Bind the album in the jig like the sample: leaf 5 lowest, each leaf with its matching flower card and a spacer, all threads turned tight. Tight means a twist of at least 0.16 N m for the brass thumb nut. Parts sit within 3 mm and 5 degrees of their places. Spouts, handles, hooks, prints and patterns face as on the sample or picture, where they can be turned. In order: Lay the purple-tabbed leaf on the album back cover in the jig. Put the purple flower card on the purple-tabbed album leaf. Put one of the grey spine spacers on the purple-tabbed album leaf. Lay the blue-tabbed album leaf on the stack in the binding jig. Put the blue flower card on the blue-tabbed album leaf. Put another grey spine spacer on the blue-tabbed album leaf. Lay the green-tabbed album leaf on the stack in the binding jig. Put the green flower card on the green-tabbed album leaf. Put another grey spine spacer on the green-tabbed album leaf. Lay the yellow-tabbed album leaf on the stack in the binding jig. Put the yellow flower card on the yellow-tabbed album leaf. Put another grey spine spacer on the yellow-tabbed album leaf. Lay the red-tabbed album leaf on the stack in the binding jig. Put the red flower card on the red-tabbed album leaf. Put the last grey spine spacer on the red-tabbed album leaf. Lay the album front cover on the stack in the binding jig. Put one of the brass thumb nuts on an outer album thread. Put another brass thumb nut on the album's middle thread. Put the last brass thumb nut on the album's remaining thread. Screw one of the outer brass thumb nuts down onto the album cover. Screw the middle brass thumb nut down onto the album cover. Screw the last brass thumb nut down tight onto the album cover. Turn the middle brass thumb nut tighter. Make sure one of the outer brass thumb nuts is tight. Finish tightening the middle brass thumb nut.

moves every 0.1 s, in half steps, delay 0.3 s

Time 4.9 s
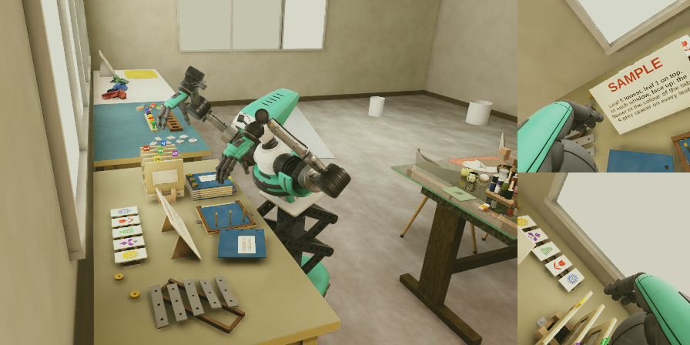C524 R418623649500600500420500441096t515488623i521606624m504606625r487607622l472604602e430625732 L483641567501600500581499559096t515512623i521394624m504394625r487393622l472396602e570643565

hold
B500502498
B498506492
B497512484
B495518475
B494524467
B492530460
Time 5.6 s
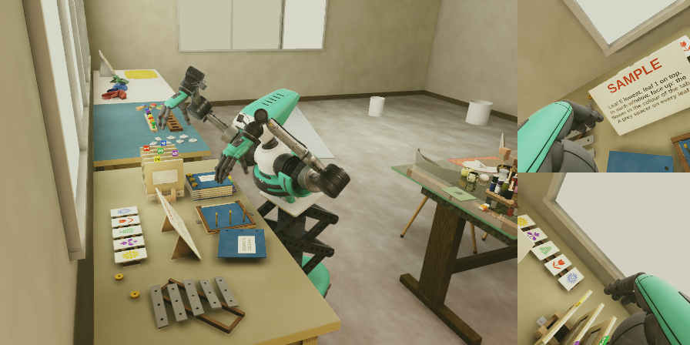C524 R419624650500600500418500442096t515488623i521606624m504606625r487607622l472604602e433625733 L482641567501600500582499557096t515512623i521394624m504394625r487393622l472396602e569643563

B491535453
B490540446
R503498499 B490545440
B489549434
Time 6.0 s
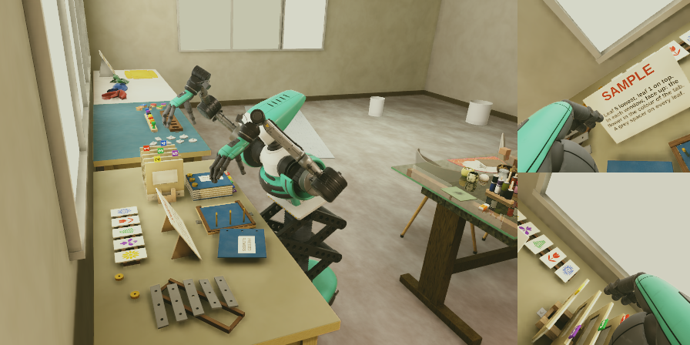C524 R423624655500600500413500450096t515488623i521606624m504606625r487607622l472604602e443625736 L478641566501600500587499549096t515512623i521394624m504394625r487393622l472396602e565643556

L501500498 B489553429
B488555426
B488558423
L500500498 B487559421
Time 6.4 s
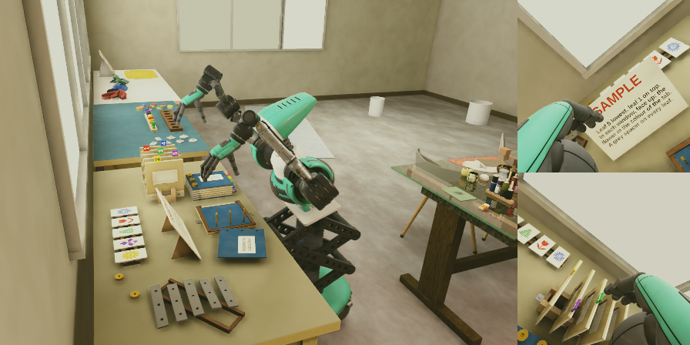C524 R435623665500600500405500469096t515488623i521606624m504606625r487607622l472604602e472625740 L470641567501600500595499530096t515512623i521394624m504394625r487393622l472396602e552643537

B487561419
B487561418
B487561418
B488559420
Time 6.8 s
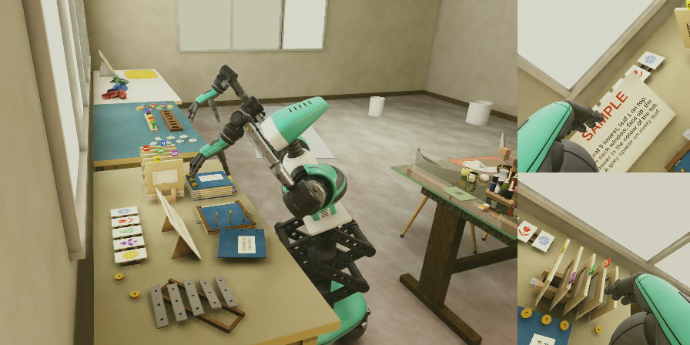C524 R448623672500600500401500488096t515488623i521606624m504606625r487607622l472604602e495625739 L463641569501600500599499511096t515512623i521394624m504394625r487393622l472396602e539643526

B488557423
B488555426
B488553429
B489550434
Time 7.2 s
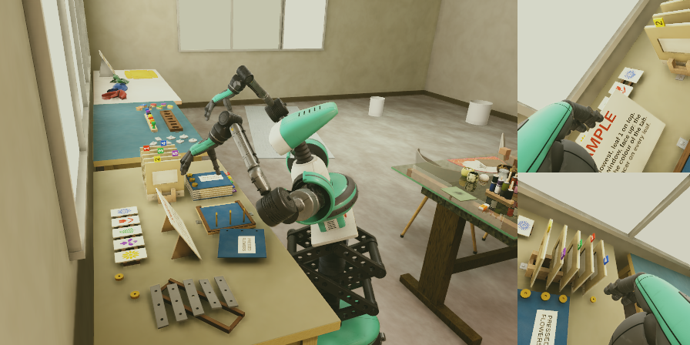C524 R464623677500600500401500512096t515488623i521606624m504606625r487607622l472604602e526625731 L454641573501600500599499487096t515512623i521394624m504394625r487393622l472396602e519643513

B489545439
B490540445
B491536451
B493531459
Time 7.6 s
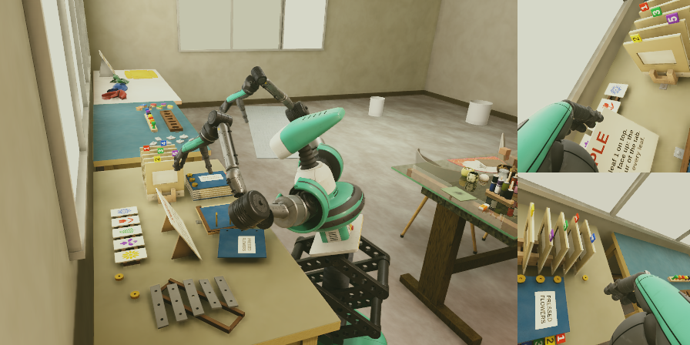C524 R478623678500600500405500531096t515488623i521606624m504606625r487607622l472604602e550625718 L448641578501600500595499468096t515512623i521394624m504394625r487393622l472396602e498643507

B494525467
B495519475
B496513482
B498506491
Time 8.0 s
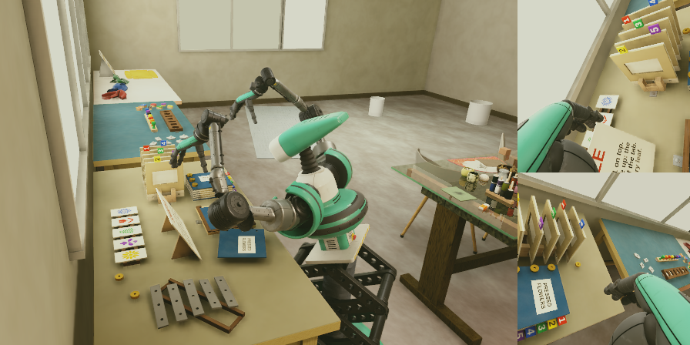C524 R488623677500600500410500544096t515488623i521606624m504606625r487607622l472604602e566625707 L445641582500600500589499455096t515512623i521394624m504394625r487393622l472396602e484643505

hold
hold
hold
hold
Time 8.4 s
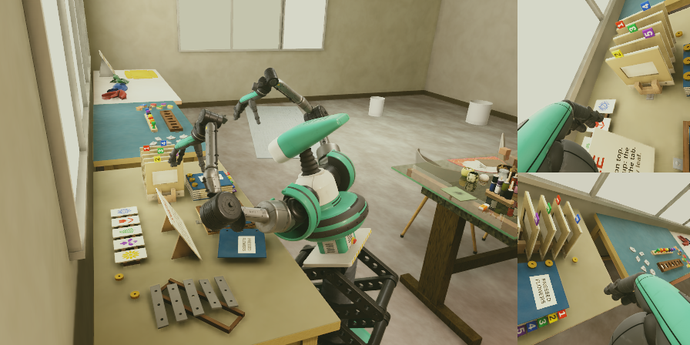C524 R491623677500600500412500548096t515488623i521606624m504606625r487607622l472604602e571625701 L444641584500600500587499451096t515512623i521394624m504394625r487393622l472396602e478643504

hold
R502494499 L502494499
R504482500e494494501 L503482498e492496507
R507466496501500502500e491482501 L505466497501500502500e491486508
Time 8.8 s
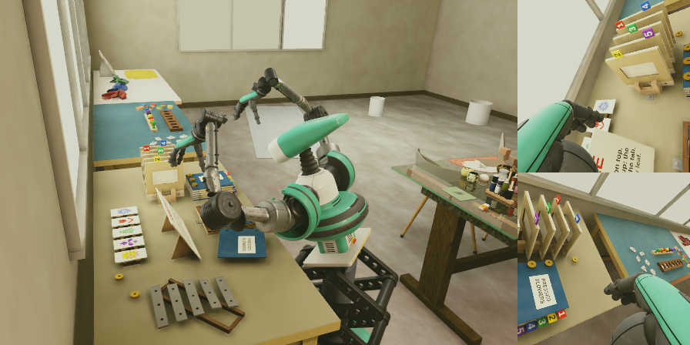C524 R491623677500600500412500548096t515488623i521606624m504606625r487607622l472604602e571625702 L444641584500600500587499451096t515512623i521394624m504394625r487393622l472396602e478643504

R506452494e496466498 L505452497e495472507
R507446496e496458493 L505446497e497464511
R503442498e497454490 L504442500e496460514
R499446503500500500500e499454491 L500448500e500458512
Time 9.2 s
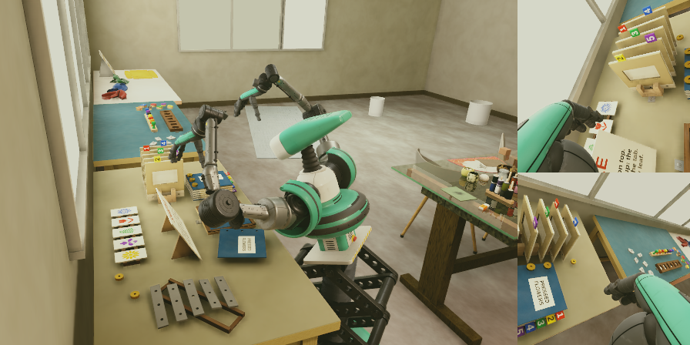C524 R491618677499600500412499548096t515488623i521606624m504606625r487607622l472604602e570623701 L444636584500600500587500451096t515512623i521394624m504394625r487393622l472396602e477642505

R498454501e505454493 L498454501e505458504
R500456500e507454492 L500456500e506458503
R500460500e507458492 L500458500e505462504
R498464501e505462493 L500462500e505466504
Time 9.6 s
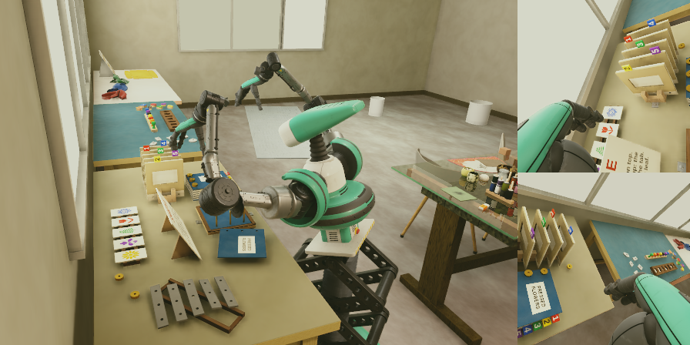C524 R492605676499600501412499548096t515488623i521606624m504606625r487607622l472604602e570611699 L445623583500600500587500451096t515512623i521394624m504394625r487393622l472396602e477631508

R498468501e504464495 L498466501e504468502
R498460501e506460494 L498462501e505464504
R500458500e505456493 L498458501e504462507
R498458501e504458491 L500458500e503464510
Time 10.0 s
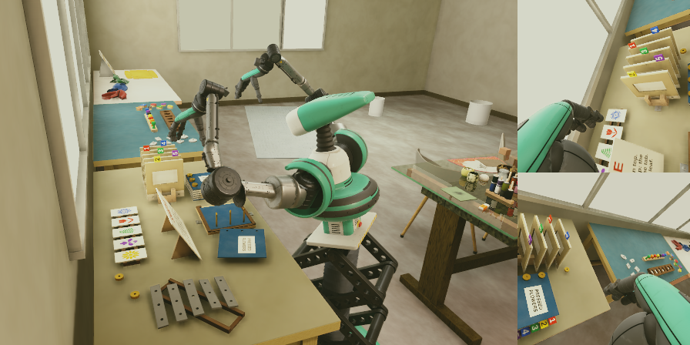C524 R492597676499600501412499548096t515488623i521606624m504606625r487607622l472604602e571603697 L445615583500600500587500451096t515512623i521394624m504394625r487393622l472396602e478623509

R498462501e502462492 L498462501e503470510
R497468502499500498500e500466493 L497468502e502474511
R497472502e501468495 L497472502e502476511
R497480502e502474499 L498480501499500498500e501482509
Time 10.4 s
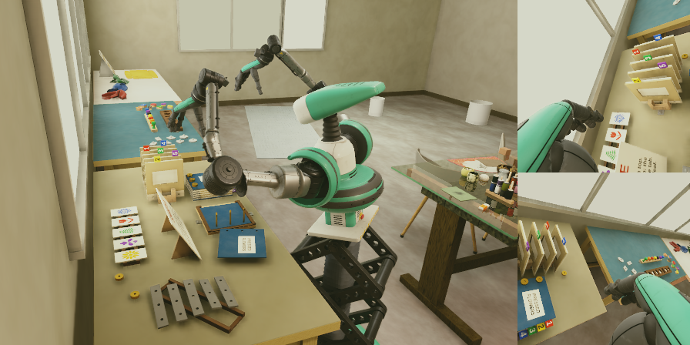C524 R492589676499600501412499548096t515488623i521606624m504606625r487607622l472604602e572594696 L444607583500600500587500451096t515512623i521394624m504394625r487393622l472396602e479616511

R497492502 L498492501e496496514
hold
R499504503
hold
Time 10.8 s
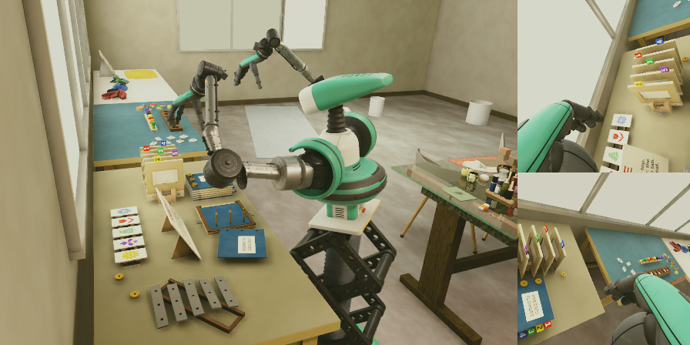C524 R491584677500600500412500548096t515488623i521606624m504606625r487607622l472604602e572589695 L444602584501600500587499451096t515512623i521394624m504394625r487393622l472396602e479613512

R502494499500500500500
hold
R501498497
R494502494497502502500
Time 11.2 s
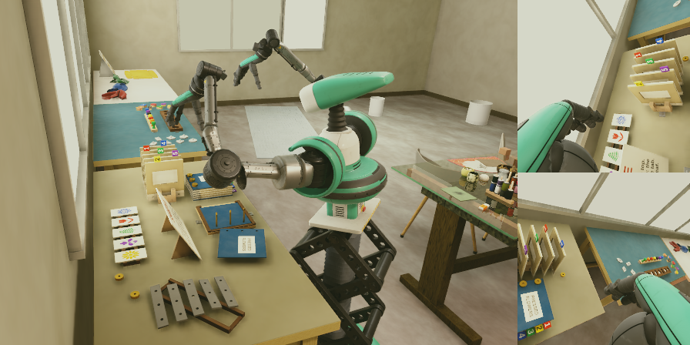C524 R491585677500600500412500548096t515488623i521606624m504606625r487607622l472604602e572589695 L443603584501600500587499451096t515512623i521394624m504394625r487393622l472396602e479613513

R487504486490504503500
R481506479484504505500
R475510473479506508500e490506499
R468514465475508508500e492504498
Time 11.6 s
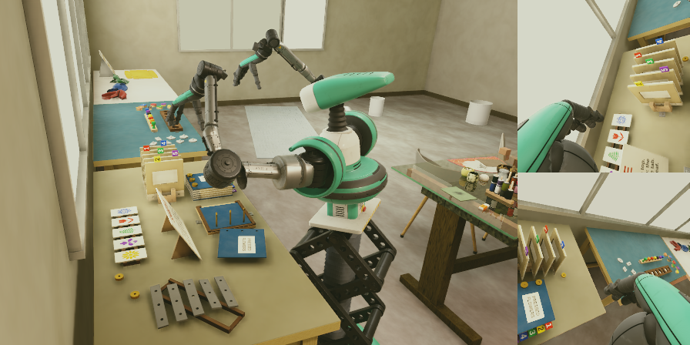C524 R489585676499600497413500549096t515488623i521606624m504606625r487607622l472604602e571589695 L444603584501600500587499451096t515512623i521394624m504394625r487393622l472396602e479613513

R463516457468510509500e492504498
R456516449462512510500e486506496
R453516444455516510500e485510497
R450516439447518508500e482512497
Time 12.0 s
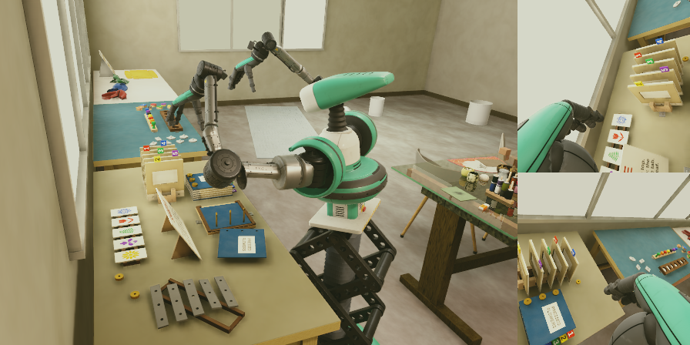C524 R483588668493598479415505553096t515488623i521606624m504606625r487607622l472604602e569590695 L444603584501600500587499451096t515512623i521394624m504394625r487393622l472396602e479613513

R449514432440520505500e481512495
R449514428434524502500e478512494
R447510425429528497500e478516494
R447506425422532492500e475518494
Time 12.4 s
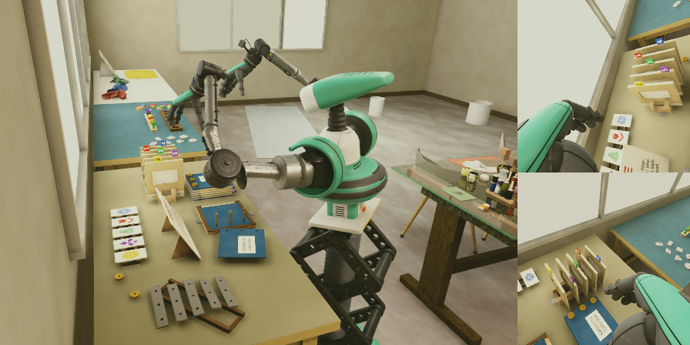C524 R472591654484583447422522558096t515488623i521606624m504606625r487607622l472604602e566593694 L444603584501600500587499451096t515512623i521394624m504394625r487393622l472396602e479613513

R446504427416534487500e477516493
R446500432410536481500e477518492
R445498437407538475500e474522492
R443498445402540467500e473522490
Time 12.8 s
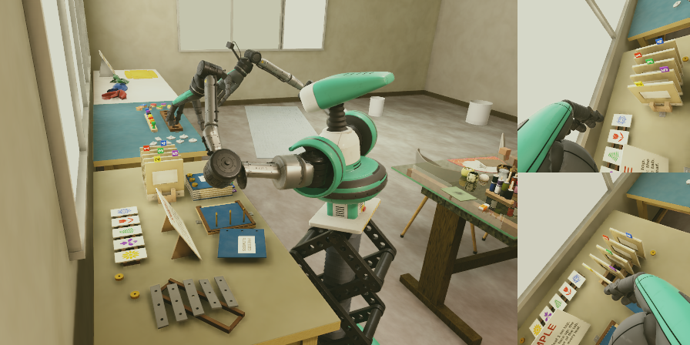C524 R461592637472546415437558552096t515488623i521606624m504606625r487607622l472604602e561596692 L444603584501600500587499451096t515512623i521394624m504394625r487393622l472396602e479613513

R443500454400542459500e473526490
R442502464397542454500e474526492
R440510472394540449500e475528489
R439512482391540443500e477528488
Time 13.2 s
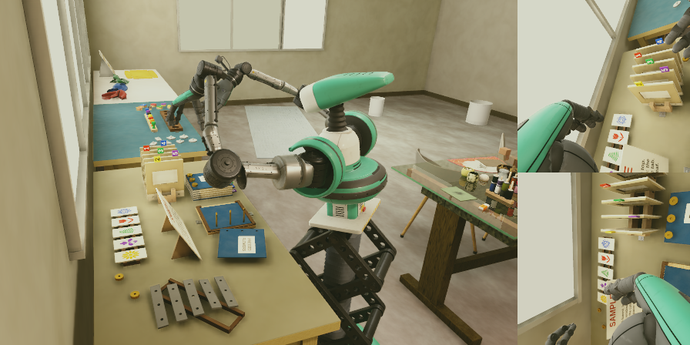C524 R448589625451493413466593512096t515488623i521606624m504606625r487607622l472604602e555600690 L444603584501600500587499451096t515512623i521394624m504394625r487393622l472396602e479613513

R440514493388538438500e476526486
R441512502383536438500e475526485
R443502513377536440500e480524486
R444496523370534444500e480526486
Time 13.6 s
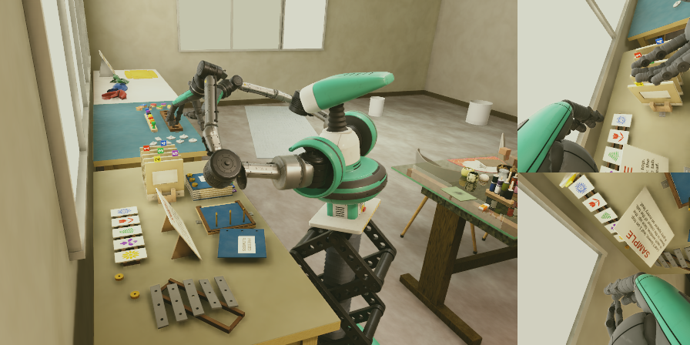C524 R434591622420465451498583444096t515488623i521606624m504606625r487607622l472604602e550606687 L443603584501600500587499451096t515512623i521394624m504394625r487393622l472396602e479614513

R445490537365534447500e482522485
R446490550361534449500
R453496558359534453500
R458512564359534457500e480520482
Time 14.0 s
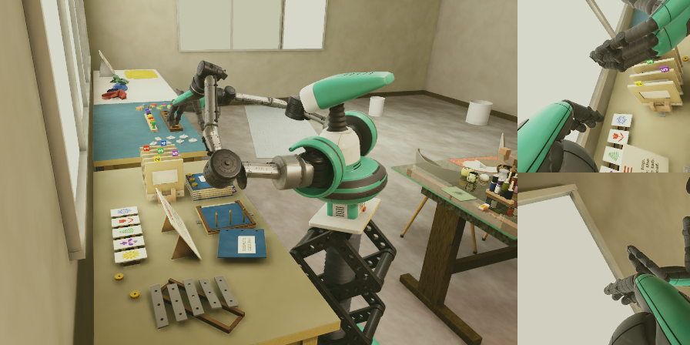C524 R421591629401483501498505400096t515488623i521606624m504606625r487607622l472604602e545610684 L444603584501600500587499451096t515512623i521394624m504394625r487393622l472396602e479613513

R464526561364532461500e482518481
R471540558370534464500e485516483
R479554552377534468500e485516483
R488564546385536470500e486516485
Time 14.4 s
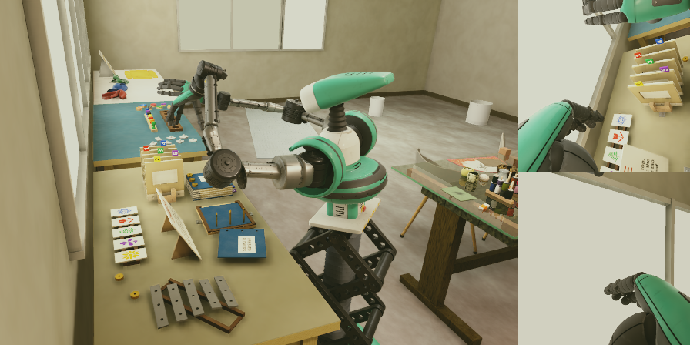C524 R412595642407530519465425444096t515488623i521606624m504606625r487607622l472604602e542614680 L444603584501600500587499451096t515512623i521394624m504394625r487393622l472396602e479613513

R494566538394538474500e488512484
R502572531404538475500e489512485
R508570521415538478500e489508485
R512568516425538479500e492508486
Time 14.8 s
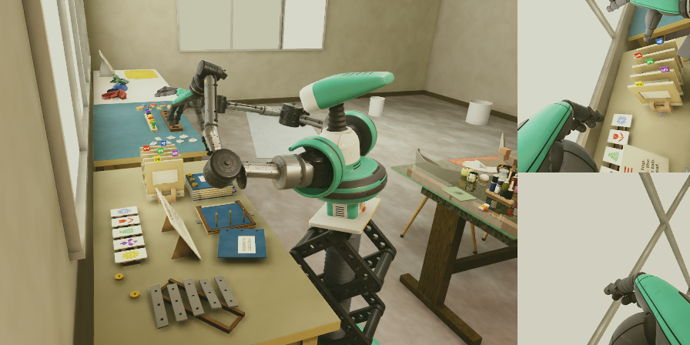C524 R409607650419558504443419516096t515488623i521606624m504606625r487607622l472604602e539616677 L443603584501600500587499451096t515512623i521394624m504394625r487393622l472396602e479613513

R516562512433536481500e493510488
R516554507443532482500e493506488
R518552503453528483500e495504491
R517542502463524484500e495502491
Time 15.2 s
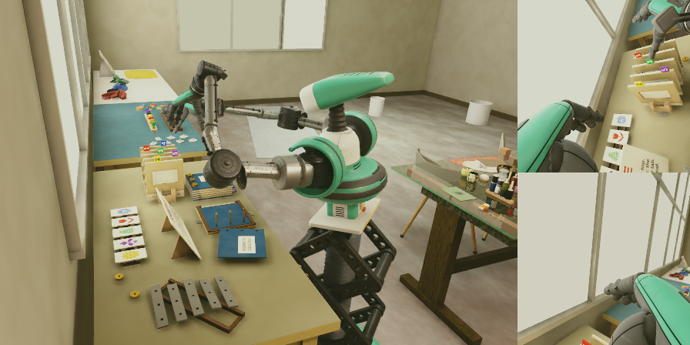C524 R412624654429568485447461575096t515488623i521606624m504606625r487607622l472604602e537619674 L444603584501600500587499451096t515512623i521394624m504394625r487393622l472396602e479613513

R514532501472520488500e495502491
R511524498479516491500e496502493
R509514499487510494500
R504508500494504497500
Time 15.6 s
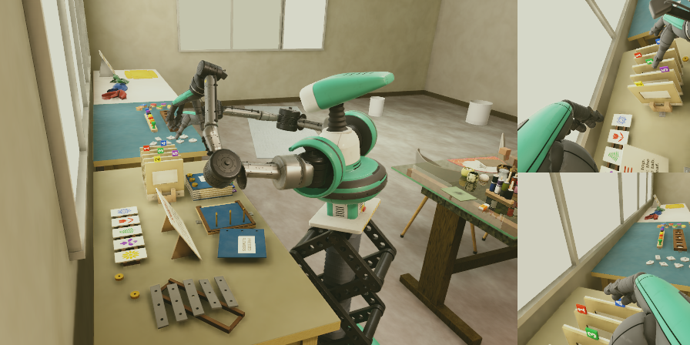C524 R415633654432570477459490591096t515488623i521606624m504606625r487607622l472604602e536620672 L444603584501600500587499451096t515512623i521394624m504394625r487393622l472396602e479613513

hold
hold
hold
hold
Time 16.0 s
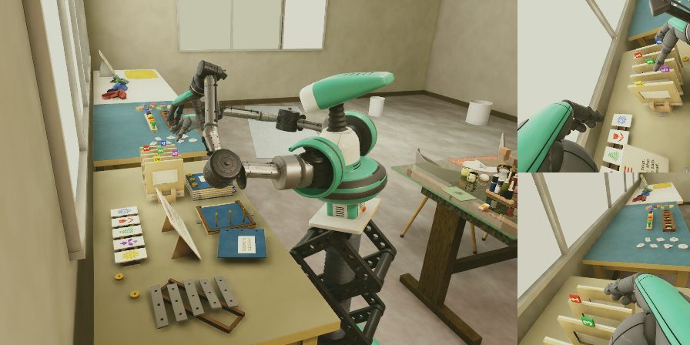C524 R416636654433570476463497593096t515488623i521606624m504606625r487607622l472604602e536621672 L444603584501600500587499451096t515512623i521394624m504394625r487393622l472396602e479613513

hold
Rr500499500
Ri501500500m501500500r500480501l501492504
Ri502500500m502500500r501448487l503463506
Ri502500500r502439457l507440486
Rr502461448l506449460
Rr502488463l507477456
Rr501499489l501496475
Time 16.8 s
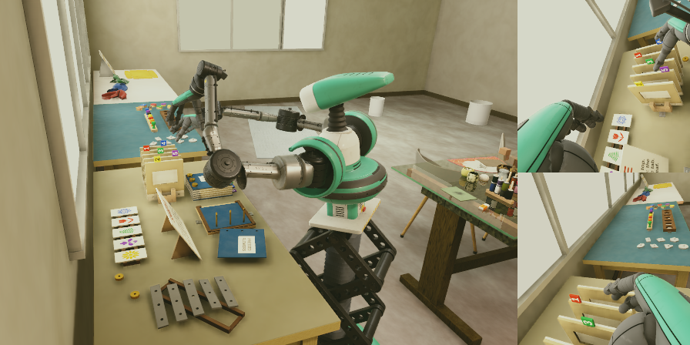C524 R416636654433570476463497593096t515488623i522605624m505606625r488579621l473589608e536621672 L444603584501600500587499451096t515512623i521394624m504394625r487393622l472396602e479613513

Rr500500498l500500492
Rt500502501i500494501m500497500r500500497l500501495 L501500502
R501510502t500508501i500489501m500492500 L501504502500506500500
R501524502t500511501i501486500m500488500l500500498 L500512500500512500500e505504485
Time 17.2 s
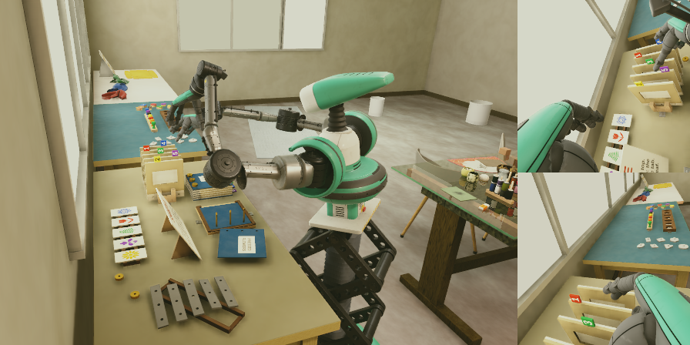C524 R416636654433570476463497593096t515488623i523606624m506606625r490540570l479538563e536621672 L444603584501600500587499451096t515512623i521394624m504394625r487393622l472396602e479613513

R502542503t500513501i501488500m500488500 L500522500500522500500e512500472
R502550503502500499500t500512500i500488500m500488500 L500528500500530500500
R504546502t500512500i500487500m500488500 L500534500501534502500
R503534501t500511500i500488500m500488500 L498538501501538502500
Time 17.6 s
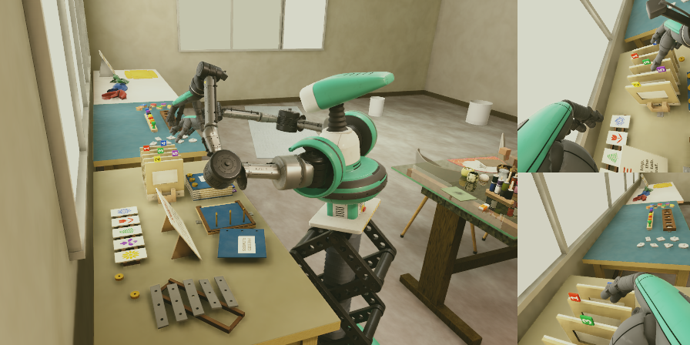C524 R416638654433570476463497593085t515496624i523594625m506598625r490540566l479539560e536622672 L444604584501600500585499448096t515512623i521394624m504394625r487393622l472396602e479614512

R501518502t500511500i500488500m501488500 L498538501500538500500
Rt500510500i500488500m501488500 L498536501500538500500
Rt500510500i500495500m500488500 L500538500500538500500
Rt500510500i500495500m500493500 L501538502500540500500
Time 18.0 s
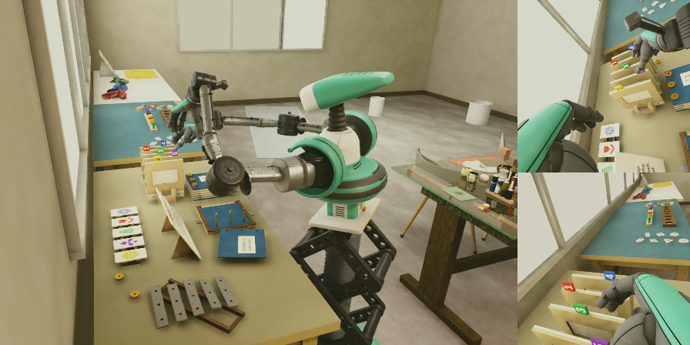C524 R417648655434571476463496593051t515512625i524576625m506580625r490540566l479539560e537627674 L443612584500600499568500426096t515512623i521394624m504394625r487393622l472396602e482618505

Rt500509500i500497500m500495500 L499538503502540499500
Rt500504500m500496500 L499538503502538499500
Rt500503499i500498499m500498499 L498538501500538500500
Rt501513496i499493498m499493497r500501498l500500498 L498538501500538500500
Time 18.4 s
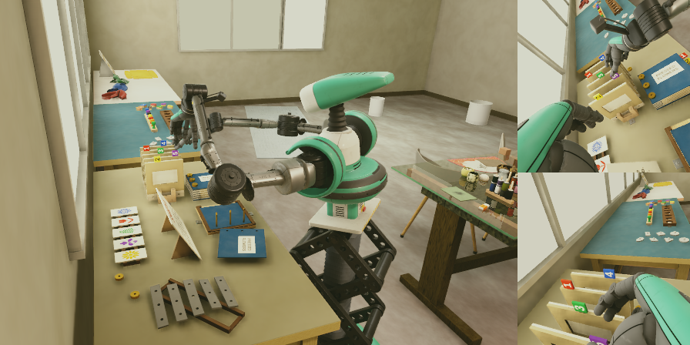C524 R417648655433571476463496593027t515525625i524566625m506568625r490540566l479539560e537627674 L443620585500600499544500410096t515512623i521394624m504394625r487393622l472396602e483623503

Rt500504499i500498500m500498500r500501500l500500499 L501538502500538500500
Rt500509498i499496499m500496499r500500498l500500498 L501538502500538500500
Rt499494502i500504501m500503501r500500501l500500501 L500538500500540500500
Rm500503501 L498538501500540500500e496512509
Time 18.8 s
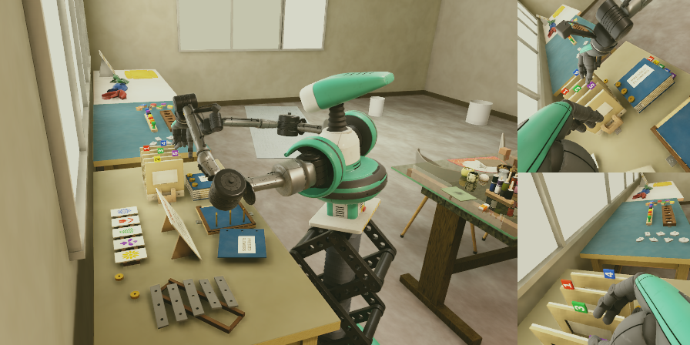C524 R417648655434571476463496593011t516535623i523561624m506562624r490540565l479539559e537626674 L443628585500600500518500402096t515512623i521394624m504394625r487393622l472396602e483626503

L499538503500538500500e494508513
L499538503500538500500
L501536502500536500500
L500532500500534500500
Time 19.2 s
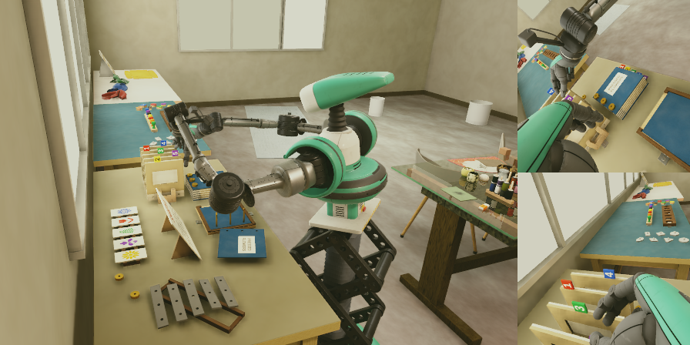C524 R417648655434571476463496593018t515531624i523564625m506564625r490540566l478539559e537626674 L443636585500600500490500401096t515512623i521394624m504394625r487393622l472396602e482629505

L500526500498526501500
L498518501498518501500
hold
R502498499
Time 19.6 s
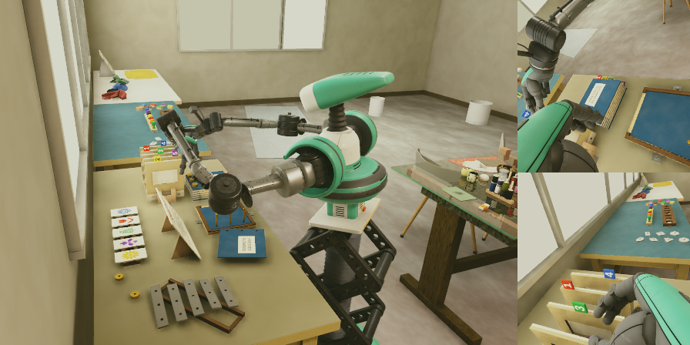C524 R417648655434571476463496593020t515530624i523564625m506564625r490540566l478539560e537626674 L443643586500600501465501406096t515512623i521394624m504394625r487393622l472396602e480631509

L502498499500500500500
hold
hold
hold
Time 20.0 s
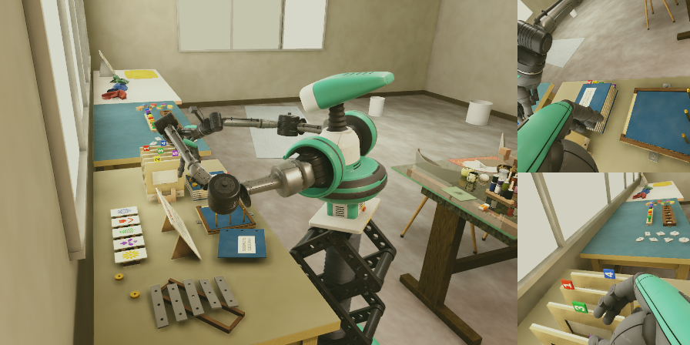C524 R417648655434571476463496593020t515530624i523564625m506564625r490540566l478539560e537626674 L442645586500600500460500408096t515512623i521394624m504394625r487393622l472396602e480632510

hold
R501498502
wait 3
R502516496
R503532494
R501542495498500501500
R501544497
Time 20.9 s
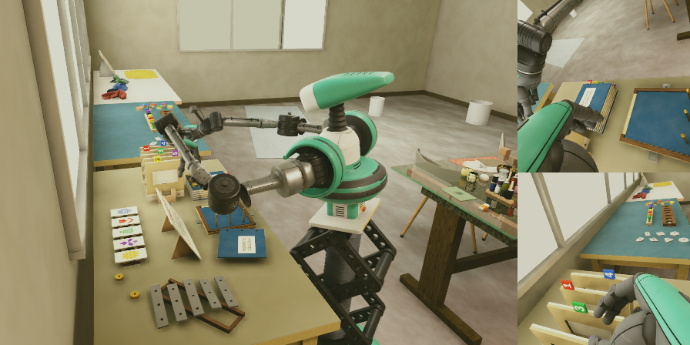C524 R417648655433571476463496593020t515530624i523564625m506564625r490540566l478539560e537627674 L442645586500600500460500409096t515512623i521394624m504394625r487393622l472396602e480632510

R502542499
R503538501e501512502
R501534502e501508502
R501530502
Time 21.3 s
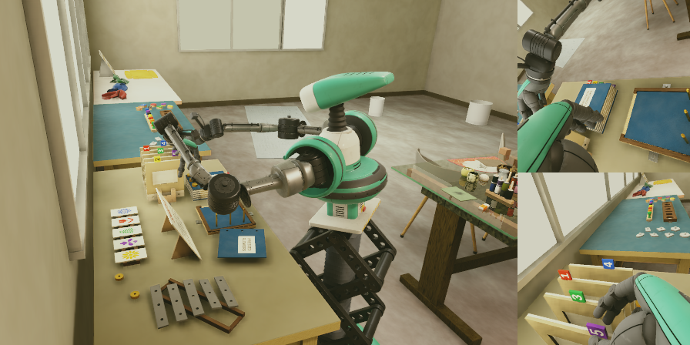C524 R417657654433570476463497593020t515530624i523564625m506564625r490540566l478539560e538632674 L442645586500600500460500409096t515512623i521394624m504394625r487393622l472396602e480632510

R500518500
hold
hold
hold
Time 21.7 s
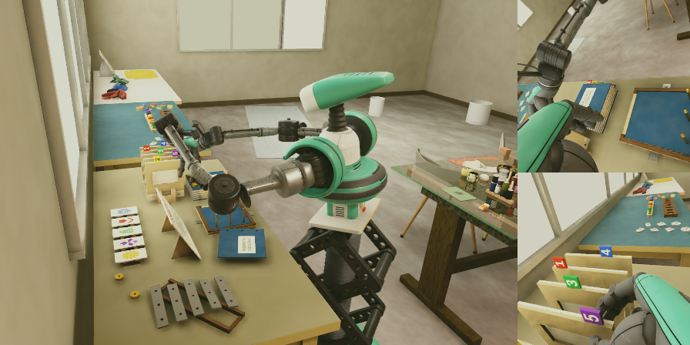C524 R417663654433570476463497593020t515530624i523564625m506564625r490540566l478539560e538634674 L442645586500600500460500409096t515512623i521394624m504394625r487393622l472396602e480632510

Rt500505500i500496500m500495500
hold
Rt500505500i500495500m500495500
Rt500505500i500495500m500495500
Rt500504500i500495500m500495500
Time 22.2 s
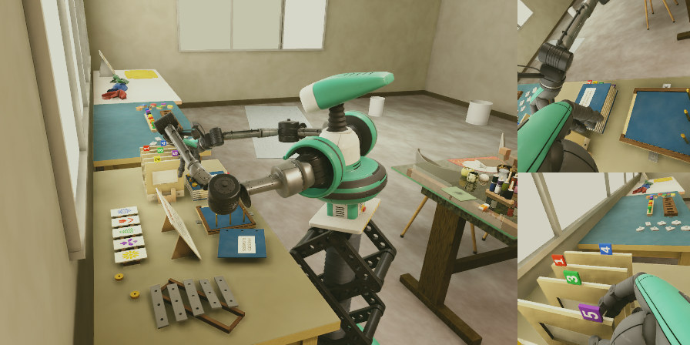C524 R417664654433570476463497593015t515532624i523562625m506562625r490540566l478539560e538634674 L442645586500600500460500409096t515512623i521394624m504394625r487393622l472396602e480632510

Rt500499500i500495500m500499500
Rt500505498i500498499m500498499
Rt501513495i499497498m500495497r500500498l500500498
Rt502520493i499494497m499492496r500500497l501500497
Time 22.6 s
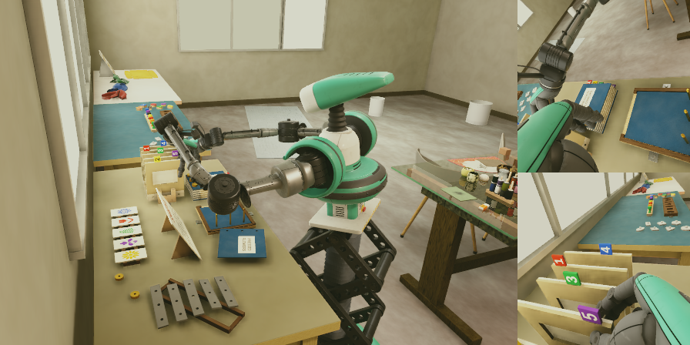C524 R417664654433570476463497593007t515535625i524558626m506557626r490540566l478539560e538634674 L442645586500600500460500409096t515512623i521394624m504394625r487393622l472396602e480632510

Rt502519493i498492497m499491496
Rr500500497l501501497
Rt502517494r500500497
Rl500500498
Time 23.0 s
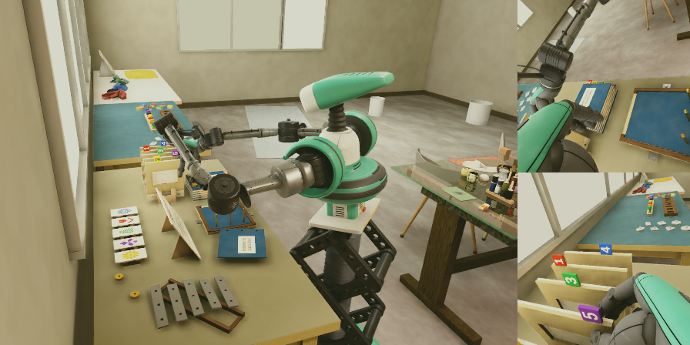C524 R417664654433570476463497593005t515537624i524557625m506557625r490540564l479539558e538634674 L442645586500600500460500409096t515512623i521394624m504394625r487393622l472396602e480632510

Rr500500497l500500498
hold
R500490500r500501497l500501498
R500476500
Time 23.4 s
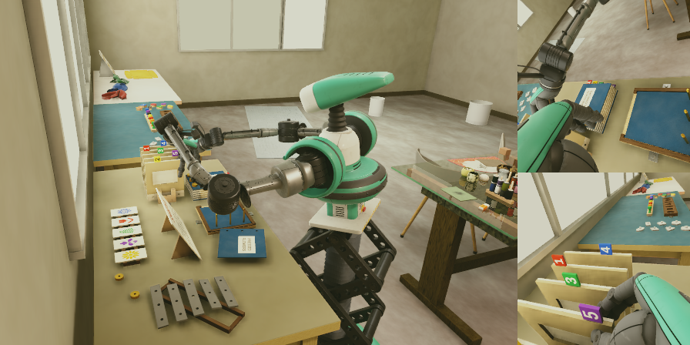C524 R417664654433570476463497593004t515537624i523557625m506557625r491540561l479540554e538634674 L442645586500600500460500409096t515512623i521394624m504394625r487393622l472396602e480632510

R502458499
R503448498r499501499l500501499
R503440498
R505436501498498501500
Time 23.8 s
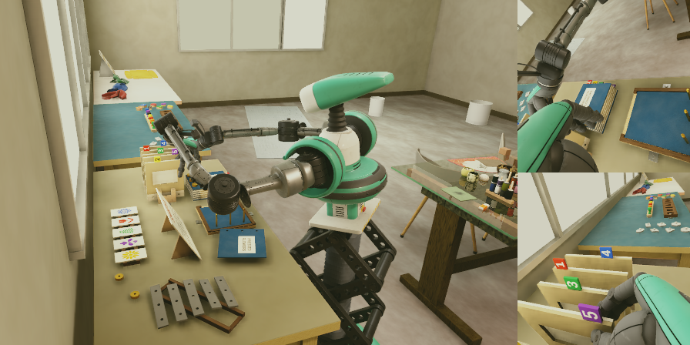C524 R417661654433570476463497593004t515537624i523557625m506557625r491541557l479541552e538633674 L442645586500600500460500409096t515512623i521394624m504394625r487393622l472396602e480632510

R507424505494498501500r500501499e504462511
R513406511489498502500
R520392511487496501500
R526388513487496501500
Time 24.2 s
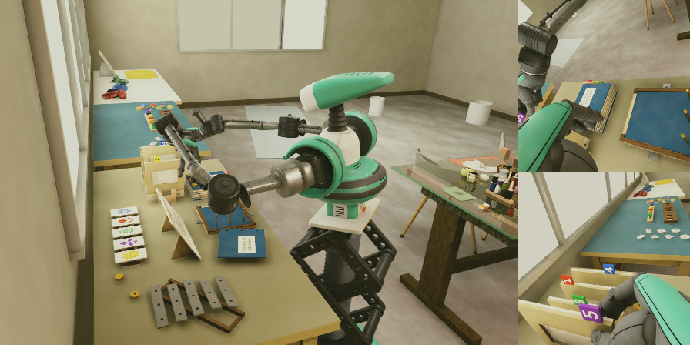C524 R418646655433570474463499593004t515537624i523557625m506557625r490542557l478541551e538626676 L442645586500600500460500409096t515512623i521394624m504394625r487393622l472396602e480632510

R529388511483496498500
R536392509477496497500e513456514
R543404507471498494500e515458514
R552422502466502490500e518468515
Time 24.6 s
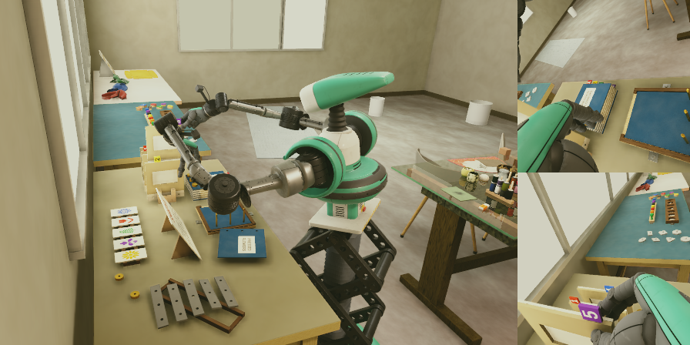C524 R423623657434567466460508591004t515537624i523557625m506557625r490543556l478541551e540618679 L443645586500600500460500409096t515512623i521394624m504394625r487393622l472396602e480632510

R555454498465504488500
R550490494462504487500
R546524492461506485500
R543552486461506485500
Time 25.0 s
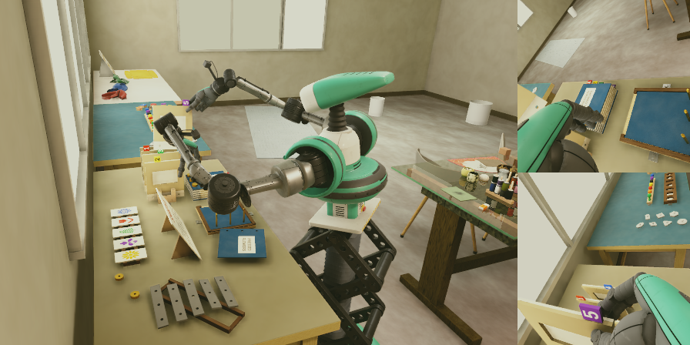C524 R433607657437561452462530588004t515537624i523557625m506557625r490543556l478541551e544612682 L443645586500600500460500409096t515512623i521394624m504394625r487393622l472396602e480632510

R543568482464506486500
R545580478463506484500
R548588472463504484500e531562529
R549594465463502484500e537566527
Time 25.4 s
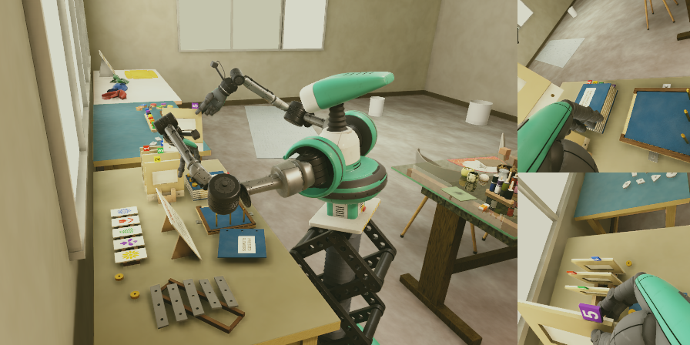C524 R443615654440552439470556577004t515537624i523557625m506557625r490543556l478541551e548620688 L442645586500600500460500409096t515512623i521394624m504394625r487393622l472396602e480632510

R551598464463500484500e541572522
R550600466461496485500e545576518
R550600471462490487500t501516494m500491495e553576515
R551598473462488490500
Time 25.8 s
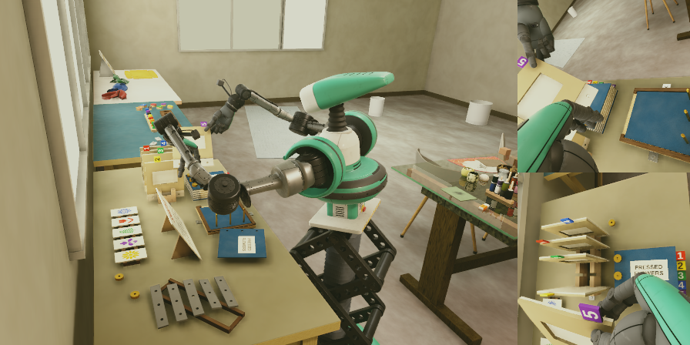C524 R452630647443543430478575563004t515537624i523557625m506557625r490543556l478541551e553630692 L442645586500600500460500409096t515512623i521394624m504394625r487393622l472396602e480632510

R552598474463488492500
R553598476463488492500
R554596478464488491500
R555592479465488492500
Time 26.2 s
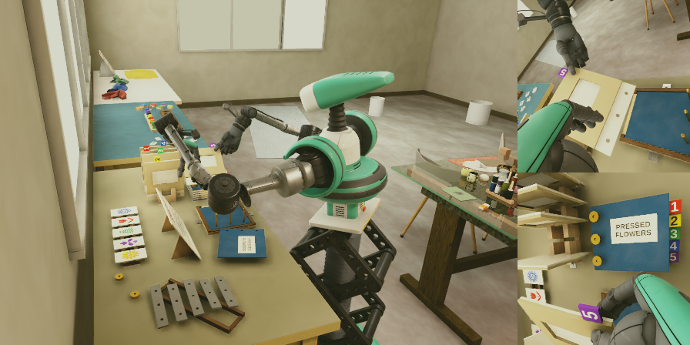C524 R464652640452524416482592536004t515537624i523557625m507556625r490543556l478541551e567649696 L442645586500600500460500409096t515512623i521394624m504394625r487393622l472396602e480632510

R548576483473490493500
R532548488481494495500
R518526494
R510516497495498499500
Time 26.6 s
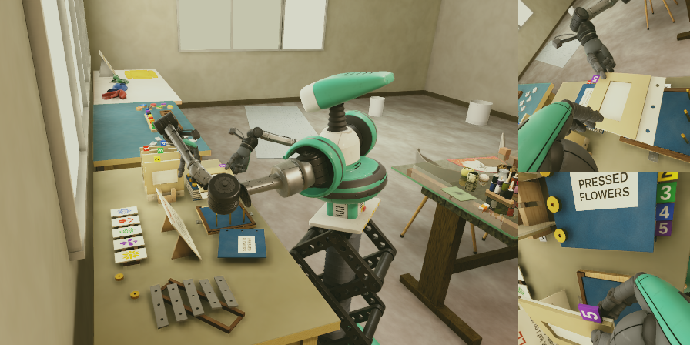C524 R475670635459505409486598511004t515537624i523557625m507556625r490543556l478541551e580662695 L443645586500600500460500409096t515512623i521394624m504394625r487393622l472396602e480632510

R505508497
R503504498
hold
hold
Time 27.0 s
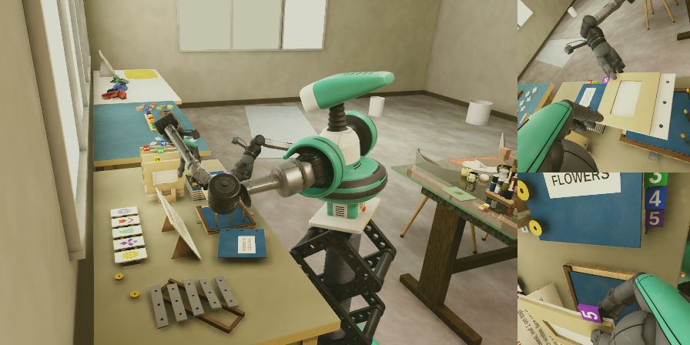C524 R478674634461501408487599506004t515537624i523557625m507556625r490543556l478541551e583664694 L442645586500600500460500409096t515512623i521394624m504394625r487393622l472396602e480632510

hold
R505504488
R510508478504502500500
R513512471507504500500
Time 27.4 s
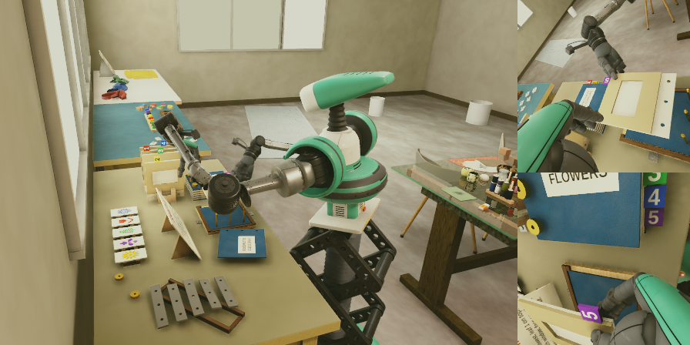C524 R478674634461501408487599506004t515537624i523557625m507556625r490543556l478541551e583664694 L443645586500600500460500409096t515512623i521394624m504394625r487393622l472396602e480632510

R513510471507504500500e506496506
R511510475505502501500
R508510482
R505508488502500499500
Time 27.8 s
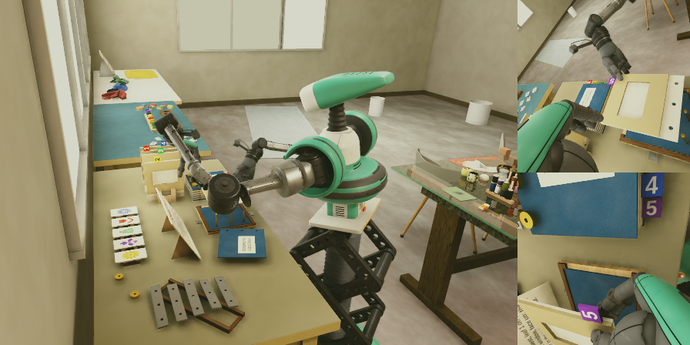C524 R480677629459504409487599510004t515537624i523557625m507556625r490543556l478541551e584664694 L443645586500600500460500409096t515512623i521394624m504394625r487393622l472396602e480632510

R505504493502500499500
R502500496
R502500499
hold
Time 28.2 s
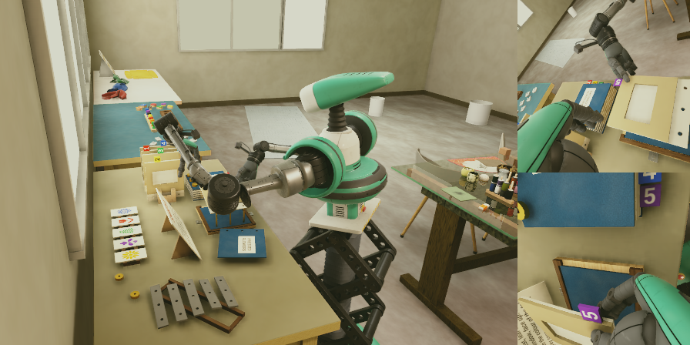C524 R482678626459506409487599512004t515537624i523557625m507556625r490543556l478541551e584664694 L442645586500600500460500409096t515512623i521394624m504394625r487393622l472396602e480632510

R500500500
hold
hold
R502500499
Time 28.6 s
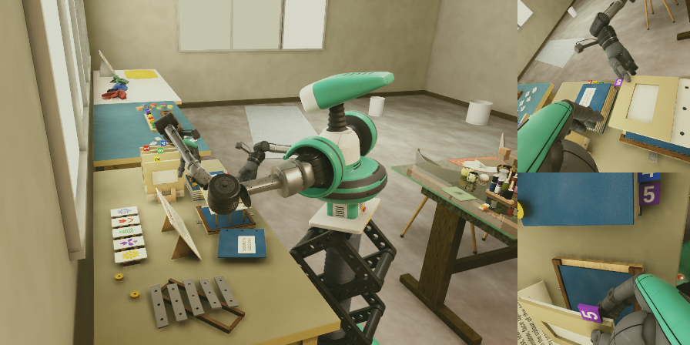C524 R482678626459506409487598512004t515537624i523557625m507556625r490543556l478541551e584664694 L442645586500600500460500409096t515512623i521394624m504394625r487393622l472396602e480632510

R502502499501502502500
R502506499
R502508499
R500508500
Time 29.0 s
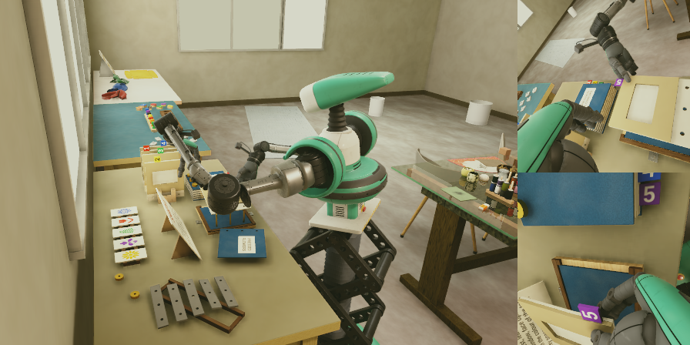C524 R482679626458506409487598513004t515537624i523557625m507556625r490543556l478541551e585665694 L442645586500600500460500409096t515512623i521394624m504394625r487393622l472396602e480632510

R501508502
R501508502
R501508502
R500504500
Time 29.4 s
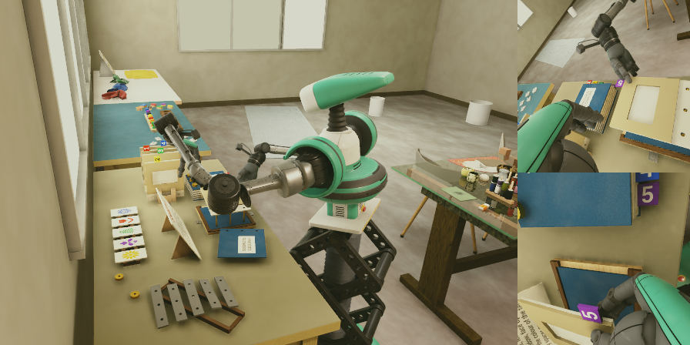C524 R482680626458506409487598513004t515537624i523557625m507556625r490543556l478541551e585665694 L442645586500600500460500409096t515512623i521394624m504394625r487393622l472396602e480632510

hold
hold
hold
R502508499
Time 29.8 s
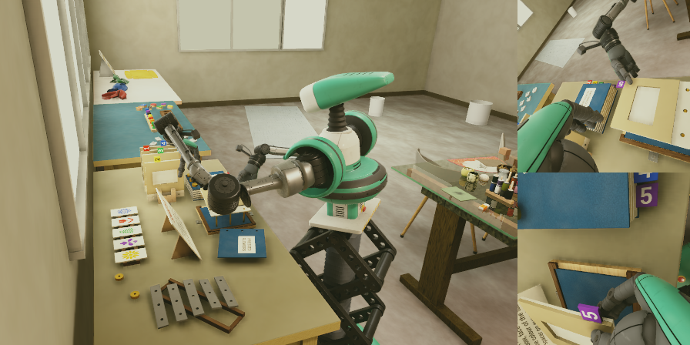C524 R482682626458506409487598513004t515537624i523557625m507556625r490543556l478541551e586665694 L443645586500600500460500409096t515512623i521394624m504394625r487393622l472396602e480632510

R502520499503500501500
R501528497504500502500
R501530497505500504500
R501528497505500501500
R502524499505500501500
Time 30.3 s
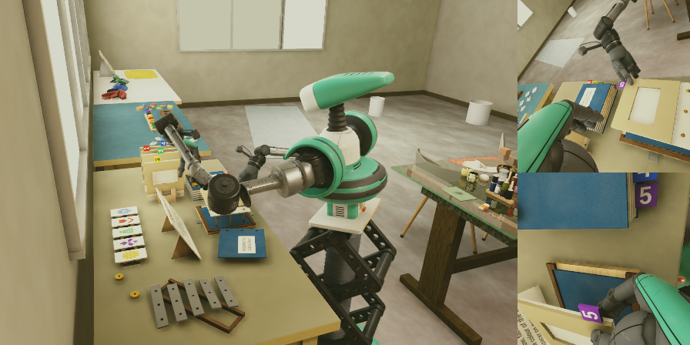C524 R482684626458507410486598514004t515537624i523557625m507556625r490543556l478541551e586666693 L443645586500600500460500409096t515512623i521394624m504394625r487393622l472396602e480632510

R502514499
hold
R500500500
hold
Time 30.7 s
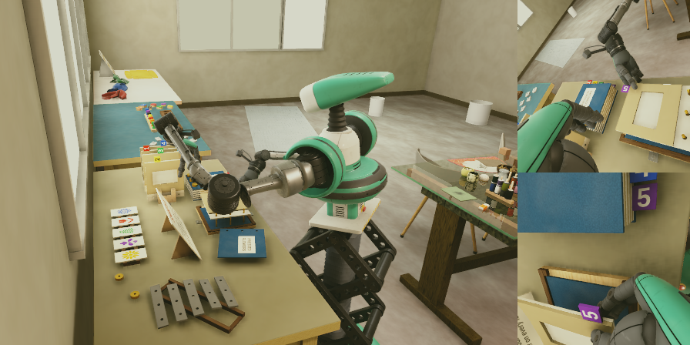C524 R482690626458509410485597517004t515537624i523557625m507556625r490543556l478541551e587668693 L442645586500600500460500409096t515512623i521394624m504394625r487393622l472396602e480632510

Rt500512496i499493498m499493497
Rt500504499i500498499m500498499
Rt500499500i500501500m500501500
Rt500499500m500501500
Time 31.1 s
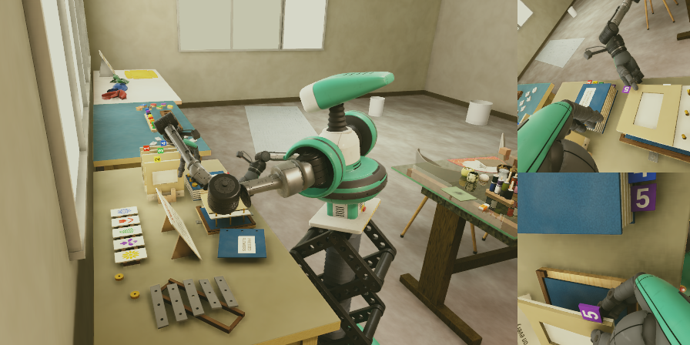C524 R482690626458509410485597517004t515537624i523557625m507556625r490543556l478541551e587668693 L442645586500600500460500409096t515512623i521394624m504394625r487393622l472396602e480632510

Rt500499500i500502500m500502500
Rt500498500i500502500m500502500
Ri500502500
Rm500502500
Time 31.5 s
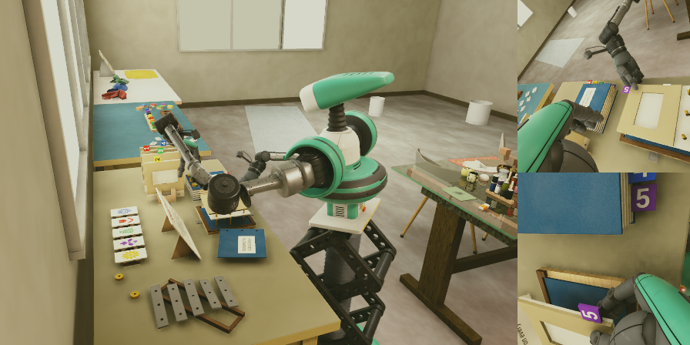C524 R482690626458509410485597517008t515535624i523559625m507558625r490543556l478541551e587668693 L443645586500600500460500409096t515512623i521394624m504394625r487393622l472396602e480632510

hold
R503500501502502496500m500502500
R504498502503502494500
R506500503505502493500m500502500
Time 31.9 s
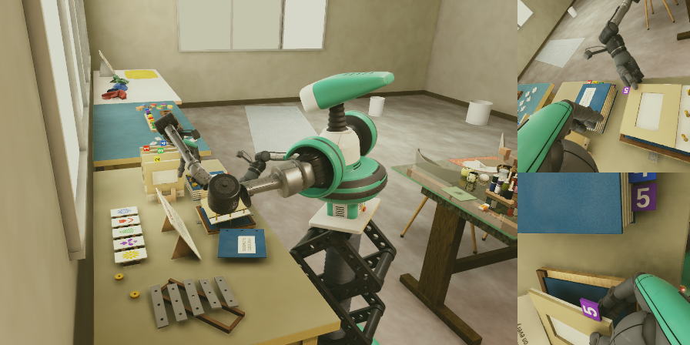C524 R482690626458509410484597517012t515533624i523561625m507559625r490543556l478541551e587668693 L443645586500600500460500409096t515512623i521394624m504394625r487393622l472396602e480632510

R506502503505500493500
R507504500505500493500
R507506500505502493500
R507506500507502492500m500502501
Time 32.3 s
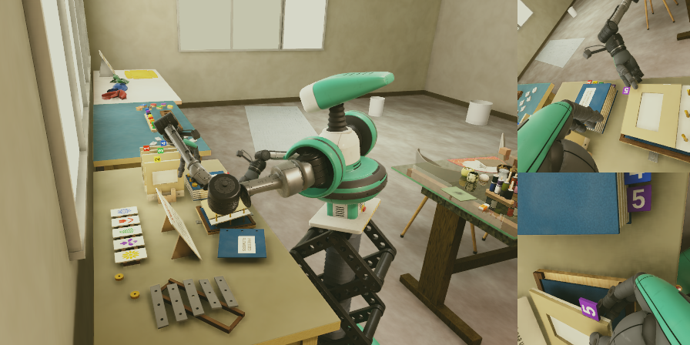C524 R483690626457513411488597519012t515534624i523561625m507560625r490543556l478541551e586667693 L442645586500600500460500409096t515512623i521394624m504394625r487393622l472396602e480632510

R506504503507502492500m500503501
R506504503505500493500
R506504503505500493500m500504501
R505502501505502493500
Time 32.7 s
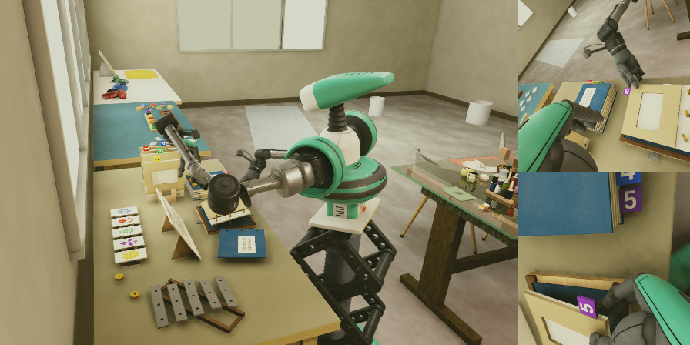C524 R484691626457520412494597525011t515534624i523561625m507559625r490543556l478541551e585665694 L443645586500600500460500409096t515512623i521394624m504394625r487393622l472396602e480632510

R507502500505502493500i500499500
R507502500506502494500m501501500
R505500501508500493500m501500500
R505500501507500492500
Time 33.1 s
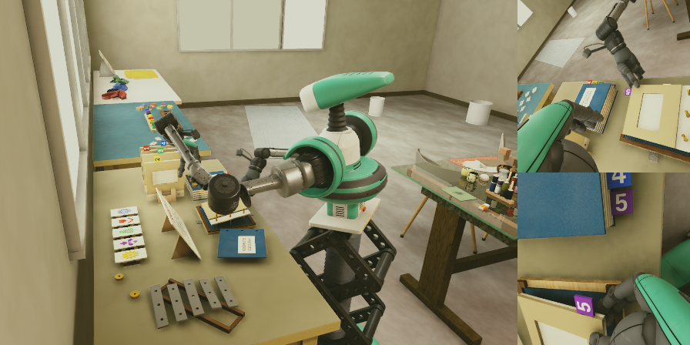C524 R485692627458526413500596528013t515534624i523561625m507562625r490543556l478541551e584665694 L443645586500600500460500409096t515512623i521394624m504394625r487393622l472396602e480632510

R505500501505502493500m500499500
R505502501505502493500m499498500
R505502501505500493500
R505502501505500493500
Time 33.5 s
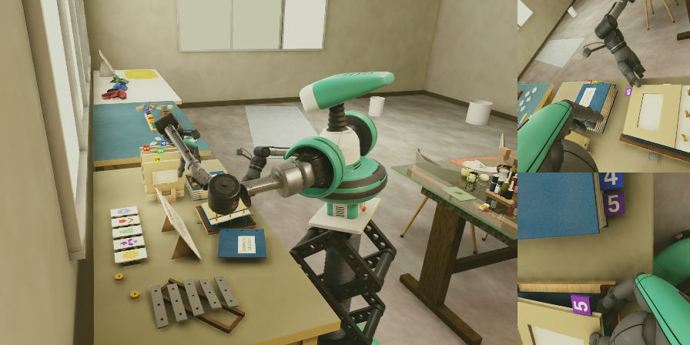C524 R487693627459532415505594533013t515533624i523561626m508562625r490543556l478541551e582664694 L442645586500600500460500409096t515512623i521394624m504394625r487393622l472396602e480632510

R505502501507502492500
R505500501508502493500
R507500500506502494500
R507502500505502493500
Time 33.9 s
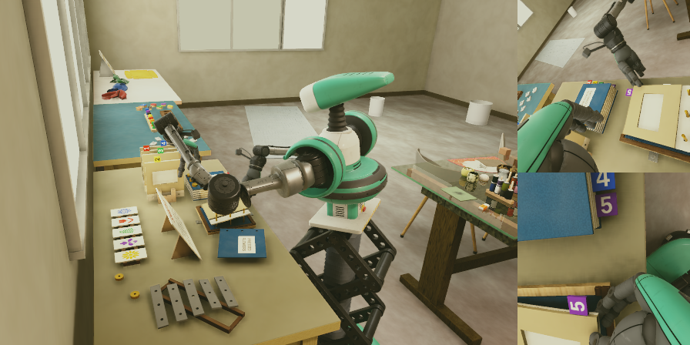C524 R488693628460537416510593536012t515533624i523561626m507560625r490543556l478541551e581663694 L442645586500600500460500409096t515512623i521394624m504394625r487393622l472396602e480632510

R505502501507500492500
R506502503507500492500
R508502502505502493500m500501500r500499502l500499502
R516502504503502494500i500501500
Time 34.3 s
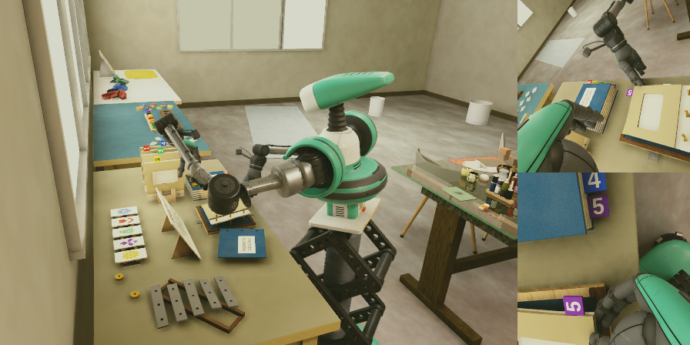C524 R489694628461543419516590540012t515533624i523560626m507560625r490543556l478541551e579662694 L443645586500600500460500409096t515512623i521394624m504394625r487393622l472396602e480632510

R523500507502500496500t500499500r500498506l501498505
R518500508r500499504l500499503
hold
Rr500500502l500500502
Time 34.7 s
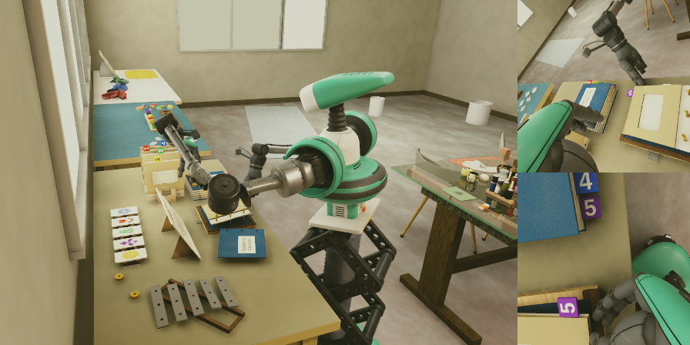C524 R492695629462548421520588543013t515533624i523561626m507561625r490541558l478540553e579661695 L442645586500600500460500409096t515512623i521394624m504394625r487393622l472396602e480632510

hold
Rr500500502
Rr500500502l501500502 Li499500500m500507500r500502500
Rr500500502 Li497500500m500533494r500520501l501508504
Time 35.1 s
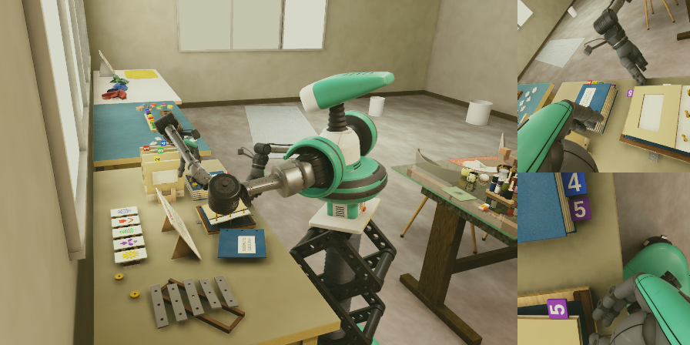C524 R493695630463548421520588544014t515532624i523561626m507561625r490540563l478539557e580661695 L443645586500600500460500409096t515512623i521394624m504394625r487393622l472396602e480632510

Rr500500502 Li495500500m501555473r501551487l503537506
Rl500500501 Lm502549457r502561457l507561486
Li497500500m502525462r502539448l506551460
Lm501507480r502513465l504524457
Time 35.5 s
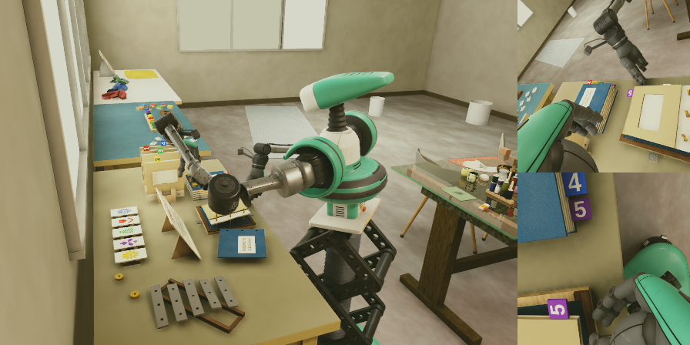C524 R493695630463548421520588544014t515532624i523561626m507561625r490540565l479539559e580661695 L443645586500600500460500409084t515512623i518395624m504431616r488421621l473411608e480632510

Lm500502493r501501488l500503476
Lm500500495l500500492
Lm500500496r500500498 E500502
Lr500499496l500499496 E501519
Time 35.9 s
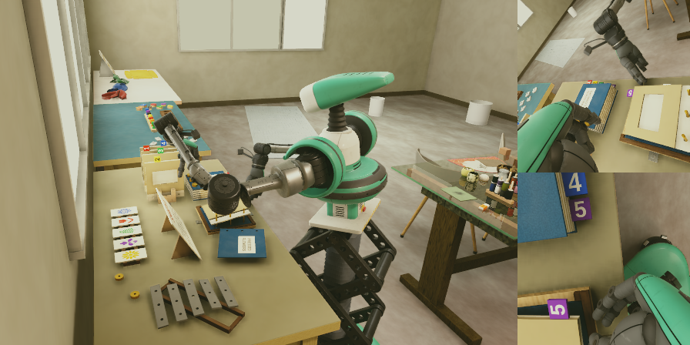C524 R493695630463548421520588544014t515532624i523561626m507561625r490540566l479539560e580661695 L443645586500600500460500409071t515512623i515395624m506457578r490460570l479462565e480632510

Lr500500498l501500498 E503548
Lr500500498l500500498 E504577
Ll500500499 E505591
E504582
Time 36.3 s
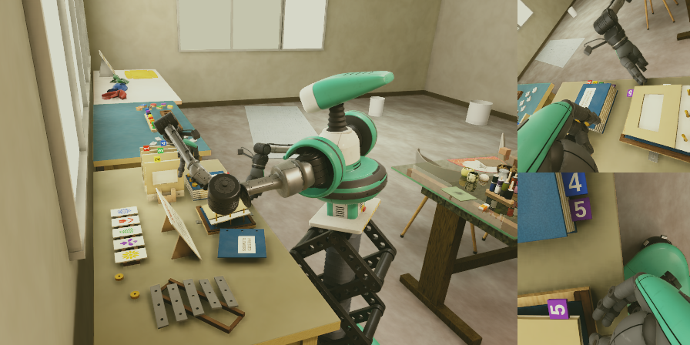C524 R493695630463548421520588544014t515532624i523561626m507561625r490540566l479539560e580661695 L443645586500600500460500409072t515512623i515395624m506457574r490460567l479461561e480632510

E503554
hold
hold
hold
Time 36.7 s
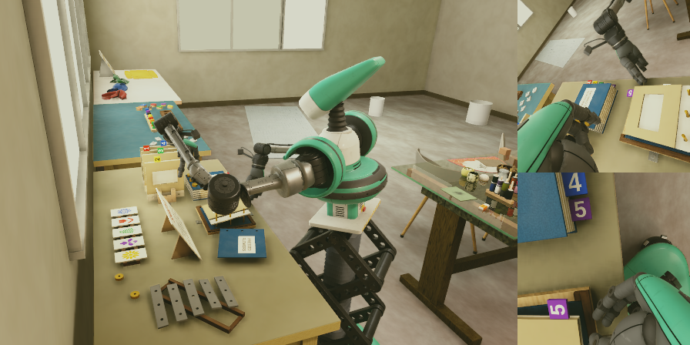C524 R493695630463548421520588544014t515532624i523561626m507561625r490540566l479539560e580661695 L442645586500600500460500409072t515512623i515395624m506457574r490460566l479461560e480632510

hold
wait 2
L511508503500504500500t500497501i500508502
L523520505500508500500t500495501i500509501
L540538510500514500500i500508501
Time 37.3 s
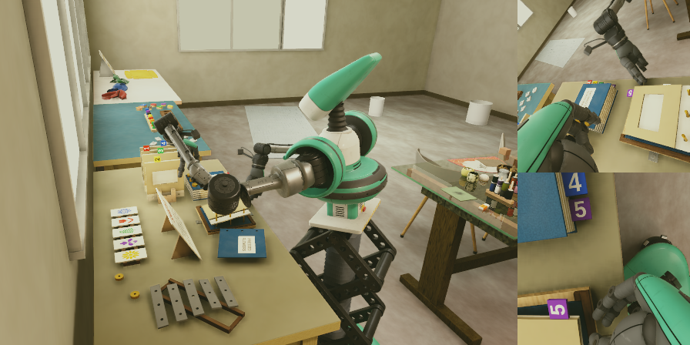C524 R493695630463548421520588544014t515532624i523561626m507561625r490540566l479539560e580661695 L442645586500600500460500409072t515512623i515395624m506457574r490460566l479461560e480632510

L554552516500520500500t500495501i500505500
L566562521500524500500t500494500i500505500
L571568520500526500500i500505500
L573570521500526500500t500496500i500505500e511520487
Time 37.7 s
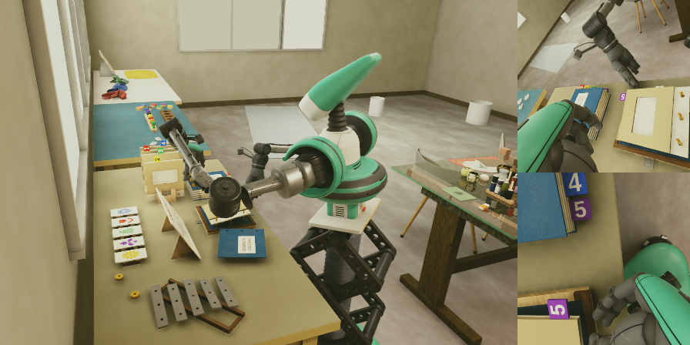C524 R493695630463548421520588544014t515532624i523561626m507561625r490540566l479539560e580661695 L450652588500600500451500413061t515507624i515405625m506457574r490460566l479461560e482635507

L573570521500526500500t500495500i500505500e510518492
L575570520499528498500t500495500i500505500e508522498
L573570521501528497500t500495500i500505500
L568566520502524499500t500495500i500505500
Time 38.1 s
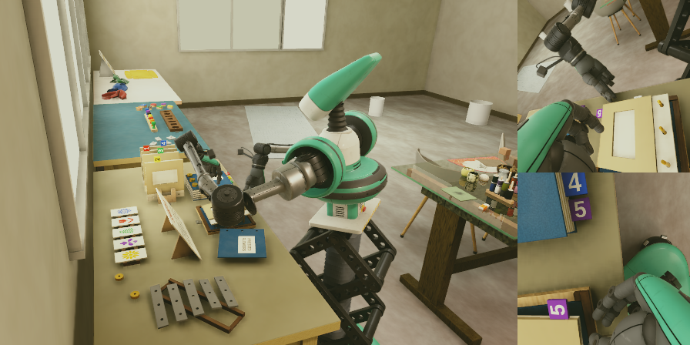C524 R493695630463548421520588544014t515532624i523561626m507561625r490540566l479539560e580661695 L465666592499600500436499423051t515500624i515412625m506457574r490460566l479461560e484639505

L561558519500522500500t500495500i500505500
L548544512500518500500t500495500i500505500
L533530509500512500500t500496500i500505500
L516514505t500496500i500505500
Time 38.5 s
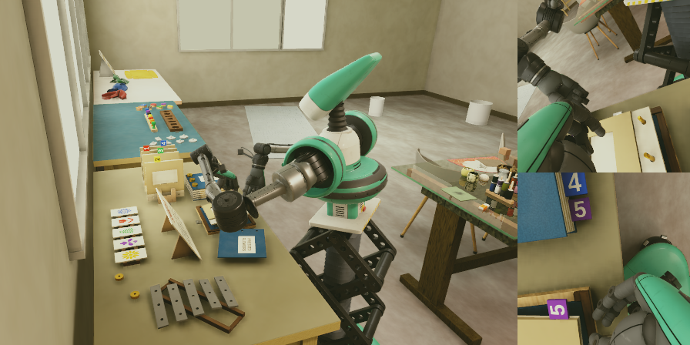C524 R493695630463548421521588544014t515532624i523561626m507561625r490540566l479539560e580661695 L478679596500600500424500435042t515494624i515418625m506457574r490460566l479461560e485644505

Lt500496500i500505500
Lt500496500i500505500
Lt500496500i500505500
Lt500495500i500505500
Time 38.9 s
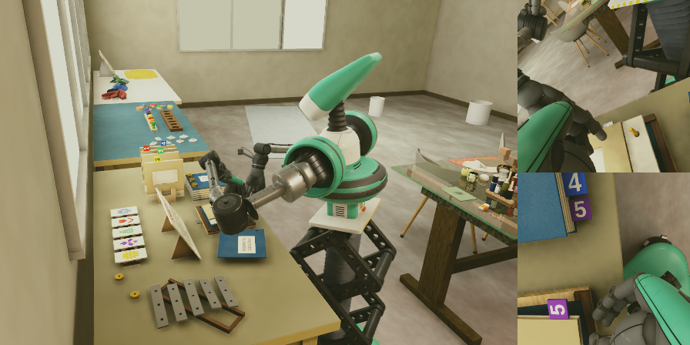C524 R493695630463548421520588544014t515532624i523561626m507561625r490540566l479539560e580661695 L484684597500600500420500441033t515488624i515425625m506457574r490460566l479461560e485647507

Lt500495500i500505500
Lt500495500i500505500
Lt500495500i500505500
Lt500495500i500505500
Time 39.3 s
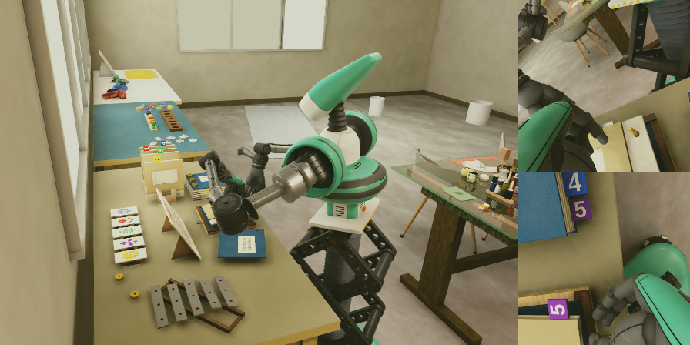C524 R493695630463548421520588544014t515532624i523561626m507561625r490540566l479539560e580661695 L484684597500600500420500441025t515484624i515430626m506457574r490460566l479461560e485647507

Lt500495500i500505500
Lt500495500i500506500
Lt499495500i500506500
Lt499495500i500506500
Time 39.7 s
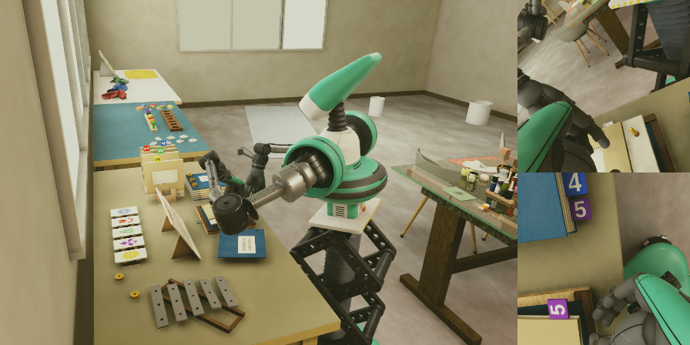C524 R493695630463548421520588544014t515532624i523561626m507561625r490540566l479539560e580661695 L484684597500600500420500440016t515478624i516436626m506457574r490460566l479461560e485647507

Lt500495500
Lt500495500
Lt500495500
L500506500t500495500
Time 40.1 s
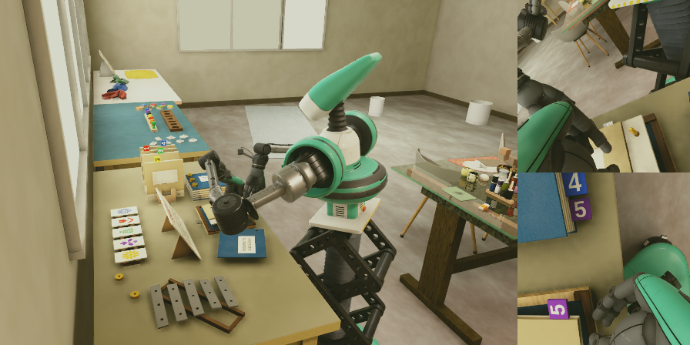C524 R493695630463548421520588544014t515532624i523561626m507561625r490540566l479539560e580661695 L484684597500600500420500440005t515471625i516444626m506457574r490460566l479461560e485647507

L500518500497502499500t500495500
L501526497t500494498i501506498m500500499l500500499
L502528499t500498500i500500499m500499500
L502524499i500498500m500500501
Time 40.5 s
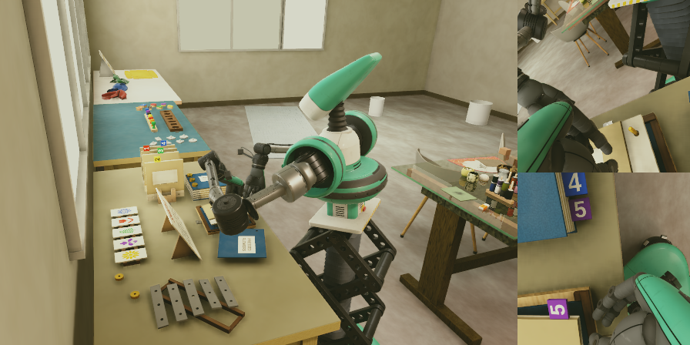C524 R493695630463548421520588544014t515532624i523561626m507561625r490540566l479539560e580661695 L484686597500600499419500441000t515465625i516444626m506457574r490460566l479461560e485647507

L500518500m500500501
L500516500l500500501
L500516500
L500516500
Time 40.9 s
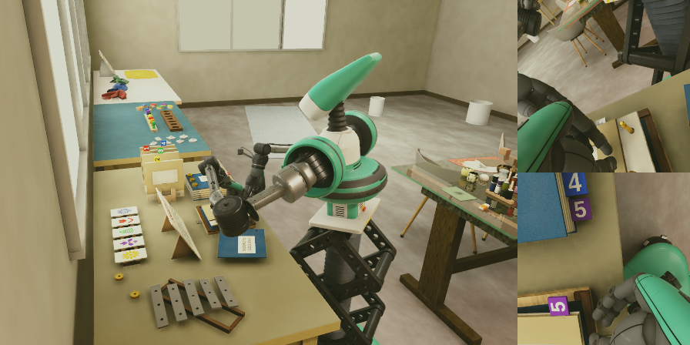C524 R493695630463548421520588544014t515532624i523561626m507561625r490540566l479539560e580661695 L484691597500600499419500441000t515463624i516445625m506456574r490460566l478461559e486649507

L500516500
L502514499
L502514499
L500510500
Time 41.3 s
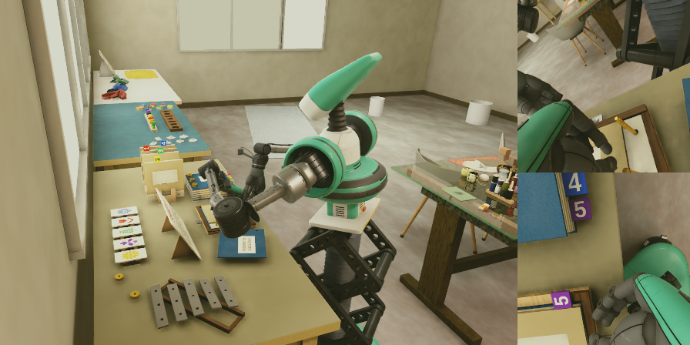C524 R493695630463548421520588544014t515532624i523561626m507561625r490540566l479539560e580661695 L484694597500600499419500441000t515463625i516444625m506456575r490460566l478461560e487650507

hold
hold
R500496500 L500496500i500499500
R500482504503502501500 L500482500t500506500i499493500
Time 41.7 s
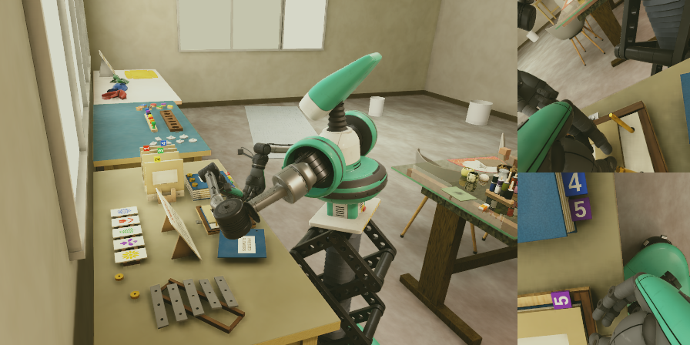C524 R493695630463548421520588544014t515532624i523561626m507561625r490540566l479539560e580661695 L484697597500600499419499441000t515463625i516444625m506456575r490460566l478461560e487651507

R498466513508502502500 L500464500t500512500i499488500
R493452538516504507500 L500446500t500516500i499484500
R487444564522506511500e504460523 L500432500t500517500i499483500e488476502
R485446588525508512500 L500418500t500518500i499483500e486472503
R482452599526508511500 L498408501500498500500t500515500i500486500e486472508
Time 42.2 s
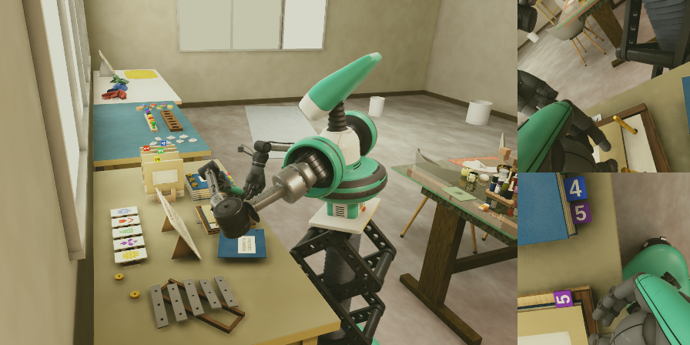C524 R493690632461551423520586547014t515532624i523561626m507561625r490540566l479539560e580658697 L484692597500600499419499441010t515471625i516435625m506456575r490460566l478461560e486649507

R480458605526508511500 L487400501500496500500e483470511
R480460605525508512500 L473394501501492502500
R480464605525508512500 L447410504505484504500
R480464605527508512500 L422428504507474508500
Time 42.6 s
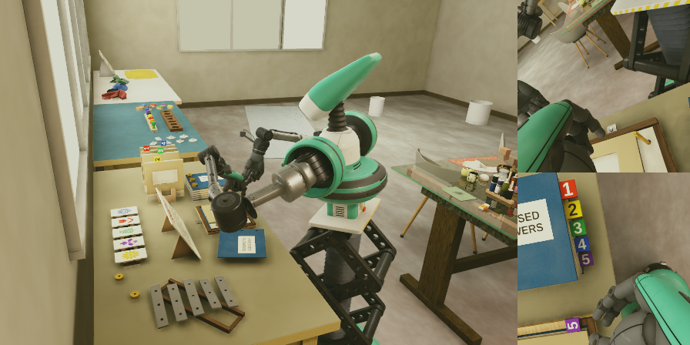C524 R490681648454559434516579559014t515532624i523561626m507561625r490540566l479539560e582652701 L483677597500600499419499441038t515490625i515416625m506456575r490460566l478461560e484645508

R479464607527508512500 L404454500507468508500
R480464605525508512500 L393472497508466510500
R480464605525508512500 L387482489508464510500
R480464605526508511500e509476509 L387484482507462508500
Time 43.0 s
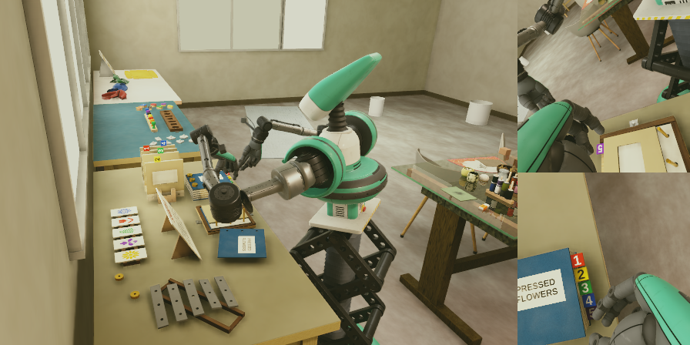C524 R484673673444566450513567573014t515532624i523561626m507561625r490540566l479539560e586645705 L470657598496600502429498430044t515494625i515413625m506456575r490460566l478461560e481638511

R480464605527508512500 L390486474507462508500
R482466604526508513500 L390488467507462508500
R482466604525508512500 L392492457504462507500e501484493
R480464605526510511500 L395494450505460504500
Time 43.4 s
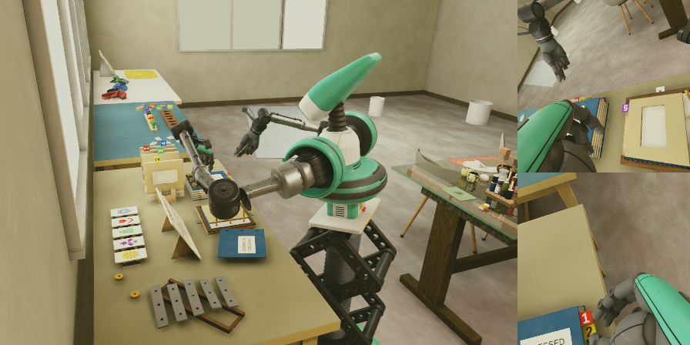C524 R480666696437569465513554583014t515532624i523561626m507561625r490540566l479539560e588640706 L447653596490599505449499414044t515494625i515413625m506456575r490460566l478461560e480636511

R480464605527510512500 L400500443503460501500
R479468603526508513500 L403506437502460499500
R480466605525508512500 L409512429502460499500
R479466603526508511500e484488500 L415520424501460497500
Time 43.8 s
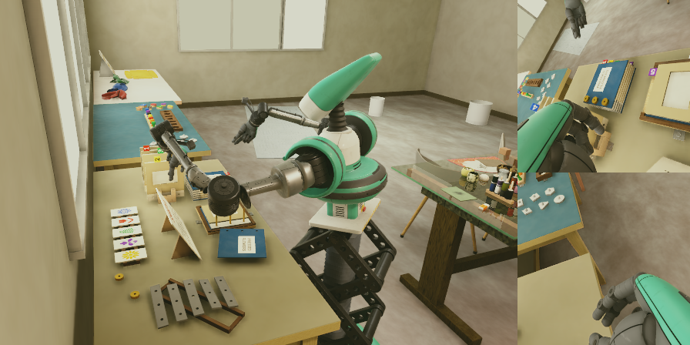C524 R475659716430569479513541590014t515532624i523561626m507561625r490540566l479539560e588638707 L428651588486599505471501404044t515494625i515413625m506456575r490460566l478461560e480633510

R479466603527508512500 L422530420502460495500
R479468603526508513500 L431538417500462491500
R479468603526508513500 L441546414499462489500
R479468603526510513500 L452556417498464488500
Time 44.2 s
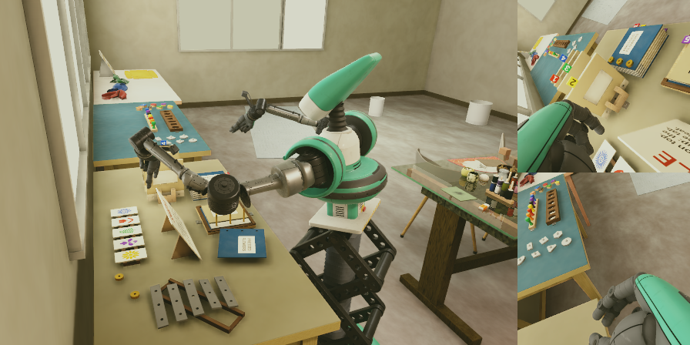C524 R470651741424564497516523596014t515532624i523561626m507561625r490540566l479539560e584636707 L407654572488599503503503400044t515494625i515413625m506456575r490460566l478461560e480632510

R479470598525510512500 L465578432499472489500e502508499
R481472590522508511500 L476596452498480492500e503516501
R485478568518506508500 L486604471499488494500
R491488546513504507500 L494600485499494498500
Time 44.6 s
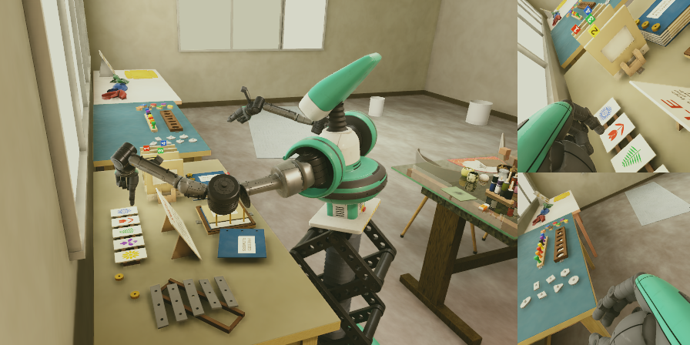C524 R466644764418557513520507598014t515532624i523561626m507561625r490540566l479539560e577635705 L395664555496600501529502404044t515494625i515413625m506456575r490460566l478461560e480633511

R494492522 L499576494500498500500
L501552497
R500498500 L500524500
L500508500
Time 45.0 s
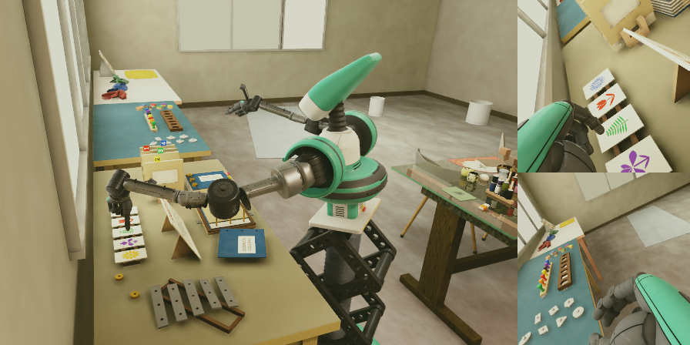C524 R463640776417551521523498597014t515532624i523561626m507561625r490540566l479539560e572633703 L393683550500600500536500407044t515494625i515413625m506456575r490460566l478461560e480638512

hold
hold
hold
L502516499
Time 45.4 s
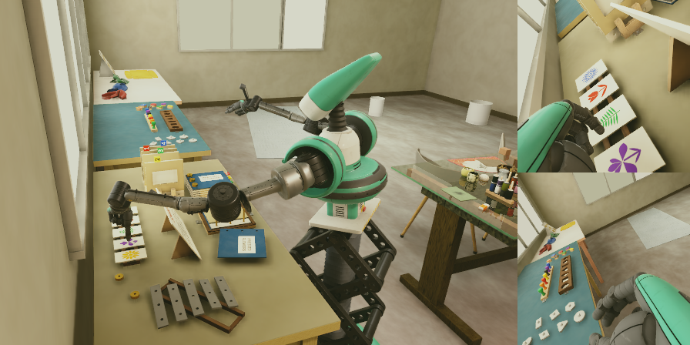C524 R463640777416550522523497597014t515532624i523561626m507561625r490540566l479539560e571633703 L393690550500600500537500407044t515494625i515413625m506456575r490460566l478461560e480640513

L503532501
L503542501499500498500
L503538501
L502532499
L502522499
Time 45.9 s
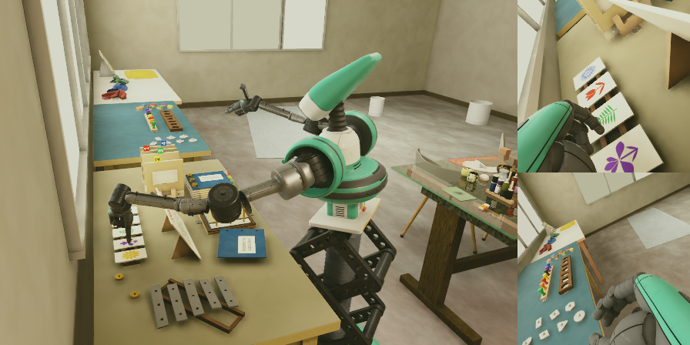C524 R463640777416550522523497597014t515532624i523561626m507561625r490540566l479539560e571633703 L393693549500600500537500407044t515494625i515413625m506456575r490460566l478461560e481641513

hold
L500504500
hold
hold
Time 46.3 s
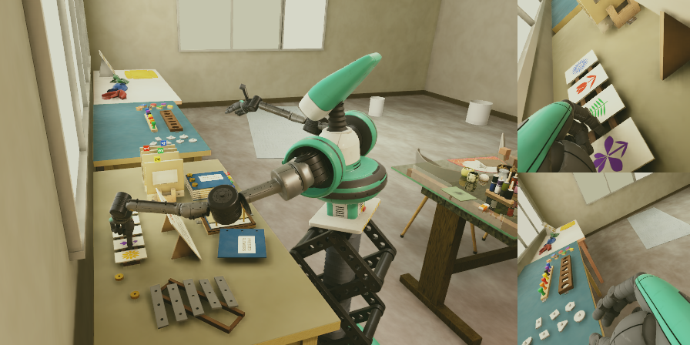C524 R462640777416550522523497597014t515532624i523561626m507561625r490540566l479539560e571633703 L393700549501600500537500407044t515494625i515413625m506456575r490460566l478461560e481644515

hold
hold
Lt500496500i500505500
hold
Lt500496500i500505500
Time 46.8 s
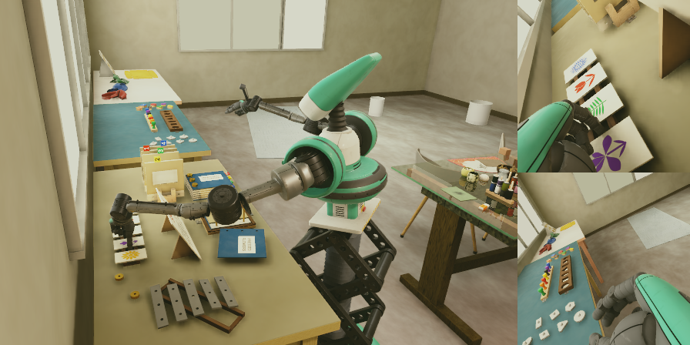C524 R463640777416550522523497597014t515532624i523561626m507561625r490540566l479539560e571633703 L393701550501600500537500407044t515494625i515413625m506456575r490460566l478461560e480644515

Lt500497500
hold
Lt500501500i500502500m500500499l501500499
Lm500500498r500499499
Lt500499500l500500498
Lm500500498r500500499
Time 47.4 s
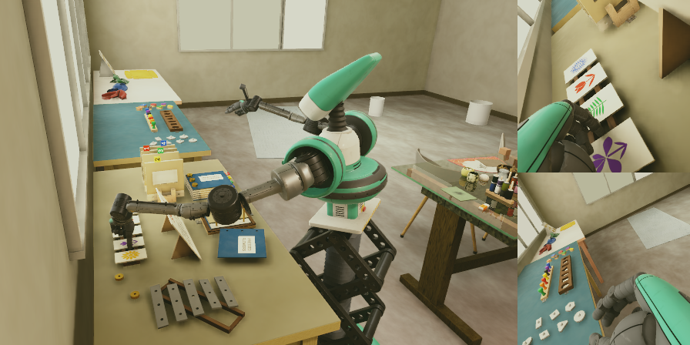C524 R463640777416550522523497597014t515532624i523561626m507561625r490540566l479539560e571633703 L393701549501600500537500407038t515490625i515418625m506456575r490460566l478461560e480644515

Lr500500499
hold
L500494500
L500484500
L500472500
L502460499
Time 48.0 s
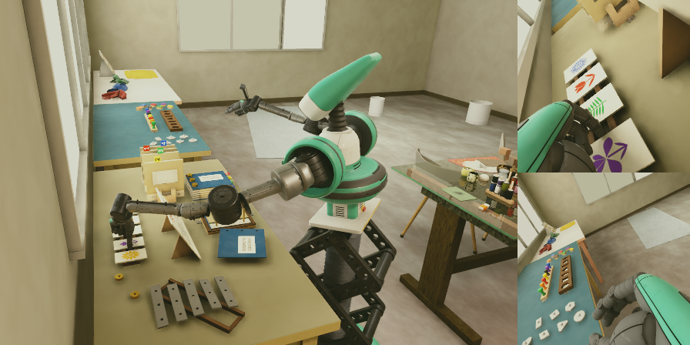C524 R463640777416550522523497597014t515532624i523561626m507561625r490540566l479539560e571633703 L393701549501600500537500407038t515491625i515419625m506456572r490460564l478461558e480644515

L502440499
L500416500
L501398502
L501390502e493456492
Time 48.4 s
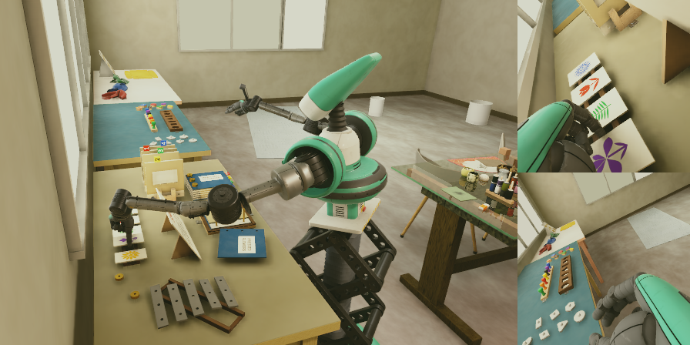C524 R462640777416550522523497597014t515532624i523561626m507561625r490540566l479539560e571633703 L393694549501600500537500407038t515491625i515419625m506456572r490460564l478461558e481641513

L502386508500502500500e491454500
L502386517e490454510
L507400537498504501500
L510420563497508499500
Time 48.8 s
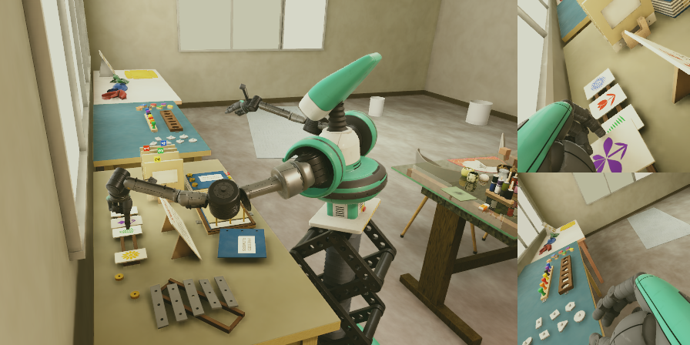C524 R463640777416550522523497597014t515532624i523561626m507561625r490540566l479539560e571633703 L393673550500600500537500407038t515491625i515419625m506456572r490460564l478461558e480633511

L515448590496510500500
L517474605496512500500
R500500500 L522494611496512502500
L527500611496512502500
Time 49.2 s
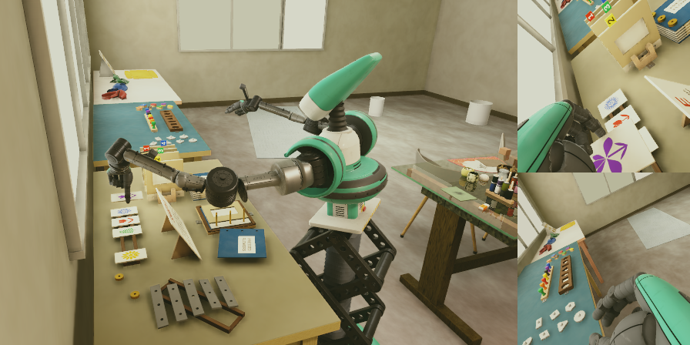C524 R463640777416550522523497597014t515532624i523561626m507561625r490540566l479539560e571633703 L395654559500600499533499406038t515491625i515419625m506456572r490460564l478461558e477627517

L533500610497512504500
L537498609497512504500e492498536
L541500608497512504500e493500538
L544500604497512504500e495502541
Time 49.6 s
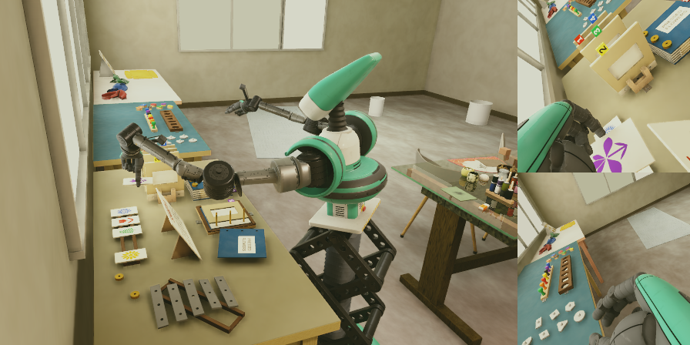C524 R462640777416550522523497597014t515532624i523561626m507561625r490540566l479539560e571633703 L399653579499600495526496403038t515491625i515419625m506456572r490460564l478461558e475627524

L550500603499514503500
L553500601500514504500
L557500599502512504500
L560498597502512504500
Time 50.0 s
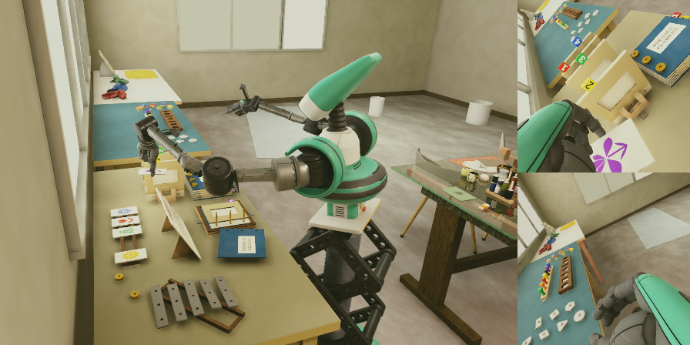C524 R462640777416550522523497597014t515532624i523561626m507561625r490540566l479539560e571633703 L408653604495600493516494401038t515491625i515419625m506456572r490460564l478461558e473628535

L566498594500514504500
L570500589500514504500e501500538
L573498587502512504500
L577496586504512503500
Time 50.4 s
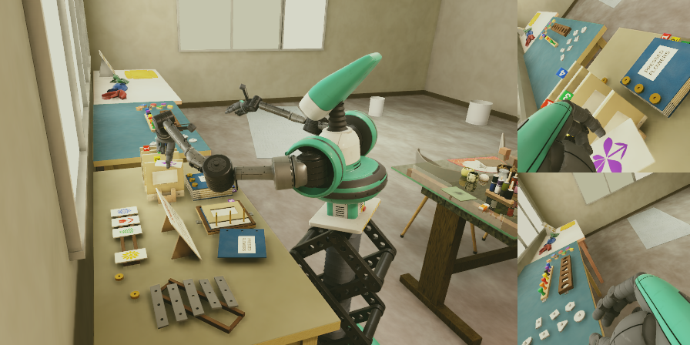C524 R462640777416550522523497597014t515532624i523561626m507561625r490540566l479539560e571633703 L420653625492600494507495400038t515491625i515419625m506456572r490460564l478461558e474629544

L579498582504514503500
L582500578502514504500
L586498574502514504500
L590496572504514503500e509498536
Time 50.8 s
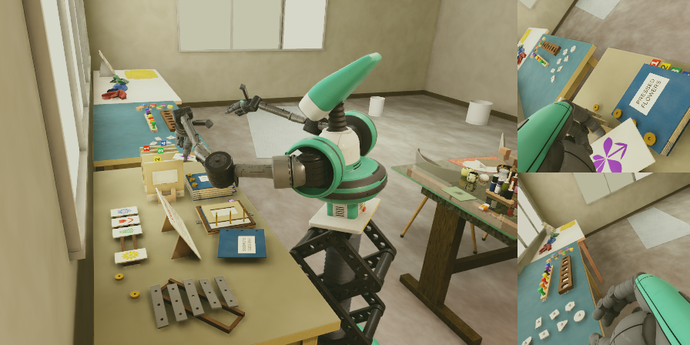C524 R462640777416550522523497597014t515532624i523561626m507561625r490540566l479539560e571633703 L433652641489599496499495400038t515491625i515419625m506456572r490460564l478461558e474630550

L591496566504514503500
L594494562504514503500
L591512557505512502500
L580542550505512502500
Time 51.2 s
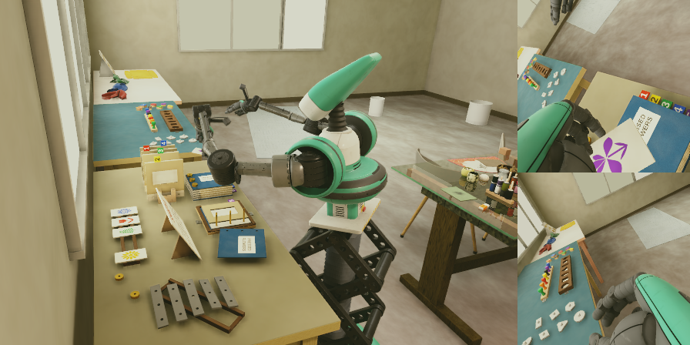C524 R462640777416550522523497597014t515532624i523561626m507561625r490540566l479539560e571633703 L451652657487599498489497401038t515491625i515419625m506456572r490460564l478461558e476630559

L560570535504510503500
L537588521
L519582510
L508560502
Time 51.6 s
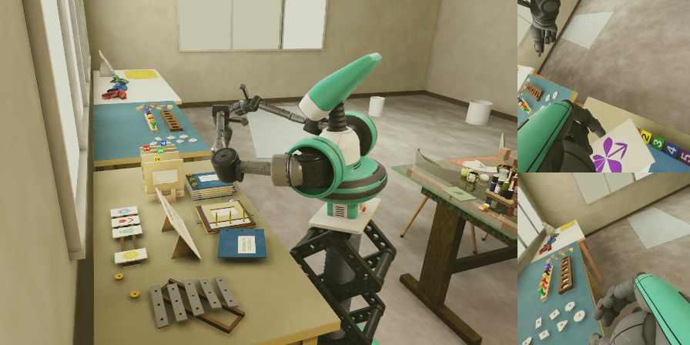C524 R463640777416550522523497597014t515532624i523561626m507561625r490540566l479539560e571633703 L471657670485599503478499402038t515491625i515419625m506456572r490460564l478461558e479635566

L502532499
L499516498e500500496
L500506500
hold
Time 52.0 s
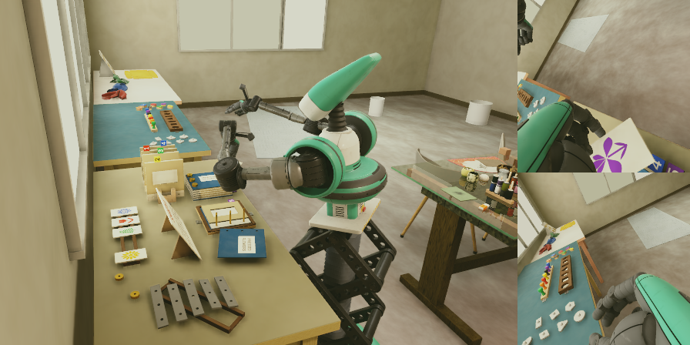C524 R462640777416550522523497597014t515532624i523561626m507561625r490540566l479539560e571633703 L475672672484599503477500403038t515491625i515419625m506456572r490460564l478461558e480642565

hold
hold
hold
hold
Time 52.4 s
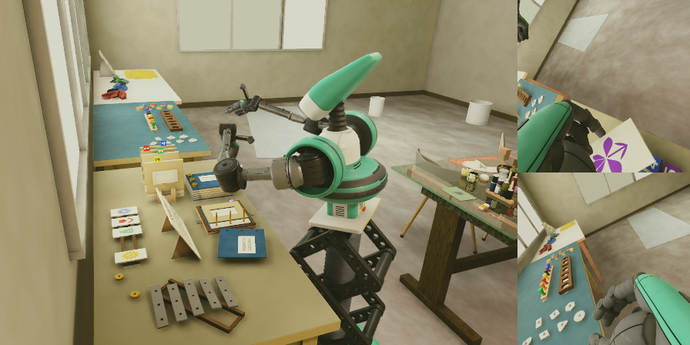C524 R463640777416550522523497597014t515532624i523561626m507561625r490540566l479539560e571633703 L475674672484599504477500403038t515491625i515419625m506456572r490460564l478461558e480641565

hold
L500498500
hold
hold
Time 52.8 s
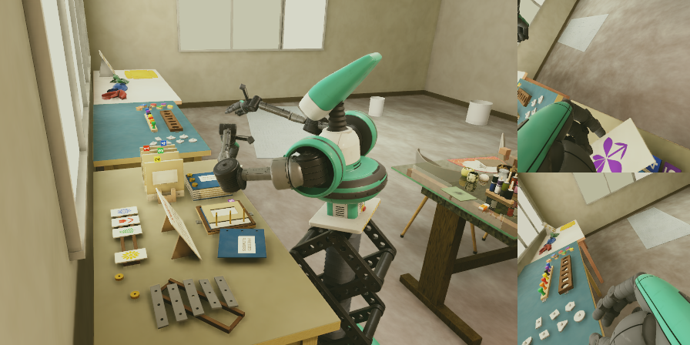C524 R463640777416550522523497597014t515532624i523561626m507561625r490540566l479539560e571633703 L475674672484599504477500403038t515491625i515419625m506456572r490460564l478461558e480641565

hold
B498498507
B494495519
L502498499 B490491534
Lt501498500 B486487547
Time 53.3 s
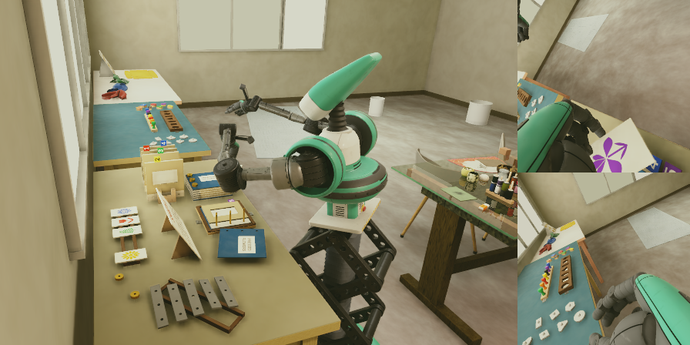C524 R462640777416550521523497597014t515532624i523561626m507561625r490540566l479539560e570633703 L474674672485599504478500402038t515491625i515419625m506456572r490460564l478461558e481641565

B483484559
B480482568
Lt500499500i500502500 B478481574
B478479577
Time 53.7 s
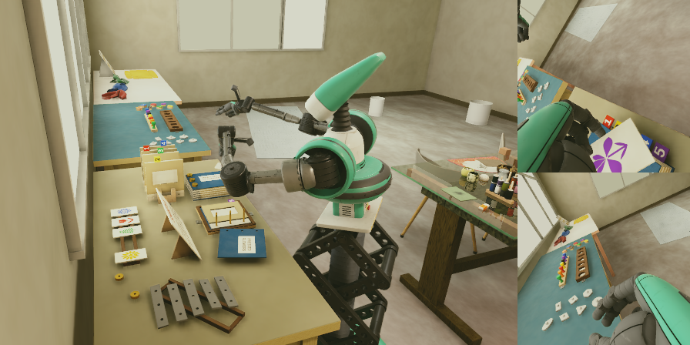C524 R445640762414550510510497599014t515532624i523561626m507561625r490540566l479539560e562633702 L471673659484599502490500400038t515491625i515419625m506456572r490460564l478461558e491641554

B478479578
B478479576
B479481571
B482483563
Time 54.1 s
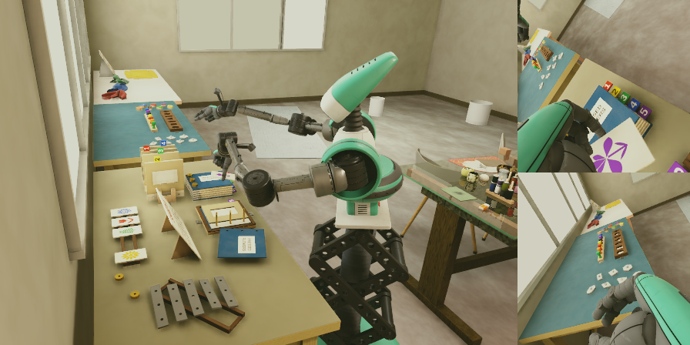C524 R421640730414550491488497599014t515532624i523561626m507561625r490540566l479539560e548633698 L469673636484599498512500401038t515491625i515419625m506456572r490460564l478461558e511641538

Lt499498500 B485486553
B488489541
B492493528
B496497514
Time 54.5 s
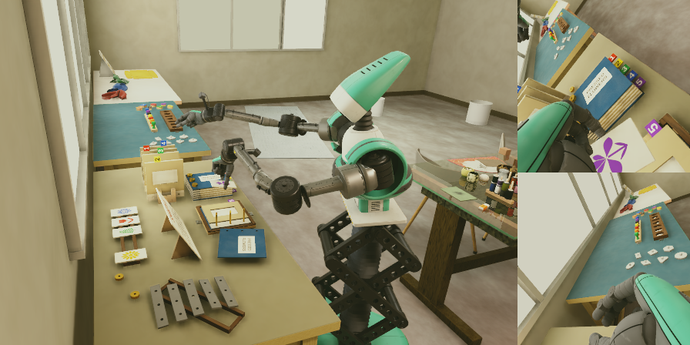C524 R407640701417550476470497595014t515532624i523561626m507561625r490540566l479539560e538633692 L472673617485599495531500405038t515491625i515419625m506456572r490460564l478461558e531641528

hold
hold
hold
hold
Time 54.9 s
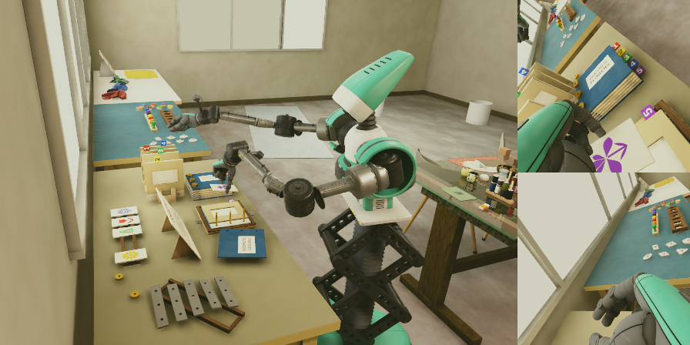C524 R404640692418550471465497594014t515532624i523561626m507561625r490540566l479539560e535633690 L473673611485599494536500407038t515491625i515419625m506456572r490460564l478461558e537641526

hold
L500510498
L500524496
L499546494
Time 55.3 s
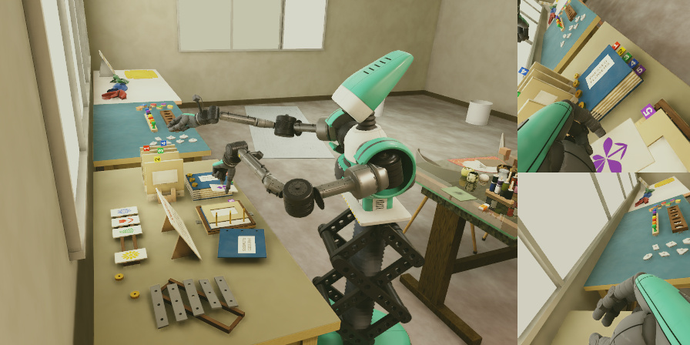C524 R403640692418550471465497594014t515532624i523561626m507561625r490540566l479539560e535633690 L472673611485599494536500407038t515491625i515419625m506456572r490460564l478461558e537641526

L499560494500498500500
L499568492
L499566492
L499550494
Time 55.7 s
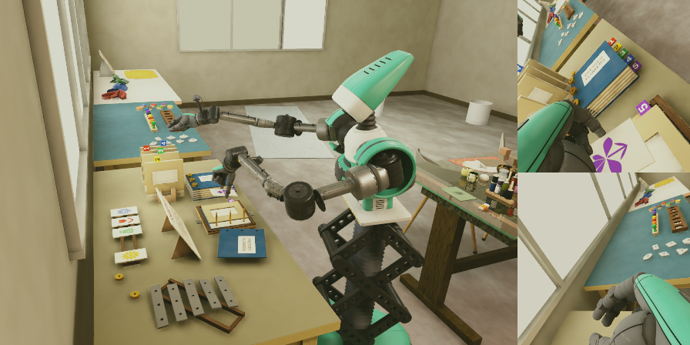C524 R404640692418550471465497594014t515532624i523561626m507561625r490540566l479539560e535633690 L472682610485599494536500407038t515491625i515419625m506456572r490460564l478461558e538645525

L500532496
L500516498
L500508498
hold
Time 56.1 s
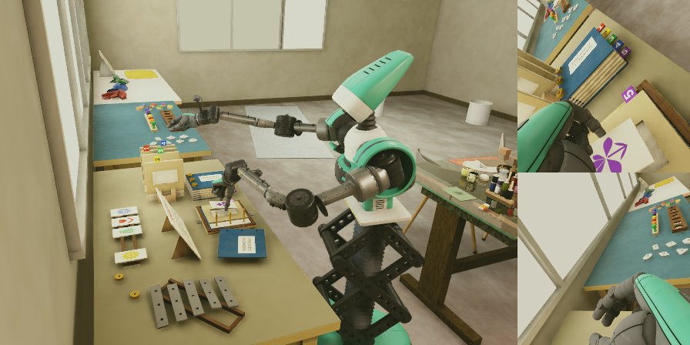C524 R404640692418550471465497594014t515532624i523561626m507561625r490540566l479539560e535633690 L472692609485599494536500407038t515491625i515419625m506456572r490460564l478461558e540649525

hold
hold
L504504500
L508510503
L508514503
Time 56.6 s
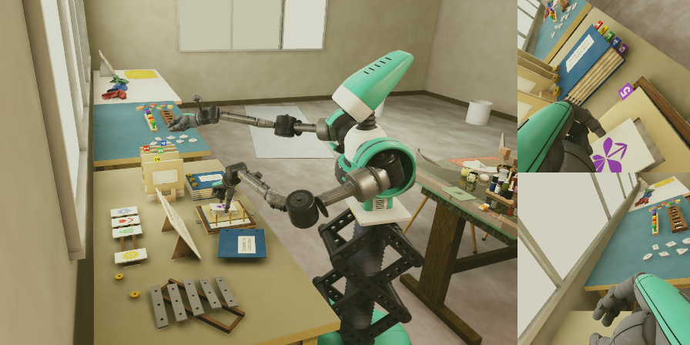C524 R404640692418550471465497594014t515532624i523561626m507561625r490540566l479539560e535633690 L472694609485599494536500407038t515491625i515419625m506456572r490460564l478461558e540650525

L504512502
L500508500
L500502500
hold
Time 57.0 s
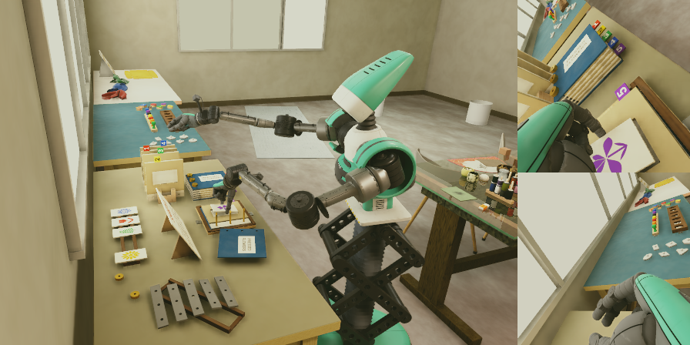C524 R404640692418550471465497594014t515532624i523561626m507561625r490540566l479539560e535633690 L473696610485599494536500407038t515491625i515419625m506456572r490460564l478461558e541651525

hold
hold
hold
Lt501498500
L500500498
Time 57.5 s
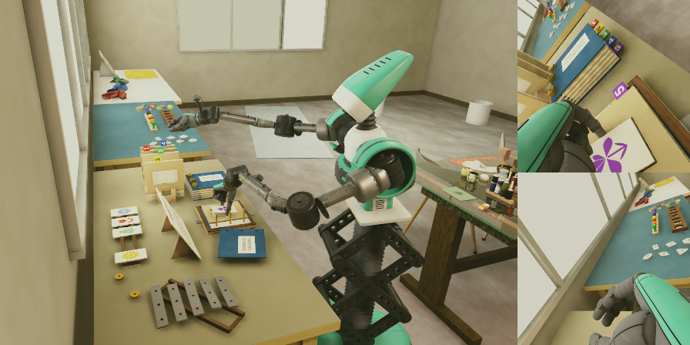C524 R404640692418550471465497594014t515532624i523561626m507561625r490540566l479539560e535633690 L473697610485599494536500407038t515491625i515419625m506456572r490460564l478461558e541652525

hold
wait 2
L500498500500502498500
hold
hold
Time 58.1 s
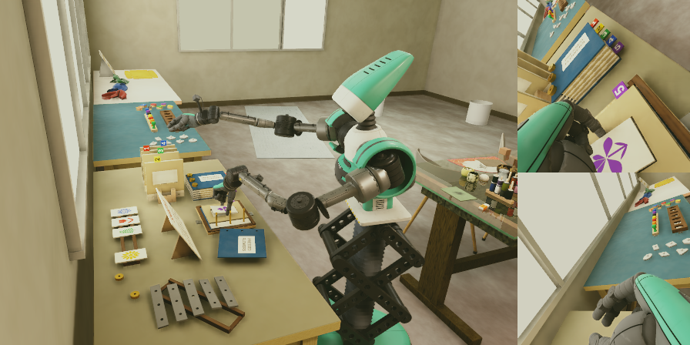C524 R404640692418550471465497594014t515532624i523561626m507561625r490540566l479539560e535633690 L473697609485599494536500407038t515491625i515419625m506456572r490460564l478461558e541652525

hold
L502498500498502500500
L504498502
L504498502498500502500
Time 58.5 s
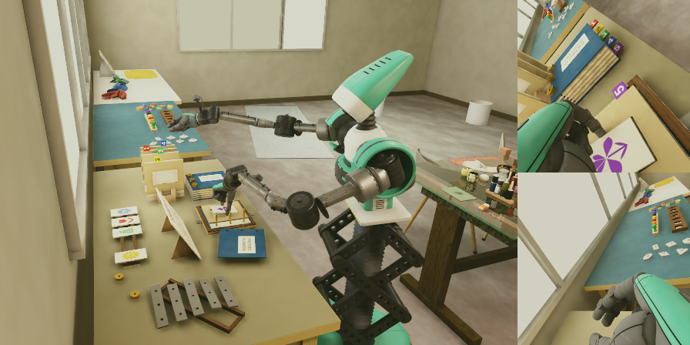C524 R404640692418550471465497594014t515532624i523561626m507561625r490540566l479539560e535633690 L473697609486599494536500407038t515491625i515419625m506456572r490460564l478461558e541652525

hold
hold
hold
Lt500499500i500501500
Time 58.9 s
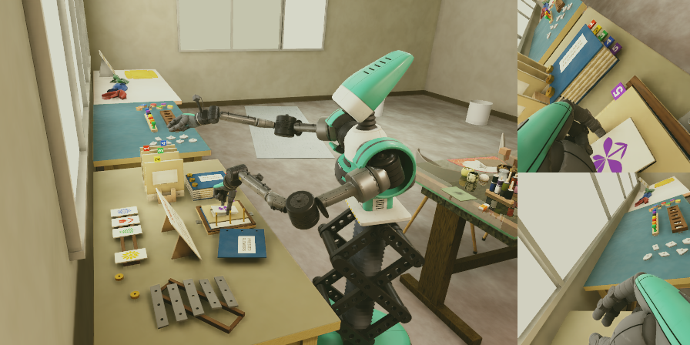C524 R404640692418550471465497594014t515532624i523561626m507561625r490540566l479539560e535633690 L473696610485599493535499406038t515491625i515419625m506456572r490460564l478461558e540651525

Lt499500500i500501500
Lt500501500i500499500
Lt500502500i500498500
Lt500503500i500497500
Lt500504500i500495500
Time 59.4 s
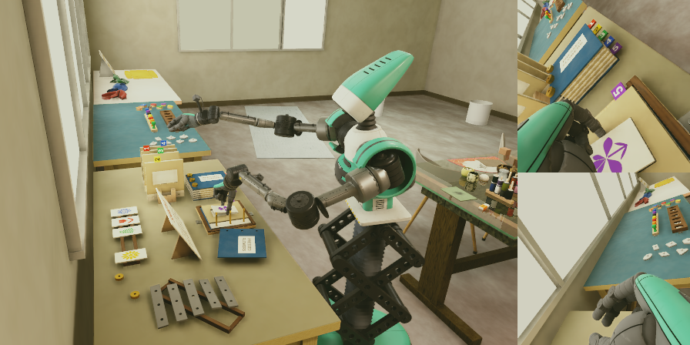C524 R404640692418550471465497594014t515532624i523561626m507561625r490540566l479539560e535633690 L473696610485599493535499406039t515491625i515419625m506456572r490460564l478461558e540651525

Lt500505500i500493500m500500501r500500501l500500501
Lt500502500m500500502
Lt500501500r500500502
Ll501500501
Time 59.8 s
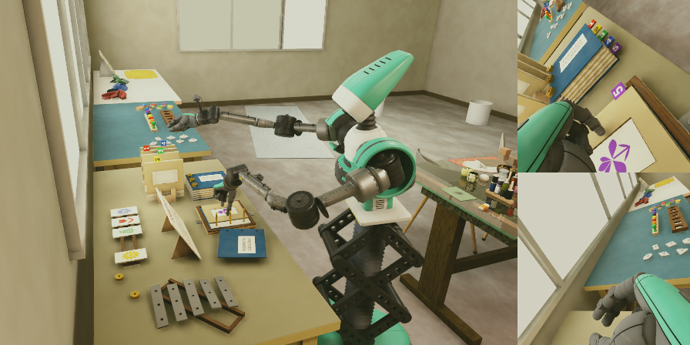C524 R404640692418550471465497594014t515532624i523561626m507561625r490540566l479539560e535633690 L473696610485599493535499406046t515496625i515413625m506456572r490460564l478461558e540651525

Lm500500501
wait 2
L500484500t500496500i500505500
L500466496t500490500i500511500
L497444484500494500500t500490500i500512500e493472483
L495432467502488500500t500490500i500512500
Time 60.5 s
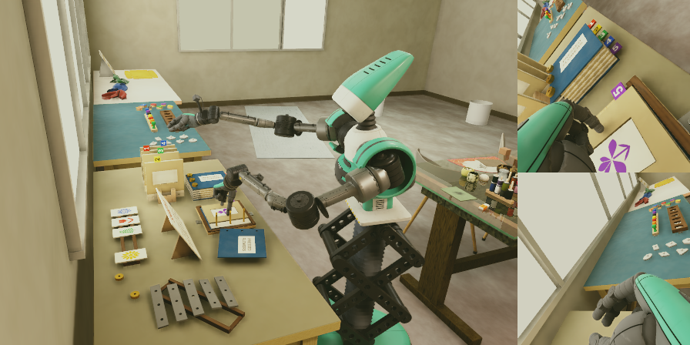C524 R404640692418550471465497594014t515532624i523561626m507561625r490540566l479539560e535633690 L473695610485599493535499406047t515496625i515411625m506456574r490460566l479461559e540651525

L487438441502478500500t500491500i500505500
L483458414502470500500t500502500
L481480400504464502500t501491499i501512498m500500499r500500499l500500499
L479498398504462502500t500499500i500502500m501500500r499500500l500499500
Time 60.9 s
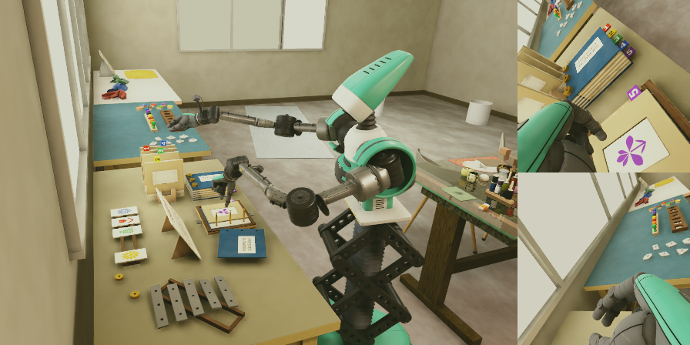C524 R404640692418550471465497594014t515532624i523561626m507561625r490540566l479539560e535633690 L472685605485599493541500409029t515485625i515425626m506456574r490460566l479461560e540647522

L479508398502462502500t500495499i500503499m500500501l500500501
L481510398502462502500t499500500i499496501m500500501l500500501e531498444
L483512398502462502500t500499500
L485510398504462502500
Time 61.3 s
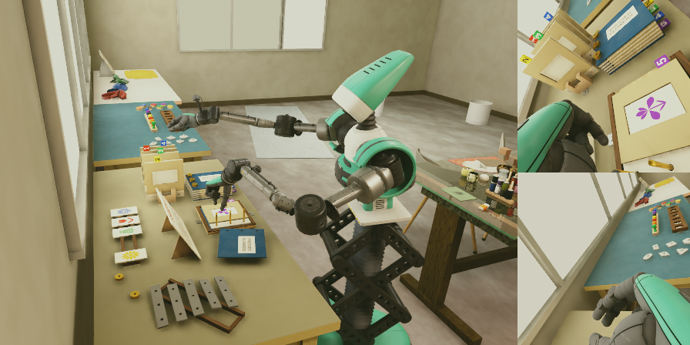C524 R404640692418550471465497594014t515532624i523561626m507561625r490540566l479539560e535633690 L468681584486599492563502422021t515480624i516430625m507456574r490460566l479461559e544646509

L491510399504462502500
L497512397502462502500
L505510400502464502500
L511512401502464502500
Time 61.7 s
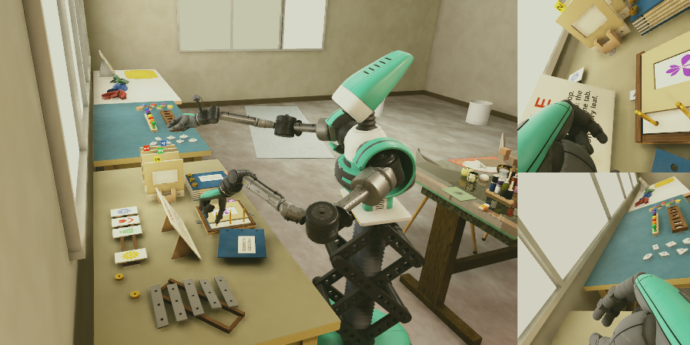C524 R404640692418550471465497594014t515532624i523561626m507561625r490540566l479539560e535633690 L464684561487599490583505445021t515479624i515428626m506457575r490460566l479461560e554647496

L517510401502462502500e548492456
L523510402502462502500e550488458
L529510402504462502500e554488459
L535510403504462500500
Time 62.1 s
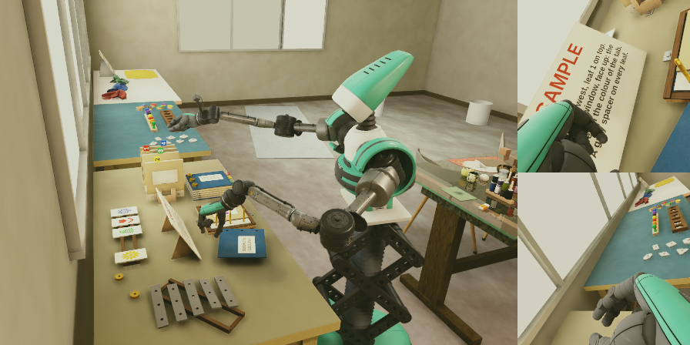C524 R404640692418550471465497594014t515532624i523561626m507561625r490540566l479539560e535633690 L466686542488599489594507466021t515479624i515428626m506457575r490460566l479461560e561647489

L537512403502462500500
L537510403502464502500
L537510403502464502500
L537510403502462502500
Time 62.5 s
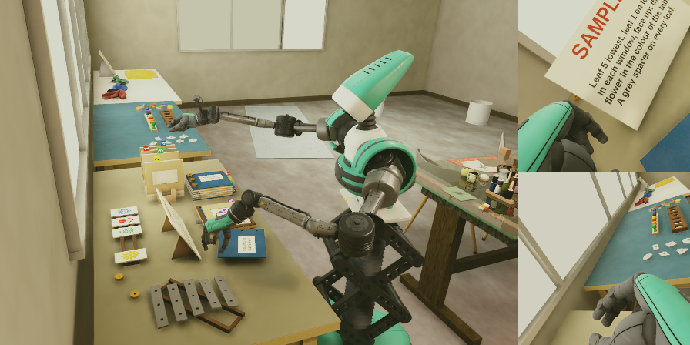C524 R404640692418550471465497594014t515532624i523561626m507561625r490540566l479539560e535633690 L473689519491599488600509497021t515479624i515428626m506457575r490460566l479461560e574644478

L534510409502464502500
L531508416502468502500
L524506436502476500500
L516504455502484500500
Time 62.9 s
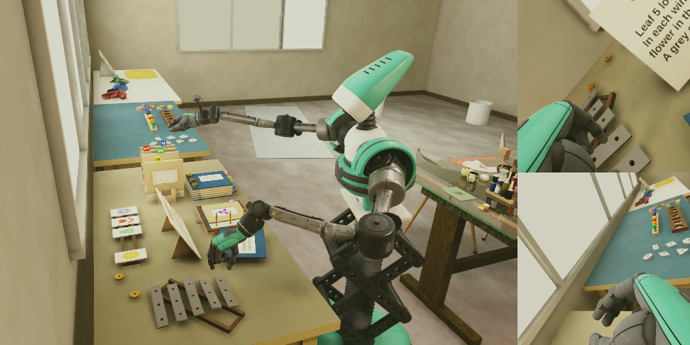C524 R404640692418550471465497594014t515532624i523561626m507561625r490540566l479539560e535633690 L480691499492599488597511523021t515479624i515428626m506457575r490460566l479461560e585640473

L508502479500492500500
L503500494500496500500
hold
hold
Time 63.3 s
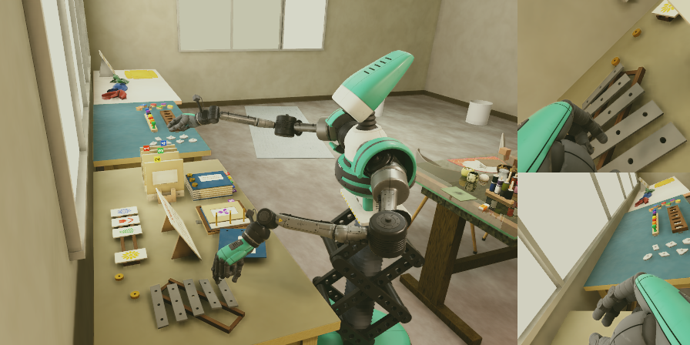C524 R404640692418550471465497594014t515532624i523561626m507561625r490540566l479539560e535633690 L484692489493599488593511536021t515479624i515428626m506457575r490460566l479461560e590638471

L500510502
L499520506500500498500
L499532508502500496500
L497536510
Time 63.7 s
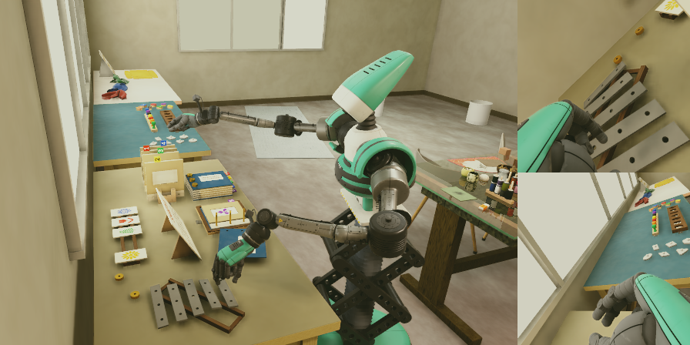C524 R404640692418550471465497594014t515532624i523561626m507561625r490540566l479539560e535633690 L484692489493599488593511536021t515479624i515428626m506457575r490460566l479461560e590638471

L497532508
L500524502
L502518500
L502514500e498496500
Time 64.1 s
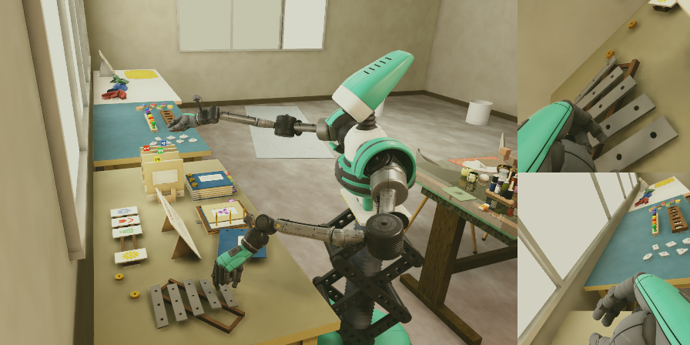C524 R404640692418550471465497594014t515532624i523561626m507561625r490540566l479539560e535633690 L483700491495599489593509536021t515479624i515428626m506457575r490460566l479461560e588641473

L500508500
hold
hold
hold
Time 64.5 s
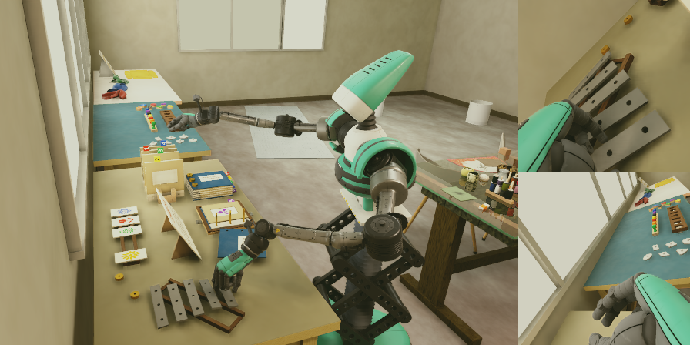C524 R404640692418550471465497594014t515532624i523561626m507561625r490540566l479539560e535633690 L484703491494599489593509536021t515479624i515428626m506457575r490460566l479461560e588641473

Lt500497500i500504500
Lt500495500i500506500
Lt500495500i500507500
Lt500496500
Lt500499500i500503499
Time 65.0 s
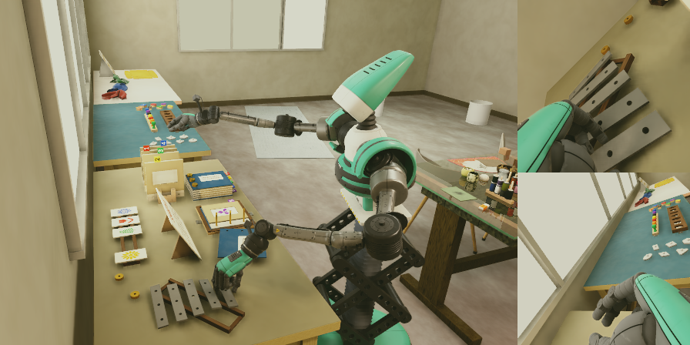C524 R404640692418550471465497594014t515532624i523561626m507561625r490540566l479539560e535633690 L484703491494599489593509536019t515477624i515430626m506457575r490460566l479461560e587641473

Lt500494499i501507498m500500498r500500499l500500499
Lt501490498i502511497m500500497r500500497l501500497
Lt501488497i502512497m500500497
Lt501487497m500500497r500500497l501499497
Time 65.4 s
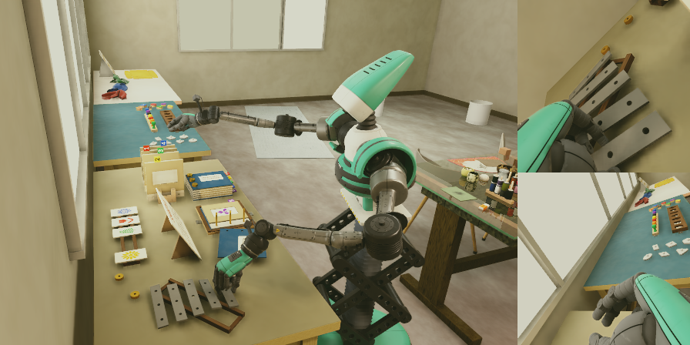C524 R404640692418550471465497594014t515532624i523561626m507561625r490540566l479539560e535633690 L484703491494599489593509536015t515475625i515434626m506456574r490460566l478461560e587641473

Li501512497m500500497r500500497
Lt501488497m500500497l500500498
Lm500500497r500500497l500500498
hold
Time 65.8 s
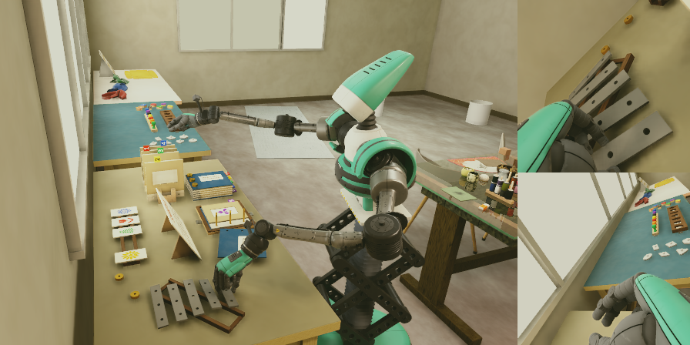C524 R404640692418550471465497594014t515532624i523561626m507561625r490540566l479539560e535633690 L484703491494599489593509536014t515474624i515435625m507456570r490460562l479460556e587641473

L500498500m500500497r500499497l500499498
L500490500
L500482502500502500500m500500497r500499498l500499498
L500474504500506500500
L501468510500512498500
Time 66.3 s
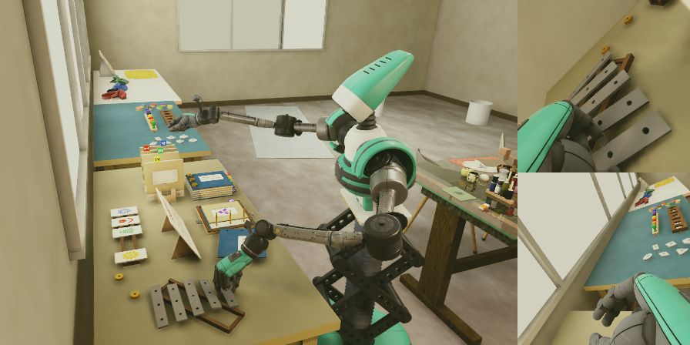C524 R404640692418550471465497594014t515532624i523561626m507561625r490540566l479539560e535633690 L484703491495599489593509536014t515474624i515434626m507456566r490459559l478459553e587641473

L500464526500520498500m500499499r500499499l500499499
L498466546502530498500
L496470566502536498500
L497472578500536496500
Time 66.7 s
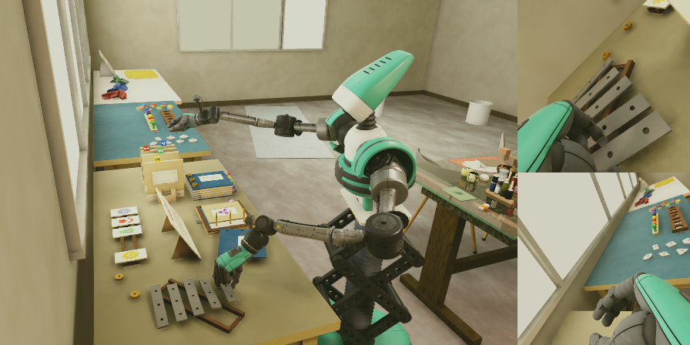C524 R404640692418550471465497594014t515532624i523561626m507561625r490540566l479539560e535633690 L484697492495599490595508531014t515474624i515434626m507456564r490459557l478459552e588639472

L496478586500538496500
L496482588502538498500
L494484590502538498500
L496484590500538496500
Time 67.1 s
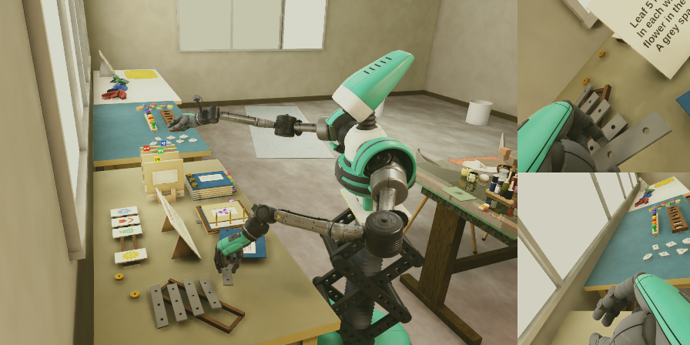C524 R404640692418550471465497594014t515532624i523561626m507561625r490540566l479539560e535633690 L483691507494599491600506507014t515474624i515434626m507455563r490458556l478458551e585639473

L496484590500538496500
L496484592502538498500e458508520
L496484592502538498500
L494484590500538496500
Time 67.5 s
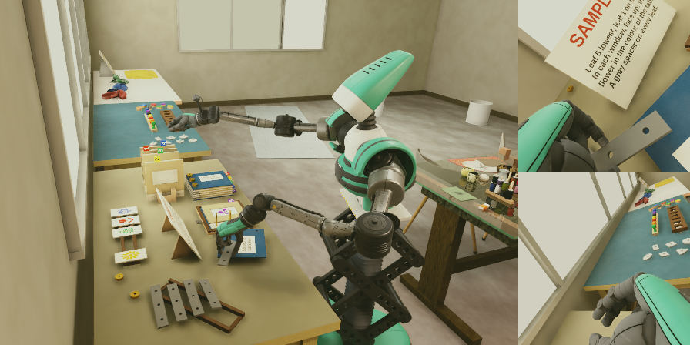C524 R404640692418550471465497594014t515532624i523561626m507561625r490540566l479539560e535633690 L482688525494600494598504479014t515474624i515434626m507455563r490458556l478458551e578642476

L494484590500538496500
L496484592502536498500
L496484592502536498500
L496484590502538498500
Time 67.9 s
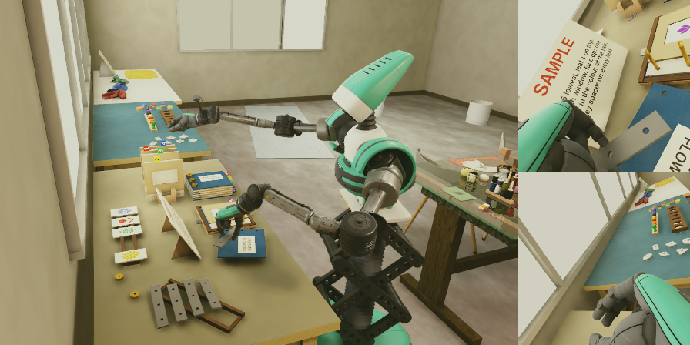C524 R404640692418550471465497594014t515532624i523561626m507561625r490540566l479539560e535633690 L481685544495600496588502453014t515474624i515434626m507455563r490458556l478458551e568644482

L496484590500538496500
L496486590500538496500e447498550
L496490586502538498500
L495494580502538498500
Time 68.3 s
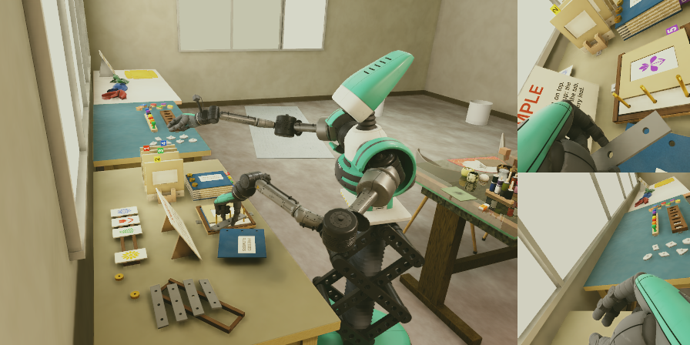C524 R404640692418550471465497594014t515532624i523561626m507561625r490540566l479539560e535633690 L480682561496600498575502434014t515474624i515434626m507455563r490458556l478458551e561646488

L496502570502534498500
L497510558500532498500
L499516534500524498500
L501516516500514500500
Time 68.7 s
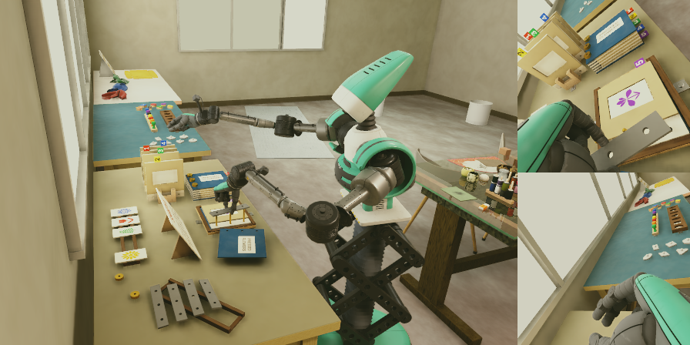C524 R404640692418550471465497594014t515532624i523561626m507561625r490540566l479539560e535633690 L479680581498600499551500414014t515474624i515434626m507455563r490458556l478458551e548646502

L501512506502508500500
L500506502
hold
hold
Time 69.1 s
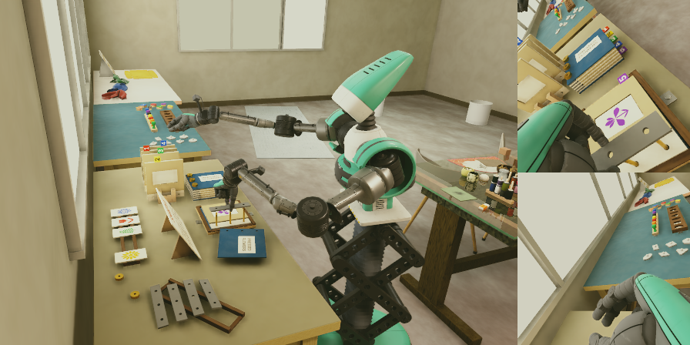C524 R403640692418550471465497594014t515532624i523561626m507561625r490540566l479539560e535633690 L479683588499600499537500407014t515474624i515434626m507455563r490458556l478458551e546648507

hold
L500504496500502498500
L501508494501502494500
L500510496
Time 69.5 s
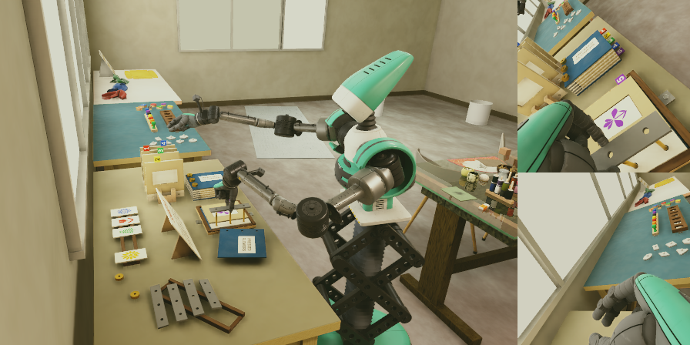C524 R404640692418550471465497594014t515532624i523561626m507561625r490540566l479539560e535633690 L479683588499600500536501407014t515474624i515434626m507455563r490458556l478458551e546648507

L500510498
L500510500
L500508500
hold
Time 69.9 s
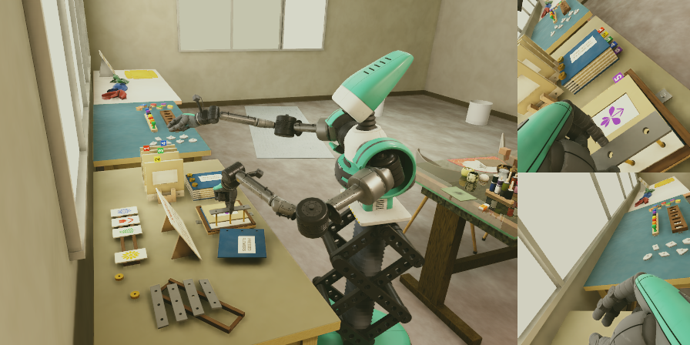C524 R404640692418550471465497594014t515532624i523561626m507561625r490540566l479539560e535633690 L479685587501600501535500406014t515474624i515434626m507455563r490458556l478458551e546648508

L500502500
hold
hold
L502498500498498500500
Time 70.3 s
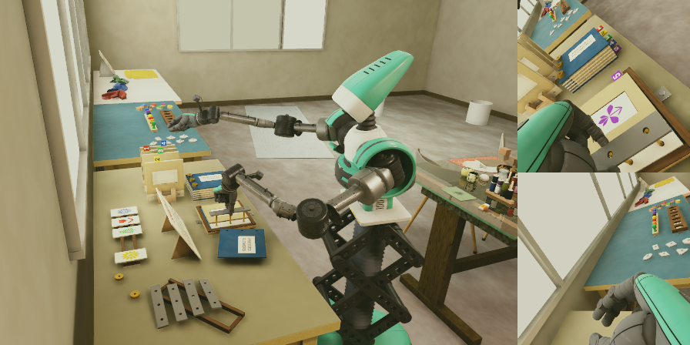C524 R404640692418550471465497594014t515532624i523561626m507561625r490540566l479539560e535633690 L479687587501600501535500406014t515474624i515434626m507455563r490458556l478458551e546649508

L502498500500494500500
L500498500500498500500
L500500500500504500500
L500500500500508500500
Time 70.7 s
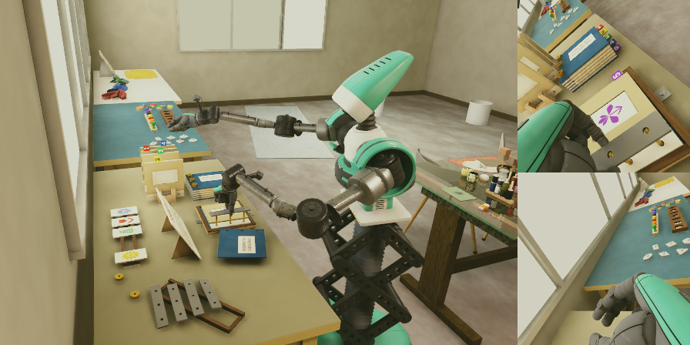C524 R404640692418550471465497594014t515532624i523561626m507561625r490540566l479539560e535633690 L479687587501600500537500407014t515474624i515434626m507455563r490458556l478458551e546649508

L500500500500508500500t500488497r500499499
L500498500500502500500
L500498500500496500500
hold
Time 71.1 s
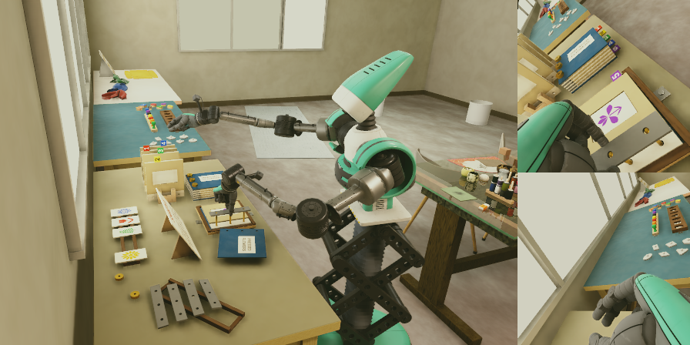C524 R404640692418550471465497594014t515532624i523561626m507561625r490540566l479539560e535633690 L479687587501600500533500406014t515474624i515434626m507455563r490458556l478458551e546649508

hold
hold
L500492500
L500488500
L500484500
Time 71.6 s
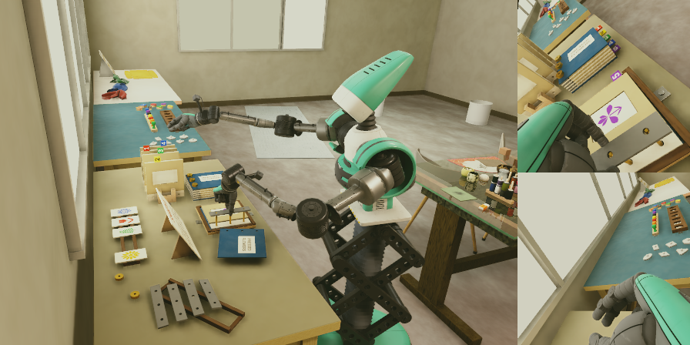C524 R404640692418550471465497594014t515532624i523561626m507561625r490540566l479539560e535633690 L479687587502600500535500406014t515474624i515434626m507455563r490457556l478458551e546649508

L502488500
L502490500
hold
hold
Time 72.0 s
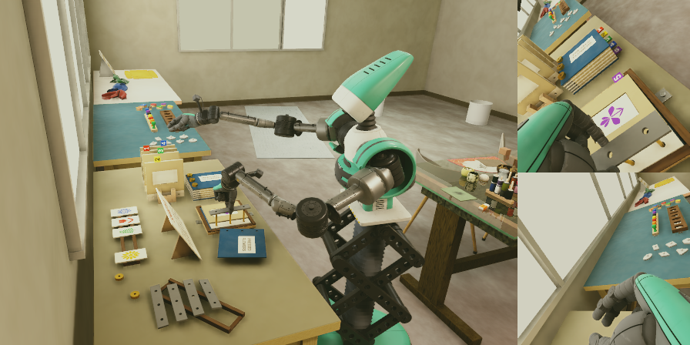C524 R404640692418550471465497594014t515532624i523561626m507561625r490540566l479539560e535633690 L479685587501600500535500406014t515474624i515434626m507455563r490457556l478458551e546648508

hold
L500502500502498500500
L502506500504496500500
L502508498
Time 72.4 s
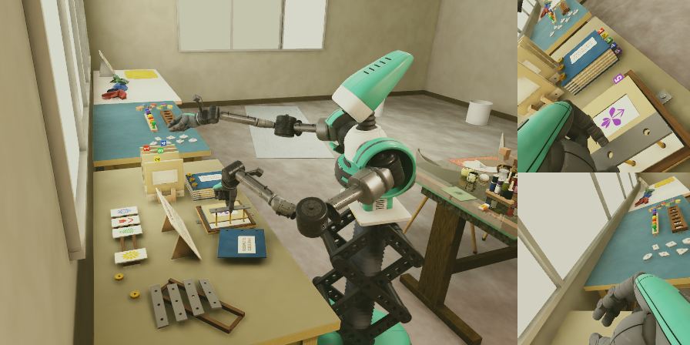C524 R404640692418550471465497594014t515532624i523561626m507561625r490540566l479539560e535633690 L479684587501600500535500406014t514474624i515434626m507455563r490457556l478458551e546648508

L500508498
L500508500
L500508500
hold
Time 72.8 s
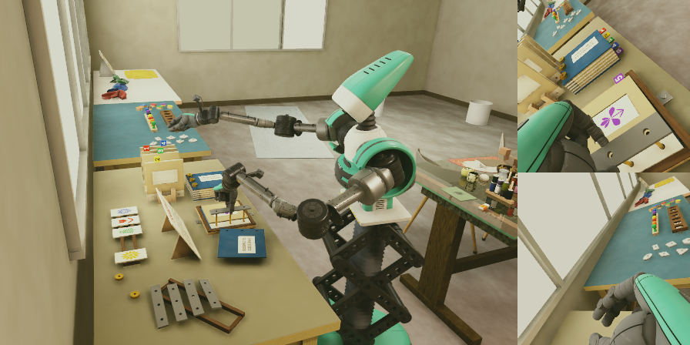C524 R404640692418550471465497594014t515532624i523561626m507561625r490540566l479539560e535633690 L479685587501600502537501407014t514474624i515434626m507455563r490457556l478458551e546649507

hold
hold
L502508500
L502518500
L500524500e502502500
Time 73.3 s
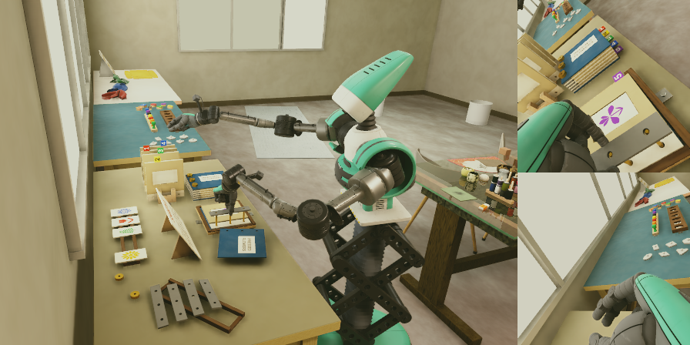C524 R404640692418550471465497594014t515532624i523561626m507561625r490540566l479539560e535633690 L479686587501600502537501407014t514474624i515434626m507455563r490457556l478458551e547649507

L500524500
L500524500
L502528500
L500524500
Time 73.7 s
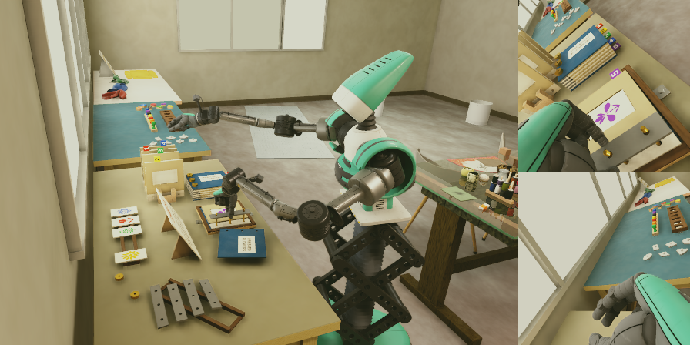C524 R404640692418550471465497594014t515532624i523561626m507561625r490540566l479539560e535633690 L479691587501600502537501407014t514474624i515434626m507455563r490457556l478458551e547650508

L500520500
L500512500
hold
hold
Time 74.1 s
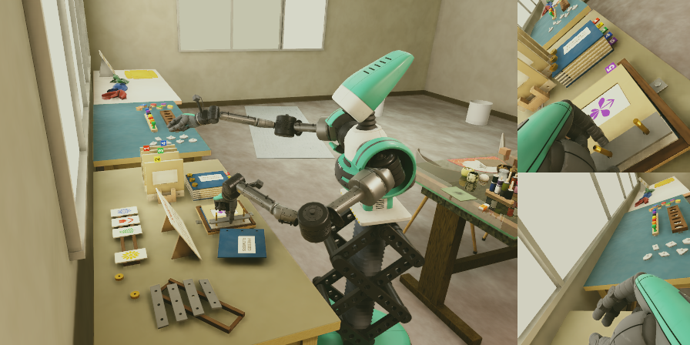C524 R404640692418550471465497594014t515532624i523561626m507561625r490540566l479539560e535633690 L479696587501600502537501407014t514474624i515434626m507455563r490457556l478458551e548652508

hold
Lt501494499i501506499
Lt499500500i500501500
Lt500501500i500499500
Lt500502500i500499500
Lt500502500i500498500
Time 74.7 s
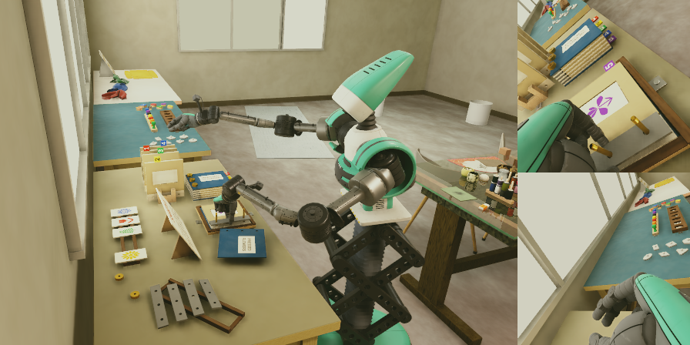C524 R404640692418550471465497594014t515532624i523561626m507561625r490540566l479539560e535633690 L479697587501600502537501407015t515474624i515434626m507455563r490457556l478458551e548653508

Lt500502500i500497500
Lt500507500i500491500m500501504r500501504l501502502
Lt501505500m500502507l500501502
Li500496499m500501507r500503504l500501504
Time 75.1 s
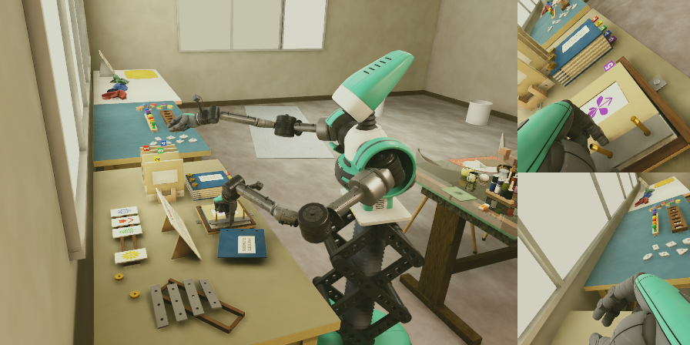C524 R404640692418550471465497594014t515532624i523561626m507561625r490540566l479539560e535633690 L479697587501600502537501407018t514477624i515432626m507455563r490457556l478458551e548653508

Lm499500506r500501505l500501503
Lt500501500m499499504r500501505l501502504
Lr500500504l501501503
Ll501500504
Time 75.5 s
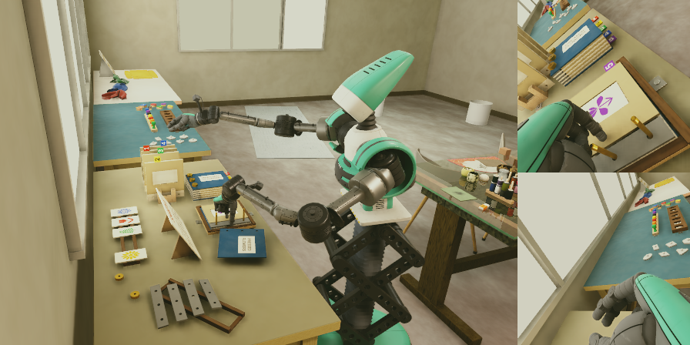C524 R404640692418550471465497594014t515532624i523561626m507561625r490540566l479539560e535633690 L479697587501600502537501407026t515482624i515424625m507457570r490460560l478459554e548653508

Lm500500501r500500502l500500502
Lr500500501
hold
hold
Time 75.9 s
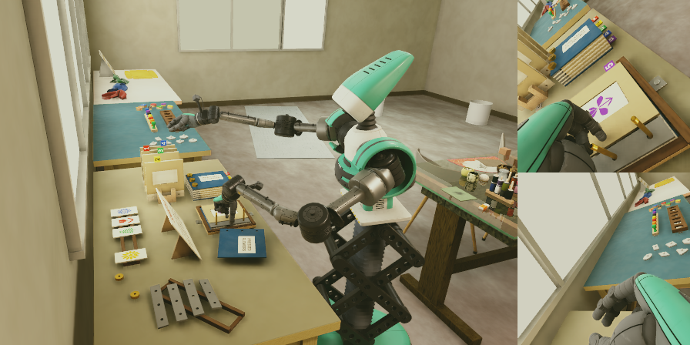C524 R404640692418550471465497594014t515532624i523561626m507561625r490540566l479539560e535633690 L479697587501600502537501407027t515482624i515424625m506456573r490460565l479461559e548653508

R497514492t500497500i500503500m500503500 L502482500
R493528485500498500500 L502462500
R490536481 L500436500
R491532483502498500500 L499422494502502500500
R495520488 L497426464512506503500
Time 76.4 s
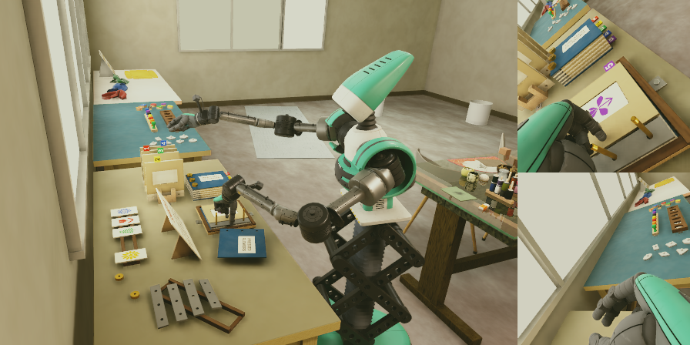C524 R403642691418550471465497594017t515531624i523563626m507563625r490540566l479539560e535634689 L479694587501600502536501407027t515483624i515424625m506456574r490460566l478461559e548651508

L492444429521510508500
L489472401527512508500
L488496387527514508500e545512450
R500500500 L486512380525514508500
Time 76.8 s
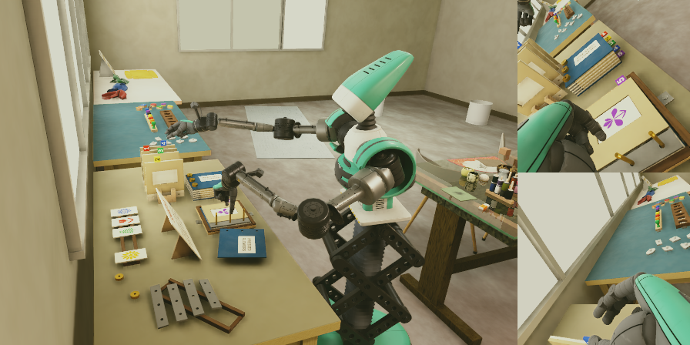C524 R401648688419550470464497593020t515529624i523564626m507564625r490540566l479539560e534635687 L479680583500600507534507406027t515483624i515424625m506456574r490460566l478461559e549648502

L484512382525512508500
L486512388524510506500
L489510399522510506500
L491508421516510505500
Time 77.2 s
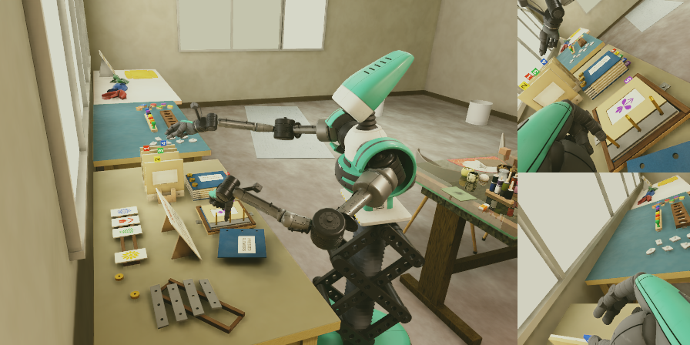C524 R401648688419550470464496593020t515529624i523564626m507564625r490540566l479539560e534635687 L475679560494596526524527407027t515483624i515424625m506456574r490460566l478461559e558651494

L495506447510506503500
L496502476
hold
L500500500500500500500
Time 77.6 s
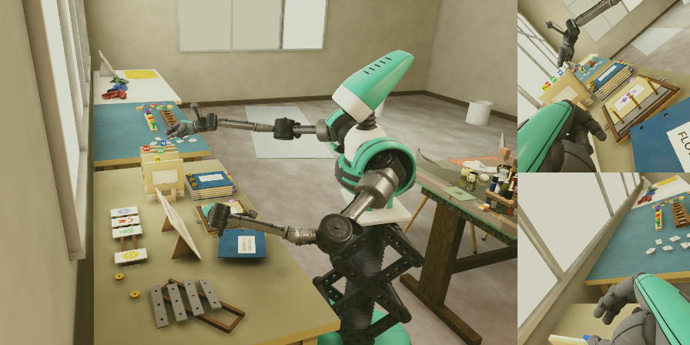C524 R401648688419550470464496593020t515529624i523564626m507564625r490540566l479539560e534635687 L473680542493591541516541410027t515483624i515424625m506456574r490460566l478461559e559653493

hold
hold
hold
hold
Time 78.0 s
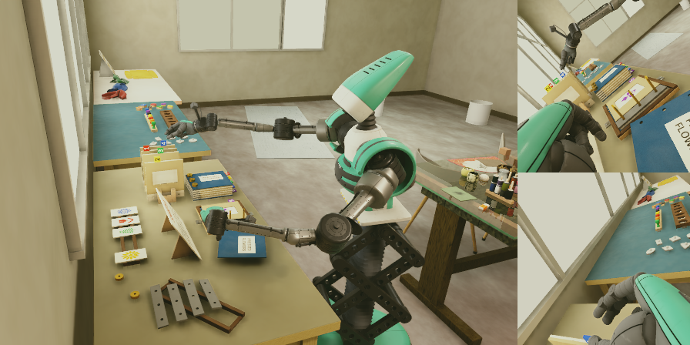C524 R401648688419550470464497593020t515529624i523564626m507564625r490540566l479539560e534635687 L473681540493591541516542411027t515483624i515424625m506456574r490460566l478461559e559652494

hold
R502498498
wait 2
R500500500
hold
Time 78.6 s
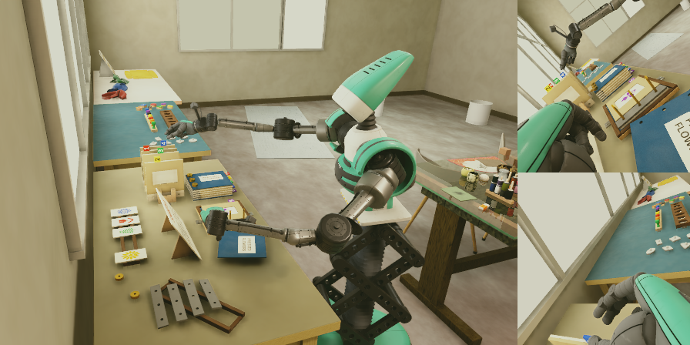C524 R402648688419550470464496593020t515529624i523564626m507564625r490540566l479539560e534635687 L473681540493591542516542411027t515483624i515424625m506456574r490460566l478461559e559652494

R500508500500498502500
R500522498
R498534500498498502500
R498538500
R500540500
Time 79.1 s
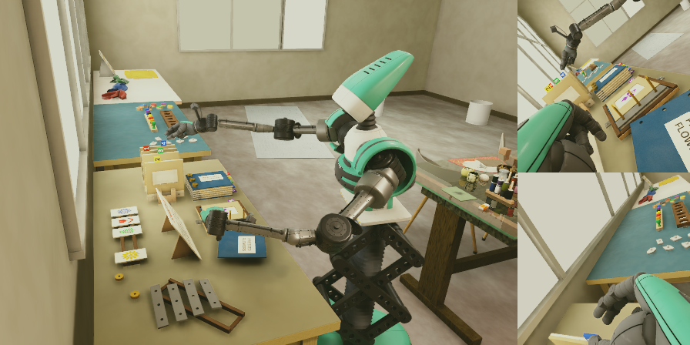C524 R402650688419550470463496593020t515529624i523564626m507564625r490540566l479539560e534637687 L473681540493591542516542411027t515483624i515424625m506456574r490460566l478461559e559652494

R500536500
R500534502
R500532500
R500524500
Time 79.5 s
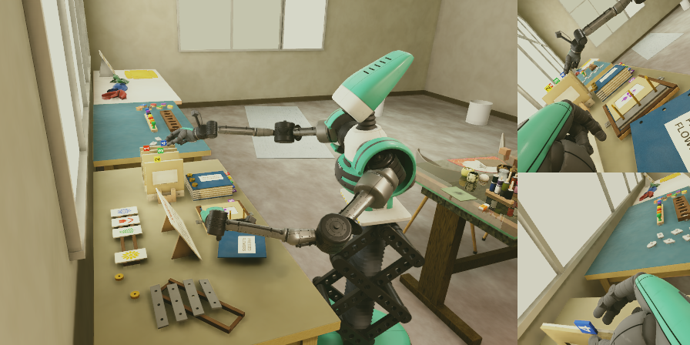C524 R401657687419549469463497593020t515529624i523564626m507564625r490540566l479539560e534639686 L473681540493591542516542411027t515483624i515424625m506456574r490460566l478461559e559652494

hold
hold
hold
Rt500506500i500494500m500495500
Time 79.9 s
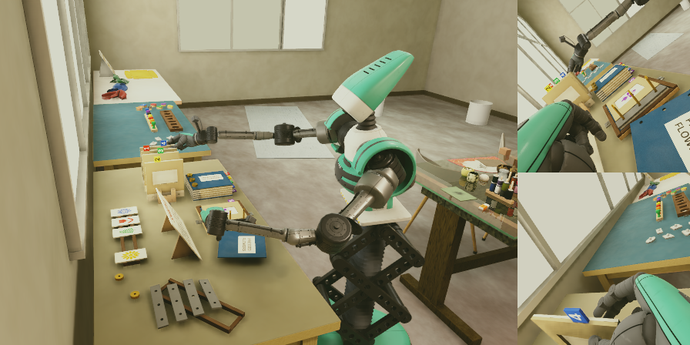C524 R401663688419549469463497593020t515529624i523564626m507564625r490540566l479539560e534642685 L473681540493591542516542411027t515483624i515424625m506456574r490460566l478461559e559652494

hold
Rt500505500i500494500m500495500
Rt500505500i500494500m500494500
Ri500494500
Rt500501499i500498499m500499499
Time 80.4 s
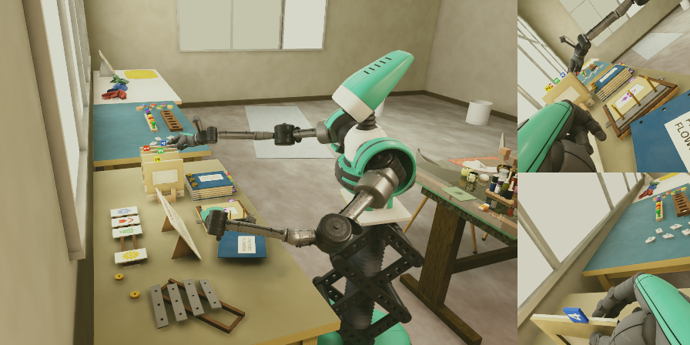C524 R401663688419549469463497593009t515535624i523559626m507559625r490540566l479539560e534642685 L473681540493591542516542411027t515483624i515424625m506456574r490460566l478461559e559652494

Rt501509497i499496498m499497498r500500499l500500499
Rt502516494i498494497m499494496r500500497l501500497
Rt502520493i498491497m499491496
Ri498490496r500500497l501500497
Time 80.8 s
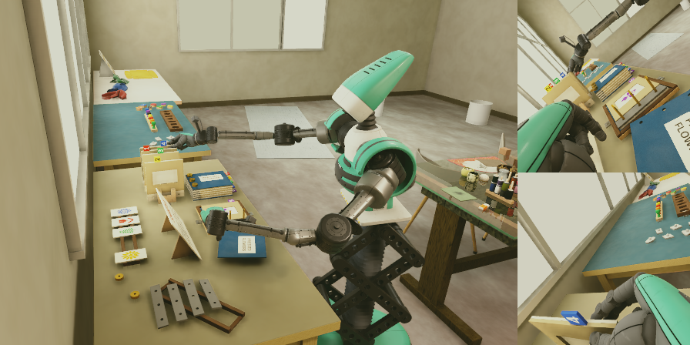C524 R401663688419549469463497593007t515535625i524556626m507557626r490540566l479539560e534642685 L473681540493591542516542411027t515483624i515424625m506456574r490460566l478461559e559652494

Rr500500497
Rr500500497l500500498
Rt502518493r500500497l500500498
hold
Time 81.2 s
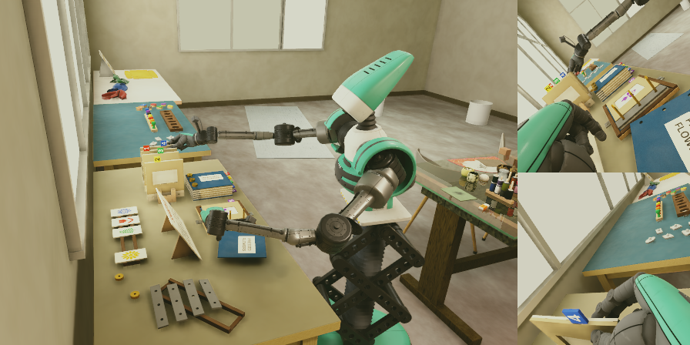C524 R401663688419549469463497593004t515537624i523556626m506557625r490540562l479539556e534642685 L473681540493591542516542411027t515483624i515424625m506456574r490460566l478461559e559652494

Rr500501497l500501498
R502492500
R502476498
R500460498r499501498l500501498
R500450498e499476510
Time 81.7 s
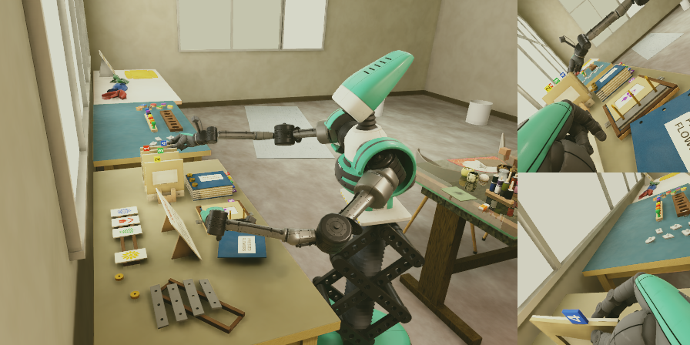C524 R401663688419549469463497593004t515537624i523556626m506557625r490541558l479540553e534642685 L473681540493591542516542411027t515483624i515424625m506456574r490460566l478461559e559652494

R502442498
R502438500r500502499l500501500
R500426500
R500410500
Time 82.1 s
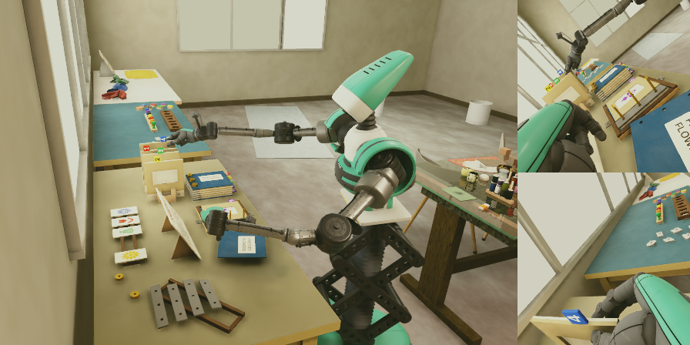C524 R401654687419549469463497593004t515537624i523556626m506557625r490542556l478541551e534638687 L473681540493591542516542411027t515483624i515424625m506456574r490460566l478461559e559653494

R500394498
R502388498
R502388500
R500388500e488438479
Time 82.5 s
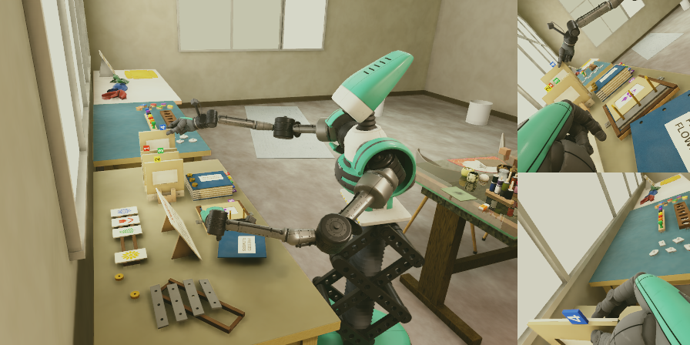C524 R401638687419549469463497593004t515537624i523556626m506557625r490543555l478542551e533631687 L473681540493591542516542411027t515483624i515424625m506456574r490460566l478461559e559653494

R506390497498500500500
R519390492492500497500
R538412481484500495500
R559442471475500490500
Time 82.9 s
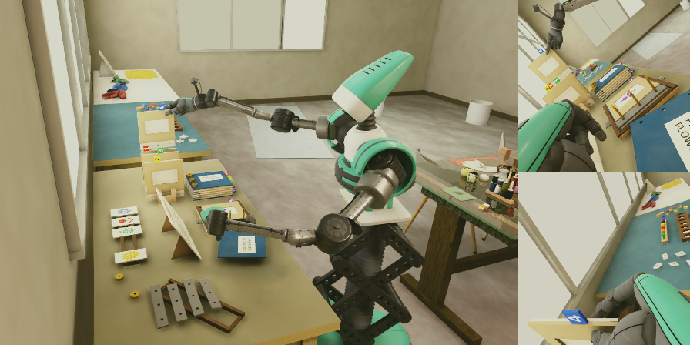C524 R401615687419549469462497593004t515537624i523556626m506557625r490543555l478542551e530619683 L473681540493591542516542411027t515483624i515424625m506456574r490460566l478461559e559652494

R575482464467498487500
R582516461463498487500e533532561
R582542461463498487500
R582552459463498487500
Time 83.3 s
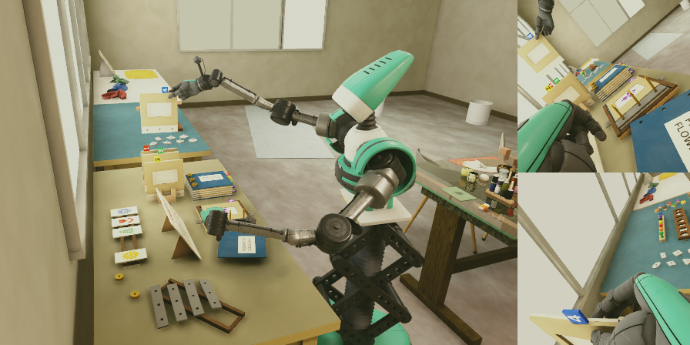C524 R411599682421549462463511592004t515537624i523556625m506557625r490543555l478542551e533616687 L473681540493591542516542411027t515483624i515424625m506456574r490460566l478461559e559652494

R582554459461498485500
R584556459461498485500
R582558459463498485500
R580560457463498485500e552528545
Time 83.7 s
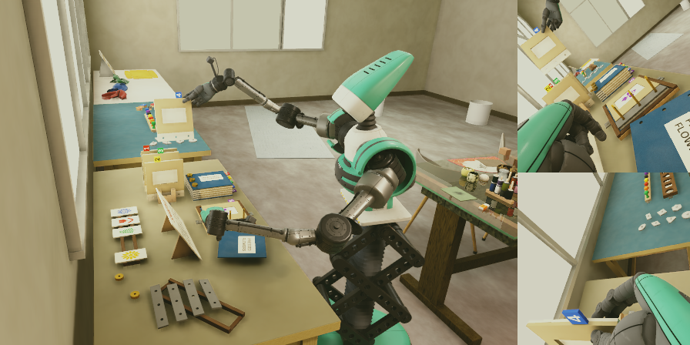C524 R426605675425545451464535587004t515537624i523556625m506557625r490543555l478542551e539623697 L473681540493591542516542411027t515483624i515424625m506456574r490460566l478461559e559653494

R574562454463496485500e554522543
R570564452463496485500
R566568452461498487500
R563572449461498487500 L500498500
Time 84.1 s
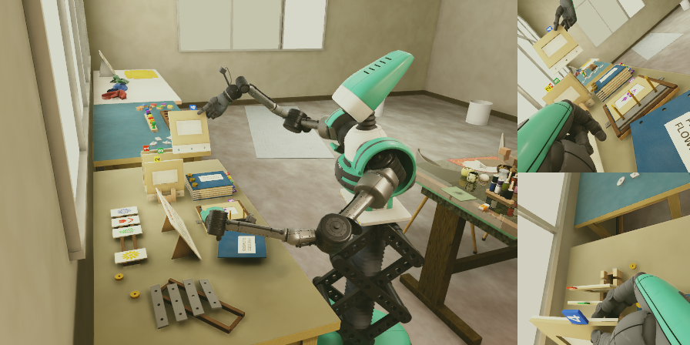C524 R445618664430536438469562572004t515537624i523556625m506557625r490543555l478542551e552632709 L473681540493591542516542411027t515483624i515424625m506456574r490460566l478461559e559652494

R559576447463498485500
R553576444463498485500
R549580442463498487500
R545586442463498487500
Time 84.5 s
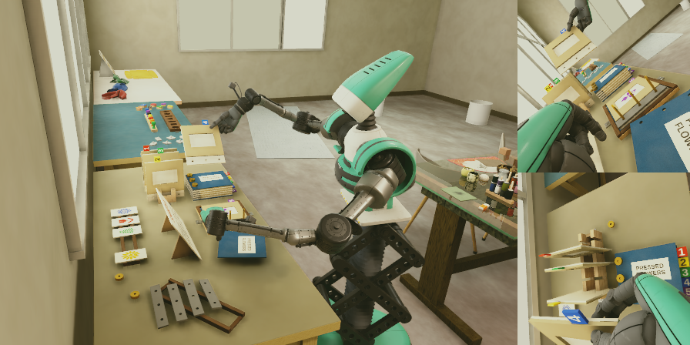C524 R458632654434525429475581552004t515537624i523556625m506557625r490543555l478542551e563635715 L473681540493591542516542411027t515483624i515424625m506456574r490460566l478461559e559653494

R543592446465498487500
R538596451469496487500e529504511
R532598459475498490500
R525598468481498492500
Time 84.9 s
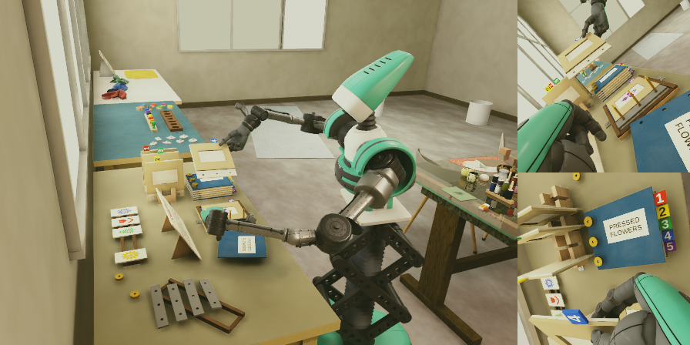C524 R468648642436512424484594529004t515537624i523556625m506557625r490543555l478542551e571637718 L473681540493591542516542411027t515483624i515424625m506456574r490460566l478461559e559653494

R518582479488498495500
R509554491494500497500
R502530498
R500518498
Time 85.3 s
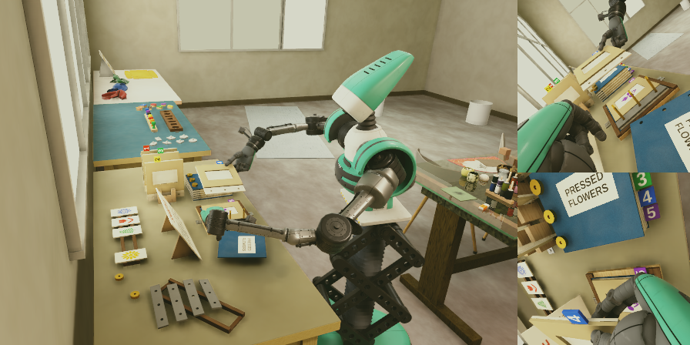C524 R475668633438503422490599512004t515537624i523556625m506557625r490543555l478542551e574640719 L473681540493591542516542411027t515483624i515424625m506456574r490460566l478461559e559653494

R500510500
hold
hold
R502500500
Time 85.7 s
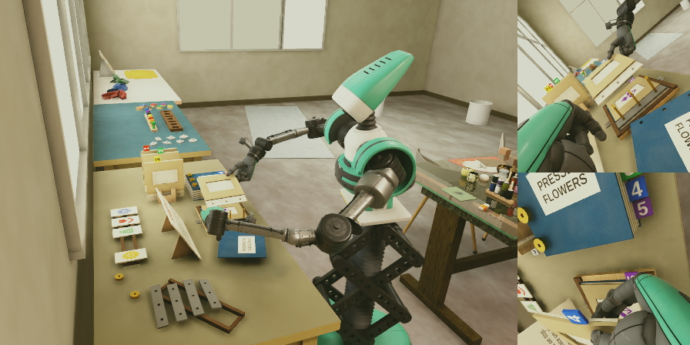C524 R475674633438502422490599511004t515537624i523556625m506557625r490543555l478542551e574642718 L473681540493591542516542411027t515483624i515424625m506456574r490460566l478461559e559652494

hold
hold
hold
R505504490498500498500
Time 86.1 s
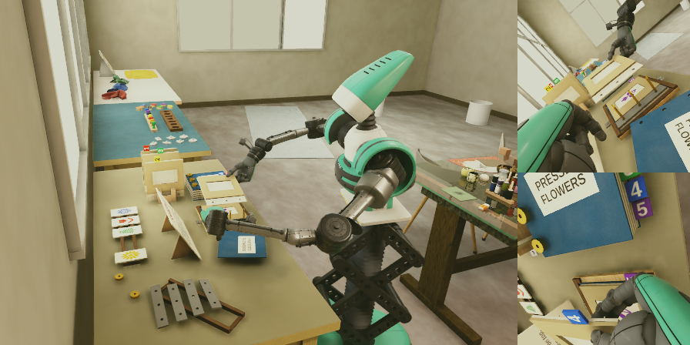C524 R475674633438503422491599511004t515537624i523556625m506557625r490543555l478542551e574642718 L473681540493591542516542411027t515483624i515424625m506456574r490460566l478461559e559652494

R512510481498500496500
R517516471499500494500e501534490
R517516471497502494500e508556483
R514516477e512558481
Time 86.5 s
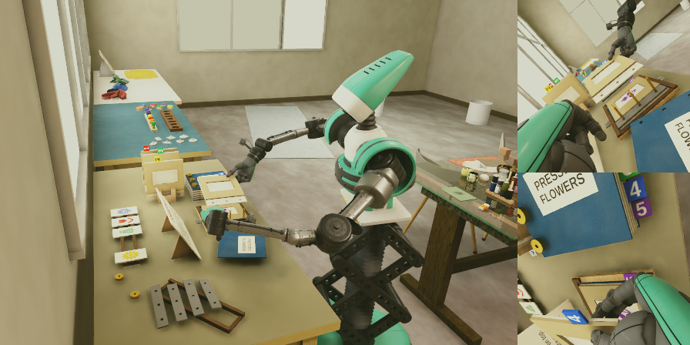C524 R476675632438503422492599510004t515537624i523556625m506557625r490543555l478542551e574643718 L473681540493591542516542411027t515483624i515424625m506456574r490460566l478461559e559652494

R509512487e510544483
R507508491e505528486
R505506492e503516492
hold
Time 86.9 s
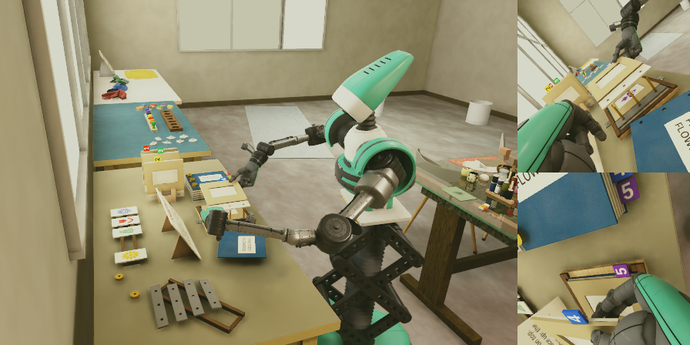C524 R479678627437503422495600509004t515537624i523556625m506557625r490543555l478542551e575651715 L473681540493591542516542411027t515483624i515424625m506456574r490460566l478461559e559653494

hold
R500500500500500498500
hold
hold
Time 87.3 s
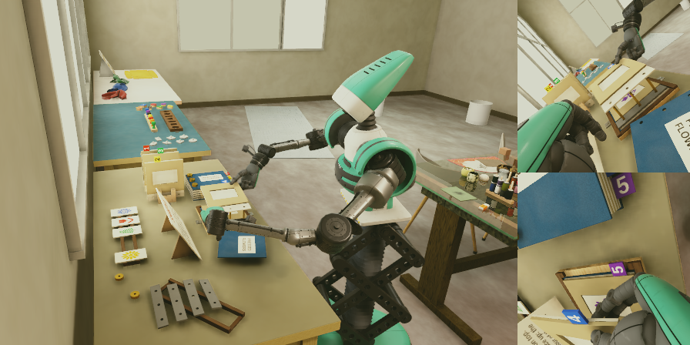C524 R480679625437503422495599509004t515537624i523556625m506557625r490543555l478542551e576655713 L473681540493591542516542411027t515483624i515424625m506456574r490460566l478461559e559653494

Re504508496
R500504500500500502500
R500508500e507518493
R500510500e507520493
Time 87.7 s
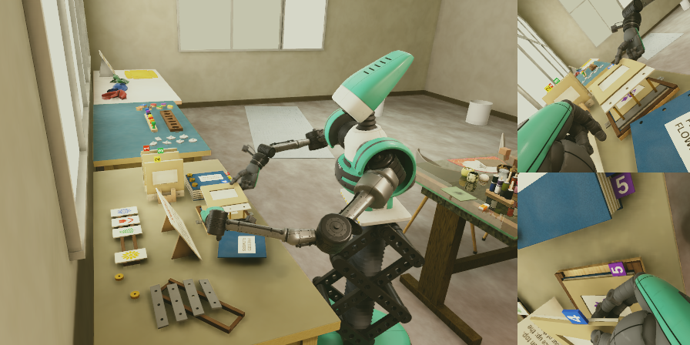C524 R480679625437504422496600509004t515537624i523556625m506557625r490543555l478542551e576655713 L473681540493591542516542411027t515483624i515424625m506456574r490460566l478461559e559653494

R500510502e507520491
R500508502e507516493
Re505510494
hold
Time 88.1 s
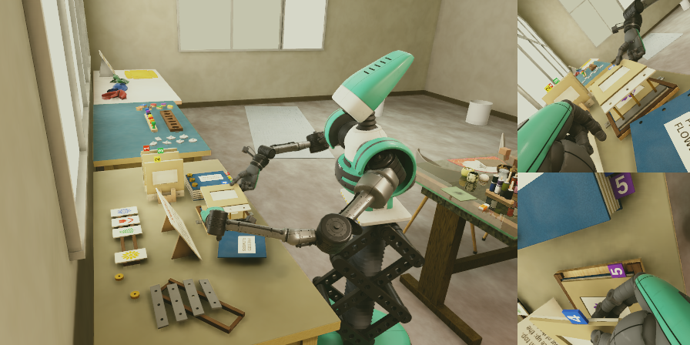C524 R480681625437503422495599509004t515537624i523556625m506557625r490543555l478542551e577660711 L473681540493591542516542411027t515483624i515424625m506456574r490460566l478461559e559653494

hold
hold
R500508500502500500500
R502518498504500500500e505518490
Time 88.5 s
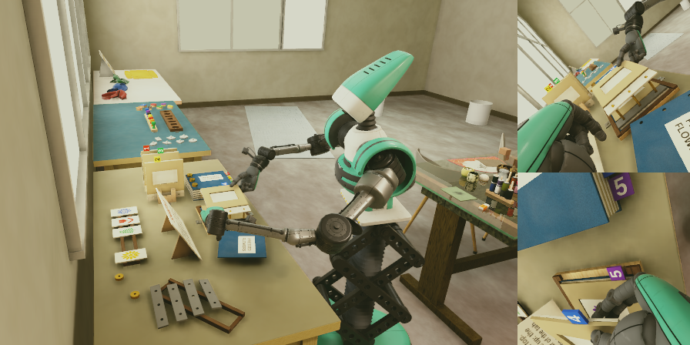C524 R479682626437503422495599509004t515537624i523556625m506557625r490543555l478542551e578661711 L473681540493591542516542411027t515483624i515424625m506456574r490460566l478461559e559652494

R502524498504500500500e509526485
R502526498504500502500e511526485
R500524498504500502500e509522485
R502522498504500500500e507522487
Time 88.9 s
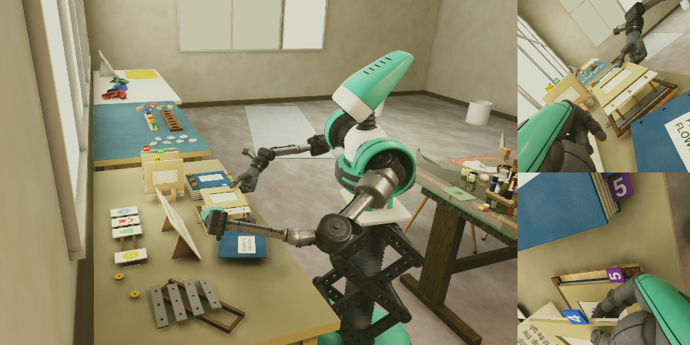C524 R480684625437505422495599510004t515537624i523556625m506557625r490543555l478542551e579664709 L473681540493591542516542411027t515483624i515424625m506456574r490460566l478461559e559653494

R500510498e505512490
hold
hold
hold
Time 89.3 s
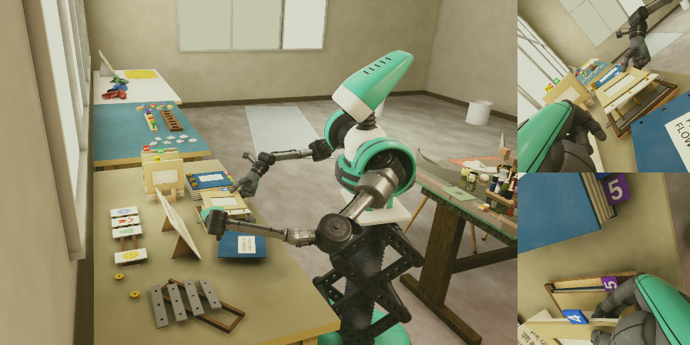C524 R480689625437506422493599513004t515537624i523556625m506556625r490543555l478542551e580668707 L473681540493591542516542411027t515483624i515424625m506456574r490460566l478461559e559653494

Rt501513496i499493498m500494497
R502500498t500505499i500498499m500498499e505512492
R500500502502500498500t500499500i500501500m500501500e505518488
R500502504503502494500m500502500e501516488
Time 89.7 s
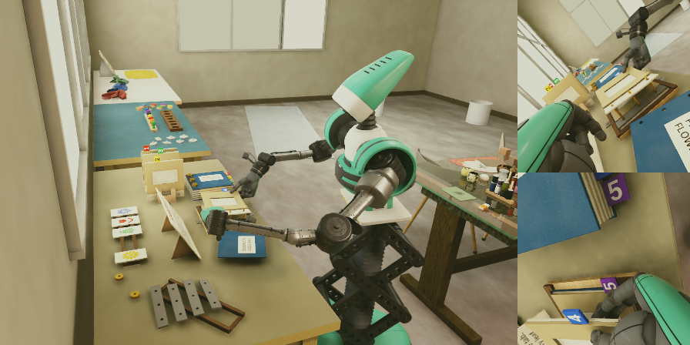C524 R480689625437506423493599513004t515537624i523556625m506556625r490543555l478542551e580667706 L473681540493591542516542411027t515483624i515424625m506456574r490460566l478461559e559652494

R499502506505502492500t500499499i499502500m500503500e497512490
R499502506505500492500t500499500i500502500m500504500
R499504508507500493500t500498500i500503500m500505501e495510488
R499506508507502493500m500506501e497512486
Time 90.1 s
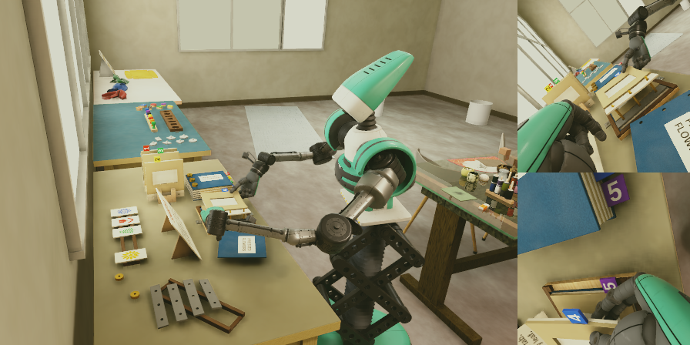C524 R480689626437509423496599515008t515534625i524557626m506556625r490543555l478542551e580671704 L473681540493591542516542411027t515483624i515424625m506456574r490460566l478461559e559653494

R499506508505502490500e495508490
R499504506505500490500t500500499m500505501e490500497
R499504506505500492500t500501500m500505501
R499502506505502492500m500505501
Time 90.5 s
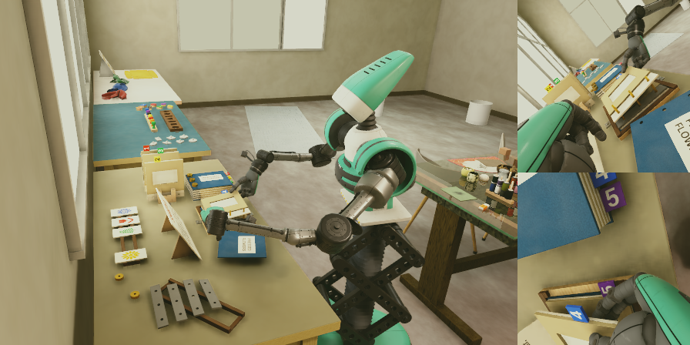C524 R480690627437516424501598519012t515532624i523560626m506559625r490543555l478542551e579672702 L473681540493591542516542411027t515483624i515424625m506456574r490460566l478461559e559652494

R499502506505502492500
R500502504507500493500
R499502506507500493500
R499502506505502490500
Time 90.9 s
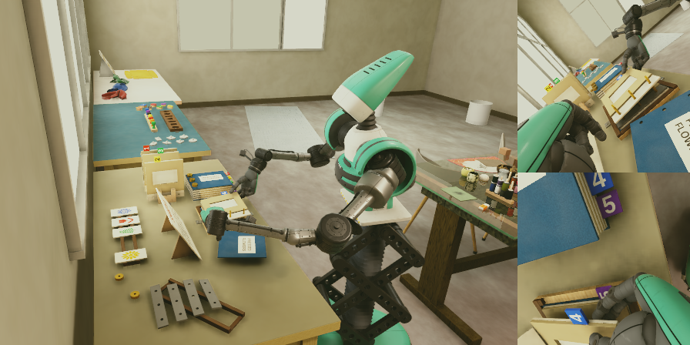C524 R479690628438521425507597522013t515533624i523560626m506561625r490543555l478542551e578672702 L473681540493591542516542411027t515483624i515424625m506456574r490460566l478461559e559652494

R499502506505502490500m499502500
R500502504505500492500
R500500504505500492500m500501500
R499502506505500492500
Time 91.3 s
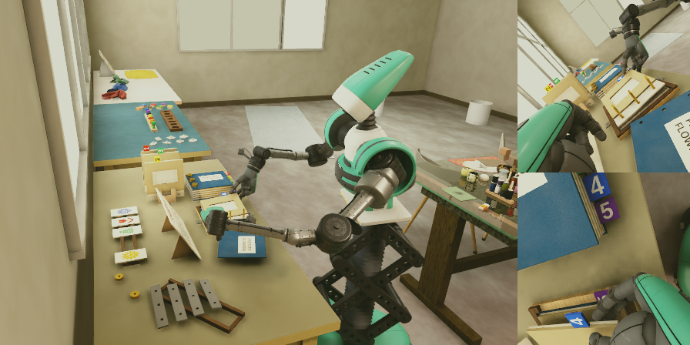C524 R479691629439529427514595526013t515533624i523560626m506562626r490543555l478542551e574671701 L473681540493591542516542411027t515483624i515424625m506456574r490460566l478461559e559652494

R497500506505502492500
R497500506507502493500
R500500504507500493500m500500501
R500502504505500492500m500499501
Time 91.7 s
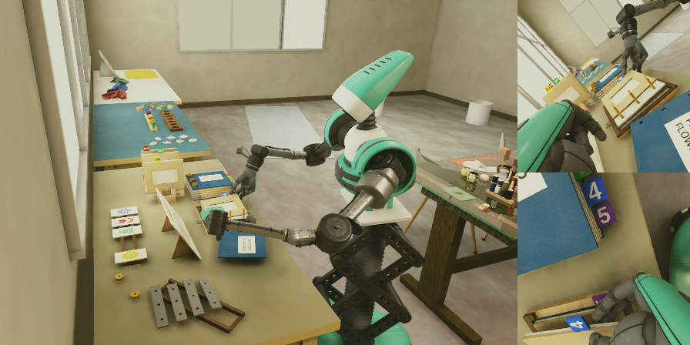C524 R479692630440534428518594530013t515533624i523560626m506562625r490543555l478542551e572670701 L473681540493591542516542411027t515483624i515424625m506456574r490460566l478461559e559652494

R497500506505502492500m500498500
R499500506505502490500
R499502508507500491500i500501500r500499501l500500501
R499502512507500493500r500499502l500500503
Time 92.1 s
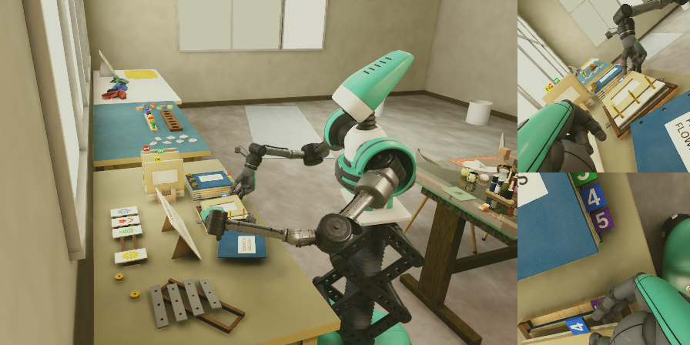C524 R479692632442541430524591533013t515533624i523560626m506562626r490543555l478542551e569670700 L473681540493591542516542411027t515483624i515424625m506456574r490460566l478461559e559652494

R496504522505500494500t500499500r500498506l501498505
R495504530r500499504l501496504
R498502522r500497504l501498504
R501502510r500498504l501499503
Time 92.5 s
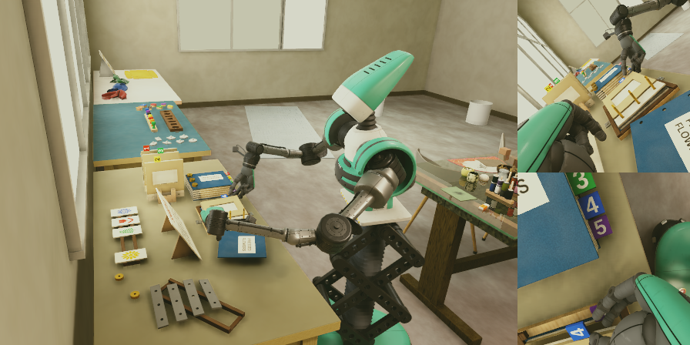C524 R479693634444548432530588537013t515533624i523561626m506561626r490542557l478542553e567669700 L473681540493591542516542411027t515483624i515424625m506456574r490460566l478461559e559652494

hold
Rl500500502
R500496500r500501501 L500500498t500503500i500497500
R498486500502500502500r500501501 L501500486498496500500t500509500i500492500
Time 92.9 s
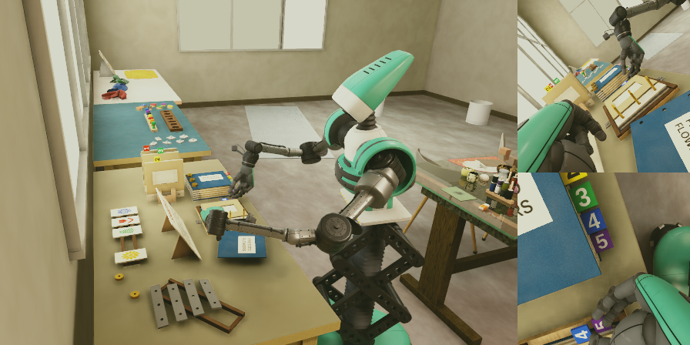C524 R478694638445548432530588538014t515532624i524561626m506561626r490539563l479539558e568668701 L473681540493591542516542411027t515483624i515424625m506456574r490460566l478461559e559652494

R496472502506498505500r500501501 L503502470496492498500t500510500i500490500
R483456509515496509500 L507506444492484495500
R470446517523494514500r500500501 L509508422489478493500e531484465
R455444528526492518500 L510510407487474493500e536480459
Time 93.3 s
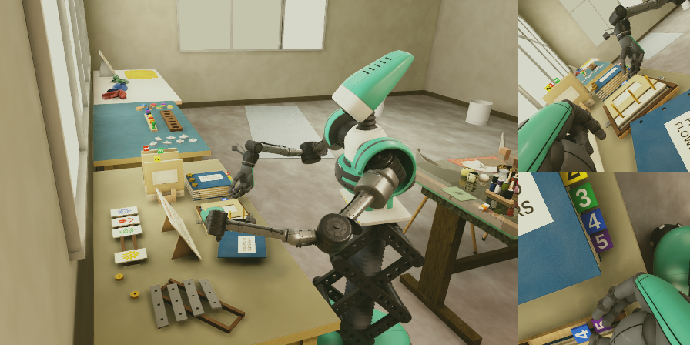C524 R478692638444548432530587538014t515532624i524561626m506561626r490540565l478539560e567667701 L473681538492591541518541411036t515488625i515418625m506456574r490460566l478461559e560652492

R445446535528492521500 L509510398487472491500e533480463
R438450539530492521500 L509512396487472491500e533482469
R434450540530492521500 L509510396485470491500
R434452540530490521500 L509510398485470491500
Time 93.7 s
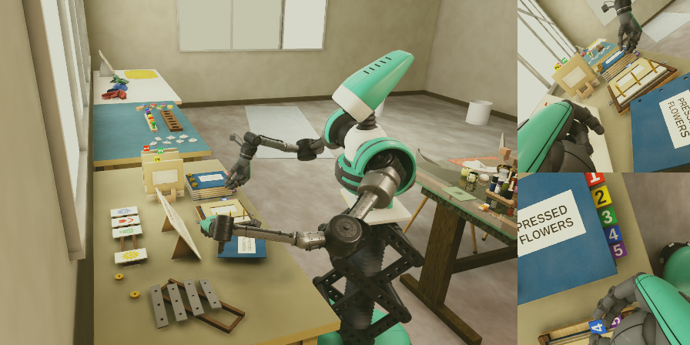C524 R471682642442553438518583553014t515532624i524561626m506561626r490540566l478539560e560662701 L474683521491594532534533412043t515493624i515413625m506456574r490460566l478461559e567649485

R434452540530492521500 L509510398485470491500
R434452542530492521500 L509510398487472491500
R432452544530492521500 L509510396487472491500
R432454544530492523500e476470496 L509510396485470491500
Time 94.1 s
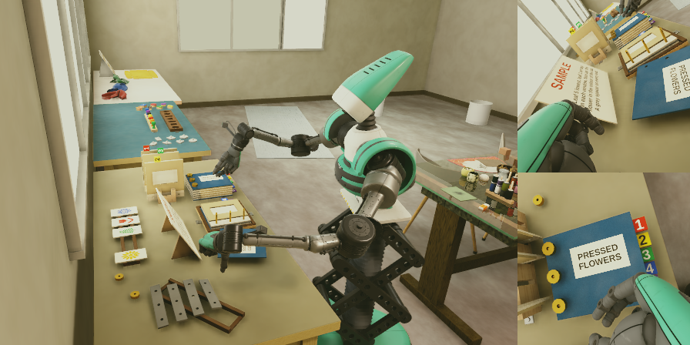C524 R459673650439556445504572569014t515532624i524561626m506561626r490540566l478539560e554658700 L476685502492597522552523417043t515493624i515413625m506456574r490460566l478461559e571646481

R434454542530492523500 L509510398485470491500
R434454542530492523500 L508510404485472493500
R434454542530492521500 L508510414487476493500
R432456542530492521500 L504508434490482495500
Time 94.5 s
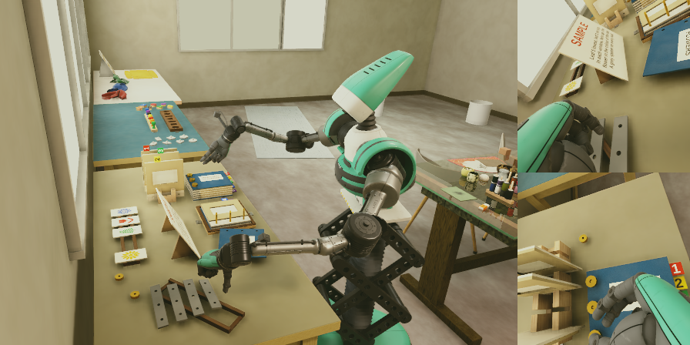C524 R442662660432558454488553584014t515532624i524561626m506561626r490540566l478539560e547651698 L478688478496599509571510430043t515493624i515413625m506456574r490460566l478461559e574642478

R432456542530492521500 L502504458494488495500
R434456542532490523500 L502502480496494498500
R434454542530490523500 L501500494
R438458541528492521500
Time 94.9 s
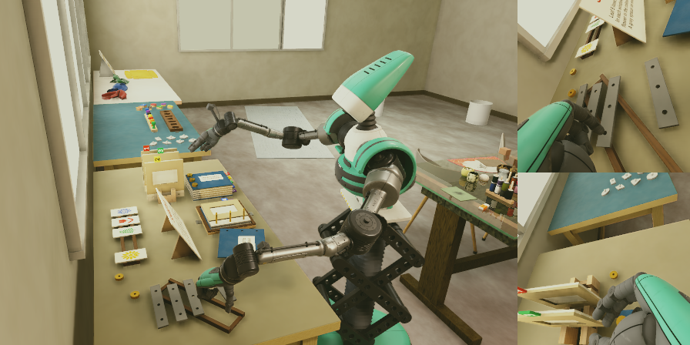C524 R430654668427557461478534591014t515532624i524561626m506561626r490540566l478539560e544648696 L479690462499600502581502441043t515493624i515413625m506456574r490460566l478461559e573641478

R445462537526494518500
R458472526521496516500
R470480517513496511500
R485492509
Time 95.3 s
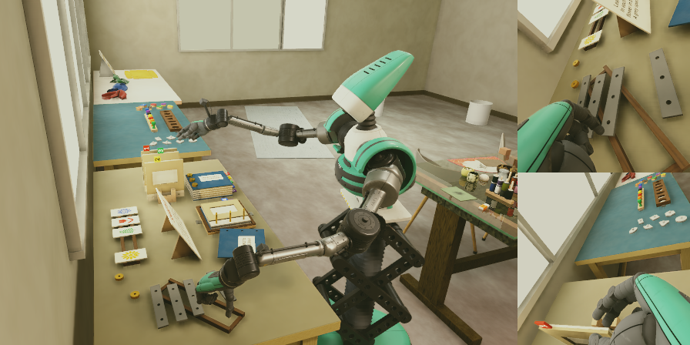C524 R416644677422553468468510594014t515532624i524561626m506561626r490540566l478539560e539643692 L479690459500600500582500443043t515493624i515413625m506456574r490460566l478461559e572640479

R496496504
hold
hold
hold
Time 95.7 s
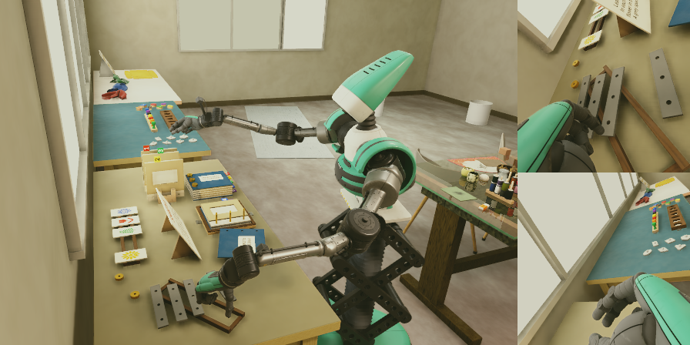C524 R409640682419550471465497594014t515532624i524561626m506561626r490540566l478539560e537641689 L479690459500600500582500443043t515493624i515413625m506456574r490460566l478461559e572641479

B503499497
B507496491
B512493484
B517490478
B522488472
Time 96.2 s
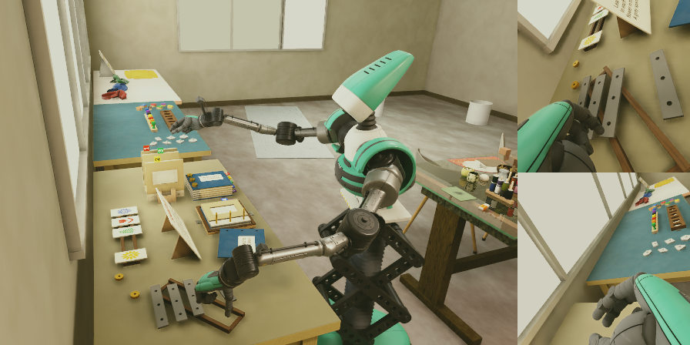C524 R409639684418550472466497594014t515532624i524561626m506561626r490540566l478539560e536641691 L477690461500600500582500442043t515493624i515413625m506456574r490460566l478461559e570640480

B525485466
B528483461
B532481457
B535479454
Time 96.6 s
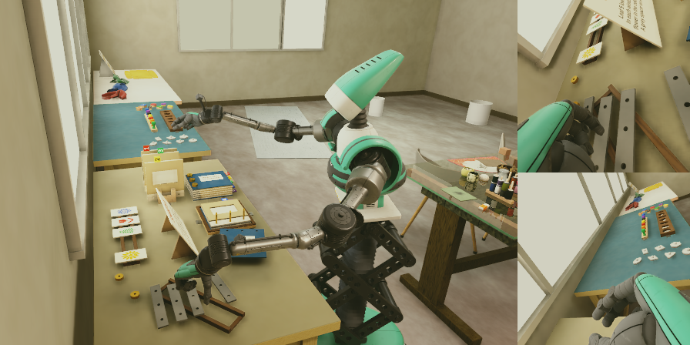C524 R407640704416550478473497596014t515532624i524561626m506561626r490540566l478539560e535641700 L458690476500600500577500436043t515493624i515413625m506456574r490460566l478461559e552641488

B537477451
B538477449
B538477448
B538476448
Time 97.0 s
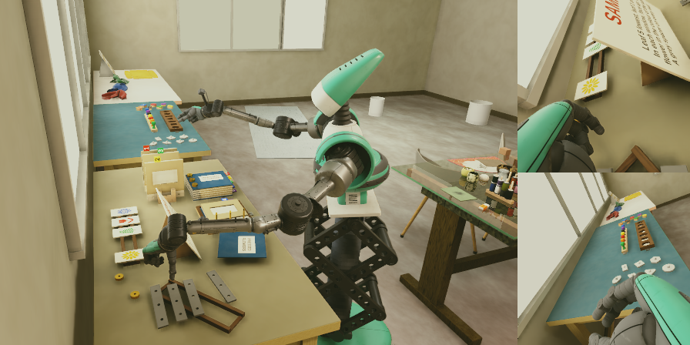C524 R408640733414550488484497599014t515532624i524561626m506561626r490540566l478539560e535641713 L432690501500600500569500428043t515493624i515413625m506456574r490460566l478461559e531640499

B537476449
B536478451
B534479454
L501498497 B532481457
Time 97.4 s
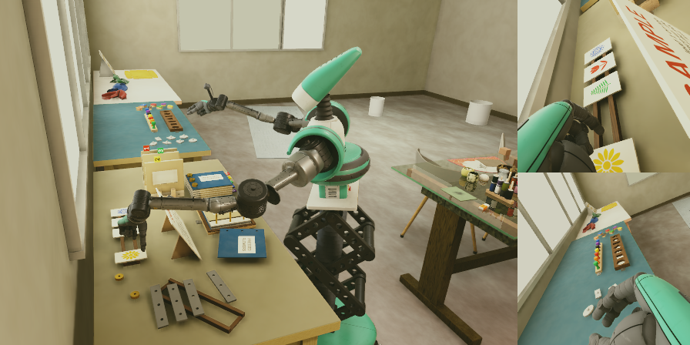C524 R414640771414550501499497600014t515532624i524561626m506561626r490540566l478539560e536641732 L404690538500600500558500418043t515493624i515413625m506456574r490460566l478461559e501641521

B529483461
B526485466
B522487472
B517490478
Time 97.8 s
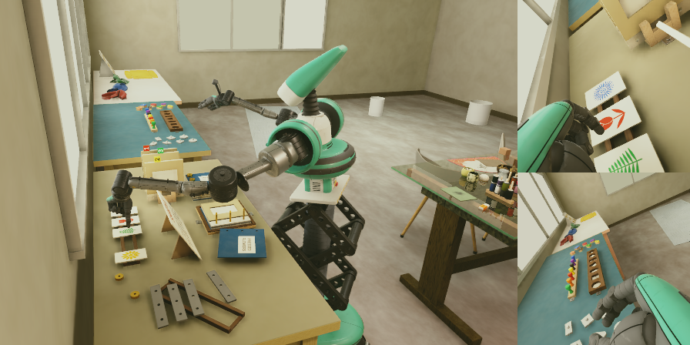C524 R425640807415550513514497599014t515532624i524561626m506561626r490540566l478539560e542641752 L381690578501600500545500411043t515493624i515413625m506456574r490460566l478461559e472640550

B512494484
B507496490
hold
hold
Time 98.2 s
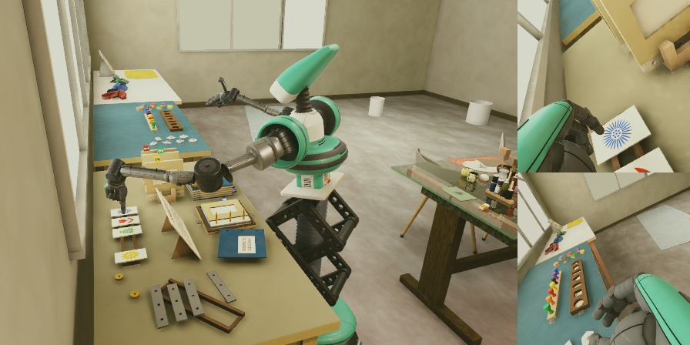C524 R432641823416550519520497598014t515532624i524561626m506561626r490540566l478539560e545641761 L373690598501600500539499408043t515493624i515413625m506456574r490460566l478461559e461640564

hold
hold
hold
L499500512
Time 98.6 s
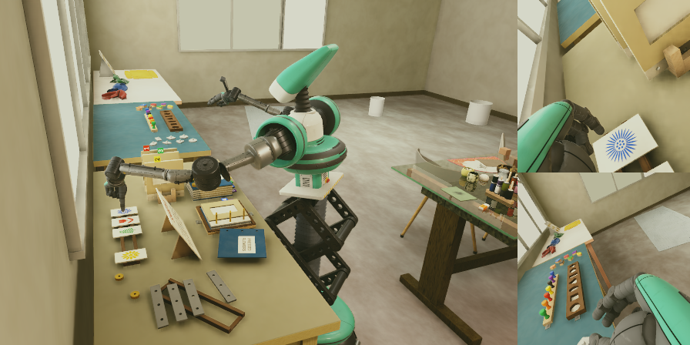C524 R433640824416550520521497598014t515532624i524561626m506561626r490540566l478539560e545641761 L372690599500600500538500408043t515493624i515413625m506456574r490460566l478461559e461640565

L500500522500502500500
L501498527
L501498524500504500500
L501498515
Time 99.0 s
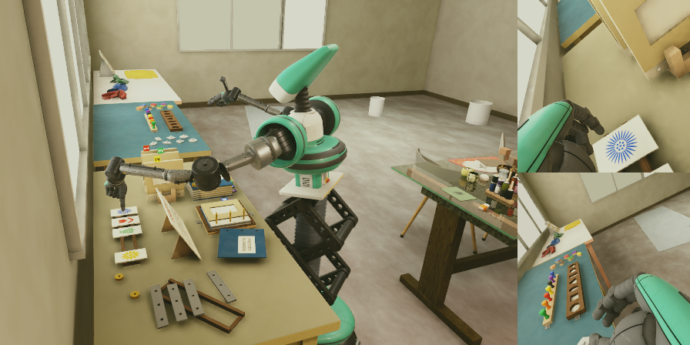C524 R433640824416550520521497598014t515532624i524561626m506561626r490540566l478539560e545641762 L372690601500600500538500408043t515493624i515413625m506456574r490460566l478461559e460641566

hold
hold
L500500500
L500502500
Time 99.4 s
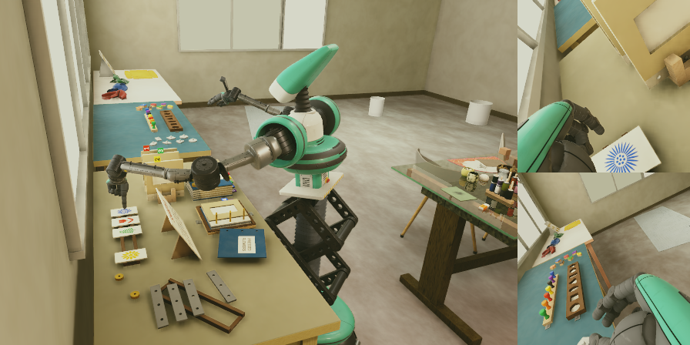C524 R433640824416550520521497598014t515532624i524561626m506561626r490540566l478539560e545641762 L372690605501600500536500407043t515493624i515413625m506456574r490460566l478461559e460641567

L498516501
L496532502
L496540502
L498538501
L500532500
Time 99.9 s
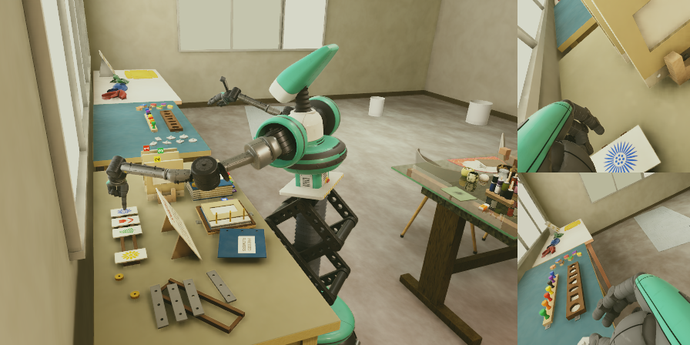C524 R433640824416550520521497598014t515532624i524561626m506561626r490540566l478539560e545641762 L372693605500600500536500407043t515493624i515413625m506456574r490460566l478461559e459642569

L500522500
L500512500
L500504500
hold
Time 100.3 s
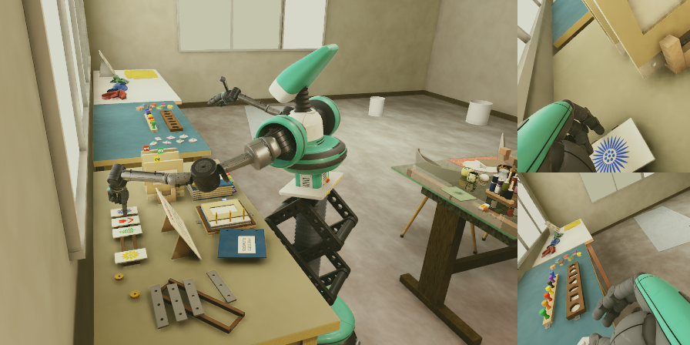C524 R433640824416550520521497598014t515532624i524561626m506561626r490540566l478539560e545641762 L371700605500600500536500407043t515493624i515413625m506456574r490460566l478461559e459644571

hold
Lt500496500i500504500
Lt500497500i500503500
Li500503500m500500499r500500499l501500499
Lt500497500i500503500m501500500r499500500l501500500
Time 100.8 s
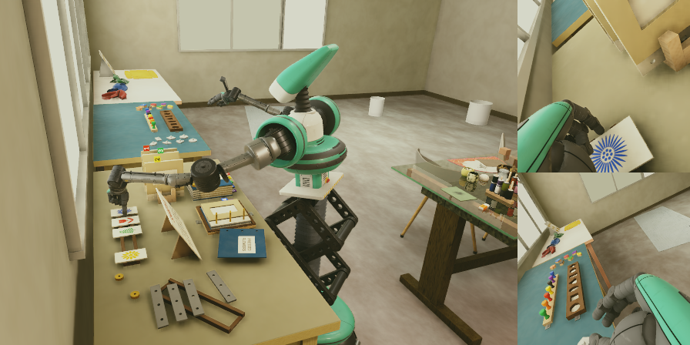C524 R433640824416550520521497598014t515532624i524561626m506561626r490540566l478539560e545641762 L371701605500600500536500407043t515493624i515413625m506456574r490460566l478461559e459644571

Lt500499500r500500499
Lm500500499
Lt500499500r500500499l500500499
Lm500500498r500500499
hold
L500498500t501498500
L500490500
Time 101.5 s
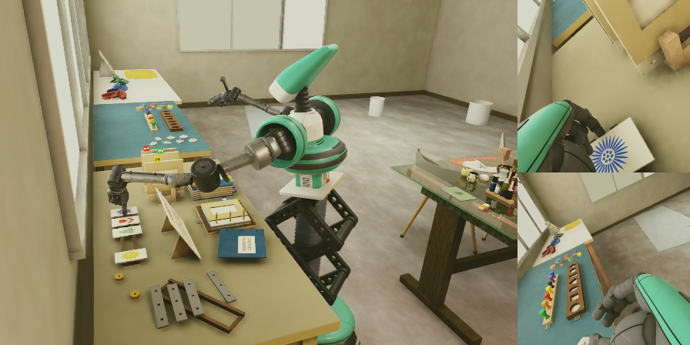C524 R433640824416550520521497598014t515532624i524561626m506561626r490540566l478539560e545641762 L371701605500600500536500407038t514490624i515418625m507456572r490460564l479461558e459644571

L502480499
L502466499t500498500
L500452500
L500428500
L500408500r500499499
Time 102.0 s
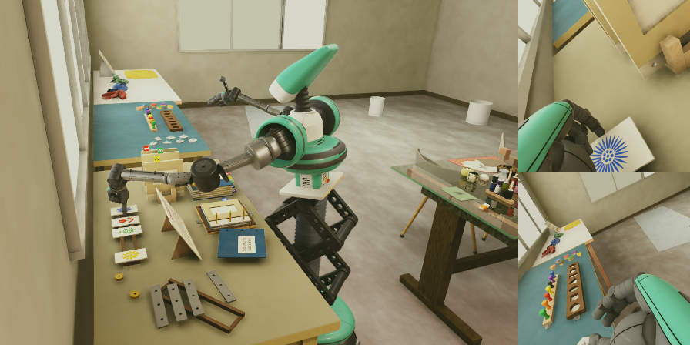C524 R433640824416550520521497598014t515532624i524561626m506561626r490540566l478539560e545641762 L372697605500600500536500407038t515490625i515418625m507456572r490460564l479461558e459643570

L501394502
L503388505
L503388514e492458502
L503392528503502501500t499498500e488458511
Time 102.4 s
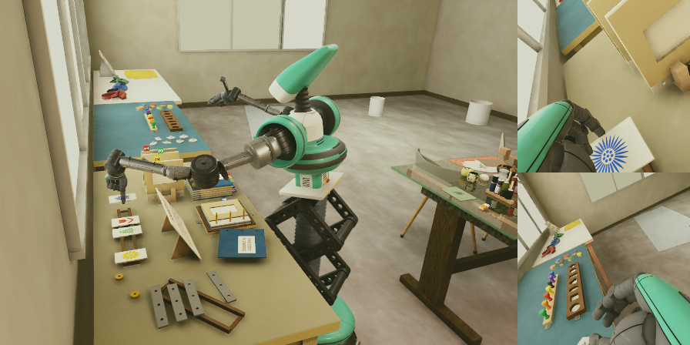C524 R433640824416550520521497598014t515532624i524561626m506561626r490540566l478539560e545641762 L371682605500600500536500407038t515490625i515418625m507456572r490459564l479461558e459640568

L506404549504504500500e486466521
L510418570506508499500i501502500
L514444590509510500500
L514462603510510502500
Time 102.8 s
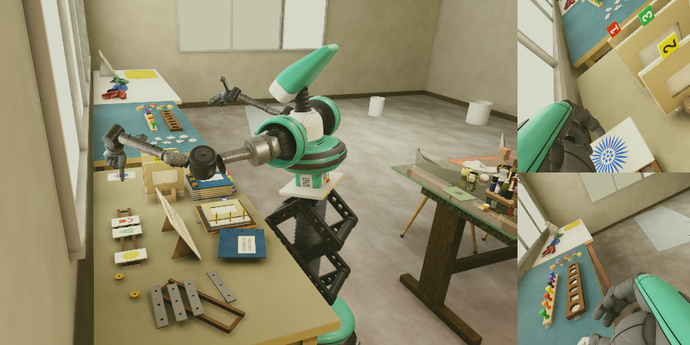C524 R433640824416550520521497598014t515532624i524561626m506561626r490540566l478539560e545641761 L372657611500600502535502406038t514490624i515418625m507456572r490459564l479461558e456630570

L516476607509510500500i500502500
L520480607511510499500t501498500
L525482607511510499500
L529484607509510500500
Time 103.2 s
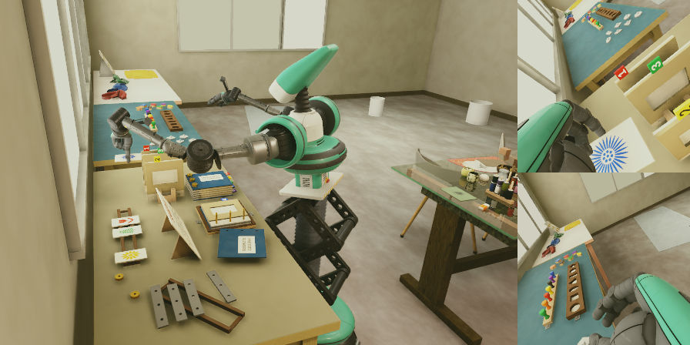C524 R433640824416550520521497598014t515532624i524561626m506561626r490540566l478539560e545641762 L375648631500600507528507404037t514490624i515418625m507456572r490459564l479461558e453628578

L533482605509510500500e493498538
L537482605509510500500
L541482603508510498500
L544486601506510499500
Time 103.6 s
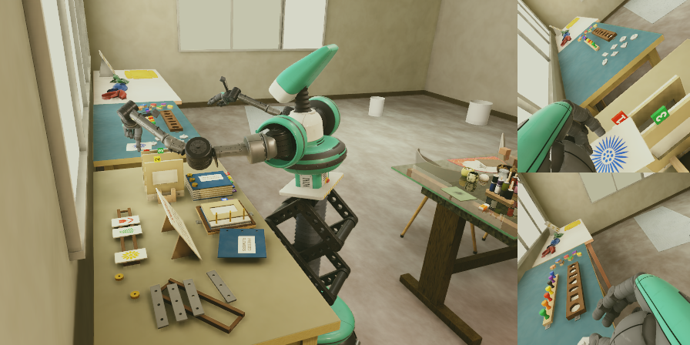C524 R433640824416550520521497598014t515532624i524561626m506561626r490540566l478539560e545641762 L381645654502599514521513403038t515490625i515418625m507456572r490459564l479461558e451629586

L548486599506510499500
L551488597506512499500
L556490597504512500500
L559490595503510501500e499498541
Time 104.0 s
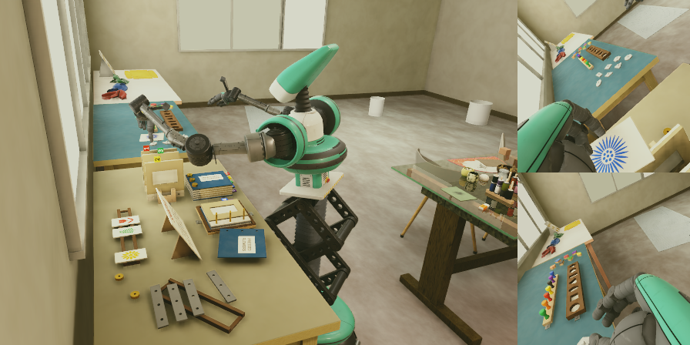C524 R433640824416550520521497598014t515532624i524561626m506561626r490540566l478539560e545641761 L389642673503598518515517403038t515490625i515418625m507456572r490459564l479461558e450629593

L565492593503510501500e500498538
L567494589503510501500e502500542
L569498588501512502500e506500546
L573502586501512502500e507500548
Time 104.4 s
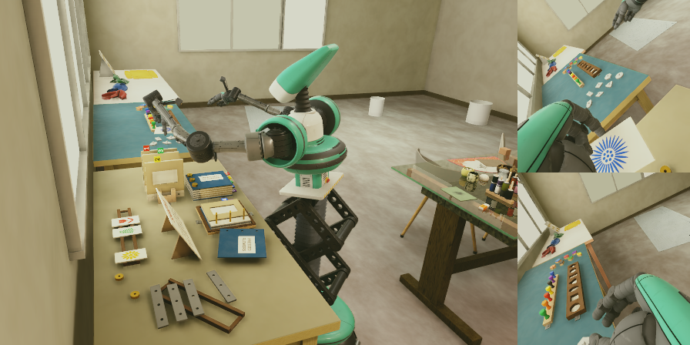C524 R433640824416550520521497598014t515532624i524561626m506561626r490540566l478539560e545641762 L402640695505598520507520402038t515490625i515418625m507456572r490459564l479461558e450630605

L576508584499512503500e509502547
L578512583497510504500
L580516580494510505500
L582522574493510508500
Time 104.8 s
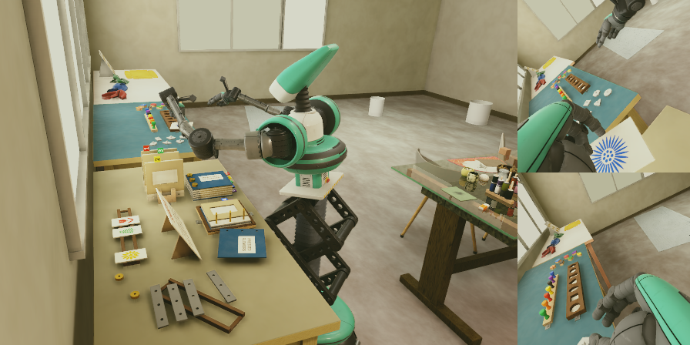C524 R433640824416550520521497598014t515532624i524561626m506561626r490540566l478539560e545641761 L415640711506598520499520402038t515490625i515418625m507456572r490459564l479461558e451630612

L583530572493512513500
L584538569490512515500
L583550563487512518500
L576562555487510523500e520502542
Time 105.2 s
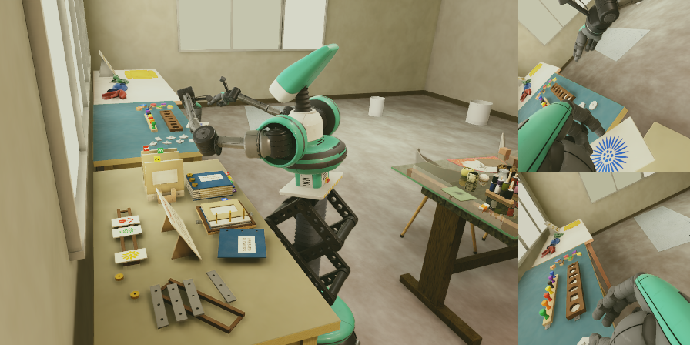C524 R433640824416550520521497598014t515532624i524561626m506561626r490540566l478539560e545641761 L434645729501599514489514402038t515490625i515418625m507456572r490459564l479461558e455630625

L557582540490508519500e515516528
L536596526491506514500e514530518
L520604512495504507500e510542506
L510594506
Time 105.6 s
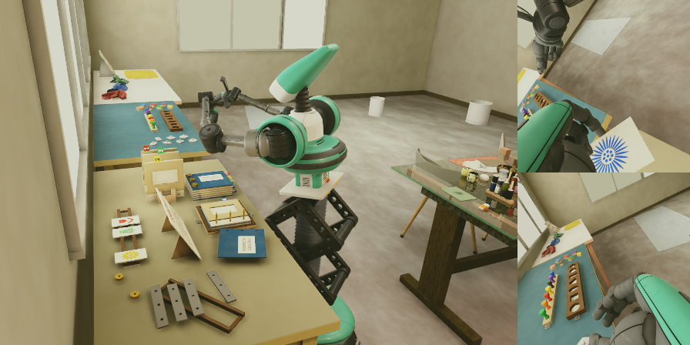C524 R433640825416550520521497598014t515532624i524561626m506561626r490540566l478539560e545641761 L449658740488599505481503402037t515490625i515418625m507456572r490459564l479461558e459631634

L503572501501500502500
L502546499
L502522499
L500510500
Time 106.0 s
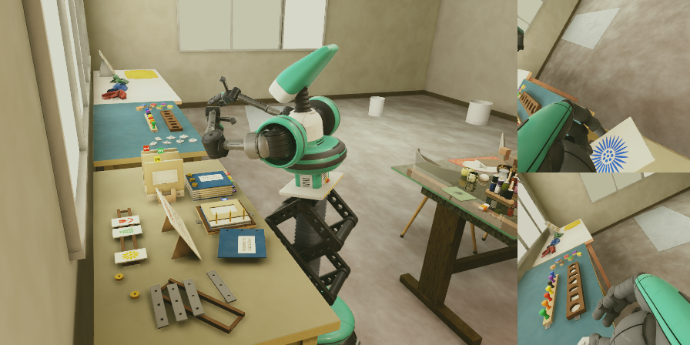C524 R433640824416550520521497598014t515532624i524561626m506561626r490540566l478539560e545641762 L451678742484599503479500402037t515490625i515418625m507456572r490459564l479461558e461640635

hold
L500500500
hold
hold
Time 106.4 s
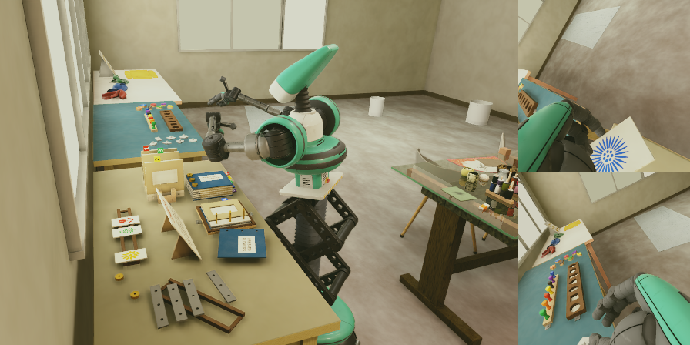C524 R433640824416550520521497598014t515532624i524561626m506561626r490540566l478539560e545641762 L451681742484599503479500402037t515490625i515418625m507456572r490459564l479461558e461641634

hold
B499500501
B496503505
B489508514
B479514524
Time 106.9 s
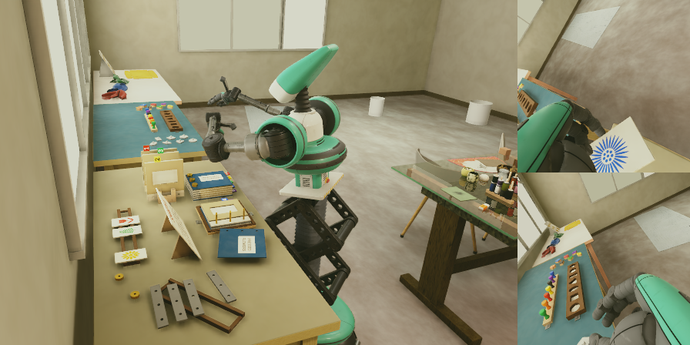C524 R433640824416550520521497598014t515532624i524561626m506561626r490540566l478539560e545641762 L452681742484599504479500402037t515490625i515418625m507456572r490459564l479461558e461641634

B470519535
B463523543
B457527551
B451530557
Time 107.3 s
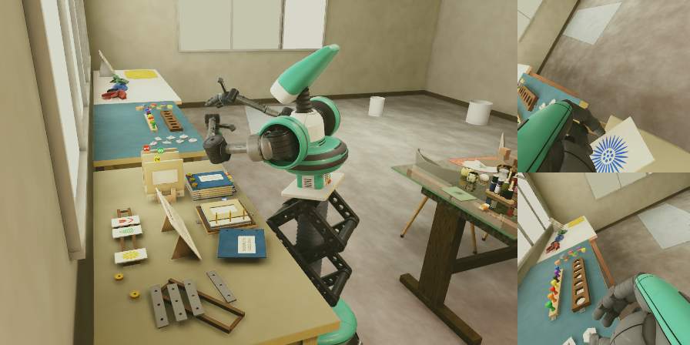C524 R427641813415550515516498599014t515532624i524561626m506561626r490540566l478539560e542641752 L450682732484599502484500401037t515490625i515418625m507456572r490459564l479461558e467641620

B447532562
B444533565
B443533566
B443533566
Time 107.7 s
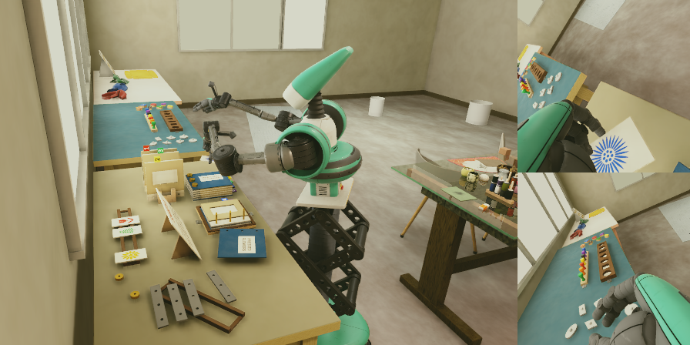C524 R415640772414550502501497600014t515532624i524561626m506561626r490540566l478539560e537641729 L449681695484599500499500400037t515490625i515418625m507456572r490459564l479461558e484641586

B446532563
B450531559
B455528554
B460525547
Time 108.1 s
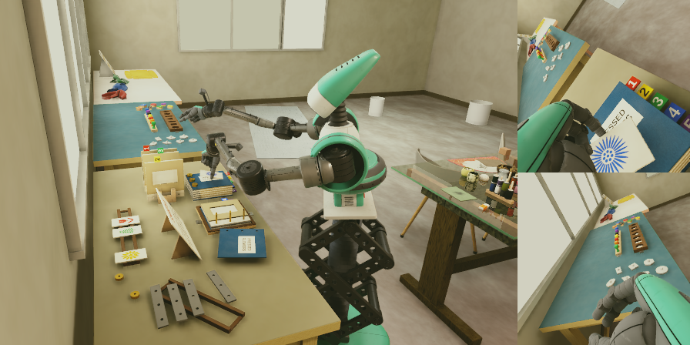C524 R409640719415550486482497598014t515532624i524561626m506561626r490540566l478539560e536641700 L457681650484599497518500402037t515490625i515418625m507456572r490459564l479461558e511641550

B467520539
B476516529
B485510519
B493505508
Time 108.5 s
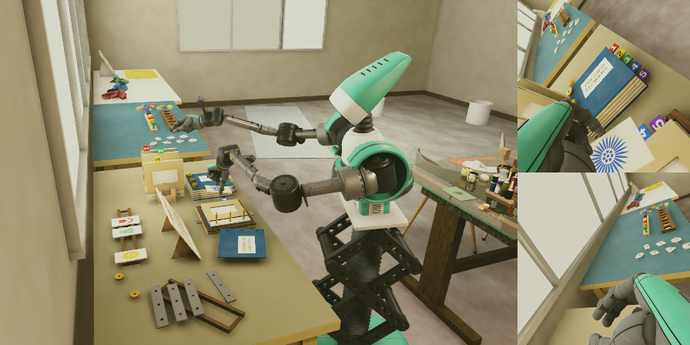C524 R411640677418550474468497595014t515532624i524561626m506561626r490540566l478539560e539641680 L469681616485599495533501405037t515490625i515418625m507456572r490459564l479461558e535641527

hold
hold
hold
L502498498
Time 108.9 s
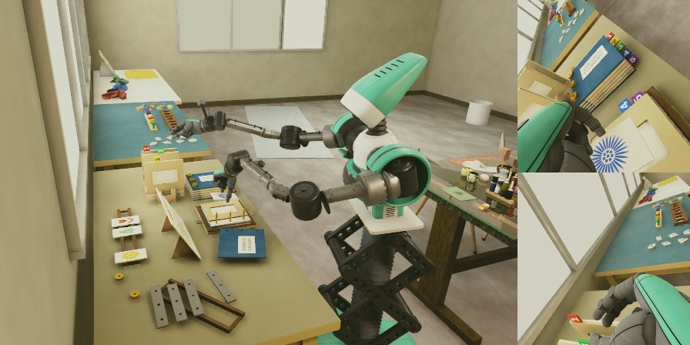C524 R413640664419550470464497593014t515532624i524561626m506561626r490540566l478539560e540641675 L473681606485599494537501407037t515490625i515418625m507456572r490459564l479461558e541641522

hold
hold
hold
hold
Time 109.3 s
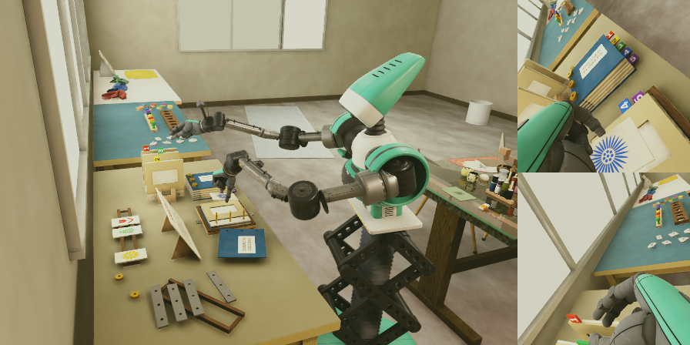C524 R412640665419550470463497593014t515532624i524561626m506561626r490540566l478539560e540641675 L473681607485599494537500407037t515490625i515418625m507456572r490459564l479461558e541641523

hold
hold
L500508502
L500520504
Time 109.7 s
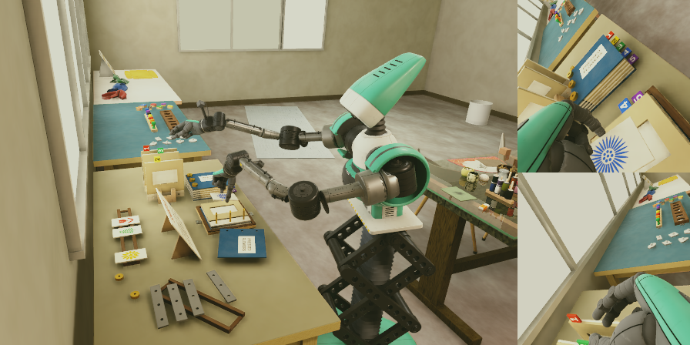C524 R412640665419550470463497593014t515532624i524561626m506561626r490540566l478539560e540641675 L473681607485599494537500407037t515490625i515418625m507456572r490459564l479461558e541641522

L499534508
L499542508
L499536506
L500524504
L500512504
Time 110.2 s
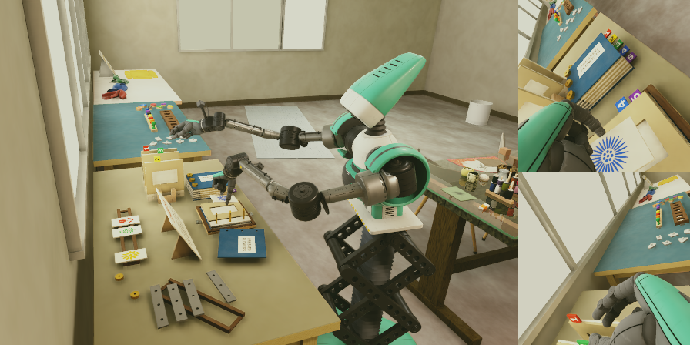C524 R412640665419550470463497593014t515532624i524561626m506561626r490540566l478539560e540641675 L473686608485599494537500407037t515490625i515418625m507456572r490459564l479461558e542644524

L502506502
L500502500
hold
hold
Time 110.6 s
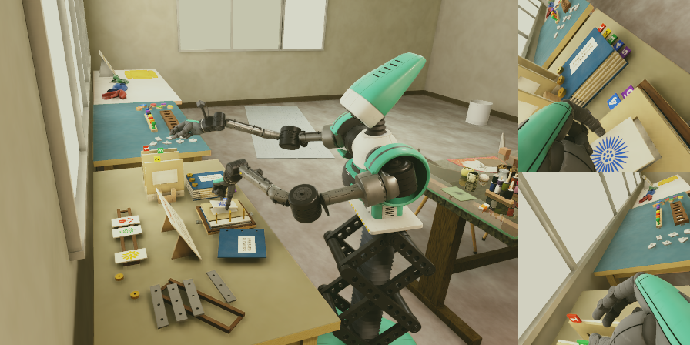C524 R412640665419550470463497593014t515532624i524561626m506561626r490540566l478539560e540641675 L473691609485599494537500407037t515490625i515418625m507456572r490459564l479461558e542646525

hold
L502504504500502498500
L501512506
L502516504498500498500
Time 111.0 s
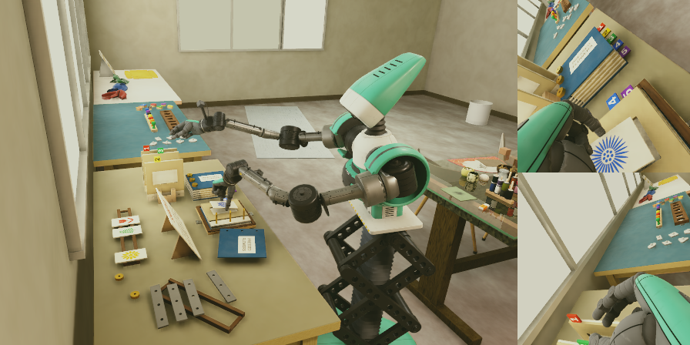C524 R412640665419550470463497593014t515532624i524561626m506561626r490540566l478539560e540641675 L473691609485599494537500407037t515490625i515418625m507456572r490459564l479461558e542646525

L500514502
hold
hold
hold
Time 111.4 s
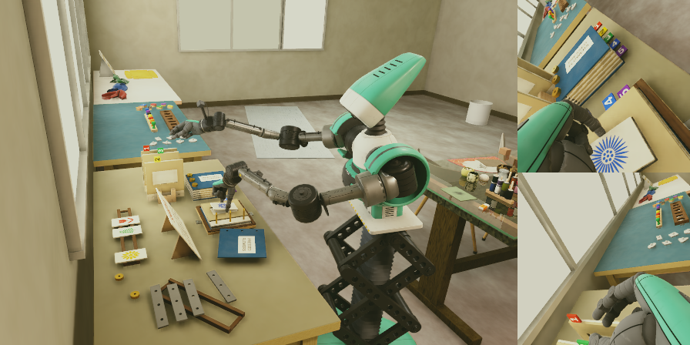C524 R412640665419550470463497593014t515532624i524561626m506561626r490540566l478539560e540641675 L473694610486599494537499407037t515490625i515418625m507456572r490459564l479461558e542646527

Lt501499500i500501500
Lt499500500i500501500
Lt500501500i500499500
Lt500502500i500498500
Lt500503500i500497500
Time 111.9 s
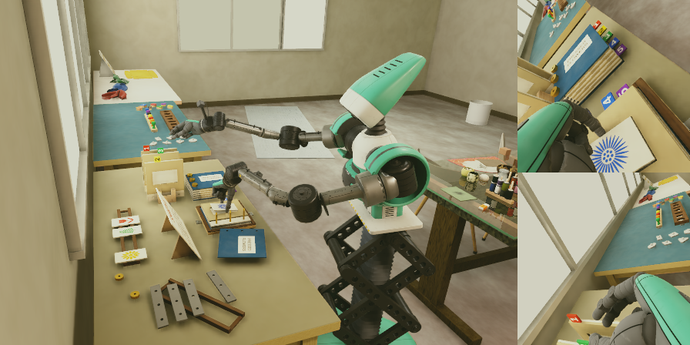C524 R412640665419550470463497593014t515532624i524561626m506561626r490540566l478539560e540641675 L473694610486599494537499407038t515490625i515418625m507456572r490459564l479461558e542646527

Lt500504500i500495500
Lt500505500i500494500m500500501r500500501l500500501
Lm500500502r500500502
hold
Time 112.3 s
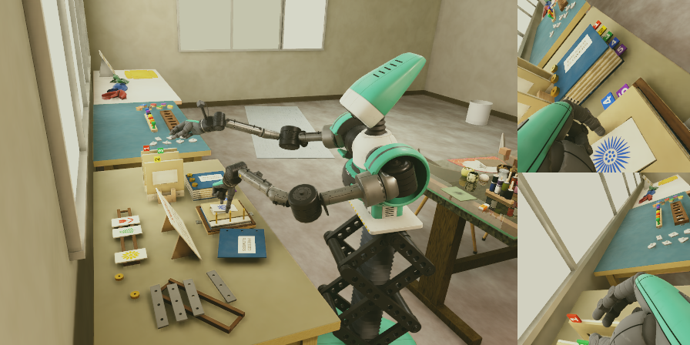C524 R412640665419550470463497593014t515532624i524561626m506561626r490540566l478539560e540641675 L473694610486599494537499407042t515492625i515415625m507456572r490459564l479461558e542646527

Lr500501501
hold
Lm500500501
Ll500500501
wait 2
L502484498t500495500i500507500
L502466496500496500500t500490500i500512500
L503446488502486502500t500489500i500513500
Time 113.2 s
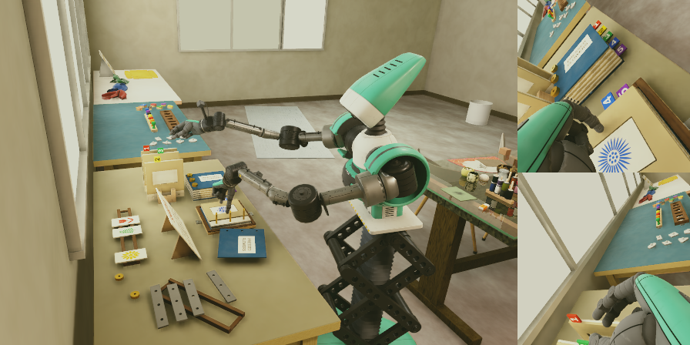C524 R412640665419550470463497593014t515532624i524561626m506561626r490540566l478539560e540641675 L473694610486599494537499407048t515497625i515410625m507456574r490460566l478461560e542646527

L507436475502474502500t500490500i500511500
L513442451502466502500t500491500i500505500e501482436
L519458432504462504500t500499500i500503500e508488420
L525478412504462504500t501486497i502516496m500500498r500499498l501500498
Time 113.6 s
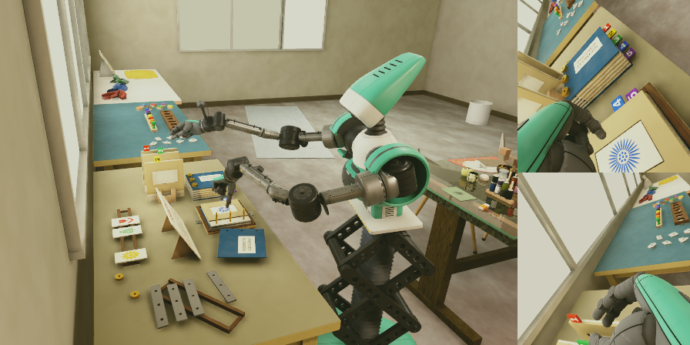C524 R412640665419550470463497593014t515532624i524561626m506561626r490540566l478539560e540641675 L473684607486599493545500411030t515485625i515425625m507456574r490460566l478461560e542644522

L528490402504464502500t500498500i500501500m499500500r500500501l501500500
L531504395502464500500t501488498i501509499m500500499r500500499l500500499
L529510392502464502500t500504501i499492502m500500501r500500501l500500501
L529514392502466502500i499494501
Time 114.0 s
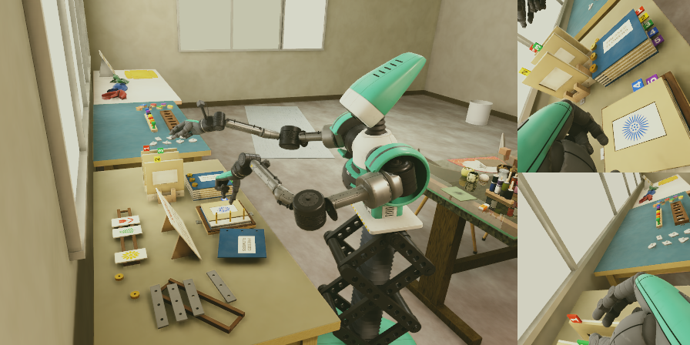C524 R412640665419550470463497593014t515532624i524561626m506561626r490540566l478539560e540641675 L478679590485599492567504426014t515475623i516435624m506456573r490460565l479461559e545643504

L529514392502466502500e550504421
L525512390500466502500
L521514390500464502500
L514514389502464502500
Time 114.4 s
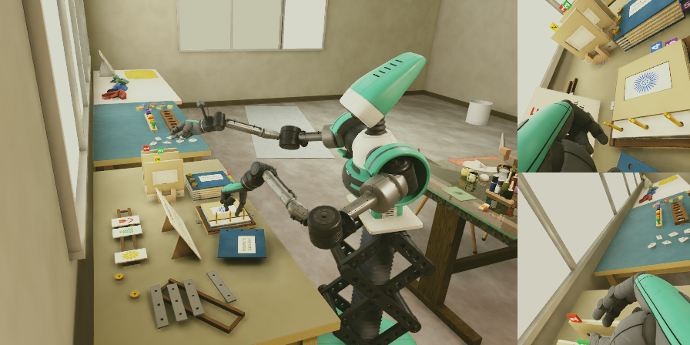C524 R412640665419550470463497593014t515532624i524561626m506561626r490540566l478539560e540641675 L484681568485598490583507445021t515478624i515428625m506456574r490460566l479461560e555646487

L508514388502466500500
L499514389502466502500
L491512391502464502500e546486461
L485514390502464502500
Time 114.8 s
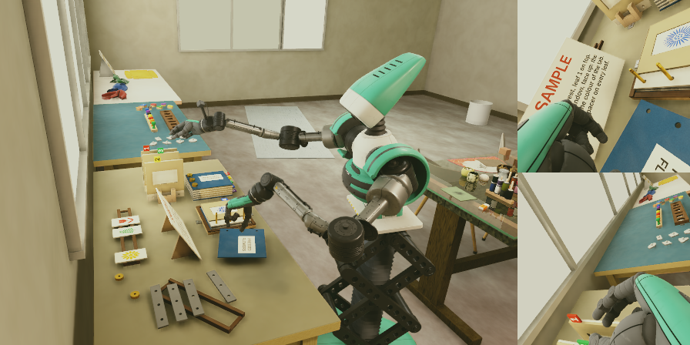C524 R412640665419550470463497593014t515532624i524561626m506561626r490540566l478539560e540641675 L487683548486598488593509465022t515479624i515428625m506456574r490460566l479461560e564646476

L479512389502466502500
L475514393502466502500
L473512395502466504500
L471512392500466504500
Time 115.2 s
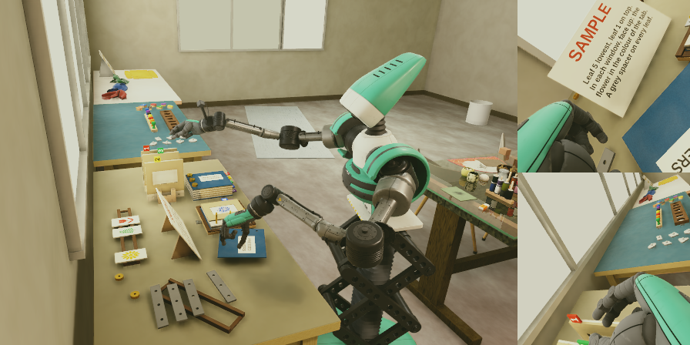C524 R412640665419550470463497593014t515532624i524561626m506561626r490540566l478539560e540641675 L485686525487598486599511490022t515479624i515428625m506456574r490460566l479461560e574644468

L471512392502466504500
L472512399502468504500e507494495
L475510407502470504500e500494498
L481506430500476502500e496496500
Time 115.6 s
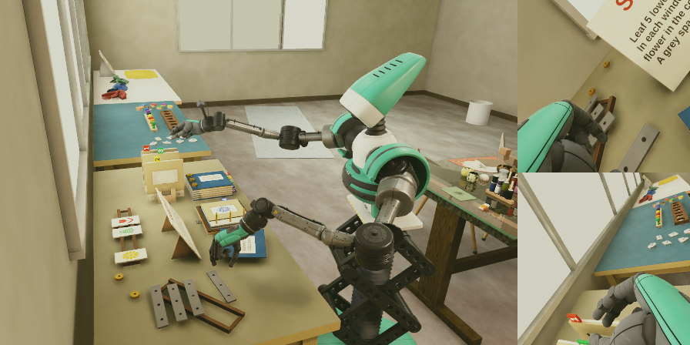C524 R412640665419550470463497593014t515532624i524561626m506561626r490540566l478539560e540641675 L479689502489598485598513514022t515479624i515428625m506456574r490460566l479461560e580643465

L489506455500484502500
L494504477
L497500492500498500500
L500498500
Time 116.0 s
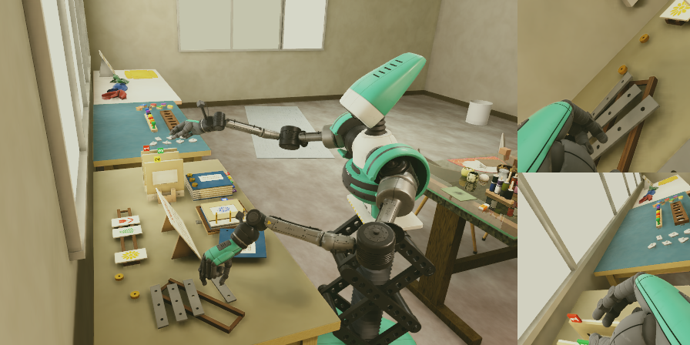C524 R412640665419550470463497593014t515532624i524561626m506561626r490540566l478539560e540641675 L474691485490598484593515533022t515479624i515428625m506456574r490460566l479461560e580642464

hold
L500498502t500499500i500501500
L488500497504500498500
L475500493511500495500
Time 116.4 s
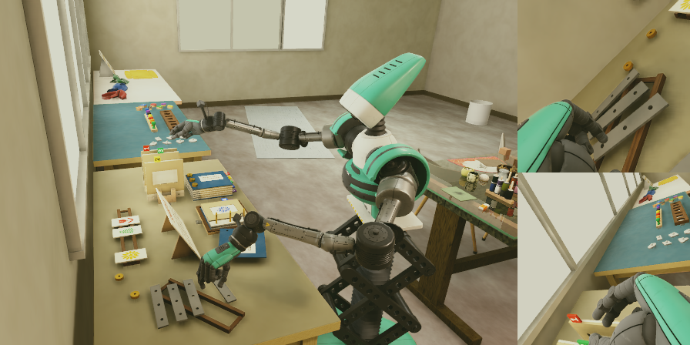C524 R412640665419550470463497593014t515532624i524561626m506561626r490540566l478539560e540641675 L474691483490598484592515535022t515479624i515428625m506456574r490460566l479461560e580642464

L457500488517500490500
L447500484522500486500
L451500487519502488500
L465498490515502493500
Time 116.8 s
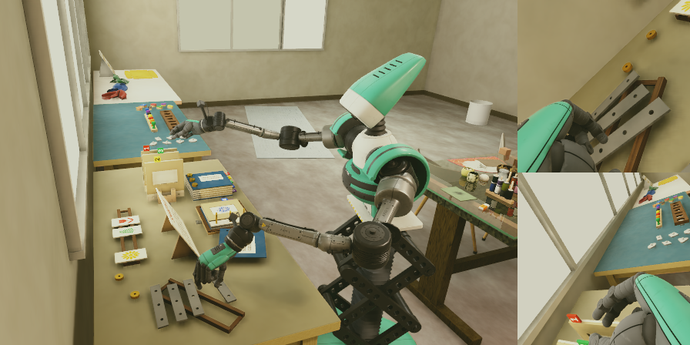C524 R412640665419550470464497593014t515532624i524561626m506561626r490540566l478539560e540641675 L469691482494599490593509536020t515478624i515428625m506456574r490460566l479461560e576643467

L483498494
hold
hold
hold
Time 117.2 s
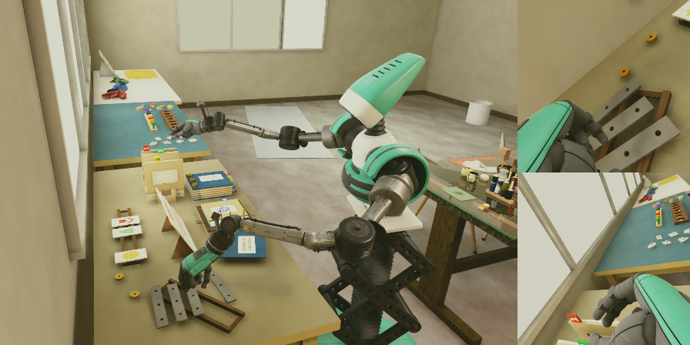C524 R412640665419550470464497593014t515532624i524561626m506561626r490540566l478539560e540641675 L461691480500600502593499536020t515478624i515428625m506456574r490460566l479461560e568643472

hold
hold
L500514500
L500530500
L500538502
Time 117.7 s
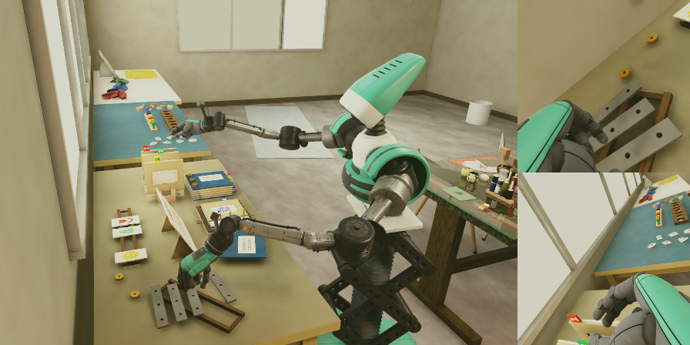C524 R412640665419550470463497593014t515532624i524561626m506561626r490540566l478539560e540641675 L461691480500600501593500536020t515478624i515428625m506456574r490460566l479461560e568643472

L498534502
L500528500
L500520500
L500510500
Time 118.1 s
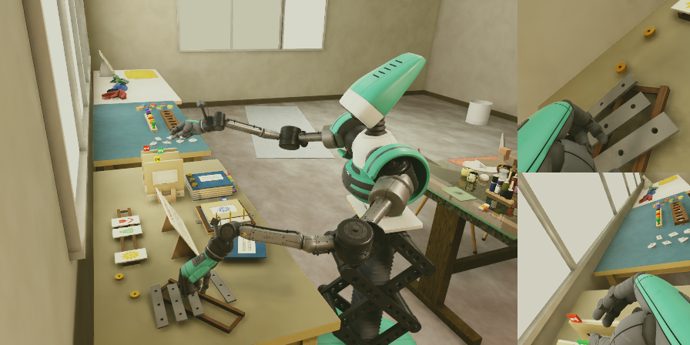C524 R412640665419550470463497593014t515532624i524561626m506561626r490540566l478539560e540641675 L461698480500600501593499536020t515478624i515428625m506456574r490460566l479461560e568645473

hold
hold
Lt500501500
hold
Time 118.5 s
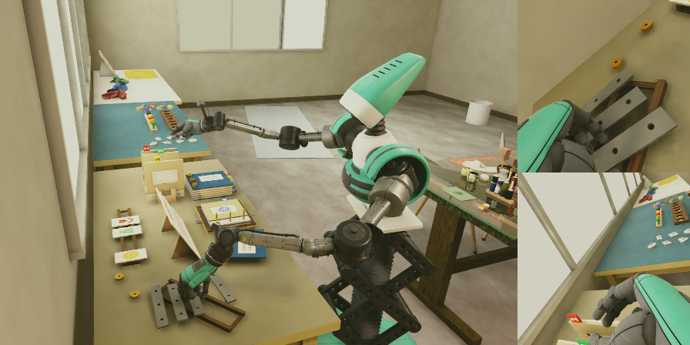C524 R412640665419550470463497593014t515532624i524561626m506561626r490540566l478539560e540641675 L461701480500600501593499536020t515477624i515428625m506456574r490460566l479461560e568646473

hold
Lt500495500i500505500
hold
Lt500495500i500505500
Lt499500500i500501500
Lt500496499i500505499m500500499r500500499l500500499
Lt501491498i501510498m500500497r500500497l500500497
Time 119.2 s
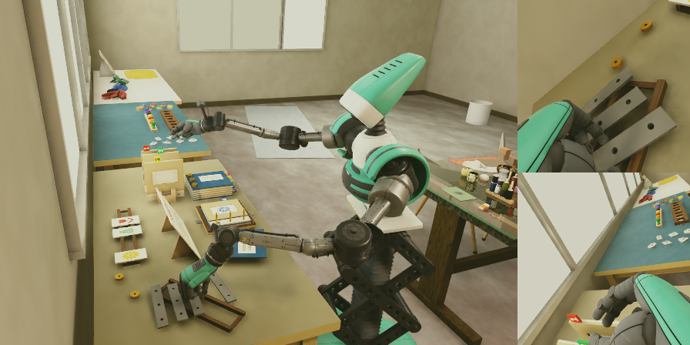C524 R412640665419550470463497593014t515532624i524561626m506561626r490540566l478539560e540641675 L461701481500600501593500536015t515474624i515432626m506456574r490460566l479461560e568647473

Lt501489497i501512497l501500497
Lm500500497r500500497
Lt501488497i502512497m500500497r500500497l501499497
Lm500500497
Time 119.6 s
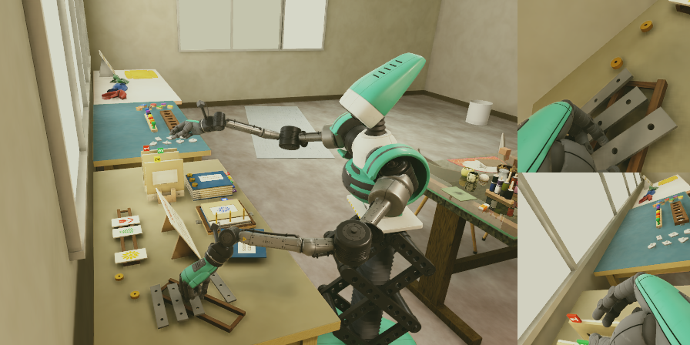C524 R412640665419550470463497593014t515532624i524561626m506561626r490540566l478539560e540641675 L461701480500600501593500536013t515473624i515433626m506456572r490460563l479461557e568647473

Lm500500497r500500497l500500498
Lm500500497r500500497l500500498
hold
L502494500m500500497r499499498l500499498
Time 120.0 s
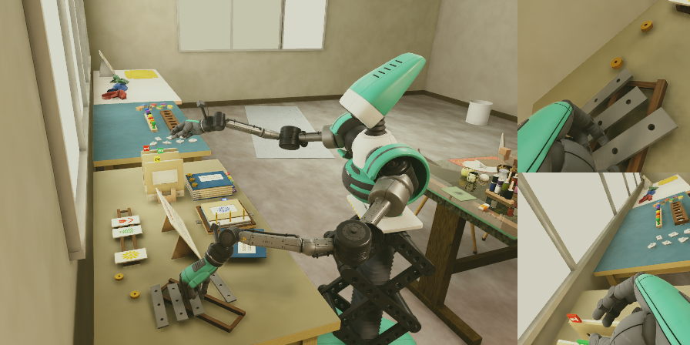C524 R412640665419550470463497593014t515532624i524561626m506561626r490540566l478539560e540641675 L461701480500600501593500536013t515473624i516434626m507456568r491460560l479460554e568647473

L502486500
L502474502500504500500
L501468508500510500500m500499498r500499499l500499499
L503464526500518500500
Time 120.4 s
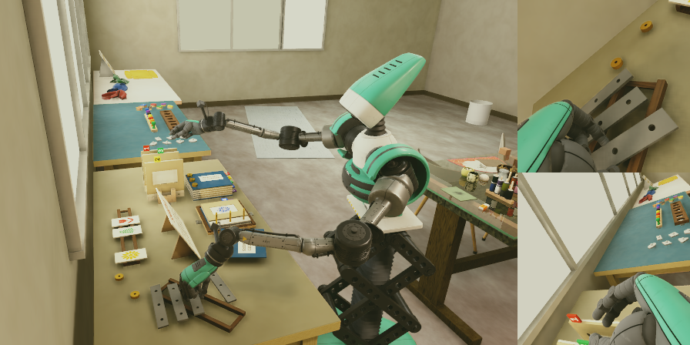C524 R412640665419550470463497593014t515532624i524561626m506561626r490540566l478539560e540641675 L461700481500600501593500536013t515473624i516434626m507456564r490459557l479459552e568646473

L509464553500528500500e505484492
L512466576500536500500r500498499
L515470590500540500500
L516478600502540500500
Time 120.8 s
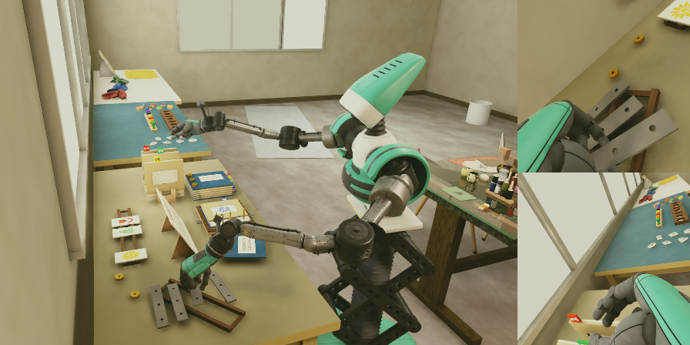C524 R412640665419550470463497593014t515532624i524561626m506561626r490540566l478539560e540641675 L462693486500600501597500524014t515473624i516434626m507455563r490458556l478458551e569644472

L515482604502540500500
L515484606500540500500
L517482608500542500500
L517482608500542500500e478498518
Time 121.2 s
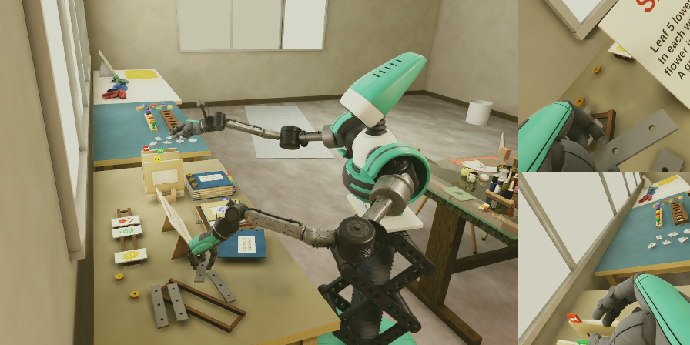C524 R412640665419550470463497593014t515532624i524561626m506561626r490540566l478539560e540641675 L465688506500600501600500495014t515473624i516434626m507455563r490457556l478458551e568644472

L517482608502540500500e474498521
L517484606502540500500e471500525
L517484606500540500500
L515484606500540500500
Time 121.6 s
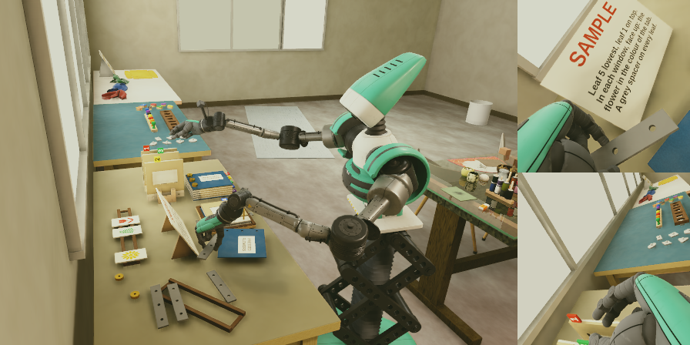C524 R412640665419550470463497593014t515532624i524561626m506561626r490540566l478539560e540641675 L469685528500600501594500466014t515473624i516434626m507455563r490457556l478458551e564644476

L517482608502540500500
L517484606502540502500
L517484606500540502500
L515486604500540500500
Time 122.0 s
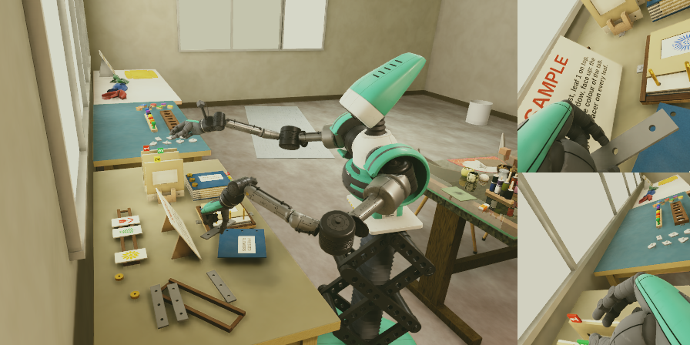C524 R412640665419550470464497593014t515532624i524561626m506561626r490540566l478539560e540641675 L472681551500600501580501440014t515473624i516434626m507455563r490457556l478458551e557644484

L516488602500540500500e464492559
L514498594500540500500
L514506582502538502500
L512514560502530500500
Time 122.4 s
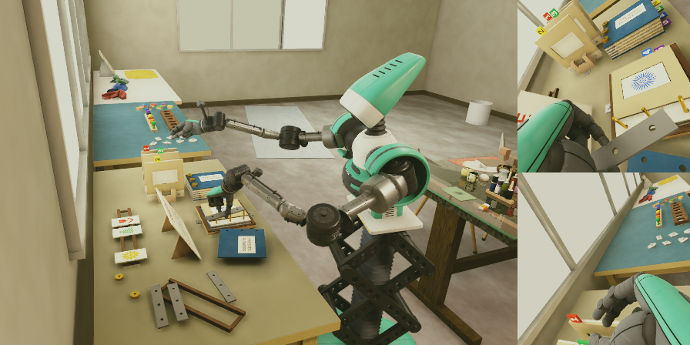C524 R412640665419550470464497593014t515532624i524561626m506561626r490540566l478539560e540641675 L475679570500600501563501422014t515473624i516434626m507455563r490457556l478458551e551645492

L507516533502520500500t502488498
L503514514500512500500
L501510506500506502500
hold
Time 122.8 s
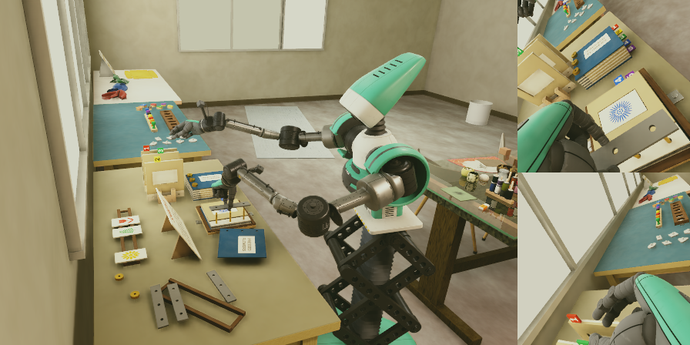C524 R412640665419550470464497593014t515532624i524561626m506561626r490540566l478539560e540641675 L478681586500600502541501409014t515473624i516434626m507455563r490457556l478458551e546645505

L500502500500502500500
hold
hold
L500498498
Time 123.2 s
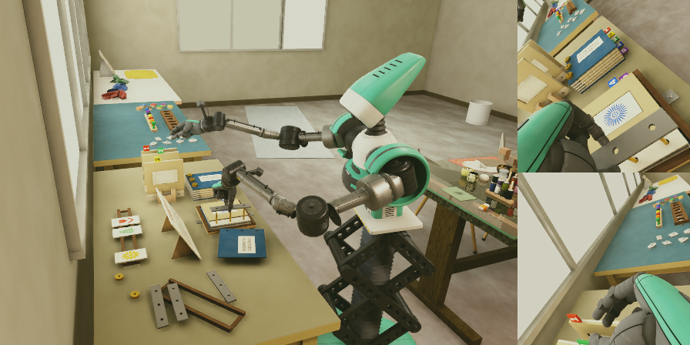C524 R412640665419550470463497593014t515532624i524561626m506561626r490540566l478539560e540641675 L478682586499600501537502407014t516473625i516434626m507455563r490457556l478458551e545645506

L500500498500500498500
L500502500500502496500
L498506502501504494500
L498508502501504492500
L498508500501504494500
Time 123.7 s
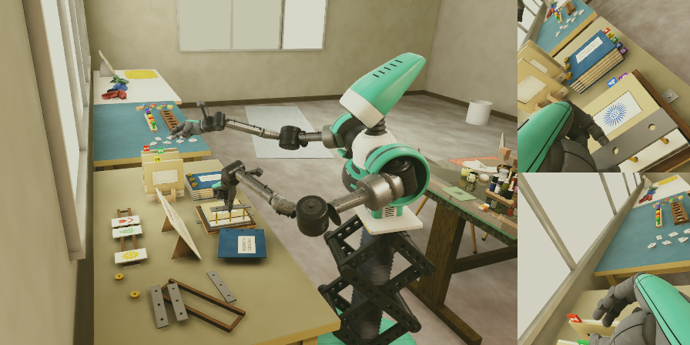C524 R412640665419550470463497593014t515532624i524561626m506561626r490540566l478539560e540641675 L478683586500600502537501407014t516473625i516434626m507455563r490457556l478458551e545645506

L500508498
L502508500
L500510500
L500508500
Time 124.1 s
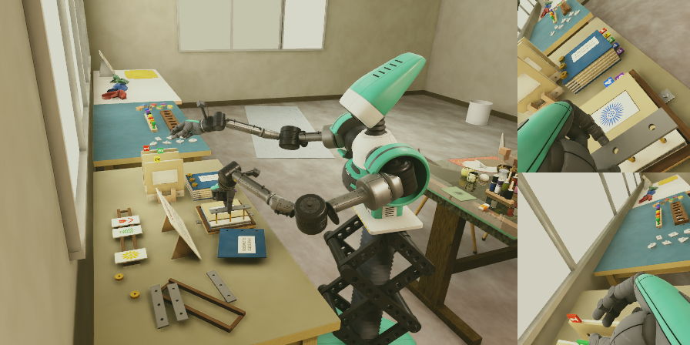C524 R412640665419550470464497593014t515532624i524561626m506561626r490540566l478539560e540641675 L477684586505600502535500406014t516473625i516434626m507455563r490457556l478458551e545646508

hold
hold
hold
L502508500
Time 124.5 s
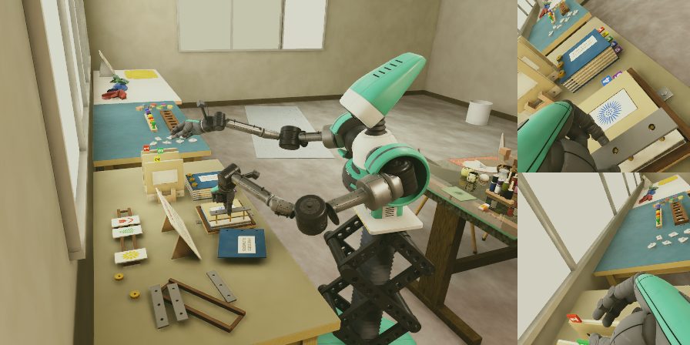C524 R412640665419550470463497593014t515532624i524561626m506561626r490540566l478539560e540641675 L477686586505600502534500406014t516473625i516434626m507455563r490457556l478458551e545647509

L500518500
L500526500
L500526500
L502526500
L502522500
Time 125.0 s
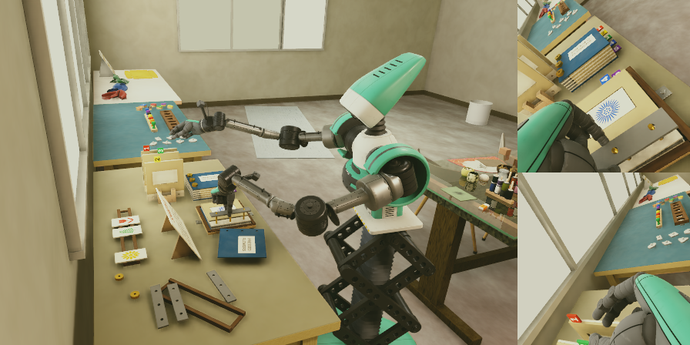C524 R412640665419550470463497593014t515532624i524561626m506561626r490540566l478539560e540641675 L477688586505600502534500406014t516473625i516434626m507455563r490457556l478458551e545647509

L500512500
L500504498
hold
hold
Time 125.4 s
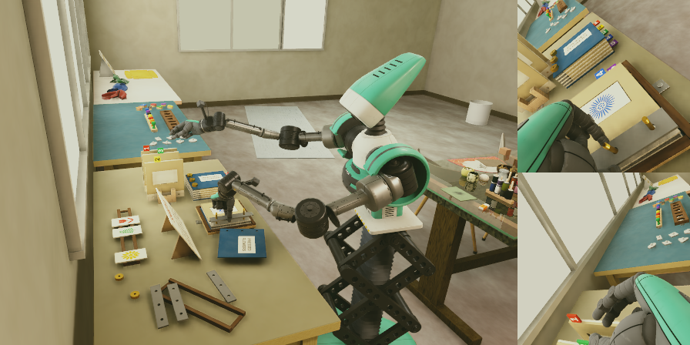C524 R412640665419550470463497593014t515532624i524561626m506561626r490540566l478539560e540641675 L477694586505600502534500406014t516473625i516434626m507455563r490457556l478458551e546650510

Lt501491498i501509498
Lt500497499i500503499
Lt500501500i500499500
Lt500501500i500499500
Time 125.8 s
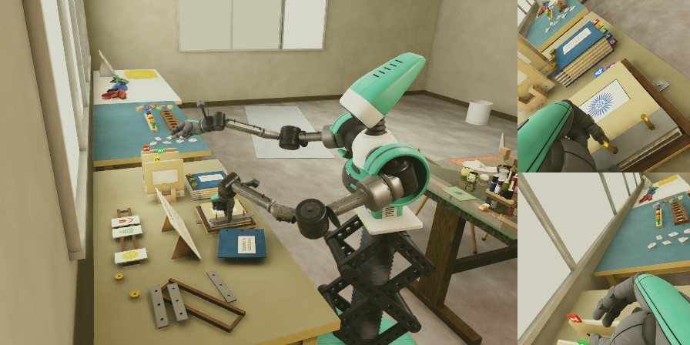C524 R412640665419550470463497593014t515532624i524561626m506561626r490540566l478539560e540641675 L477694586505600502534500406014t516473625i516434626m507455563r490457556l478458551e546650509

Lt500502500i500498500
Lt500502500i500498500
Lt500505500i500495500m500500502r500501501l500501501
Lt500507500i500493500m500501506r500501502l500501504
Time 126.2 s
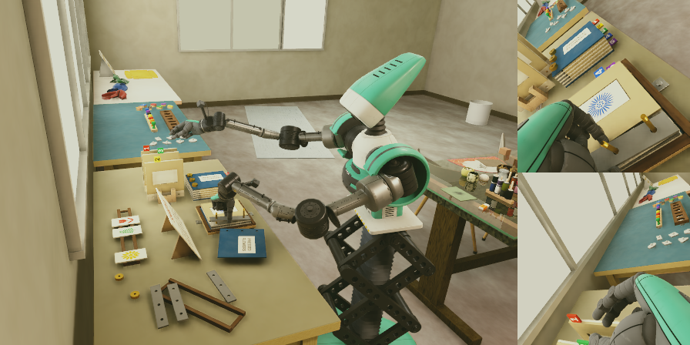C524 R412640665419550470463497593014t515532624i524561626m506561626r490540566l478539560e540641675 L477694586505600502534500406017t516475625i515431626m507455563r490457556l478458551e546650509

Lm500502507r500502506l500501503
Lm500501507r500501504l501501505
Lm500500505r500501507l501501504
Lm500499504l501501504
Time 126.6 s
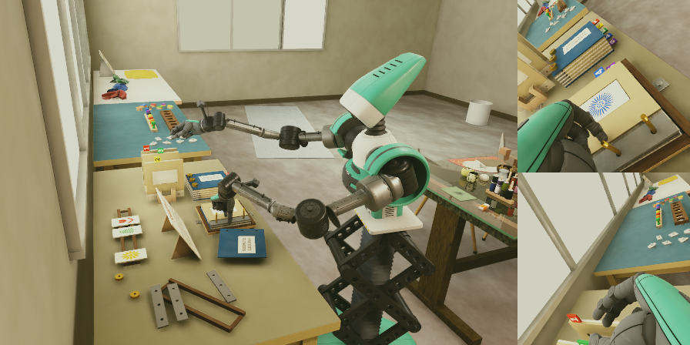C524 R412640665419550470463497593014t515532624i524561626m506561626r490540566l478539560e540641675 L477694586505600502534500406025t516481625i515425626m507456567r490458558l478459554e546650509

Lr500501503l500500502
Lr500500501l500500501
hold
Lt499500500
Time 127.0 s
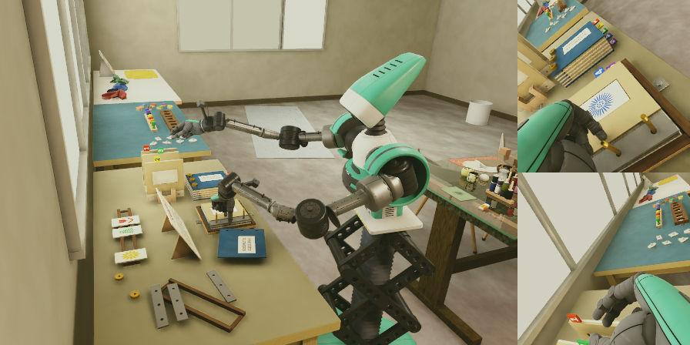C524 R412640665419550470463497593014t515532624i524561626m506561626r490540566l478539560e540641675 L477694586505600502534500406028t516483625i515424626m507456574r490460566l479461559e546650509

hold
R500502500t500498500i500502500m500502500 L500496500
R496514500 L500484500
R492528499 L500466500
R490534497 L500440500500498500500e491470491
R492532497 L501420494500496500500
R496520500 L502414466500492500500
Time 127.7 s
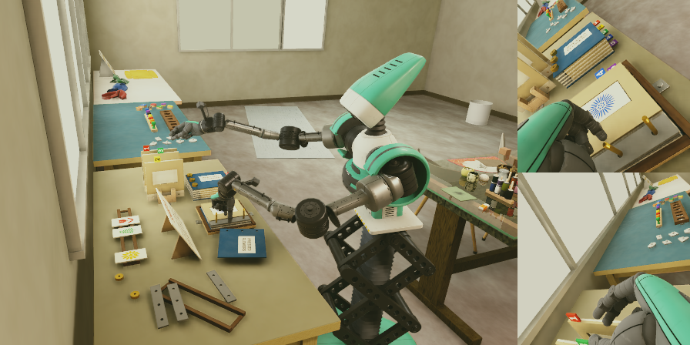C524 R411643665419550470464497593018t515530624i524563626m506563626r490540566l478539560e540642674 L477691586505600502534500406028t515483625i515424626m507456574r490460566l479461559e546649509

L503420436498486502500
R500498498 L503432414498484502500
L502442406500484502500
L502448402500484500500
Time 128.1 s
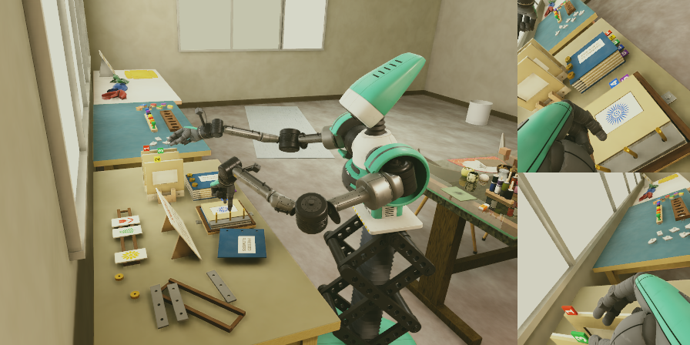C524 R410648665419550470463497593018t515530624i524563626m506563626r490540566l478539560e540644673 L477677582504600502538500408028t515483625i515424626m507456574r490460566l479461559e545643506

L502450400498484500500e530476439
L502450400498486500500e530474443
R502500500 L502448400498486502500e532476447
L502450402498484502500e533480453
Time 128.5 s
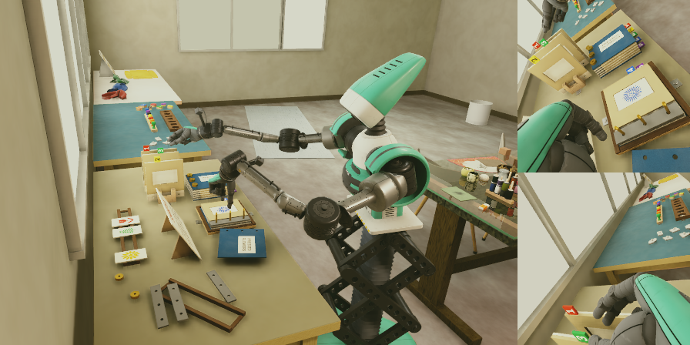C524 R410647664419550470463497593018t515530624i524563626m506563626r490540566l478539560e539644672 L478663559502600501550500414028t515483625i515424626m507456574r490460566l479461559e551638489

L502450402498484502500e533478457
L502452406500486500500
L503458414500488500500
L501466434498490500500
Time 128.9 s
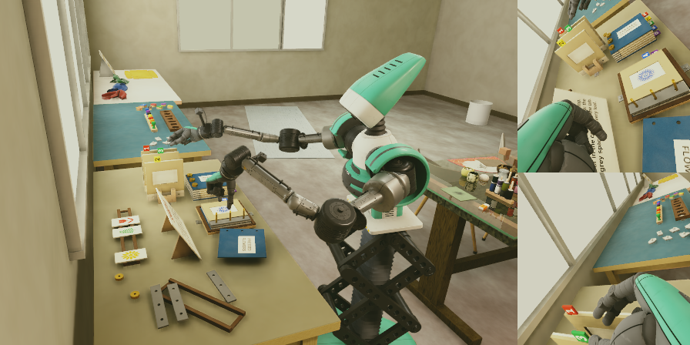C524 R410647665419550470463497593018t515530624i524563626m506563626r490540566l478539560e540643673 L478653539501600500560500420028t515483625i515424626m507456574r490460566l479461559e558633479

L501478456498494500500
L502488480
L501496494500498500500
hold
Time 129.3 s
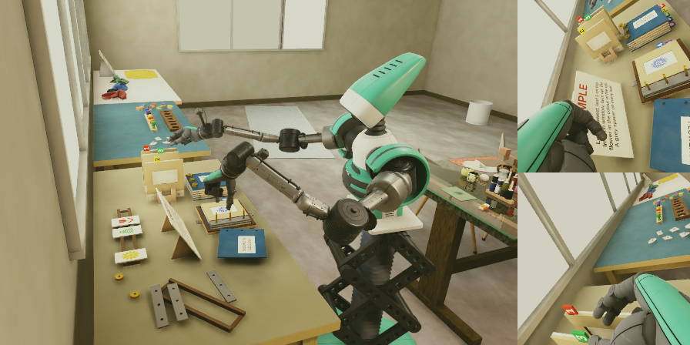C524 R410647664419550470463497593018t515530624i524563626m506563626r490540566l478539560e539644673 L478646524500600500565500424028t515483625i515424626m507456574r490460566l479461559e562631474

hold
hold
hold
hold
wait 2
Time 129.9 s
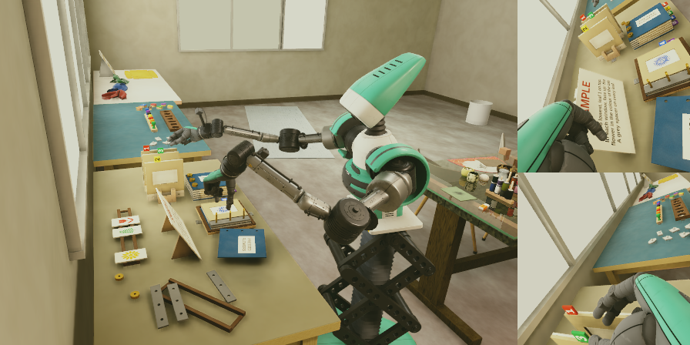C524 R410647665419550470464497593018t515530624i524563626m506563626r490540566l478539560e539644673 L478645524500600500566500425028t515483625i515424626m507456574r490460566l479461559e562630474

R500514502 L502500500
R502530502500498500500
R502538502
R500536504
R500538502
R500536500
R500532500
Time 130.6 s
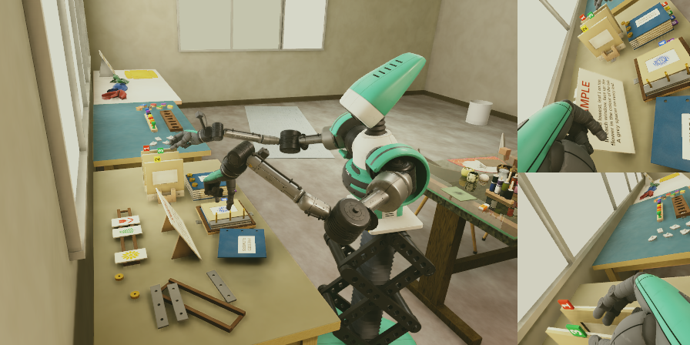C524 R410653665419550469463497593018t515530624i524563626m506563626r490540566l478539560e541646673 L478646524500600500566500425028t515483625i515424626m507456574r490460566l479461559e562631474

R500526500
R502518500
R502510500500500500500
hold
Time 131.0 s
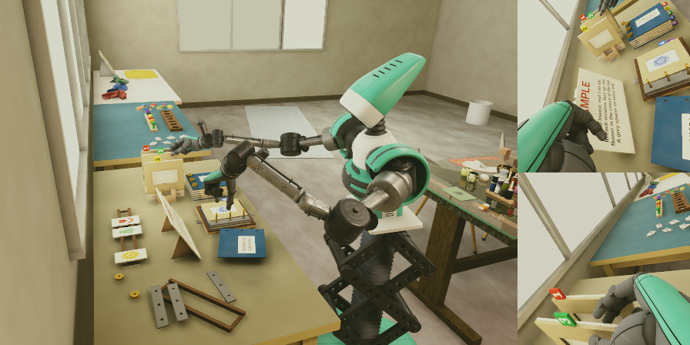C524 R410660665419550469463497593018t515530624i524563626m506563626r490540566l478539560e541648672 L478646524500600500566500425028t515483625i515424626m507456574r490460566l479461559e562631474

hold
Rt500506500i500494500m500494500
hold
Rt500506500i500493500m500494500
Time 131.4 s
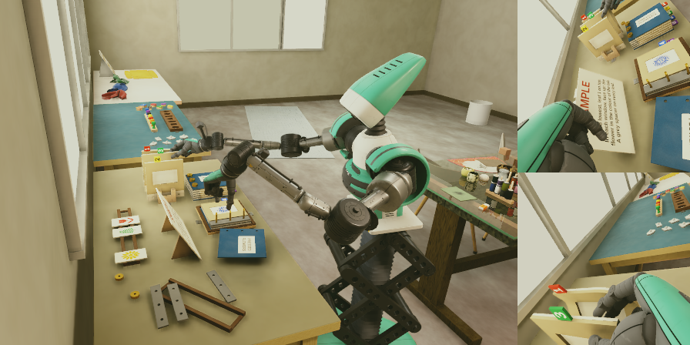C524 R410662665419550469463497593018t515530624i524563626m506563626r490540566l478539560e541649672 L478646524500600500566500425028t515483625i515424626m507456574r490460566l479461559e562631474

Rt500505500i500493500m500494500
Rt500501499i500496499m500498499
Rt501508497i499496498m500496498r500500499l500500499
Rt502517494i498495497m499494496r500500497l501500497
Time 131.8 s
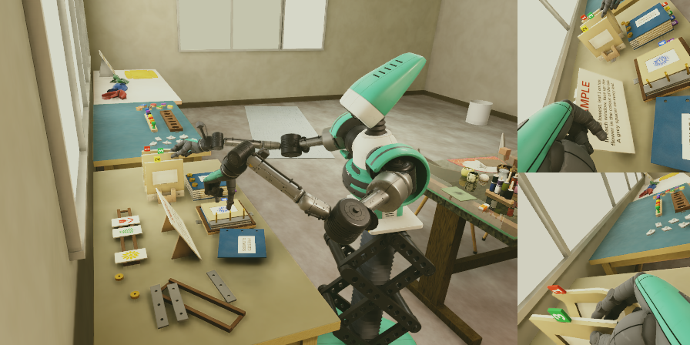C524 R410662665419550469463497593007t515535625i524556626m506557626r490540566l478539560e541649672 L478646524500600500566500425028t515483625i515424626m507456574r490460566l479461559e562631474

Rt502521492i498492496m499492495
Rt501514496i499494498m499494497r500500497l501501497
Rt502514495i499493497r500500497l501501497
Rt502516494i498492497m499492496r500500497
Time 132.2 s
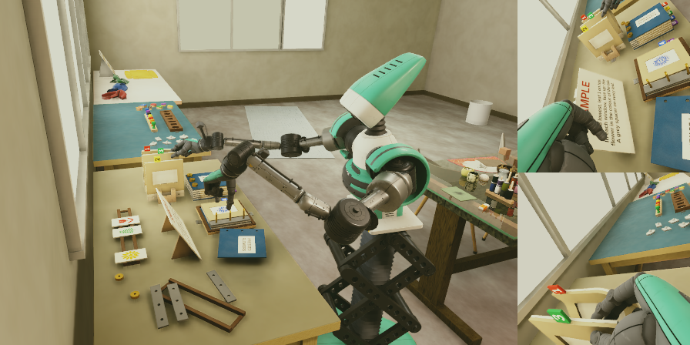C524 R410662665419550469463497593004t515537624i523556625m506556625r490540564l479539557e541649672 L478646524500600500566500425028t515483625i515424626m507456574r490460566l479461559e562631474

Rt502518493i498491496r500500497l500500498
Rm500491496r500500497l500500498
R498492500l500500498
R500478500r500501498l500501498e497486506
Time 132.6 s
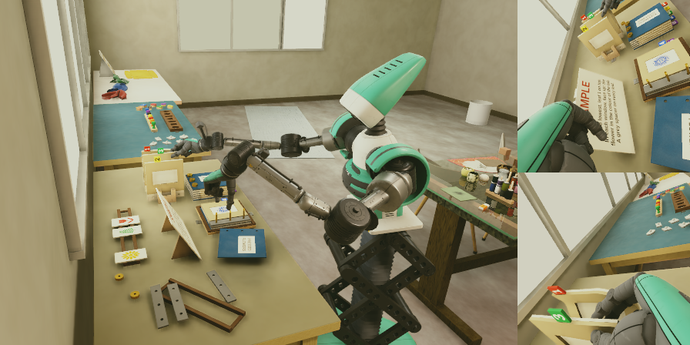C524 R410662665419550469463497593004t515537624i523556625m506556625r490540560l479540554e541649672 L478646524500600500566500425028t515483625i515424626m507456574r490460566l479461559e562631474

R500462500t501512496i499493498m499494497
R500450500
R502442498r499501499l500501499
R504440500498500500500t502512496
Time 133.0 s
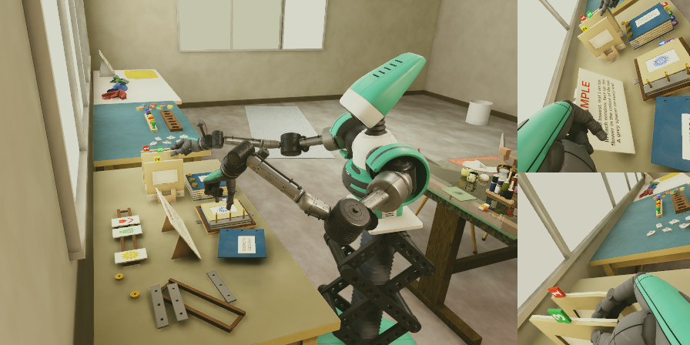C524 R410659665419550469463497593004t515537624i524556625m507556625r491540558l479540552e541648672 L478646524500600500566500425028t515483625i515424626m507456574r490460566l479461559e562630474

R508430503496498502500
R514414505494496501500r500502499
R519398506492496499500e500464518
R524394504488498499500e498458516
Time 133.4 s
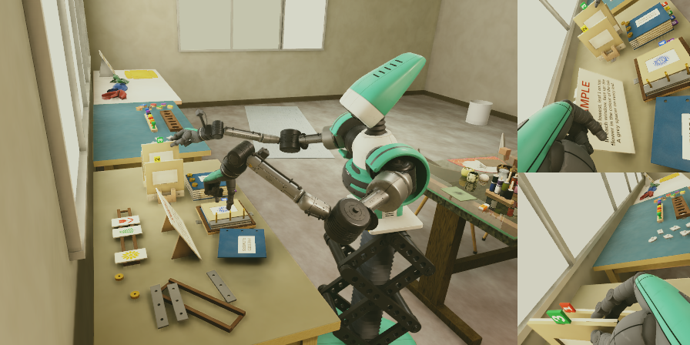C524 R411646665419550468462498593005t515537624i524556626m506557625r490541556l478542551e540644674 L478646524500600500566500425028t515483625i515424626m507456574r490460566l479461559e562630474

R530392505486498497500
R534394502483498494500
R540402498479498492500
R549414495473500487500t501513495m500493497
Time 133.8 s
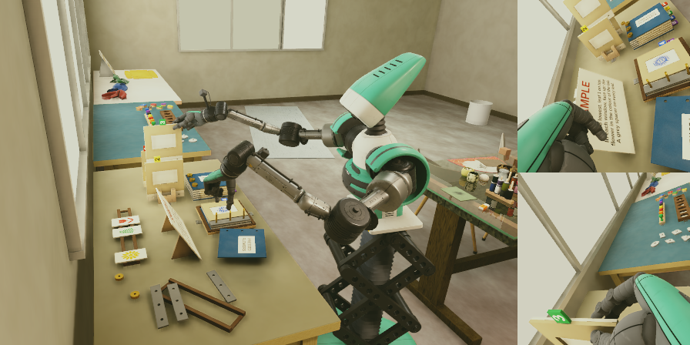C524 R416624666420548463461506592005t515537624i524556626m506557625r490543556l478542551e540636677 L478645524500600500566500425028t515483625i515424626m507456574r490460566l479461559e562630474

R555438492467502485500
R556466486465504484500t502515495i498492497
R552500483465504484500t502517494i498491496m499492496e510502517
R546530481465506484500t502518494m499491496
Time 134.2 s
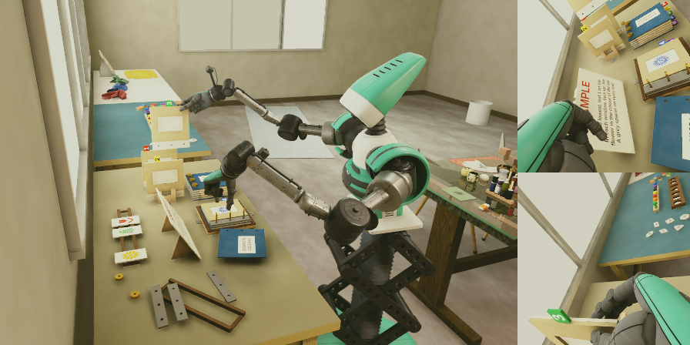C524 R426607665424546454462526589005t515536624i524556626m507556625r490543556l478542551e539629678 L478646524500600500566500425028t515483625i515424626m507456574r490460566l479461559e562630474

R545552476465506484500
R543564472465508484500
R546572467466508482500
R548580461466508482500
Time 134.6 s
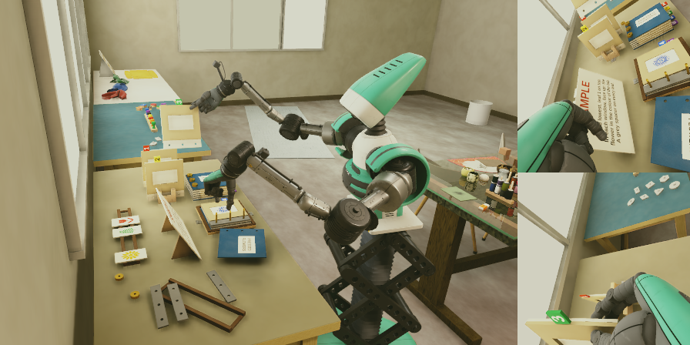C524 R436611660427542446470550581004t515537624i524556625m507556625r490543556l478542551e543633682 L478646524500600500566500425028t515483625i515424626m507456574r490460566l479461559e562631474

R551586457468506483500
R551590455467504485500e542552520
R551592457467502487500
R550594459465498488500
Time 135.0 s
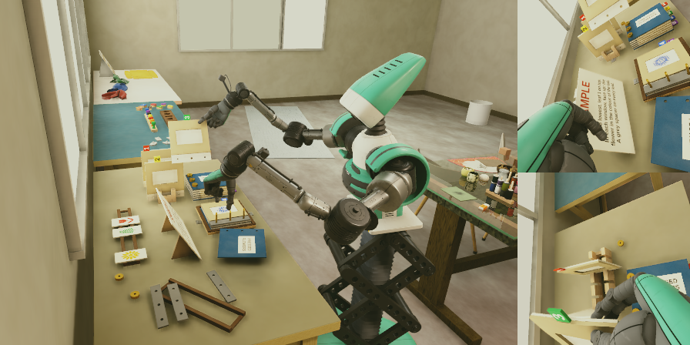C524 R446626652428537441481571568004t515537624i524556625m507556625r490543556l478542551e548643685 L478646524500600500566500425028t515483625i515424626m507456574r490460566l479461559e562630474

R552596463465494490500
R554596465465494492500
R556594468466494495500
R557592470466492495500t502515494i498492497m499492496
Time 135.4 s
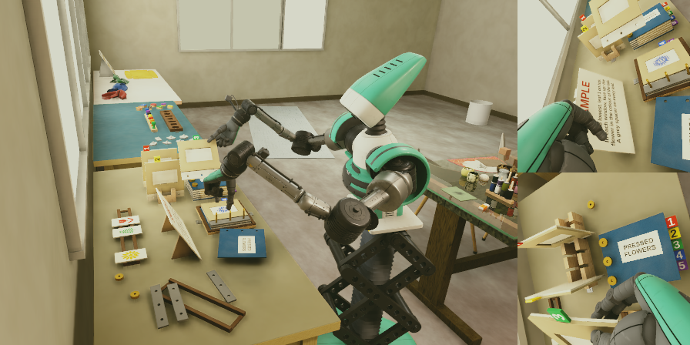C524 R457644644432528432487587548004t515537624i524556625m507556625r490543556l478542551e560655689 L478646524500600500566500425028t515483625i515424626m507456574r490460566l479461559e562630474

R557590472466492495500t503517494i498491497m499491496
R555584474468494495500t502515494i498492497m499492496
R546568479474496497500t502512496i498493498m499494497e567536495
R531544487484498498500e545522497
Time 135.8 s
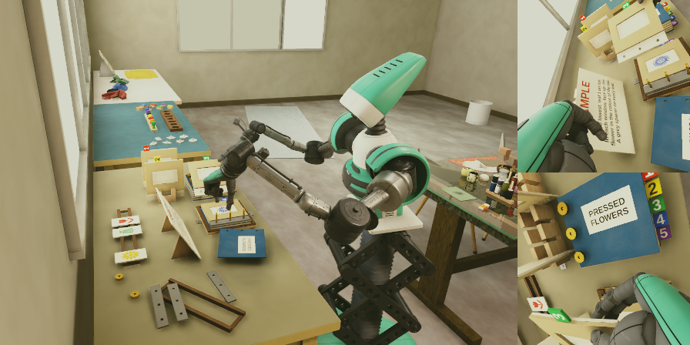C524 R467661638435515425489595528004t515537624i524556625m507556625r490543556l478542551e572664691 L478646524500600500566500425028t515483625i515424626m507456574r490460566l479461559e562630474

R517526492492498499500
R509514495494498499500
R506508497
R504504500
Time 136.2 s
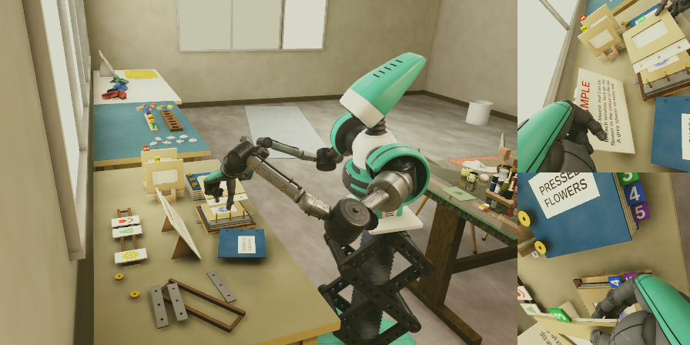C524 R476673633437503422490599512005t515536624i524556626m506556625r490543556l478542551e586672689 L478646524500600500566500425028t515483625i515424626m507456574r490460566l479461559e562630474

hold
R500500500
hold
hold
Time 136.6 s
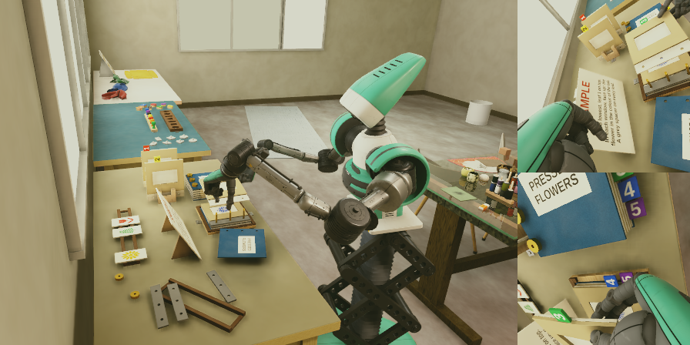C524 R477674633438502422490599510005t515536624i524556626m506556625r490543556l478542551e587673689 L478646524500600500566500425028t515483625i515424626m507456574r490460566l479461559e562630474

hold
R503504490
R508508481502502500500
R511512473
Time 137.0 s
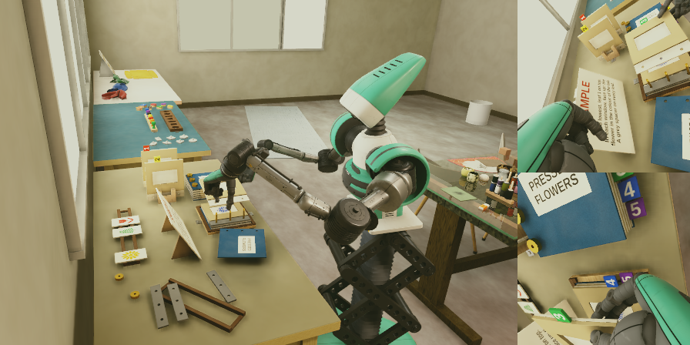C524 R477674633438502422491599510005t515536624i524556626m506556625r490543556l478542551e587673689 L478646524500600500566500425028t515483625i515424626m507456574r490460566l479461559e562630474

R511512473502504500500
R508512477
R506510483
R503506490
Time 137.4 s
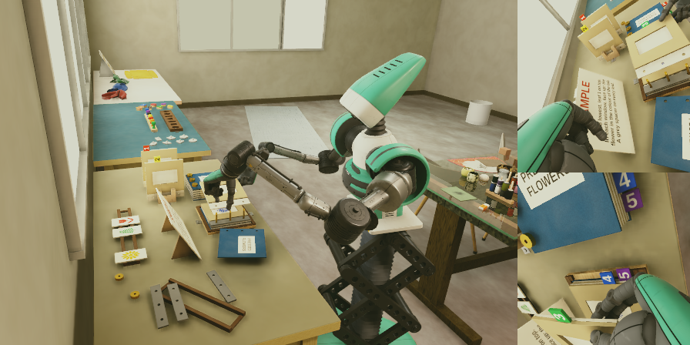C524 R478676628437503423491599512005t515536624i524556626m506556625r490543556l478542551e588674688 L478646524500600500566500425028t515483625i515424626m507456574r490460566l479461559e562630474

R503504494
hold
hold
hold
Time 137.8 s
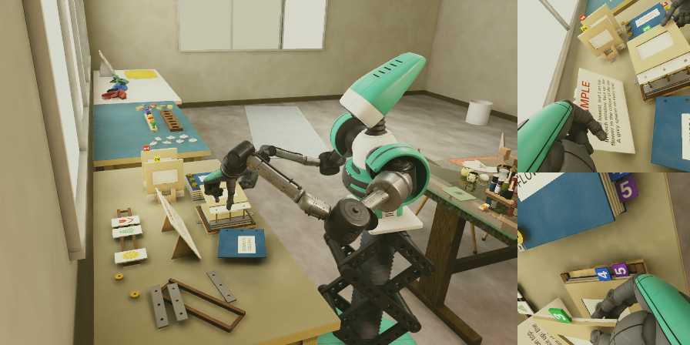C524 R479678626436503423491599512005t515536624i524556626m506556625r490543556l478542551e589675687 L478646524500600500566500425028t515483625i515424626m507456574r490460566l479461559e562630474

R500504500
R500508500
R500510500
R500510500
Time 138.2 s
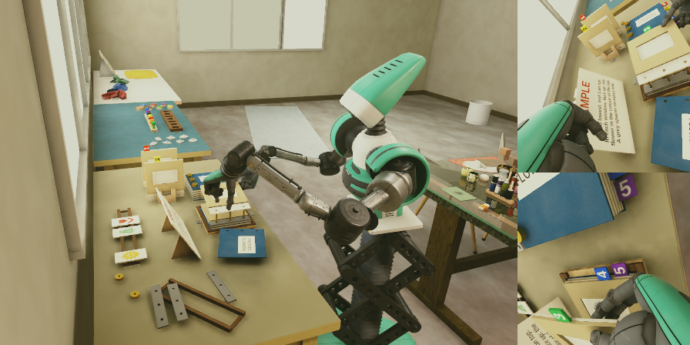C524 R479678626436503423490599512005t515536624i524556626m506556625r490543556l478542551e589676687 L478646524500600500566500425028t515483625i515424626m507456574r490460566l479461559e562630474

R500510500
R500510502t501513496m500495498
hold
hold
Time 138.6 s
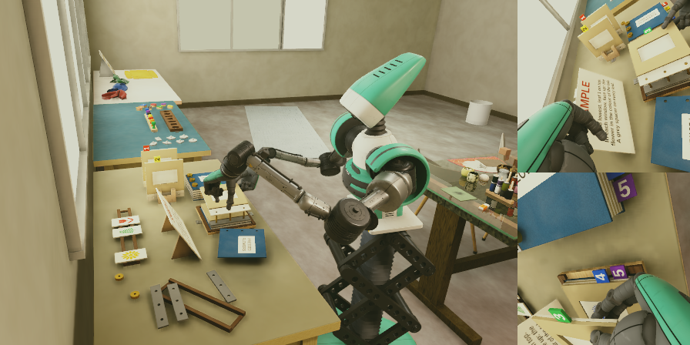C524 R479680626436503423491599512005t515536624i524556626m506556625r490543556l478542551e589676686 L478646524500600500566500425028t515483625i515424626m507456574r490460566l479461559e562630474

hold
R502508498504500502500
R502516498506500503500
R502520498508500503500
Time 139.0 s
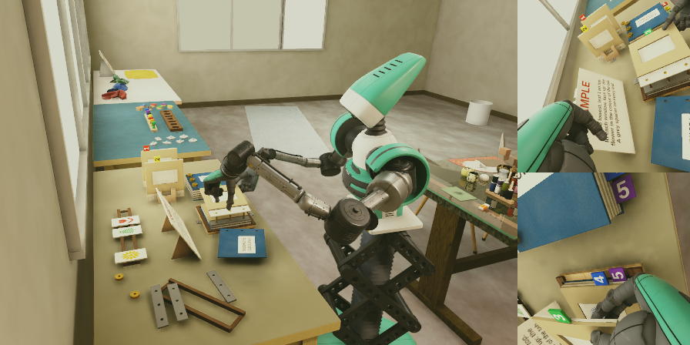C524 R479681626436503423491599512005t515536624i524556626m506557625r490543556l478542551e590676686 L478646524500600500566500425028t515483625i515424626m507456574r490460566l479461559e562630474

R502516498506500503500
R500510498504500502500
R500504498
hold
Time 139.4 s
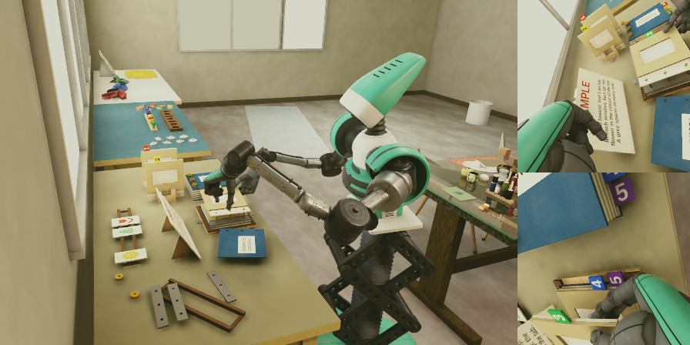C524 R479685626436505423489598516005t515536624i524556626m506557625r490543556l478542551e591677686 L478646524500600500566500425028t515483625i515424626m507456574r490460566l479461559e562630474

hold
Rt500506498i499496499m500497499
Rt499500500i500499500m500499500
Rt500499500i500501500m500501500
Rt500499500i500502500m500502500
Rt500499500i500503500m500503500
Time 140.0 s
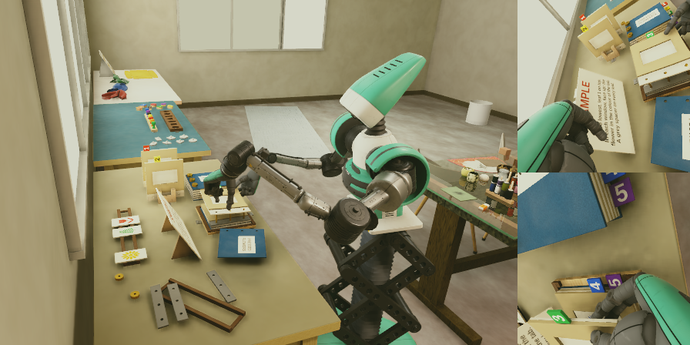C524 R479685626436505423488598517006t515536624i524556626m506557626r490543556l478542551e591677686 L478646524500600500566500425028t515483625i515424626m507456574r490460566l479461559e562630474

Rt500498500i500503500m500503500
Rt500497500
Rt500499500m500502500
hold
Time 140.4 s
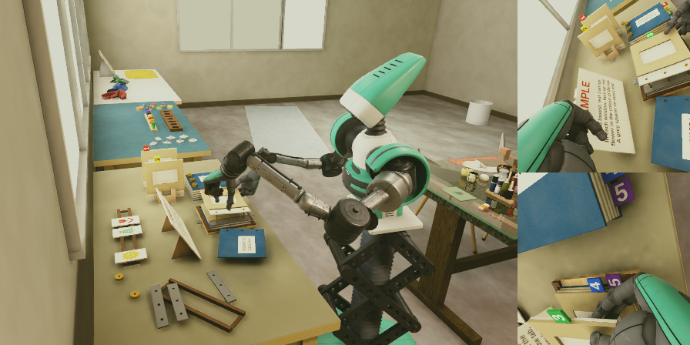C524 R479685625436505423488598517010t515534625i524559626m506559626r490543556l478542551e591677686 L478646524500600500566500425028t515483625i515424626m507456574r490460566l479461559e562630474

Rm500502500
R500500502500500498500
R500498504503500494500
R500498504505500492500m500503500
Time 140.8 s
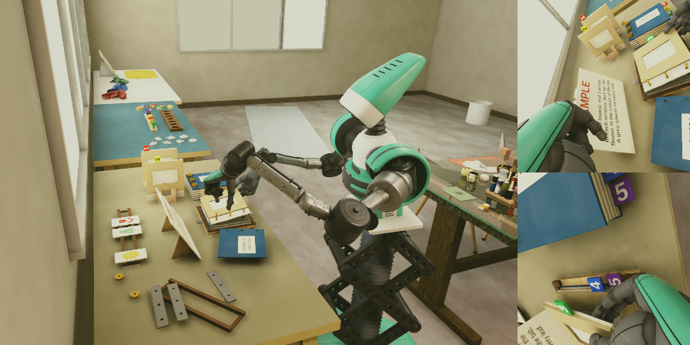C524 R479685625436505423488598517013t515532625i524561626m506560625r490543556l478542551e591677686 L478646524500600500566500425028t515483625i515424626m507456574r490460566l479461559e562630474

R499500506505502492500
R499502506503502492500m499500500
R499504506503500492500
R500502504505500492500
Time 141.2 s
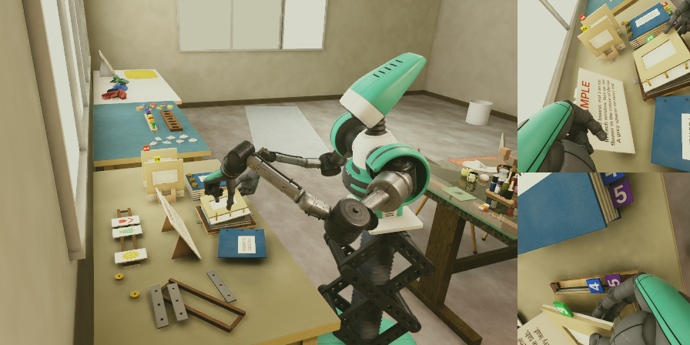C524 R479685626436510424492598519014t515532625i524561626m506562625r490543556l478542551e589676686 L478646524500600500566500425028t515483625i515424626m507456574r490460566l479461559e562630474

R500502504505502492500i500501500m501500500r500498502l500498502
R500502504505502490500m501500500r500498503l501498503
R499502506505500490500r500497503l501499505
R499500506505500492500r500499505
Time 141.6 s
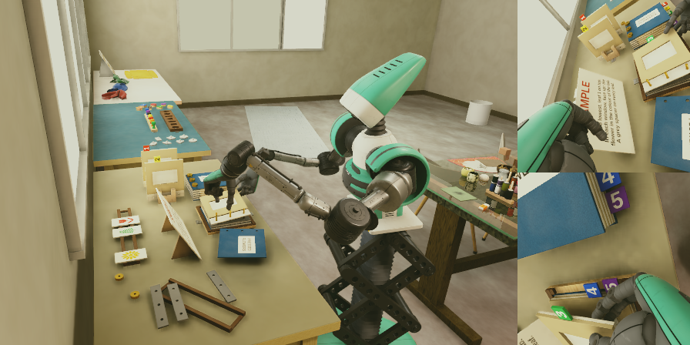C524 R479686627436514424497598521014t515532625i524561626m505562625r490543556l478542551e587675687 L478646524500600500566500425028t515483625i515424626m507456574r490460566l479461559e562630474

R499500506503502492500i500500499l500500503
R500502504503502490500r500501503
R500502504505500490500r500500503l500500502
R500500504505500492500m500499500
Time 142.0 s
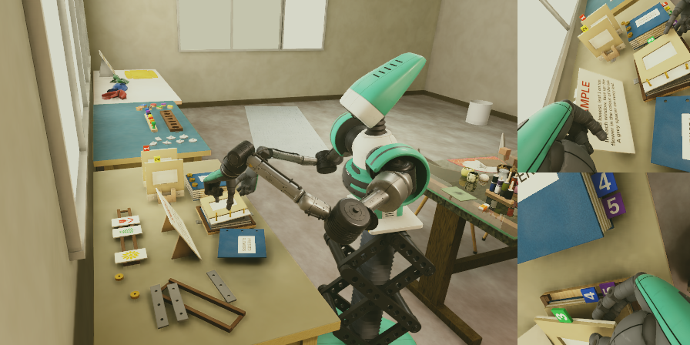C524 R479687628437522426504597525014t515532625i524562626m506562625r490540561l479540556e584673688 L478646524500600500566500425028t515483625i515424626m507456574r490460566l479461559e562630474

R499500506505502492500r500500502
R499500506505502492500l500500501
R500502504505500490500r500500501
R500502504503500490500
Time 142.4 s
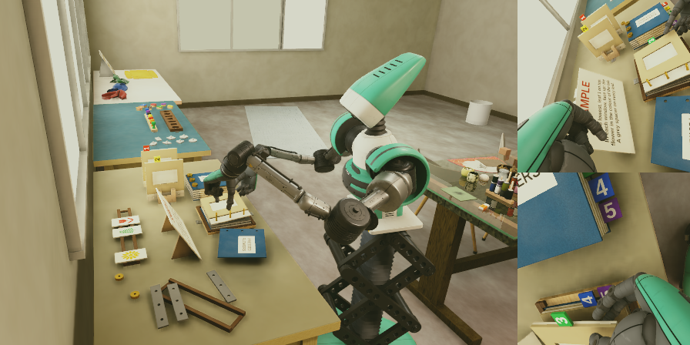C524 R479688629438528427510596528014t515532625i524561625m506562625r490540565l478540558e581672688 L478646524500600500566500425028t515483625i515424626m507456574r490460566l479461559e562630474

R500500504503502492500l501499501
R499502506505502492500
R500502504505500492500
R500502504505500490500
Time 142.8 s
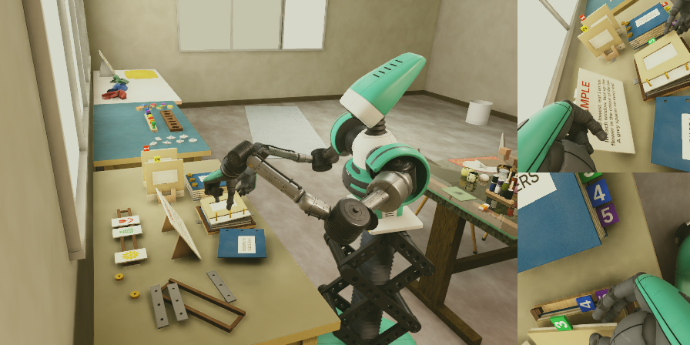C524 R479688630439534428516594531014t515532625i524562625m506561625r490540566l478540559e579671688 L478646524500600500566500425028t515483625i515424626m507456574r490460566l479461559e562630474

R500500504505502490500
R499500506505502490500
R499502506503500492500
R499502506503500492500
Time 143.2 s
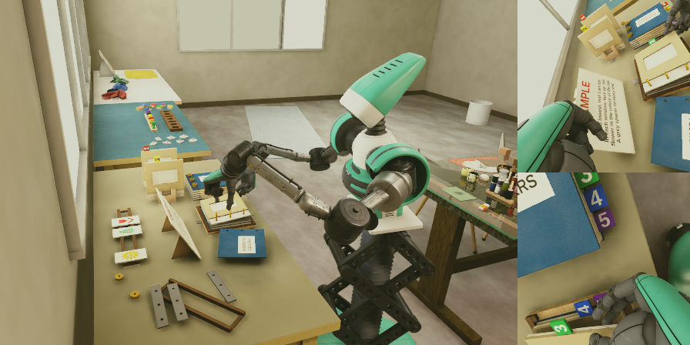C524 R479689631441539430521592533014t515532625i524562625m506561625r490540566l479539560e576670687 L478646524500600500566500425028t515483625i515424626m507456574r490460566l479461559e562630474

R499502506505502492500
R499500514505502492500
R498500524
R497500526500500498500e501488512
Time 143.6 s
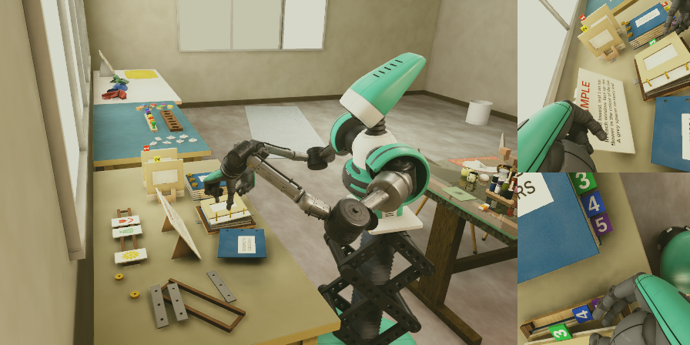C524 R479690633443545432528589536014t515532625i524562625m506561625r490540566l479539560e573669687 L478646524500600500566500425028t515483625i515424626m507456574r490460566l479461559e562630474

hold
R500498504
hold
L500500500
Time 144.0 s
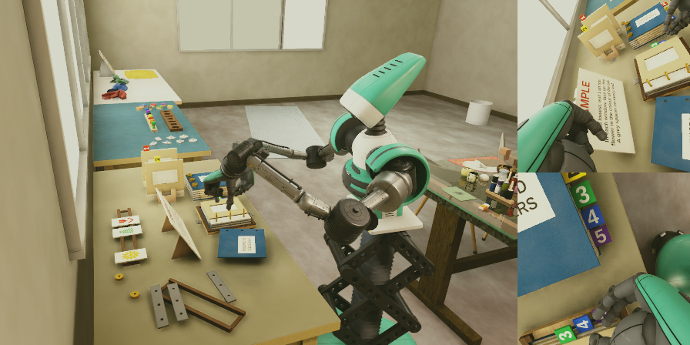C524 R478690637444548433531588537014t515532625i524562625m506561625r490540566l479539560e573667689 L478646524500600500566500425028t515483625i515424626m507456574r490460566l479461559e562631474

R500490500
R500474500500498500500
R501460494502490504500
R502452482503478508500
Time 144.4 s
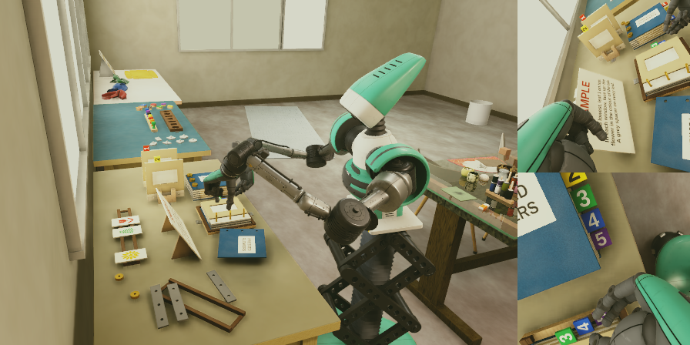C524 R478690637444548433531588537014t515532625i524562625m506561625r490540566l479539560e573667689 L478646524500600500566500425028t515483625i515424626m507456574r490460566l479461559e562631474

R500454476505470511500
R501464472505466513500
R499474472507464515500
R499480472507462515500
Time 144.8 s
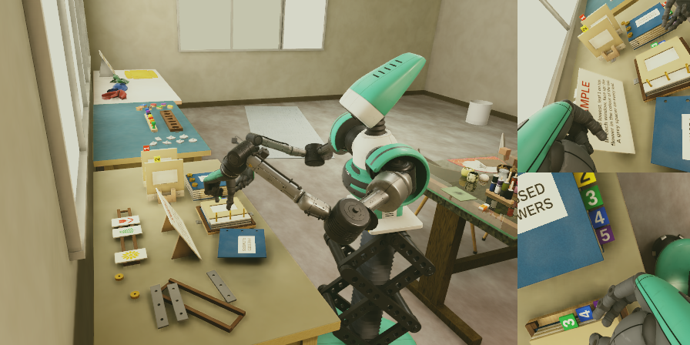C524 R479682635449547428523588541014t515532625i524562625m506561625r490540566l479539560e570665689 L478646524500600500566500425028t515483625i515424626m507456574r490460566l479461559e562631474

R501482470505462515500
R501484470505462515500
R501484472505464515500
R501486472505464515500
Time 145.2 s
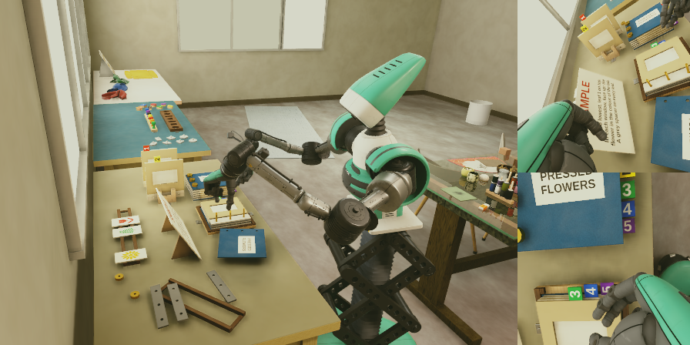C524 R479677628465546419502587549014t515532625i524562625m506561625r490540566l479539560e566664688 L478646524500600500566500425028t515483625i515424626m507456574r490460566l479461559e562631474

R503484474505464515500
R502484476506464517500
R502484478506464517500
R504486478506464517500
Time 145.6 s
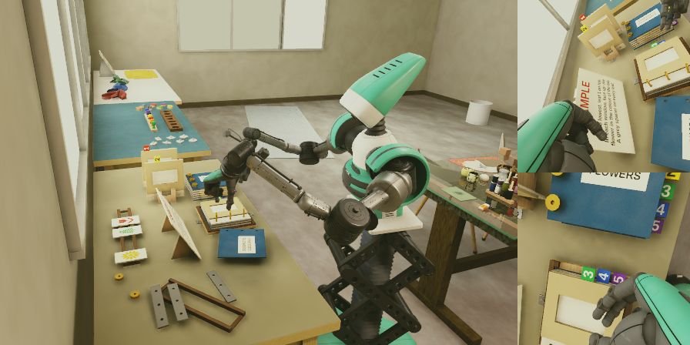C524 R480674622483546413480585549014t515532625i524562625m506561625r490540566l479539560e563663686 L478646524500600500566500425028t515483625i515424626m507456574r490460566l479461559e562631474

R506486481506464517500
R506488481506464517500
R506486483504464517500
R506488483504464517500
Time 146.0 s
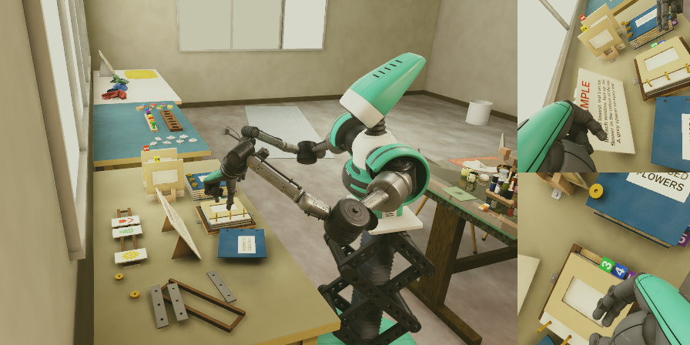C524 R481671618500549413458579545014t515532625i524562625m506561625r490540566l479539560e561662685 L478646524500600500566500425028t515483625i515424626m507456574r490460566l479461559e562631474

R506486483506466517500
R506486484506466517500
R505488486506466519500
R505490486506464519500
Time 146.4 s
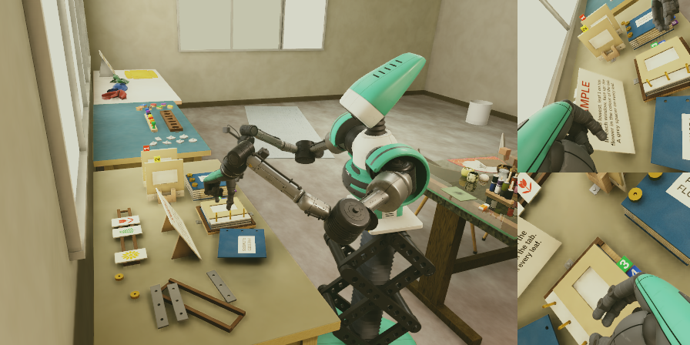C524 R483668614516554417438571534014t515532625i524562625m506561625r490540566l479539560e558661684 L478646524500600500566500425028t515483625i515424626m507456574r490460566l479461559e562631474

R507488489506464519500
R507488491506466519500
R505490492506466519500
R505490492506466519500
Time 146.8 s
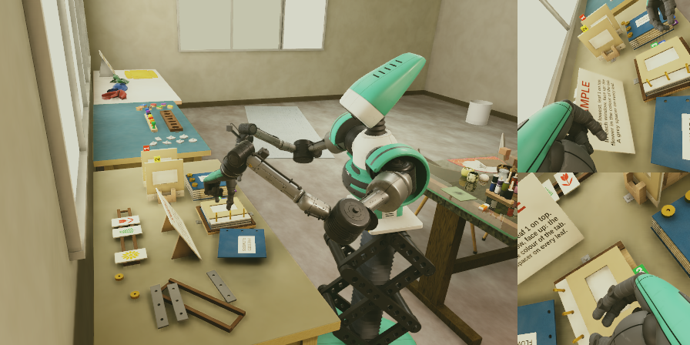C524 R485666611529560426423561519014t515532625i524562625m506561625r490540566l479539560e556659683 L478646524500600500566500425028t515483625i515424626m507456574r490460566l479461559e562631474

R505488494506466519500
R505490494506466519500
R504490496504466521500
R504490496504466521500
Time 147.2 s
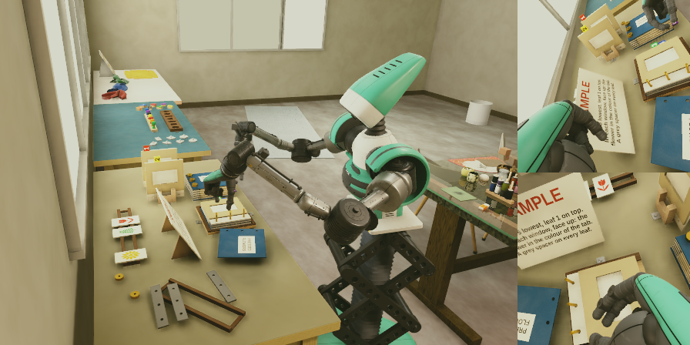C524 R486665610537567435414550503014t515532625i524562625m506561625r490540566l479539560e554659682 L478646524500600500566500425028t515483625i515424626m507456574r490460566l479461559e562631474

R502490498506468521500
R502490500506468521500
R502490500506466521500
R502492502506466521500
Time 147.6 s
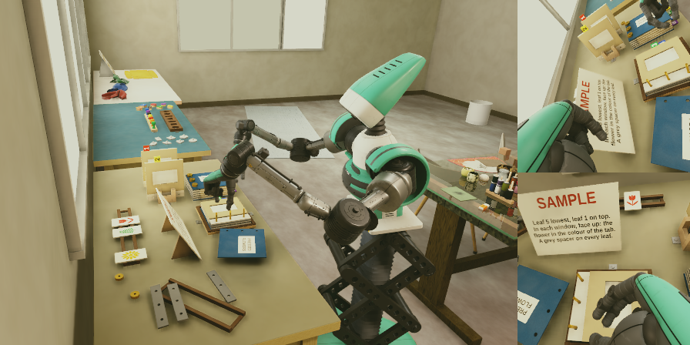C524 R487663610541575448409538483014t515532625i524562625m506561625r490540566l479539560e553657681 L478646524500600500566500425028t515483625i515424626m507456574r490460566l479461559e562631474

R500492502506468521500
R498492504506468523500
R498490504506468523500
R497490506506468523500
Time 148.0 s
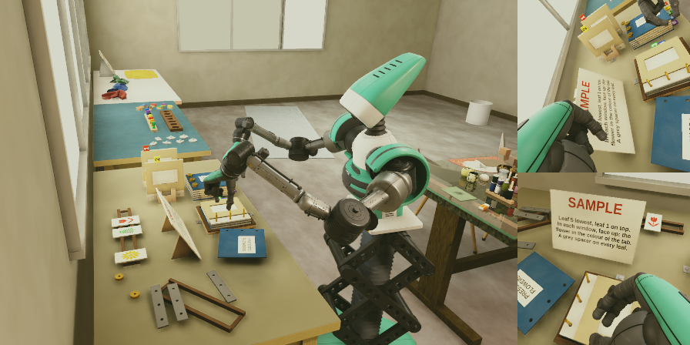C524 R487662611540583461411526462014t515532625i524562625m506561625r490540566l479539560e551656681 L478646524500600500566500425028t515483625i515424626m507456574r490460566l479461559e562631474

R497490506506468523500
R495490508506468523500
R495490508506468523500
R493490507505468525500
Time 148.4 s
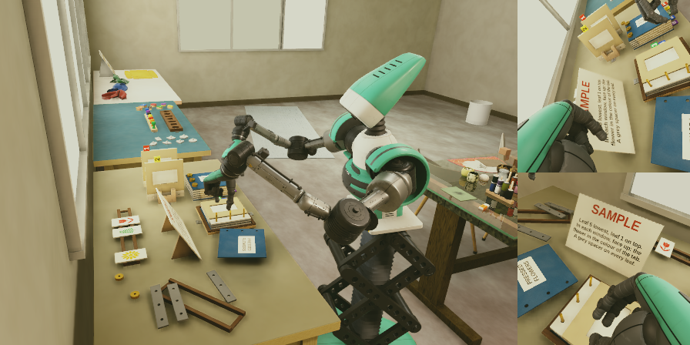C524 R486660612533591475421512441014t515532625i524562625m506561625r490540566l479539560e550655680 L478646524500600500566500425028t515483625i515424626m507456574r490460566l479461559e562631474

R493490509507470525500
R491490511507470525500
R491490511505470525500
R491488511505470525500
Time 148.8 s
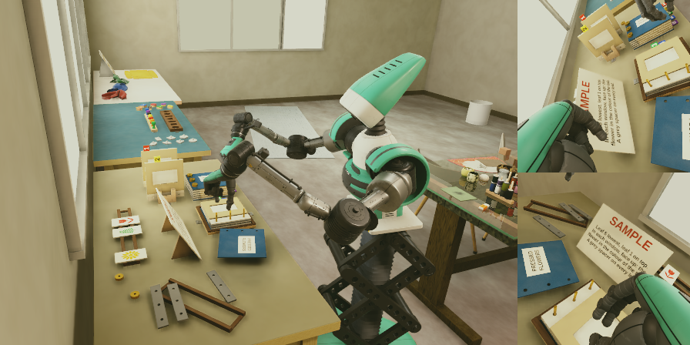C524 R485658614521597485435503424014t515532625i524562625m506561625r490540566l479539560e549653680 L478646524500600500566500425028t515483625i515424626m507456574r490460566l479461559e562631474

R489488513505470525500
R489488513507470527500
R489486513507470527500
R487486513507472527500
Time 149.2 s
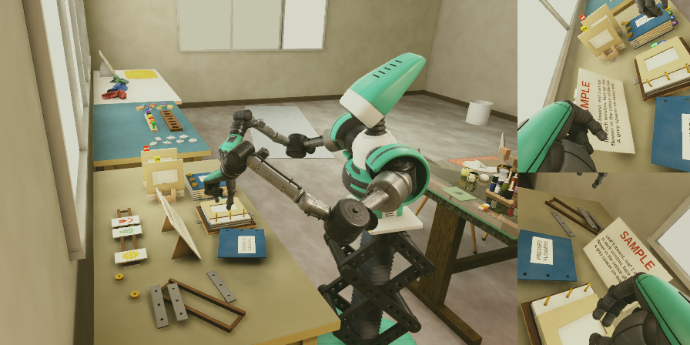C524 R482656617506600493453496412014t515532625i524562625m506561625r490540566l479539560e548652680 L478646524500600500566500425028t515483625i515424626m507456574r490460566l479461559e562631474

R486486515507472527500
R486486515507472527500
R484486514507472527500
R482486514507474529500
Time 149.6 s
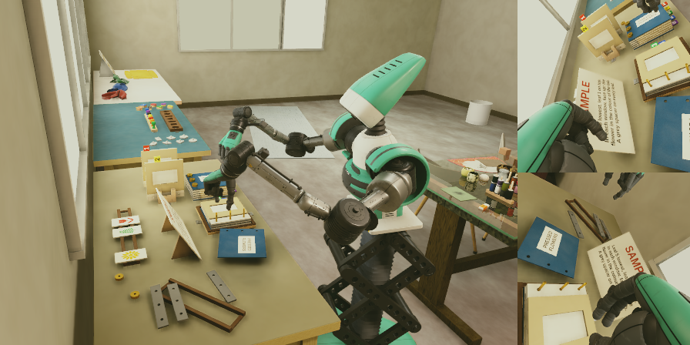C524 R478654620488599497474494404014t515532625i524562625m506561625r490540566l479539560e548651681 L478646524500600500566500425028t515483625i515424626m507456574r490460566l479461559e562631474

R482500516507474529500
R484520516507472529500
R486550515505476525500
R489580511504482519500
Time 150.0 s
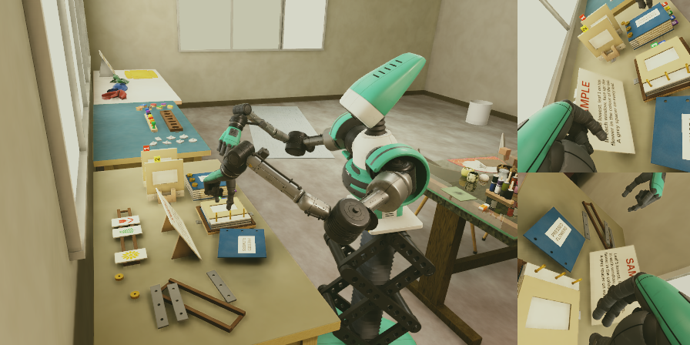C524 R474651623468595498495496400014t515532625i524562625m506561625r490540566l479539560e549650682 L478646524500600500566500425028t515483625i515424626m507456574r490460566l479461559e562631474

R493576507503490510500
R498540502
R500508500
hold
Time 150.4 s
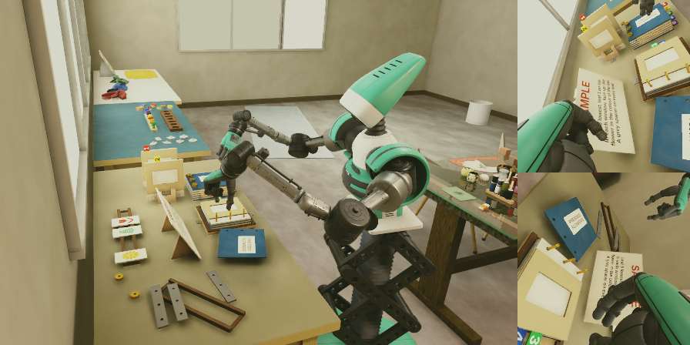C524 R471663625455589495511500401014t515532625i524562625m506561625r490540566l479539560e554656684 L478646524500600500566500425028t515483625i515424626m507456574r490460566l479461559e562631474

hold
R502516500
R502530500
R500526500
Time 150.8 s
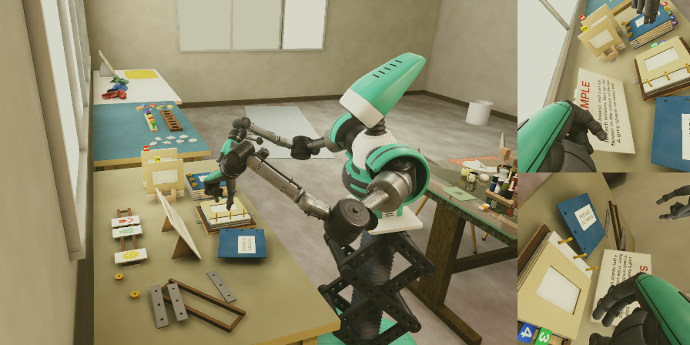C524 R471665625454588495512500401014t515532625i524562625m506561625r490540566l479539560e554656684 L478646524500600500566500425028t515483625i515424626m507456574r490460566l479461559e562631474

hold
hold
hold
B501499501
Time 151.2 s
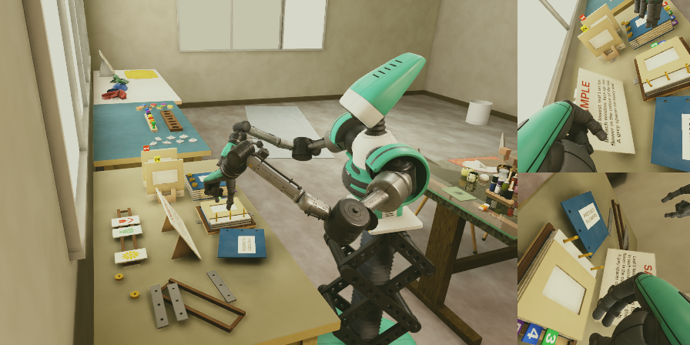C524 R471670625454589495512500401014t515532625i524562625m506561625r490540566l479539560e556657684 L478646524500600500566500425028t515483625i515424626m507456574r490460566l479461559e562631474

B505496503
B511491507
R498502502 B517486511
R496504504500500500500 B522481515
B527477518
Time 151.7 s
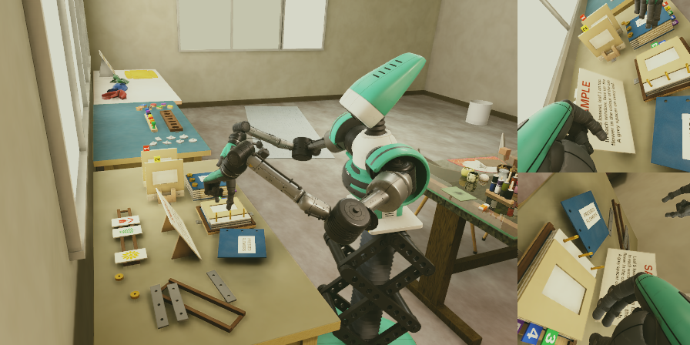C524 R470669625454588494512500401014t515532625i524562625m506561625r490540566l479539560e553658685 L478645523500600500566500425028t515483625i515424626m507456574r490460566l479461559e561631475

B532474521
B535472524
B537470526
B539468526
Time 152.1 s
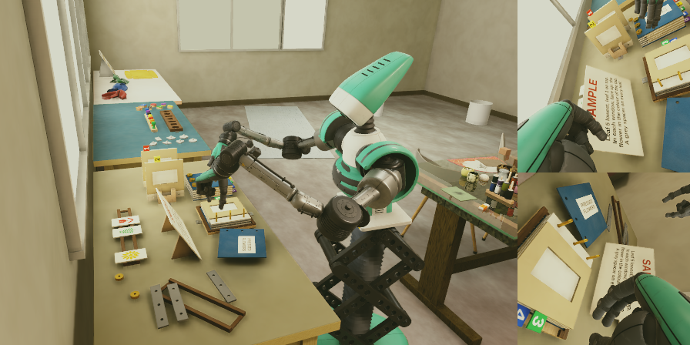C524 R457670626454588492517500401014t515532625i524562625m506561625r490540566l479539560e536658690 L470646525500600500570500428028t515483625i515424626m507456574r490460566l479461559e555631480

B540468526
B540468527
B539469526
B537470525
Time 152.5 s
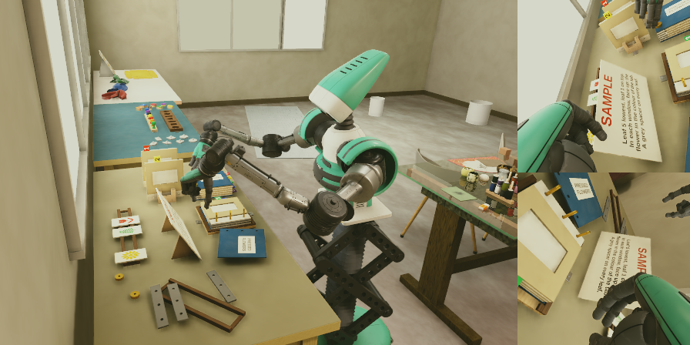C524 R440670625454588489523500403014t515532625i524562625m506561625r490540566l479539560e518658693 L459646524500600500574500433028t515483625i515424626m507456574r490460566l479461559e548631485

B534472523
B530475521
B525479517
B520483514
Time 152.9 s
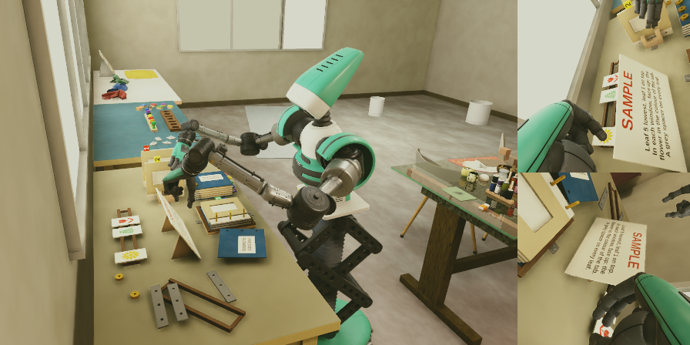C524 R417670622456588486531500405014t515532625i524562625m506561625r490540566l479539560e486658697 L444646524501600500579500439028t515483625i515424626m507456574r490460566l479461559e536631492

B515487510
B510492506
hold
hold
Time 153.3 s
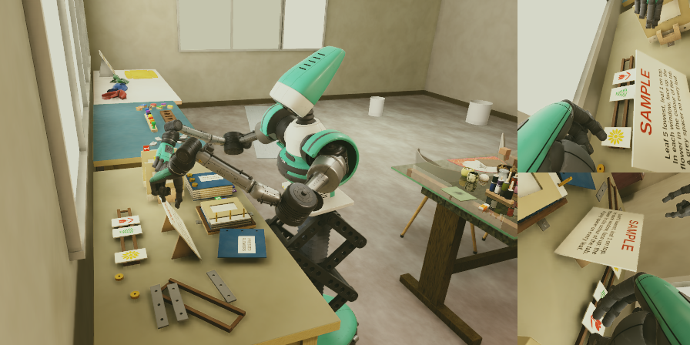C524 R404670620456588483536500407014t515532625i524562625m506561625r490540566l479539560e472658698 L437646523501600500582500443028t515483625i515424626m507456574r490460566l479461559e530631495

hold
hold
hold
hold
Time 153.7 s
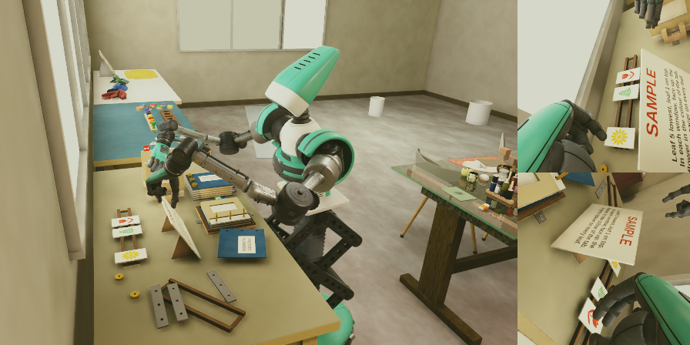C524 R403670619456588483536500407014t515532625i524562625m506561625r490540566l479539560e470658698 L435646523500600500583500444028t515483625i515424626m507456574r490460566l479461559e529631495

hold
hold
R501498498
R492502488
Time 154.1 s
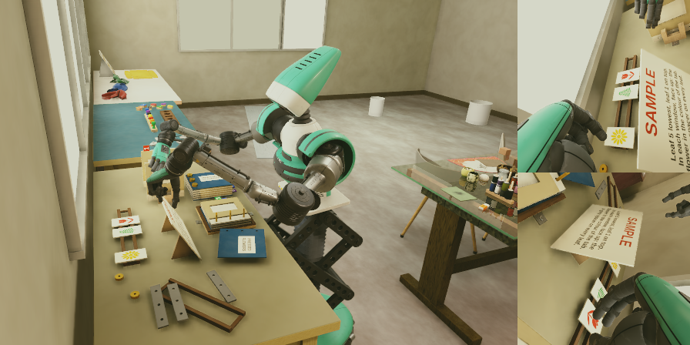C524 R403670619456588483536500407014t515532625i524562625m506561625r490540566l479539560e470658698 L435646523500600500583500444028t515483625i515424626m507456574r490460566l479461559e529631495

R482508474
R469516452
R457520433
R449522419
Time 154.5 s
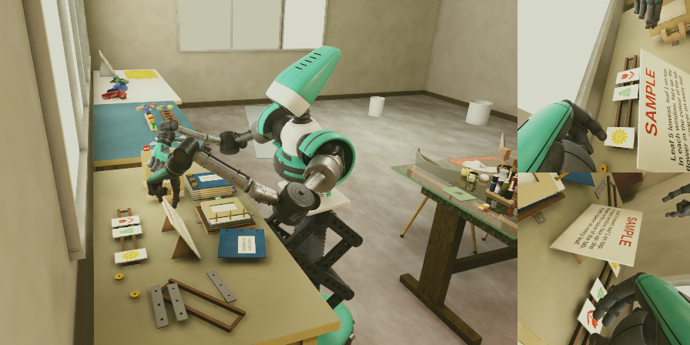C524 R402670618456588483536500407014t515532625i524562625m506561625r490540566l479539560e469658695 L436646523500600500583500444028t515483625i515424626m507456574r490460566l479461559e530631495

R447524412
R451528407
R458532405
R472538404
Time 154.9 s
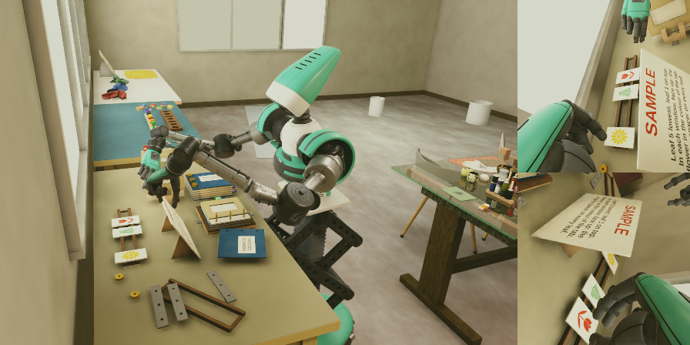C524 R392674604457589483536500407014t515532625i524562625m506561625r490540566l479539560e462657679 L436646523500600500583500444028t515483625i515424626m507456574r490460566l479461559e529631495

R485540403499498502500
R499540406
R508538415
R512532438
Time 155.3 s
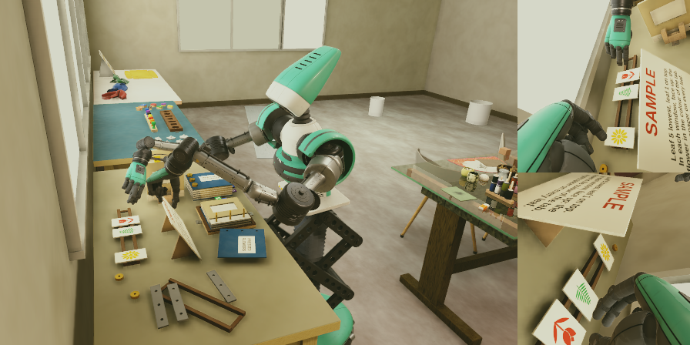C524 R385682584457589483536500407014t515532625i524562625m506561625r490540566l479539560e458653660 L435646523500600500583500444028t515483625i515424626m507456574r490460566l479461559e529631495

R511522459
R507510481
hold
R502500501
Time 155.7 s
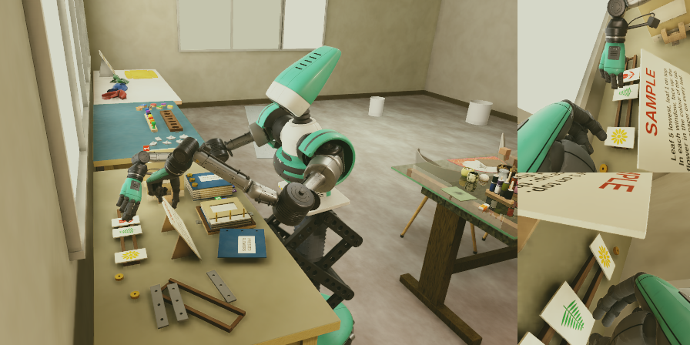C524 R386689568457588483537500407014t515532625i524562625m506561625r490540566l479539560e460652649 L436646522500600500583500444028t515483625i515424626m507456574r490460566l479461559e529631495

hold
hold
Rt500495501i500506502m500497498
Rt500482502i498521503m499486485
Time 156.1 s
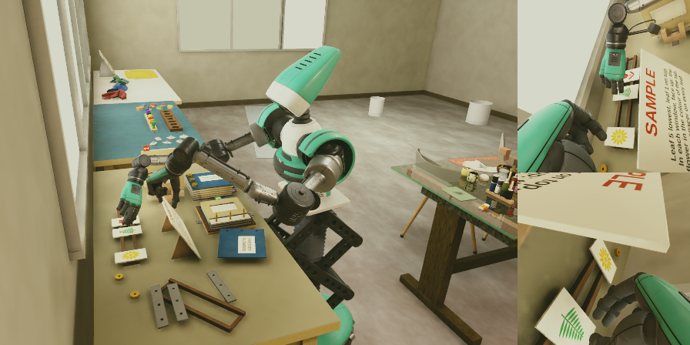C524 R386690567456588482537500407014t515532625i524562625m506561625r490540566l479539560e460653649 L436646523500600500583500444028t515483625i515424626m507456574r490460566l479461559e530631495

Rt500467501i497534501m499481466
Rt500463498i494534497m499488458
Rt500473496i494522495m501498469
Ri495510497m501501485
Rm501501495
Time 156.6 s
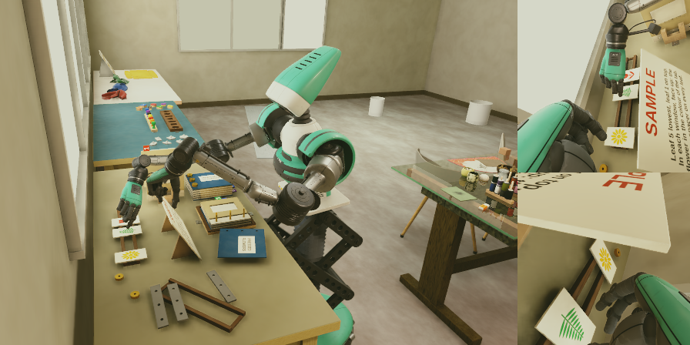C524 R386690567456588482537500407035t515514627i522584628m505546607r490540566l479539560e460653649 L436646523500600500583500444028t515483625i515424626m507456574r490460566l479461559e530631495

hold
R500500500t500502501i499497501
R500506500t500508502i499491502
R502514501t501512501i500486501
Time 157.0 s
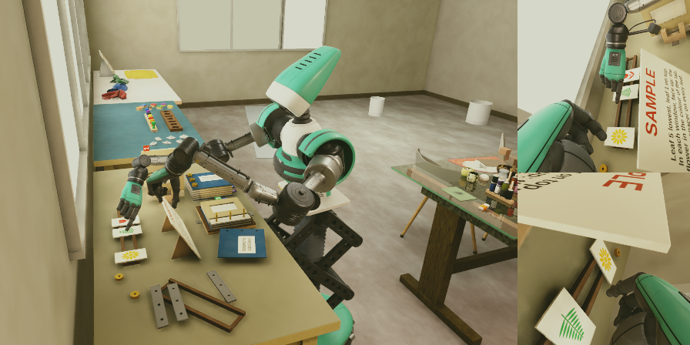C524 R386690567456588482537500407072t515488623i516605624m506543575r490540566l479539560e460653649 L436646523500600500583500444028t515483625i515424626m507456574r490460566l479461559e530631495

R501526503502500501500t500513501i500488501
R500532504i500497500
R501530503i500496500
R501524503t500502498i500497499
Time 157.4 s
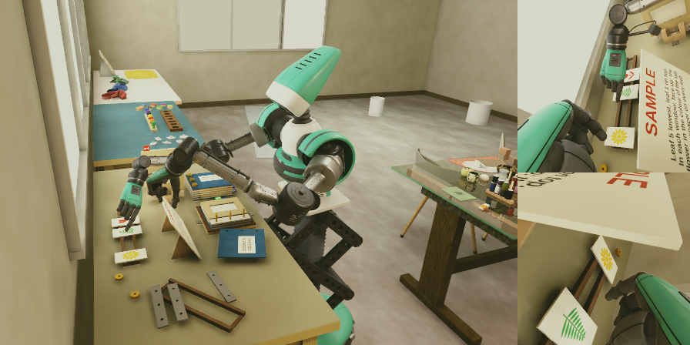C524 R386691567457588482537500407060t515494624i515595626m506544575r490540566l479539560e460653648 L436646523500600500583500444028t515483625i515424626m507456574r490460566l479461559e530631495

R502518501t500504500i500489500m500500499r500500499l500500499
R500514500t500499500i500499500r499500500l500501500
R500512500t500501500i500502500l500501500
R500510500r500500501l500500501
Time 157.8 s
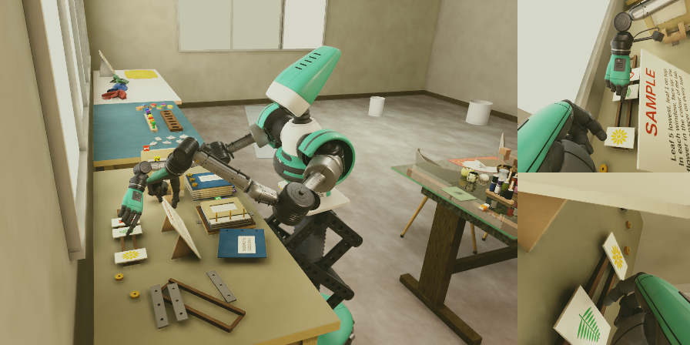C524 R387698567456588483537500407046t515505625i515587625m506544575r490540566l479539560e461655648 L436646523500600500583500444028t515483625i515424626m507456574r490460566l479461559e529631495

Rt500501500m500500501l500499500
hold
hold
Rt500503500i500495500
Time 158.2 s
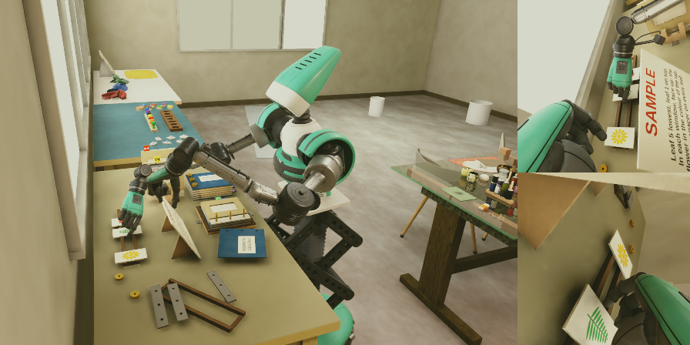C524 R387700567456588483537500407044t515506625i515587625m506544574r490540566l479539560e462656647 L436646523500600500583500444028t515483625i515424626m507456574r490460566l479461559e530631495

hold
Ri500495500
Rt500503500
hold
Rt500503500
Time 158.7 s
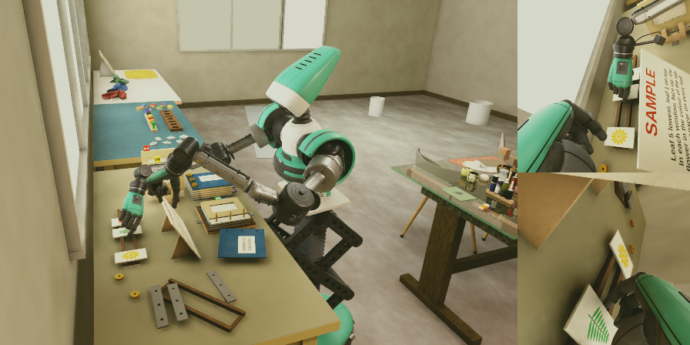C524 R387700567456588483537500407040t515508625i515583625m506544575r490540566l478539560e461656647 L436646523500600500583500444028t515483625i515424626m507456574r490460566l479461559e530631495

Rt500499500i500498500m500500499r500500499
Rm500500498r500500498l500501499
Rt501500500i500497500
Ri500498500m500500498l501500499
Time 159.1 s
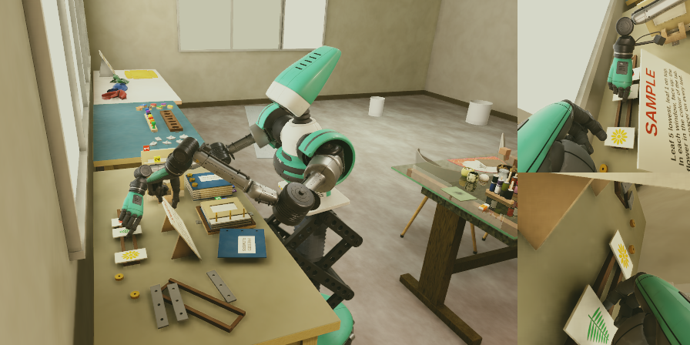C524 R387700567456588483537500407038t515509625i515582625m506544575r490540566l479539560e461655647 L436646523500600500583500444028t515483625i515424626m507456574r490460566l479461559e530631495

Rt500502500l501500499
Rr500501499
hold
R500494500
R500486500
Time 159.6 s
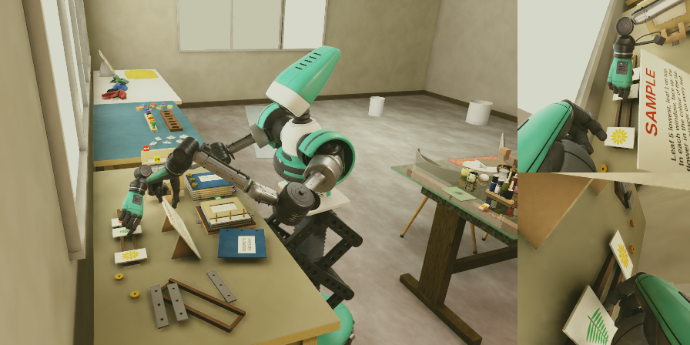C524 R387700567456588483537500407039t515508625i515581625m506544572r490540564l479539558e461655647 L436646523500600500583500444028t515483625i515424626m507456574r490460566l479461559e530631495

R501472503500498500500
R502460501501494498500
R504440501502490494500
R513416500505486491500
R519398501506484489500
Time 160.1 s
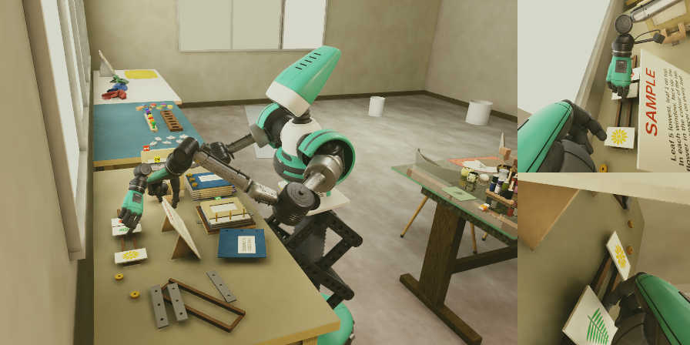C524 R387696567456588483538500407039t515508625i515581625m506544572r490541564l479539558e461654648 L436646523500600500583500444028t515483625i515424626m507456574r490460566l479461559e529631495

R523388500506482489500
R525390503504482489500
R526394503504482489500
R523414502503486491500
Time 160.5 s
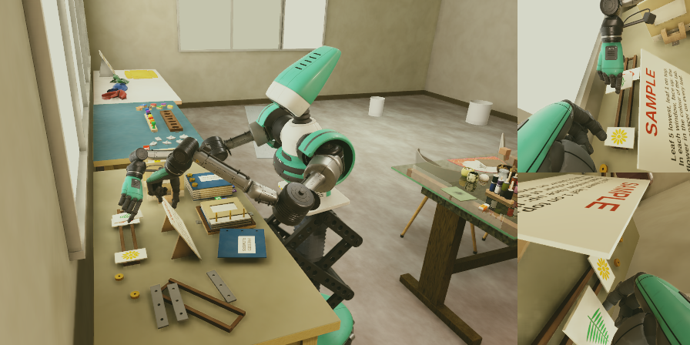C524 R390679568463591482547501412039t515509625i515581625m506544572r490541564l479539558e457644646 L436646523500600500583500444028t515483625i515424626m507456574r490460566l479461559e529631495

R515440501505490493500
R508466501
R504482500501496498500
R502492501
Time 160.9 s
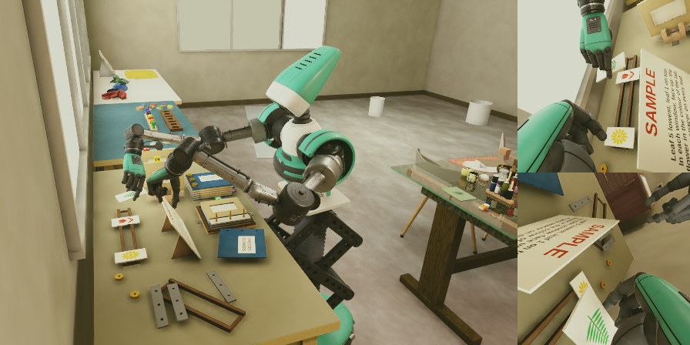C524 R394661568471594480556500417039t515509625i515581625m506544572r490541564l479539558e456635643 L436646523500600500583500444028t515483625i515424626m507456574r490460566l479461559e530631495

hold
hold
hold
Rt499502500
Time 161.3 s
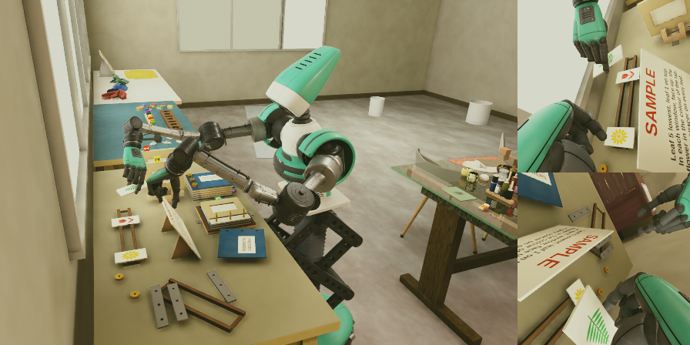C524 R396656568473594481559500419039t515509625i515581625m506544572r490541564l479539558e456631641 L436646523500600500583500444028t515483625i515424626m507456574r490460566l479461559e529631495

B499500499
B492501494
Rt500502500 B480503485
B465506474
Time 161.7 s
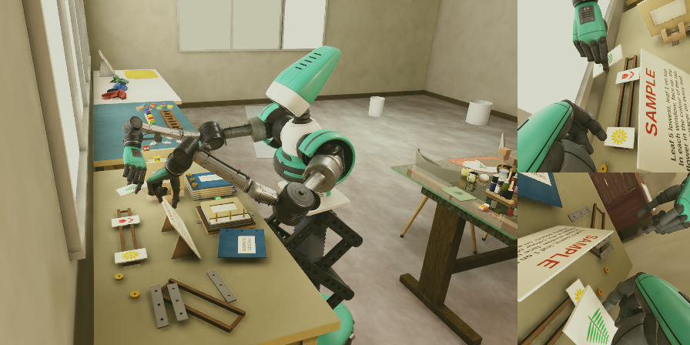C524 R395656568473594481559500419038t514509625i515581625m506544572r490541564l479539558e456631642 L435646523500600500583500444028t515483625i515424626m507456574r490460566l479461559e530631495

B452508465
B443510458
Rt501502500 B439511455
B440511454
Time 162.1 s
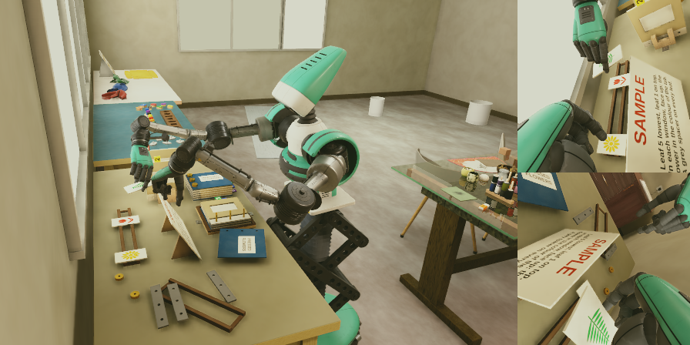C524 R404657581473595483553500415038t514509625i515581625m506544572r490541564l479539558e470631650 L441646533501600500579500438028t515483625i515424626m507456574r490460566l479461559e534631500

B445510458
B454508464
B465506473
B479504483
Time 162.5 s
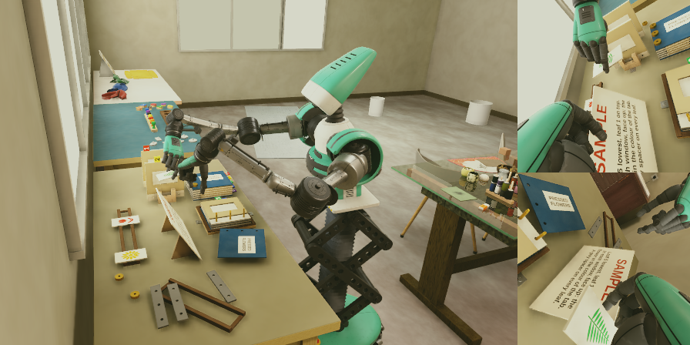C524 R425655603470594486543500410038t515509625i515581625m506544572r490541564l479539558e493631662 L456645551500600500571500430028t515483625i515424626m507456574r490460566l479461559e542631506

hold
hold
hold
hold
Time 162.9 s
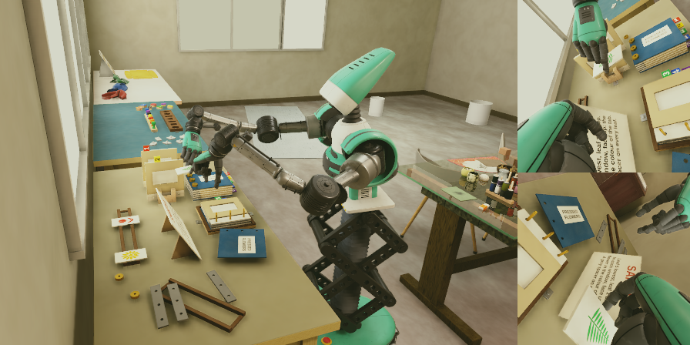C524 R438655614469594488537500407038t515509625i515581625m506544572r490541564l479539558e513631670 L465645560500600500566500425028t515483625i515424626m507456574r490460566l479461559e548631510

hold
hold
hold
hold
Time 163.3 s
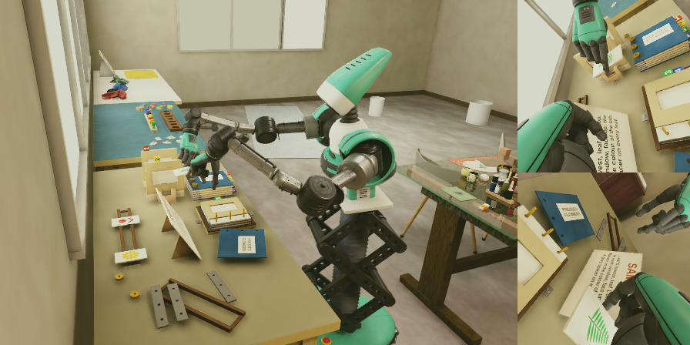C524 R436656614469594488537500407038t515509625i515581625m506544572r490541564l479539558e513631670 L464646560501600500566500425028t515483625i515424626m507456574r490460566l479461559e548631510

hold
hold
R512508499
R526520497
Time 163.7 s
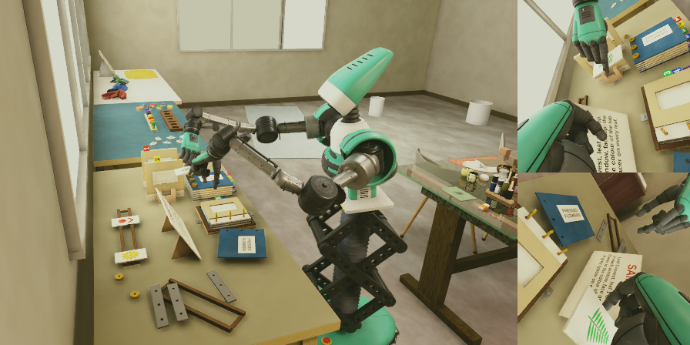C524 R436656614469594488537500407038t515509625i515581625m506544572r490541564l479539558e513631670 L464646560501600500566500425028t515483625i515424626m507456574r490460566l479461559e548631510

R541540494
R555552490
R570562487
R576566488
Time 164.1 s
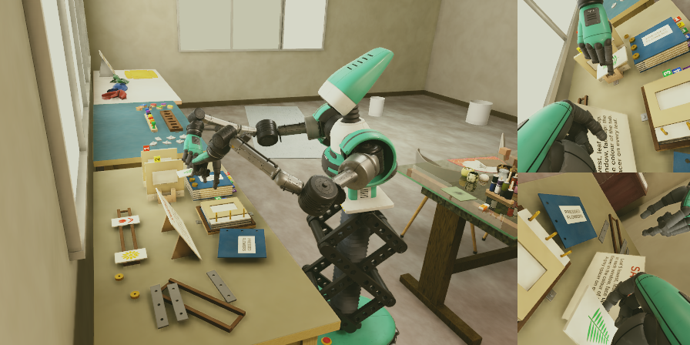C524 R441660613469594488537500407038t515509625i515581625m506544572r490541564l479539558e514639674 L464646560500600500566500425028t515483625i515424626m507456574r490460566l479461559e548631510

R578570488
R578570488
R574566488
R566558489
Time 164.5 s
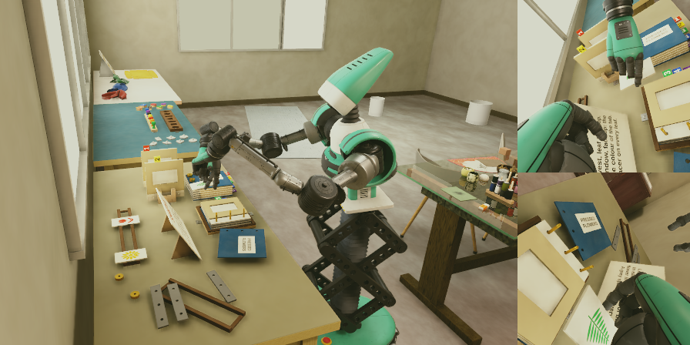C524 R456674611469594488537500407038t515509625i515581625m506544572r490541564l479539558e522657683 L464646560500600500566500425028t515483625i515424626m507456574r490460566l479461559e548631510

R547542491
R529526495
R516514498
R508508499
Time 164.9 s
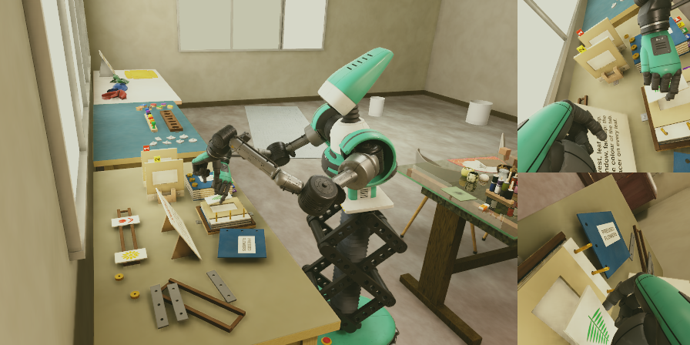C524 R469685609469594488537500407038t515509625i515581625m506544572r490541564l479539558e528666687 L464646560500600500566500425028t515483625i515424626m507456574r490460566l479461559e548631510

R502502498
hold
R500500500500502500500
hold
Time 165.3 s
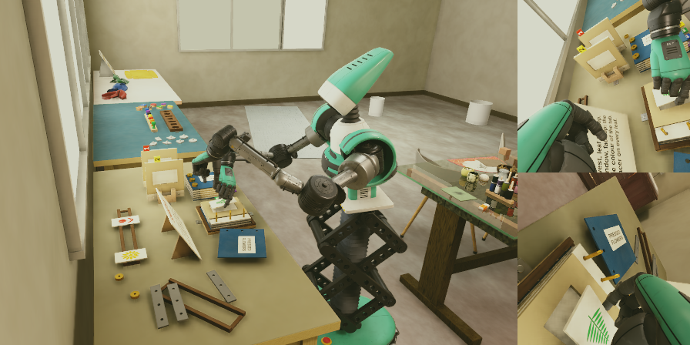C524 R472688608469594488537500407038t515509625i515581625m506544572r490541564l479539558e531669689 L464646560500600500566500425028t515483625i515424626m507456574r490460566l479461559e548631510

R502498500500500500500
R502500500
R504506498
R506512499502498500500
R506514499
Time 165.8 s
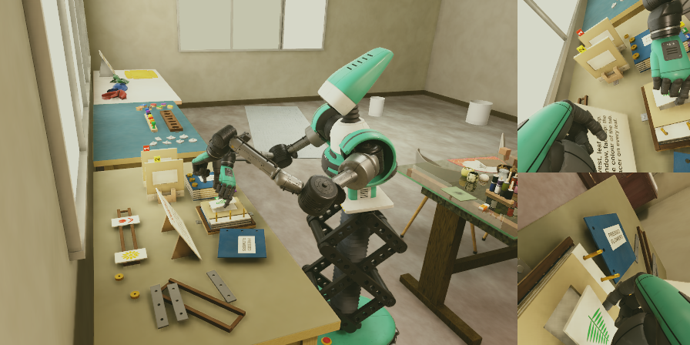C524 R472688608469594488536500407038t515509625i515581625m506544572r490541564l479539558e531669689 L464646560500600500566500425028t515483625i515424626m507456574r490460566l479461559e548631510

R502514500
hold
hold
hold
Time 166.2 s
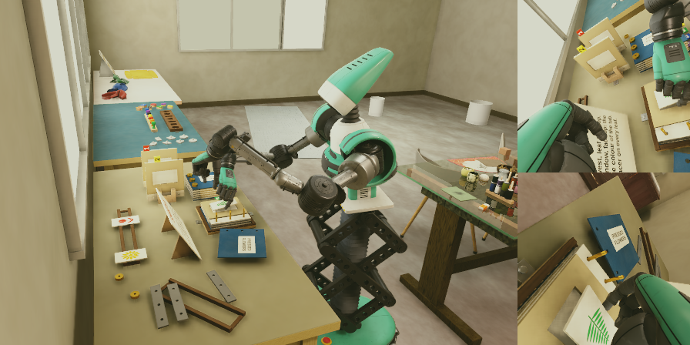C524 R473690608469595489537501407038t515509625i515581625m506544572r490541564l479539558e532670689 L464646560500600500566500425028t515483625i515424626m507456574r490460566l479461559e548631510

Rt499501500
Rt500501500i500499500
Rt500499500i500501500
Rt500498500i500502500
Rt500498500i500502500
Rt500497500i500503500
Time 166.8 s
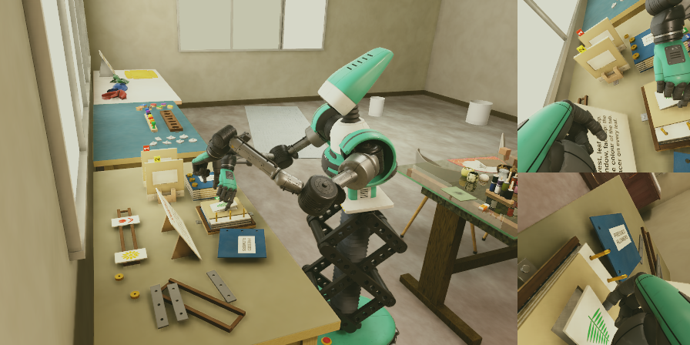C524 R473691608469595489537501407039t515509625i515581625m506544572r490541564l479539558e532670689 L464646560500600500566500425028t515483625i515424626m507456574r490460566l479461559e548631510

Rt500495500i500508500m500500501r500500501l500500501
Rt500497500m500500502r500500502
Rl500500501
hold
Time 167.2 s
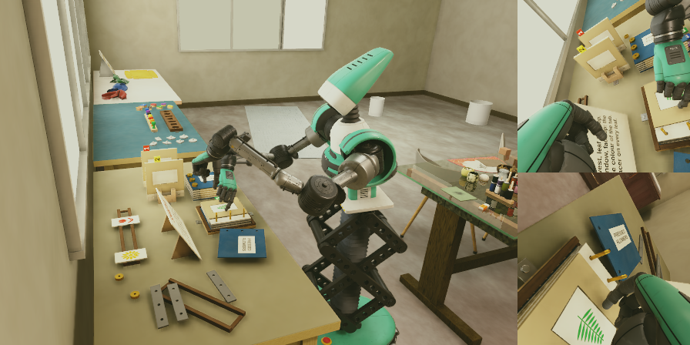C524 R473691608469595489537501407043t515506625i515584625m506544572r490541564l479539558e532670689 L464646560500600500566500425028t515483625i515424626m507456574r490460566l479461559e548631510

Rm500500501l500500501
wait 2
R502486500500502500500 L498506486500494500500t501498500i500502500
R500474500498504498500 L495516469500486500500t501488498i501512498m500500499r500500499l500500499
R498468502492514497500 L492530445500476500500t500497500i499503500m499500500r500500501l500500501
R498472502488524495500 L490540428500470500500t500490498i500509498r499500500l501500500
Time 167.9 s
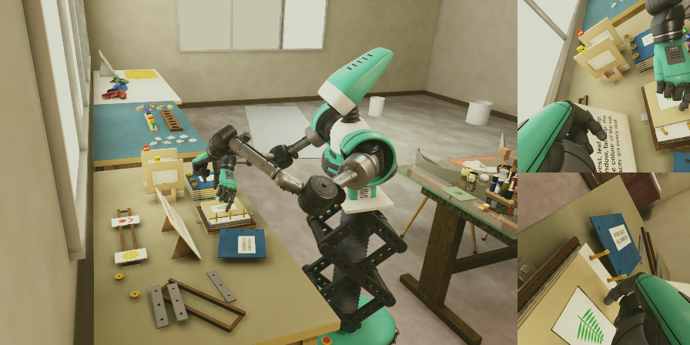C524 R473691608470595489537501407048t514503625i515590625m506544574r490541566l479539560e532670689 L464646560500600500566500425028t515483625i515424626m507456574r490460566l479461559e549631510

R493472505485530494500 L487546414500464500500t499503501i499497501m500500501r500500501l501500501
R489472509483532494500 L486548410500460500500
R487474513483534494500 L484550408500460500500t500505501
R485474512483534494500 L484552408500460500500
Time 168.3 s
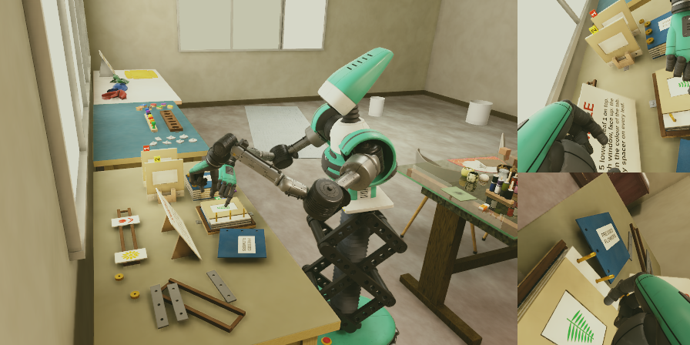C524 R473686608470595487528496404048t514503625i515590625m506544574r490541566l479539560e532670690 L462651550501600500577500436017t515476624i515431625m506456574r490460566l479461559e553632506

R480476514483534494500 L484550406498460500500
R478478516481534494500 L486550406498460502500e519502488
R476482518481534494500 L486550408500460502500e513502491
R476480520482534496500 L486550408500460500500e508506497
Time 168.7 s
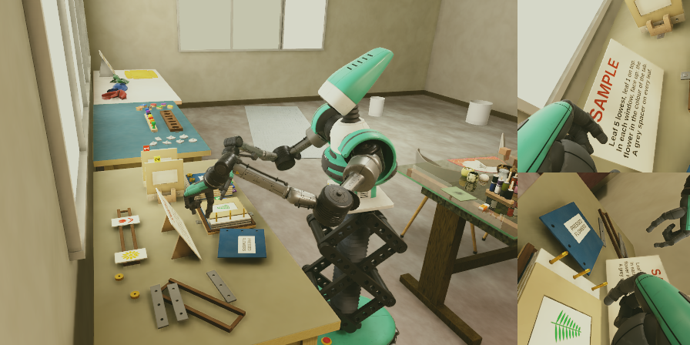C524 R469679610471594482501481402048t514503625i515590625m506544574r490541566l479539560e536673693 L458663528501600501593499464021t515479625i515428626m506456574r490460566l479461560e560635502

R476480518482534496500 L484550408498460500500e500508502
R476480518483534494500 L484552408498460500500
R476482518483534494500 L486552410500460500500
R476480518483534494500 L486550410500460500500
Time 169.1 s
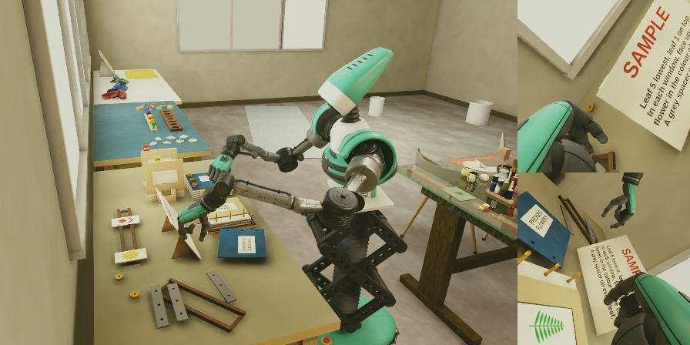C524 R464675614470592476477469408048t514503625i515590625m506544574r490541566l479539560e540676694 L455674509501600501600499492022t515479625i515428626m506456574r490460566l479461560e562636501

R478480516483532494500 L485548412498462502500
R478480518483534494500 L484544420498466502500
R476482518483534494500 L488534438498472500500
R476480518483534494500 L492522461498480500500
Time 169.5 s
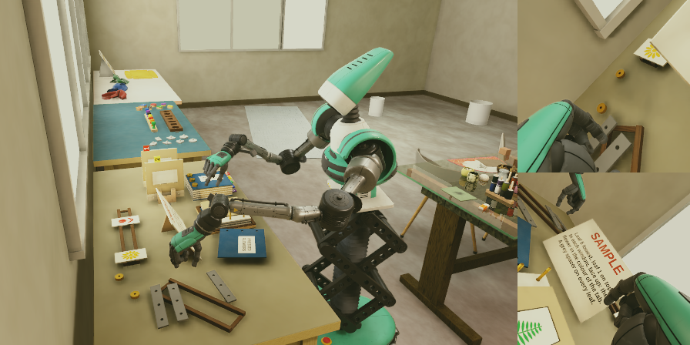C524 R459671617468590472454459421048t514503625i515590625m506544574r490541566l479539560e543679693 L452684489501600502598499520022t515479625i515428626m506456574r490460566l479461560e559639504

R478482516483534494500 L496510481
R478482516483534494500
R478480516483534494500
R476480518483534494500
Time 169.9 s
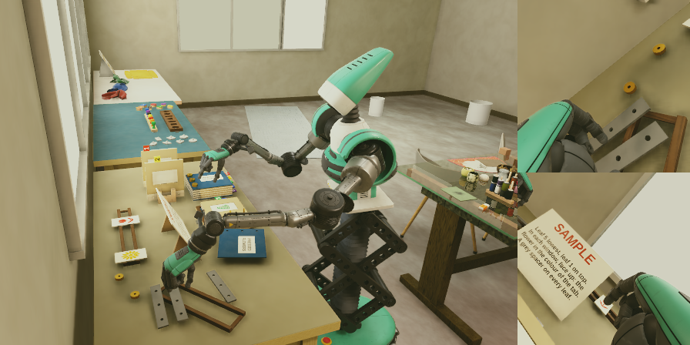C524 R455668620465589469437454438048t514503625i515590625m506544574r490541566l479539560e544680691 L450691478501600501593499537022t515479625i515428626m506456574r490460566l479461560e554640507

R476480516483534494500
R478482516483534494500e496502481
R478480518483534494500e491496493
R476480518483534494500e486492499
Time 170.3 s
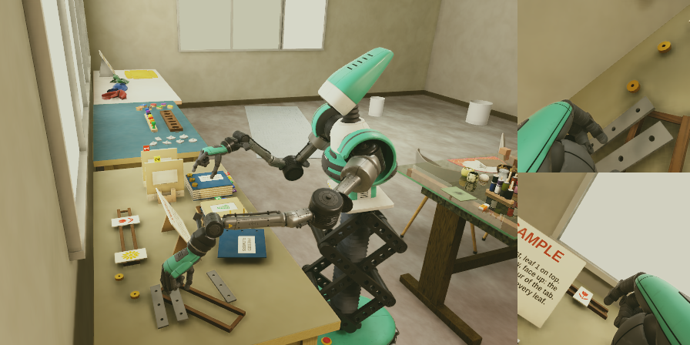C524 R449663623462586466422450462048t514503625i515590625m506544574r490541566l479539560e545683686 L450691478501600500593499538022t515479625i515428626m506456574r490460566l479461560e554640507

R476478516483534494500e484488496
R478480516483534494500e482486498
R478478516483534494500e480486496
R476482516483534494500e478484496
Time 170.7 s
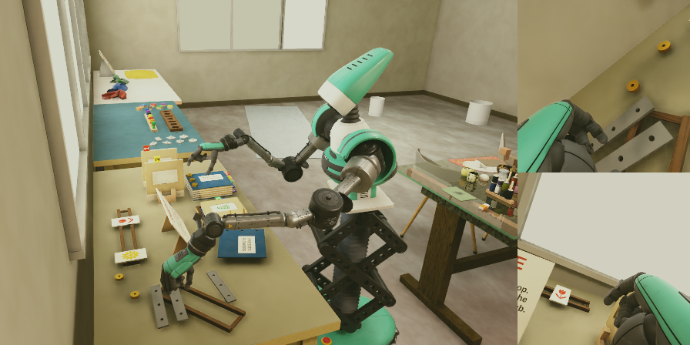C524 R444659627457583465413451492048t514503625i515590625m506544574r490541566l479539560e543681683 L450691478501600500593499537022t515479625i515428626m506456574r490460566l479461560e554640507

R476480516483534494500e477480493
R476480518483534494500e474478497
R478480516483534494500e472476495
R478480516483534494500e468472495
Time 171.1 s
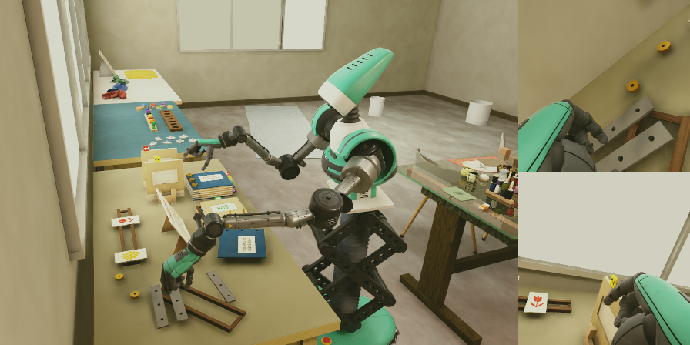C524 R439655630453581466412456517048t514503625i515590625m506544574r490541566l479539560e540679682 L450691478501600500593499537022t515479625i515428626m506456574r490460566l479461560e554640507

R476478514483534494500e469468493
R476480516483534494500e467466492
R476478516483534494500e467464490
R478480516483534494500e467460490
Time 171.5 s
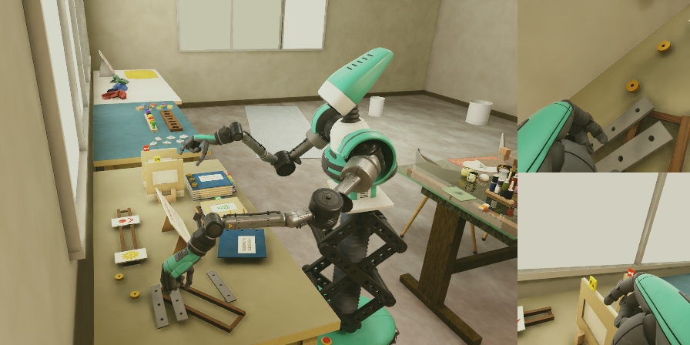C524 R433651634447579468419464546048t514503625i515590625m506544574r490541566l479539560e532672681 L450691478501600500593499537022t515479625i515428626m506456574r490460566l479461560e554640507

R478478516483534494500e466454494
R478480516483534492500e466450496
R476480518483534492500e467450490
R476478516483534494500e471450487
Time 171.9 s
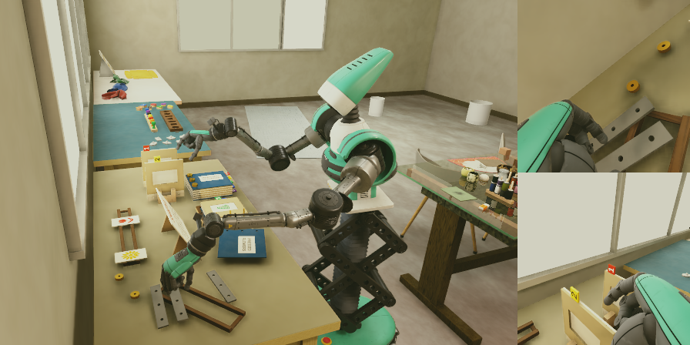C524 R428647637443577471432475569048t514503625i515590625m506544574r490541566l479539560e526664679 L450691478501600500593499538022t515479625i515428626m506456574r490460566l479461560e554640507

R476480514483532494500e476454479
R480480514485528494500
R487486511488522495500
R491490507492516497500
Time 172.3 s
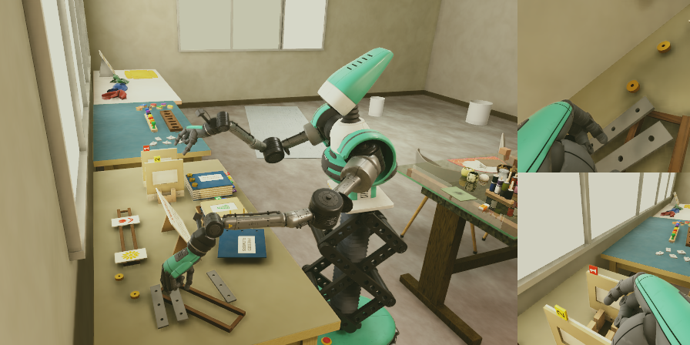C524 R423643641440576476450488586048t514503625i515590625m506544574r490541566l479539560e519654677 L450691478501600500593499537022t515479625i515428626m506456574r490460566l479461560e554640507

hold
hold
hold
hold
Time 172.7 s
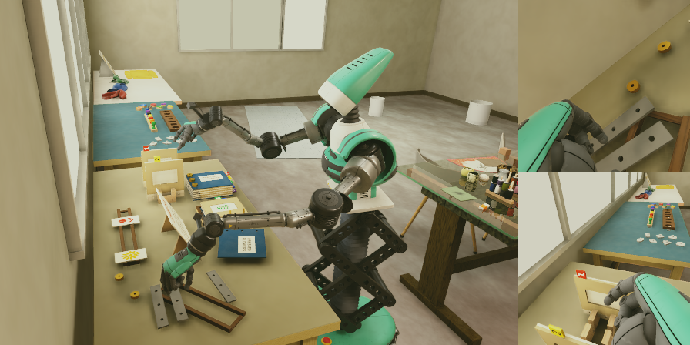C524 R420640643439577478463497593048t514503625i515590625m506544574r490541566l479539560e517650672 L450691478501600500593499537022t515479625i515428626m506456574r490460566l479461560e554640507

R500498500
L500508500
L498522500502498500500
L496534500
L496536500
L498532500
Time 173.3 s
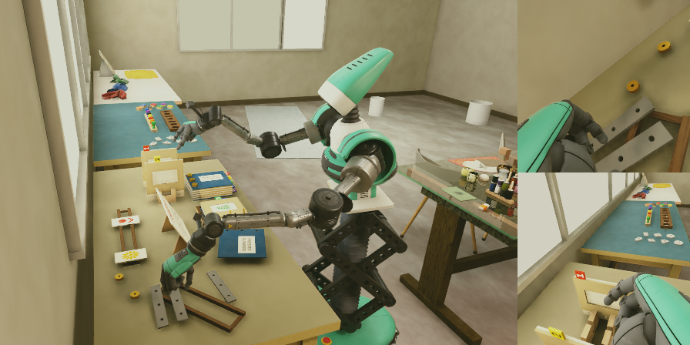C524 R420640643439577478463497593048t514503625i515590625m506544574r490541566l479539560e517650672 L450692478501600500593499537022t515479625i515428626m506456574r490460566l479461560e554640507

L502526498
L502516500
hold
hold
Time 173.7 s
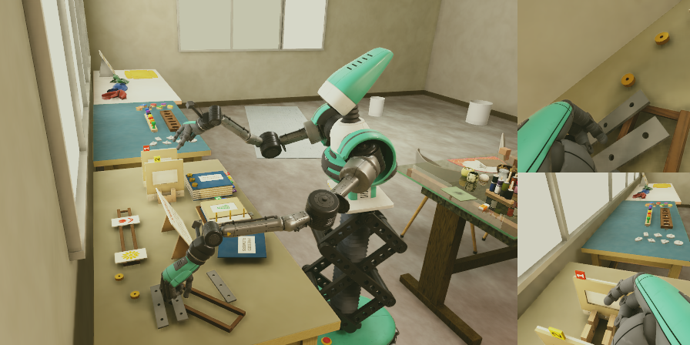C524 R420640643439577478463497593048t514503625i515590625m506544574r490541566l479539560e517650672 L449699477501600501592499538022t515479625i515428626m506456574r490460566l479461560e552642510

hold
Lt500493500i500507500
hold
Lt500494500i500507500
Lt500496499i500505499r500500499
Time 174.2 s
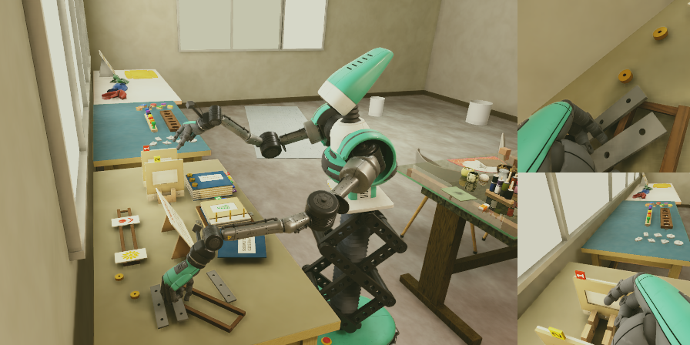C524 R420640643439577478463497593048t514503625i515590625m506544574r490541566l479539560e517650672 L449701477501600501592499538019t515477625i515429626m506456574r490460566l479461560e552643510

Lt500492498i501509497m500500498r500500498l500500498
Lt501489497i502512496m500500497r500500497
Lt501488497m500500497r500500497l501500497
Lt501486497i502512497m500500497r500500497
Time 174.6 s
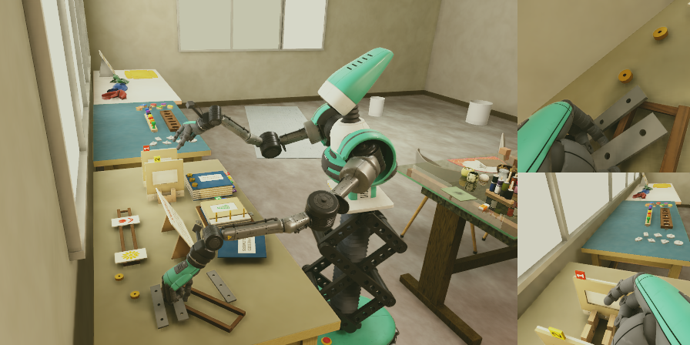C524 R420640643439577478463497593048t514503625i515590625m506544574r490541566l479539560e517650672 L449701477501600501592499538014t515474625i515434626m506456574r490460565l479461559e552643510

Lm500500497r500500497l501500497
Lt501487497m500500497r500500497
hold
L500494500m500500497r500500497l500500498
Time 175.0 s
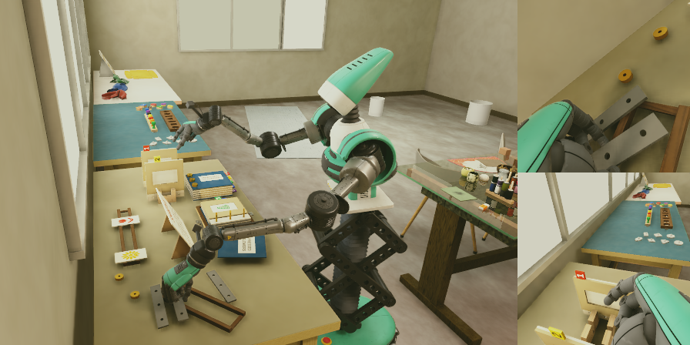C524 R420640643439577478463497593048t514503625i515590625m506544574r490541566l479539560e517650672 L449701477501600501592499538014t515474625i515434625m507456570r490460562l480461556e552643510

L500486500
L500476504500502500500m500500497r499499498l500499498
L501470508500508500500
L506466523500516500500m500500497r499499499l500499499
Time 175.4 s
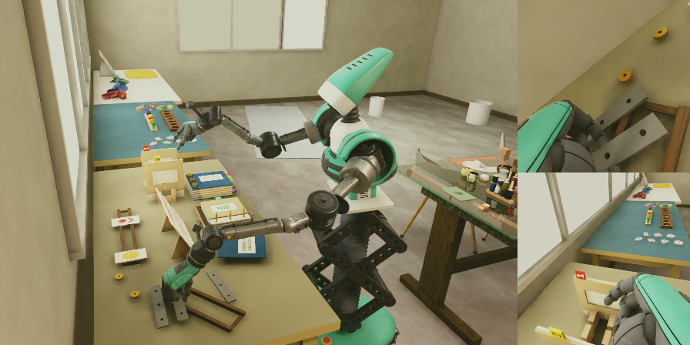C524 R420640643439577478463497593048t514503625i515590625m506544574r490541566l479539560e517650672 L449700477501600501592499538013t515473625i515434626m507456566r491460558l479461553e552643510

L515464544500526500500e533488471
L521466567500534500500
L525470583500536500500m500499499r500499499l500499499
L526478595500538500500
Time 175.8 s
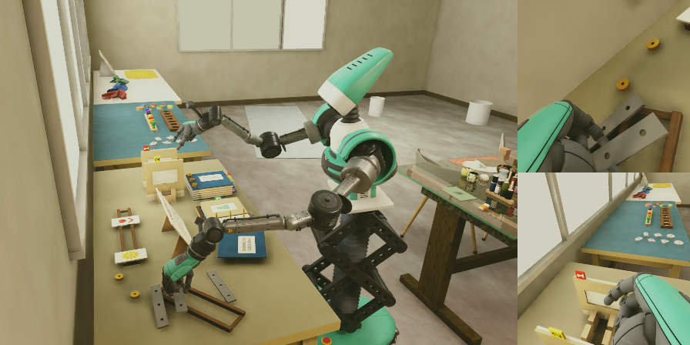C524 R420640643439577478463497593048t514503625i515590625m506544574r490541566l479539560e517650672 L450693482501600501596499528013t515473625i515434626m507456563r490459557l479459552e556641506

L528482600500538500500
L529484602502538500500r500498499
L529486604502540500500
L529486604500540500500
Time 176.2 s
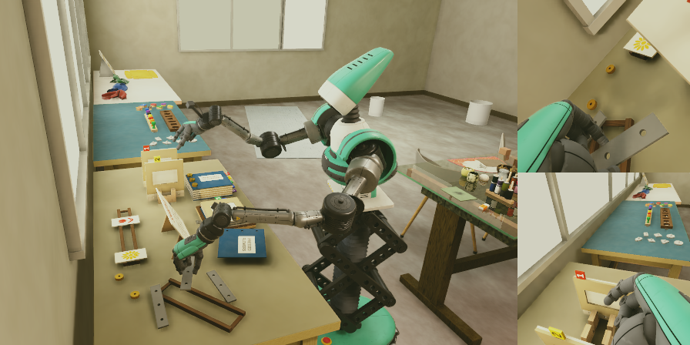C524 R420640643439577478463497593048t514503625i515590625m506544574r490541566l479539560e518650672 L456688501500600500600500502014t515473625i515434626m507455562r490458556l478458551e564640501

L529484604500538500500e507494495
L529484604500538498500
L529486606502538498500
L529486606502538500500
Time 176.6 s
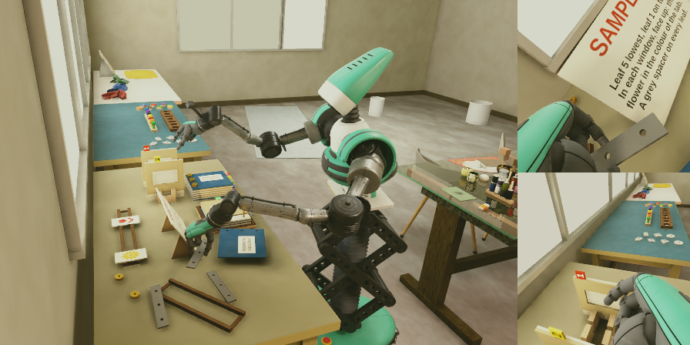C524 R420640643439577478463497593048t514503625i515590625m506544574r490541566l479539560e518650672 L461686519500600499597500478014t515473625i515434626m507455562r490457556l478458551e567641499

L529486604500538500500
L529484602500540500500
L529484602500538500500
L529484604500538500500e472504515
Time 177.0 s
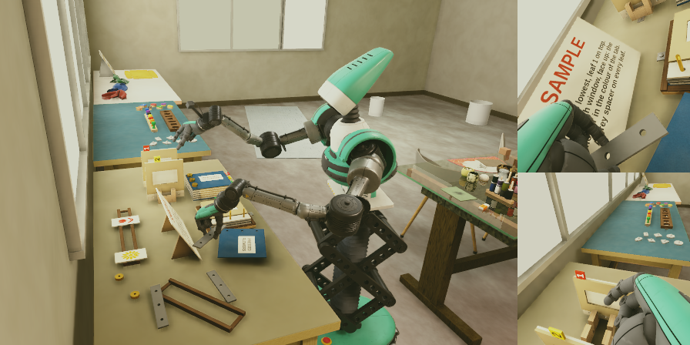C524 R420640643439577478463497593048t514503625i515590625m506544574r490541566l479539560e517650672 L468683543500600499586500449014t515473625i515434626m507455562r490457556l478458551e566641500

L527486603500538500500e468504519
L528488600500538500500e465506524
L528490598500538500500
L527498587500536498500
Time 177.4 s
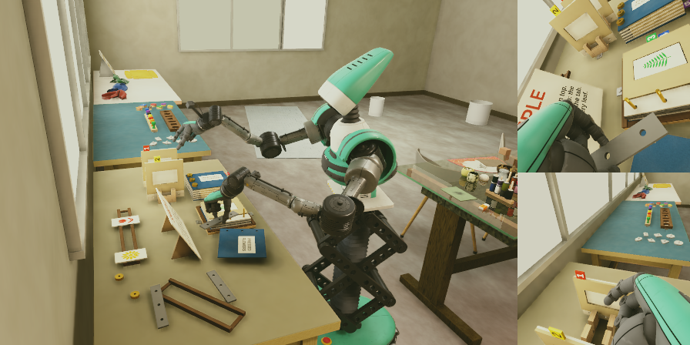C524 R420640643439577478463497593048t514503625i515590625m506544574r490541566l479539560e517650672 L474680564499600499569500428014t515473625i515434626m507455562r490457556l478458551e561642503

L522510577500534498500
L514516556500528500500
L509518531502520500500
L505514513502512500500
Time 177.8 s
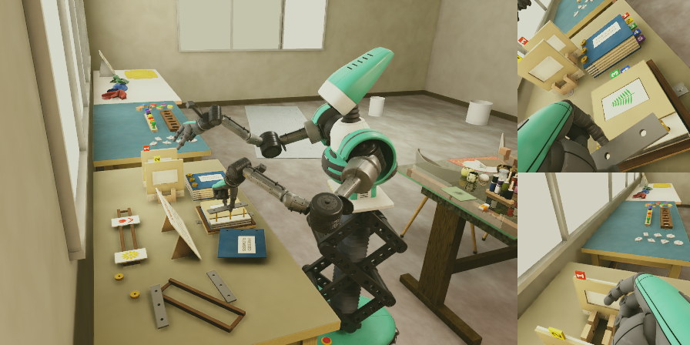C524 R420640643439577478463497593048t514503625i515590625m506544574r490541566l479539560e518649672 L479679583499600499548499412014t515473625i515434626m507455562r490457556l478458551e553645509

L504508504
L502504502500502500500
hold
hold
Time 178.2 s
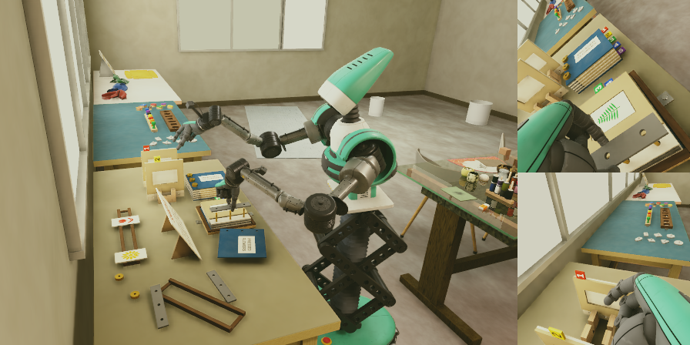C524 R420640643439577478463497593048t514503625i515590625m506544574r490541566l479539560e518649672 L481682587499600499538500408014t515473625i515434626m507455562r490457556l478458551e552647512

hold
L498506500
L498512502498502500500
L498514502
L498510500
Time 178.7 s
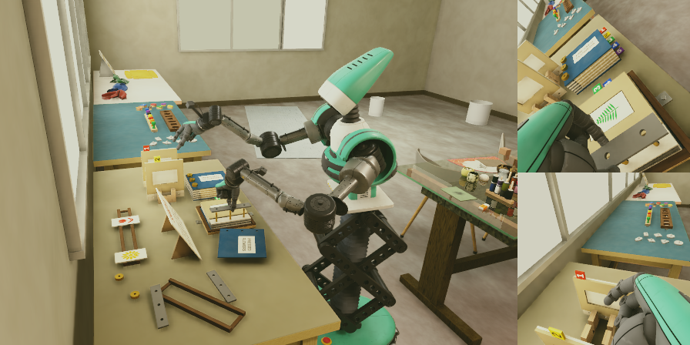C524 R420640643439577478463497593048t514503625i515590625m506544574r490541566l479539560e518649672 L481683587499600499538500407014t515473625i515434626m507455562r490457556l478458551e552647512

L500508500
L502508500
hold
hold
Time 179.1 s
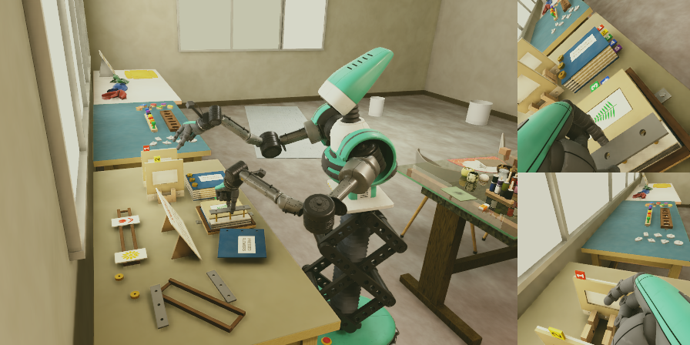C524 R420640643439577478463497593048t514503625i515590625m506544574r490541566l479539560e518649672 L480685587499600498537499407014t515473625i515434626m507455562r490457556l478458551e551648513

hold
L500510500
L500520500
L502528500
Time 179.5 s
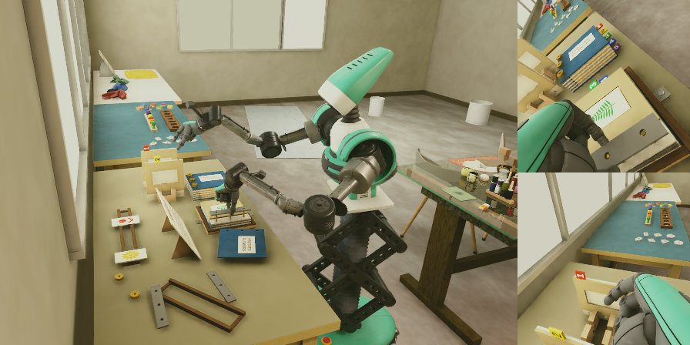C524 R420640643439577478463497593048t514503625i515590625m506544574r490541566l479539560e518649672 L480686588499600498537499407014t515473625i515434626m507455562r490457556l478458551e551648513

L500524500
L500514500t502487497
hold
hold
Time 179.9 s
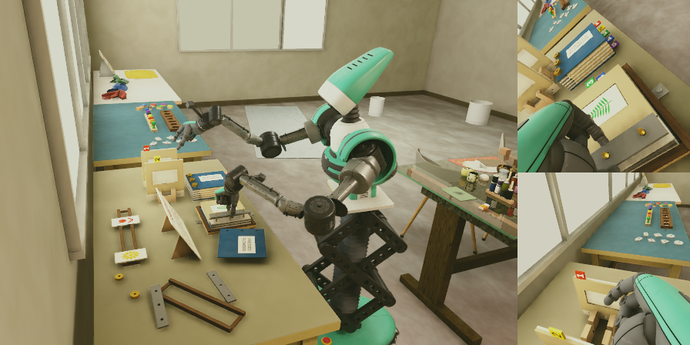C524 R420640643439577478463497593048t514503625i515590625m506544574r490541566l479539560e518649672 L480691588499600498537499407014t515473625i515434626m507455562r490457556l478458551e552650513

hold
Lt501493499i501506499
L500498500t499500500i500501500
Lt500501500i500499500
Lt500502500i500499500
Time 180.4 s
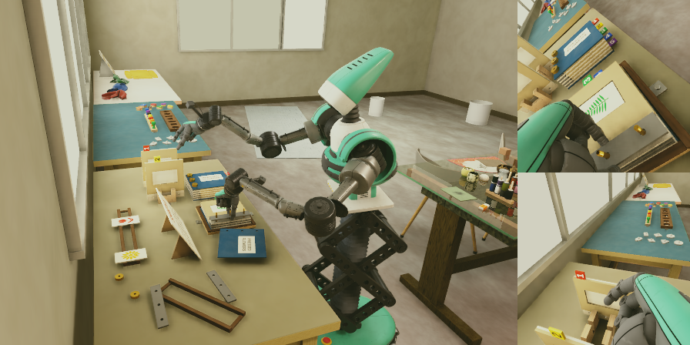C524 R420640643439577478463497593048t514503625i515590625m506544574r490541566l479539560e518649672 L480692588499600499537499407014t516473625i515433626m507455562r490457556l478458551e552650513

Lt500502500i500498500
Lt500502500i500497500
Lt500507500i500492500m500501504r500502504l501502502
Lm500502507r500501503l501503503
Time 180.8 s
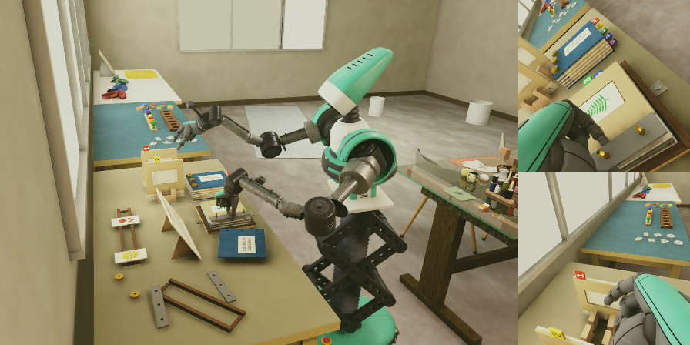C524 R420640643439577478463497593048t514503625i515590625m506544574r490541566l479539560e518649672 L480692588499600499537499407018t515476625i515431626m507455562r490457556l478458551e552650513

Lm500501508r500502507l500501504
Lm500500506r500500504l500501503
Lm500500505r500500504
Lr500500502l500500502
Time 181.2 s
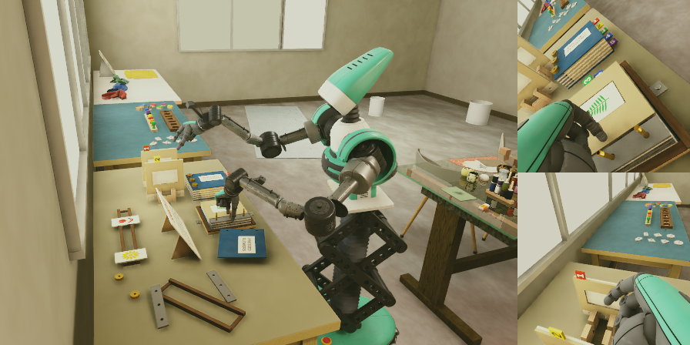C524 R420640643439577478463497593048t514503625i515590625m506544574r490541566l479539560e518649672 L480692588499600499537499407026t515482625i515424626m507457568r490458559l479461553e552650513

Rt501498500i501502500m500500504 Lr500500502l500500502
Rt500493500i504508500m499505522
Rt500488499i506510500m498522541 Lr500501501l501500502
Rt500488499i506509500m497554543 Lr500501501
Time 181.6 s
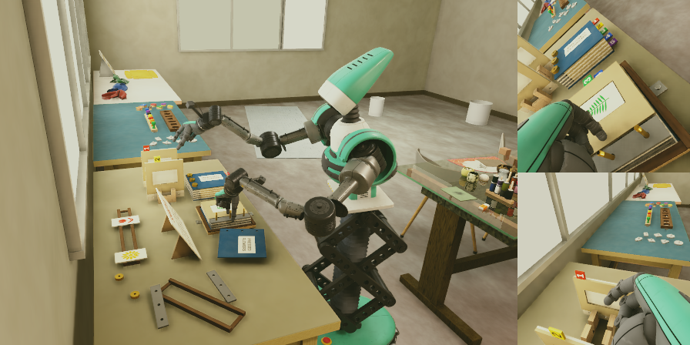C524 R420640643439577478463497593049t515503625i515591625m506543576r490541566l479539560e518649672 L480692588499600499537499407028t515483625i515424626m507457574r490459564l478461557e552650513

Rt500492499i505508499m500551526 Lr500501501
Rt500496499m503537507 Ll500500501
Rm503516499
hold
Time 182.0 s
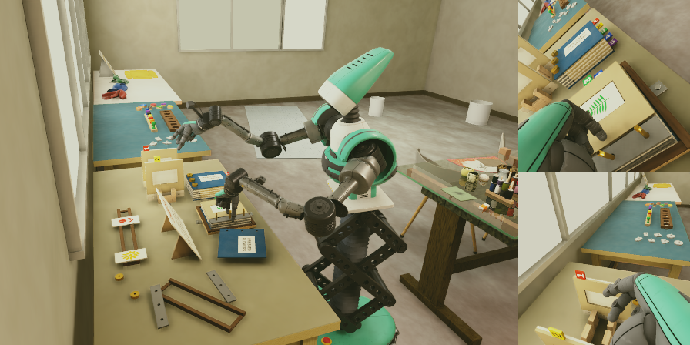C524 R420640643439577478463497593093t515489623i522604625m504590626r490541566l479539560e518649672 L480692588499600499537499407028t515483625i515424626m507457574r490460566l479461559e552650513

hold
Rm500501500
hold
hold
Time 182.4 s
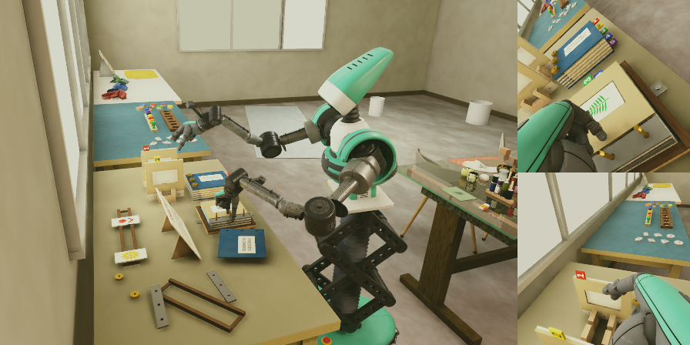C524 R420640643439577478463497593096t515488623i524604625m507607625r490541566l479539560e518649672 L480692588499600499537499407028t515483625i515424626m507457574r490460566l479461560e552650513

hold
R498512498t500510501i500495500m500494500 L500484500
R496526498t500516501i500489500m500489500 L500466498
R494534495500502500500t500515501i500490500m500488500 L499442492506502501500
R494530495t500513500i500494498m500488500 L496430479512504503500e506476483
R498518496t500514500i500493499m500488500 L488446446519508506500
Rt500514500i500488500m500488500 L479472413525512507500
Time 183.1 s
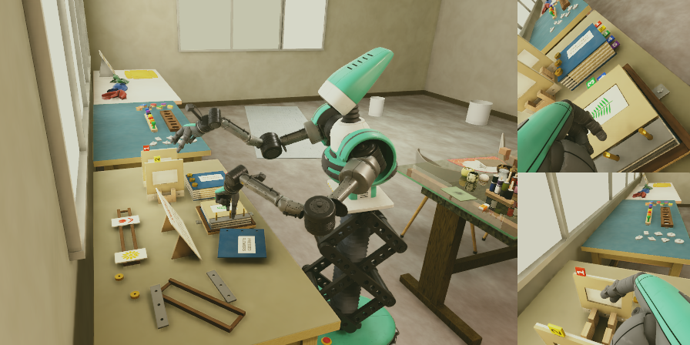C524 R419644642439577479463497593077t515503624i523593626m507596625r490541566l479539560e518651672 L480685587499600500537500407028t515483625i515424626m507457574r490460566l479461560e552648512

Rt500512500i500487500m500488500 L473494393525512507500
R500500498t500509500i500488500m500488500 L472506390525510507500
Rt500508500i500488500m500488500 L472512390524510505500
Rt500508500i500489500m500488500 L473510395524510505500
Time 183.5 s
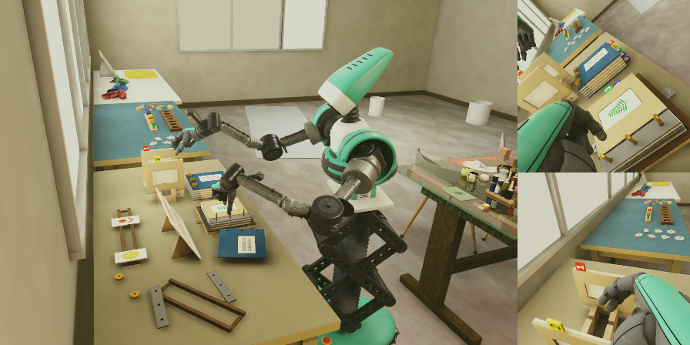C524 R419647642439576479464497593047t515519624i523581625m507581625r490541566l479539560e519652672 L476678572495599516530517406028t515483625i515423626m507457574r490460566l479461560e558647507

Rt501502500i500499500m500498500 L474508401521510506500
Rt502516495i499493498m499492497r500500498l500500498 L478510409519510506500
Rt500502500i500496500m500497500r500499500l500499500 L483508430516508504500
Rt501509498i500494499m500494499r500500499l500500499 L489504455510504503500
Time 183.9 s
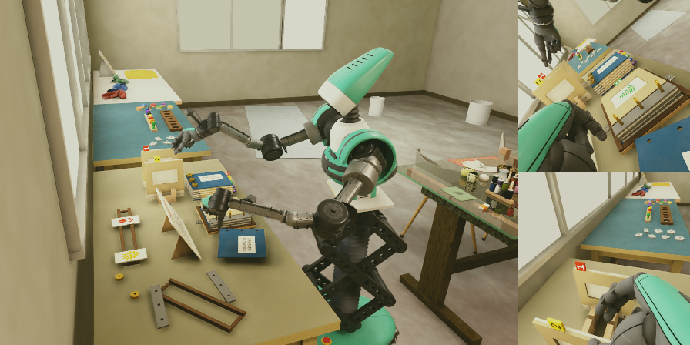C524 R419647642439577479464497593026t515527624i523568625m507567625r490541566l479539560e519652672 L471679553493595532523532408028t515483625i515423626m507457574r490460566l479461560e559649507

Rt499494502i501502501m500501501r500500501l501500501 L494502479504502502500
Rt500501500i500499500m500499500 L499500494
Rt499494502i500500501m500502501
Rm500501501
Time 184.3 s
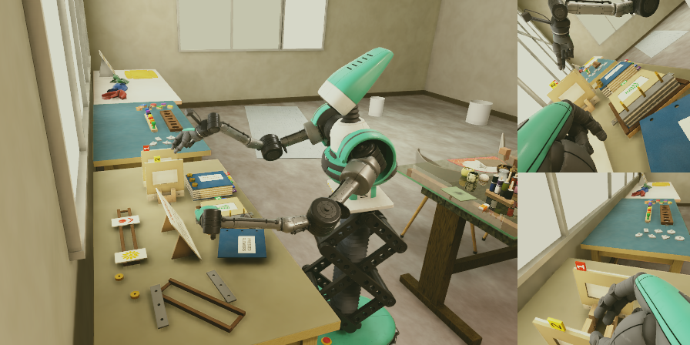C524 R419647642439577479464497593013t516535623i523564625m506563624r490540565l479539559e519652672 L467681540491590542518543411028t515483625i515423626m507457574r490460566l479461560e553649511

R500502500
R500514502t500499500
R502528504
R501536506
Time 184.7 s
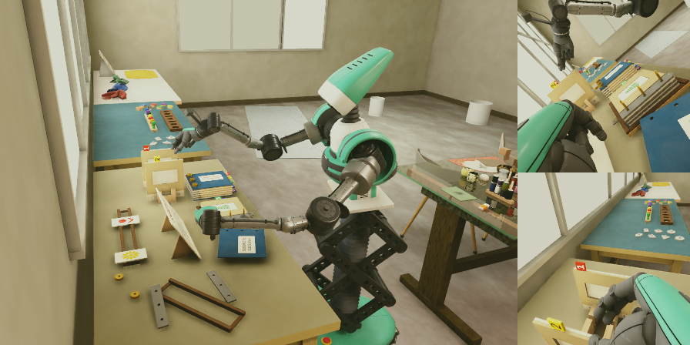C524 R419647642439576479464497593020t515530625i523564625m506564625r490540566l479539560e519652672 L467681540491590542517543411028t515483625i515423626m507457574r490460566l479461560e553649511

R502538504
R500538502
R500536500
R500534502
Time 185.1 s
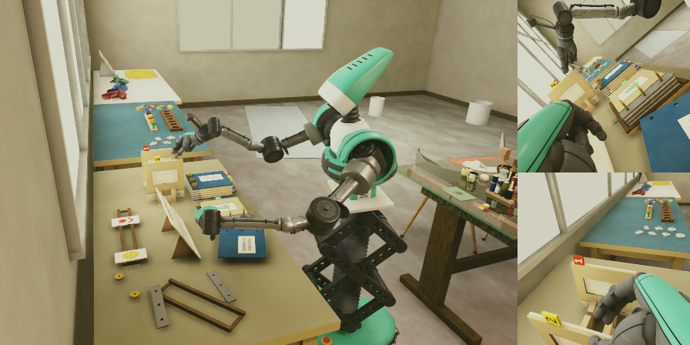C524 R419654643439577479464497593020t515529625i523564626m506565625r490540566l479539560e520656673 L467681540491591542518542411028t515483625i515423626m507457574r490460566l479461560e553649511

R502528502
R502518502 L500500500
hold
hold
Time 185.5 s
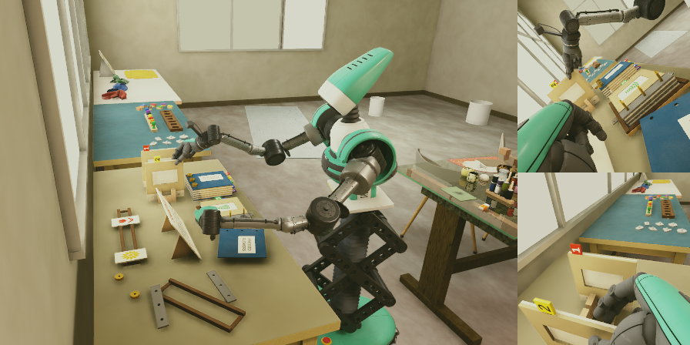C524 R419661643439577479464497593020t515529625i523564626m506565625r490540566l479539560e522659674 L467681540491591542518542411028t515483625i515423626m507457574r490460566l479461560e553649511

R500498500
Rt500503500i500497500m500497500
Rt500506500i500495500m500495500
Ri500494500m500495500
Rt500505500i500494500m500494500
Rt500505500i500494500m500495500
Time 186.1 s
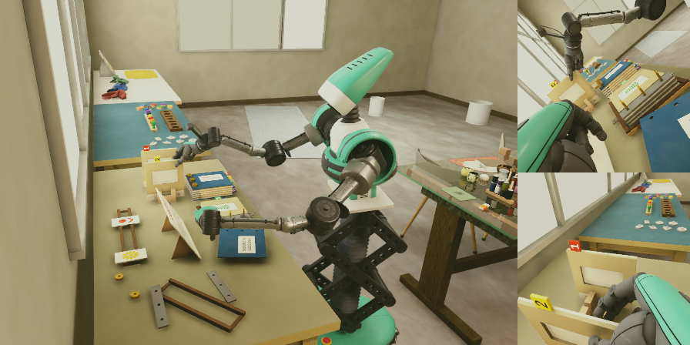C524 R419662643439576479464497593017t515531625i523562626m506563626r490540566l479539560e523660674 L467681540491591542518542411028t515483625i515423626m507457574r490460566l479461560e553649511

Rt500500499m500494500
Rt501506498i500497499m500498499
Rt501514495i499495497m500496497r500500498l500500498
Rt502521493i498493497m499494496r500500497
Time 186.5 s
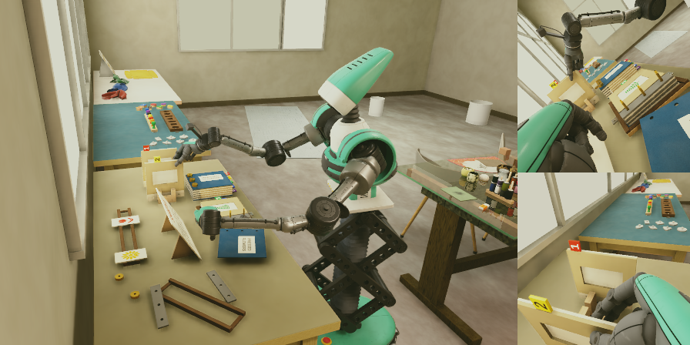C524 R419662643439576479464497593007t515535625i524556626m506557626r490540566l479539560e523660674 L467681540491591542518542411028t515483625i515423626m507457574r490460566l479461560e553649511

Rt502520493i498492497m499492496l501500497
Ri498491496r500500497
Rt502518493i498490496m500491495r500500497l501500497
Rr500500497
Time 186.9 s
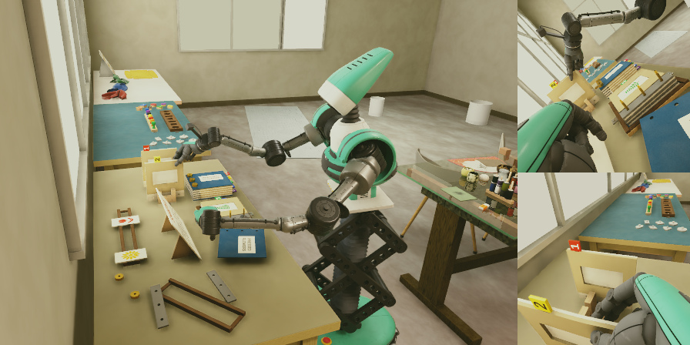C524 R419662643439577479464497593004t515537624i524556626m506557625r490540563l479539558e523660674 L467681540491591542518542411028t515483625i515423626m507457574r490460566l479461560e553649511

Rr500500497l500500498
Rm499491496r500500497l500500498
R500496500
R500484500r499501498l500501498
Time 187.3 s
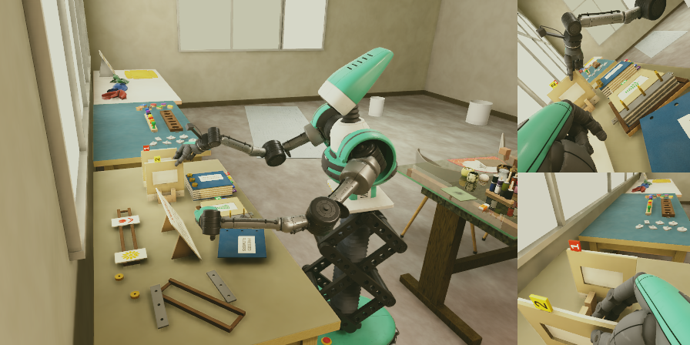C524 R419662643439577479464497593004t515537624i524556625m507557625r491540560l480539555e523660674 L467681540491591542518542411028t515483625i515423626m507457574r490460566l479461560e553649511

R500468498e494486503
R502454498e488478503
R502448498r500502499l500501499
R502446498496498500500
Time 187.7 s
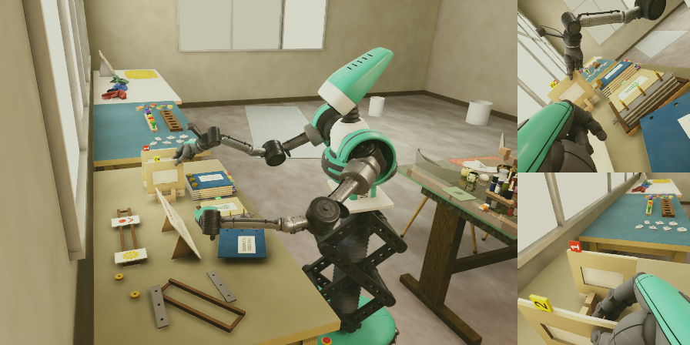C524 R419660643439577479464497593004t515537624i524556625m506557625r490541557l479540552e522658673 L467681540491591542518542411028t515483625i515423626m507457574r490460566l479461560e553649511

R504452496490498497500
R511464493479500492500e492480503
R522478486471500489500e493484511 Le498492498
R535498478465500488500e500498522
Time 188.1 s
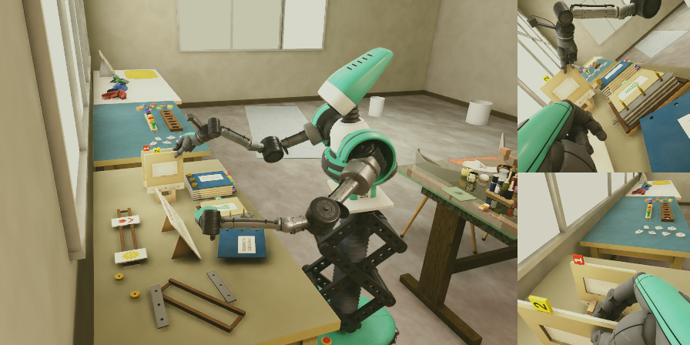C524 R419650642440576477463498593004t515537624i524556625m506557625r490542556l478541551e519654673 L467681540491591542518542411028t515483625i515423626m507457574r490460566l479461560e553649511

R547516473463500488500e507512529
R557526476463498486500e513526532
R562526481463498486500e520538522
R566526487463498486500e527548515
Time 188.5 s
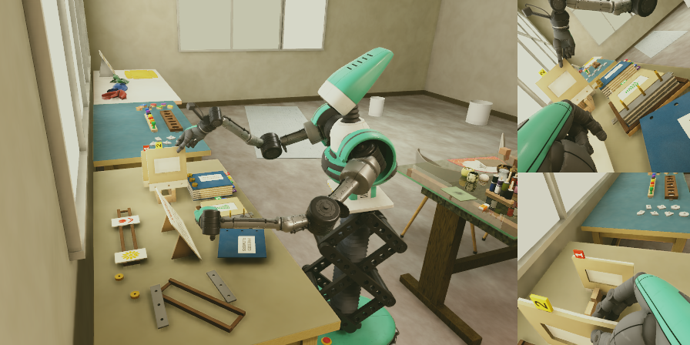C524 R423646639444575464463517591004t515537624i524556625m506557625r490542556l478541551e518652675 L467680540491591542518542411028t515483625i515423626m507457574r490460566l479461560e553648511

R569522491463498486500
R573518498463498486500
R574518500463498486500
R574516502463500486500e540546522
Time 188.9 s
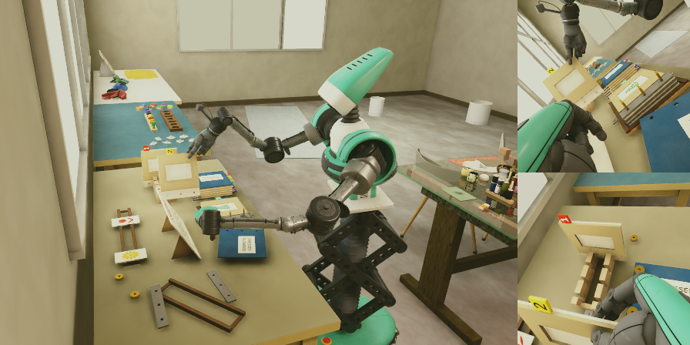C524 R438652633452566442466547582004t515537624i524556625m506557625r490542556l478541551e524662681 L467681540491591542518543411028t515483625i515423626m507457574r490460566l479461560e553648511

R574516502463498484500e543542529
R574518504463498484500e548544525
R570522503463498486500e553544530
R564528503463500486500e558538544
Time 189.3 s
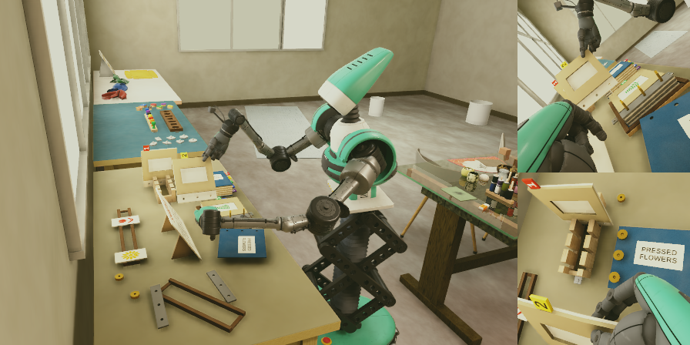C524 R454655633458553426471569566004t515537624i524556625m506557625r490542556l478541551e533672685 L467681540491590542518543411028t515483625i515423626m507457574r490460566l479461560e553648511

R558532502463498486500e564538537
R548542503463498486500e571544516 L500498500
R540550502463498486500e577546498
R528554501465498488500
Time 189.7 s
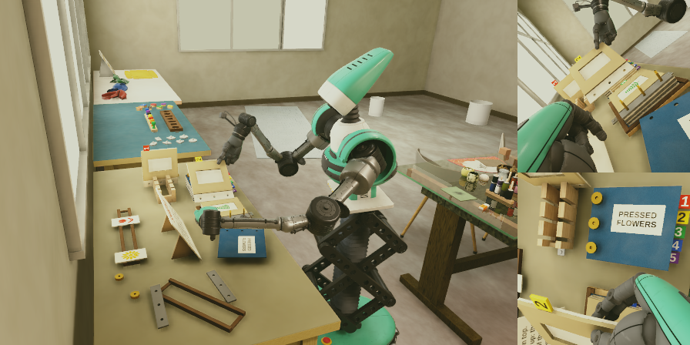C524 R468659633464536414478586546004t515537624i524556625m506557625r490542556l478541551e545681691 L467681540491591542518543411028t515483625i515423626m507457574r490460566l479461560e553648511

R518554500469498489500
R510544501479500492500
R506528503488500495500
R502516500494500497500
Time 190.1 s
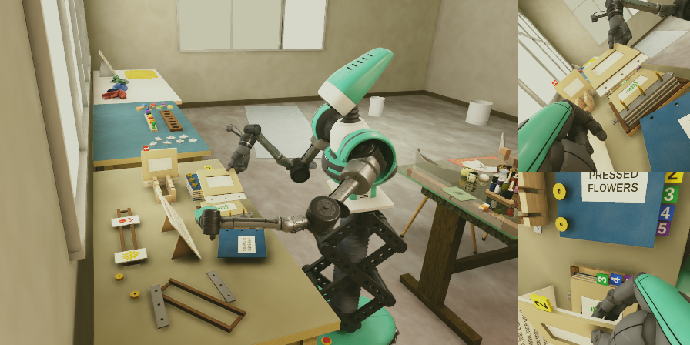C524 R476668633468516407486597522004t515537624i524556625m506557625r490542556l478541551e560689690 L467680540491591542518543411028t515483625i515423626m507457574r490460566l479461560e553648511

R500508500496500498500
R500504500
R500502500498500500500
R500502500
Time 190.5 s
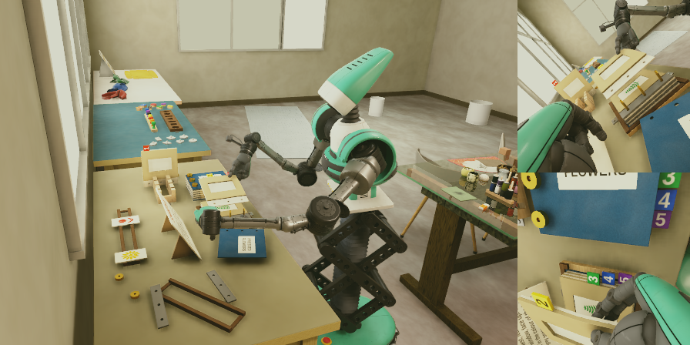C524 R477673633468510406490599514004t515537624i524556625m506557625r490542556l478541551e564691689 L467681540491591542518542411028t515483625i515423626m507457574r490460566l479461560e553648511

hold
hold
R505504492
R508508483
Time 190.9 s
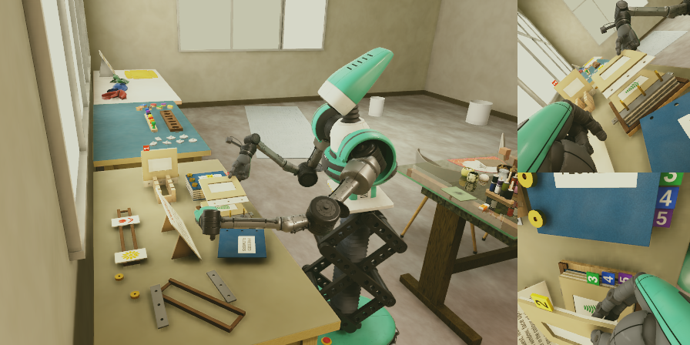C524 R476674633468508406490599512004t515537624i524556625m506557625r490542556l478541551e564691689 L467681540491591542518542411028t515483625i515423626m507457574r490460566l479461560e553648511

R511510477502502498500
R511510475
R508510479
R506510485
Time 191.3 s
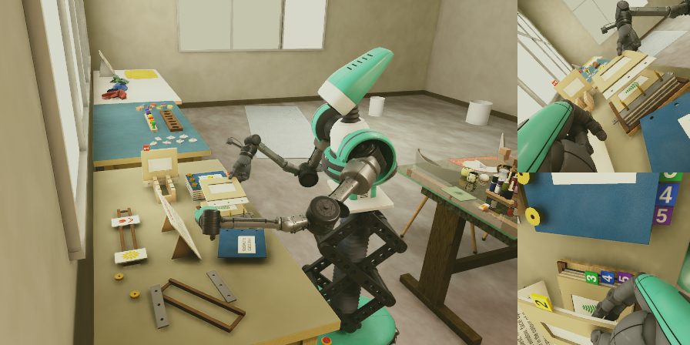C524 R477675631468508406490599512004t515537624i524556625m506557625r490542556l478541551e565691688 L467681540491591542518542411028t515483625i515423626m507457574r490460566l479461560e553648511

R505506492
R502504496
hold
R500500498
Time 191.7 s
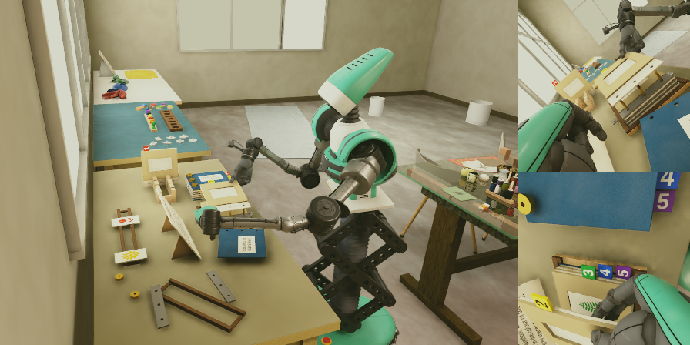C524 R479677627467510406491599513004t515537624i524556625m506557625r490542556l478541551e567692687 L467681540491591542518542411028t515483625i515423626m507457574r490460566l479461560e553648511

hold
hold
hold
R500502500
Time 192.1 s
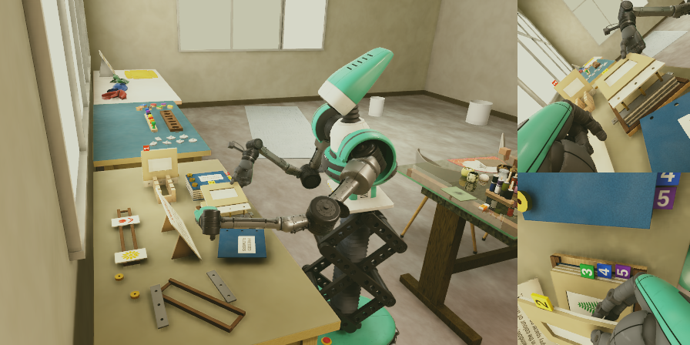C524 R479678626467509406491599513004t515537624i524556625m506557625r490542556l478541551e567692687 L467681540491591542518542411028t515483625i515423626m507457574r490460566l479461560e553648511

R500504500498500500500
R500506500
R500508500
R502508502
R502508502
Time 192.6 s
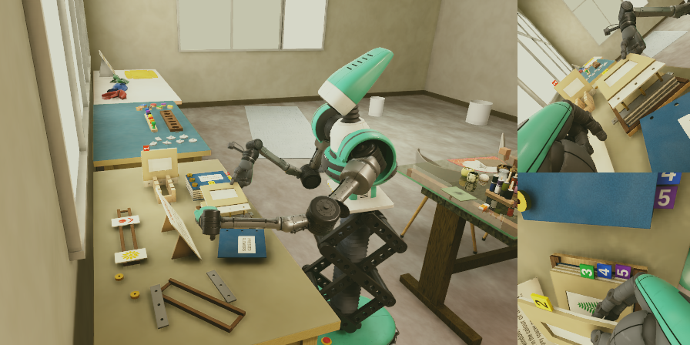C524 R479678626467509406491599512004t515537624i524556625m506557625r490542556l478541551e568693686 L467681540491591542518542411028t515483625i515423626m507457574r490460566l479461560e553648511

R500508502
R500508500
hold
R500502500
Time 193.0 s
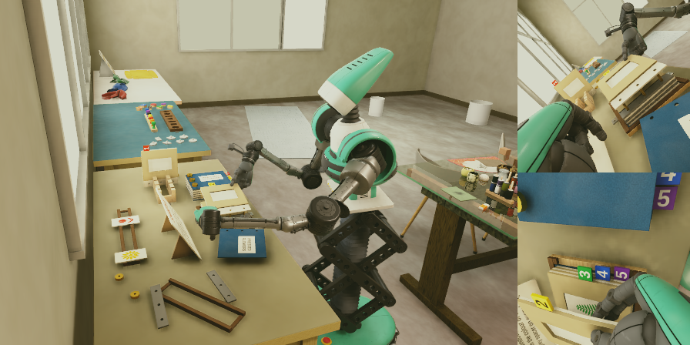C524 R479680626468509406491599512004t515537624i524556625m506557625r490542556l478541551e569693687 L467681540491591542518542411028t515483625i515423626m507457574r490460566l479461560e553648511

hold
hold
R500504500502500502500
R502510500504500502500
R502512498
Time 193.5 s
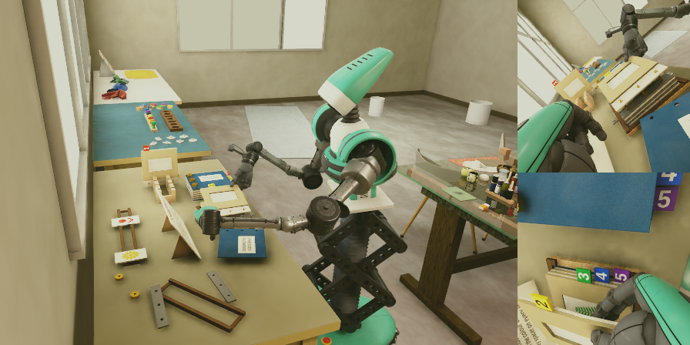C524 R479681626468509406491599512004t515537624i524556625m506557625r490542556l478541551e569693687 L467681540491591542518542411028t515483625i515423626m507457574r490460566l479461560e553648511

R502512498504500500500
hold
R500504500t503517494i498490496l500501500
hold
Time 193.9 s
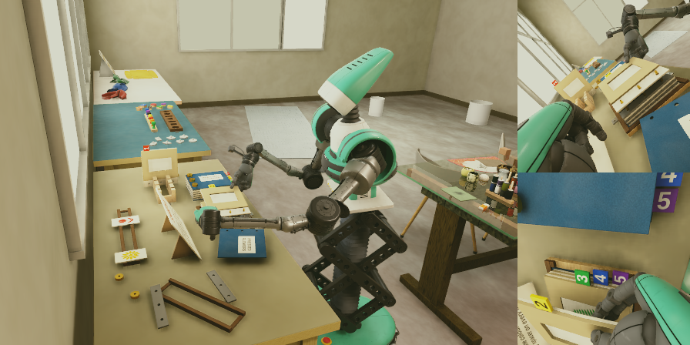C524 R479683626467510406490599514004t515537624i524556625m506557625r490542556l478541551e570693687 L467681540491591542518542411028t515483625i515423626m507457574r490460566l479461560e553648511

hold
Rt502513495i499492497m500493496
Rt500505499i500497499m500498499
Rt500499500i500501500m500501500
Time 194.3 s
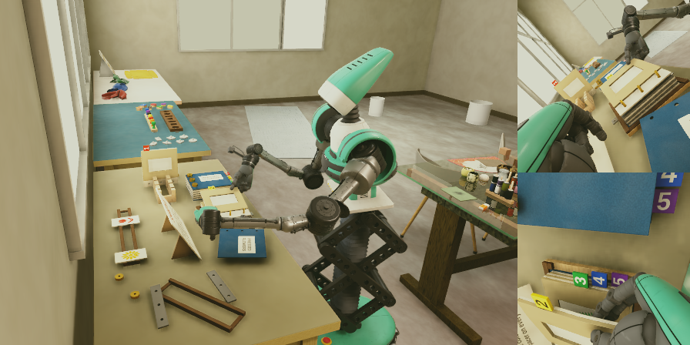C524 R479684626467511406490598515004t515537624i523556625m506556625r490543556l478542551e570693687 L467681540491591542518542411028t515483625i515423626m507457574r490460566l479461560e553648511

Rt500499500i499502500m500501500
Rt500499500i499502500m500502500
Rt500498500i500502500m500503500
Ri500503500
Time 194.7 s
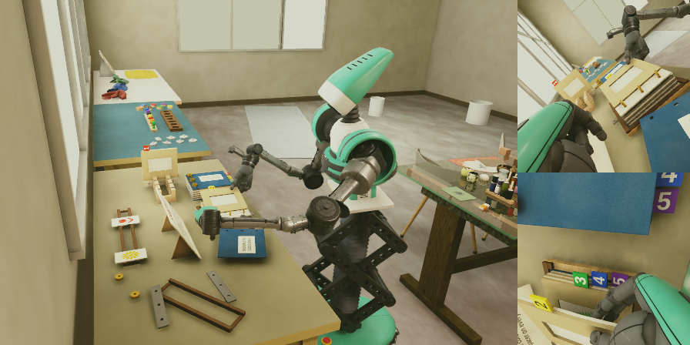C524 R479684626467511406490598515007t515535625i524557626m507558625r490543556l478542551e570693687 L467681540491591542518542411028t515483625i515423626m507457574r490460566l479461560e553648511

Rm500502500r500500501l500499501
Rr500499502
Rl500500501
Rr500499502l501500501
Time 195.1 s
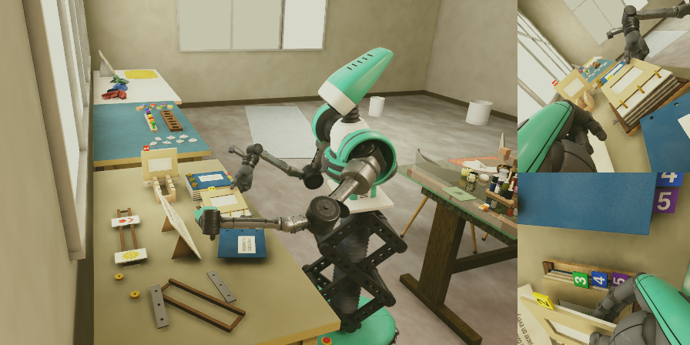C524 R479684626467511406490598515012t515533625i523560626m507561625r490543556l478542551e570693687 L467681540491591542518542411028t515483625i515423626m507457574r490460566l479461560e553648511

R500500502502500498500
R500500504506500497500
R499502506507502495500l500499501
R497502506507502495500r500500502l500499502
R497502506507500495500l500499504
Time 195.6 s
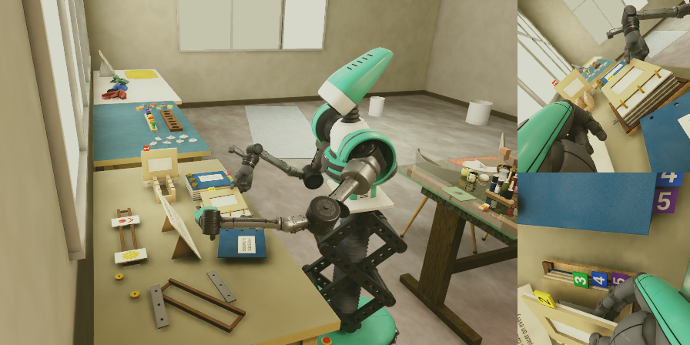C524 R479684626467512406491598516013t515533625i523561626m507561625r490541559l478541553e569693687 L467681540491591542518542411028t515483625i515423626m507457574r490460566l479461560e553648511

R497500506509500495500r500500502l501499502
R497500506509502495500r500500502l501499502
R497502506507502495500r500500502l500500502
R499502506507500493500r500500502l500500502
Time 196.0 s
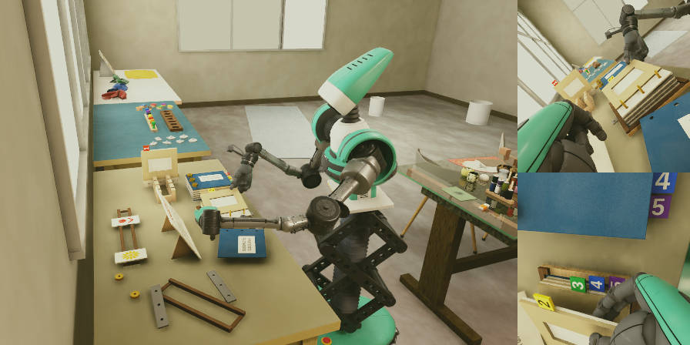C524 R479685627467518407494598520013t515533625i523561626m507561625r490541561l478540555e567692688 L467681540491591542518542411028t515483625i515423626m507457574r490460566l479461560e553648511

R499502506507500493500r500500502
R497502506507502495500
R497502506509502495500r500499502l500500501
R497500506509500495500
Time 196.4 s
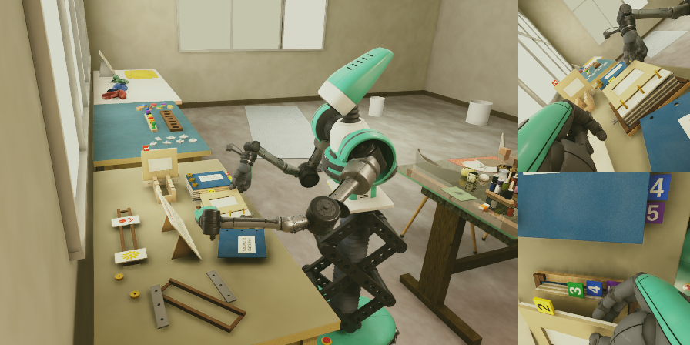C524 R478685629468525409499596526013t515533625i523561626m507561625r490541563l478539558e564691688 L467681540491591542518542411028t515483625i515423626m507457574r490460566l479461560e553648511

R498500504507500493500
R498502504507500493500
R498502504507502495500
R497502506507502495500
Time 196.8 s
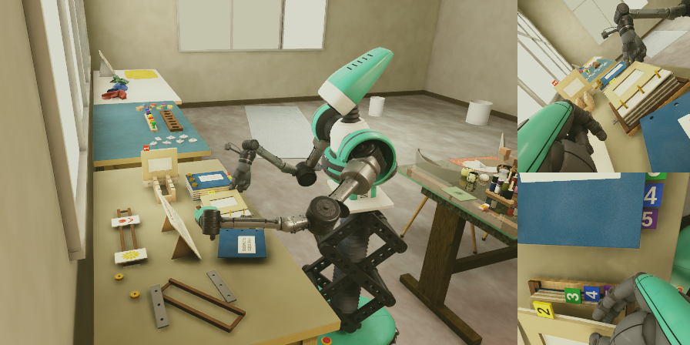C524 R478686630468530410503595531013t515533625i523561626m507561625r490540565l478539559e562690689 L467681540491591542518542411028t515483625i515423626m507457574r490460566l479461560e553648511

R499502506507500495500
R499502506509500495500
R497502506509502495500
R497502506507502493500
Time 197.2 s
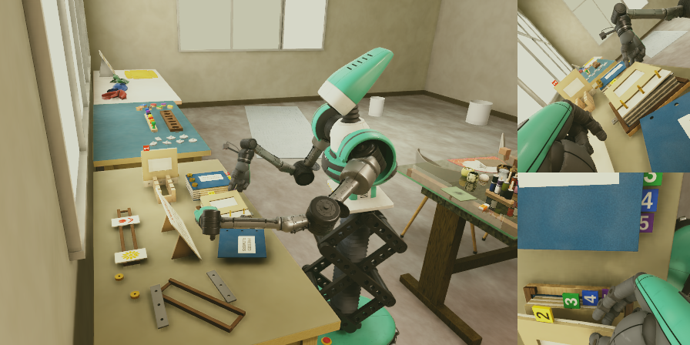C524 R477687631469536412507593536013t515533625i523561626m507561625r490540566l478539559e559689689 L467681540491591542518542411028t515483625i515423626m507457574r490460566l479461560e553648511

R497502506507500493500
R497500506507500495500
R497502508509500495500
R495502513507502495500
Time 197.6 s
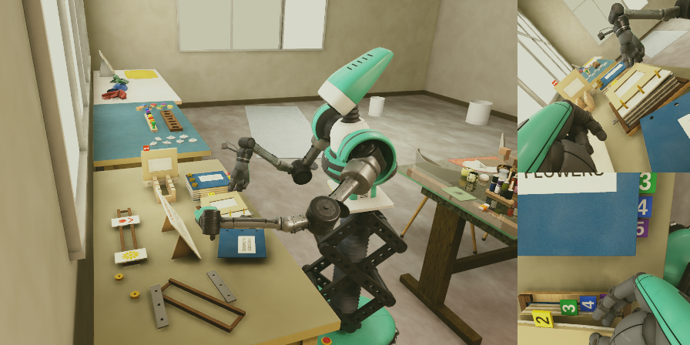C524 R477688632470542415512591541013t515533625i523561626m507561625r490540566l478539559e556688689 L467681540491591542518542411028t515483625i515423626m507457574r490460566l479461560e553648511

R492500521
R494500517
hold
hold
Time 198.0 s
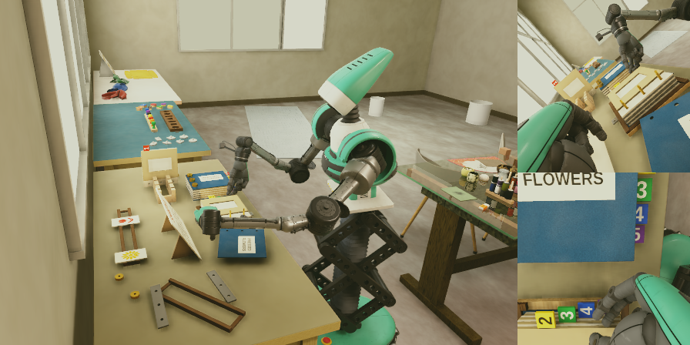C524 R476689635471548417516588545013t515533625i523561626m507561625r490540566l478539559e553686689 L467681540491591542518542411028t515483625i515423626m507457574r490460566l479461560e553648511

hold
R498484500504498500500e484486518 L499488490496496498500t500504499i500496499
R494466503510496503500e466472533 L499472476492492495500t500510499i500490499
R480448516519492506500e445450546 L497450457487484493500t500512500i500489500
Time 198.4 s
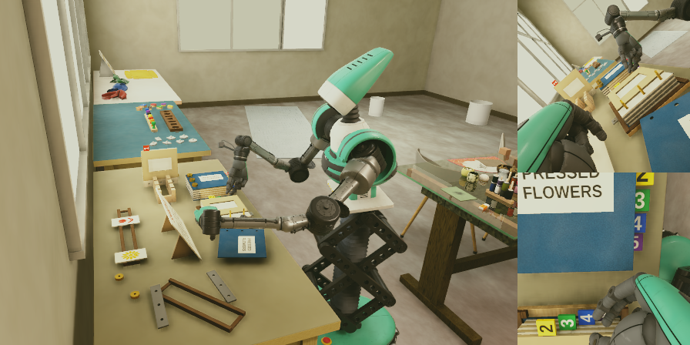C524 R475689636471548417516588545013t515533625i523561626m507561625r490540566l478539559e553686690 L467681540491591542518542411028t515483625i515423626m507457574r490460566l479461560e553648511

R467440527527488509500e430430551 L496436443481478492500t500508500
R452436537533486510500e426410556 L493424435477474491500i500497500
R443438544535486512500e430398555 L493420431475472489500
R436440551535486512500e439392548 L494416427475472487500
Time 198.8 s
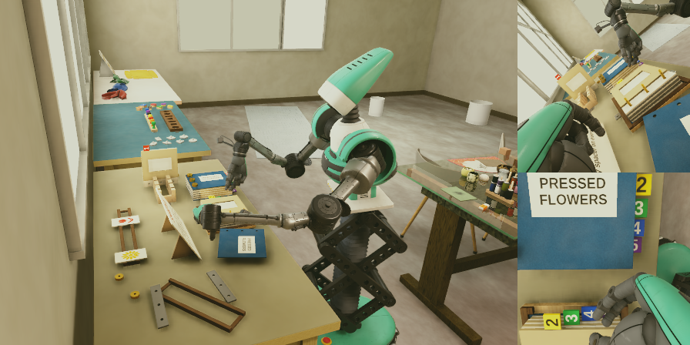C524 R472682638473555421511583554013t515533625i523561626m507561625r490540566l478539559e543677698 L466674534492594534526535410043t515493624i515413625m507457574r490460566l479461560e555642507

R434444553535484512500e450394539 L494418429475472487500
R432444553535484512500e457394528 L493420433477474489500
R434446555535486512500e464408512 L494430439479476490500
R434444555535486512500e470428495 L495444451483482492500
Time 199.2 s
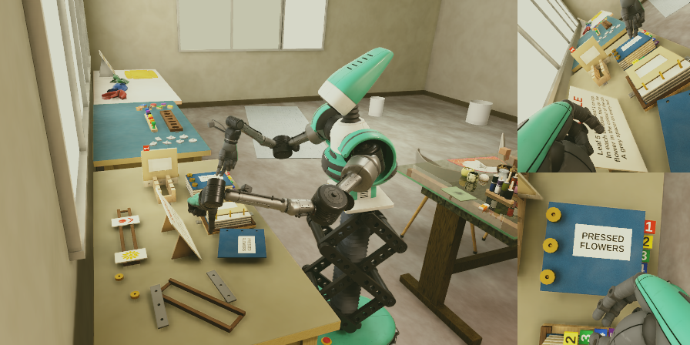C524 R460670648475572435499567574013t515533625i523561626m507561625r490540566l478539559e530655708 L465657518495599516546517413046t515495624i515412625m507457574r490460566l479461560e554631505

R434446553535486512500e473444485 L497462468487488495500
R434446549537486512500 L498482484
R434448549537486512500
R434446549537484512500
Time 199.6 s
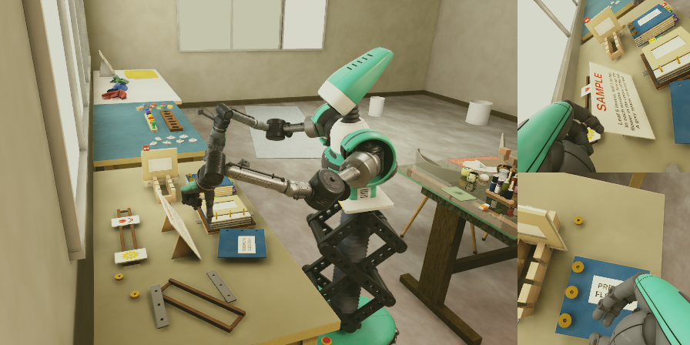C524 R446660660476584452485546588013t515533625i523561626m507561625r490540566l478539559e523639709 L464644506500600502560502420046t515495624i515411625m507457574r490460566l479461560e550622507

R434448549537484514500
R437450548535486514500 L502498500
R443456544531488511500
R456466534525490509500
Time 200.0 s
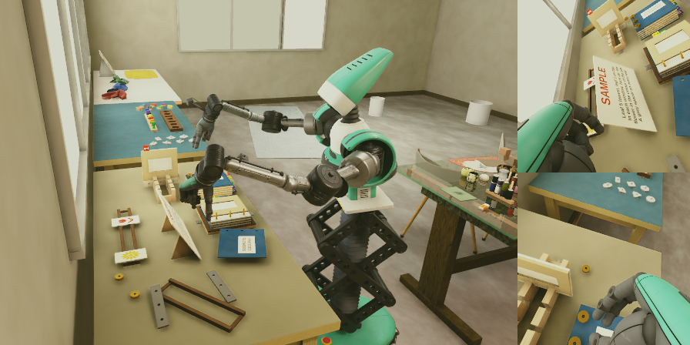C524 R432649672473592472473520594013t515533625i523561626m507561625r490540566l478539559e519629704 L464643505501600500561500421046t515495624i515411625m507457574r490460566l479461560e550621508

R470476521517492508500
R485488508510496505500
hold
hold
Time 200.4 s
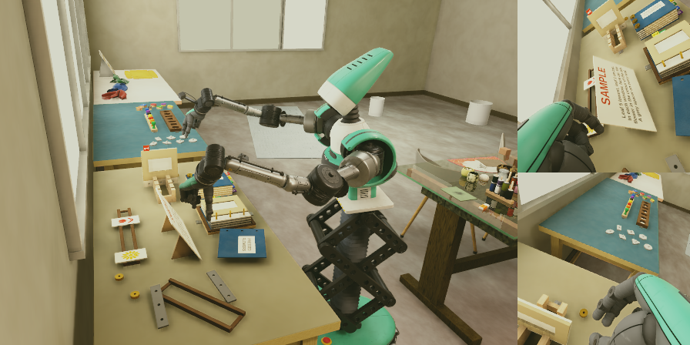C524 R422641681469594487465501594013t515533625i523561626m507561625r490540566l478539559e517624701 L464643505500600500561500420046t515495624i515411625m507457574r490460566l479461560e550621508

hold
hold
hold
B501501499
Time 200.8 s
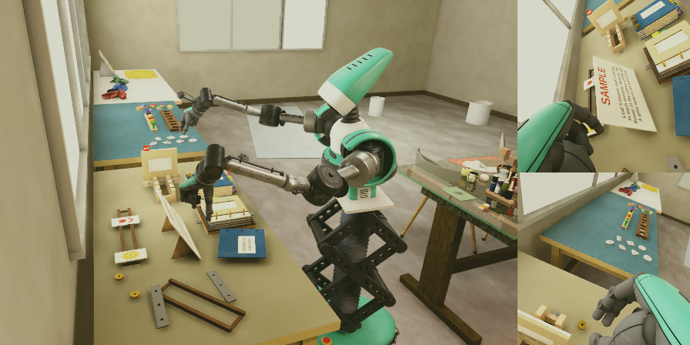C524 R420640682467594491463496593013t515533625i523561626m507561625r490540566l478539559e517624700 L464643505500600500561500420046t515495624i515411625m507457574r490460566l479461560e550621508

B506502494
B512505487
B519507481
B525509475
R494502498 B530511471
B533512467
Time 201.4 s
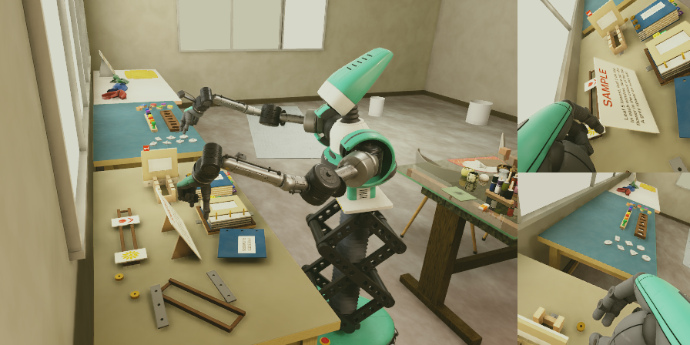C524 R420639684467594491465496594013t515533625i523561626m507561625r490540566l478539559e516624701 L461642506500600500559500419046t515495624i515411625m507457574r490460566l479461560e546621508

B534513465
B535513463
B535513464
B534512466
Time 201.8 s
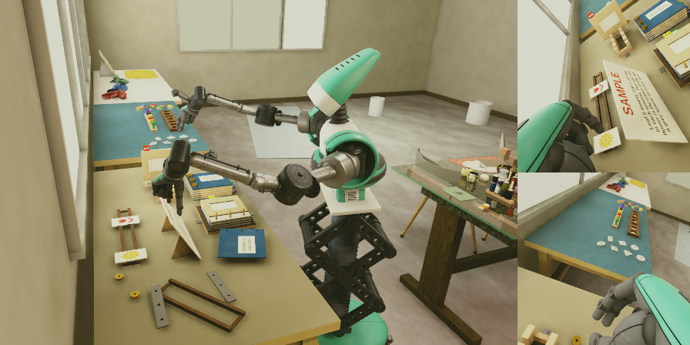C524 R413640694466594494474496596013t515533625i523561626m507561625r490540566l478539559e511624702 L437643514500600500551500414046t515495624i515411625m507457574r490460566l479461560e519621508

B530511469
B526509473
B520507479
B515506486
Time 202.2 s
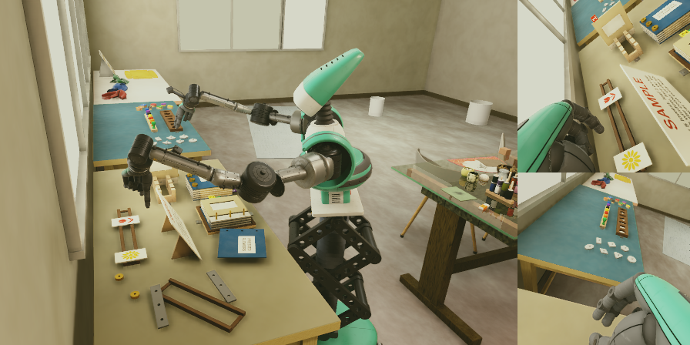C524 R407640707466594498484496599013t515533625i523561626m507561625r490540566l478539559e506624705 L413643525501600500542500409046t515495624i515411625m507457574r490460566l479461560e495621510

B508504492
hold
hold
hold
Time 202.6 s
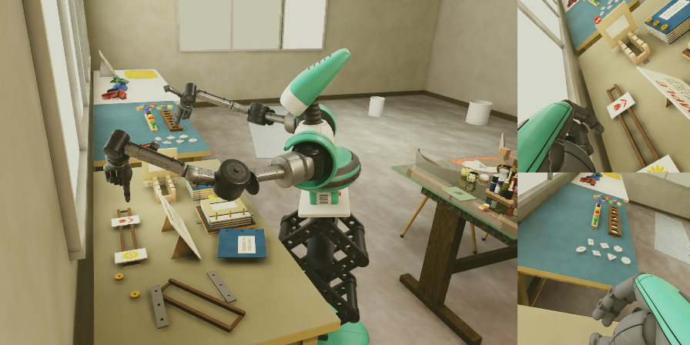C524 R405640714466594500489497599013t515533625i523561626m507561625r490540566l478539559e503624706 L400643532501600500537500407046t515495624i515411625m507457574r490460566l479461560e484621512

hold
hold
hold
hold
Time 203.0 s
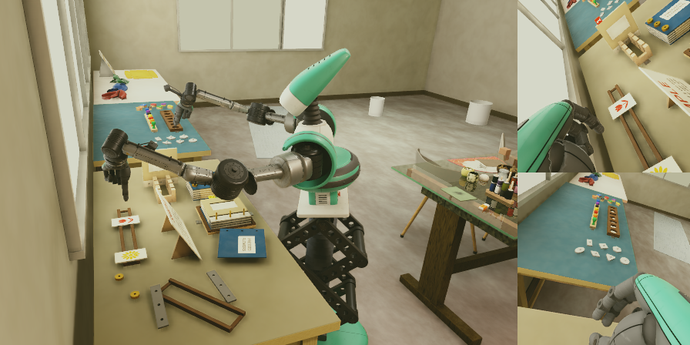C524 R405640714466594500490496599013t515533625i523561626m507561625r490540566l478539559e504624706 L400643532500600500537500407046t515495624i515411625m507457574r490460566l479461560e484621512

hold
L502512500
L500532500
L500558498
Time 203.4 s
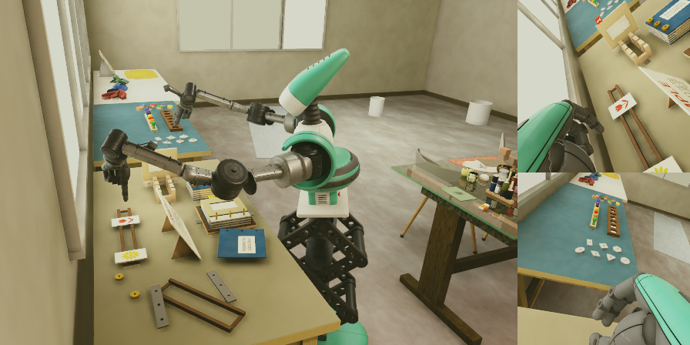C524 R405640714466594500490496599013t515533625i523561626m507561625r490540566l478539559e504624706 L400643532501600500537500407046t515495624i515411625m507457574r490460566l479461560e484621512

L500576498
L502592498
L502600498
L502604498
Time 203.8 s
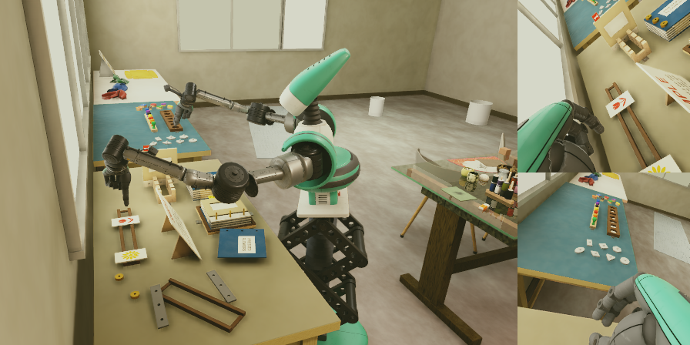C524 R405640714466594500490496599013t515533625i523561626m507561625r490540566l478539559e504624706 L400649532501600500537500407046t515495624i515411625m507457574r490460566l479461560e485624511

L502602498
L502596498500498502500e513532494
L502586498e510526496
L502566498
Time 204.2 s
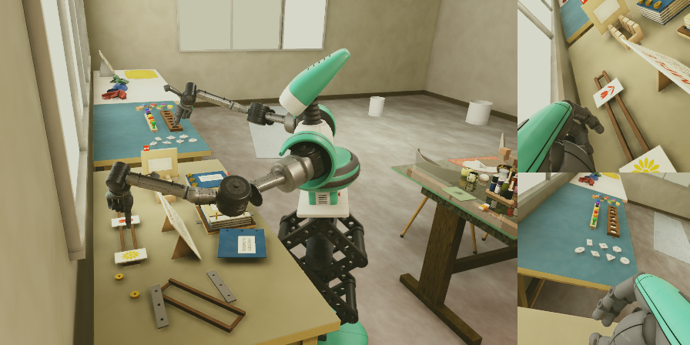C524 R405640714466594500490496599013t515533625i523561626m507561625r490540566l478539559e504624706 L400672532501600500537500407046t515495624i515411625m507457574r490460566l479461560e488636508

L502546500
L500520500
L500506500
hold
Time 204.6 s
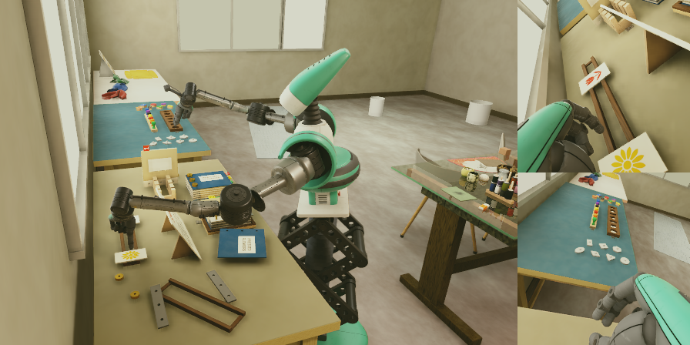C524 R405640714466594500490496599013t515533625i523561626m507561625r490540566l478539559e504624706 L400688531500600500538500407046t515495624i515411625m507457574r490460566l479461560e489640508

hold
L502514498498502500500
L501530496498504500500
L501538496500504498500
L500536498500504498500
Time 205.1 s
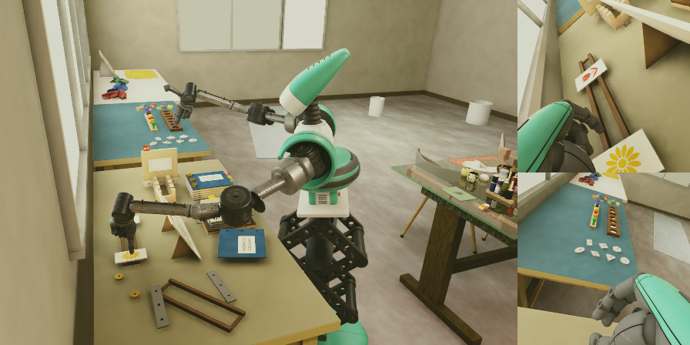C524 R405640714466594500490496599013t515533625i523561626m507561625r490540566l478539559e504624706 L400691531500600500538500407046t515495624i515411625m507457574r490460566l479461560e489641509

L500530498
L500522500
L500510500
hold
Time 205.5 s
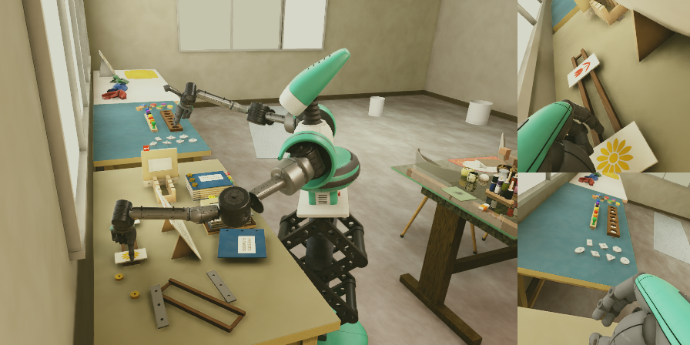C524 R405640714466594500490496599013t515533625i523561626m507561625r490540566l478539559e504624706 L400697531501600500535499407046t515495624i515411625m507457574r490460566l479461560e488643511

hold
Lt500497500i500503500
Lt500494500i500505500
Li500505500
Lt500495500i500505500
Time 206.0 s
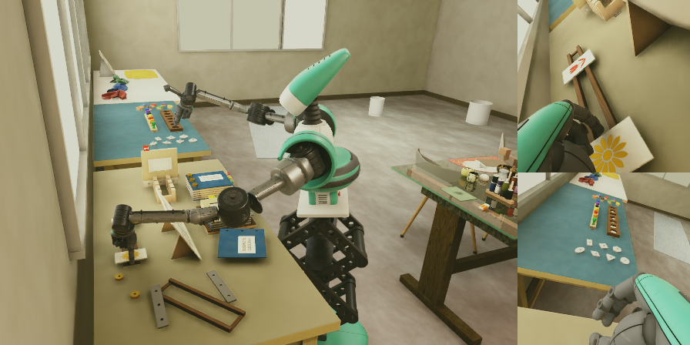C524 R405640714466594500490496599013t515533625i523561626m507561625r490540566l478539559e504624706 L400701531501600499535499406045t515495624i515412625m507457574r490460566l479461560e487644512

Lt500499500i500502500
Lt500499500i500502500m500500499r500500499l500500499
hold
Lt500498500m500500498r500500498l500500498
Li500502500
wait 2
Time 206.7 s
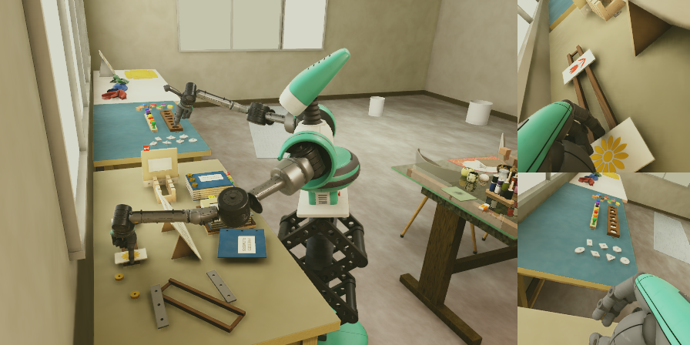C524 R405640714466594500490496599013t515533625i523561626m507561625r490540566l478539559e504624706 L400700531501600499535499406037t515489624i515417625m507457572r490460564l478461558e487644512

L502490500
L502480500
L500466500
L500454500
L500430500
L500410500
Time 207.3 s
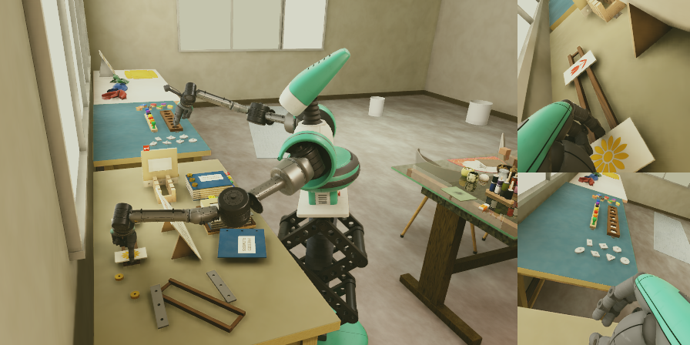C524 R405640714466594500490496599013t515533625i523561626m507561625r490540566l478539559e504624706 L400698530501600499535499406037t515489624i515418625m507457572r490460564l478461557e488643511

L500394500
L503390504e496456490
L502388510
L503392520
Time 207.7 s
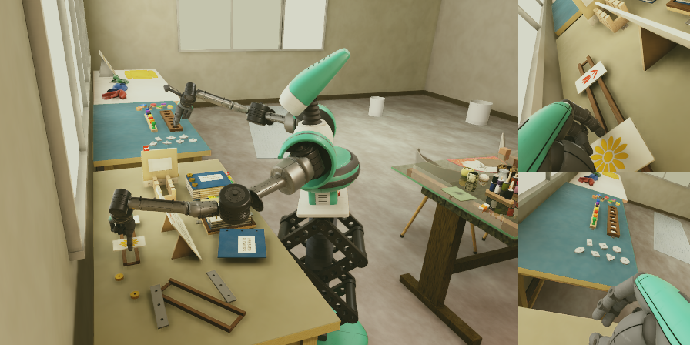C524 R405640714466594500490496599013t515533625i523561626m507561625r490540566l478539559e504624706 L400682530500600499535499406037t515489624i515418625m507457572r490460564l478461557e488637509

L504406546500502498500
L505428568497504496500
L509460592497506496500
L513486605497506496500
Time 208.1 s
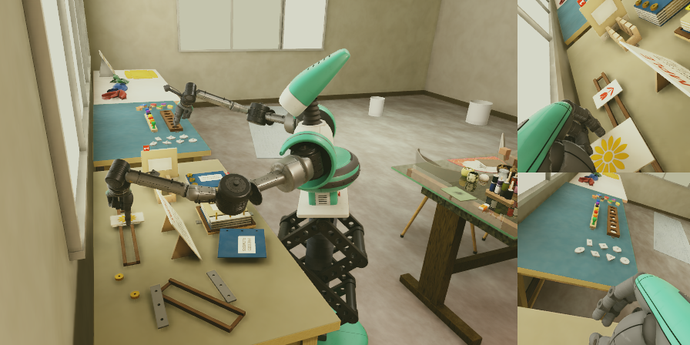C524 R405640714466594500490496599013t515533625i523561626m507561625r490540566l478539559e503624706 L400662532500600499535499406037t515489624i515418625m507457572r490460564l478461557e487630509

L520500610497506496500e489508518
L526504609497504496500e488504516
L532504608497506496500e491506518
L538502607499506496500e489508520
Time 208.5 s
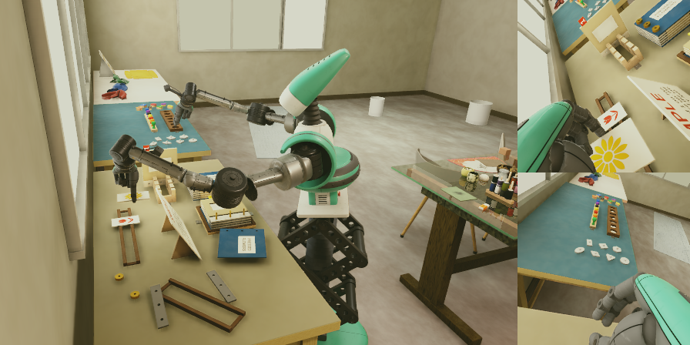C524 R405640714466594500490496599013t515533625i523561626m507561625r490540566l478539559e504624706 L403653553503600497531496405037t515489624i515418625m507457572r490460564l478461557e483629514

L544502604501506496500e491510518
L547502602502506498500
L553500597502506498500
L558498594501506496500
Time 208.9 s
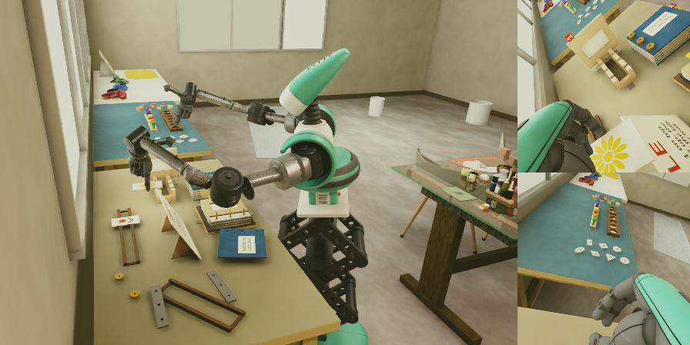C524 R405640714466594500490496599013t515533625i523561626m507561625r490540566l478539559e504624706 L410653575506600495527493404037t515489624i515418625m507457572r490460564l478461557e481630518

L564500591503506495500
L568500590503506495500
L573500585504506497500e494502513
L576498581504506497500e494502513
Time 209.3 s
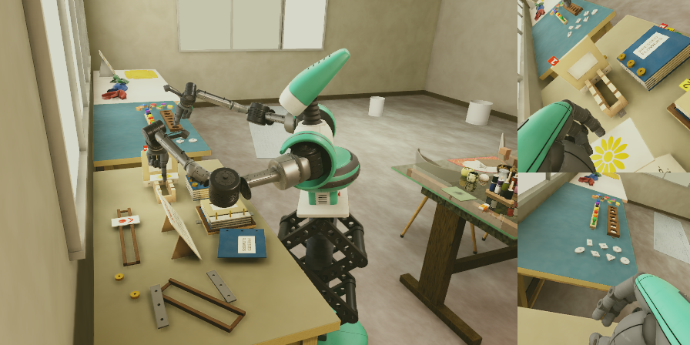C524 R405640714466594500490496599013t515533625i523561626m507561625r490540566l478539559e504624706 L422654595508600495523493403037t515489624i515418625m507457572r490460564l478461557e479632522

L581498574505508495500
L585500571507508495500
L588500567507506495500
L589506562505506495500
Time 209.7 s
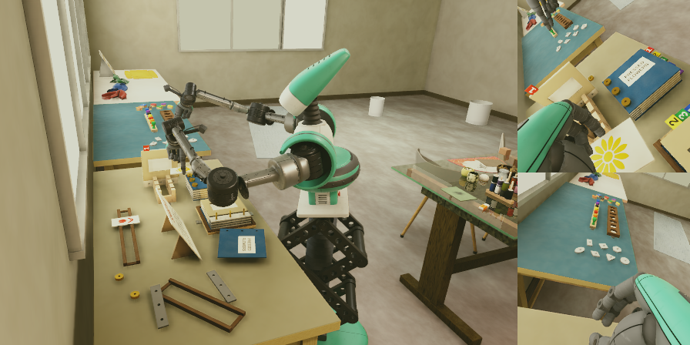C524 R405640714466594500490496599013t515533625i523561626m507561625r490540566l478539559e504624706 L437654613510599497518495402037t515489624i515418625m507457572r490460564l478461557e477634525

L580532552505506493500
L565560540503506495500
L543584525504504497500e512536496
L522588513
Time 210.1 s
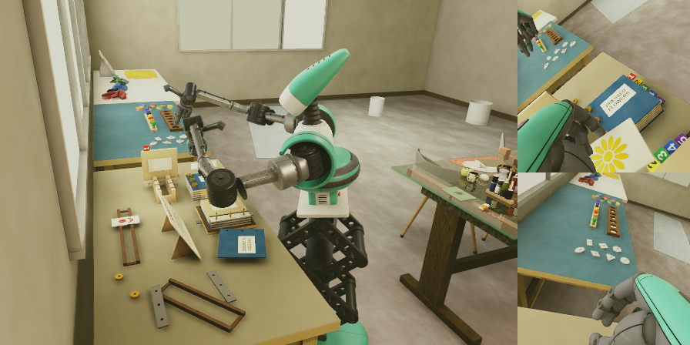C524 R405640714466594500490496599013t515533625i523561626m507561625r490540566l478539559e504624706 L455655626513599500513498401037t515489624i515418625m507457572r490460564l478461557e477637528

L509570503
L504546501
L500522500500500500500
L498512500
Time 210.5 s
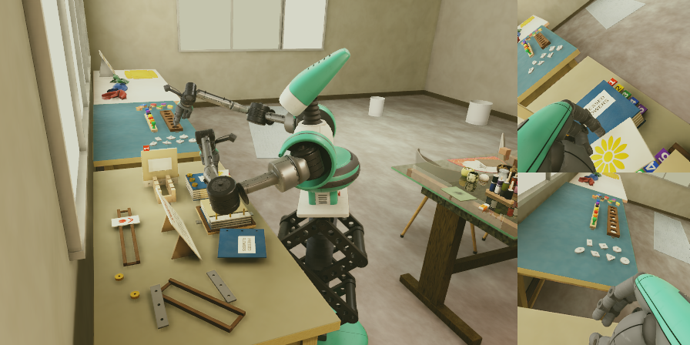C524 R405640714466594500490496599013t515533625i523561626m507561625r490540566l478539559e504624706 L463671631515599502511500401037t515489624i515418625m507457572r490460564l478461557e479645527

hold
hold
hold
hold
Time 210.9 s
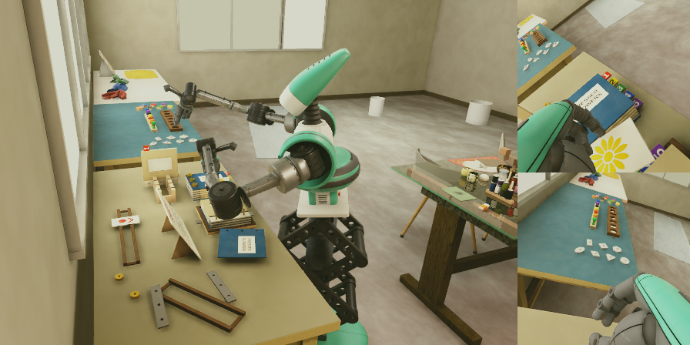C524 R405640714466594500490496599013t515533625i523561626m507561625r490540566l478539559e504624706 L463676631515599502511500401037t515489624i515418625m507457572r490460564l478461557e480646527

B500500501
L502500500 B497498510
B492496527
B486493546
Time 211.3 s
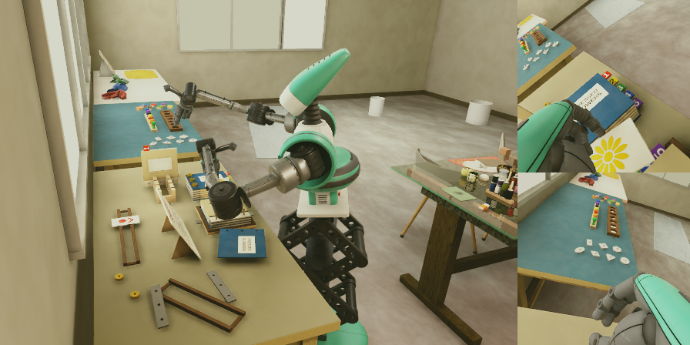C524 R405640714466594500490496599013t515533625i523561626m507561625r490540566l478539559e504624706 L463676631515599502511500401037t515489624i515418625m507457572r490460564l478461557e480646527

B483491558
B481489563
L502498500 B482490560
B485492550
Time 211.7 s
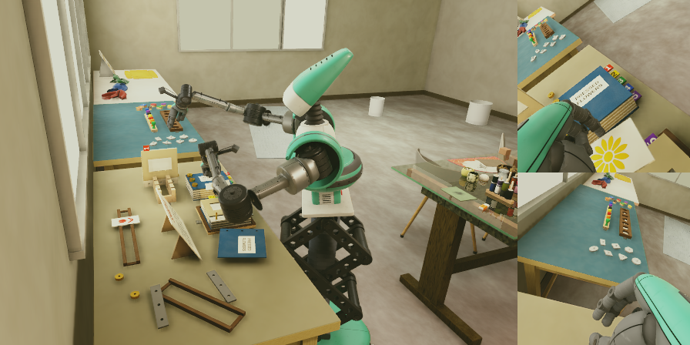C524 R399640697466594496478497598013t515533625i523561626m507561625r490540566l478539559e498624700 L466676621515599503522500403037t515489624i515418625m507457572r490460564l478461557e495646520

B491495533
B496498514
hold
hold
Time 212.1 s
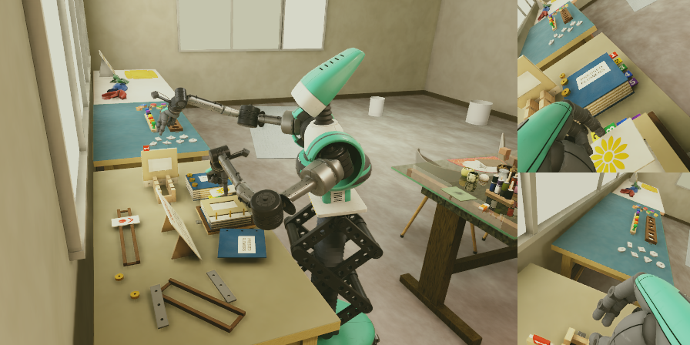C524 R395640676467594491465496594013t515533625i523561626m507561625r490540566l478539559e492624693 L472676610514599505536500407037t515489624i515418625m507457572r490460564l478461557e512646514

hold
hold
L502500500
L500508500
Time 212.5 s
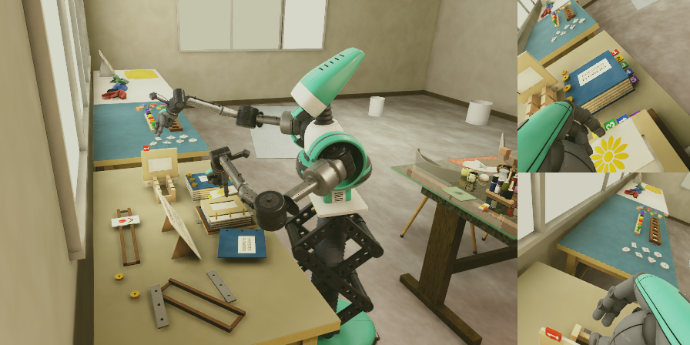C524 R394640674467594491464496593013t515533625i523561626m507561625r490540566l478539559e491624692 L472676609514599505537500407037t515489624i515418625m507457572r490460564l478461557e515646513

L500520500
L500534498
L502542498
L502536498
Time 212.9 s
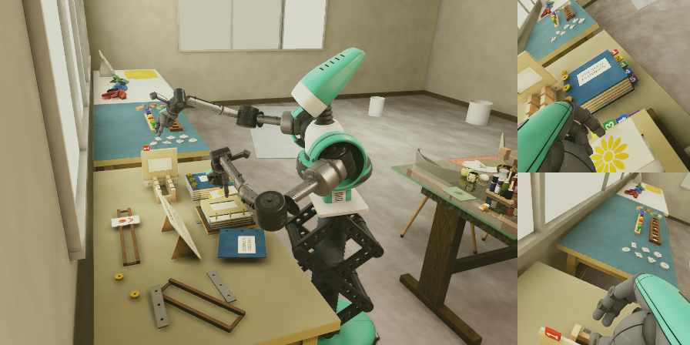C524 R394640674467594491464496593013t515533625i523561626m507561625r490540566l478539559e491624692 L472678609514599505537500407037t515489624i515418625m507457572r490460564l478461557e515647513

L500524500
L500514500
L500506500
hold
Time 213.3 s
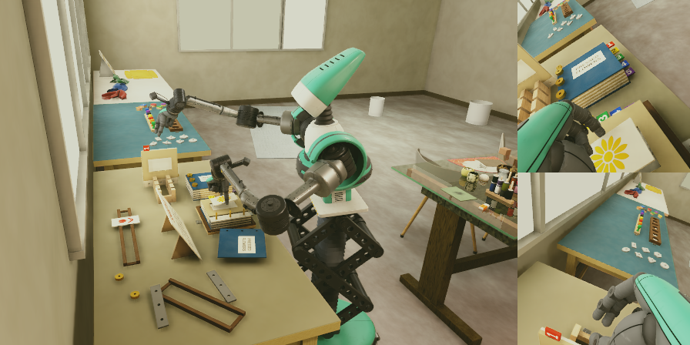C524 R394640674467594491464496593013t515533625i523561626m507561625r490540566l478539559e491624692 L472685609514599505537500407037t515489624i515418625m507457572r490460564l478461557e517650513

L500500500
hold
hold
L500504502498502498500
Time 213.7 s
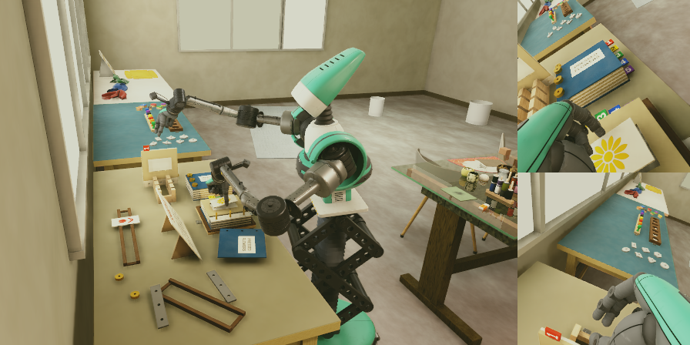C524 R394640674467594491464496593013t515533625i523561626m507561625r490540566l478539559e491624692 L472686609514599506537500407037t515489624i515418625m507457572r490460564l478461557e517650513

L500510502496504496500
L500514502
L500514502
hold
hold
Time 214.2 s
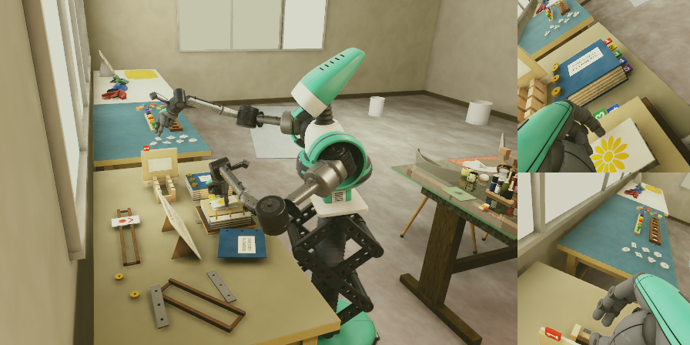C524 R394640674467594491464496593013t515533625i523561626m507561625r490540566l478539559e491624692 L472688609516599504535498406037t515489624i515418625m507457572r490460564l478461557e516651514

hold
Lt500499500i500501500
Lt500499500i500501500
Lt500501500i500499500
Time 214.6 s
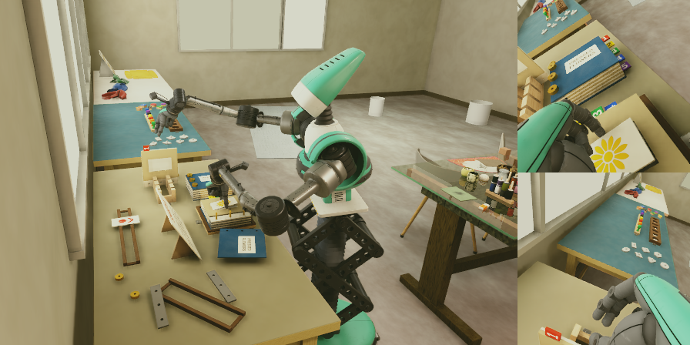C524 R394640674467594491464496593013t515533625i523561626m507561625r490540566l478539559e491624692 L472689609516599504535498406037t515490624i515418625m507457572r490460564l478461557e517651514

Lt500502500i500498500
Lt500503500i500497500
Lt500504500i500496500
Lt500505500i500494500m500500501r500500501l500500501
Lt500504500m500500502r500500502l500500502
hold
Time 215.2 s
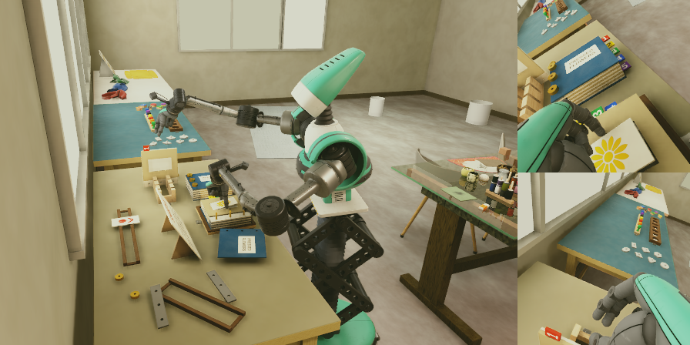C524 R394640674467594491464496593013t515533625i523561626m507561625r490540566l478539559e491624692 L472689609516599504535498406041t515492624i515415625m507457572r490460564l478461557e517651514

hold
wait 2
L500484500t500494500i500506500l501500500
L500464500t500489500i500511500
L498434498500498500500t500488500i500512500
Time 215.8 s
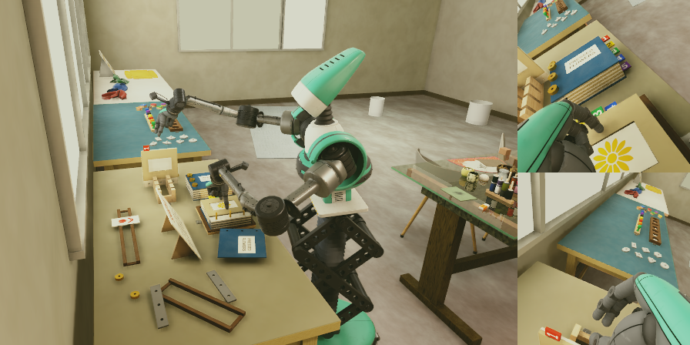C524 R394640674467594491464496593013t515533625i523561626m507561625r490540566l478539559e491624692 L472689609516599504535498406048t515496624i515410625m507457574r490460566l478461559e517651514

L494414495t500489500i500511500
L485400488500494502500t500497500i500504500e484454496
L474398479500490502500t501485497i502517497m500500498r500499498l500500498
L452414461502482504500t500499500i500502500m500500501r500500501l500500501
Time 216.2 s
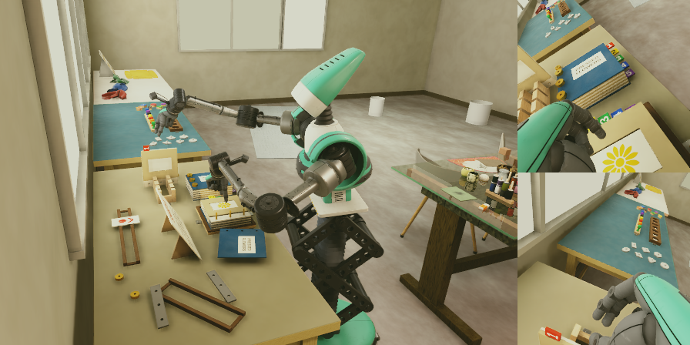C524 R394640674467594491464496593013t515533625i523561626m507561625r490540566l478539559e491624692 L472680609516599504536498407031t515485624i515422625m507457574r490460566l479461559e515649514

L433438445501474506500t500497500i500504500r500500501l500500501
L422460432501468506500t499504501i499494501
L421474424501466506500
L424484418501466506500
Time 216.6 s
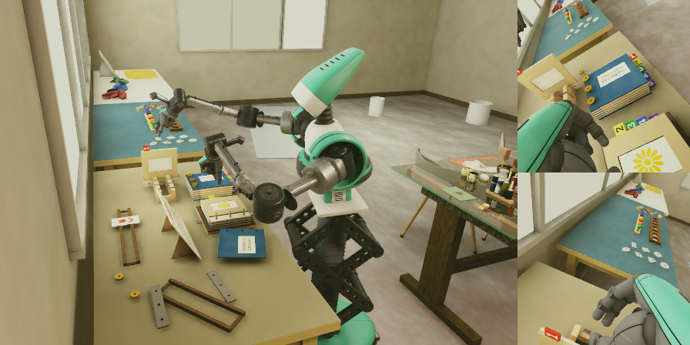C524 R394640674467594491464496593013t515533625i523561626m507561625r490540566l478539559e491624692 L462660601512599506547500412019t515478624i515431625m507457574r490460566l479461560e513639512

L426486412501466506500
L433490409499466506500e519484474
L439492403500464504500
L446494400500464504500
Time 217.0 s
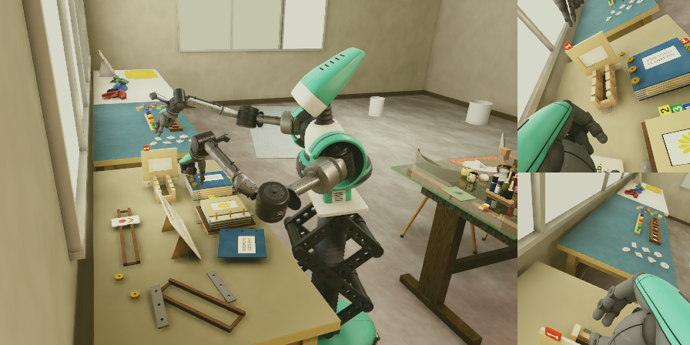C524 R394640674467594491464496593013t515533625i523561626m507561625r490540566l478539559e491624692 L447656587507599509565503424022t515479624i515428625m507457575r490460566l479461560e515637509

L452496397500466502500
L458500395500466500500
L465502392498466500500
L471504391498466500500
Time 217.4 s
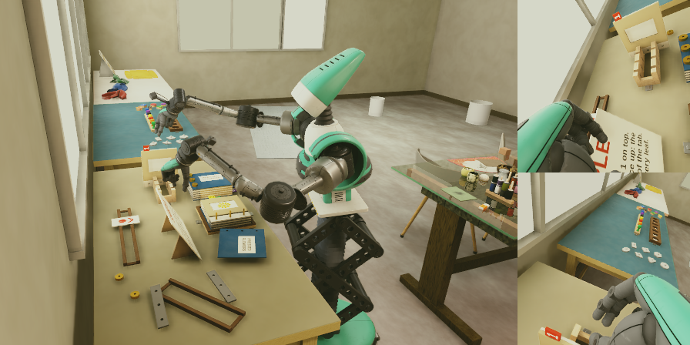C524 R394640674467594491464496593013t515533625i523561626m507561625r490540566l478539559e491624692 L435655567502599511582505443022t515479624i515428625m507457575r490460566l479461560e519634504

L477506387500466498500
L483510388500466496500e526490479
L489512388498466496500
L495514387498466496500
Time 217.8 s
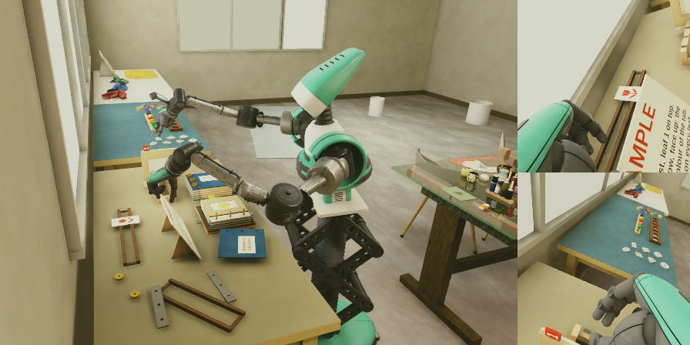C524 R394640674467594491464496593013t515533625i523561626m507561625r490540566l478539559e491624692 L427655541500599511594503467022t515479624i515428625m507457575r490460566l479461560e524633499

L501516388500466496500
L509520388501468494500
L515522389501468492500
L521526390499468492500
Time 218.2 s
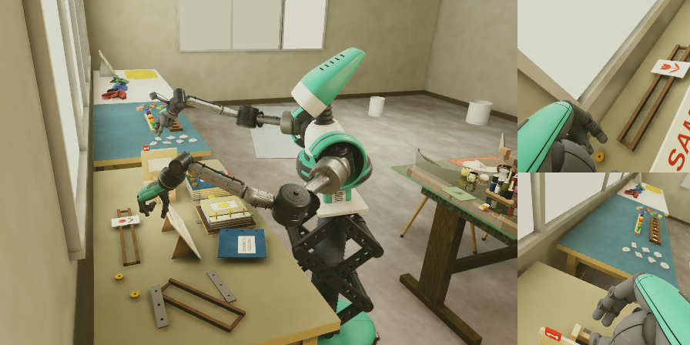C524 R394640674467594491464496593013t515533625i523561626m507561625r490540566l478539559e491624692 L425659518501599511600500491022t515479624i515427625m507457575r490460566l479461560e529632495

L525526392499468492500
L531530395501468490500e523494486
L536538401501470490500e523494486
L533558415501474492500
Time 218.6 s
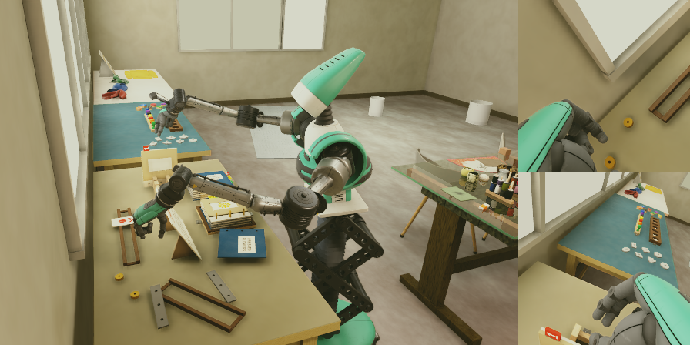C524 R394640674467594491464496593013t515533625i523561626m507561625r490540566l478539559e491624692 L429664495504599512599494514022t515479624i515427625m507457575r490460566l479461560e534632492

L527580432501480494500
L516594457500486496500
L508594477500492498500
L503574490
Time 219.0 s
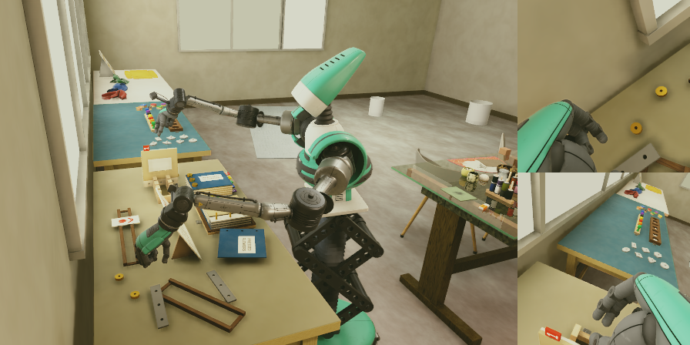C524 R394640674467594491464496593013t515533625i523561626m507561625r490540566l478539559e491623692 L436676477507599515594488532022t515479624i515427625m507457575r490460566l479461560e538633490

L502550496
L502524500
hold
hold
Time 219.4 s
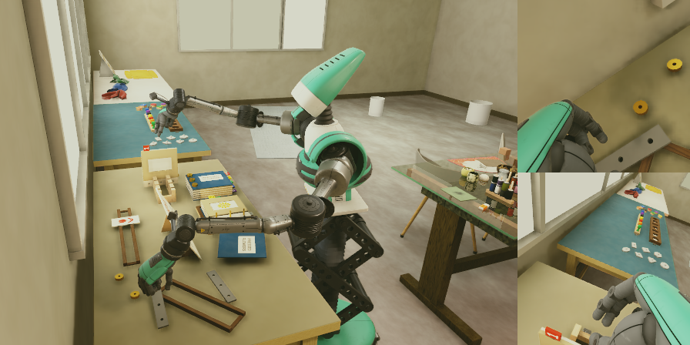C524 R394640674467594491464496593013t515533625i523561626m507561625r490540566l478539559e491623692 L437691473508599515593487536022t515479624i515427625m507457575r490460566l479461560e539638490

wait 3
L500514500
L500530500
L500538500
L500534500
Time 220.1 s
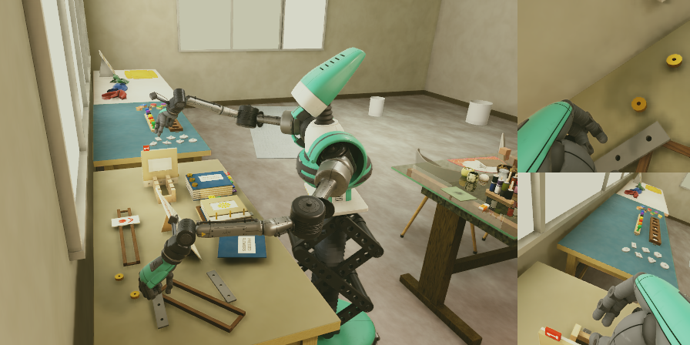C524 R394640674467594491464496593013t515533625i523561626m507561625r490540566l478539559e491623692 L437693474508599515593487536022t515479624i515427625m507457575r490460566l479461560e539638491

L500528500498502500500
L500520500
L502512500
hold
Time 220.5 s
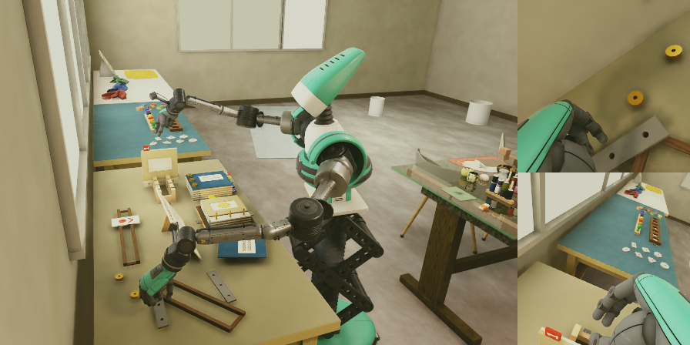C524 R394640674467594491464496593013t515533625i523561626m507561625r490540566l478539559e491623692 L437700474508599515593487535022t515479624i515427625m507457575r490460566l479461560e538641492

hold
hold
hold
Lt500497500i500502500
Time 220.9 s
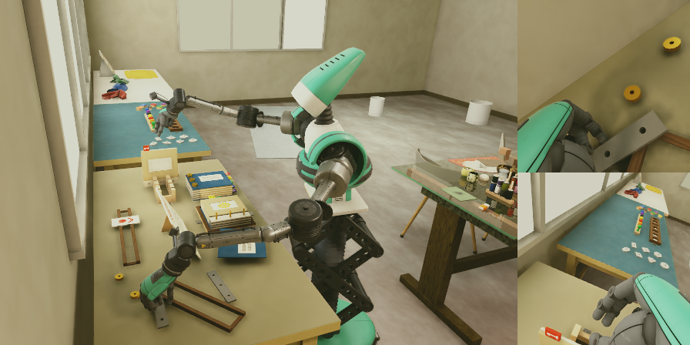C524 R394640674467594491464496593013t515533625i523561626m507561625r490540566l478539559e491623692 L437702474508599514593487535022t515479624i515427625m507457575r490460566l479461560e538641492

L500498500t500495500i500504500
Lt500495500i500505500
Lt500496500i500505500
Lt500496500i500505500
Lt500499500i500502500
Lt501495499i501506499m500500498r500500499l500500499
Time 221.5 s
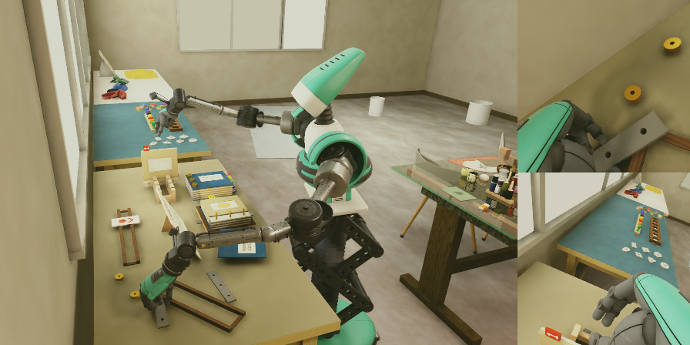C524 R394640674467594491464496593013t515533625i523561626m507561625r490540566l478539559e491623692 L437702474508599514593487535016t515475624i515431625m507457574r490460566l479461560e538641492

Lt501490497i502510497m500500497r500500497l500500497
Lt501489497i502511497m500500497l501500497
Lt501488497i501512497m500500497r500500497l501499497
Lm500500497r500500497l501499497
Lm500500497
Lm500500497r500500497l500500498
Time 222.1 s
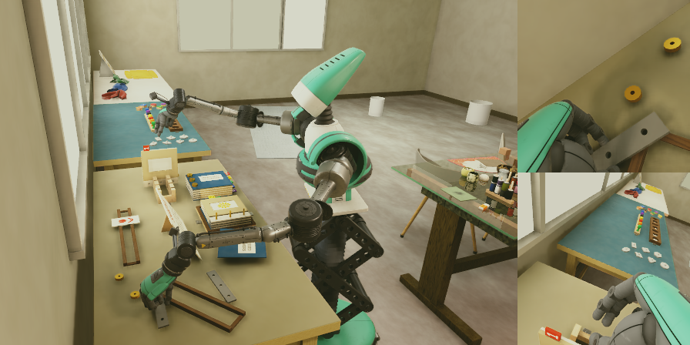C524 R394640674467594491464496593013t515533625i523561626m507561625r490540566l478539559e491623692 L437702474508599514593487535013t515473624i516433625m507457571r490460563l479461557e538641492

L500498500
L500490500m500500497r499500497l500500498
L500478500
L500464500m500500497r500499498l500499498
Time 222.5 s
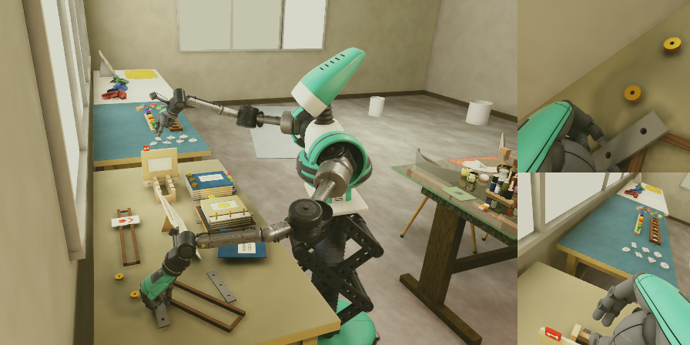C524 R394640674467594491464496593013t515533625i523561626m507561625r490540566l478539559e491623692 L437702474508599514593487535013t515473624i515434625m507456568r491460560l479460554e538641492

L502452500
L502430500e503472490
L500406500m500499499r499499499l500499499e501464490
L500392502
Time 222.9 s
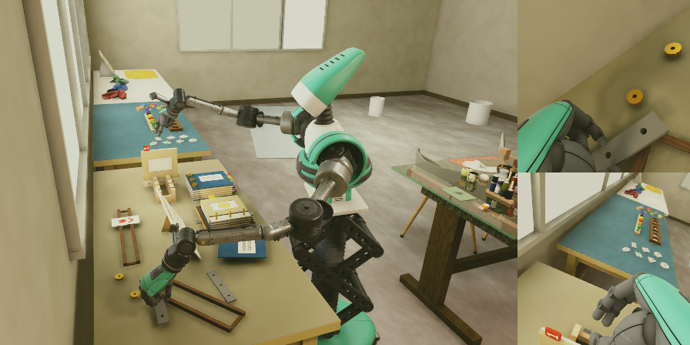C524 R394640674467594491464496593013t515533625i523561626m507561625r490540566l478539559e491623692 L437698474508599514593487535013t515473624i515434625m507456565r490460558l479460552e538640491

L500388504
L499386510500504500500t500488497r500498499
L496390520500508500500
L490400541498516504500
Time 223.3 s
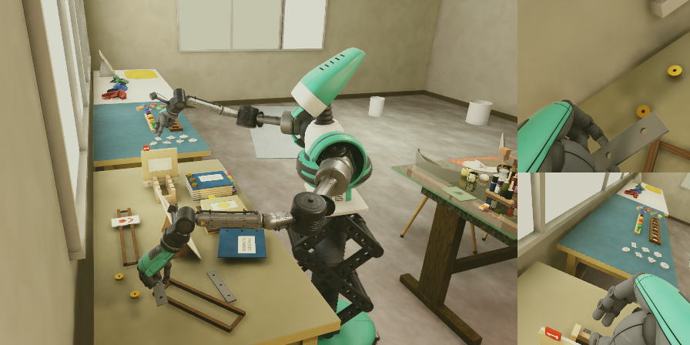C524 R394640674467594491464496593013t515533625i523561626m507561625r490540566l478539559e491624692 L437678474508599514593488535014t515473624i515434625m507456563r490458556l478458551e539632489

L484416563495522506500
L482442583493530507500
L481466595493536507500e491494505
L486482601493538507500
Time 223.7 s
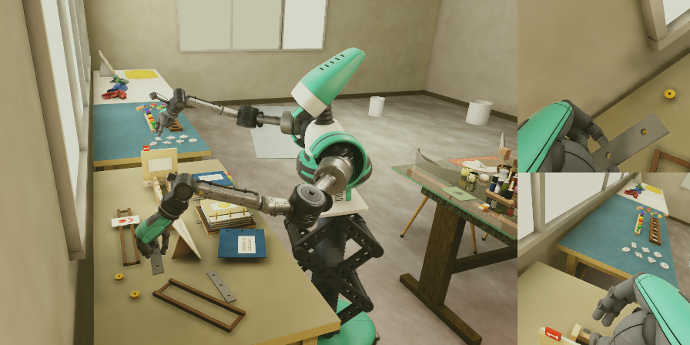C524 R394640674467594491464496593013t515533625i523561626m507561625r490540566l478539559e491624692 L435656480507599512596490527014t514473624i515434625m507455563r490457555l478458550e536628490

L492486604495538510500
L497488606495538510500
L503492607495538508500
L511494608495538506500
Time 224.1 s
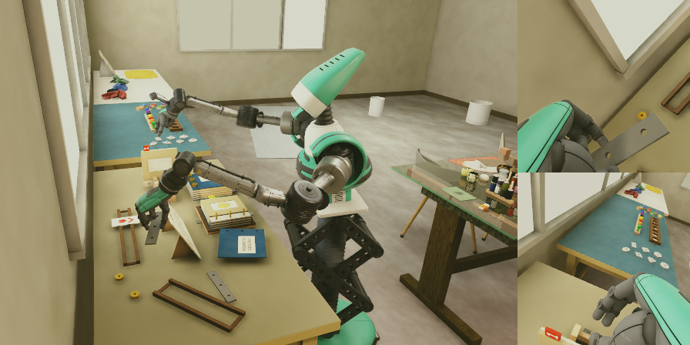C524 R394640674467594491464496593013t515533625i523561626m507561625r490540566l478539559e491624692 L432649499504600505600496503014t514473624i515434625m507455563r490457555l478458550e534627491

L518498606495538506500
L523502607498538504500e496504504
L529504607498538504500e496502504
L538508606498540504500
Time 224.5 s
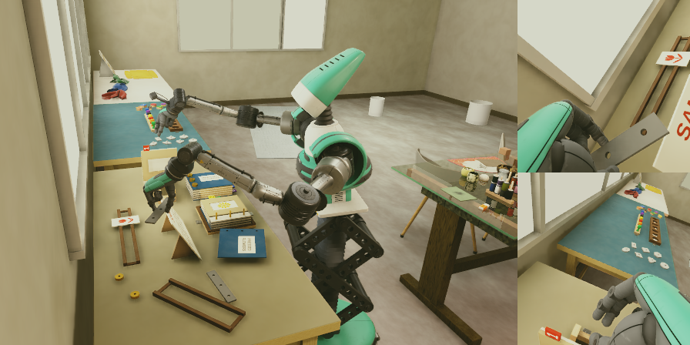C524 R394640674467594491464496593013t515533625i523561626m507561625r490540566l478539559e491624692 L433648521499600501597501476014t514473624i515434625m507455563r490457555l478458550e533629492

L546510605498540502500
L552512600500538502500
L557514596500538502500
L563518593500538500500
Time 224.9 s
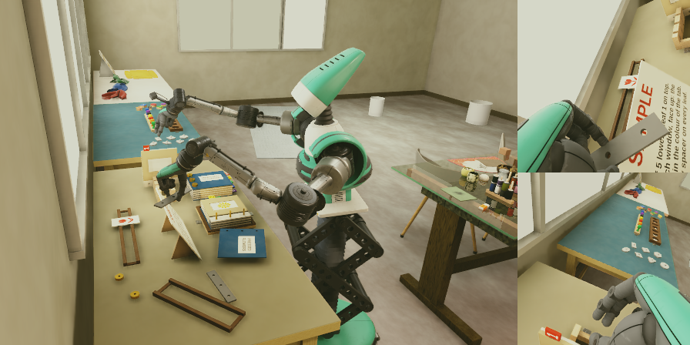C524 R394640674467594491464496593013t515533625i523561626m507561625r490540566l478539559e491624692 L440649543496600499586503450014t514473624i515434625m507455563r490457555l478458550e531630493

L567518589500536498500
L572520584500536498500e498506502
L579522578500536496500
L583522571502534496500
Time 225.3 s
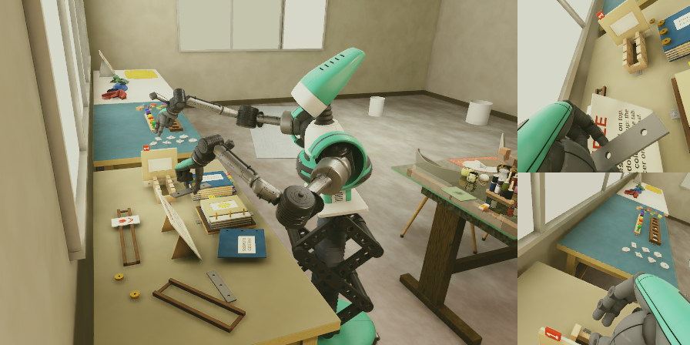C524 R394640674467594491464496593013t515533625i523561626m507561625r490540566l478539559e491624692 L450652561495600499572503430014t514473624i515434625m507455563r490457555l478458550e531633494

L584528567502534496500
L573552554502528496500
L558576542500522496500
L536592526500514496500
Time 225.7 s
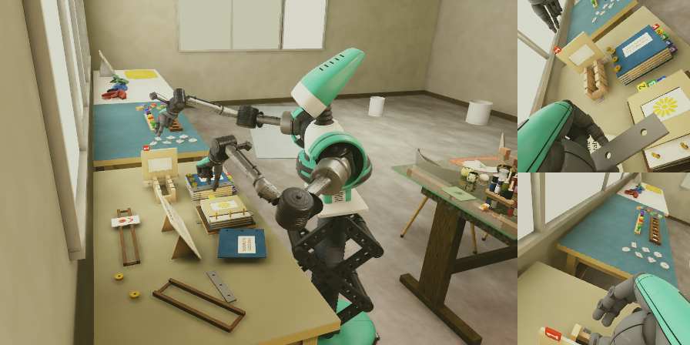C524 R394640674467594491464496593013t515533625i523561626m507561625r490540566l478539559e491624692 L469657579497600501549502413014t514473624i515434625m507455563r490457555l478458550e531635494

L521592514500508498500
L510572505
L504546500
L500524500
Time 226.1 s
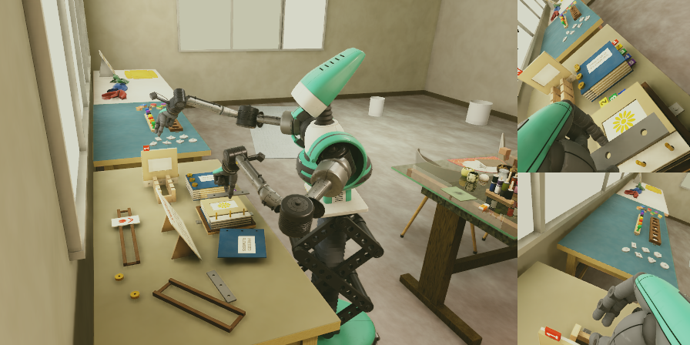C524 R394640674467594491464496593013t515533625i523561626m507561625r490540566l478539559e491624692 L479671587499600501537502407014t514473624i515434625m507455563r490457555l478458550e532641495

L500512500
hold
hold
hold
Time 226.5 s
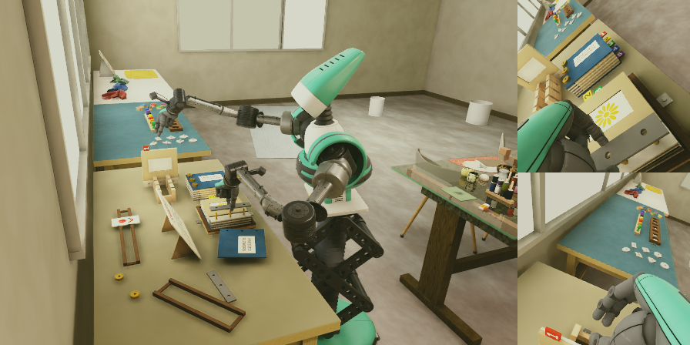C524 R394640674467594491464496593013t515533625i523561626m507561625r490540566l478539559e491624692 L480682587499600501536502407014t514473624i515434625m507455563r490457555l478458550e535645495

L500502500500500498500
L500506500498500496500
L500508500497500494500
L500508500t502488498
L500510500498498498500
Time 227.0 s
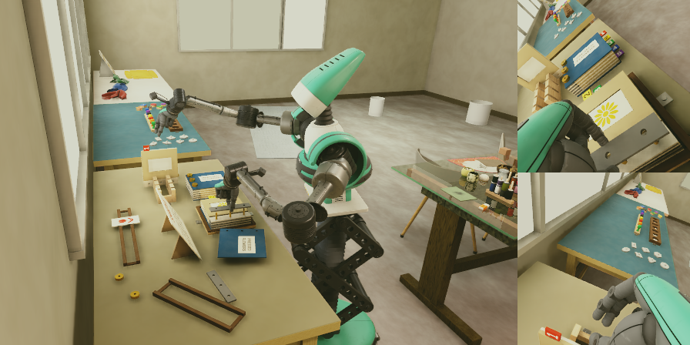C524 R394640674467594491464496593013t515533625i523561626m507561625r490540566l478539559e491624692 L480683587500600501536501407014t514473624i515434625m507455563r490457555l478458550e534645495

L500510500
L502508500
L502506500
hold
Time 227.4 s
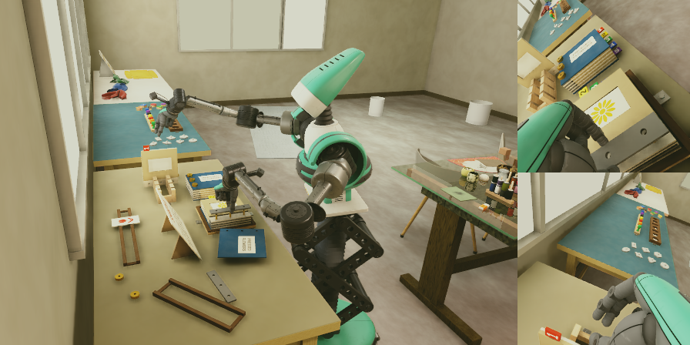C524 R394640674467594491464496593013t515533625i523561626m507561625r490540566l478539559e491624692 L480685587503600500537499407014t515473625i515434625m507455563r490457555l478458550e533646496

hold
L500500500
hold
hold
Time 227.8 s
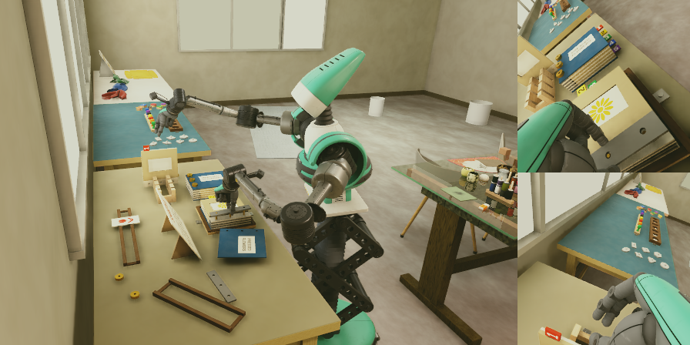C524 R394640674467594491464496593013t515533625i523561626m507561625r490540566l478539559e491624692 L480686587503600500537499407014t515473625i515433625m507455563r490457555l478458550e534646496

L500506500e500494500
L500512500
L500516500
L502516500
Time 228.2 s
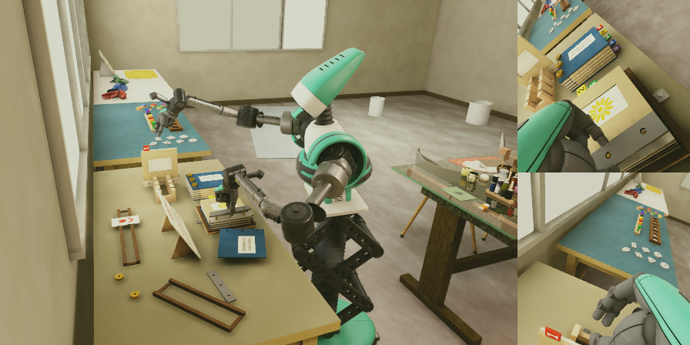C524 R394640674467594491464496593013t515533625i523561626m507561625r490540566l478539559e491624692 L480686587503600500537499407014t515473625i515433625m507455563r490457555l478458550e534646496

L500510500
hold
hold
hold
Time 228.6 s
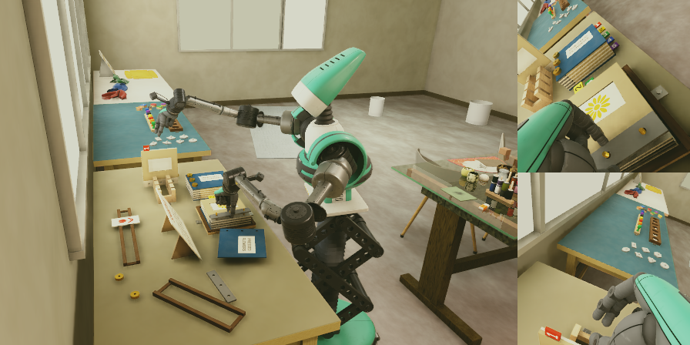C524 R394640674467594491464496593013t515533625i523561626m507561625r490540566l478539559e491623692 L480690587503600500537499407014t515473625i515434625m507455563r490457555l478458550e534646496

L500498500t500494499i501506499
Lt500501500i500501500
Li500499500
Lt500501500i500498500
Lt500501500i500498500
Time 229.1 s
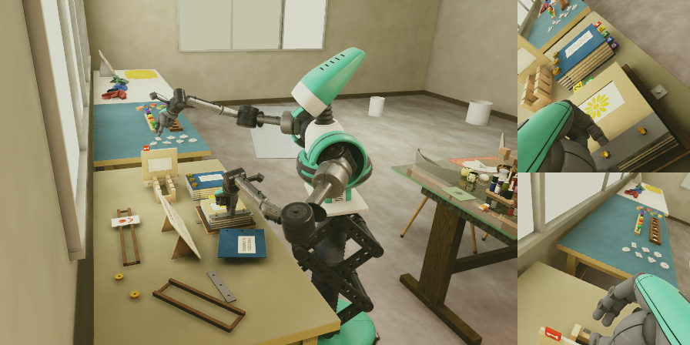C524 R394640674467594491464496593013t515533625i523561626m507561625r490540566l478539559e491623692 L480690587503600500537499407014t515474625i515433626m507455563r490457555l478458550e534646496

Lt500503500i500497500
L500498500t500508500i500492500m500501504r500502504l500501503
Li500494500m500501506
Lt500504500m499500506r500502507l501502506
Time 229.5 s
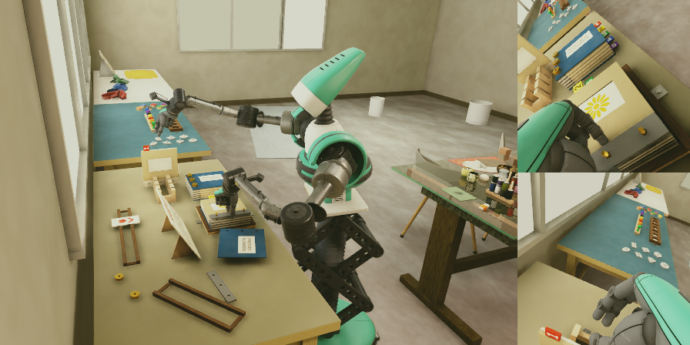C524 R394640674467594491464496593013t515533625i523561626m507561625r490540566l478539559e491623692 L480690587503600500537499407018t515476625i515430626m507455563r490457555l478458550e534646496

Lm499500506l500501503
R500502500t500497500i500502500m500502500 L502496500m500500505r500500504
R501512494i500503500m500503500 L502482500m500500504r500500502l500500502
R501524490t500497500 L498464498500502500500r500500502
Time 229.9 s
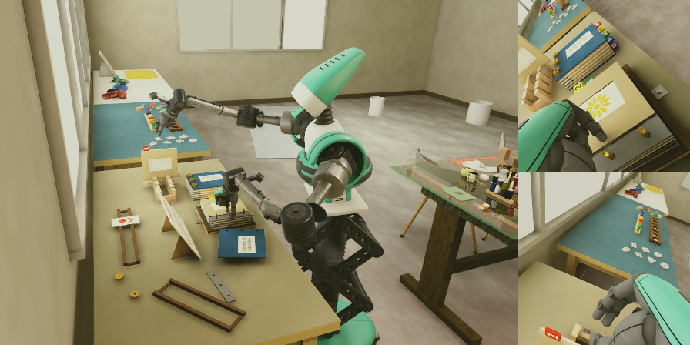C524 R394640674467594491464496593013t515533625i523561626m507561625r490540566l478539559e491623692 L480689587503600500537499407027t515483625i515424626m506456570r490460563l478460556e534646496

R499530486 L489442485500504500500r500500502
R499528488 L479428468500508500500l501500502
R501518492 L464436442500510500500
L450452421500512502500
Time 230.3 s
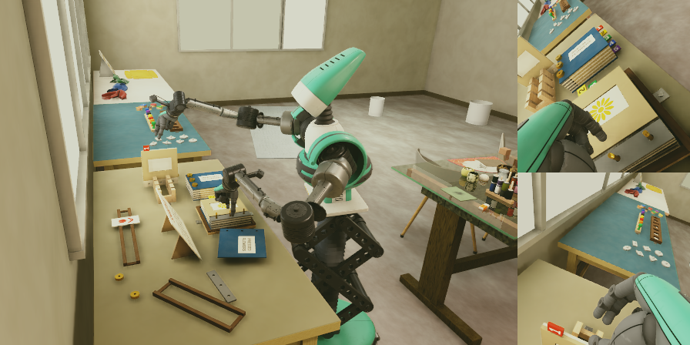C524 R394644672467594491464496593020t515529625i523564626m507564625r490540566l478539559e491626691 L479683586502600500536499407027t515483625i515424626m506456574r490459565l478460558e533644495

R500500500 L441464410500512502500
L439468407500512502500
L442472412500512500500
L448474420500510500500
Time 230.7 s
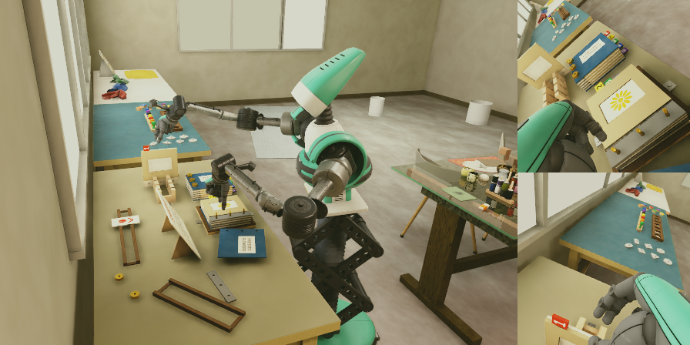C524 R394646671467594491464496593020t515529625i523564626m507564625r490540566l478539559e491627691 L470672571501600500528499404027t515483625i515424626m506456574r490459566l479460559e534639493

L460478438500508502500
L474486459500506502500
L488492481
hold
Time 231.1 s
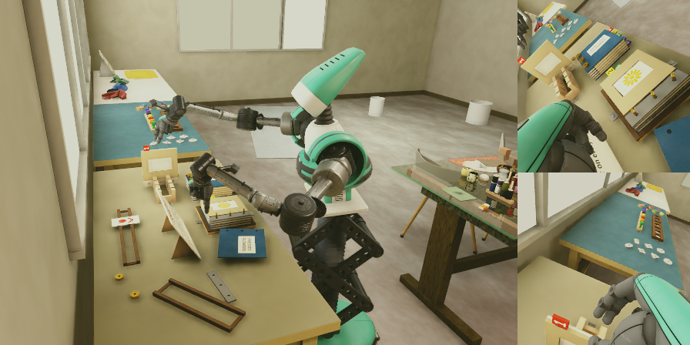C524 R394647671467594491464496593020t515529625i523564626m507564625r490540566l478539559e491627691 L459666555501600500521500402027t515483625i515424626m506456574r490459566l479460559e532638494

hold
L500500500
R500502500
R500516500498498500500
R500530502
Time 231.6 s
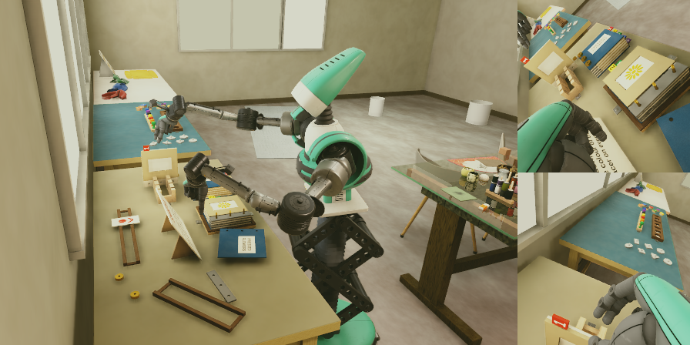C524 R394647671467594491464496593020t515529625i523564626m507564625r490540566l478539559e491627691 L457665553500600500519500402027t515483625i515424626m506456574r490459566l479460559e532637494

R500540504
R498542502500498500500
R500542502
R500536500
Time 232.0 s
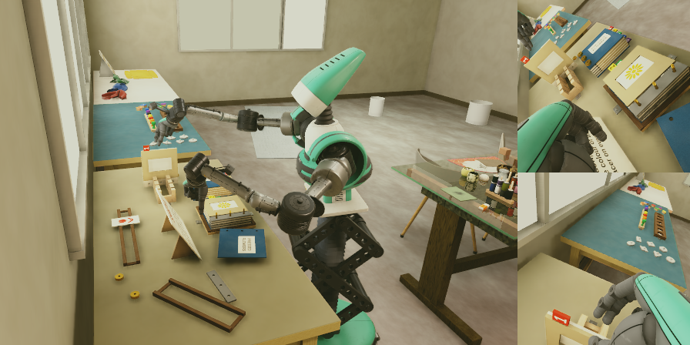C524 R394652672467594490463497593020t515529625i523564626m507564625r490540566l478539559e492629692 L457665553500600500519500402027t515483625i515424626m506456574r490459566l479460559e532637494

R502534502
R500528502
R500518502
hold
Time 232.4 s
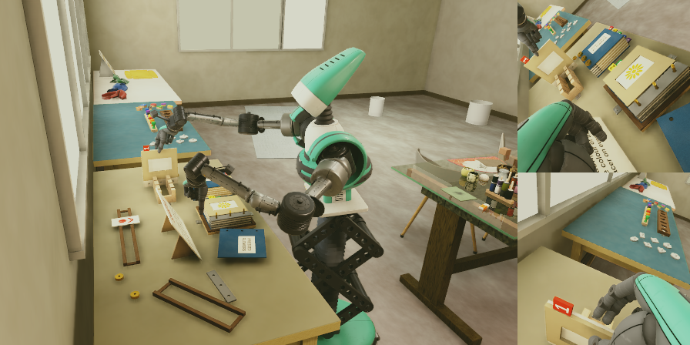C524 R393659672468594490462497593020t515529625i523564626m507564625r490540566l478539559e493632693 L457665553500600500519500402027t515483625i515424626m506456574r490459566l479460559e532637494

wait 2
Rt500506500i500494500m500495500
hold
Rt500506500i500494500m500495500
Rt500506500i500494500m500495500
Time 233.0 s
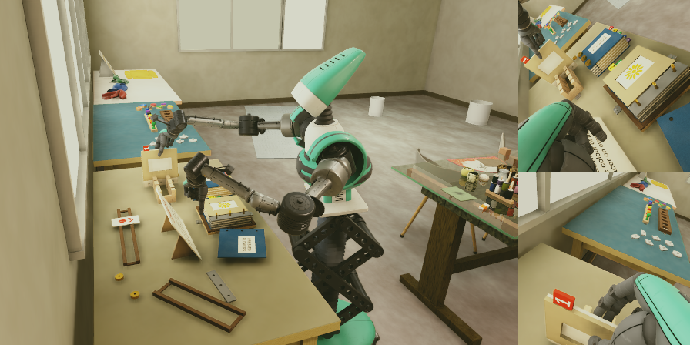C524 R393662672467594489462497593020t515529625i523564626m507564625r490540566l478539559e493634693 L457665552500600500519500402027t515483625i515424626m506456574r490459566l479460559e532637494

Rt500505500i500494500m500495500
Rt500500499i500499499
Rt501509497i499496498m499497498
Rt502517494i499493497m499495497r500500497l501500498
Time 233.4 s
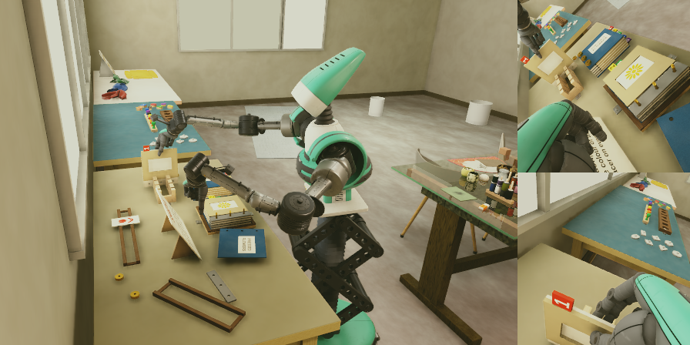C524 R393662672467594489462497593007t515535625i524557626m507558626r490540566l478539559e493634693 L457665552500600500519500402027t515483625i515424626m506456574r490459566l479460559e532637494

Rt502522492i498490497m499493496
Ri498490496m500492496r500500497l501501497
Ri498489496r500500497
Rt502519493l500500498
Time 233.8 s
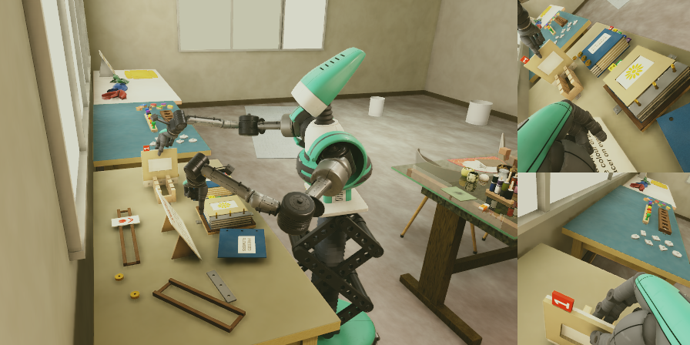C524 R393662672467594490462497593005t515537625i524556626m506557625r490540564l479539558e493634693 L457665553500600500519500402027t515483625i515424626m506456574r490459566l479460559e532637494

Rr500500497l500500498
hold
Ri497490496r500501497l500501498
R502492500
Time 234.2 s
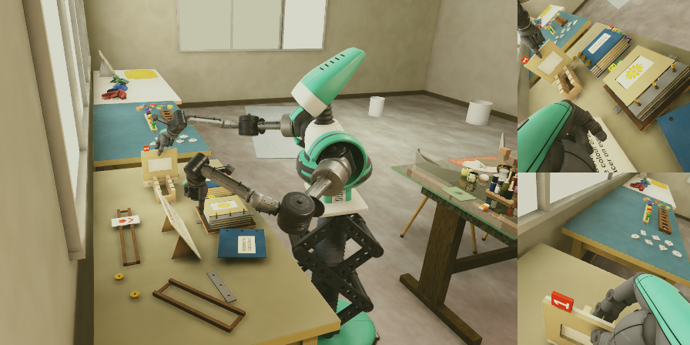C524 R393662672467594490463497593004t515537625i525556626m507556625r491540560l479540554e493634693 L457665553500600500519500402027t515483625i515424626m506456574r490459566l479460559e532637494

R502476498l500501498
R500460498r499501499
R500448498e494472497
R502446500498500500500 Le500494498
R502444500492500497500t503520493r500501499
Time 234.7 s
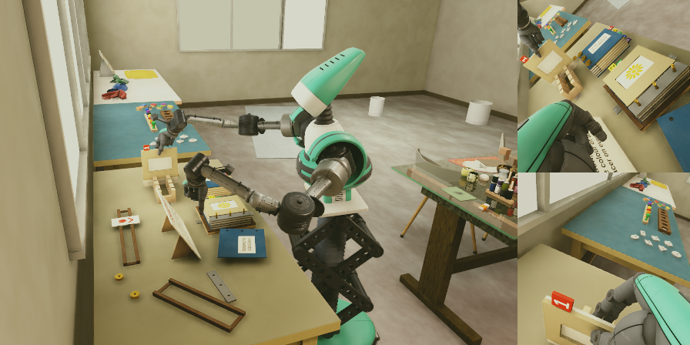C524 R393660672468594490463497593004t515537625i524556626m507556625r491541557l478541552e493633693 L457666553500600500519500402027t515483625i515424626m506456574r490459566l479460559e532637494

R506444499484500494500
R517446496475500489500
R531456491469500487500
R543470488465500486500
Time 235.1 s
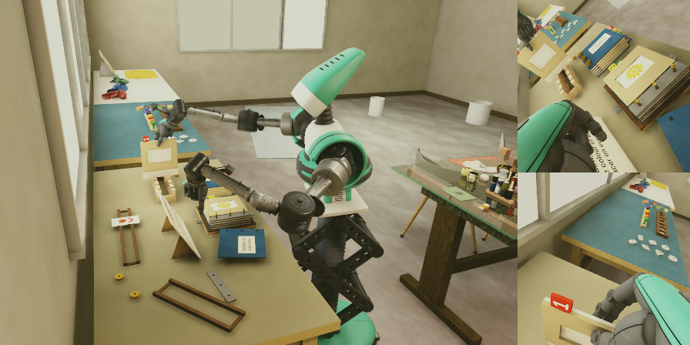C524 R394648671469594486463501593004t515537625i524556626m507557625r490542557l478541552e492627692 L457665552500600500519500402027t515483625i515424626m506456574r490459566l479460559e532637494

R556488483463500486500
R566502480463500484500
R577516478465500484500
R583526474463500484500e535542552
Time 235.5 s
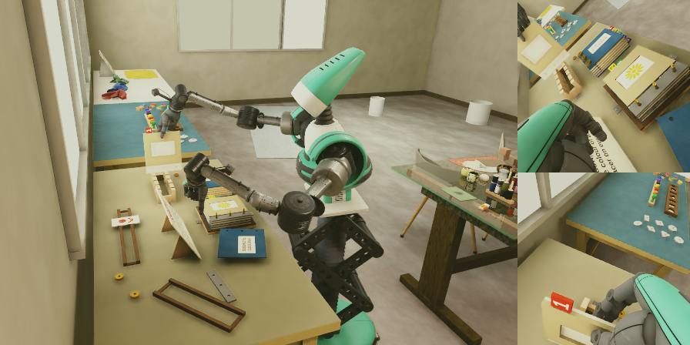C524 R401640669477591466464525590004t515537625i524556626m507557625r490542556l478541551e493626696 L457665552500600500519500402027t515483625i515424626m506456574r490459566l479460559e532637494

R585532472463500484500e542536559
R587534473463500484500e548530561
R587538471463500484500e553534556
R586540466463500484500e554538548
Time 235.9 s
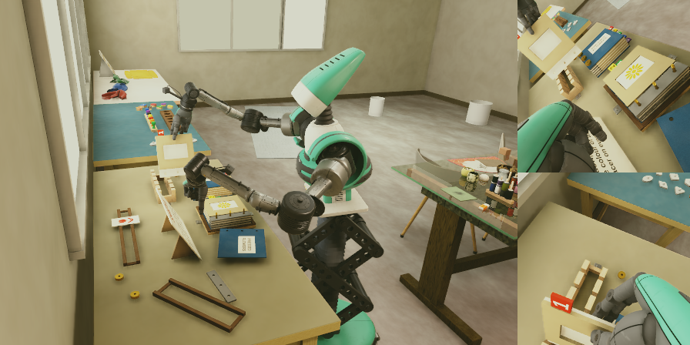C524 R415643664484583446467547582004t515537625i524556626m507557625r490542556l478541551e498632703 L457666552500600500519500402027t515483625i515424626m506456574r490459566l479460559e532637494

R580542462463500484500e554538542
R577546457463500484500
R571548455463500484500
R567552450463500484500
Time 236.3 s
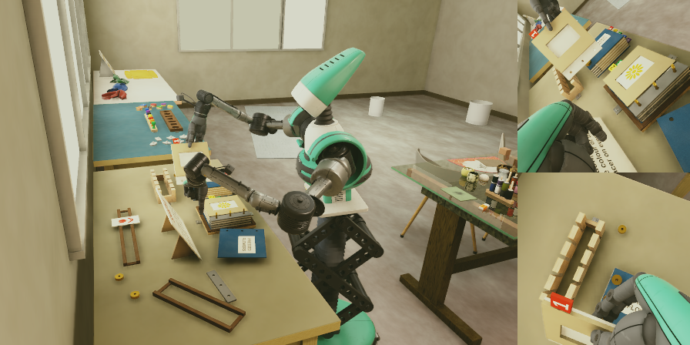C524 R435650656492565425474572565004t515537625i524556626m507557625r490542556l478541551e511641716 L457665553500600500519500402027t515483625i515424626m506456574r490459566l479460559e532637494

R564554446463500484500m499491495r500501499e552540519
R560558442463498486500
R554558439463500486500
R550556441465500486500
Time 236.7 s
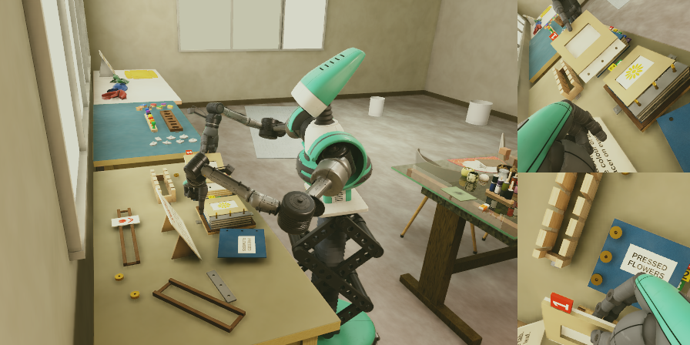C524 R448658647497547412482586547004t515537625i524556626m507557625r490542556l478541551e519646721 L457665553500600500519500402027t515483625i515424626m506456574r490459566l479460559e532637494

R539544452473500489500
R525530468483500492500
R514516483490500497500
R507510491494500497500
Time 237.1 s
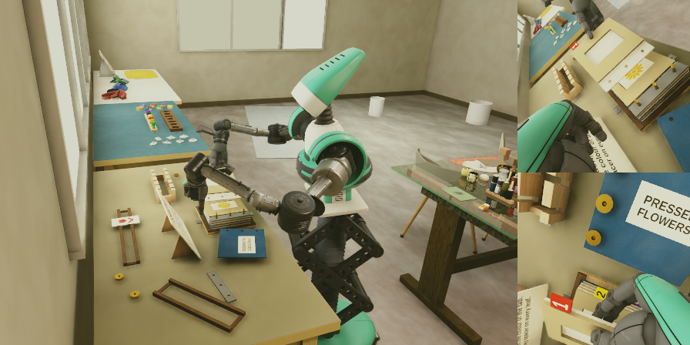C524 R460669634501523403491597523004t515537625i524556626m507557625r490543556l478541551e529654723 L457665552500600500519500402027t515483625i515424626m506456574r490459566l479460559e532637494

R505506494
hold
hold
hold
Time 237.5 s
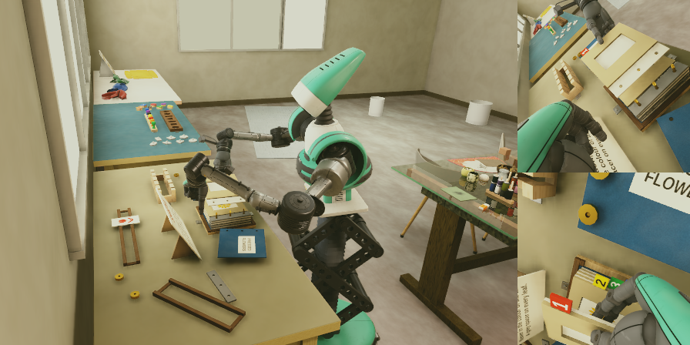C524 R464673629502514401495599514004t515537625i524556626m507557625r490543556l478541551e532657723 L457665553500600500519500402027t515483625i515424626m506456574r490459566l479460559e532637494

R505504490500500498500t504520492
R510510481498500496500
R513514473498502496500
R513516473499502494500
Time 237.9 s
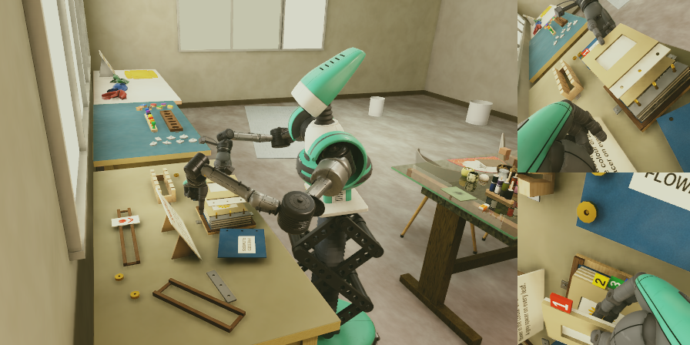C524 R464673629502514401495599514004t515537625i524556626m507557625r490543556l478541551e532658723 L457665553500600500519500402027t515483625i515424626m506456574r490459566l479460559e532637494

R512514477
R508510485
R505508488
R503504494
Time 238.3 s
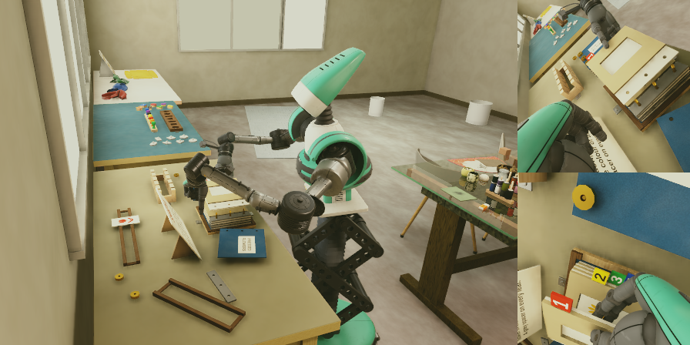C524 R466676623501513401499599513004t515537624i524556626m507557625r490543556l478541551e531660721 L457665552500600500519500402027t515483625i515424626m506456574r490459566l479460559e532637494

R502502496
R502500498500502498500
R500500500
R500500500500500500500
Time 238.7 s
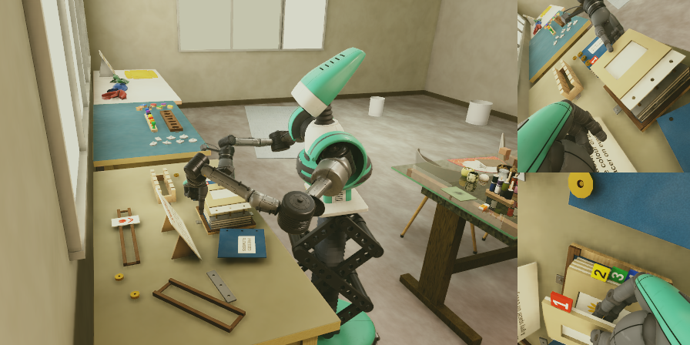C524 R467678621501513401500599513004t515537624i524556626m507557625r490543556l478541551e531661720 L457665553500600500519500402027t515483625i515424626m506456574r490459566l479460559e532637494

hold
hold
hold
R500500500502500502500
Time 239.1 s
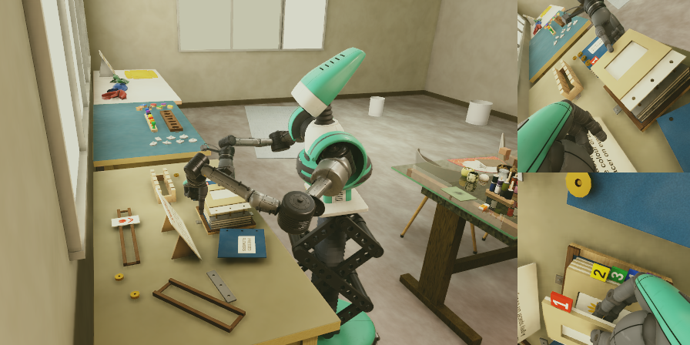C524 R467678621501513401500599513004t515537624i524556626m507557625r490543556l478541551e531661720 L457665553500600500519500402027t515483625i515424626m506456574r490459566l479460559e532637494

R500502502
R500504502
R500506500500500502500
R500508500
R502510500
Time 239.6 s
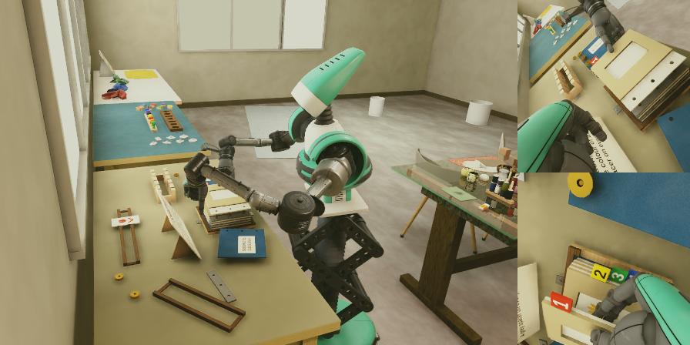C524 R467678621501514401499599514004t515537624i524556626m507557625r490543556l478541551e531661720 L457665552500600500519500402027t515483625i515424626m506456574r490459566l479460559e532637494

R500510502
R500506502
R500502500
hold
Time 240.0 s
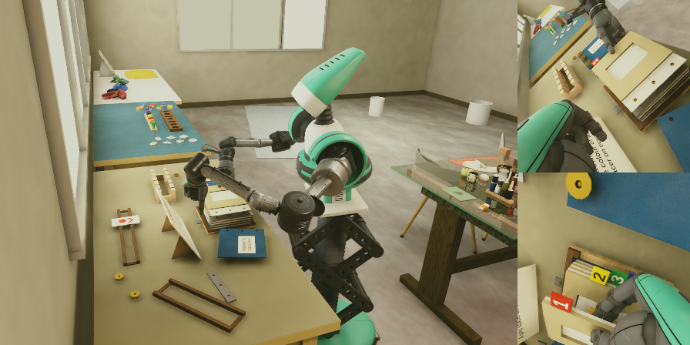C524 R468680621501513401498599513004t515537624i524556626m507557625r490543556l478541551e532662720 L457665553500600500519500402027t515483625i515424626m506456574r490459566l479460559e532637494

hold
R500506500502500500500
R500512500
R502510500
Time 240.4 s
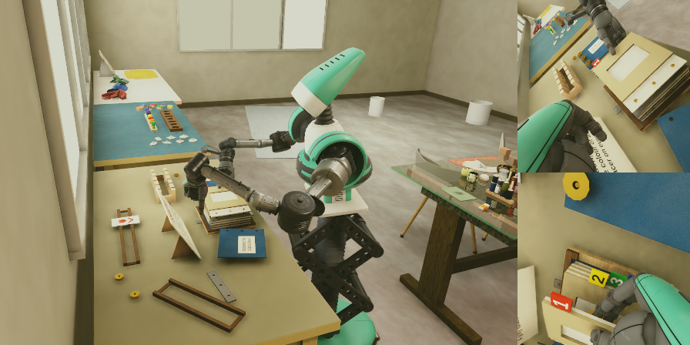C524 R467681621501513401498599513004t515537624i524556626m507557625r490543556l478541551e532662720 L457665553500600500519500402027t515483625i515424626m506456574r490459566l479460559e532637494

hold
hold
hold
Rt502510497i499494498m499495498
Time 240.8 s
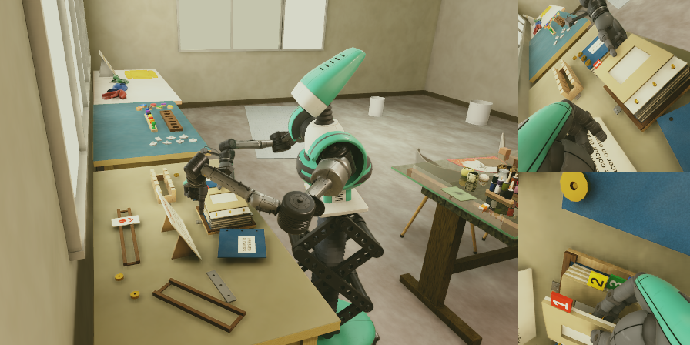C524 R467683621501514401498599514004t515537624i524556626m507557625r490543556l478541551e532662720 L457665553500600500519500402027t515483625i515424626m506456574r490459566l479460559e532637494

Rt500499500i500499500m500499500
Ri500501500m500501500
Rt500499500i500502500m500502500
Rt500499500i500503500m500503500
Rt500498500i500503500m500503500
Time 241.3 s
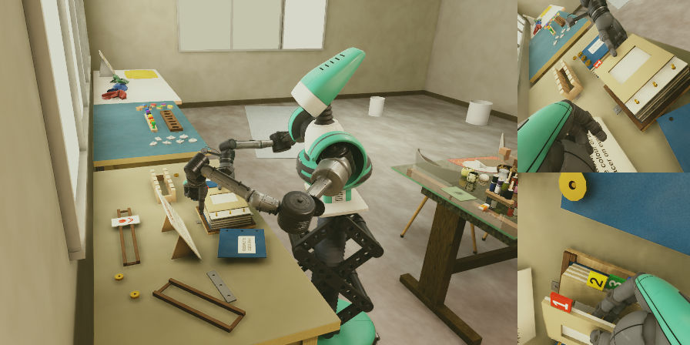C524 R468683621501514401498599514006t515536625i524556626m507557625r490543556l478541551e532662720 L457665553500600500519500402027t515483625i515424626m506456574r490459566l479460559e532637494

Rt500497500i500503500m500503500
Ri500503500m500501500r500499502l500499502
Rl500499504
Ri499500500r500497503l500499504
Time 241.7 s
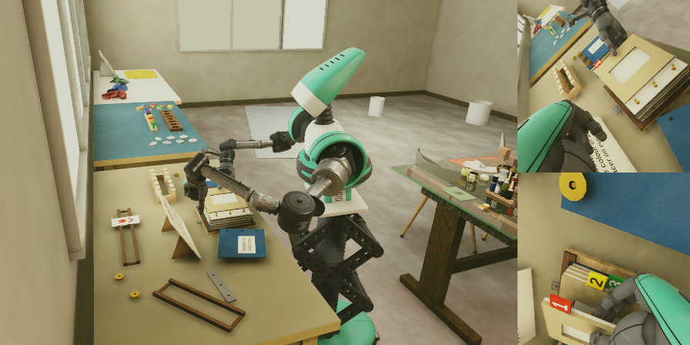C524 R468683621501514401498599514011t515534625i524559626m507560625r490543556l478541551e532662720 L457665552500600500519500402027t515483625i515424626m506456574r490459566l479460559e532637494

R500498500502500500500m499500500r500497503l501499504
R498498502506500501500r500499506l501499503
R497498506508500499500
R497502508508500499500l500500502
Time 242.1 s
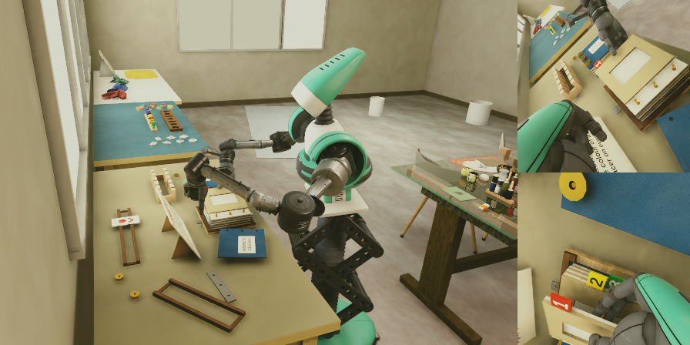C524 R468683621501514401498599514015t515532625i524562626m507562625r490540559l478540555e532662720 L457665553500600500519500402027t515483625i515424626m506456574r490459566l479460559e532637494

R497504508510500499500r500500502
R497504506510500501500r500500502
R497502506510500501500
R497502506510500499500t500501500
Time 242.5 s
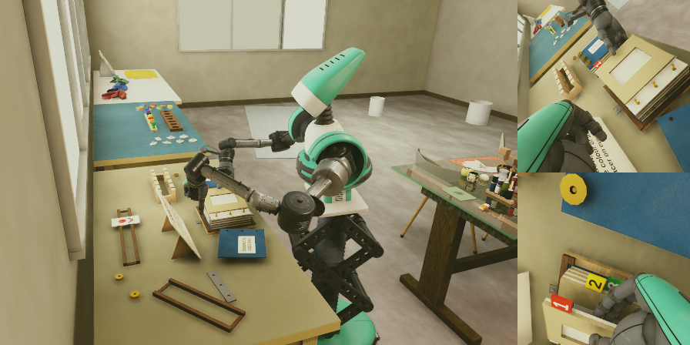C524 R467683623501520402499598520015t515532625i523561626m506562626r490540564l479539558e530661720 L457665552500600500519500402027t515483625i515424626m506456574r490459566l479460559e532637494

R497500506510500499500
R499502506508500499500
R499502506508500501500
R497502506510500499500
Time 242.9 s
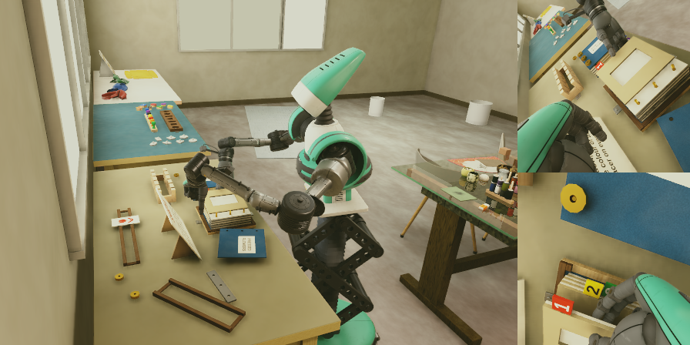C524 R466684624501527404499596527014t515532625i523561626m506562626r490540566l478539559e528660720 L457665553500600500519500402027t515483625i515424626m506456574r490459566l479460559e532637494

R497500506510500499500
R497500506510500499500
R497502506510500501500
R497502506510500499500
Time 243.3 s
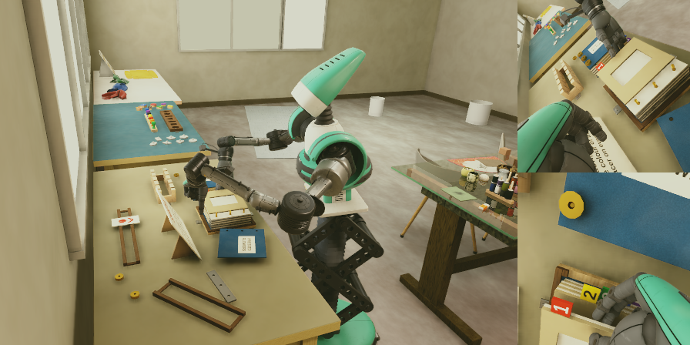C524 R466685625501533406499594533014t515533625i523561626m506562626r490540566l478539559e527660719 L457665553500600500519500402027t515483625i515424626m506456574r490459566l479460559e532637494

R497502506508500499500
R499502506508500499500
R499502506510500501500
R497500506510500501500
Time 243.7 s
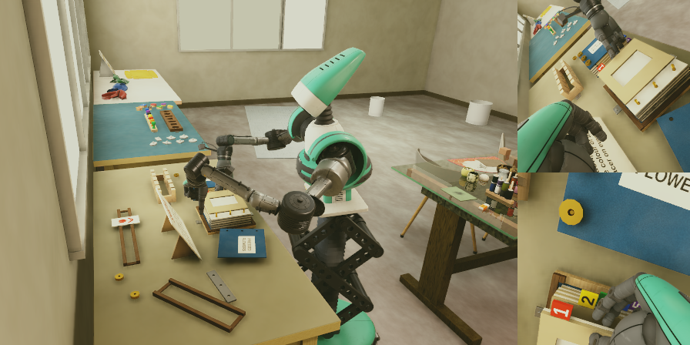C524 R465685627501540408499592540014t515533625i523561626m506562626r490540566l478539559e525659718 L457665553500600500519500402027t515483625i515424626m506456574r490459566l479460559e532637494

R495502510508500499500
R494506518506500499500
R494508520504500500500
hold
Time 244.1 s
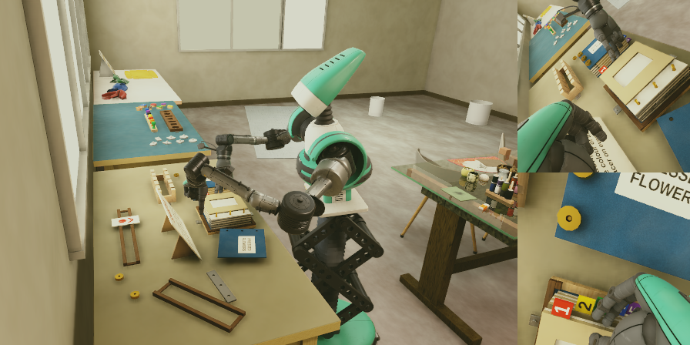C524 R465686628501546411499589546014t515533625i523561626m506562626r490540566l478539559e523658718 L457665553500600500519500402027t515483625i515424626m506456574r490459566l479460559e532637494

hold
hold
R500490498502498502500
R500482500504492504500
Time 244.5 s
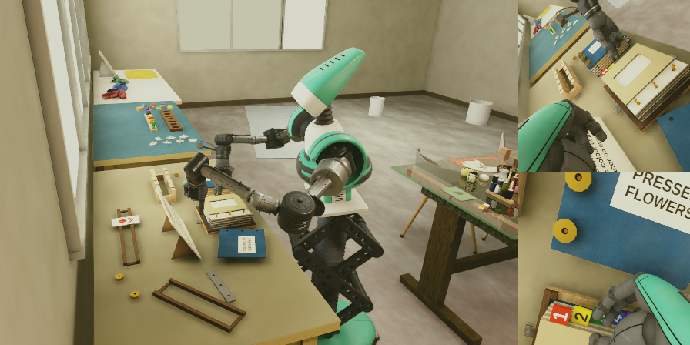C524 R464687631501548412499588548014t515533625i523561626m506562626r490540566l478539559e524658718 L457665553500600500519500402027t515483625i515424626m506456574r490459566l479460559e532637494

R498478500505482509500
R496480500507474513500
R494480497508470517500
R494482497510468519500
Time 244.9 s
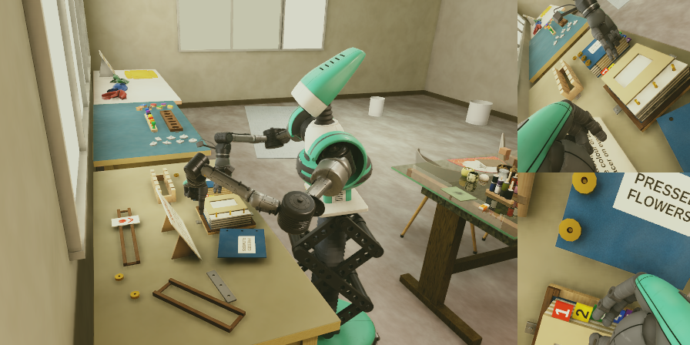C524 R464685631505550414493587550014t515533625i523561626m506562626r490540566l478539559e523657718 L457665553500600500519500402027t515483625i515424626m506456574r490459566l479460559e532637494

R492486497510466521500
R490488497510466519500
R486490497510466519500
R484492496510466519500
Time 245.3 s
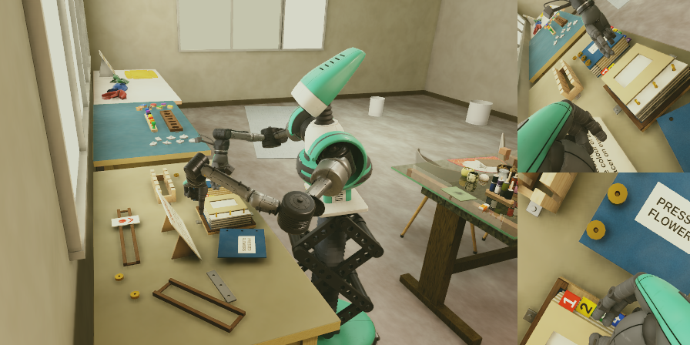C524 R463682631517557419470581551014t515533625i523561626m506562626r490540566l478539559e519655716 L457665552500600500519500402027t515483625i515424626m506456574r490459566l479460559e532637494

R482498496510466519500
R480500496510466519500
R478502496510466519500
R478502496510468521500
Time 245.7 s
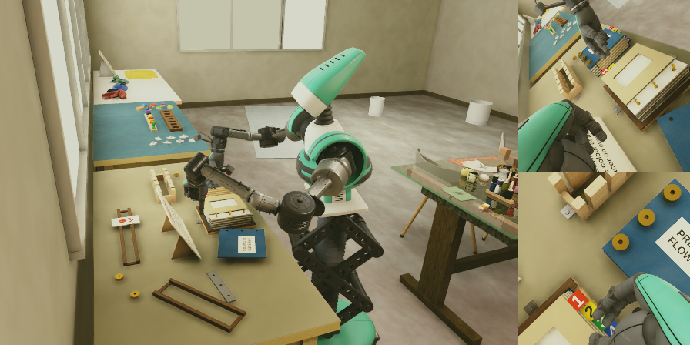C524 R460681631527565429448572546014t515533625i523561626m506562626r490540566l478539559e515654714 L457665552500600500519500402027t515483625i515424626m506456574r490459566l479460559e532637494

R478502496510468521500
R480502494510466519500
R479502494510466519500
R478504496510468519500
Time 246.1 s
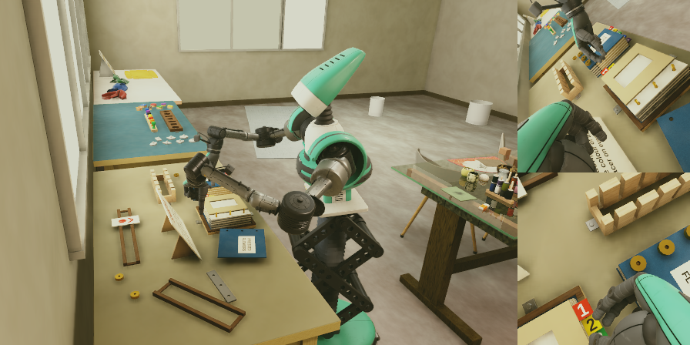C524 R455681630533574442428560536014t515533625i523561626m506562626r490540566l478539559e512654711 L457665553500600500519500402027t515483625i515424626m506456574r490459566l479460559e532637494

R480502496510468519500
R480504494510466519500
R480502494508466521500
R480502496508466521500
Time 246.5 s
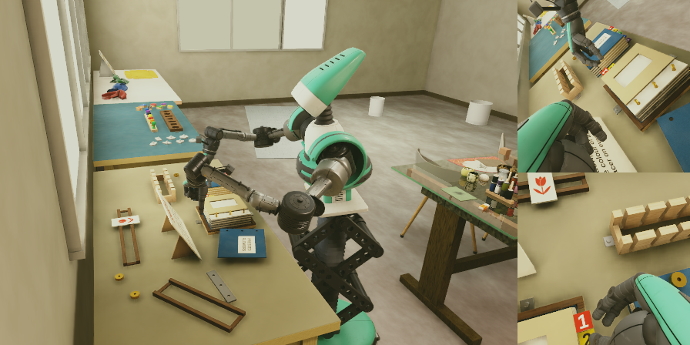C524 R451682630535583456414547520014t515533625i523561626m506562626r490540566l478539559e510653709 L457665552500600500519500402027t515483625i515424626m506456574r490459566l479460559e532637494

R482502496510466519500
R480504496510468519500
R480504496510468519500
R482504496510466521500
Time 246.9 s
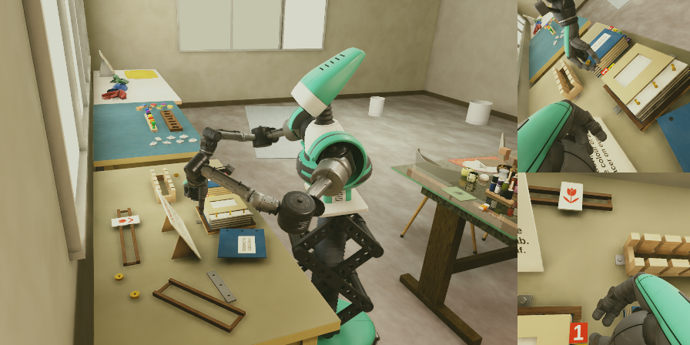C524 R447683629532590470406534500014t515533625i523561626m506562626r490540566l478539559e508652708 L457665553500600500519500402027t515483625i515424626m506456574r490459566l479460559e532637494

R482502496510466521500e494490501
R482504496510466519500
R482504496508468519500
R482504494508466519500
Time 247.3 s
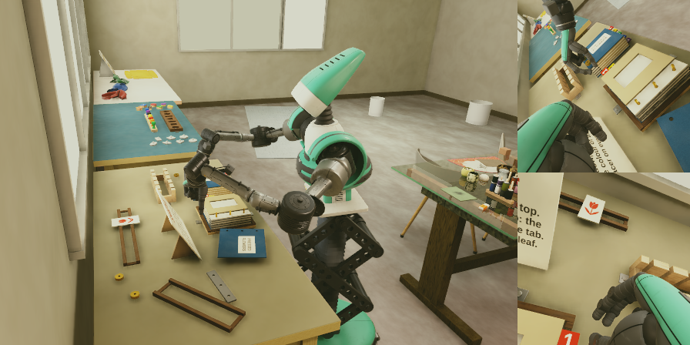C524 R443685629525596484405521479014t515533625i523561626m506562626r490540566l478539559e507651707 L457666552500600500519500402027t515483625i515424626m506456574r490459566l479460559e532637494

R482504496510466519500
R482502496510466519500
R482504496510468519500
R482504496508468521500
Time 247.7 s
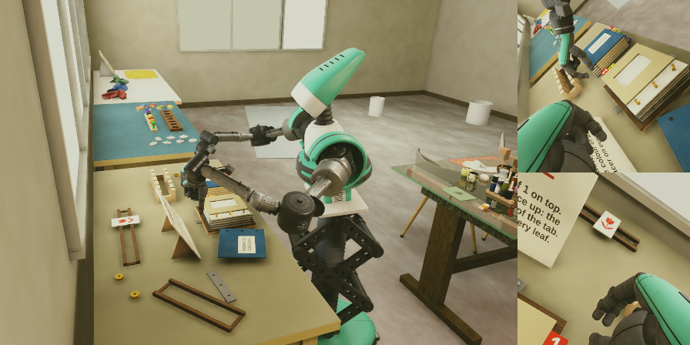C524 R438686628514599496411511457014t515533625i523561626m506562626r490540566l478539559e506651706 L457665553500600500519500402027t515483625i515424626m506456574r490459566l479460559e532637494

R482504496508466521500
R484504498510466519500
R484504498510466519500
R484506498510466519500
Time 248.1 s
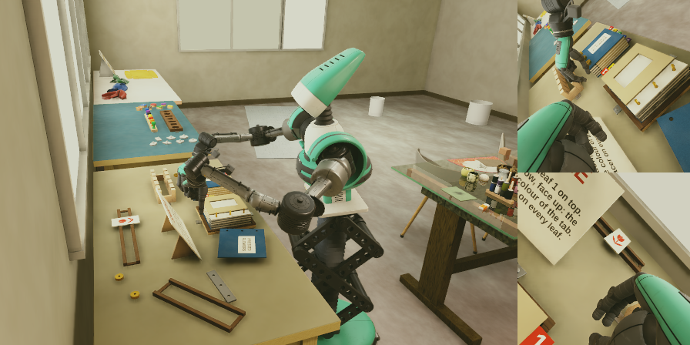C524 R434687628502600503421503439014t515533625i523561626m506562626r490540566l478539559e506651706 L457665552500600500519500402027t515483625i515424626m506456574r490459566l479460559e532637494

R482506498510466519500
R482504498510466519500
R484504498508466519500
R484506498508468519500
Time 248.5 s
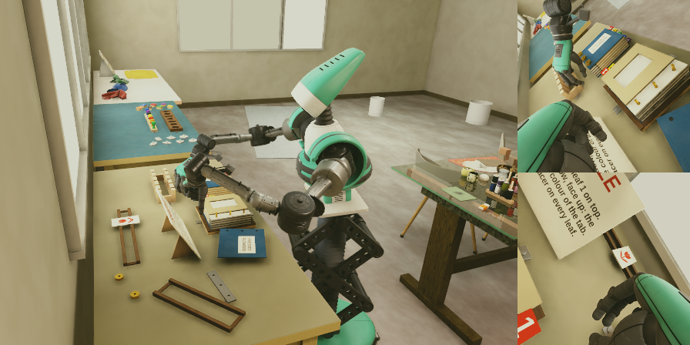C524 R430688628486599509438499421014t515533625i523561626m506562626r490540566l478539559e505650706 L457665552500600500519500402027t515483625i515424626m506456574r490459566l479460559e532637494

R484506498510468519500
R482506498510466521500
R484506498510466519500
R486506501508470517500
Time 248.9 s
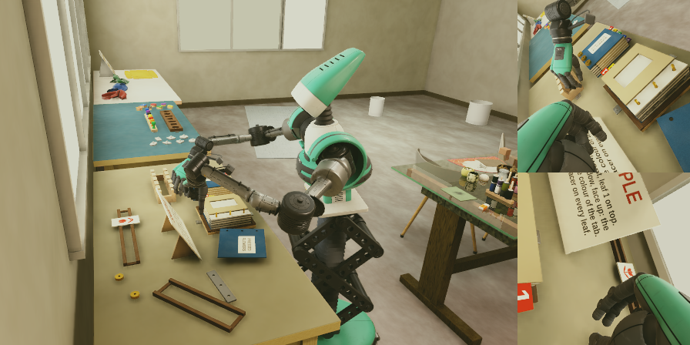C524 R426689627471595510459497409014t515533625i523561626m506562626r490540566l478539559e505650706 L457665553500600500519500402027t515483625i515424626m506456574r490459566l479460559e532637494

R488502501507478513500
R492502501505486509500
R496500500502492504500
hold
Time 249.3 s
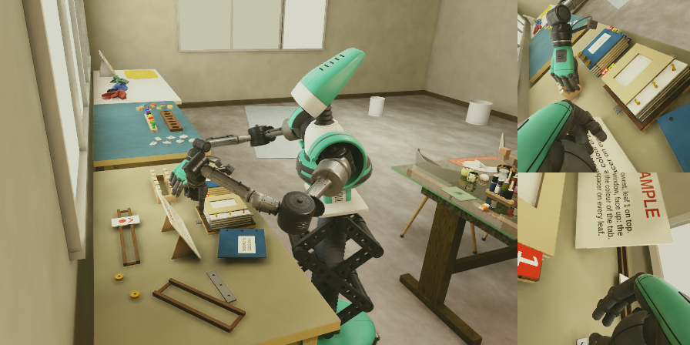C524 R422690627456589508482500402014t515533625i523561626m506562626r490540566l478539559e505650705 L457665553500600500519500402027t515483625i515424626m506456574r490459566l479460559e532637494

hold
hold
B501497504
B502488514
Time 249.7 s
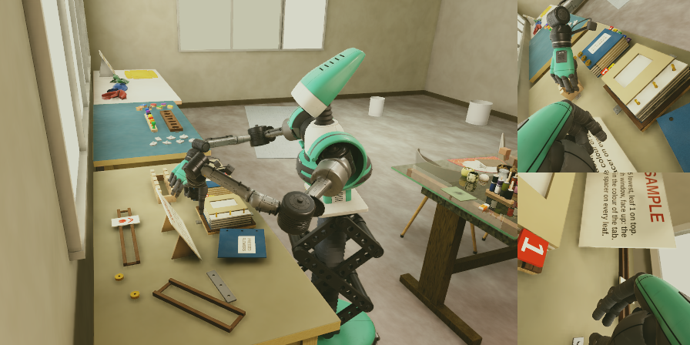C524 R421690627454588507486500401014t515533625i523561626m506562626r490540566l478539559e505650705 L457665552500600500519500402027t515483625i515424626m506456574r490459566l479460559e532637494

R500500500 B504475528
B507463543
B510452556
B512443566
B513438573
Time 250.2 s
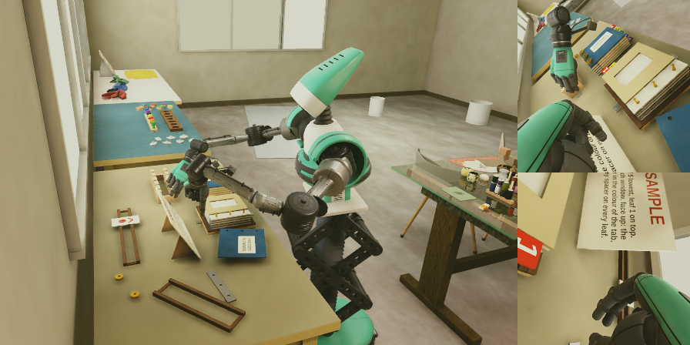C524 R419690624453588505491501400014t515533625i523561626m506562626r490540566l478539559e496651708 L459666551500600501525501403027t515483625i515424626m506456574r490459566l479460559e538637500

B514436576
B514436575
B513439571
B512446565
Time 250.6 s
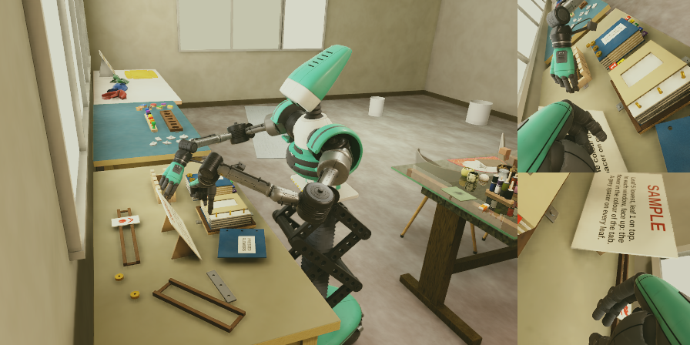C524 R411690617454588495511500401014t515533625i523561626m506562626r490540566l478539559e469650714 L464665554500600500543500410027t515483625i515424626m506456574r490459566l479460559e553637518

B510455555
B507465542
B504477526
B501490511
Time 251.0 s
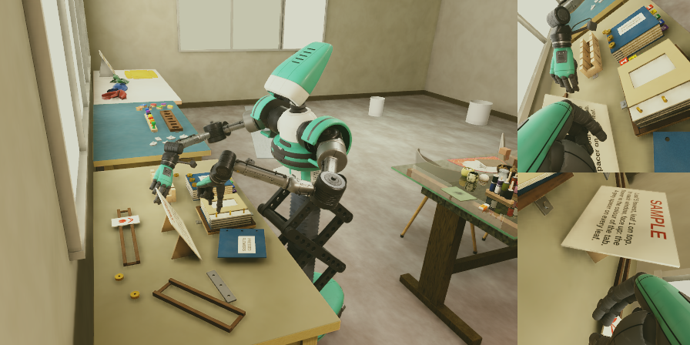C524 R405690609455589487528500404014t515533625i523561626m506562626r490540566l478539559e449650714 L468665556500600500558500419027t515483625i515424626m506456574r490459566l479460559e561637534

hold
hold
hold
hold
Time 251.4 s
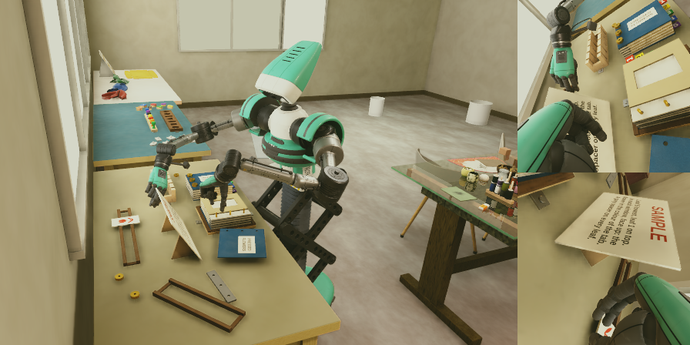C524 R402690604457589483536500407014t515533625i523561626m506562626r490540566l478539559e437650713 L470665557500600500565500424027t515483625i515424626m506456574r490459566l479460559e564637543

hold
hold
hold
hold
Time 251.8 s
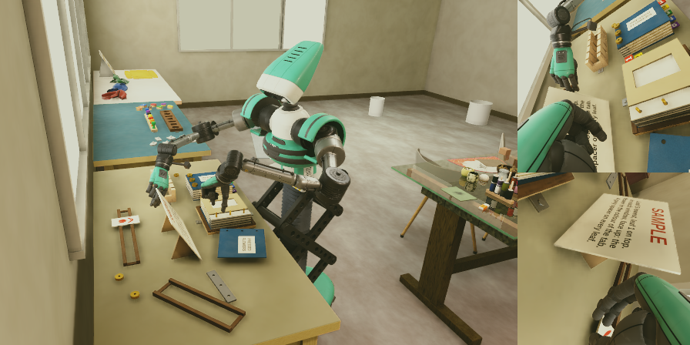C524 R403690604457589483536500407014t515533625i523561626m506562626r490540566l478539559e437650713 L471665557500600500565500424027t515483625i515424626m506456574r490459566l479460559e564637543

Rt500498500i500502500m500499499
Rt500489501i500513502m499493494
Rt500474502i498529502m499482476
Rt500463499i495536498m500483461
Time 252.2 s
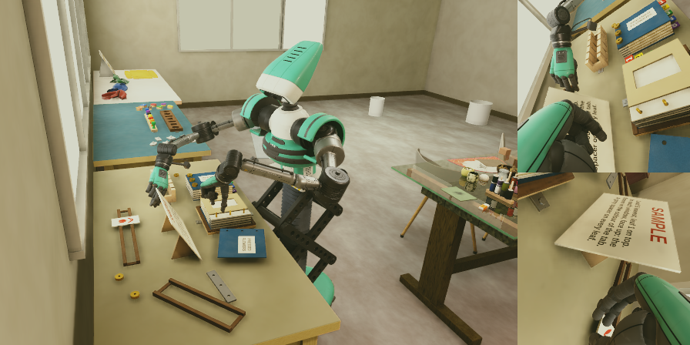C524 R403690604457588483536500407014t515533625i523561626m506562626r490540566l478539559e437650713 L471665557500600500565500424027t515483625i515424626m506456574r490459566l479460559e564637543

Rt500467497i495529496m501491464
Ri494516496m501501476
Rm500501489
hold
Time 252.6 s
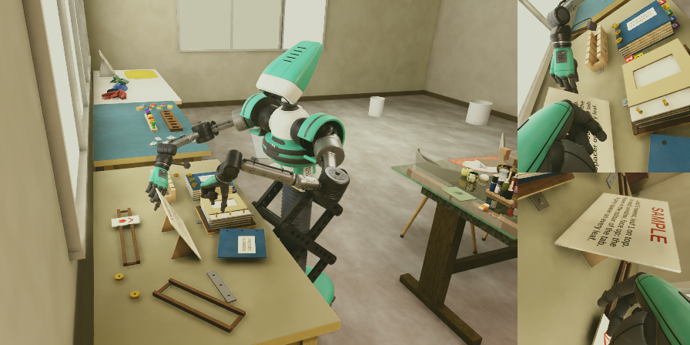C524 R403690604457588483536500407053t515501626i520596627m506542591r490540566l478539559e437650713 L471665557500600500565500424027t515483625i515424626m506456574r490459566l479460559e564637543

hold
R487500491t500510502i499495502m500500499
R472500478t500515502i499489502
R450498460t500514501i500489502
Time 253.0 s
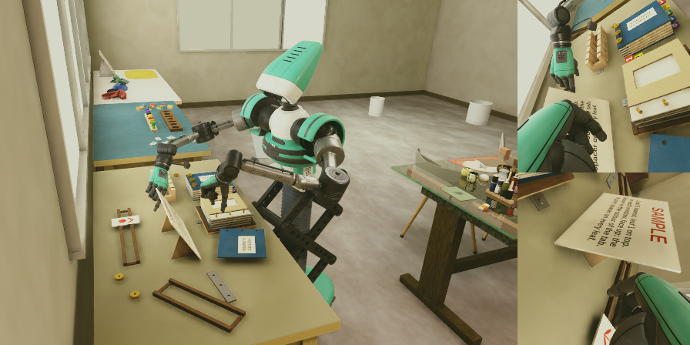C524 R403690604457588483536500407072t515488623i515606624m506543575r490540566l478539559e437650713 L471665557500600500565500424027t515483625i515424626m506456574r490459566l479460559e564637543

R430498446i500489500
R421500439t500507500i500490501m500500499r500500499
R424500441499498502500t500500499i500501500m501500500r500500501
R441498456t500499500i500500499r500500501
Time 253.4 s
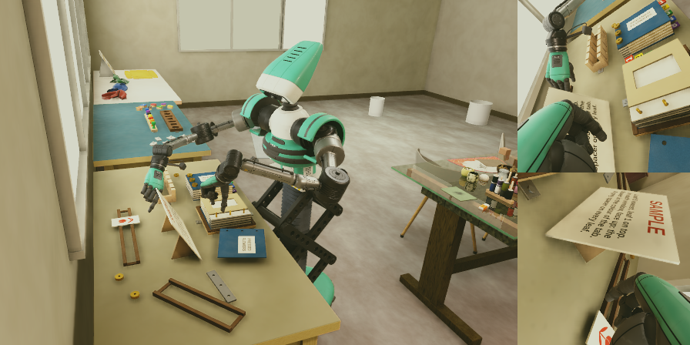C524 R397690599457589483536500407053t515502625i515595626m506543574r490540566l478539559e437650707 L471665557500600500565500424027t515483625i515424626m506456574r490459566l479460559e564637543

R460498470t500513499i501488499m500500499r500500499l501500499
R480498486500500503500t500499500i500502500m499500500r499500500l500500501
Rt500501500i500498500
Rt500493500i500505500m500500501r500500501
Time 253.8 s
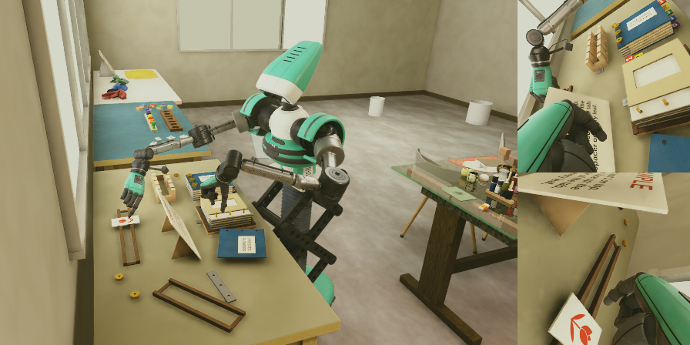C524 R381690587457589482537500407046t515505625i515589626m507543574r490540566l478539559e439646683 L471666557500600500565500424027t515483625i515424626m506456574r490459566l479460559e564637543

R500500500
hold
hold
R502516501
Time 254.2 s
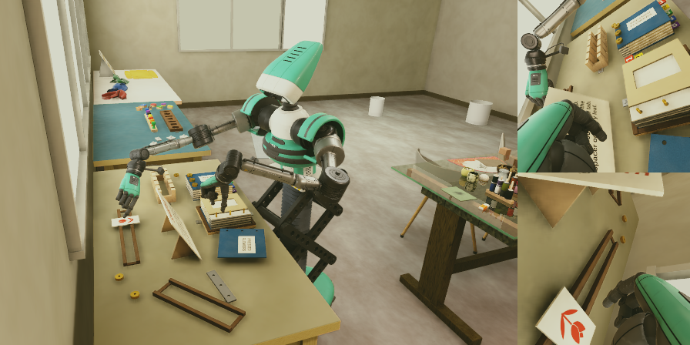C524 R380690586456588483537500407042t515508625i515586626m506543574r490540566l478539560e439645682 L471665557500600500565500424027t515483625i515424626m506456574r490459566l479460559e564637543

R500532503
R502542504501500498500
R502536501
R502530501
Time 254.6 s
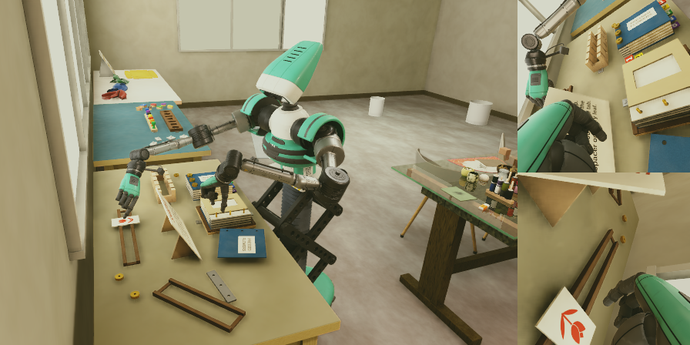C524 R380692586456588483537500407046t515505624i515589626m506543574r490540566l478539560e439647682 L471665557500600500565500424027t515483625i515424626m506456574r490459566l479460559e564637543

R499522502
hold
R500502500
hold
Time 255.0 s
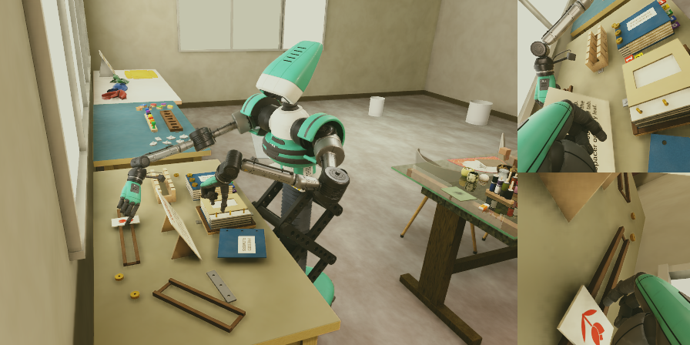C524 R380699586457589483537500407046t515505624i515589626m506543574r490540566l478539560e441649680 L471666557500600500565500424027t515483625i515424626m506456574r490459566l479460559e564637543

hold
Rt500505500i500497500
Ri500492500
Rt500505500i500498500
Rt500504500i500497500
Rt500501500i500500499r500500499
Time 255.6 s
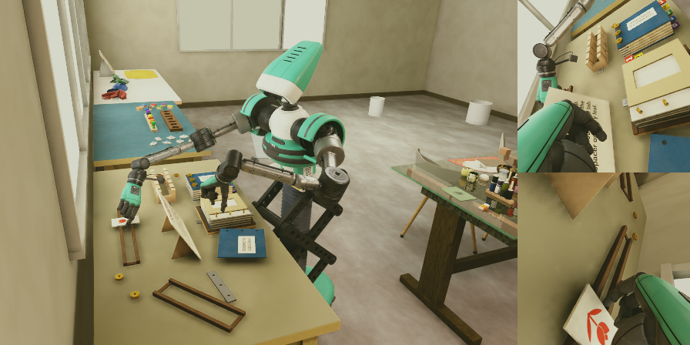C524 R380700586457588483537500407040t515509624i515585626m506543574r490540566l478539560e441649680 L471665557500600500565500424027t515483625i515424626m506456574r490459566l479460559e564637543

Rm500500499l501500499
Ri500499500m500500498r500501498l501500498
Rt500501500i500498500
hold
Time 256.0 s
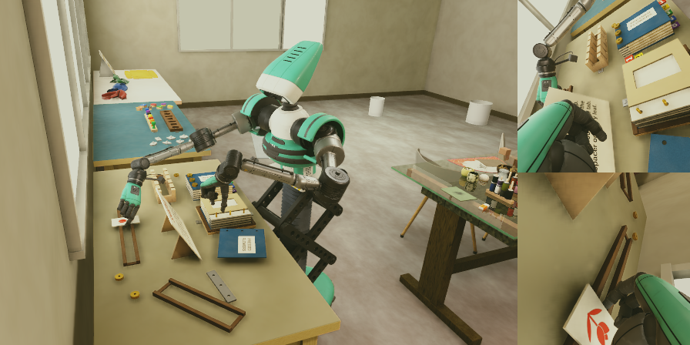C524 R380700586457588483537500407038t515511624i515584625m506543574r490540566l478539560e441649680 L471665557500600500565500424027t515483625i515424626m506456574r490459566l479460559e564637543

Rt500502500m500500499r500500499
hold
R500496500
R500486500i500498500
R500472500
R500462500
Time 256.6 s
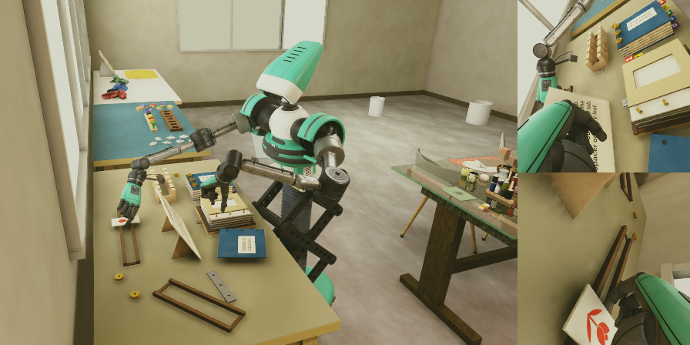C524 R380700586457588483537500407037t515511624i515583625m506543572r490540564l479539558e441649680 L471665557500600500565500424027t515483625i515424626m506456574r490459566l479460559e564637543

R500444500501500498500
R500420500e484464508
R503400500500500497500e483456510
R506392502501500496500e485454507
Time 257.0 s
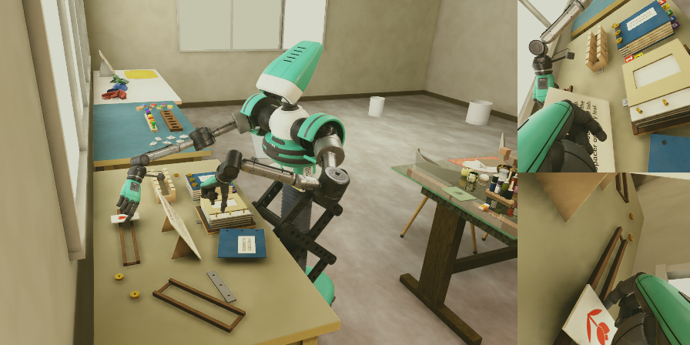C524 R379694586457589483537501407037t515511624i515583625m506543572r490540564l479539558e439647681 L471665557500600500565500424027t515483625i515424626m506456574r490459566l479460559e564637543

R515392510e486460517
R532398520501500496500e481468533
R553414532501500496500
R572440543502500494500
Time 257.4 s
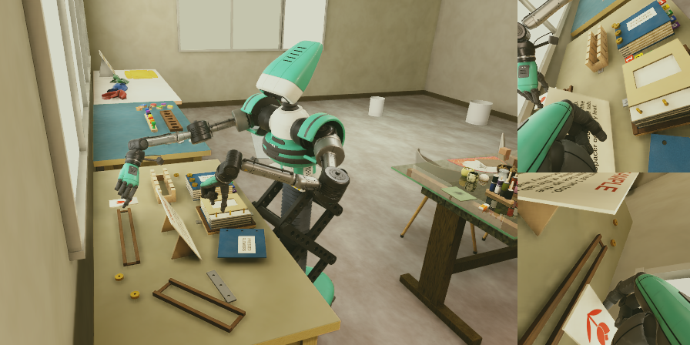C524 R380674586458589484537500407037t515511624i515583625m506543572r490540564l479539558e436638684 L471665557500600500565500424027t515483625i515424626m506456574r490459566l479460559e564637543

R586468551
R593494556502500497500
R595508557501500496500
R595514557502500494500
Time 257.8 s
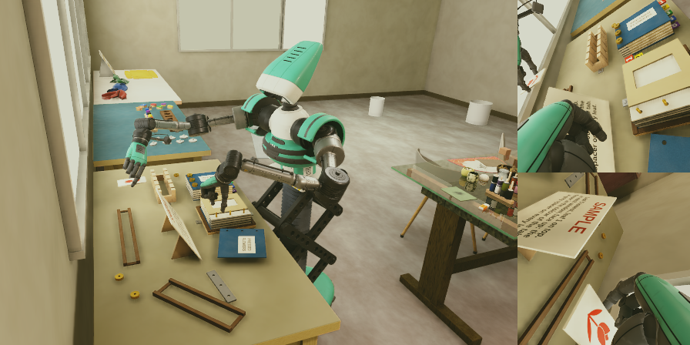C524 R392658594461591484537500407037t515511624i515583625m506543572r490540564l479539558e433636698 L471666557500600500565500424027t515483625i515424626m506456574r490459566l479460559e564637543

R597516556e509508575
R597518556503500495500e511502571
R597518556e513502568
R597518554501500496500e515502562
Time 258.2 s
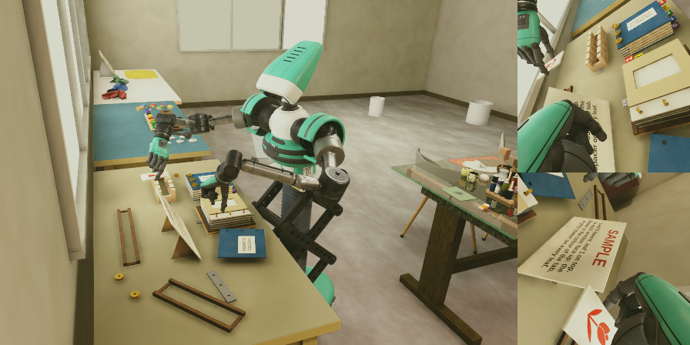C524 R412660606462591485537500407037t515511624i515583625m506543572r490540564l479539558e434640714 L471665557500600500565500424027t515483625i515424626m506456574r490459566l479460559e564637543

R600520546502500494500e515502552
R601522537
R604526522502498494500
R606532502
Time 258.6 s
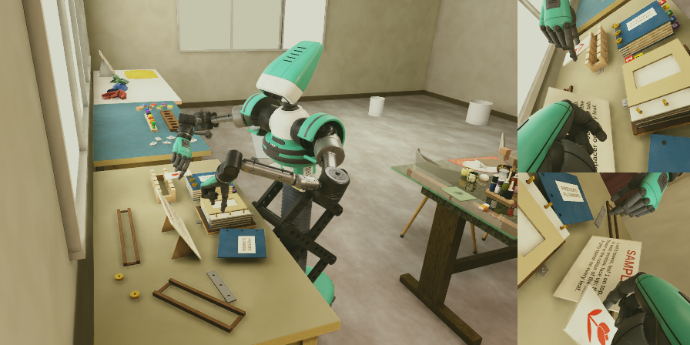C524 R432663617464592486536500407037t515511624i515583625m506543572r490540564l479539558e437640727 L471666557500600500565500424027t515483625i515424626m506456574r490459566l479460559e564637543

R603534479501500496500
R594538456502500497500
R582542446502500497500
R572550446502500497500
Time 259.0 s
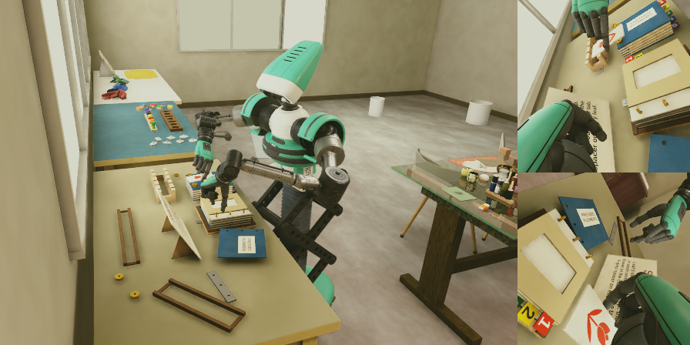C524 R454669621467593487537500407037t515511624i515583625m506543572r490540564l479539558e438643726 L471665557500600500565500424027t515483625i515424626m506456574r490459566l479460559e564637543

R556548459501500496500
R531538477
R511526491e503508492
R504516498
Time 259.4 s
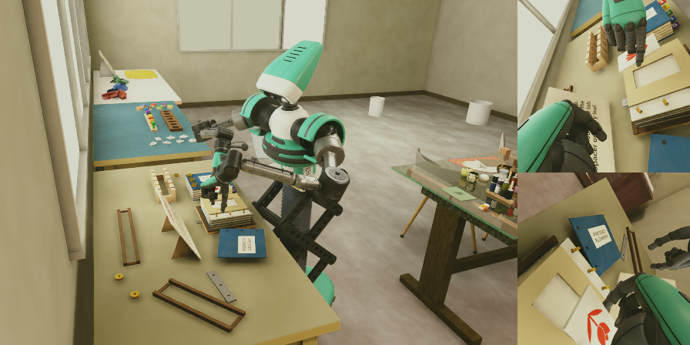C524 R468677611468594488536501407037t515511624i515583625m506543572r490540564l479539558e437651712 L471666557500600500565500424027t515483625i515424626m506456574r490459566l479460559e564637543

R501506498
hold
hold
hold
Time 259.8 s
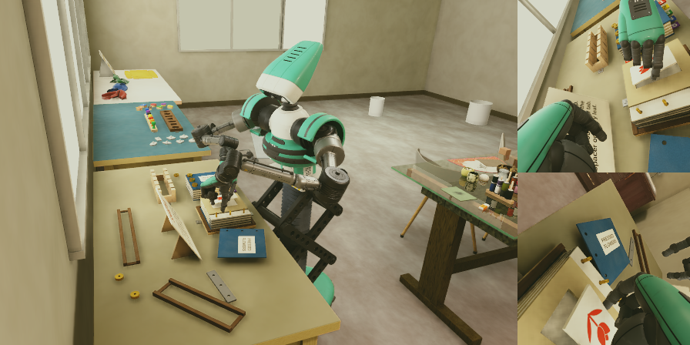C524 R473683608470595488536500407037t515511624i515583625m506543572r490540564l479539558e438654708 L471665557500600500565500424027t515483625i515424626m506456574r490459566l479460559e564637543

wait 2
R499508504504500501500
R498514506506500502500
R498516503
R499514502
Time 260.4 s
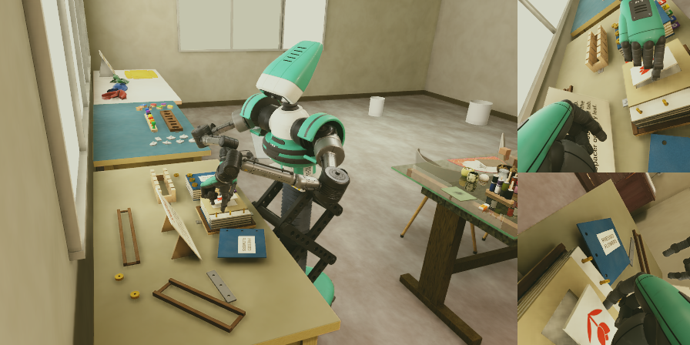C524 R473683608470595488536500407037t515511624i515583625m506543572r490540564l479539558e438654709 L471665557500600500565500424027t515483625i515424626m506456574r490459566l479460559e564637543

hold
R502504501
hold
hold
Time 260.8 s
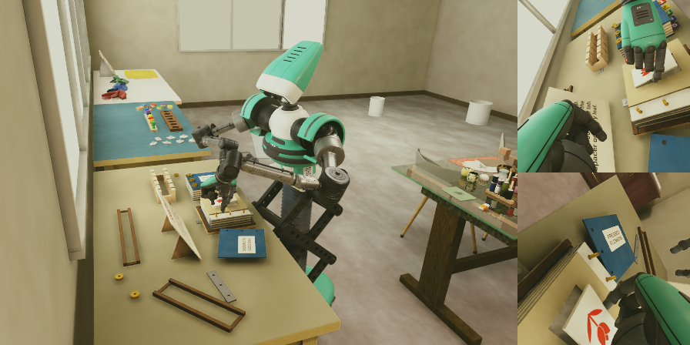C524 R472687609469595491536503407037t515511624i515583625m506543572r490540564l479539558e439655709 L471665557500600500565500424027t515483625i515424626m506456574r490459566l479460559e564637543

Ri500499500
Rt500501500
Rt500499500i500501500
Rt500498500i500502500
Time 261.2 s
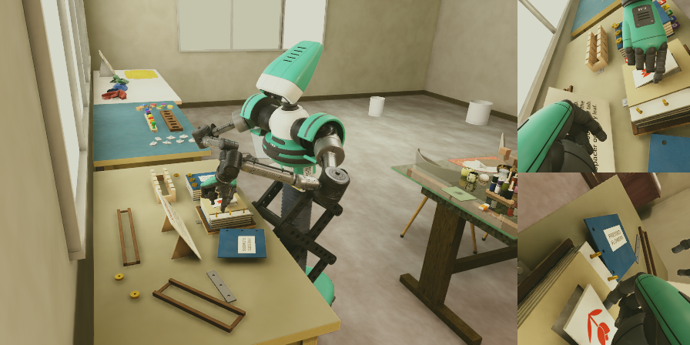C524 R473687609469595490536503407037t515511624i515582625m506543572r490540564l479539558e439655709 L471665557500600500565500424027t515483625i515424626m506456574r490459566l479460559e564637543

Rt500498500i500502500
Rt500497500i500503500
Rt500494500i500506500m500500501r500500501l500500501
Rm500500502r500500502
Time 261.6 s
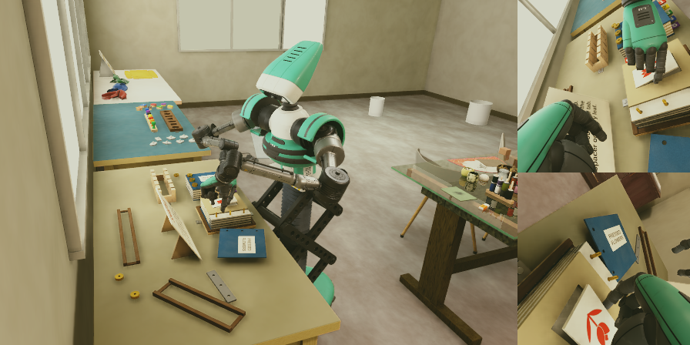C524 R473687609469595490536503407039t515509625i515584625m506543572r490540564l479539558e439655709 L471665557500600500565500424027t515483625i515424626m506456574r490459566l479460559e564637543

hold
Rl500500501
Rm500500501
hold
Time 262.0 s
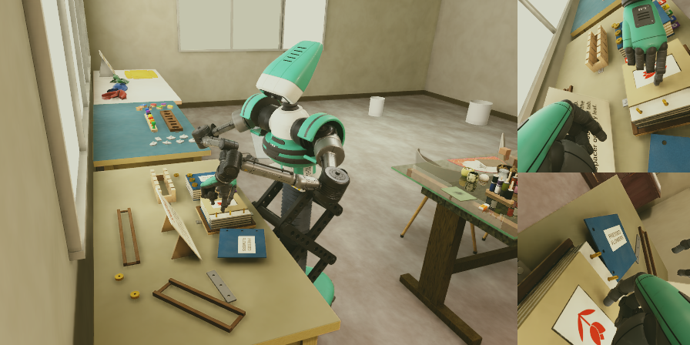C524 R473687609469595490536503407048t515503625i515590625m506543573r490540566l479539559e439655709 L471665557500600500565500424027t515483625i515424626m506456574r490459566l479460559e564637543

hold
Lt500501500i500498500
Lt500507501i500491501
Lt500517501i500481501
Lt500524499i500476498
Lt501521497i501481497
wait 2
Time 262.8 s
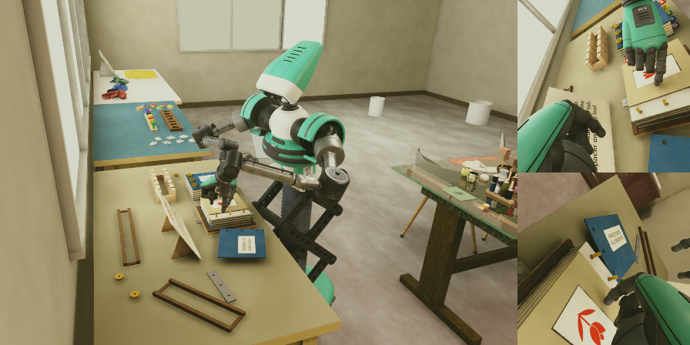C524 R473687609469595490536503407048t515503625i515590625m506543574r490540566l479539559e439655709 L471665557500600500565500424048t515495626i515408627m506456574r490459566l479460559e564637543

hold
hold
hold
hold
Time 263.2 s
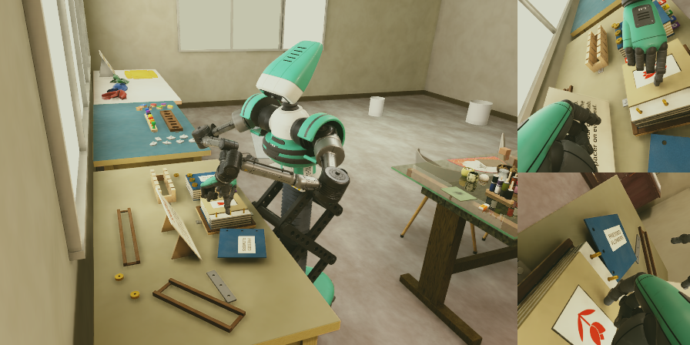C524 R473687609469595490536503407048t515503625i515590625m506543574r490540566l479539559e439655709 L471665557500600500565500424071t516512623i516396624m506456574r490459566l479460559e564637543

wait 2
R500484500503500500500 L501504491500494500500t499492502i499503501
R496470499504500501500 L504510481500486500500t499487501i499508501
R480462501513498502500 L507518466500476500500t500486500i500512501
R459466503524498504500 L507524456500468500500t500489495i500512497
R434476507533498506500 L508528447500464500500t500490489i500510491
R414488511537496506500 L508532444500462500500t501489484i501511484
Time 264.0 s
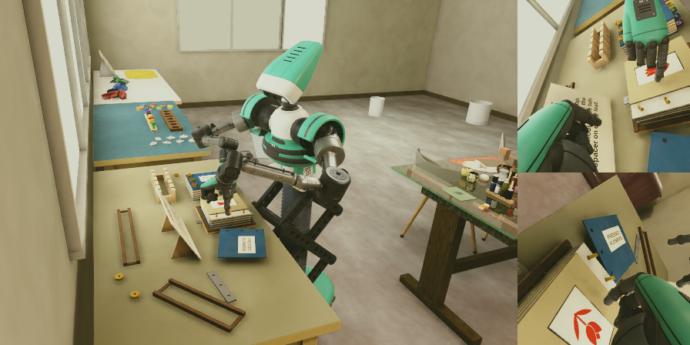C524 R472683609469595493536505407048t515503625i515590625m506543574r490540566l479539559e437652706 L471667554500600500570500429057t515502625i515403626m506456574r490459566l479460559e567637543

R402500514537496506500 L509532443500460500500t501490487i501510486
R396506515537496506500 L509532443500458500500t499496497i500502499
R395510517537496509500 L510530444498460499500t500490497i501509499m500500498r500500498l500500498
R394510516537498509500 L510530444498460499500t500498498i500502497m500500501r500501500l500501500
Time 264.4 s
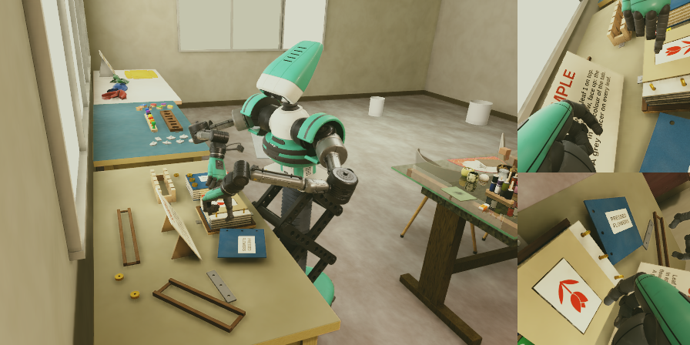C524 R459679611465593511538525411048t515503625i515590625m506543574r490540566l479539559e435646702 L472672545500600501584500446036t516488614i515418616m506456574r490459566l479460559e572637543

R394512516536498508500 L509530443499460502500i500500495m500500501
R395512517536496508500 L509530443499460502500t500502499i500499498m500500501r500500501l500500501
R395512517537496509500 L509532443500460500500i500500499
R395512517537496509500 L509530443500460500500i500501500
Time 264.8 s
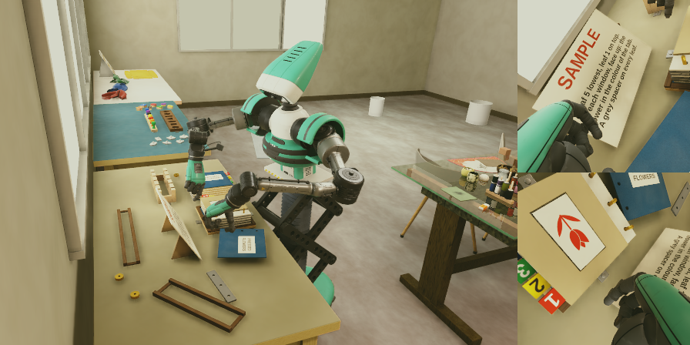C524 R435681616459583537538552424048t515503625i515590625m506543574r490540566l479539559e434640695 L475680531501600501597499477023t516479607i516426609m506456574r490460566l479461559e578638543

R398512516536496508500 L509532445498460499500
R409510514531496507500 L509532445498460499500
R430508512524496507500 L508530444499460502500e500498500
R454504507515498506500 L508530444499460502500
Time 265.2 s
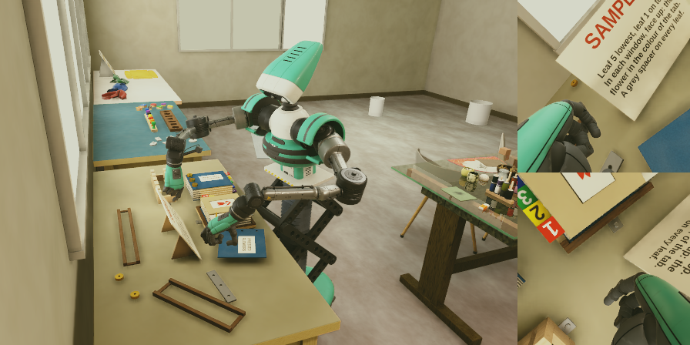C524 R412683620454569556537572441048t515503625i515590625m506543574r490540566l479539559e435636685 L476686519501600501600499506025t516481606i516425607m506456574r490460566l478461559e580638544

R478502504 L509528445498462499500
L509528453498464499500
L506520463498472499500
R500500500 L504512473500482500500
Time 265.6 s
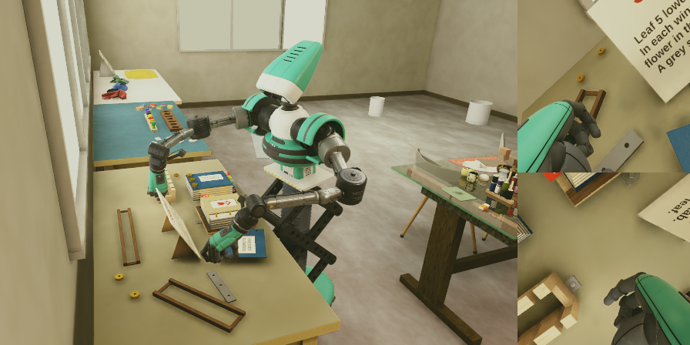C524 R399684622451558566535582454048t515503625i515590625m506543574r490540566l479539559e438634678 L478693507500600501594499534024t516481606i516426608m506456574r490460566l478461559e579639544

L502506487499490502500
hold
hold
hold
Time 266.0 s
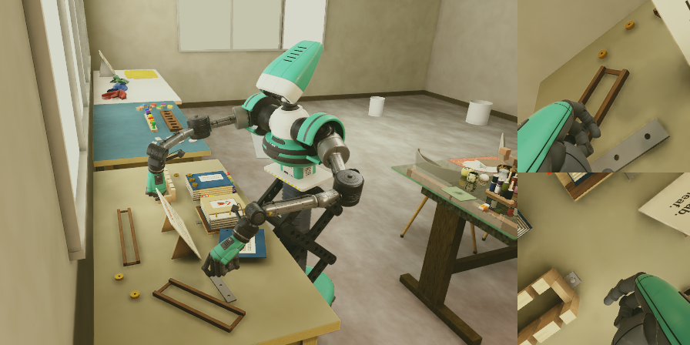C524 R399684622451558565534582454048t515503625i515590625m506543574r490540566l479539559e437634678 L479697500501600501586499550024t516481606i516426608m506456574r490460566l478461559e578640544

L500516500501502498500
L497532500
L497542500
L499540502
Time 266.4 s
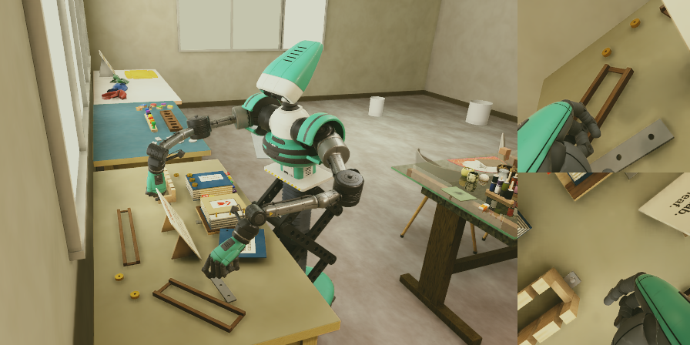C524 R399684622451558565534582454048t515503625i515590625m506543574r490540566l479539559e437634678 L479698500500600501586499551024t516481606i516426608m506456574r490460566l478461559e577640544

L500532500498500499500
L500522500
L502512501
L502504501
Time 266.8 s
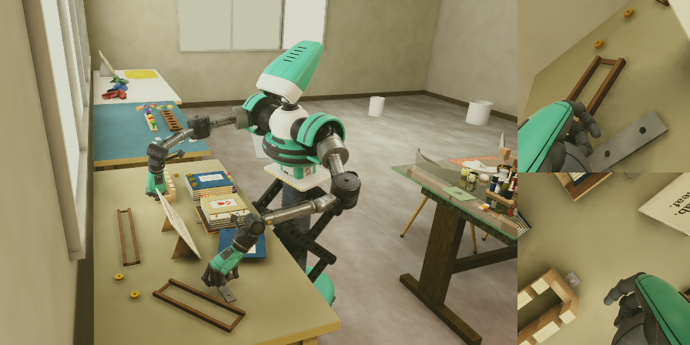C524 R399684622451558565534582454048t515503625i515590625m506543574r490540566l479539559e437634678 L478706500501600501586499550024t516481606i516426608m506456574r490460566l478461559e576643545

hold
hold
L500500500
hold
Li500499500
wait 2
L500500500t501495500i501505500
Lt501490500i501511500
Lt501490500i501511500
Li500504500
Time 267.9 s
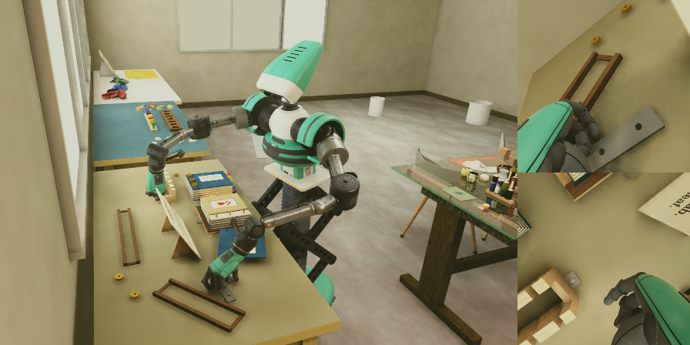C524 R399684622451558565534582454048t515503625i515590625m506543574r490540566l479539559e437634678 L479708500501600501586499550024t516480606i516425607m506456574r490460566l478461559e575644545

Lt500504499i500500499
Lt500501498i501503498m500500497r500500497l501500498
Lt500501499
Lt500498500i500504500m500500497r500500497l501500497
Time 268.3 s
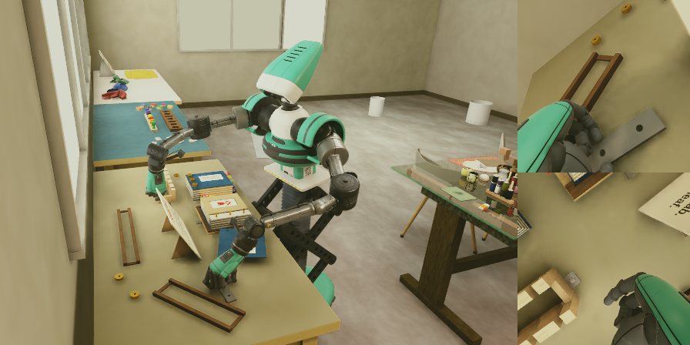C524 R399684622451558565534582454048t515503625i515590625m506543574r490540566l479539559e437634678 L479708500501600501586499550014t517473607i517433608m506456574r490460566l478461559e575644545

Lt500497500m500500497r500500497
Li500504499m500500497r500500497l500500498
Lt501497499m500500497r500500497l500500498
Li501505498m500500497r500500497l500500498
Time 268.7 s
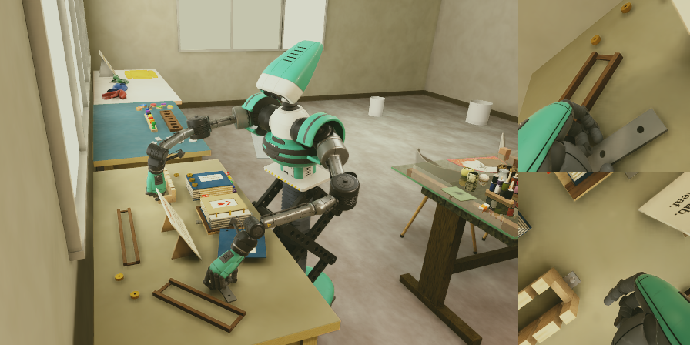C524 R399684622451558565534582454048t515503625i515590625m506543574r490540566l479539559e437634678 L479708500501600501586499550015t517475606i517434607m506456571r490460563l479461557e575644545

Lm500500497r500499498l500499498
hold
Lm500499498r500499499l500499499
hold
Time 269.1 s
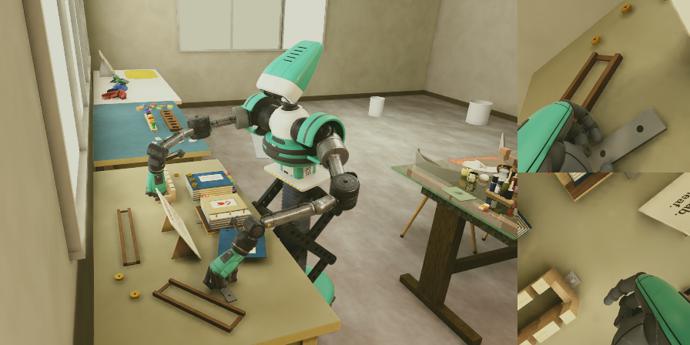C524 R399684622451558565534582454048t515503625i515590625m506543574r490540566l479539559e437634678 L479708500501600501586499550014t517474607i517434608m506456567r490460560l479461554e575644545

Lr499499499l500499499
L500498500
L500492500
L500486500
L500480500
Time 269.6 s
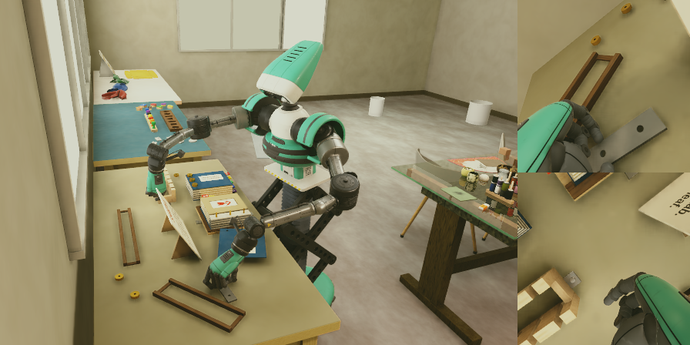C524 R399684622451558565534582454048t515503625i515590625m506543574r490540566l479539559e437634678 L479708500501600501586498550014t517474607i518434608m506455564r490458558l478459552e575644545

L500484500
L500490500
hold
hold
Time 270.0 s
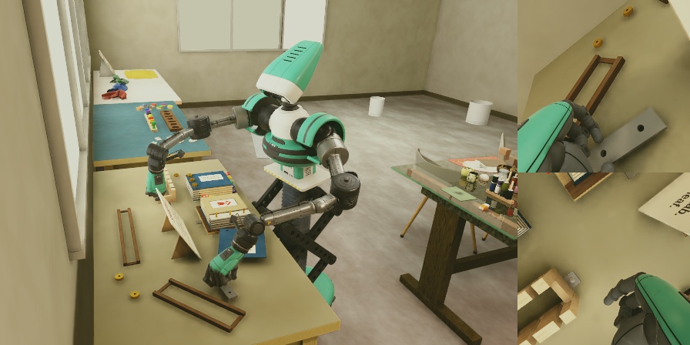C524 R399684622451558565534582454048t515503625i515590625m506543574r490540566l479539559e437634678 L479705500501600501586499550014t518474607i518434608m506455564r490458558l478459552e576643544

hold
L502490501
L502480501
L500472503500506500500t499498498
L499472509500512500500
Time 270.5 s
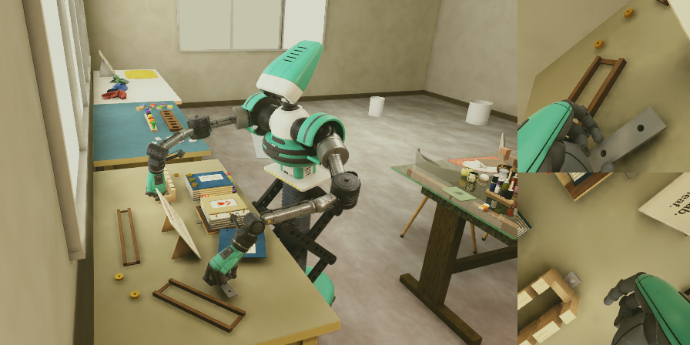C524 R399684622451558565534582454048t515503625i515590625m506543574r490540566l479539559e437634678 L479704500501600501586498550014t518474607i518434608m506455564r490458558l478459552e576643544

L499468522500522500500
L501468537500530500500
L502470550500536500500
L501474562503538500500
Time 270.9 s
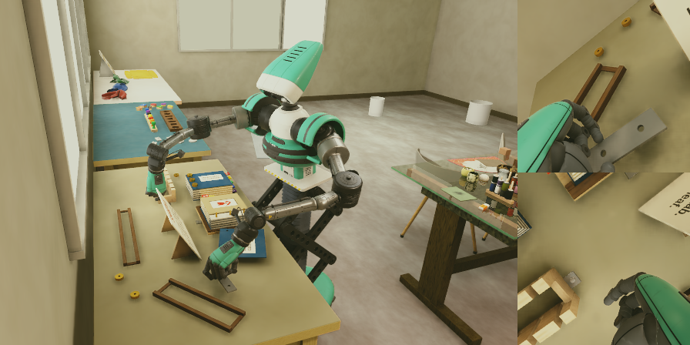C524 R399684622451558565534582454048t515503625i515590625m506543574r490540566l479539559e437634678 L478698502501600500590499543014t518474607i518434608m506455564r490458558l478459552e578641544

L502480570503538500500
L500484576501540498500
L500486576500540500500
L500484576502538501500e510490500
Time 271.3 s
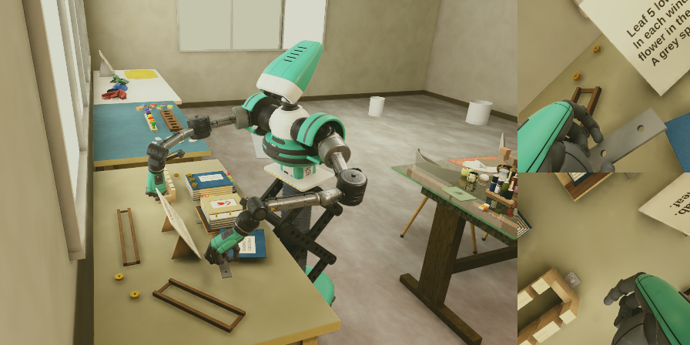C524 R399684622451558565534582454048t515503625i515590625m506543574r490540566l479539559e437634678 L479693514501600500598498518014t518474607i518434608m506455564r490458558l478459552e581639544

L502486577503538500500e508490499
L502486577503538500500
L502486577501538498500
L499484578500538500500
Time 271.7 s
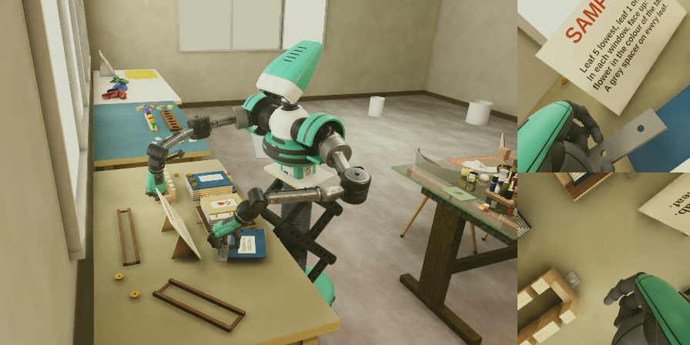C524 R399684622451558565534582454048t515503625i515590625m506543574r490540566l479539559e437634678 L479690530501600500599499490014t518474607i518434608m506455564r490458558l478459552e584637544

L499486578502540501500
L502486577503540500500
L502486577501538498500
L500486576501538498500
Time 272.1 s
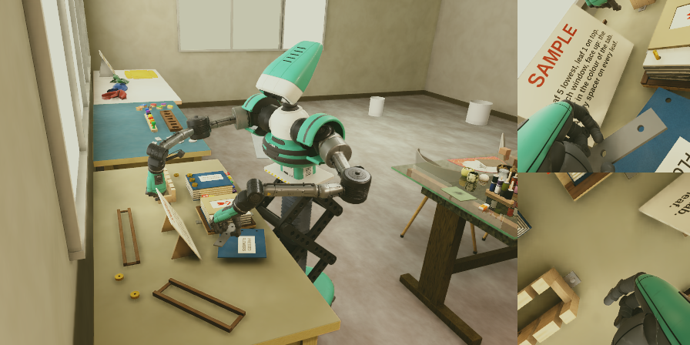C524 R399684622451558565534582454048t515503625i515590625m506543574r490540566l479539559e437634678 L479687546501600500593499462014t518474607i518434608m506455564r490458558l478459552e583637544

L499486578501538498500
L500486576500538500500
L502486577502538501500t498498499
L500488576503540500500
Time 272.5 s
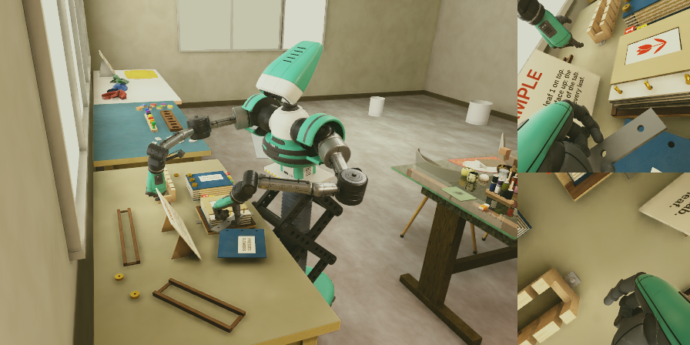C524 R399684622451558565534582454048t515503625i515590625m506543574r490540566l479539559e437634678 L480685560502600500581498441014t518474607i518434608m506455564r490458558l478459552e581639544

L501492572501540498500e461508500
L502498567500538500500e460508501
L501506557500536500500e464510502
L501514544500532500500
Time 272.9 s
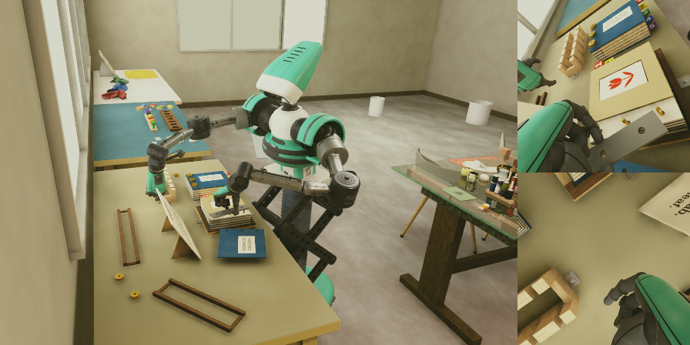C524 R399684622451558565534582454048t515503625i515590625m506543574r490540566l479539559e437634678 L480682576502600500561499421014t516474607i518434608m506455564r490458558l478459552e575641544

L500518527501524498500
L501516513503516500500
L501512506
L500506503500504500500
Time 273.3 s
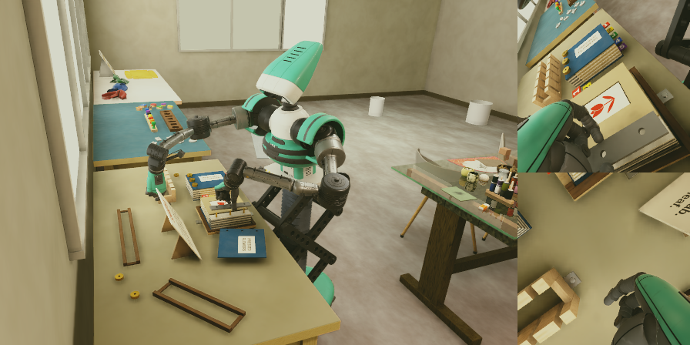C524 R399684622451558565534582454048t515503625i515590625m506543574r490540566l479539559e437634678 L480684587502600499538499408014t516474607i518434608m506455564r490458558l478459552e566644544

L500502500
hold
hold
hold
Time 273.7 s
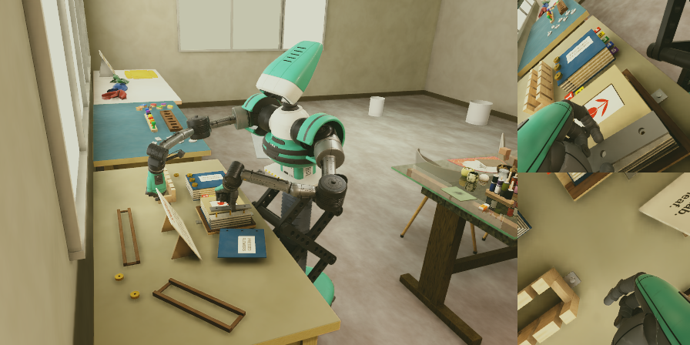C524 R399684622451558565534582454048t515503625i515590625m506543574r490540566l479539559e437634678 L480686588502600500534499406014t516474607i518434608m506455564r490458558l478459552e565645545

L500500500501498498500
L498504499501496496500
L497506500502494494500
L497506500502494494500
L500508500
L500510500
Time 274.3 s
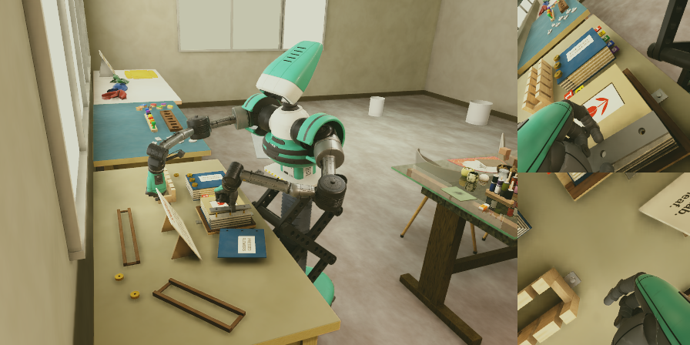C524 R399684622451558565534582454048t515503625i515590625m506543574r490540566l479539559e437634678 L480687588504600500536499407014t516474607i518434608m506455564r490458558l478459552e564645545

L500510500
L500508500
hold
hold
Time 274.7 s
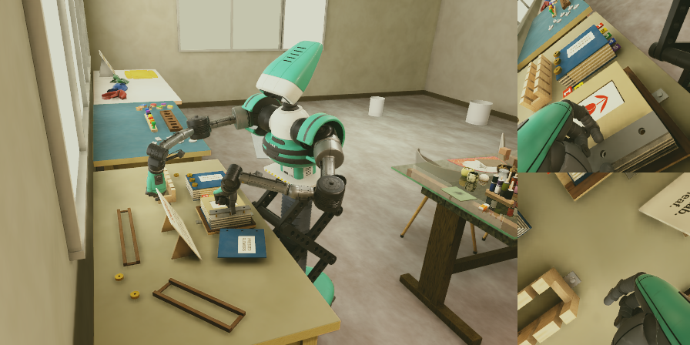C524 R399684622451558565534582454048t515503625i515590625m506543574r490540566l479539559e437634678 L480689588506600501538499407014t516474607i518434608m506455564r490458558l478459552e564646545

hold
L500506500
L500510500
L500508500
hold
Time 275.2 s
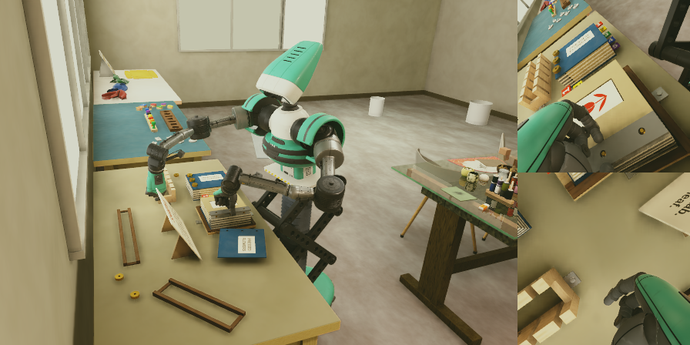C524 R399684622451558565534582454048t515503625i515590625m506543574r490540566l479539559e437634678 L480689588506600501538499407014t516474607i518434608m506455564r490458558l478459552e564646545

L502500501
hold
Lt500498499i500504499
Lt500499500i500501500
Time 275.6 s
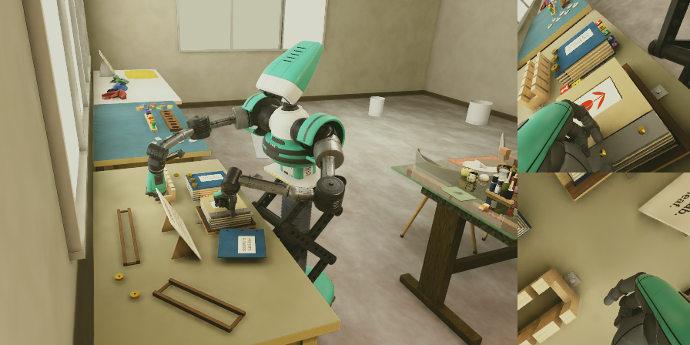C524 R399684622451558565534582454048t515503625i515590625m506543574r490540566l479539559e437634678 L480691587506600501538499407014t516474607i518434608m506455564r490458558l478459552e564647545

Lt500501500i500499500
Lt500502500
Lt500503500i500498500
Lt499505500i499494500m500501503r500500502l500501502
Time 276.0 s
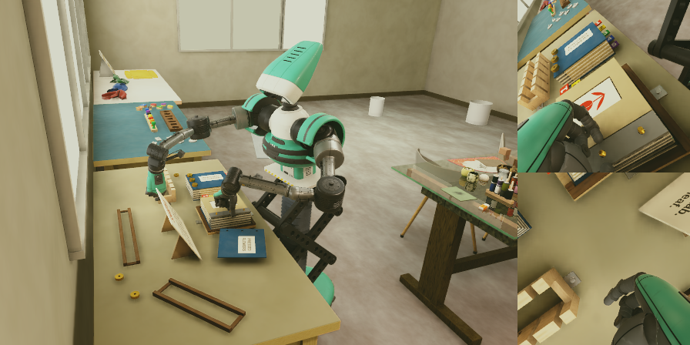C524 R399684622451558565534582454048t515503625i515590625m506543574r490540566l479539559e437634678 L480691588506600501538499407015t516474607i517434608m506455564r490458558l478459552e564647545

Lt499507500i499491500m500501506r500501504l500501504
Lt500505499i499493499m500501507
Lm500500506l500500503
Lr500500502
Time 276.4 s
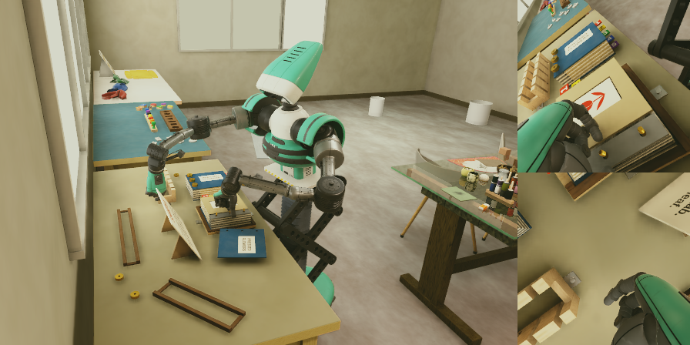C524 R399684622451558565534582454048t515503625i515590625m506543574r490540566l479539559e437634678 L480691588506600501538499407023t515480607i517427608m506456568r490459560l478460554e564647545

Ll501500502
Lm500500501r500500502
Lr500500502
Lr500500502l500501501
hold
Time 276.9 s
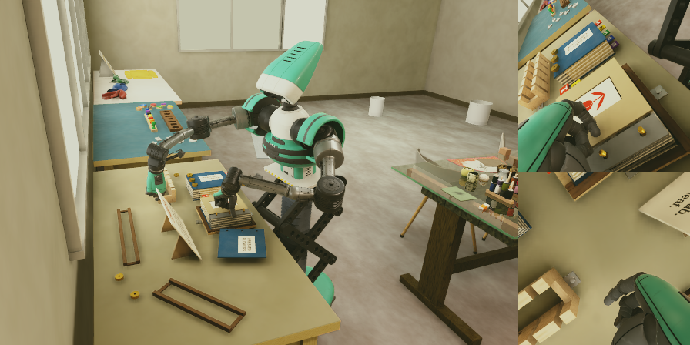C524 R399684622451558565534582454048t515503625i515590625m506543574r490540566l479539559e437634678 L480691588506600501538499407027t516482606i516424607m506457574r490459564l478460558e564647545

Lr500500501
Rt500498500i501503500m500500504 Ll501500501
Rt500494500i504508500m499505522
Rt500489500i506509501m499529544
Rt500488499i506509500m500552543
Rt500491498i505507498m501554524
Rm501532505
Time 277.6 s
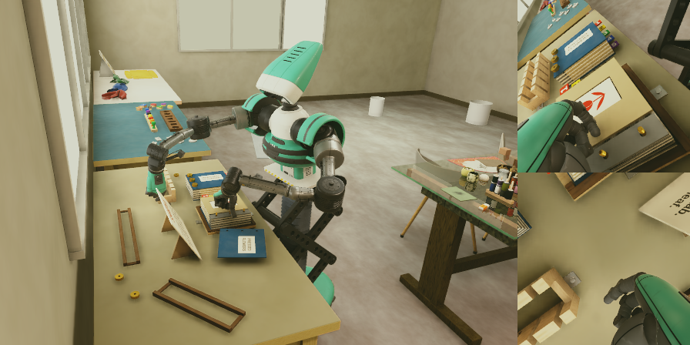C524 R399684622451558565534582454057t515499625i518596625m505545591r490540566l479539559e437634678 L480691588506600501538499407027t516482606i516424607m506457574r490459566l479461560e564647545

Rm501515500
hold
hold
hold
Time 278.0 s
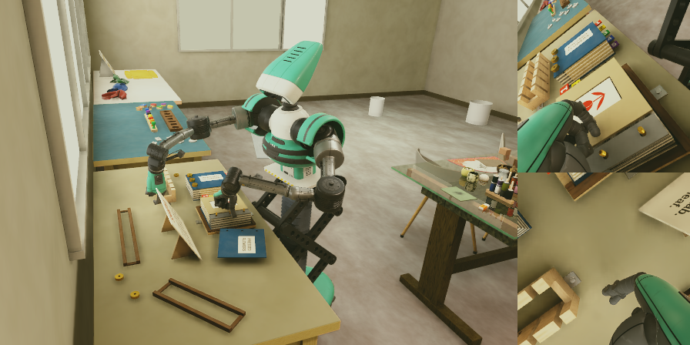C524 R399684622451558565534582454096t515488623i523602626m506602625r490540566l479539559e437634678 L480691588506600501538499407027t516482606i516424607m506457574r490459566l479461560e564647545

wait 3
R500486500t501510502i500497500m500495500 L500484500
R502468501t501516502i500492500m500489500 L498466499502498501500
R503442502t500515501i500493499m500489500e494472501 L498448489508492506500
R505426503501500498500t500510499i500495498m500489499e496462502 L496440475515486513500
R506414502t500510500i500493499m500489500 L488442450522480518500
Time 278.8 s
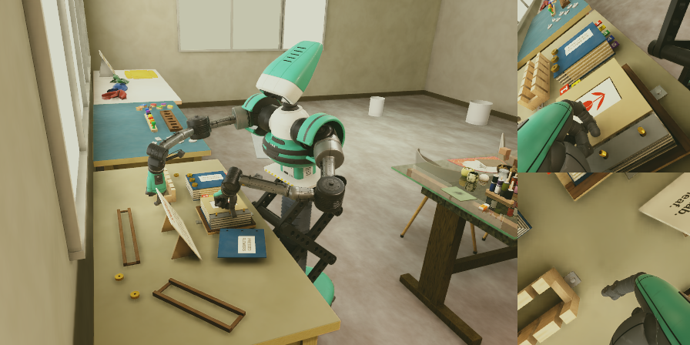C524 R399683622451558565534582454092t515493624i523598627m506603626r490540566l479539559e437633678 L480689587506600501538499407027t516482606i516424607m506457574r490459566l479461560e564646545

R506416502t500512500i500489500m500488500 L483450430523478519500
R503434502t500513500i500488500m500488500e498462499 L478456416523478519500
R502456501t500510500i500488500m500488500e500464500 L477458415523480519500
R500478500t500509500i500488500m500488500e501478498 L476462419523480519500
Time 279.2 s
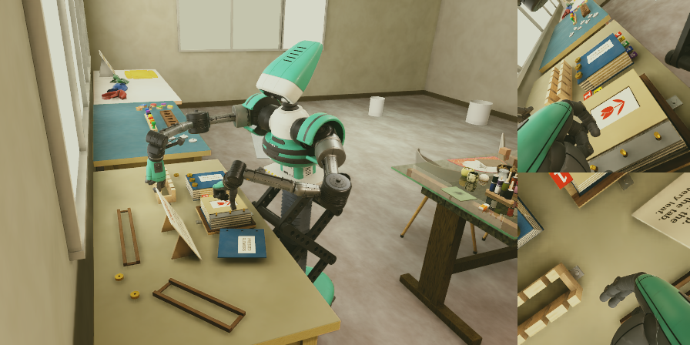C524 R400667623451558565535582454063t515510625i523588625m506588625r490540566l479539559e436625679 L477677581496599513547514413027t516482606i516424607m506457574r490459566l479461560e571643544

R500492500t500509500i500488500m500488500 L479466426519482518500
Rt500501499i500498499m500498499 L486474444515486513500
Rt501515496i499492498m500492497r500500498l500500498 L489482463510490510500
Rt500503500i500496500m500496500r500500501l500499500 L495490482
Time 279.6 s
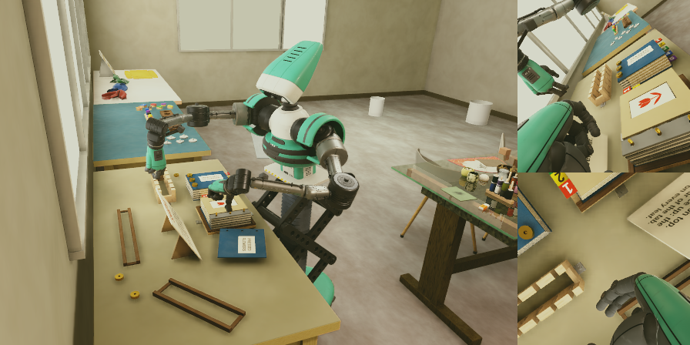C524 R400659623451558565535582454037t515521625i523574626m506574626r490540566l479539559e436620679 L473670566482595526555532423027t516482606i516424607m506457574r490459566l479461560e574643544

Ri501498501m500497501r500500501l500500501 L499496494
Rt500500501i501501500m500500501r500500501
Rt502519494i499491497m499491496r500500498l501501498
Rt500504499i500497500m500498499r500500499l501500500
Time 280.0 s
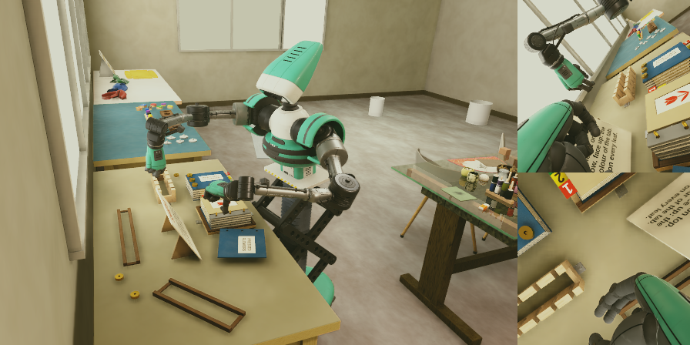C524 R400659623451557565535582454018t516531623i523564625m506564625r490540566l478539559e436620678 L470665557472591532558542430027t516482606i516424607m506457574r490459566l479461560e574643544

Rt499494501i500502501m500502501r500500501 B500502499
Rr500500501 B499506499
Rt499493502 B498511498
B497516497
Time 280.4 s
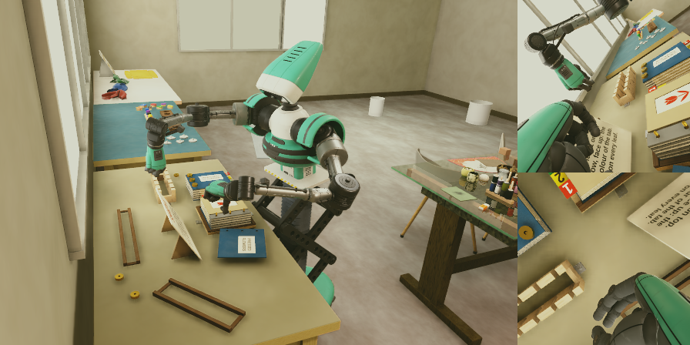C524 R400659623451557565535582454007t516539622i523561624m506561623r490540565l479539559e436620678 L470666557472591532558542430027t516482606i516424607m506457574r490459566l479461560e574643544

B497521495
B497525495
B496529494
B495533493
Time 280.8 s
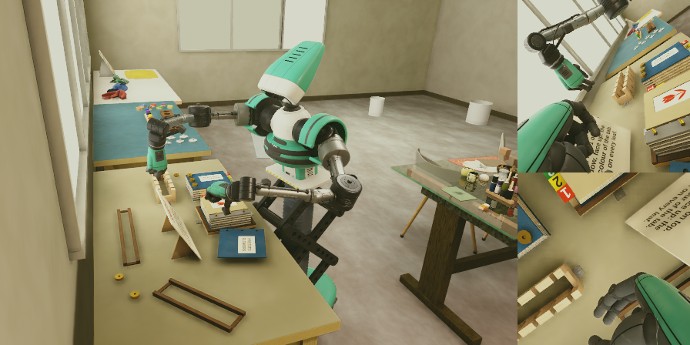C524 R403660620451558566535582454020t515529624i523565625m506564625r490540566l479539560e441620675 L472665555473591532558542430027t516482606i516424607m506457574r490459566l479461560e577643540

B494537492
B494541492
B493544491
B493547490
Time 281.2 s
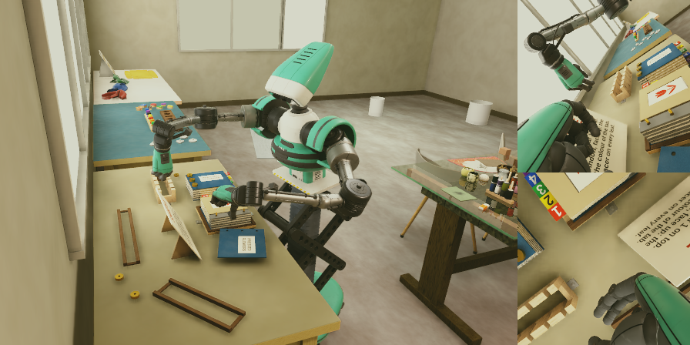C524 R411660614453558567534582453020t515529625i523565625m506564625r490540566l479539560e450620667 L479666547473591532556542429027t516482606i516424607m506457574r490459566l479461560e584643529

B493550489
B493553489
B492555489
B492557488
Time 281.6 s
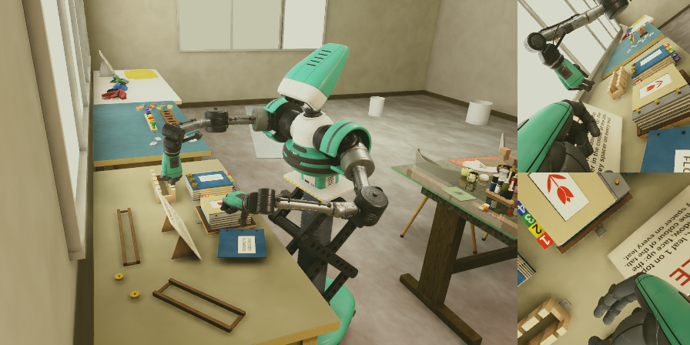C524 R423659604454557568532582452020t515529625i523565625m506564625r490540566l479539560e464620655 L489665535474591533554542427027t516482606i516424607m506457574r490459566l479461560e593643514

B492559488
B491560487
B491560487
B491561487
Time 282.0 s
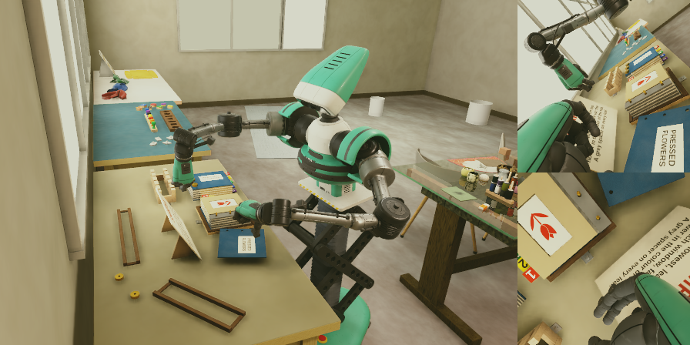C524 R436659591457557569531582451020t515529625i523565625m506564625r490540566l479539560e480620641 L500665519475591534552542425027t516482606i516424607m506457574r490459566l479461560e604643495

B491562488
B491561487
B492560487
B492560488
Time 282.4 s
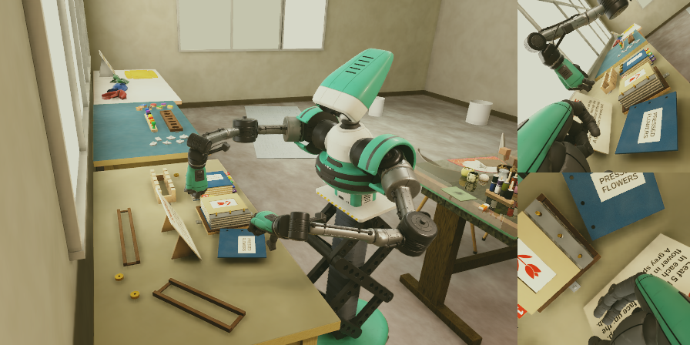C524 R451659576459557571529582450020t515529625i523565625m506564625r490540566l479539560e496620624 L512665503477591535549542424027t516482606i516424607m506457574r490459566l479461560e616643474

B491559488
B491557488
B492554489
B493552489
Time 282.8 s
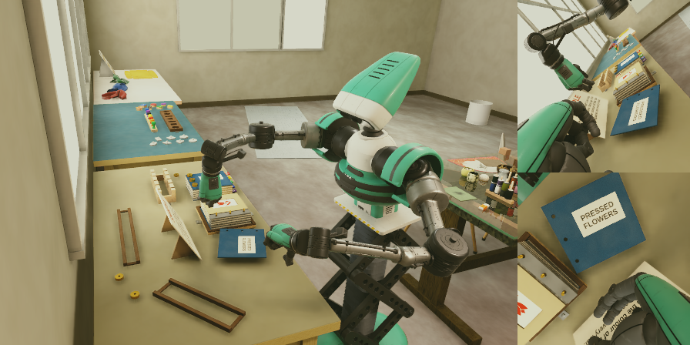C524 R463659563462557572527582449020t515529625i523565625m506564625r490540566l479539560e508620612 L522665487478591536547542422027t516482606i516424607m506457574r490459566l479461560e623643458

B493549489
B493547490
B493544491
B494540492
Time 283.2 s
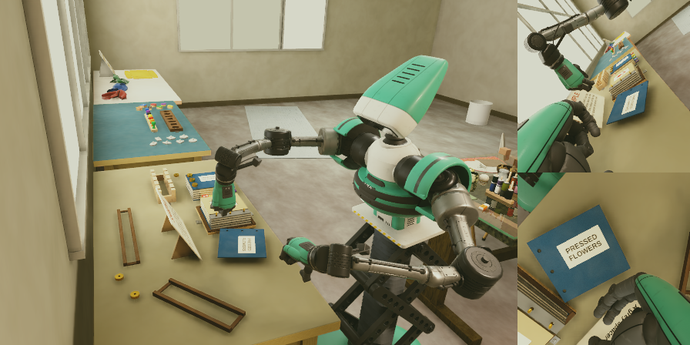C524 R477659547464557574525582449020t515529625i523565625m506564625r490540566l479539560e525620593 L533665469479591536544542420027t516482606i516424607m506457574r490459566l479461560e634643434

B495536493
B495532494
B496528494
B497524495
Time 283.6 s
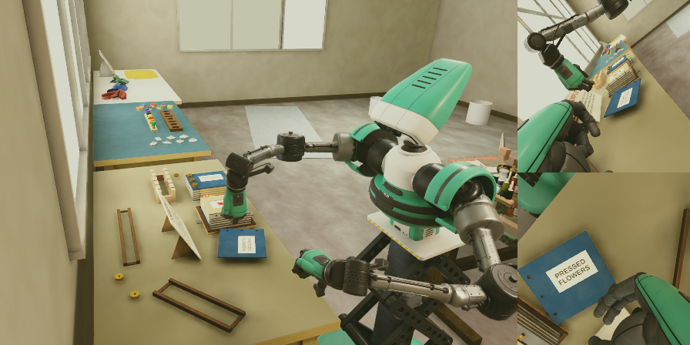C524 R487659535466557575524582448020t515529625i523565625m506564625r490540566l479539560e535620581 L541665456480591537542542419027t516482606i516424607m506457574r490459566l479461560e640643420

B497520496
B497515497
B498510497
B500505499
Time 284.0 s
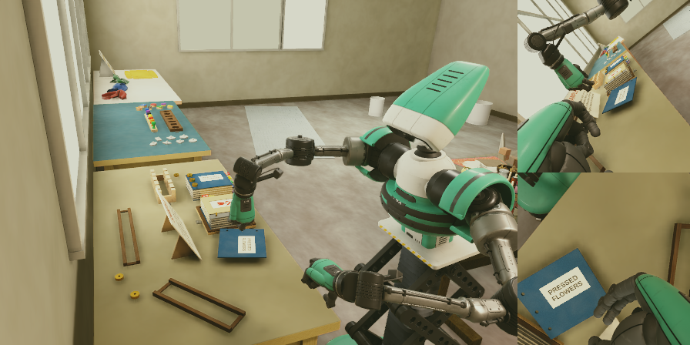C524 R492659529467557575523582448020t515529625i523565625m506564625r490540566l479539560e540620575 L545665449480591537540542419027t516482606i516424607m506457574r490459566l479461560e643643412

hold
hold
hold
hold
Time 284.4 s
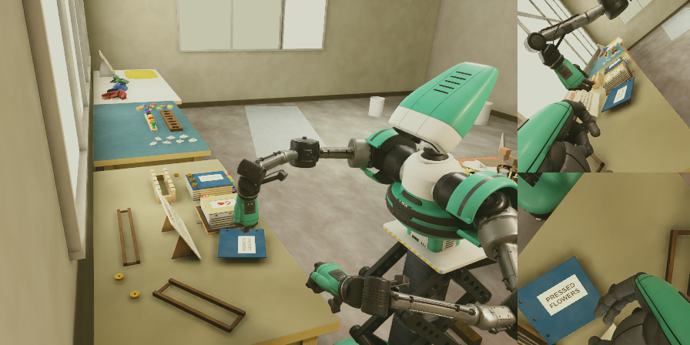C524 R494659526468557575523582447020t515529625i523565625m506564625r490540566l479539560e543620571 L547665445481591537540542418027t516482606i516424607m506457574r490459566l479461560e644643408

hold
R501512498
R501528498
R503550499
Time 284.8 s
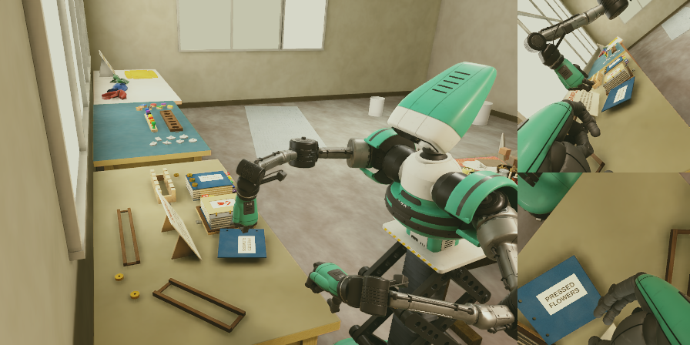C524 R494659526468557575523582447020t515529625i523565625m506564625r490540566l479539560e542620571 L546666446481591537540542418027t516482606i516424607m506457574r490459566l479461560e644643408

R503566497
R504584495
R505590493
R504588495500502500500
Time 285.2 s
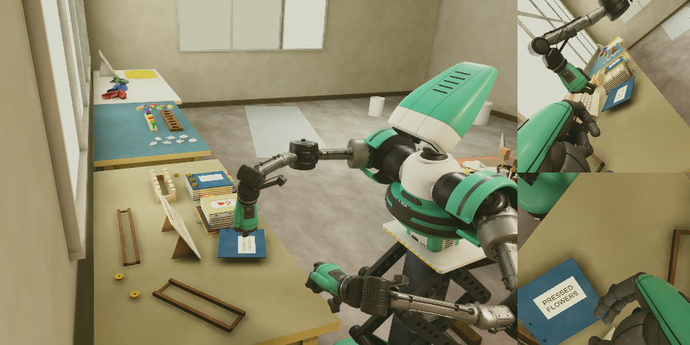C524 R494667525468557575523582447020t515529625i523565625m506564625r490540566l479539560e543625571 L546666446481591537540542418027t516482606i516424607m506457574r490459566l479461560e644643408

R504578495499502502500
R503558497
R503538499
hold
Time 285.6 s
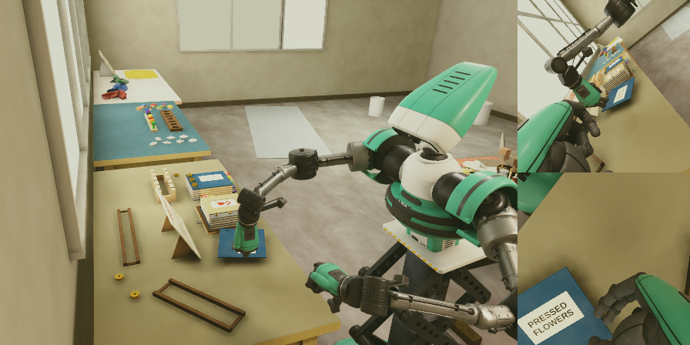C524 R495685524469557576522582447020t515529625i523565625m506564625r490540566l479539560e543633570 L546666446481591537540542418027t516482606i516424607m506457574r490459566l479461560e644643408

R502506501
hold
R500500500
R500500500
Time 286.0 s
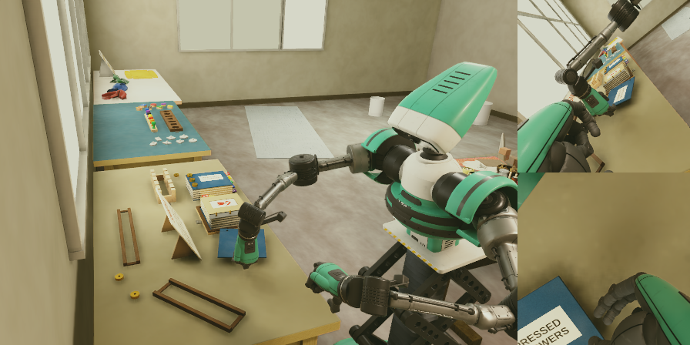C524 R495692524468557576522582447020t515529625i523565625m506564625r490540566l479539560e544636570 L546665446481591537540542418027t516482606i516424607m506457574r490459566l479461560e644643408

R499512504e500498500
R499524508503498499500e501500503
R499530514e500510504
R499530519
R497518525
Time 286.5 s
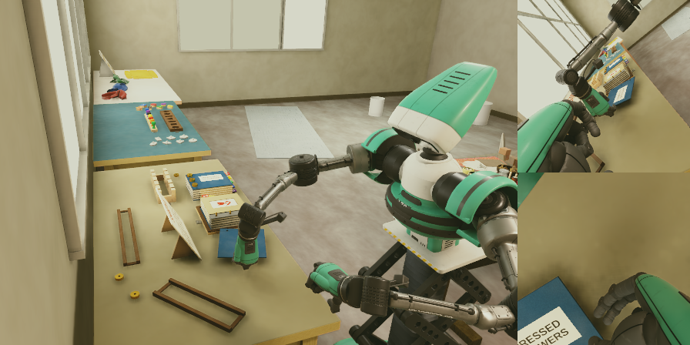C524 R495694524468557576522582447020t515529625i523565625m506564625r490540566l479539560e544636570 L546665446481591537540542418027t516482606i516424607m506457574r490459566l479461560e644643408

R498504527
R501498526
R499498523
R499500514
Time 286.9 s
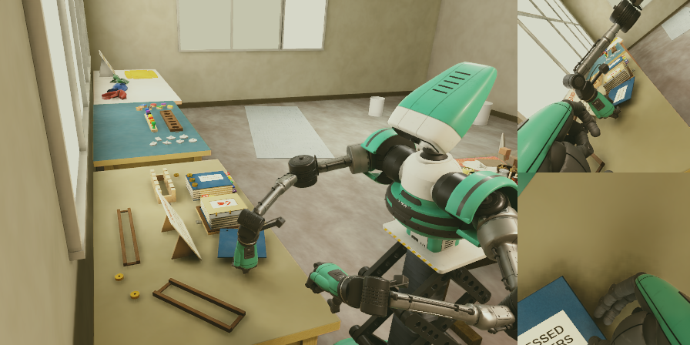C524 R495699528468557576523582448020t515529625i523565625m506564625r490540566l479539560e544638574 L546666446481591537540542418027t516482606i516424607m506457574r490459566l479461560e644643408

R500500506
hold
hold
R501498498504500501500t500506500i500496501m500496501
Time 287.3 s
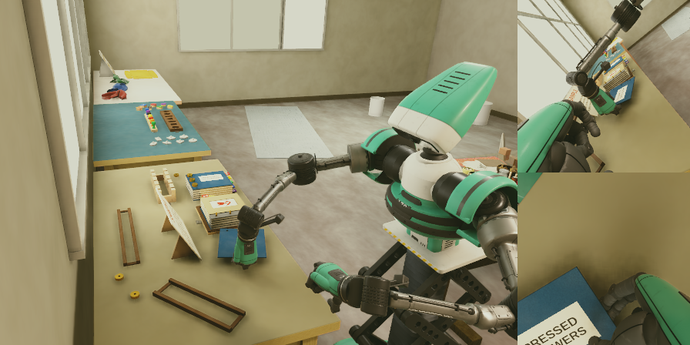C524 R495698532468557576523582448020t515529625i523565625m506564625r490540566l479539560e544638577 L546665446481591537540542418027t516482606i516424607m506457574r490459566l479461560e644643408

R501496498509500504500
R501494498513500505500t500506500i500495500m500495500
R500494500513500505500t500505499i500492499m500494499
R502494501513500505500t500505500m500494500
R501494498513500505500t500504500i500494500m500495500
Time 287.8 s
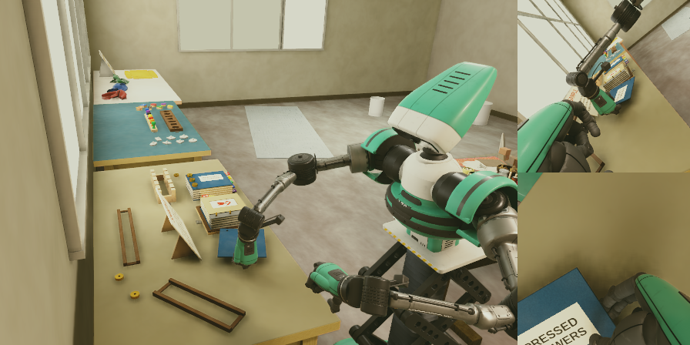C524 R495698532467554577522584451014t515533625i523562626m506561626r490540566l479539560e544638575 L546665446481591537540542418027t516482606i516424607m506457574r490459566l479461560e644643408

R500494500514500508500t500499500i500499500m500495500
R500494500514500508500t501506498i499497499m500497498r500500499l500500499
R500494500513500505500t502514494i499495497m500495496r500500497l500500497
R503494499513500505500t502520492i498492496m499494495
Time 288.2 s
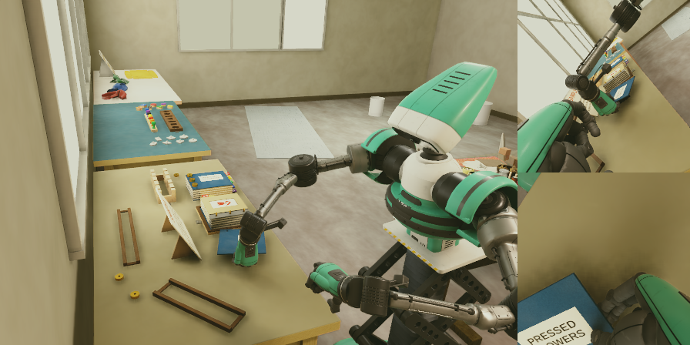C524 R495697532466545582519589459003t515537625i524555626m506555626r490540566l479539560e544637572 L546666446481591537540542418027t516482606i516424607m506457574r490459566l479461560e644643408

R503494499515500506500t502517493m499493496r500500497l501500497
R501494498515500506500r500500497
R501496498513500505500m500492497r500500497l500500498
R502496501509498504500r500500497l500500498
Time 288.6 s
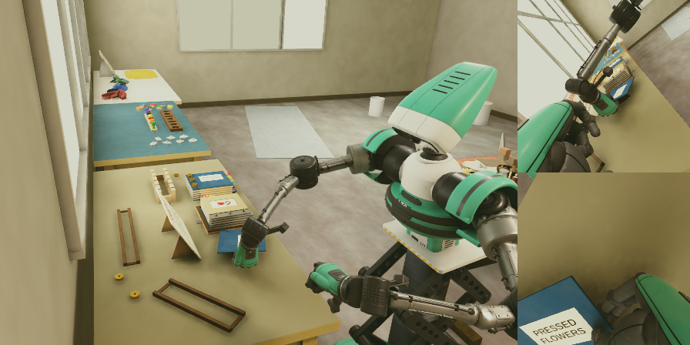C524 R495695532464534587514594469000t515540623i523554625m506554624r490540563l479539557e545637567 L546666446481591537540542418027t516482606i516424607m506457574r490459566l479461560e644643408

R502498501506500502500
Rm499493497r500501497l500501498
hold
R500498500
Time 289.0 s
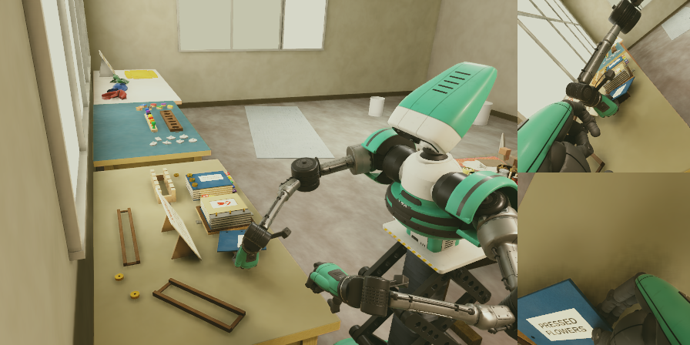C524 R495694532462526589511597477000t515539624i523554625m506553625r491540560l479539554e545637564 L546666446481591537540542418027t516482606i516424607m506457574r490459566l479461560e644643408

Rr499501499l500501499
R500488500506500502500
R501478498510500506500
R501470496514498508500t501516494r500501499l500501499
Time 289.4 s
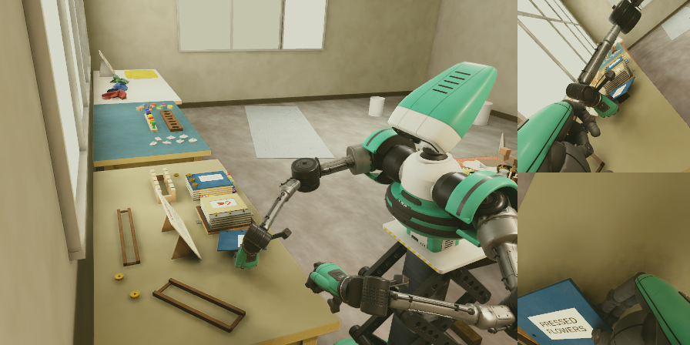C524 R495694532463525589511597477000t515539624i523554625m506553625r491541557l479540552e546638563 L546666446481591537540542418027t516482606i516424607m506457574r490459566l479461560e644643408

R501466496517500507500
R501464498519500507500
R501464498519502507500
R503464499513508505500t501518493i499493498m500496498r500501500
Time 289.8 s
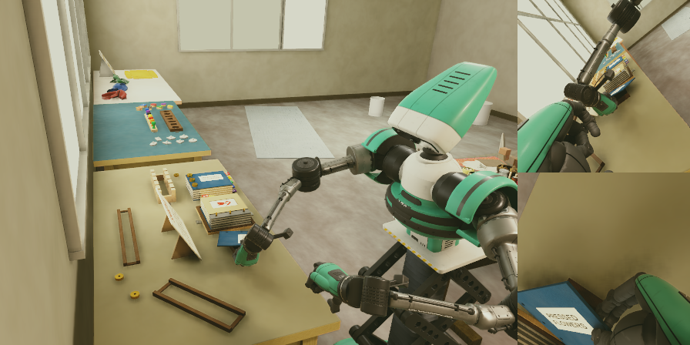C524 R495688532461515591507599486000t515538624i523554625m506552624r490542556l478542551e546636560 L546666446481591537540542418027t516482606i516424607m506457574r490459566l479461560e644643408

R504466500507516503500
R507468503504526501500e511484468
R514472503502534501500e513474462
R521474506500540500500e515466463
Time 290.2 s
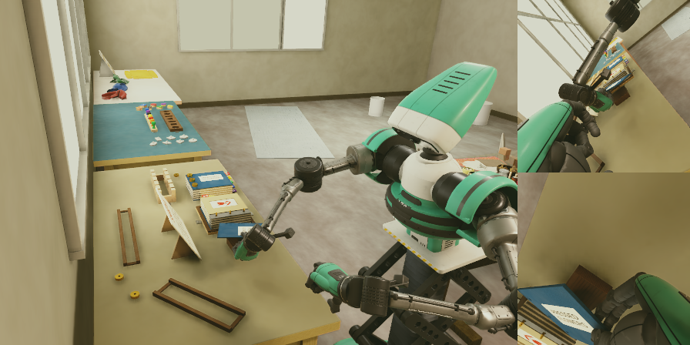C524 R495681532466505594502600496000t515538624i523554625m506553624r490543556l478542551e547634556 L546666446481591537540542418027t516482606i516424607m506457574r490459566l479461560e644643408

R529478509500540500500e509466471
R532480512499540502500e507464481
R535486514499540502500e504468491
R539488515499540502500e501466498
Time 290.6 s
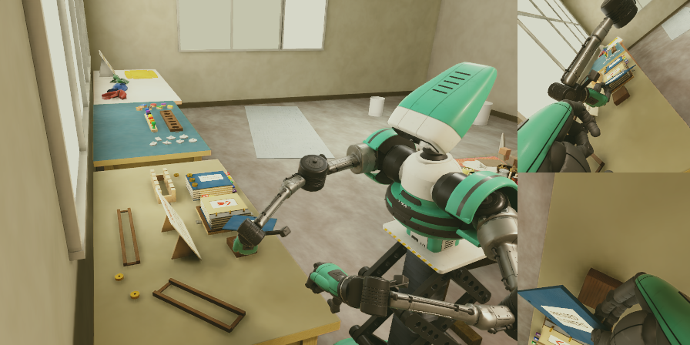C524 R500676533492504600501600496000t515538624i523553625m506553624r490543556l478542551e549628549 L546666446481591537540542418027t516482606i516424607m506457574r490459566l479461560e644643408

R541492516500540500500e498468506
R541492516498540499500e493468512
R541492516498542499500e491470522
R540490518498542499500e488470530
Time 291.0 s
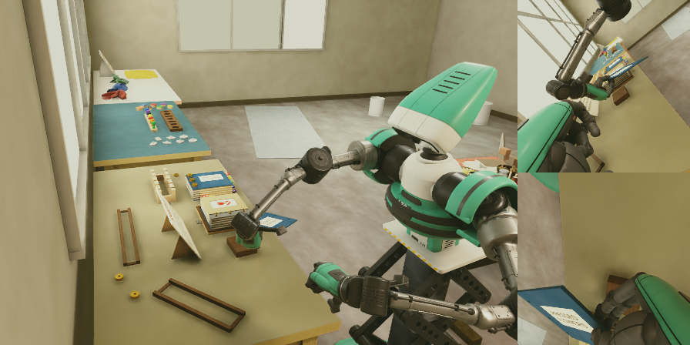C524 R509673537520504598499600497000t515538624i523553625m506553624r490543556l478542551e550621548 L546665446481591537540542418027t516482606i516424607m506457574r490459566l479461560e644643408

R542492519500540500500e487472540
R542492519500540500500e486472546
R542492519499540497500e486478559
R542490519498542499500e482482564
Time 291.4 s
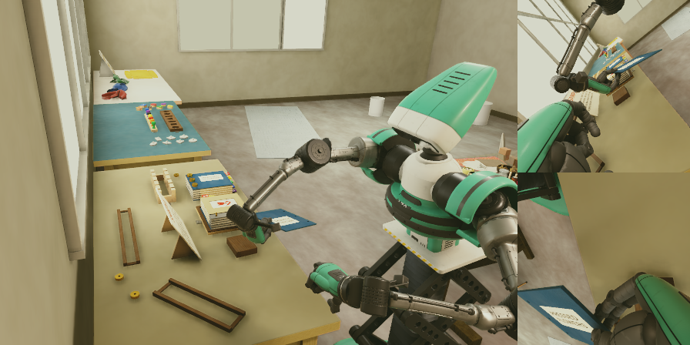C524 R517672539544504590498600496000t515538624i523553625m506553624r490543556l478542551e548616552 L546665446481591537540542418027t516482606i516424607m506457574r490459566l479461560e644643408

R541492521500542500500e485486576
R541490521500540500500e489488582
R543492521500540500500
R541490521500540500500t500518493m500496499
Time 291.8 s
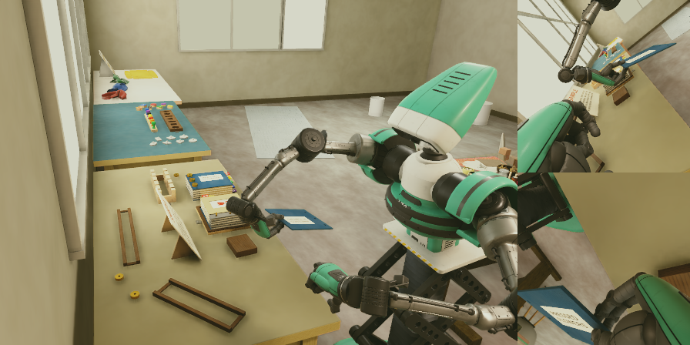C524 R527670543568504573497600497000t515538624i523553625m506553624r490543556l478542551e545611563 L546665446481591537540542418027t516482606i516424607m506457574r490459566l479461560e644644408

R540490520498540499500e501498586
R537490516498540499500
R529490514500542500500e509506581
R520488508500542500500e510512573
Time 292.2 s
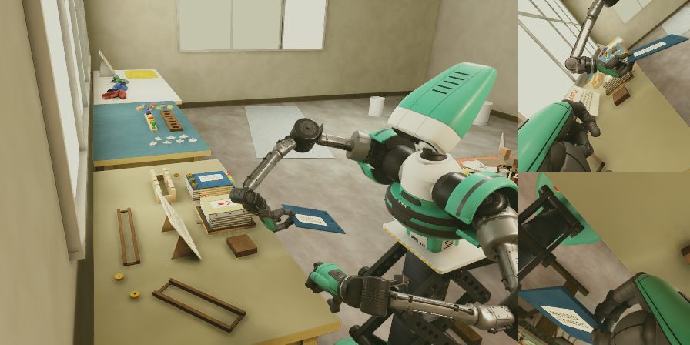C524 R538668546587504548496600498000t515539624i523553625m506553625r490543556l478542551e543608584 L546665446481591537540542418027t516482606i516424607m506457574r490459566l479461560e644643408

R512486503501540498500e514508563
R503484499501540498500e511504547
R494482493500540500500e512510546
R484480487500540500500e513512539
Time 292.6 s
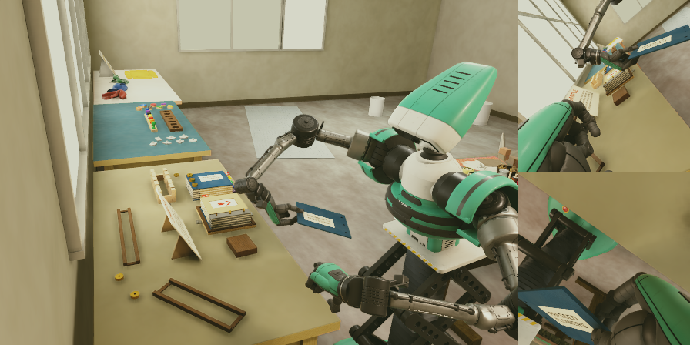C524 R543666547598505521495600499000t515539624i523553625m506553625r490543556l478542551e546609600 L546666446481591537540542418027t516482606i516424607m506457574r490459566l479461560e644643408

R477480482498540499500
R471480480498540499500e511510528
R473486481500540500500e509514527
R474490483500540500500
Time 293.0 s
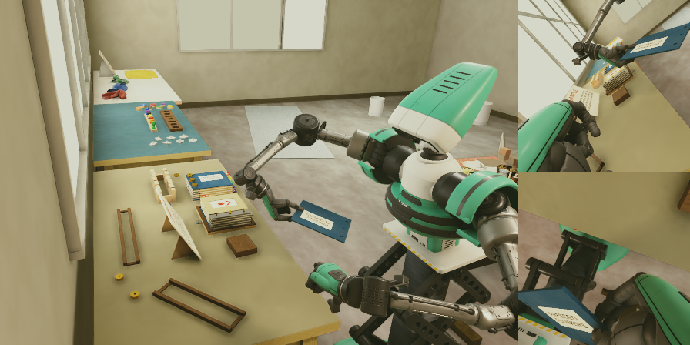C524 R541663544600505496495600501000t515539624i523553625m506553625r490543556l478542551e548611606 L546665446481591537540542418027t516482606i516424607m506457574r490459566l479461560e644643408

R478494485498540499500
R483504489498538499500
R490512494500534500500e517518534
R494514498500524500500e514520529
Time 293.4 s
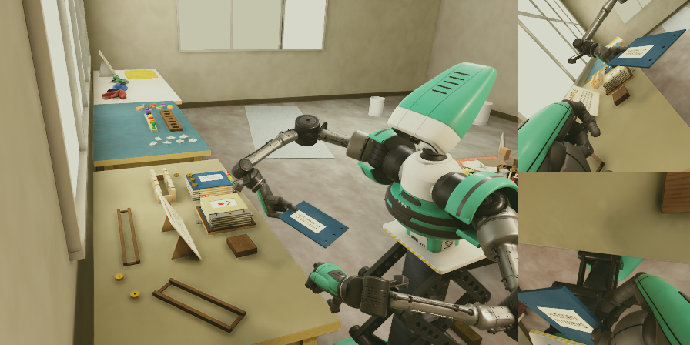C524 R535660539595505468495600502000t515539624i523553625m506553625r490543556l478542551e550613612 L546666446481591537540542418027t516482606i516424607m506457574r490459566l479461560e644644408

R498512499500516500500
R500508500500508500500
R500502500500504500500
hold
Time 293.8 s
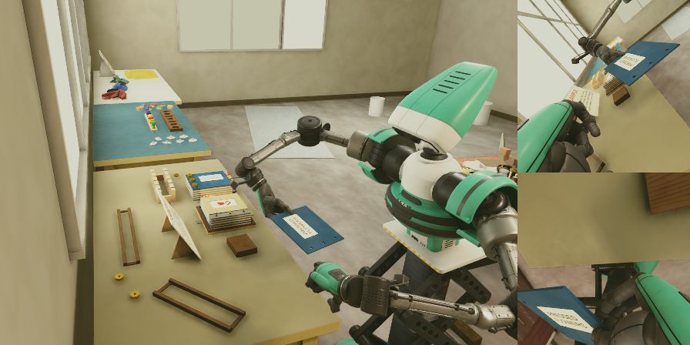C524 R533663537585505448496600503000t515539624i523553625m506553625r490543556l478542551e553616619 L546666446481591537540542418027t516482606i516424607m506457574r490459566l479461560e644644408

R500502500498502499500
R500500500
hold
hold
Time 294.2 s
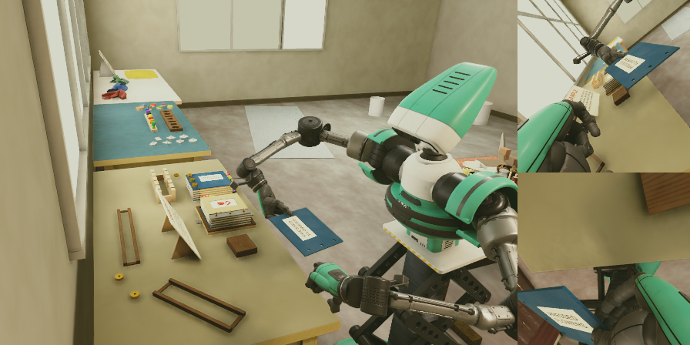C524 R533663537584505446496600503000t515539624i523553625m506553625r490543556l478542551e554616620 L546665446481591537540542418027t516482606i516424607m506457574r490459566l479461560e644644408

hold
B501498499
B505493497
B511485493
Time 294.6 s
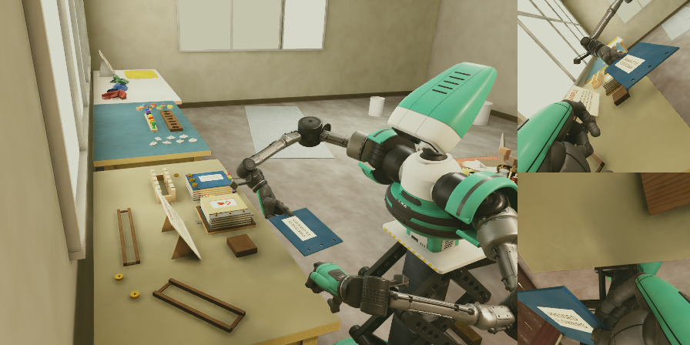C524 R532663537584505446496600503000t515539624i523553625m506553625r490543556l478542551e554616620 L546666446481591537540542418027t516482606i516424607m506457574r490459566l479461560e644644408

B517477489
B522469485
B527462482
B530457479
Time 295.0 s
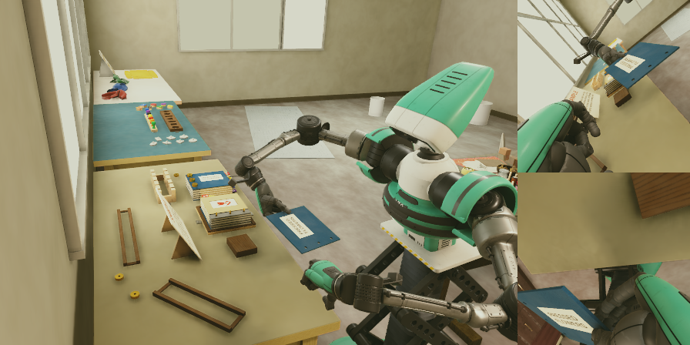C524 R528663542583505444496600503000t515539624i523553625m506553625r490543556l478542551e550616625 L540665451481591538538542418027t516482606i516424607m506457574r490459566l479461560e636644412

B533452477
B536449475
B538446474
B539444473
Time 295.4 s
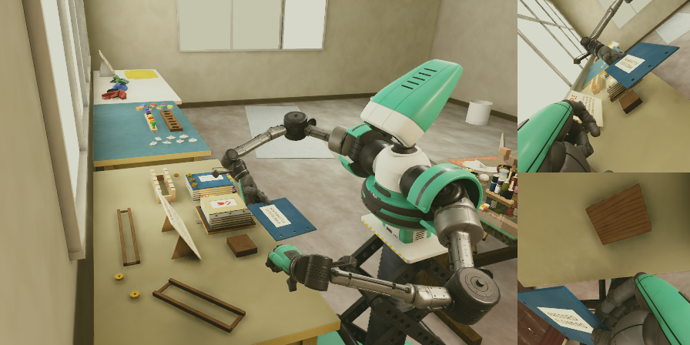C524 R510663561579505439496600503000t515539624i523553625m506553625r490543556l478542551e538616643 L517666469484591539533542416027t516482606i516424607m506457574r490459566l479461560e612644425

B539444473
B538445474
B536448475
B534452477
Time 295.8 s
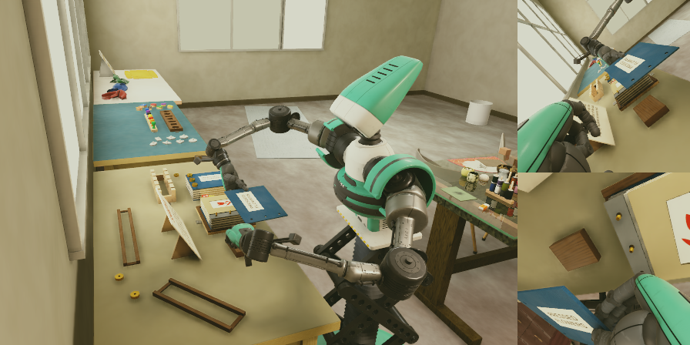C524 R492663584575505434497600503000t515539624i523553625m506553625r490543556l478542551e527616661 L492666492486591540528542414027t516482606i516424607m506457574r490459566l479461560e588644438

B531457479
B527462482
B522469485
B517476488
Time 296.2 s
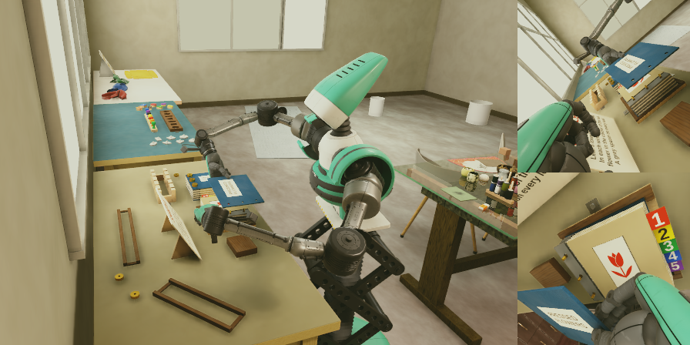C524 R474663610570504429497600503000t515539624i523553625m506553625r490543556l478542551e514616684 L468666518489591540522542412027t516482606i516424607m506457574r490459566l479461560e559644458

B511484492
B506492496
hold
hold
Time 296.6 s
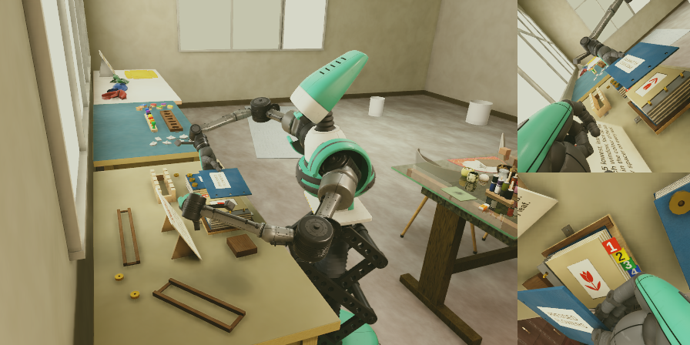C524 R465664626567504426497600503000t515539624i523553625m506553625r490543556l478542551e508616699 L455666534491591541518542411027t516482606i516424607m506457574r490459566l479461560e542644471

hold
hold
hold
R500510504
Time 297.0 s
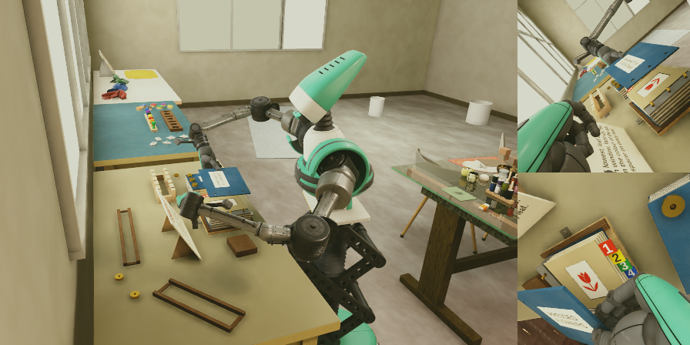C524 R465663626567505426497600504000t515539624i523553625m506553625r490543556l478542551e507616701 L455666534491591541518542411027t516482606i516424607m506457574r490459566l479461560e540644473

R499520506
R499534510
R499540512
R499536512500502500500
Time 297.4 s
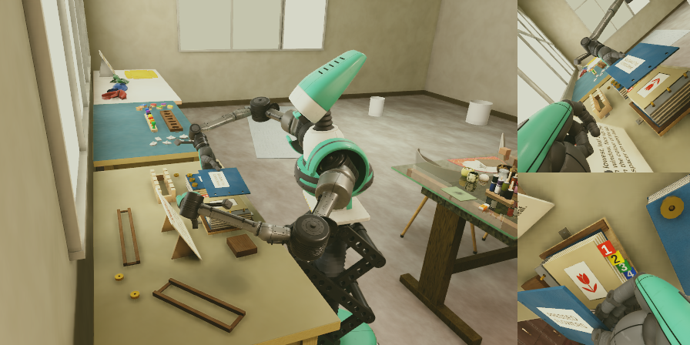C524 R464665627567505426497600503000t515539624i523553625m506553625r490543556l478542551e506617701 L454666535491591541518542411027t516482606i516424607m506457574r490459566l479461560e540644473

R497522508
R500512504
R500506502
R500504502
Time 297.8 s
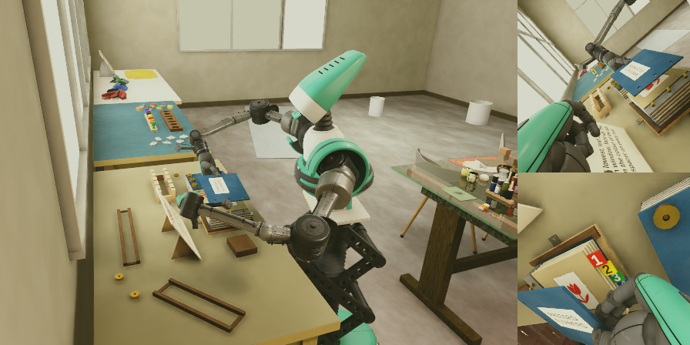C524 R464672629566504425497600503000t515539624i523553625m506553625r490543556l478542551e506620701 L454666535491591541518542411027t516482606i516424607m506457574r490459566l479461560e540644473

hold
hold
hold
R505504491500500498500
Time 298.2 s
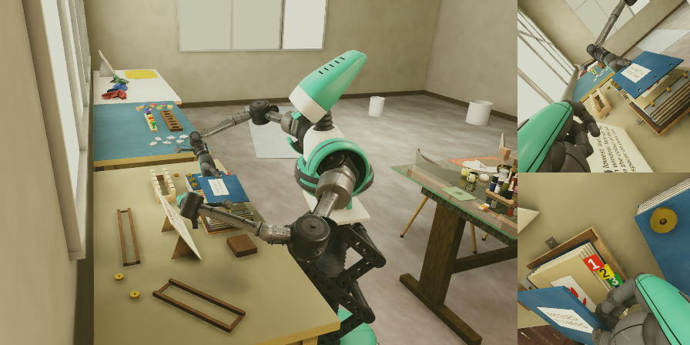C524 R464674629566505425497600504000t515539624i523553625m506553625r490543556l478542551e506620701 L455666535491591541518542411027t516482606i516424607m506457574r490459566l479461560e540644473

R508510479501502494500
R509514473501502492500
R509516473501502494500
R509514477500502496500
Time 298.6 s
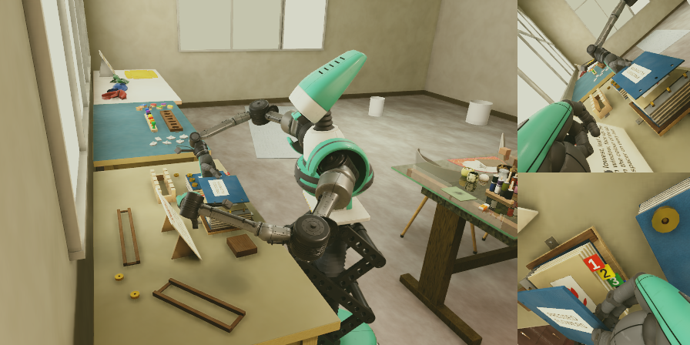C524 R464674628566504425498600504000t515539624i523553625m506553625r490543556l478542551e506620701 L455665535491591541518542411027t516482606i516424607m506457574r490459566l479461560e540644473

R506510483
R503506490500500498500e498510498
R503504494
R502502496
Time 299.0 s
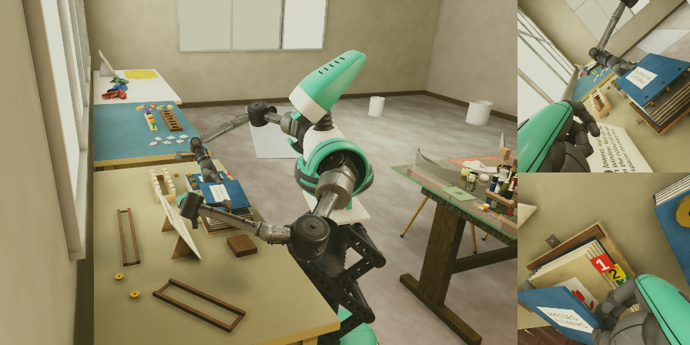C524 R466677623565502424502600505000t515539624i523553625m506553625r490543556l478542551e504622699 L454666535491591541518542411027t516482606i516424607m506457574r490459566l479461560e540644473

hold
Rt500518492i499494497m500496498
hold
hold
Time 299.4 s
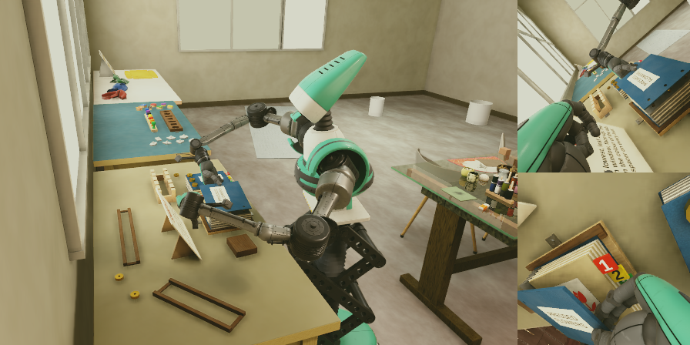C524 R466678622566502425503600505000t515539624i523553625m506553625r490543556l478542551e504623699 L454666535491591541518542411027t516482606i516424607m506457574r490459566l479461560e540644473

hold
R500498500502498500500
hold
R500498498502498498500
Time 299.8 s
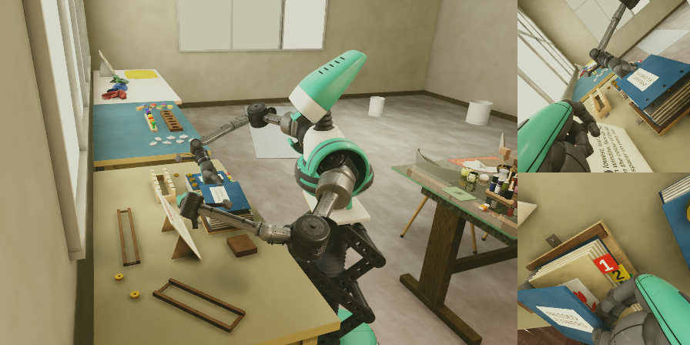C524 R467678622566502425503600505000t515539624i524554625m507554625r490543556l478542551e503623699 L455666535491591541518542411027t516482606i516424607m506457574r490459566l479461560e540644473

R500498498500498498500
R500498498500498500500
R500498500500498500500
hold
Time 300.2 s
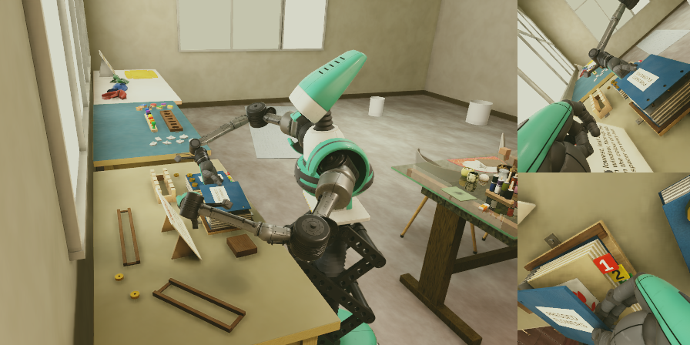C524 R466678622567503425503600507000t515539624i524554625m507554625r490543556l478542551e503623698 L455666535491591541518542411027t516482606i516424607m506457574r490459566l479461560e540644473

hold
hold
R502502500502500500500
hold
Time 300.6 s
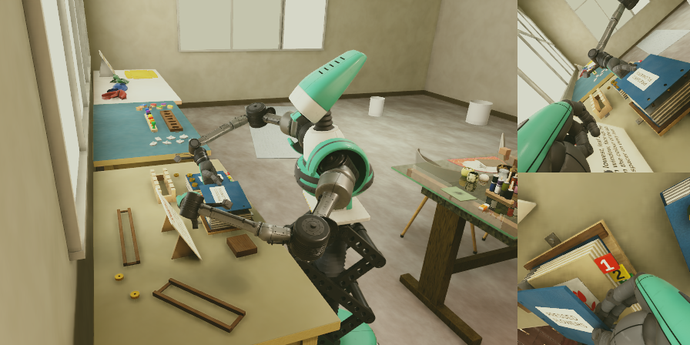C524 R466678622567503426503600507000t515539624i524554625m507554625r490543556l478542551e502623698 L455666535491591541518542411027t516482606i516424607m506457574r490459566l479461560e540644473

R500504500
R500506500
R500508502
R500508502
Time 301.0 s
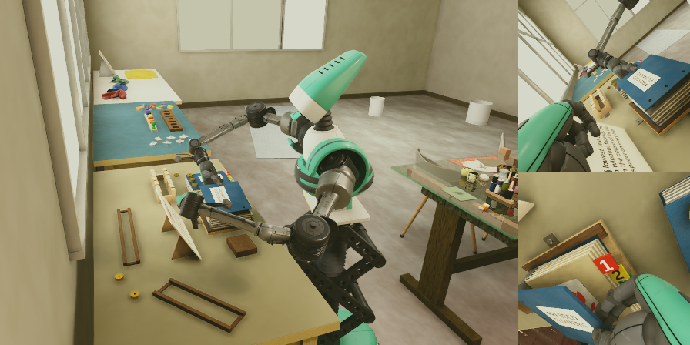C524 R466678622567504426503600508000t515539623i524554625m507554625r490543556l478542551e502623698 L455666535491591541518542411027t516482606i516424607m506457574r490459566l479461560e540644473

R500508500
R502506500
hold
hold
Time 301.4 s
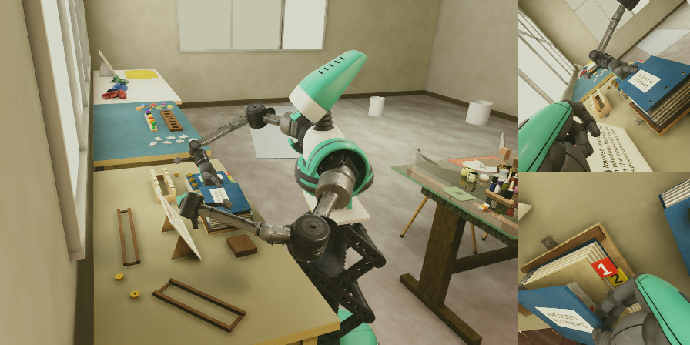C524 R466680622567504426503600508000t515539623i524554625m507554625r490543556l478542551e502624697 L455666535491591541518542411027t516482606i516424607m506457574r490459566l479461560e540644473

hold
Rt500509497i499497499m499498499
Rt501500500i500499500m500499500
Rt500499500i500501500m500501500
Rt500499500i500502500m500502500
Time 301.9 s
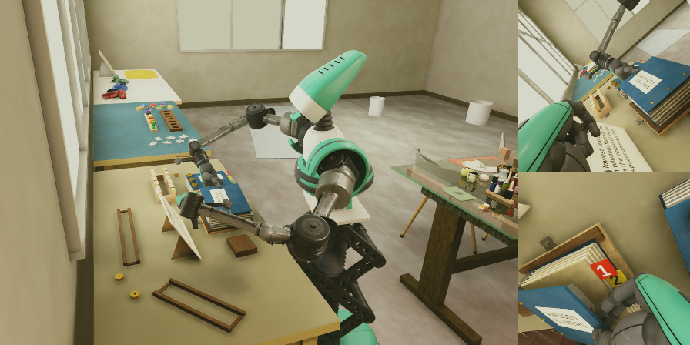C524 R467681622567504426503600508000t515539624i524554625m507554625r490543556l478542551e502624697 L455666535491591541518542411027t516482606i516424607m506457574r490459566l479461560e540644473

R500500500t499499500i500503500m500503500
Rt500499499
hold
hold
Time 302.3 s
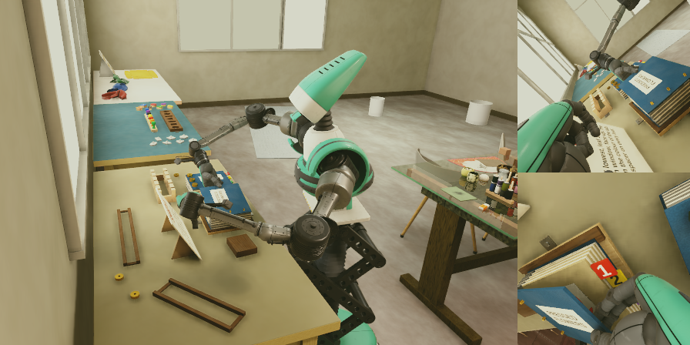C524 R467681622567504426503600508004t515537624i524556625m506556625r490543556l478542551e502624697 L455666535491591541518542411027t516482606i516424607m506457574r490459566l479461560e540644473

R500500500502500502500
R500500502504500504500
R499500506505500507500
R497500506507500507500
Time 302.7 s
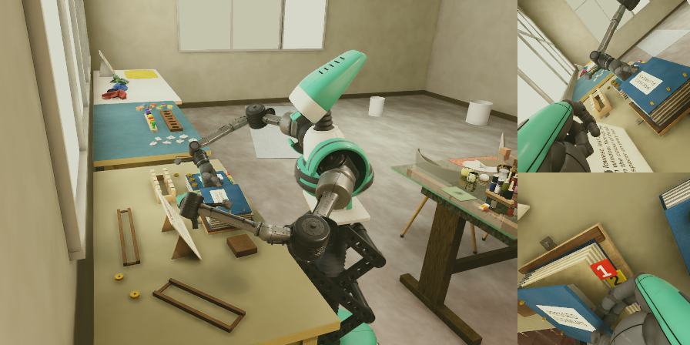C524 R466681622567504426503600508007t515536623i524558625m506557625r490543556l478542551e502624697 L455666535491591541518542411027t516482606i516424607m506457574r490459566l479461560e540644473

R497500506507500507500
R497502506505498509500
R499502506505498509500
R499500506507500507500
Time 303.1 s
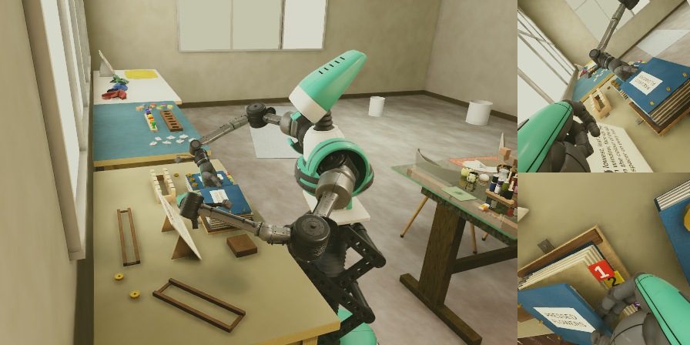C524 R466681623567510426498599512007t515536623i524558625m507558625r490543556l478542551e503622698 L455665535491591541518542411027t516482606i516424607m506457574r490459566l479461560e540644473

R499500506507500507500
R497500506507500509500
R497500506505500509500
R497498506505500507500
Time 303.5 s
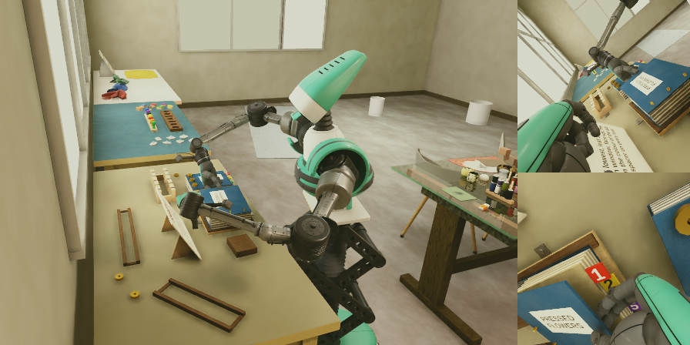C524 R466682624567517427493598516007t515536623i524558625m507558625r490543556l478542551e504621699 L455666535491591541518542411027t516482606i516424607m506457574r490459566l479461560e540644473

R499500506505500507500
R500502504507500507500
R500502504507500507500
R497502506507498509500
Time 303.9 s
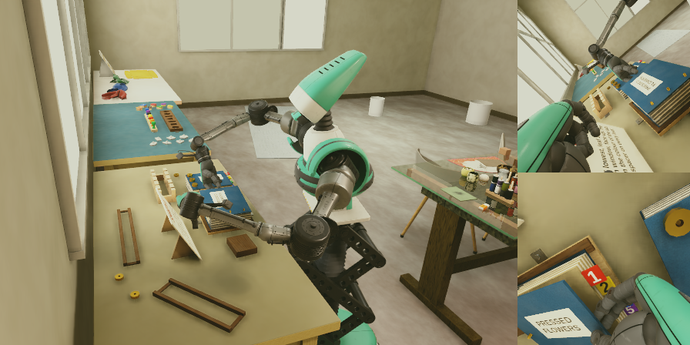C524 R465682625566523428487597520007t515536623i524558625m507558625r490543556l478542551e505620700 L455666535491591541518542411027t516482606i516424607m506457574r490459566l479461560e540644473

R497502506505500509500
R499502506505500507500
R499502506507500507500
R497502506507500509500
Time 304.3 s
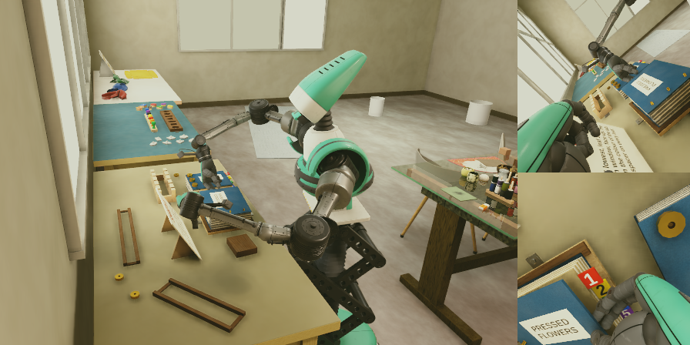C524 R465683626565531430482595525007t515536623i524558625m506557625r490543556l478542551e506619701 L455666535491591541518542411027t516482606i516424607m506457574r490459566l479461560e540644473

R498500504505500509500
R500500504505500507500
R500502504507498507500
R499502506507498507500
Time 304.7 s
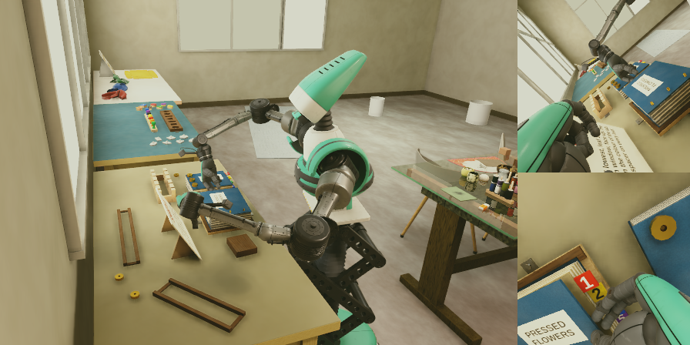C524 R464684627563537431477593529007t515536623i524558625m506557625r490543556l478542551e507618702 L455666535491591541518542411027t516482606i516424607m506457574r490459566l479461560e540644473

R497502506507500507500m500501500
R499500506505500509500m500502500r500499502l500499501
R497500510505500507500t500499501i500501500r500498503l500498503e504490502
R494500519504500504500t500498501r500499503l501498506
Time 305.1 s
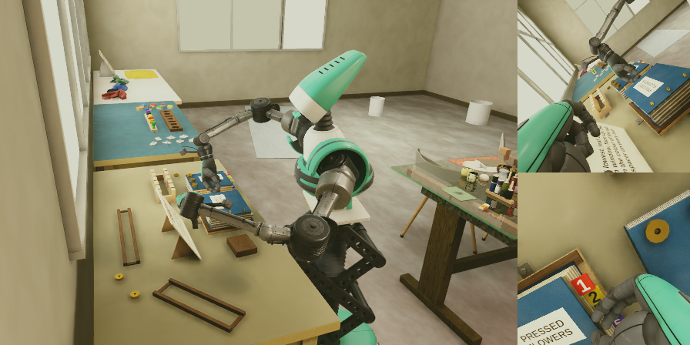C524 R464685628561543434472590533007t515536623i524558625m506557625r490543556l478542551e507617702 L455666535491591541518542411027t516482606i516424607m506457574r490459566l479461560e540644473

R492500519504500502500i500502500r500499506l500500504
R497500512502500502500r500499505l500500502
R500500504r500499505l500500502
Rr500500502
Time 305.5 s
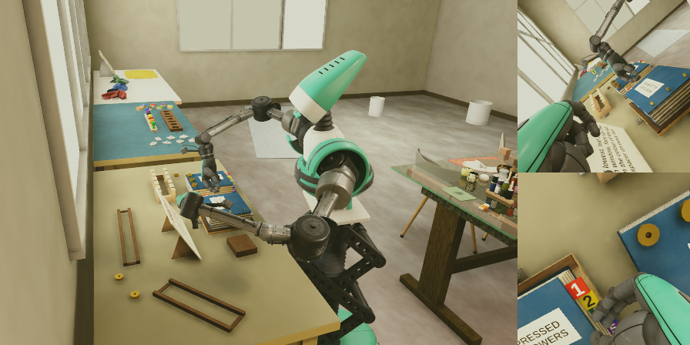C524 R463685630559548435468588535009t515535624i524558625m507559625r490541559l478540554e508616703 L455666535491591541518542411027t516482606i516424607m506457574r490459566l479461560e540644473

Rr500500502
R500492500t500493500i500506500m500507500l501500501
R498478502502498504500t500488500i500512500m500512500
R486466517505492511500t500489500m500511500
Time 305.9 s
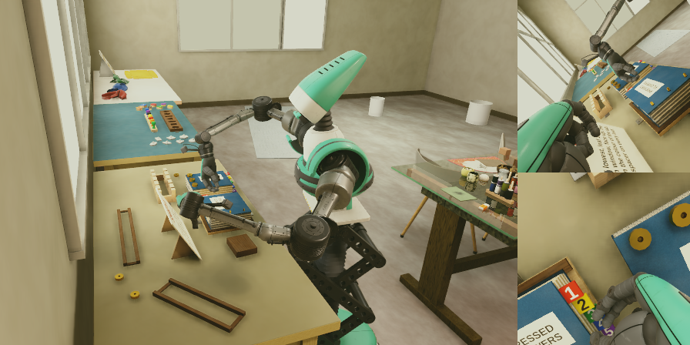C524 R462685632559549435467587536010t515534624i524560625m507559625r490540565l478540558e509616704 L455665535491591541518542411027t516482606i516424607m506457574r490459566l479461560e540644473

R472462537510486519500l500499501
R455468559513484524500
R441476574515482528500
R434486581515480528500e502488500
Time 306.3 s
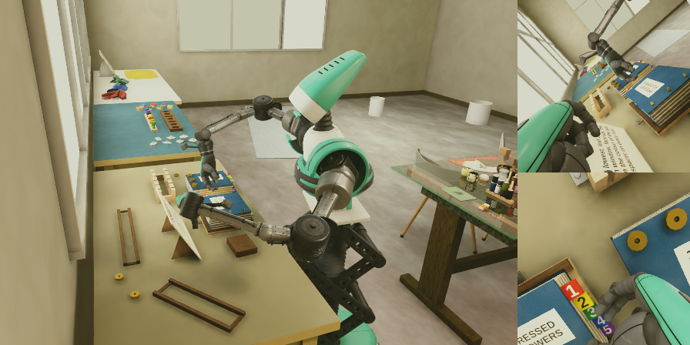C524 R460681634559553439462585537033t515523624i524571625m507571625r490540566l479540559e510615704 L455665535491591541518542411027t516482606i516424607m506457574r490459566l479461560e540644473

R434492585515480528500e504490500
R434494585517482528500e502494500
R434496587517482528500e502500500
R434496587515482528500e500500500
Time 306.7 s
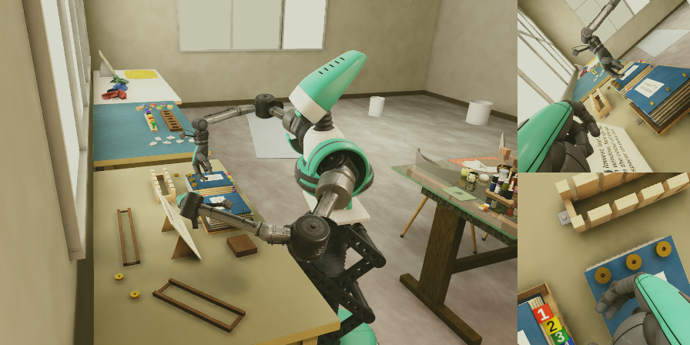C524 R448677650554569452441572538035t515522624i524572625m507572625r490540566l479539559e511612705 L455665535491591541518542411027t516482606i516424607m506457574r490459566l479461560e540644473

R434496587515482530500
R434496587515482530500
R434498587515482528500
R434500585517482528500
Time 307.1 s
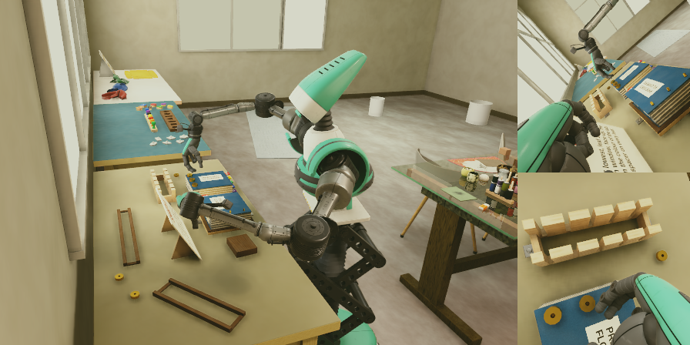C524 R435677666546582465426557536035t515522624i524572625m507572625r490540566l479539559e511612705 L455665535491591541518542411027t516482606i516424607m506457574r490459566l479461560e540644473

R436502585517480530500
R441510580517480530500e496506498
R445522574516480532500
R453536561515482530500
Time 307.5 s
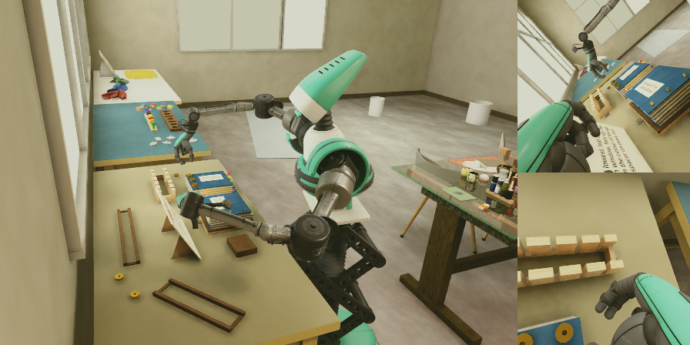C524 R419677687530594481411534529035t515522624i524572625m507572625r490540566l479539559e510615704 L455666535491591541518542411027t516482606i516424607m506457574r490459566l479461560e540644473

R467552547515482528500
R479556528513484526500
R492550513510488519500
R498534504505494513500
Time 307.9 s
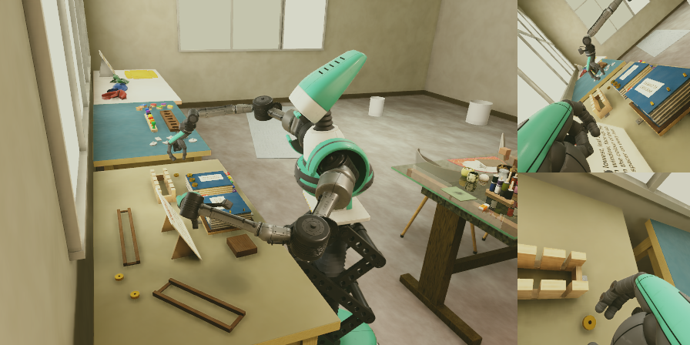C524 R408683702512599494403513519035t515522624i524572625m507572625r490540566l479539559e509618704 L455666535491591541518542411027t516482606i516424607m506457574r490459566l479461560e540644473

R500516500
hold
hold
hold
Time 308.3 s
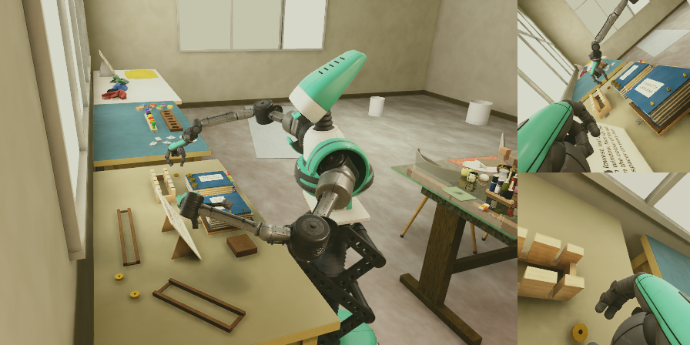C524 R405692705500600500401500512035t515522624i524572625m507572625r490540566l479539559e511621706 L455665535491591541518542411027t516482606i516424607m506457574r490459566l479461560e540644473

R500510500
R500524498498498498500
R498538496
R498544496
R498538498
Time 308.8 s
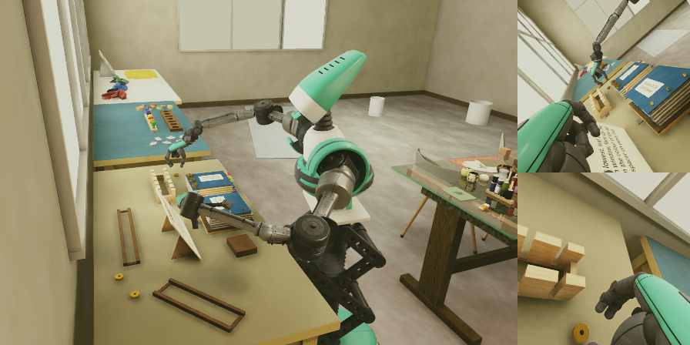C524 R405692705500600500401500512035t515522624i524572625m507572625r490540566l479539559e511621706 L455665535491591541518542411027t516482606i516424607m506457574r490459566l479461560e540644473

R500528500
R500520500500500500500
R502516500
R500508500
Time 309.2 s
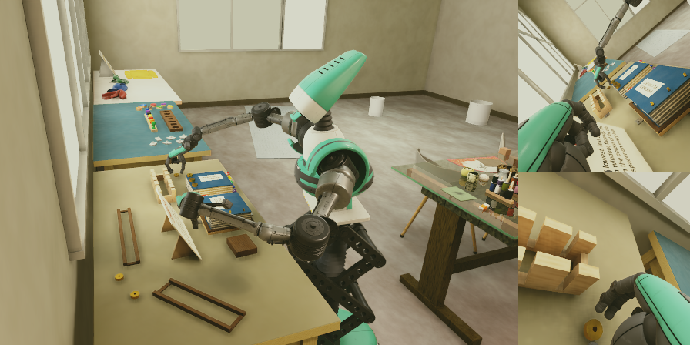C524 R405701704501600499401501511035t515522624i524572625m507572625r490540566l479539559e508625703 L454666535491591541518542411027t516482606i516424607m506457574r490459566l479461560e540644473

hold
hold
Rt501505500i500496500m500495500
Rt501511500i500490500m500490500
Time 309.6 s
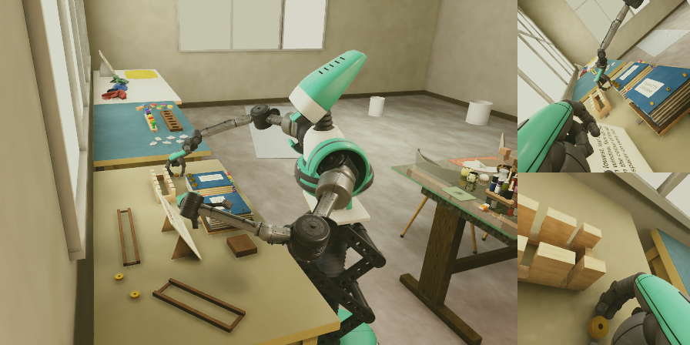C524 R405704704501600499401501511035t514521624i524572625m507572625r490540566l479539559e508626703 L455665535491591541518542411027t516482606i516424607m506457574r490459566l479461560e540644473

Rt501504500i499500500m500499500r500500499
Rt501508498i499498499m500498499r500500498l500500498
Rt501512497i499496499m499496498r500500497l501500497
Rr500500497
Rm500495499r500500497l501501497
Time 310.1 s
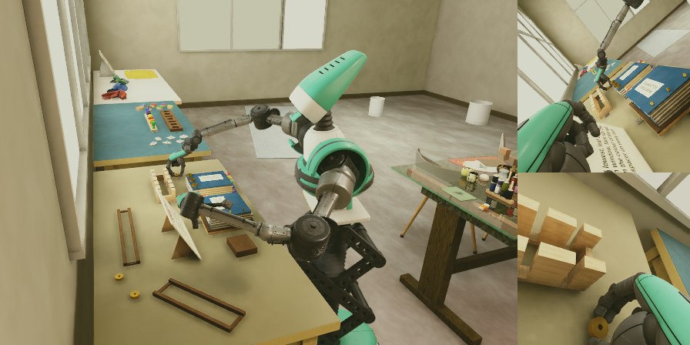C524 R405704704501600499401501511025t515527624i523567625m507567625r490540566l479539559e508626703 L455665535491591541518542411027t516482606i516424607m506457574r490459566l479461560e540644473

Ri500496499r500500497
Rt500504499i500498499m500497499r500500497l500500498
Rm500497499r500500497l500500498
Rt500505499i500497500l500500498
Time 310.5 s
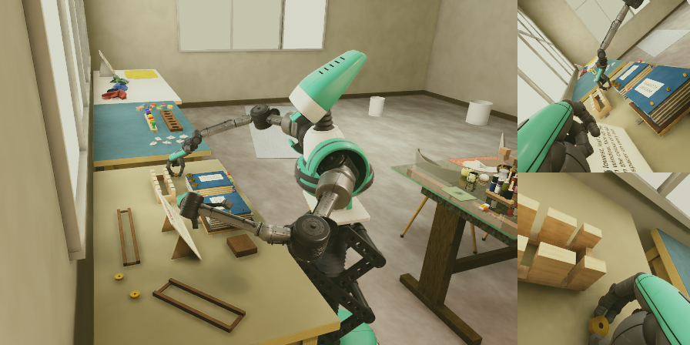C524 R405704704501600499401501511019t516531623i523565625m506565624r490540562l479539556e508626703 L455666535491591541518542411027t516482606i516424607m506457574r490459566l479461560e540644473

Rt500506499r500501498l500501498
Rt500507498i499496499m500496499r499501498
R500496500t500508498l500501499
R500488500t500509498i499495499m500495499r500501499l500501499e500488500
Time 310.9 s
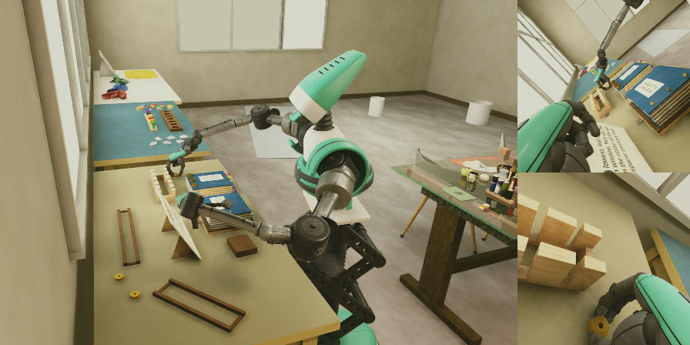C524 R405704704501600499401501511020t516531624i524565625m506565625r491540559l479540553e508626703 L455666535491591541518542411027t516482606i516424607m506457574r490459566l479461560e540644473

R500474500500498500500t500507498i500496499r500501499
R500460498500494500500t500505499i500497500m500496499r500501499
R502442496500486500500r500502499
R505420491500478500500t500506499
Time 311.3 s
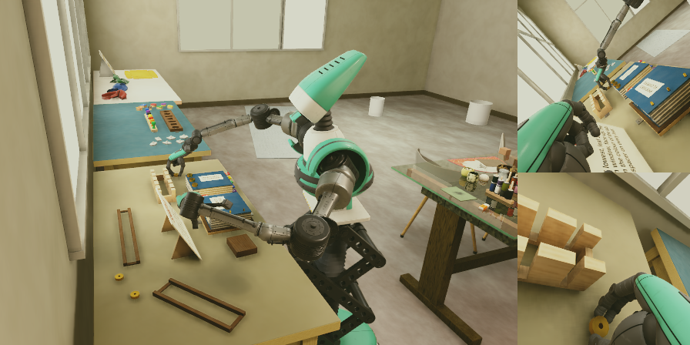C524 R405703704501600499401501511019t515531624i523565625m506565625r490541557l478541551e508624703 L454665535491591541518542411027t516482606i516424607m506457574r490459566l479461560e540643473

R512410479500470500500t500507499i500497499
R520412462500464500500t501508498i500496499m500496499
R529426443500462500500t501509498m500495499
R539446424500462500500t501510497i499495499m499494498
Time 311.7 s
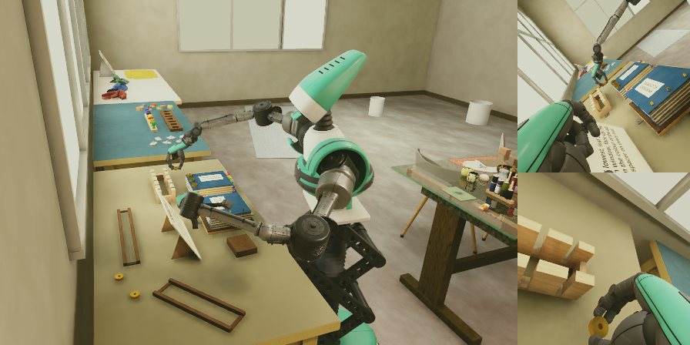C524 R406689703501600500400501499020t515530624i523565625m507565625r490543556l478542551e512621706 L454666535491591541518542411027t516482606i516424607m506457574r490459566l479461560e540643473

R544468410498464500500t501511497e528490517
R549486403498466500500e526492515
R550498401498468500500
R550504399500470500500
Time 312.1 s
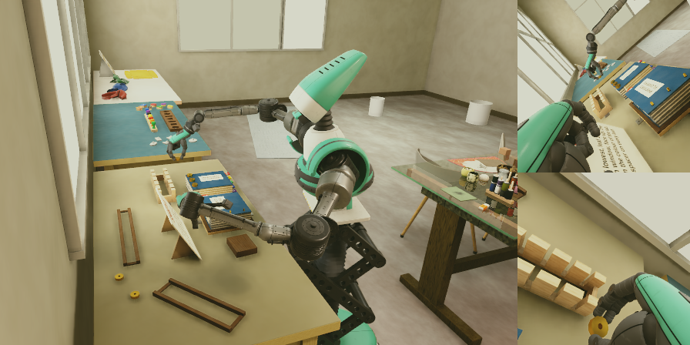C524 R411676692500600500403500476019t515531624i524564625m507565626r490543556l478542551e517619710 L455666535491591541518542411027t516482606i516424607m506457574r490459566l479461560e540643473

R550504399500470500500
R552506399500470500500
R552506399498470500500
R550504399498470500500e491494495
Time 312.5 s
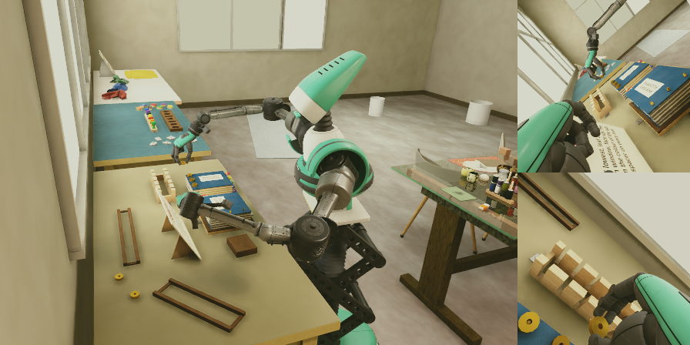C524 R423675669499600500413500451019t515531624i524564625m506565625r490543556l478542551e521619712 L454665535491591541518542411027t516482606i516424607m506457574r490459566l479461560e540644473

R550504399498470500500e485490490
R550504399500470500500
R550504399500470500500
R552506399500470500500
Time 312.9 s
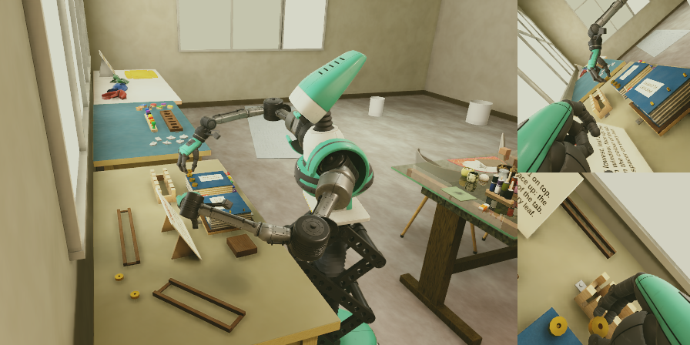C524 R433676649499600500425499434019t515531624i524564625m506565625r490543556l478542551e520618711 L455665535491591541518542411027t516482606i516424607m506457574r490459566l479461560e540644473

R550504399498470502500
R550504401498470500500e463492474
R550502401500470500500e459488469
R552502401500470500500e456490463
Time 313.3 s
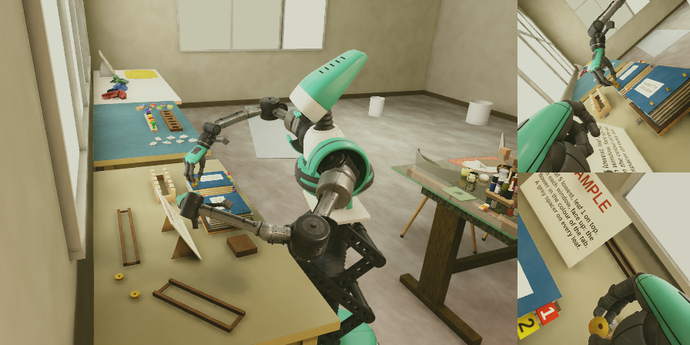C524 R443677630499600500439499421019t515531624i524564625m506565625r490543556l478542551e516617709 L455666535491591541518542411027t516482606i516424607m506457574r490459566l479461560e540643474

R552502399500470502500e455490457
R552504399498472500500e453490452
R550502401498472500500e454492448
R547504409500472500500e456496447
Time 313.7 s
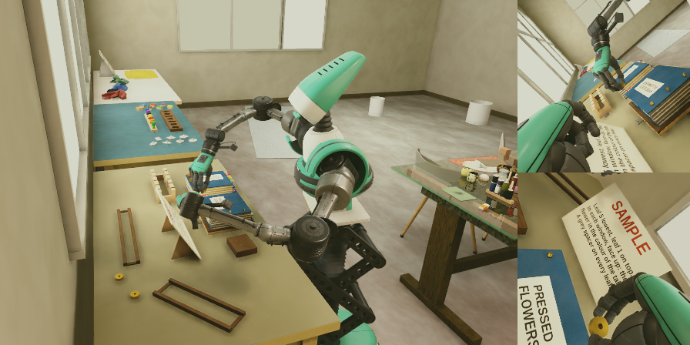C524 R454678607498600500460499408019t515531624i524564625m506565625r490543556l478542551e505615700 L454665535491591541518542411027t516482606i516424607m506457574r490459566l479461560e540644473

R537502424500478502500e463496450
R526504449500486500500
R515498472498492500500
R510498487498494500500
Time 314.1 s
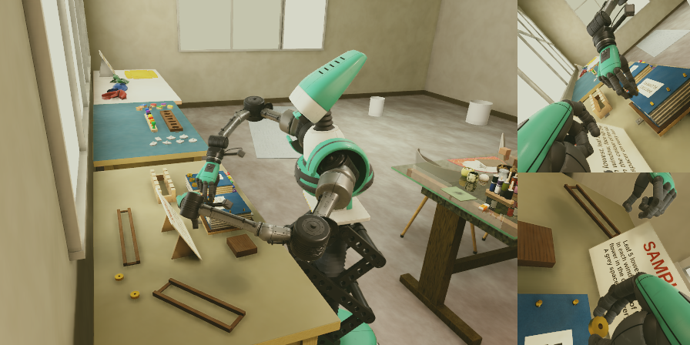C524 R464679588498600499479499402019t515531624i524564625m506565625r490543556l478542551e496614688 L455665535491591541518542411027t516482606i516424607m506457574r490459566l479461560e540644473

R505500494
R500500498
hold
hold
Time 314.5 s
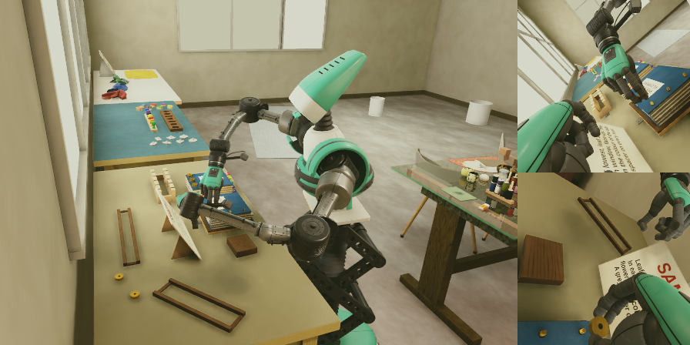C524 R467679582498600499485498401019t515531624i524564625m506565625r490543556l478542551e494614685 L455665535491591541518542411027t516482606i516424607m506457574r490459566l479461560e540644473

hold
R502508502
R504516502498500500500
R506518503498500498500
R506516503t501510497i499494498m501495498
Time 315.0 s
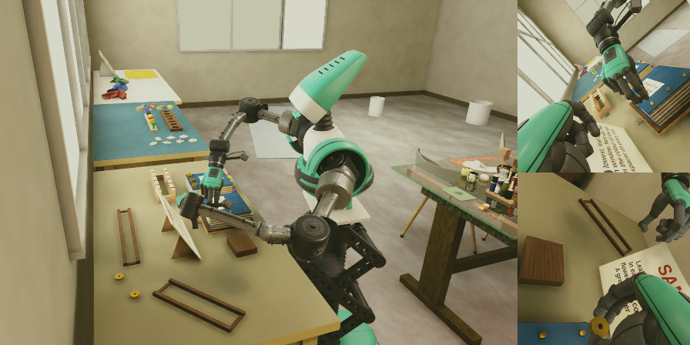C524 R467679582498600499485498401019t515531624i524564625m506565625r490543556l478542551e494614685 L455666535491591541518542411027t516482606i516424607m506457574r490459566l479461560e540644473

R504510502
R502506502
Rt500507498i499497499m500497499
hold
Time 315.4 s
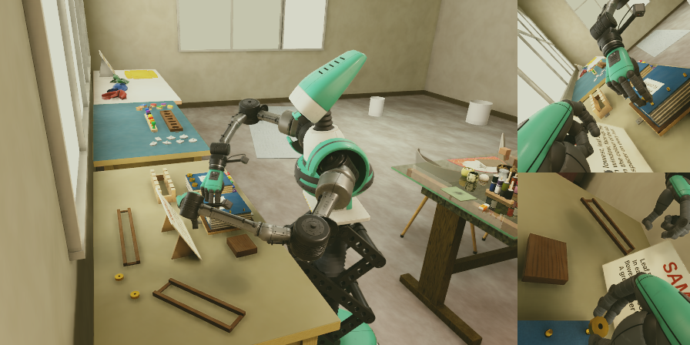C524 R468683582499600498485498401019t515531624i523564625m507565625r490543556l478542551e494616686 L454666535491591541518542411027t516482606i516424607m506457574r490459566l479461560e540644473

hold
Rt501508498
R500500498
R500500498502500502500
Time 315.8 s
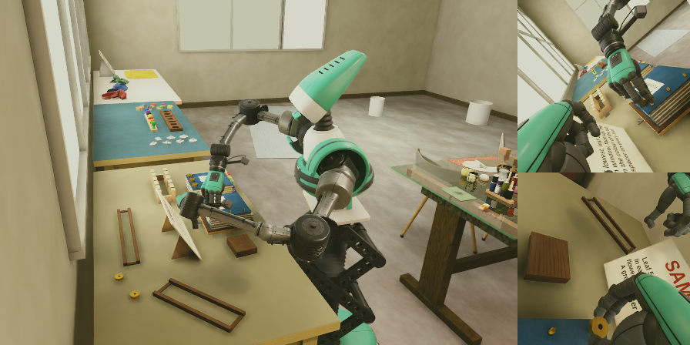C524 R468683583499600498485498401019t515530624i523564625m507565625r490543556l478542551e494616686 L455666535491591541518542411027t516482606i516424607m506457574r490459566l479461560e540644473

hold
R502500500502500502500
R502502500
R500502498
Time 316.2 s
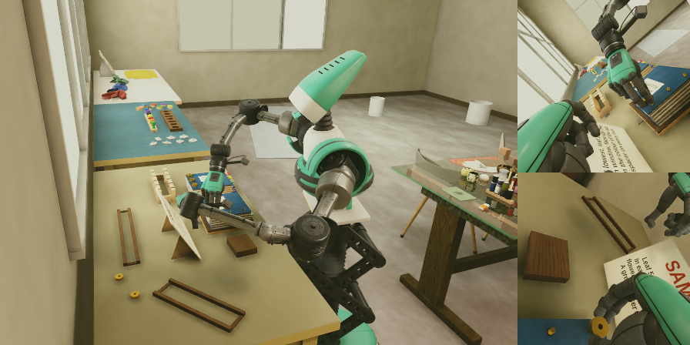C524 R468683582498600499485498401019t515530624i523564625m507565625r490543556l478542551e494616686 L455666535491591541518542411027t516482606i516424607m506457574r490459566l479461560e540644473

R500504498
R500506500500500502500
R502508500
R502508500
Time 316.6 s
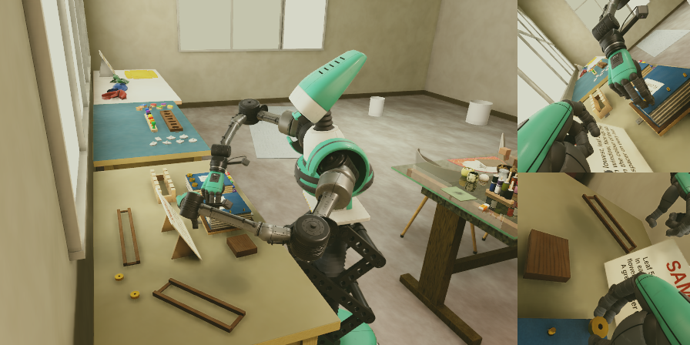C524 R468684582498600499485499401019t515530624i523564625m507565625r490543556l478542551e493616685 L455666535491591541518542411027t516482606i516424607m506457574r490459566l479461560e540644473

R500508500
R500504500
hold
R500502500t501509498i500496499m499495498
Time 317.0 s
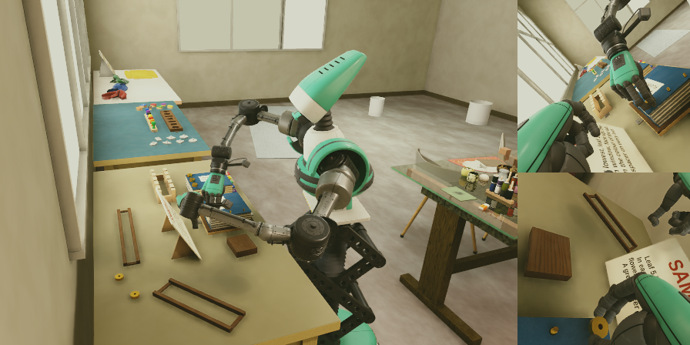C524 R468686582497600499485498401019t516530624i523564625m507565625r490543556l478542551e493617685 L455665535491591541518542411027t516482606i516424607m506457574r490459566l479461560e540644473

Rt501510497
R500502500502502500500t501511497i499495499
R500502500502514500500
R502502500500526498500e500480496
R502502500498534498500
R500502500500536500500
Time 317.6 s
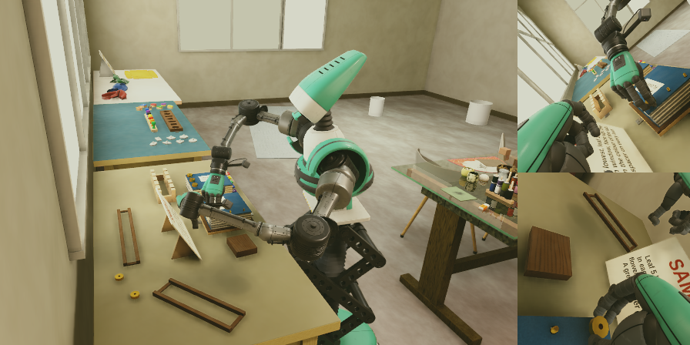C524 R468686582497600500484499401019t516531624i523564625m506564625r490543556l478542551e493616685 L455665535491591541518542411027t516482606i516424607m506457574r490459566l479461560e540644473

R500502500500538500500
R502502500500538500500
R500502500500538500500
R500502500500538500500
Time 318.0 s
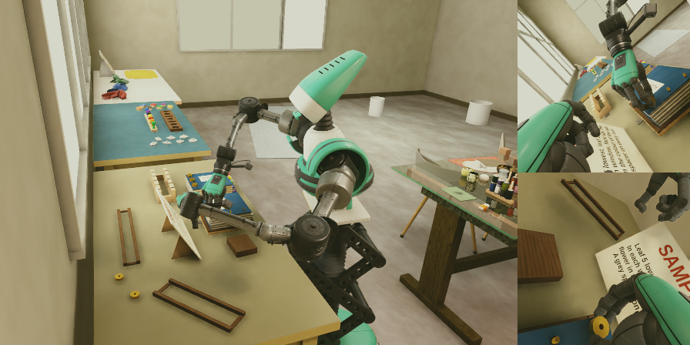C524 R469686582497600500461499408019t515531624i523564625m506565625r490543556l478542551e493614685 L455665535491591541518542411027t516482606i516424607m506457574r490459566l479461560e540644473

R502500500500536500500
R500500500500536500500
R500502500500538500500e488502479
R502500500500536500500
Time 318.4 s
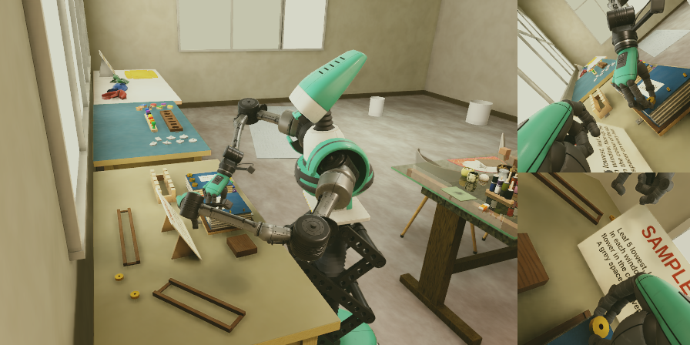C524 R469686582497600501438499421019t515531624i523564625m506565625r490543556l478542551e492616683 L455666535491591541518542411027t516482606i516424607m506457574r490459566l479461560e540644473

R502500500500522500500
hold
Rt501508498
Rt501506499i500496499m500496499
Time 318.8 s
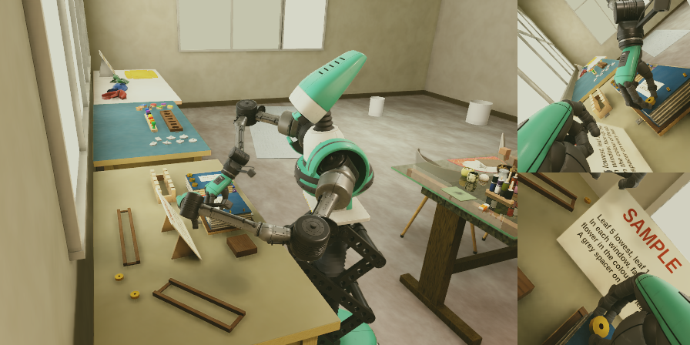C524 R469686582497600501421499439019t515531624i523564625m506565625r490543556l478542551e490616680 L455666535491591541518542411027t516482606i516424607m506457574r490459566l479461560e540644473

Rt501507499
Lt501502504i500497506m500500504
Lt502509513i501488515m499495523
Lt500519517i503478516m499472544
R500502500 Lt497525511i504479509m500448542
Lt499518504i506486502m501446524
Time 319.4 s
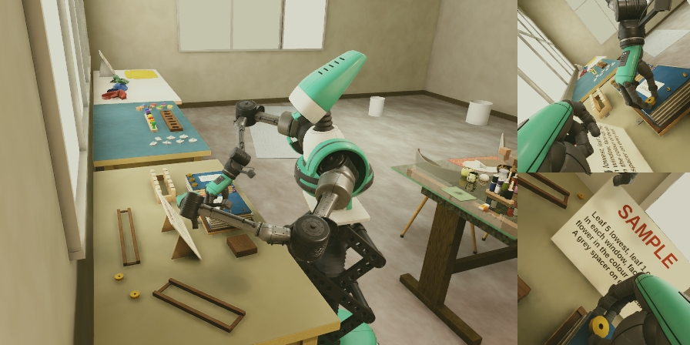C524 R469686582497600502420499440019t515531624i523564625m506565625r490543556l478542551e490616680 L455666535491591541518542411028t516483607i516423609m506457575r490459566l479461560e540644473

Lt499510499i505494499m502468505
Lm501485500
hold
hold
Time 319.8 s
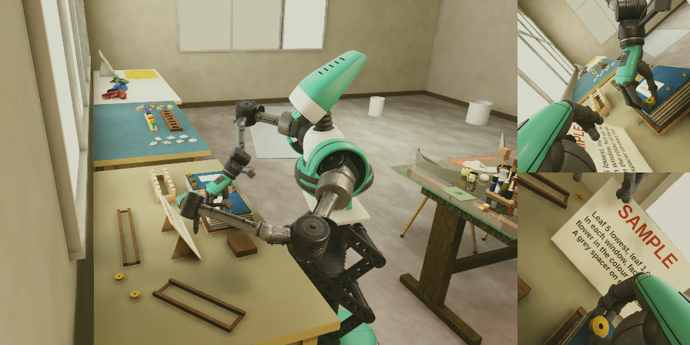C524 R469686582497600502420499440019t515531624i524564625m506565625r490543556l478542551e490616680 L455665535491591541518542411096t516510624i522395625m506402626r490459566l479461560e540644473

Rt502509498m500495498
Rt502510497i499495498m500494498
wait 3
Rt501505499i499497500m500497499 L500486500498496498500t500490502i501502500m500505500
R500498500t500501500i500499500m500499500 L498474498496490498500t500484502i501508500m500510500
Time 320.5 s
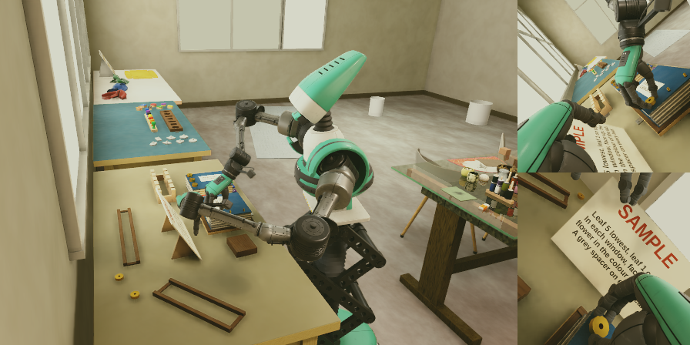C524 R468686582497600502420499440018t515531624i523564625m506565625r490543556l478542551e490616680 L455666535491591541518542411096t515512623i523398626m506394625r490459566l479461560e540644473

R500486500t500499500i500501500m500501500 L491462493494480495500t500485501i500508499m500512500
R502474502t500499500i500502500m500502500 L483458486495474493500t500490500m500512500
R500462504500492500500t500498500i500502500m500502500 L470464478493468491500t500491499i500507499m500512500
R499458510500482500500t500495500i500505500m500504500r500499502l500499501 L461478469491466491500t500488500i500512500m500512500
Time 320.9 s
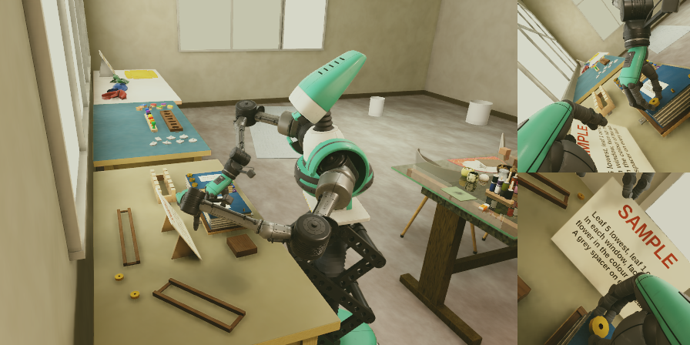C524 R468686582497600502420499440020t515530624i523565625m506566626r490543556l478542551e490616680 L454662534490592539522540411081t515500625i524406627m506401625r490459566l479461560e540643473

R497460524500472500500t500492500i500507500m500506500r500498503l500499503 L450494462491466491500t500488500i500512500m500512500
R497464540500466498500t500493500i500505500r500497504l500499503e538478555 L442508457491466491500t500490500i500512500m500512500
R496470556500462498500r500499506l501499505e549490568 L435520450491464491500t500497500i500502500m500502500
R495474566500462500500r500500504e555496569 L431528448491464491500t501484497i499508499m500508498r500500498l500500498
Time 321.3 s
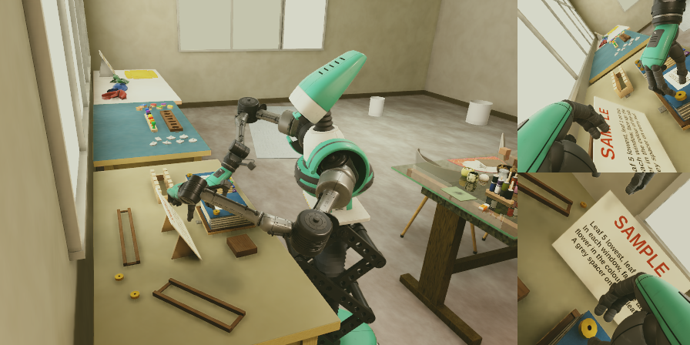C524 R469677585497600501427499431031t515525624i523571625m506570626r490542558l478541552e494613685 L446656528488595530547532418050t515484625i524419625m506419625r490459566l479461560e539638472

R494482570500462500500r500500502l500500503e555508565 L432538444489466491500t500499500i500504500m500503500r500501500l500501500
R494482572500460498500r500500502l500500502 L434538442489466491500t501490498i500507499m500508499r500500499l500500499
R494486574500460498500 L441544439489464491500t499506501i501500501m500500501r500500501l500500501
R494484574500460498500r500500502 L447544440489464491500
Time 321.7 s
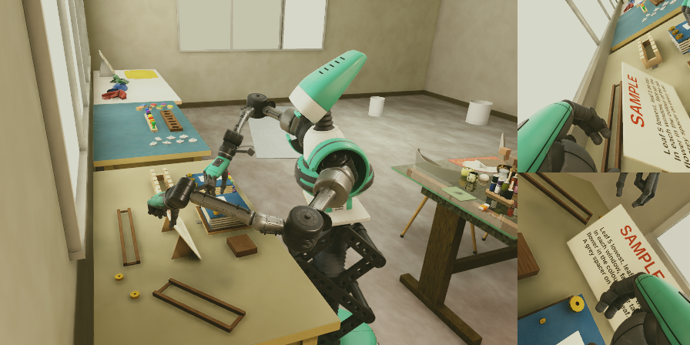C524 R468672597498600500448499414037t515521624i523573625m506573626r490541563l479540557e504611698 L432662517489597521568523431030t516473623i523428625m506428625r490460565l479461559e532637475

R496484574502460498500l500500501 L457548437489466493500i500498500
R496484572502460498500 L467552434491466493500
R496486568502462498500 L480560429491464491500m500499500e494500503
R497488562502466498500 L488566430489464491500
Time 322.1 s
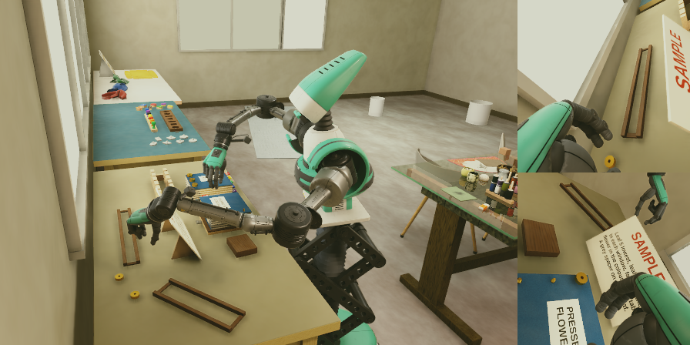C524 R467669612499600500475499403037t515521624i523573625m506573626r490541565l478540559e514615708 L421671504492599512585513449035t515478624i524428626m506428625r490460566l478461560e526638479

R497490548500472500500 L493566441489468491500
R498492532500482500500 L497564455491472493500
R500496516500490498500 L499552474493478495500
L500538486494484497500
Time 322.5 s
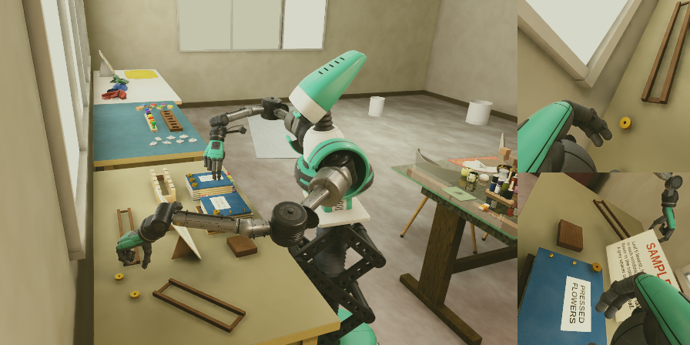C524 R466666625499600499498499400037t515521624i523573625m506573626r490541565l478540559e519618711 L418684490497600504596504471036t515479624i524428625m506428625r490460566l478461560e525638480

L498518496
R500500500 L500506498
L500498500500500500500
hold
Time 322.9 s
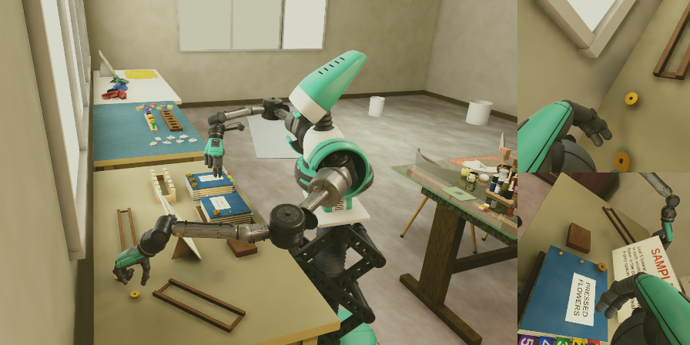C524 R466665627500600499503499400037t515521624i523573625m506573626r490541565l478540559e519618711 L417693486500600500598500482036t515479624i524428625m506428625r490460566l478461560e525640481

L500502500
L500516500500498498500
L498532500
L498540500
L498538500
L500530498
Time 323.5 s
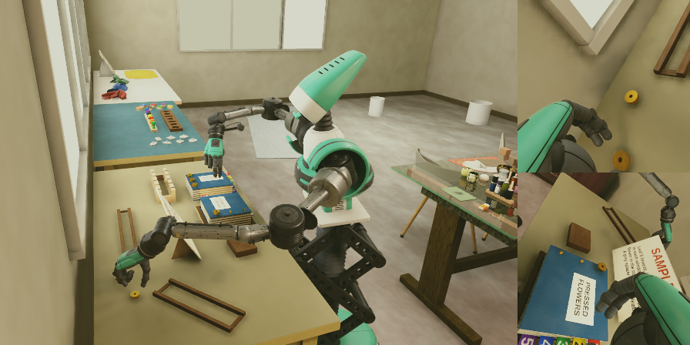C524 R466665627500600499503499400037t515521624i523573625m506573626r490541565l478540559e519618711 L417695485501600500599499483036t515479624i524428625m506428625r490460566l478461560e524641482

L500522500
L502512500
hold
hold
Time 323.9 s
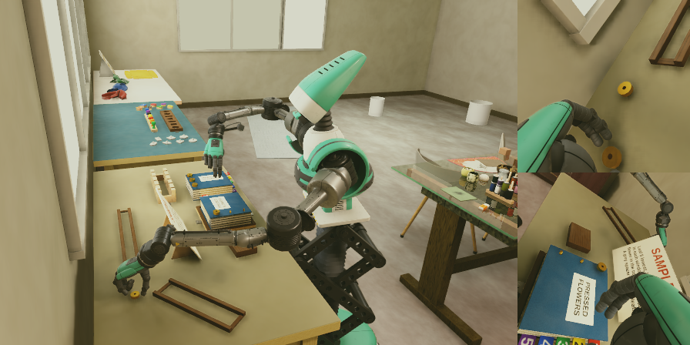C524 R466665627500600499503499400037t515521624i523573625m506573626r490541565l478540559e519618711 L417702485501600500599499483036t515479624i524428625m506428625r490460566l478461560e523644484

hold
Lt500497500i500502500m500503500
Lt500491500i500507500m500509500
Lt500492500i500508501m500508500
Lt501495499i500501500m500502499l501500499
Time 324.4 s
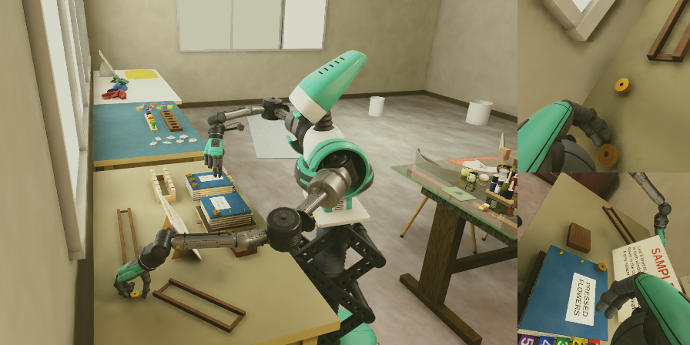C524 R466665627500600499503499400037t515521624i523573625m506573626r490541565l478540559e519618711 L417703485501600500599499483036t515479624i524428625m506428625r490460566l478461560e523644484

Lt501493498i500502499m500502498r500500497l501500497
Lt501491497i499502498m500504498
Lt500493498r500500497l501500497
Lt500493498i500503499m500506498r500500497l501499498
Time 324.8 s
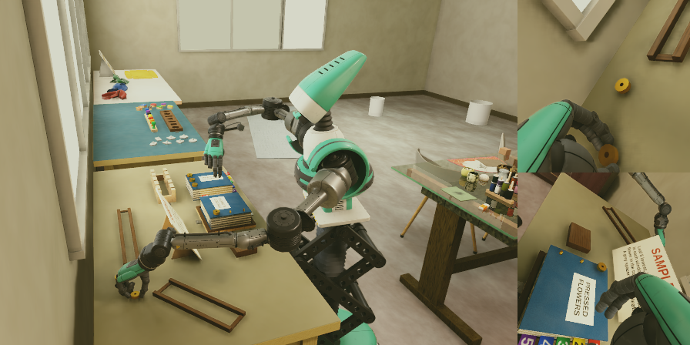C524 R466665627500600499503499400037t515521624i523573625m506573626r490541565l478540559e519618711 L417703485501600500599499483021t516470624i524434625m506434625r490460565l479461558e523644484

Lt499495499i500503500m500505499l501499498
Lt499497499i500502500m500504499r500500497l500500498
Li500501500l500500498
L500498500t500495499m499504499r500499497l500500498
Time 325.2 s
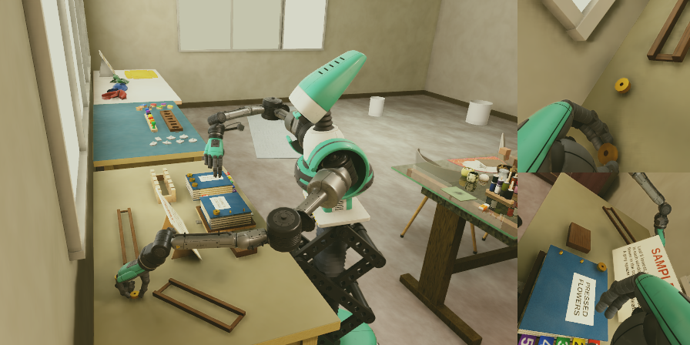C524 R466665627500600499503499400037t515521624i523573625m506573626r490541565l478540559e519618711 L417703485501600500599499483019t516469623i523435624m507434625r490460561l479460555e523644484

L500490500i500501500l500499498
L500478500
L500464500
L500452502i500502500m500505499r500499499l500499499
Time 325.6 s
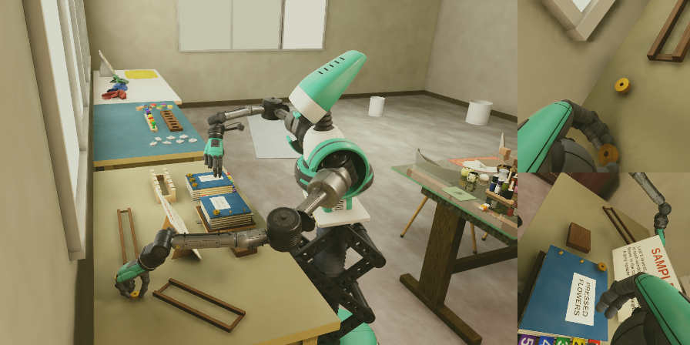C524 R466665627500600499503499400037t515521624i523573625m506573626r490541565l478540559e519618711 L417703485501600500599499483020t515469624i524435625m506435625r490459558l479460552e523644484

L501428506e501468488
L501406512502502500500e501460488
L499394526502506502500t499493499i500503499m500505498r499499499
L499398542502510502500
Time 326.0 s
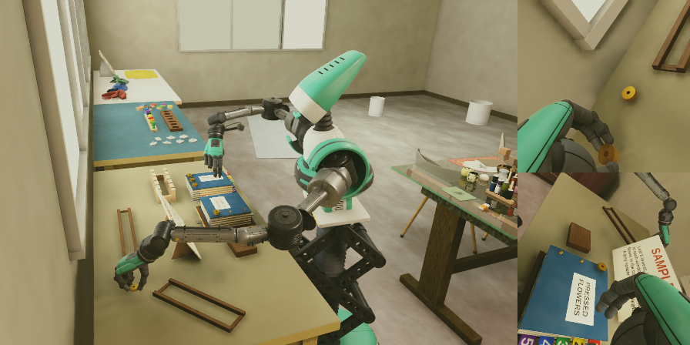C524 R466665627500600499503499400037t515521624i523573625m506573626r490541565l478540559e519618711 L417693486501600500599499483019t515469624i524435625m506435626r490458557l478458551e524640482

L498412566502516504500t499491498i499503499m500506498
L498430588501520506500t500490497
L501446601501522508500
L506452603501524508500t500490497i500504499m500507497
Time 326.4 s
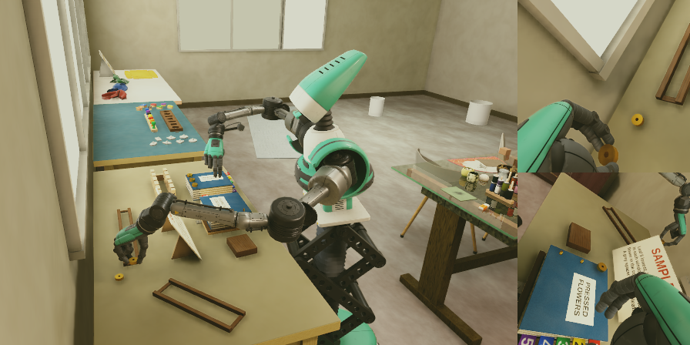C524 R466665627500600499503499400037t515521624i523573625m506573626r490541565l478540559e519618711 L417674492499600501598501478019t515470624i524436625m506435625r490458556l478458551e524635481

L514458606501524508500e492488503
L520460607501526506500
L528466606502526504500
L534468607504526504500t500491498i499502500m500506498
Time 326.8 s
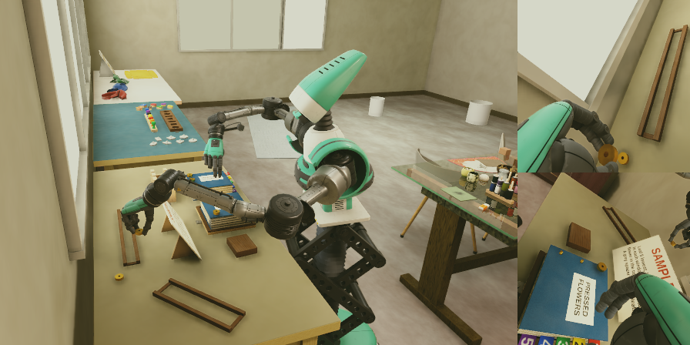C524 R466665627500600499503499400037t515521624i523573625m506573626r490541565l478540559e519618711 L417662516493600502592508461018t515469624i524436625m506435625r489457556l478458551e522632482

L541472603502526504500t500493498i499501500m500505498
L547474600502526502500
L555478599500526502500
L562484596500526500500
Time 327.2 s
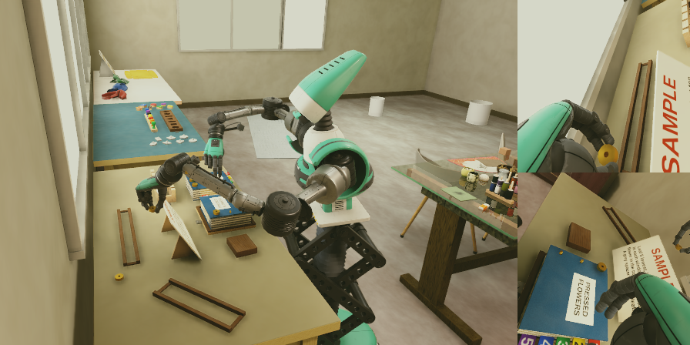C524 R466665627500600499503499400037t515521624i523573625m506573626r490541565l478540559e519618711 L424655538490599505582511445019t515469624i523436625m506435625r489457556l478458551e520632483

L568488590500526500500e496494504
L573490587500526498500t500491498i500503499m500506498
L579494581498526498500
L586498578498526496500t501489497i500504499m500507498
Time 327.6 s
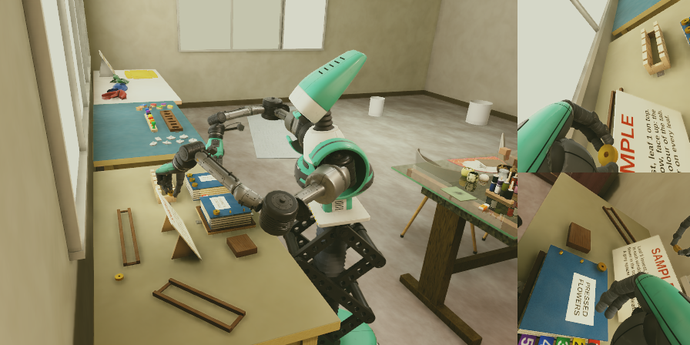C524 R466665627500600499503499400037t515521624i523573625m506573626r490541565l478540559e519618711 L437652558490599506571511430019t515470624i523436625m506435625r489457556l478458551e519632484

L591504571496526496500t501490498i500503500
L593506565496526496500t501489497i499503499
L596510557497526494500e496500504
L597518549495526491500t500490497
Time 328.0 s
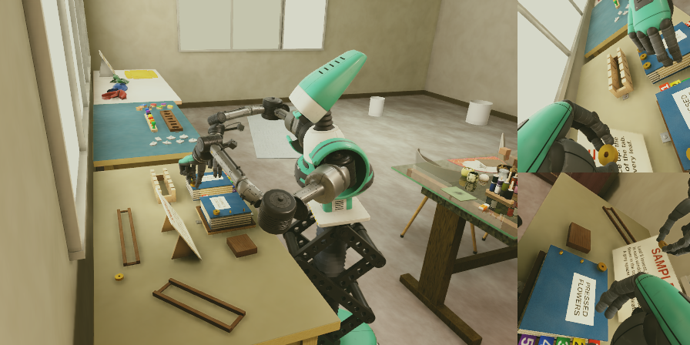C524 R466665627500600499503499400037t515521624i523573625m506573626r490541565l478540559e519618711 L452651572493600506558509419018t515469624i524437625m507435626r489457556l478458551e518632485

L586544540495522493500
L569572530497516494500
R500500500 L544590519498510496500t500492498
L523594509498506498500t500493499i500502500m499506498
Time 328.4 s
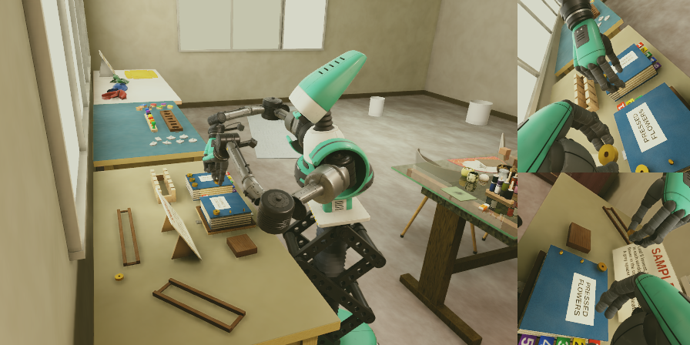C524 R466665627500600499503499400037t515521624i523573625m506573626r490541565l478540559e519618711 L472655583497600503543504410018t515469624i523436625m507435626r489457556l478458551e517632486

L510574503t500493498
L504546500t500492498
L500522500t500491497i500503499
L500512500
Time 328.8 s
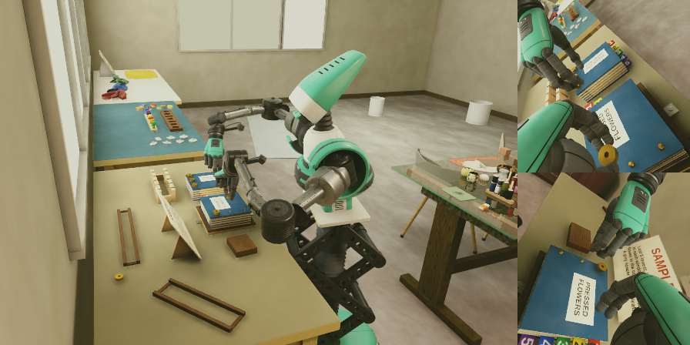C524 R466665627500600499503499400037t515521624i523573625m506573626r490541565l478540559e519618711 L480673587500600502537502407019t515470625i523436625m506435626r489457556l478458551e519639486

hold
Lt500493498i499502499m500505498
hold
hold
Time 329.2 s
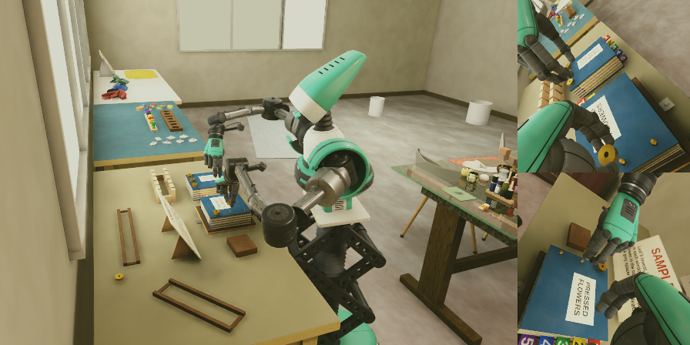C524 R466665627500600499503499400037t515521624i523573625m506573626r490541565l478540559e519618711 L481678587500600502537502407018t515469624i524437625m506435626r489457556l478458551e520642486

Li500502500
L500500500
L500508500
L502518500e502500500
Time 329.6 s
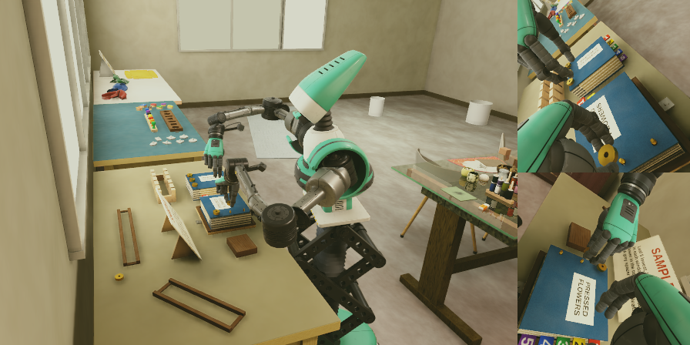C524 R466665627500600499503499400037t515521624i523573625m506573626r490541565l478540559e519618711 L481678587500600502537502407019t515470624i523436625m506435626r489457556l478458551e520643486

L502522500498502500500
L500518500
L502512500
L500506500
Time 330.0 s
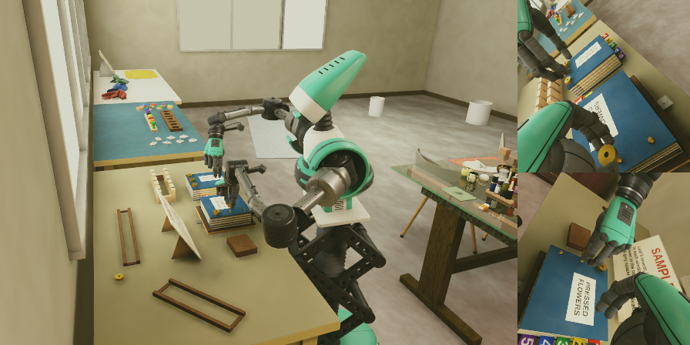C524 R466665627500600499503499400037t515521624i523573625m506573626r490541565l478540559e519618711 L481681587500600501537501407019t515470624i524436625m506435626r489457556l478458551e520643486

hold
hold
hold
hold
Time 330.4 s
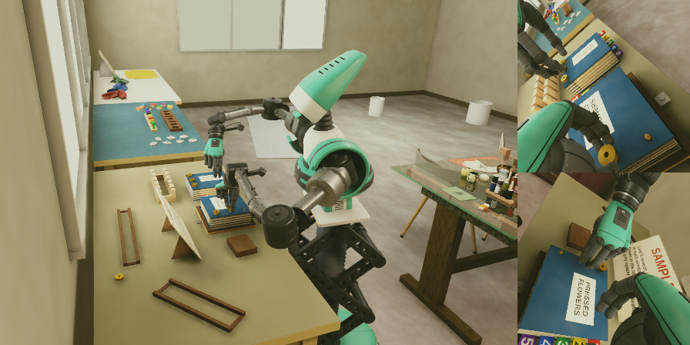C524 R466665627500600499503499400037t515521624i523573625m506573626r490541565l478540559e519618711 L481683587500600501536501407019t515470624i524436625m506435626r489457556l478458551e520643486

L502500500500500498500
L500500500
L500500500502500498500
L500500500
L500502498502500498500
Lt499493498
L498502500
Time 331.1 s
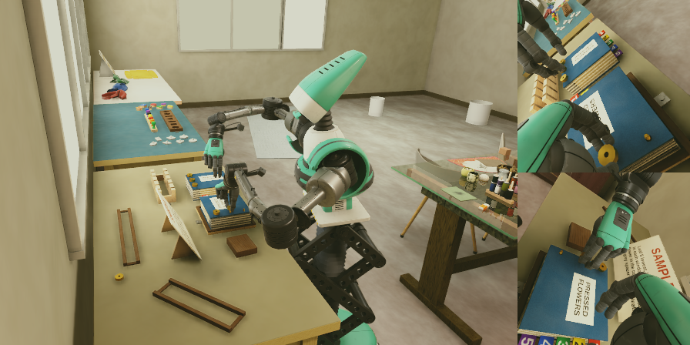C524 R466665627500600499503499400037t515521624i523573625m506573626r490541565l478540559e519618711 L481683587501600502536501407019t515470624i524436625m506435626r489457556l478458551e521644486

L498504500502500500500
L500506500
L500506500
L502508500
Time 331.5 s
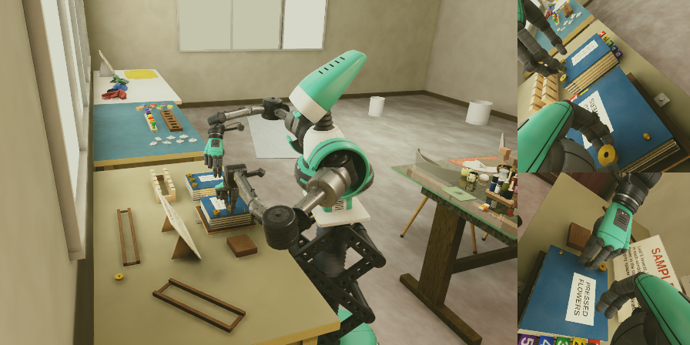C524 R466665627500600499503499400037t515521624i523573625m506573626r490541565l478540559e519618711 L481683587502600503536502407019t514470624i524436625m506435626r489457556l478458551e521644486

L500508500
hold
L500502500
Lt500491498i499503499m500506498
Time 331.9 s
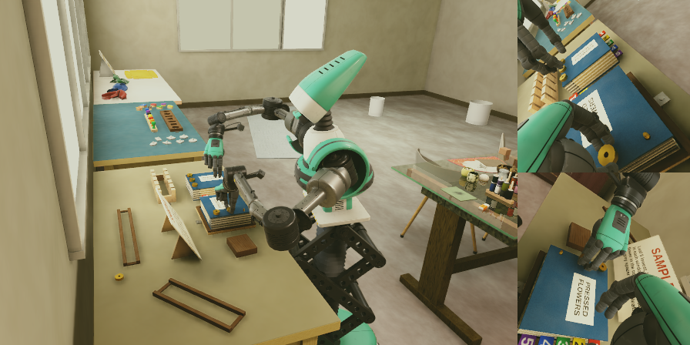C524 R466665627500600499503499400037t515521624i523573625m506573626r490541565l478540559e519618711 L481685587502600503536502407019t514470624i524436625m506435626r489457556l478458551e522645486

hold
L500502500500502500500t500490498i499504499m500507498
L500502500500514500500
L502500500500528500500
L502502500500536500500
L502502500500538498500
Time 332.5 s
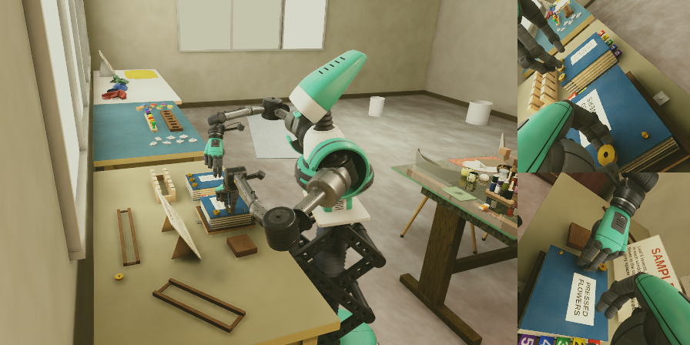C524 R466665627500600499503499400037t515521624i523573625m506573626r490541565l478540559e519618711 L481685587502600503536503407018t514470624i523437625m506436625r489457556l478458551e522645486

L502502502500536498500
L502502502500536500500
L502502500500538500500
L502502502498538500500
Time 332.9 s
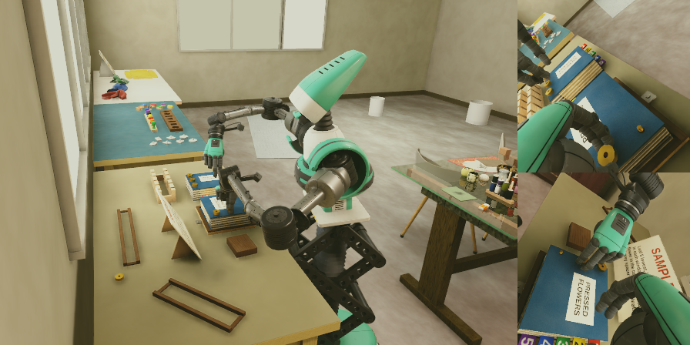C524 R466665627500600499503499400037t515521624i523573625m506573626r490541565l478540559e519618711 L481685587503600503511503401018t514470624i523437625m506436626r489457556l478458551e519645488

L502502502498536500500
L502502502500536500500
L502502500500538498500e479498522
L502502500500536498500
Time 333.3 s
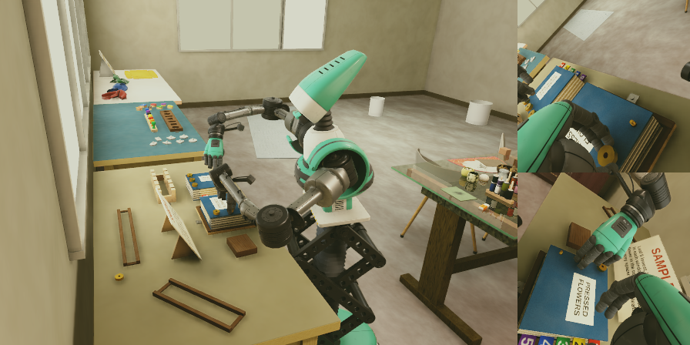C524 R466665627500600499503499400037t515521624i523573625m506573626r490541565l478540559e519618711 L481685587503600502485502401018t514470625i523438625m506436625r489457556l478458551e515646492

L502502502500522500500
hold
L504502500500502500500
hold
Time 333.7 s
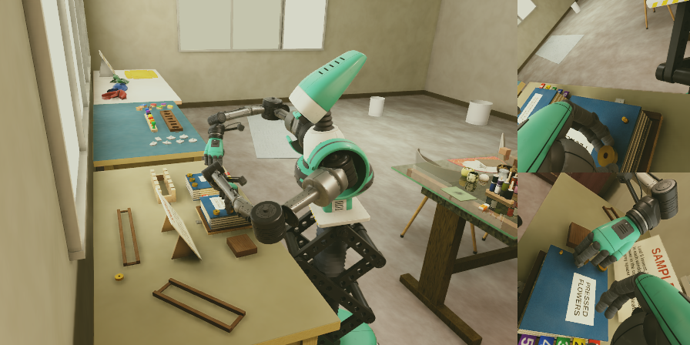C524 R466666627500600499503499400037t515521624i523573625m506573626r490541565l478540559e519618711 L481685587504600501461503408018t514470625i523438625m506436625r489457556l478458551e512646496

L502500502t501491498i500502499m500504498
L502488502t500497500i500501500m500501500
L502472500500498500500t500501500i500499500m500499500
L500452498500492500500t500501500i500499500m500499500
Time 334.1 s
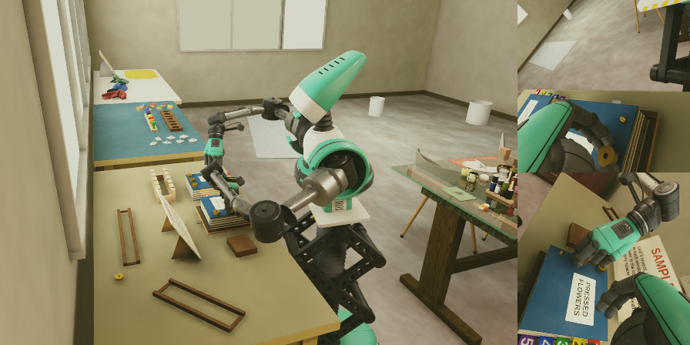C524 R466665627500600499503499400037t515521624i523573625m506573626r490541565l478540559e519618711 L481685587503600501459502409018t514470625i523438625m506437625r489457556l478458551e512646496

L495438491500482500500t500502500i500498500m500499500
L489436475500472500500t500507500i500492501m500494500r500502503l500500502
L479434457500464500500t501508500i500491501m500492500r500502506l500501504
L469442440498462500500r501502506l501503504e529464455
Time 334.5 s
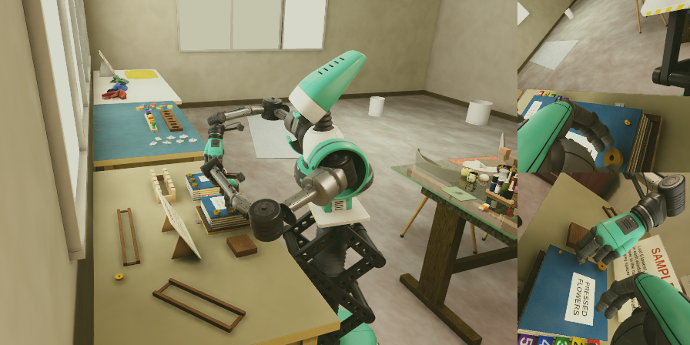C524 R466665627500600499503499400037t515521624i523573625m506573626r490541565l478540559e519618711 L481679587503600501463502407021t514472625i523437625m506435626r489457556l478458551e512643495

L460454429498462500500i501497500r500500502l501502505
L453466418500462500500r500500502l500500503
L448474410500460500500r500500502l500500503
L442478405500460500500
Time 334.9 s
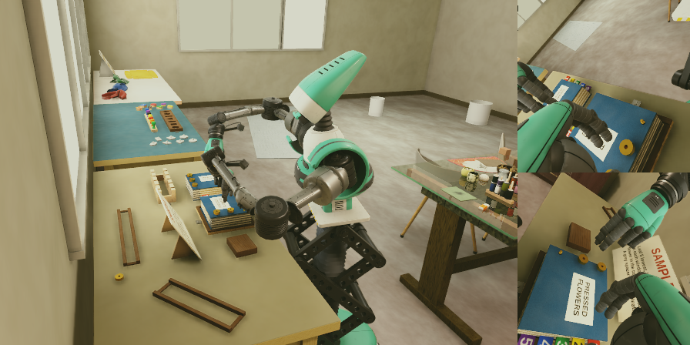C524 R466665627500600499503499400037t515521624i523573625m506573626r490541565l478540559e519618711 L475666577503600501487501401037t515479625i523428626m506427626r490460562l478461555e517636487

L438482404498460500500r500500502
L436484410498462500500r500500502l501500501
L431484414498462500500e514482487
L425484419498462500500e502482496
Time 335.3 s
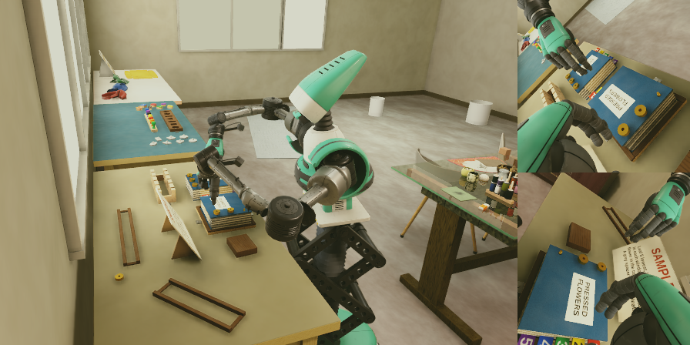C524 R466665627500600499503499400037t515521624i523573625m506573626r490541565l478540559e519618711 L464661558502600502516502401038t515480625i524427626m506427626r490460564l478461559e525634479

L418484422498460502500e496484502
L414486428498460502500
L411486432498460502500
L409486435498462502500
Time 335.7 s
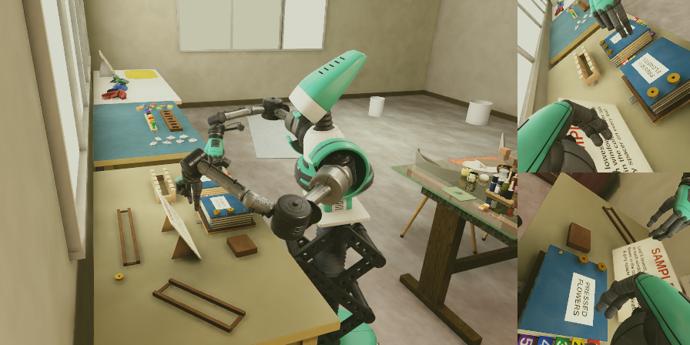C524 R466665627500600499503499400037t515521624i523573625m506573626r490541565l478540559e519618711 L449658541503600502543501410038t515480625i524427626m506427626r490460566l479461560e526630478

L407488437498462502500
L406488439498462502500
L408490441498460502500
L414500444498460502500
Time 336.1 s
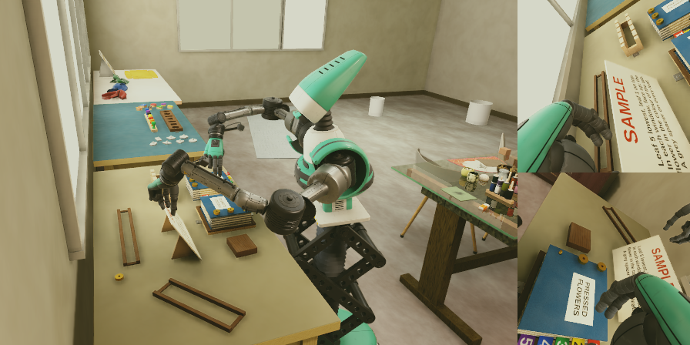C524 R466665627500600499503499400037t515521624i523573625m506573626r490541565l478540559e519618711 L430655526502600502566500425038t515480625i524427626m506427626r490460566l479461560e519628483

L423512449498460502500e461480544
L435526456498462502500
L444538463498462502500
L455558473498460502500
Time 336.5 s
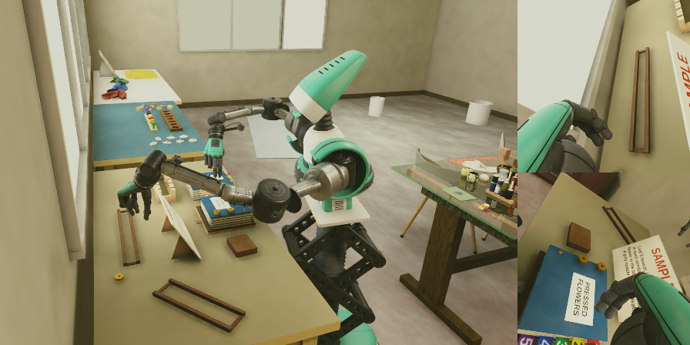C524 R466665627500600499503499400037t515521624i523573625m506573626r490541565l478540559e519618711 L414653515502600502583500444038t515480625i524427626m506427626r490460566l479461560e512625491

L466574482498460502500
L477590489498460502500
L489600495498462502500
L496604500498464502500
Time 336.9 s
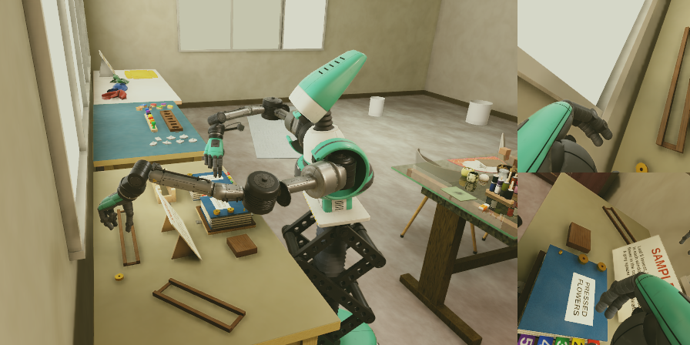C524 R466665627500600499503499400037t515521624i523573625m506573626r490541565l478540559e519618711 L401663506501600502596499473038t515480625i524427626m506427626r490460566l479461560e506626499

L498598502498466502500e504532500
L500576502498474502500
L500552502500482500500
L500526502
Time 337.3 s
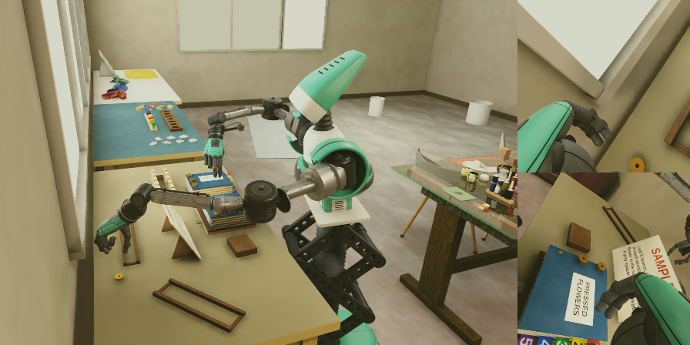C524 R466665627500600499503499400037t515521624i523573625m506573626r490541565l478540559e519618711 L399684505501600501600499499038t515480625i524427626m506427626r490460566l479461560e507634499

hold
hold
hold
hold
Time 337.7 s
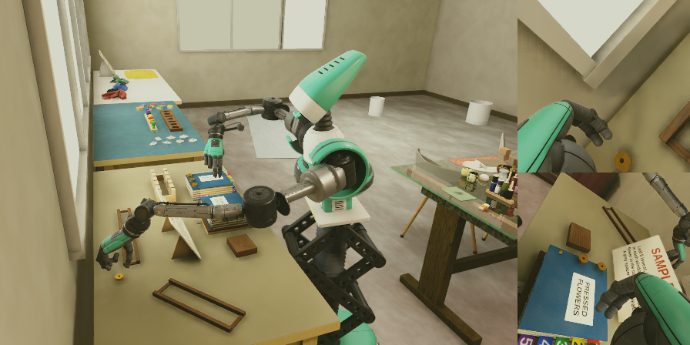C524 R466665627500600499503499400037t515521624i523573625m506573626r490541565l478540559e519618711 L398693505500600501599500511038t515480625i524427626m506427626r490460566l479461560e507636500

hold
L502498498
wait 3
L500506500500496500500t500499500i500501500m500501500
L500516500500490500500
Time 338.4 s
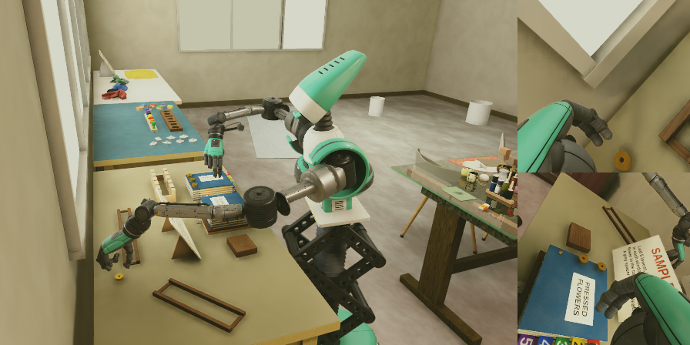C524 R466665627500600499503499400037t515521624i523573625m506573626r490541565l478540559e519618711 L399693505500600500599500510038t515480625i524427626m506427626r490460566l479461560e507636500

L500526502500484500500
L500530500500482500500
L500528500500488500500
L500526500500494500500
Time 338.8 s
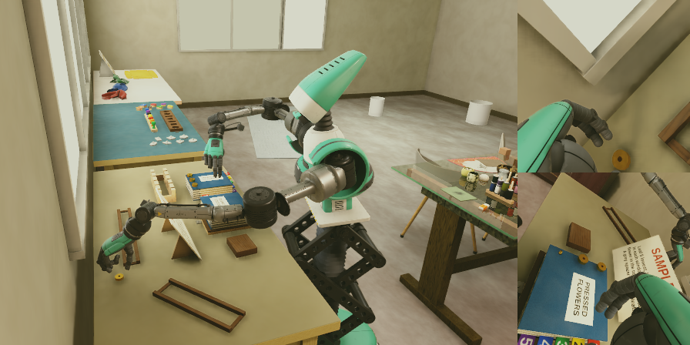C524 R466665627500600499503499400037t515521624i523573625m506573626r490541565l478540559e519618711 L399696505501600501599499517036t515479625i524428626m506428626r490460566l479461560e507637501

L500522502
L502518500
L502510498
hold
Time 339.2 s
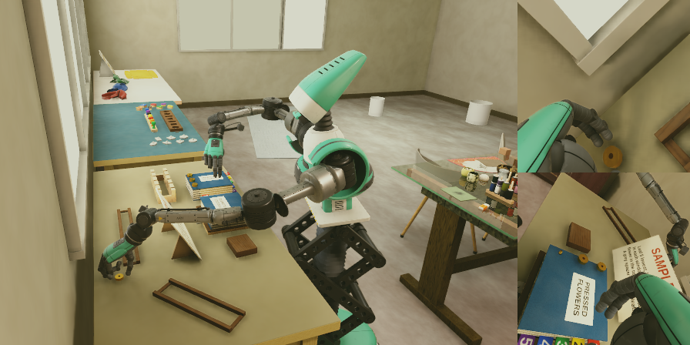C524 R466665627500600499503499400037t515521624i523573625m506573626r490541565l478540559e519618711 L399701505501600501597499523036t515479625i524428626m506428626r490460566l479461560e506639502

hold
Lt500494500i500506500m500506500
hold
L500500500t500494500i500506500m500506500
Lt500494500i500506500m500506500
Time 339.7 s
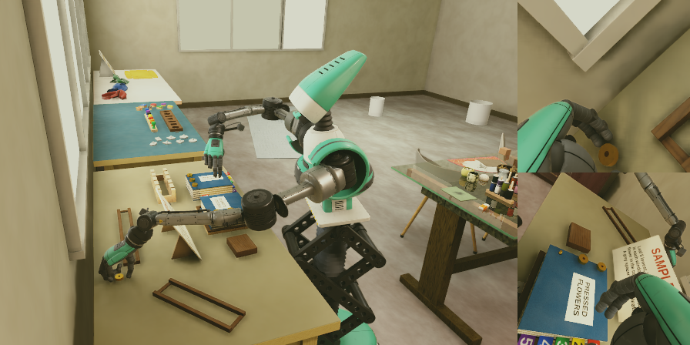C524 R466665627500600499503499400037t515521624i523573625m506573626r490541565l478540559e519618711 L399703505500600501597499523035t515479625i524428626m506428626r490460566l479461560e506640503

Lt500494500
Lt500495499i499503499m500502499
Lt501490497i499504498m500503498r500500498l500500498
Lt501488496i499505498m500504497r500500497
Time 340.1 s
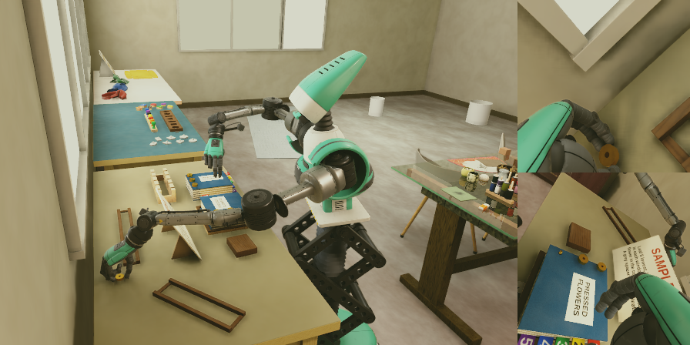C524 R466665627500600499503499400037t515521624i523573625m506573626r490541565l478540559e519618711 L399703505501600501597499523021t515473625i524436626m506436626r490460566l479461560e506640503

Lm500505498r500500497l501500497
Lr500500497
Li499506498r500500497l501500497
Lr500500497
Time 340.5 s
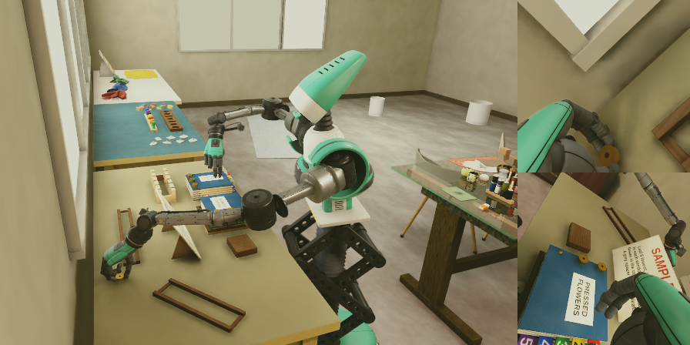C524 R466665627500600499503499400037t515521624i523573625m506573626r490541565l478540559e519618711 L399703505501600501597499523019t515471624i524437625m506437625r490460563l479461558e506640503

hold
L500494500r500499497l500500498
L500486500
L500472500
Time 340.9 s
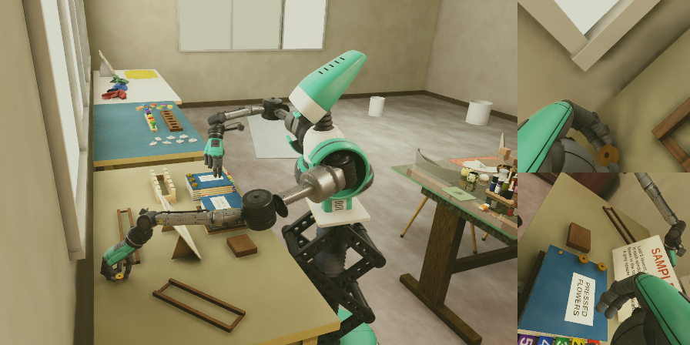C524 R466665627500600499503499400037t515521624i523573625m506573626r490541565l478540559e519618711 L399703505501600501597499523019t515471624i524437625m506437625r490460560l479461555e506640503

L500458500r499499499l500499499
L500438502
L501418508500502500500e504460482
L504400519500506502500r500499499l500499499
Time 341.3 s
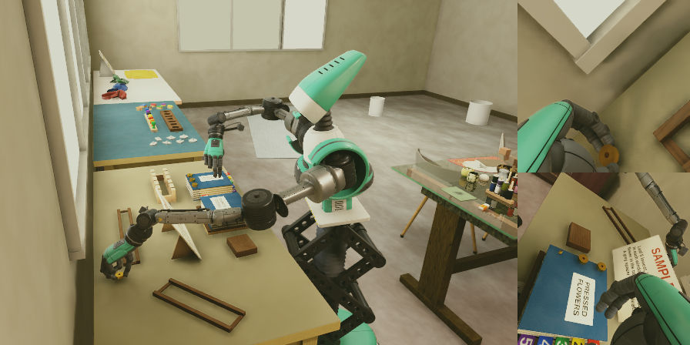C524 R466665627500600499503499400037t515521624i523573625m506573626r490541565l478540559e519618711 L399700505501600501597499523019t515471624i524437625m506437625r490459558l479461553e506638501

L506394533502510502500
L508402551502516504500
L510420574504524504500
L516438590503530506500
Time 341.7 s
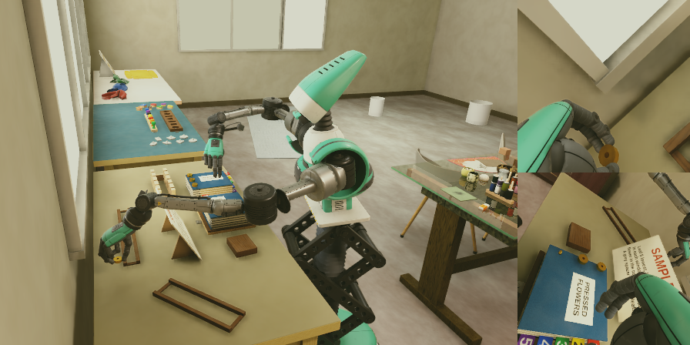C524 R466665627500600499503499400037t515521624i523573625m506573626r490541565l478540559e519618711 L399682508499600501598500520019t515471624i524437625m506437625r490458557l478459552e508630497

L521448599503532506500
L529454600501534506500e505486493
L537458599501534506500
L545460596501534506500
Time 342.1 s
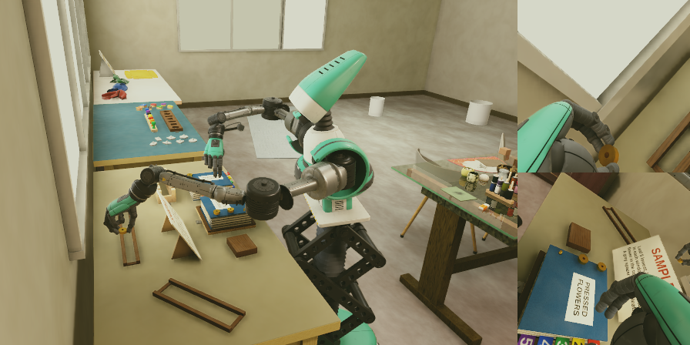C524 R466666627500600499503499400037t515521624i523573625m506573626r490541565l478540559e519618711 L401668521496600503600503505019t515471624i524437625m506437625r490458556l478459551e508627496

L554464595504534504500
L560470593502532502500
L566474590500532502500
L573476585500534502500e507492491
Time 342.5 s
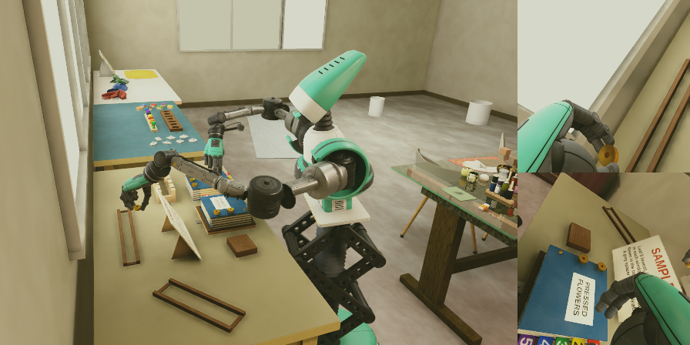C524 R466665627500600499503499400037t515521624i523573625m506573626r490541565l478540559e519618711 L410658544492600505597509478019t515471624i524437625m506437625r490458556l478459551e510625493

L578480579500534502500
L582484574500534500500
L589488570498534500500
L593492565498532500500
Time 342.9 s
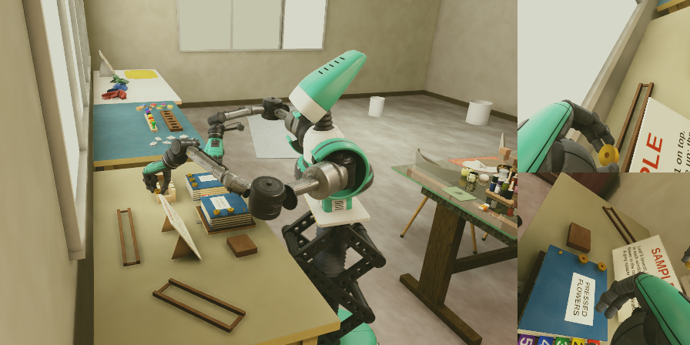C524 R466665627500600499503499400037t515521624i523573625m506573626r490541565l478540559e519618711 L424653562491599507589511456019t515471624i524437625m506437625r490458556l478459551e511624491

L596496561498532498500e507496491
L600500556498532498500
L603502548496532498500
L606504542494532497500
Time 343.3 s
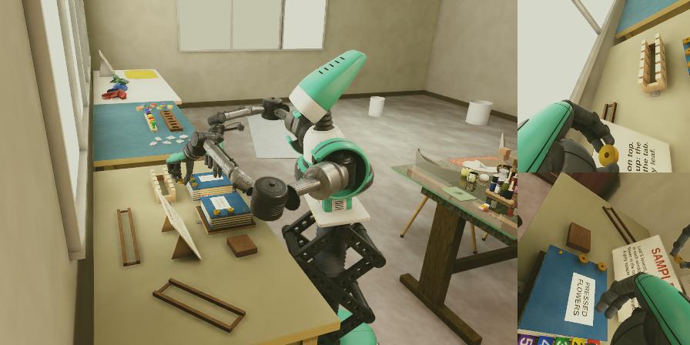C524 R466666627500600499503499400037t515521624i523573625m506573626r490541565l478540559e519618711 L443651577492599507576511436019t515471624i524437625m506437625r490458556l478459551e513624490

L607508536494530495500
L607512530494530495500e507500493
L608516524494530495500e509498491
L600532519496528496500e509506491
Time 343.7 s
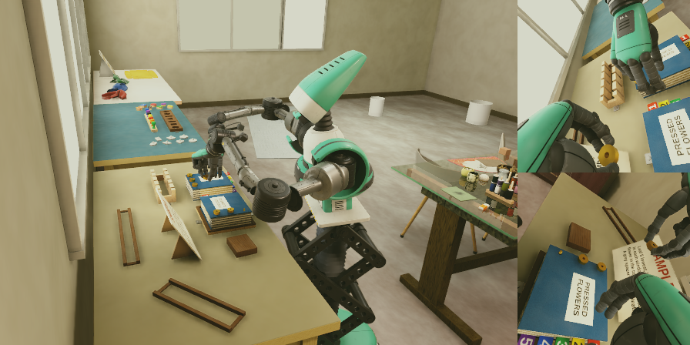C524 R466665627500600499503499400037t515521624i523573625m506573626r490541565l478540559e519618711 L464651586494600505560508420019t515471624i524437625m506437625r490458556l478459551e514625488

L587558514496522496500
L563582509496516496500
L538592504498510498500
L518584502498506498500
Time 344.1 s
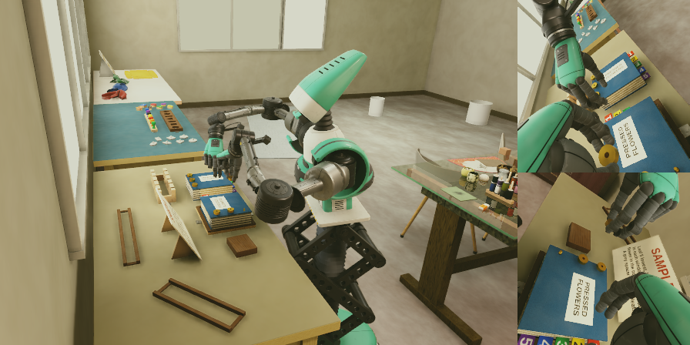C524 R466665627500600499503499400037t515521624i523573625m506573626r490541565l478540559e519618711 L484655591497600503544504410019t515471624i524437625m506437625r490458556l478459551e516625487

L508560501
L502534500500500500500
L500516500
L500506500
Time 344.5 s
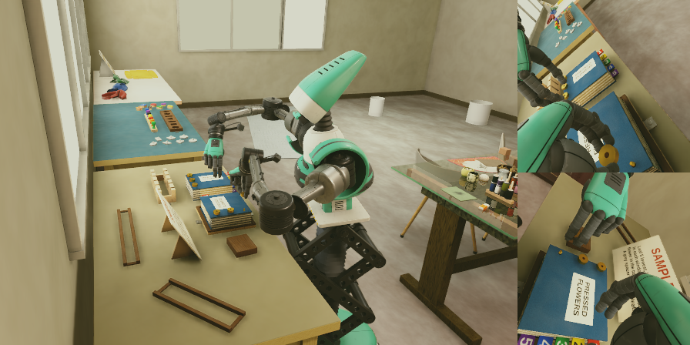C524 R466665627500600499503499400037t515521624i523573625m506573626r490541565l478540559e519618711 L493674592499600501536501407019t515471624i524437625m506437625r490458556l478459551e518634486

hold
hold
hold
L500510500
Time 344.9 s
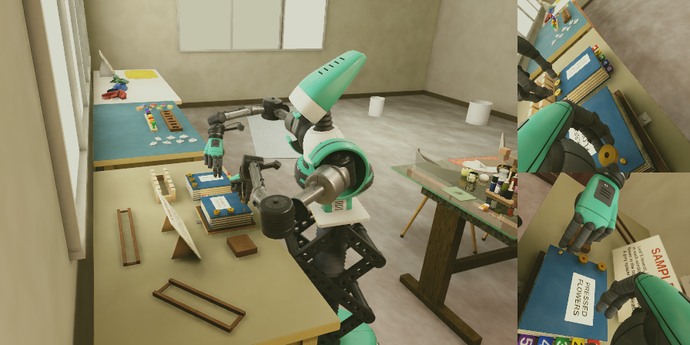C524 R466665627500600499503499400037t515521624i523573625m506573626r490541565l478540559e519618711 L494677592499600501537501407019t515471624i524437625m506437625r490458556l478459551e518635485

L500522500498502500500
L500526500
L502522500
L502514500
L500506500
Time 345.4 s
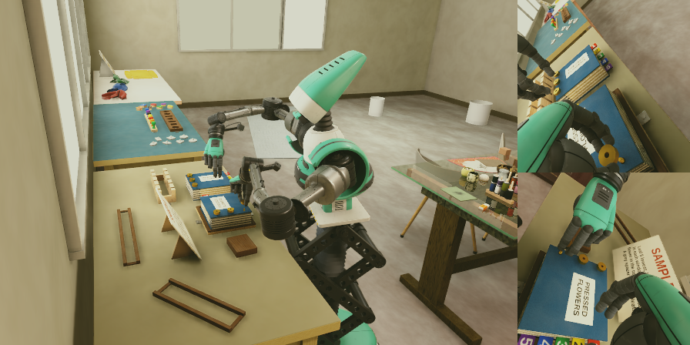C524 R466665627500600499503499400037t515521624i523573625m506573626r490541565l478540559e519618711 L493680592499600501536501407019t515471624i524437625m506437625r490458556l478459551e518636486

L500502500
hold
hold
hold
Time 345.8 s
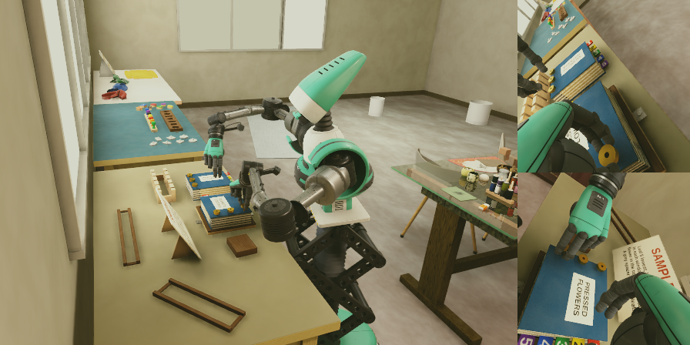C524 R466665627500600499503499400037t515521624i523573625m506573626r490541565l478540559e519618711 L493683592499600500536501407019t515471624i524437625m506437625r490458556l478459551e519638486

hold
L502500500
L502502500
L500504500
L500506500
L500508500
L502508500
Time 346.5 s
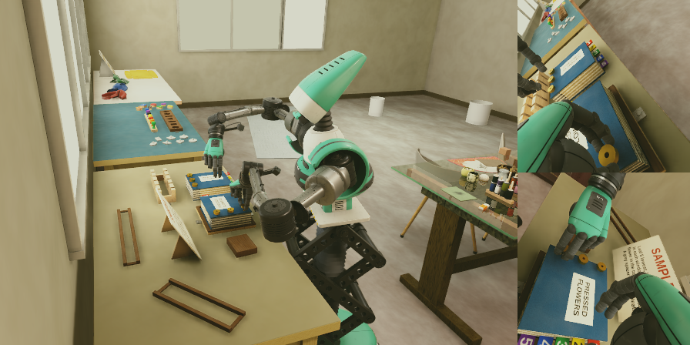C524 R466665627500600499503499400037t515521624i523573625m506573626r490541565l478540559e519618711 L494684592499600500536501407019t515471624i524437625m506437625r490458556l478459551e519638486

L500506500
L500504500
hold
hold
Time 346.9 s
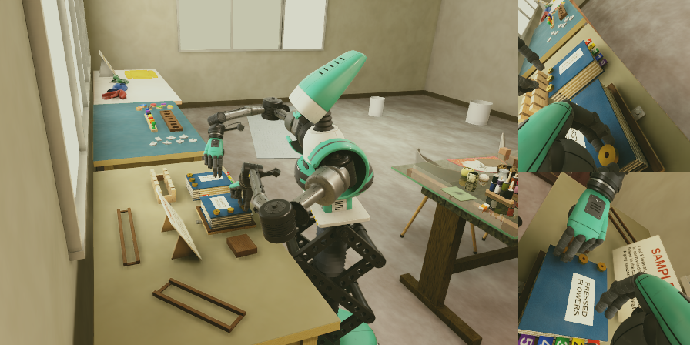C524 R466665627500600499503499400037t515521624i523573625m506573626r490541565l478540559e519618711 L494685592499600500536501407019t515470624i524437625m506437625r490458556l478459551e519639486

L500500500500514500500
L500500500500530500500e498488500
L500500500500536500500
L500500498500536500500t499489497i499505499r500499499l500499499
L500502498500536500500
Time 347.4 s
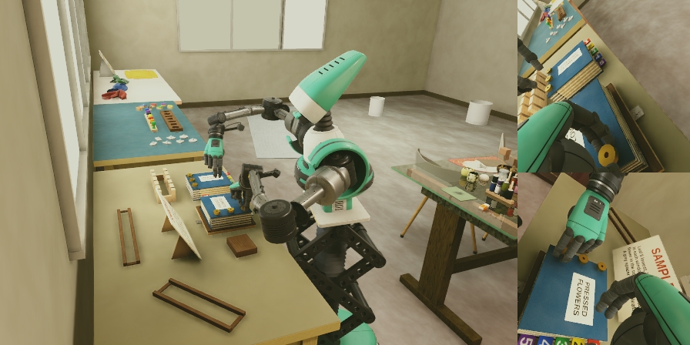C524 R466665627500600499503499400037t515521624i523573625m506573626r490541565l478540559e519618711 L494685592499600500530501405018t515471624i524437625m506437625r490458556l478459551e519638486

L500502500500536500500
L500500500500536500500
L500500500500536500500
L500502500500538500500
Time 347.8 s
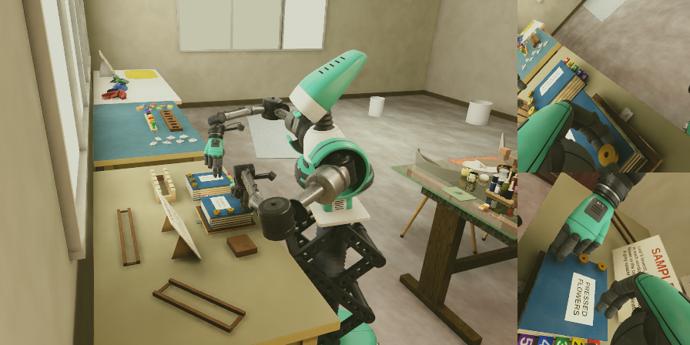C524 R466666627500600499503499400037t515521624i523573625m506573626r490541565l478540559e519618711 L494685592499600501504501400018t515470624i524437625m506437625r490457555l478458551e517638487

L500502500500538500500t500492498m500504499
L500502500500536500500t501491497m500505498
L500502500500534500500t501490497
L498502498498522500500
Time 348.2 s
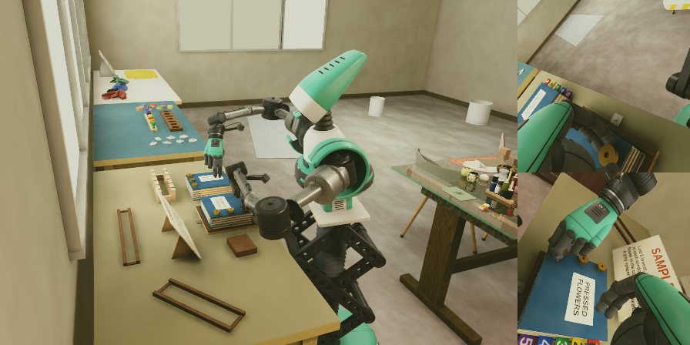C524 R466665627500600499503499400037t515521624i523573625m506573626r490541565l478540559e519618711 L494685592500600501477501403018t515470624i524437625m506437625r490457555l478458551e515639491

hold
L500500498
hold
R500502498t500503500i500498500m500497500 Lt500492499i500504499m500503499
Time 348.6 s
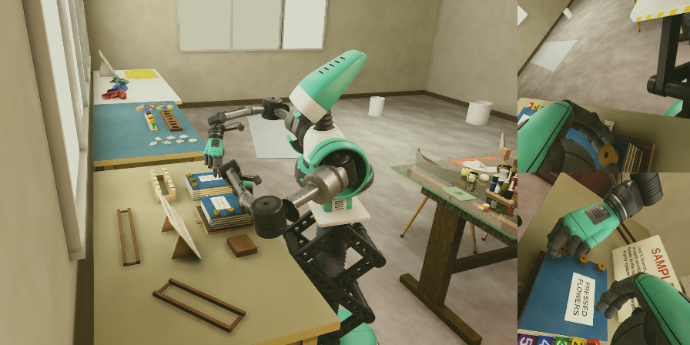C524 R466665627500600499503499400037t515521624i523573625m506573626r490541565l478540559e519618711 L493685592500600501459501409018t515470624i524437625m506437625r490457555l478458551e512640493

R503508494502494500500t500509500i500492500m500491500 Lt500497500i500501500m500501500
R506518487502488500500t500512500i500488500m500487500 Lt500501500i500499500m500499500
R509532475502478500500t500512500i500488500m500488500
R512544467500472500500t500504499i500498500m500497499e466502478 L500502500t500502500i500498500m500498500
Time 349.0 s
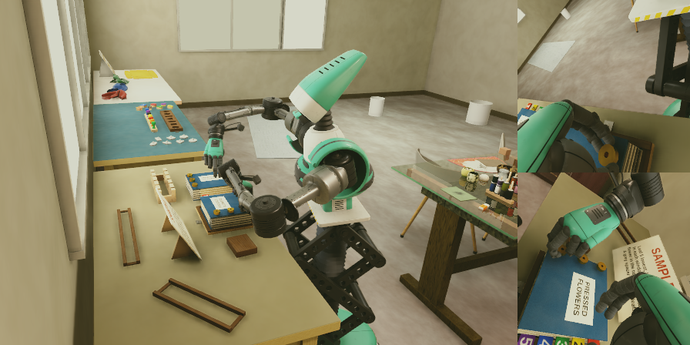C524 R466666626500600500504500400030t515524624i523570625m506569626r490541565l478540559e519618711 L494685592500600501459501409019t515471624i524436625m506437625r490457555l478458551e512640493

R514550463500466500500t501517494i499492497m500491496r500500498l501500498e463502474 L500502500500494500500t500503500i500498500m500498500e500494496
R514548463500468502500t500502500i500497500m500498500r500500501l501499500 L500500500500488500500t500506500i500493500m500494500r500501502l500501501e503492492
R513538471500474502500t501510497i499493498m499494498r499500500l500500499 L500498500500480500500t500504500i500495500m500494500l501503503
R510526481500482500500t503520491i498489496m499489495r500500498l500500498 L500498500500472500500t500503500m500496500r500501505l501502505
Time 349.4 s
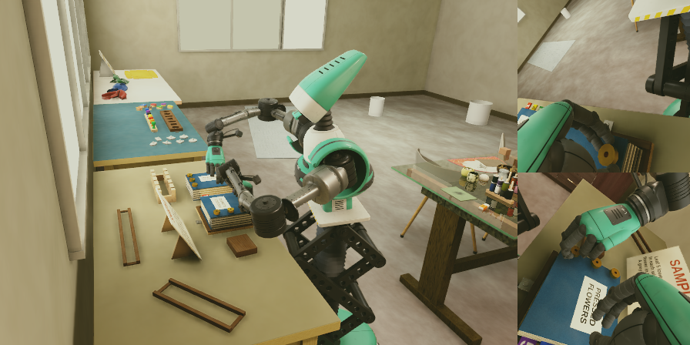C524 R468674620500600500523500403006t515537623i523559625m506558624r490541565l479540559e512618706 L493686592500600501460501408024t515473624i524434626m506434625r490457555l478458551e512640493

R505512491t500498500i500501500m500500501r500500501l500500501 L502498500500468500500r500501504l501501503
Rt500498501i500500501m500501501r500500497l500500498 L500500500500464500500r500501506l500499504
Rt499491504i501503502m501506503r500500502l500500502 L500500500500464500500r500501505l500500503
Ri501502501 L500498500500464500500r500501504
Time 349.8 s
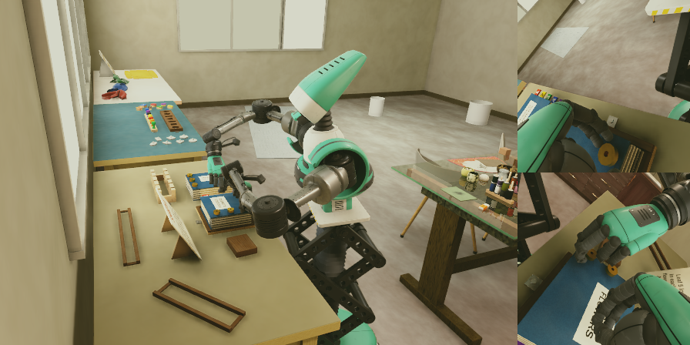C524 R470680616500600500536500407000t516545621i523555624m506552623r490540564l479539558e508620703 L493686592500600500478500403033t515477624i524429626m506429625r490459560l478460555e515639490

Rm500503501r500500502 L502498500500466500500r500500502l500500502
L500500500500468500500e507490491
L500500500500476500500l501500501
L500498500500484500500l501501501
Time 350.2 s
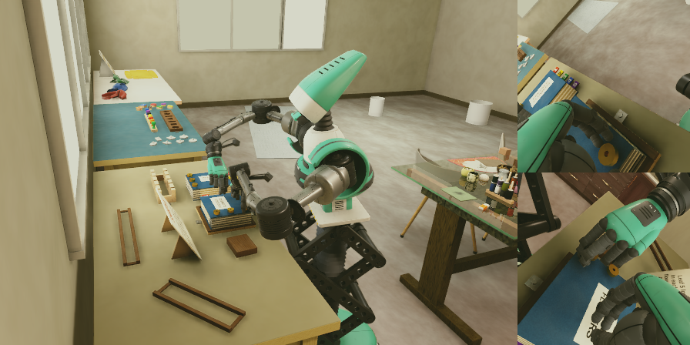C524 R470681616500600500536500407006t515536625i524557625m506557626r490540566l479539560e508620703 L493686592500600500503500400034t515478624i524429626m506429625r490460565l478460558e517638487

L502500500500492500500
hold
hold
hold
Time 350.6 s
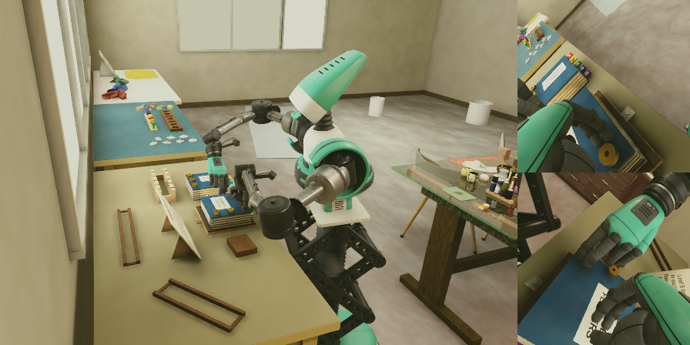C524 R470681616500600500536500407006t515536625i524557625m506557625r490540566l479539560e508620703 L493686592500600500516500401034t515478624i524429626m506429625r490460566l479461560e518637486

R502510500
R504522500
R504526500500498500500
R502524500
R502518500
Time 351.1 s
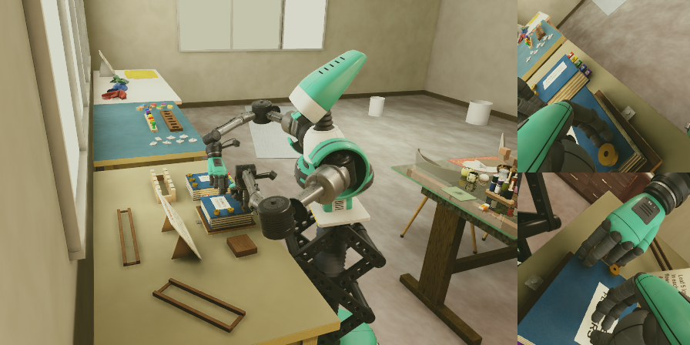C524 R470683616500600500536500407006t515536625i524557625m506557625r490540566l479539560e508621703 L494686592500600500516500401034t515478624i524429626m506429625r490460566l479461560e518637486

R502512500
R500508500
R500512500
Rt500500499
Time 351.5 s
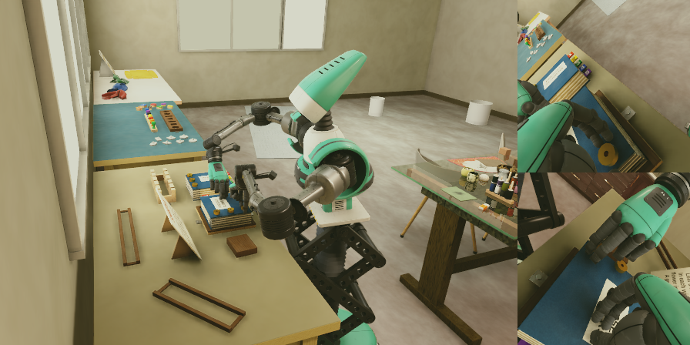C524 R471686616500600500537500407006t515536625i524557625m506557625r490540566l479539560e507622703 L493686592500600500516500401034t515478624i524429626m506429625r490460566l479461560e518637486

hold
hold
hold
L510500517
Rt500504499i500499500m500498499 L516502532
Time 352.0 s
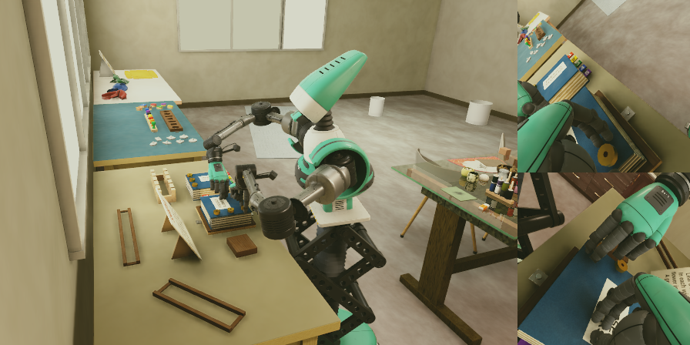C524 R471686616500600500537500407007t515535624i524557625m506557625r490540566l479539560e507622702 L494686592500600500516500401034t515478624i524429626m506429625r490460566l479461560e518637486

Rt501509498i499496499m500496498r500500498l500500498 L504502521
Rt501515495i499494498m500494497r500500497l501500497 L484500498
Ri499494498r500500497 L468500494t500497500
Rt499493502i501503501m500504502r500500502l500500502 L466500496t498497500
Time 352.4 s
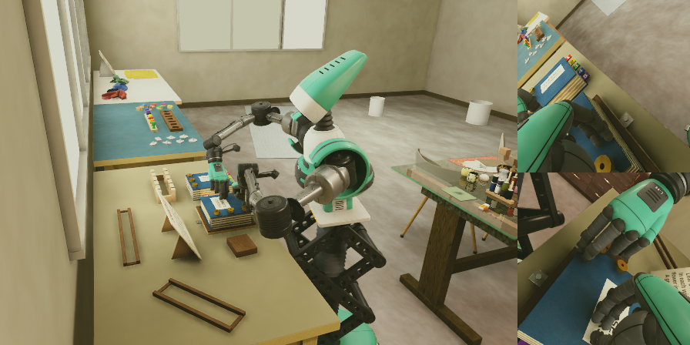C524 R471687616500600500537500407002t515538623i523556625m506555624r490540565l478539559e507622702 L496686596500600500516500401037t515480624i524429626m506429625r490460566l479461560e515637489

Rr500500502l500500502 L476500479
Ri501505502r500500502l500500502 L491500457t497494499
Rt500496502i501505502r500500501 L514500463t499498500
Rt500496502 L532500487
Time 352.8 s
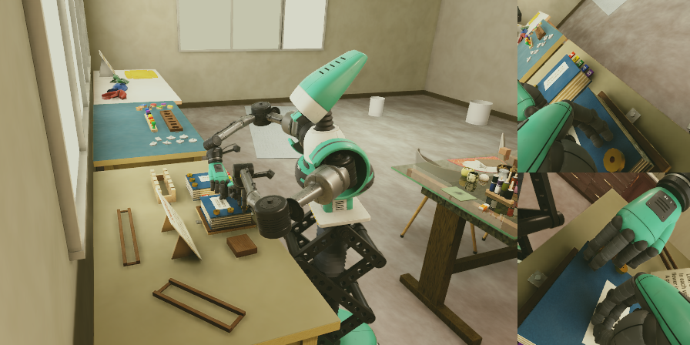C524 R471687616500600499537499407000t515540623i523555624m506556625r490540565l479539559e507622702 L490686593500600500516500401035t516479625i524429626m506429625r490460566l479461560e516637488

R500510502502500500500i501505501 L542502503t501501500i499506499e507494493
Rt500495501i500505501 L539502510i499508499
Rt500494501 L519500528
Rt500493502i500505502 L497500544i500501500m500506499
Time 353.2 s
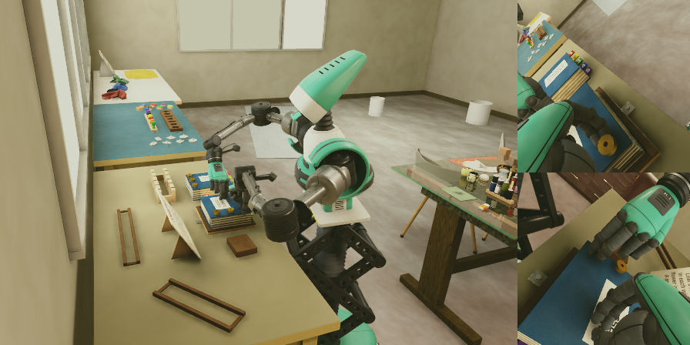C524 R471687616500600500537500407002t515540624i524556625m506557625r490540566l479539559e507622702 L495686589500600501517501401037t515477625i524426626m506424626r490460566l479461560e520637484

Rt500493502i501505502 L477500530i500499500
R500510504t500493502 L471500505m500501500
L468500496t499500500m500499500
Rt500493502i501505502 L466500496t496499500
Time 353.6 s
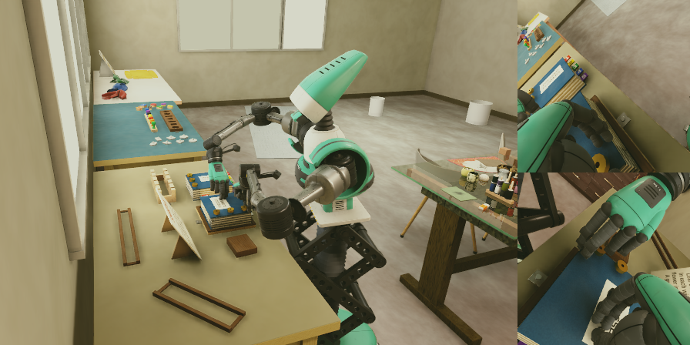C524 R471687616500600500537500407003t515538624i523556625m506557625r490540566l479539559e507622702 L497686595500600500516500401033t515477624i524430625m506429625r490460566l479461560e517637488

Rt500493502 L476500477
L493500457t496496499
Rt500493501i502506501 L516500464t499498500
L532500488t501500500
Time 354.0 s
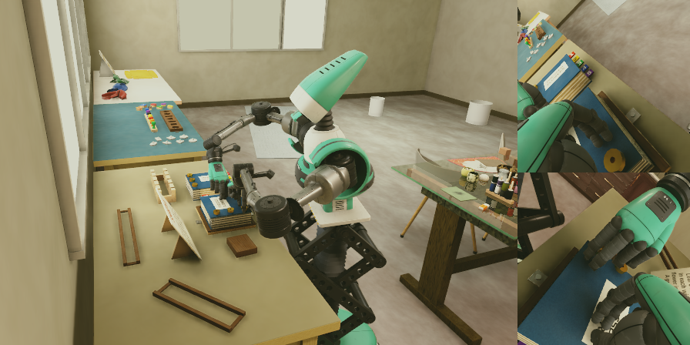C524 R471686616500600500537500407005t515537625i523557626m506557625r490540566l479539559e507622702 L490686593500600500516500401035t515479625i524429625m506428625r490460566l479461560e516637488

L540502503
L539502510498500500500i500508499
L521502531m501506499e475498521
L497500546i500501500m501508499
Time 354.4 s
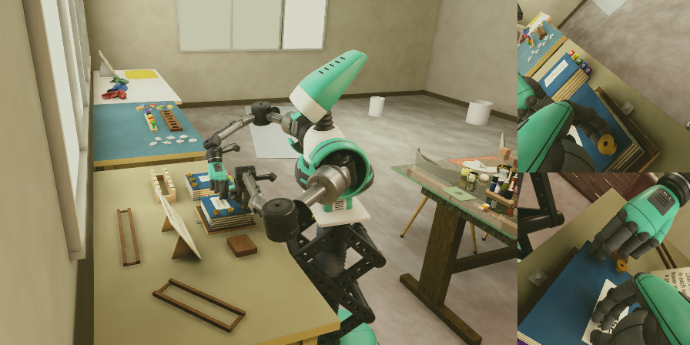C524 R470686616500600500537500407006t515536624i524558625m506557625r490540566l479539559e507622702 L494686589500600501517501401038t515478624i524424626m506425626r490460566l479461560e520637484

Ri501504501 L476498532i500499500m500503499
L471500505m499500500
L468500494m500499500
Ri500503501 L468500496
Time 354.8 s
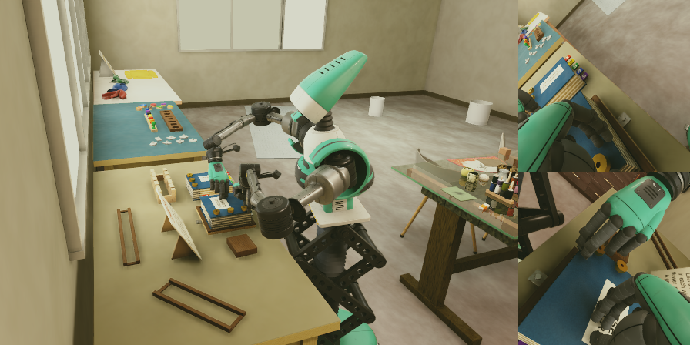C524 R471686616500600500537500407007t515535624i524558625m506557625r490540566l479539559e507622702 L496686595500600500517500401033t516478624i524430625m507430625r490460566l479461560e515637489

Rt500496501 L478500477t496497499
L493500457t496495499
Rt500497501 L514500463t498497500
Ri500502501 L532500488t501500500
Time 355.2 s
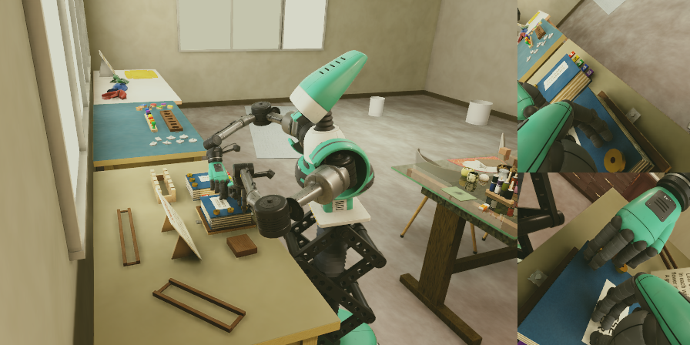C524 R471686616500600500537500407008t515535624i524558625m506557625r490540566l479539559e507622702 L490686593500600500517500401036t516480624i524429625m506429625r490460566l479461560e516637488

L540502503
L539502510i500508499
Rt500497501i500501501 L521502529
L497502546i500501500m500507499e461502538
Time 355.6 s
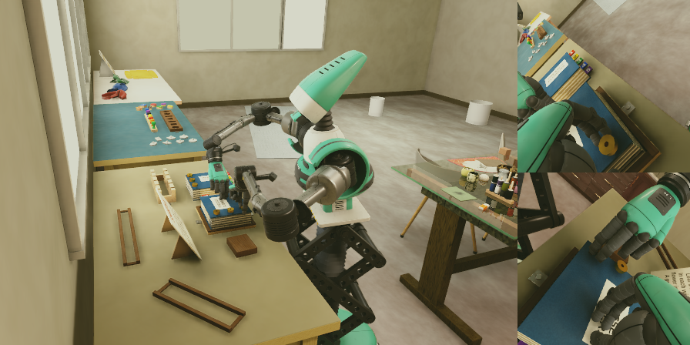C524 R471686616500600500537500407008t515535625i524559626m506557625r490540566l479539559e507622703 L495686589499600500517500401038t515478624i524425626m506424626r490460566l479461560e520637484

Rt501498501 L476500532i500499501m500503500
Ri501502500 L469500505m500500501
Rt501499500 L468500494i500499500m500499500
L466500496t496498500m500499500
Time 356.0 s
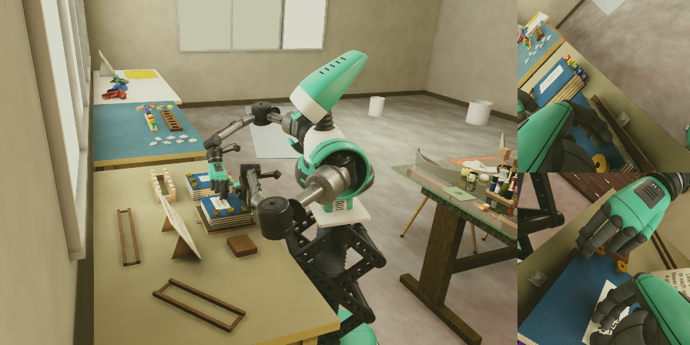C524 R471686616500600500537500407008t515535625i524558626m506557625r490540566l479539559e507622702 L496686595500600499517500401034t516478624i524429625m506430625r490460566l479461560e515637489

Rt501499500 L476500477t496497500
Ri500501500 L493500457t496496500
Rt501500500 L516500464t499498500
Ri500499500 L532500488t501500500
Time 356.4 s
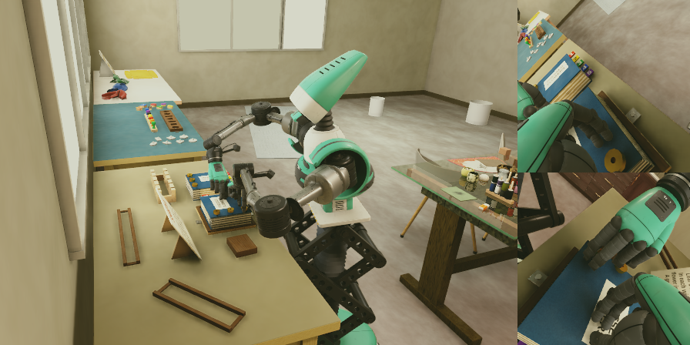C524 R471686616500600500537500407008t515535625i524558626m506557625r490540566l479539559e507622702 L491686594500600500517500401036t516480624i524429625m506429625r490460566l479461560e515637489

L540502503i500506499
L539502510i499508499
L523502531m500506499
Rt500501500i499498500 L497502546i500501500m500507498e461500538
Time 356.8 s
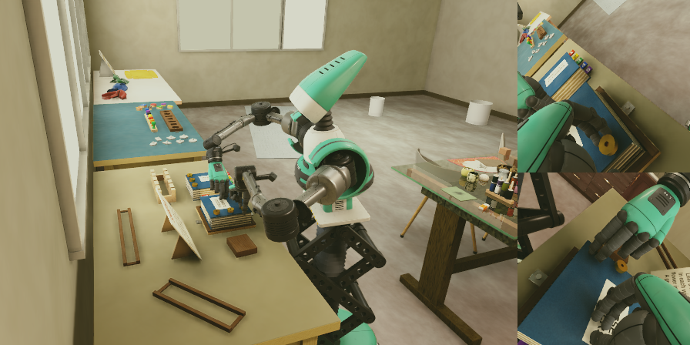C524 R471686616500600500537500407008t515535624i524559626m506557625r490540566l479539559e507622702 L495686589499600500517500401038t515478624i524425626m506423626r490460566l479461560e520637484

L476500532i500499500m500503499
L469500505m501500500
Rt501502500 L468500494m500499500
L466500494
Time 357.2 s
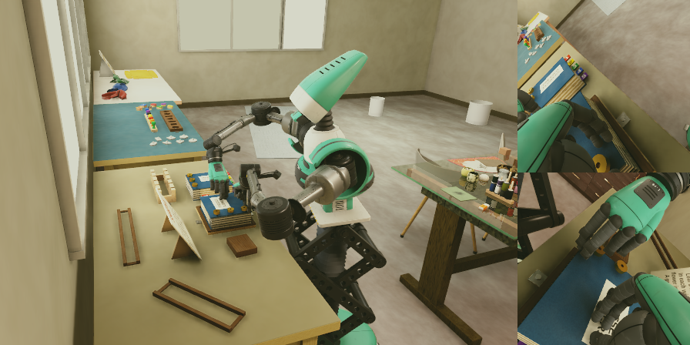C524 R471686616500600500537500407008t515535625i524558626m506557625r490540566l479539559e507622702 L496686595500600499517500401033t516478624i524430625m506430625r490460566l479461560e515637489

Rt501503500 L476500477t496497499
Ri500499499 L493500457t496495499
L516500464t499498500
Ri500498499 L532500487
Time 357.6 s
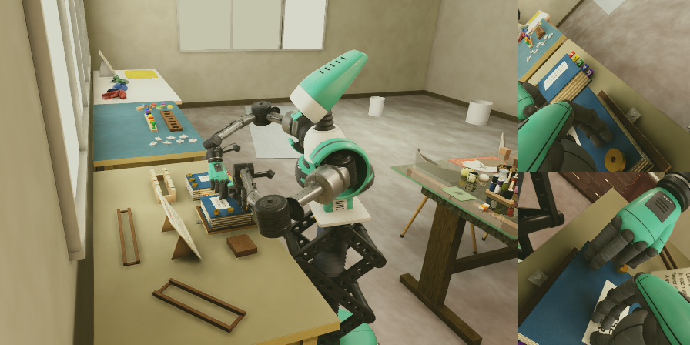C524 R471686616500600500537500407007t515535625i524558626m506557625r490540566l479539559e507622702 L490686593500600500517500401035t516479624i523429625m506429625r490460566l479461560e516637488

L540502503
Ri500501501 L540502506i500508499
Rt500499500 L528502503
Li500501500m501506499
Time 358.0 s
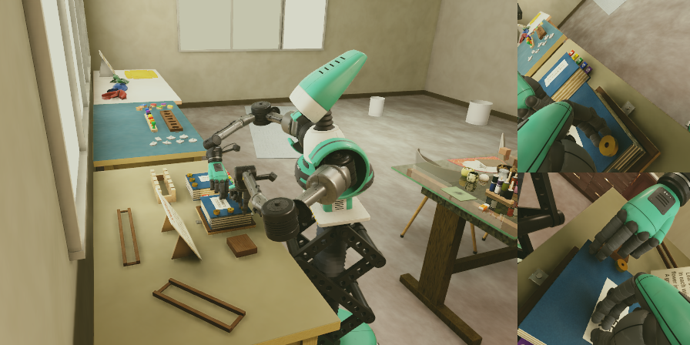C524 R470686616500600500537500407003t515538625i524556625m506557625r490540566l479539559e507622702 L495686589499600500517500401037t514477624i523426625m506425626r490460566l479461560e520637484

Rt500499500i500501500 L502500498i500499501m501506500
Rt500499500 Lm500507499
Ri501502500 Li500499500m500507499
Lm499507499
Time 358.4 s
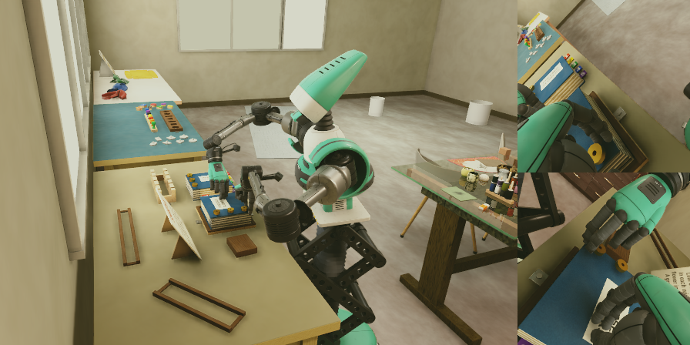C524 R471686616499600500537500407004t515537624i523556625m506557625r490540566l479539559e507622702 L498686590500600500517500401035t514477624i524430625m507425626r490460566l479461560e521637484

Rt500498500i501502501 L498502502m499508499
Ri500502501 L491502523m499508498
L483504542
L475502529e471498529
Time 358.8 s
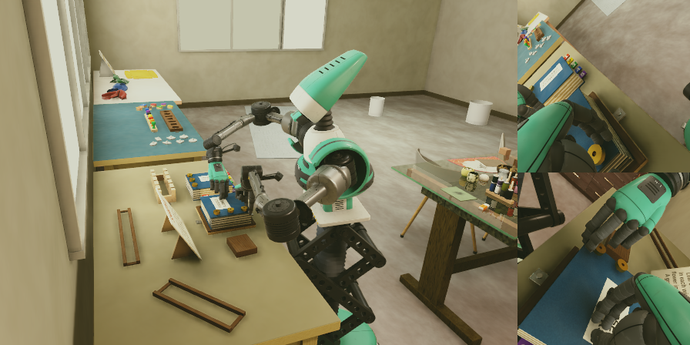C524 R470686616499600500537500407004t515537624i524557625m506557625r490540566l479539559e507622702 L499686590500600500516500401035t514477624i524429625m507426626r490460566l479461560e521637484

Ri500504501 L471500505m500497500
Rt501499501 L466498494m500495501
Ri501504501 L466500496
Ri501504501 L476500477
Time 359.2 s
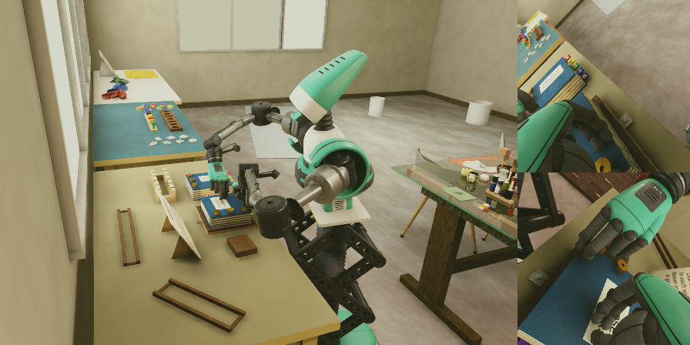C524 R471687616500600500537500407005t515536624i523556625m506557625r490540566l479539559e507622702 L495686595500600499517499401033t518479625i524429625m506433624r490460566l479461560e516637489

L493500457t497495499
L514500463
L532500488t501500500
L542500503t501501500i500506499
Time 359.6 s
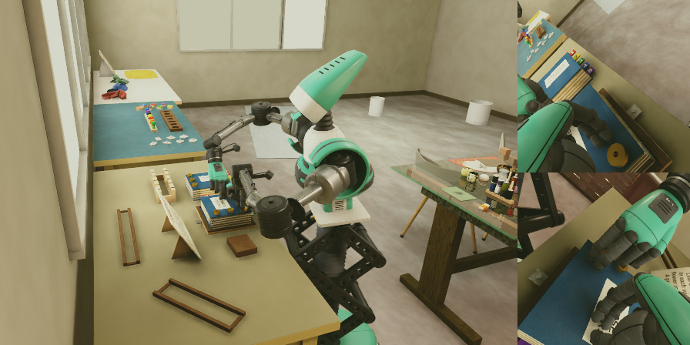C524 R470686616500600500537500407006t515537624i524558625m506557625r490540566l479539559e507622702 L490686590500600500517500401034t515478624i524429625m506429625r490460566l479461560e518637486

L539502510i500508499
Rt500498501 L521502531i500506499
L497502546i500501500m501506498
Ri500501501 L478500530i500499500m500502499e471498529
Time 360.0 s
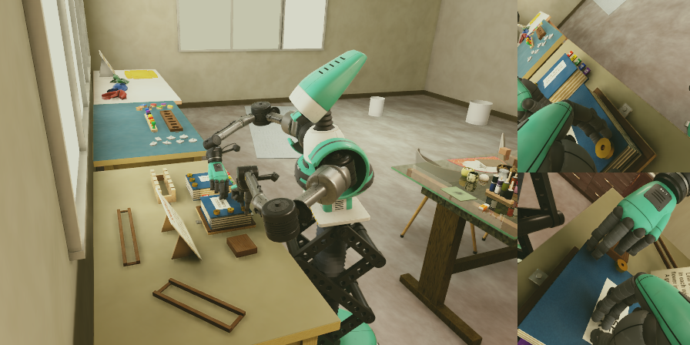C524 R470686616500600500537500407006t515537624i524558625m506557625r490540566l479539559e507622702 L497686590499600500517500401036t515478624i524429625m506424626r490460566l479461560e521637484

Rt500498500 L471500505
L466498494
L466498496t497498500m500499501
Ri501501501 L476500477t496496500
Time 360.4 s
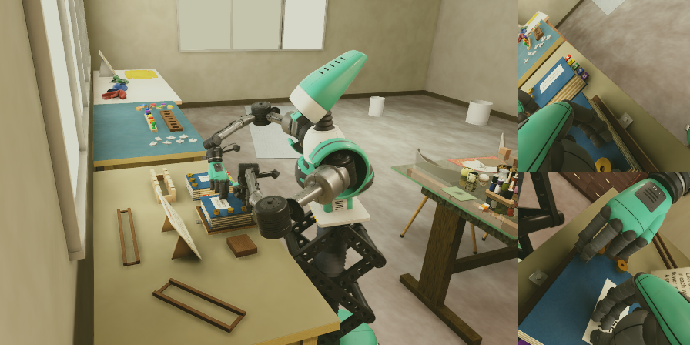C524 R471686616500600500537500407006t515536625i524558626m506557625r490540566l479539559e507622702 L495686595500600499517499401035t518480624i524429625m506429625r490460566l479461560e515637489

L493500457
L516500464t499498500
Rt500501500 L534500488t501500500
Ri500502500 L542502503i500505500
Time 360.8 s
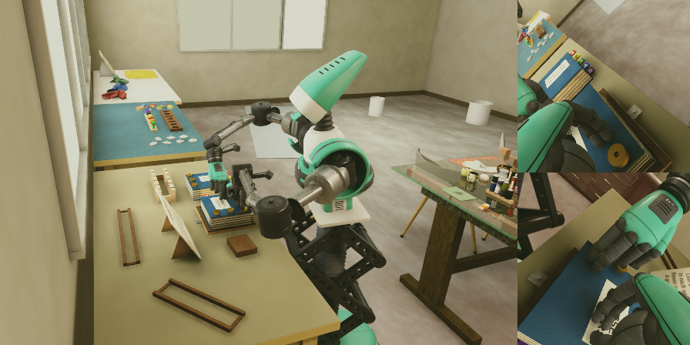C524 R471686616500600500537500407007t515535624i524557626m506557625r490540566l479539559e507622702 L490686590500600500517500401034t514477625i524429625m506428626r490460566l479461560e518637486

Rt500502500 L539502510i500507500
L519502530i500505500m501506499
L495502546i500501500m501507498e461502540
L476500532i500499500m500503499e471496529
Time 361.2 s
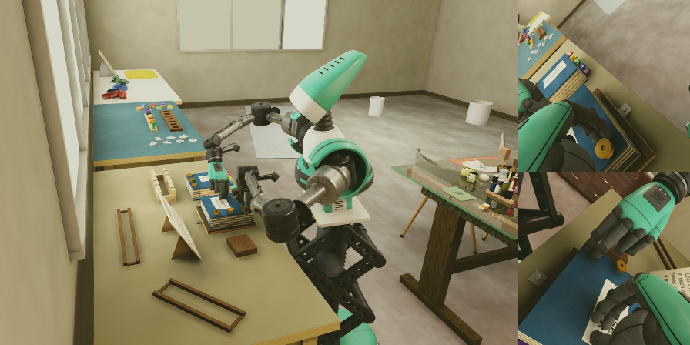C524 R471686616500600499537499407007t515536625i524558626m506557625r490540566l479539559e507622703 L496686589499600500517500401037t515477625i524427626m506423626r490460566l479461560e521637484

L471500505m499500500
L468500494m500499501
Ri500500499 L466500494
L476500477t495496499
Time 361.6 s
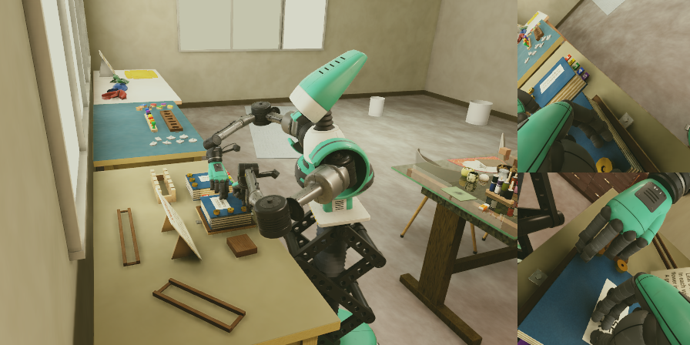C524 R471686616500600500537500407007t515536625i524558626m506557625r490540566l479539559e507622702 L495686595500600499517499401035t519479625i524429626m506430625r490460566l479461560e515637489

Rt501502499 L493500457
Ri500499500 L514500463
L532500487t501500500
Ri500499501 L542502503
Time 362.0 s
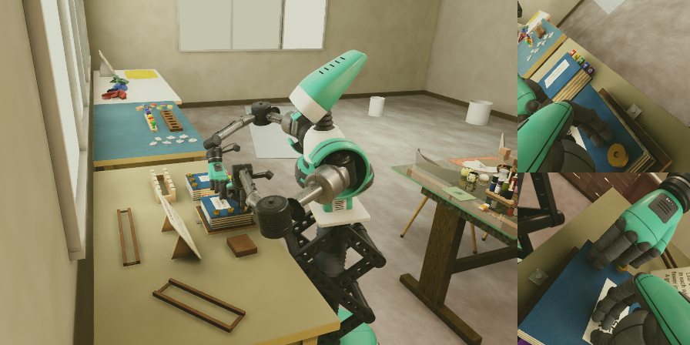C524 R470686616500600500537500407005t515537624i524558625m506557625r490540566l479539559e507622702 L490686590500600500517500401034t514478624i524429626m507429626r490460566l479461560e518637486

L539502510i500507499
Rt500500501 L523502531i500506499m500504498
L499500546i500501500m500506498
L478500530
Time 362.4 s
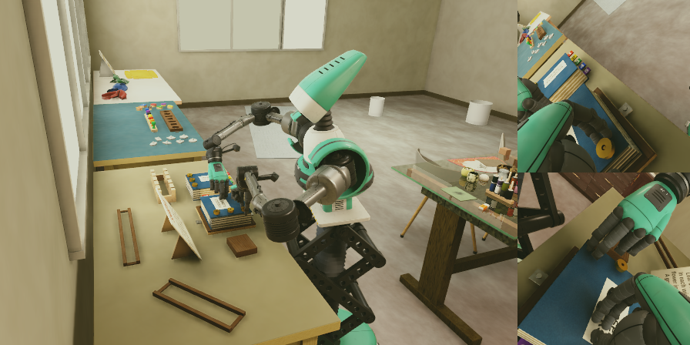C524 R470686616500600500537500407005t515537624i524556625m506557625r490540566l479539559e507622702 L496686590499600500517500401036t515477624i524428626m506424627r490460566l479461560e521637484

Ri500502500 L471500505m500501500
L468500494i500499500m500499500e496492502
Rt500499500 L464500494
L473500475t492499500
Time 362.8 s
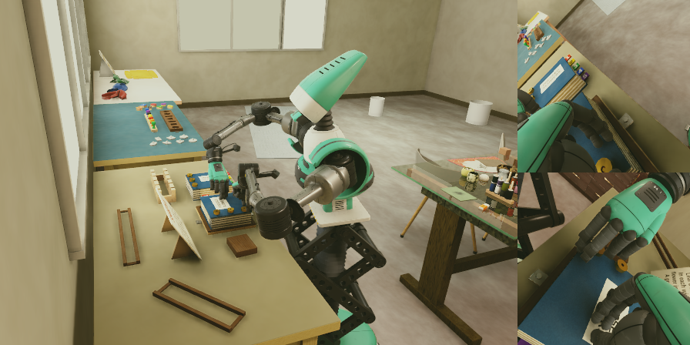C524 R471686616500600500537500407004t515537625i524557625m506557625r490540566l479539559e507622702 L495686595500600500517499401034t519478624i524429626m506429625r490460566l479461560e516638489

L487500454t490496500
Rt501499500 L512502463t495497500
Rt501499500i500499500 L532500488t500499500
L542500503t502500500
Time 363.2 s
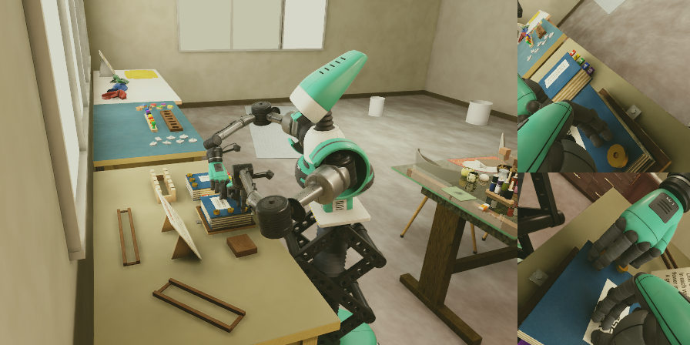C524 R471686616500600500537500407006t514537624i524558625m506557625r490540566l479539559e507622702 L490686592500600500517500401035t515479625i524429625m506428625r490460566l479461560e516637488

Rt501499500 L543502511t502501500i500508499
L526502533i500508499m501503500
L503502549i500502500m502506500
L478500532i500499500m501504500
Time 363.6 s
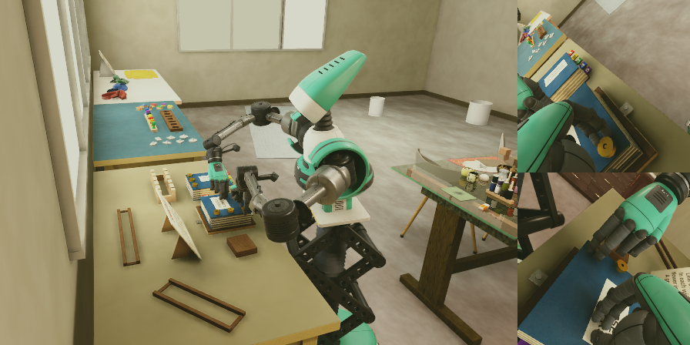C524 R471686616500600500537500407006t515536624i524558625m506557625r490540566l479539559e507622702 L496686589499600500517500402037t514477625i524428626m505423626r490460566l479461560e521637484

L469500505m500501500e491492507
L466500494
Rt501500501 L466500494m500499500
L475500475t492498499
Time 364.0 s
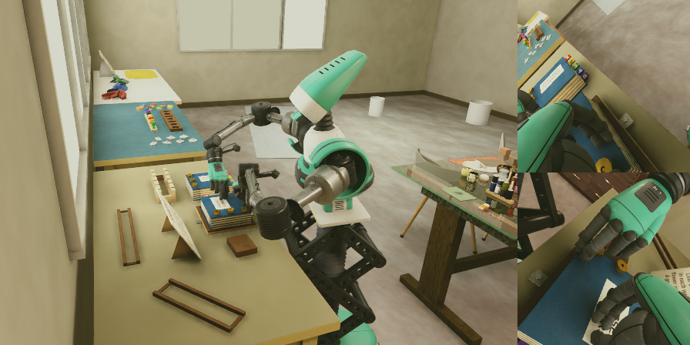C524 R471686616500600500537500407006t515536624i524557625m506557625r490540566l479539559e507622702 L495686595500600500517500401034t519479625i524429625m506429626r490460566l479461560e516638489

L487500454t490496499
Rt502500500 L512500463t495497499
L532500487t500499500
L542502503t502500501
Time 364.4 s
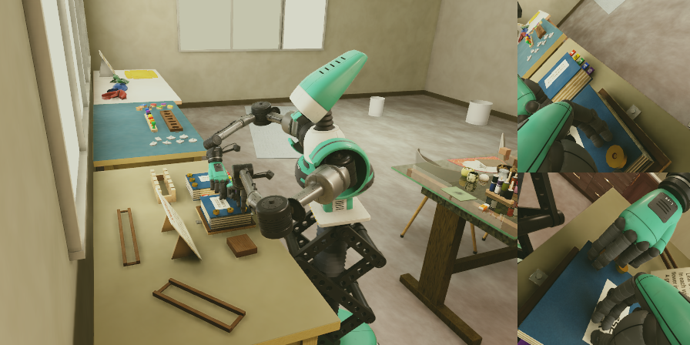C524 R470686616500600500537500407005t515537624i524557625m506557625r490540566l479539559e507622702 L490686590500600500517500401034t514478624i524429625m506428626r490460566l479461560e518637486

L545502507t502501500i501508499
Rt501499501 L536502506i501508499m501503499
L522502502i500503500
Li500499500m502508498
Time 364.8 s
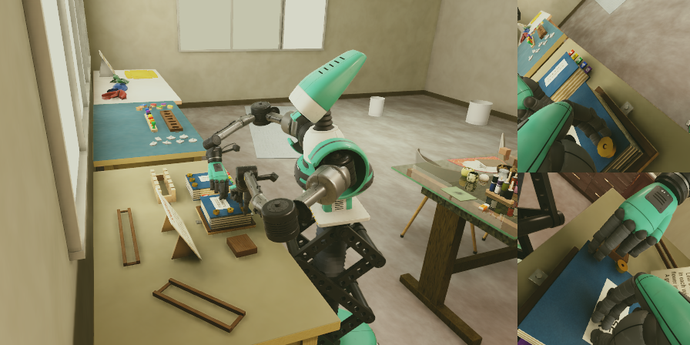C524 R470686616500600500537500407005t515537624i524557625m506557625r490540566l479539559e507622702 L496686589499600500518500402037t514477625i524428625m505423626r490460566l479461560e521637484

Rt501498500 Lm501507498
L498500502m500507498
L483500508m499507498
Rt501498501 L468500514500494500500m499507498
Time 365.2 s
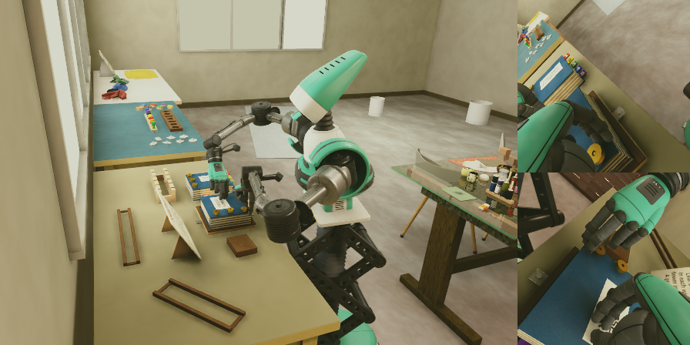C524 R470686616499600500537500407005t515537625i524557625m506557625r490540566l479539559e507622702 L499686589499600500517500401035t515478624i524430625m507425626r490460566l479461560e521638484

L471500511500462500500m499506499
Ri500501500 L479500504500426502500
L496500500500406500500m499502500e492516513
L498498500502408502500m500501500
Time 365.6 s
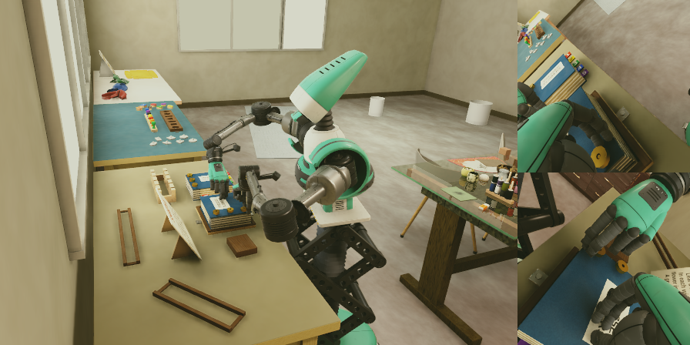C524 R471686616499600500537500407005t515536624i524557625m506557625r490540566l479539559e507622702 L495686592500600499526499403033t515478624i524429625m507431624r490460566l479461560e519638486

L498496502502440502500m500501500
L498498502502474500500m500499500
hold
Lm500497500
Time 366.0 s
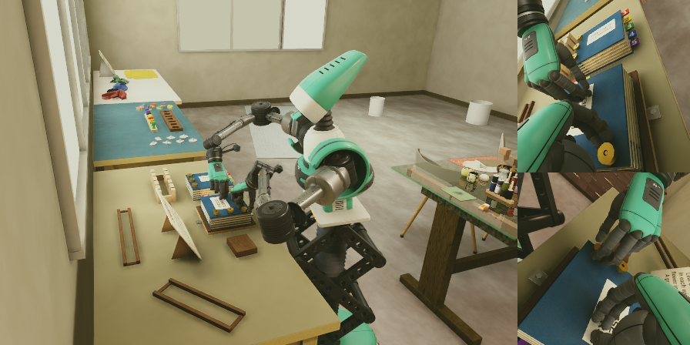C524 R470686616499600500537501407005t515537624i524557625m506557625r490540566l479539559e507622702 L494686592500600500575500433033t515478624i524429625m506432625r490460566l479461560e517642489

hold
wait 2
L498502502498502500500
hold
hold
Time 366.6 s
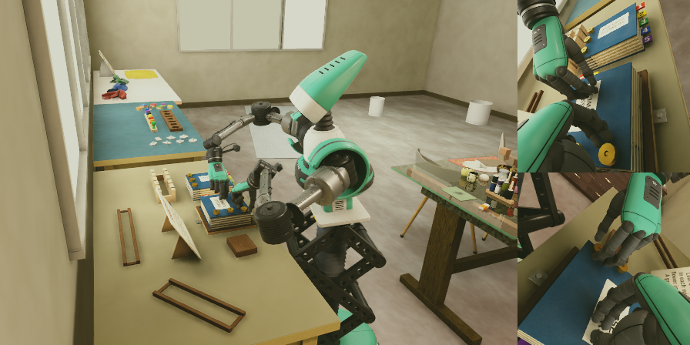C524 R470686616499600500537501407005t515537624i524557625m506557625r490540566l479539559e507622702 L494686592500600500576500435034t515478624i524429625m506429625r490460566l479461560e516642490

L500500500
hold
Rt501497500 Lt500495500i500504500m500505500
L498502500t500490500i500510500m500510500
Rt501497501 Lt500489500i500511500m500511500
L498502500t501497499i499500499m500500499
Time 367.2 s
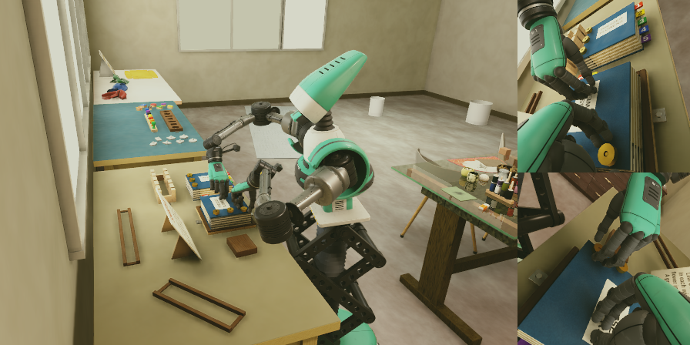C524 R470686616499600500537501407006t515537624i524557625m506557625r490540566l479539559e507622702 L494686592500600499576500435034t515478624i524429625m506429625r490460566l479461560e516642490

L500502500500508500500t502486495i498504497m500506496r500500498l500500498
L500502500500526500500t504470487i498512495m499513493r500500497
L498500500500548500500t504467485i498516495m499516493l501500497e512476479
L498500500500570500500t501477490i499512496m500512495r500500497
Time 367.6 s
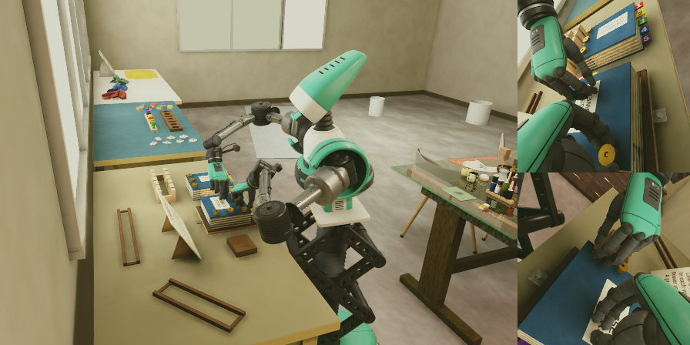C524 R470686616499600500537500407006t515536624i523557625m506557625r490540566l479539559e507622702 L493686592500600500576500435020t515471624i524436625m506435626r490460566l479461560e516642490

L500500500500586500500t499474489i498515495m500514495r500500497l501499497
L500500502500590498500t498470486i498517494m500515494r500500497
L500500502500592498500t498466483i497519493m499517492r500500497l500500498
L500500502500592500500t498464482i497520493m500517492r500500497l500500498
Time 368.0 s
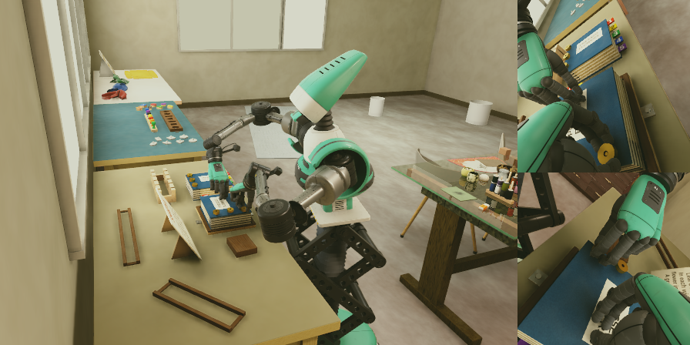C524 R470686616499600500537501407006t515536624i524557625m506557625r490540566l479539559e507622702 L494687592500600499552500415016t519467623i523436624m506436624r490460563l479461557e518639487

L500500502500592500500l500500498
L502500502500592500500r499499498l500499498
L502500500500594500500
L502500500498594500500t497463481i498518493l500499499
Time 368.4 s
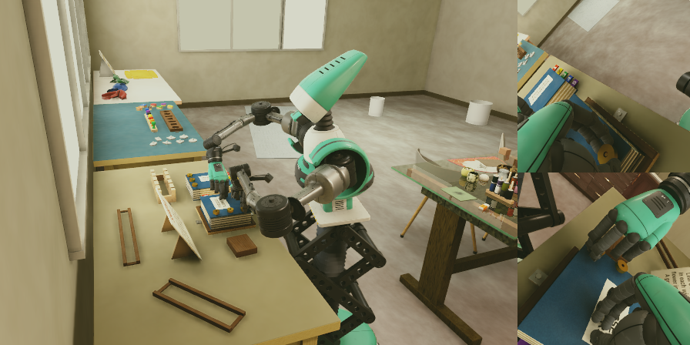C524 R470686616499600500537501407006t515536624i524557625m506557625r490540566l479539559e507622702 L493687592500600500490500400015t520468623i522437624m505438624r491460559l479460554e515636489

Rt500497501 L504500500498574500500t495463481r500499499l500499499
L504500498498540500500t491464481i498519492m499514493
Lt487464481m499512494r500498499
hold
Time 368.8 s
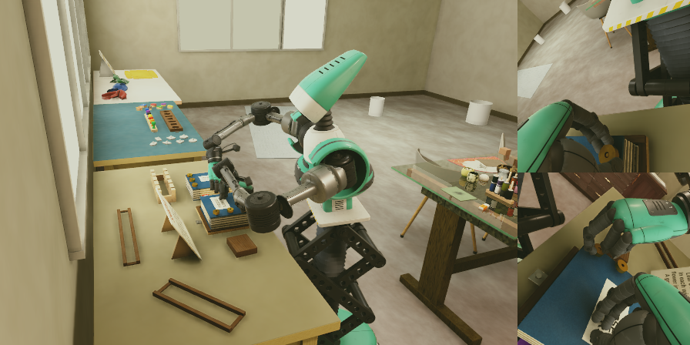C524 R470686616499600500537501407005t516537624i524557625m506557625r490540566l479539559e507622702 L493687592499600501432500426015t524468623i522437625m506439624r490459557l479459552e507639500

L504500498t485465481
Rt499496501 Lt493481493i500510497m501506497
L504500498500502500500t501500500i501500500m501500500r500501500
Lt500501500i500499500m500499500
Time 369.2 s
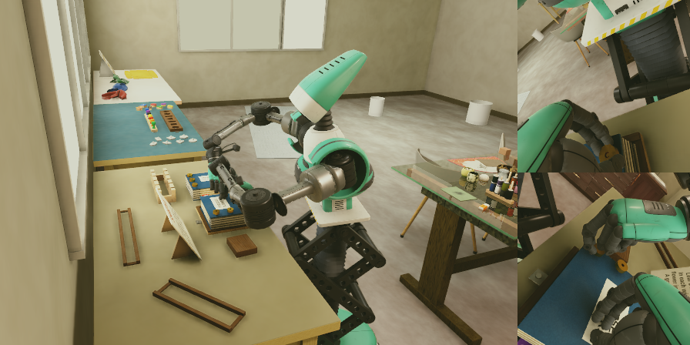C524 R470686616499600500537501407005t516537624i524557625m506557625r490540566l479539559e507622702 L493687592500600500421500439012t526466623i522437624m504441623r490457556l478458551e505640504

Lt499501500i499498500m500498500
Lt499501500i499498500m500497500
Lt499501500i500497500m500496500
Lt494508500i501492500m501490501r500502502l500501503
Lt490510501i501490501m501487502r500501506
Lt489507501i501495501m502491502r500500505l501502504
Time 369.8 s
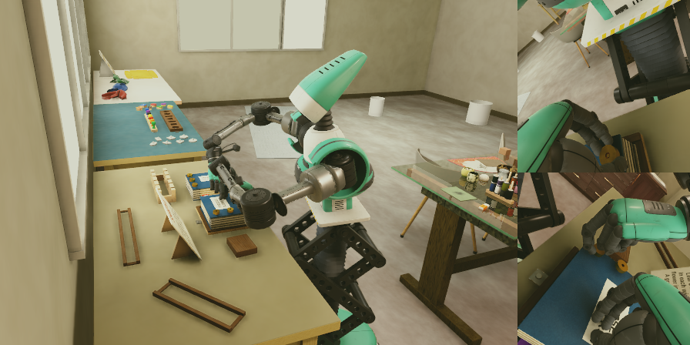C524 R470686616500600500537501407005t515537624i524557625m506557625r490540566l479539559e507622702 L493687592500600501421500439017t528470623i522435625m504440623r490458556l478458551e505640504

Rt500496501 Lt494502501i501501500m501498501r500500503l501501504
Lm501501500r500500502l500500503
Lt498499500r500500502l500500503
L498502500500490500500r500500502e501492492
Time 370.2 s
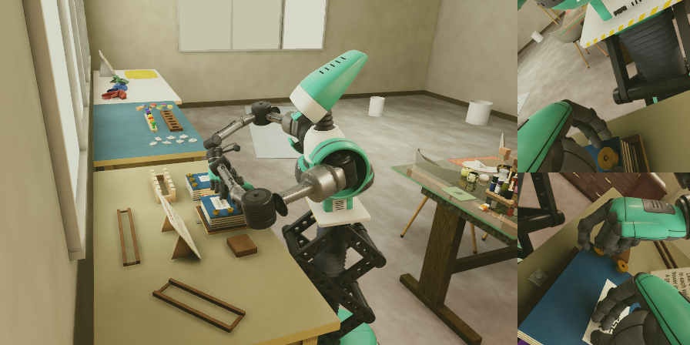C524 R471686616499600500537501407006t515536624i524557625m506557625r490540566l479539559e507622702 L494687592500600501421500439037t517479624i523426626m506428625r490459561l479460555e506640504

L498502502500474500500t497499500r500500502
L498502500500452500500r500500502l500500501
L498502500500432500500r500500502
L500500498500420500500
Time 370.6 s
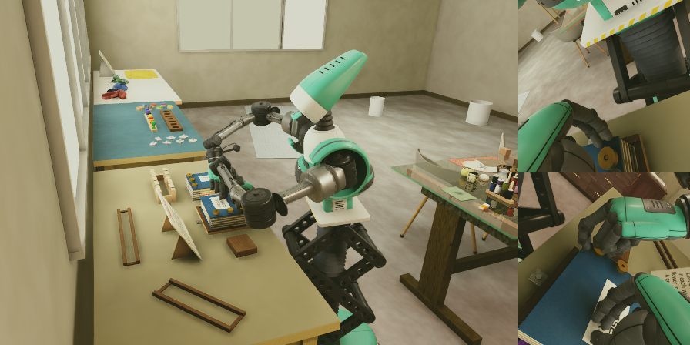C524 R471686616499600500537501407006t515536624i524557625m506557625r490540566l479539559e507622702 L494687592499600500424500435034t516478624i524429625m506429625r490460564l479461558e506639502

L500500500502414500500t501500500e538486446
L498500500502414500500
L498500500502414500500i500499501
L489500493502432498500
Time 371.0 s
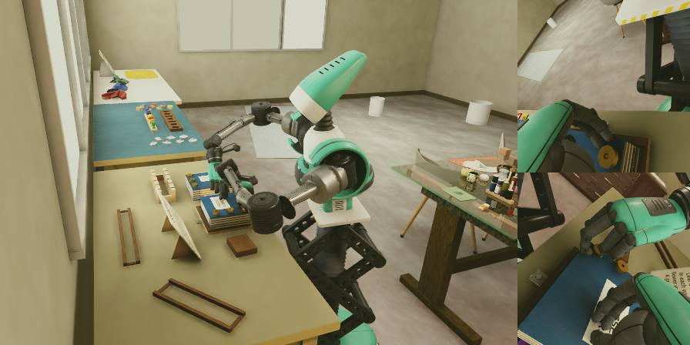C524 R471686616499600500537501407006t515536624i524557625m506557625r490540566l479539559e507622702 L494687592499600499463499407033t513477624i524429625m506429625r490460566l478461559e513637492

L470498478502466498500
L454500483500490500500
Rt501497501 L445500504
L448500512e475494523
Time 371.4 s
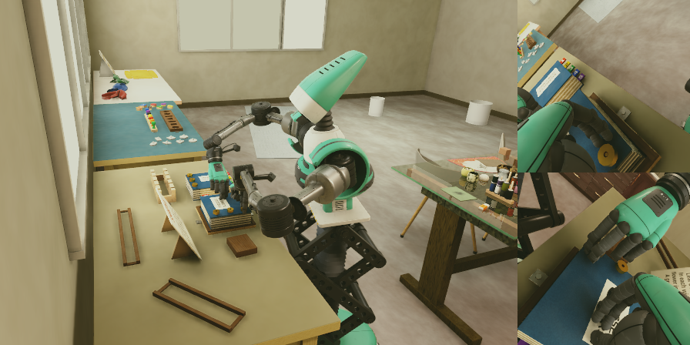C524 R471686616499600500537501407006t515536624i524557625m506557625r490540566l479539559e507622702 L492686591500600500515500401034t514477624i524428626m506429625r490460566l478461559e518635485

L460500501
L467500492
L464500496
L471500489
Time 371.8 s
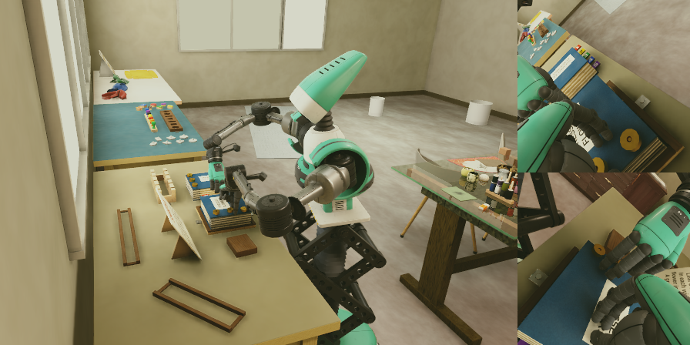C524 R470686616499600500537501407006t515536624i524557625m506557625r490540566l479539559e507622702 L482686590500600500517500401035t516478625i524428626m506429625r490460566l478461559e515635488

L486500464
L505500456
L525500475
L539502496i500503499
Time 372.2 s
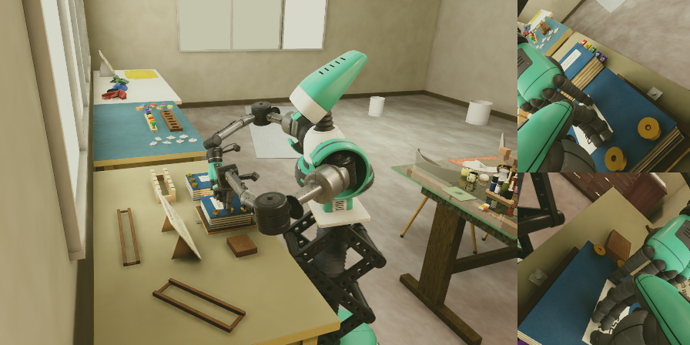C524 R471686616499600500537501407006t515536625i524557625m506557625r490540566l479539559e507622702 L477686589500600500517500401036t515479625i524428626m506429625r490460566l478461559e515635489

L543502507i500508499
L532502520i499509498
L508502539i499504499m501507499
L487502541i500499500e466498534
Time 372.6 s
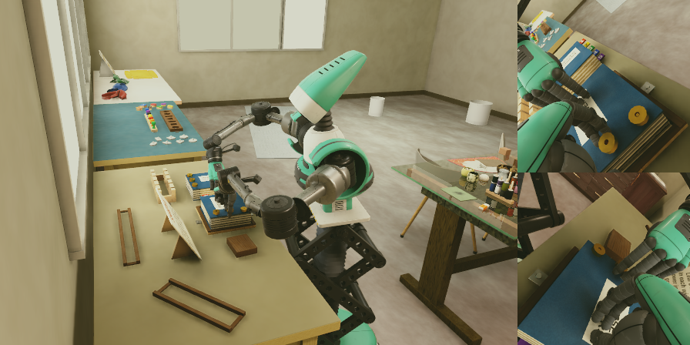C524 R470686616500600500537500407005t515537624i524557625m506557625r490540566l479539559e507622703 L481686584499600500517501401039t515478624i524424626m506424626r490460566l478461559e520635484

Rt500496501 L474500517m500501500
L470500499
Rt500496501 L466500498m500499500
L471500489
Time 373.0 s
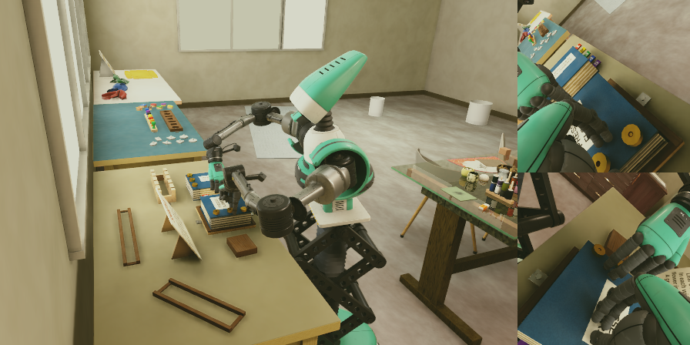C524 R471686616499600500537501407006t515536625i524557625m506557625r490540566l479539559e507622702 L482686590500600500516500401034t515478625i524429625m507430625r490460566l478461559e515635488

Rt501497501 L484500464
L505500456
L525500475
L537502496
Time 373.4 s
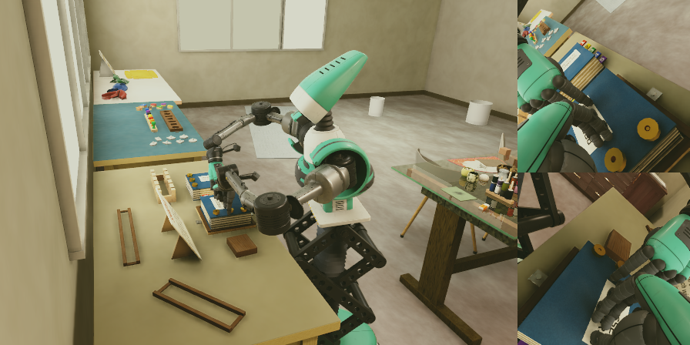C524 R471686616499600500537501407007t515536625i524557625m506557625r490540566l479539559e507622702 L477686589500600500516500401036t515480625i524429625m507429625r490460566l478461559e515635489

L544504505i500508499
L532504518i500509499
L508502539i500504500m500507499e471498527
L485502541i500500501m500506499
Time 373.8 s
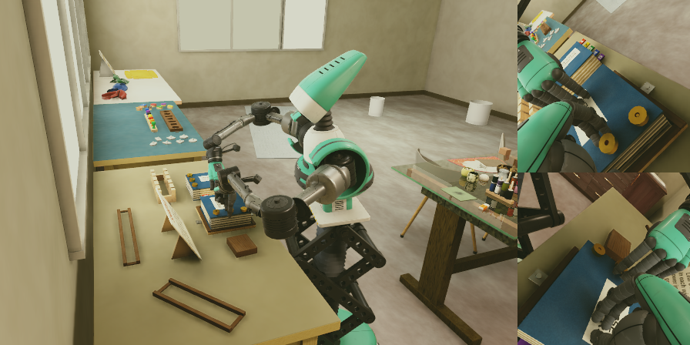C524 R470686616499600500537500407005t515537624i524557625m506557625r490540566l479539559e507622702 L481686584499600500517501401039t515478624i524424626m506424626r490460566l478461559e520635484

L472500517i500498500m500501500
L470500499
L466500498t499499500
L471500489m500499500
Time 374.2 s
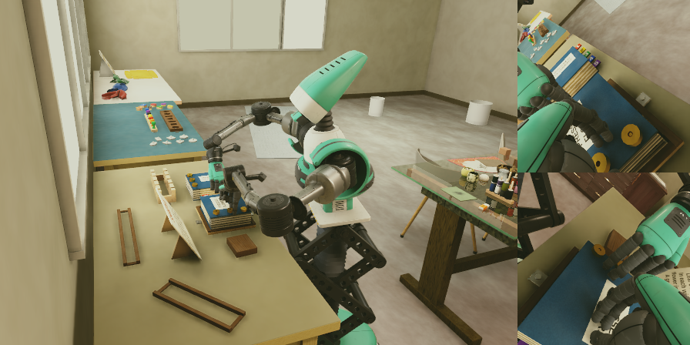C524 R471686616499600500537501407006t515536625i524557625m506557625r490540566l479539559e507622702 L482686590500600500516500401033t515478624i524430626m506430625r490460566l478461559e515635488

L484500464t498496499
L505500456
L525500475t500499500
L537502496t500501500
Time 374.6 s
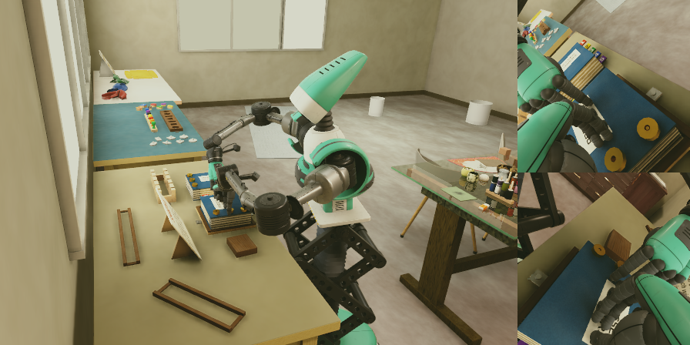C524 R471686616499600500537501407007t515536625i524557625m506557625r490540566l479539559e507622702 L477686589500600500516500401036t516480625i524428625m507429625r490460566l478461559e515635489

L544502505i500509499
L536502504i499509499
Rt500495501 L520502502m500507499
Li500500501m500509498
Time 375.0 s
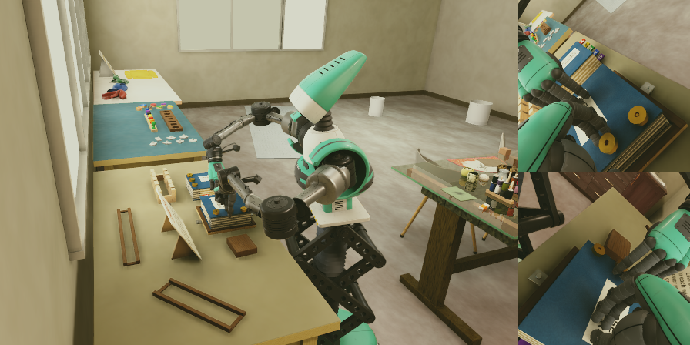C524 R470686616499600500537500407005t515537624i524557625m506557625r490540566l479539559e507622702 L480686584499600500517501401038t515477624i524422626m506426626r490460566l478461559e520635484

Li500498500m500509498
L498502498i500498500m500510498
Li500499500m499510498
Lm499510498
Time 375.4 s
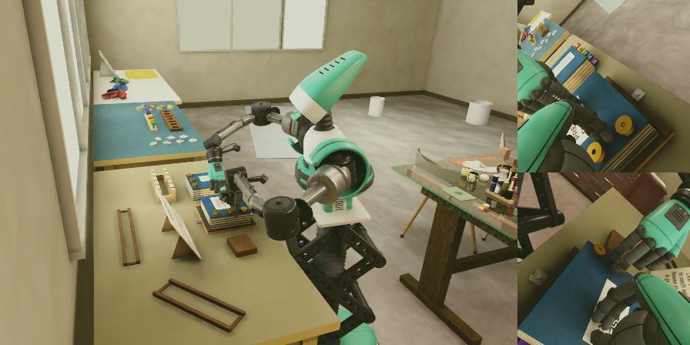C524 R471686616499600500537501407006t515536624i524557625m506557625r490540566l479539559e507622702 L485686585499600500516500401036t515478624i524430625m507424626r490460566l478461559e521635483

Lm499511497
L495502511e489494509
L486502539m499512497e466496532
L477500542
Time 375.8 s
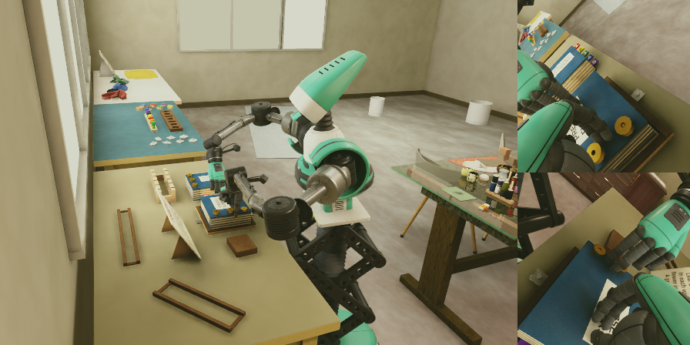C524 R471686616499600500537500407006t515536624i524557625m506557625r490540566l479539559e507622702 L485686585499600500516500401036t515478624i523429625m507425626r490460566l478461559e521635483

L474500519m500501500
L470500499m500494502
L466500498t498498500m500493502
L471500489t497496500m500495501
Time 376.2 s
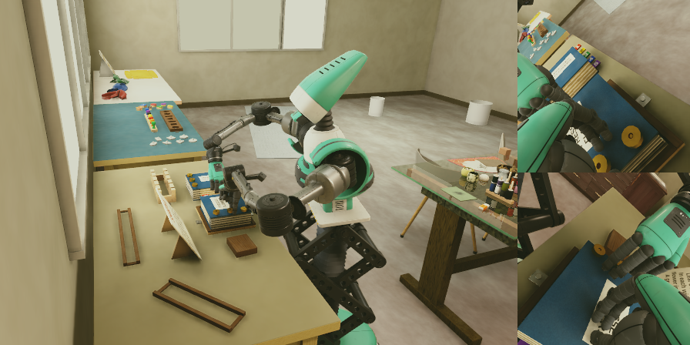C524 R471686616499600500537501407006t515536624i524557625m506557625r490540566l479539559e507622702 L482686591500600500516500401031t516479624i524429625m506437623r490460566l478461559e515635489

Rt501497501 L484500464t497494500
L505500456
L525500475t500499500
L536502498t501501500
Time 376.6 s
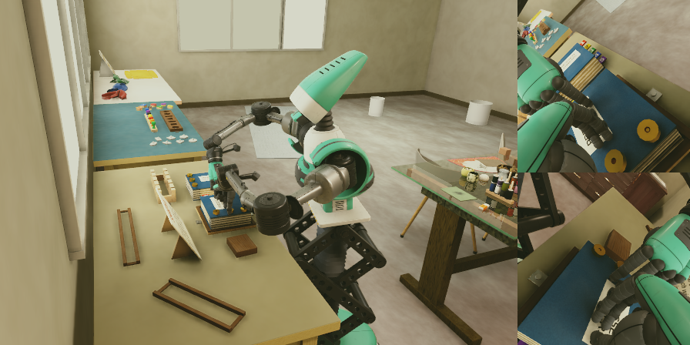C524 R471686616499600500537501407006t515536624i524557625m506557625r490540566l479539559e507622702 L477686588500600500517500401035t515479625i524429625m506429625r490460566l478461559e516635488

L542502507i500506499
L532502520i500507499
L507502541i500502500m501505499e471498527
L485502541m501504499
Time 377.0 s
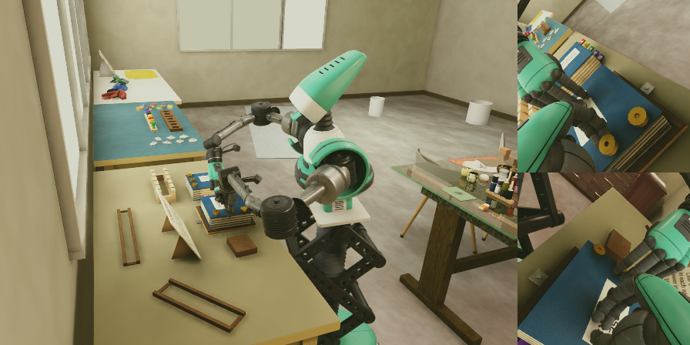C524 R470686616500600500537500407006t515537624i524558625m506557625r490540566l479539559e507622702 L482686585499600500517501401037t515477625i524426626m506425626r490460566l478461559e520635484

L472500517i500499500m500501500
L470500499
L466498498t497499499m500499500
L471500489t495497499
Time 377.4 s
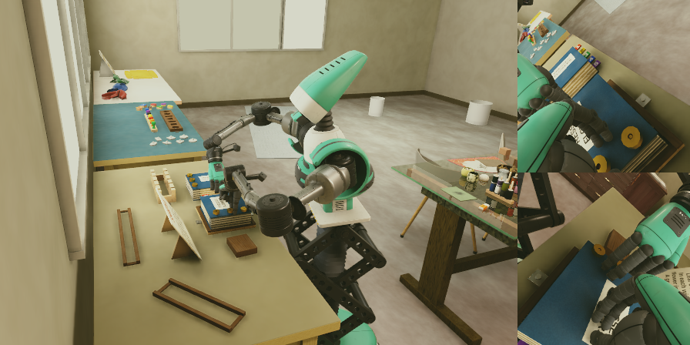C524 R471686616499600500537501407006t515536624i524557625m506557625r490540566l479539559e507622702 L483686591500600500516500401034t516478625i524429625m507429625r490460566l478461559e515635488

Rt501498501 L482500464t495494499
L503500456t497495499
L525500475t500499500
L537502496t501500500
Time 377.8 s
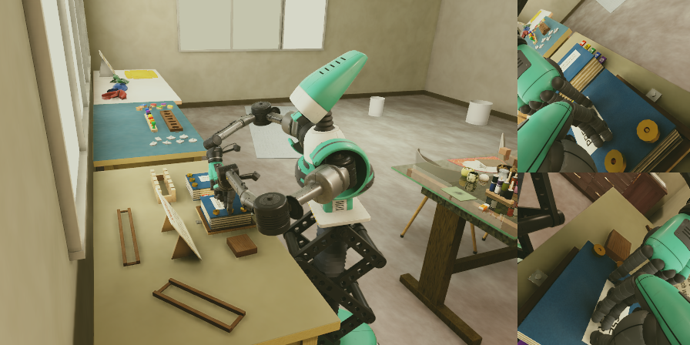C524 R471686616499600500537501407006t515536624i524557625m506557625r490540566l479539559e507622702 L477686588500600500517500401036t515480624i524429625m507429625r490460566l478461559e516635488

L542502505i500507499
Rt500496501 L530502520e493494505
L507502541i500502500m500506499
L485500543i500500501m500505499
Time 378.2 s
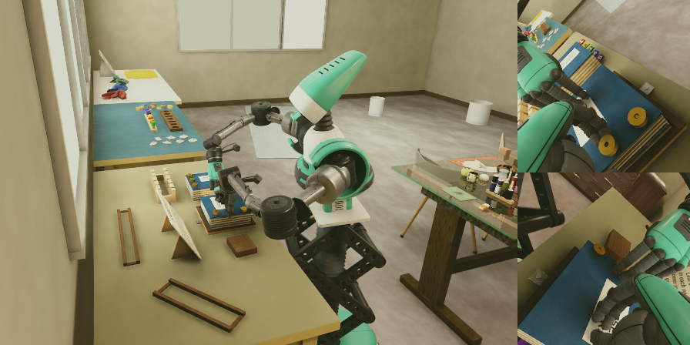C524 R470686616499600500537501407005t515537624i524557625m506557625r490540566l479539559e507622702 L481686584499600500517501401037t514477624i524426626m506424626r490460566l478461559e520635484

L474500517i500499500m500501500
L470500499
L466500498
L471500489
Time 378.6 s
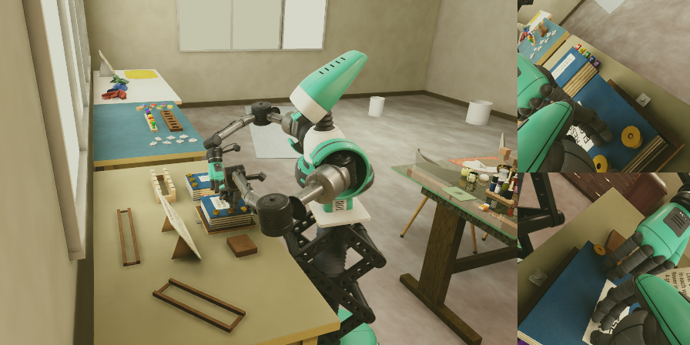C524 R471686616499600500537501407006t515536624i524557625m506557625r490540566l479539559e507622702 L483686591500600500516500401035t516479624i524429626m506429625r490460566l478461559e515635489

L484500464t497494499
L503500456t499495500
L525500475t500499500
L537500496t501501500
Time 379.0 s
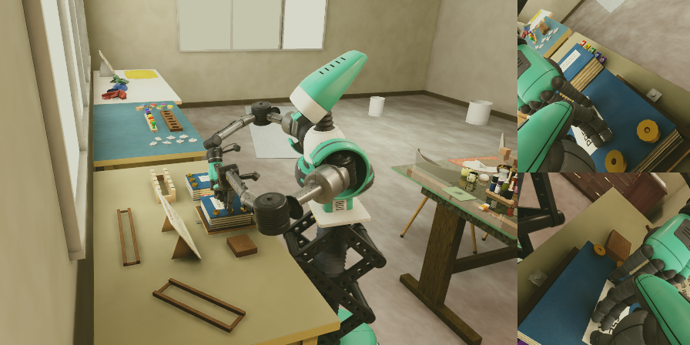C524 R471686616499600500537501407006t515536624i524557625m506557625r490540566l479539559e507622702 L477686588499600500517500401035t515479624i524429625m506429625r490460566l478461559e516635488

L542502507i500506500
L530502520i500506499
L507502541i500502500m500506499e471498527
L485502541i500499500m500504499
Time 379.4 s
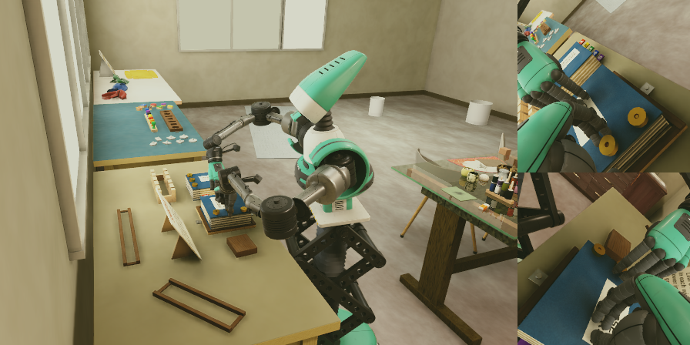C524 R470686616500600500537500407005t515537624i524557625m506557625r490540566l479539559e507622702 L481686584499600500517501401037t515477624i524426625m506424626r490460566l478461559e520635484

L474500517m500501500
L470500497
L466500498m500499500
L471500489t496497500
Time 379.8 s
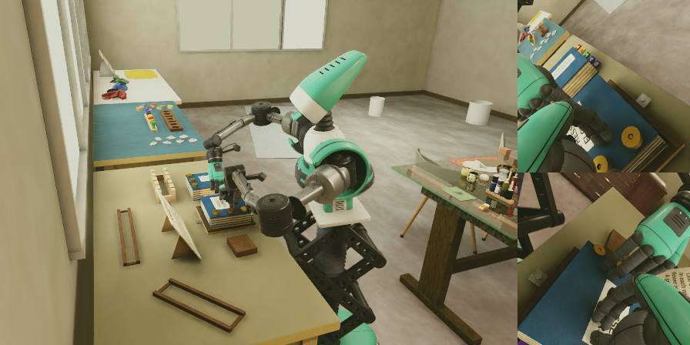C524 R471686616499600500537501407006t515536624i524557625m506557625r490540566l479539559e507622702 L483686591500600500516500401034t516478624i524429625m506429625r490460566l478461559e515635489

Rt501497501 L484500464t496495500
L503500456t497495500
L525500475t500499500
L537500496i500502500
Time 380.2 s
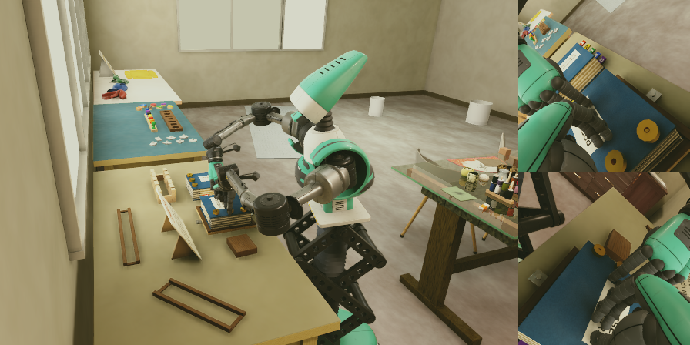C524 R471686616499600501537501407007t515535625i524557625m506557625r490540566l479539559e507622702 L478686589500600500516500401038t516481625i524428625m506429625r490460566l478461559e515636489

L542502507t501501500
L530502520i500507500e493494505
L505502541i500502500m501506499
L483500542m500504500
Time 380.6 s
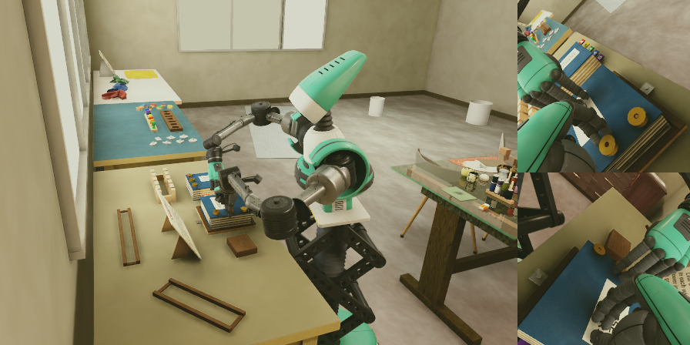C524 R470686616499600500537500407005t515537624i524557625m506557625r490540566l479539559e507622702 L482686584499600500517501401037t514477624i524426626m506424626r490460566l478461559e520636484

L474500517i500499500m500501500
L470500497
L466500496m500499500
L471500489t496496499
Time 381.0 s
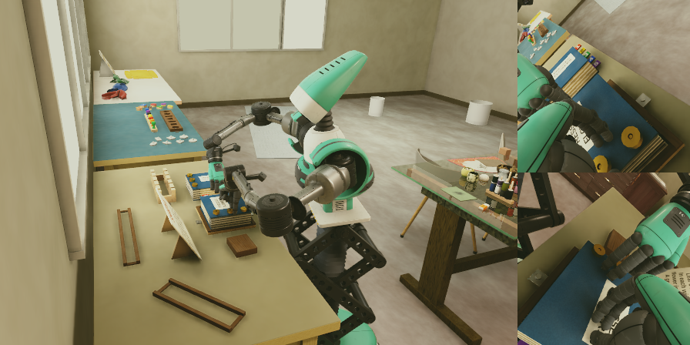C524 R471686616499600500537501407006t515536625i524557625m506557625r490540566l479539559e507622702 L482686591500600500516500401035t516479625i524430626m506429625r490460566l478461559e515635489

L484500466t496494499
L503500458
L525500475t500499500
L537500496t501501500
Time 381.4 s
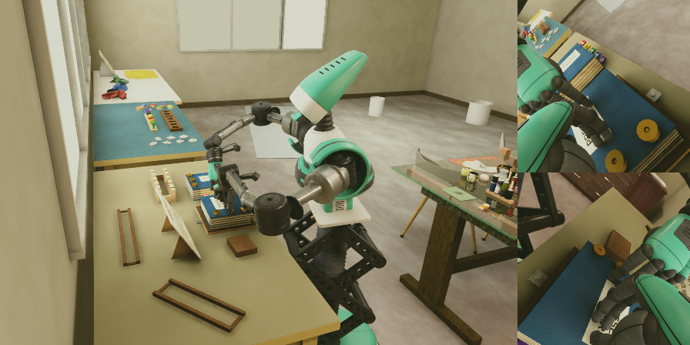C524 R471686616499600501537501407007t515535625i524557625m506557625r490540566l479539559e507622702 L478686589500600500516500401037t516481625i524429626m506429625r490460566l478461559e515636489

L542502505
L534502504i499506498
Li500502499m500506499
Li500499500m500507499
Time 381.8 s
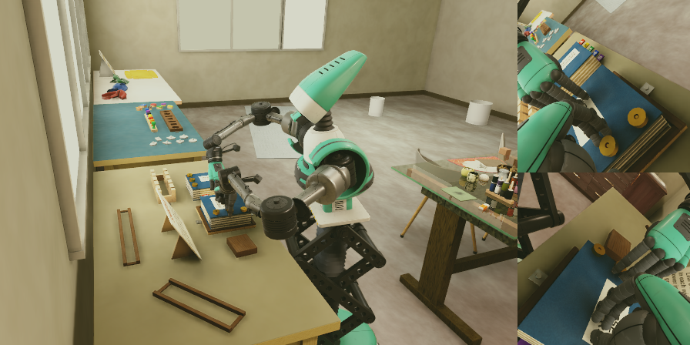C524 R470686616499600500537500407005t515537624i524557625m506557625r490540566l479539559e507622702 L482686585499600500517500401037t515477624i524427626m506425626r490460566l478461559e520635484

L500502500
Lm500507498
Lm500507498
Lm500507498
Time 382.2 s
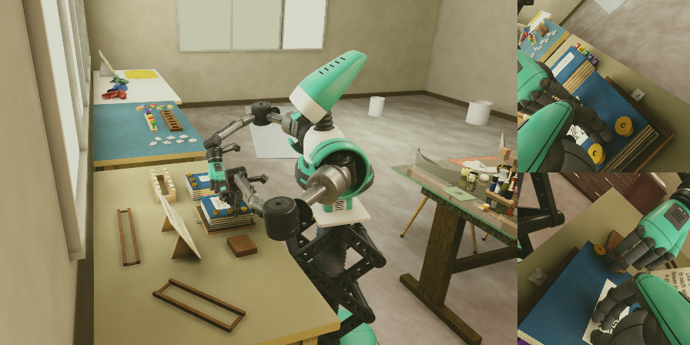C524 R471686616499600500537501407006t515536624i524557625m506557625r490540566l479539559e507622702 L485686585499600500516500401036t515478624i524429625m506425626r490460566l478461559e520636483

Lm500507498
Lm499507498
Lm499507498
Lm499508498
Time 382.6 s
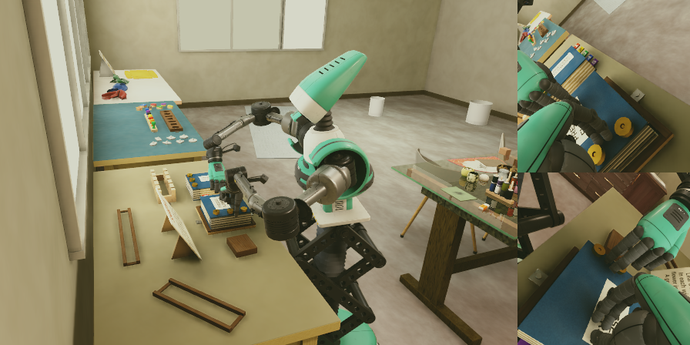C524 R471686616499600500537501407006t515536624i524557625m506557625r490540566l479539559e507622702 L485686585499600500516500401035t515478624i524429625m507427626r490460566l478461559e520636484

L483500504
L466500512e480494518
L467500510500472500500
Rt501496500 L481500506498434500500
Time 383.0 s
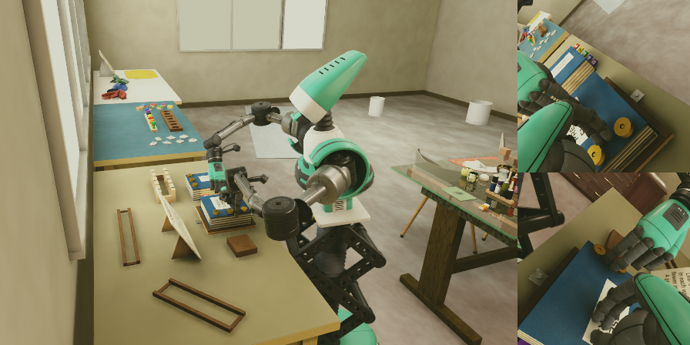C524 R471686616499600500537501407006t515536624i524557625m506557625r490540566l479539559e507622702 L485686585500600500516500401035t515478624i524429625m507428625r490460566l478461559e520636484

L496500502500410500500
L500500500500404500500m500501500
L500498502502428500500m500499500
Rt500497501 L498498502502466502500m500499500
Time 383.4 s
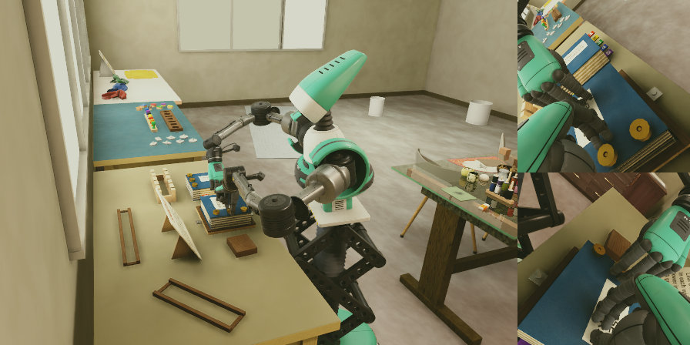C524 R470686616499600500537501407006t515536624i523557625m506557625r490540566l479539559e507622702 L481686587500600499544499410032t515478624i524429625m506433624r490460566l478461559e518635485

L498500502m500498501
Rt500498501i501501501 Lm500496501
Rm501501500 Lt500499500i500501500m500499501
Lt500494500i500506500m500506500
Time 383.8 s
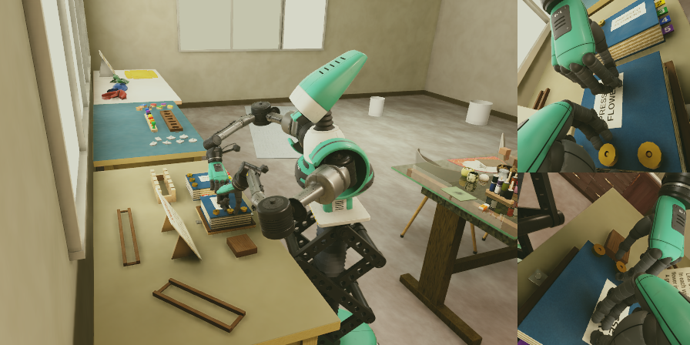C524 R471686616500600500537500407006t515535624i523557625m506557625r490540566l479539559e507622702 L481686587500600500576500435032t515478624i524429625m506432624r490460566l478461559e517637487

Rt500499501 L498502500t500489500i500511500m500511500
L498504500t500496500i500504500m500501500
Rm499500500 Lt501489497i499504499m500504498r500500499l501500499
R502512502 L500502500500512500500t503476490i498509496m499511494r500500497l501500497
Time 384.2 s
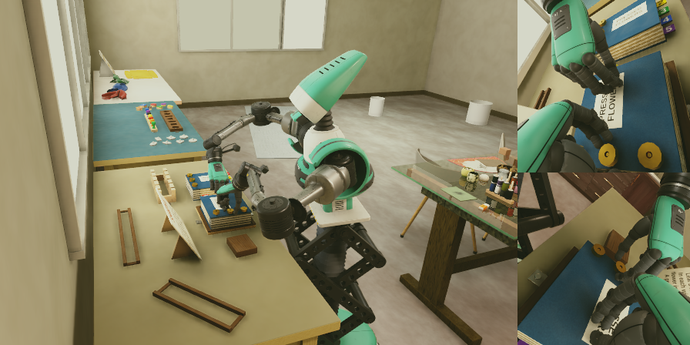C524 R470686616500600500537500407006t515535624i524556625m507558625r490540566l479539559e507622702 L481686587500600500576500435030t515476624i524430625m506432625r490460566l478461559e517637487

Ri500502500 L500502500500530500500t504465484i498516494m499517492
Rt500499501 L498500500498554498500t502474489i498512495m500514494r500500497l500500497
Ri500502501 L498500500498574498500t502473489i498514495m500515494r500500497
Rt500499501 L498500500500586500500r500500497l500499498
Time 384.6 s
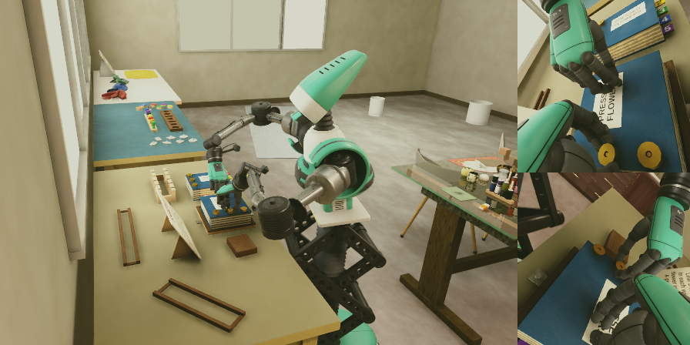C524 R470686616499600500537500407006t515536624i524557625m506558625r490540566l479539559e507622702 L481687587499600500572500430017t516468623i523436625m506436624r490460564l479460557e518637486

Ri500499500 L500500500500590500500t502469486i498515495m499517493r500500497l501499498
L500500502500592500500t503465483i498517494m499519491r500500497l500499498
L500502502500592500500t503463481i498519493m499520490l500499498
Rt500498500 L500502502500592500500r500499498l500499498e463510546
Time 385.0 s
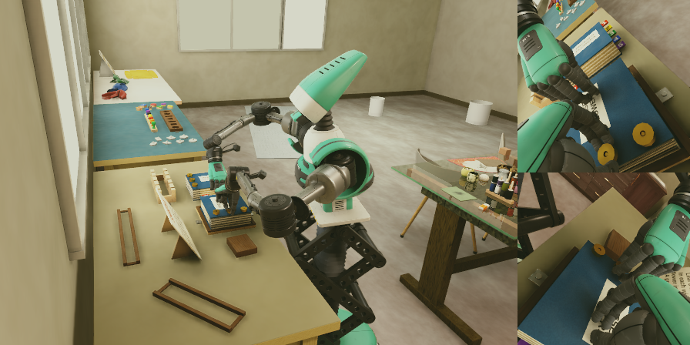C524 R471686616499600500537500407006t515537625i524558626m506558625r490540566l479539559e507622702 L481687587500600499535499406017t516468623i523437624m506436624r490460561l479460555e518634486

L500500502500592498500i497517493
L500500502500592498500m503518491
L500500502500590500500r499499499l500500499
L502500502498566500500
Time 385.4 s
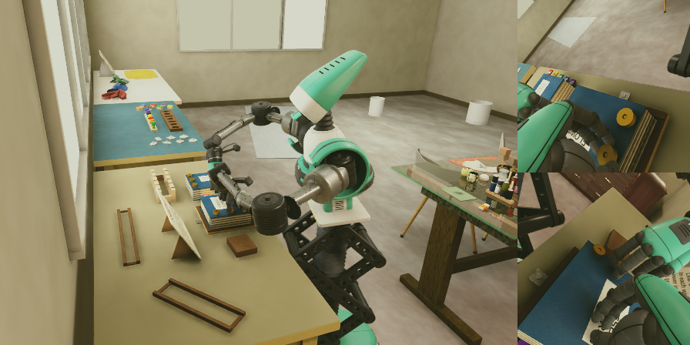C524 R471686616499600501537501407006t515536625i524557626m506558625r490540566l479539559e507622702 L481687587499600500463500407015t516468623i524438624m502438624r491459557l479459552e510637496

L502500502498532500500
Lt502462480r500498499
hold
Ri500501500 Lt501465484i498515494m499517492
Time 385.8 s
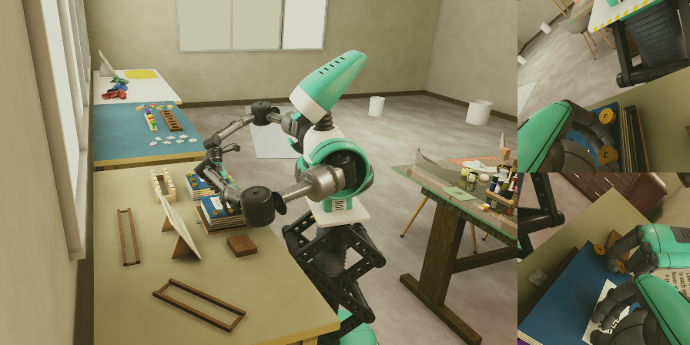C524 R471686616500600500537500407006t515536624i524557626m506558625r490540566l479539559e507622702 L480687587500600500421500438016t516469624i523438624m506438624r490458556l478458551e504638506

Lt500483494i499507498m500508497r500501500
Lt501500500i500499500m501500500
Lt500501500m501499500
Lt500501500i500498500m500498500
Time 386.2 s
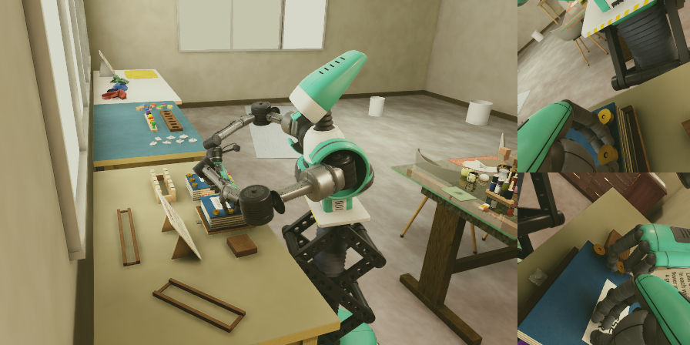C524 R471686616500600500537501407006t515536624i524557625m506558625r490540566l479539559e507622702 L480687587500600501420500439016t516469624i523438624m505438624r490457556l478458551e504638506

Li500498500m500498500
L500502500t500502499i500496500m500496500
Lt500506500i500493501m500494501r500501502l501502502
Lt500507500i500495501r500502506l500502505
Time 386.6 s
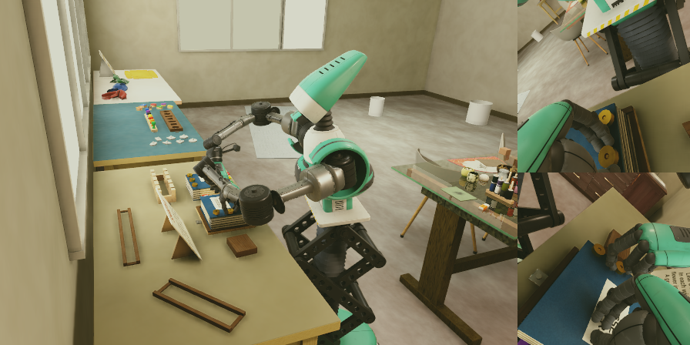C524 R471686616499600500537501407006t515536624i524557625m506558625r490540566l479539559e507622702 L481686587500600500420500439022t516473624i523436624m506436625r490458556l478458551e504638506

Li500496501m500496501r500501505l500501504
Lt500501500m500497500l500501506
Li501496500m500497500r500500502
Lt500498500m501497500r500500502e500492498
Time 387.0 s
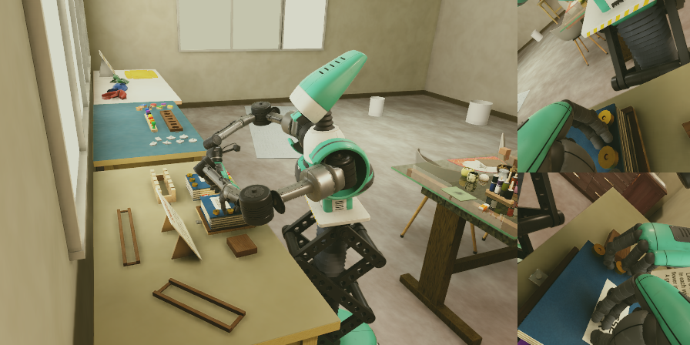C524 R471686616499600500537501407006t515536624i524557625m506558625r490540566l479539559e507622702 L481687587500600500420500439034t515479624i523431625m506431625r490460561l478460555e504638506

L498502500500486500500m500499500r500500502
L498502500500470500500t500497500i500499500m500501500r500500503
L500502500500446500500t500491499i499505500m500505499r500500501l501499499
L498502500500424500500t501484497i499509499m500509498r500500497l501499497
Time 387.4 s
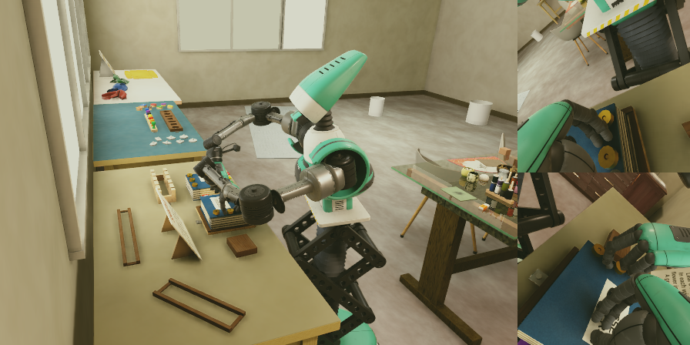C524 R471686616499600500537500407006t515536624i524558625m506558625r490540566l479539559e507622702 L481687587500600500423500437035t516478624i524428625m506428625r490459563l478461559e504637505

L498502500500412500500t499503501i500499501m500499501r500500499l501500500e542490434
L498502500502410500500t500507501r500500502l500500502
L500500500502410502500t501509501i500493501m500495501r500500502l500500502
L498502500502408502500t500503501i500494501r500500502l500500501
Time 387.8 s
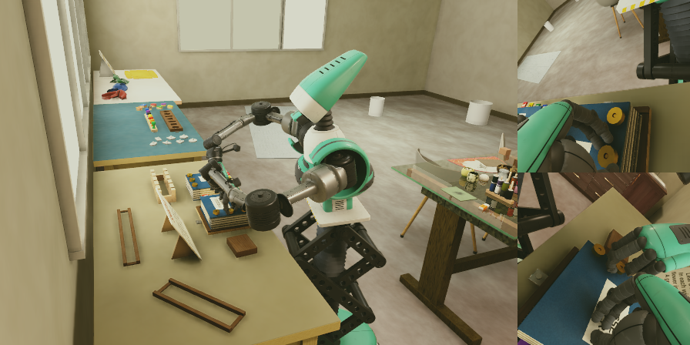C524 R471686616499600500537501407006t515536624i524557625m506558625r490540566l479539559e507622702 L481687587500600499461499408023t514471623i524434625m506433624r490459563l479461557e510637495

L498502502500408500500i500495500m500498500
L498502502500410500500t500499500m500499500
L500502502500410500500m500501500
L498502500502410500500m500501500e493506509
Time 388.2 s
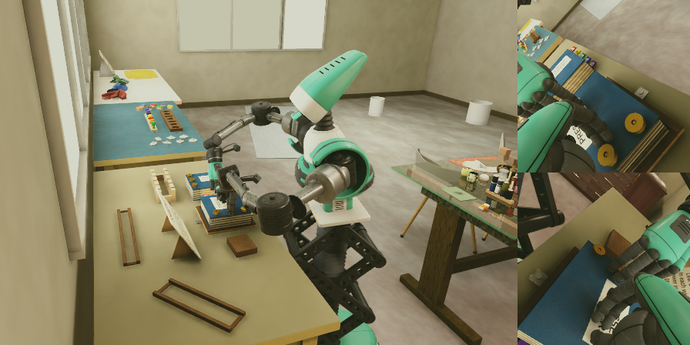C524 R471686616499600500537501407006t515536624i524557625m506558625r490540566l479539559e507622702 L481687587500600499524499403035t515479625i524429625m506428625r490460566l479461559e517633486

Ri500499500 L498500500502434502500i500499501
L496500500500468502500
Li500501501
Li500501500
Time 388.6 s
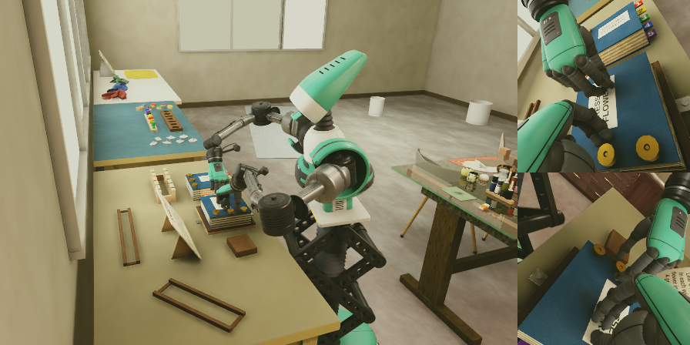C524 R471686616499600500537501407006t515536624i524557625m506558625r490540566l479539559e507622702 L481687587500600500574500432036t515478625i524426625m506429625r490460566l479461559e517634486

Lt500498500i500503500m500501500
L500502502t500493500i500509499m500506500
Lt500488500i500514499m500512500
Ri499500500 Lt500492498i499506498m500503499
Lt502480493i498510497m499509496r500500498l500500498
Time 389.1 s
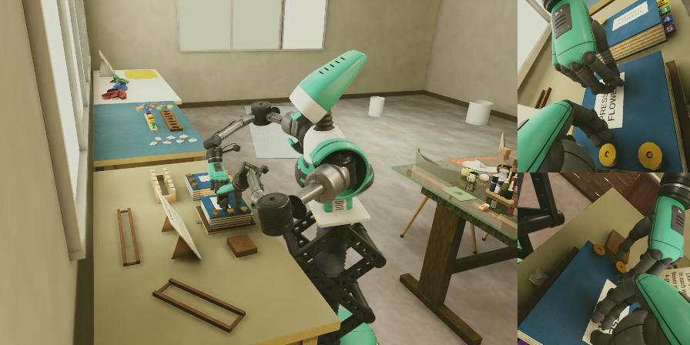C524 R471686616499600500537500407006t515536624i524557625m506558625r490540566l479539559e507622702 L480686587499600500576500435033t515477625i524428626m506429625r490460566l479461559e516634487

L498500500500512498500t504466484i497516494m499516492r500500497
Rt501499500i501500500 L498500502500530500500t503471488i498514495m499515494l501500497
L496500502500554500500t503473489r500500497
Ri501501500 L498500500500576500500t502470487i498515495m500515494r500500497l501499498
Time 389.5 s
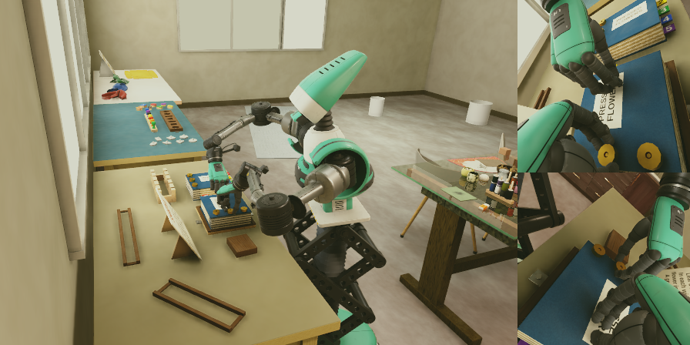C524 R471686616500600500537500407006t515536624i523557625m506558625r490540566l479539559e507622702 L481687587500600500576500435017t515469624i523437625m506435625r490460565l479461558e517634487

L498500500500588500500t501471487i498514495m500513494r500500497l500500498
L498500502500590500500t500467485i498516494m500515493r500500497l500500498
L498500502500590500500t501464482i498518493m499517492l500500498
Rt500500501 L498500502500592500500t501461479i497519492m500518491r500499497l500499498
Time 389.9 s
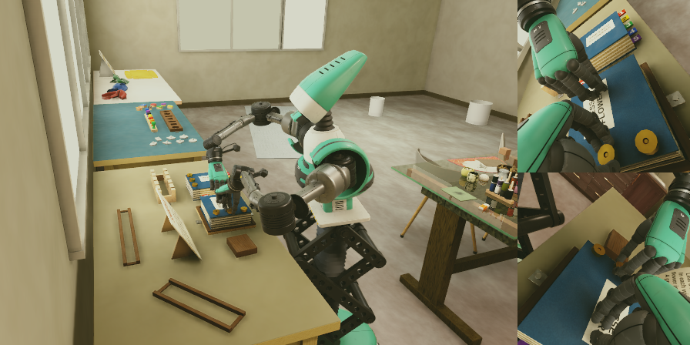C524 R470686616499600500537500407006t515536624i524557625m506558625r490540566l479539559e507622702 L481687587500600500542500409016t518468624i523438625m506437624r490460561l479460555e517632486

L500500502500592500500t501462480l500499498
L500500502498592500500t500462480r499499498
L500500502498592500500t499462480r499499499l500499499e454506567
L502500502498592500500
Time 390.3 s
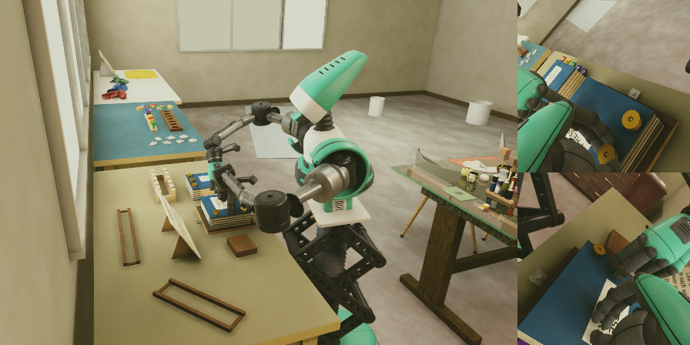C524 R471686616499600500537501407006t515536624i524557625m506558625r490540566l479539559e507622702 L480687587499600500479500402015t519468624i523438625m506437624r491459558l479460553e512635492

L502500502500568500500
Rt500499500 Lt497461479m498516492r500498499
L502500502498508500500
hold
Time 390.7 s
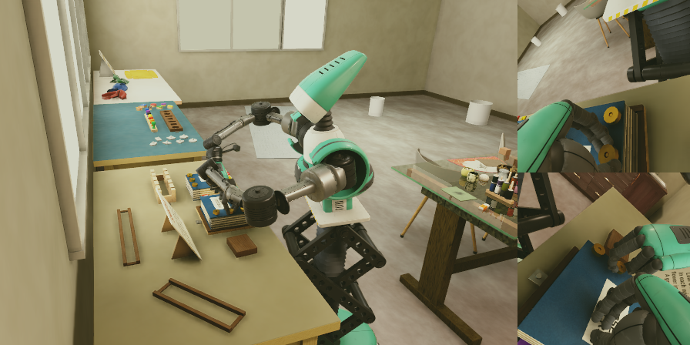C524 R470686616499600501537501407006t515537625i524558625m506558625r490540566l479539559e507622702 L480687587499600500430500428015t519468624i522438625m507438624r490458556l478459551e505636502

L502500502498502500500t499466484i499518493m500514493
Lt497483494i500508497m500507497
Lt500501500i500499500m501500500
Ri499499500 L502500502m500499500
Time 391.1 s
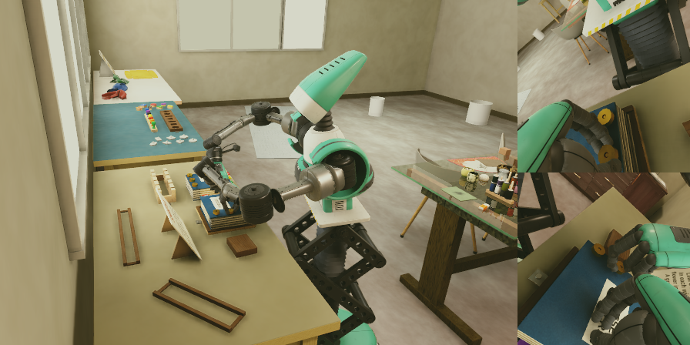C524 R470686616499600501537501407006t515536624i524557625m506558625r490540566l479539559e507622702 L480687587500600501421500438015t520468624i521437625m505438624r490457556l478459551e504636506

Lt500501500i499498500m500498500
Lt499500499i500498500m500497500
Rt500499500 Lt499502499i500496500m500496500
Lt497507500i501494501m500494501r500500503l500500503
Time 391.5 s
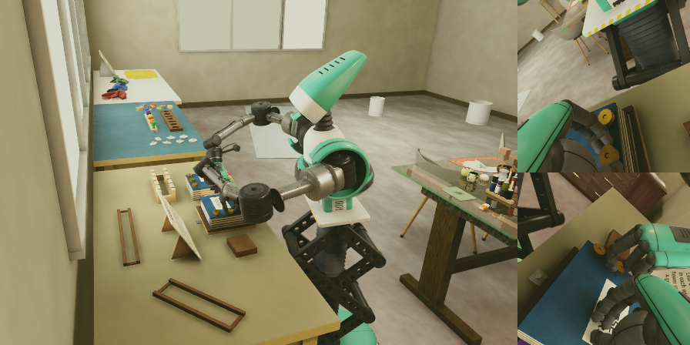C524 R471686616500600500537501407006t515536624i524558625m506558625r490540566l479539559e507622702 L480687587500600500421500439019t521471624i522436625m506438624r490457556l478459551e503636506

Lt495507501m500495501r500502506l500501503
Ri501500500 Lt496504501i502495501m501496501r500503507l501502506
Li502495500r500501504
Lt499499500i502495500r500500502l500500503
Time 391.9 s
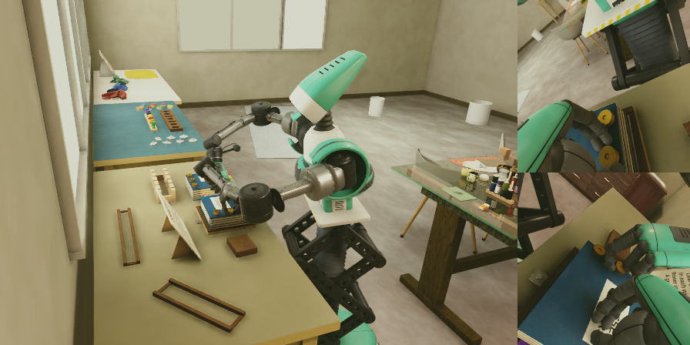C524 R471686616500600500537500407006t515536624i523557625m506558625r490540566l479539559e507622702 L481687587500600500421500439030t519476624i522432625m506432625r490457558l478459553e503636506

Rt500500501 Lm500499500r500500502l500500502
L498502500500488500500t499499500i501499500r500501503
L498502500500470500500i500501500r500500502
L498502500500446500500r500500501e523494456
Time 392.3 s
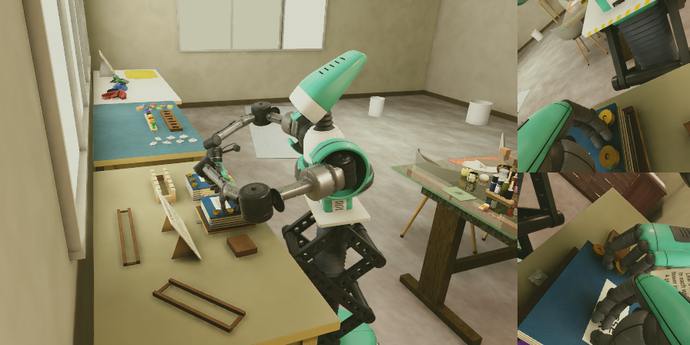C524 R471686616500600500537500407006t515536624i524557625m506558625r490540566l479539559e507622702 L481686587500600500421500439036t516479625i524426625m507429625r490459563l478460558e503636506

L498502498500424500500i499501500l500500501
L498502498502412500500i499501500
Rt500498500 L500502498502410500500
L500502500502410500500e538476450
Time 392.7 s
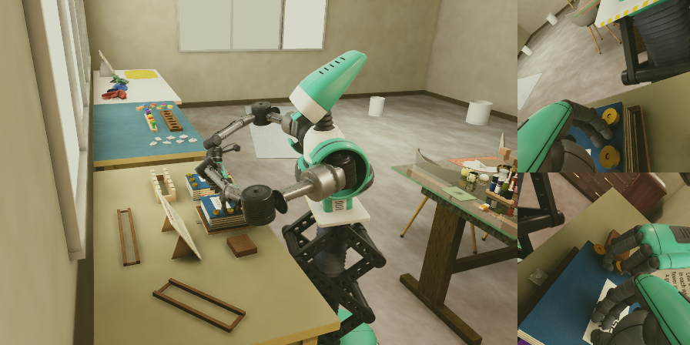C524 R471686616499600500537501407005t515537625i524557625m506558625r490540566l479539559e507622702 L480686588500600500435500424035t515478625i524427625m506429625r490459566l479461559e506636501

L498500500500410500500
L498500500500410500500
L500502502500410500500i500499501
Rt501499501i499501500 L500502502500410500500
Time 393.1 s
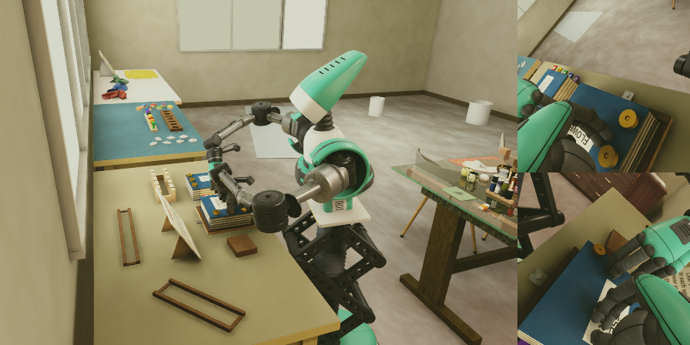C524 R471686616499600500537501407006t515536624i524557625m506558625r490540566l479539559e507622702 L481687587500600500500500400034t515478625i524429625m506428625r490459566l478461560e515631488

L498502500502410500500
L496500500502432502500
Li500498500
Ri501500500 L496500502500492500500i500499500
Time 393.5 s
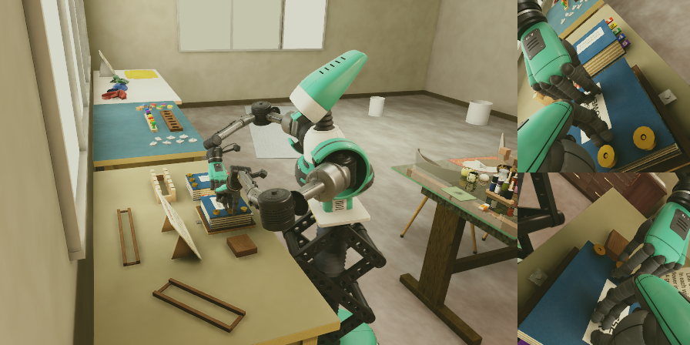C524 R471686616499600500537501407006t515536624i523557625m506558625r490540566l479539559e507622702 L481687587500600499560499420034t515478625i524429626m506428625r490459566l478461560e517631486

Li500501500
Lt500498500i500503500m500501500
Rt500498500 L498502500498500500500t500493500i500508500m500507500
Lt500488500i500512500m500512500
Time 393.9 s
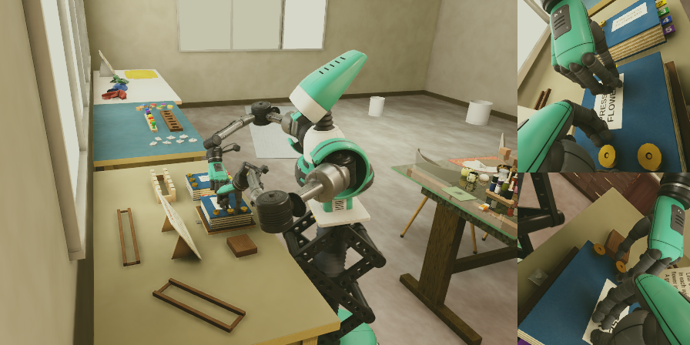C524 R470686616499600500537501407006t515537625i524558625m506558625r490540566l479539559e507622702 L480686587499600500576501435035t515478625i524427626m506428625r490459566l478461560e516633487

L500502500t501493499i500505499m500503499l501500499
Lt502480493i498510496m499507496r500500498l501500498
Rt501498501 Lt504466484i498515493m499514492r500500497l501500497
L498500500t505461480i497519492m499518491r500500497
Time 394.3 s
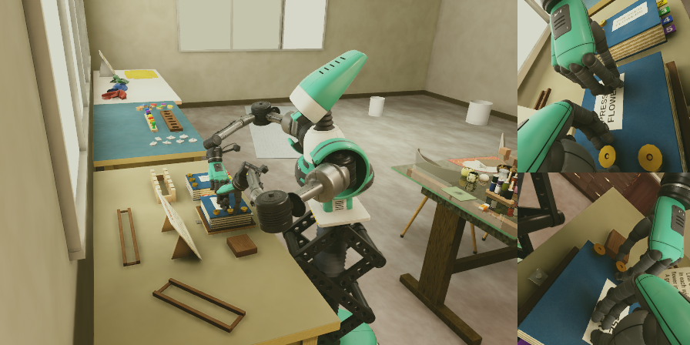C524 R471686616499600500537501407006t515536624i524557625m506558625r490540566l479539559e507622702 L480686587499600500576500435020t515472625i524436626m506436626r490459566l478461560e516633487

Ri499500501 Lr500500497l500500497
Lt505462480i497520492m499520491r500500497
L496500500500512500500r500500497l500500498
Ri500501500 L496500500500530500500r500500497l501499498
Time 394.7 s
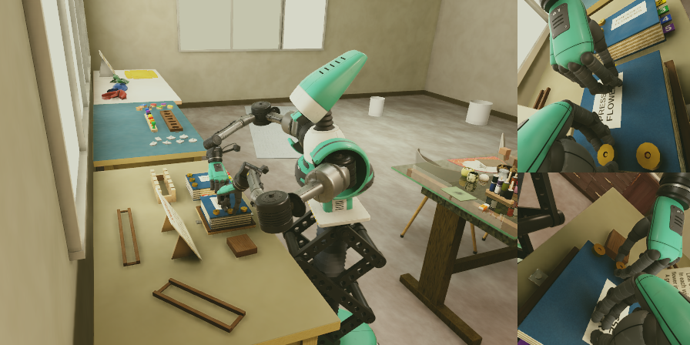C524 R471686616499600500537501407006t515536624i524557625m506558625r490540566l479539559e507622702 L481687587500600500576500435016t515468623i523438624m506436624r490459563l479461557e516633487

L496500500500554500500
L498500500500576500500t502462480r500499497l500499498e503470494
Ri501501500 L498500500500588500500t499465483i496518493m502515493l500500498
L498500502500590500500t497463480i495520492m502516492l500499498
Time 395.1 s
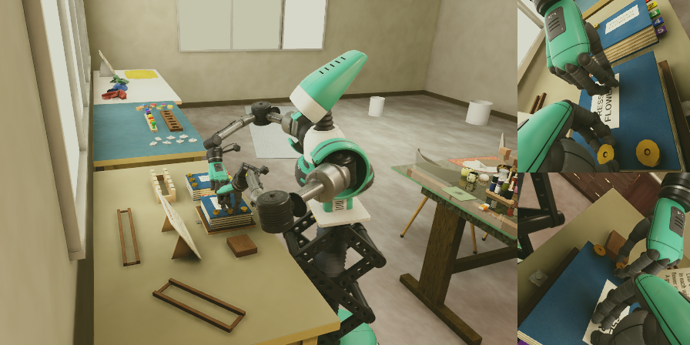C524 R471686616500600500537500407006t514536625i523556626m506558625r490540566l479539559e507622702 L481687587500600500569500428015t517468624i525439624m504437624r490460560l479460554e517632486

L500500502500578500500t495464481r499499499l500499499
L500500502500546500500
Ri500501500 Lt492463481r500498499
hold
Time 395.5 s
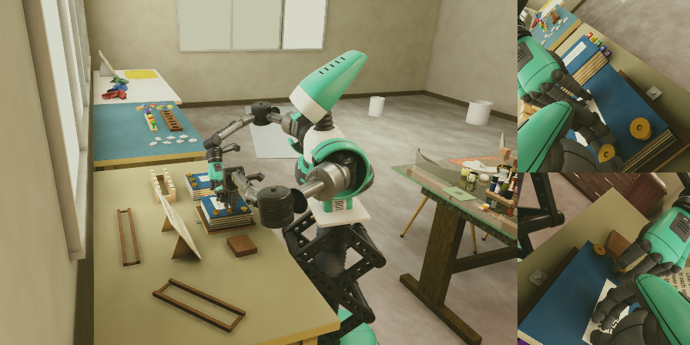C524 R471686616499600500537501407006t515536624i524557625m506558625r490540566l479539559e507622702 L480687587500600500519500402013t523467623i524438625m505439624r490459557l479459552e516628486

Lt490463481m501514493
L500500502500508500500
Ri500499500 L500500502500522500500t489464481m500514493
L500500502498534500500t488464481i499520492m499513493
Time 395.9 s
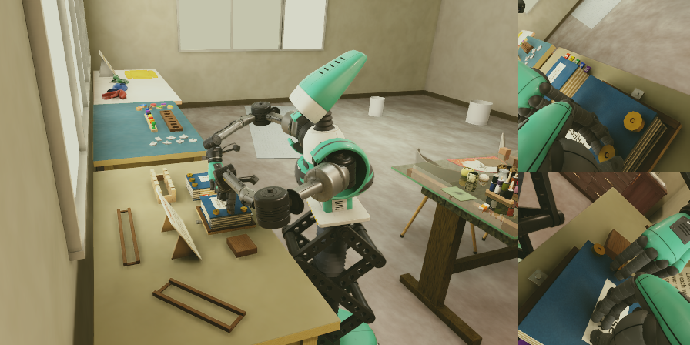C524 R470686616499600500537501407006t515536624i524558625m506558625r490540566l479539559e507622702 L480687587500600500500500400013t524467623i522437625m505440623r490457556l478458551e515630488

L500500502498540500500
Rt500498500 L500500502500536500500t488465482i498518493m501514493
Lt489466483i496515494
Lt489467483
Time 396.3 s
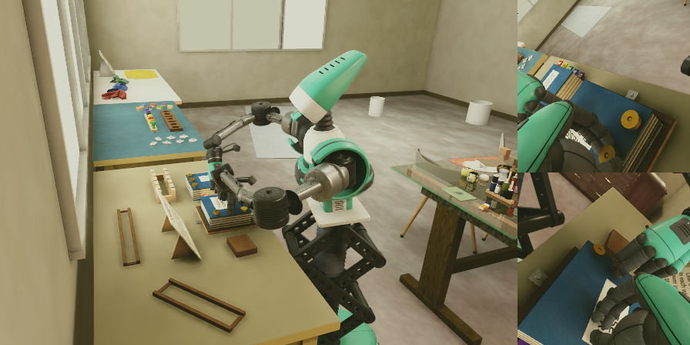C524 R471686616499600501537501407006t515536624i524557625m506558625r490540566l479539559e507622702 L481687587500600500484500401013t521467623i524439625m504439624r490457556l478458551e512632491

hold
Ri500501500
Rt500500501 L498500504500508500500e493494507
L498500504500524502500
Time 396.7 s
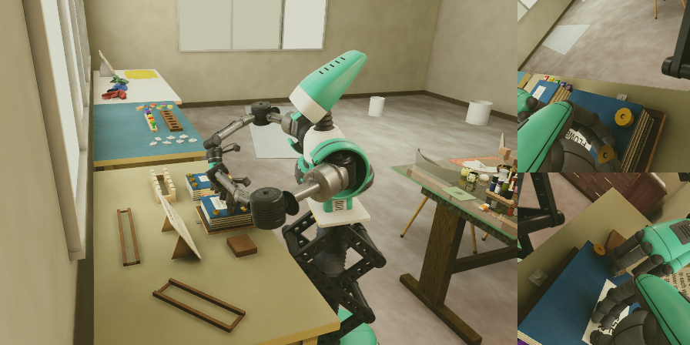C524 R471686616499600500537501407007t515535624i524557625m506558625r490540566l479539559e507622702 L481687587500600500473500404014t518468624i524439625m505438624r490457556l478458551e512633492

L498500504500540502500
L496500504500546500500t491465482
L498500504498540500500
L497500506500522500500
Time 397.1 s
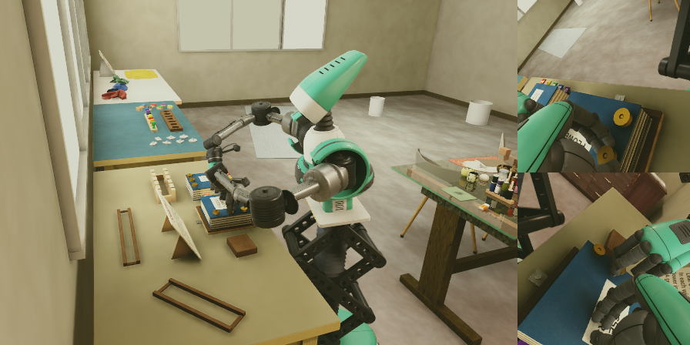C524 R471686616499600501537501407007t515536625i524557625m506558625r490540566l479539559e507622702 L481687587499600500463500407015t518468624i524439625m505438624r490457556l478458551e510633494

L497500506500508500500
hold
hold
Lt496478492i499510497m500510496
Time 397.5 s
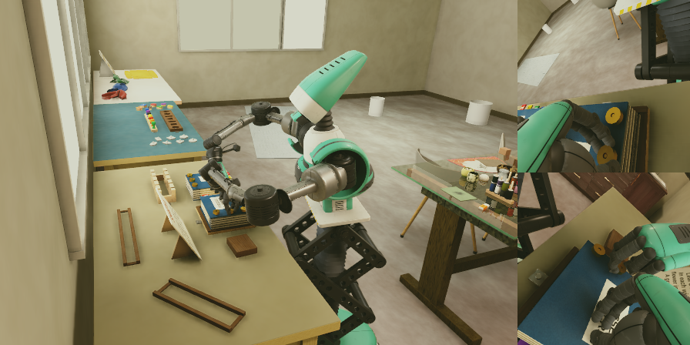C524 R471686616499600501537501407006t515536625i524558625m506558625r490540566l479539559e507622702 L481687587500600500444500417015t518468624i524439625m505438624r490457556l478458551e508634498

Lt499496499i500502499m500502499
Lt500501500i500499500m500499500
Rt500500499 L498500504500502500500t499501500i499498500m500498500
Lt498500499i499498500m500497500
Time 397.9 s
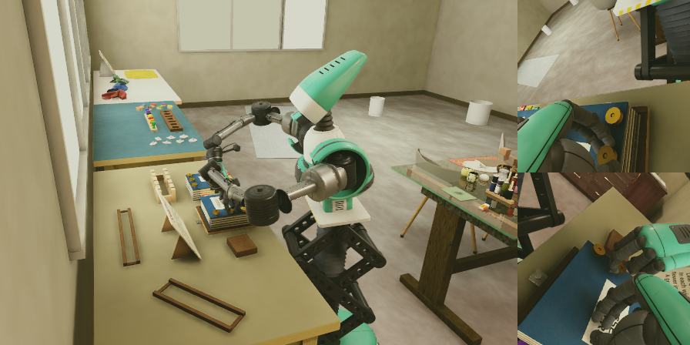C524 R471686616499600501537501407006t515536625i524558625m506558625r490540566l479539559e507622702 L481687587500600500444500417015t518469624i524439625m504438624r490457556l478458551e507634498

Rt500499500 Lt498501499i500497500m500497500
Lt497507499i500493500m501492500r500502502l500501501
Lt495507500m501494501r500501504l501503503
Lt495506501i500495501m501496501r500503504l500502505
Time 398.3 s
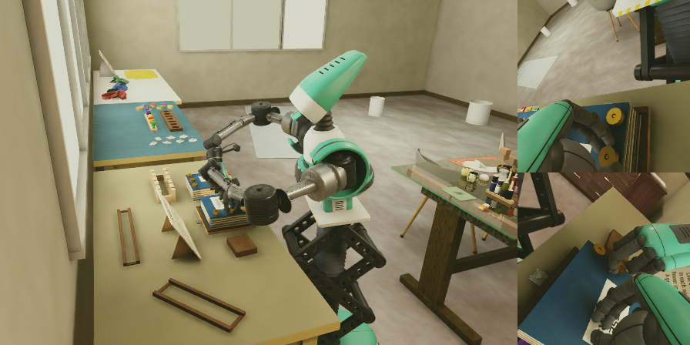C524 R471686616499600500537501407006t515536624i524557625m506558625r490540566l479539559e507622702 L481687587500600500443500418021t520472624i524437625m505436624r490457556l478458551e507634499

Lt498501501m501499501r500501506
Ri500500501 Ll500500502
Lt500498500i500498500r500500504l501500502
hold
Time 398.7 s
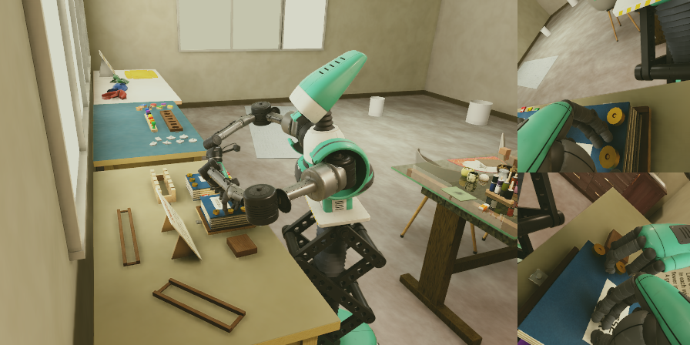C524 R471686616500600500537500407006t515536624i524557625m506558625r490540566l479539559e507622702 L481687588500600500443500418035t515479624i524430625m505429625r490459559l479461554e507634499

L500502500r500500502l500500502
Rt501501500 Ll500500502
hold
Ri500502500
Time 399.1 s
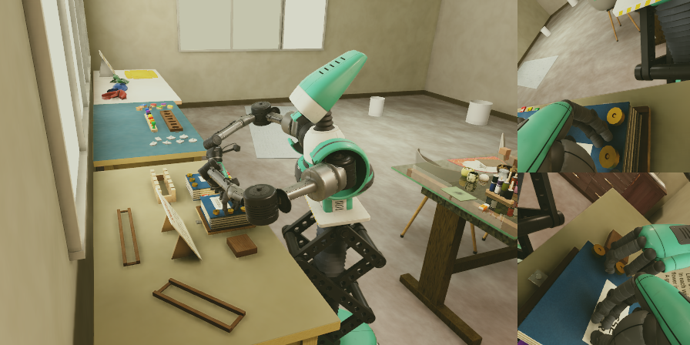C524 R471686616500600500537500407006t515536624i524556626m506558625r490540566l479539559e507622702 L481687587500600500443500418034t515478624i524429625m506429625r491460566l479461559e507634499

Rt501501501 L498502500500484500500m500499500
L498502500500444500500e524486463
L498502498500412500500
L498502498500400500500i500498500
Ri500499500 L494500497502410500500
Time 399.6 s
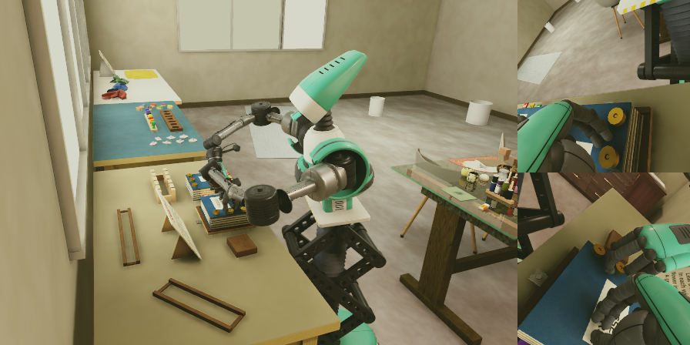C524 R471686616500600500537500407006t515537624i524558625m506558625r490540566l479539559e507622702 L481687587500600500451500413034t515478624i524429625m506429625r490460566l479461559e508634498

Rt501500500 L478500485502444500500
L461498475e509490489
L449498492i500501500
Rt501499500 L449498510
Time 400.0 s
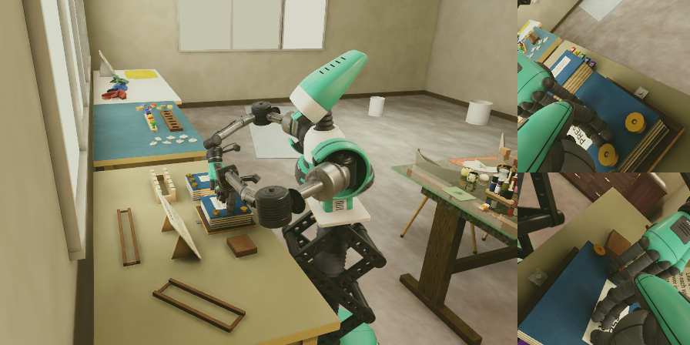C524 R471686616499600500537501407005t515537625i524557626m506558625r490540566l479539559e507622702 L479687586500600500515500401035t515478624i524427625m506428625r490460566l479461559e516629486

L457500509
L464500496
Rt500499500 L466500494500500502500
L470500495
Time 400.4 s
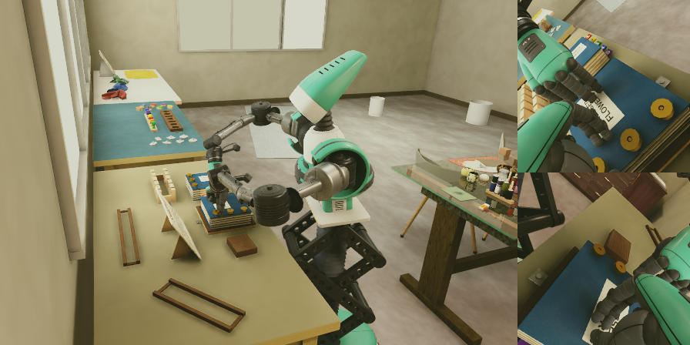C524 R470686616499600501537501407005t515537625i524557626m506558625r490540566l479539559e507622702 L470686586500600500516500401035t515478624i524428625m506428625r490460566l479461559e514628489

L481500476t497497499
Ri500501500 L495500455t498496499
L518500464t500499500e525494473
L534500488
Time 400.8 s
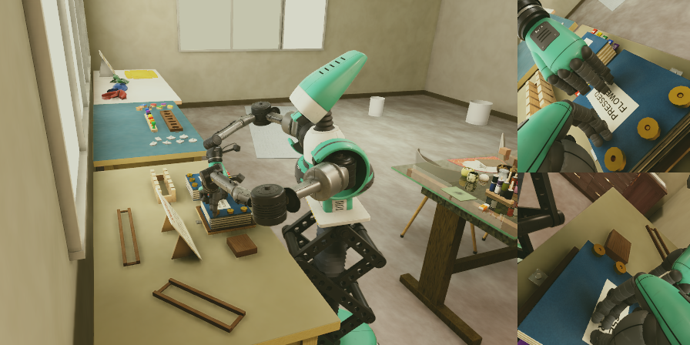C524 R471686616500600500537500407006t515536624i524557626m506558625r490540566l479539559e507622702 L464686583500600500516500401035t515478624i524428625m506428625r490460566l479461559e513629490

L542502505i500506500
L537502512i500508499
Rt500498500 L517502530i499506499m501506499
L493502543i500501500m501506499
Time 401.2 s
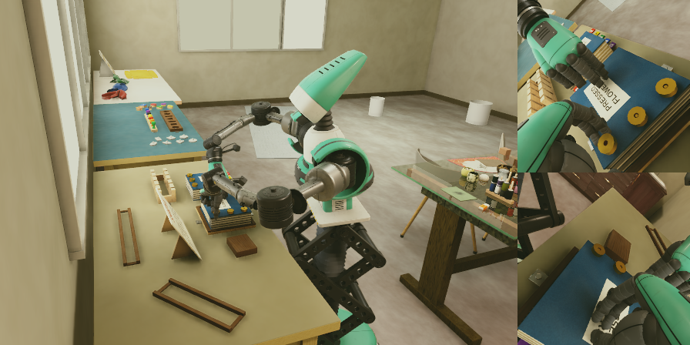C524 R471686616500600500537500407006t515537624i524558625m506558625r490540566l479539559e507622702 L469686579499600500516500401038t515477624i524425626m506424626r490460566l479461559e517629486

L478502530i500499500
L472502503m499500500
Rt501499501 L466500494i500499500m499499500
L466500496m500499500
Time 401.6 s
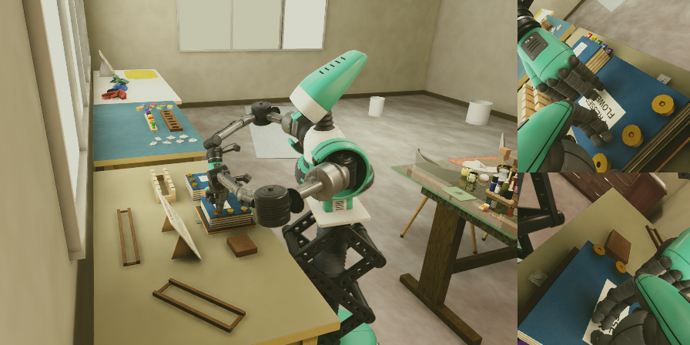C524 R471686616500600500537500407006t515536624i523557625m506558625r490540566l479539559e507622702 L470686585500600500516500401033t515478624i524430625m507429625r490460566l479461559e514629488

Ri501501500 L479500475e505498494
L495500457t497496499e523494472
L516500464t499499500
L533500490
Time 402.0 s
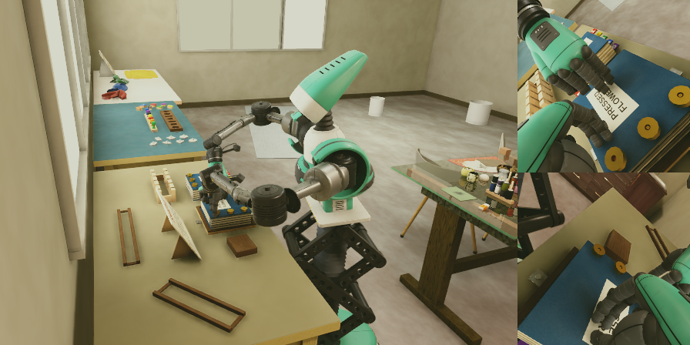C524 R471686616500600500537500407006t515537624i524558625m506558625r490540566l479539559e507622702 L464686583500600500516500401035t515479624i524429625m506429625r490460566l479461559e513629490

Rt500498501 L542502503t501500500
L537502512t501500500i500508499
Ri500499501 L518502532m500505499
Rt500497501 L495502544i500501500m500507499
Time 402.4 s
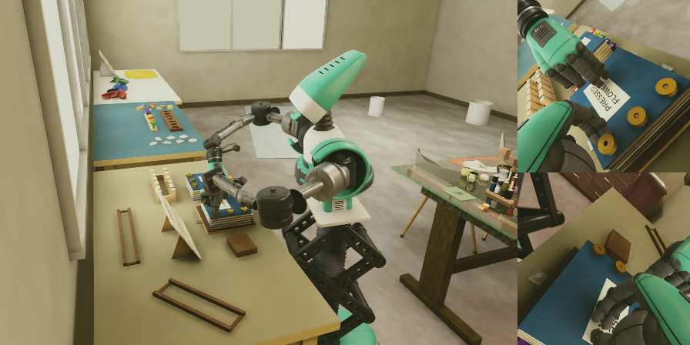C524 R470686616500600500537500407005t515537624i524558625m506558625r490540566l479539559e507622702 L469686579499600500516500401038t514478624i524426626m506424626r490460566l479461559e517629486

L477500528i500499500
Ri500501500 L470500503m500501500
L466500496m500499500e491496509
L468500496
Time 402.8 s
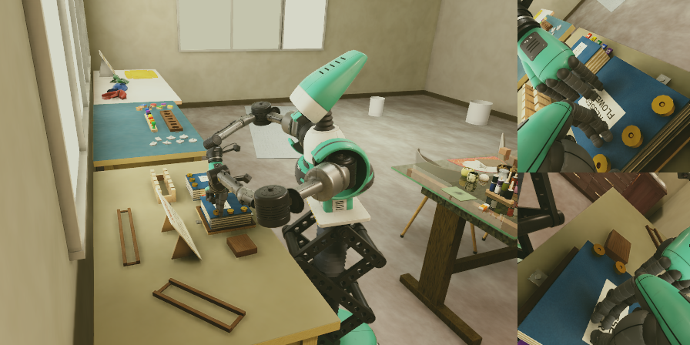C524 R471686616500600500537500407006t515536625i524556626m506558625r490540566l479539559e507622702 L470686585500600500516500401034t516478624i524430625m506430625r490460566l479461559e513629490

Ri499501500 L479500475t497497499
Ri499501500 L495500455t497496499
L518500464t499499500
Ri500501500 L533500490
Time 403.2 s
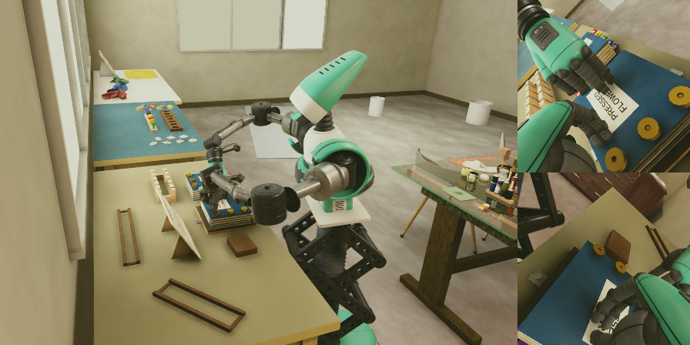C524 R471686616499600500537501407006t515536625i524557626m506558625r490540566l479539559e507622702 L464686584500600500516500401036t516480625i524429625m506429625r490460566l479461559e512629491

L542502505t501500500
Rt500497501 L537502512t501500500i499508500
Rt500496501i501500500 L517502530i499505500
L493502543i500501500m500506499e468494535
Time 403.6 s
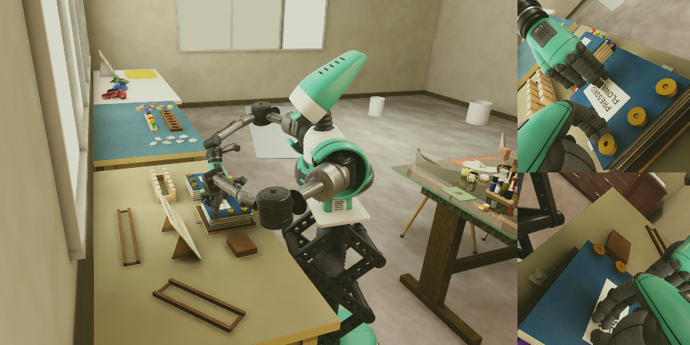C524 R470686616500600500537500407005t515537624i523558625m506558625r490540566l479539559e507622703 L469686580499600500516500401037t514478624i524426625m506424626r490460566l479461559e517629486

L477502528i500499500m500502500
L470500503
L466500496i500499500m500499500
Ri500499500 L466500496t497498500
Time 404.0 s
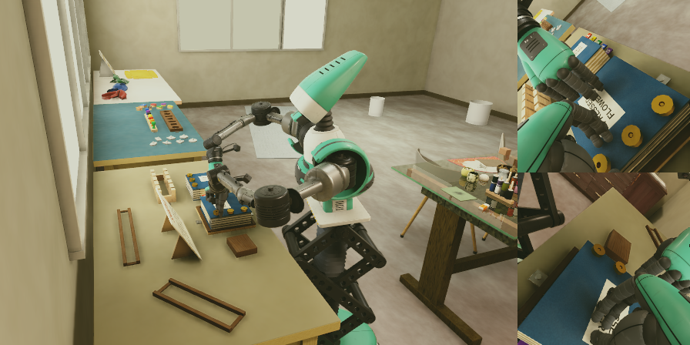C524 R471686616499600500537501407006t515536624i524558625m506558625r490540566l479539559e507622702 L470686585500600500516500401034t516478624i524430625m506430625r490460566l479461559e513628490

L479500475t496496500
L495500455t497496500
L518500464t499499500
L533500490t501500500
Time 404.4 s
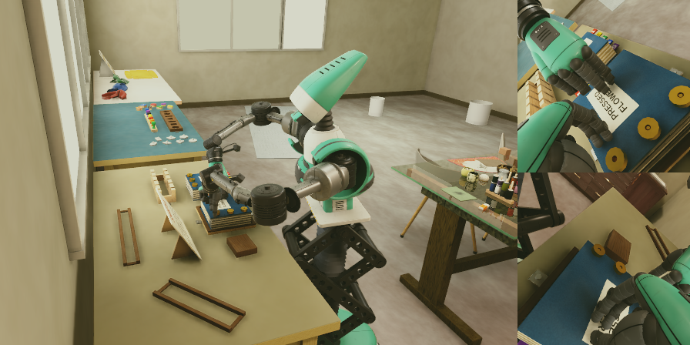C524 R471686616500600500537501407006t515536624i524557625m506558625r490540566l479539559e507622702 L464686583500600500516500401035t515479625i523429625m506429625r490460566l479461559e513629490

Ri499500500 L542502505i500506499
L538502506i500508499e509490489
Ri499499500 L526502503m501506499
Rt501496501 Li500501500m501507499
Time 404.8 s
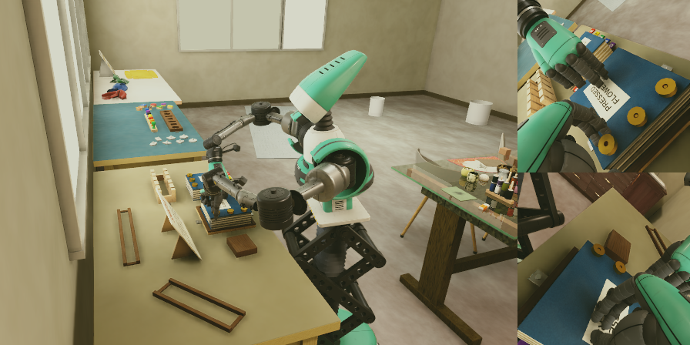C524 R471686616500600500537500407006t515537624i524558626m506558625r490540566l479539559e507622702 L469686579499600500517500401038t515477625i524426626m506424626r490460566l479461559e517629486

Li500499500m500507499
Lm500507499
Lm499507498
L498502504m499508498
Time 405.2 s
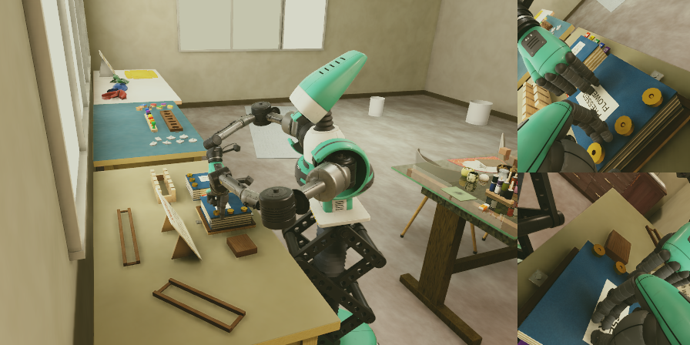C524 R471686616500600500537500407006t514536624i523557626m506558625r490540566l479539559e507622702 L473686580499600500516500401035t515477625i524430625m507425626r490460566l479461559e518628485

L491502527
Ri501500499 L481502544
Rt502497500 L475500529m500502499
L471500505m500497501
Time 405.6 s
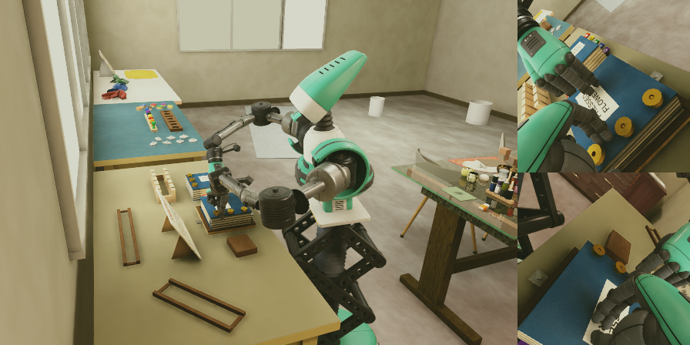C524 R471686616500600500537500407006t515536624i523557626m506558625r490540566l479539559e507622702 L472686581500600500516500401034t515477625i524429625m506428625r490460566l479461559e518628485

Rt501497501i500501501 L468500496m500496501
L468500494t496497499m500496501
L479500475t496495499
L495500457t497495499
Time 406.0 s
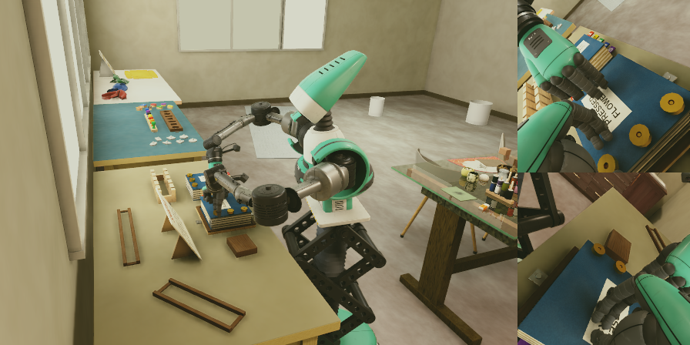C524 R471686616499600500537501407006t515536624i524557625m506558625r490540566l479539559e507622702 L467686585500600500517500401037t518481625i524429625m506431625r490460566l479461559e513629490

L518500466t500499500
L534500488e518490480
Ri500501500 L540502503
L537502512i500506499
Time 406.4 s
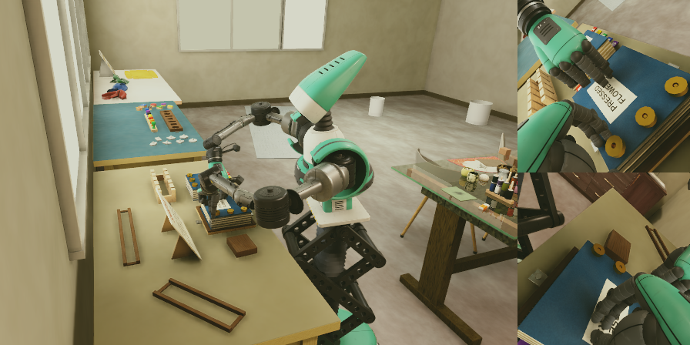C524 R471686616500600500537500407006t515536624i524557625m506558625r490540566l479539559e507622702 L465686579499600500516500401035t514477624i524425626m506429625r490460566l479461559e516630487

Ri500501500 L518504532m501506499
L493502545i500501500m501506499
L475500529i500499500m500502499
L470500503
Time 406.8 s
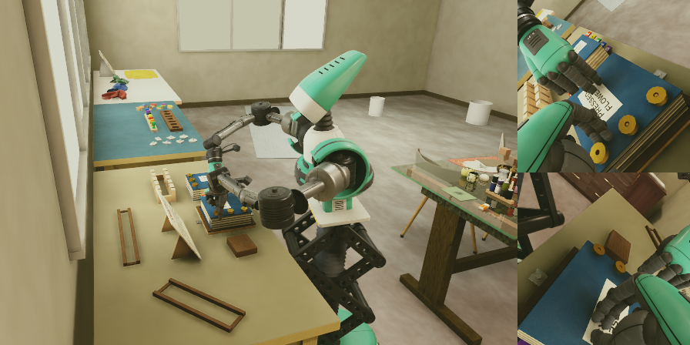C524 R471686616500600500537500407006t515537624i524557625m506558625r490540566l479539559e507622702 L472686581499600500517500401035t514478624i524429625m506426626r490460566l479461559e517629485

L468500494m500499500
L468500494
L479500475t496496499
L493500457t497494499
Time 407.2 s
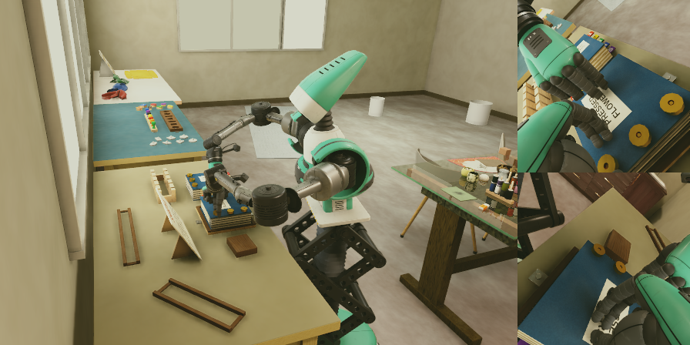C524 R471686616499600500537501407007t515536624i524558625m506558625r490540566l479539559e507622702 L467686585500600500517500401037t518481625i524429625m506429625r490460566l479461559e513629490

Rt501498501 L516500466t499498500e525492473
Ri500499500 L533500490t501500500
L542502503i500506500
L537502512i500507500
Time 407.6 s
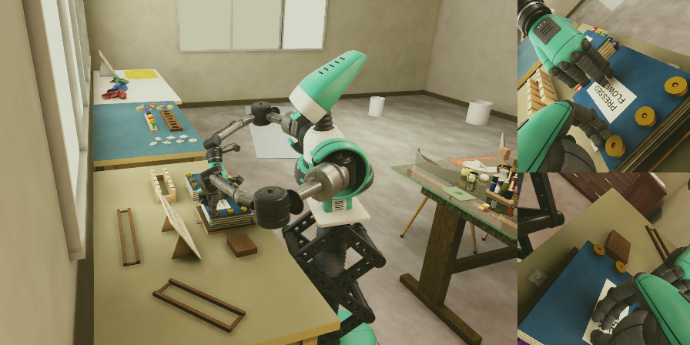C524 R471686616500600500537500407006t515536624i524558625m506558625r490540566l479539559e507622702 L465686579499600500516500401035t514477624i524424625m507429625r490460566l479461559e516630487

L516502532i500503500
Ri500498500 L493502545i499500500m500506499
Rt501498501 L477502528i500499500m500502500
L472500503
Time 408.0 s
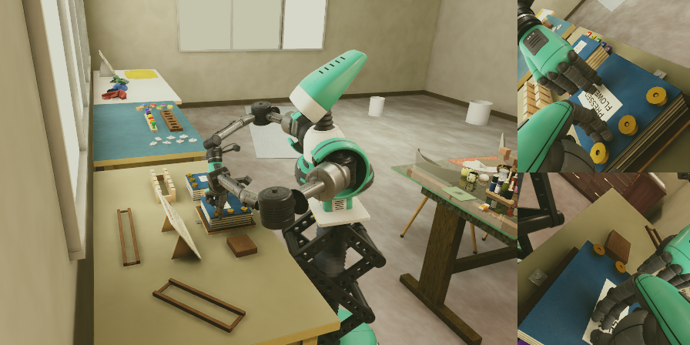C524 R471686616499600500537500407006t515536624i524558625m506558625r490540566l479539559e507622702 L472686582499600500516500401034t515477624i524430625m507427625r490460566l479461559e516629487

L466500494m500499500
Ri499500500 L468500496t497498500
L479500475t497496500
Ri500501500 L495500457t497495500e523494472
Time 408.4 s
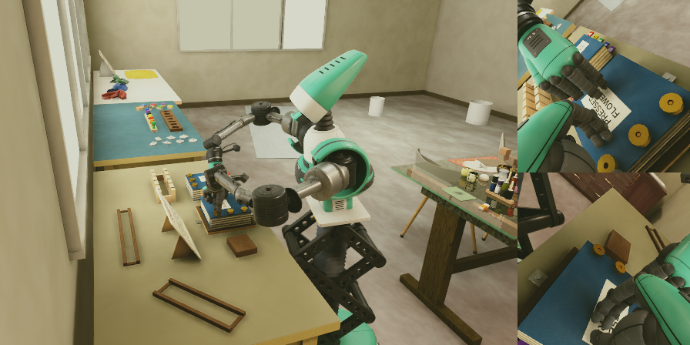C524 R471686616499600500537501407006t515536625i524557626m506558625r490540566l479539559e507622702 L467686585500600500516500401036t517481625i524429625m507429625r490460566l479461559e513630490

L516500466t499498500
L531500489
L540502503t501501500
L537502512i499506499
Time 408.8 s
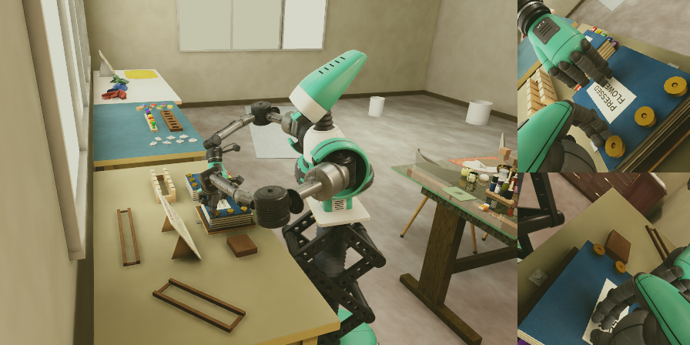C524 R470686616499600500537500407005t515537625i523557626m506558625r490540566l479539559e507622702 L465686580499600500516500401034t514477625i524426626m507429625r490460566l479461559e514630488

L518502532m500506500
Rt501496501 L493500545i500501500m500506499
L477500528i500499500m500502500
L470500503
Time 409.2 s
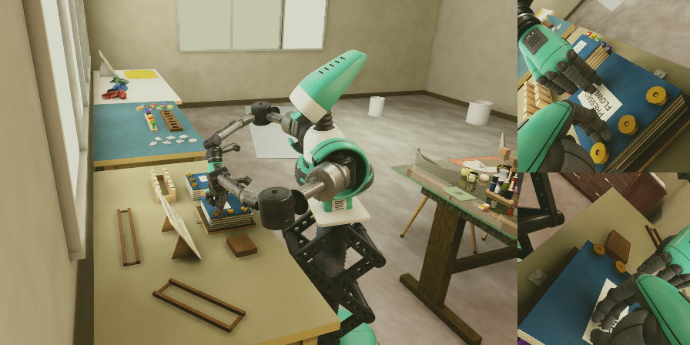C524 R471686616499600500537501407006t515537625i524557626m506558625r490540566l479539559e507622702 L472686582499600500516500401034t515478625i523430625m506428625r490460566l479461559e516629486

L466500496m500499500
L466500496t496498499
Rt501497500 L479500475e507496491
L495500455t497494499
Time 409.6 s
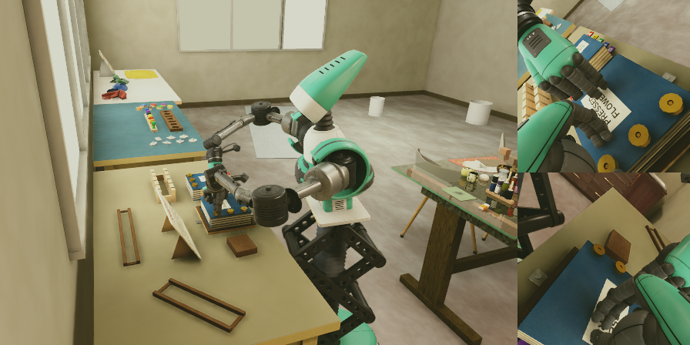C524 R471686616499600500537501407006t515536625i524557626m506558625r490540566l479539559e507622702 L467686585500600500516500401037t518482625i523429625m506429625r490460566l479461559e513630490

L516500466t499498500
L531500489
Rt500498501 L542502505t501501500
L537500512i500507500
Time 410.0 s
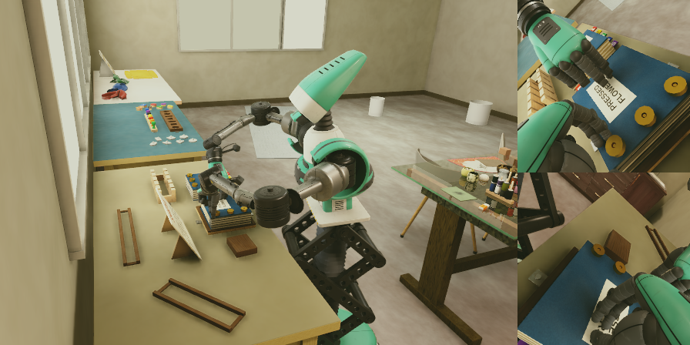C524 R471686616500600500537500407007t515536624i524557625m506558625r490540566l479539559e507622702 L465686579499600500516500401036t514477624i523424626m506429625r490460566l479461559e516629487

L516502532
L493502545i500501500m500506499
L477500530i500499500
L472500503m500501500e488496513
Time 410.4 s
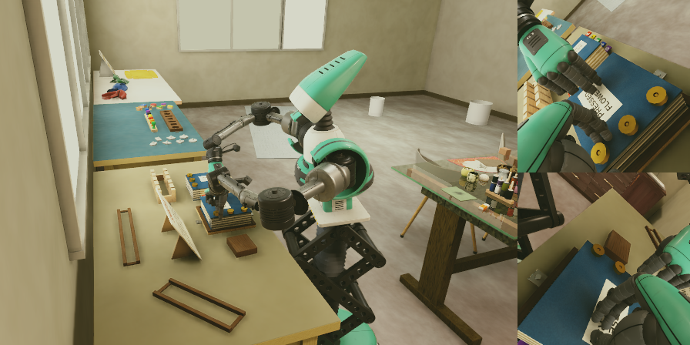C524 R471686616500600500537500407006t515536624i524558626m506558625r490540566l479539559e507622702 L472686581499600500517500401035t515478624i523429626m506425626r490460566l479461559e517629485

L466500494m500499500
Ri500499500 L466500494t496497500
L477500475
L493500457t494495500
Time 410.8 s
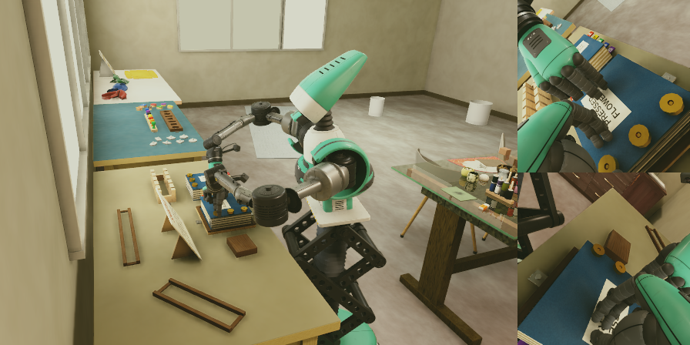C524 R471686616499600500537500407007t515536624i524557625m506558625r490540566l479539559e507622702 L467686585500600500516500401036t519481624i523429626m506429625r490460566l479461559e513629490

Rt501498501 L516500466t498498500
L534500488t501500500
Rt501499501 L542502503i500505499
Ri500500499 L541502509i501507499
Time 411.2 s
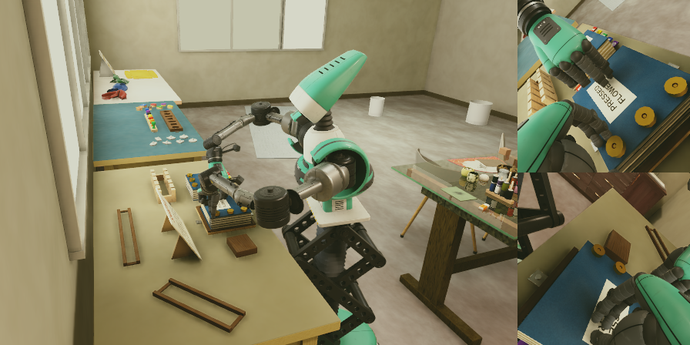C524 R471686616500600500537500407006t515536624i524557626m506558625r490540566l479539559e507622702 L465686579499600500516500401035t513477625i523424626m506429625r490460566l479461559e516630487

L530504505i501506499
Li500502500m501506499
Rt499496500 Li500499500m502507499
Rt499496501i500500501 Lm502508498
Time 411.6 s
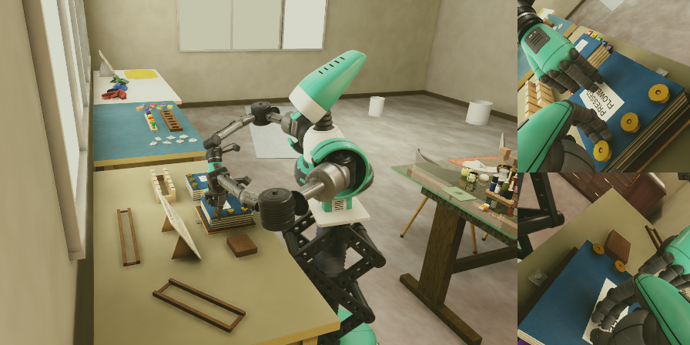C524 R470686616500600500537500407004t516538624i524557625m506558625r490540566l479539559e507622702 L472686580499600500517500401035t515477624i524430625m505424626r490460566l479461559e518630485

Rt500495501 L500502502m501509498e496492504
L481500508m500508498
L468500514500492500500m500508498
Rt500496501 L473500511500460500500
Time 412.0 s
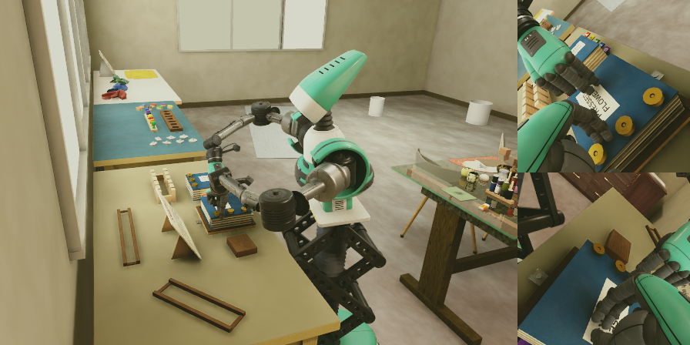C524 R471686616499600500537500407005t515537624i524557625m506558625r490540566l479539559e507622702 L472686580499600500516500401035t515477624i524429625m507426626r490460566l479461559e518630485

Ri500502500 L487502505500430500500m499504499e507490491
L500500502500414500500m499498501e511518489
L500500500500412500500m499496501e504538500
Rt500496501 L496498500502436500500m500496501
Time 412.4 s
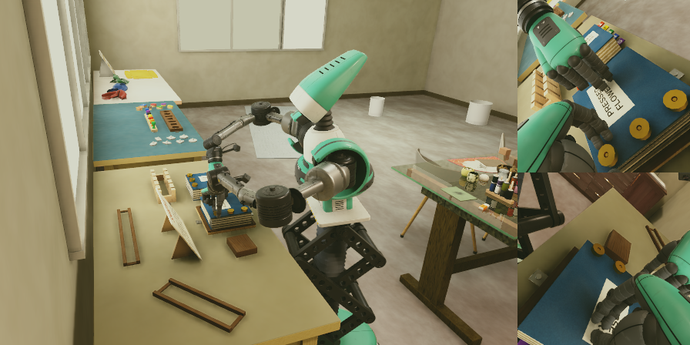C524 R471686616500600500537500407005t515537624i524556625m506558625r490540566l479539559e507622702 L468687582500600499541499409031t515477624i524429625m507433624r490460566l479461559e516628486

L496498502502470502500
hold
Lm500499500
Ri500499500 Lt500498500i500501500m500502500
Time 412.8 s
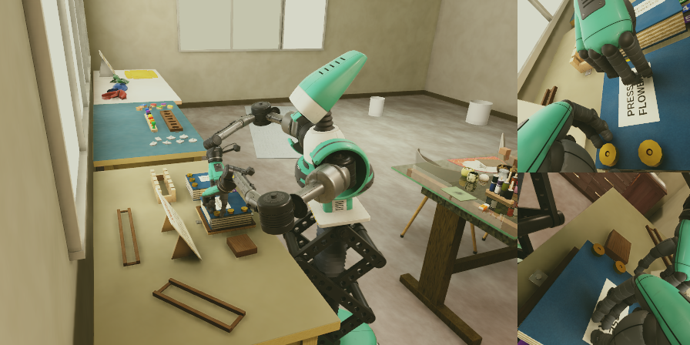C524 R471686616500600500537501407006t515537624i524558625m506558625r490540566l479539559e507622702 L468686582500600500575500434033t515477624i524429625m506430625r490460566l479461559e517633486

L500502500t500492500i500507500m500507500
Lt500489500i500511500m500511500
L502502500t500496500i499501500m500502500
Lt501485495i499505498m499507497r500500498l500500499
L500502500500514498500t504470487i498513495m499514493r500500497l500500497
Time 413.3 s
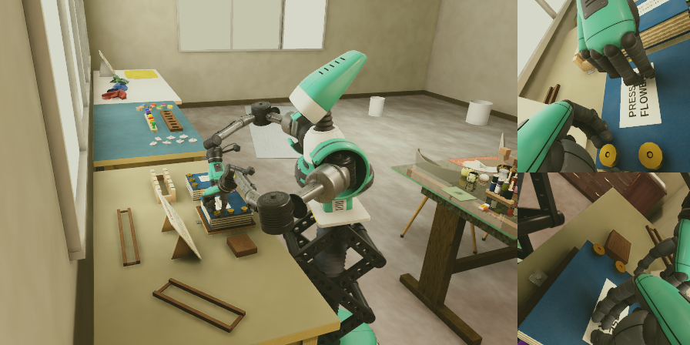C524 R471686616500600500537500407006t515536624i524557625m506558625r490540566l479539559e507622702 L468687582499600500576500435024t515473625i524433625m506434625r490460566l479461559e517633486

L498502502500532498500t505461479i497520492m499521489l501500497
L498500502498556500500t504464482i497518493m499520490r500500497
L498500502498576500500t501471487i498516495m500517493r499500497l501499498
L498500502500588500500t499468485i498518494m501517493l500499498
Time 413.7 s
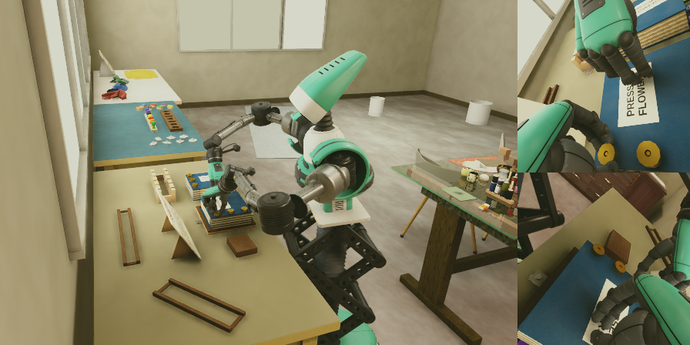C524 R471686616500600500537500407006t515536624i524557625m506558625r490540566l479539559e507622702 L468687582500600500572500430016t516467624i524436625m506435625r491460564l479461557e517633486

L500500502500592500500t499464482i498520493m501518492r500500497l500500498
L502502502500592500500t497467484i498518493m500516492l500500498
L502502502500592498500t497464481i498520492m499518491r500499497l500499498
L504502502500594498500t497462480m499519491l500499498e459512556
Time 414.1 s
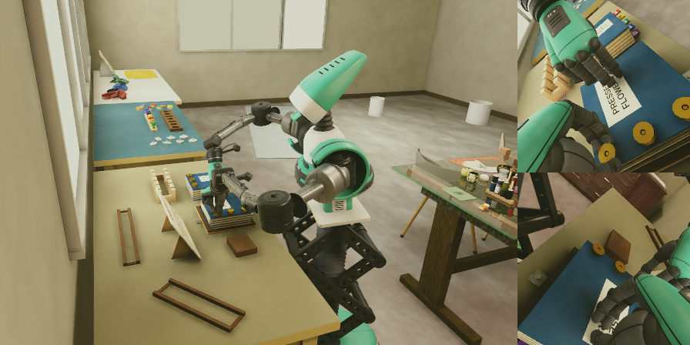C524 R471686616500600500537500407006t515536624i524557625m506558625r490540566l479539559e507622702 L468687582500600499534499406015t520467624i523436625m506437625r490460561l479460555e516632487

L504502502500594500500
L504502502498594500500m499518491r500499499l500499499
L504502502498590500500t496461479r500499499
L504500500498564500500
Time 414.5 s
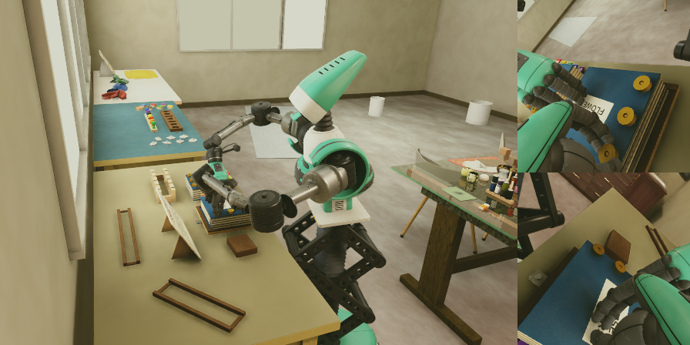C524 R471686616500600500537500407006t515536624i524557625m506558625r490540566l479539559e507622702 L468687582499600500462500407015t520467624i524437625m506438625r490459557l478459552e508636499

L504500500498530500500t493462479m501515492r499499499
Le495492507
Ri501500500 Lt490463480i497518493
Rt500497502i501500501
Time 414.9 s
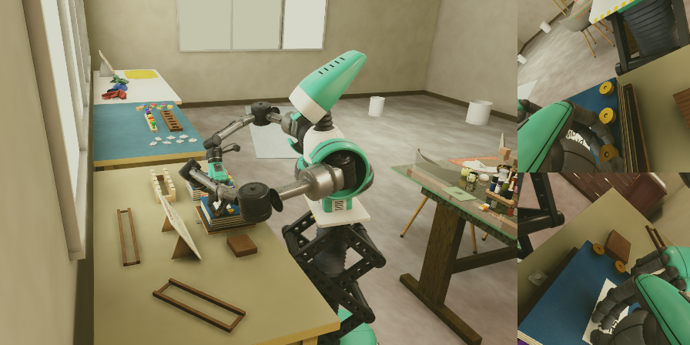C524 R471686616500600500537500407006t515536624i524557625m506558625r490540566l479539559e507622702 L468687582499600501422500438013t523467623i524437624m504440624r490458557l478458551e502637509

Lt490468484i497515494m501513493
Rt499497501 Lt495486495i499506498m501506497
Rt499496501i500501500 Lt501500500i500499500m499500500
Lt500500499m499499500
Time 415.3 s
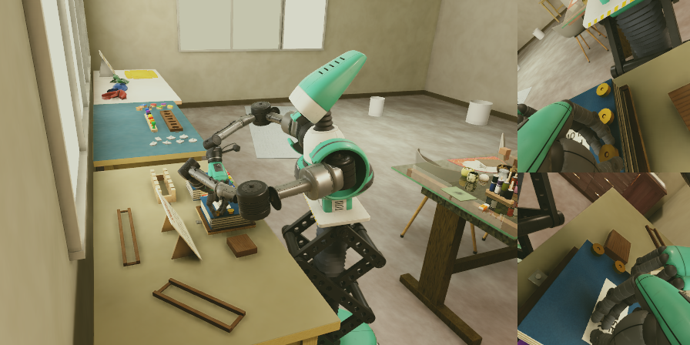C524 R470686616500600500537500407005t516537624i524557625m506558625r490540566l479539559e507622702 L468687582499600501421500439013t523467624i524437624m505440624r489457556l478458551e502636509

Lt499500500i500499500m500497500
Rt499495501 Lt499500500i500498500m500497500
Lt499502500i500495500m500495500r500500501
Rt499495500i499501499 Lt495507500i500493501m501491501r501502503l500500503
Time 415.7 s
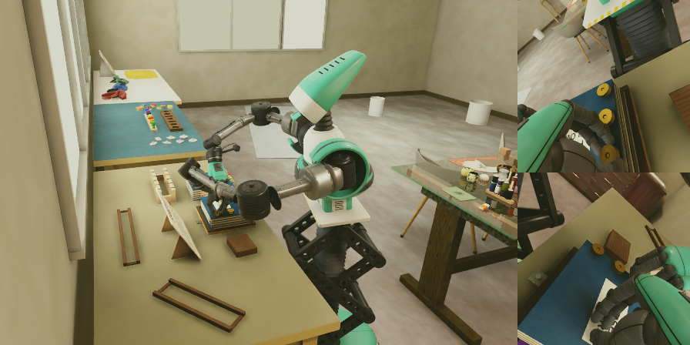C524 R471686616500600500537500407005t516537625i524557626m506558625r490540566l479539559e507622702 L468687582500600501421500439018t524471624i524436625m504439624r489457556l478458551e502636509

Lt492508500m501493501r500502506l500501504
Lt494505500i500498500m501496501r500501504l501503504
Lt497501500m501499500l501502504
Li500499500r500500502l501501504
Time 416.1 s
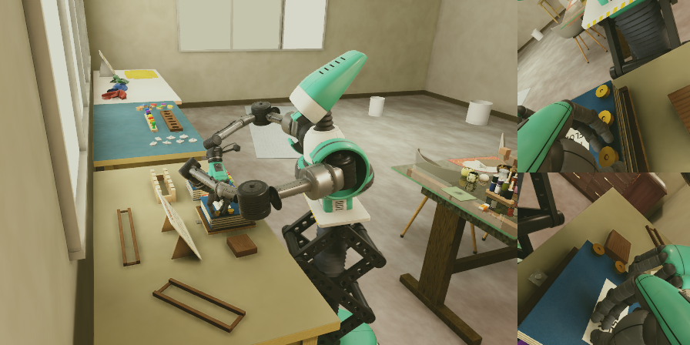C524 R471686616500600500537501407006t515537624i524557625m506558625r490540566l479539559e507622702 L468687582499600500421500439030t520476624i524430625m505431625r490459558l478459553e502636509

Lt499499500
Rt499495502 Lr500500502
Lr500500502l500500501
Ri500500501 Lr500500502
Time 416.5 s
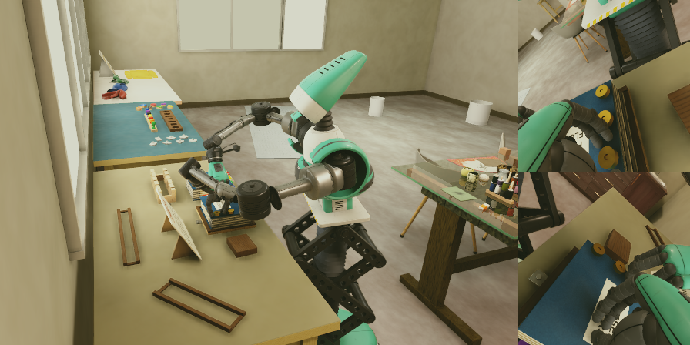C524 R471686616500600500537501407006t515536624i523558625m506558625r490540566l479539559e507622702 L468687582499600500421500439034t516478624i524429625m506429625r490459563l479461558e502636509

Lr500500502
Rt500495501 L498502500500498500500
Ri501499500 L498502500500464500500
L498502500500420500500i499499500
L498502500500394500500i499499501e548498417
L498502500502388500500
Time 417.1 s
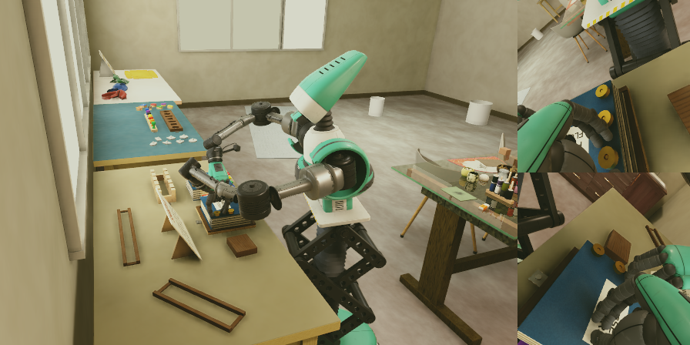C524 R471686616500600500537500407006t515536624i523558626m506558625r490540566l479539559e507622702 L468687582499600500422499437034t515478624i524429625m506429625r490460566l479461560e503636507

L498502502502392500500
Rt500497501 L500502502502398500500e540474446
Ri500501500 L498502502502402502500i500497500
L498502502502408502500e523496474
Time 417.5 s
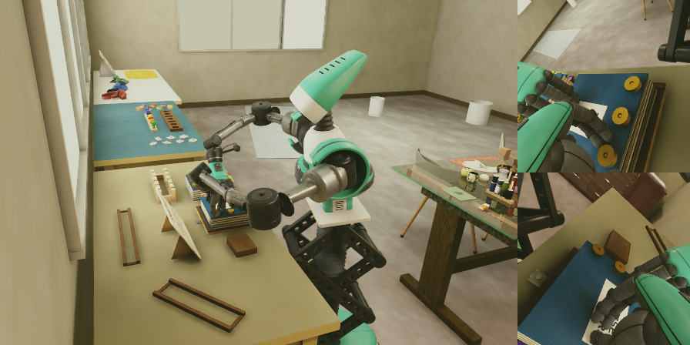C524 R471686616499600500537500407006t515536624i524557625m506558625r490540566l479539559e507622702 L468687582500600499484499401033t515478624i523430625m506429625r490460566l479461560e513635491

L500502502502416500500e517532490
L498500502502444500500i500497501
Ri499500500
Li500499500
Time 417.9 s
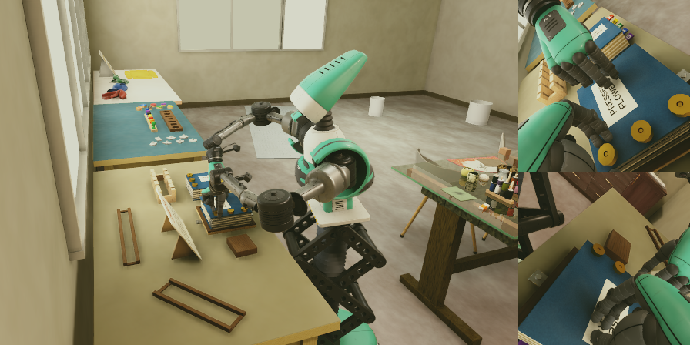C524 R471686616499600500537500407006t515536624i524557625m506558625r490540566l479539559e507622702 L468687582500600499543500410034t515478624i523429625m506429625r490460566l479461560e517632486

Li500501499
Lt500498500i500505499m500502500
Lt500492500i500510500m500507500
L498502502498500500500t500489500i500511500m500511500
Ri501500500 Lt500497500i500501500m500501500
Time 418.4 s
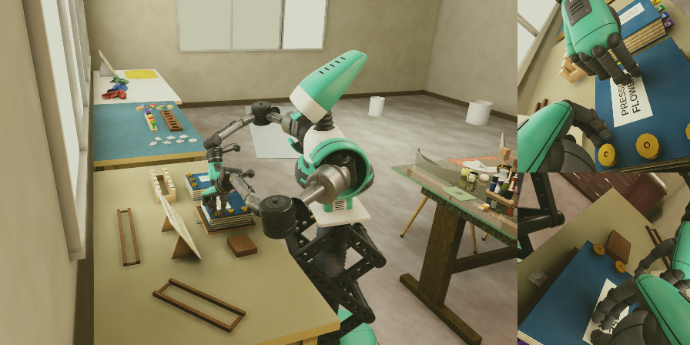C524 R471686616500600500537500407006t515537624i523557625m506558625r490540566l479539559e507622702 L468687582500600500564500423034t515478624i523428625m506429625r490460566l479461560e518636486

L500502500500502500500t501487495i499505497m500505497r500500498l500500498
L500502500500518500500t503471488i498512495m500512494r500500497l501500497
L498500500500538500500t505462481i498519493m499518491r500500497
Ri500501500 L498500502498562500500t504465482r500500497l501499497
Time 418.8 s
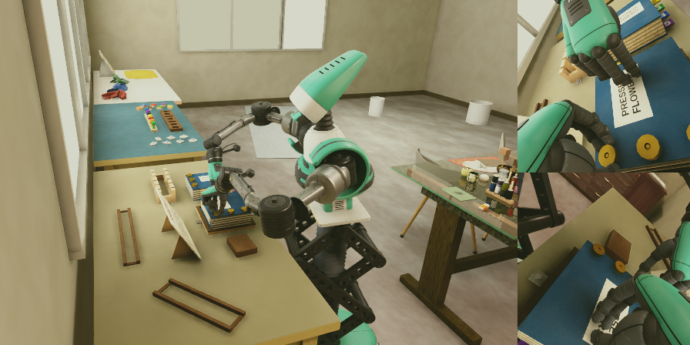C524 R471686616500600500537500407006t515537624i524557625m506558625r490540566l479539559e507622702 L468687582500600500563500423021t515471624i524435625m506435625r490460566l479461560e518635486

L500500502498582500500t503463481i497520492m500520491r500500497
L500500504500594498500m500518492r500500497l500500498
L504500504500600498500t497464482r500500497l500500498
Ri500499500 L506500503500602500500
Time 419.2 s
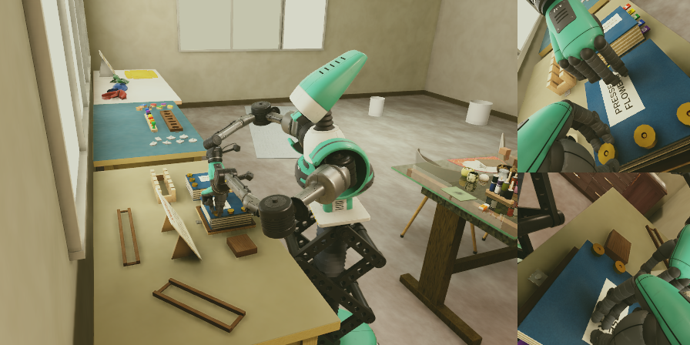C524 R471686616499600500537501407006t515536624i524557625m506558625r490540566l479539559e507622702 L468687582500600499543500410015t519467623i524437624m505437624r490460562l479461556e518635486

L506500503500598500500t490465482i498521492m501513494r500499497l500499498
L506500501498566498500
L506500501498530498500t487466481m502511494l500499498
Ri499499500
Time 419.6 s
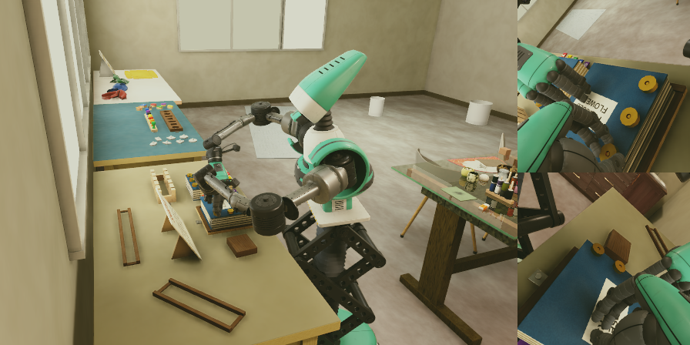C524 R470686616500600500537501407006t516537624i524558625m506558625r490540566l479539559e507622702 L467687582499600500476500403011t527465622i523436624m503442623r490460559l479460553e511638494

Rt499496501 Lt485467482i496518493r500499499l500499499
Lt490472487i496514495m501510495
Lt494490496i498505498m500504498
Rt498496501 Lt500501500i501500500m499500500r500501501l500501500
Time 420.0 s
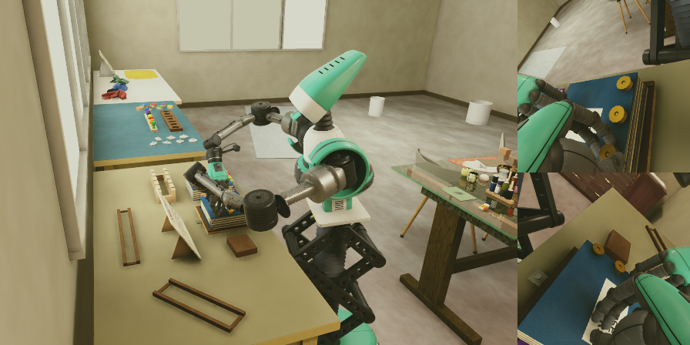C524 R470686616500600500537500407006t516536624i524557625m506558625r490540566l479539559e507622702 L468687582500600501450501414009t528464622i525438624m504442623r490459557l478459551e507639501

Li501500500m500499500
Lt499501500i501499500m500497500
Lt499501500i500498500m501496500
Ri501500500 Lt498505500i500495500m500493501r500500501l501500501
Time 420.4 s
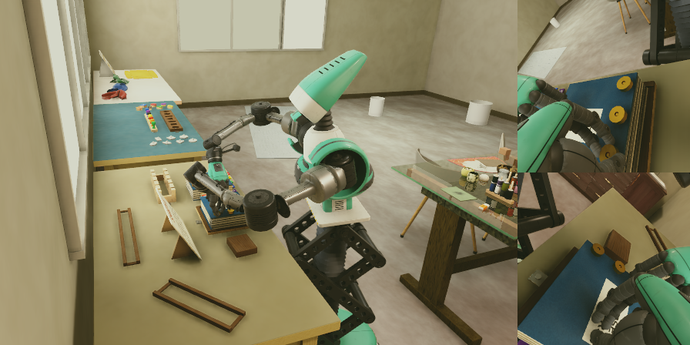C524 R471686616500600500537500407006t515537624i523557625m506558625r490540566l479539559e507622702 L468687583500600501449501414012t529467623i525437624m503442623r490459557l478459551e507639501

Lt492510501i499492500m501489501r500500502
Lt490509502i499495501m502489502r500499505l501501505
Ri500501500 Lt491505501i499497501m502494501r500501504l500501504
Lm501499501r500500502
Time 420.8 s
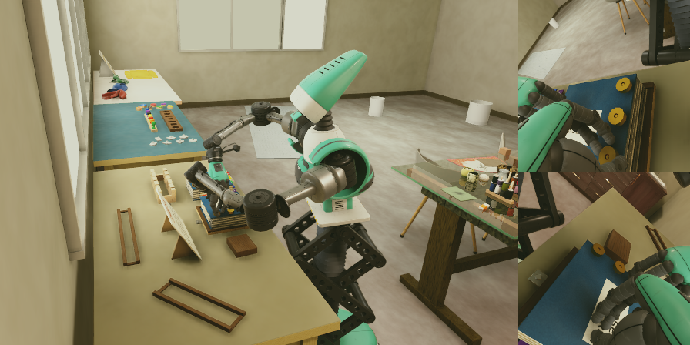C524 R471686616500600500537500407005t515537624i524557625m506558625r490540566l479539559e507622702 L468687583500600500449500414021t527471623i525433624m504436624r490459558l478459552e507639501

Lt497500500i499499500m501501500r500500502l500500502
Rt499496502 Li499499500r500500502
Li499499500l500500502
Lr500500502l500500502
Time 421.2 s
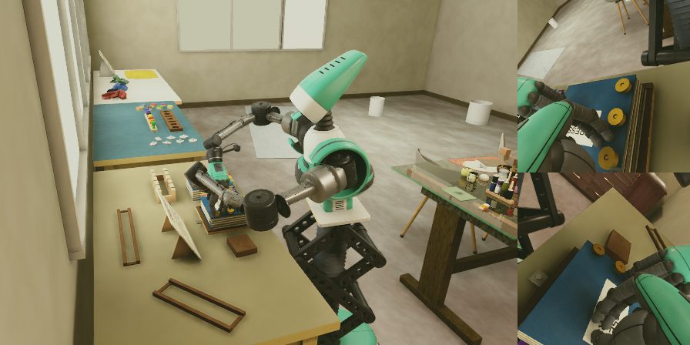C524 R471686616500600500537501407006t515537624i524557625m506558625r490540566l479539559e507622702 L468687582500600500449500414034t516478624i524429625m506428625r490459562l478460556e507639501

Rt500495501
Lr500500502
L498502500500496500500l501500501
L498502500500464500500
L498502500500428500500i500499501e534492448
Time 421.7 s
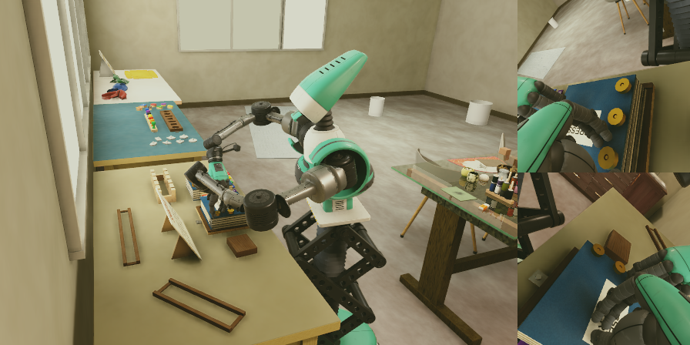C524 R471686616499600500537501407006t515537625i524557625m506558625r490540566l479539559e507622702 L468687582500600500449500414034t516478624i523429625m506429625r490459565l478460559e507639501

L498502500500408500500
L500502502500406502500
L515500514502436502500i500498500
Rt500495500 L531500526502474500500
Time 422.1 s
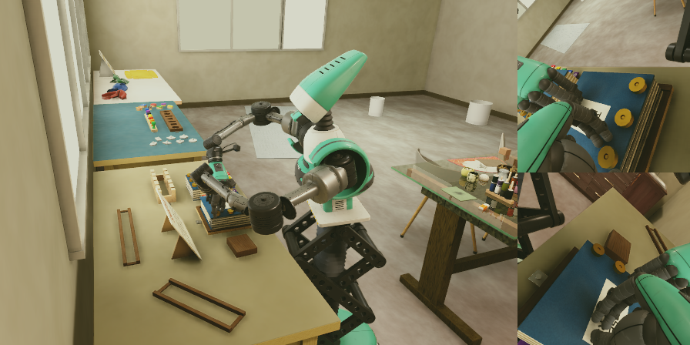C524 R471686616499600500537501407006t515537625i524557625m506558625r490540566l479539559e507622702 L468687582500600500480500402034t516478624i523429626m506429625r491459566l479461559e510639496

L545500525i501498500
L551500516i500501500
L542500507e507492491
L528500505500496500500
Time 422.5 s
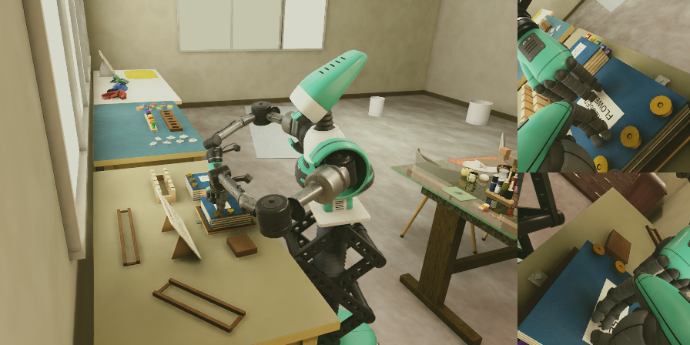C524 R471686616500600500537500407006t515536624i524557625m506558625r490540566l479539559e507622702 L474686586500600500516500401035t516478624i524427626m506429625r491459566l479461559e516637488

L512500503500474500500
Rt500496502 L502500502500446500500
L498500500500430500500
Ri500501501 L500500502502430500500
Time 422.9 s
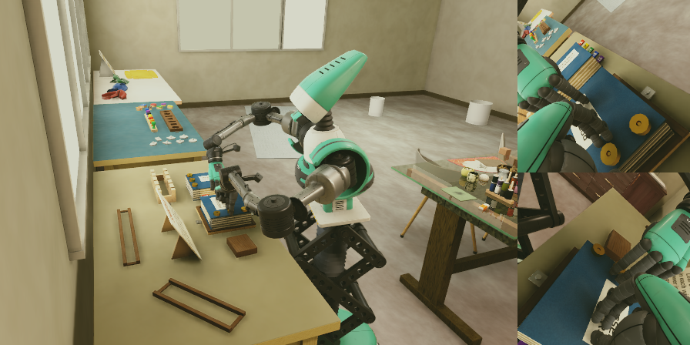C524 R471686616500600500537500407006t515536624i524557625m506558625r490540566l479539559e507622702 L481686587500600500523500403034t516478624i523429626m506429625r491459566l479461559e518635486

L500500502502454500500
L498498502500480500500
hold
Rt501496501
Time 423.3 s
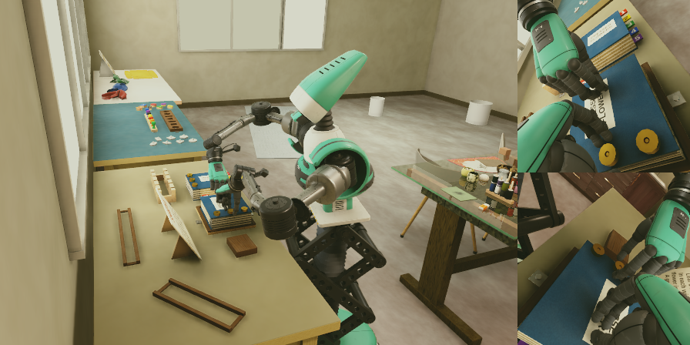C524 R471686616500600500537500407006t515536624i524557626m506558625r490540566l479539559e507622702 L481686587499600500561500420034t516478624i523429626m506429625r491459566l479461559e519636485

Lt499498500i500503500m500502500
Ri500501499 L500502500t499492500i500509500m500507500
L500504502t500491500i500509500m500509500
Lt501490498i500506499m500505499r500500499l500500499
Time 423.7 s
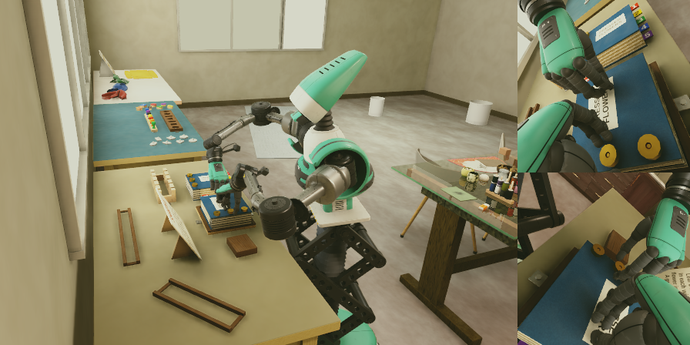C524 R471686616500600500537500407006t515536624i524557626m506558625r490540566l479539559e507622702 L481686587499600500564500423033t515477624i523430626m506429625r491459566l479461559e518637486

L500502500500502498500t502478492i499511496m499510496r500500497l500500498
L500502500500516498500t504464483i497517493m499516492l500500497
Ri500499501 L500500500500534500500t505461480i497519491m499519490r499500497
L500500502500554500500t505461480i497521491m499520490r499500497l501500498
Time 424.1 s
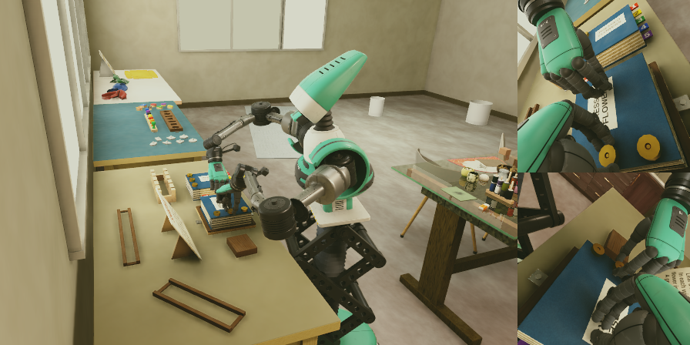C524 R471686616500600500537500407006t515537624i524558625m506558625r490540566l479539559e507622702 L481687587500600500564500423019t515470624i524437626m506435625r491459565l479460559e518637486

L498500502500570500500t503464482i497520492m499519491r500500497l501499498
L500500502500580500500t500471487i497516494m500515494r500500497l501499498
Rt500496501 L500500502500582500500t498467485i497518494m501515494r500499497l500500498
L502500502500582500500t497464482i498521492m501515493l500500498
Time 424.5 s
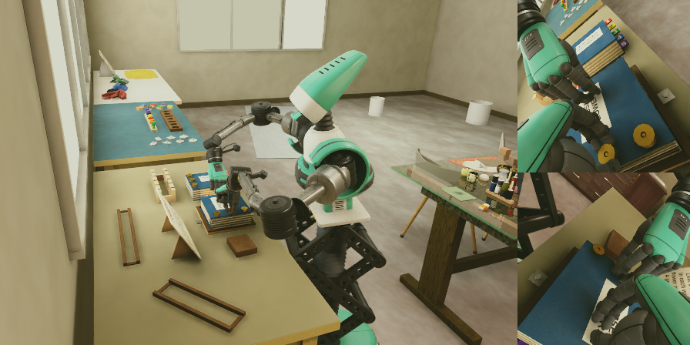C524 R471686616500600500537500407006t515536624i524557626m506558625r490540566l479539559e507622702 L481687587500600500540500408015t519467623i524438625m504437624r490460561l479460556e519636485

L502500502500582500500t496462480i498522491m501516492r500499497l500500498
L504502502498582500500t494462480i498523490l500499498e462508548
Ri500501499 L504502500498578500500t493462480r500499498
L504500500498554500500t492462480l500499499
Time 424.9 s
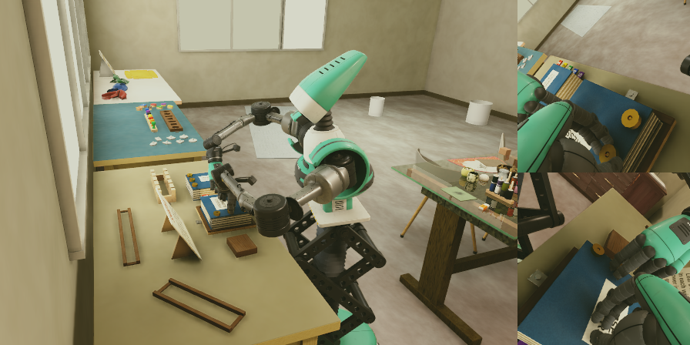C524 R471686616500600500537500407006t515536624i524557626m506558625r490540566l479539559e507622702 L481687587499600500477500403014t523467623i522437625m505439624r490459558l479460553e513637492

hold
Lt490461479m499514493r499499499
Ri500500501 L502500500500502500500
Rt499496501 L502500500t489461479
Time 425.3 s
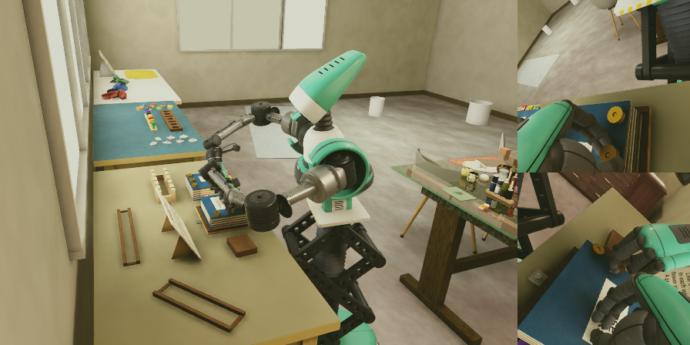C524 R470686616500600500537500407006t516537624i524558625m506558625r490540566l479539559e507622702 L481687587499600500443500418014t524468624i519437625m506440624r490458556l478458551e508638499

hold
Rt499496501 L502500500498502500500t493467484i502520492m501512494
Lt495487496i501507498m501505498
Lt500501500i499500500m500499500
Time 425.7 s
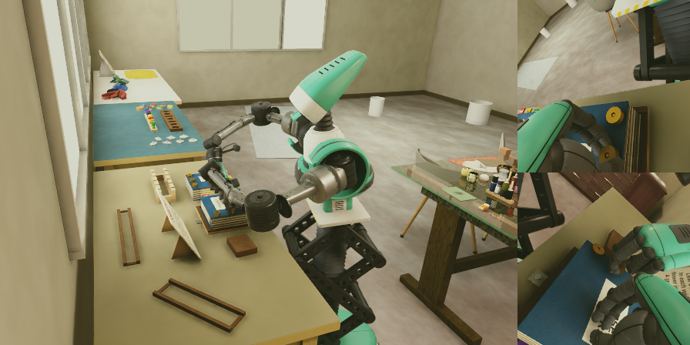C524 R471686616500600500537500407006t515536624i524557625m506558625r490540566l479539559e507622702 L481687587499600501442500418014t522467623i519437625m504440624r490457556l478458551e508638499

Li497499500
Ri500499500 Lt499501500i499498500m500498500
Lt499501500i499498500m500497500
Rt499497501 Lt498505500i500495500m500494500r500500501l500500501
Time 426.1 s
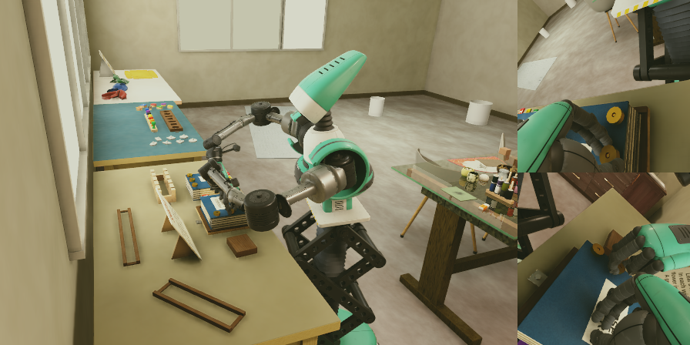C524 R471686616500600500537500407006t515536624i524558626m506558625r490540566l479539559e507622702 L481686587500600500442500418017t524470624i520436625m504440624r490457556l478458551e508638499

Lt495508500i502493500m501490501r500501504l500502504
Lt494506500i503494500m502493501r501503505l500501503
Lt495503500i504497500r500502506l501502505
Lr500500503l500500503
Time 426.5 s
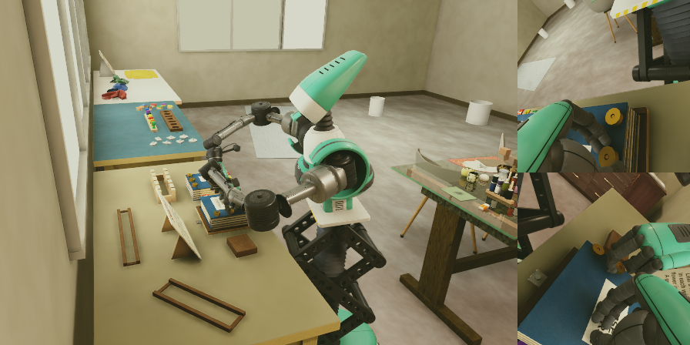C524 R471686616500600500537500407006t515536624i524557626m506558625r490540566l479539559e507622702 L481686587500600500442500419028t521475624i519431625m504433624r490458557l478459552e508638499

Lt498500500i502499500r500500502l500500503
Ri501500499 Lr500500502
hold
Lr500500502l501500501
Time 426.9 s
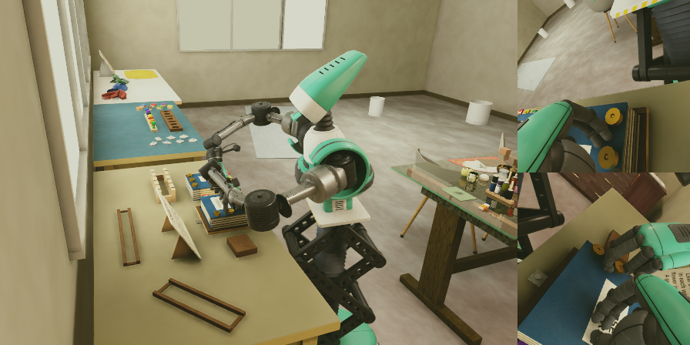C524 R471686616500600500537500407006t515536624i524557626m506558625r490540566l479539559e507622702 L481687587500600500442500419035t516478624i523428625m506429625r490460563l478460557e508638499

Ri500501501 Lr500500502
Lm500499500
Ri499500500 L498500502500494500500l500501501
L498502502500460500500
L498502500500420500500i500501500e536488446
L500502498502398500500
L500500500502398500500
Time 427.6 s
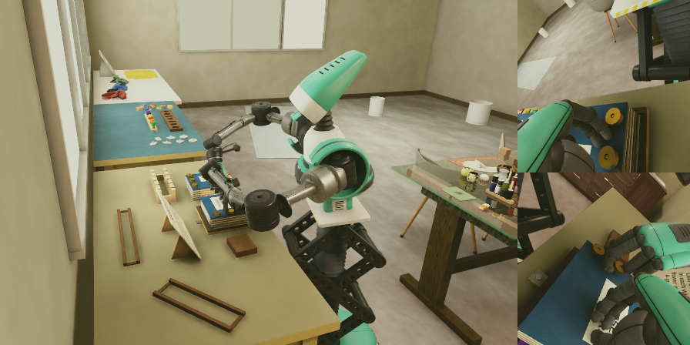C524 R471686616500600500537500407006t515537624i524557625m506558625r490540566l479539559e507622702 L481686587499600500443500418035t515478624i524427625m506428625r490460566l479460559e508638499

L513500512502430500500
Rt500496501 L531498526502470500500i500500501
L545498525500492500500e498492502
L550500518
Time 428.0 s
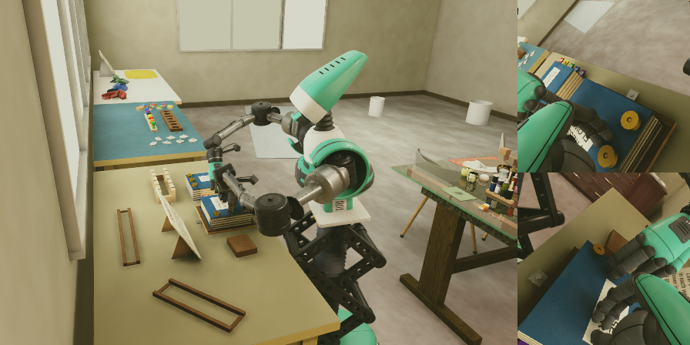C524 R471686616499600500537501407006t515536624i523557625m506558625r490540566l479539559e507622702 L481687587500600499503499400034t515478624i524429625m506428625r490460566l478461559e516635488

L541500509
L530502503
L514500502500478500500
L504500502500448498500
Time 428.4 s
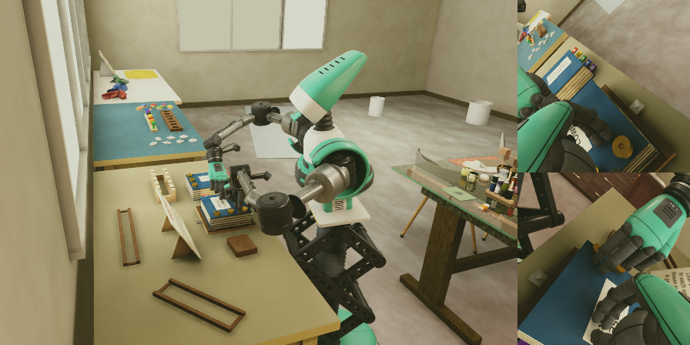C524 R471686616499600500537501407005t515537624i523557625m506558625r490540566l479539559e507622702 L491686592499600500517500401035t515478624i524428626m506428625r490460566l478461560e517634487

L500502500500432498500i500500499
L498500500500430500500
L498498502502450500500
L498498504502476500500
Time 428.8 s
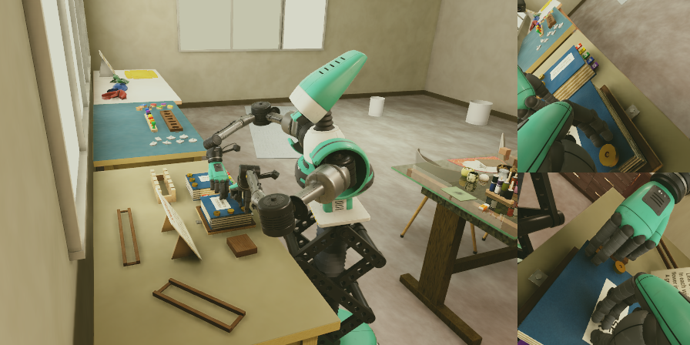C524 R471686616499600500537501407006t515537624i523557625m506558625r490540566l479539559e507622702 L494686592500600500539500408034t515478624i524429626m506428625r490460566l478461560e518635486

hold
hold
L500502500m500501500
L502502500498502500500t500494500i500506500m500507500
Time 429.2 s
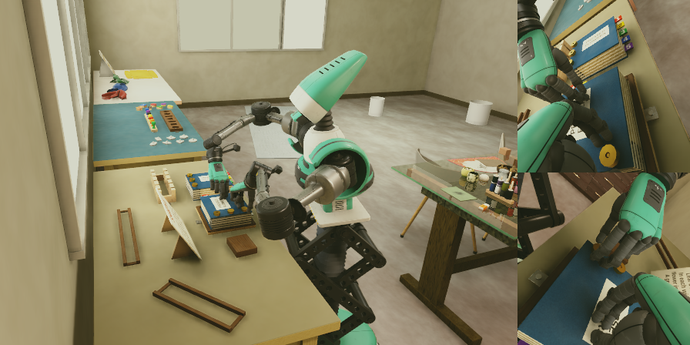C524 R471686616499600500537501407006t515537624i523557625m506558625r490540566l479539559e507622702 L494686592500600500564500423034t515478624i524429625m506428625r490460566l478461560e517638488

Lt500489500i500511500m500511500
L500502502500504500500t500489500i500511500m500510500
L498502500500518500500t500498499i499500500m500501499
L498502500500536500500t501485494i499503498m500506496r500500498l501500498
L500502498498562500500t503470487i498511495m499513493r500500497
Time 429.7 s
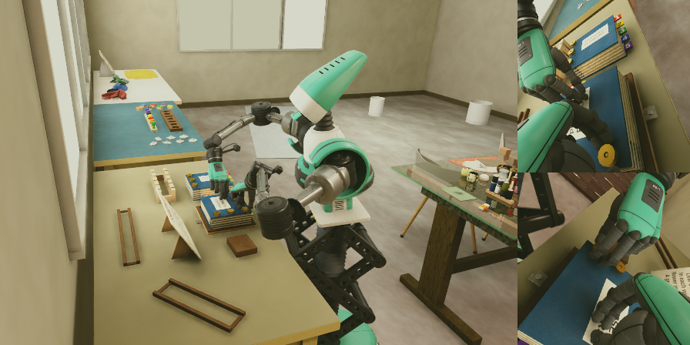C524 R471686616499600500537501407006t515537624i523557625m506558625r490540566l479539559e507622702 L494686592500600500563500423020t515471624i524436625m506435626r490460566l478461560e517638488

L498500500498584500500t503463481i498517492m499518491r500500497l501499497
L498500502500594498500t501466483r500500497
L498500502500596498500t498465482i497521492m500519491r500500497l501500498
L500498502500598500500t494466483m501517493r500500497l500500498
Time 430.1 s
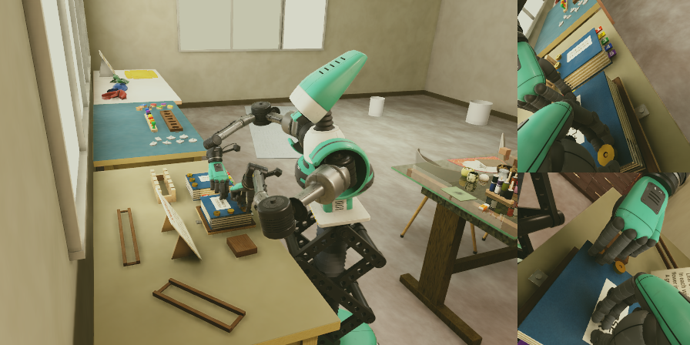C524 R471686616499600500537501407006t515536624i523557625m506558625r490540566l479539559e507622702 L494687592499600499542499409016t518468623i523437624m506436624r490460564l479461558e518636486

L502498502500598500500t490468483r500500497l500500498
L504500502500598498500t493466482i497521492m502516492r500499497l500500498e457508560
L508500501500594498500
L508498497498562500500t488473485i498522492m501512492r500499498l500499498
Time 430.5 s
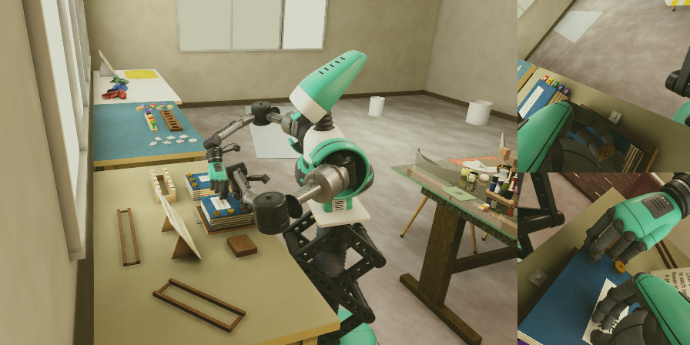C524 R471686616500600500537501407006t515537624i523557625m506558625r490540566l479539559e507622702 L493687592499600499477499403008t529463621i523437624m503442623r490460561l479460555e513635491

Rt499494502 L509498495498528500500t486478489i499521494m502508495
Rt499493502 L507498493t484482493i499518495m502503498r500499498
Lt482487496i499514496m501500500l500499499
Lt486491498i499511497m500497501
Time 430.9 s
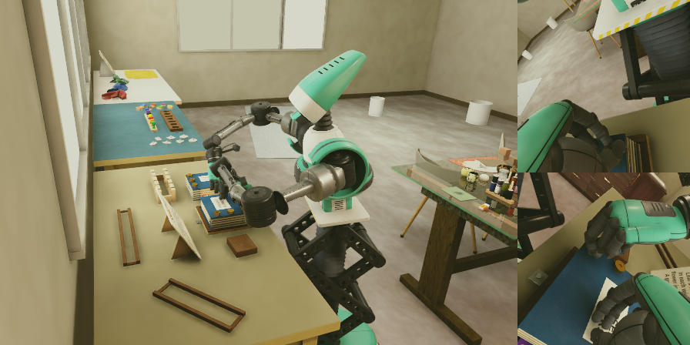C524 R470686616500600500537500407004t516538624i524557625m506558625r490540566l479539559e507622702 L493687593500600501426501432000t536454618i522439624m504452620r490459557l479460552e505637503

Rt499492502 Lt485497500i500506498m500492502r500500502l500500501
Rt499492502 Lt483511504i501497500m501483504r500501506l501502505
Rt499491502 Lt484522505i501490500m501478504r499499506
Lt482526506i501489501m501478505r500501506l500501506
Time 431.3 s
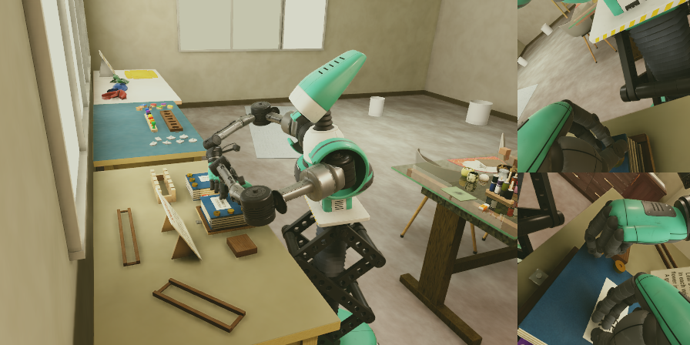C524 R470686616500600500537500407004t515538624i524557625m506558625r490540566l479539559e507622702 L493687594500600502425501433000t538455619i523439625m505453620r490458557l478459551e505637503

Lt479531507i501491501m502473507r500501505
Rt498491502 Lt480530504i500497500l500500502
Lt480526502m500497501l501500501
Rt500494501 Lt491503500i500501500m500503500
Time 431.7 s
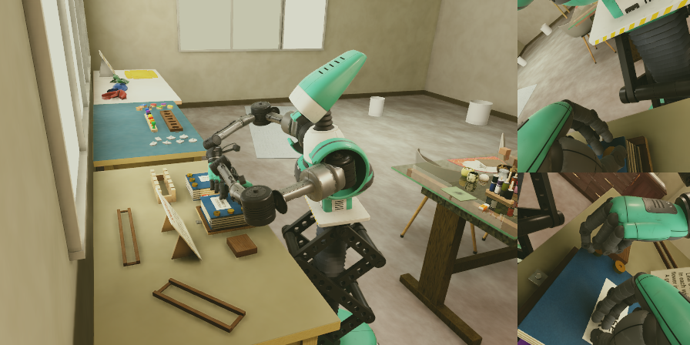C524 R471686616499600500537501407007t514536625i524557625m506558625r490540566l479539559e507622702 L495686592501600501425501434022t528467622i524428626m506430625r490460565l478461559e506637502

Rt500494501 Lt500492500m499504499
Rt499494501 Lt505489500m500503499
Lm500503500
Lt502496500m500501500
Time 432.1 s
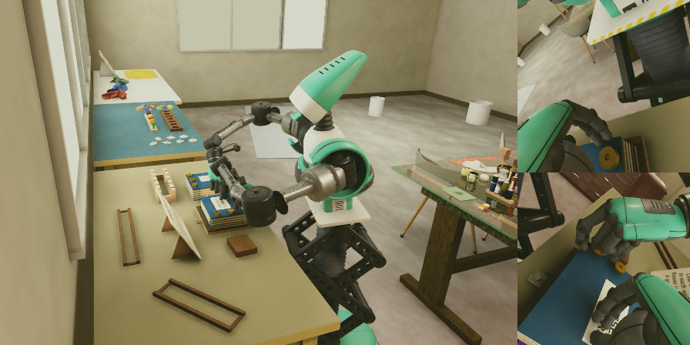C524 R471686616500600500537501407006t515536624i524557625m506558625r490540566l479539559e507622702 L494686592500600500425500434042t511485625i524428626m506427625r490460566l479461559e506637502

Lt502497500
Lt501499500m500499500
L498500500500494500500
L498502500500462500500
Rt500494502 L498502500500428500500e532490447
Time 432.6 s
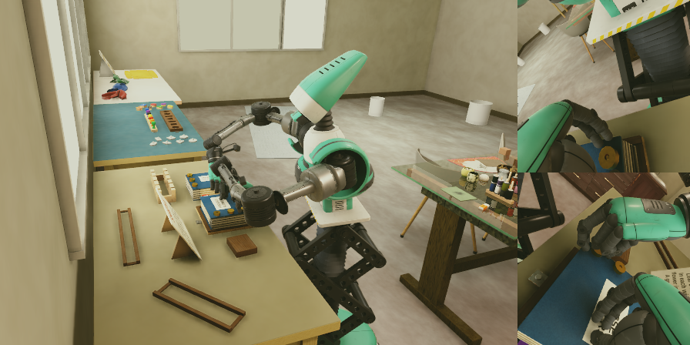C524 R471686616500600500537501407006t515536624i524557625m506558625r490540566l479539559e507622702 L494687592500600500425500434034t515478624i524428626m506429625r490460566l479461559e505637502

Rt500494502 L498500500500410500500
L498500500500406500500
L496500500502404502500i499503499
Rt500495501 L490500499502410502500i498505499m500500501
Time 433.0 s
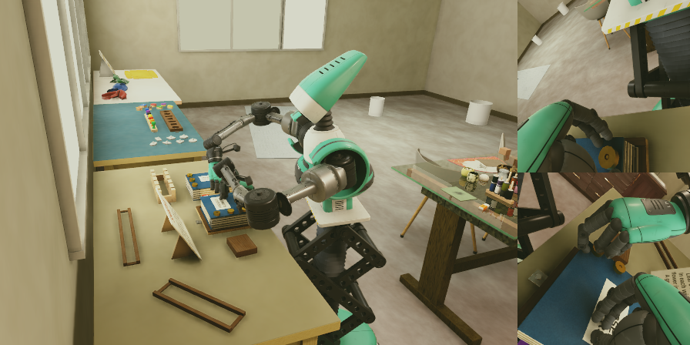C524 R471686616499600500537500407006t515536624i524557625m506558625r490540566l479539559e507622702 L494687592500600500451500413035t515478624i524427626m506429625r490460566l479461559e511635494

L472498485502442502500i497505499
Rt502496501 L447498470500474502500i496505499e516488482
L425498469i493508498e507490489
Rt506496501 L410500474i489513498m499502500e496492504
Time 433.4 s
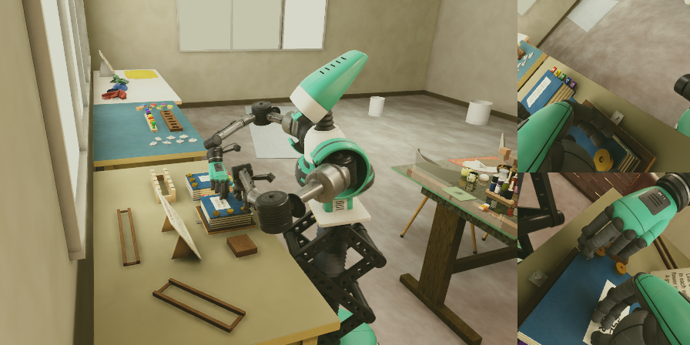C524 R471686616499600500537501407007t513535625i524557625m506558625r490540566l479539559e507622702 L496687592501600500510500401036t515478624i528426626m507428625r490460566l479461559e517633486

Rt507497501 L410504478i485517498
R488506499500500498500t509498501 L507504505500498498500t500502500i476519498m498501501
Rt509499501i501501501 L488506501500498498500i473524497m499499501 B500500500
Rt508500501 Li477527495
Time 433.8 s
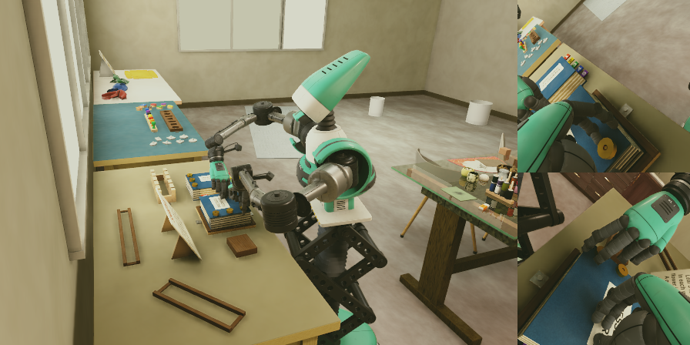C524 R472686616498600500537501407008t510534624i523556625m506558625r490540566l479539559e507622702 L491686589503600500511500401041t515478624i545416624m507428625r490460566l479461559e517632486

Li483527494m501497502
Rt502500500 Li481529493m501496502
Rt501501500 Li482531492m501496502
Rt500501500 Li482532491m501495502
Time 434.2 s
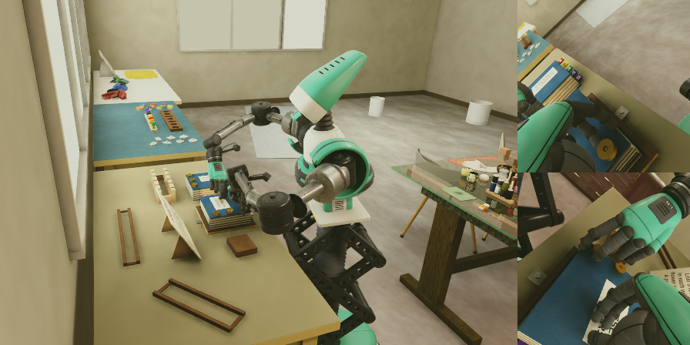C524 R471686616498600500537501407008t518534625i524557626m506558625r490540566l479539559e507622702 L493686590506600501506500400040t515479624i536418626m505430624r490460566l479461559e517633487

Rt499502500 L471504491t500498500i484520497m501497501
L475502491497492506500t500495499i486511499m501500500
Rt498502499 L478502496497492508500t501486497i487514499m501505499r500500498l500500498
Rt497502499 L482502500499490508500t502477493i487519497m501511497r500500497
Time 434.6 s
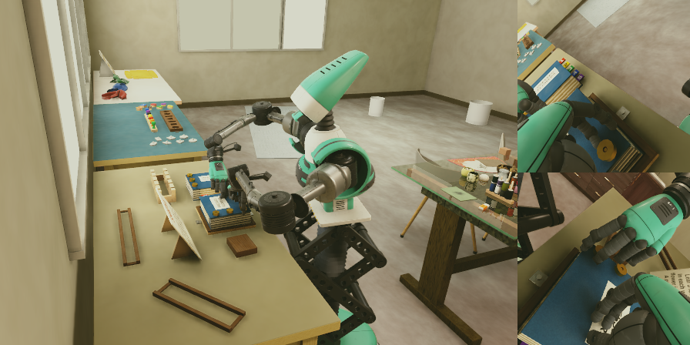C524 R471685616498600500537501407008t519534625i524557626m506558625r490540566l479539559e507622702 L493686590506600501506501400040t515479624i536419626m505431624r490460566l479461559e517633487

Rt497502499 L484502502499490508500t502477493i487521497m501513496r500500497l500500497
Rt497502499 L488500503499492508500t499513503i489510499m501497501r500500502l500500502e498488500
Rt497501499 L489500505499492510500t499517504i488512499m502495501r500500502l500500502
Ri499500500 L491498505t499517503i487513499m502495501
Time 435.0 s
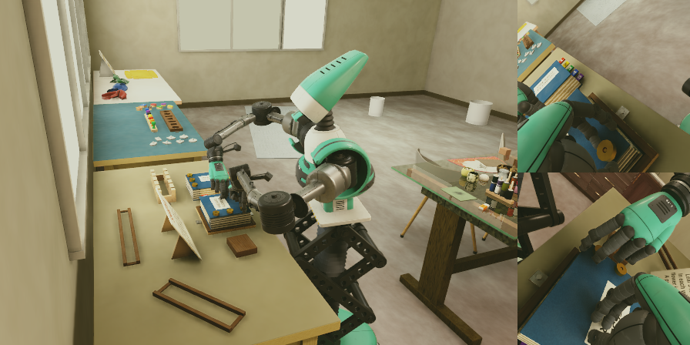C524 R471686616499600500537501407006t517536625i524557626m506558625r490540566l479539559e507622702 L493686591503600501507500400023t516465621i535420626m505432624r490460564l479461558e517633487

Rt500499500 L489500505499494508500t500506501i488514499m502497501r500500501l500500501
L486500502t500499500i490513498m500499500
Rt501499501 L482500498497494506500i492512498m499501500
L480496496t500498500i492511497
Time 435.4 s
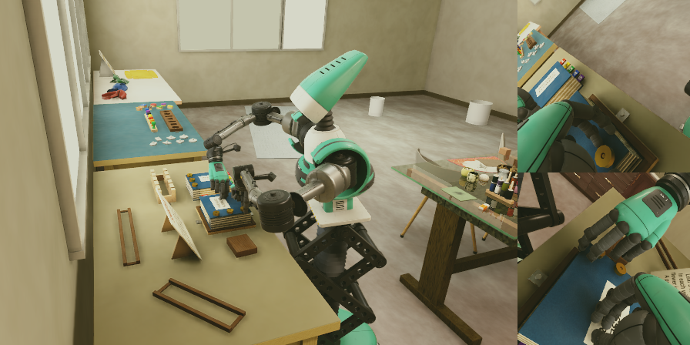C524 R471686616499600500537501407005t514537624i524557625m506558625r490540566l479539559e507622702 L495686592500600500508500400040t515481625i529425626m507428625r490460566l479461559e516632487

L478494496i492512497
L476492495
Ri501501500 L475492493i494512497
L475494493
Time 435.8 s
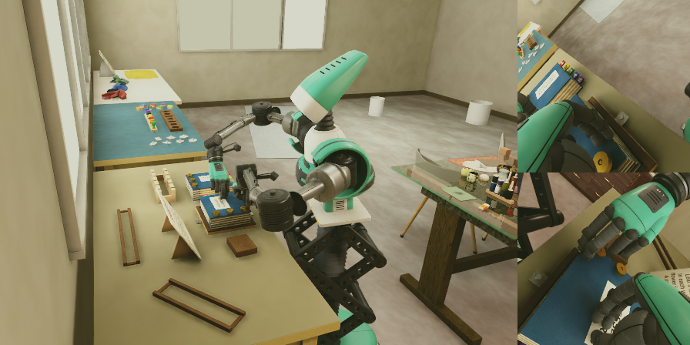C524 R471686616499600500537500407006t515537624i523557625m506558625r490540566l479539559e507622702 L496686593499600500509500400036t515479625i524428626m506428626r490460566l479461560e516631487

hold
Li496511497
Rt502499500 Li496511496
Lt500502500i496508497m500497500
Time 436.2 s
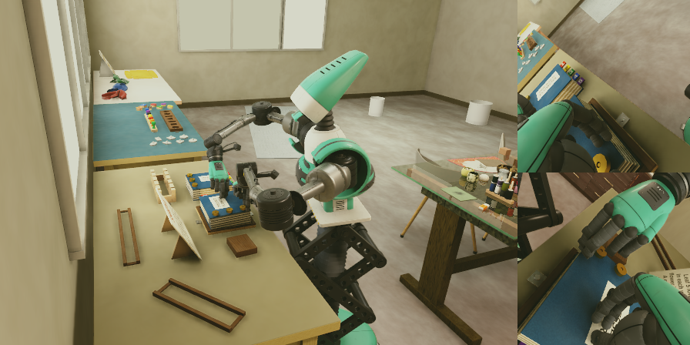C524 R471685616498600500537500407006t514537624i524557625m506558625r490540566l479539559e507622702 L496685593499600500508500400035t515478625i523428626m506428626r490460566l479461560e516631487

L477502493i496508497
L477504493i496508497
Ri500502500 L478506496i496508497m500497500
L478508496
Rt503499500i500502501 L478508496i496507498
Ri500501501 L478508496
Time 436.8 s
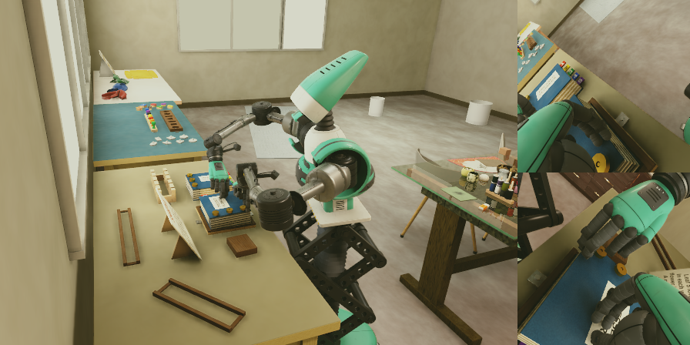C524 R471685616499600500537500407006t514536624i524557625m506558625r490540566l479539559e507622702 L496685593499600500509500400038t515480625i523427625m506427625r490460566l479461560e516631487

L482504496i496507499m501496502
Rt500500501i501500500 L484502496i496506499
Rt499500500 L488502499
Rt498500500 L490502499i497505499m500496501
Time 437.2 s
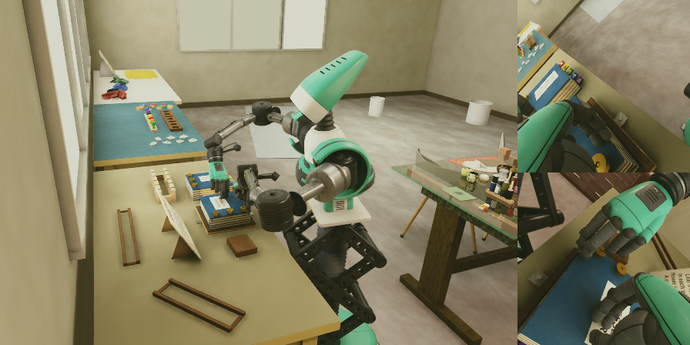C524 R471686616499600500537501407007t517536624i524558625m506558625r490540566l479539559e507622702 L497686593499600500509500400038t515480625i523428624m506427624r490460566l479461560e516632487

Rt497500500i499500500 L494500501m500495502
L502500502i501498501m500498501
Li503494502
L504502500i503494501m500499500
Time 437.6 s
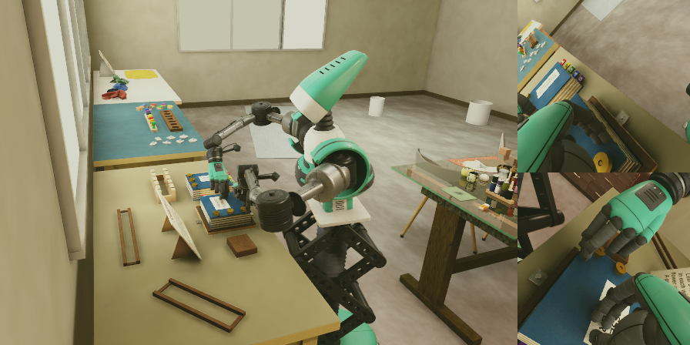C524 R470686616499600500537500407006t517536624i524558625m506558625r490540566l479539559e507622702 L496687593498600500510500401037t515480625i520432624m507424625r490460566l479461560e516632487

Rt497499500 L502502500i502497500
hold
L500500500t500498500i501503500m500504500
L504498500t500492499i500502500m500503499r500500499l500500499
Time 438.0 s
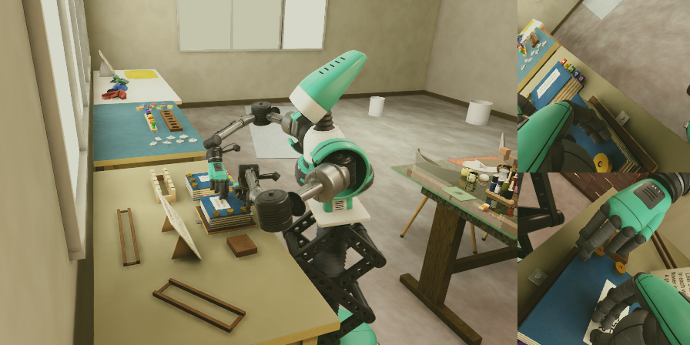C524 R470686616499600500537501407006t516537624i523558625m506558625r490540566l479539559e507622702 L496687594497600499511500401040t515480625i523426625m506424626r490460566l479461560e516632487

L506492503t501482496i499507499m500508498r500500497l500500498
L504482502t500501500i500501500m500502500r500500499l501500500
L496476500500498500500t500506501r500500501
L483484492500488500500l500500501
L471494487500476498500
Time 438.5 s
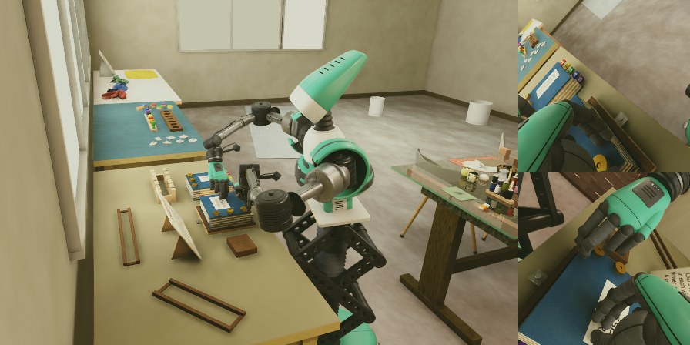C524 R470686616499600500537501407006t515537624i523558625m506558625r490540566l479539559e507622702 L497686594497600499511500401027t515471624i523430625m506428624r490460565l478461559e516632488

L462500482502466498500
L454500481502460498500
Rt499498501 L452500478500458498500e507494493
L454500481500460498500
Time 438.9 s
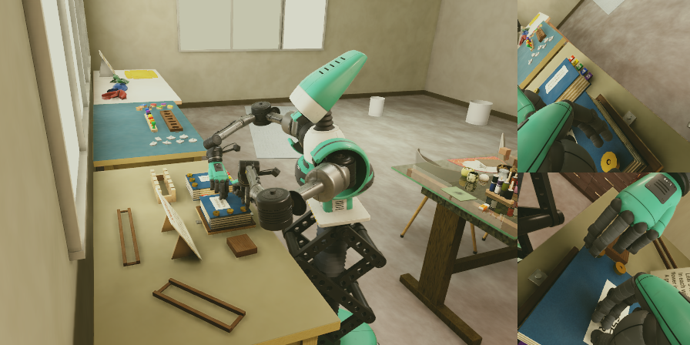C524 R470686616499600500537501407006t515537624i523558625m506558625r490540566l479539559e507622702 L493683592498600499522500402033t515477625i524429625m506429625r490460566l479461560e517630486

L460500483500466498500
L469500486502474500500
Rt499498500 L485500492500486500500
L496500498500496500500
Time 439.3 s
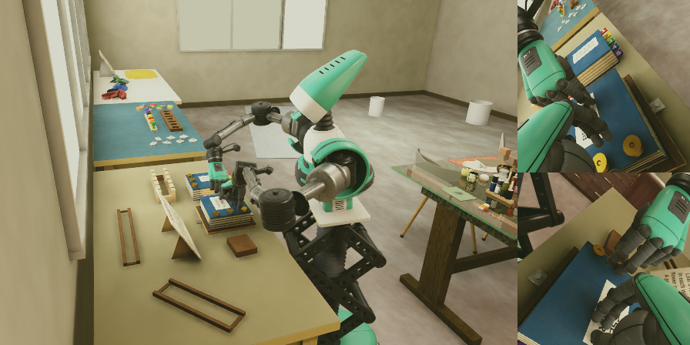C524 R470686616499600500537501407006t515537625i523558625m506558625r490540566l479539559e507622702 L485683588500600500546500411033t515477625i524429625m506429625r490460566l479461560e518630485

hold
hold
hold
L498506502
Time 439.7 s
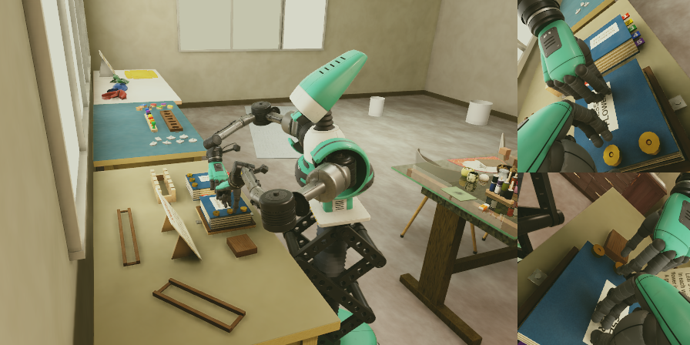C524 R470686616499600500537501407006t515537624i523558625m506558625r490540566l479539559e507622702 L481683587500600500557500418033t515477625i524429625m506429625r490460566l479461560e518630485

L496512504
L498514504
L500512502
L500510500
L500508500
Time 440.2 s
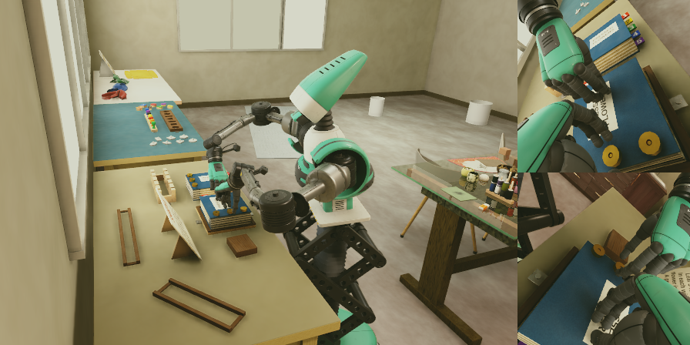C524 R470686616499600500537501407006t515536624i523558625m506558625r490540566l479539559e507622702 L480685587500600500557500417033t515477625i524429625m506429625r490460566l479461560e518631485

hold
hold
hold
hold
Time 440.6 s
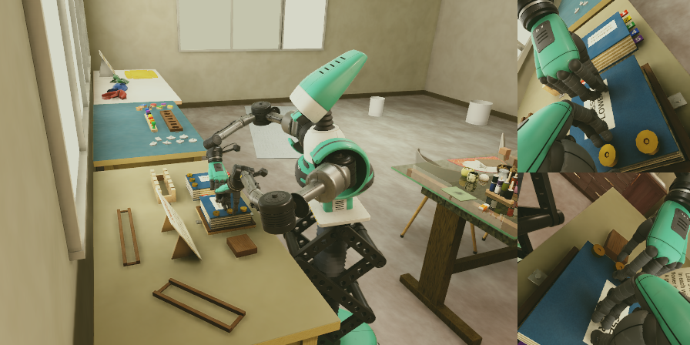C524 R470686616499600500537501407006t515536624i523558625m506558625r490540566l479539559e507622702 L480687587500600500557500418033t515477625i524429625m506429625r490460566l479461560e518632485

L498500500
Rt500498500
hold
L500498500
Rt500498501
hold
Lt500496500i500502500m500503500
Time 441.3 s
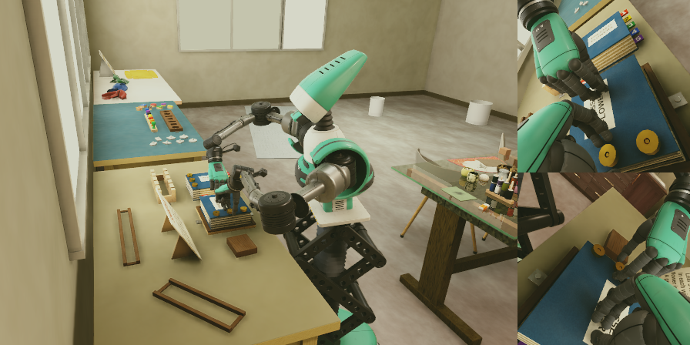C524 R470686616499600500537500407007t515536624i523557625m506558625r490540566l479539559e507622702 L480687587500600500557500418033t515477625i524429625m506429625r490460566l479461560e518632485

Lt500490500i500507500m500508500
Lt500494500i500511500m500511500
Lt500495500i500504500m500505500
Lt500499500m500501500
Lt501483494i499506497m499508496r500500499l500500499
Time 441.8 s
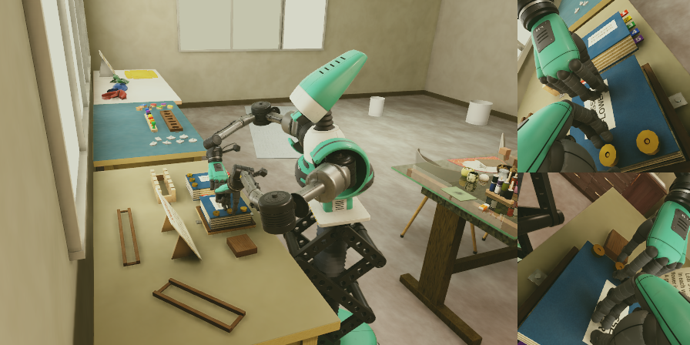C524 R470686616499600500537501407006t515536624i523558625m506558625r490540566l479539559e507622702 L480686587500600500557500418022t515471625i524434625m506434625r490460566l479461560e518632485

Lt504467486i498515495m499516492r500500497l501500497
Lt505458478i497521492m499522489
Lt505460479r500500497l501499497
Lt505460479r500500497
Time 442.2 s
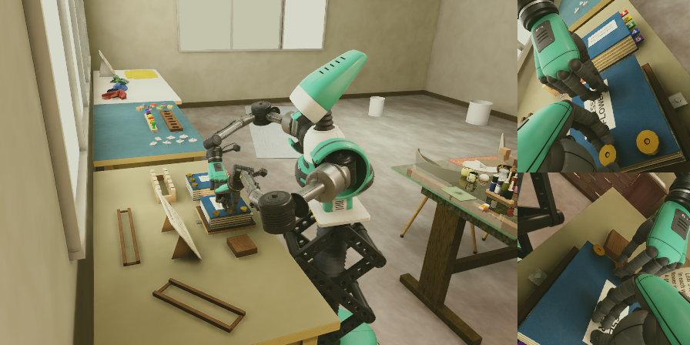C524 R470686616499600500537501407006t515536624i523558625m506558625r490540566l479539559e507622702 L480686587500600500557500418017t516469624i524437625m506436625r490460565l479461558e518632485

L500498502500502500500r500500497l500500498
L500500502500518500500r500500497l500500498
L500500502500536500500t504462481i496518493m497521490r500500497l500500498
L500500500500558500500t502463482i496517494m498519491l500499498
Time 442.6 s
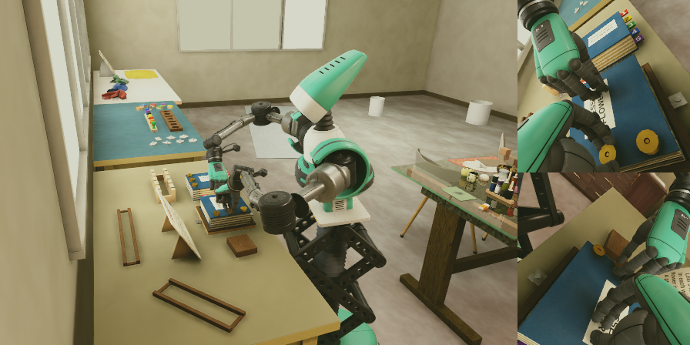C524 R470686616499600500537501407006t515536624i523558625m506558625r490540566l479539559e507622702 L480686587500600500556500417016t516468624i525438625m508436625r491460561l479460555e518632485

L500500500500574500500t501465483m500517491r499499498l500499498
L500500500500582500500t499466484i497517493m501516492
L504500502500584500500t494468485i498518493m499514493r500499499l500499499
L504500502500584500500t490469486m499512494r500499499l500499499
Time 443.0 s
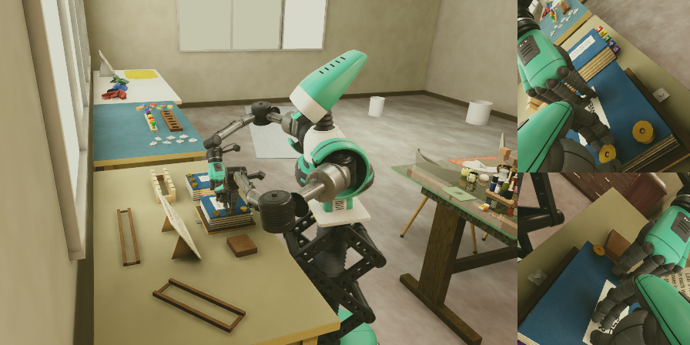C524 R470686616499600500537501407006t515536624i523558625m506558625r490540566l479539559e507622702 L480686587500600500523500403015t522468624i523437625m507439625r490460558l479459552e517632486

L504500500500580500500t488469486r500498499e465510544
Rt498497500 L504500500500554500500t487469486
hold
Rt498497501 Lt483470486m501509496
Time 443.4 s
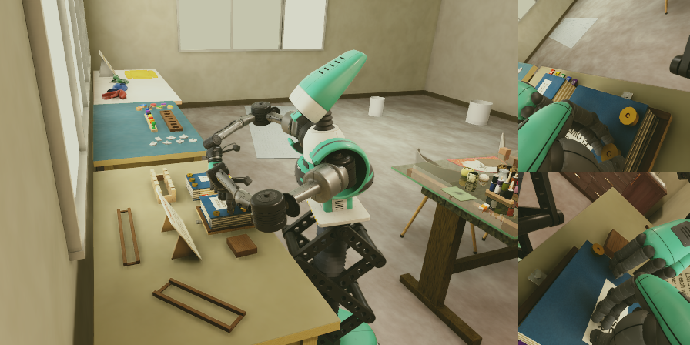C524 R470686616499600500537501407006t516537624i523558625m506558625r490540566l479539559e507622702 L480687587500600501466501406013t527466623i523436625m505442624r490458556l478458551e511635494

hold
Lt490476490i498515495m500507496
Lt495492498i499505499m500502499
Lt500501500i500499500m500499500
Rt498498500 Lt500501500i500499500m500498500
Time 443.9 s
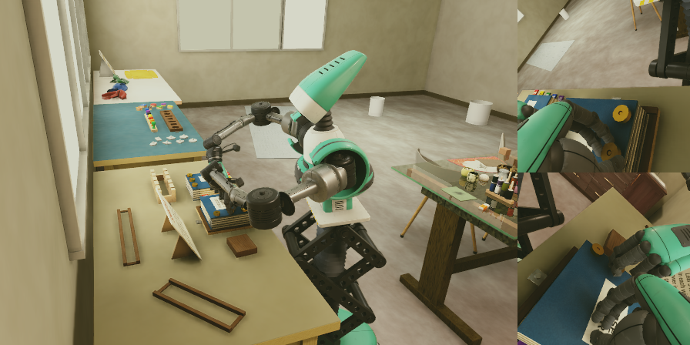C524 R470686616499600500537501407006t515536625i523557625m506558625r490540566l479539559e507622702 L480686587500600501458501409013t526467624i524435625m505442624r490458556l478458551e510635496

Lt499501500i500499500m500497500
Lt498502500i500498500m500496500
R500502500 Lt496507500i500495500m501492501r500501501l500501501
Lt491510500i500491499m501486501r500503503l500500503
Lt491507500i500495499m502486501r500501506l500501504
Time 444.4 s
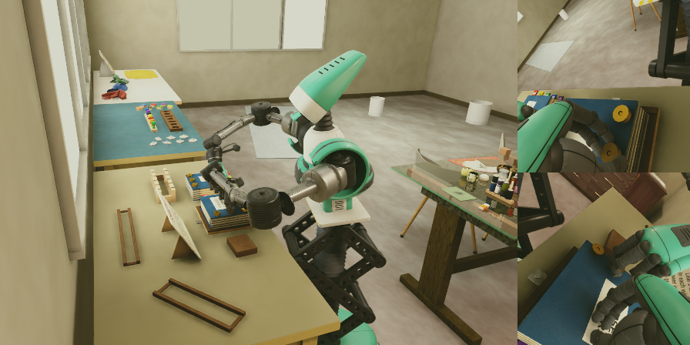C524 R470686616499600500537501407006t515536624i523557625m506558625r490540566l479539559e507622702 L480686587500600501457501410017t528469624i524433626m504441624r490458556l478458551e510635496

Lt493503501i500499500m501494501r500501505l501503504
Lt496500501i500503501m501500501l501502504
Rt499498501 Lt497500500m500503500r500500502l501501504
Lr500500502l500500503
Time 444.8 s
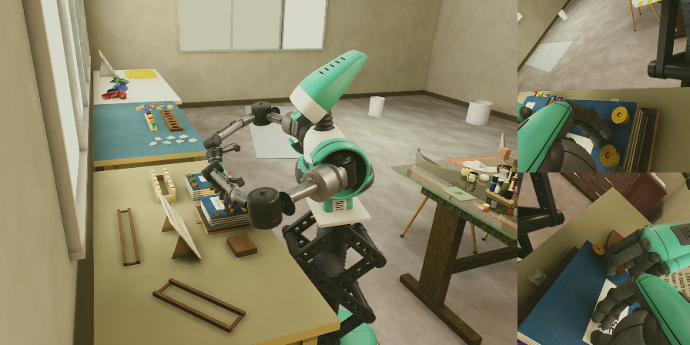C524 R470686616499600500537501407006t515536624i523557625m506558625r490540566l479539559e507622702 L480686587500600501457501410037t518478624i524426625m506426625r490460562l478460555e510635496

Lt499500500r500500502
Li500500499r500500502
hold
hold
R500494500t499492500i500505500m500505500 L500486500t500505500i500494500m500494500
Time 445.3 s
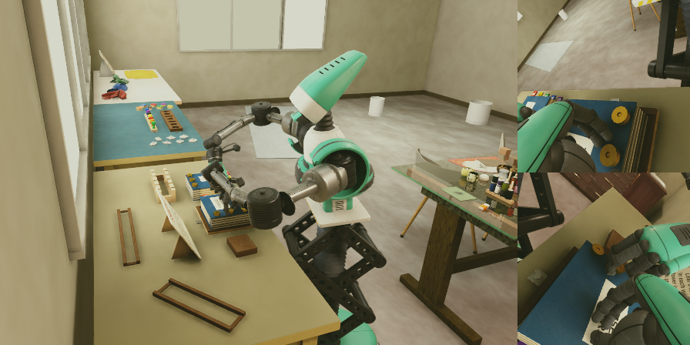C524 R470686616499600500537501407006t515536625i523557625m506558625r490540566l479539559e507622702 L480686587500600500457501410034t515478625i524429625m506429625r490460565l478461559e510635496

R500486500t499485500i500511500m500511500 L500470498t500508500i500492500m500492500
R500474500t500482499i500515500m500515500 L503452494
R500464502t501490499i500512500 L506442487
R497444508t501496500m500506500 L514430467
R494428515t501500500 L522426448e531466459
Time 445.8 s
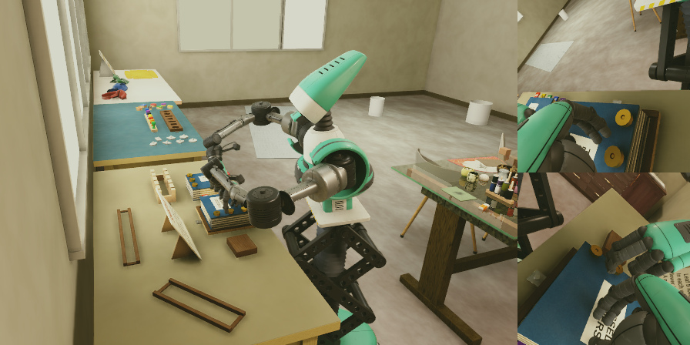C524 R470684616499600500537500407030t514523625i523568625m506568625r490540566l479539559e508622703 L480681587500600500457501410048t515485625i524421625m506422625r490460566l479461559e510633495

R491416523 L525428438
R491412529 L523436442
R491430525 L517452458
R494452517e506480503 L509466473
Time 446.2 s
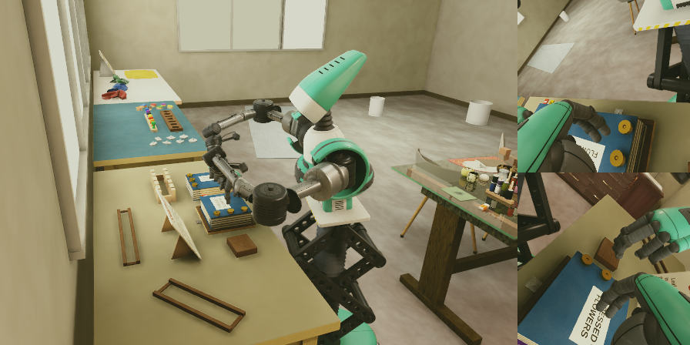C524 R469670619499600500537501407040t515519624i523575625m506574625r490540566l479539559e510618704 L484666578500600501457500410050t515486625i524421625m506421625r490460566l479461559e515627487

R495476509e500486498 L506484487
hold
hold
hold
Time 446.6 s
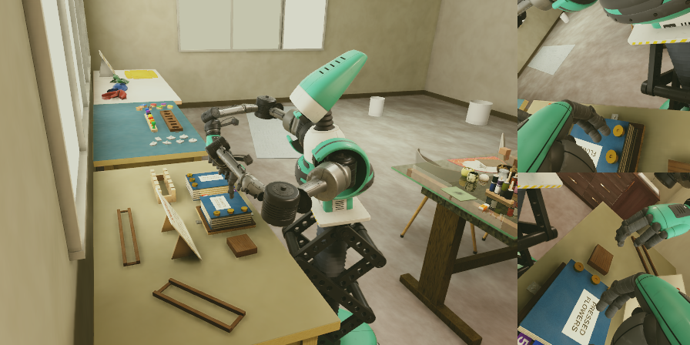C524 R468659623499600500537501407040t515519624i523575625m506574625r490540566l479539559e511615705 L487659571500600501457501410050t515486625i524421625m506421625r490460566l479461559e519625483

L500500500
hold
hold
hold
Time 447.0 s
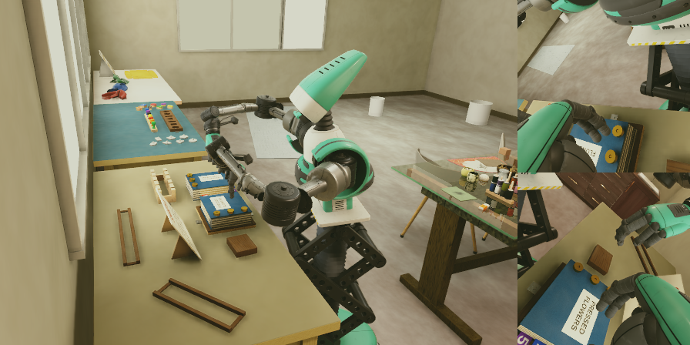C524 R467659623499600500537501407040t515519624i523575625m506574625r490540566l479539559e511615705 L487659571500600500457500410050t515486625i524421625m506421625r490460566l479461559e520624483

hold
hold
hold
hold
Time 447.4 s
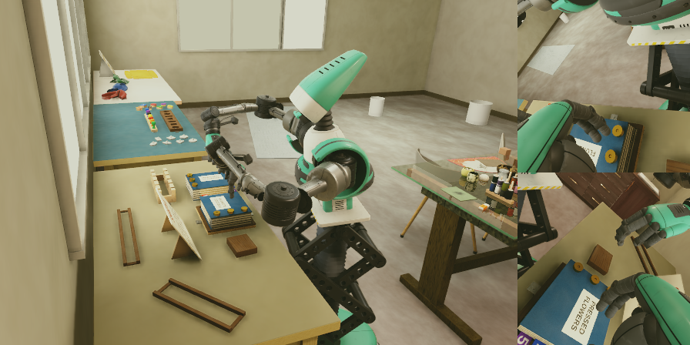C524 R467659623499600500537501407040t515519624i523575625m506574625r490540566l479539559e511615705 L487659571500600500457500410050t515486625i524421625m506421625r490460566l479461559e520624483

done
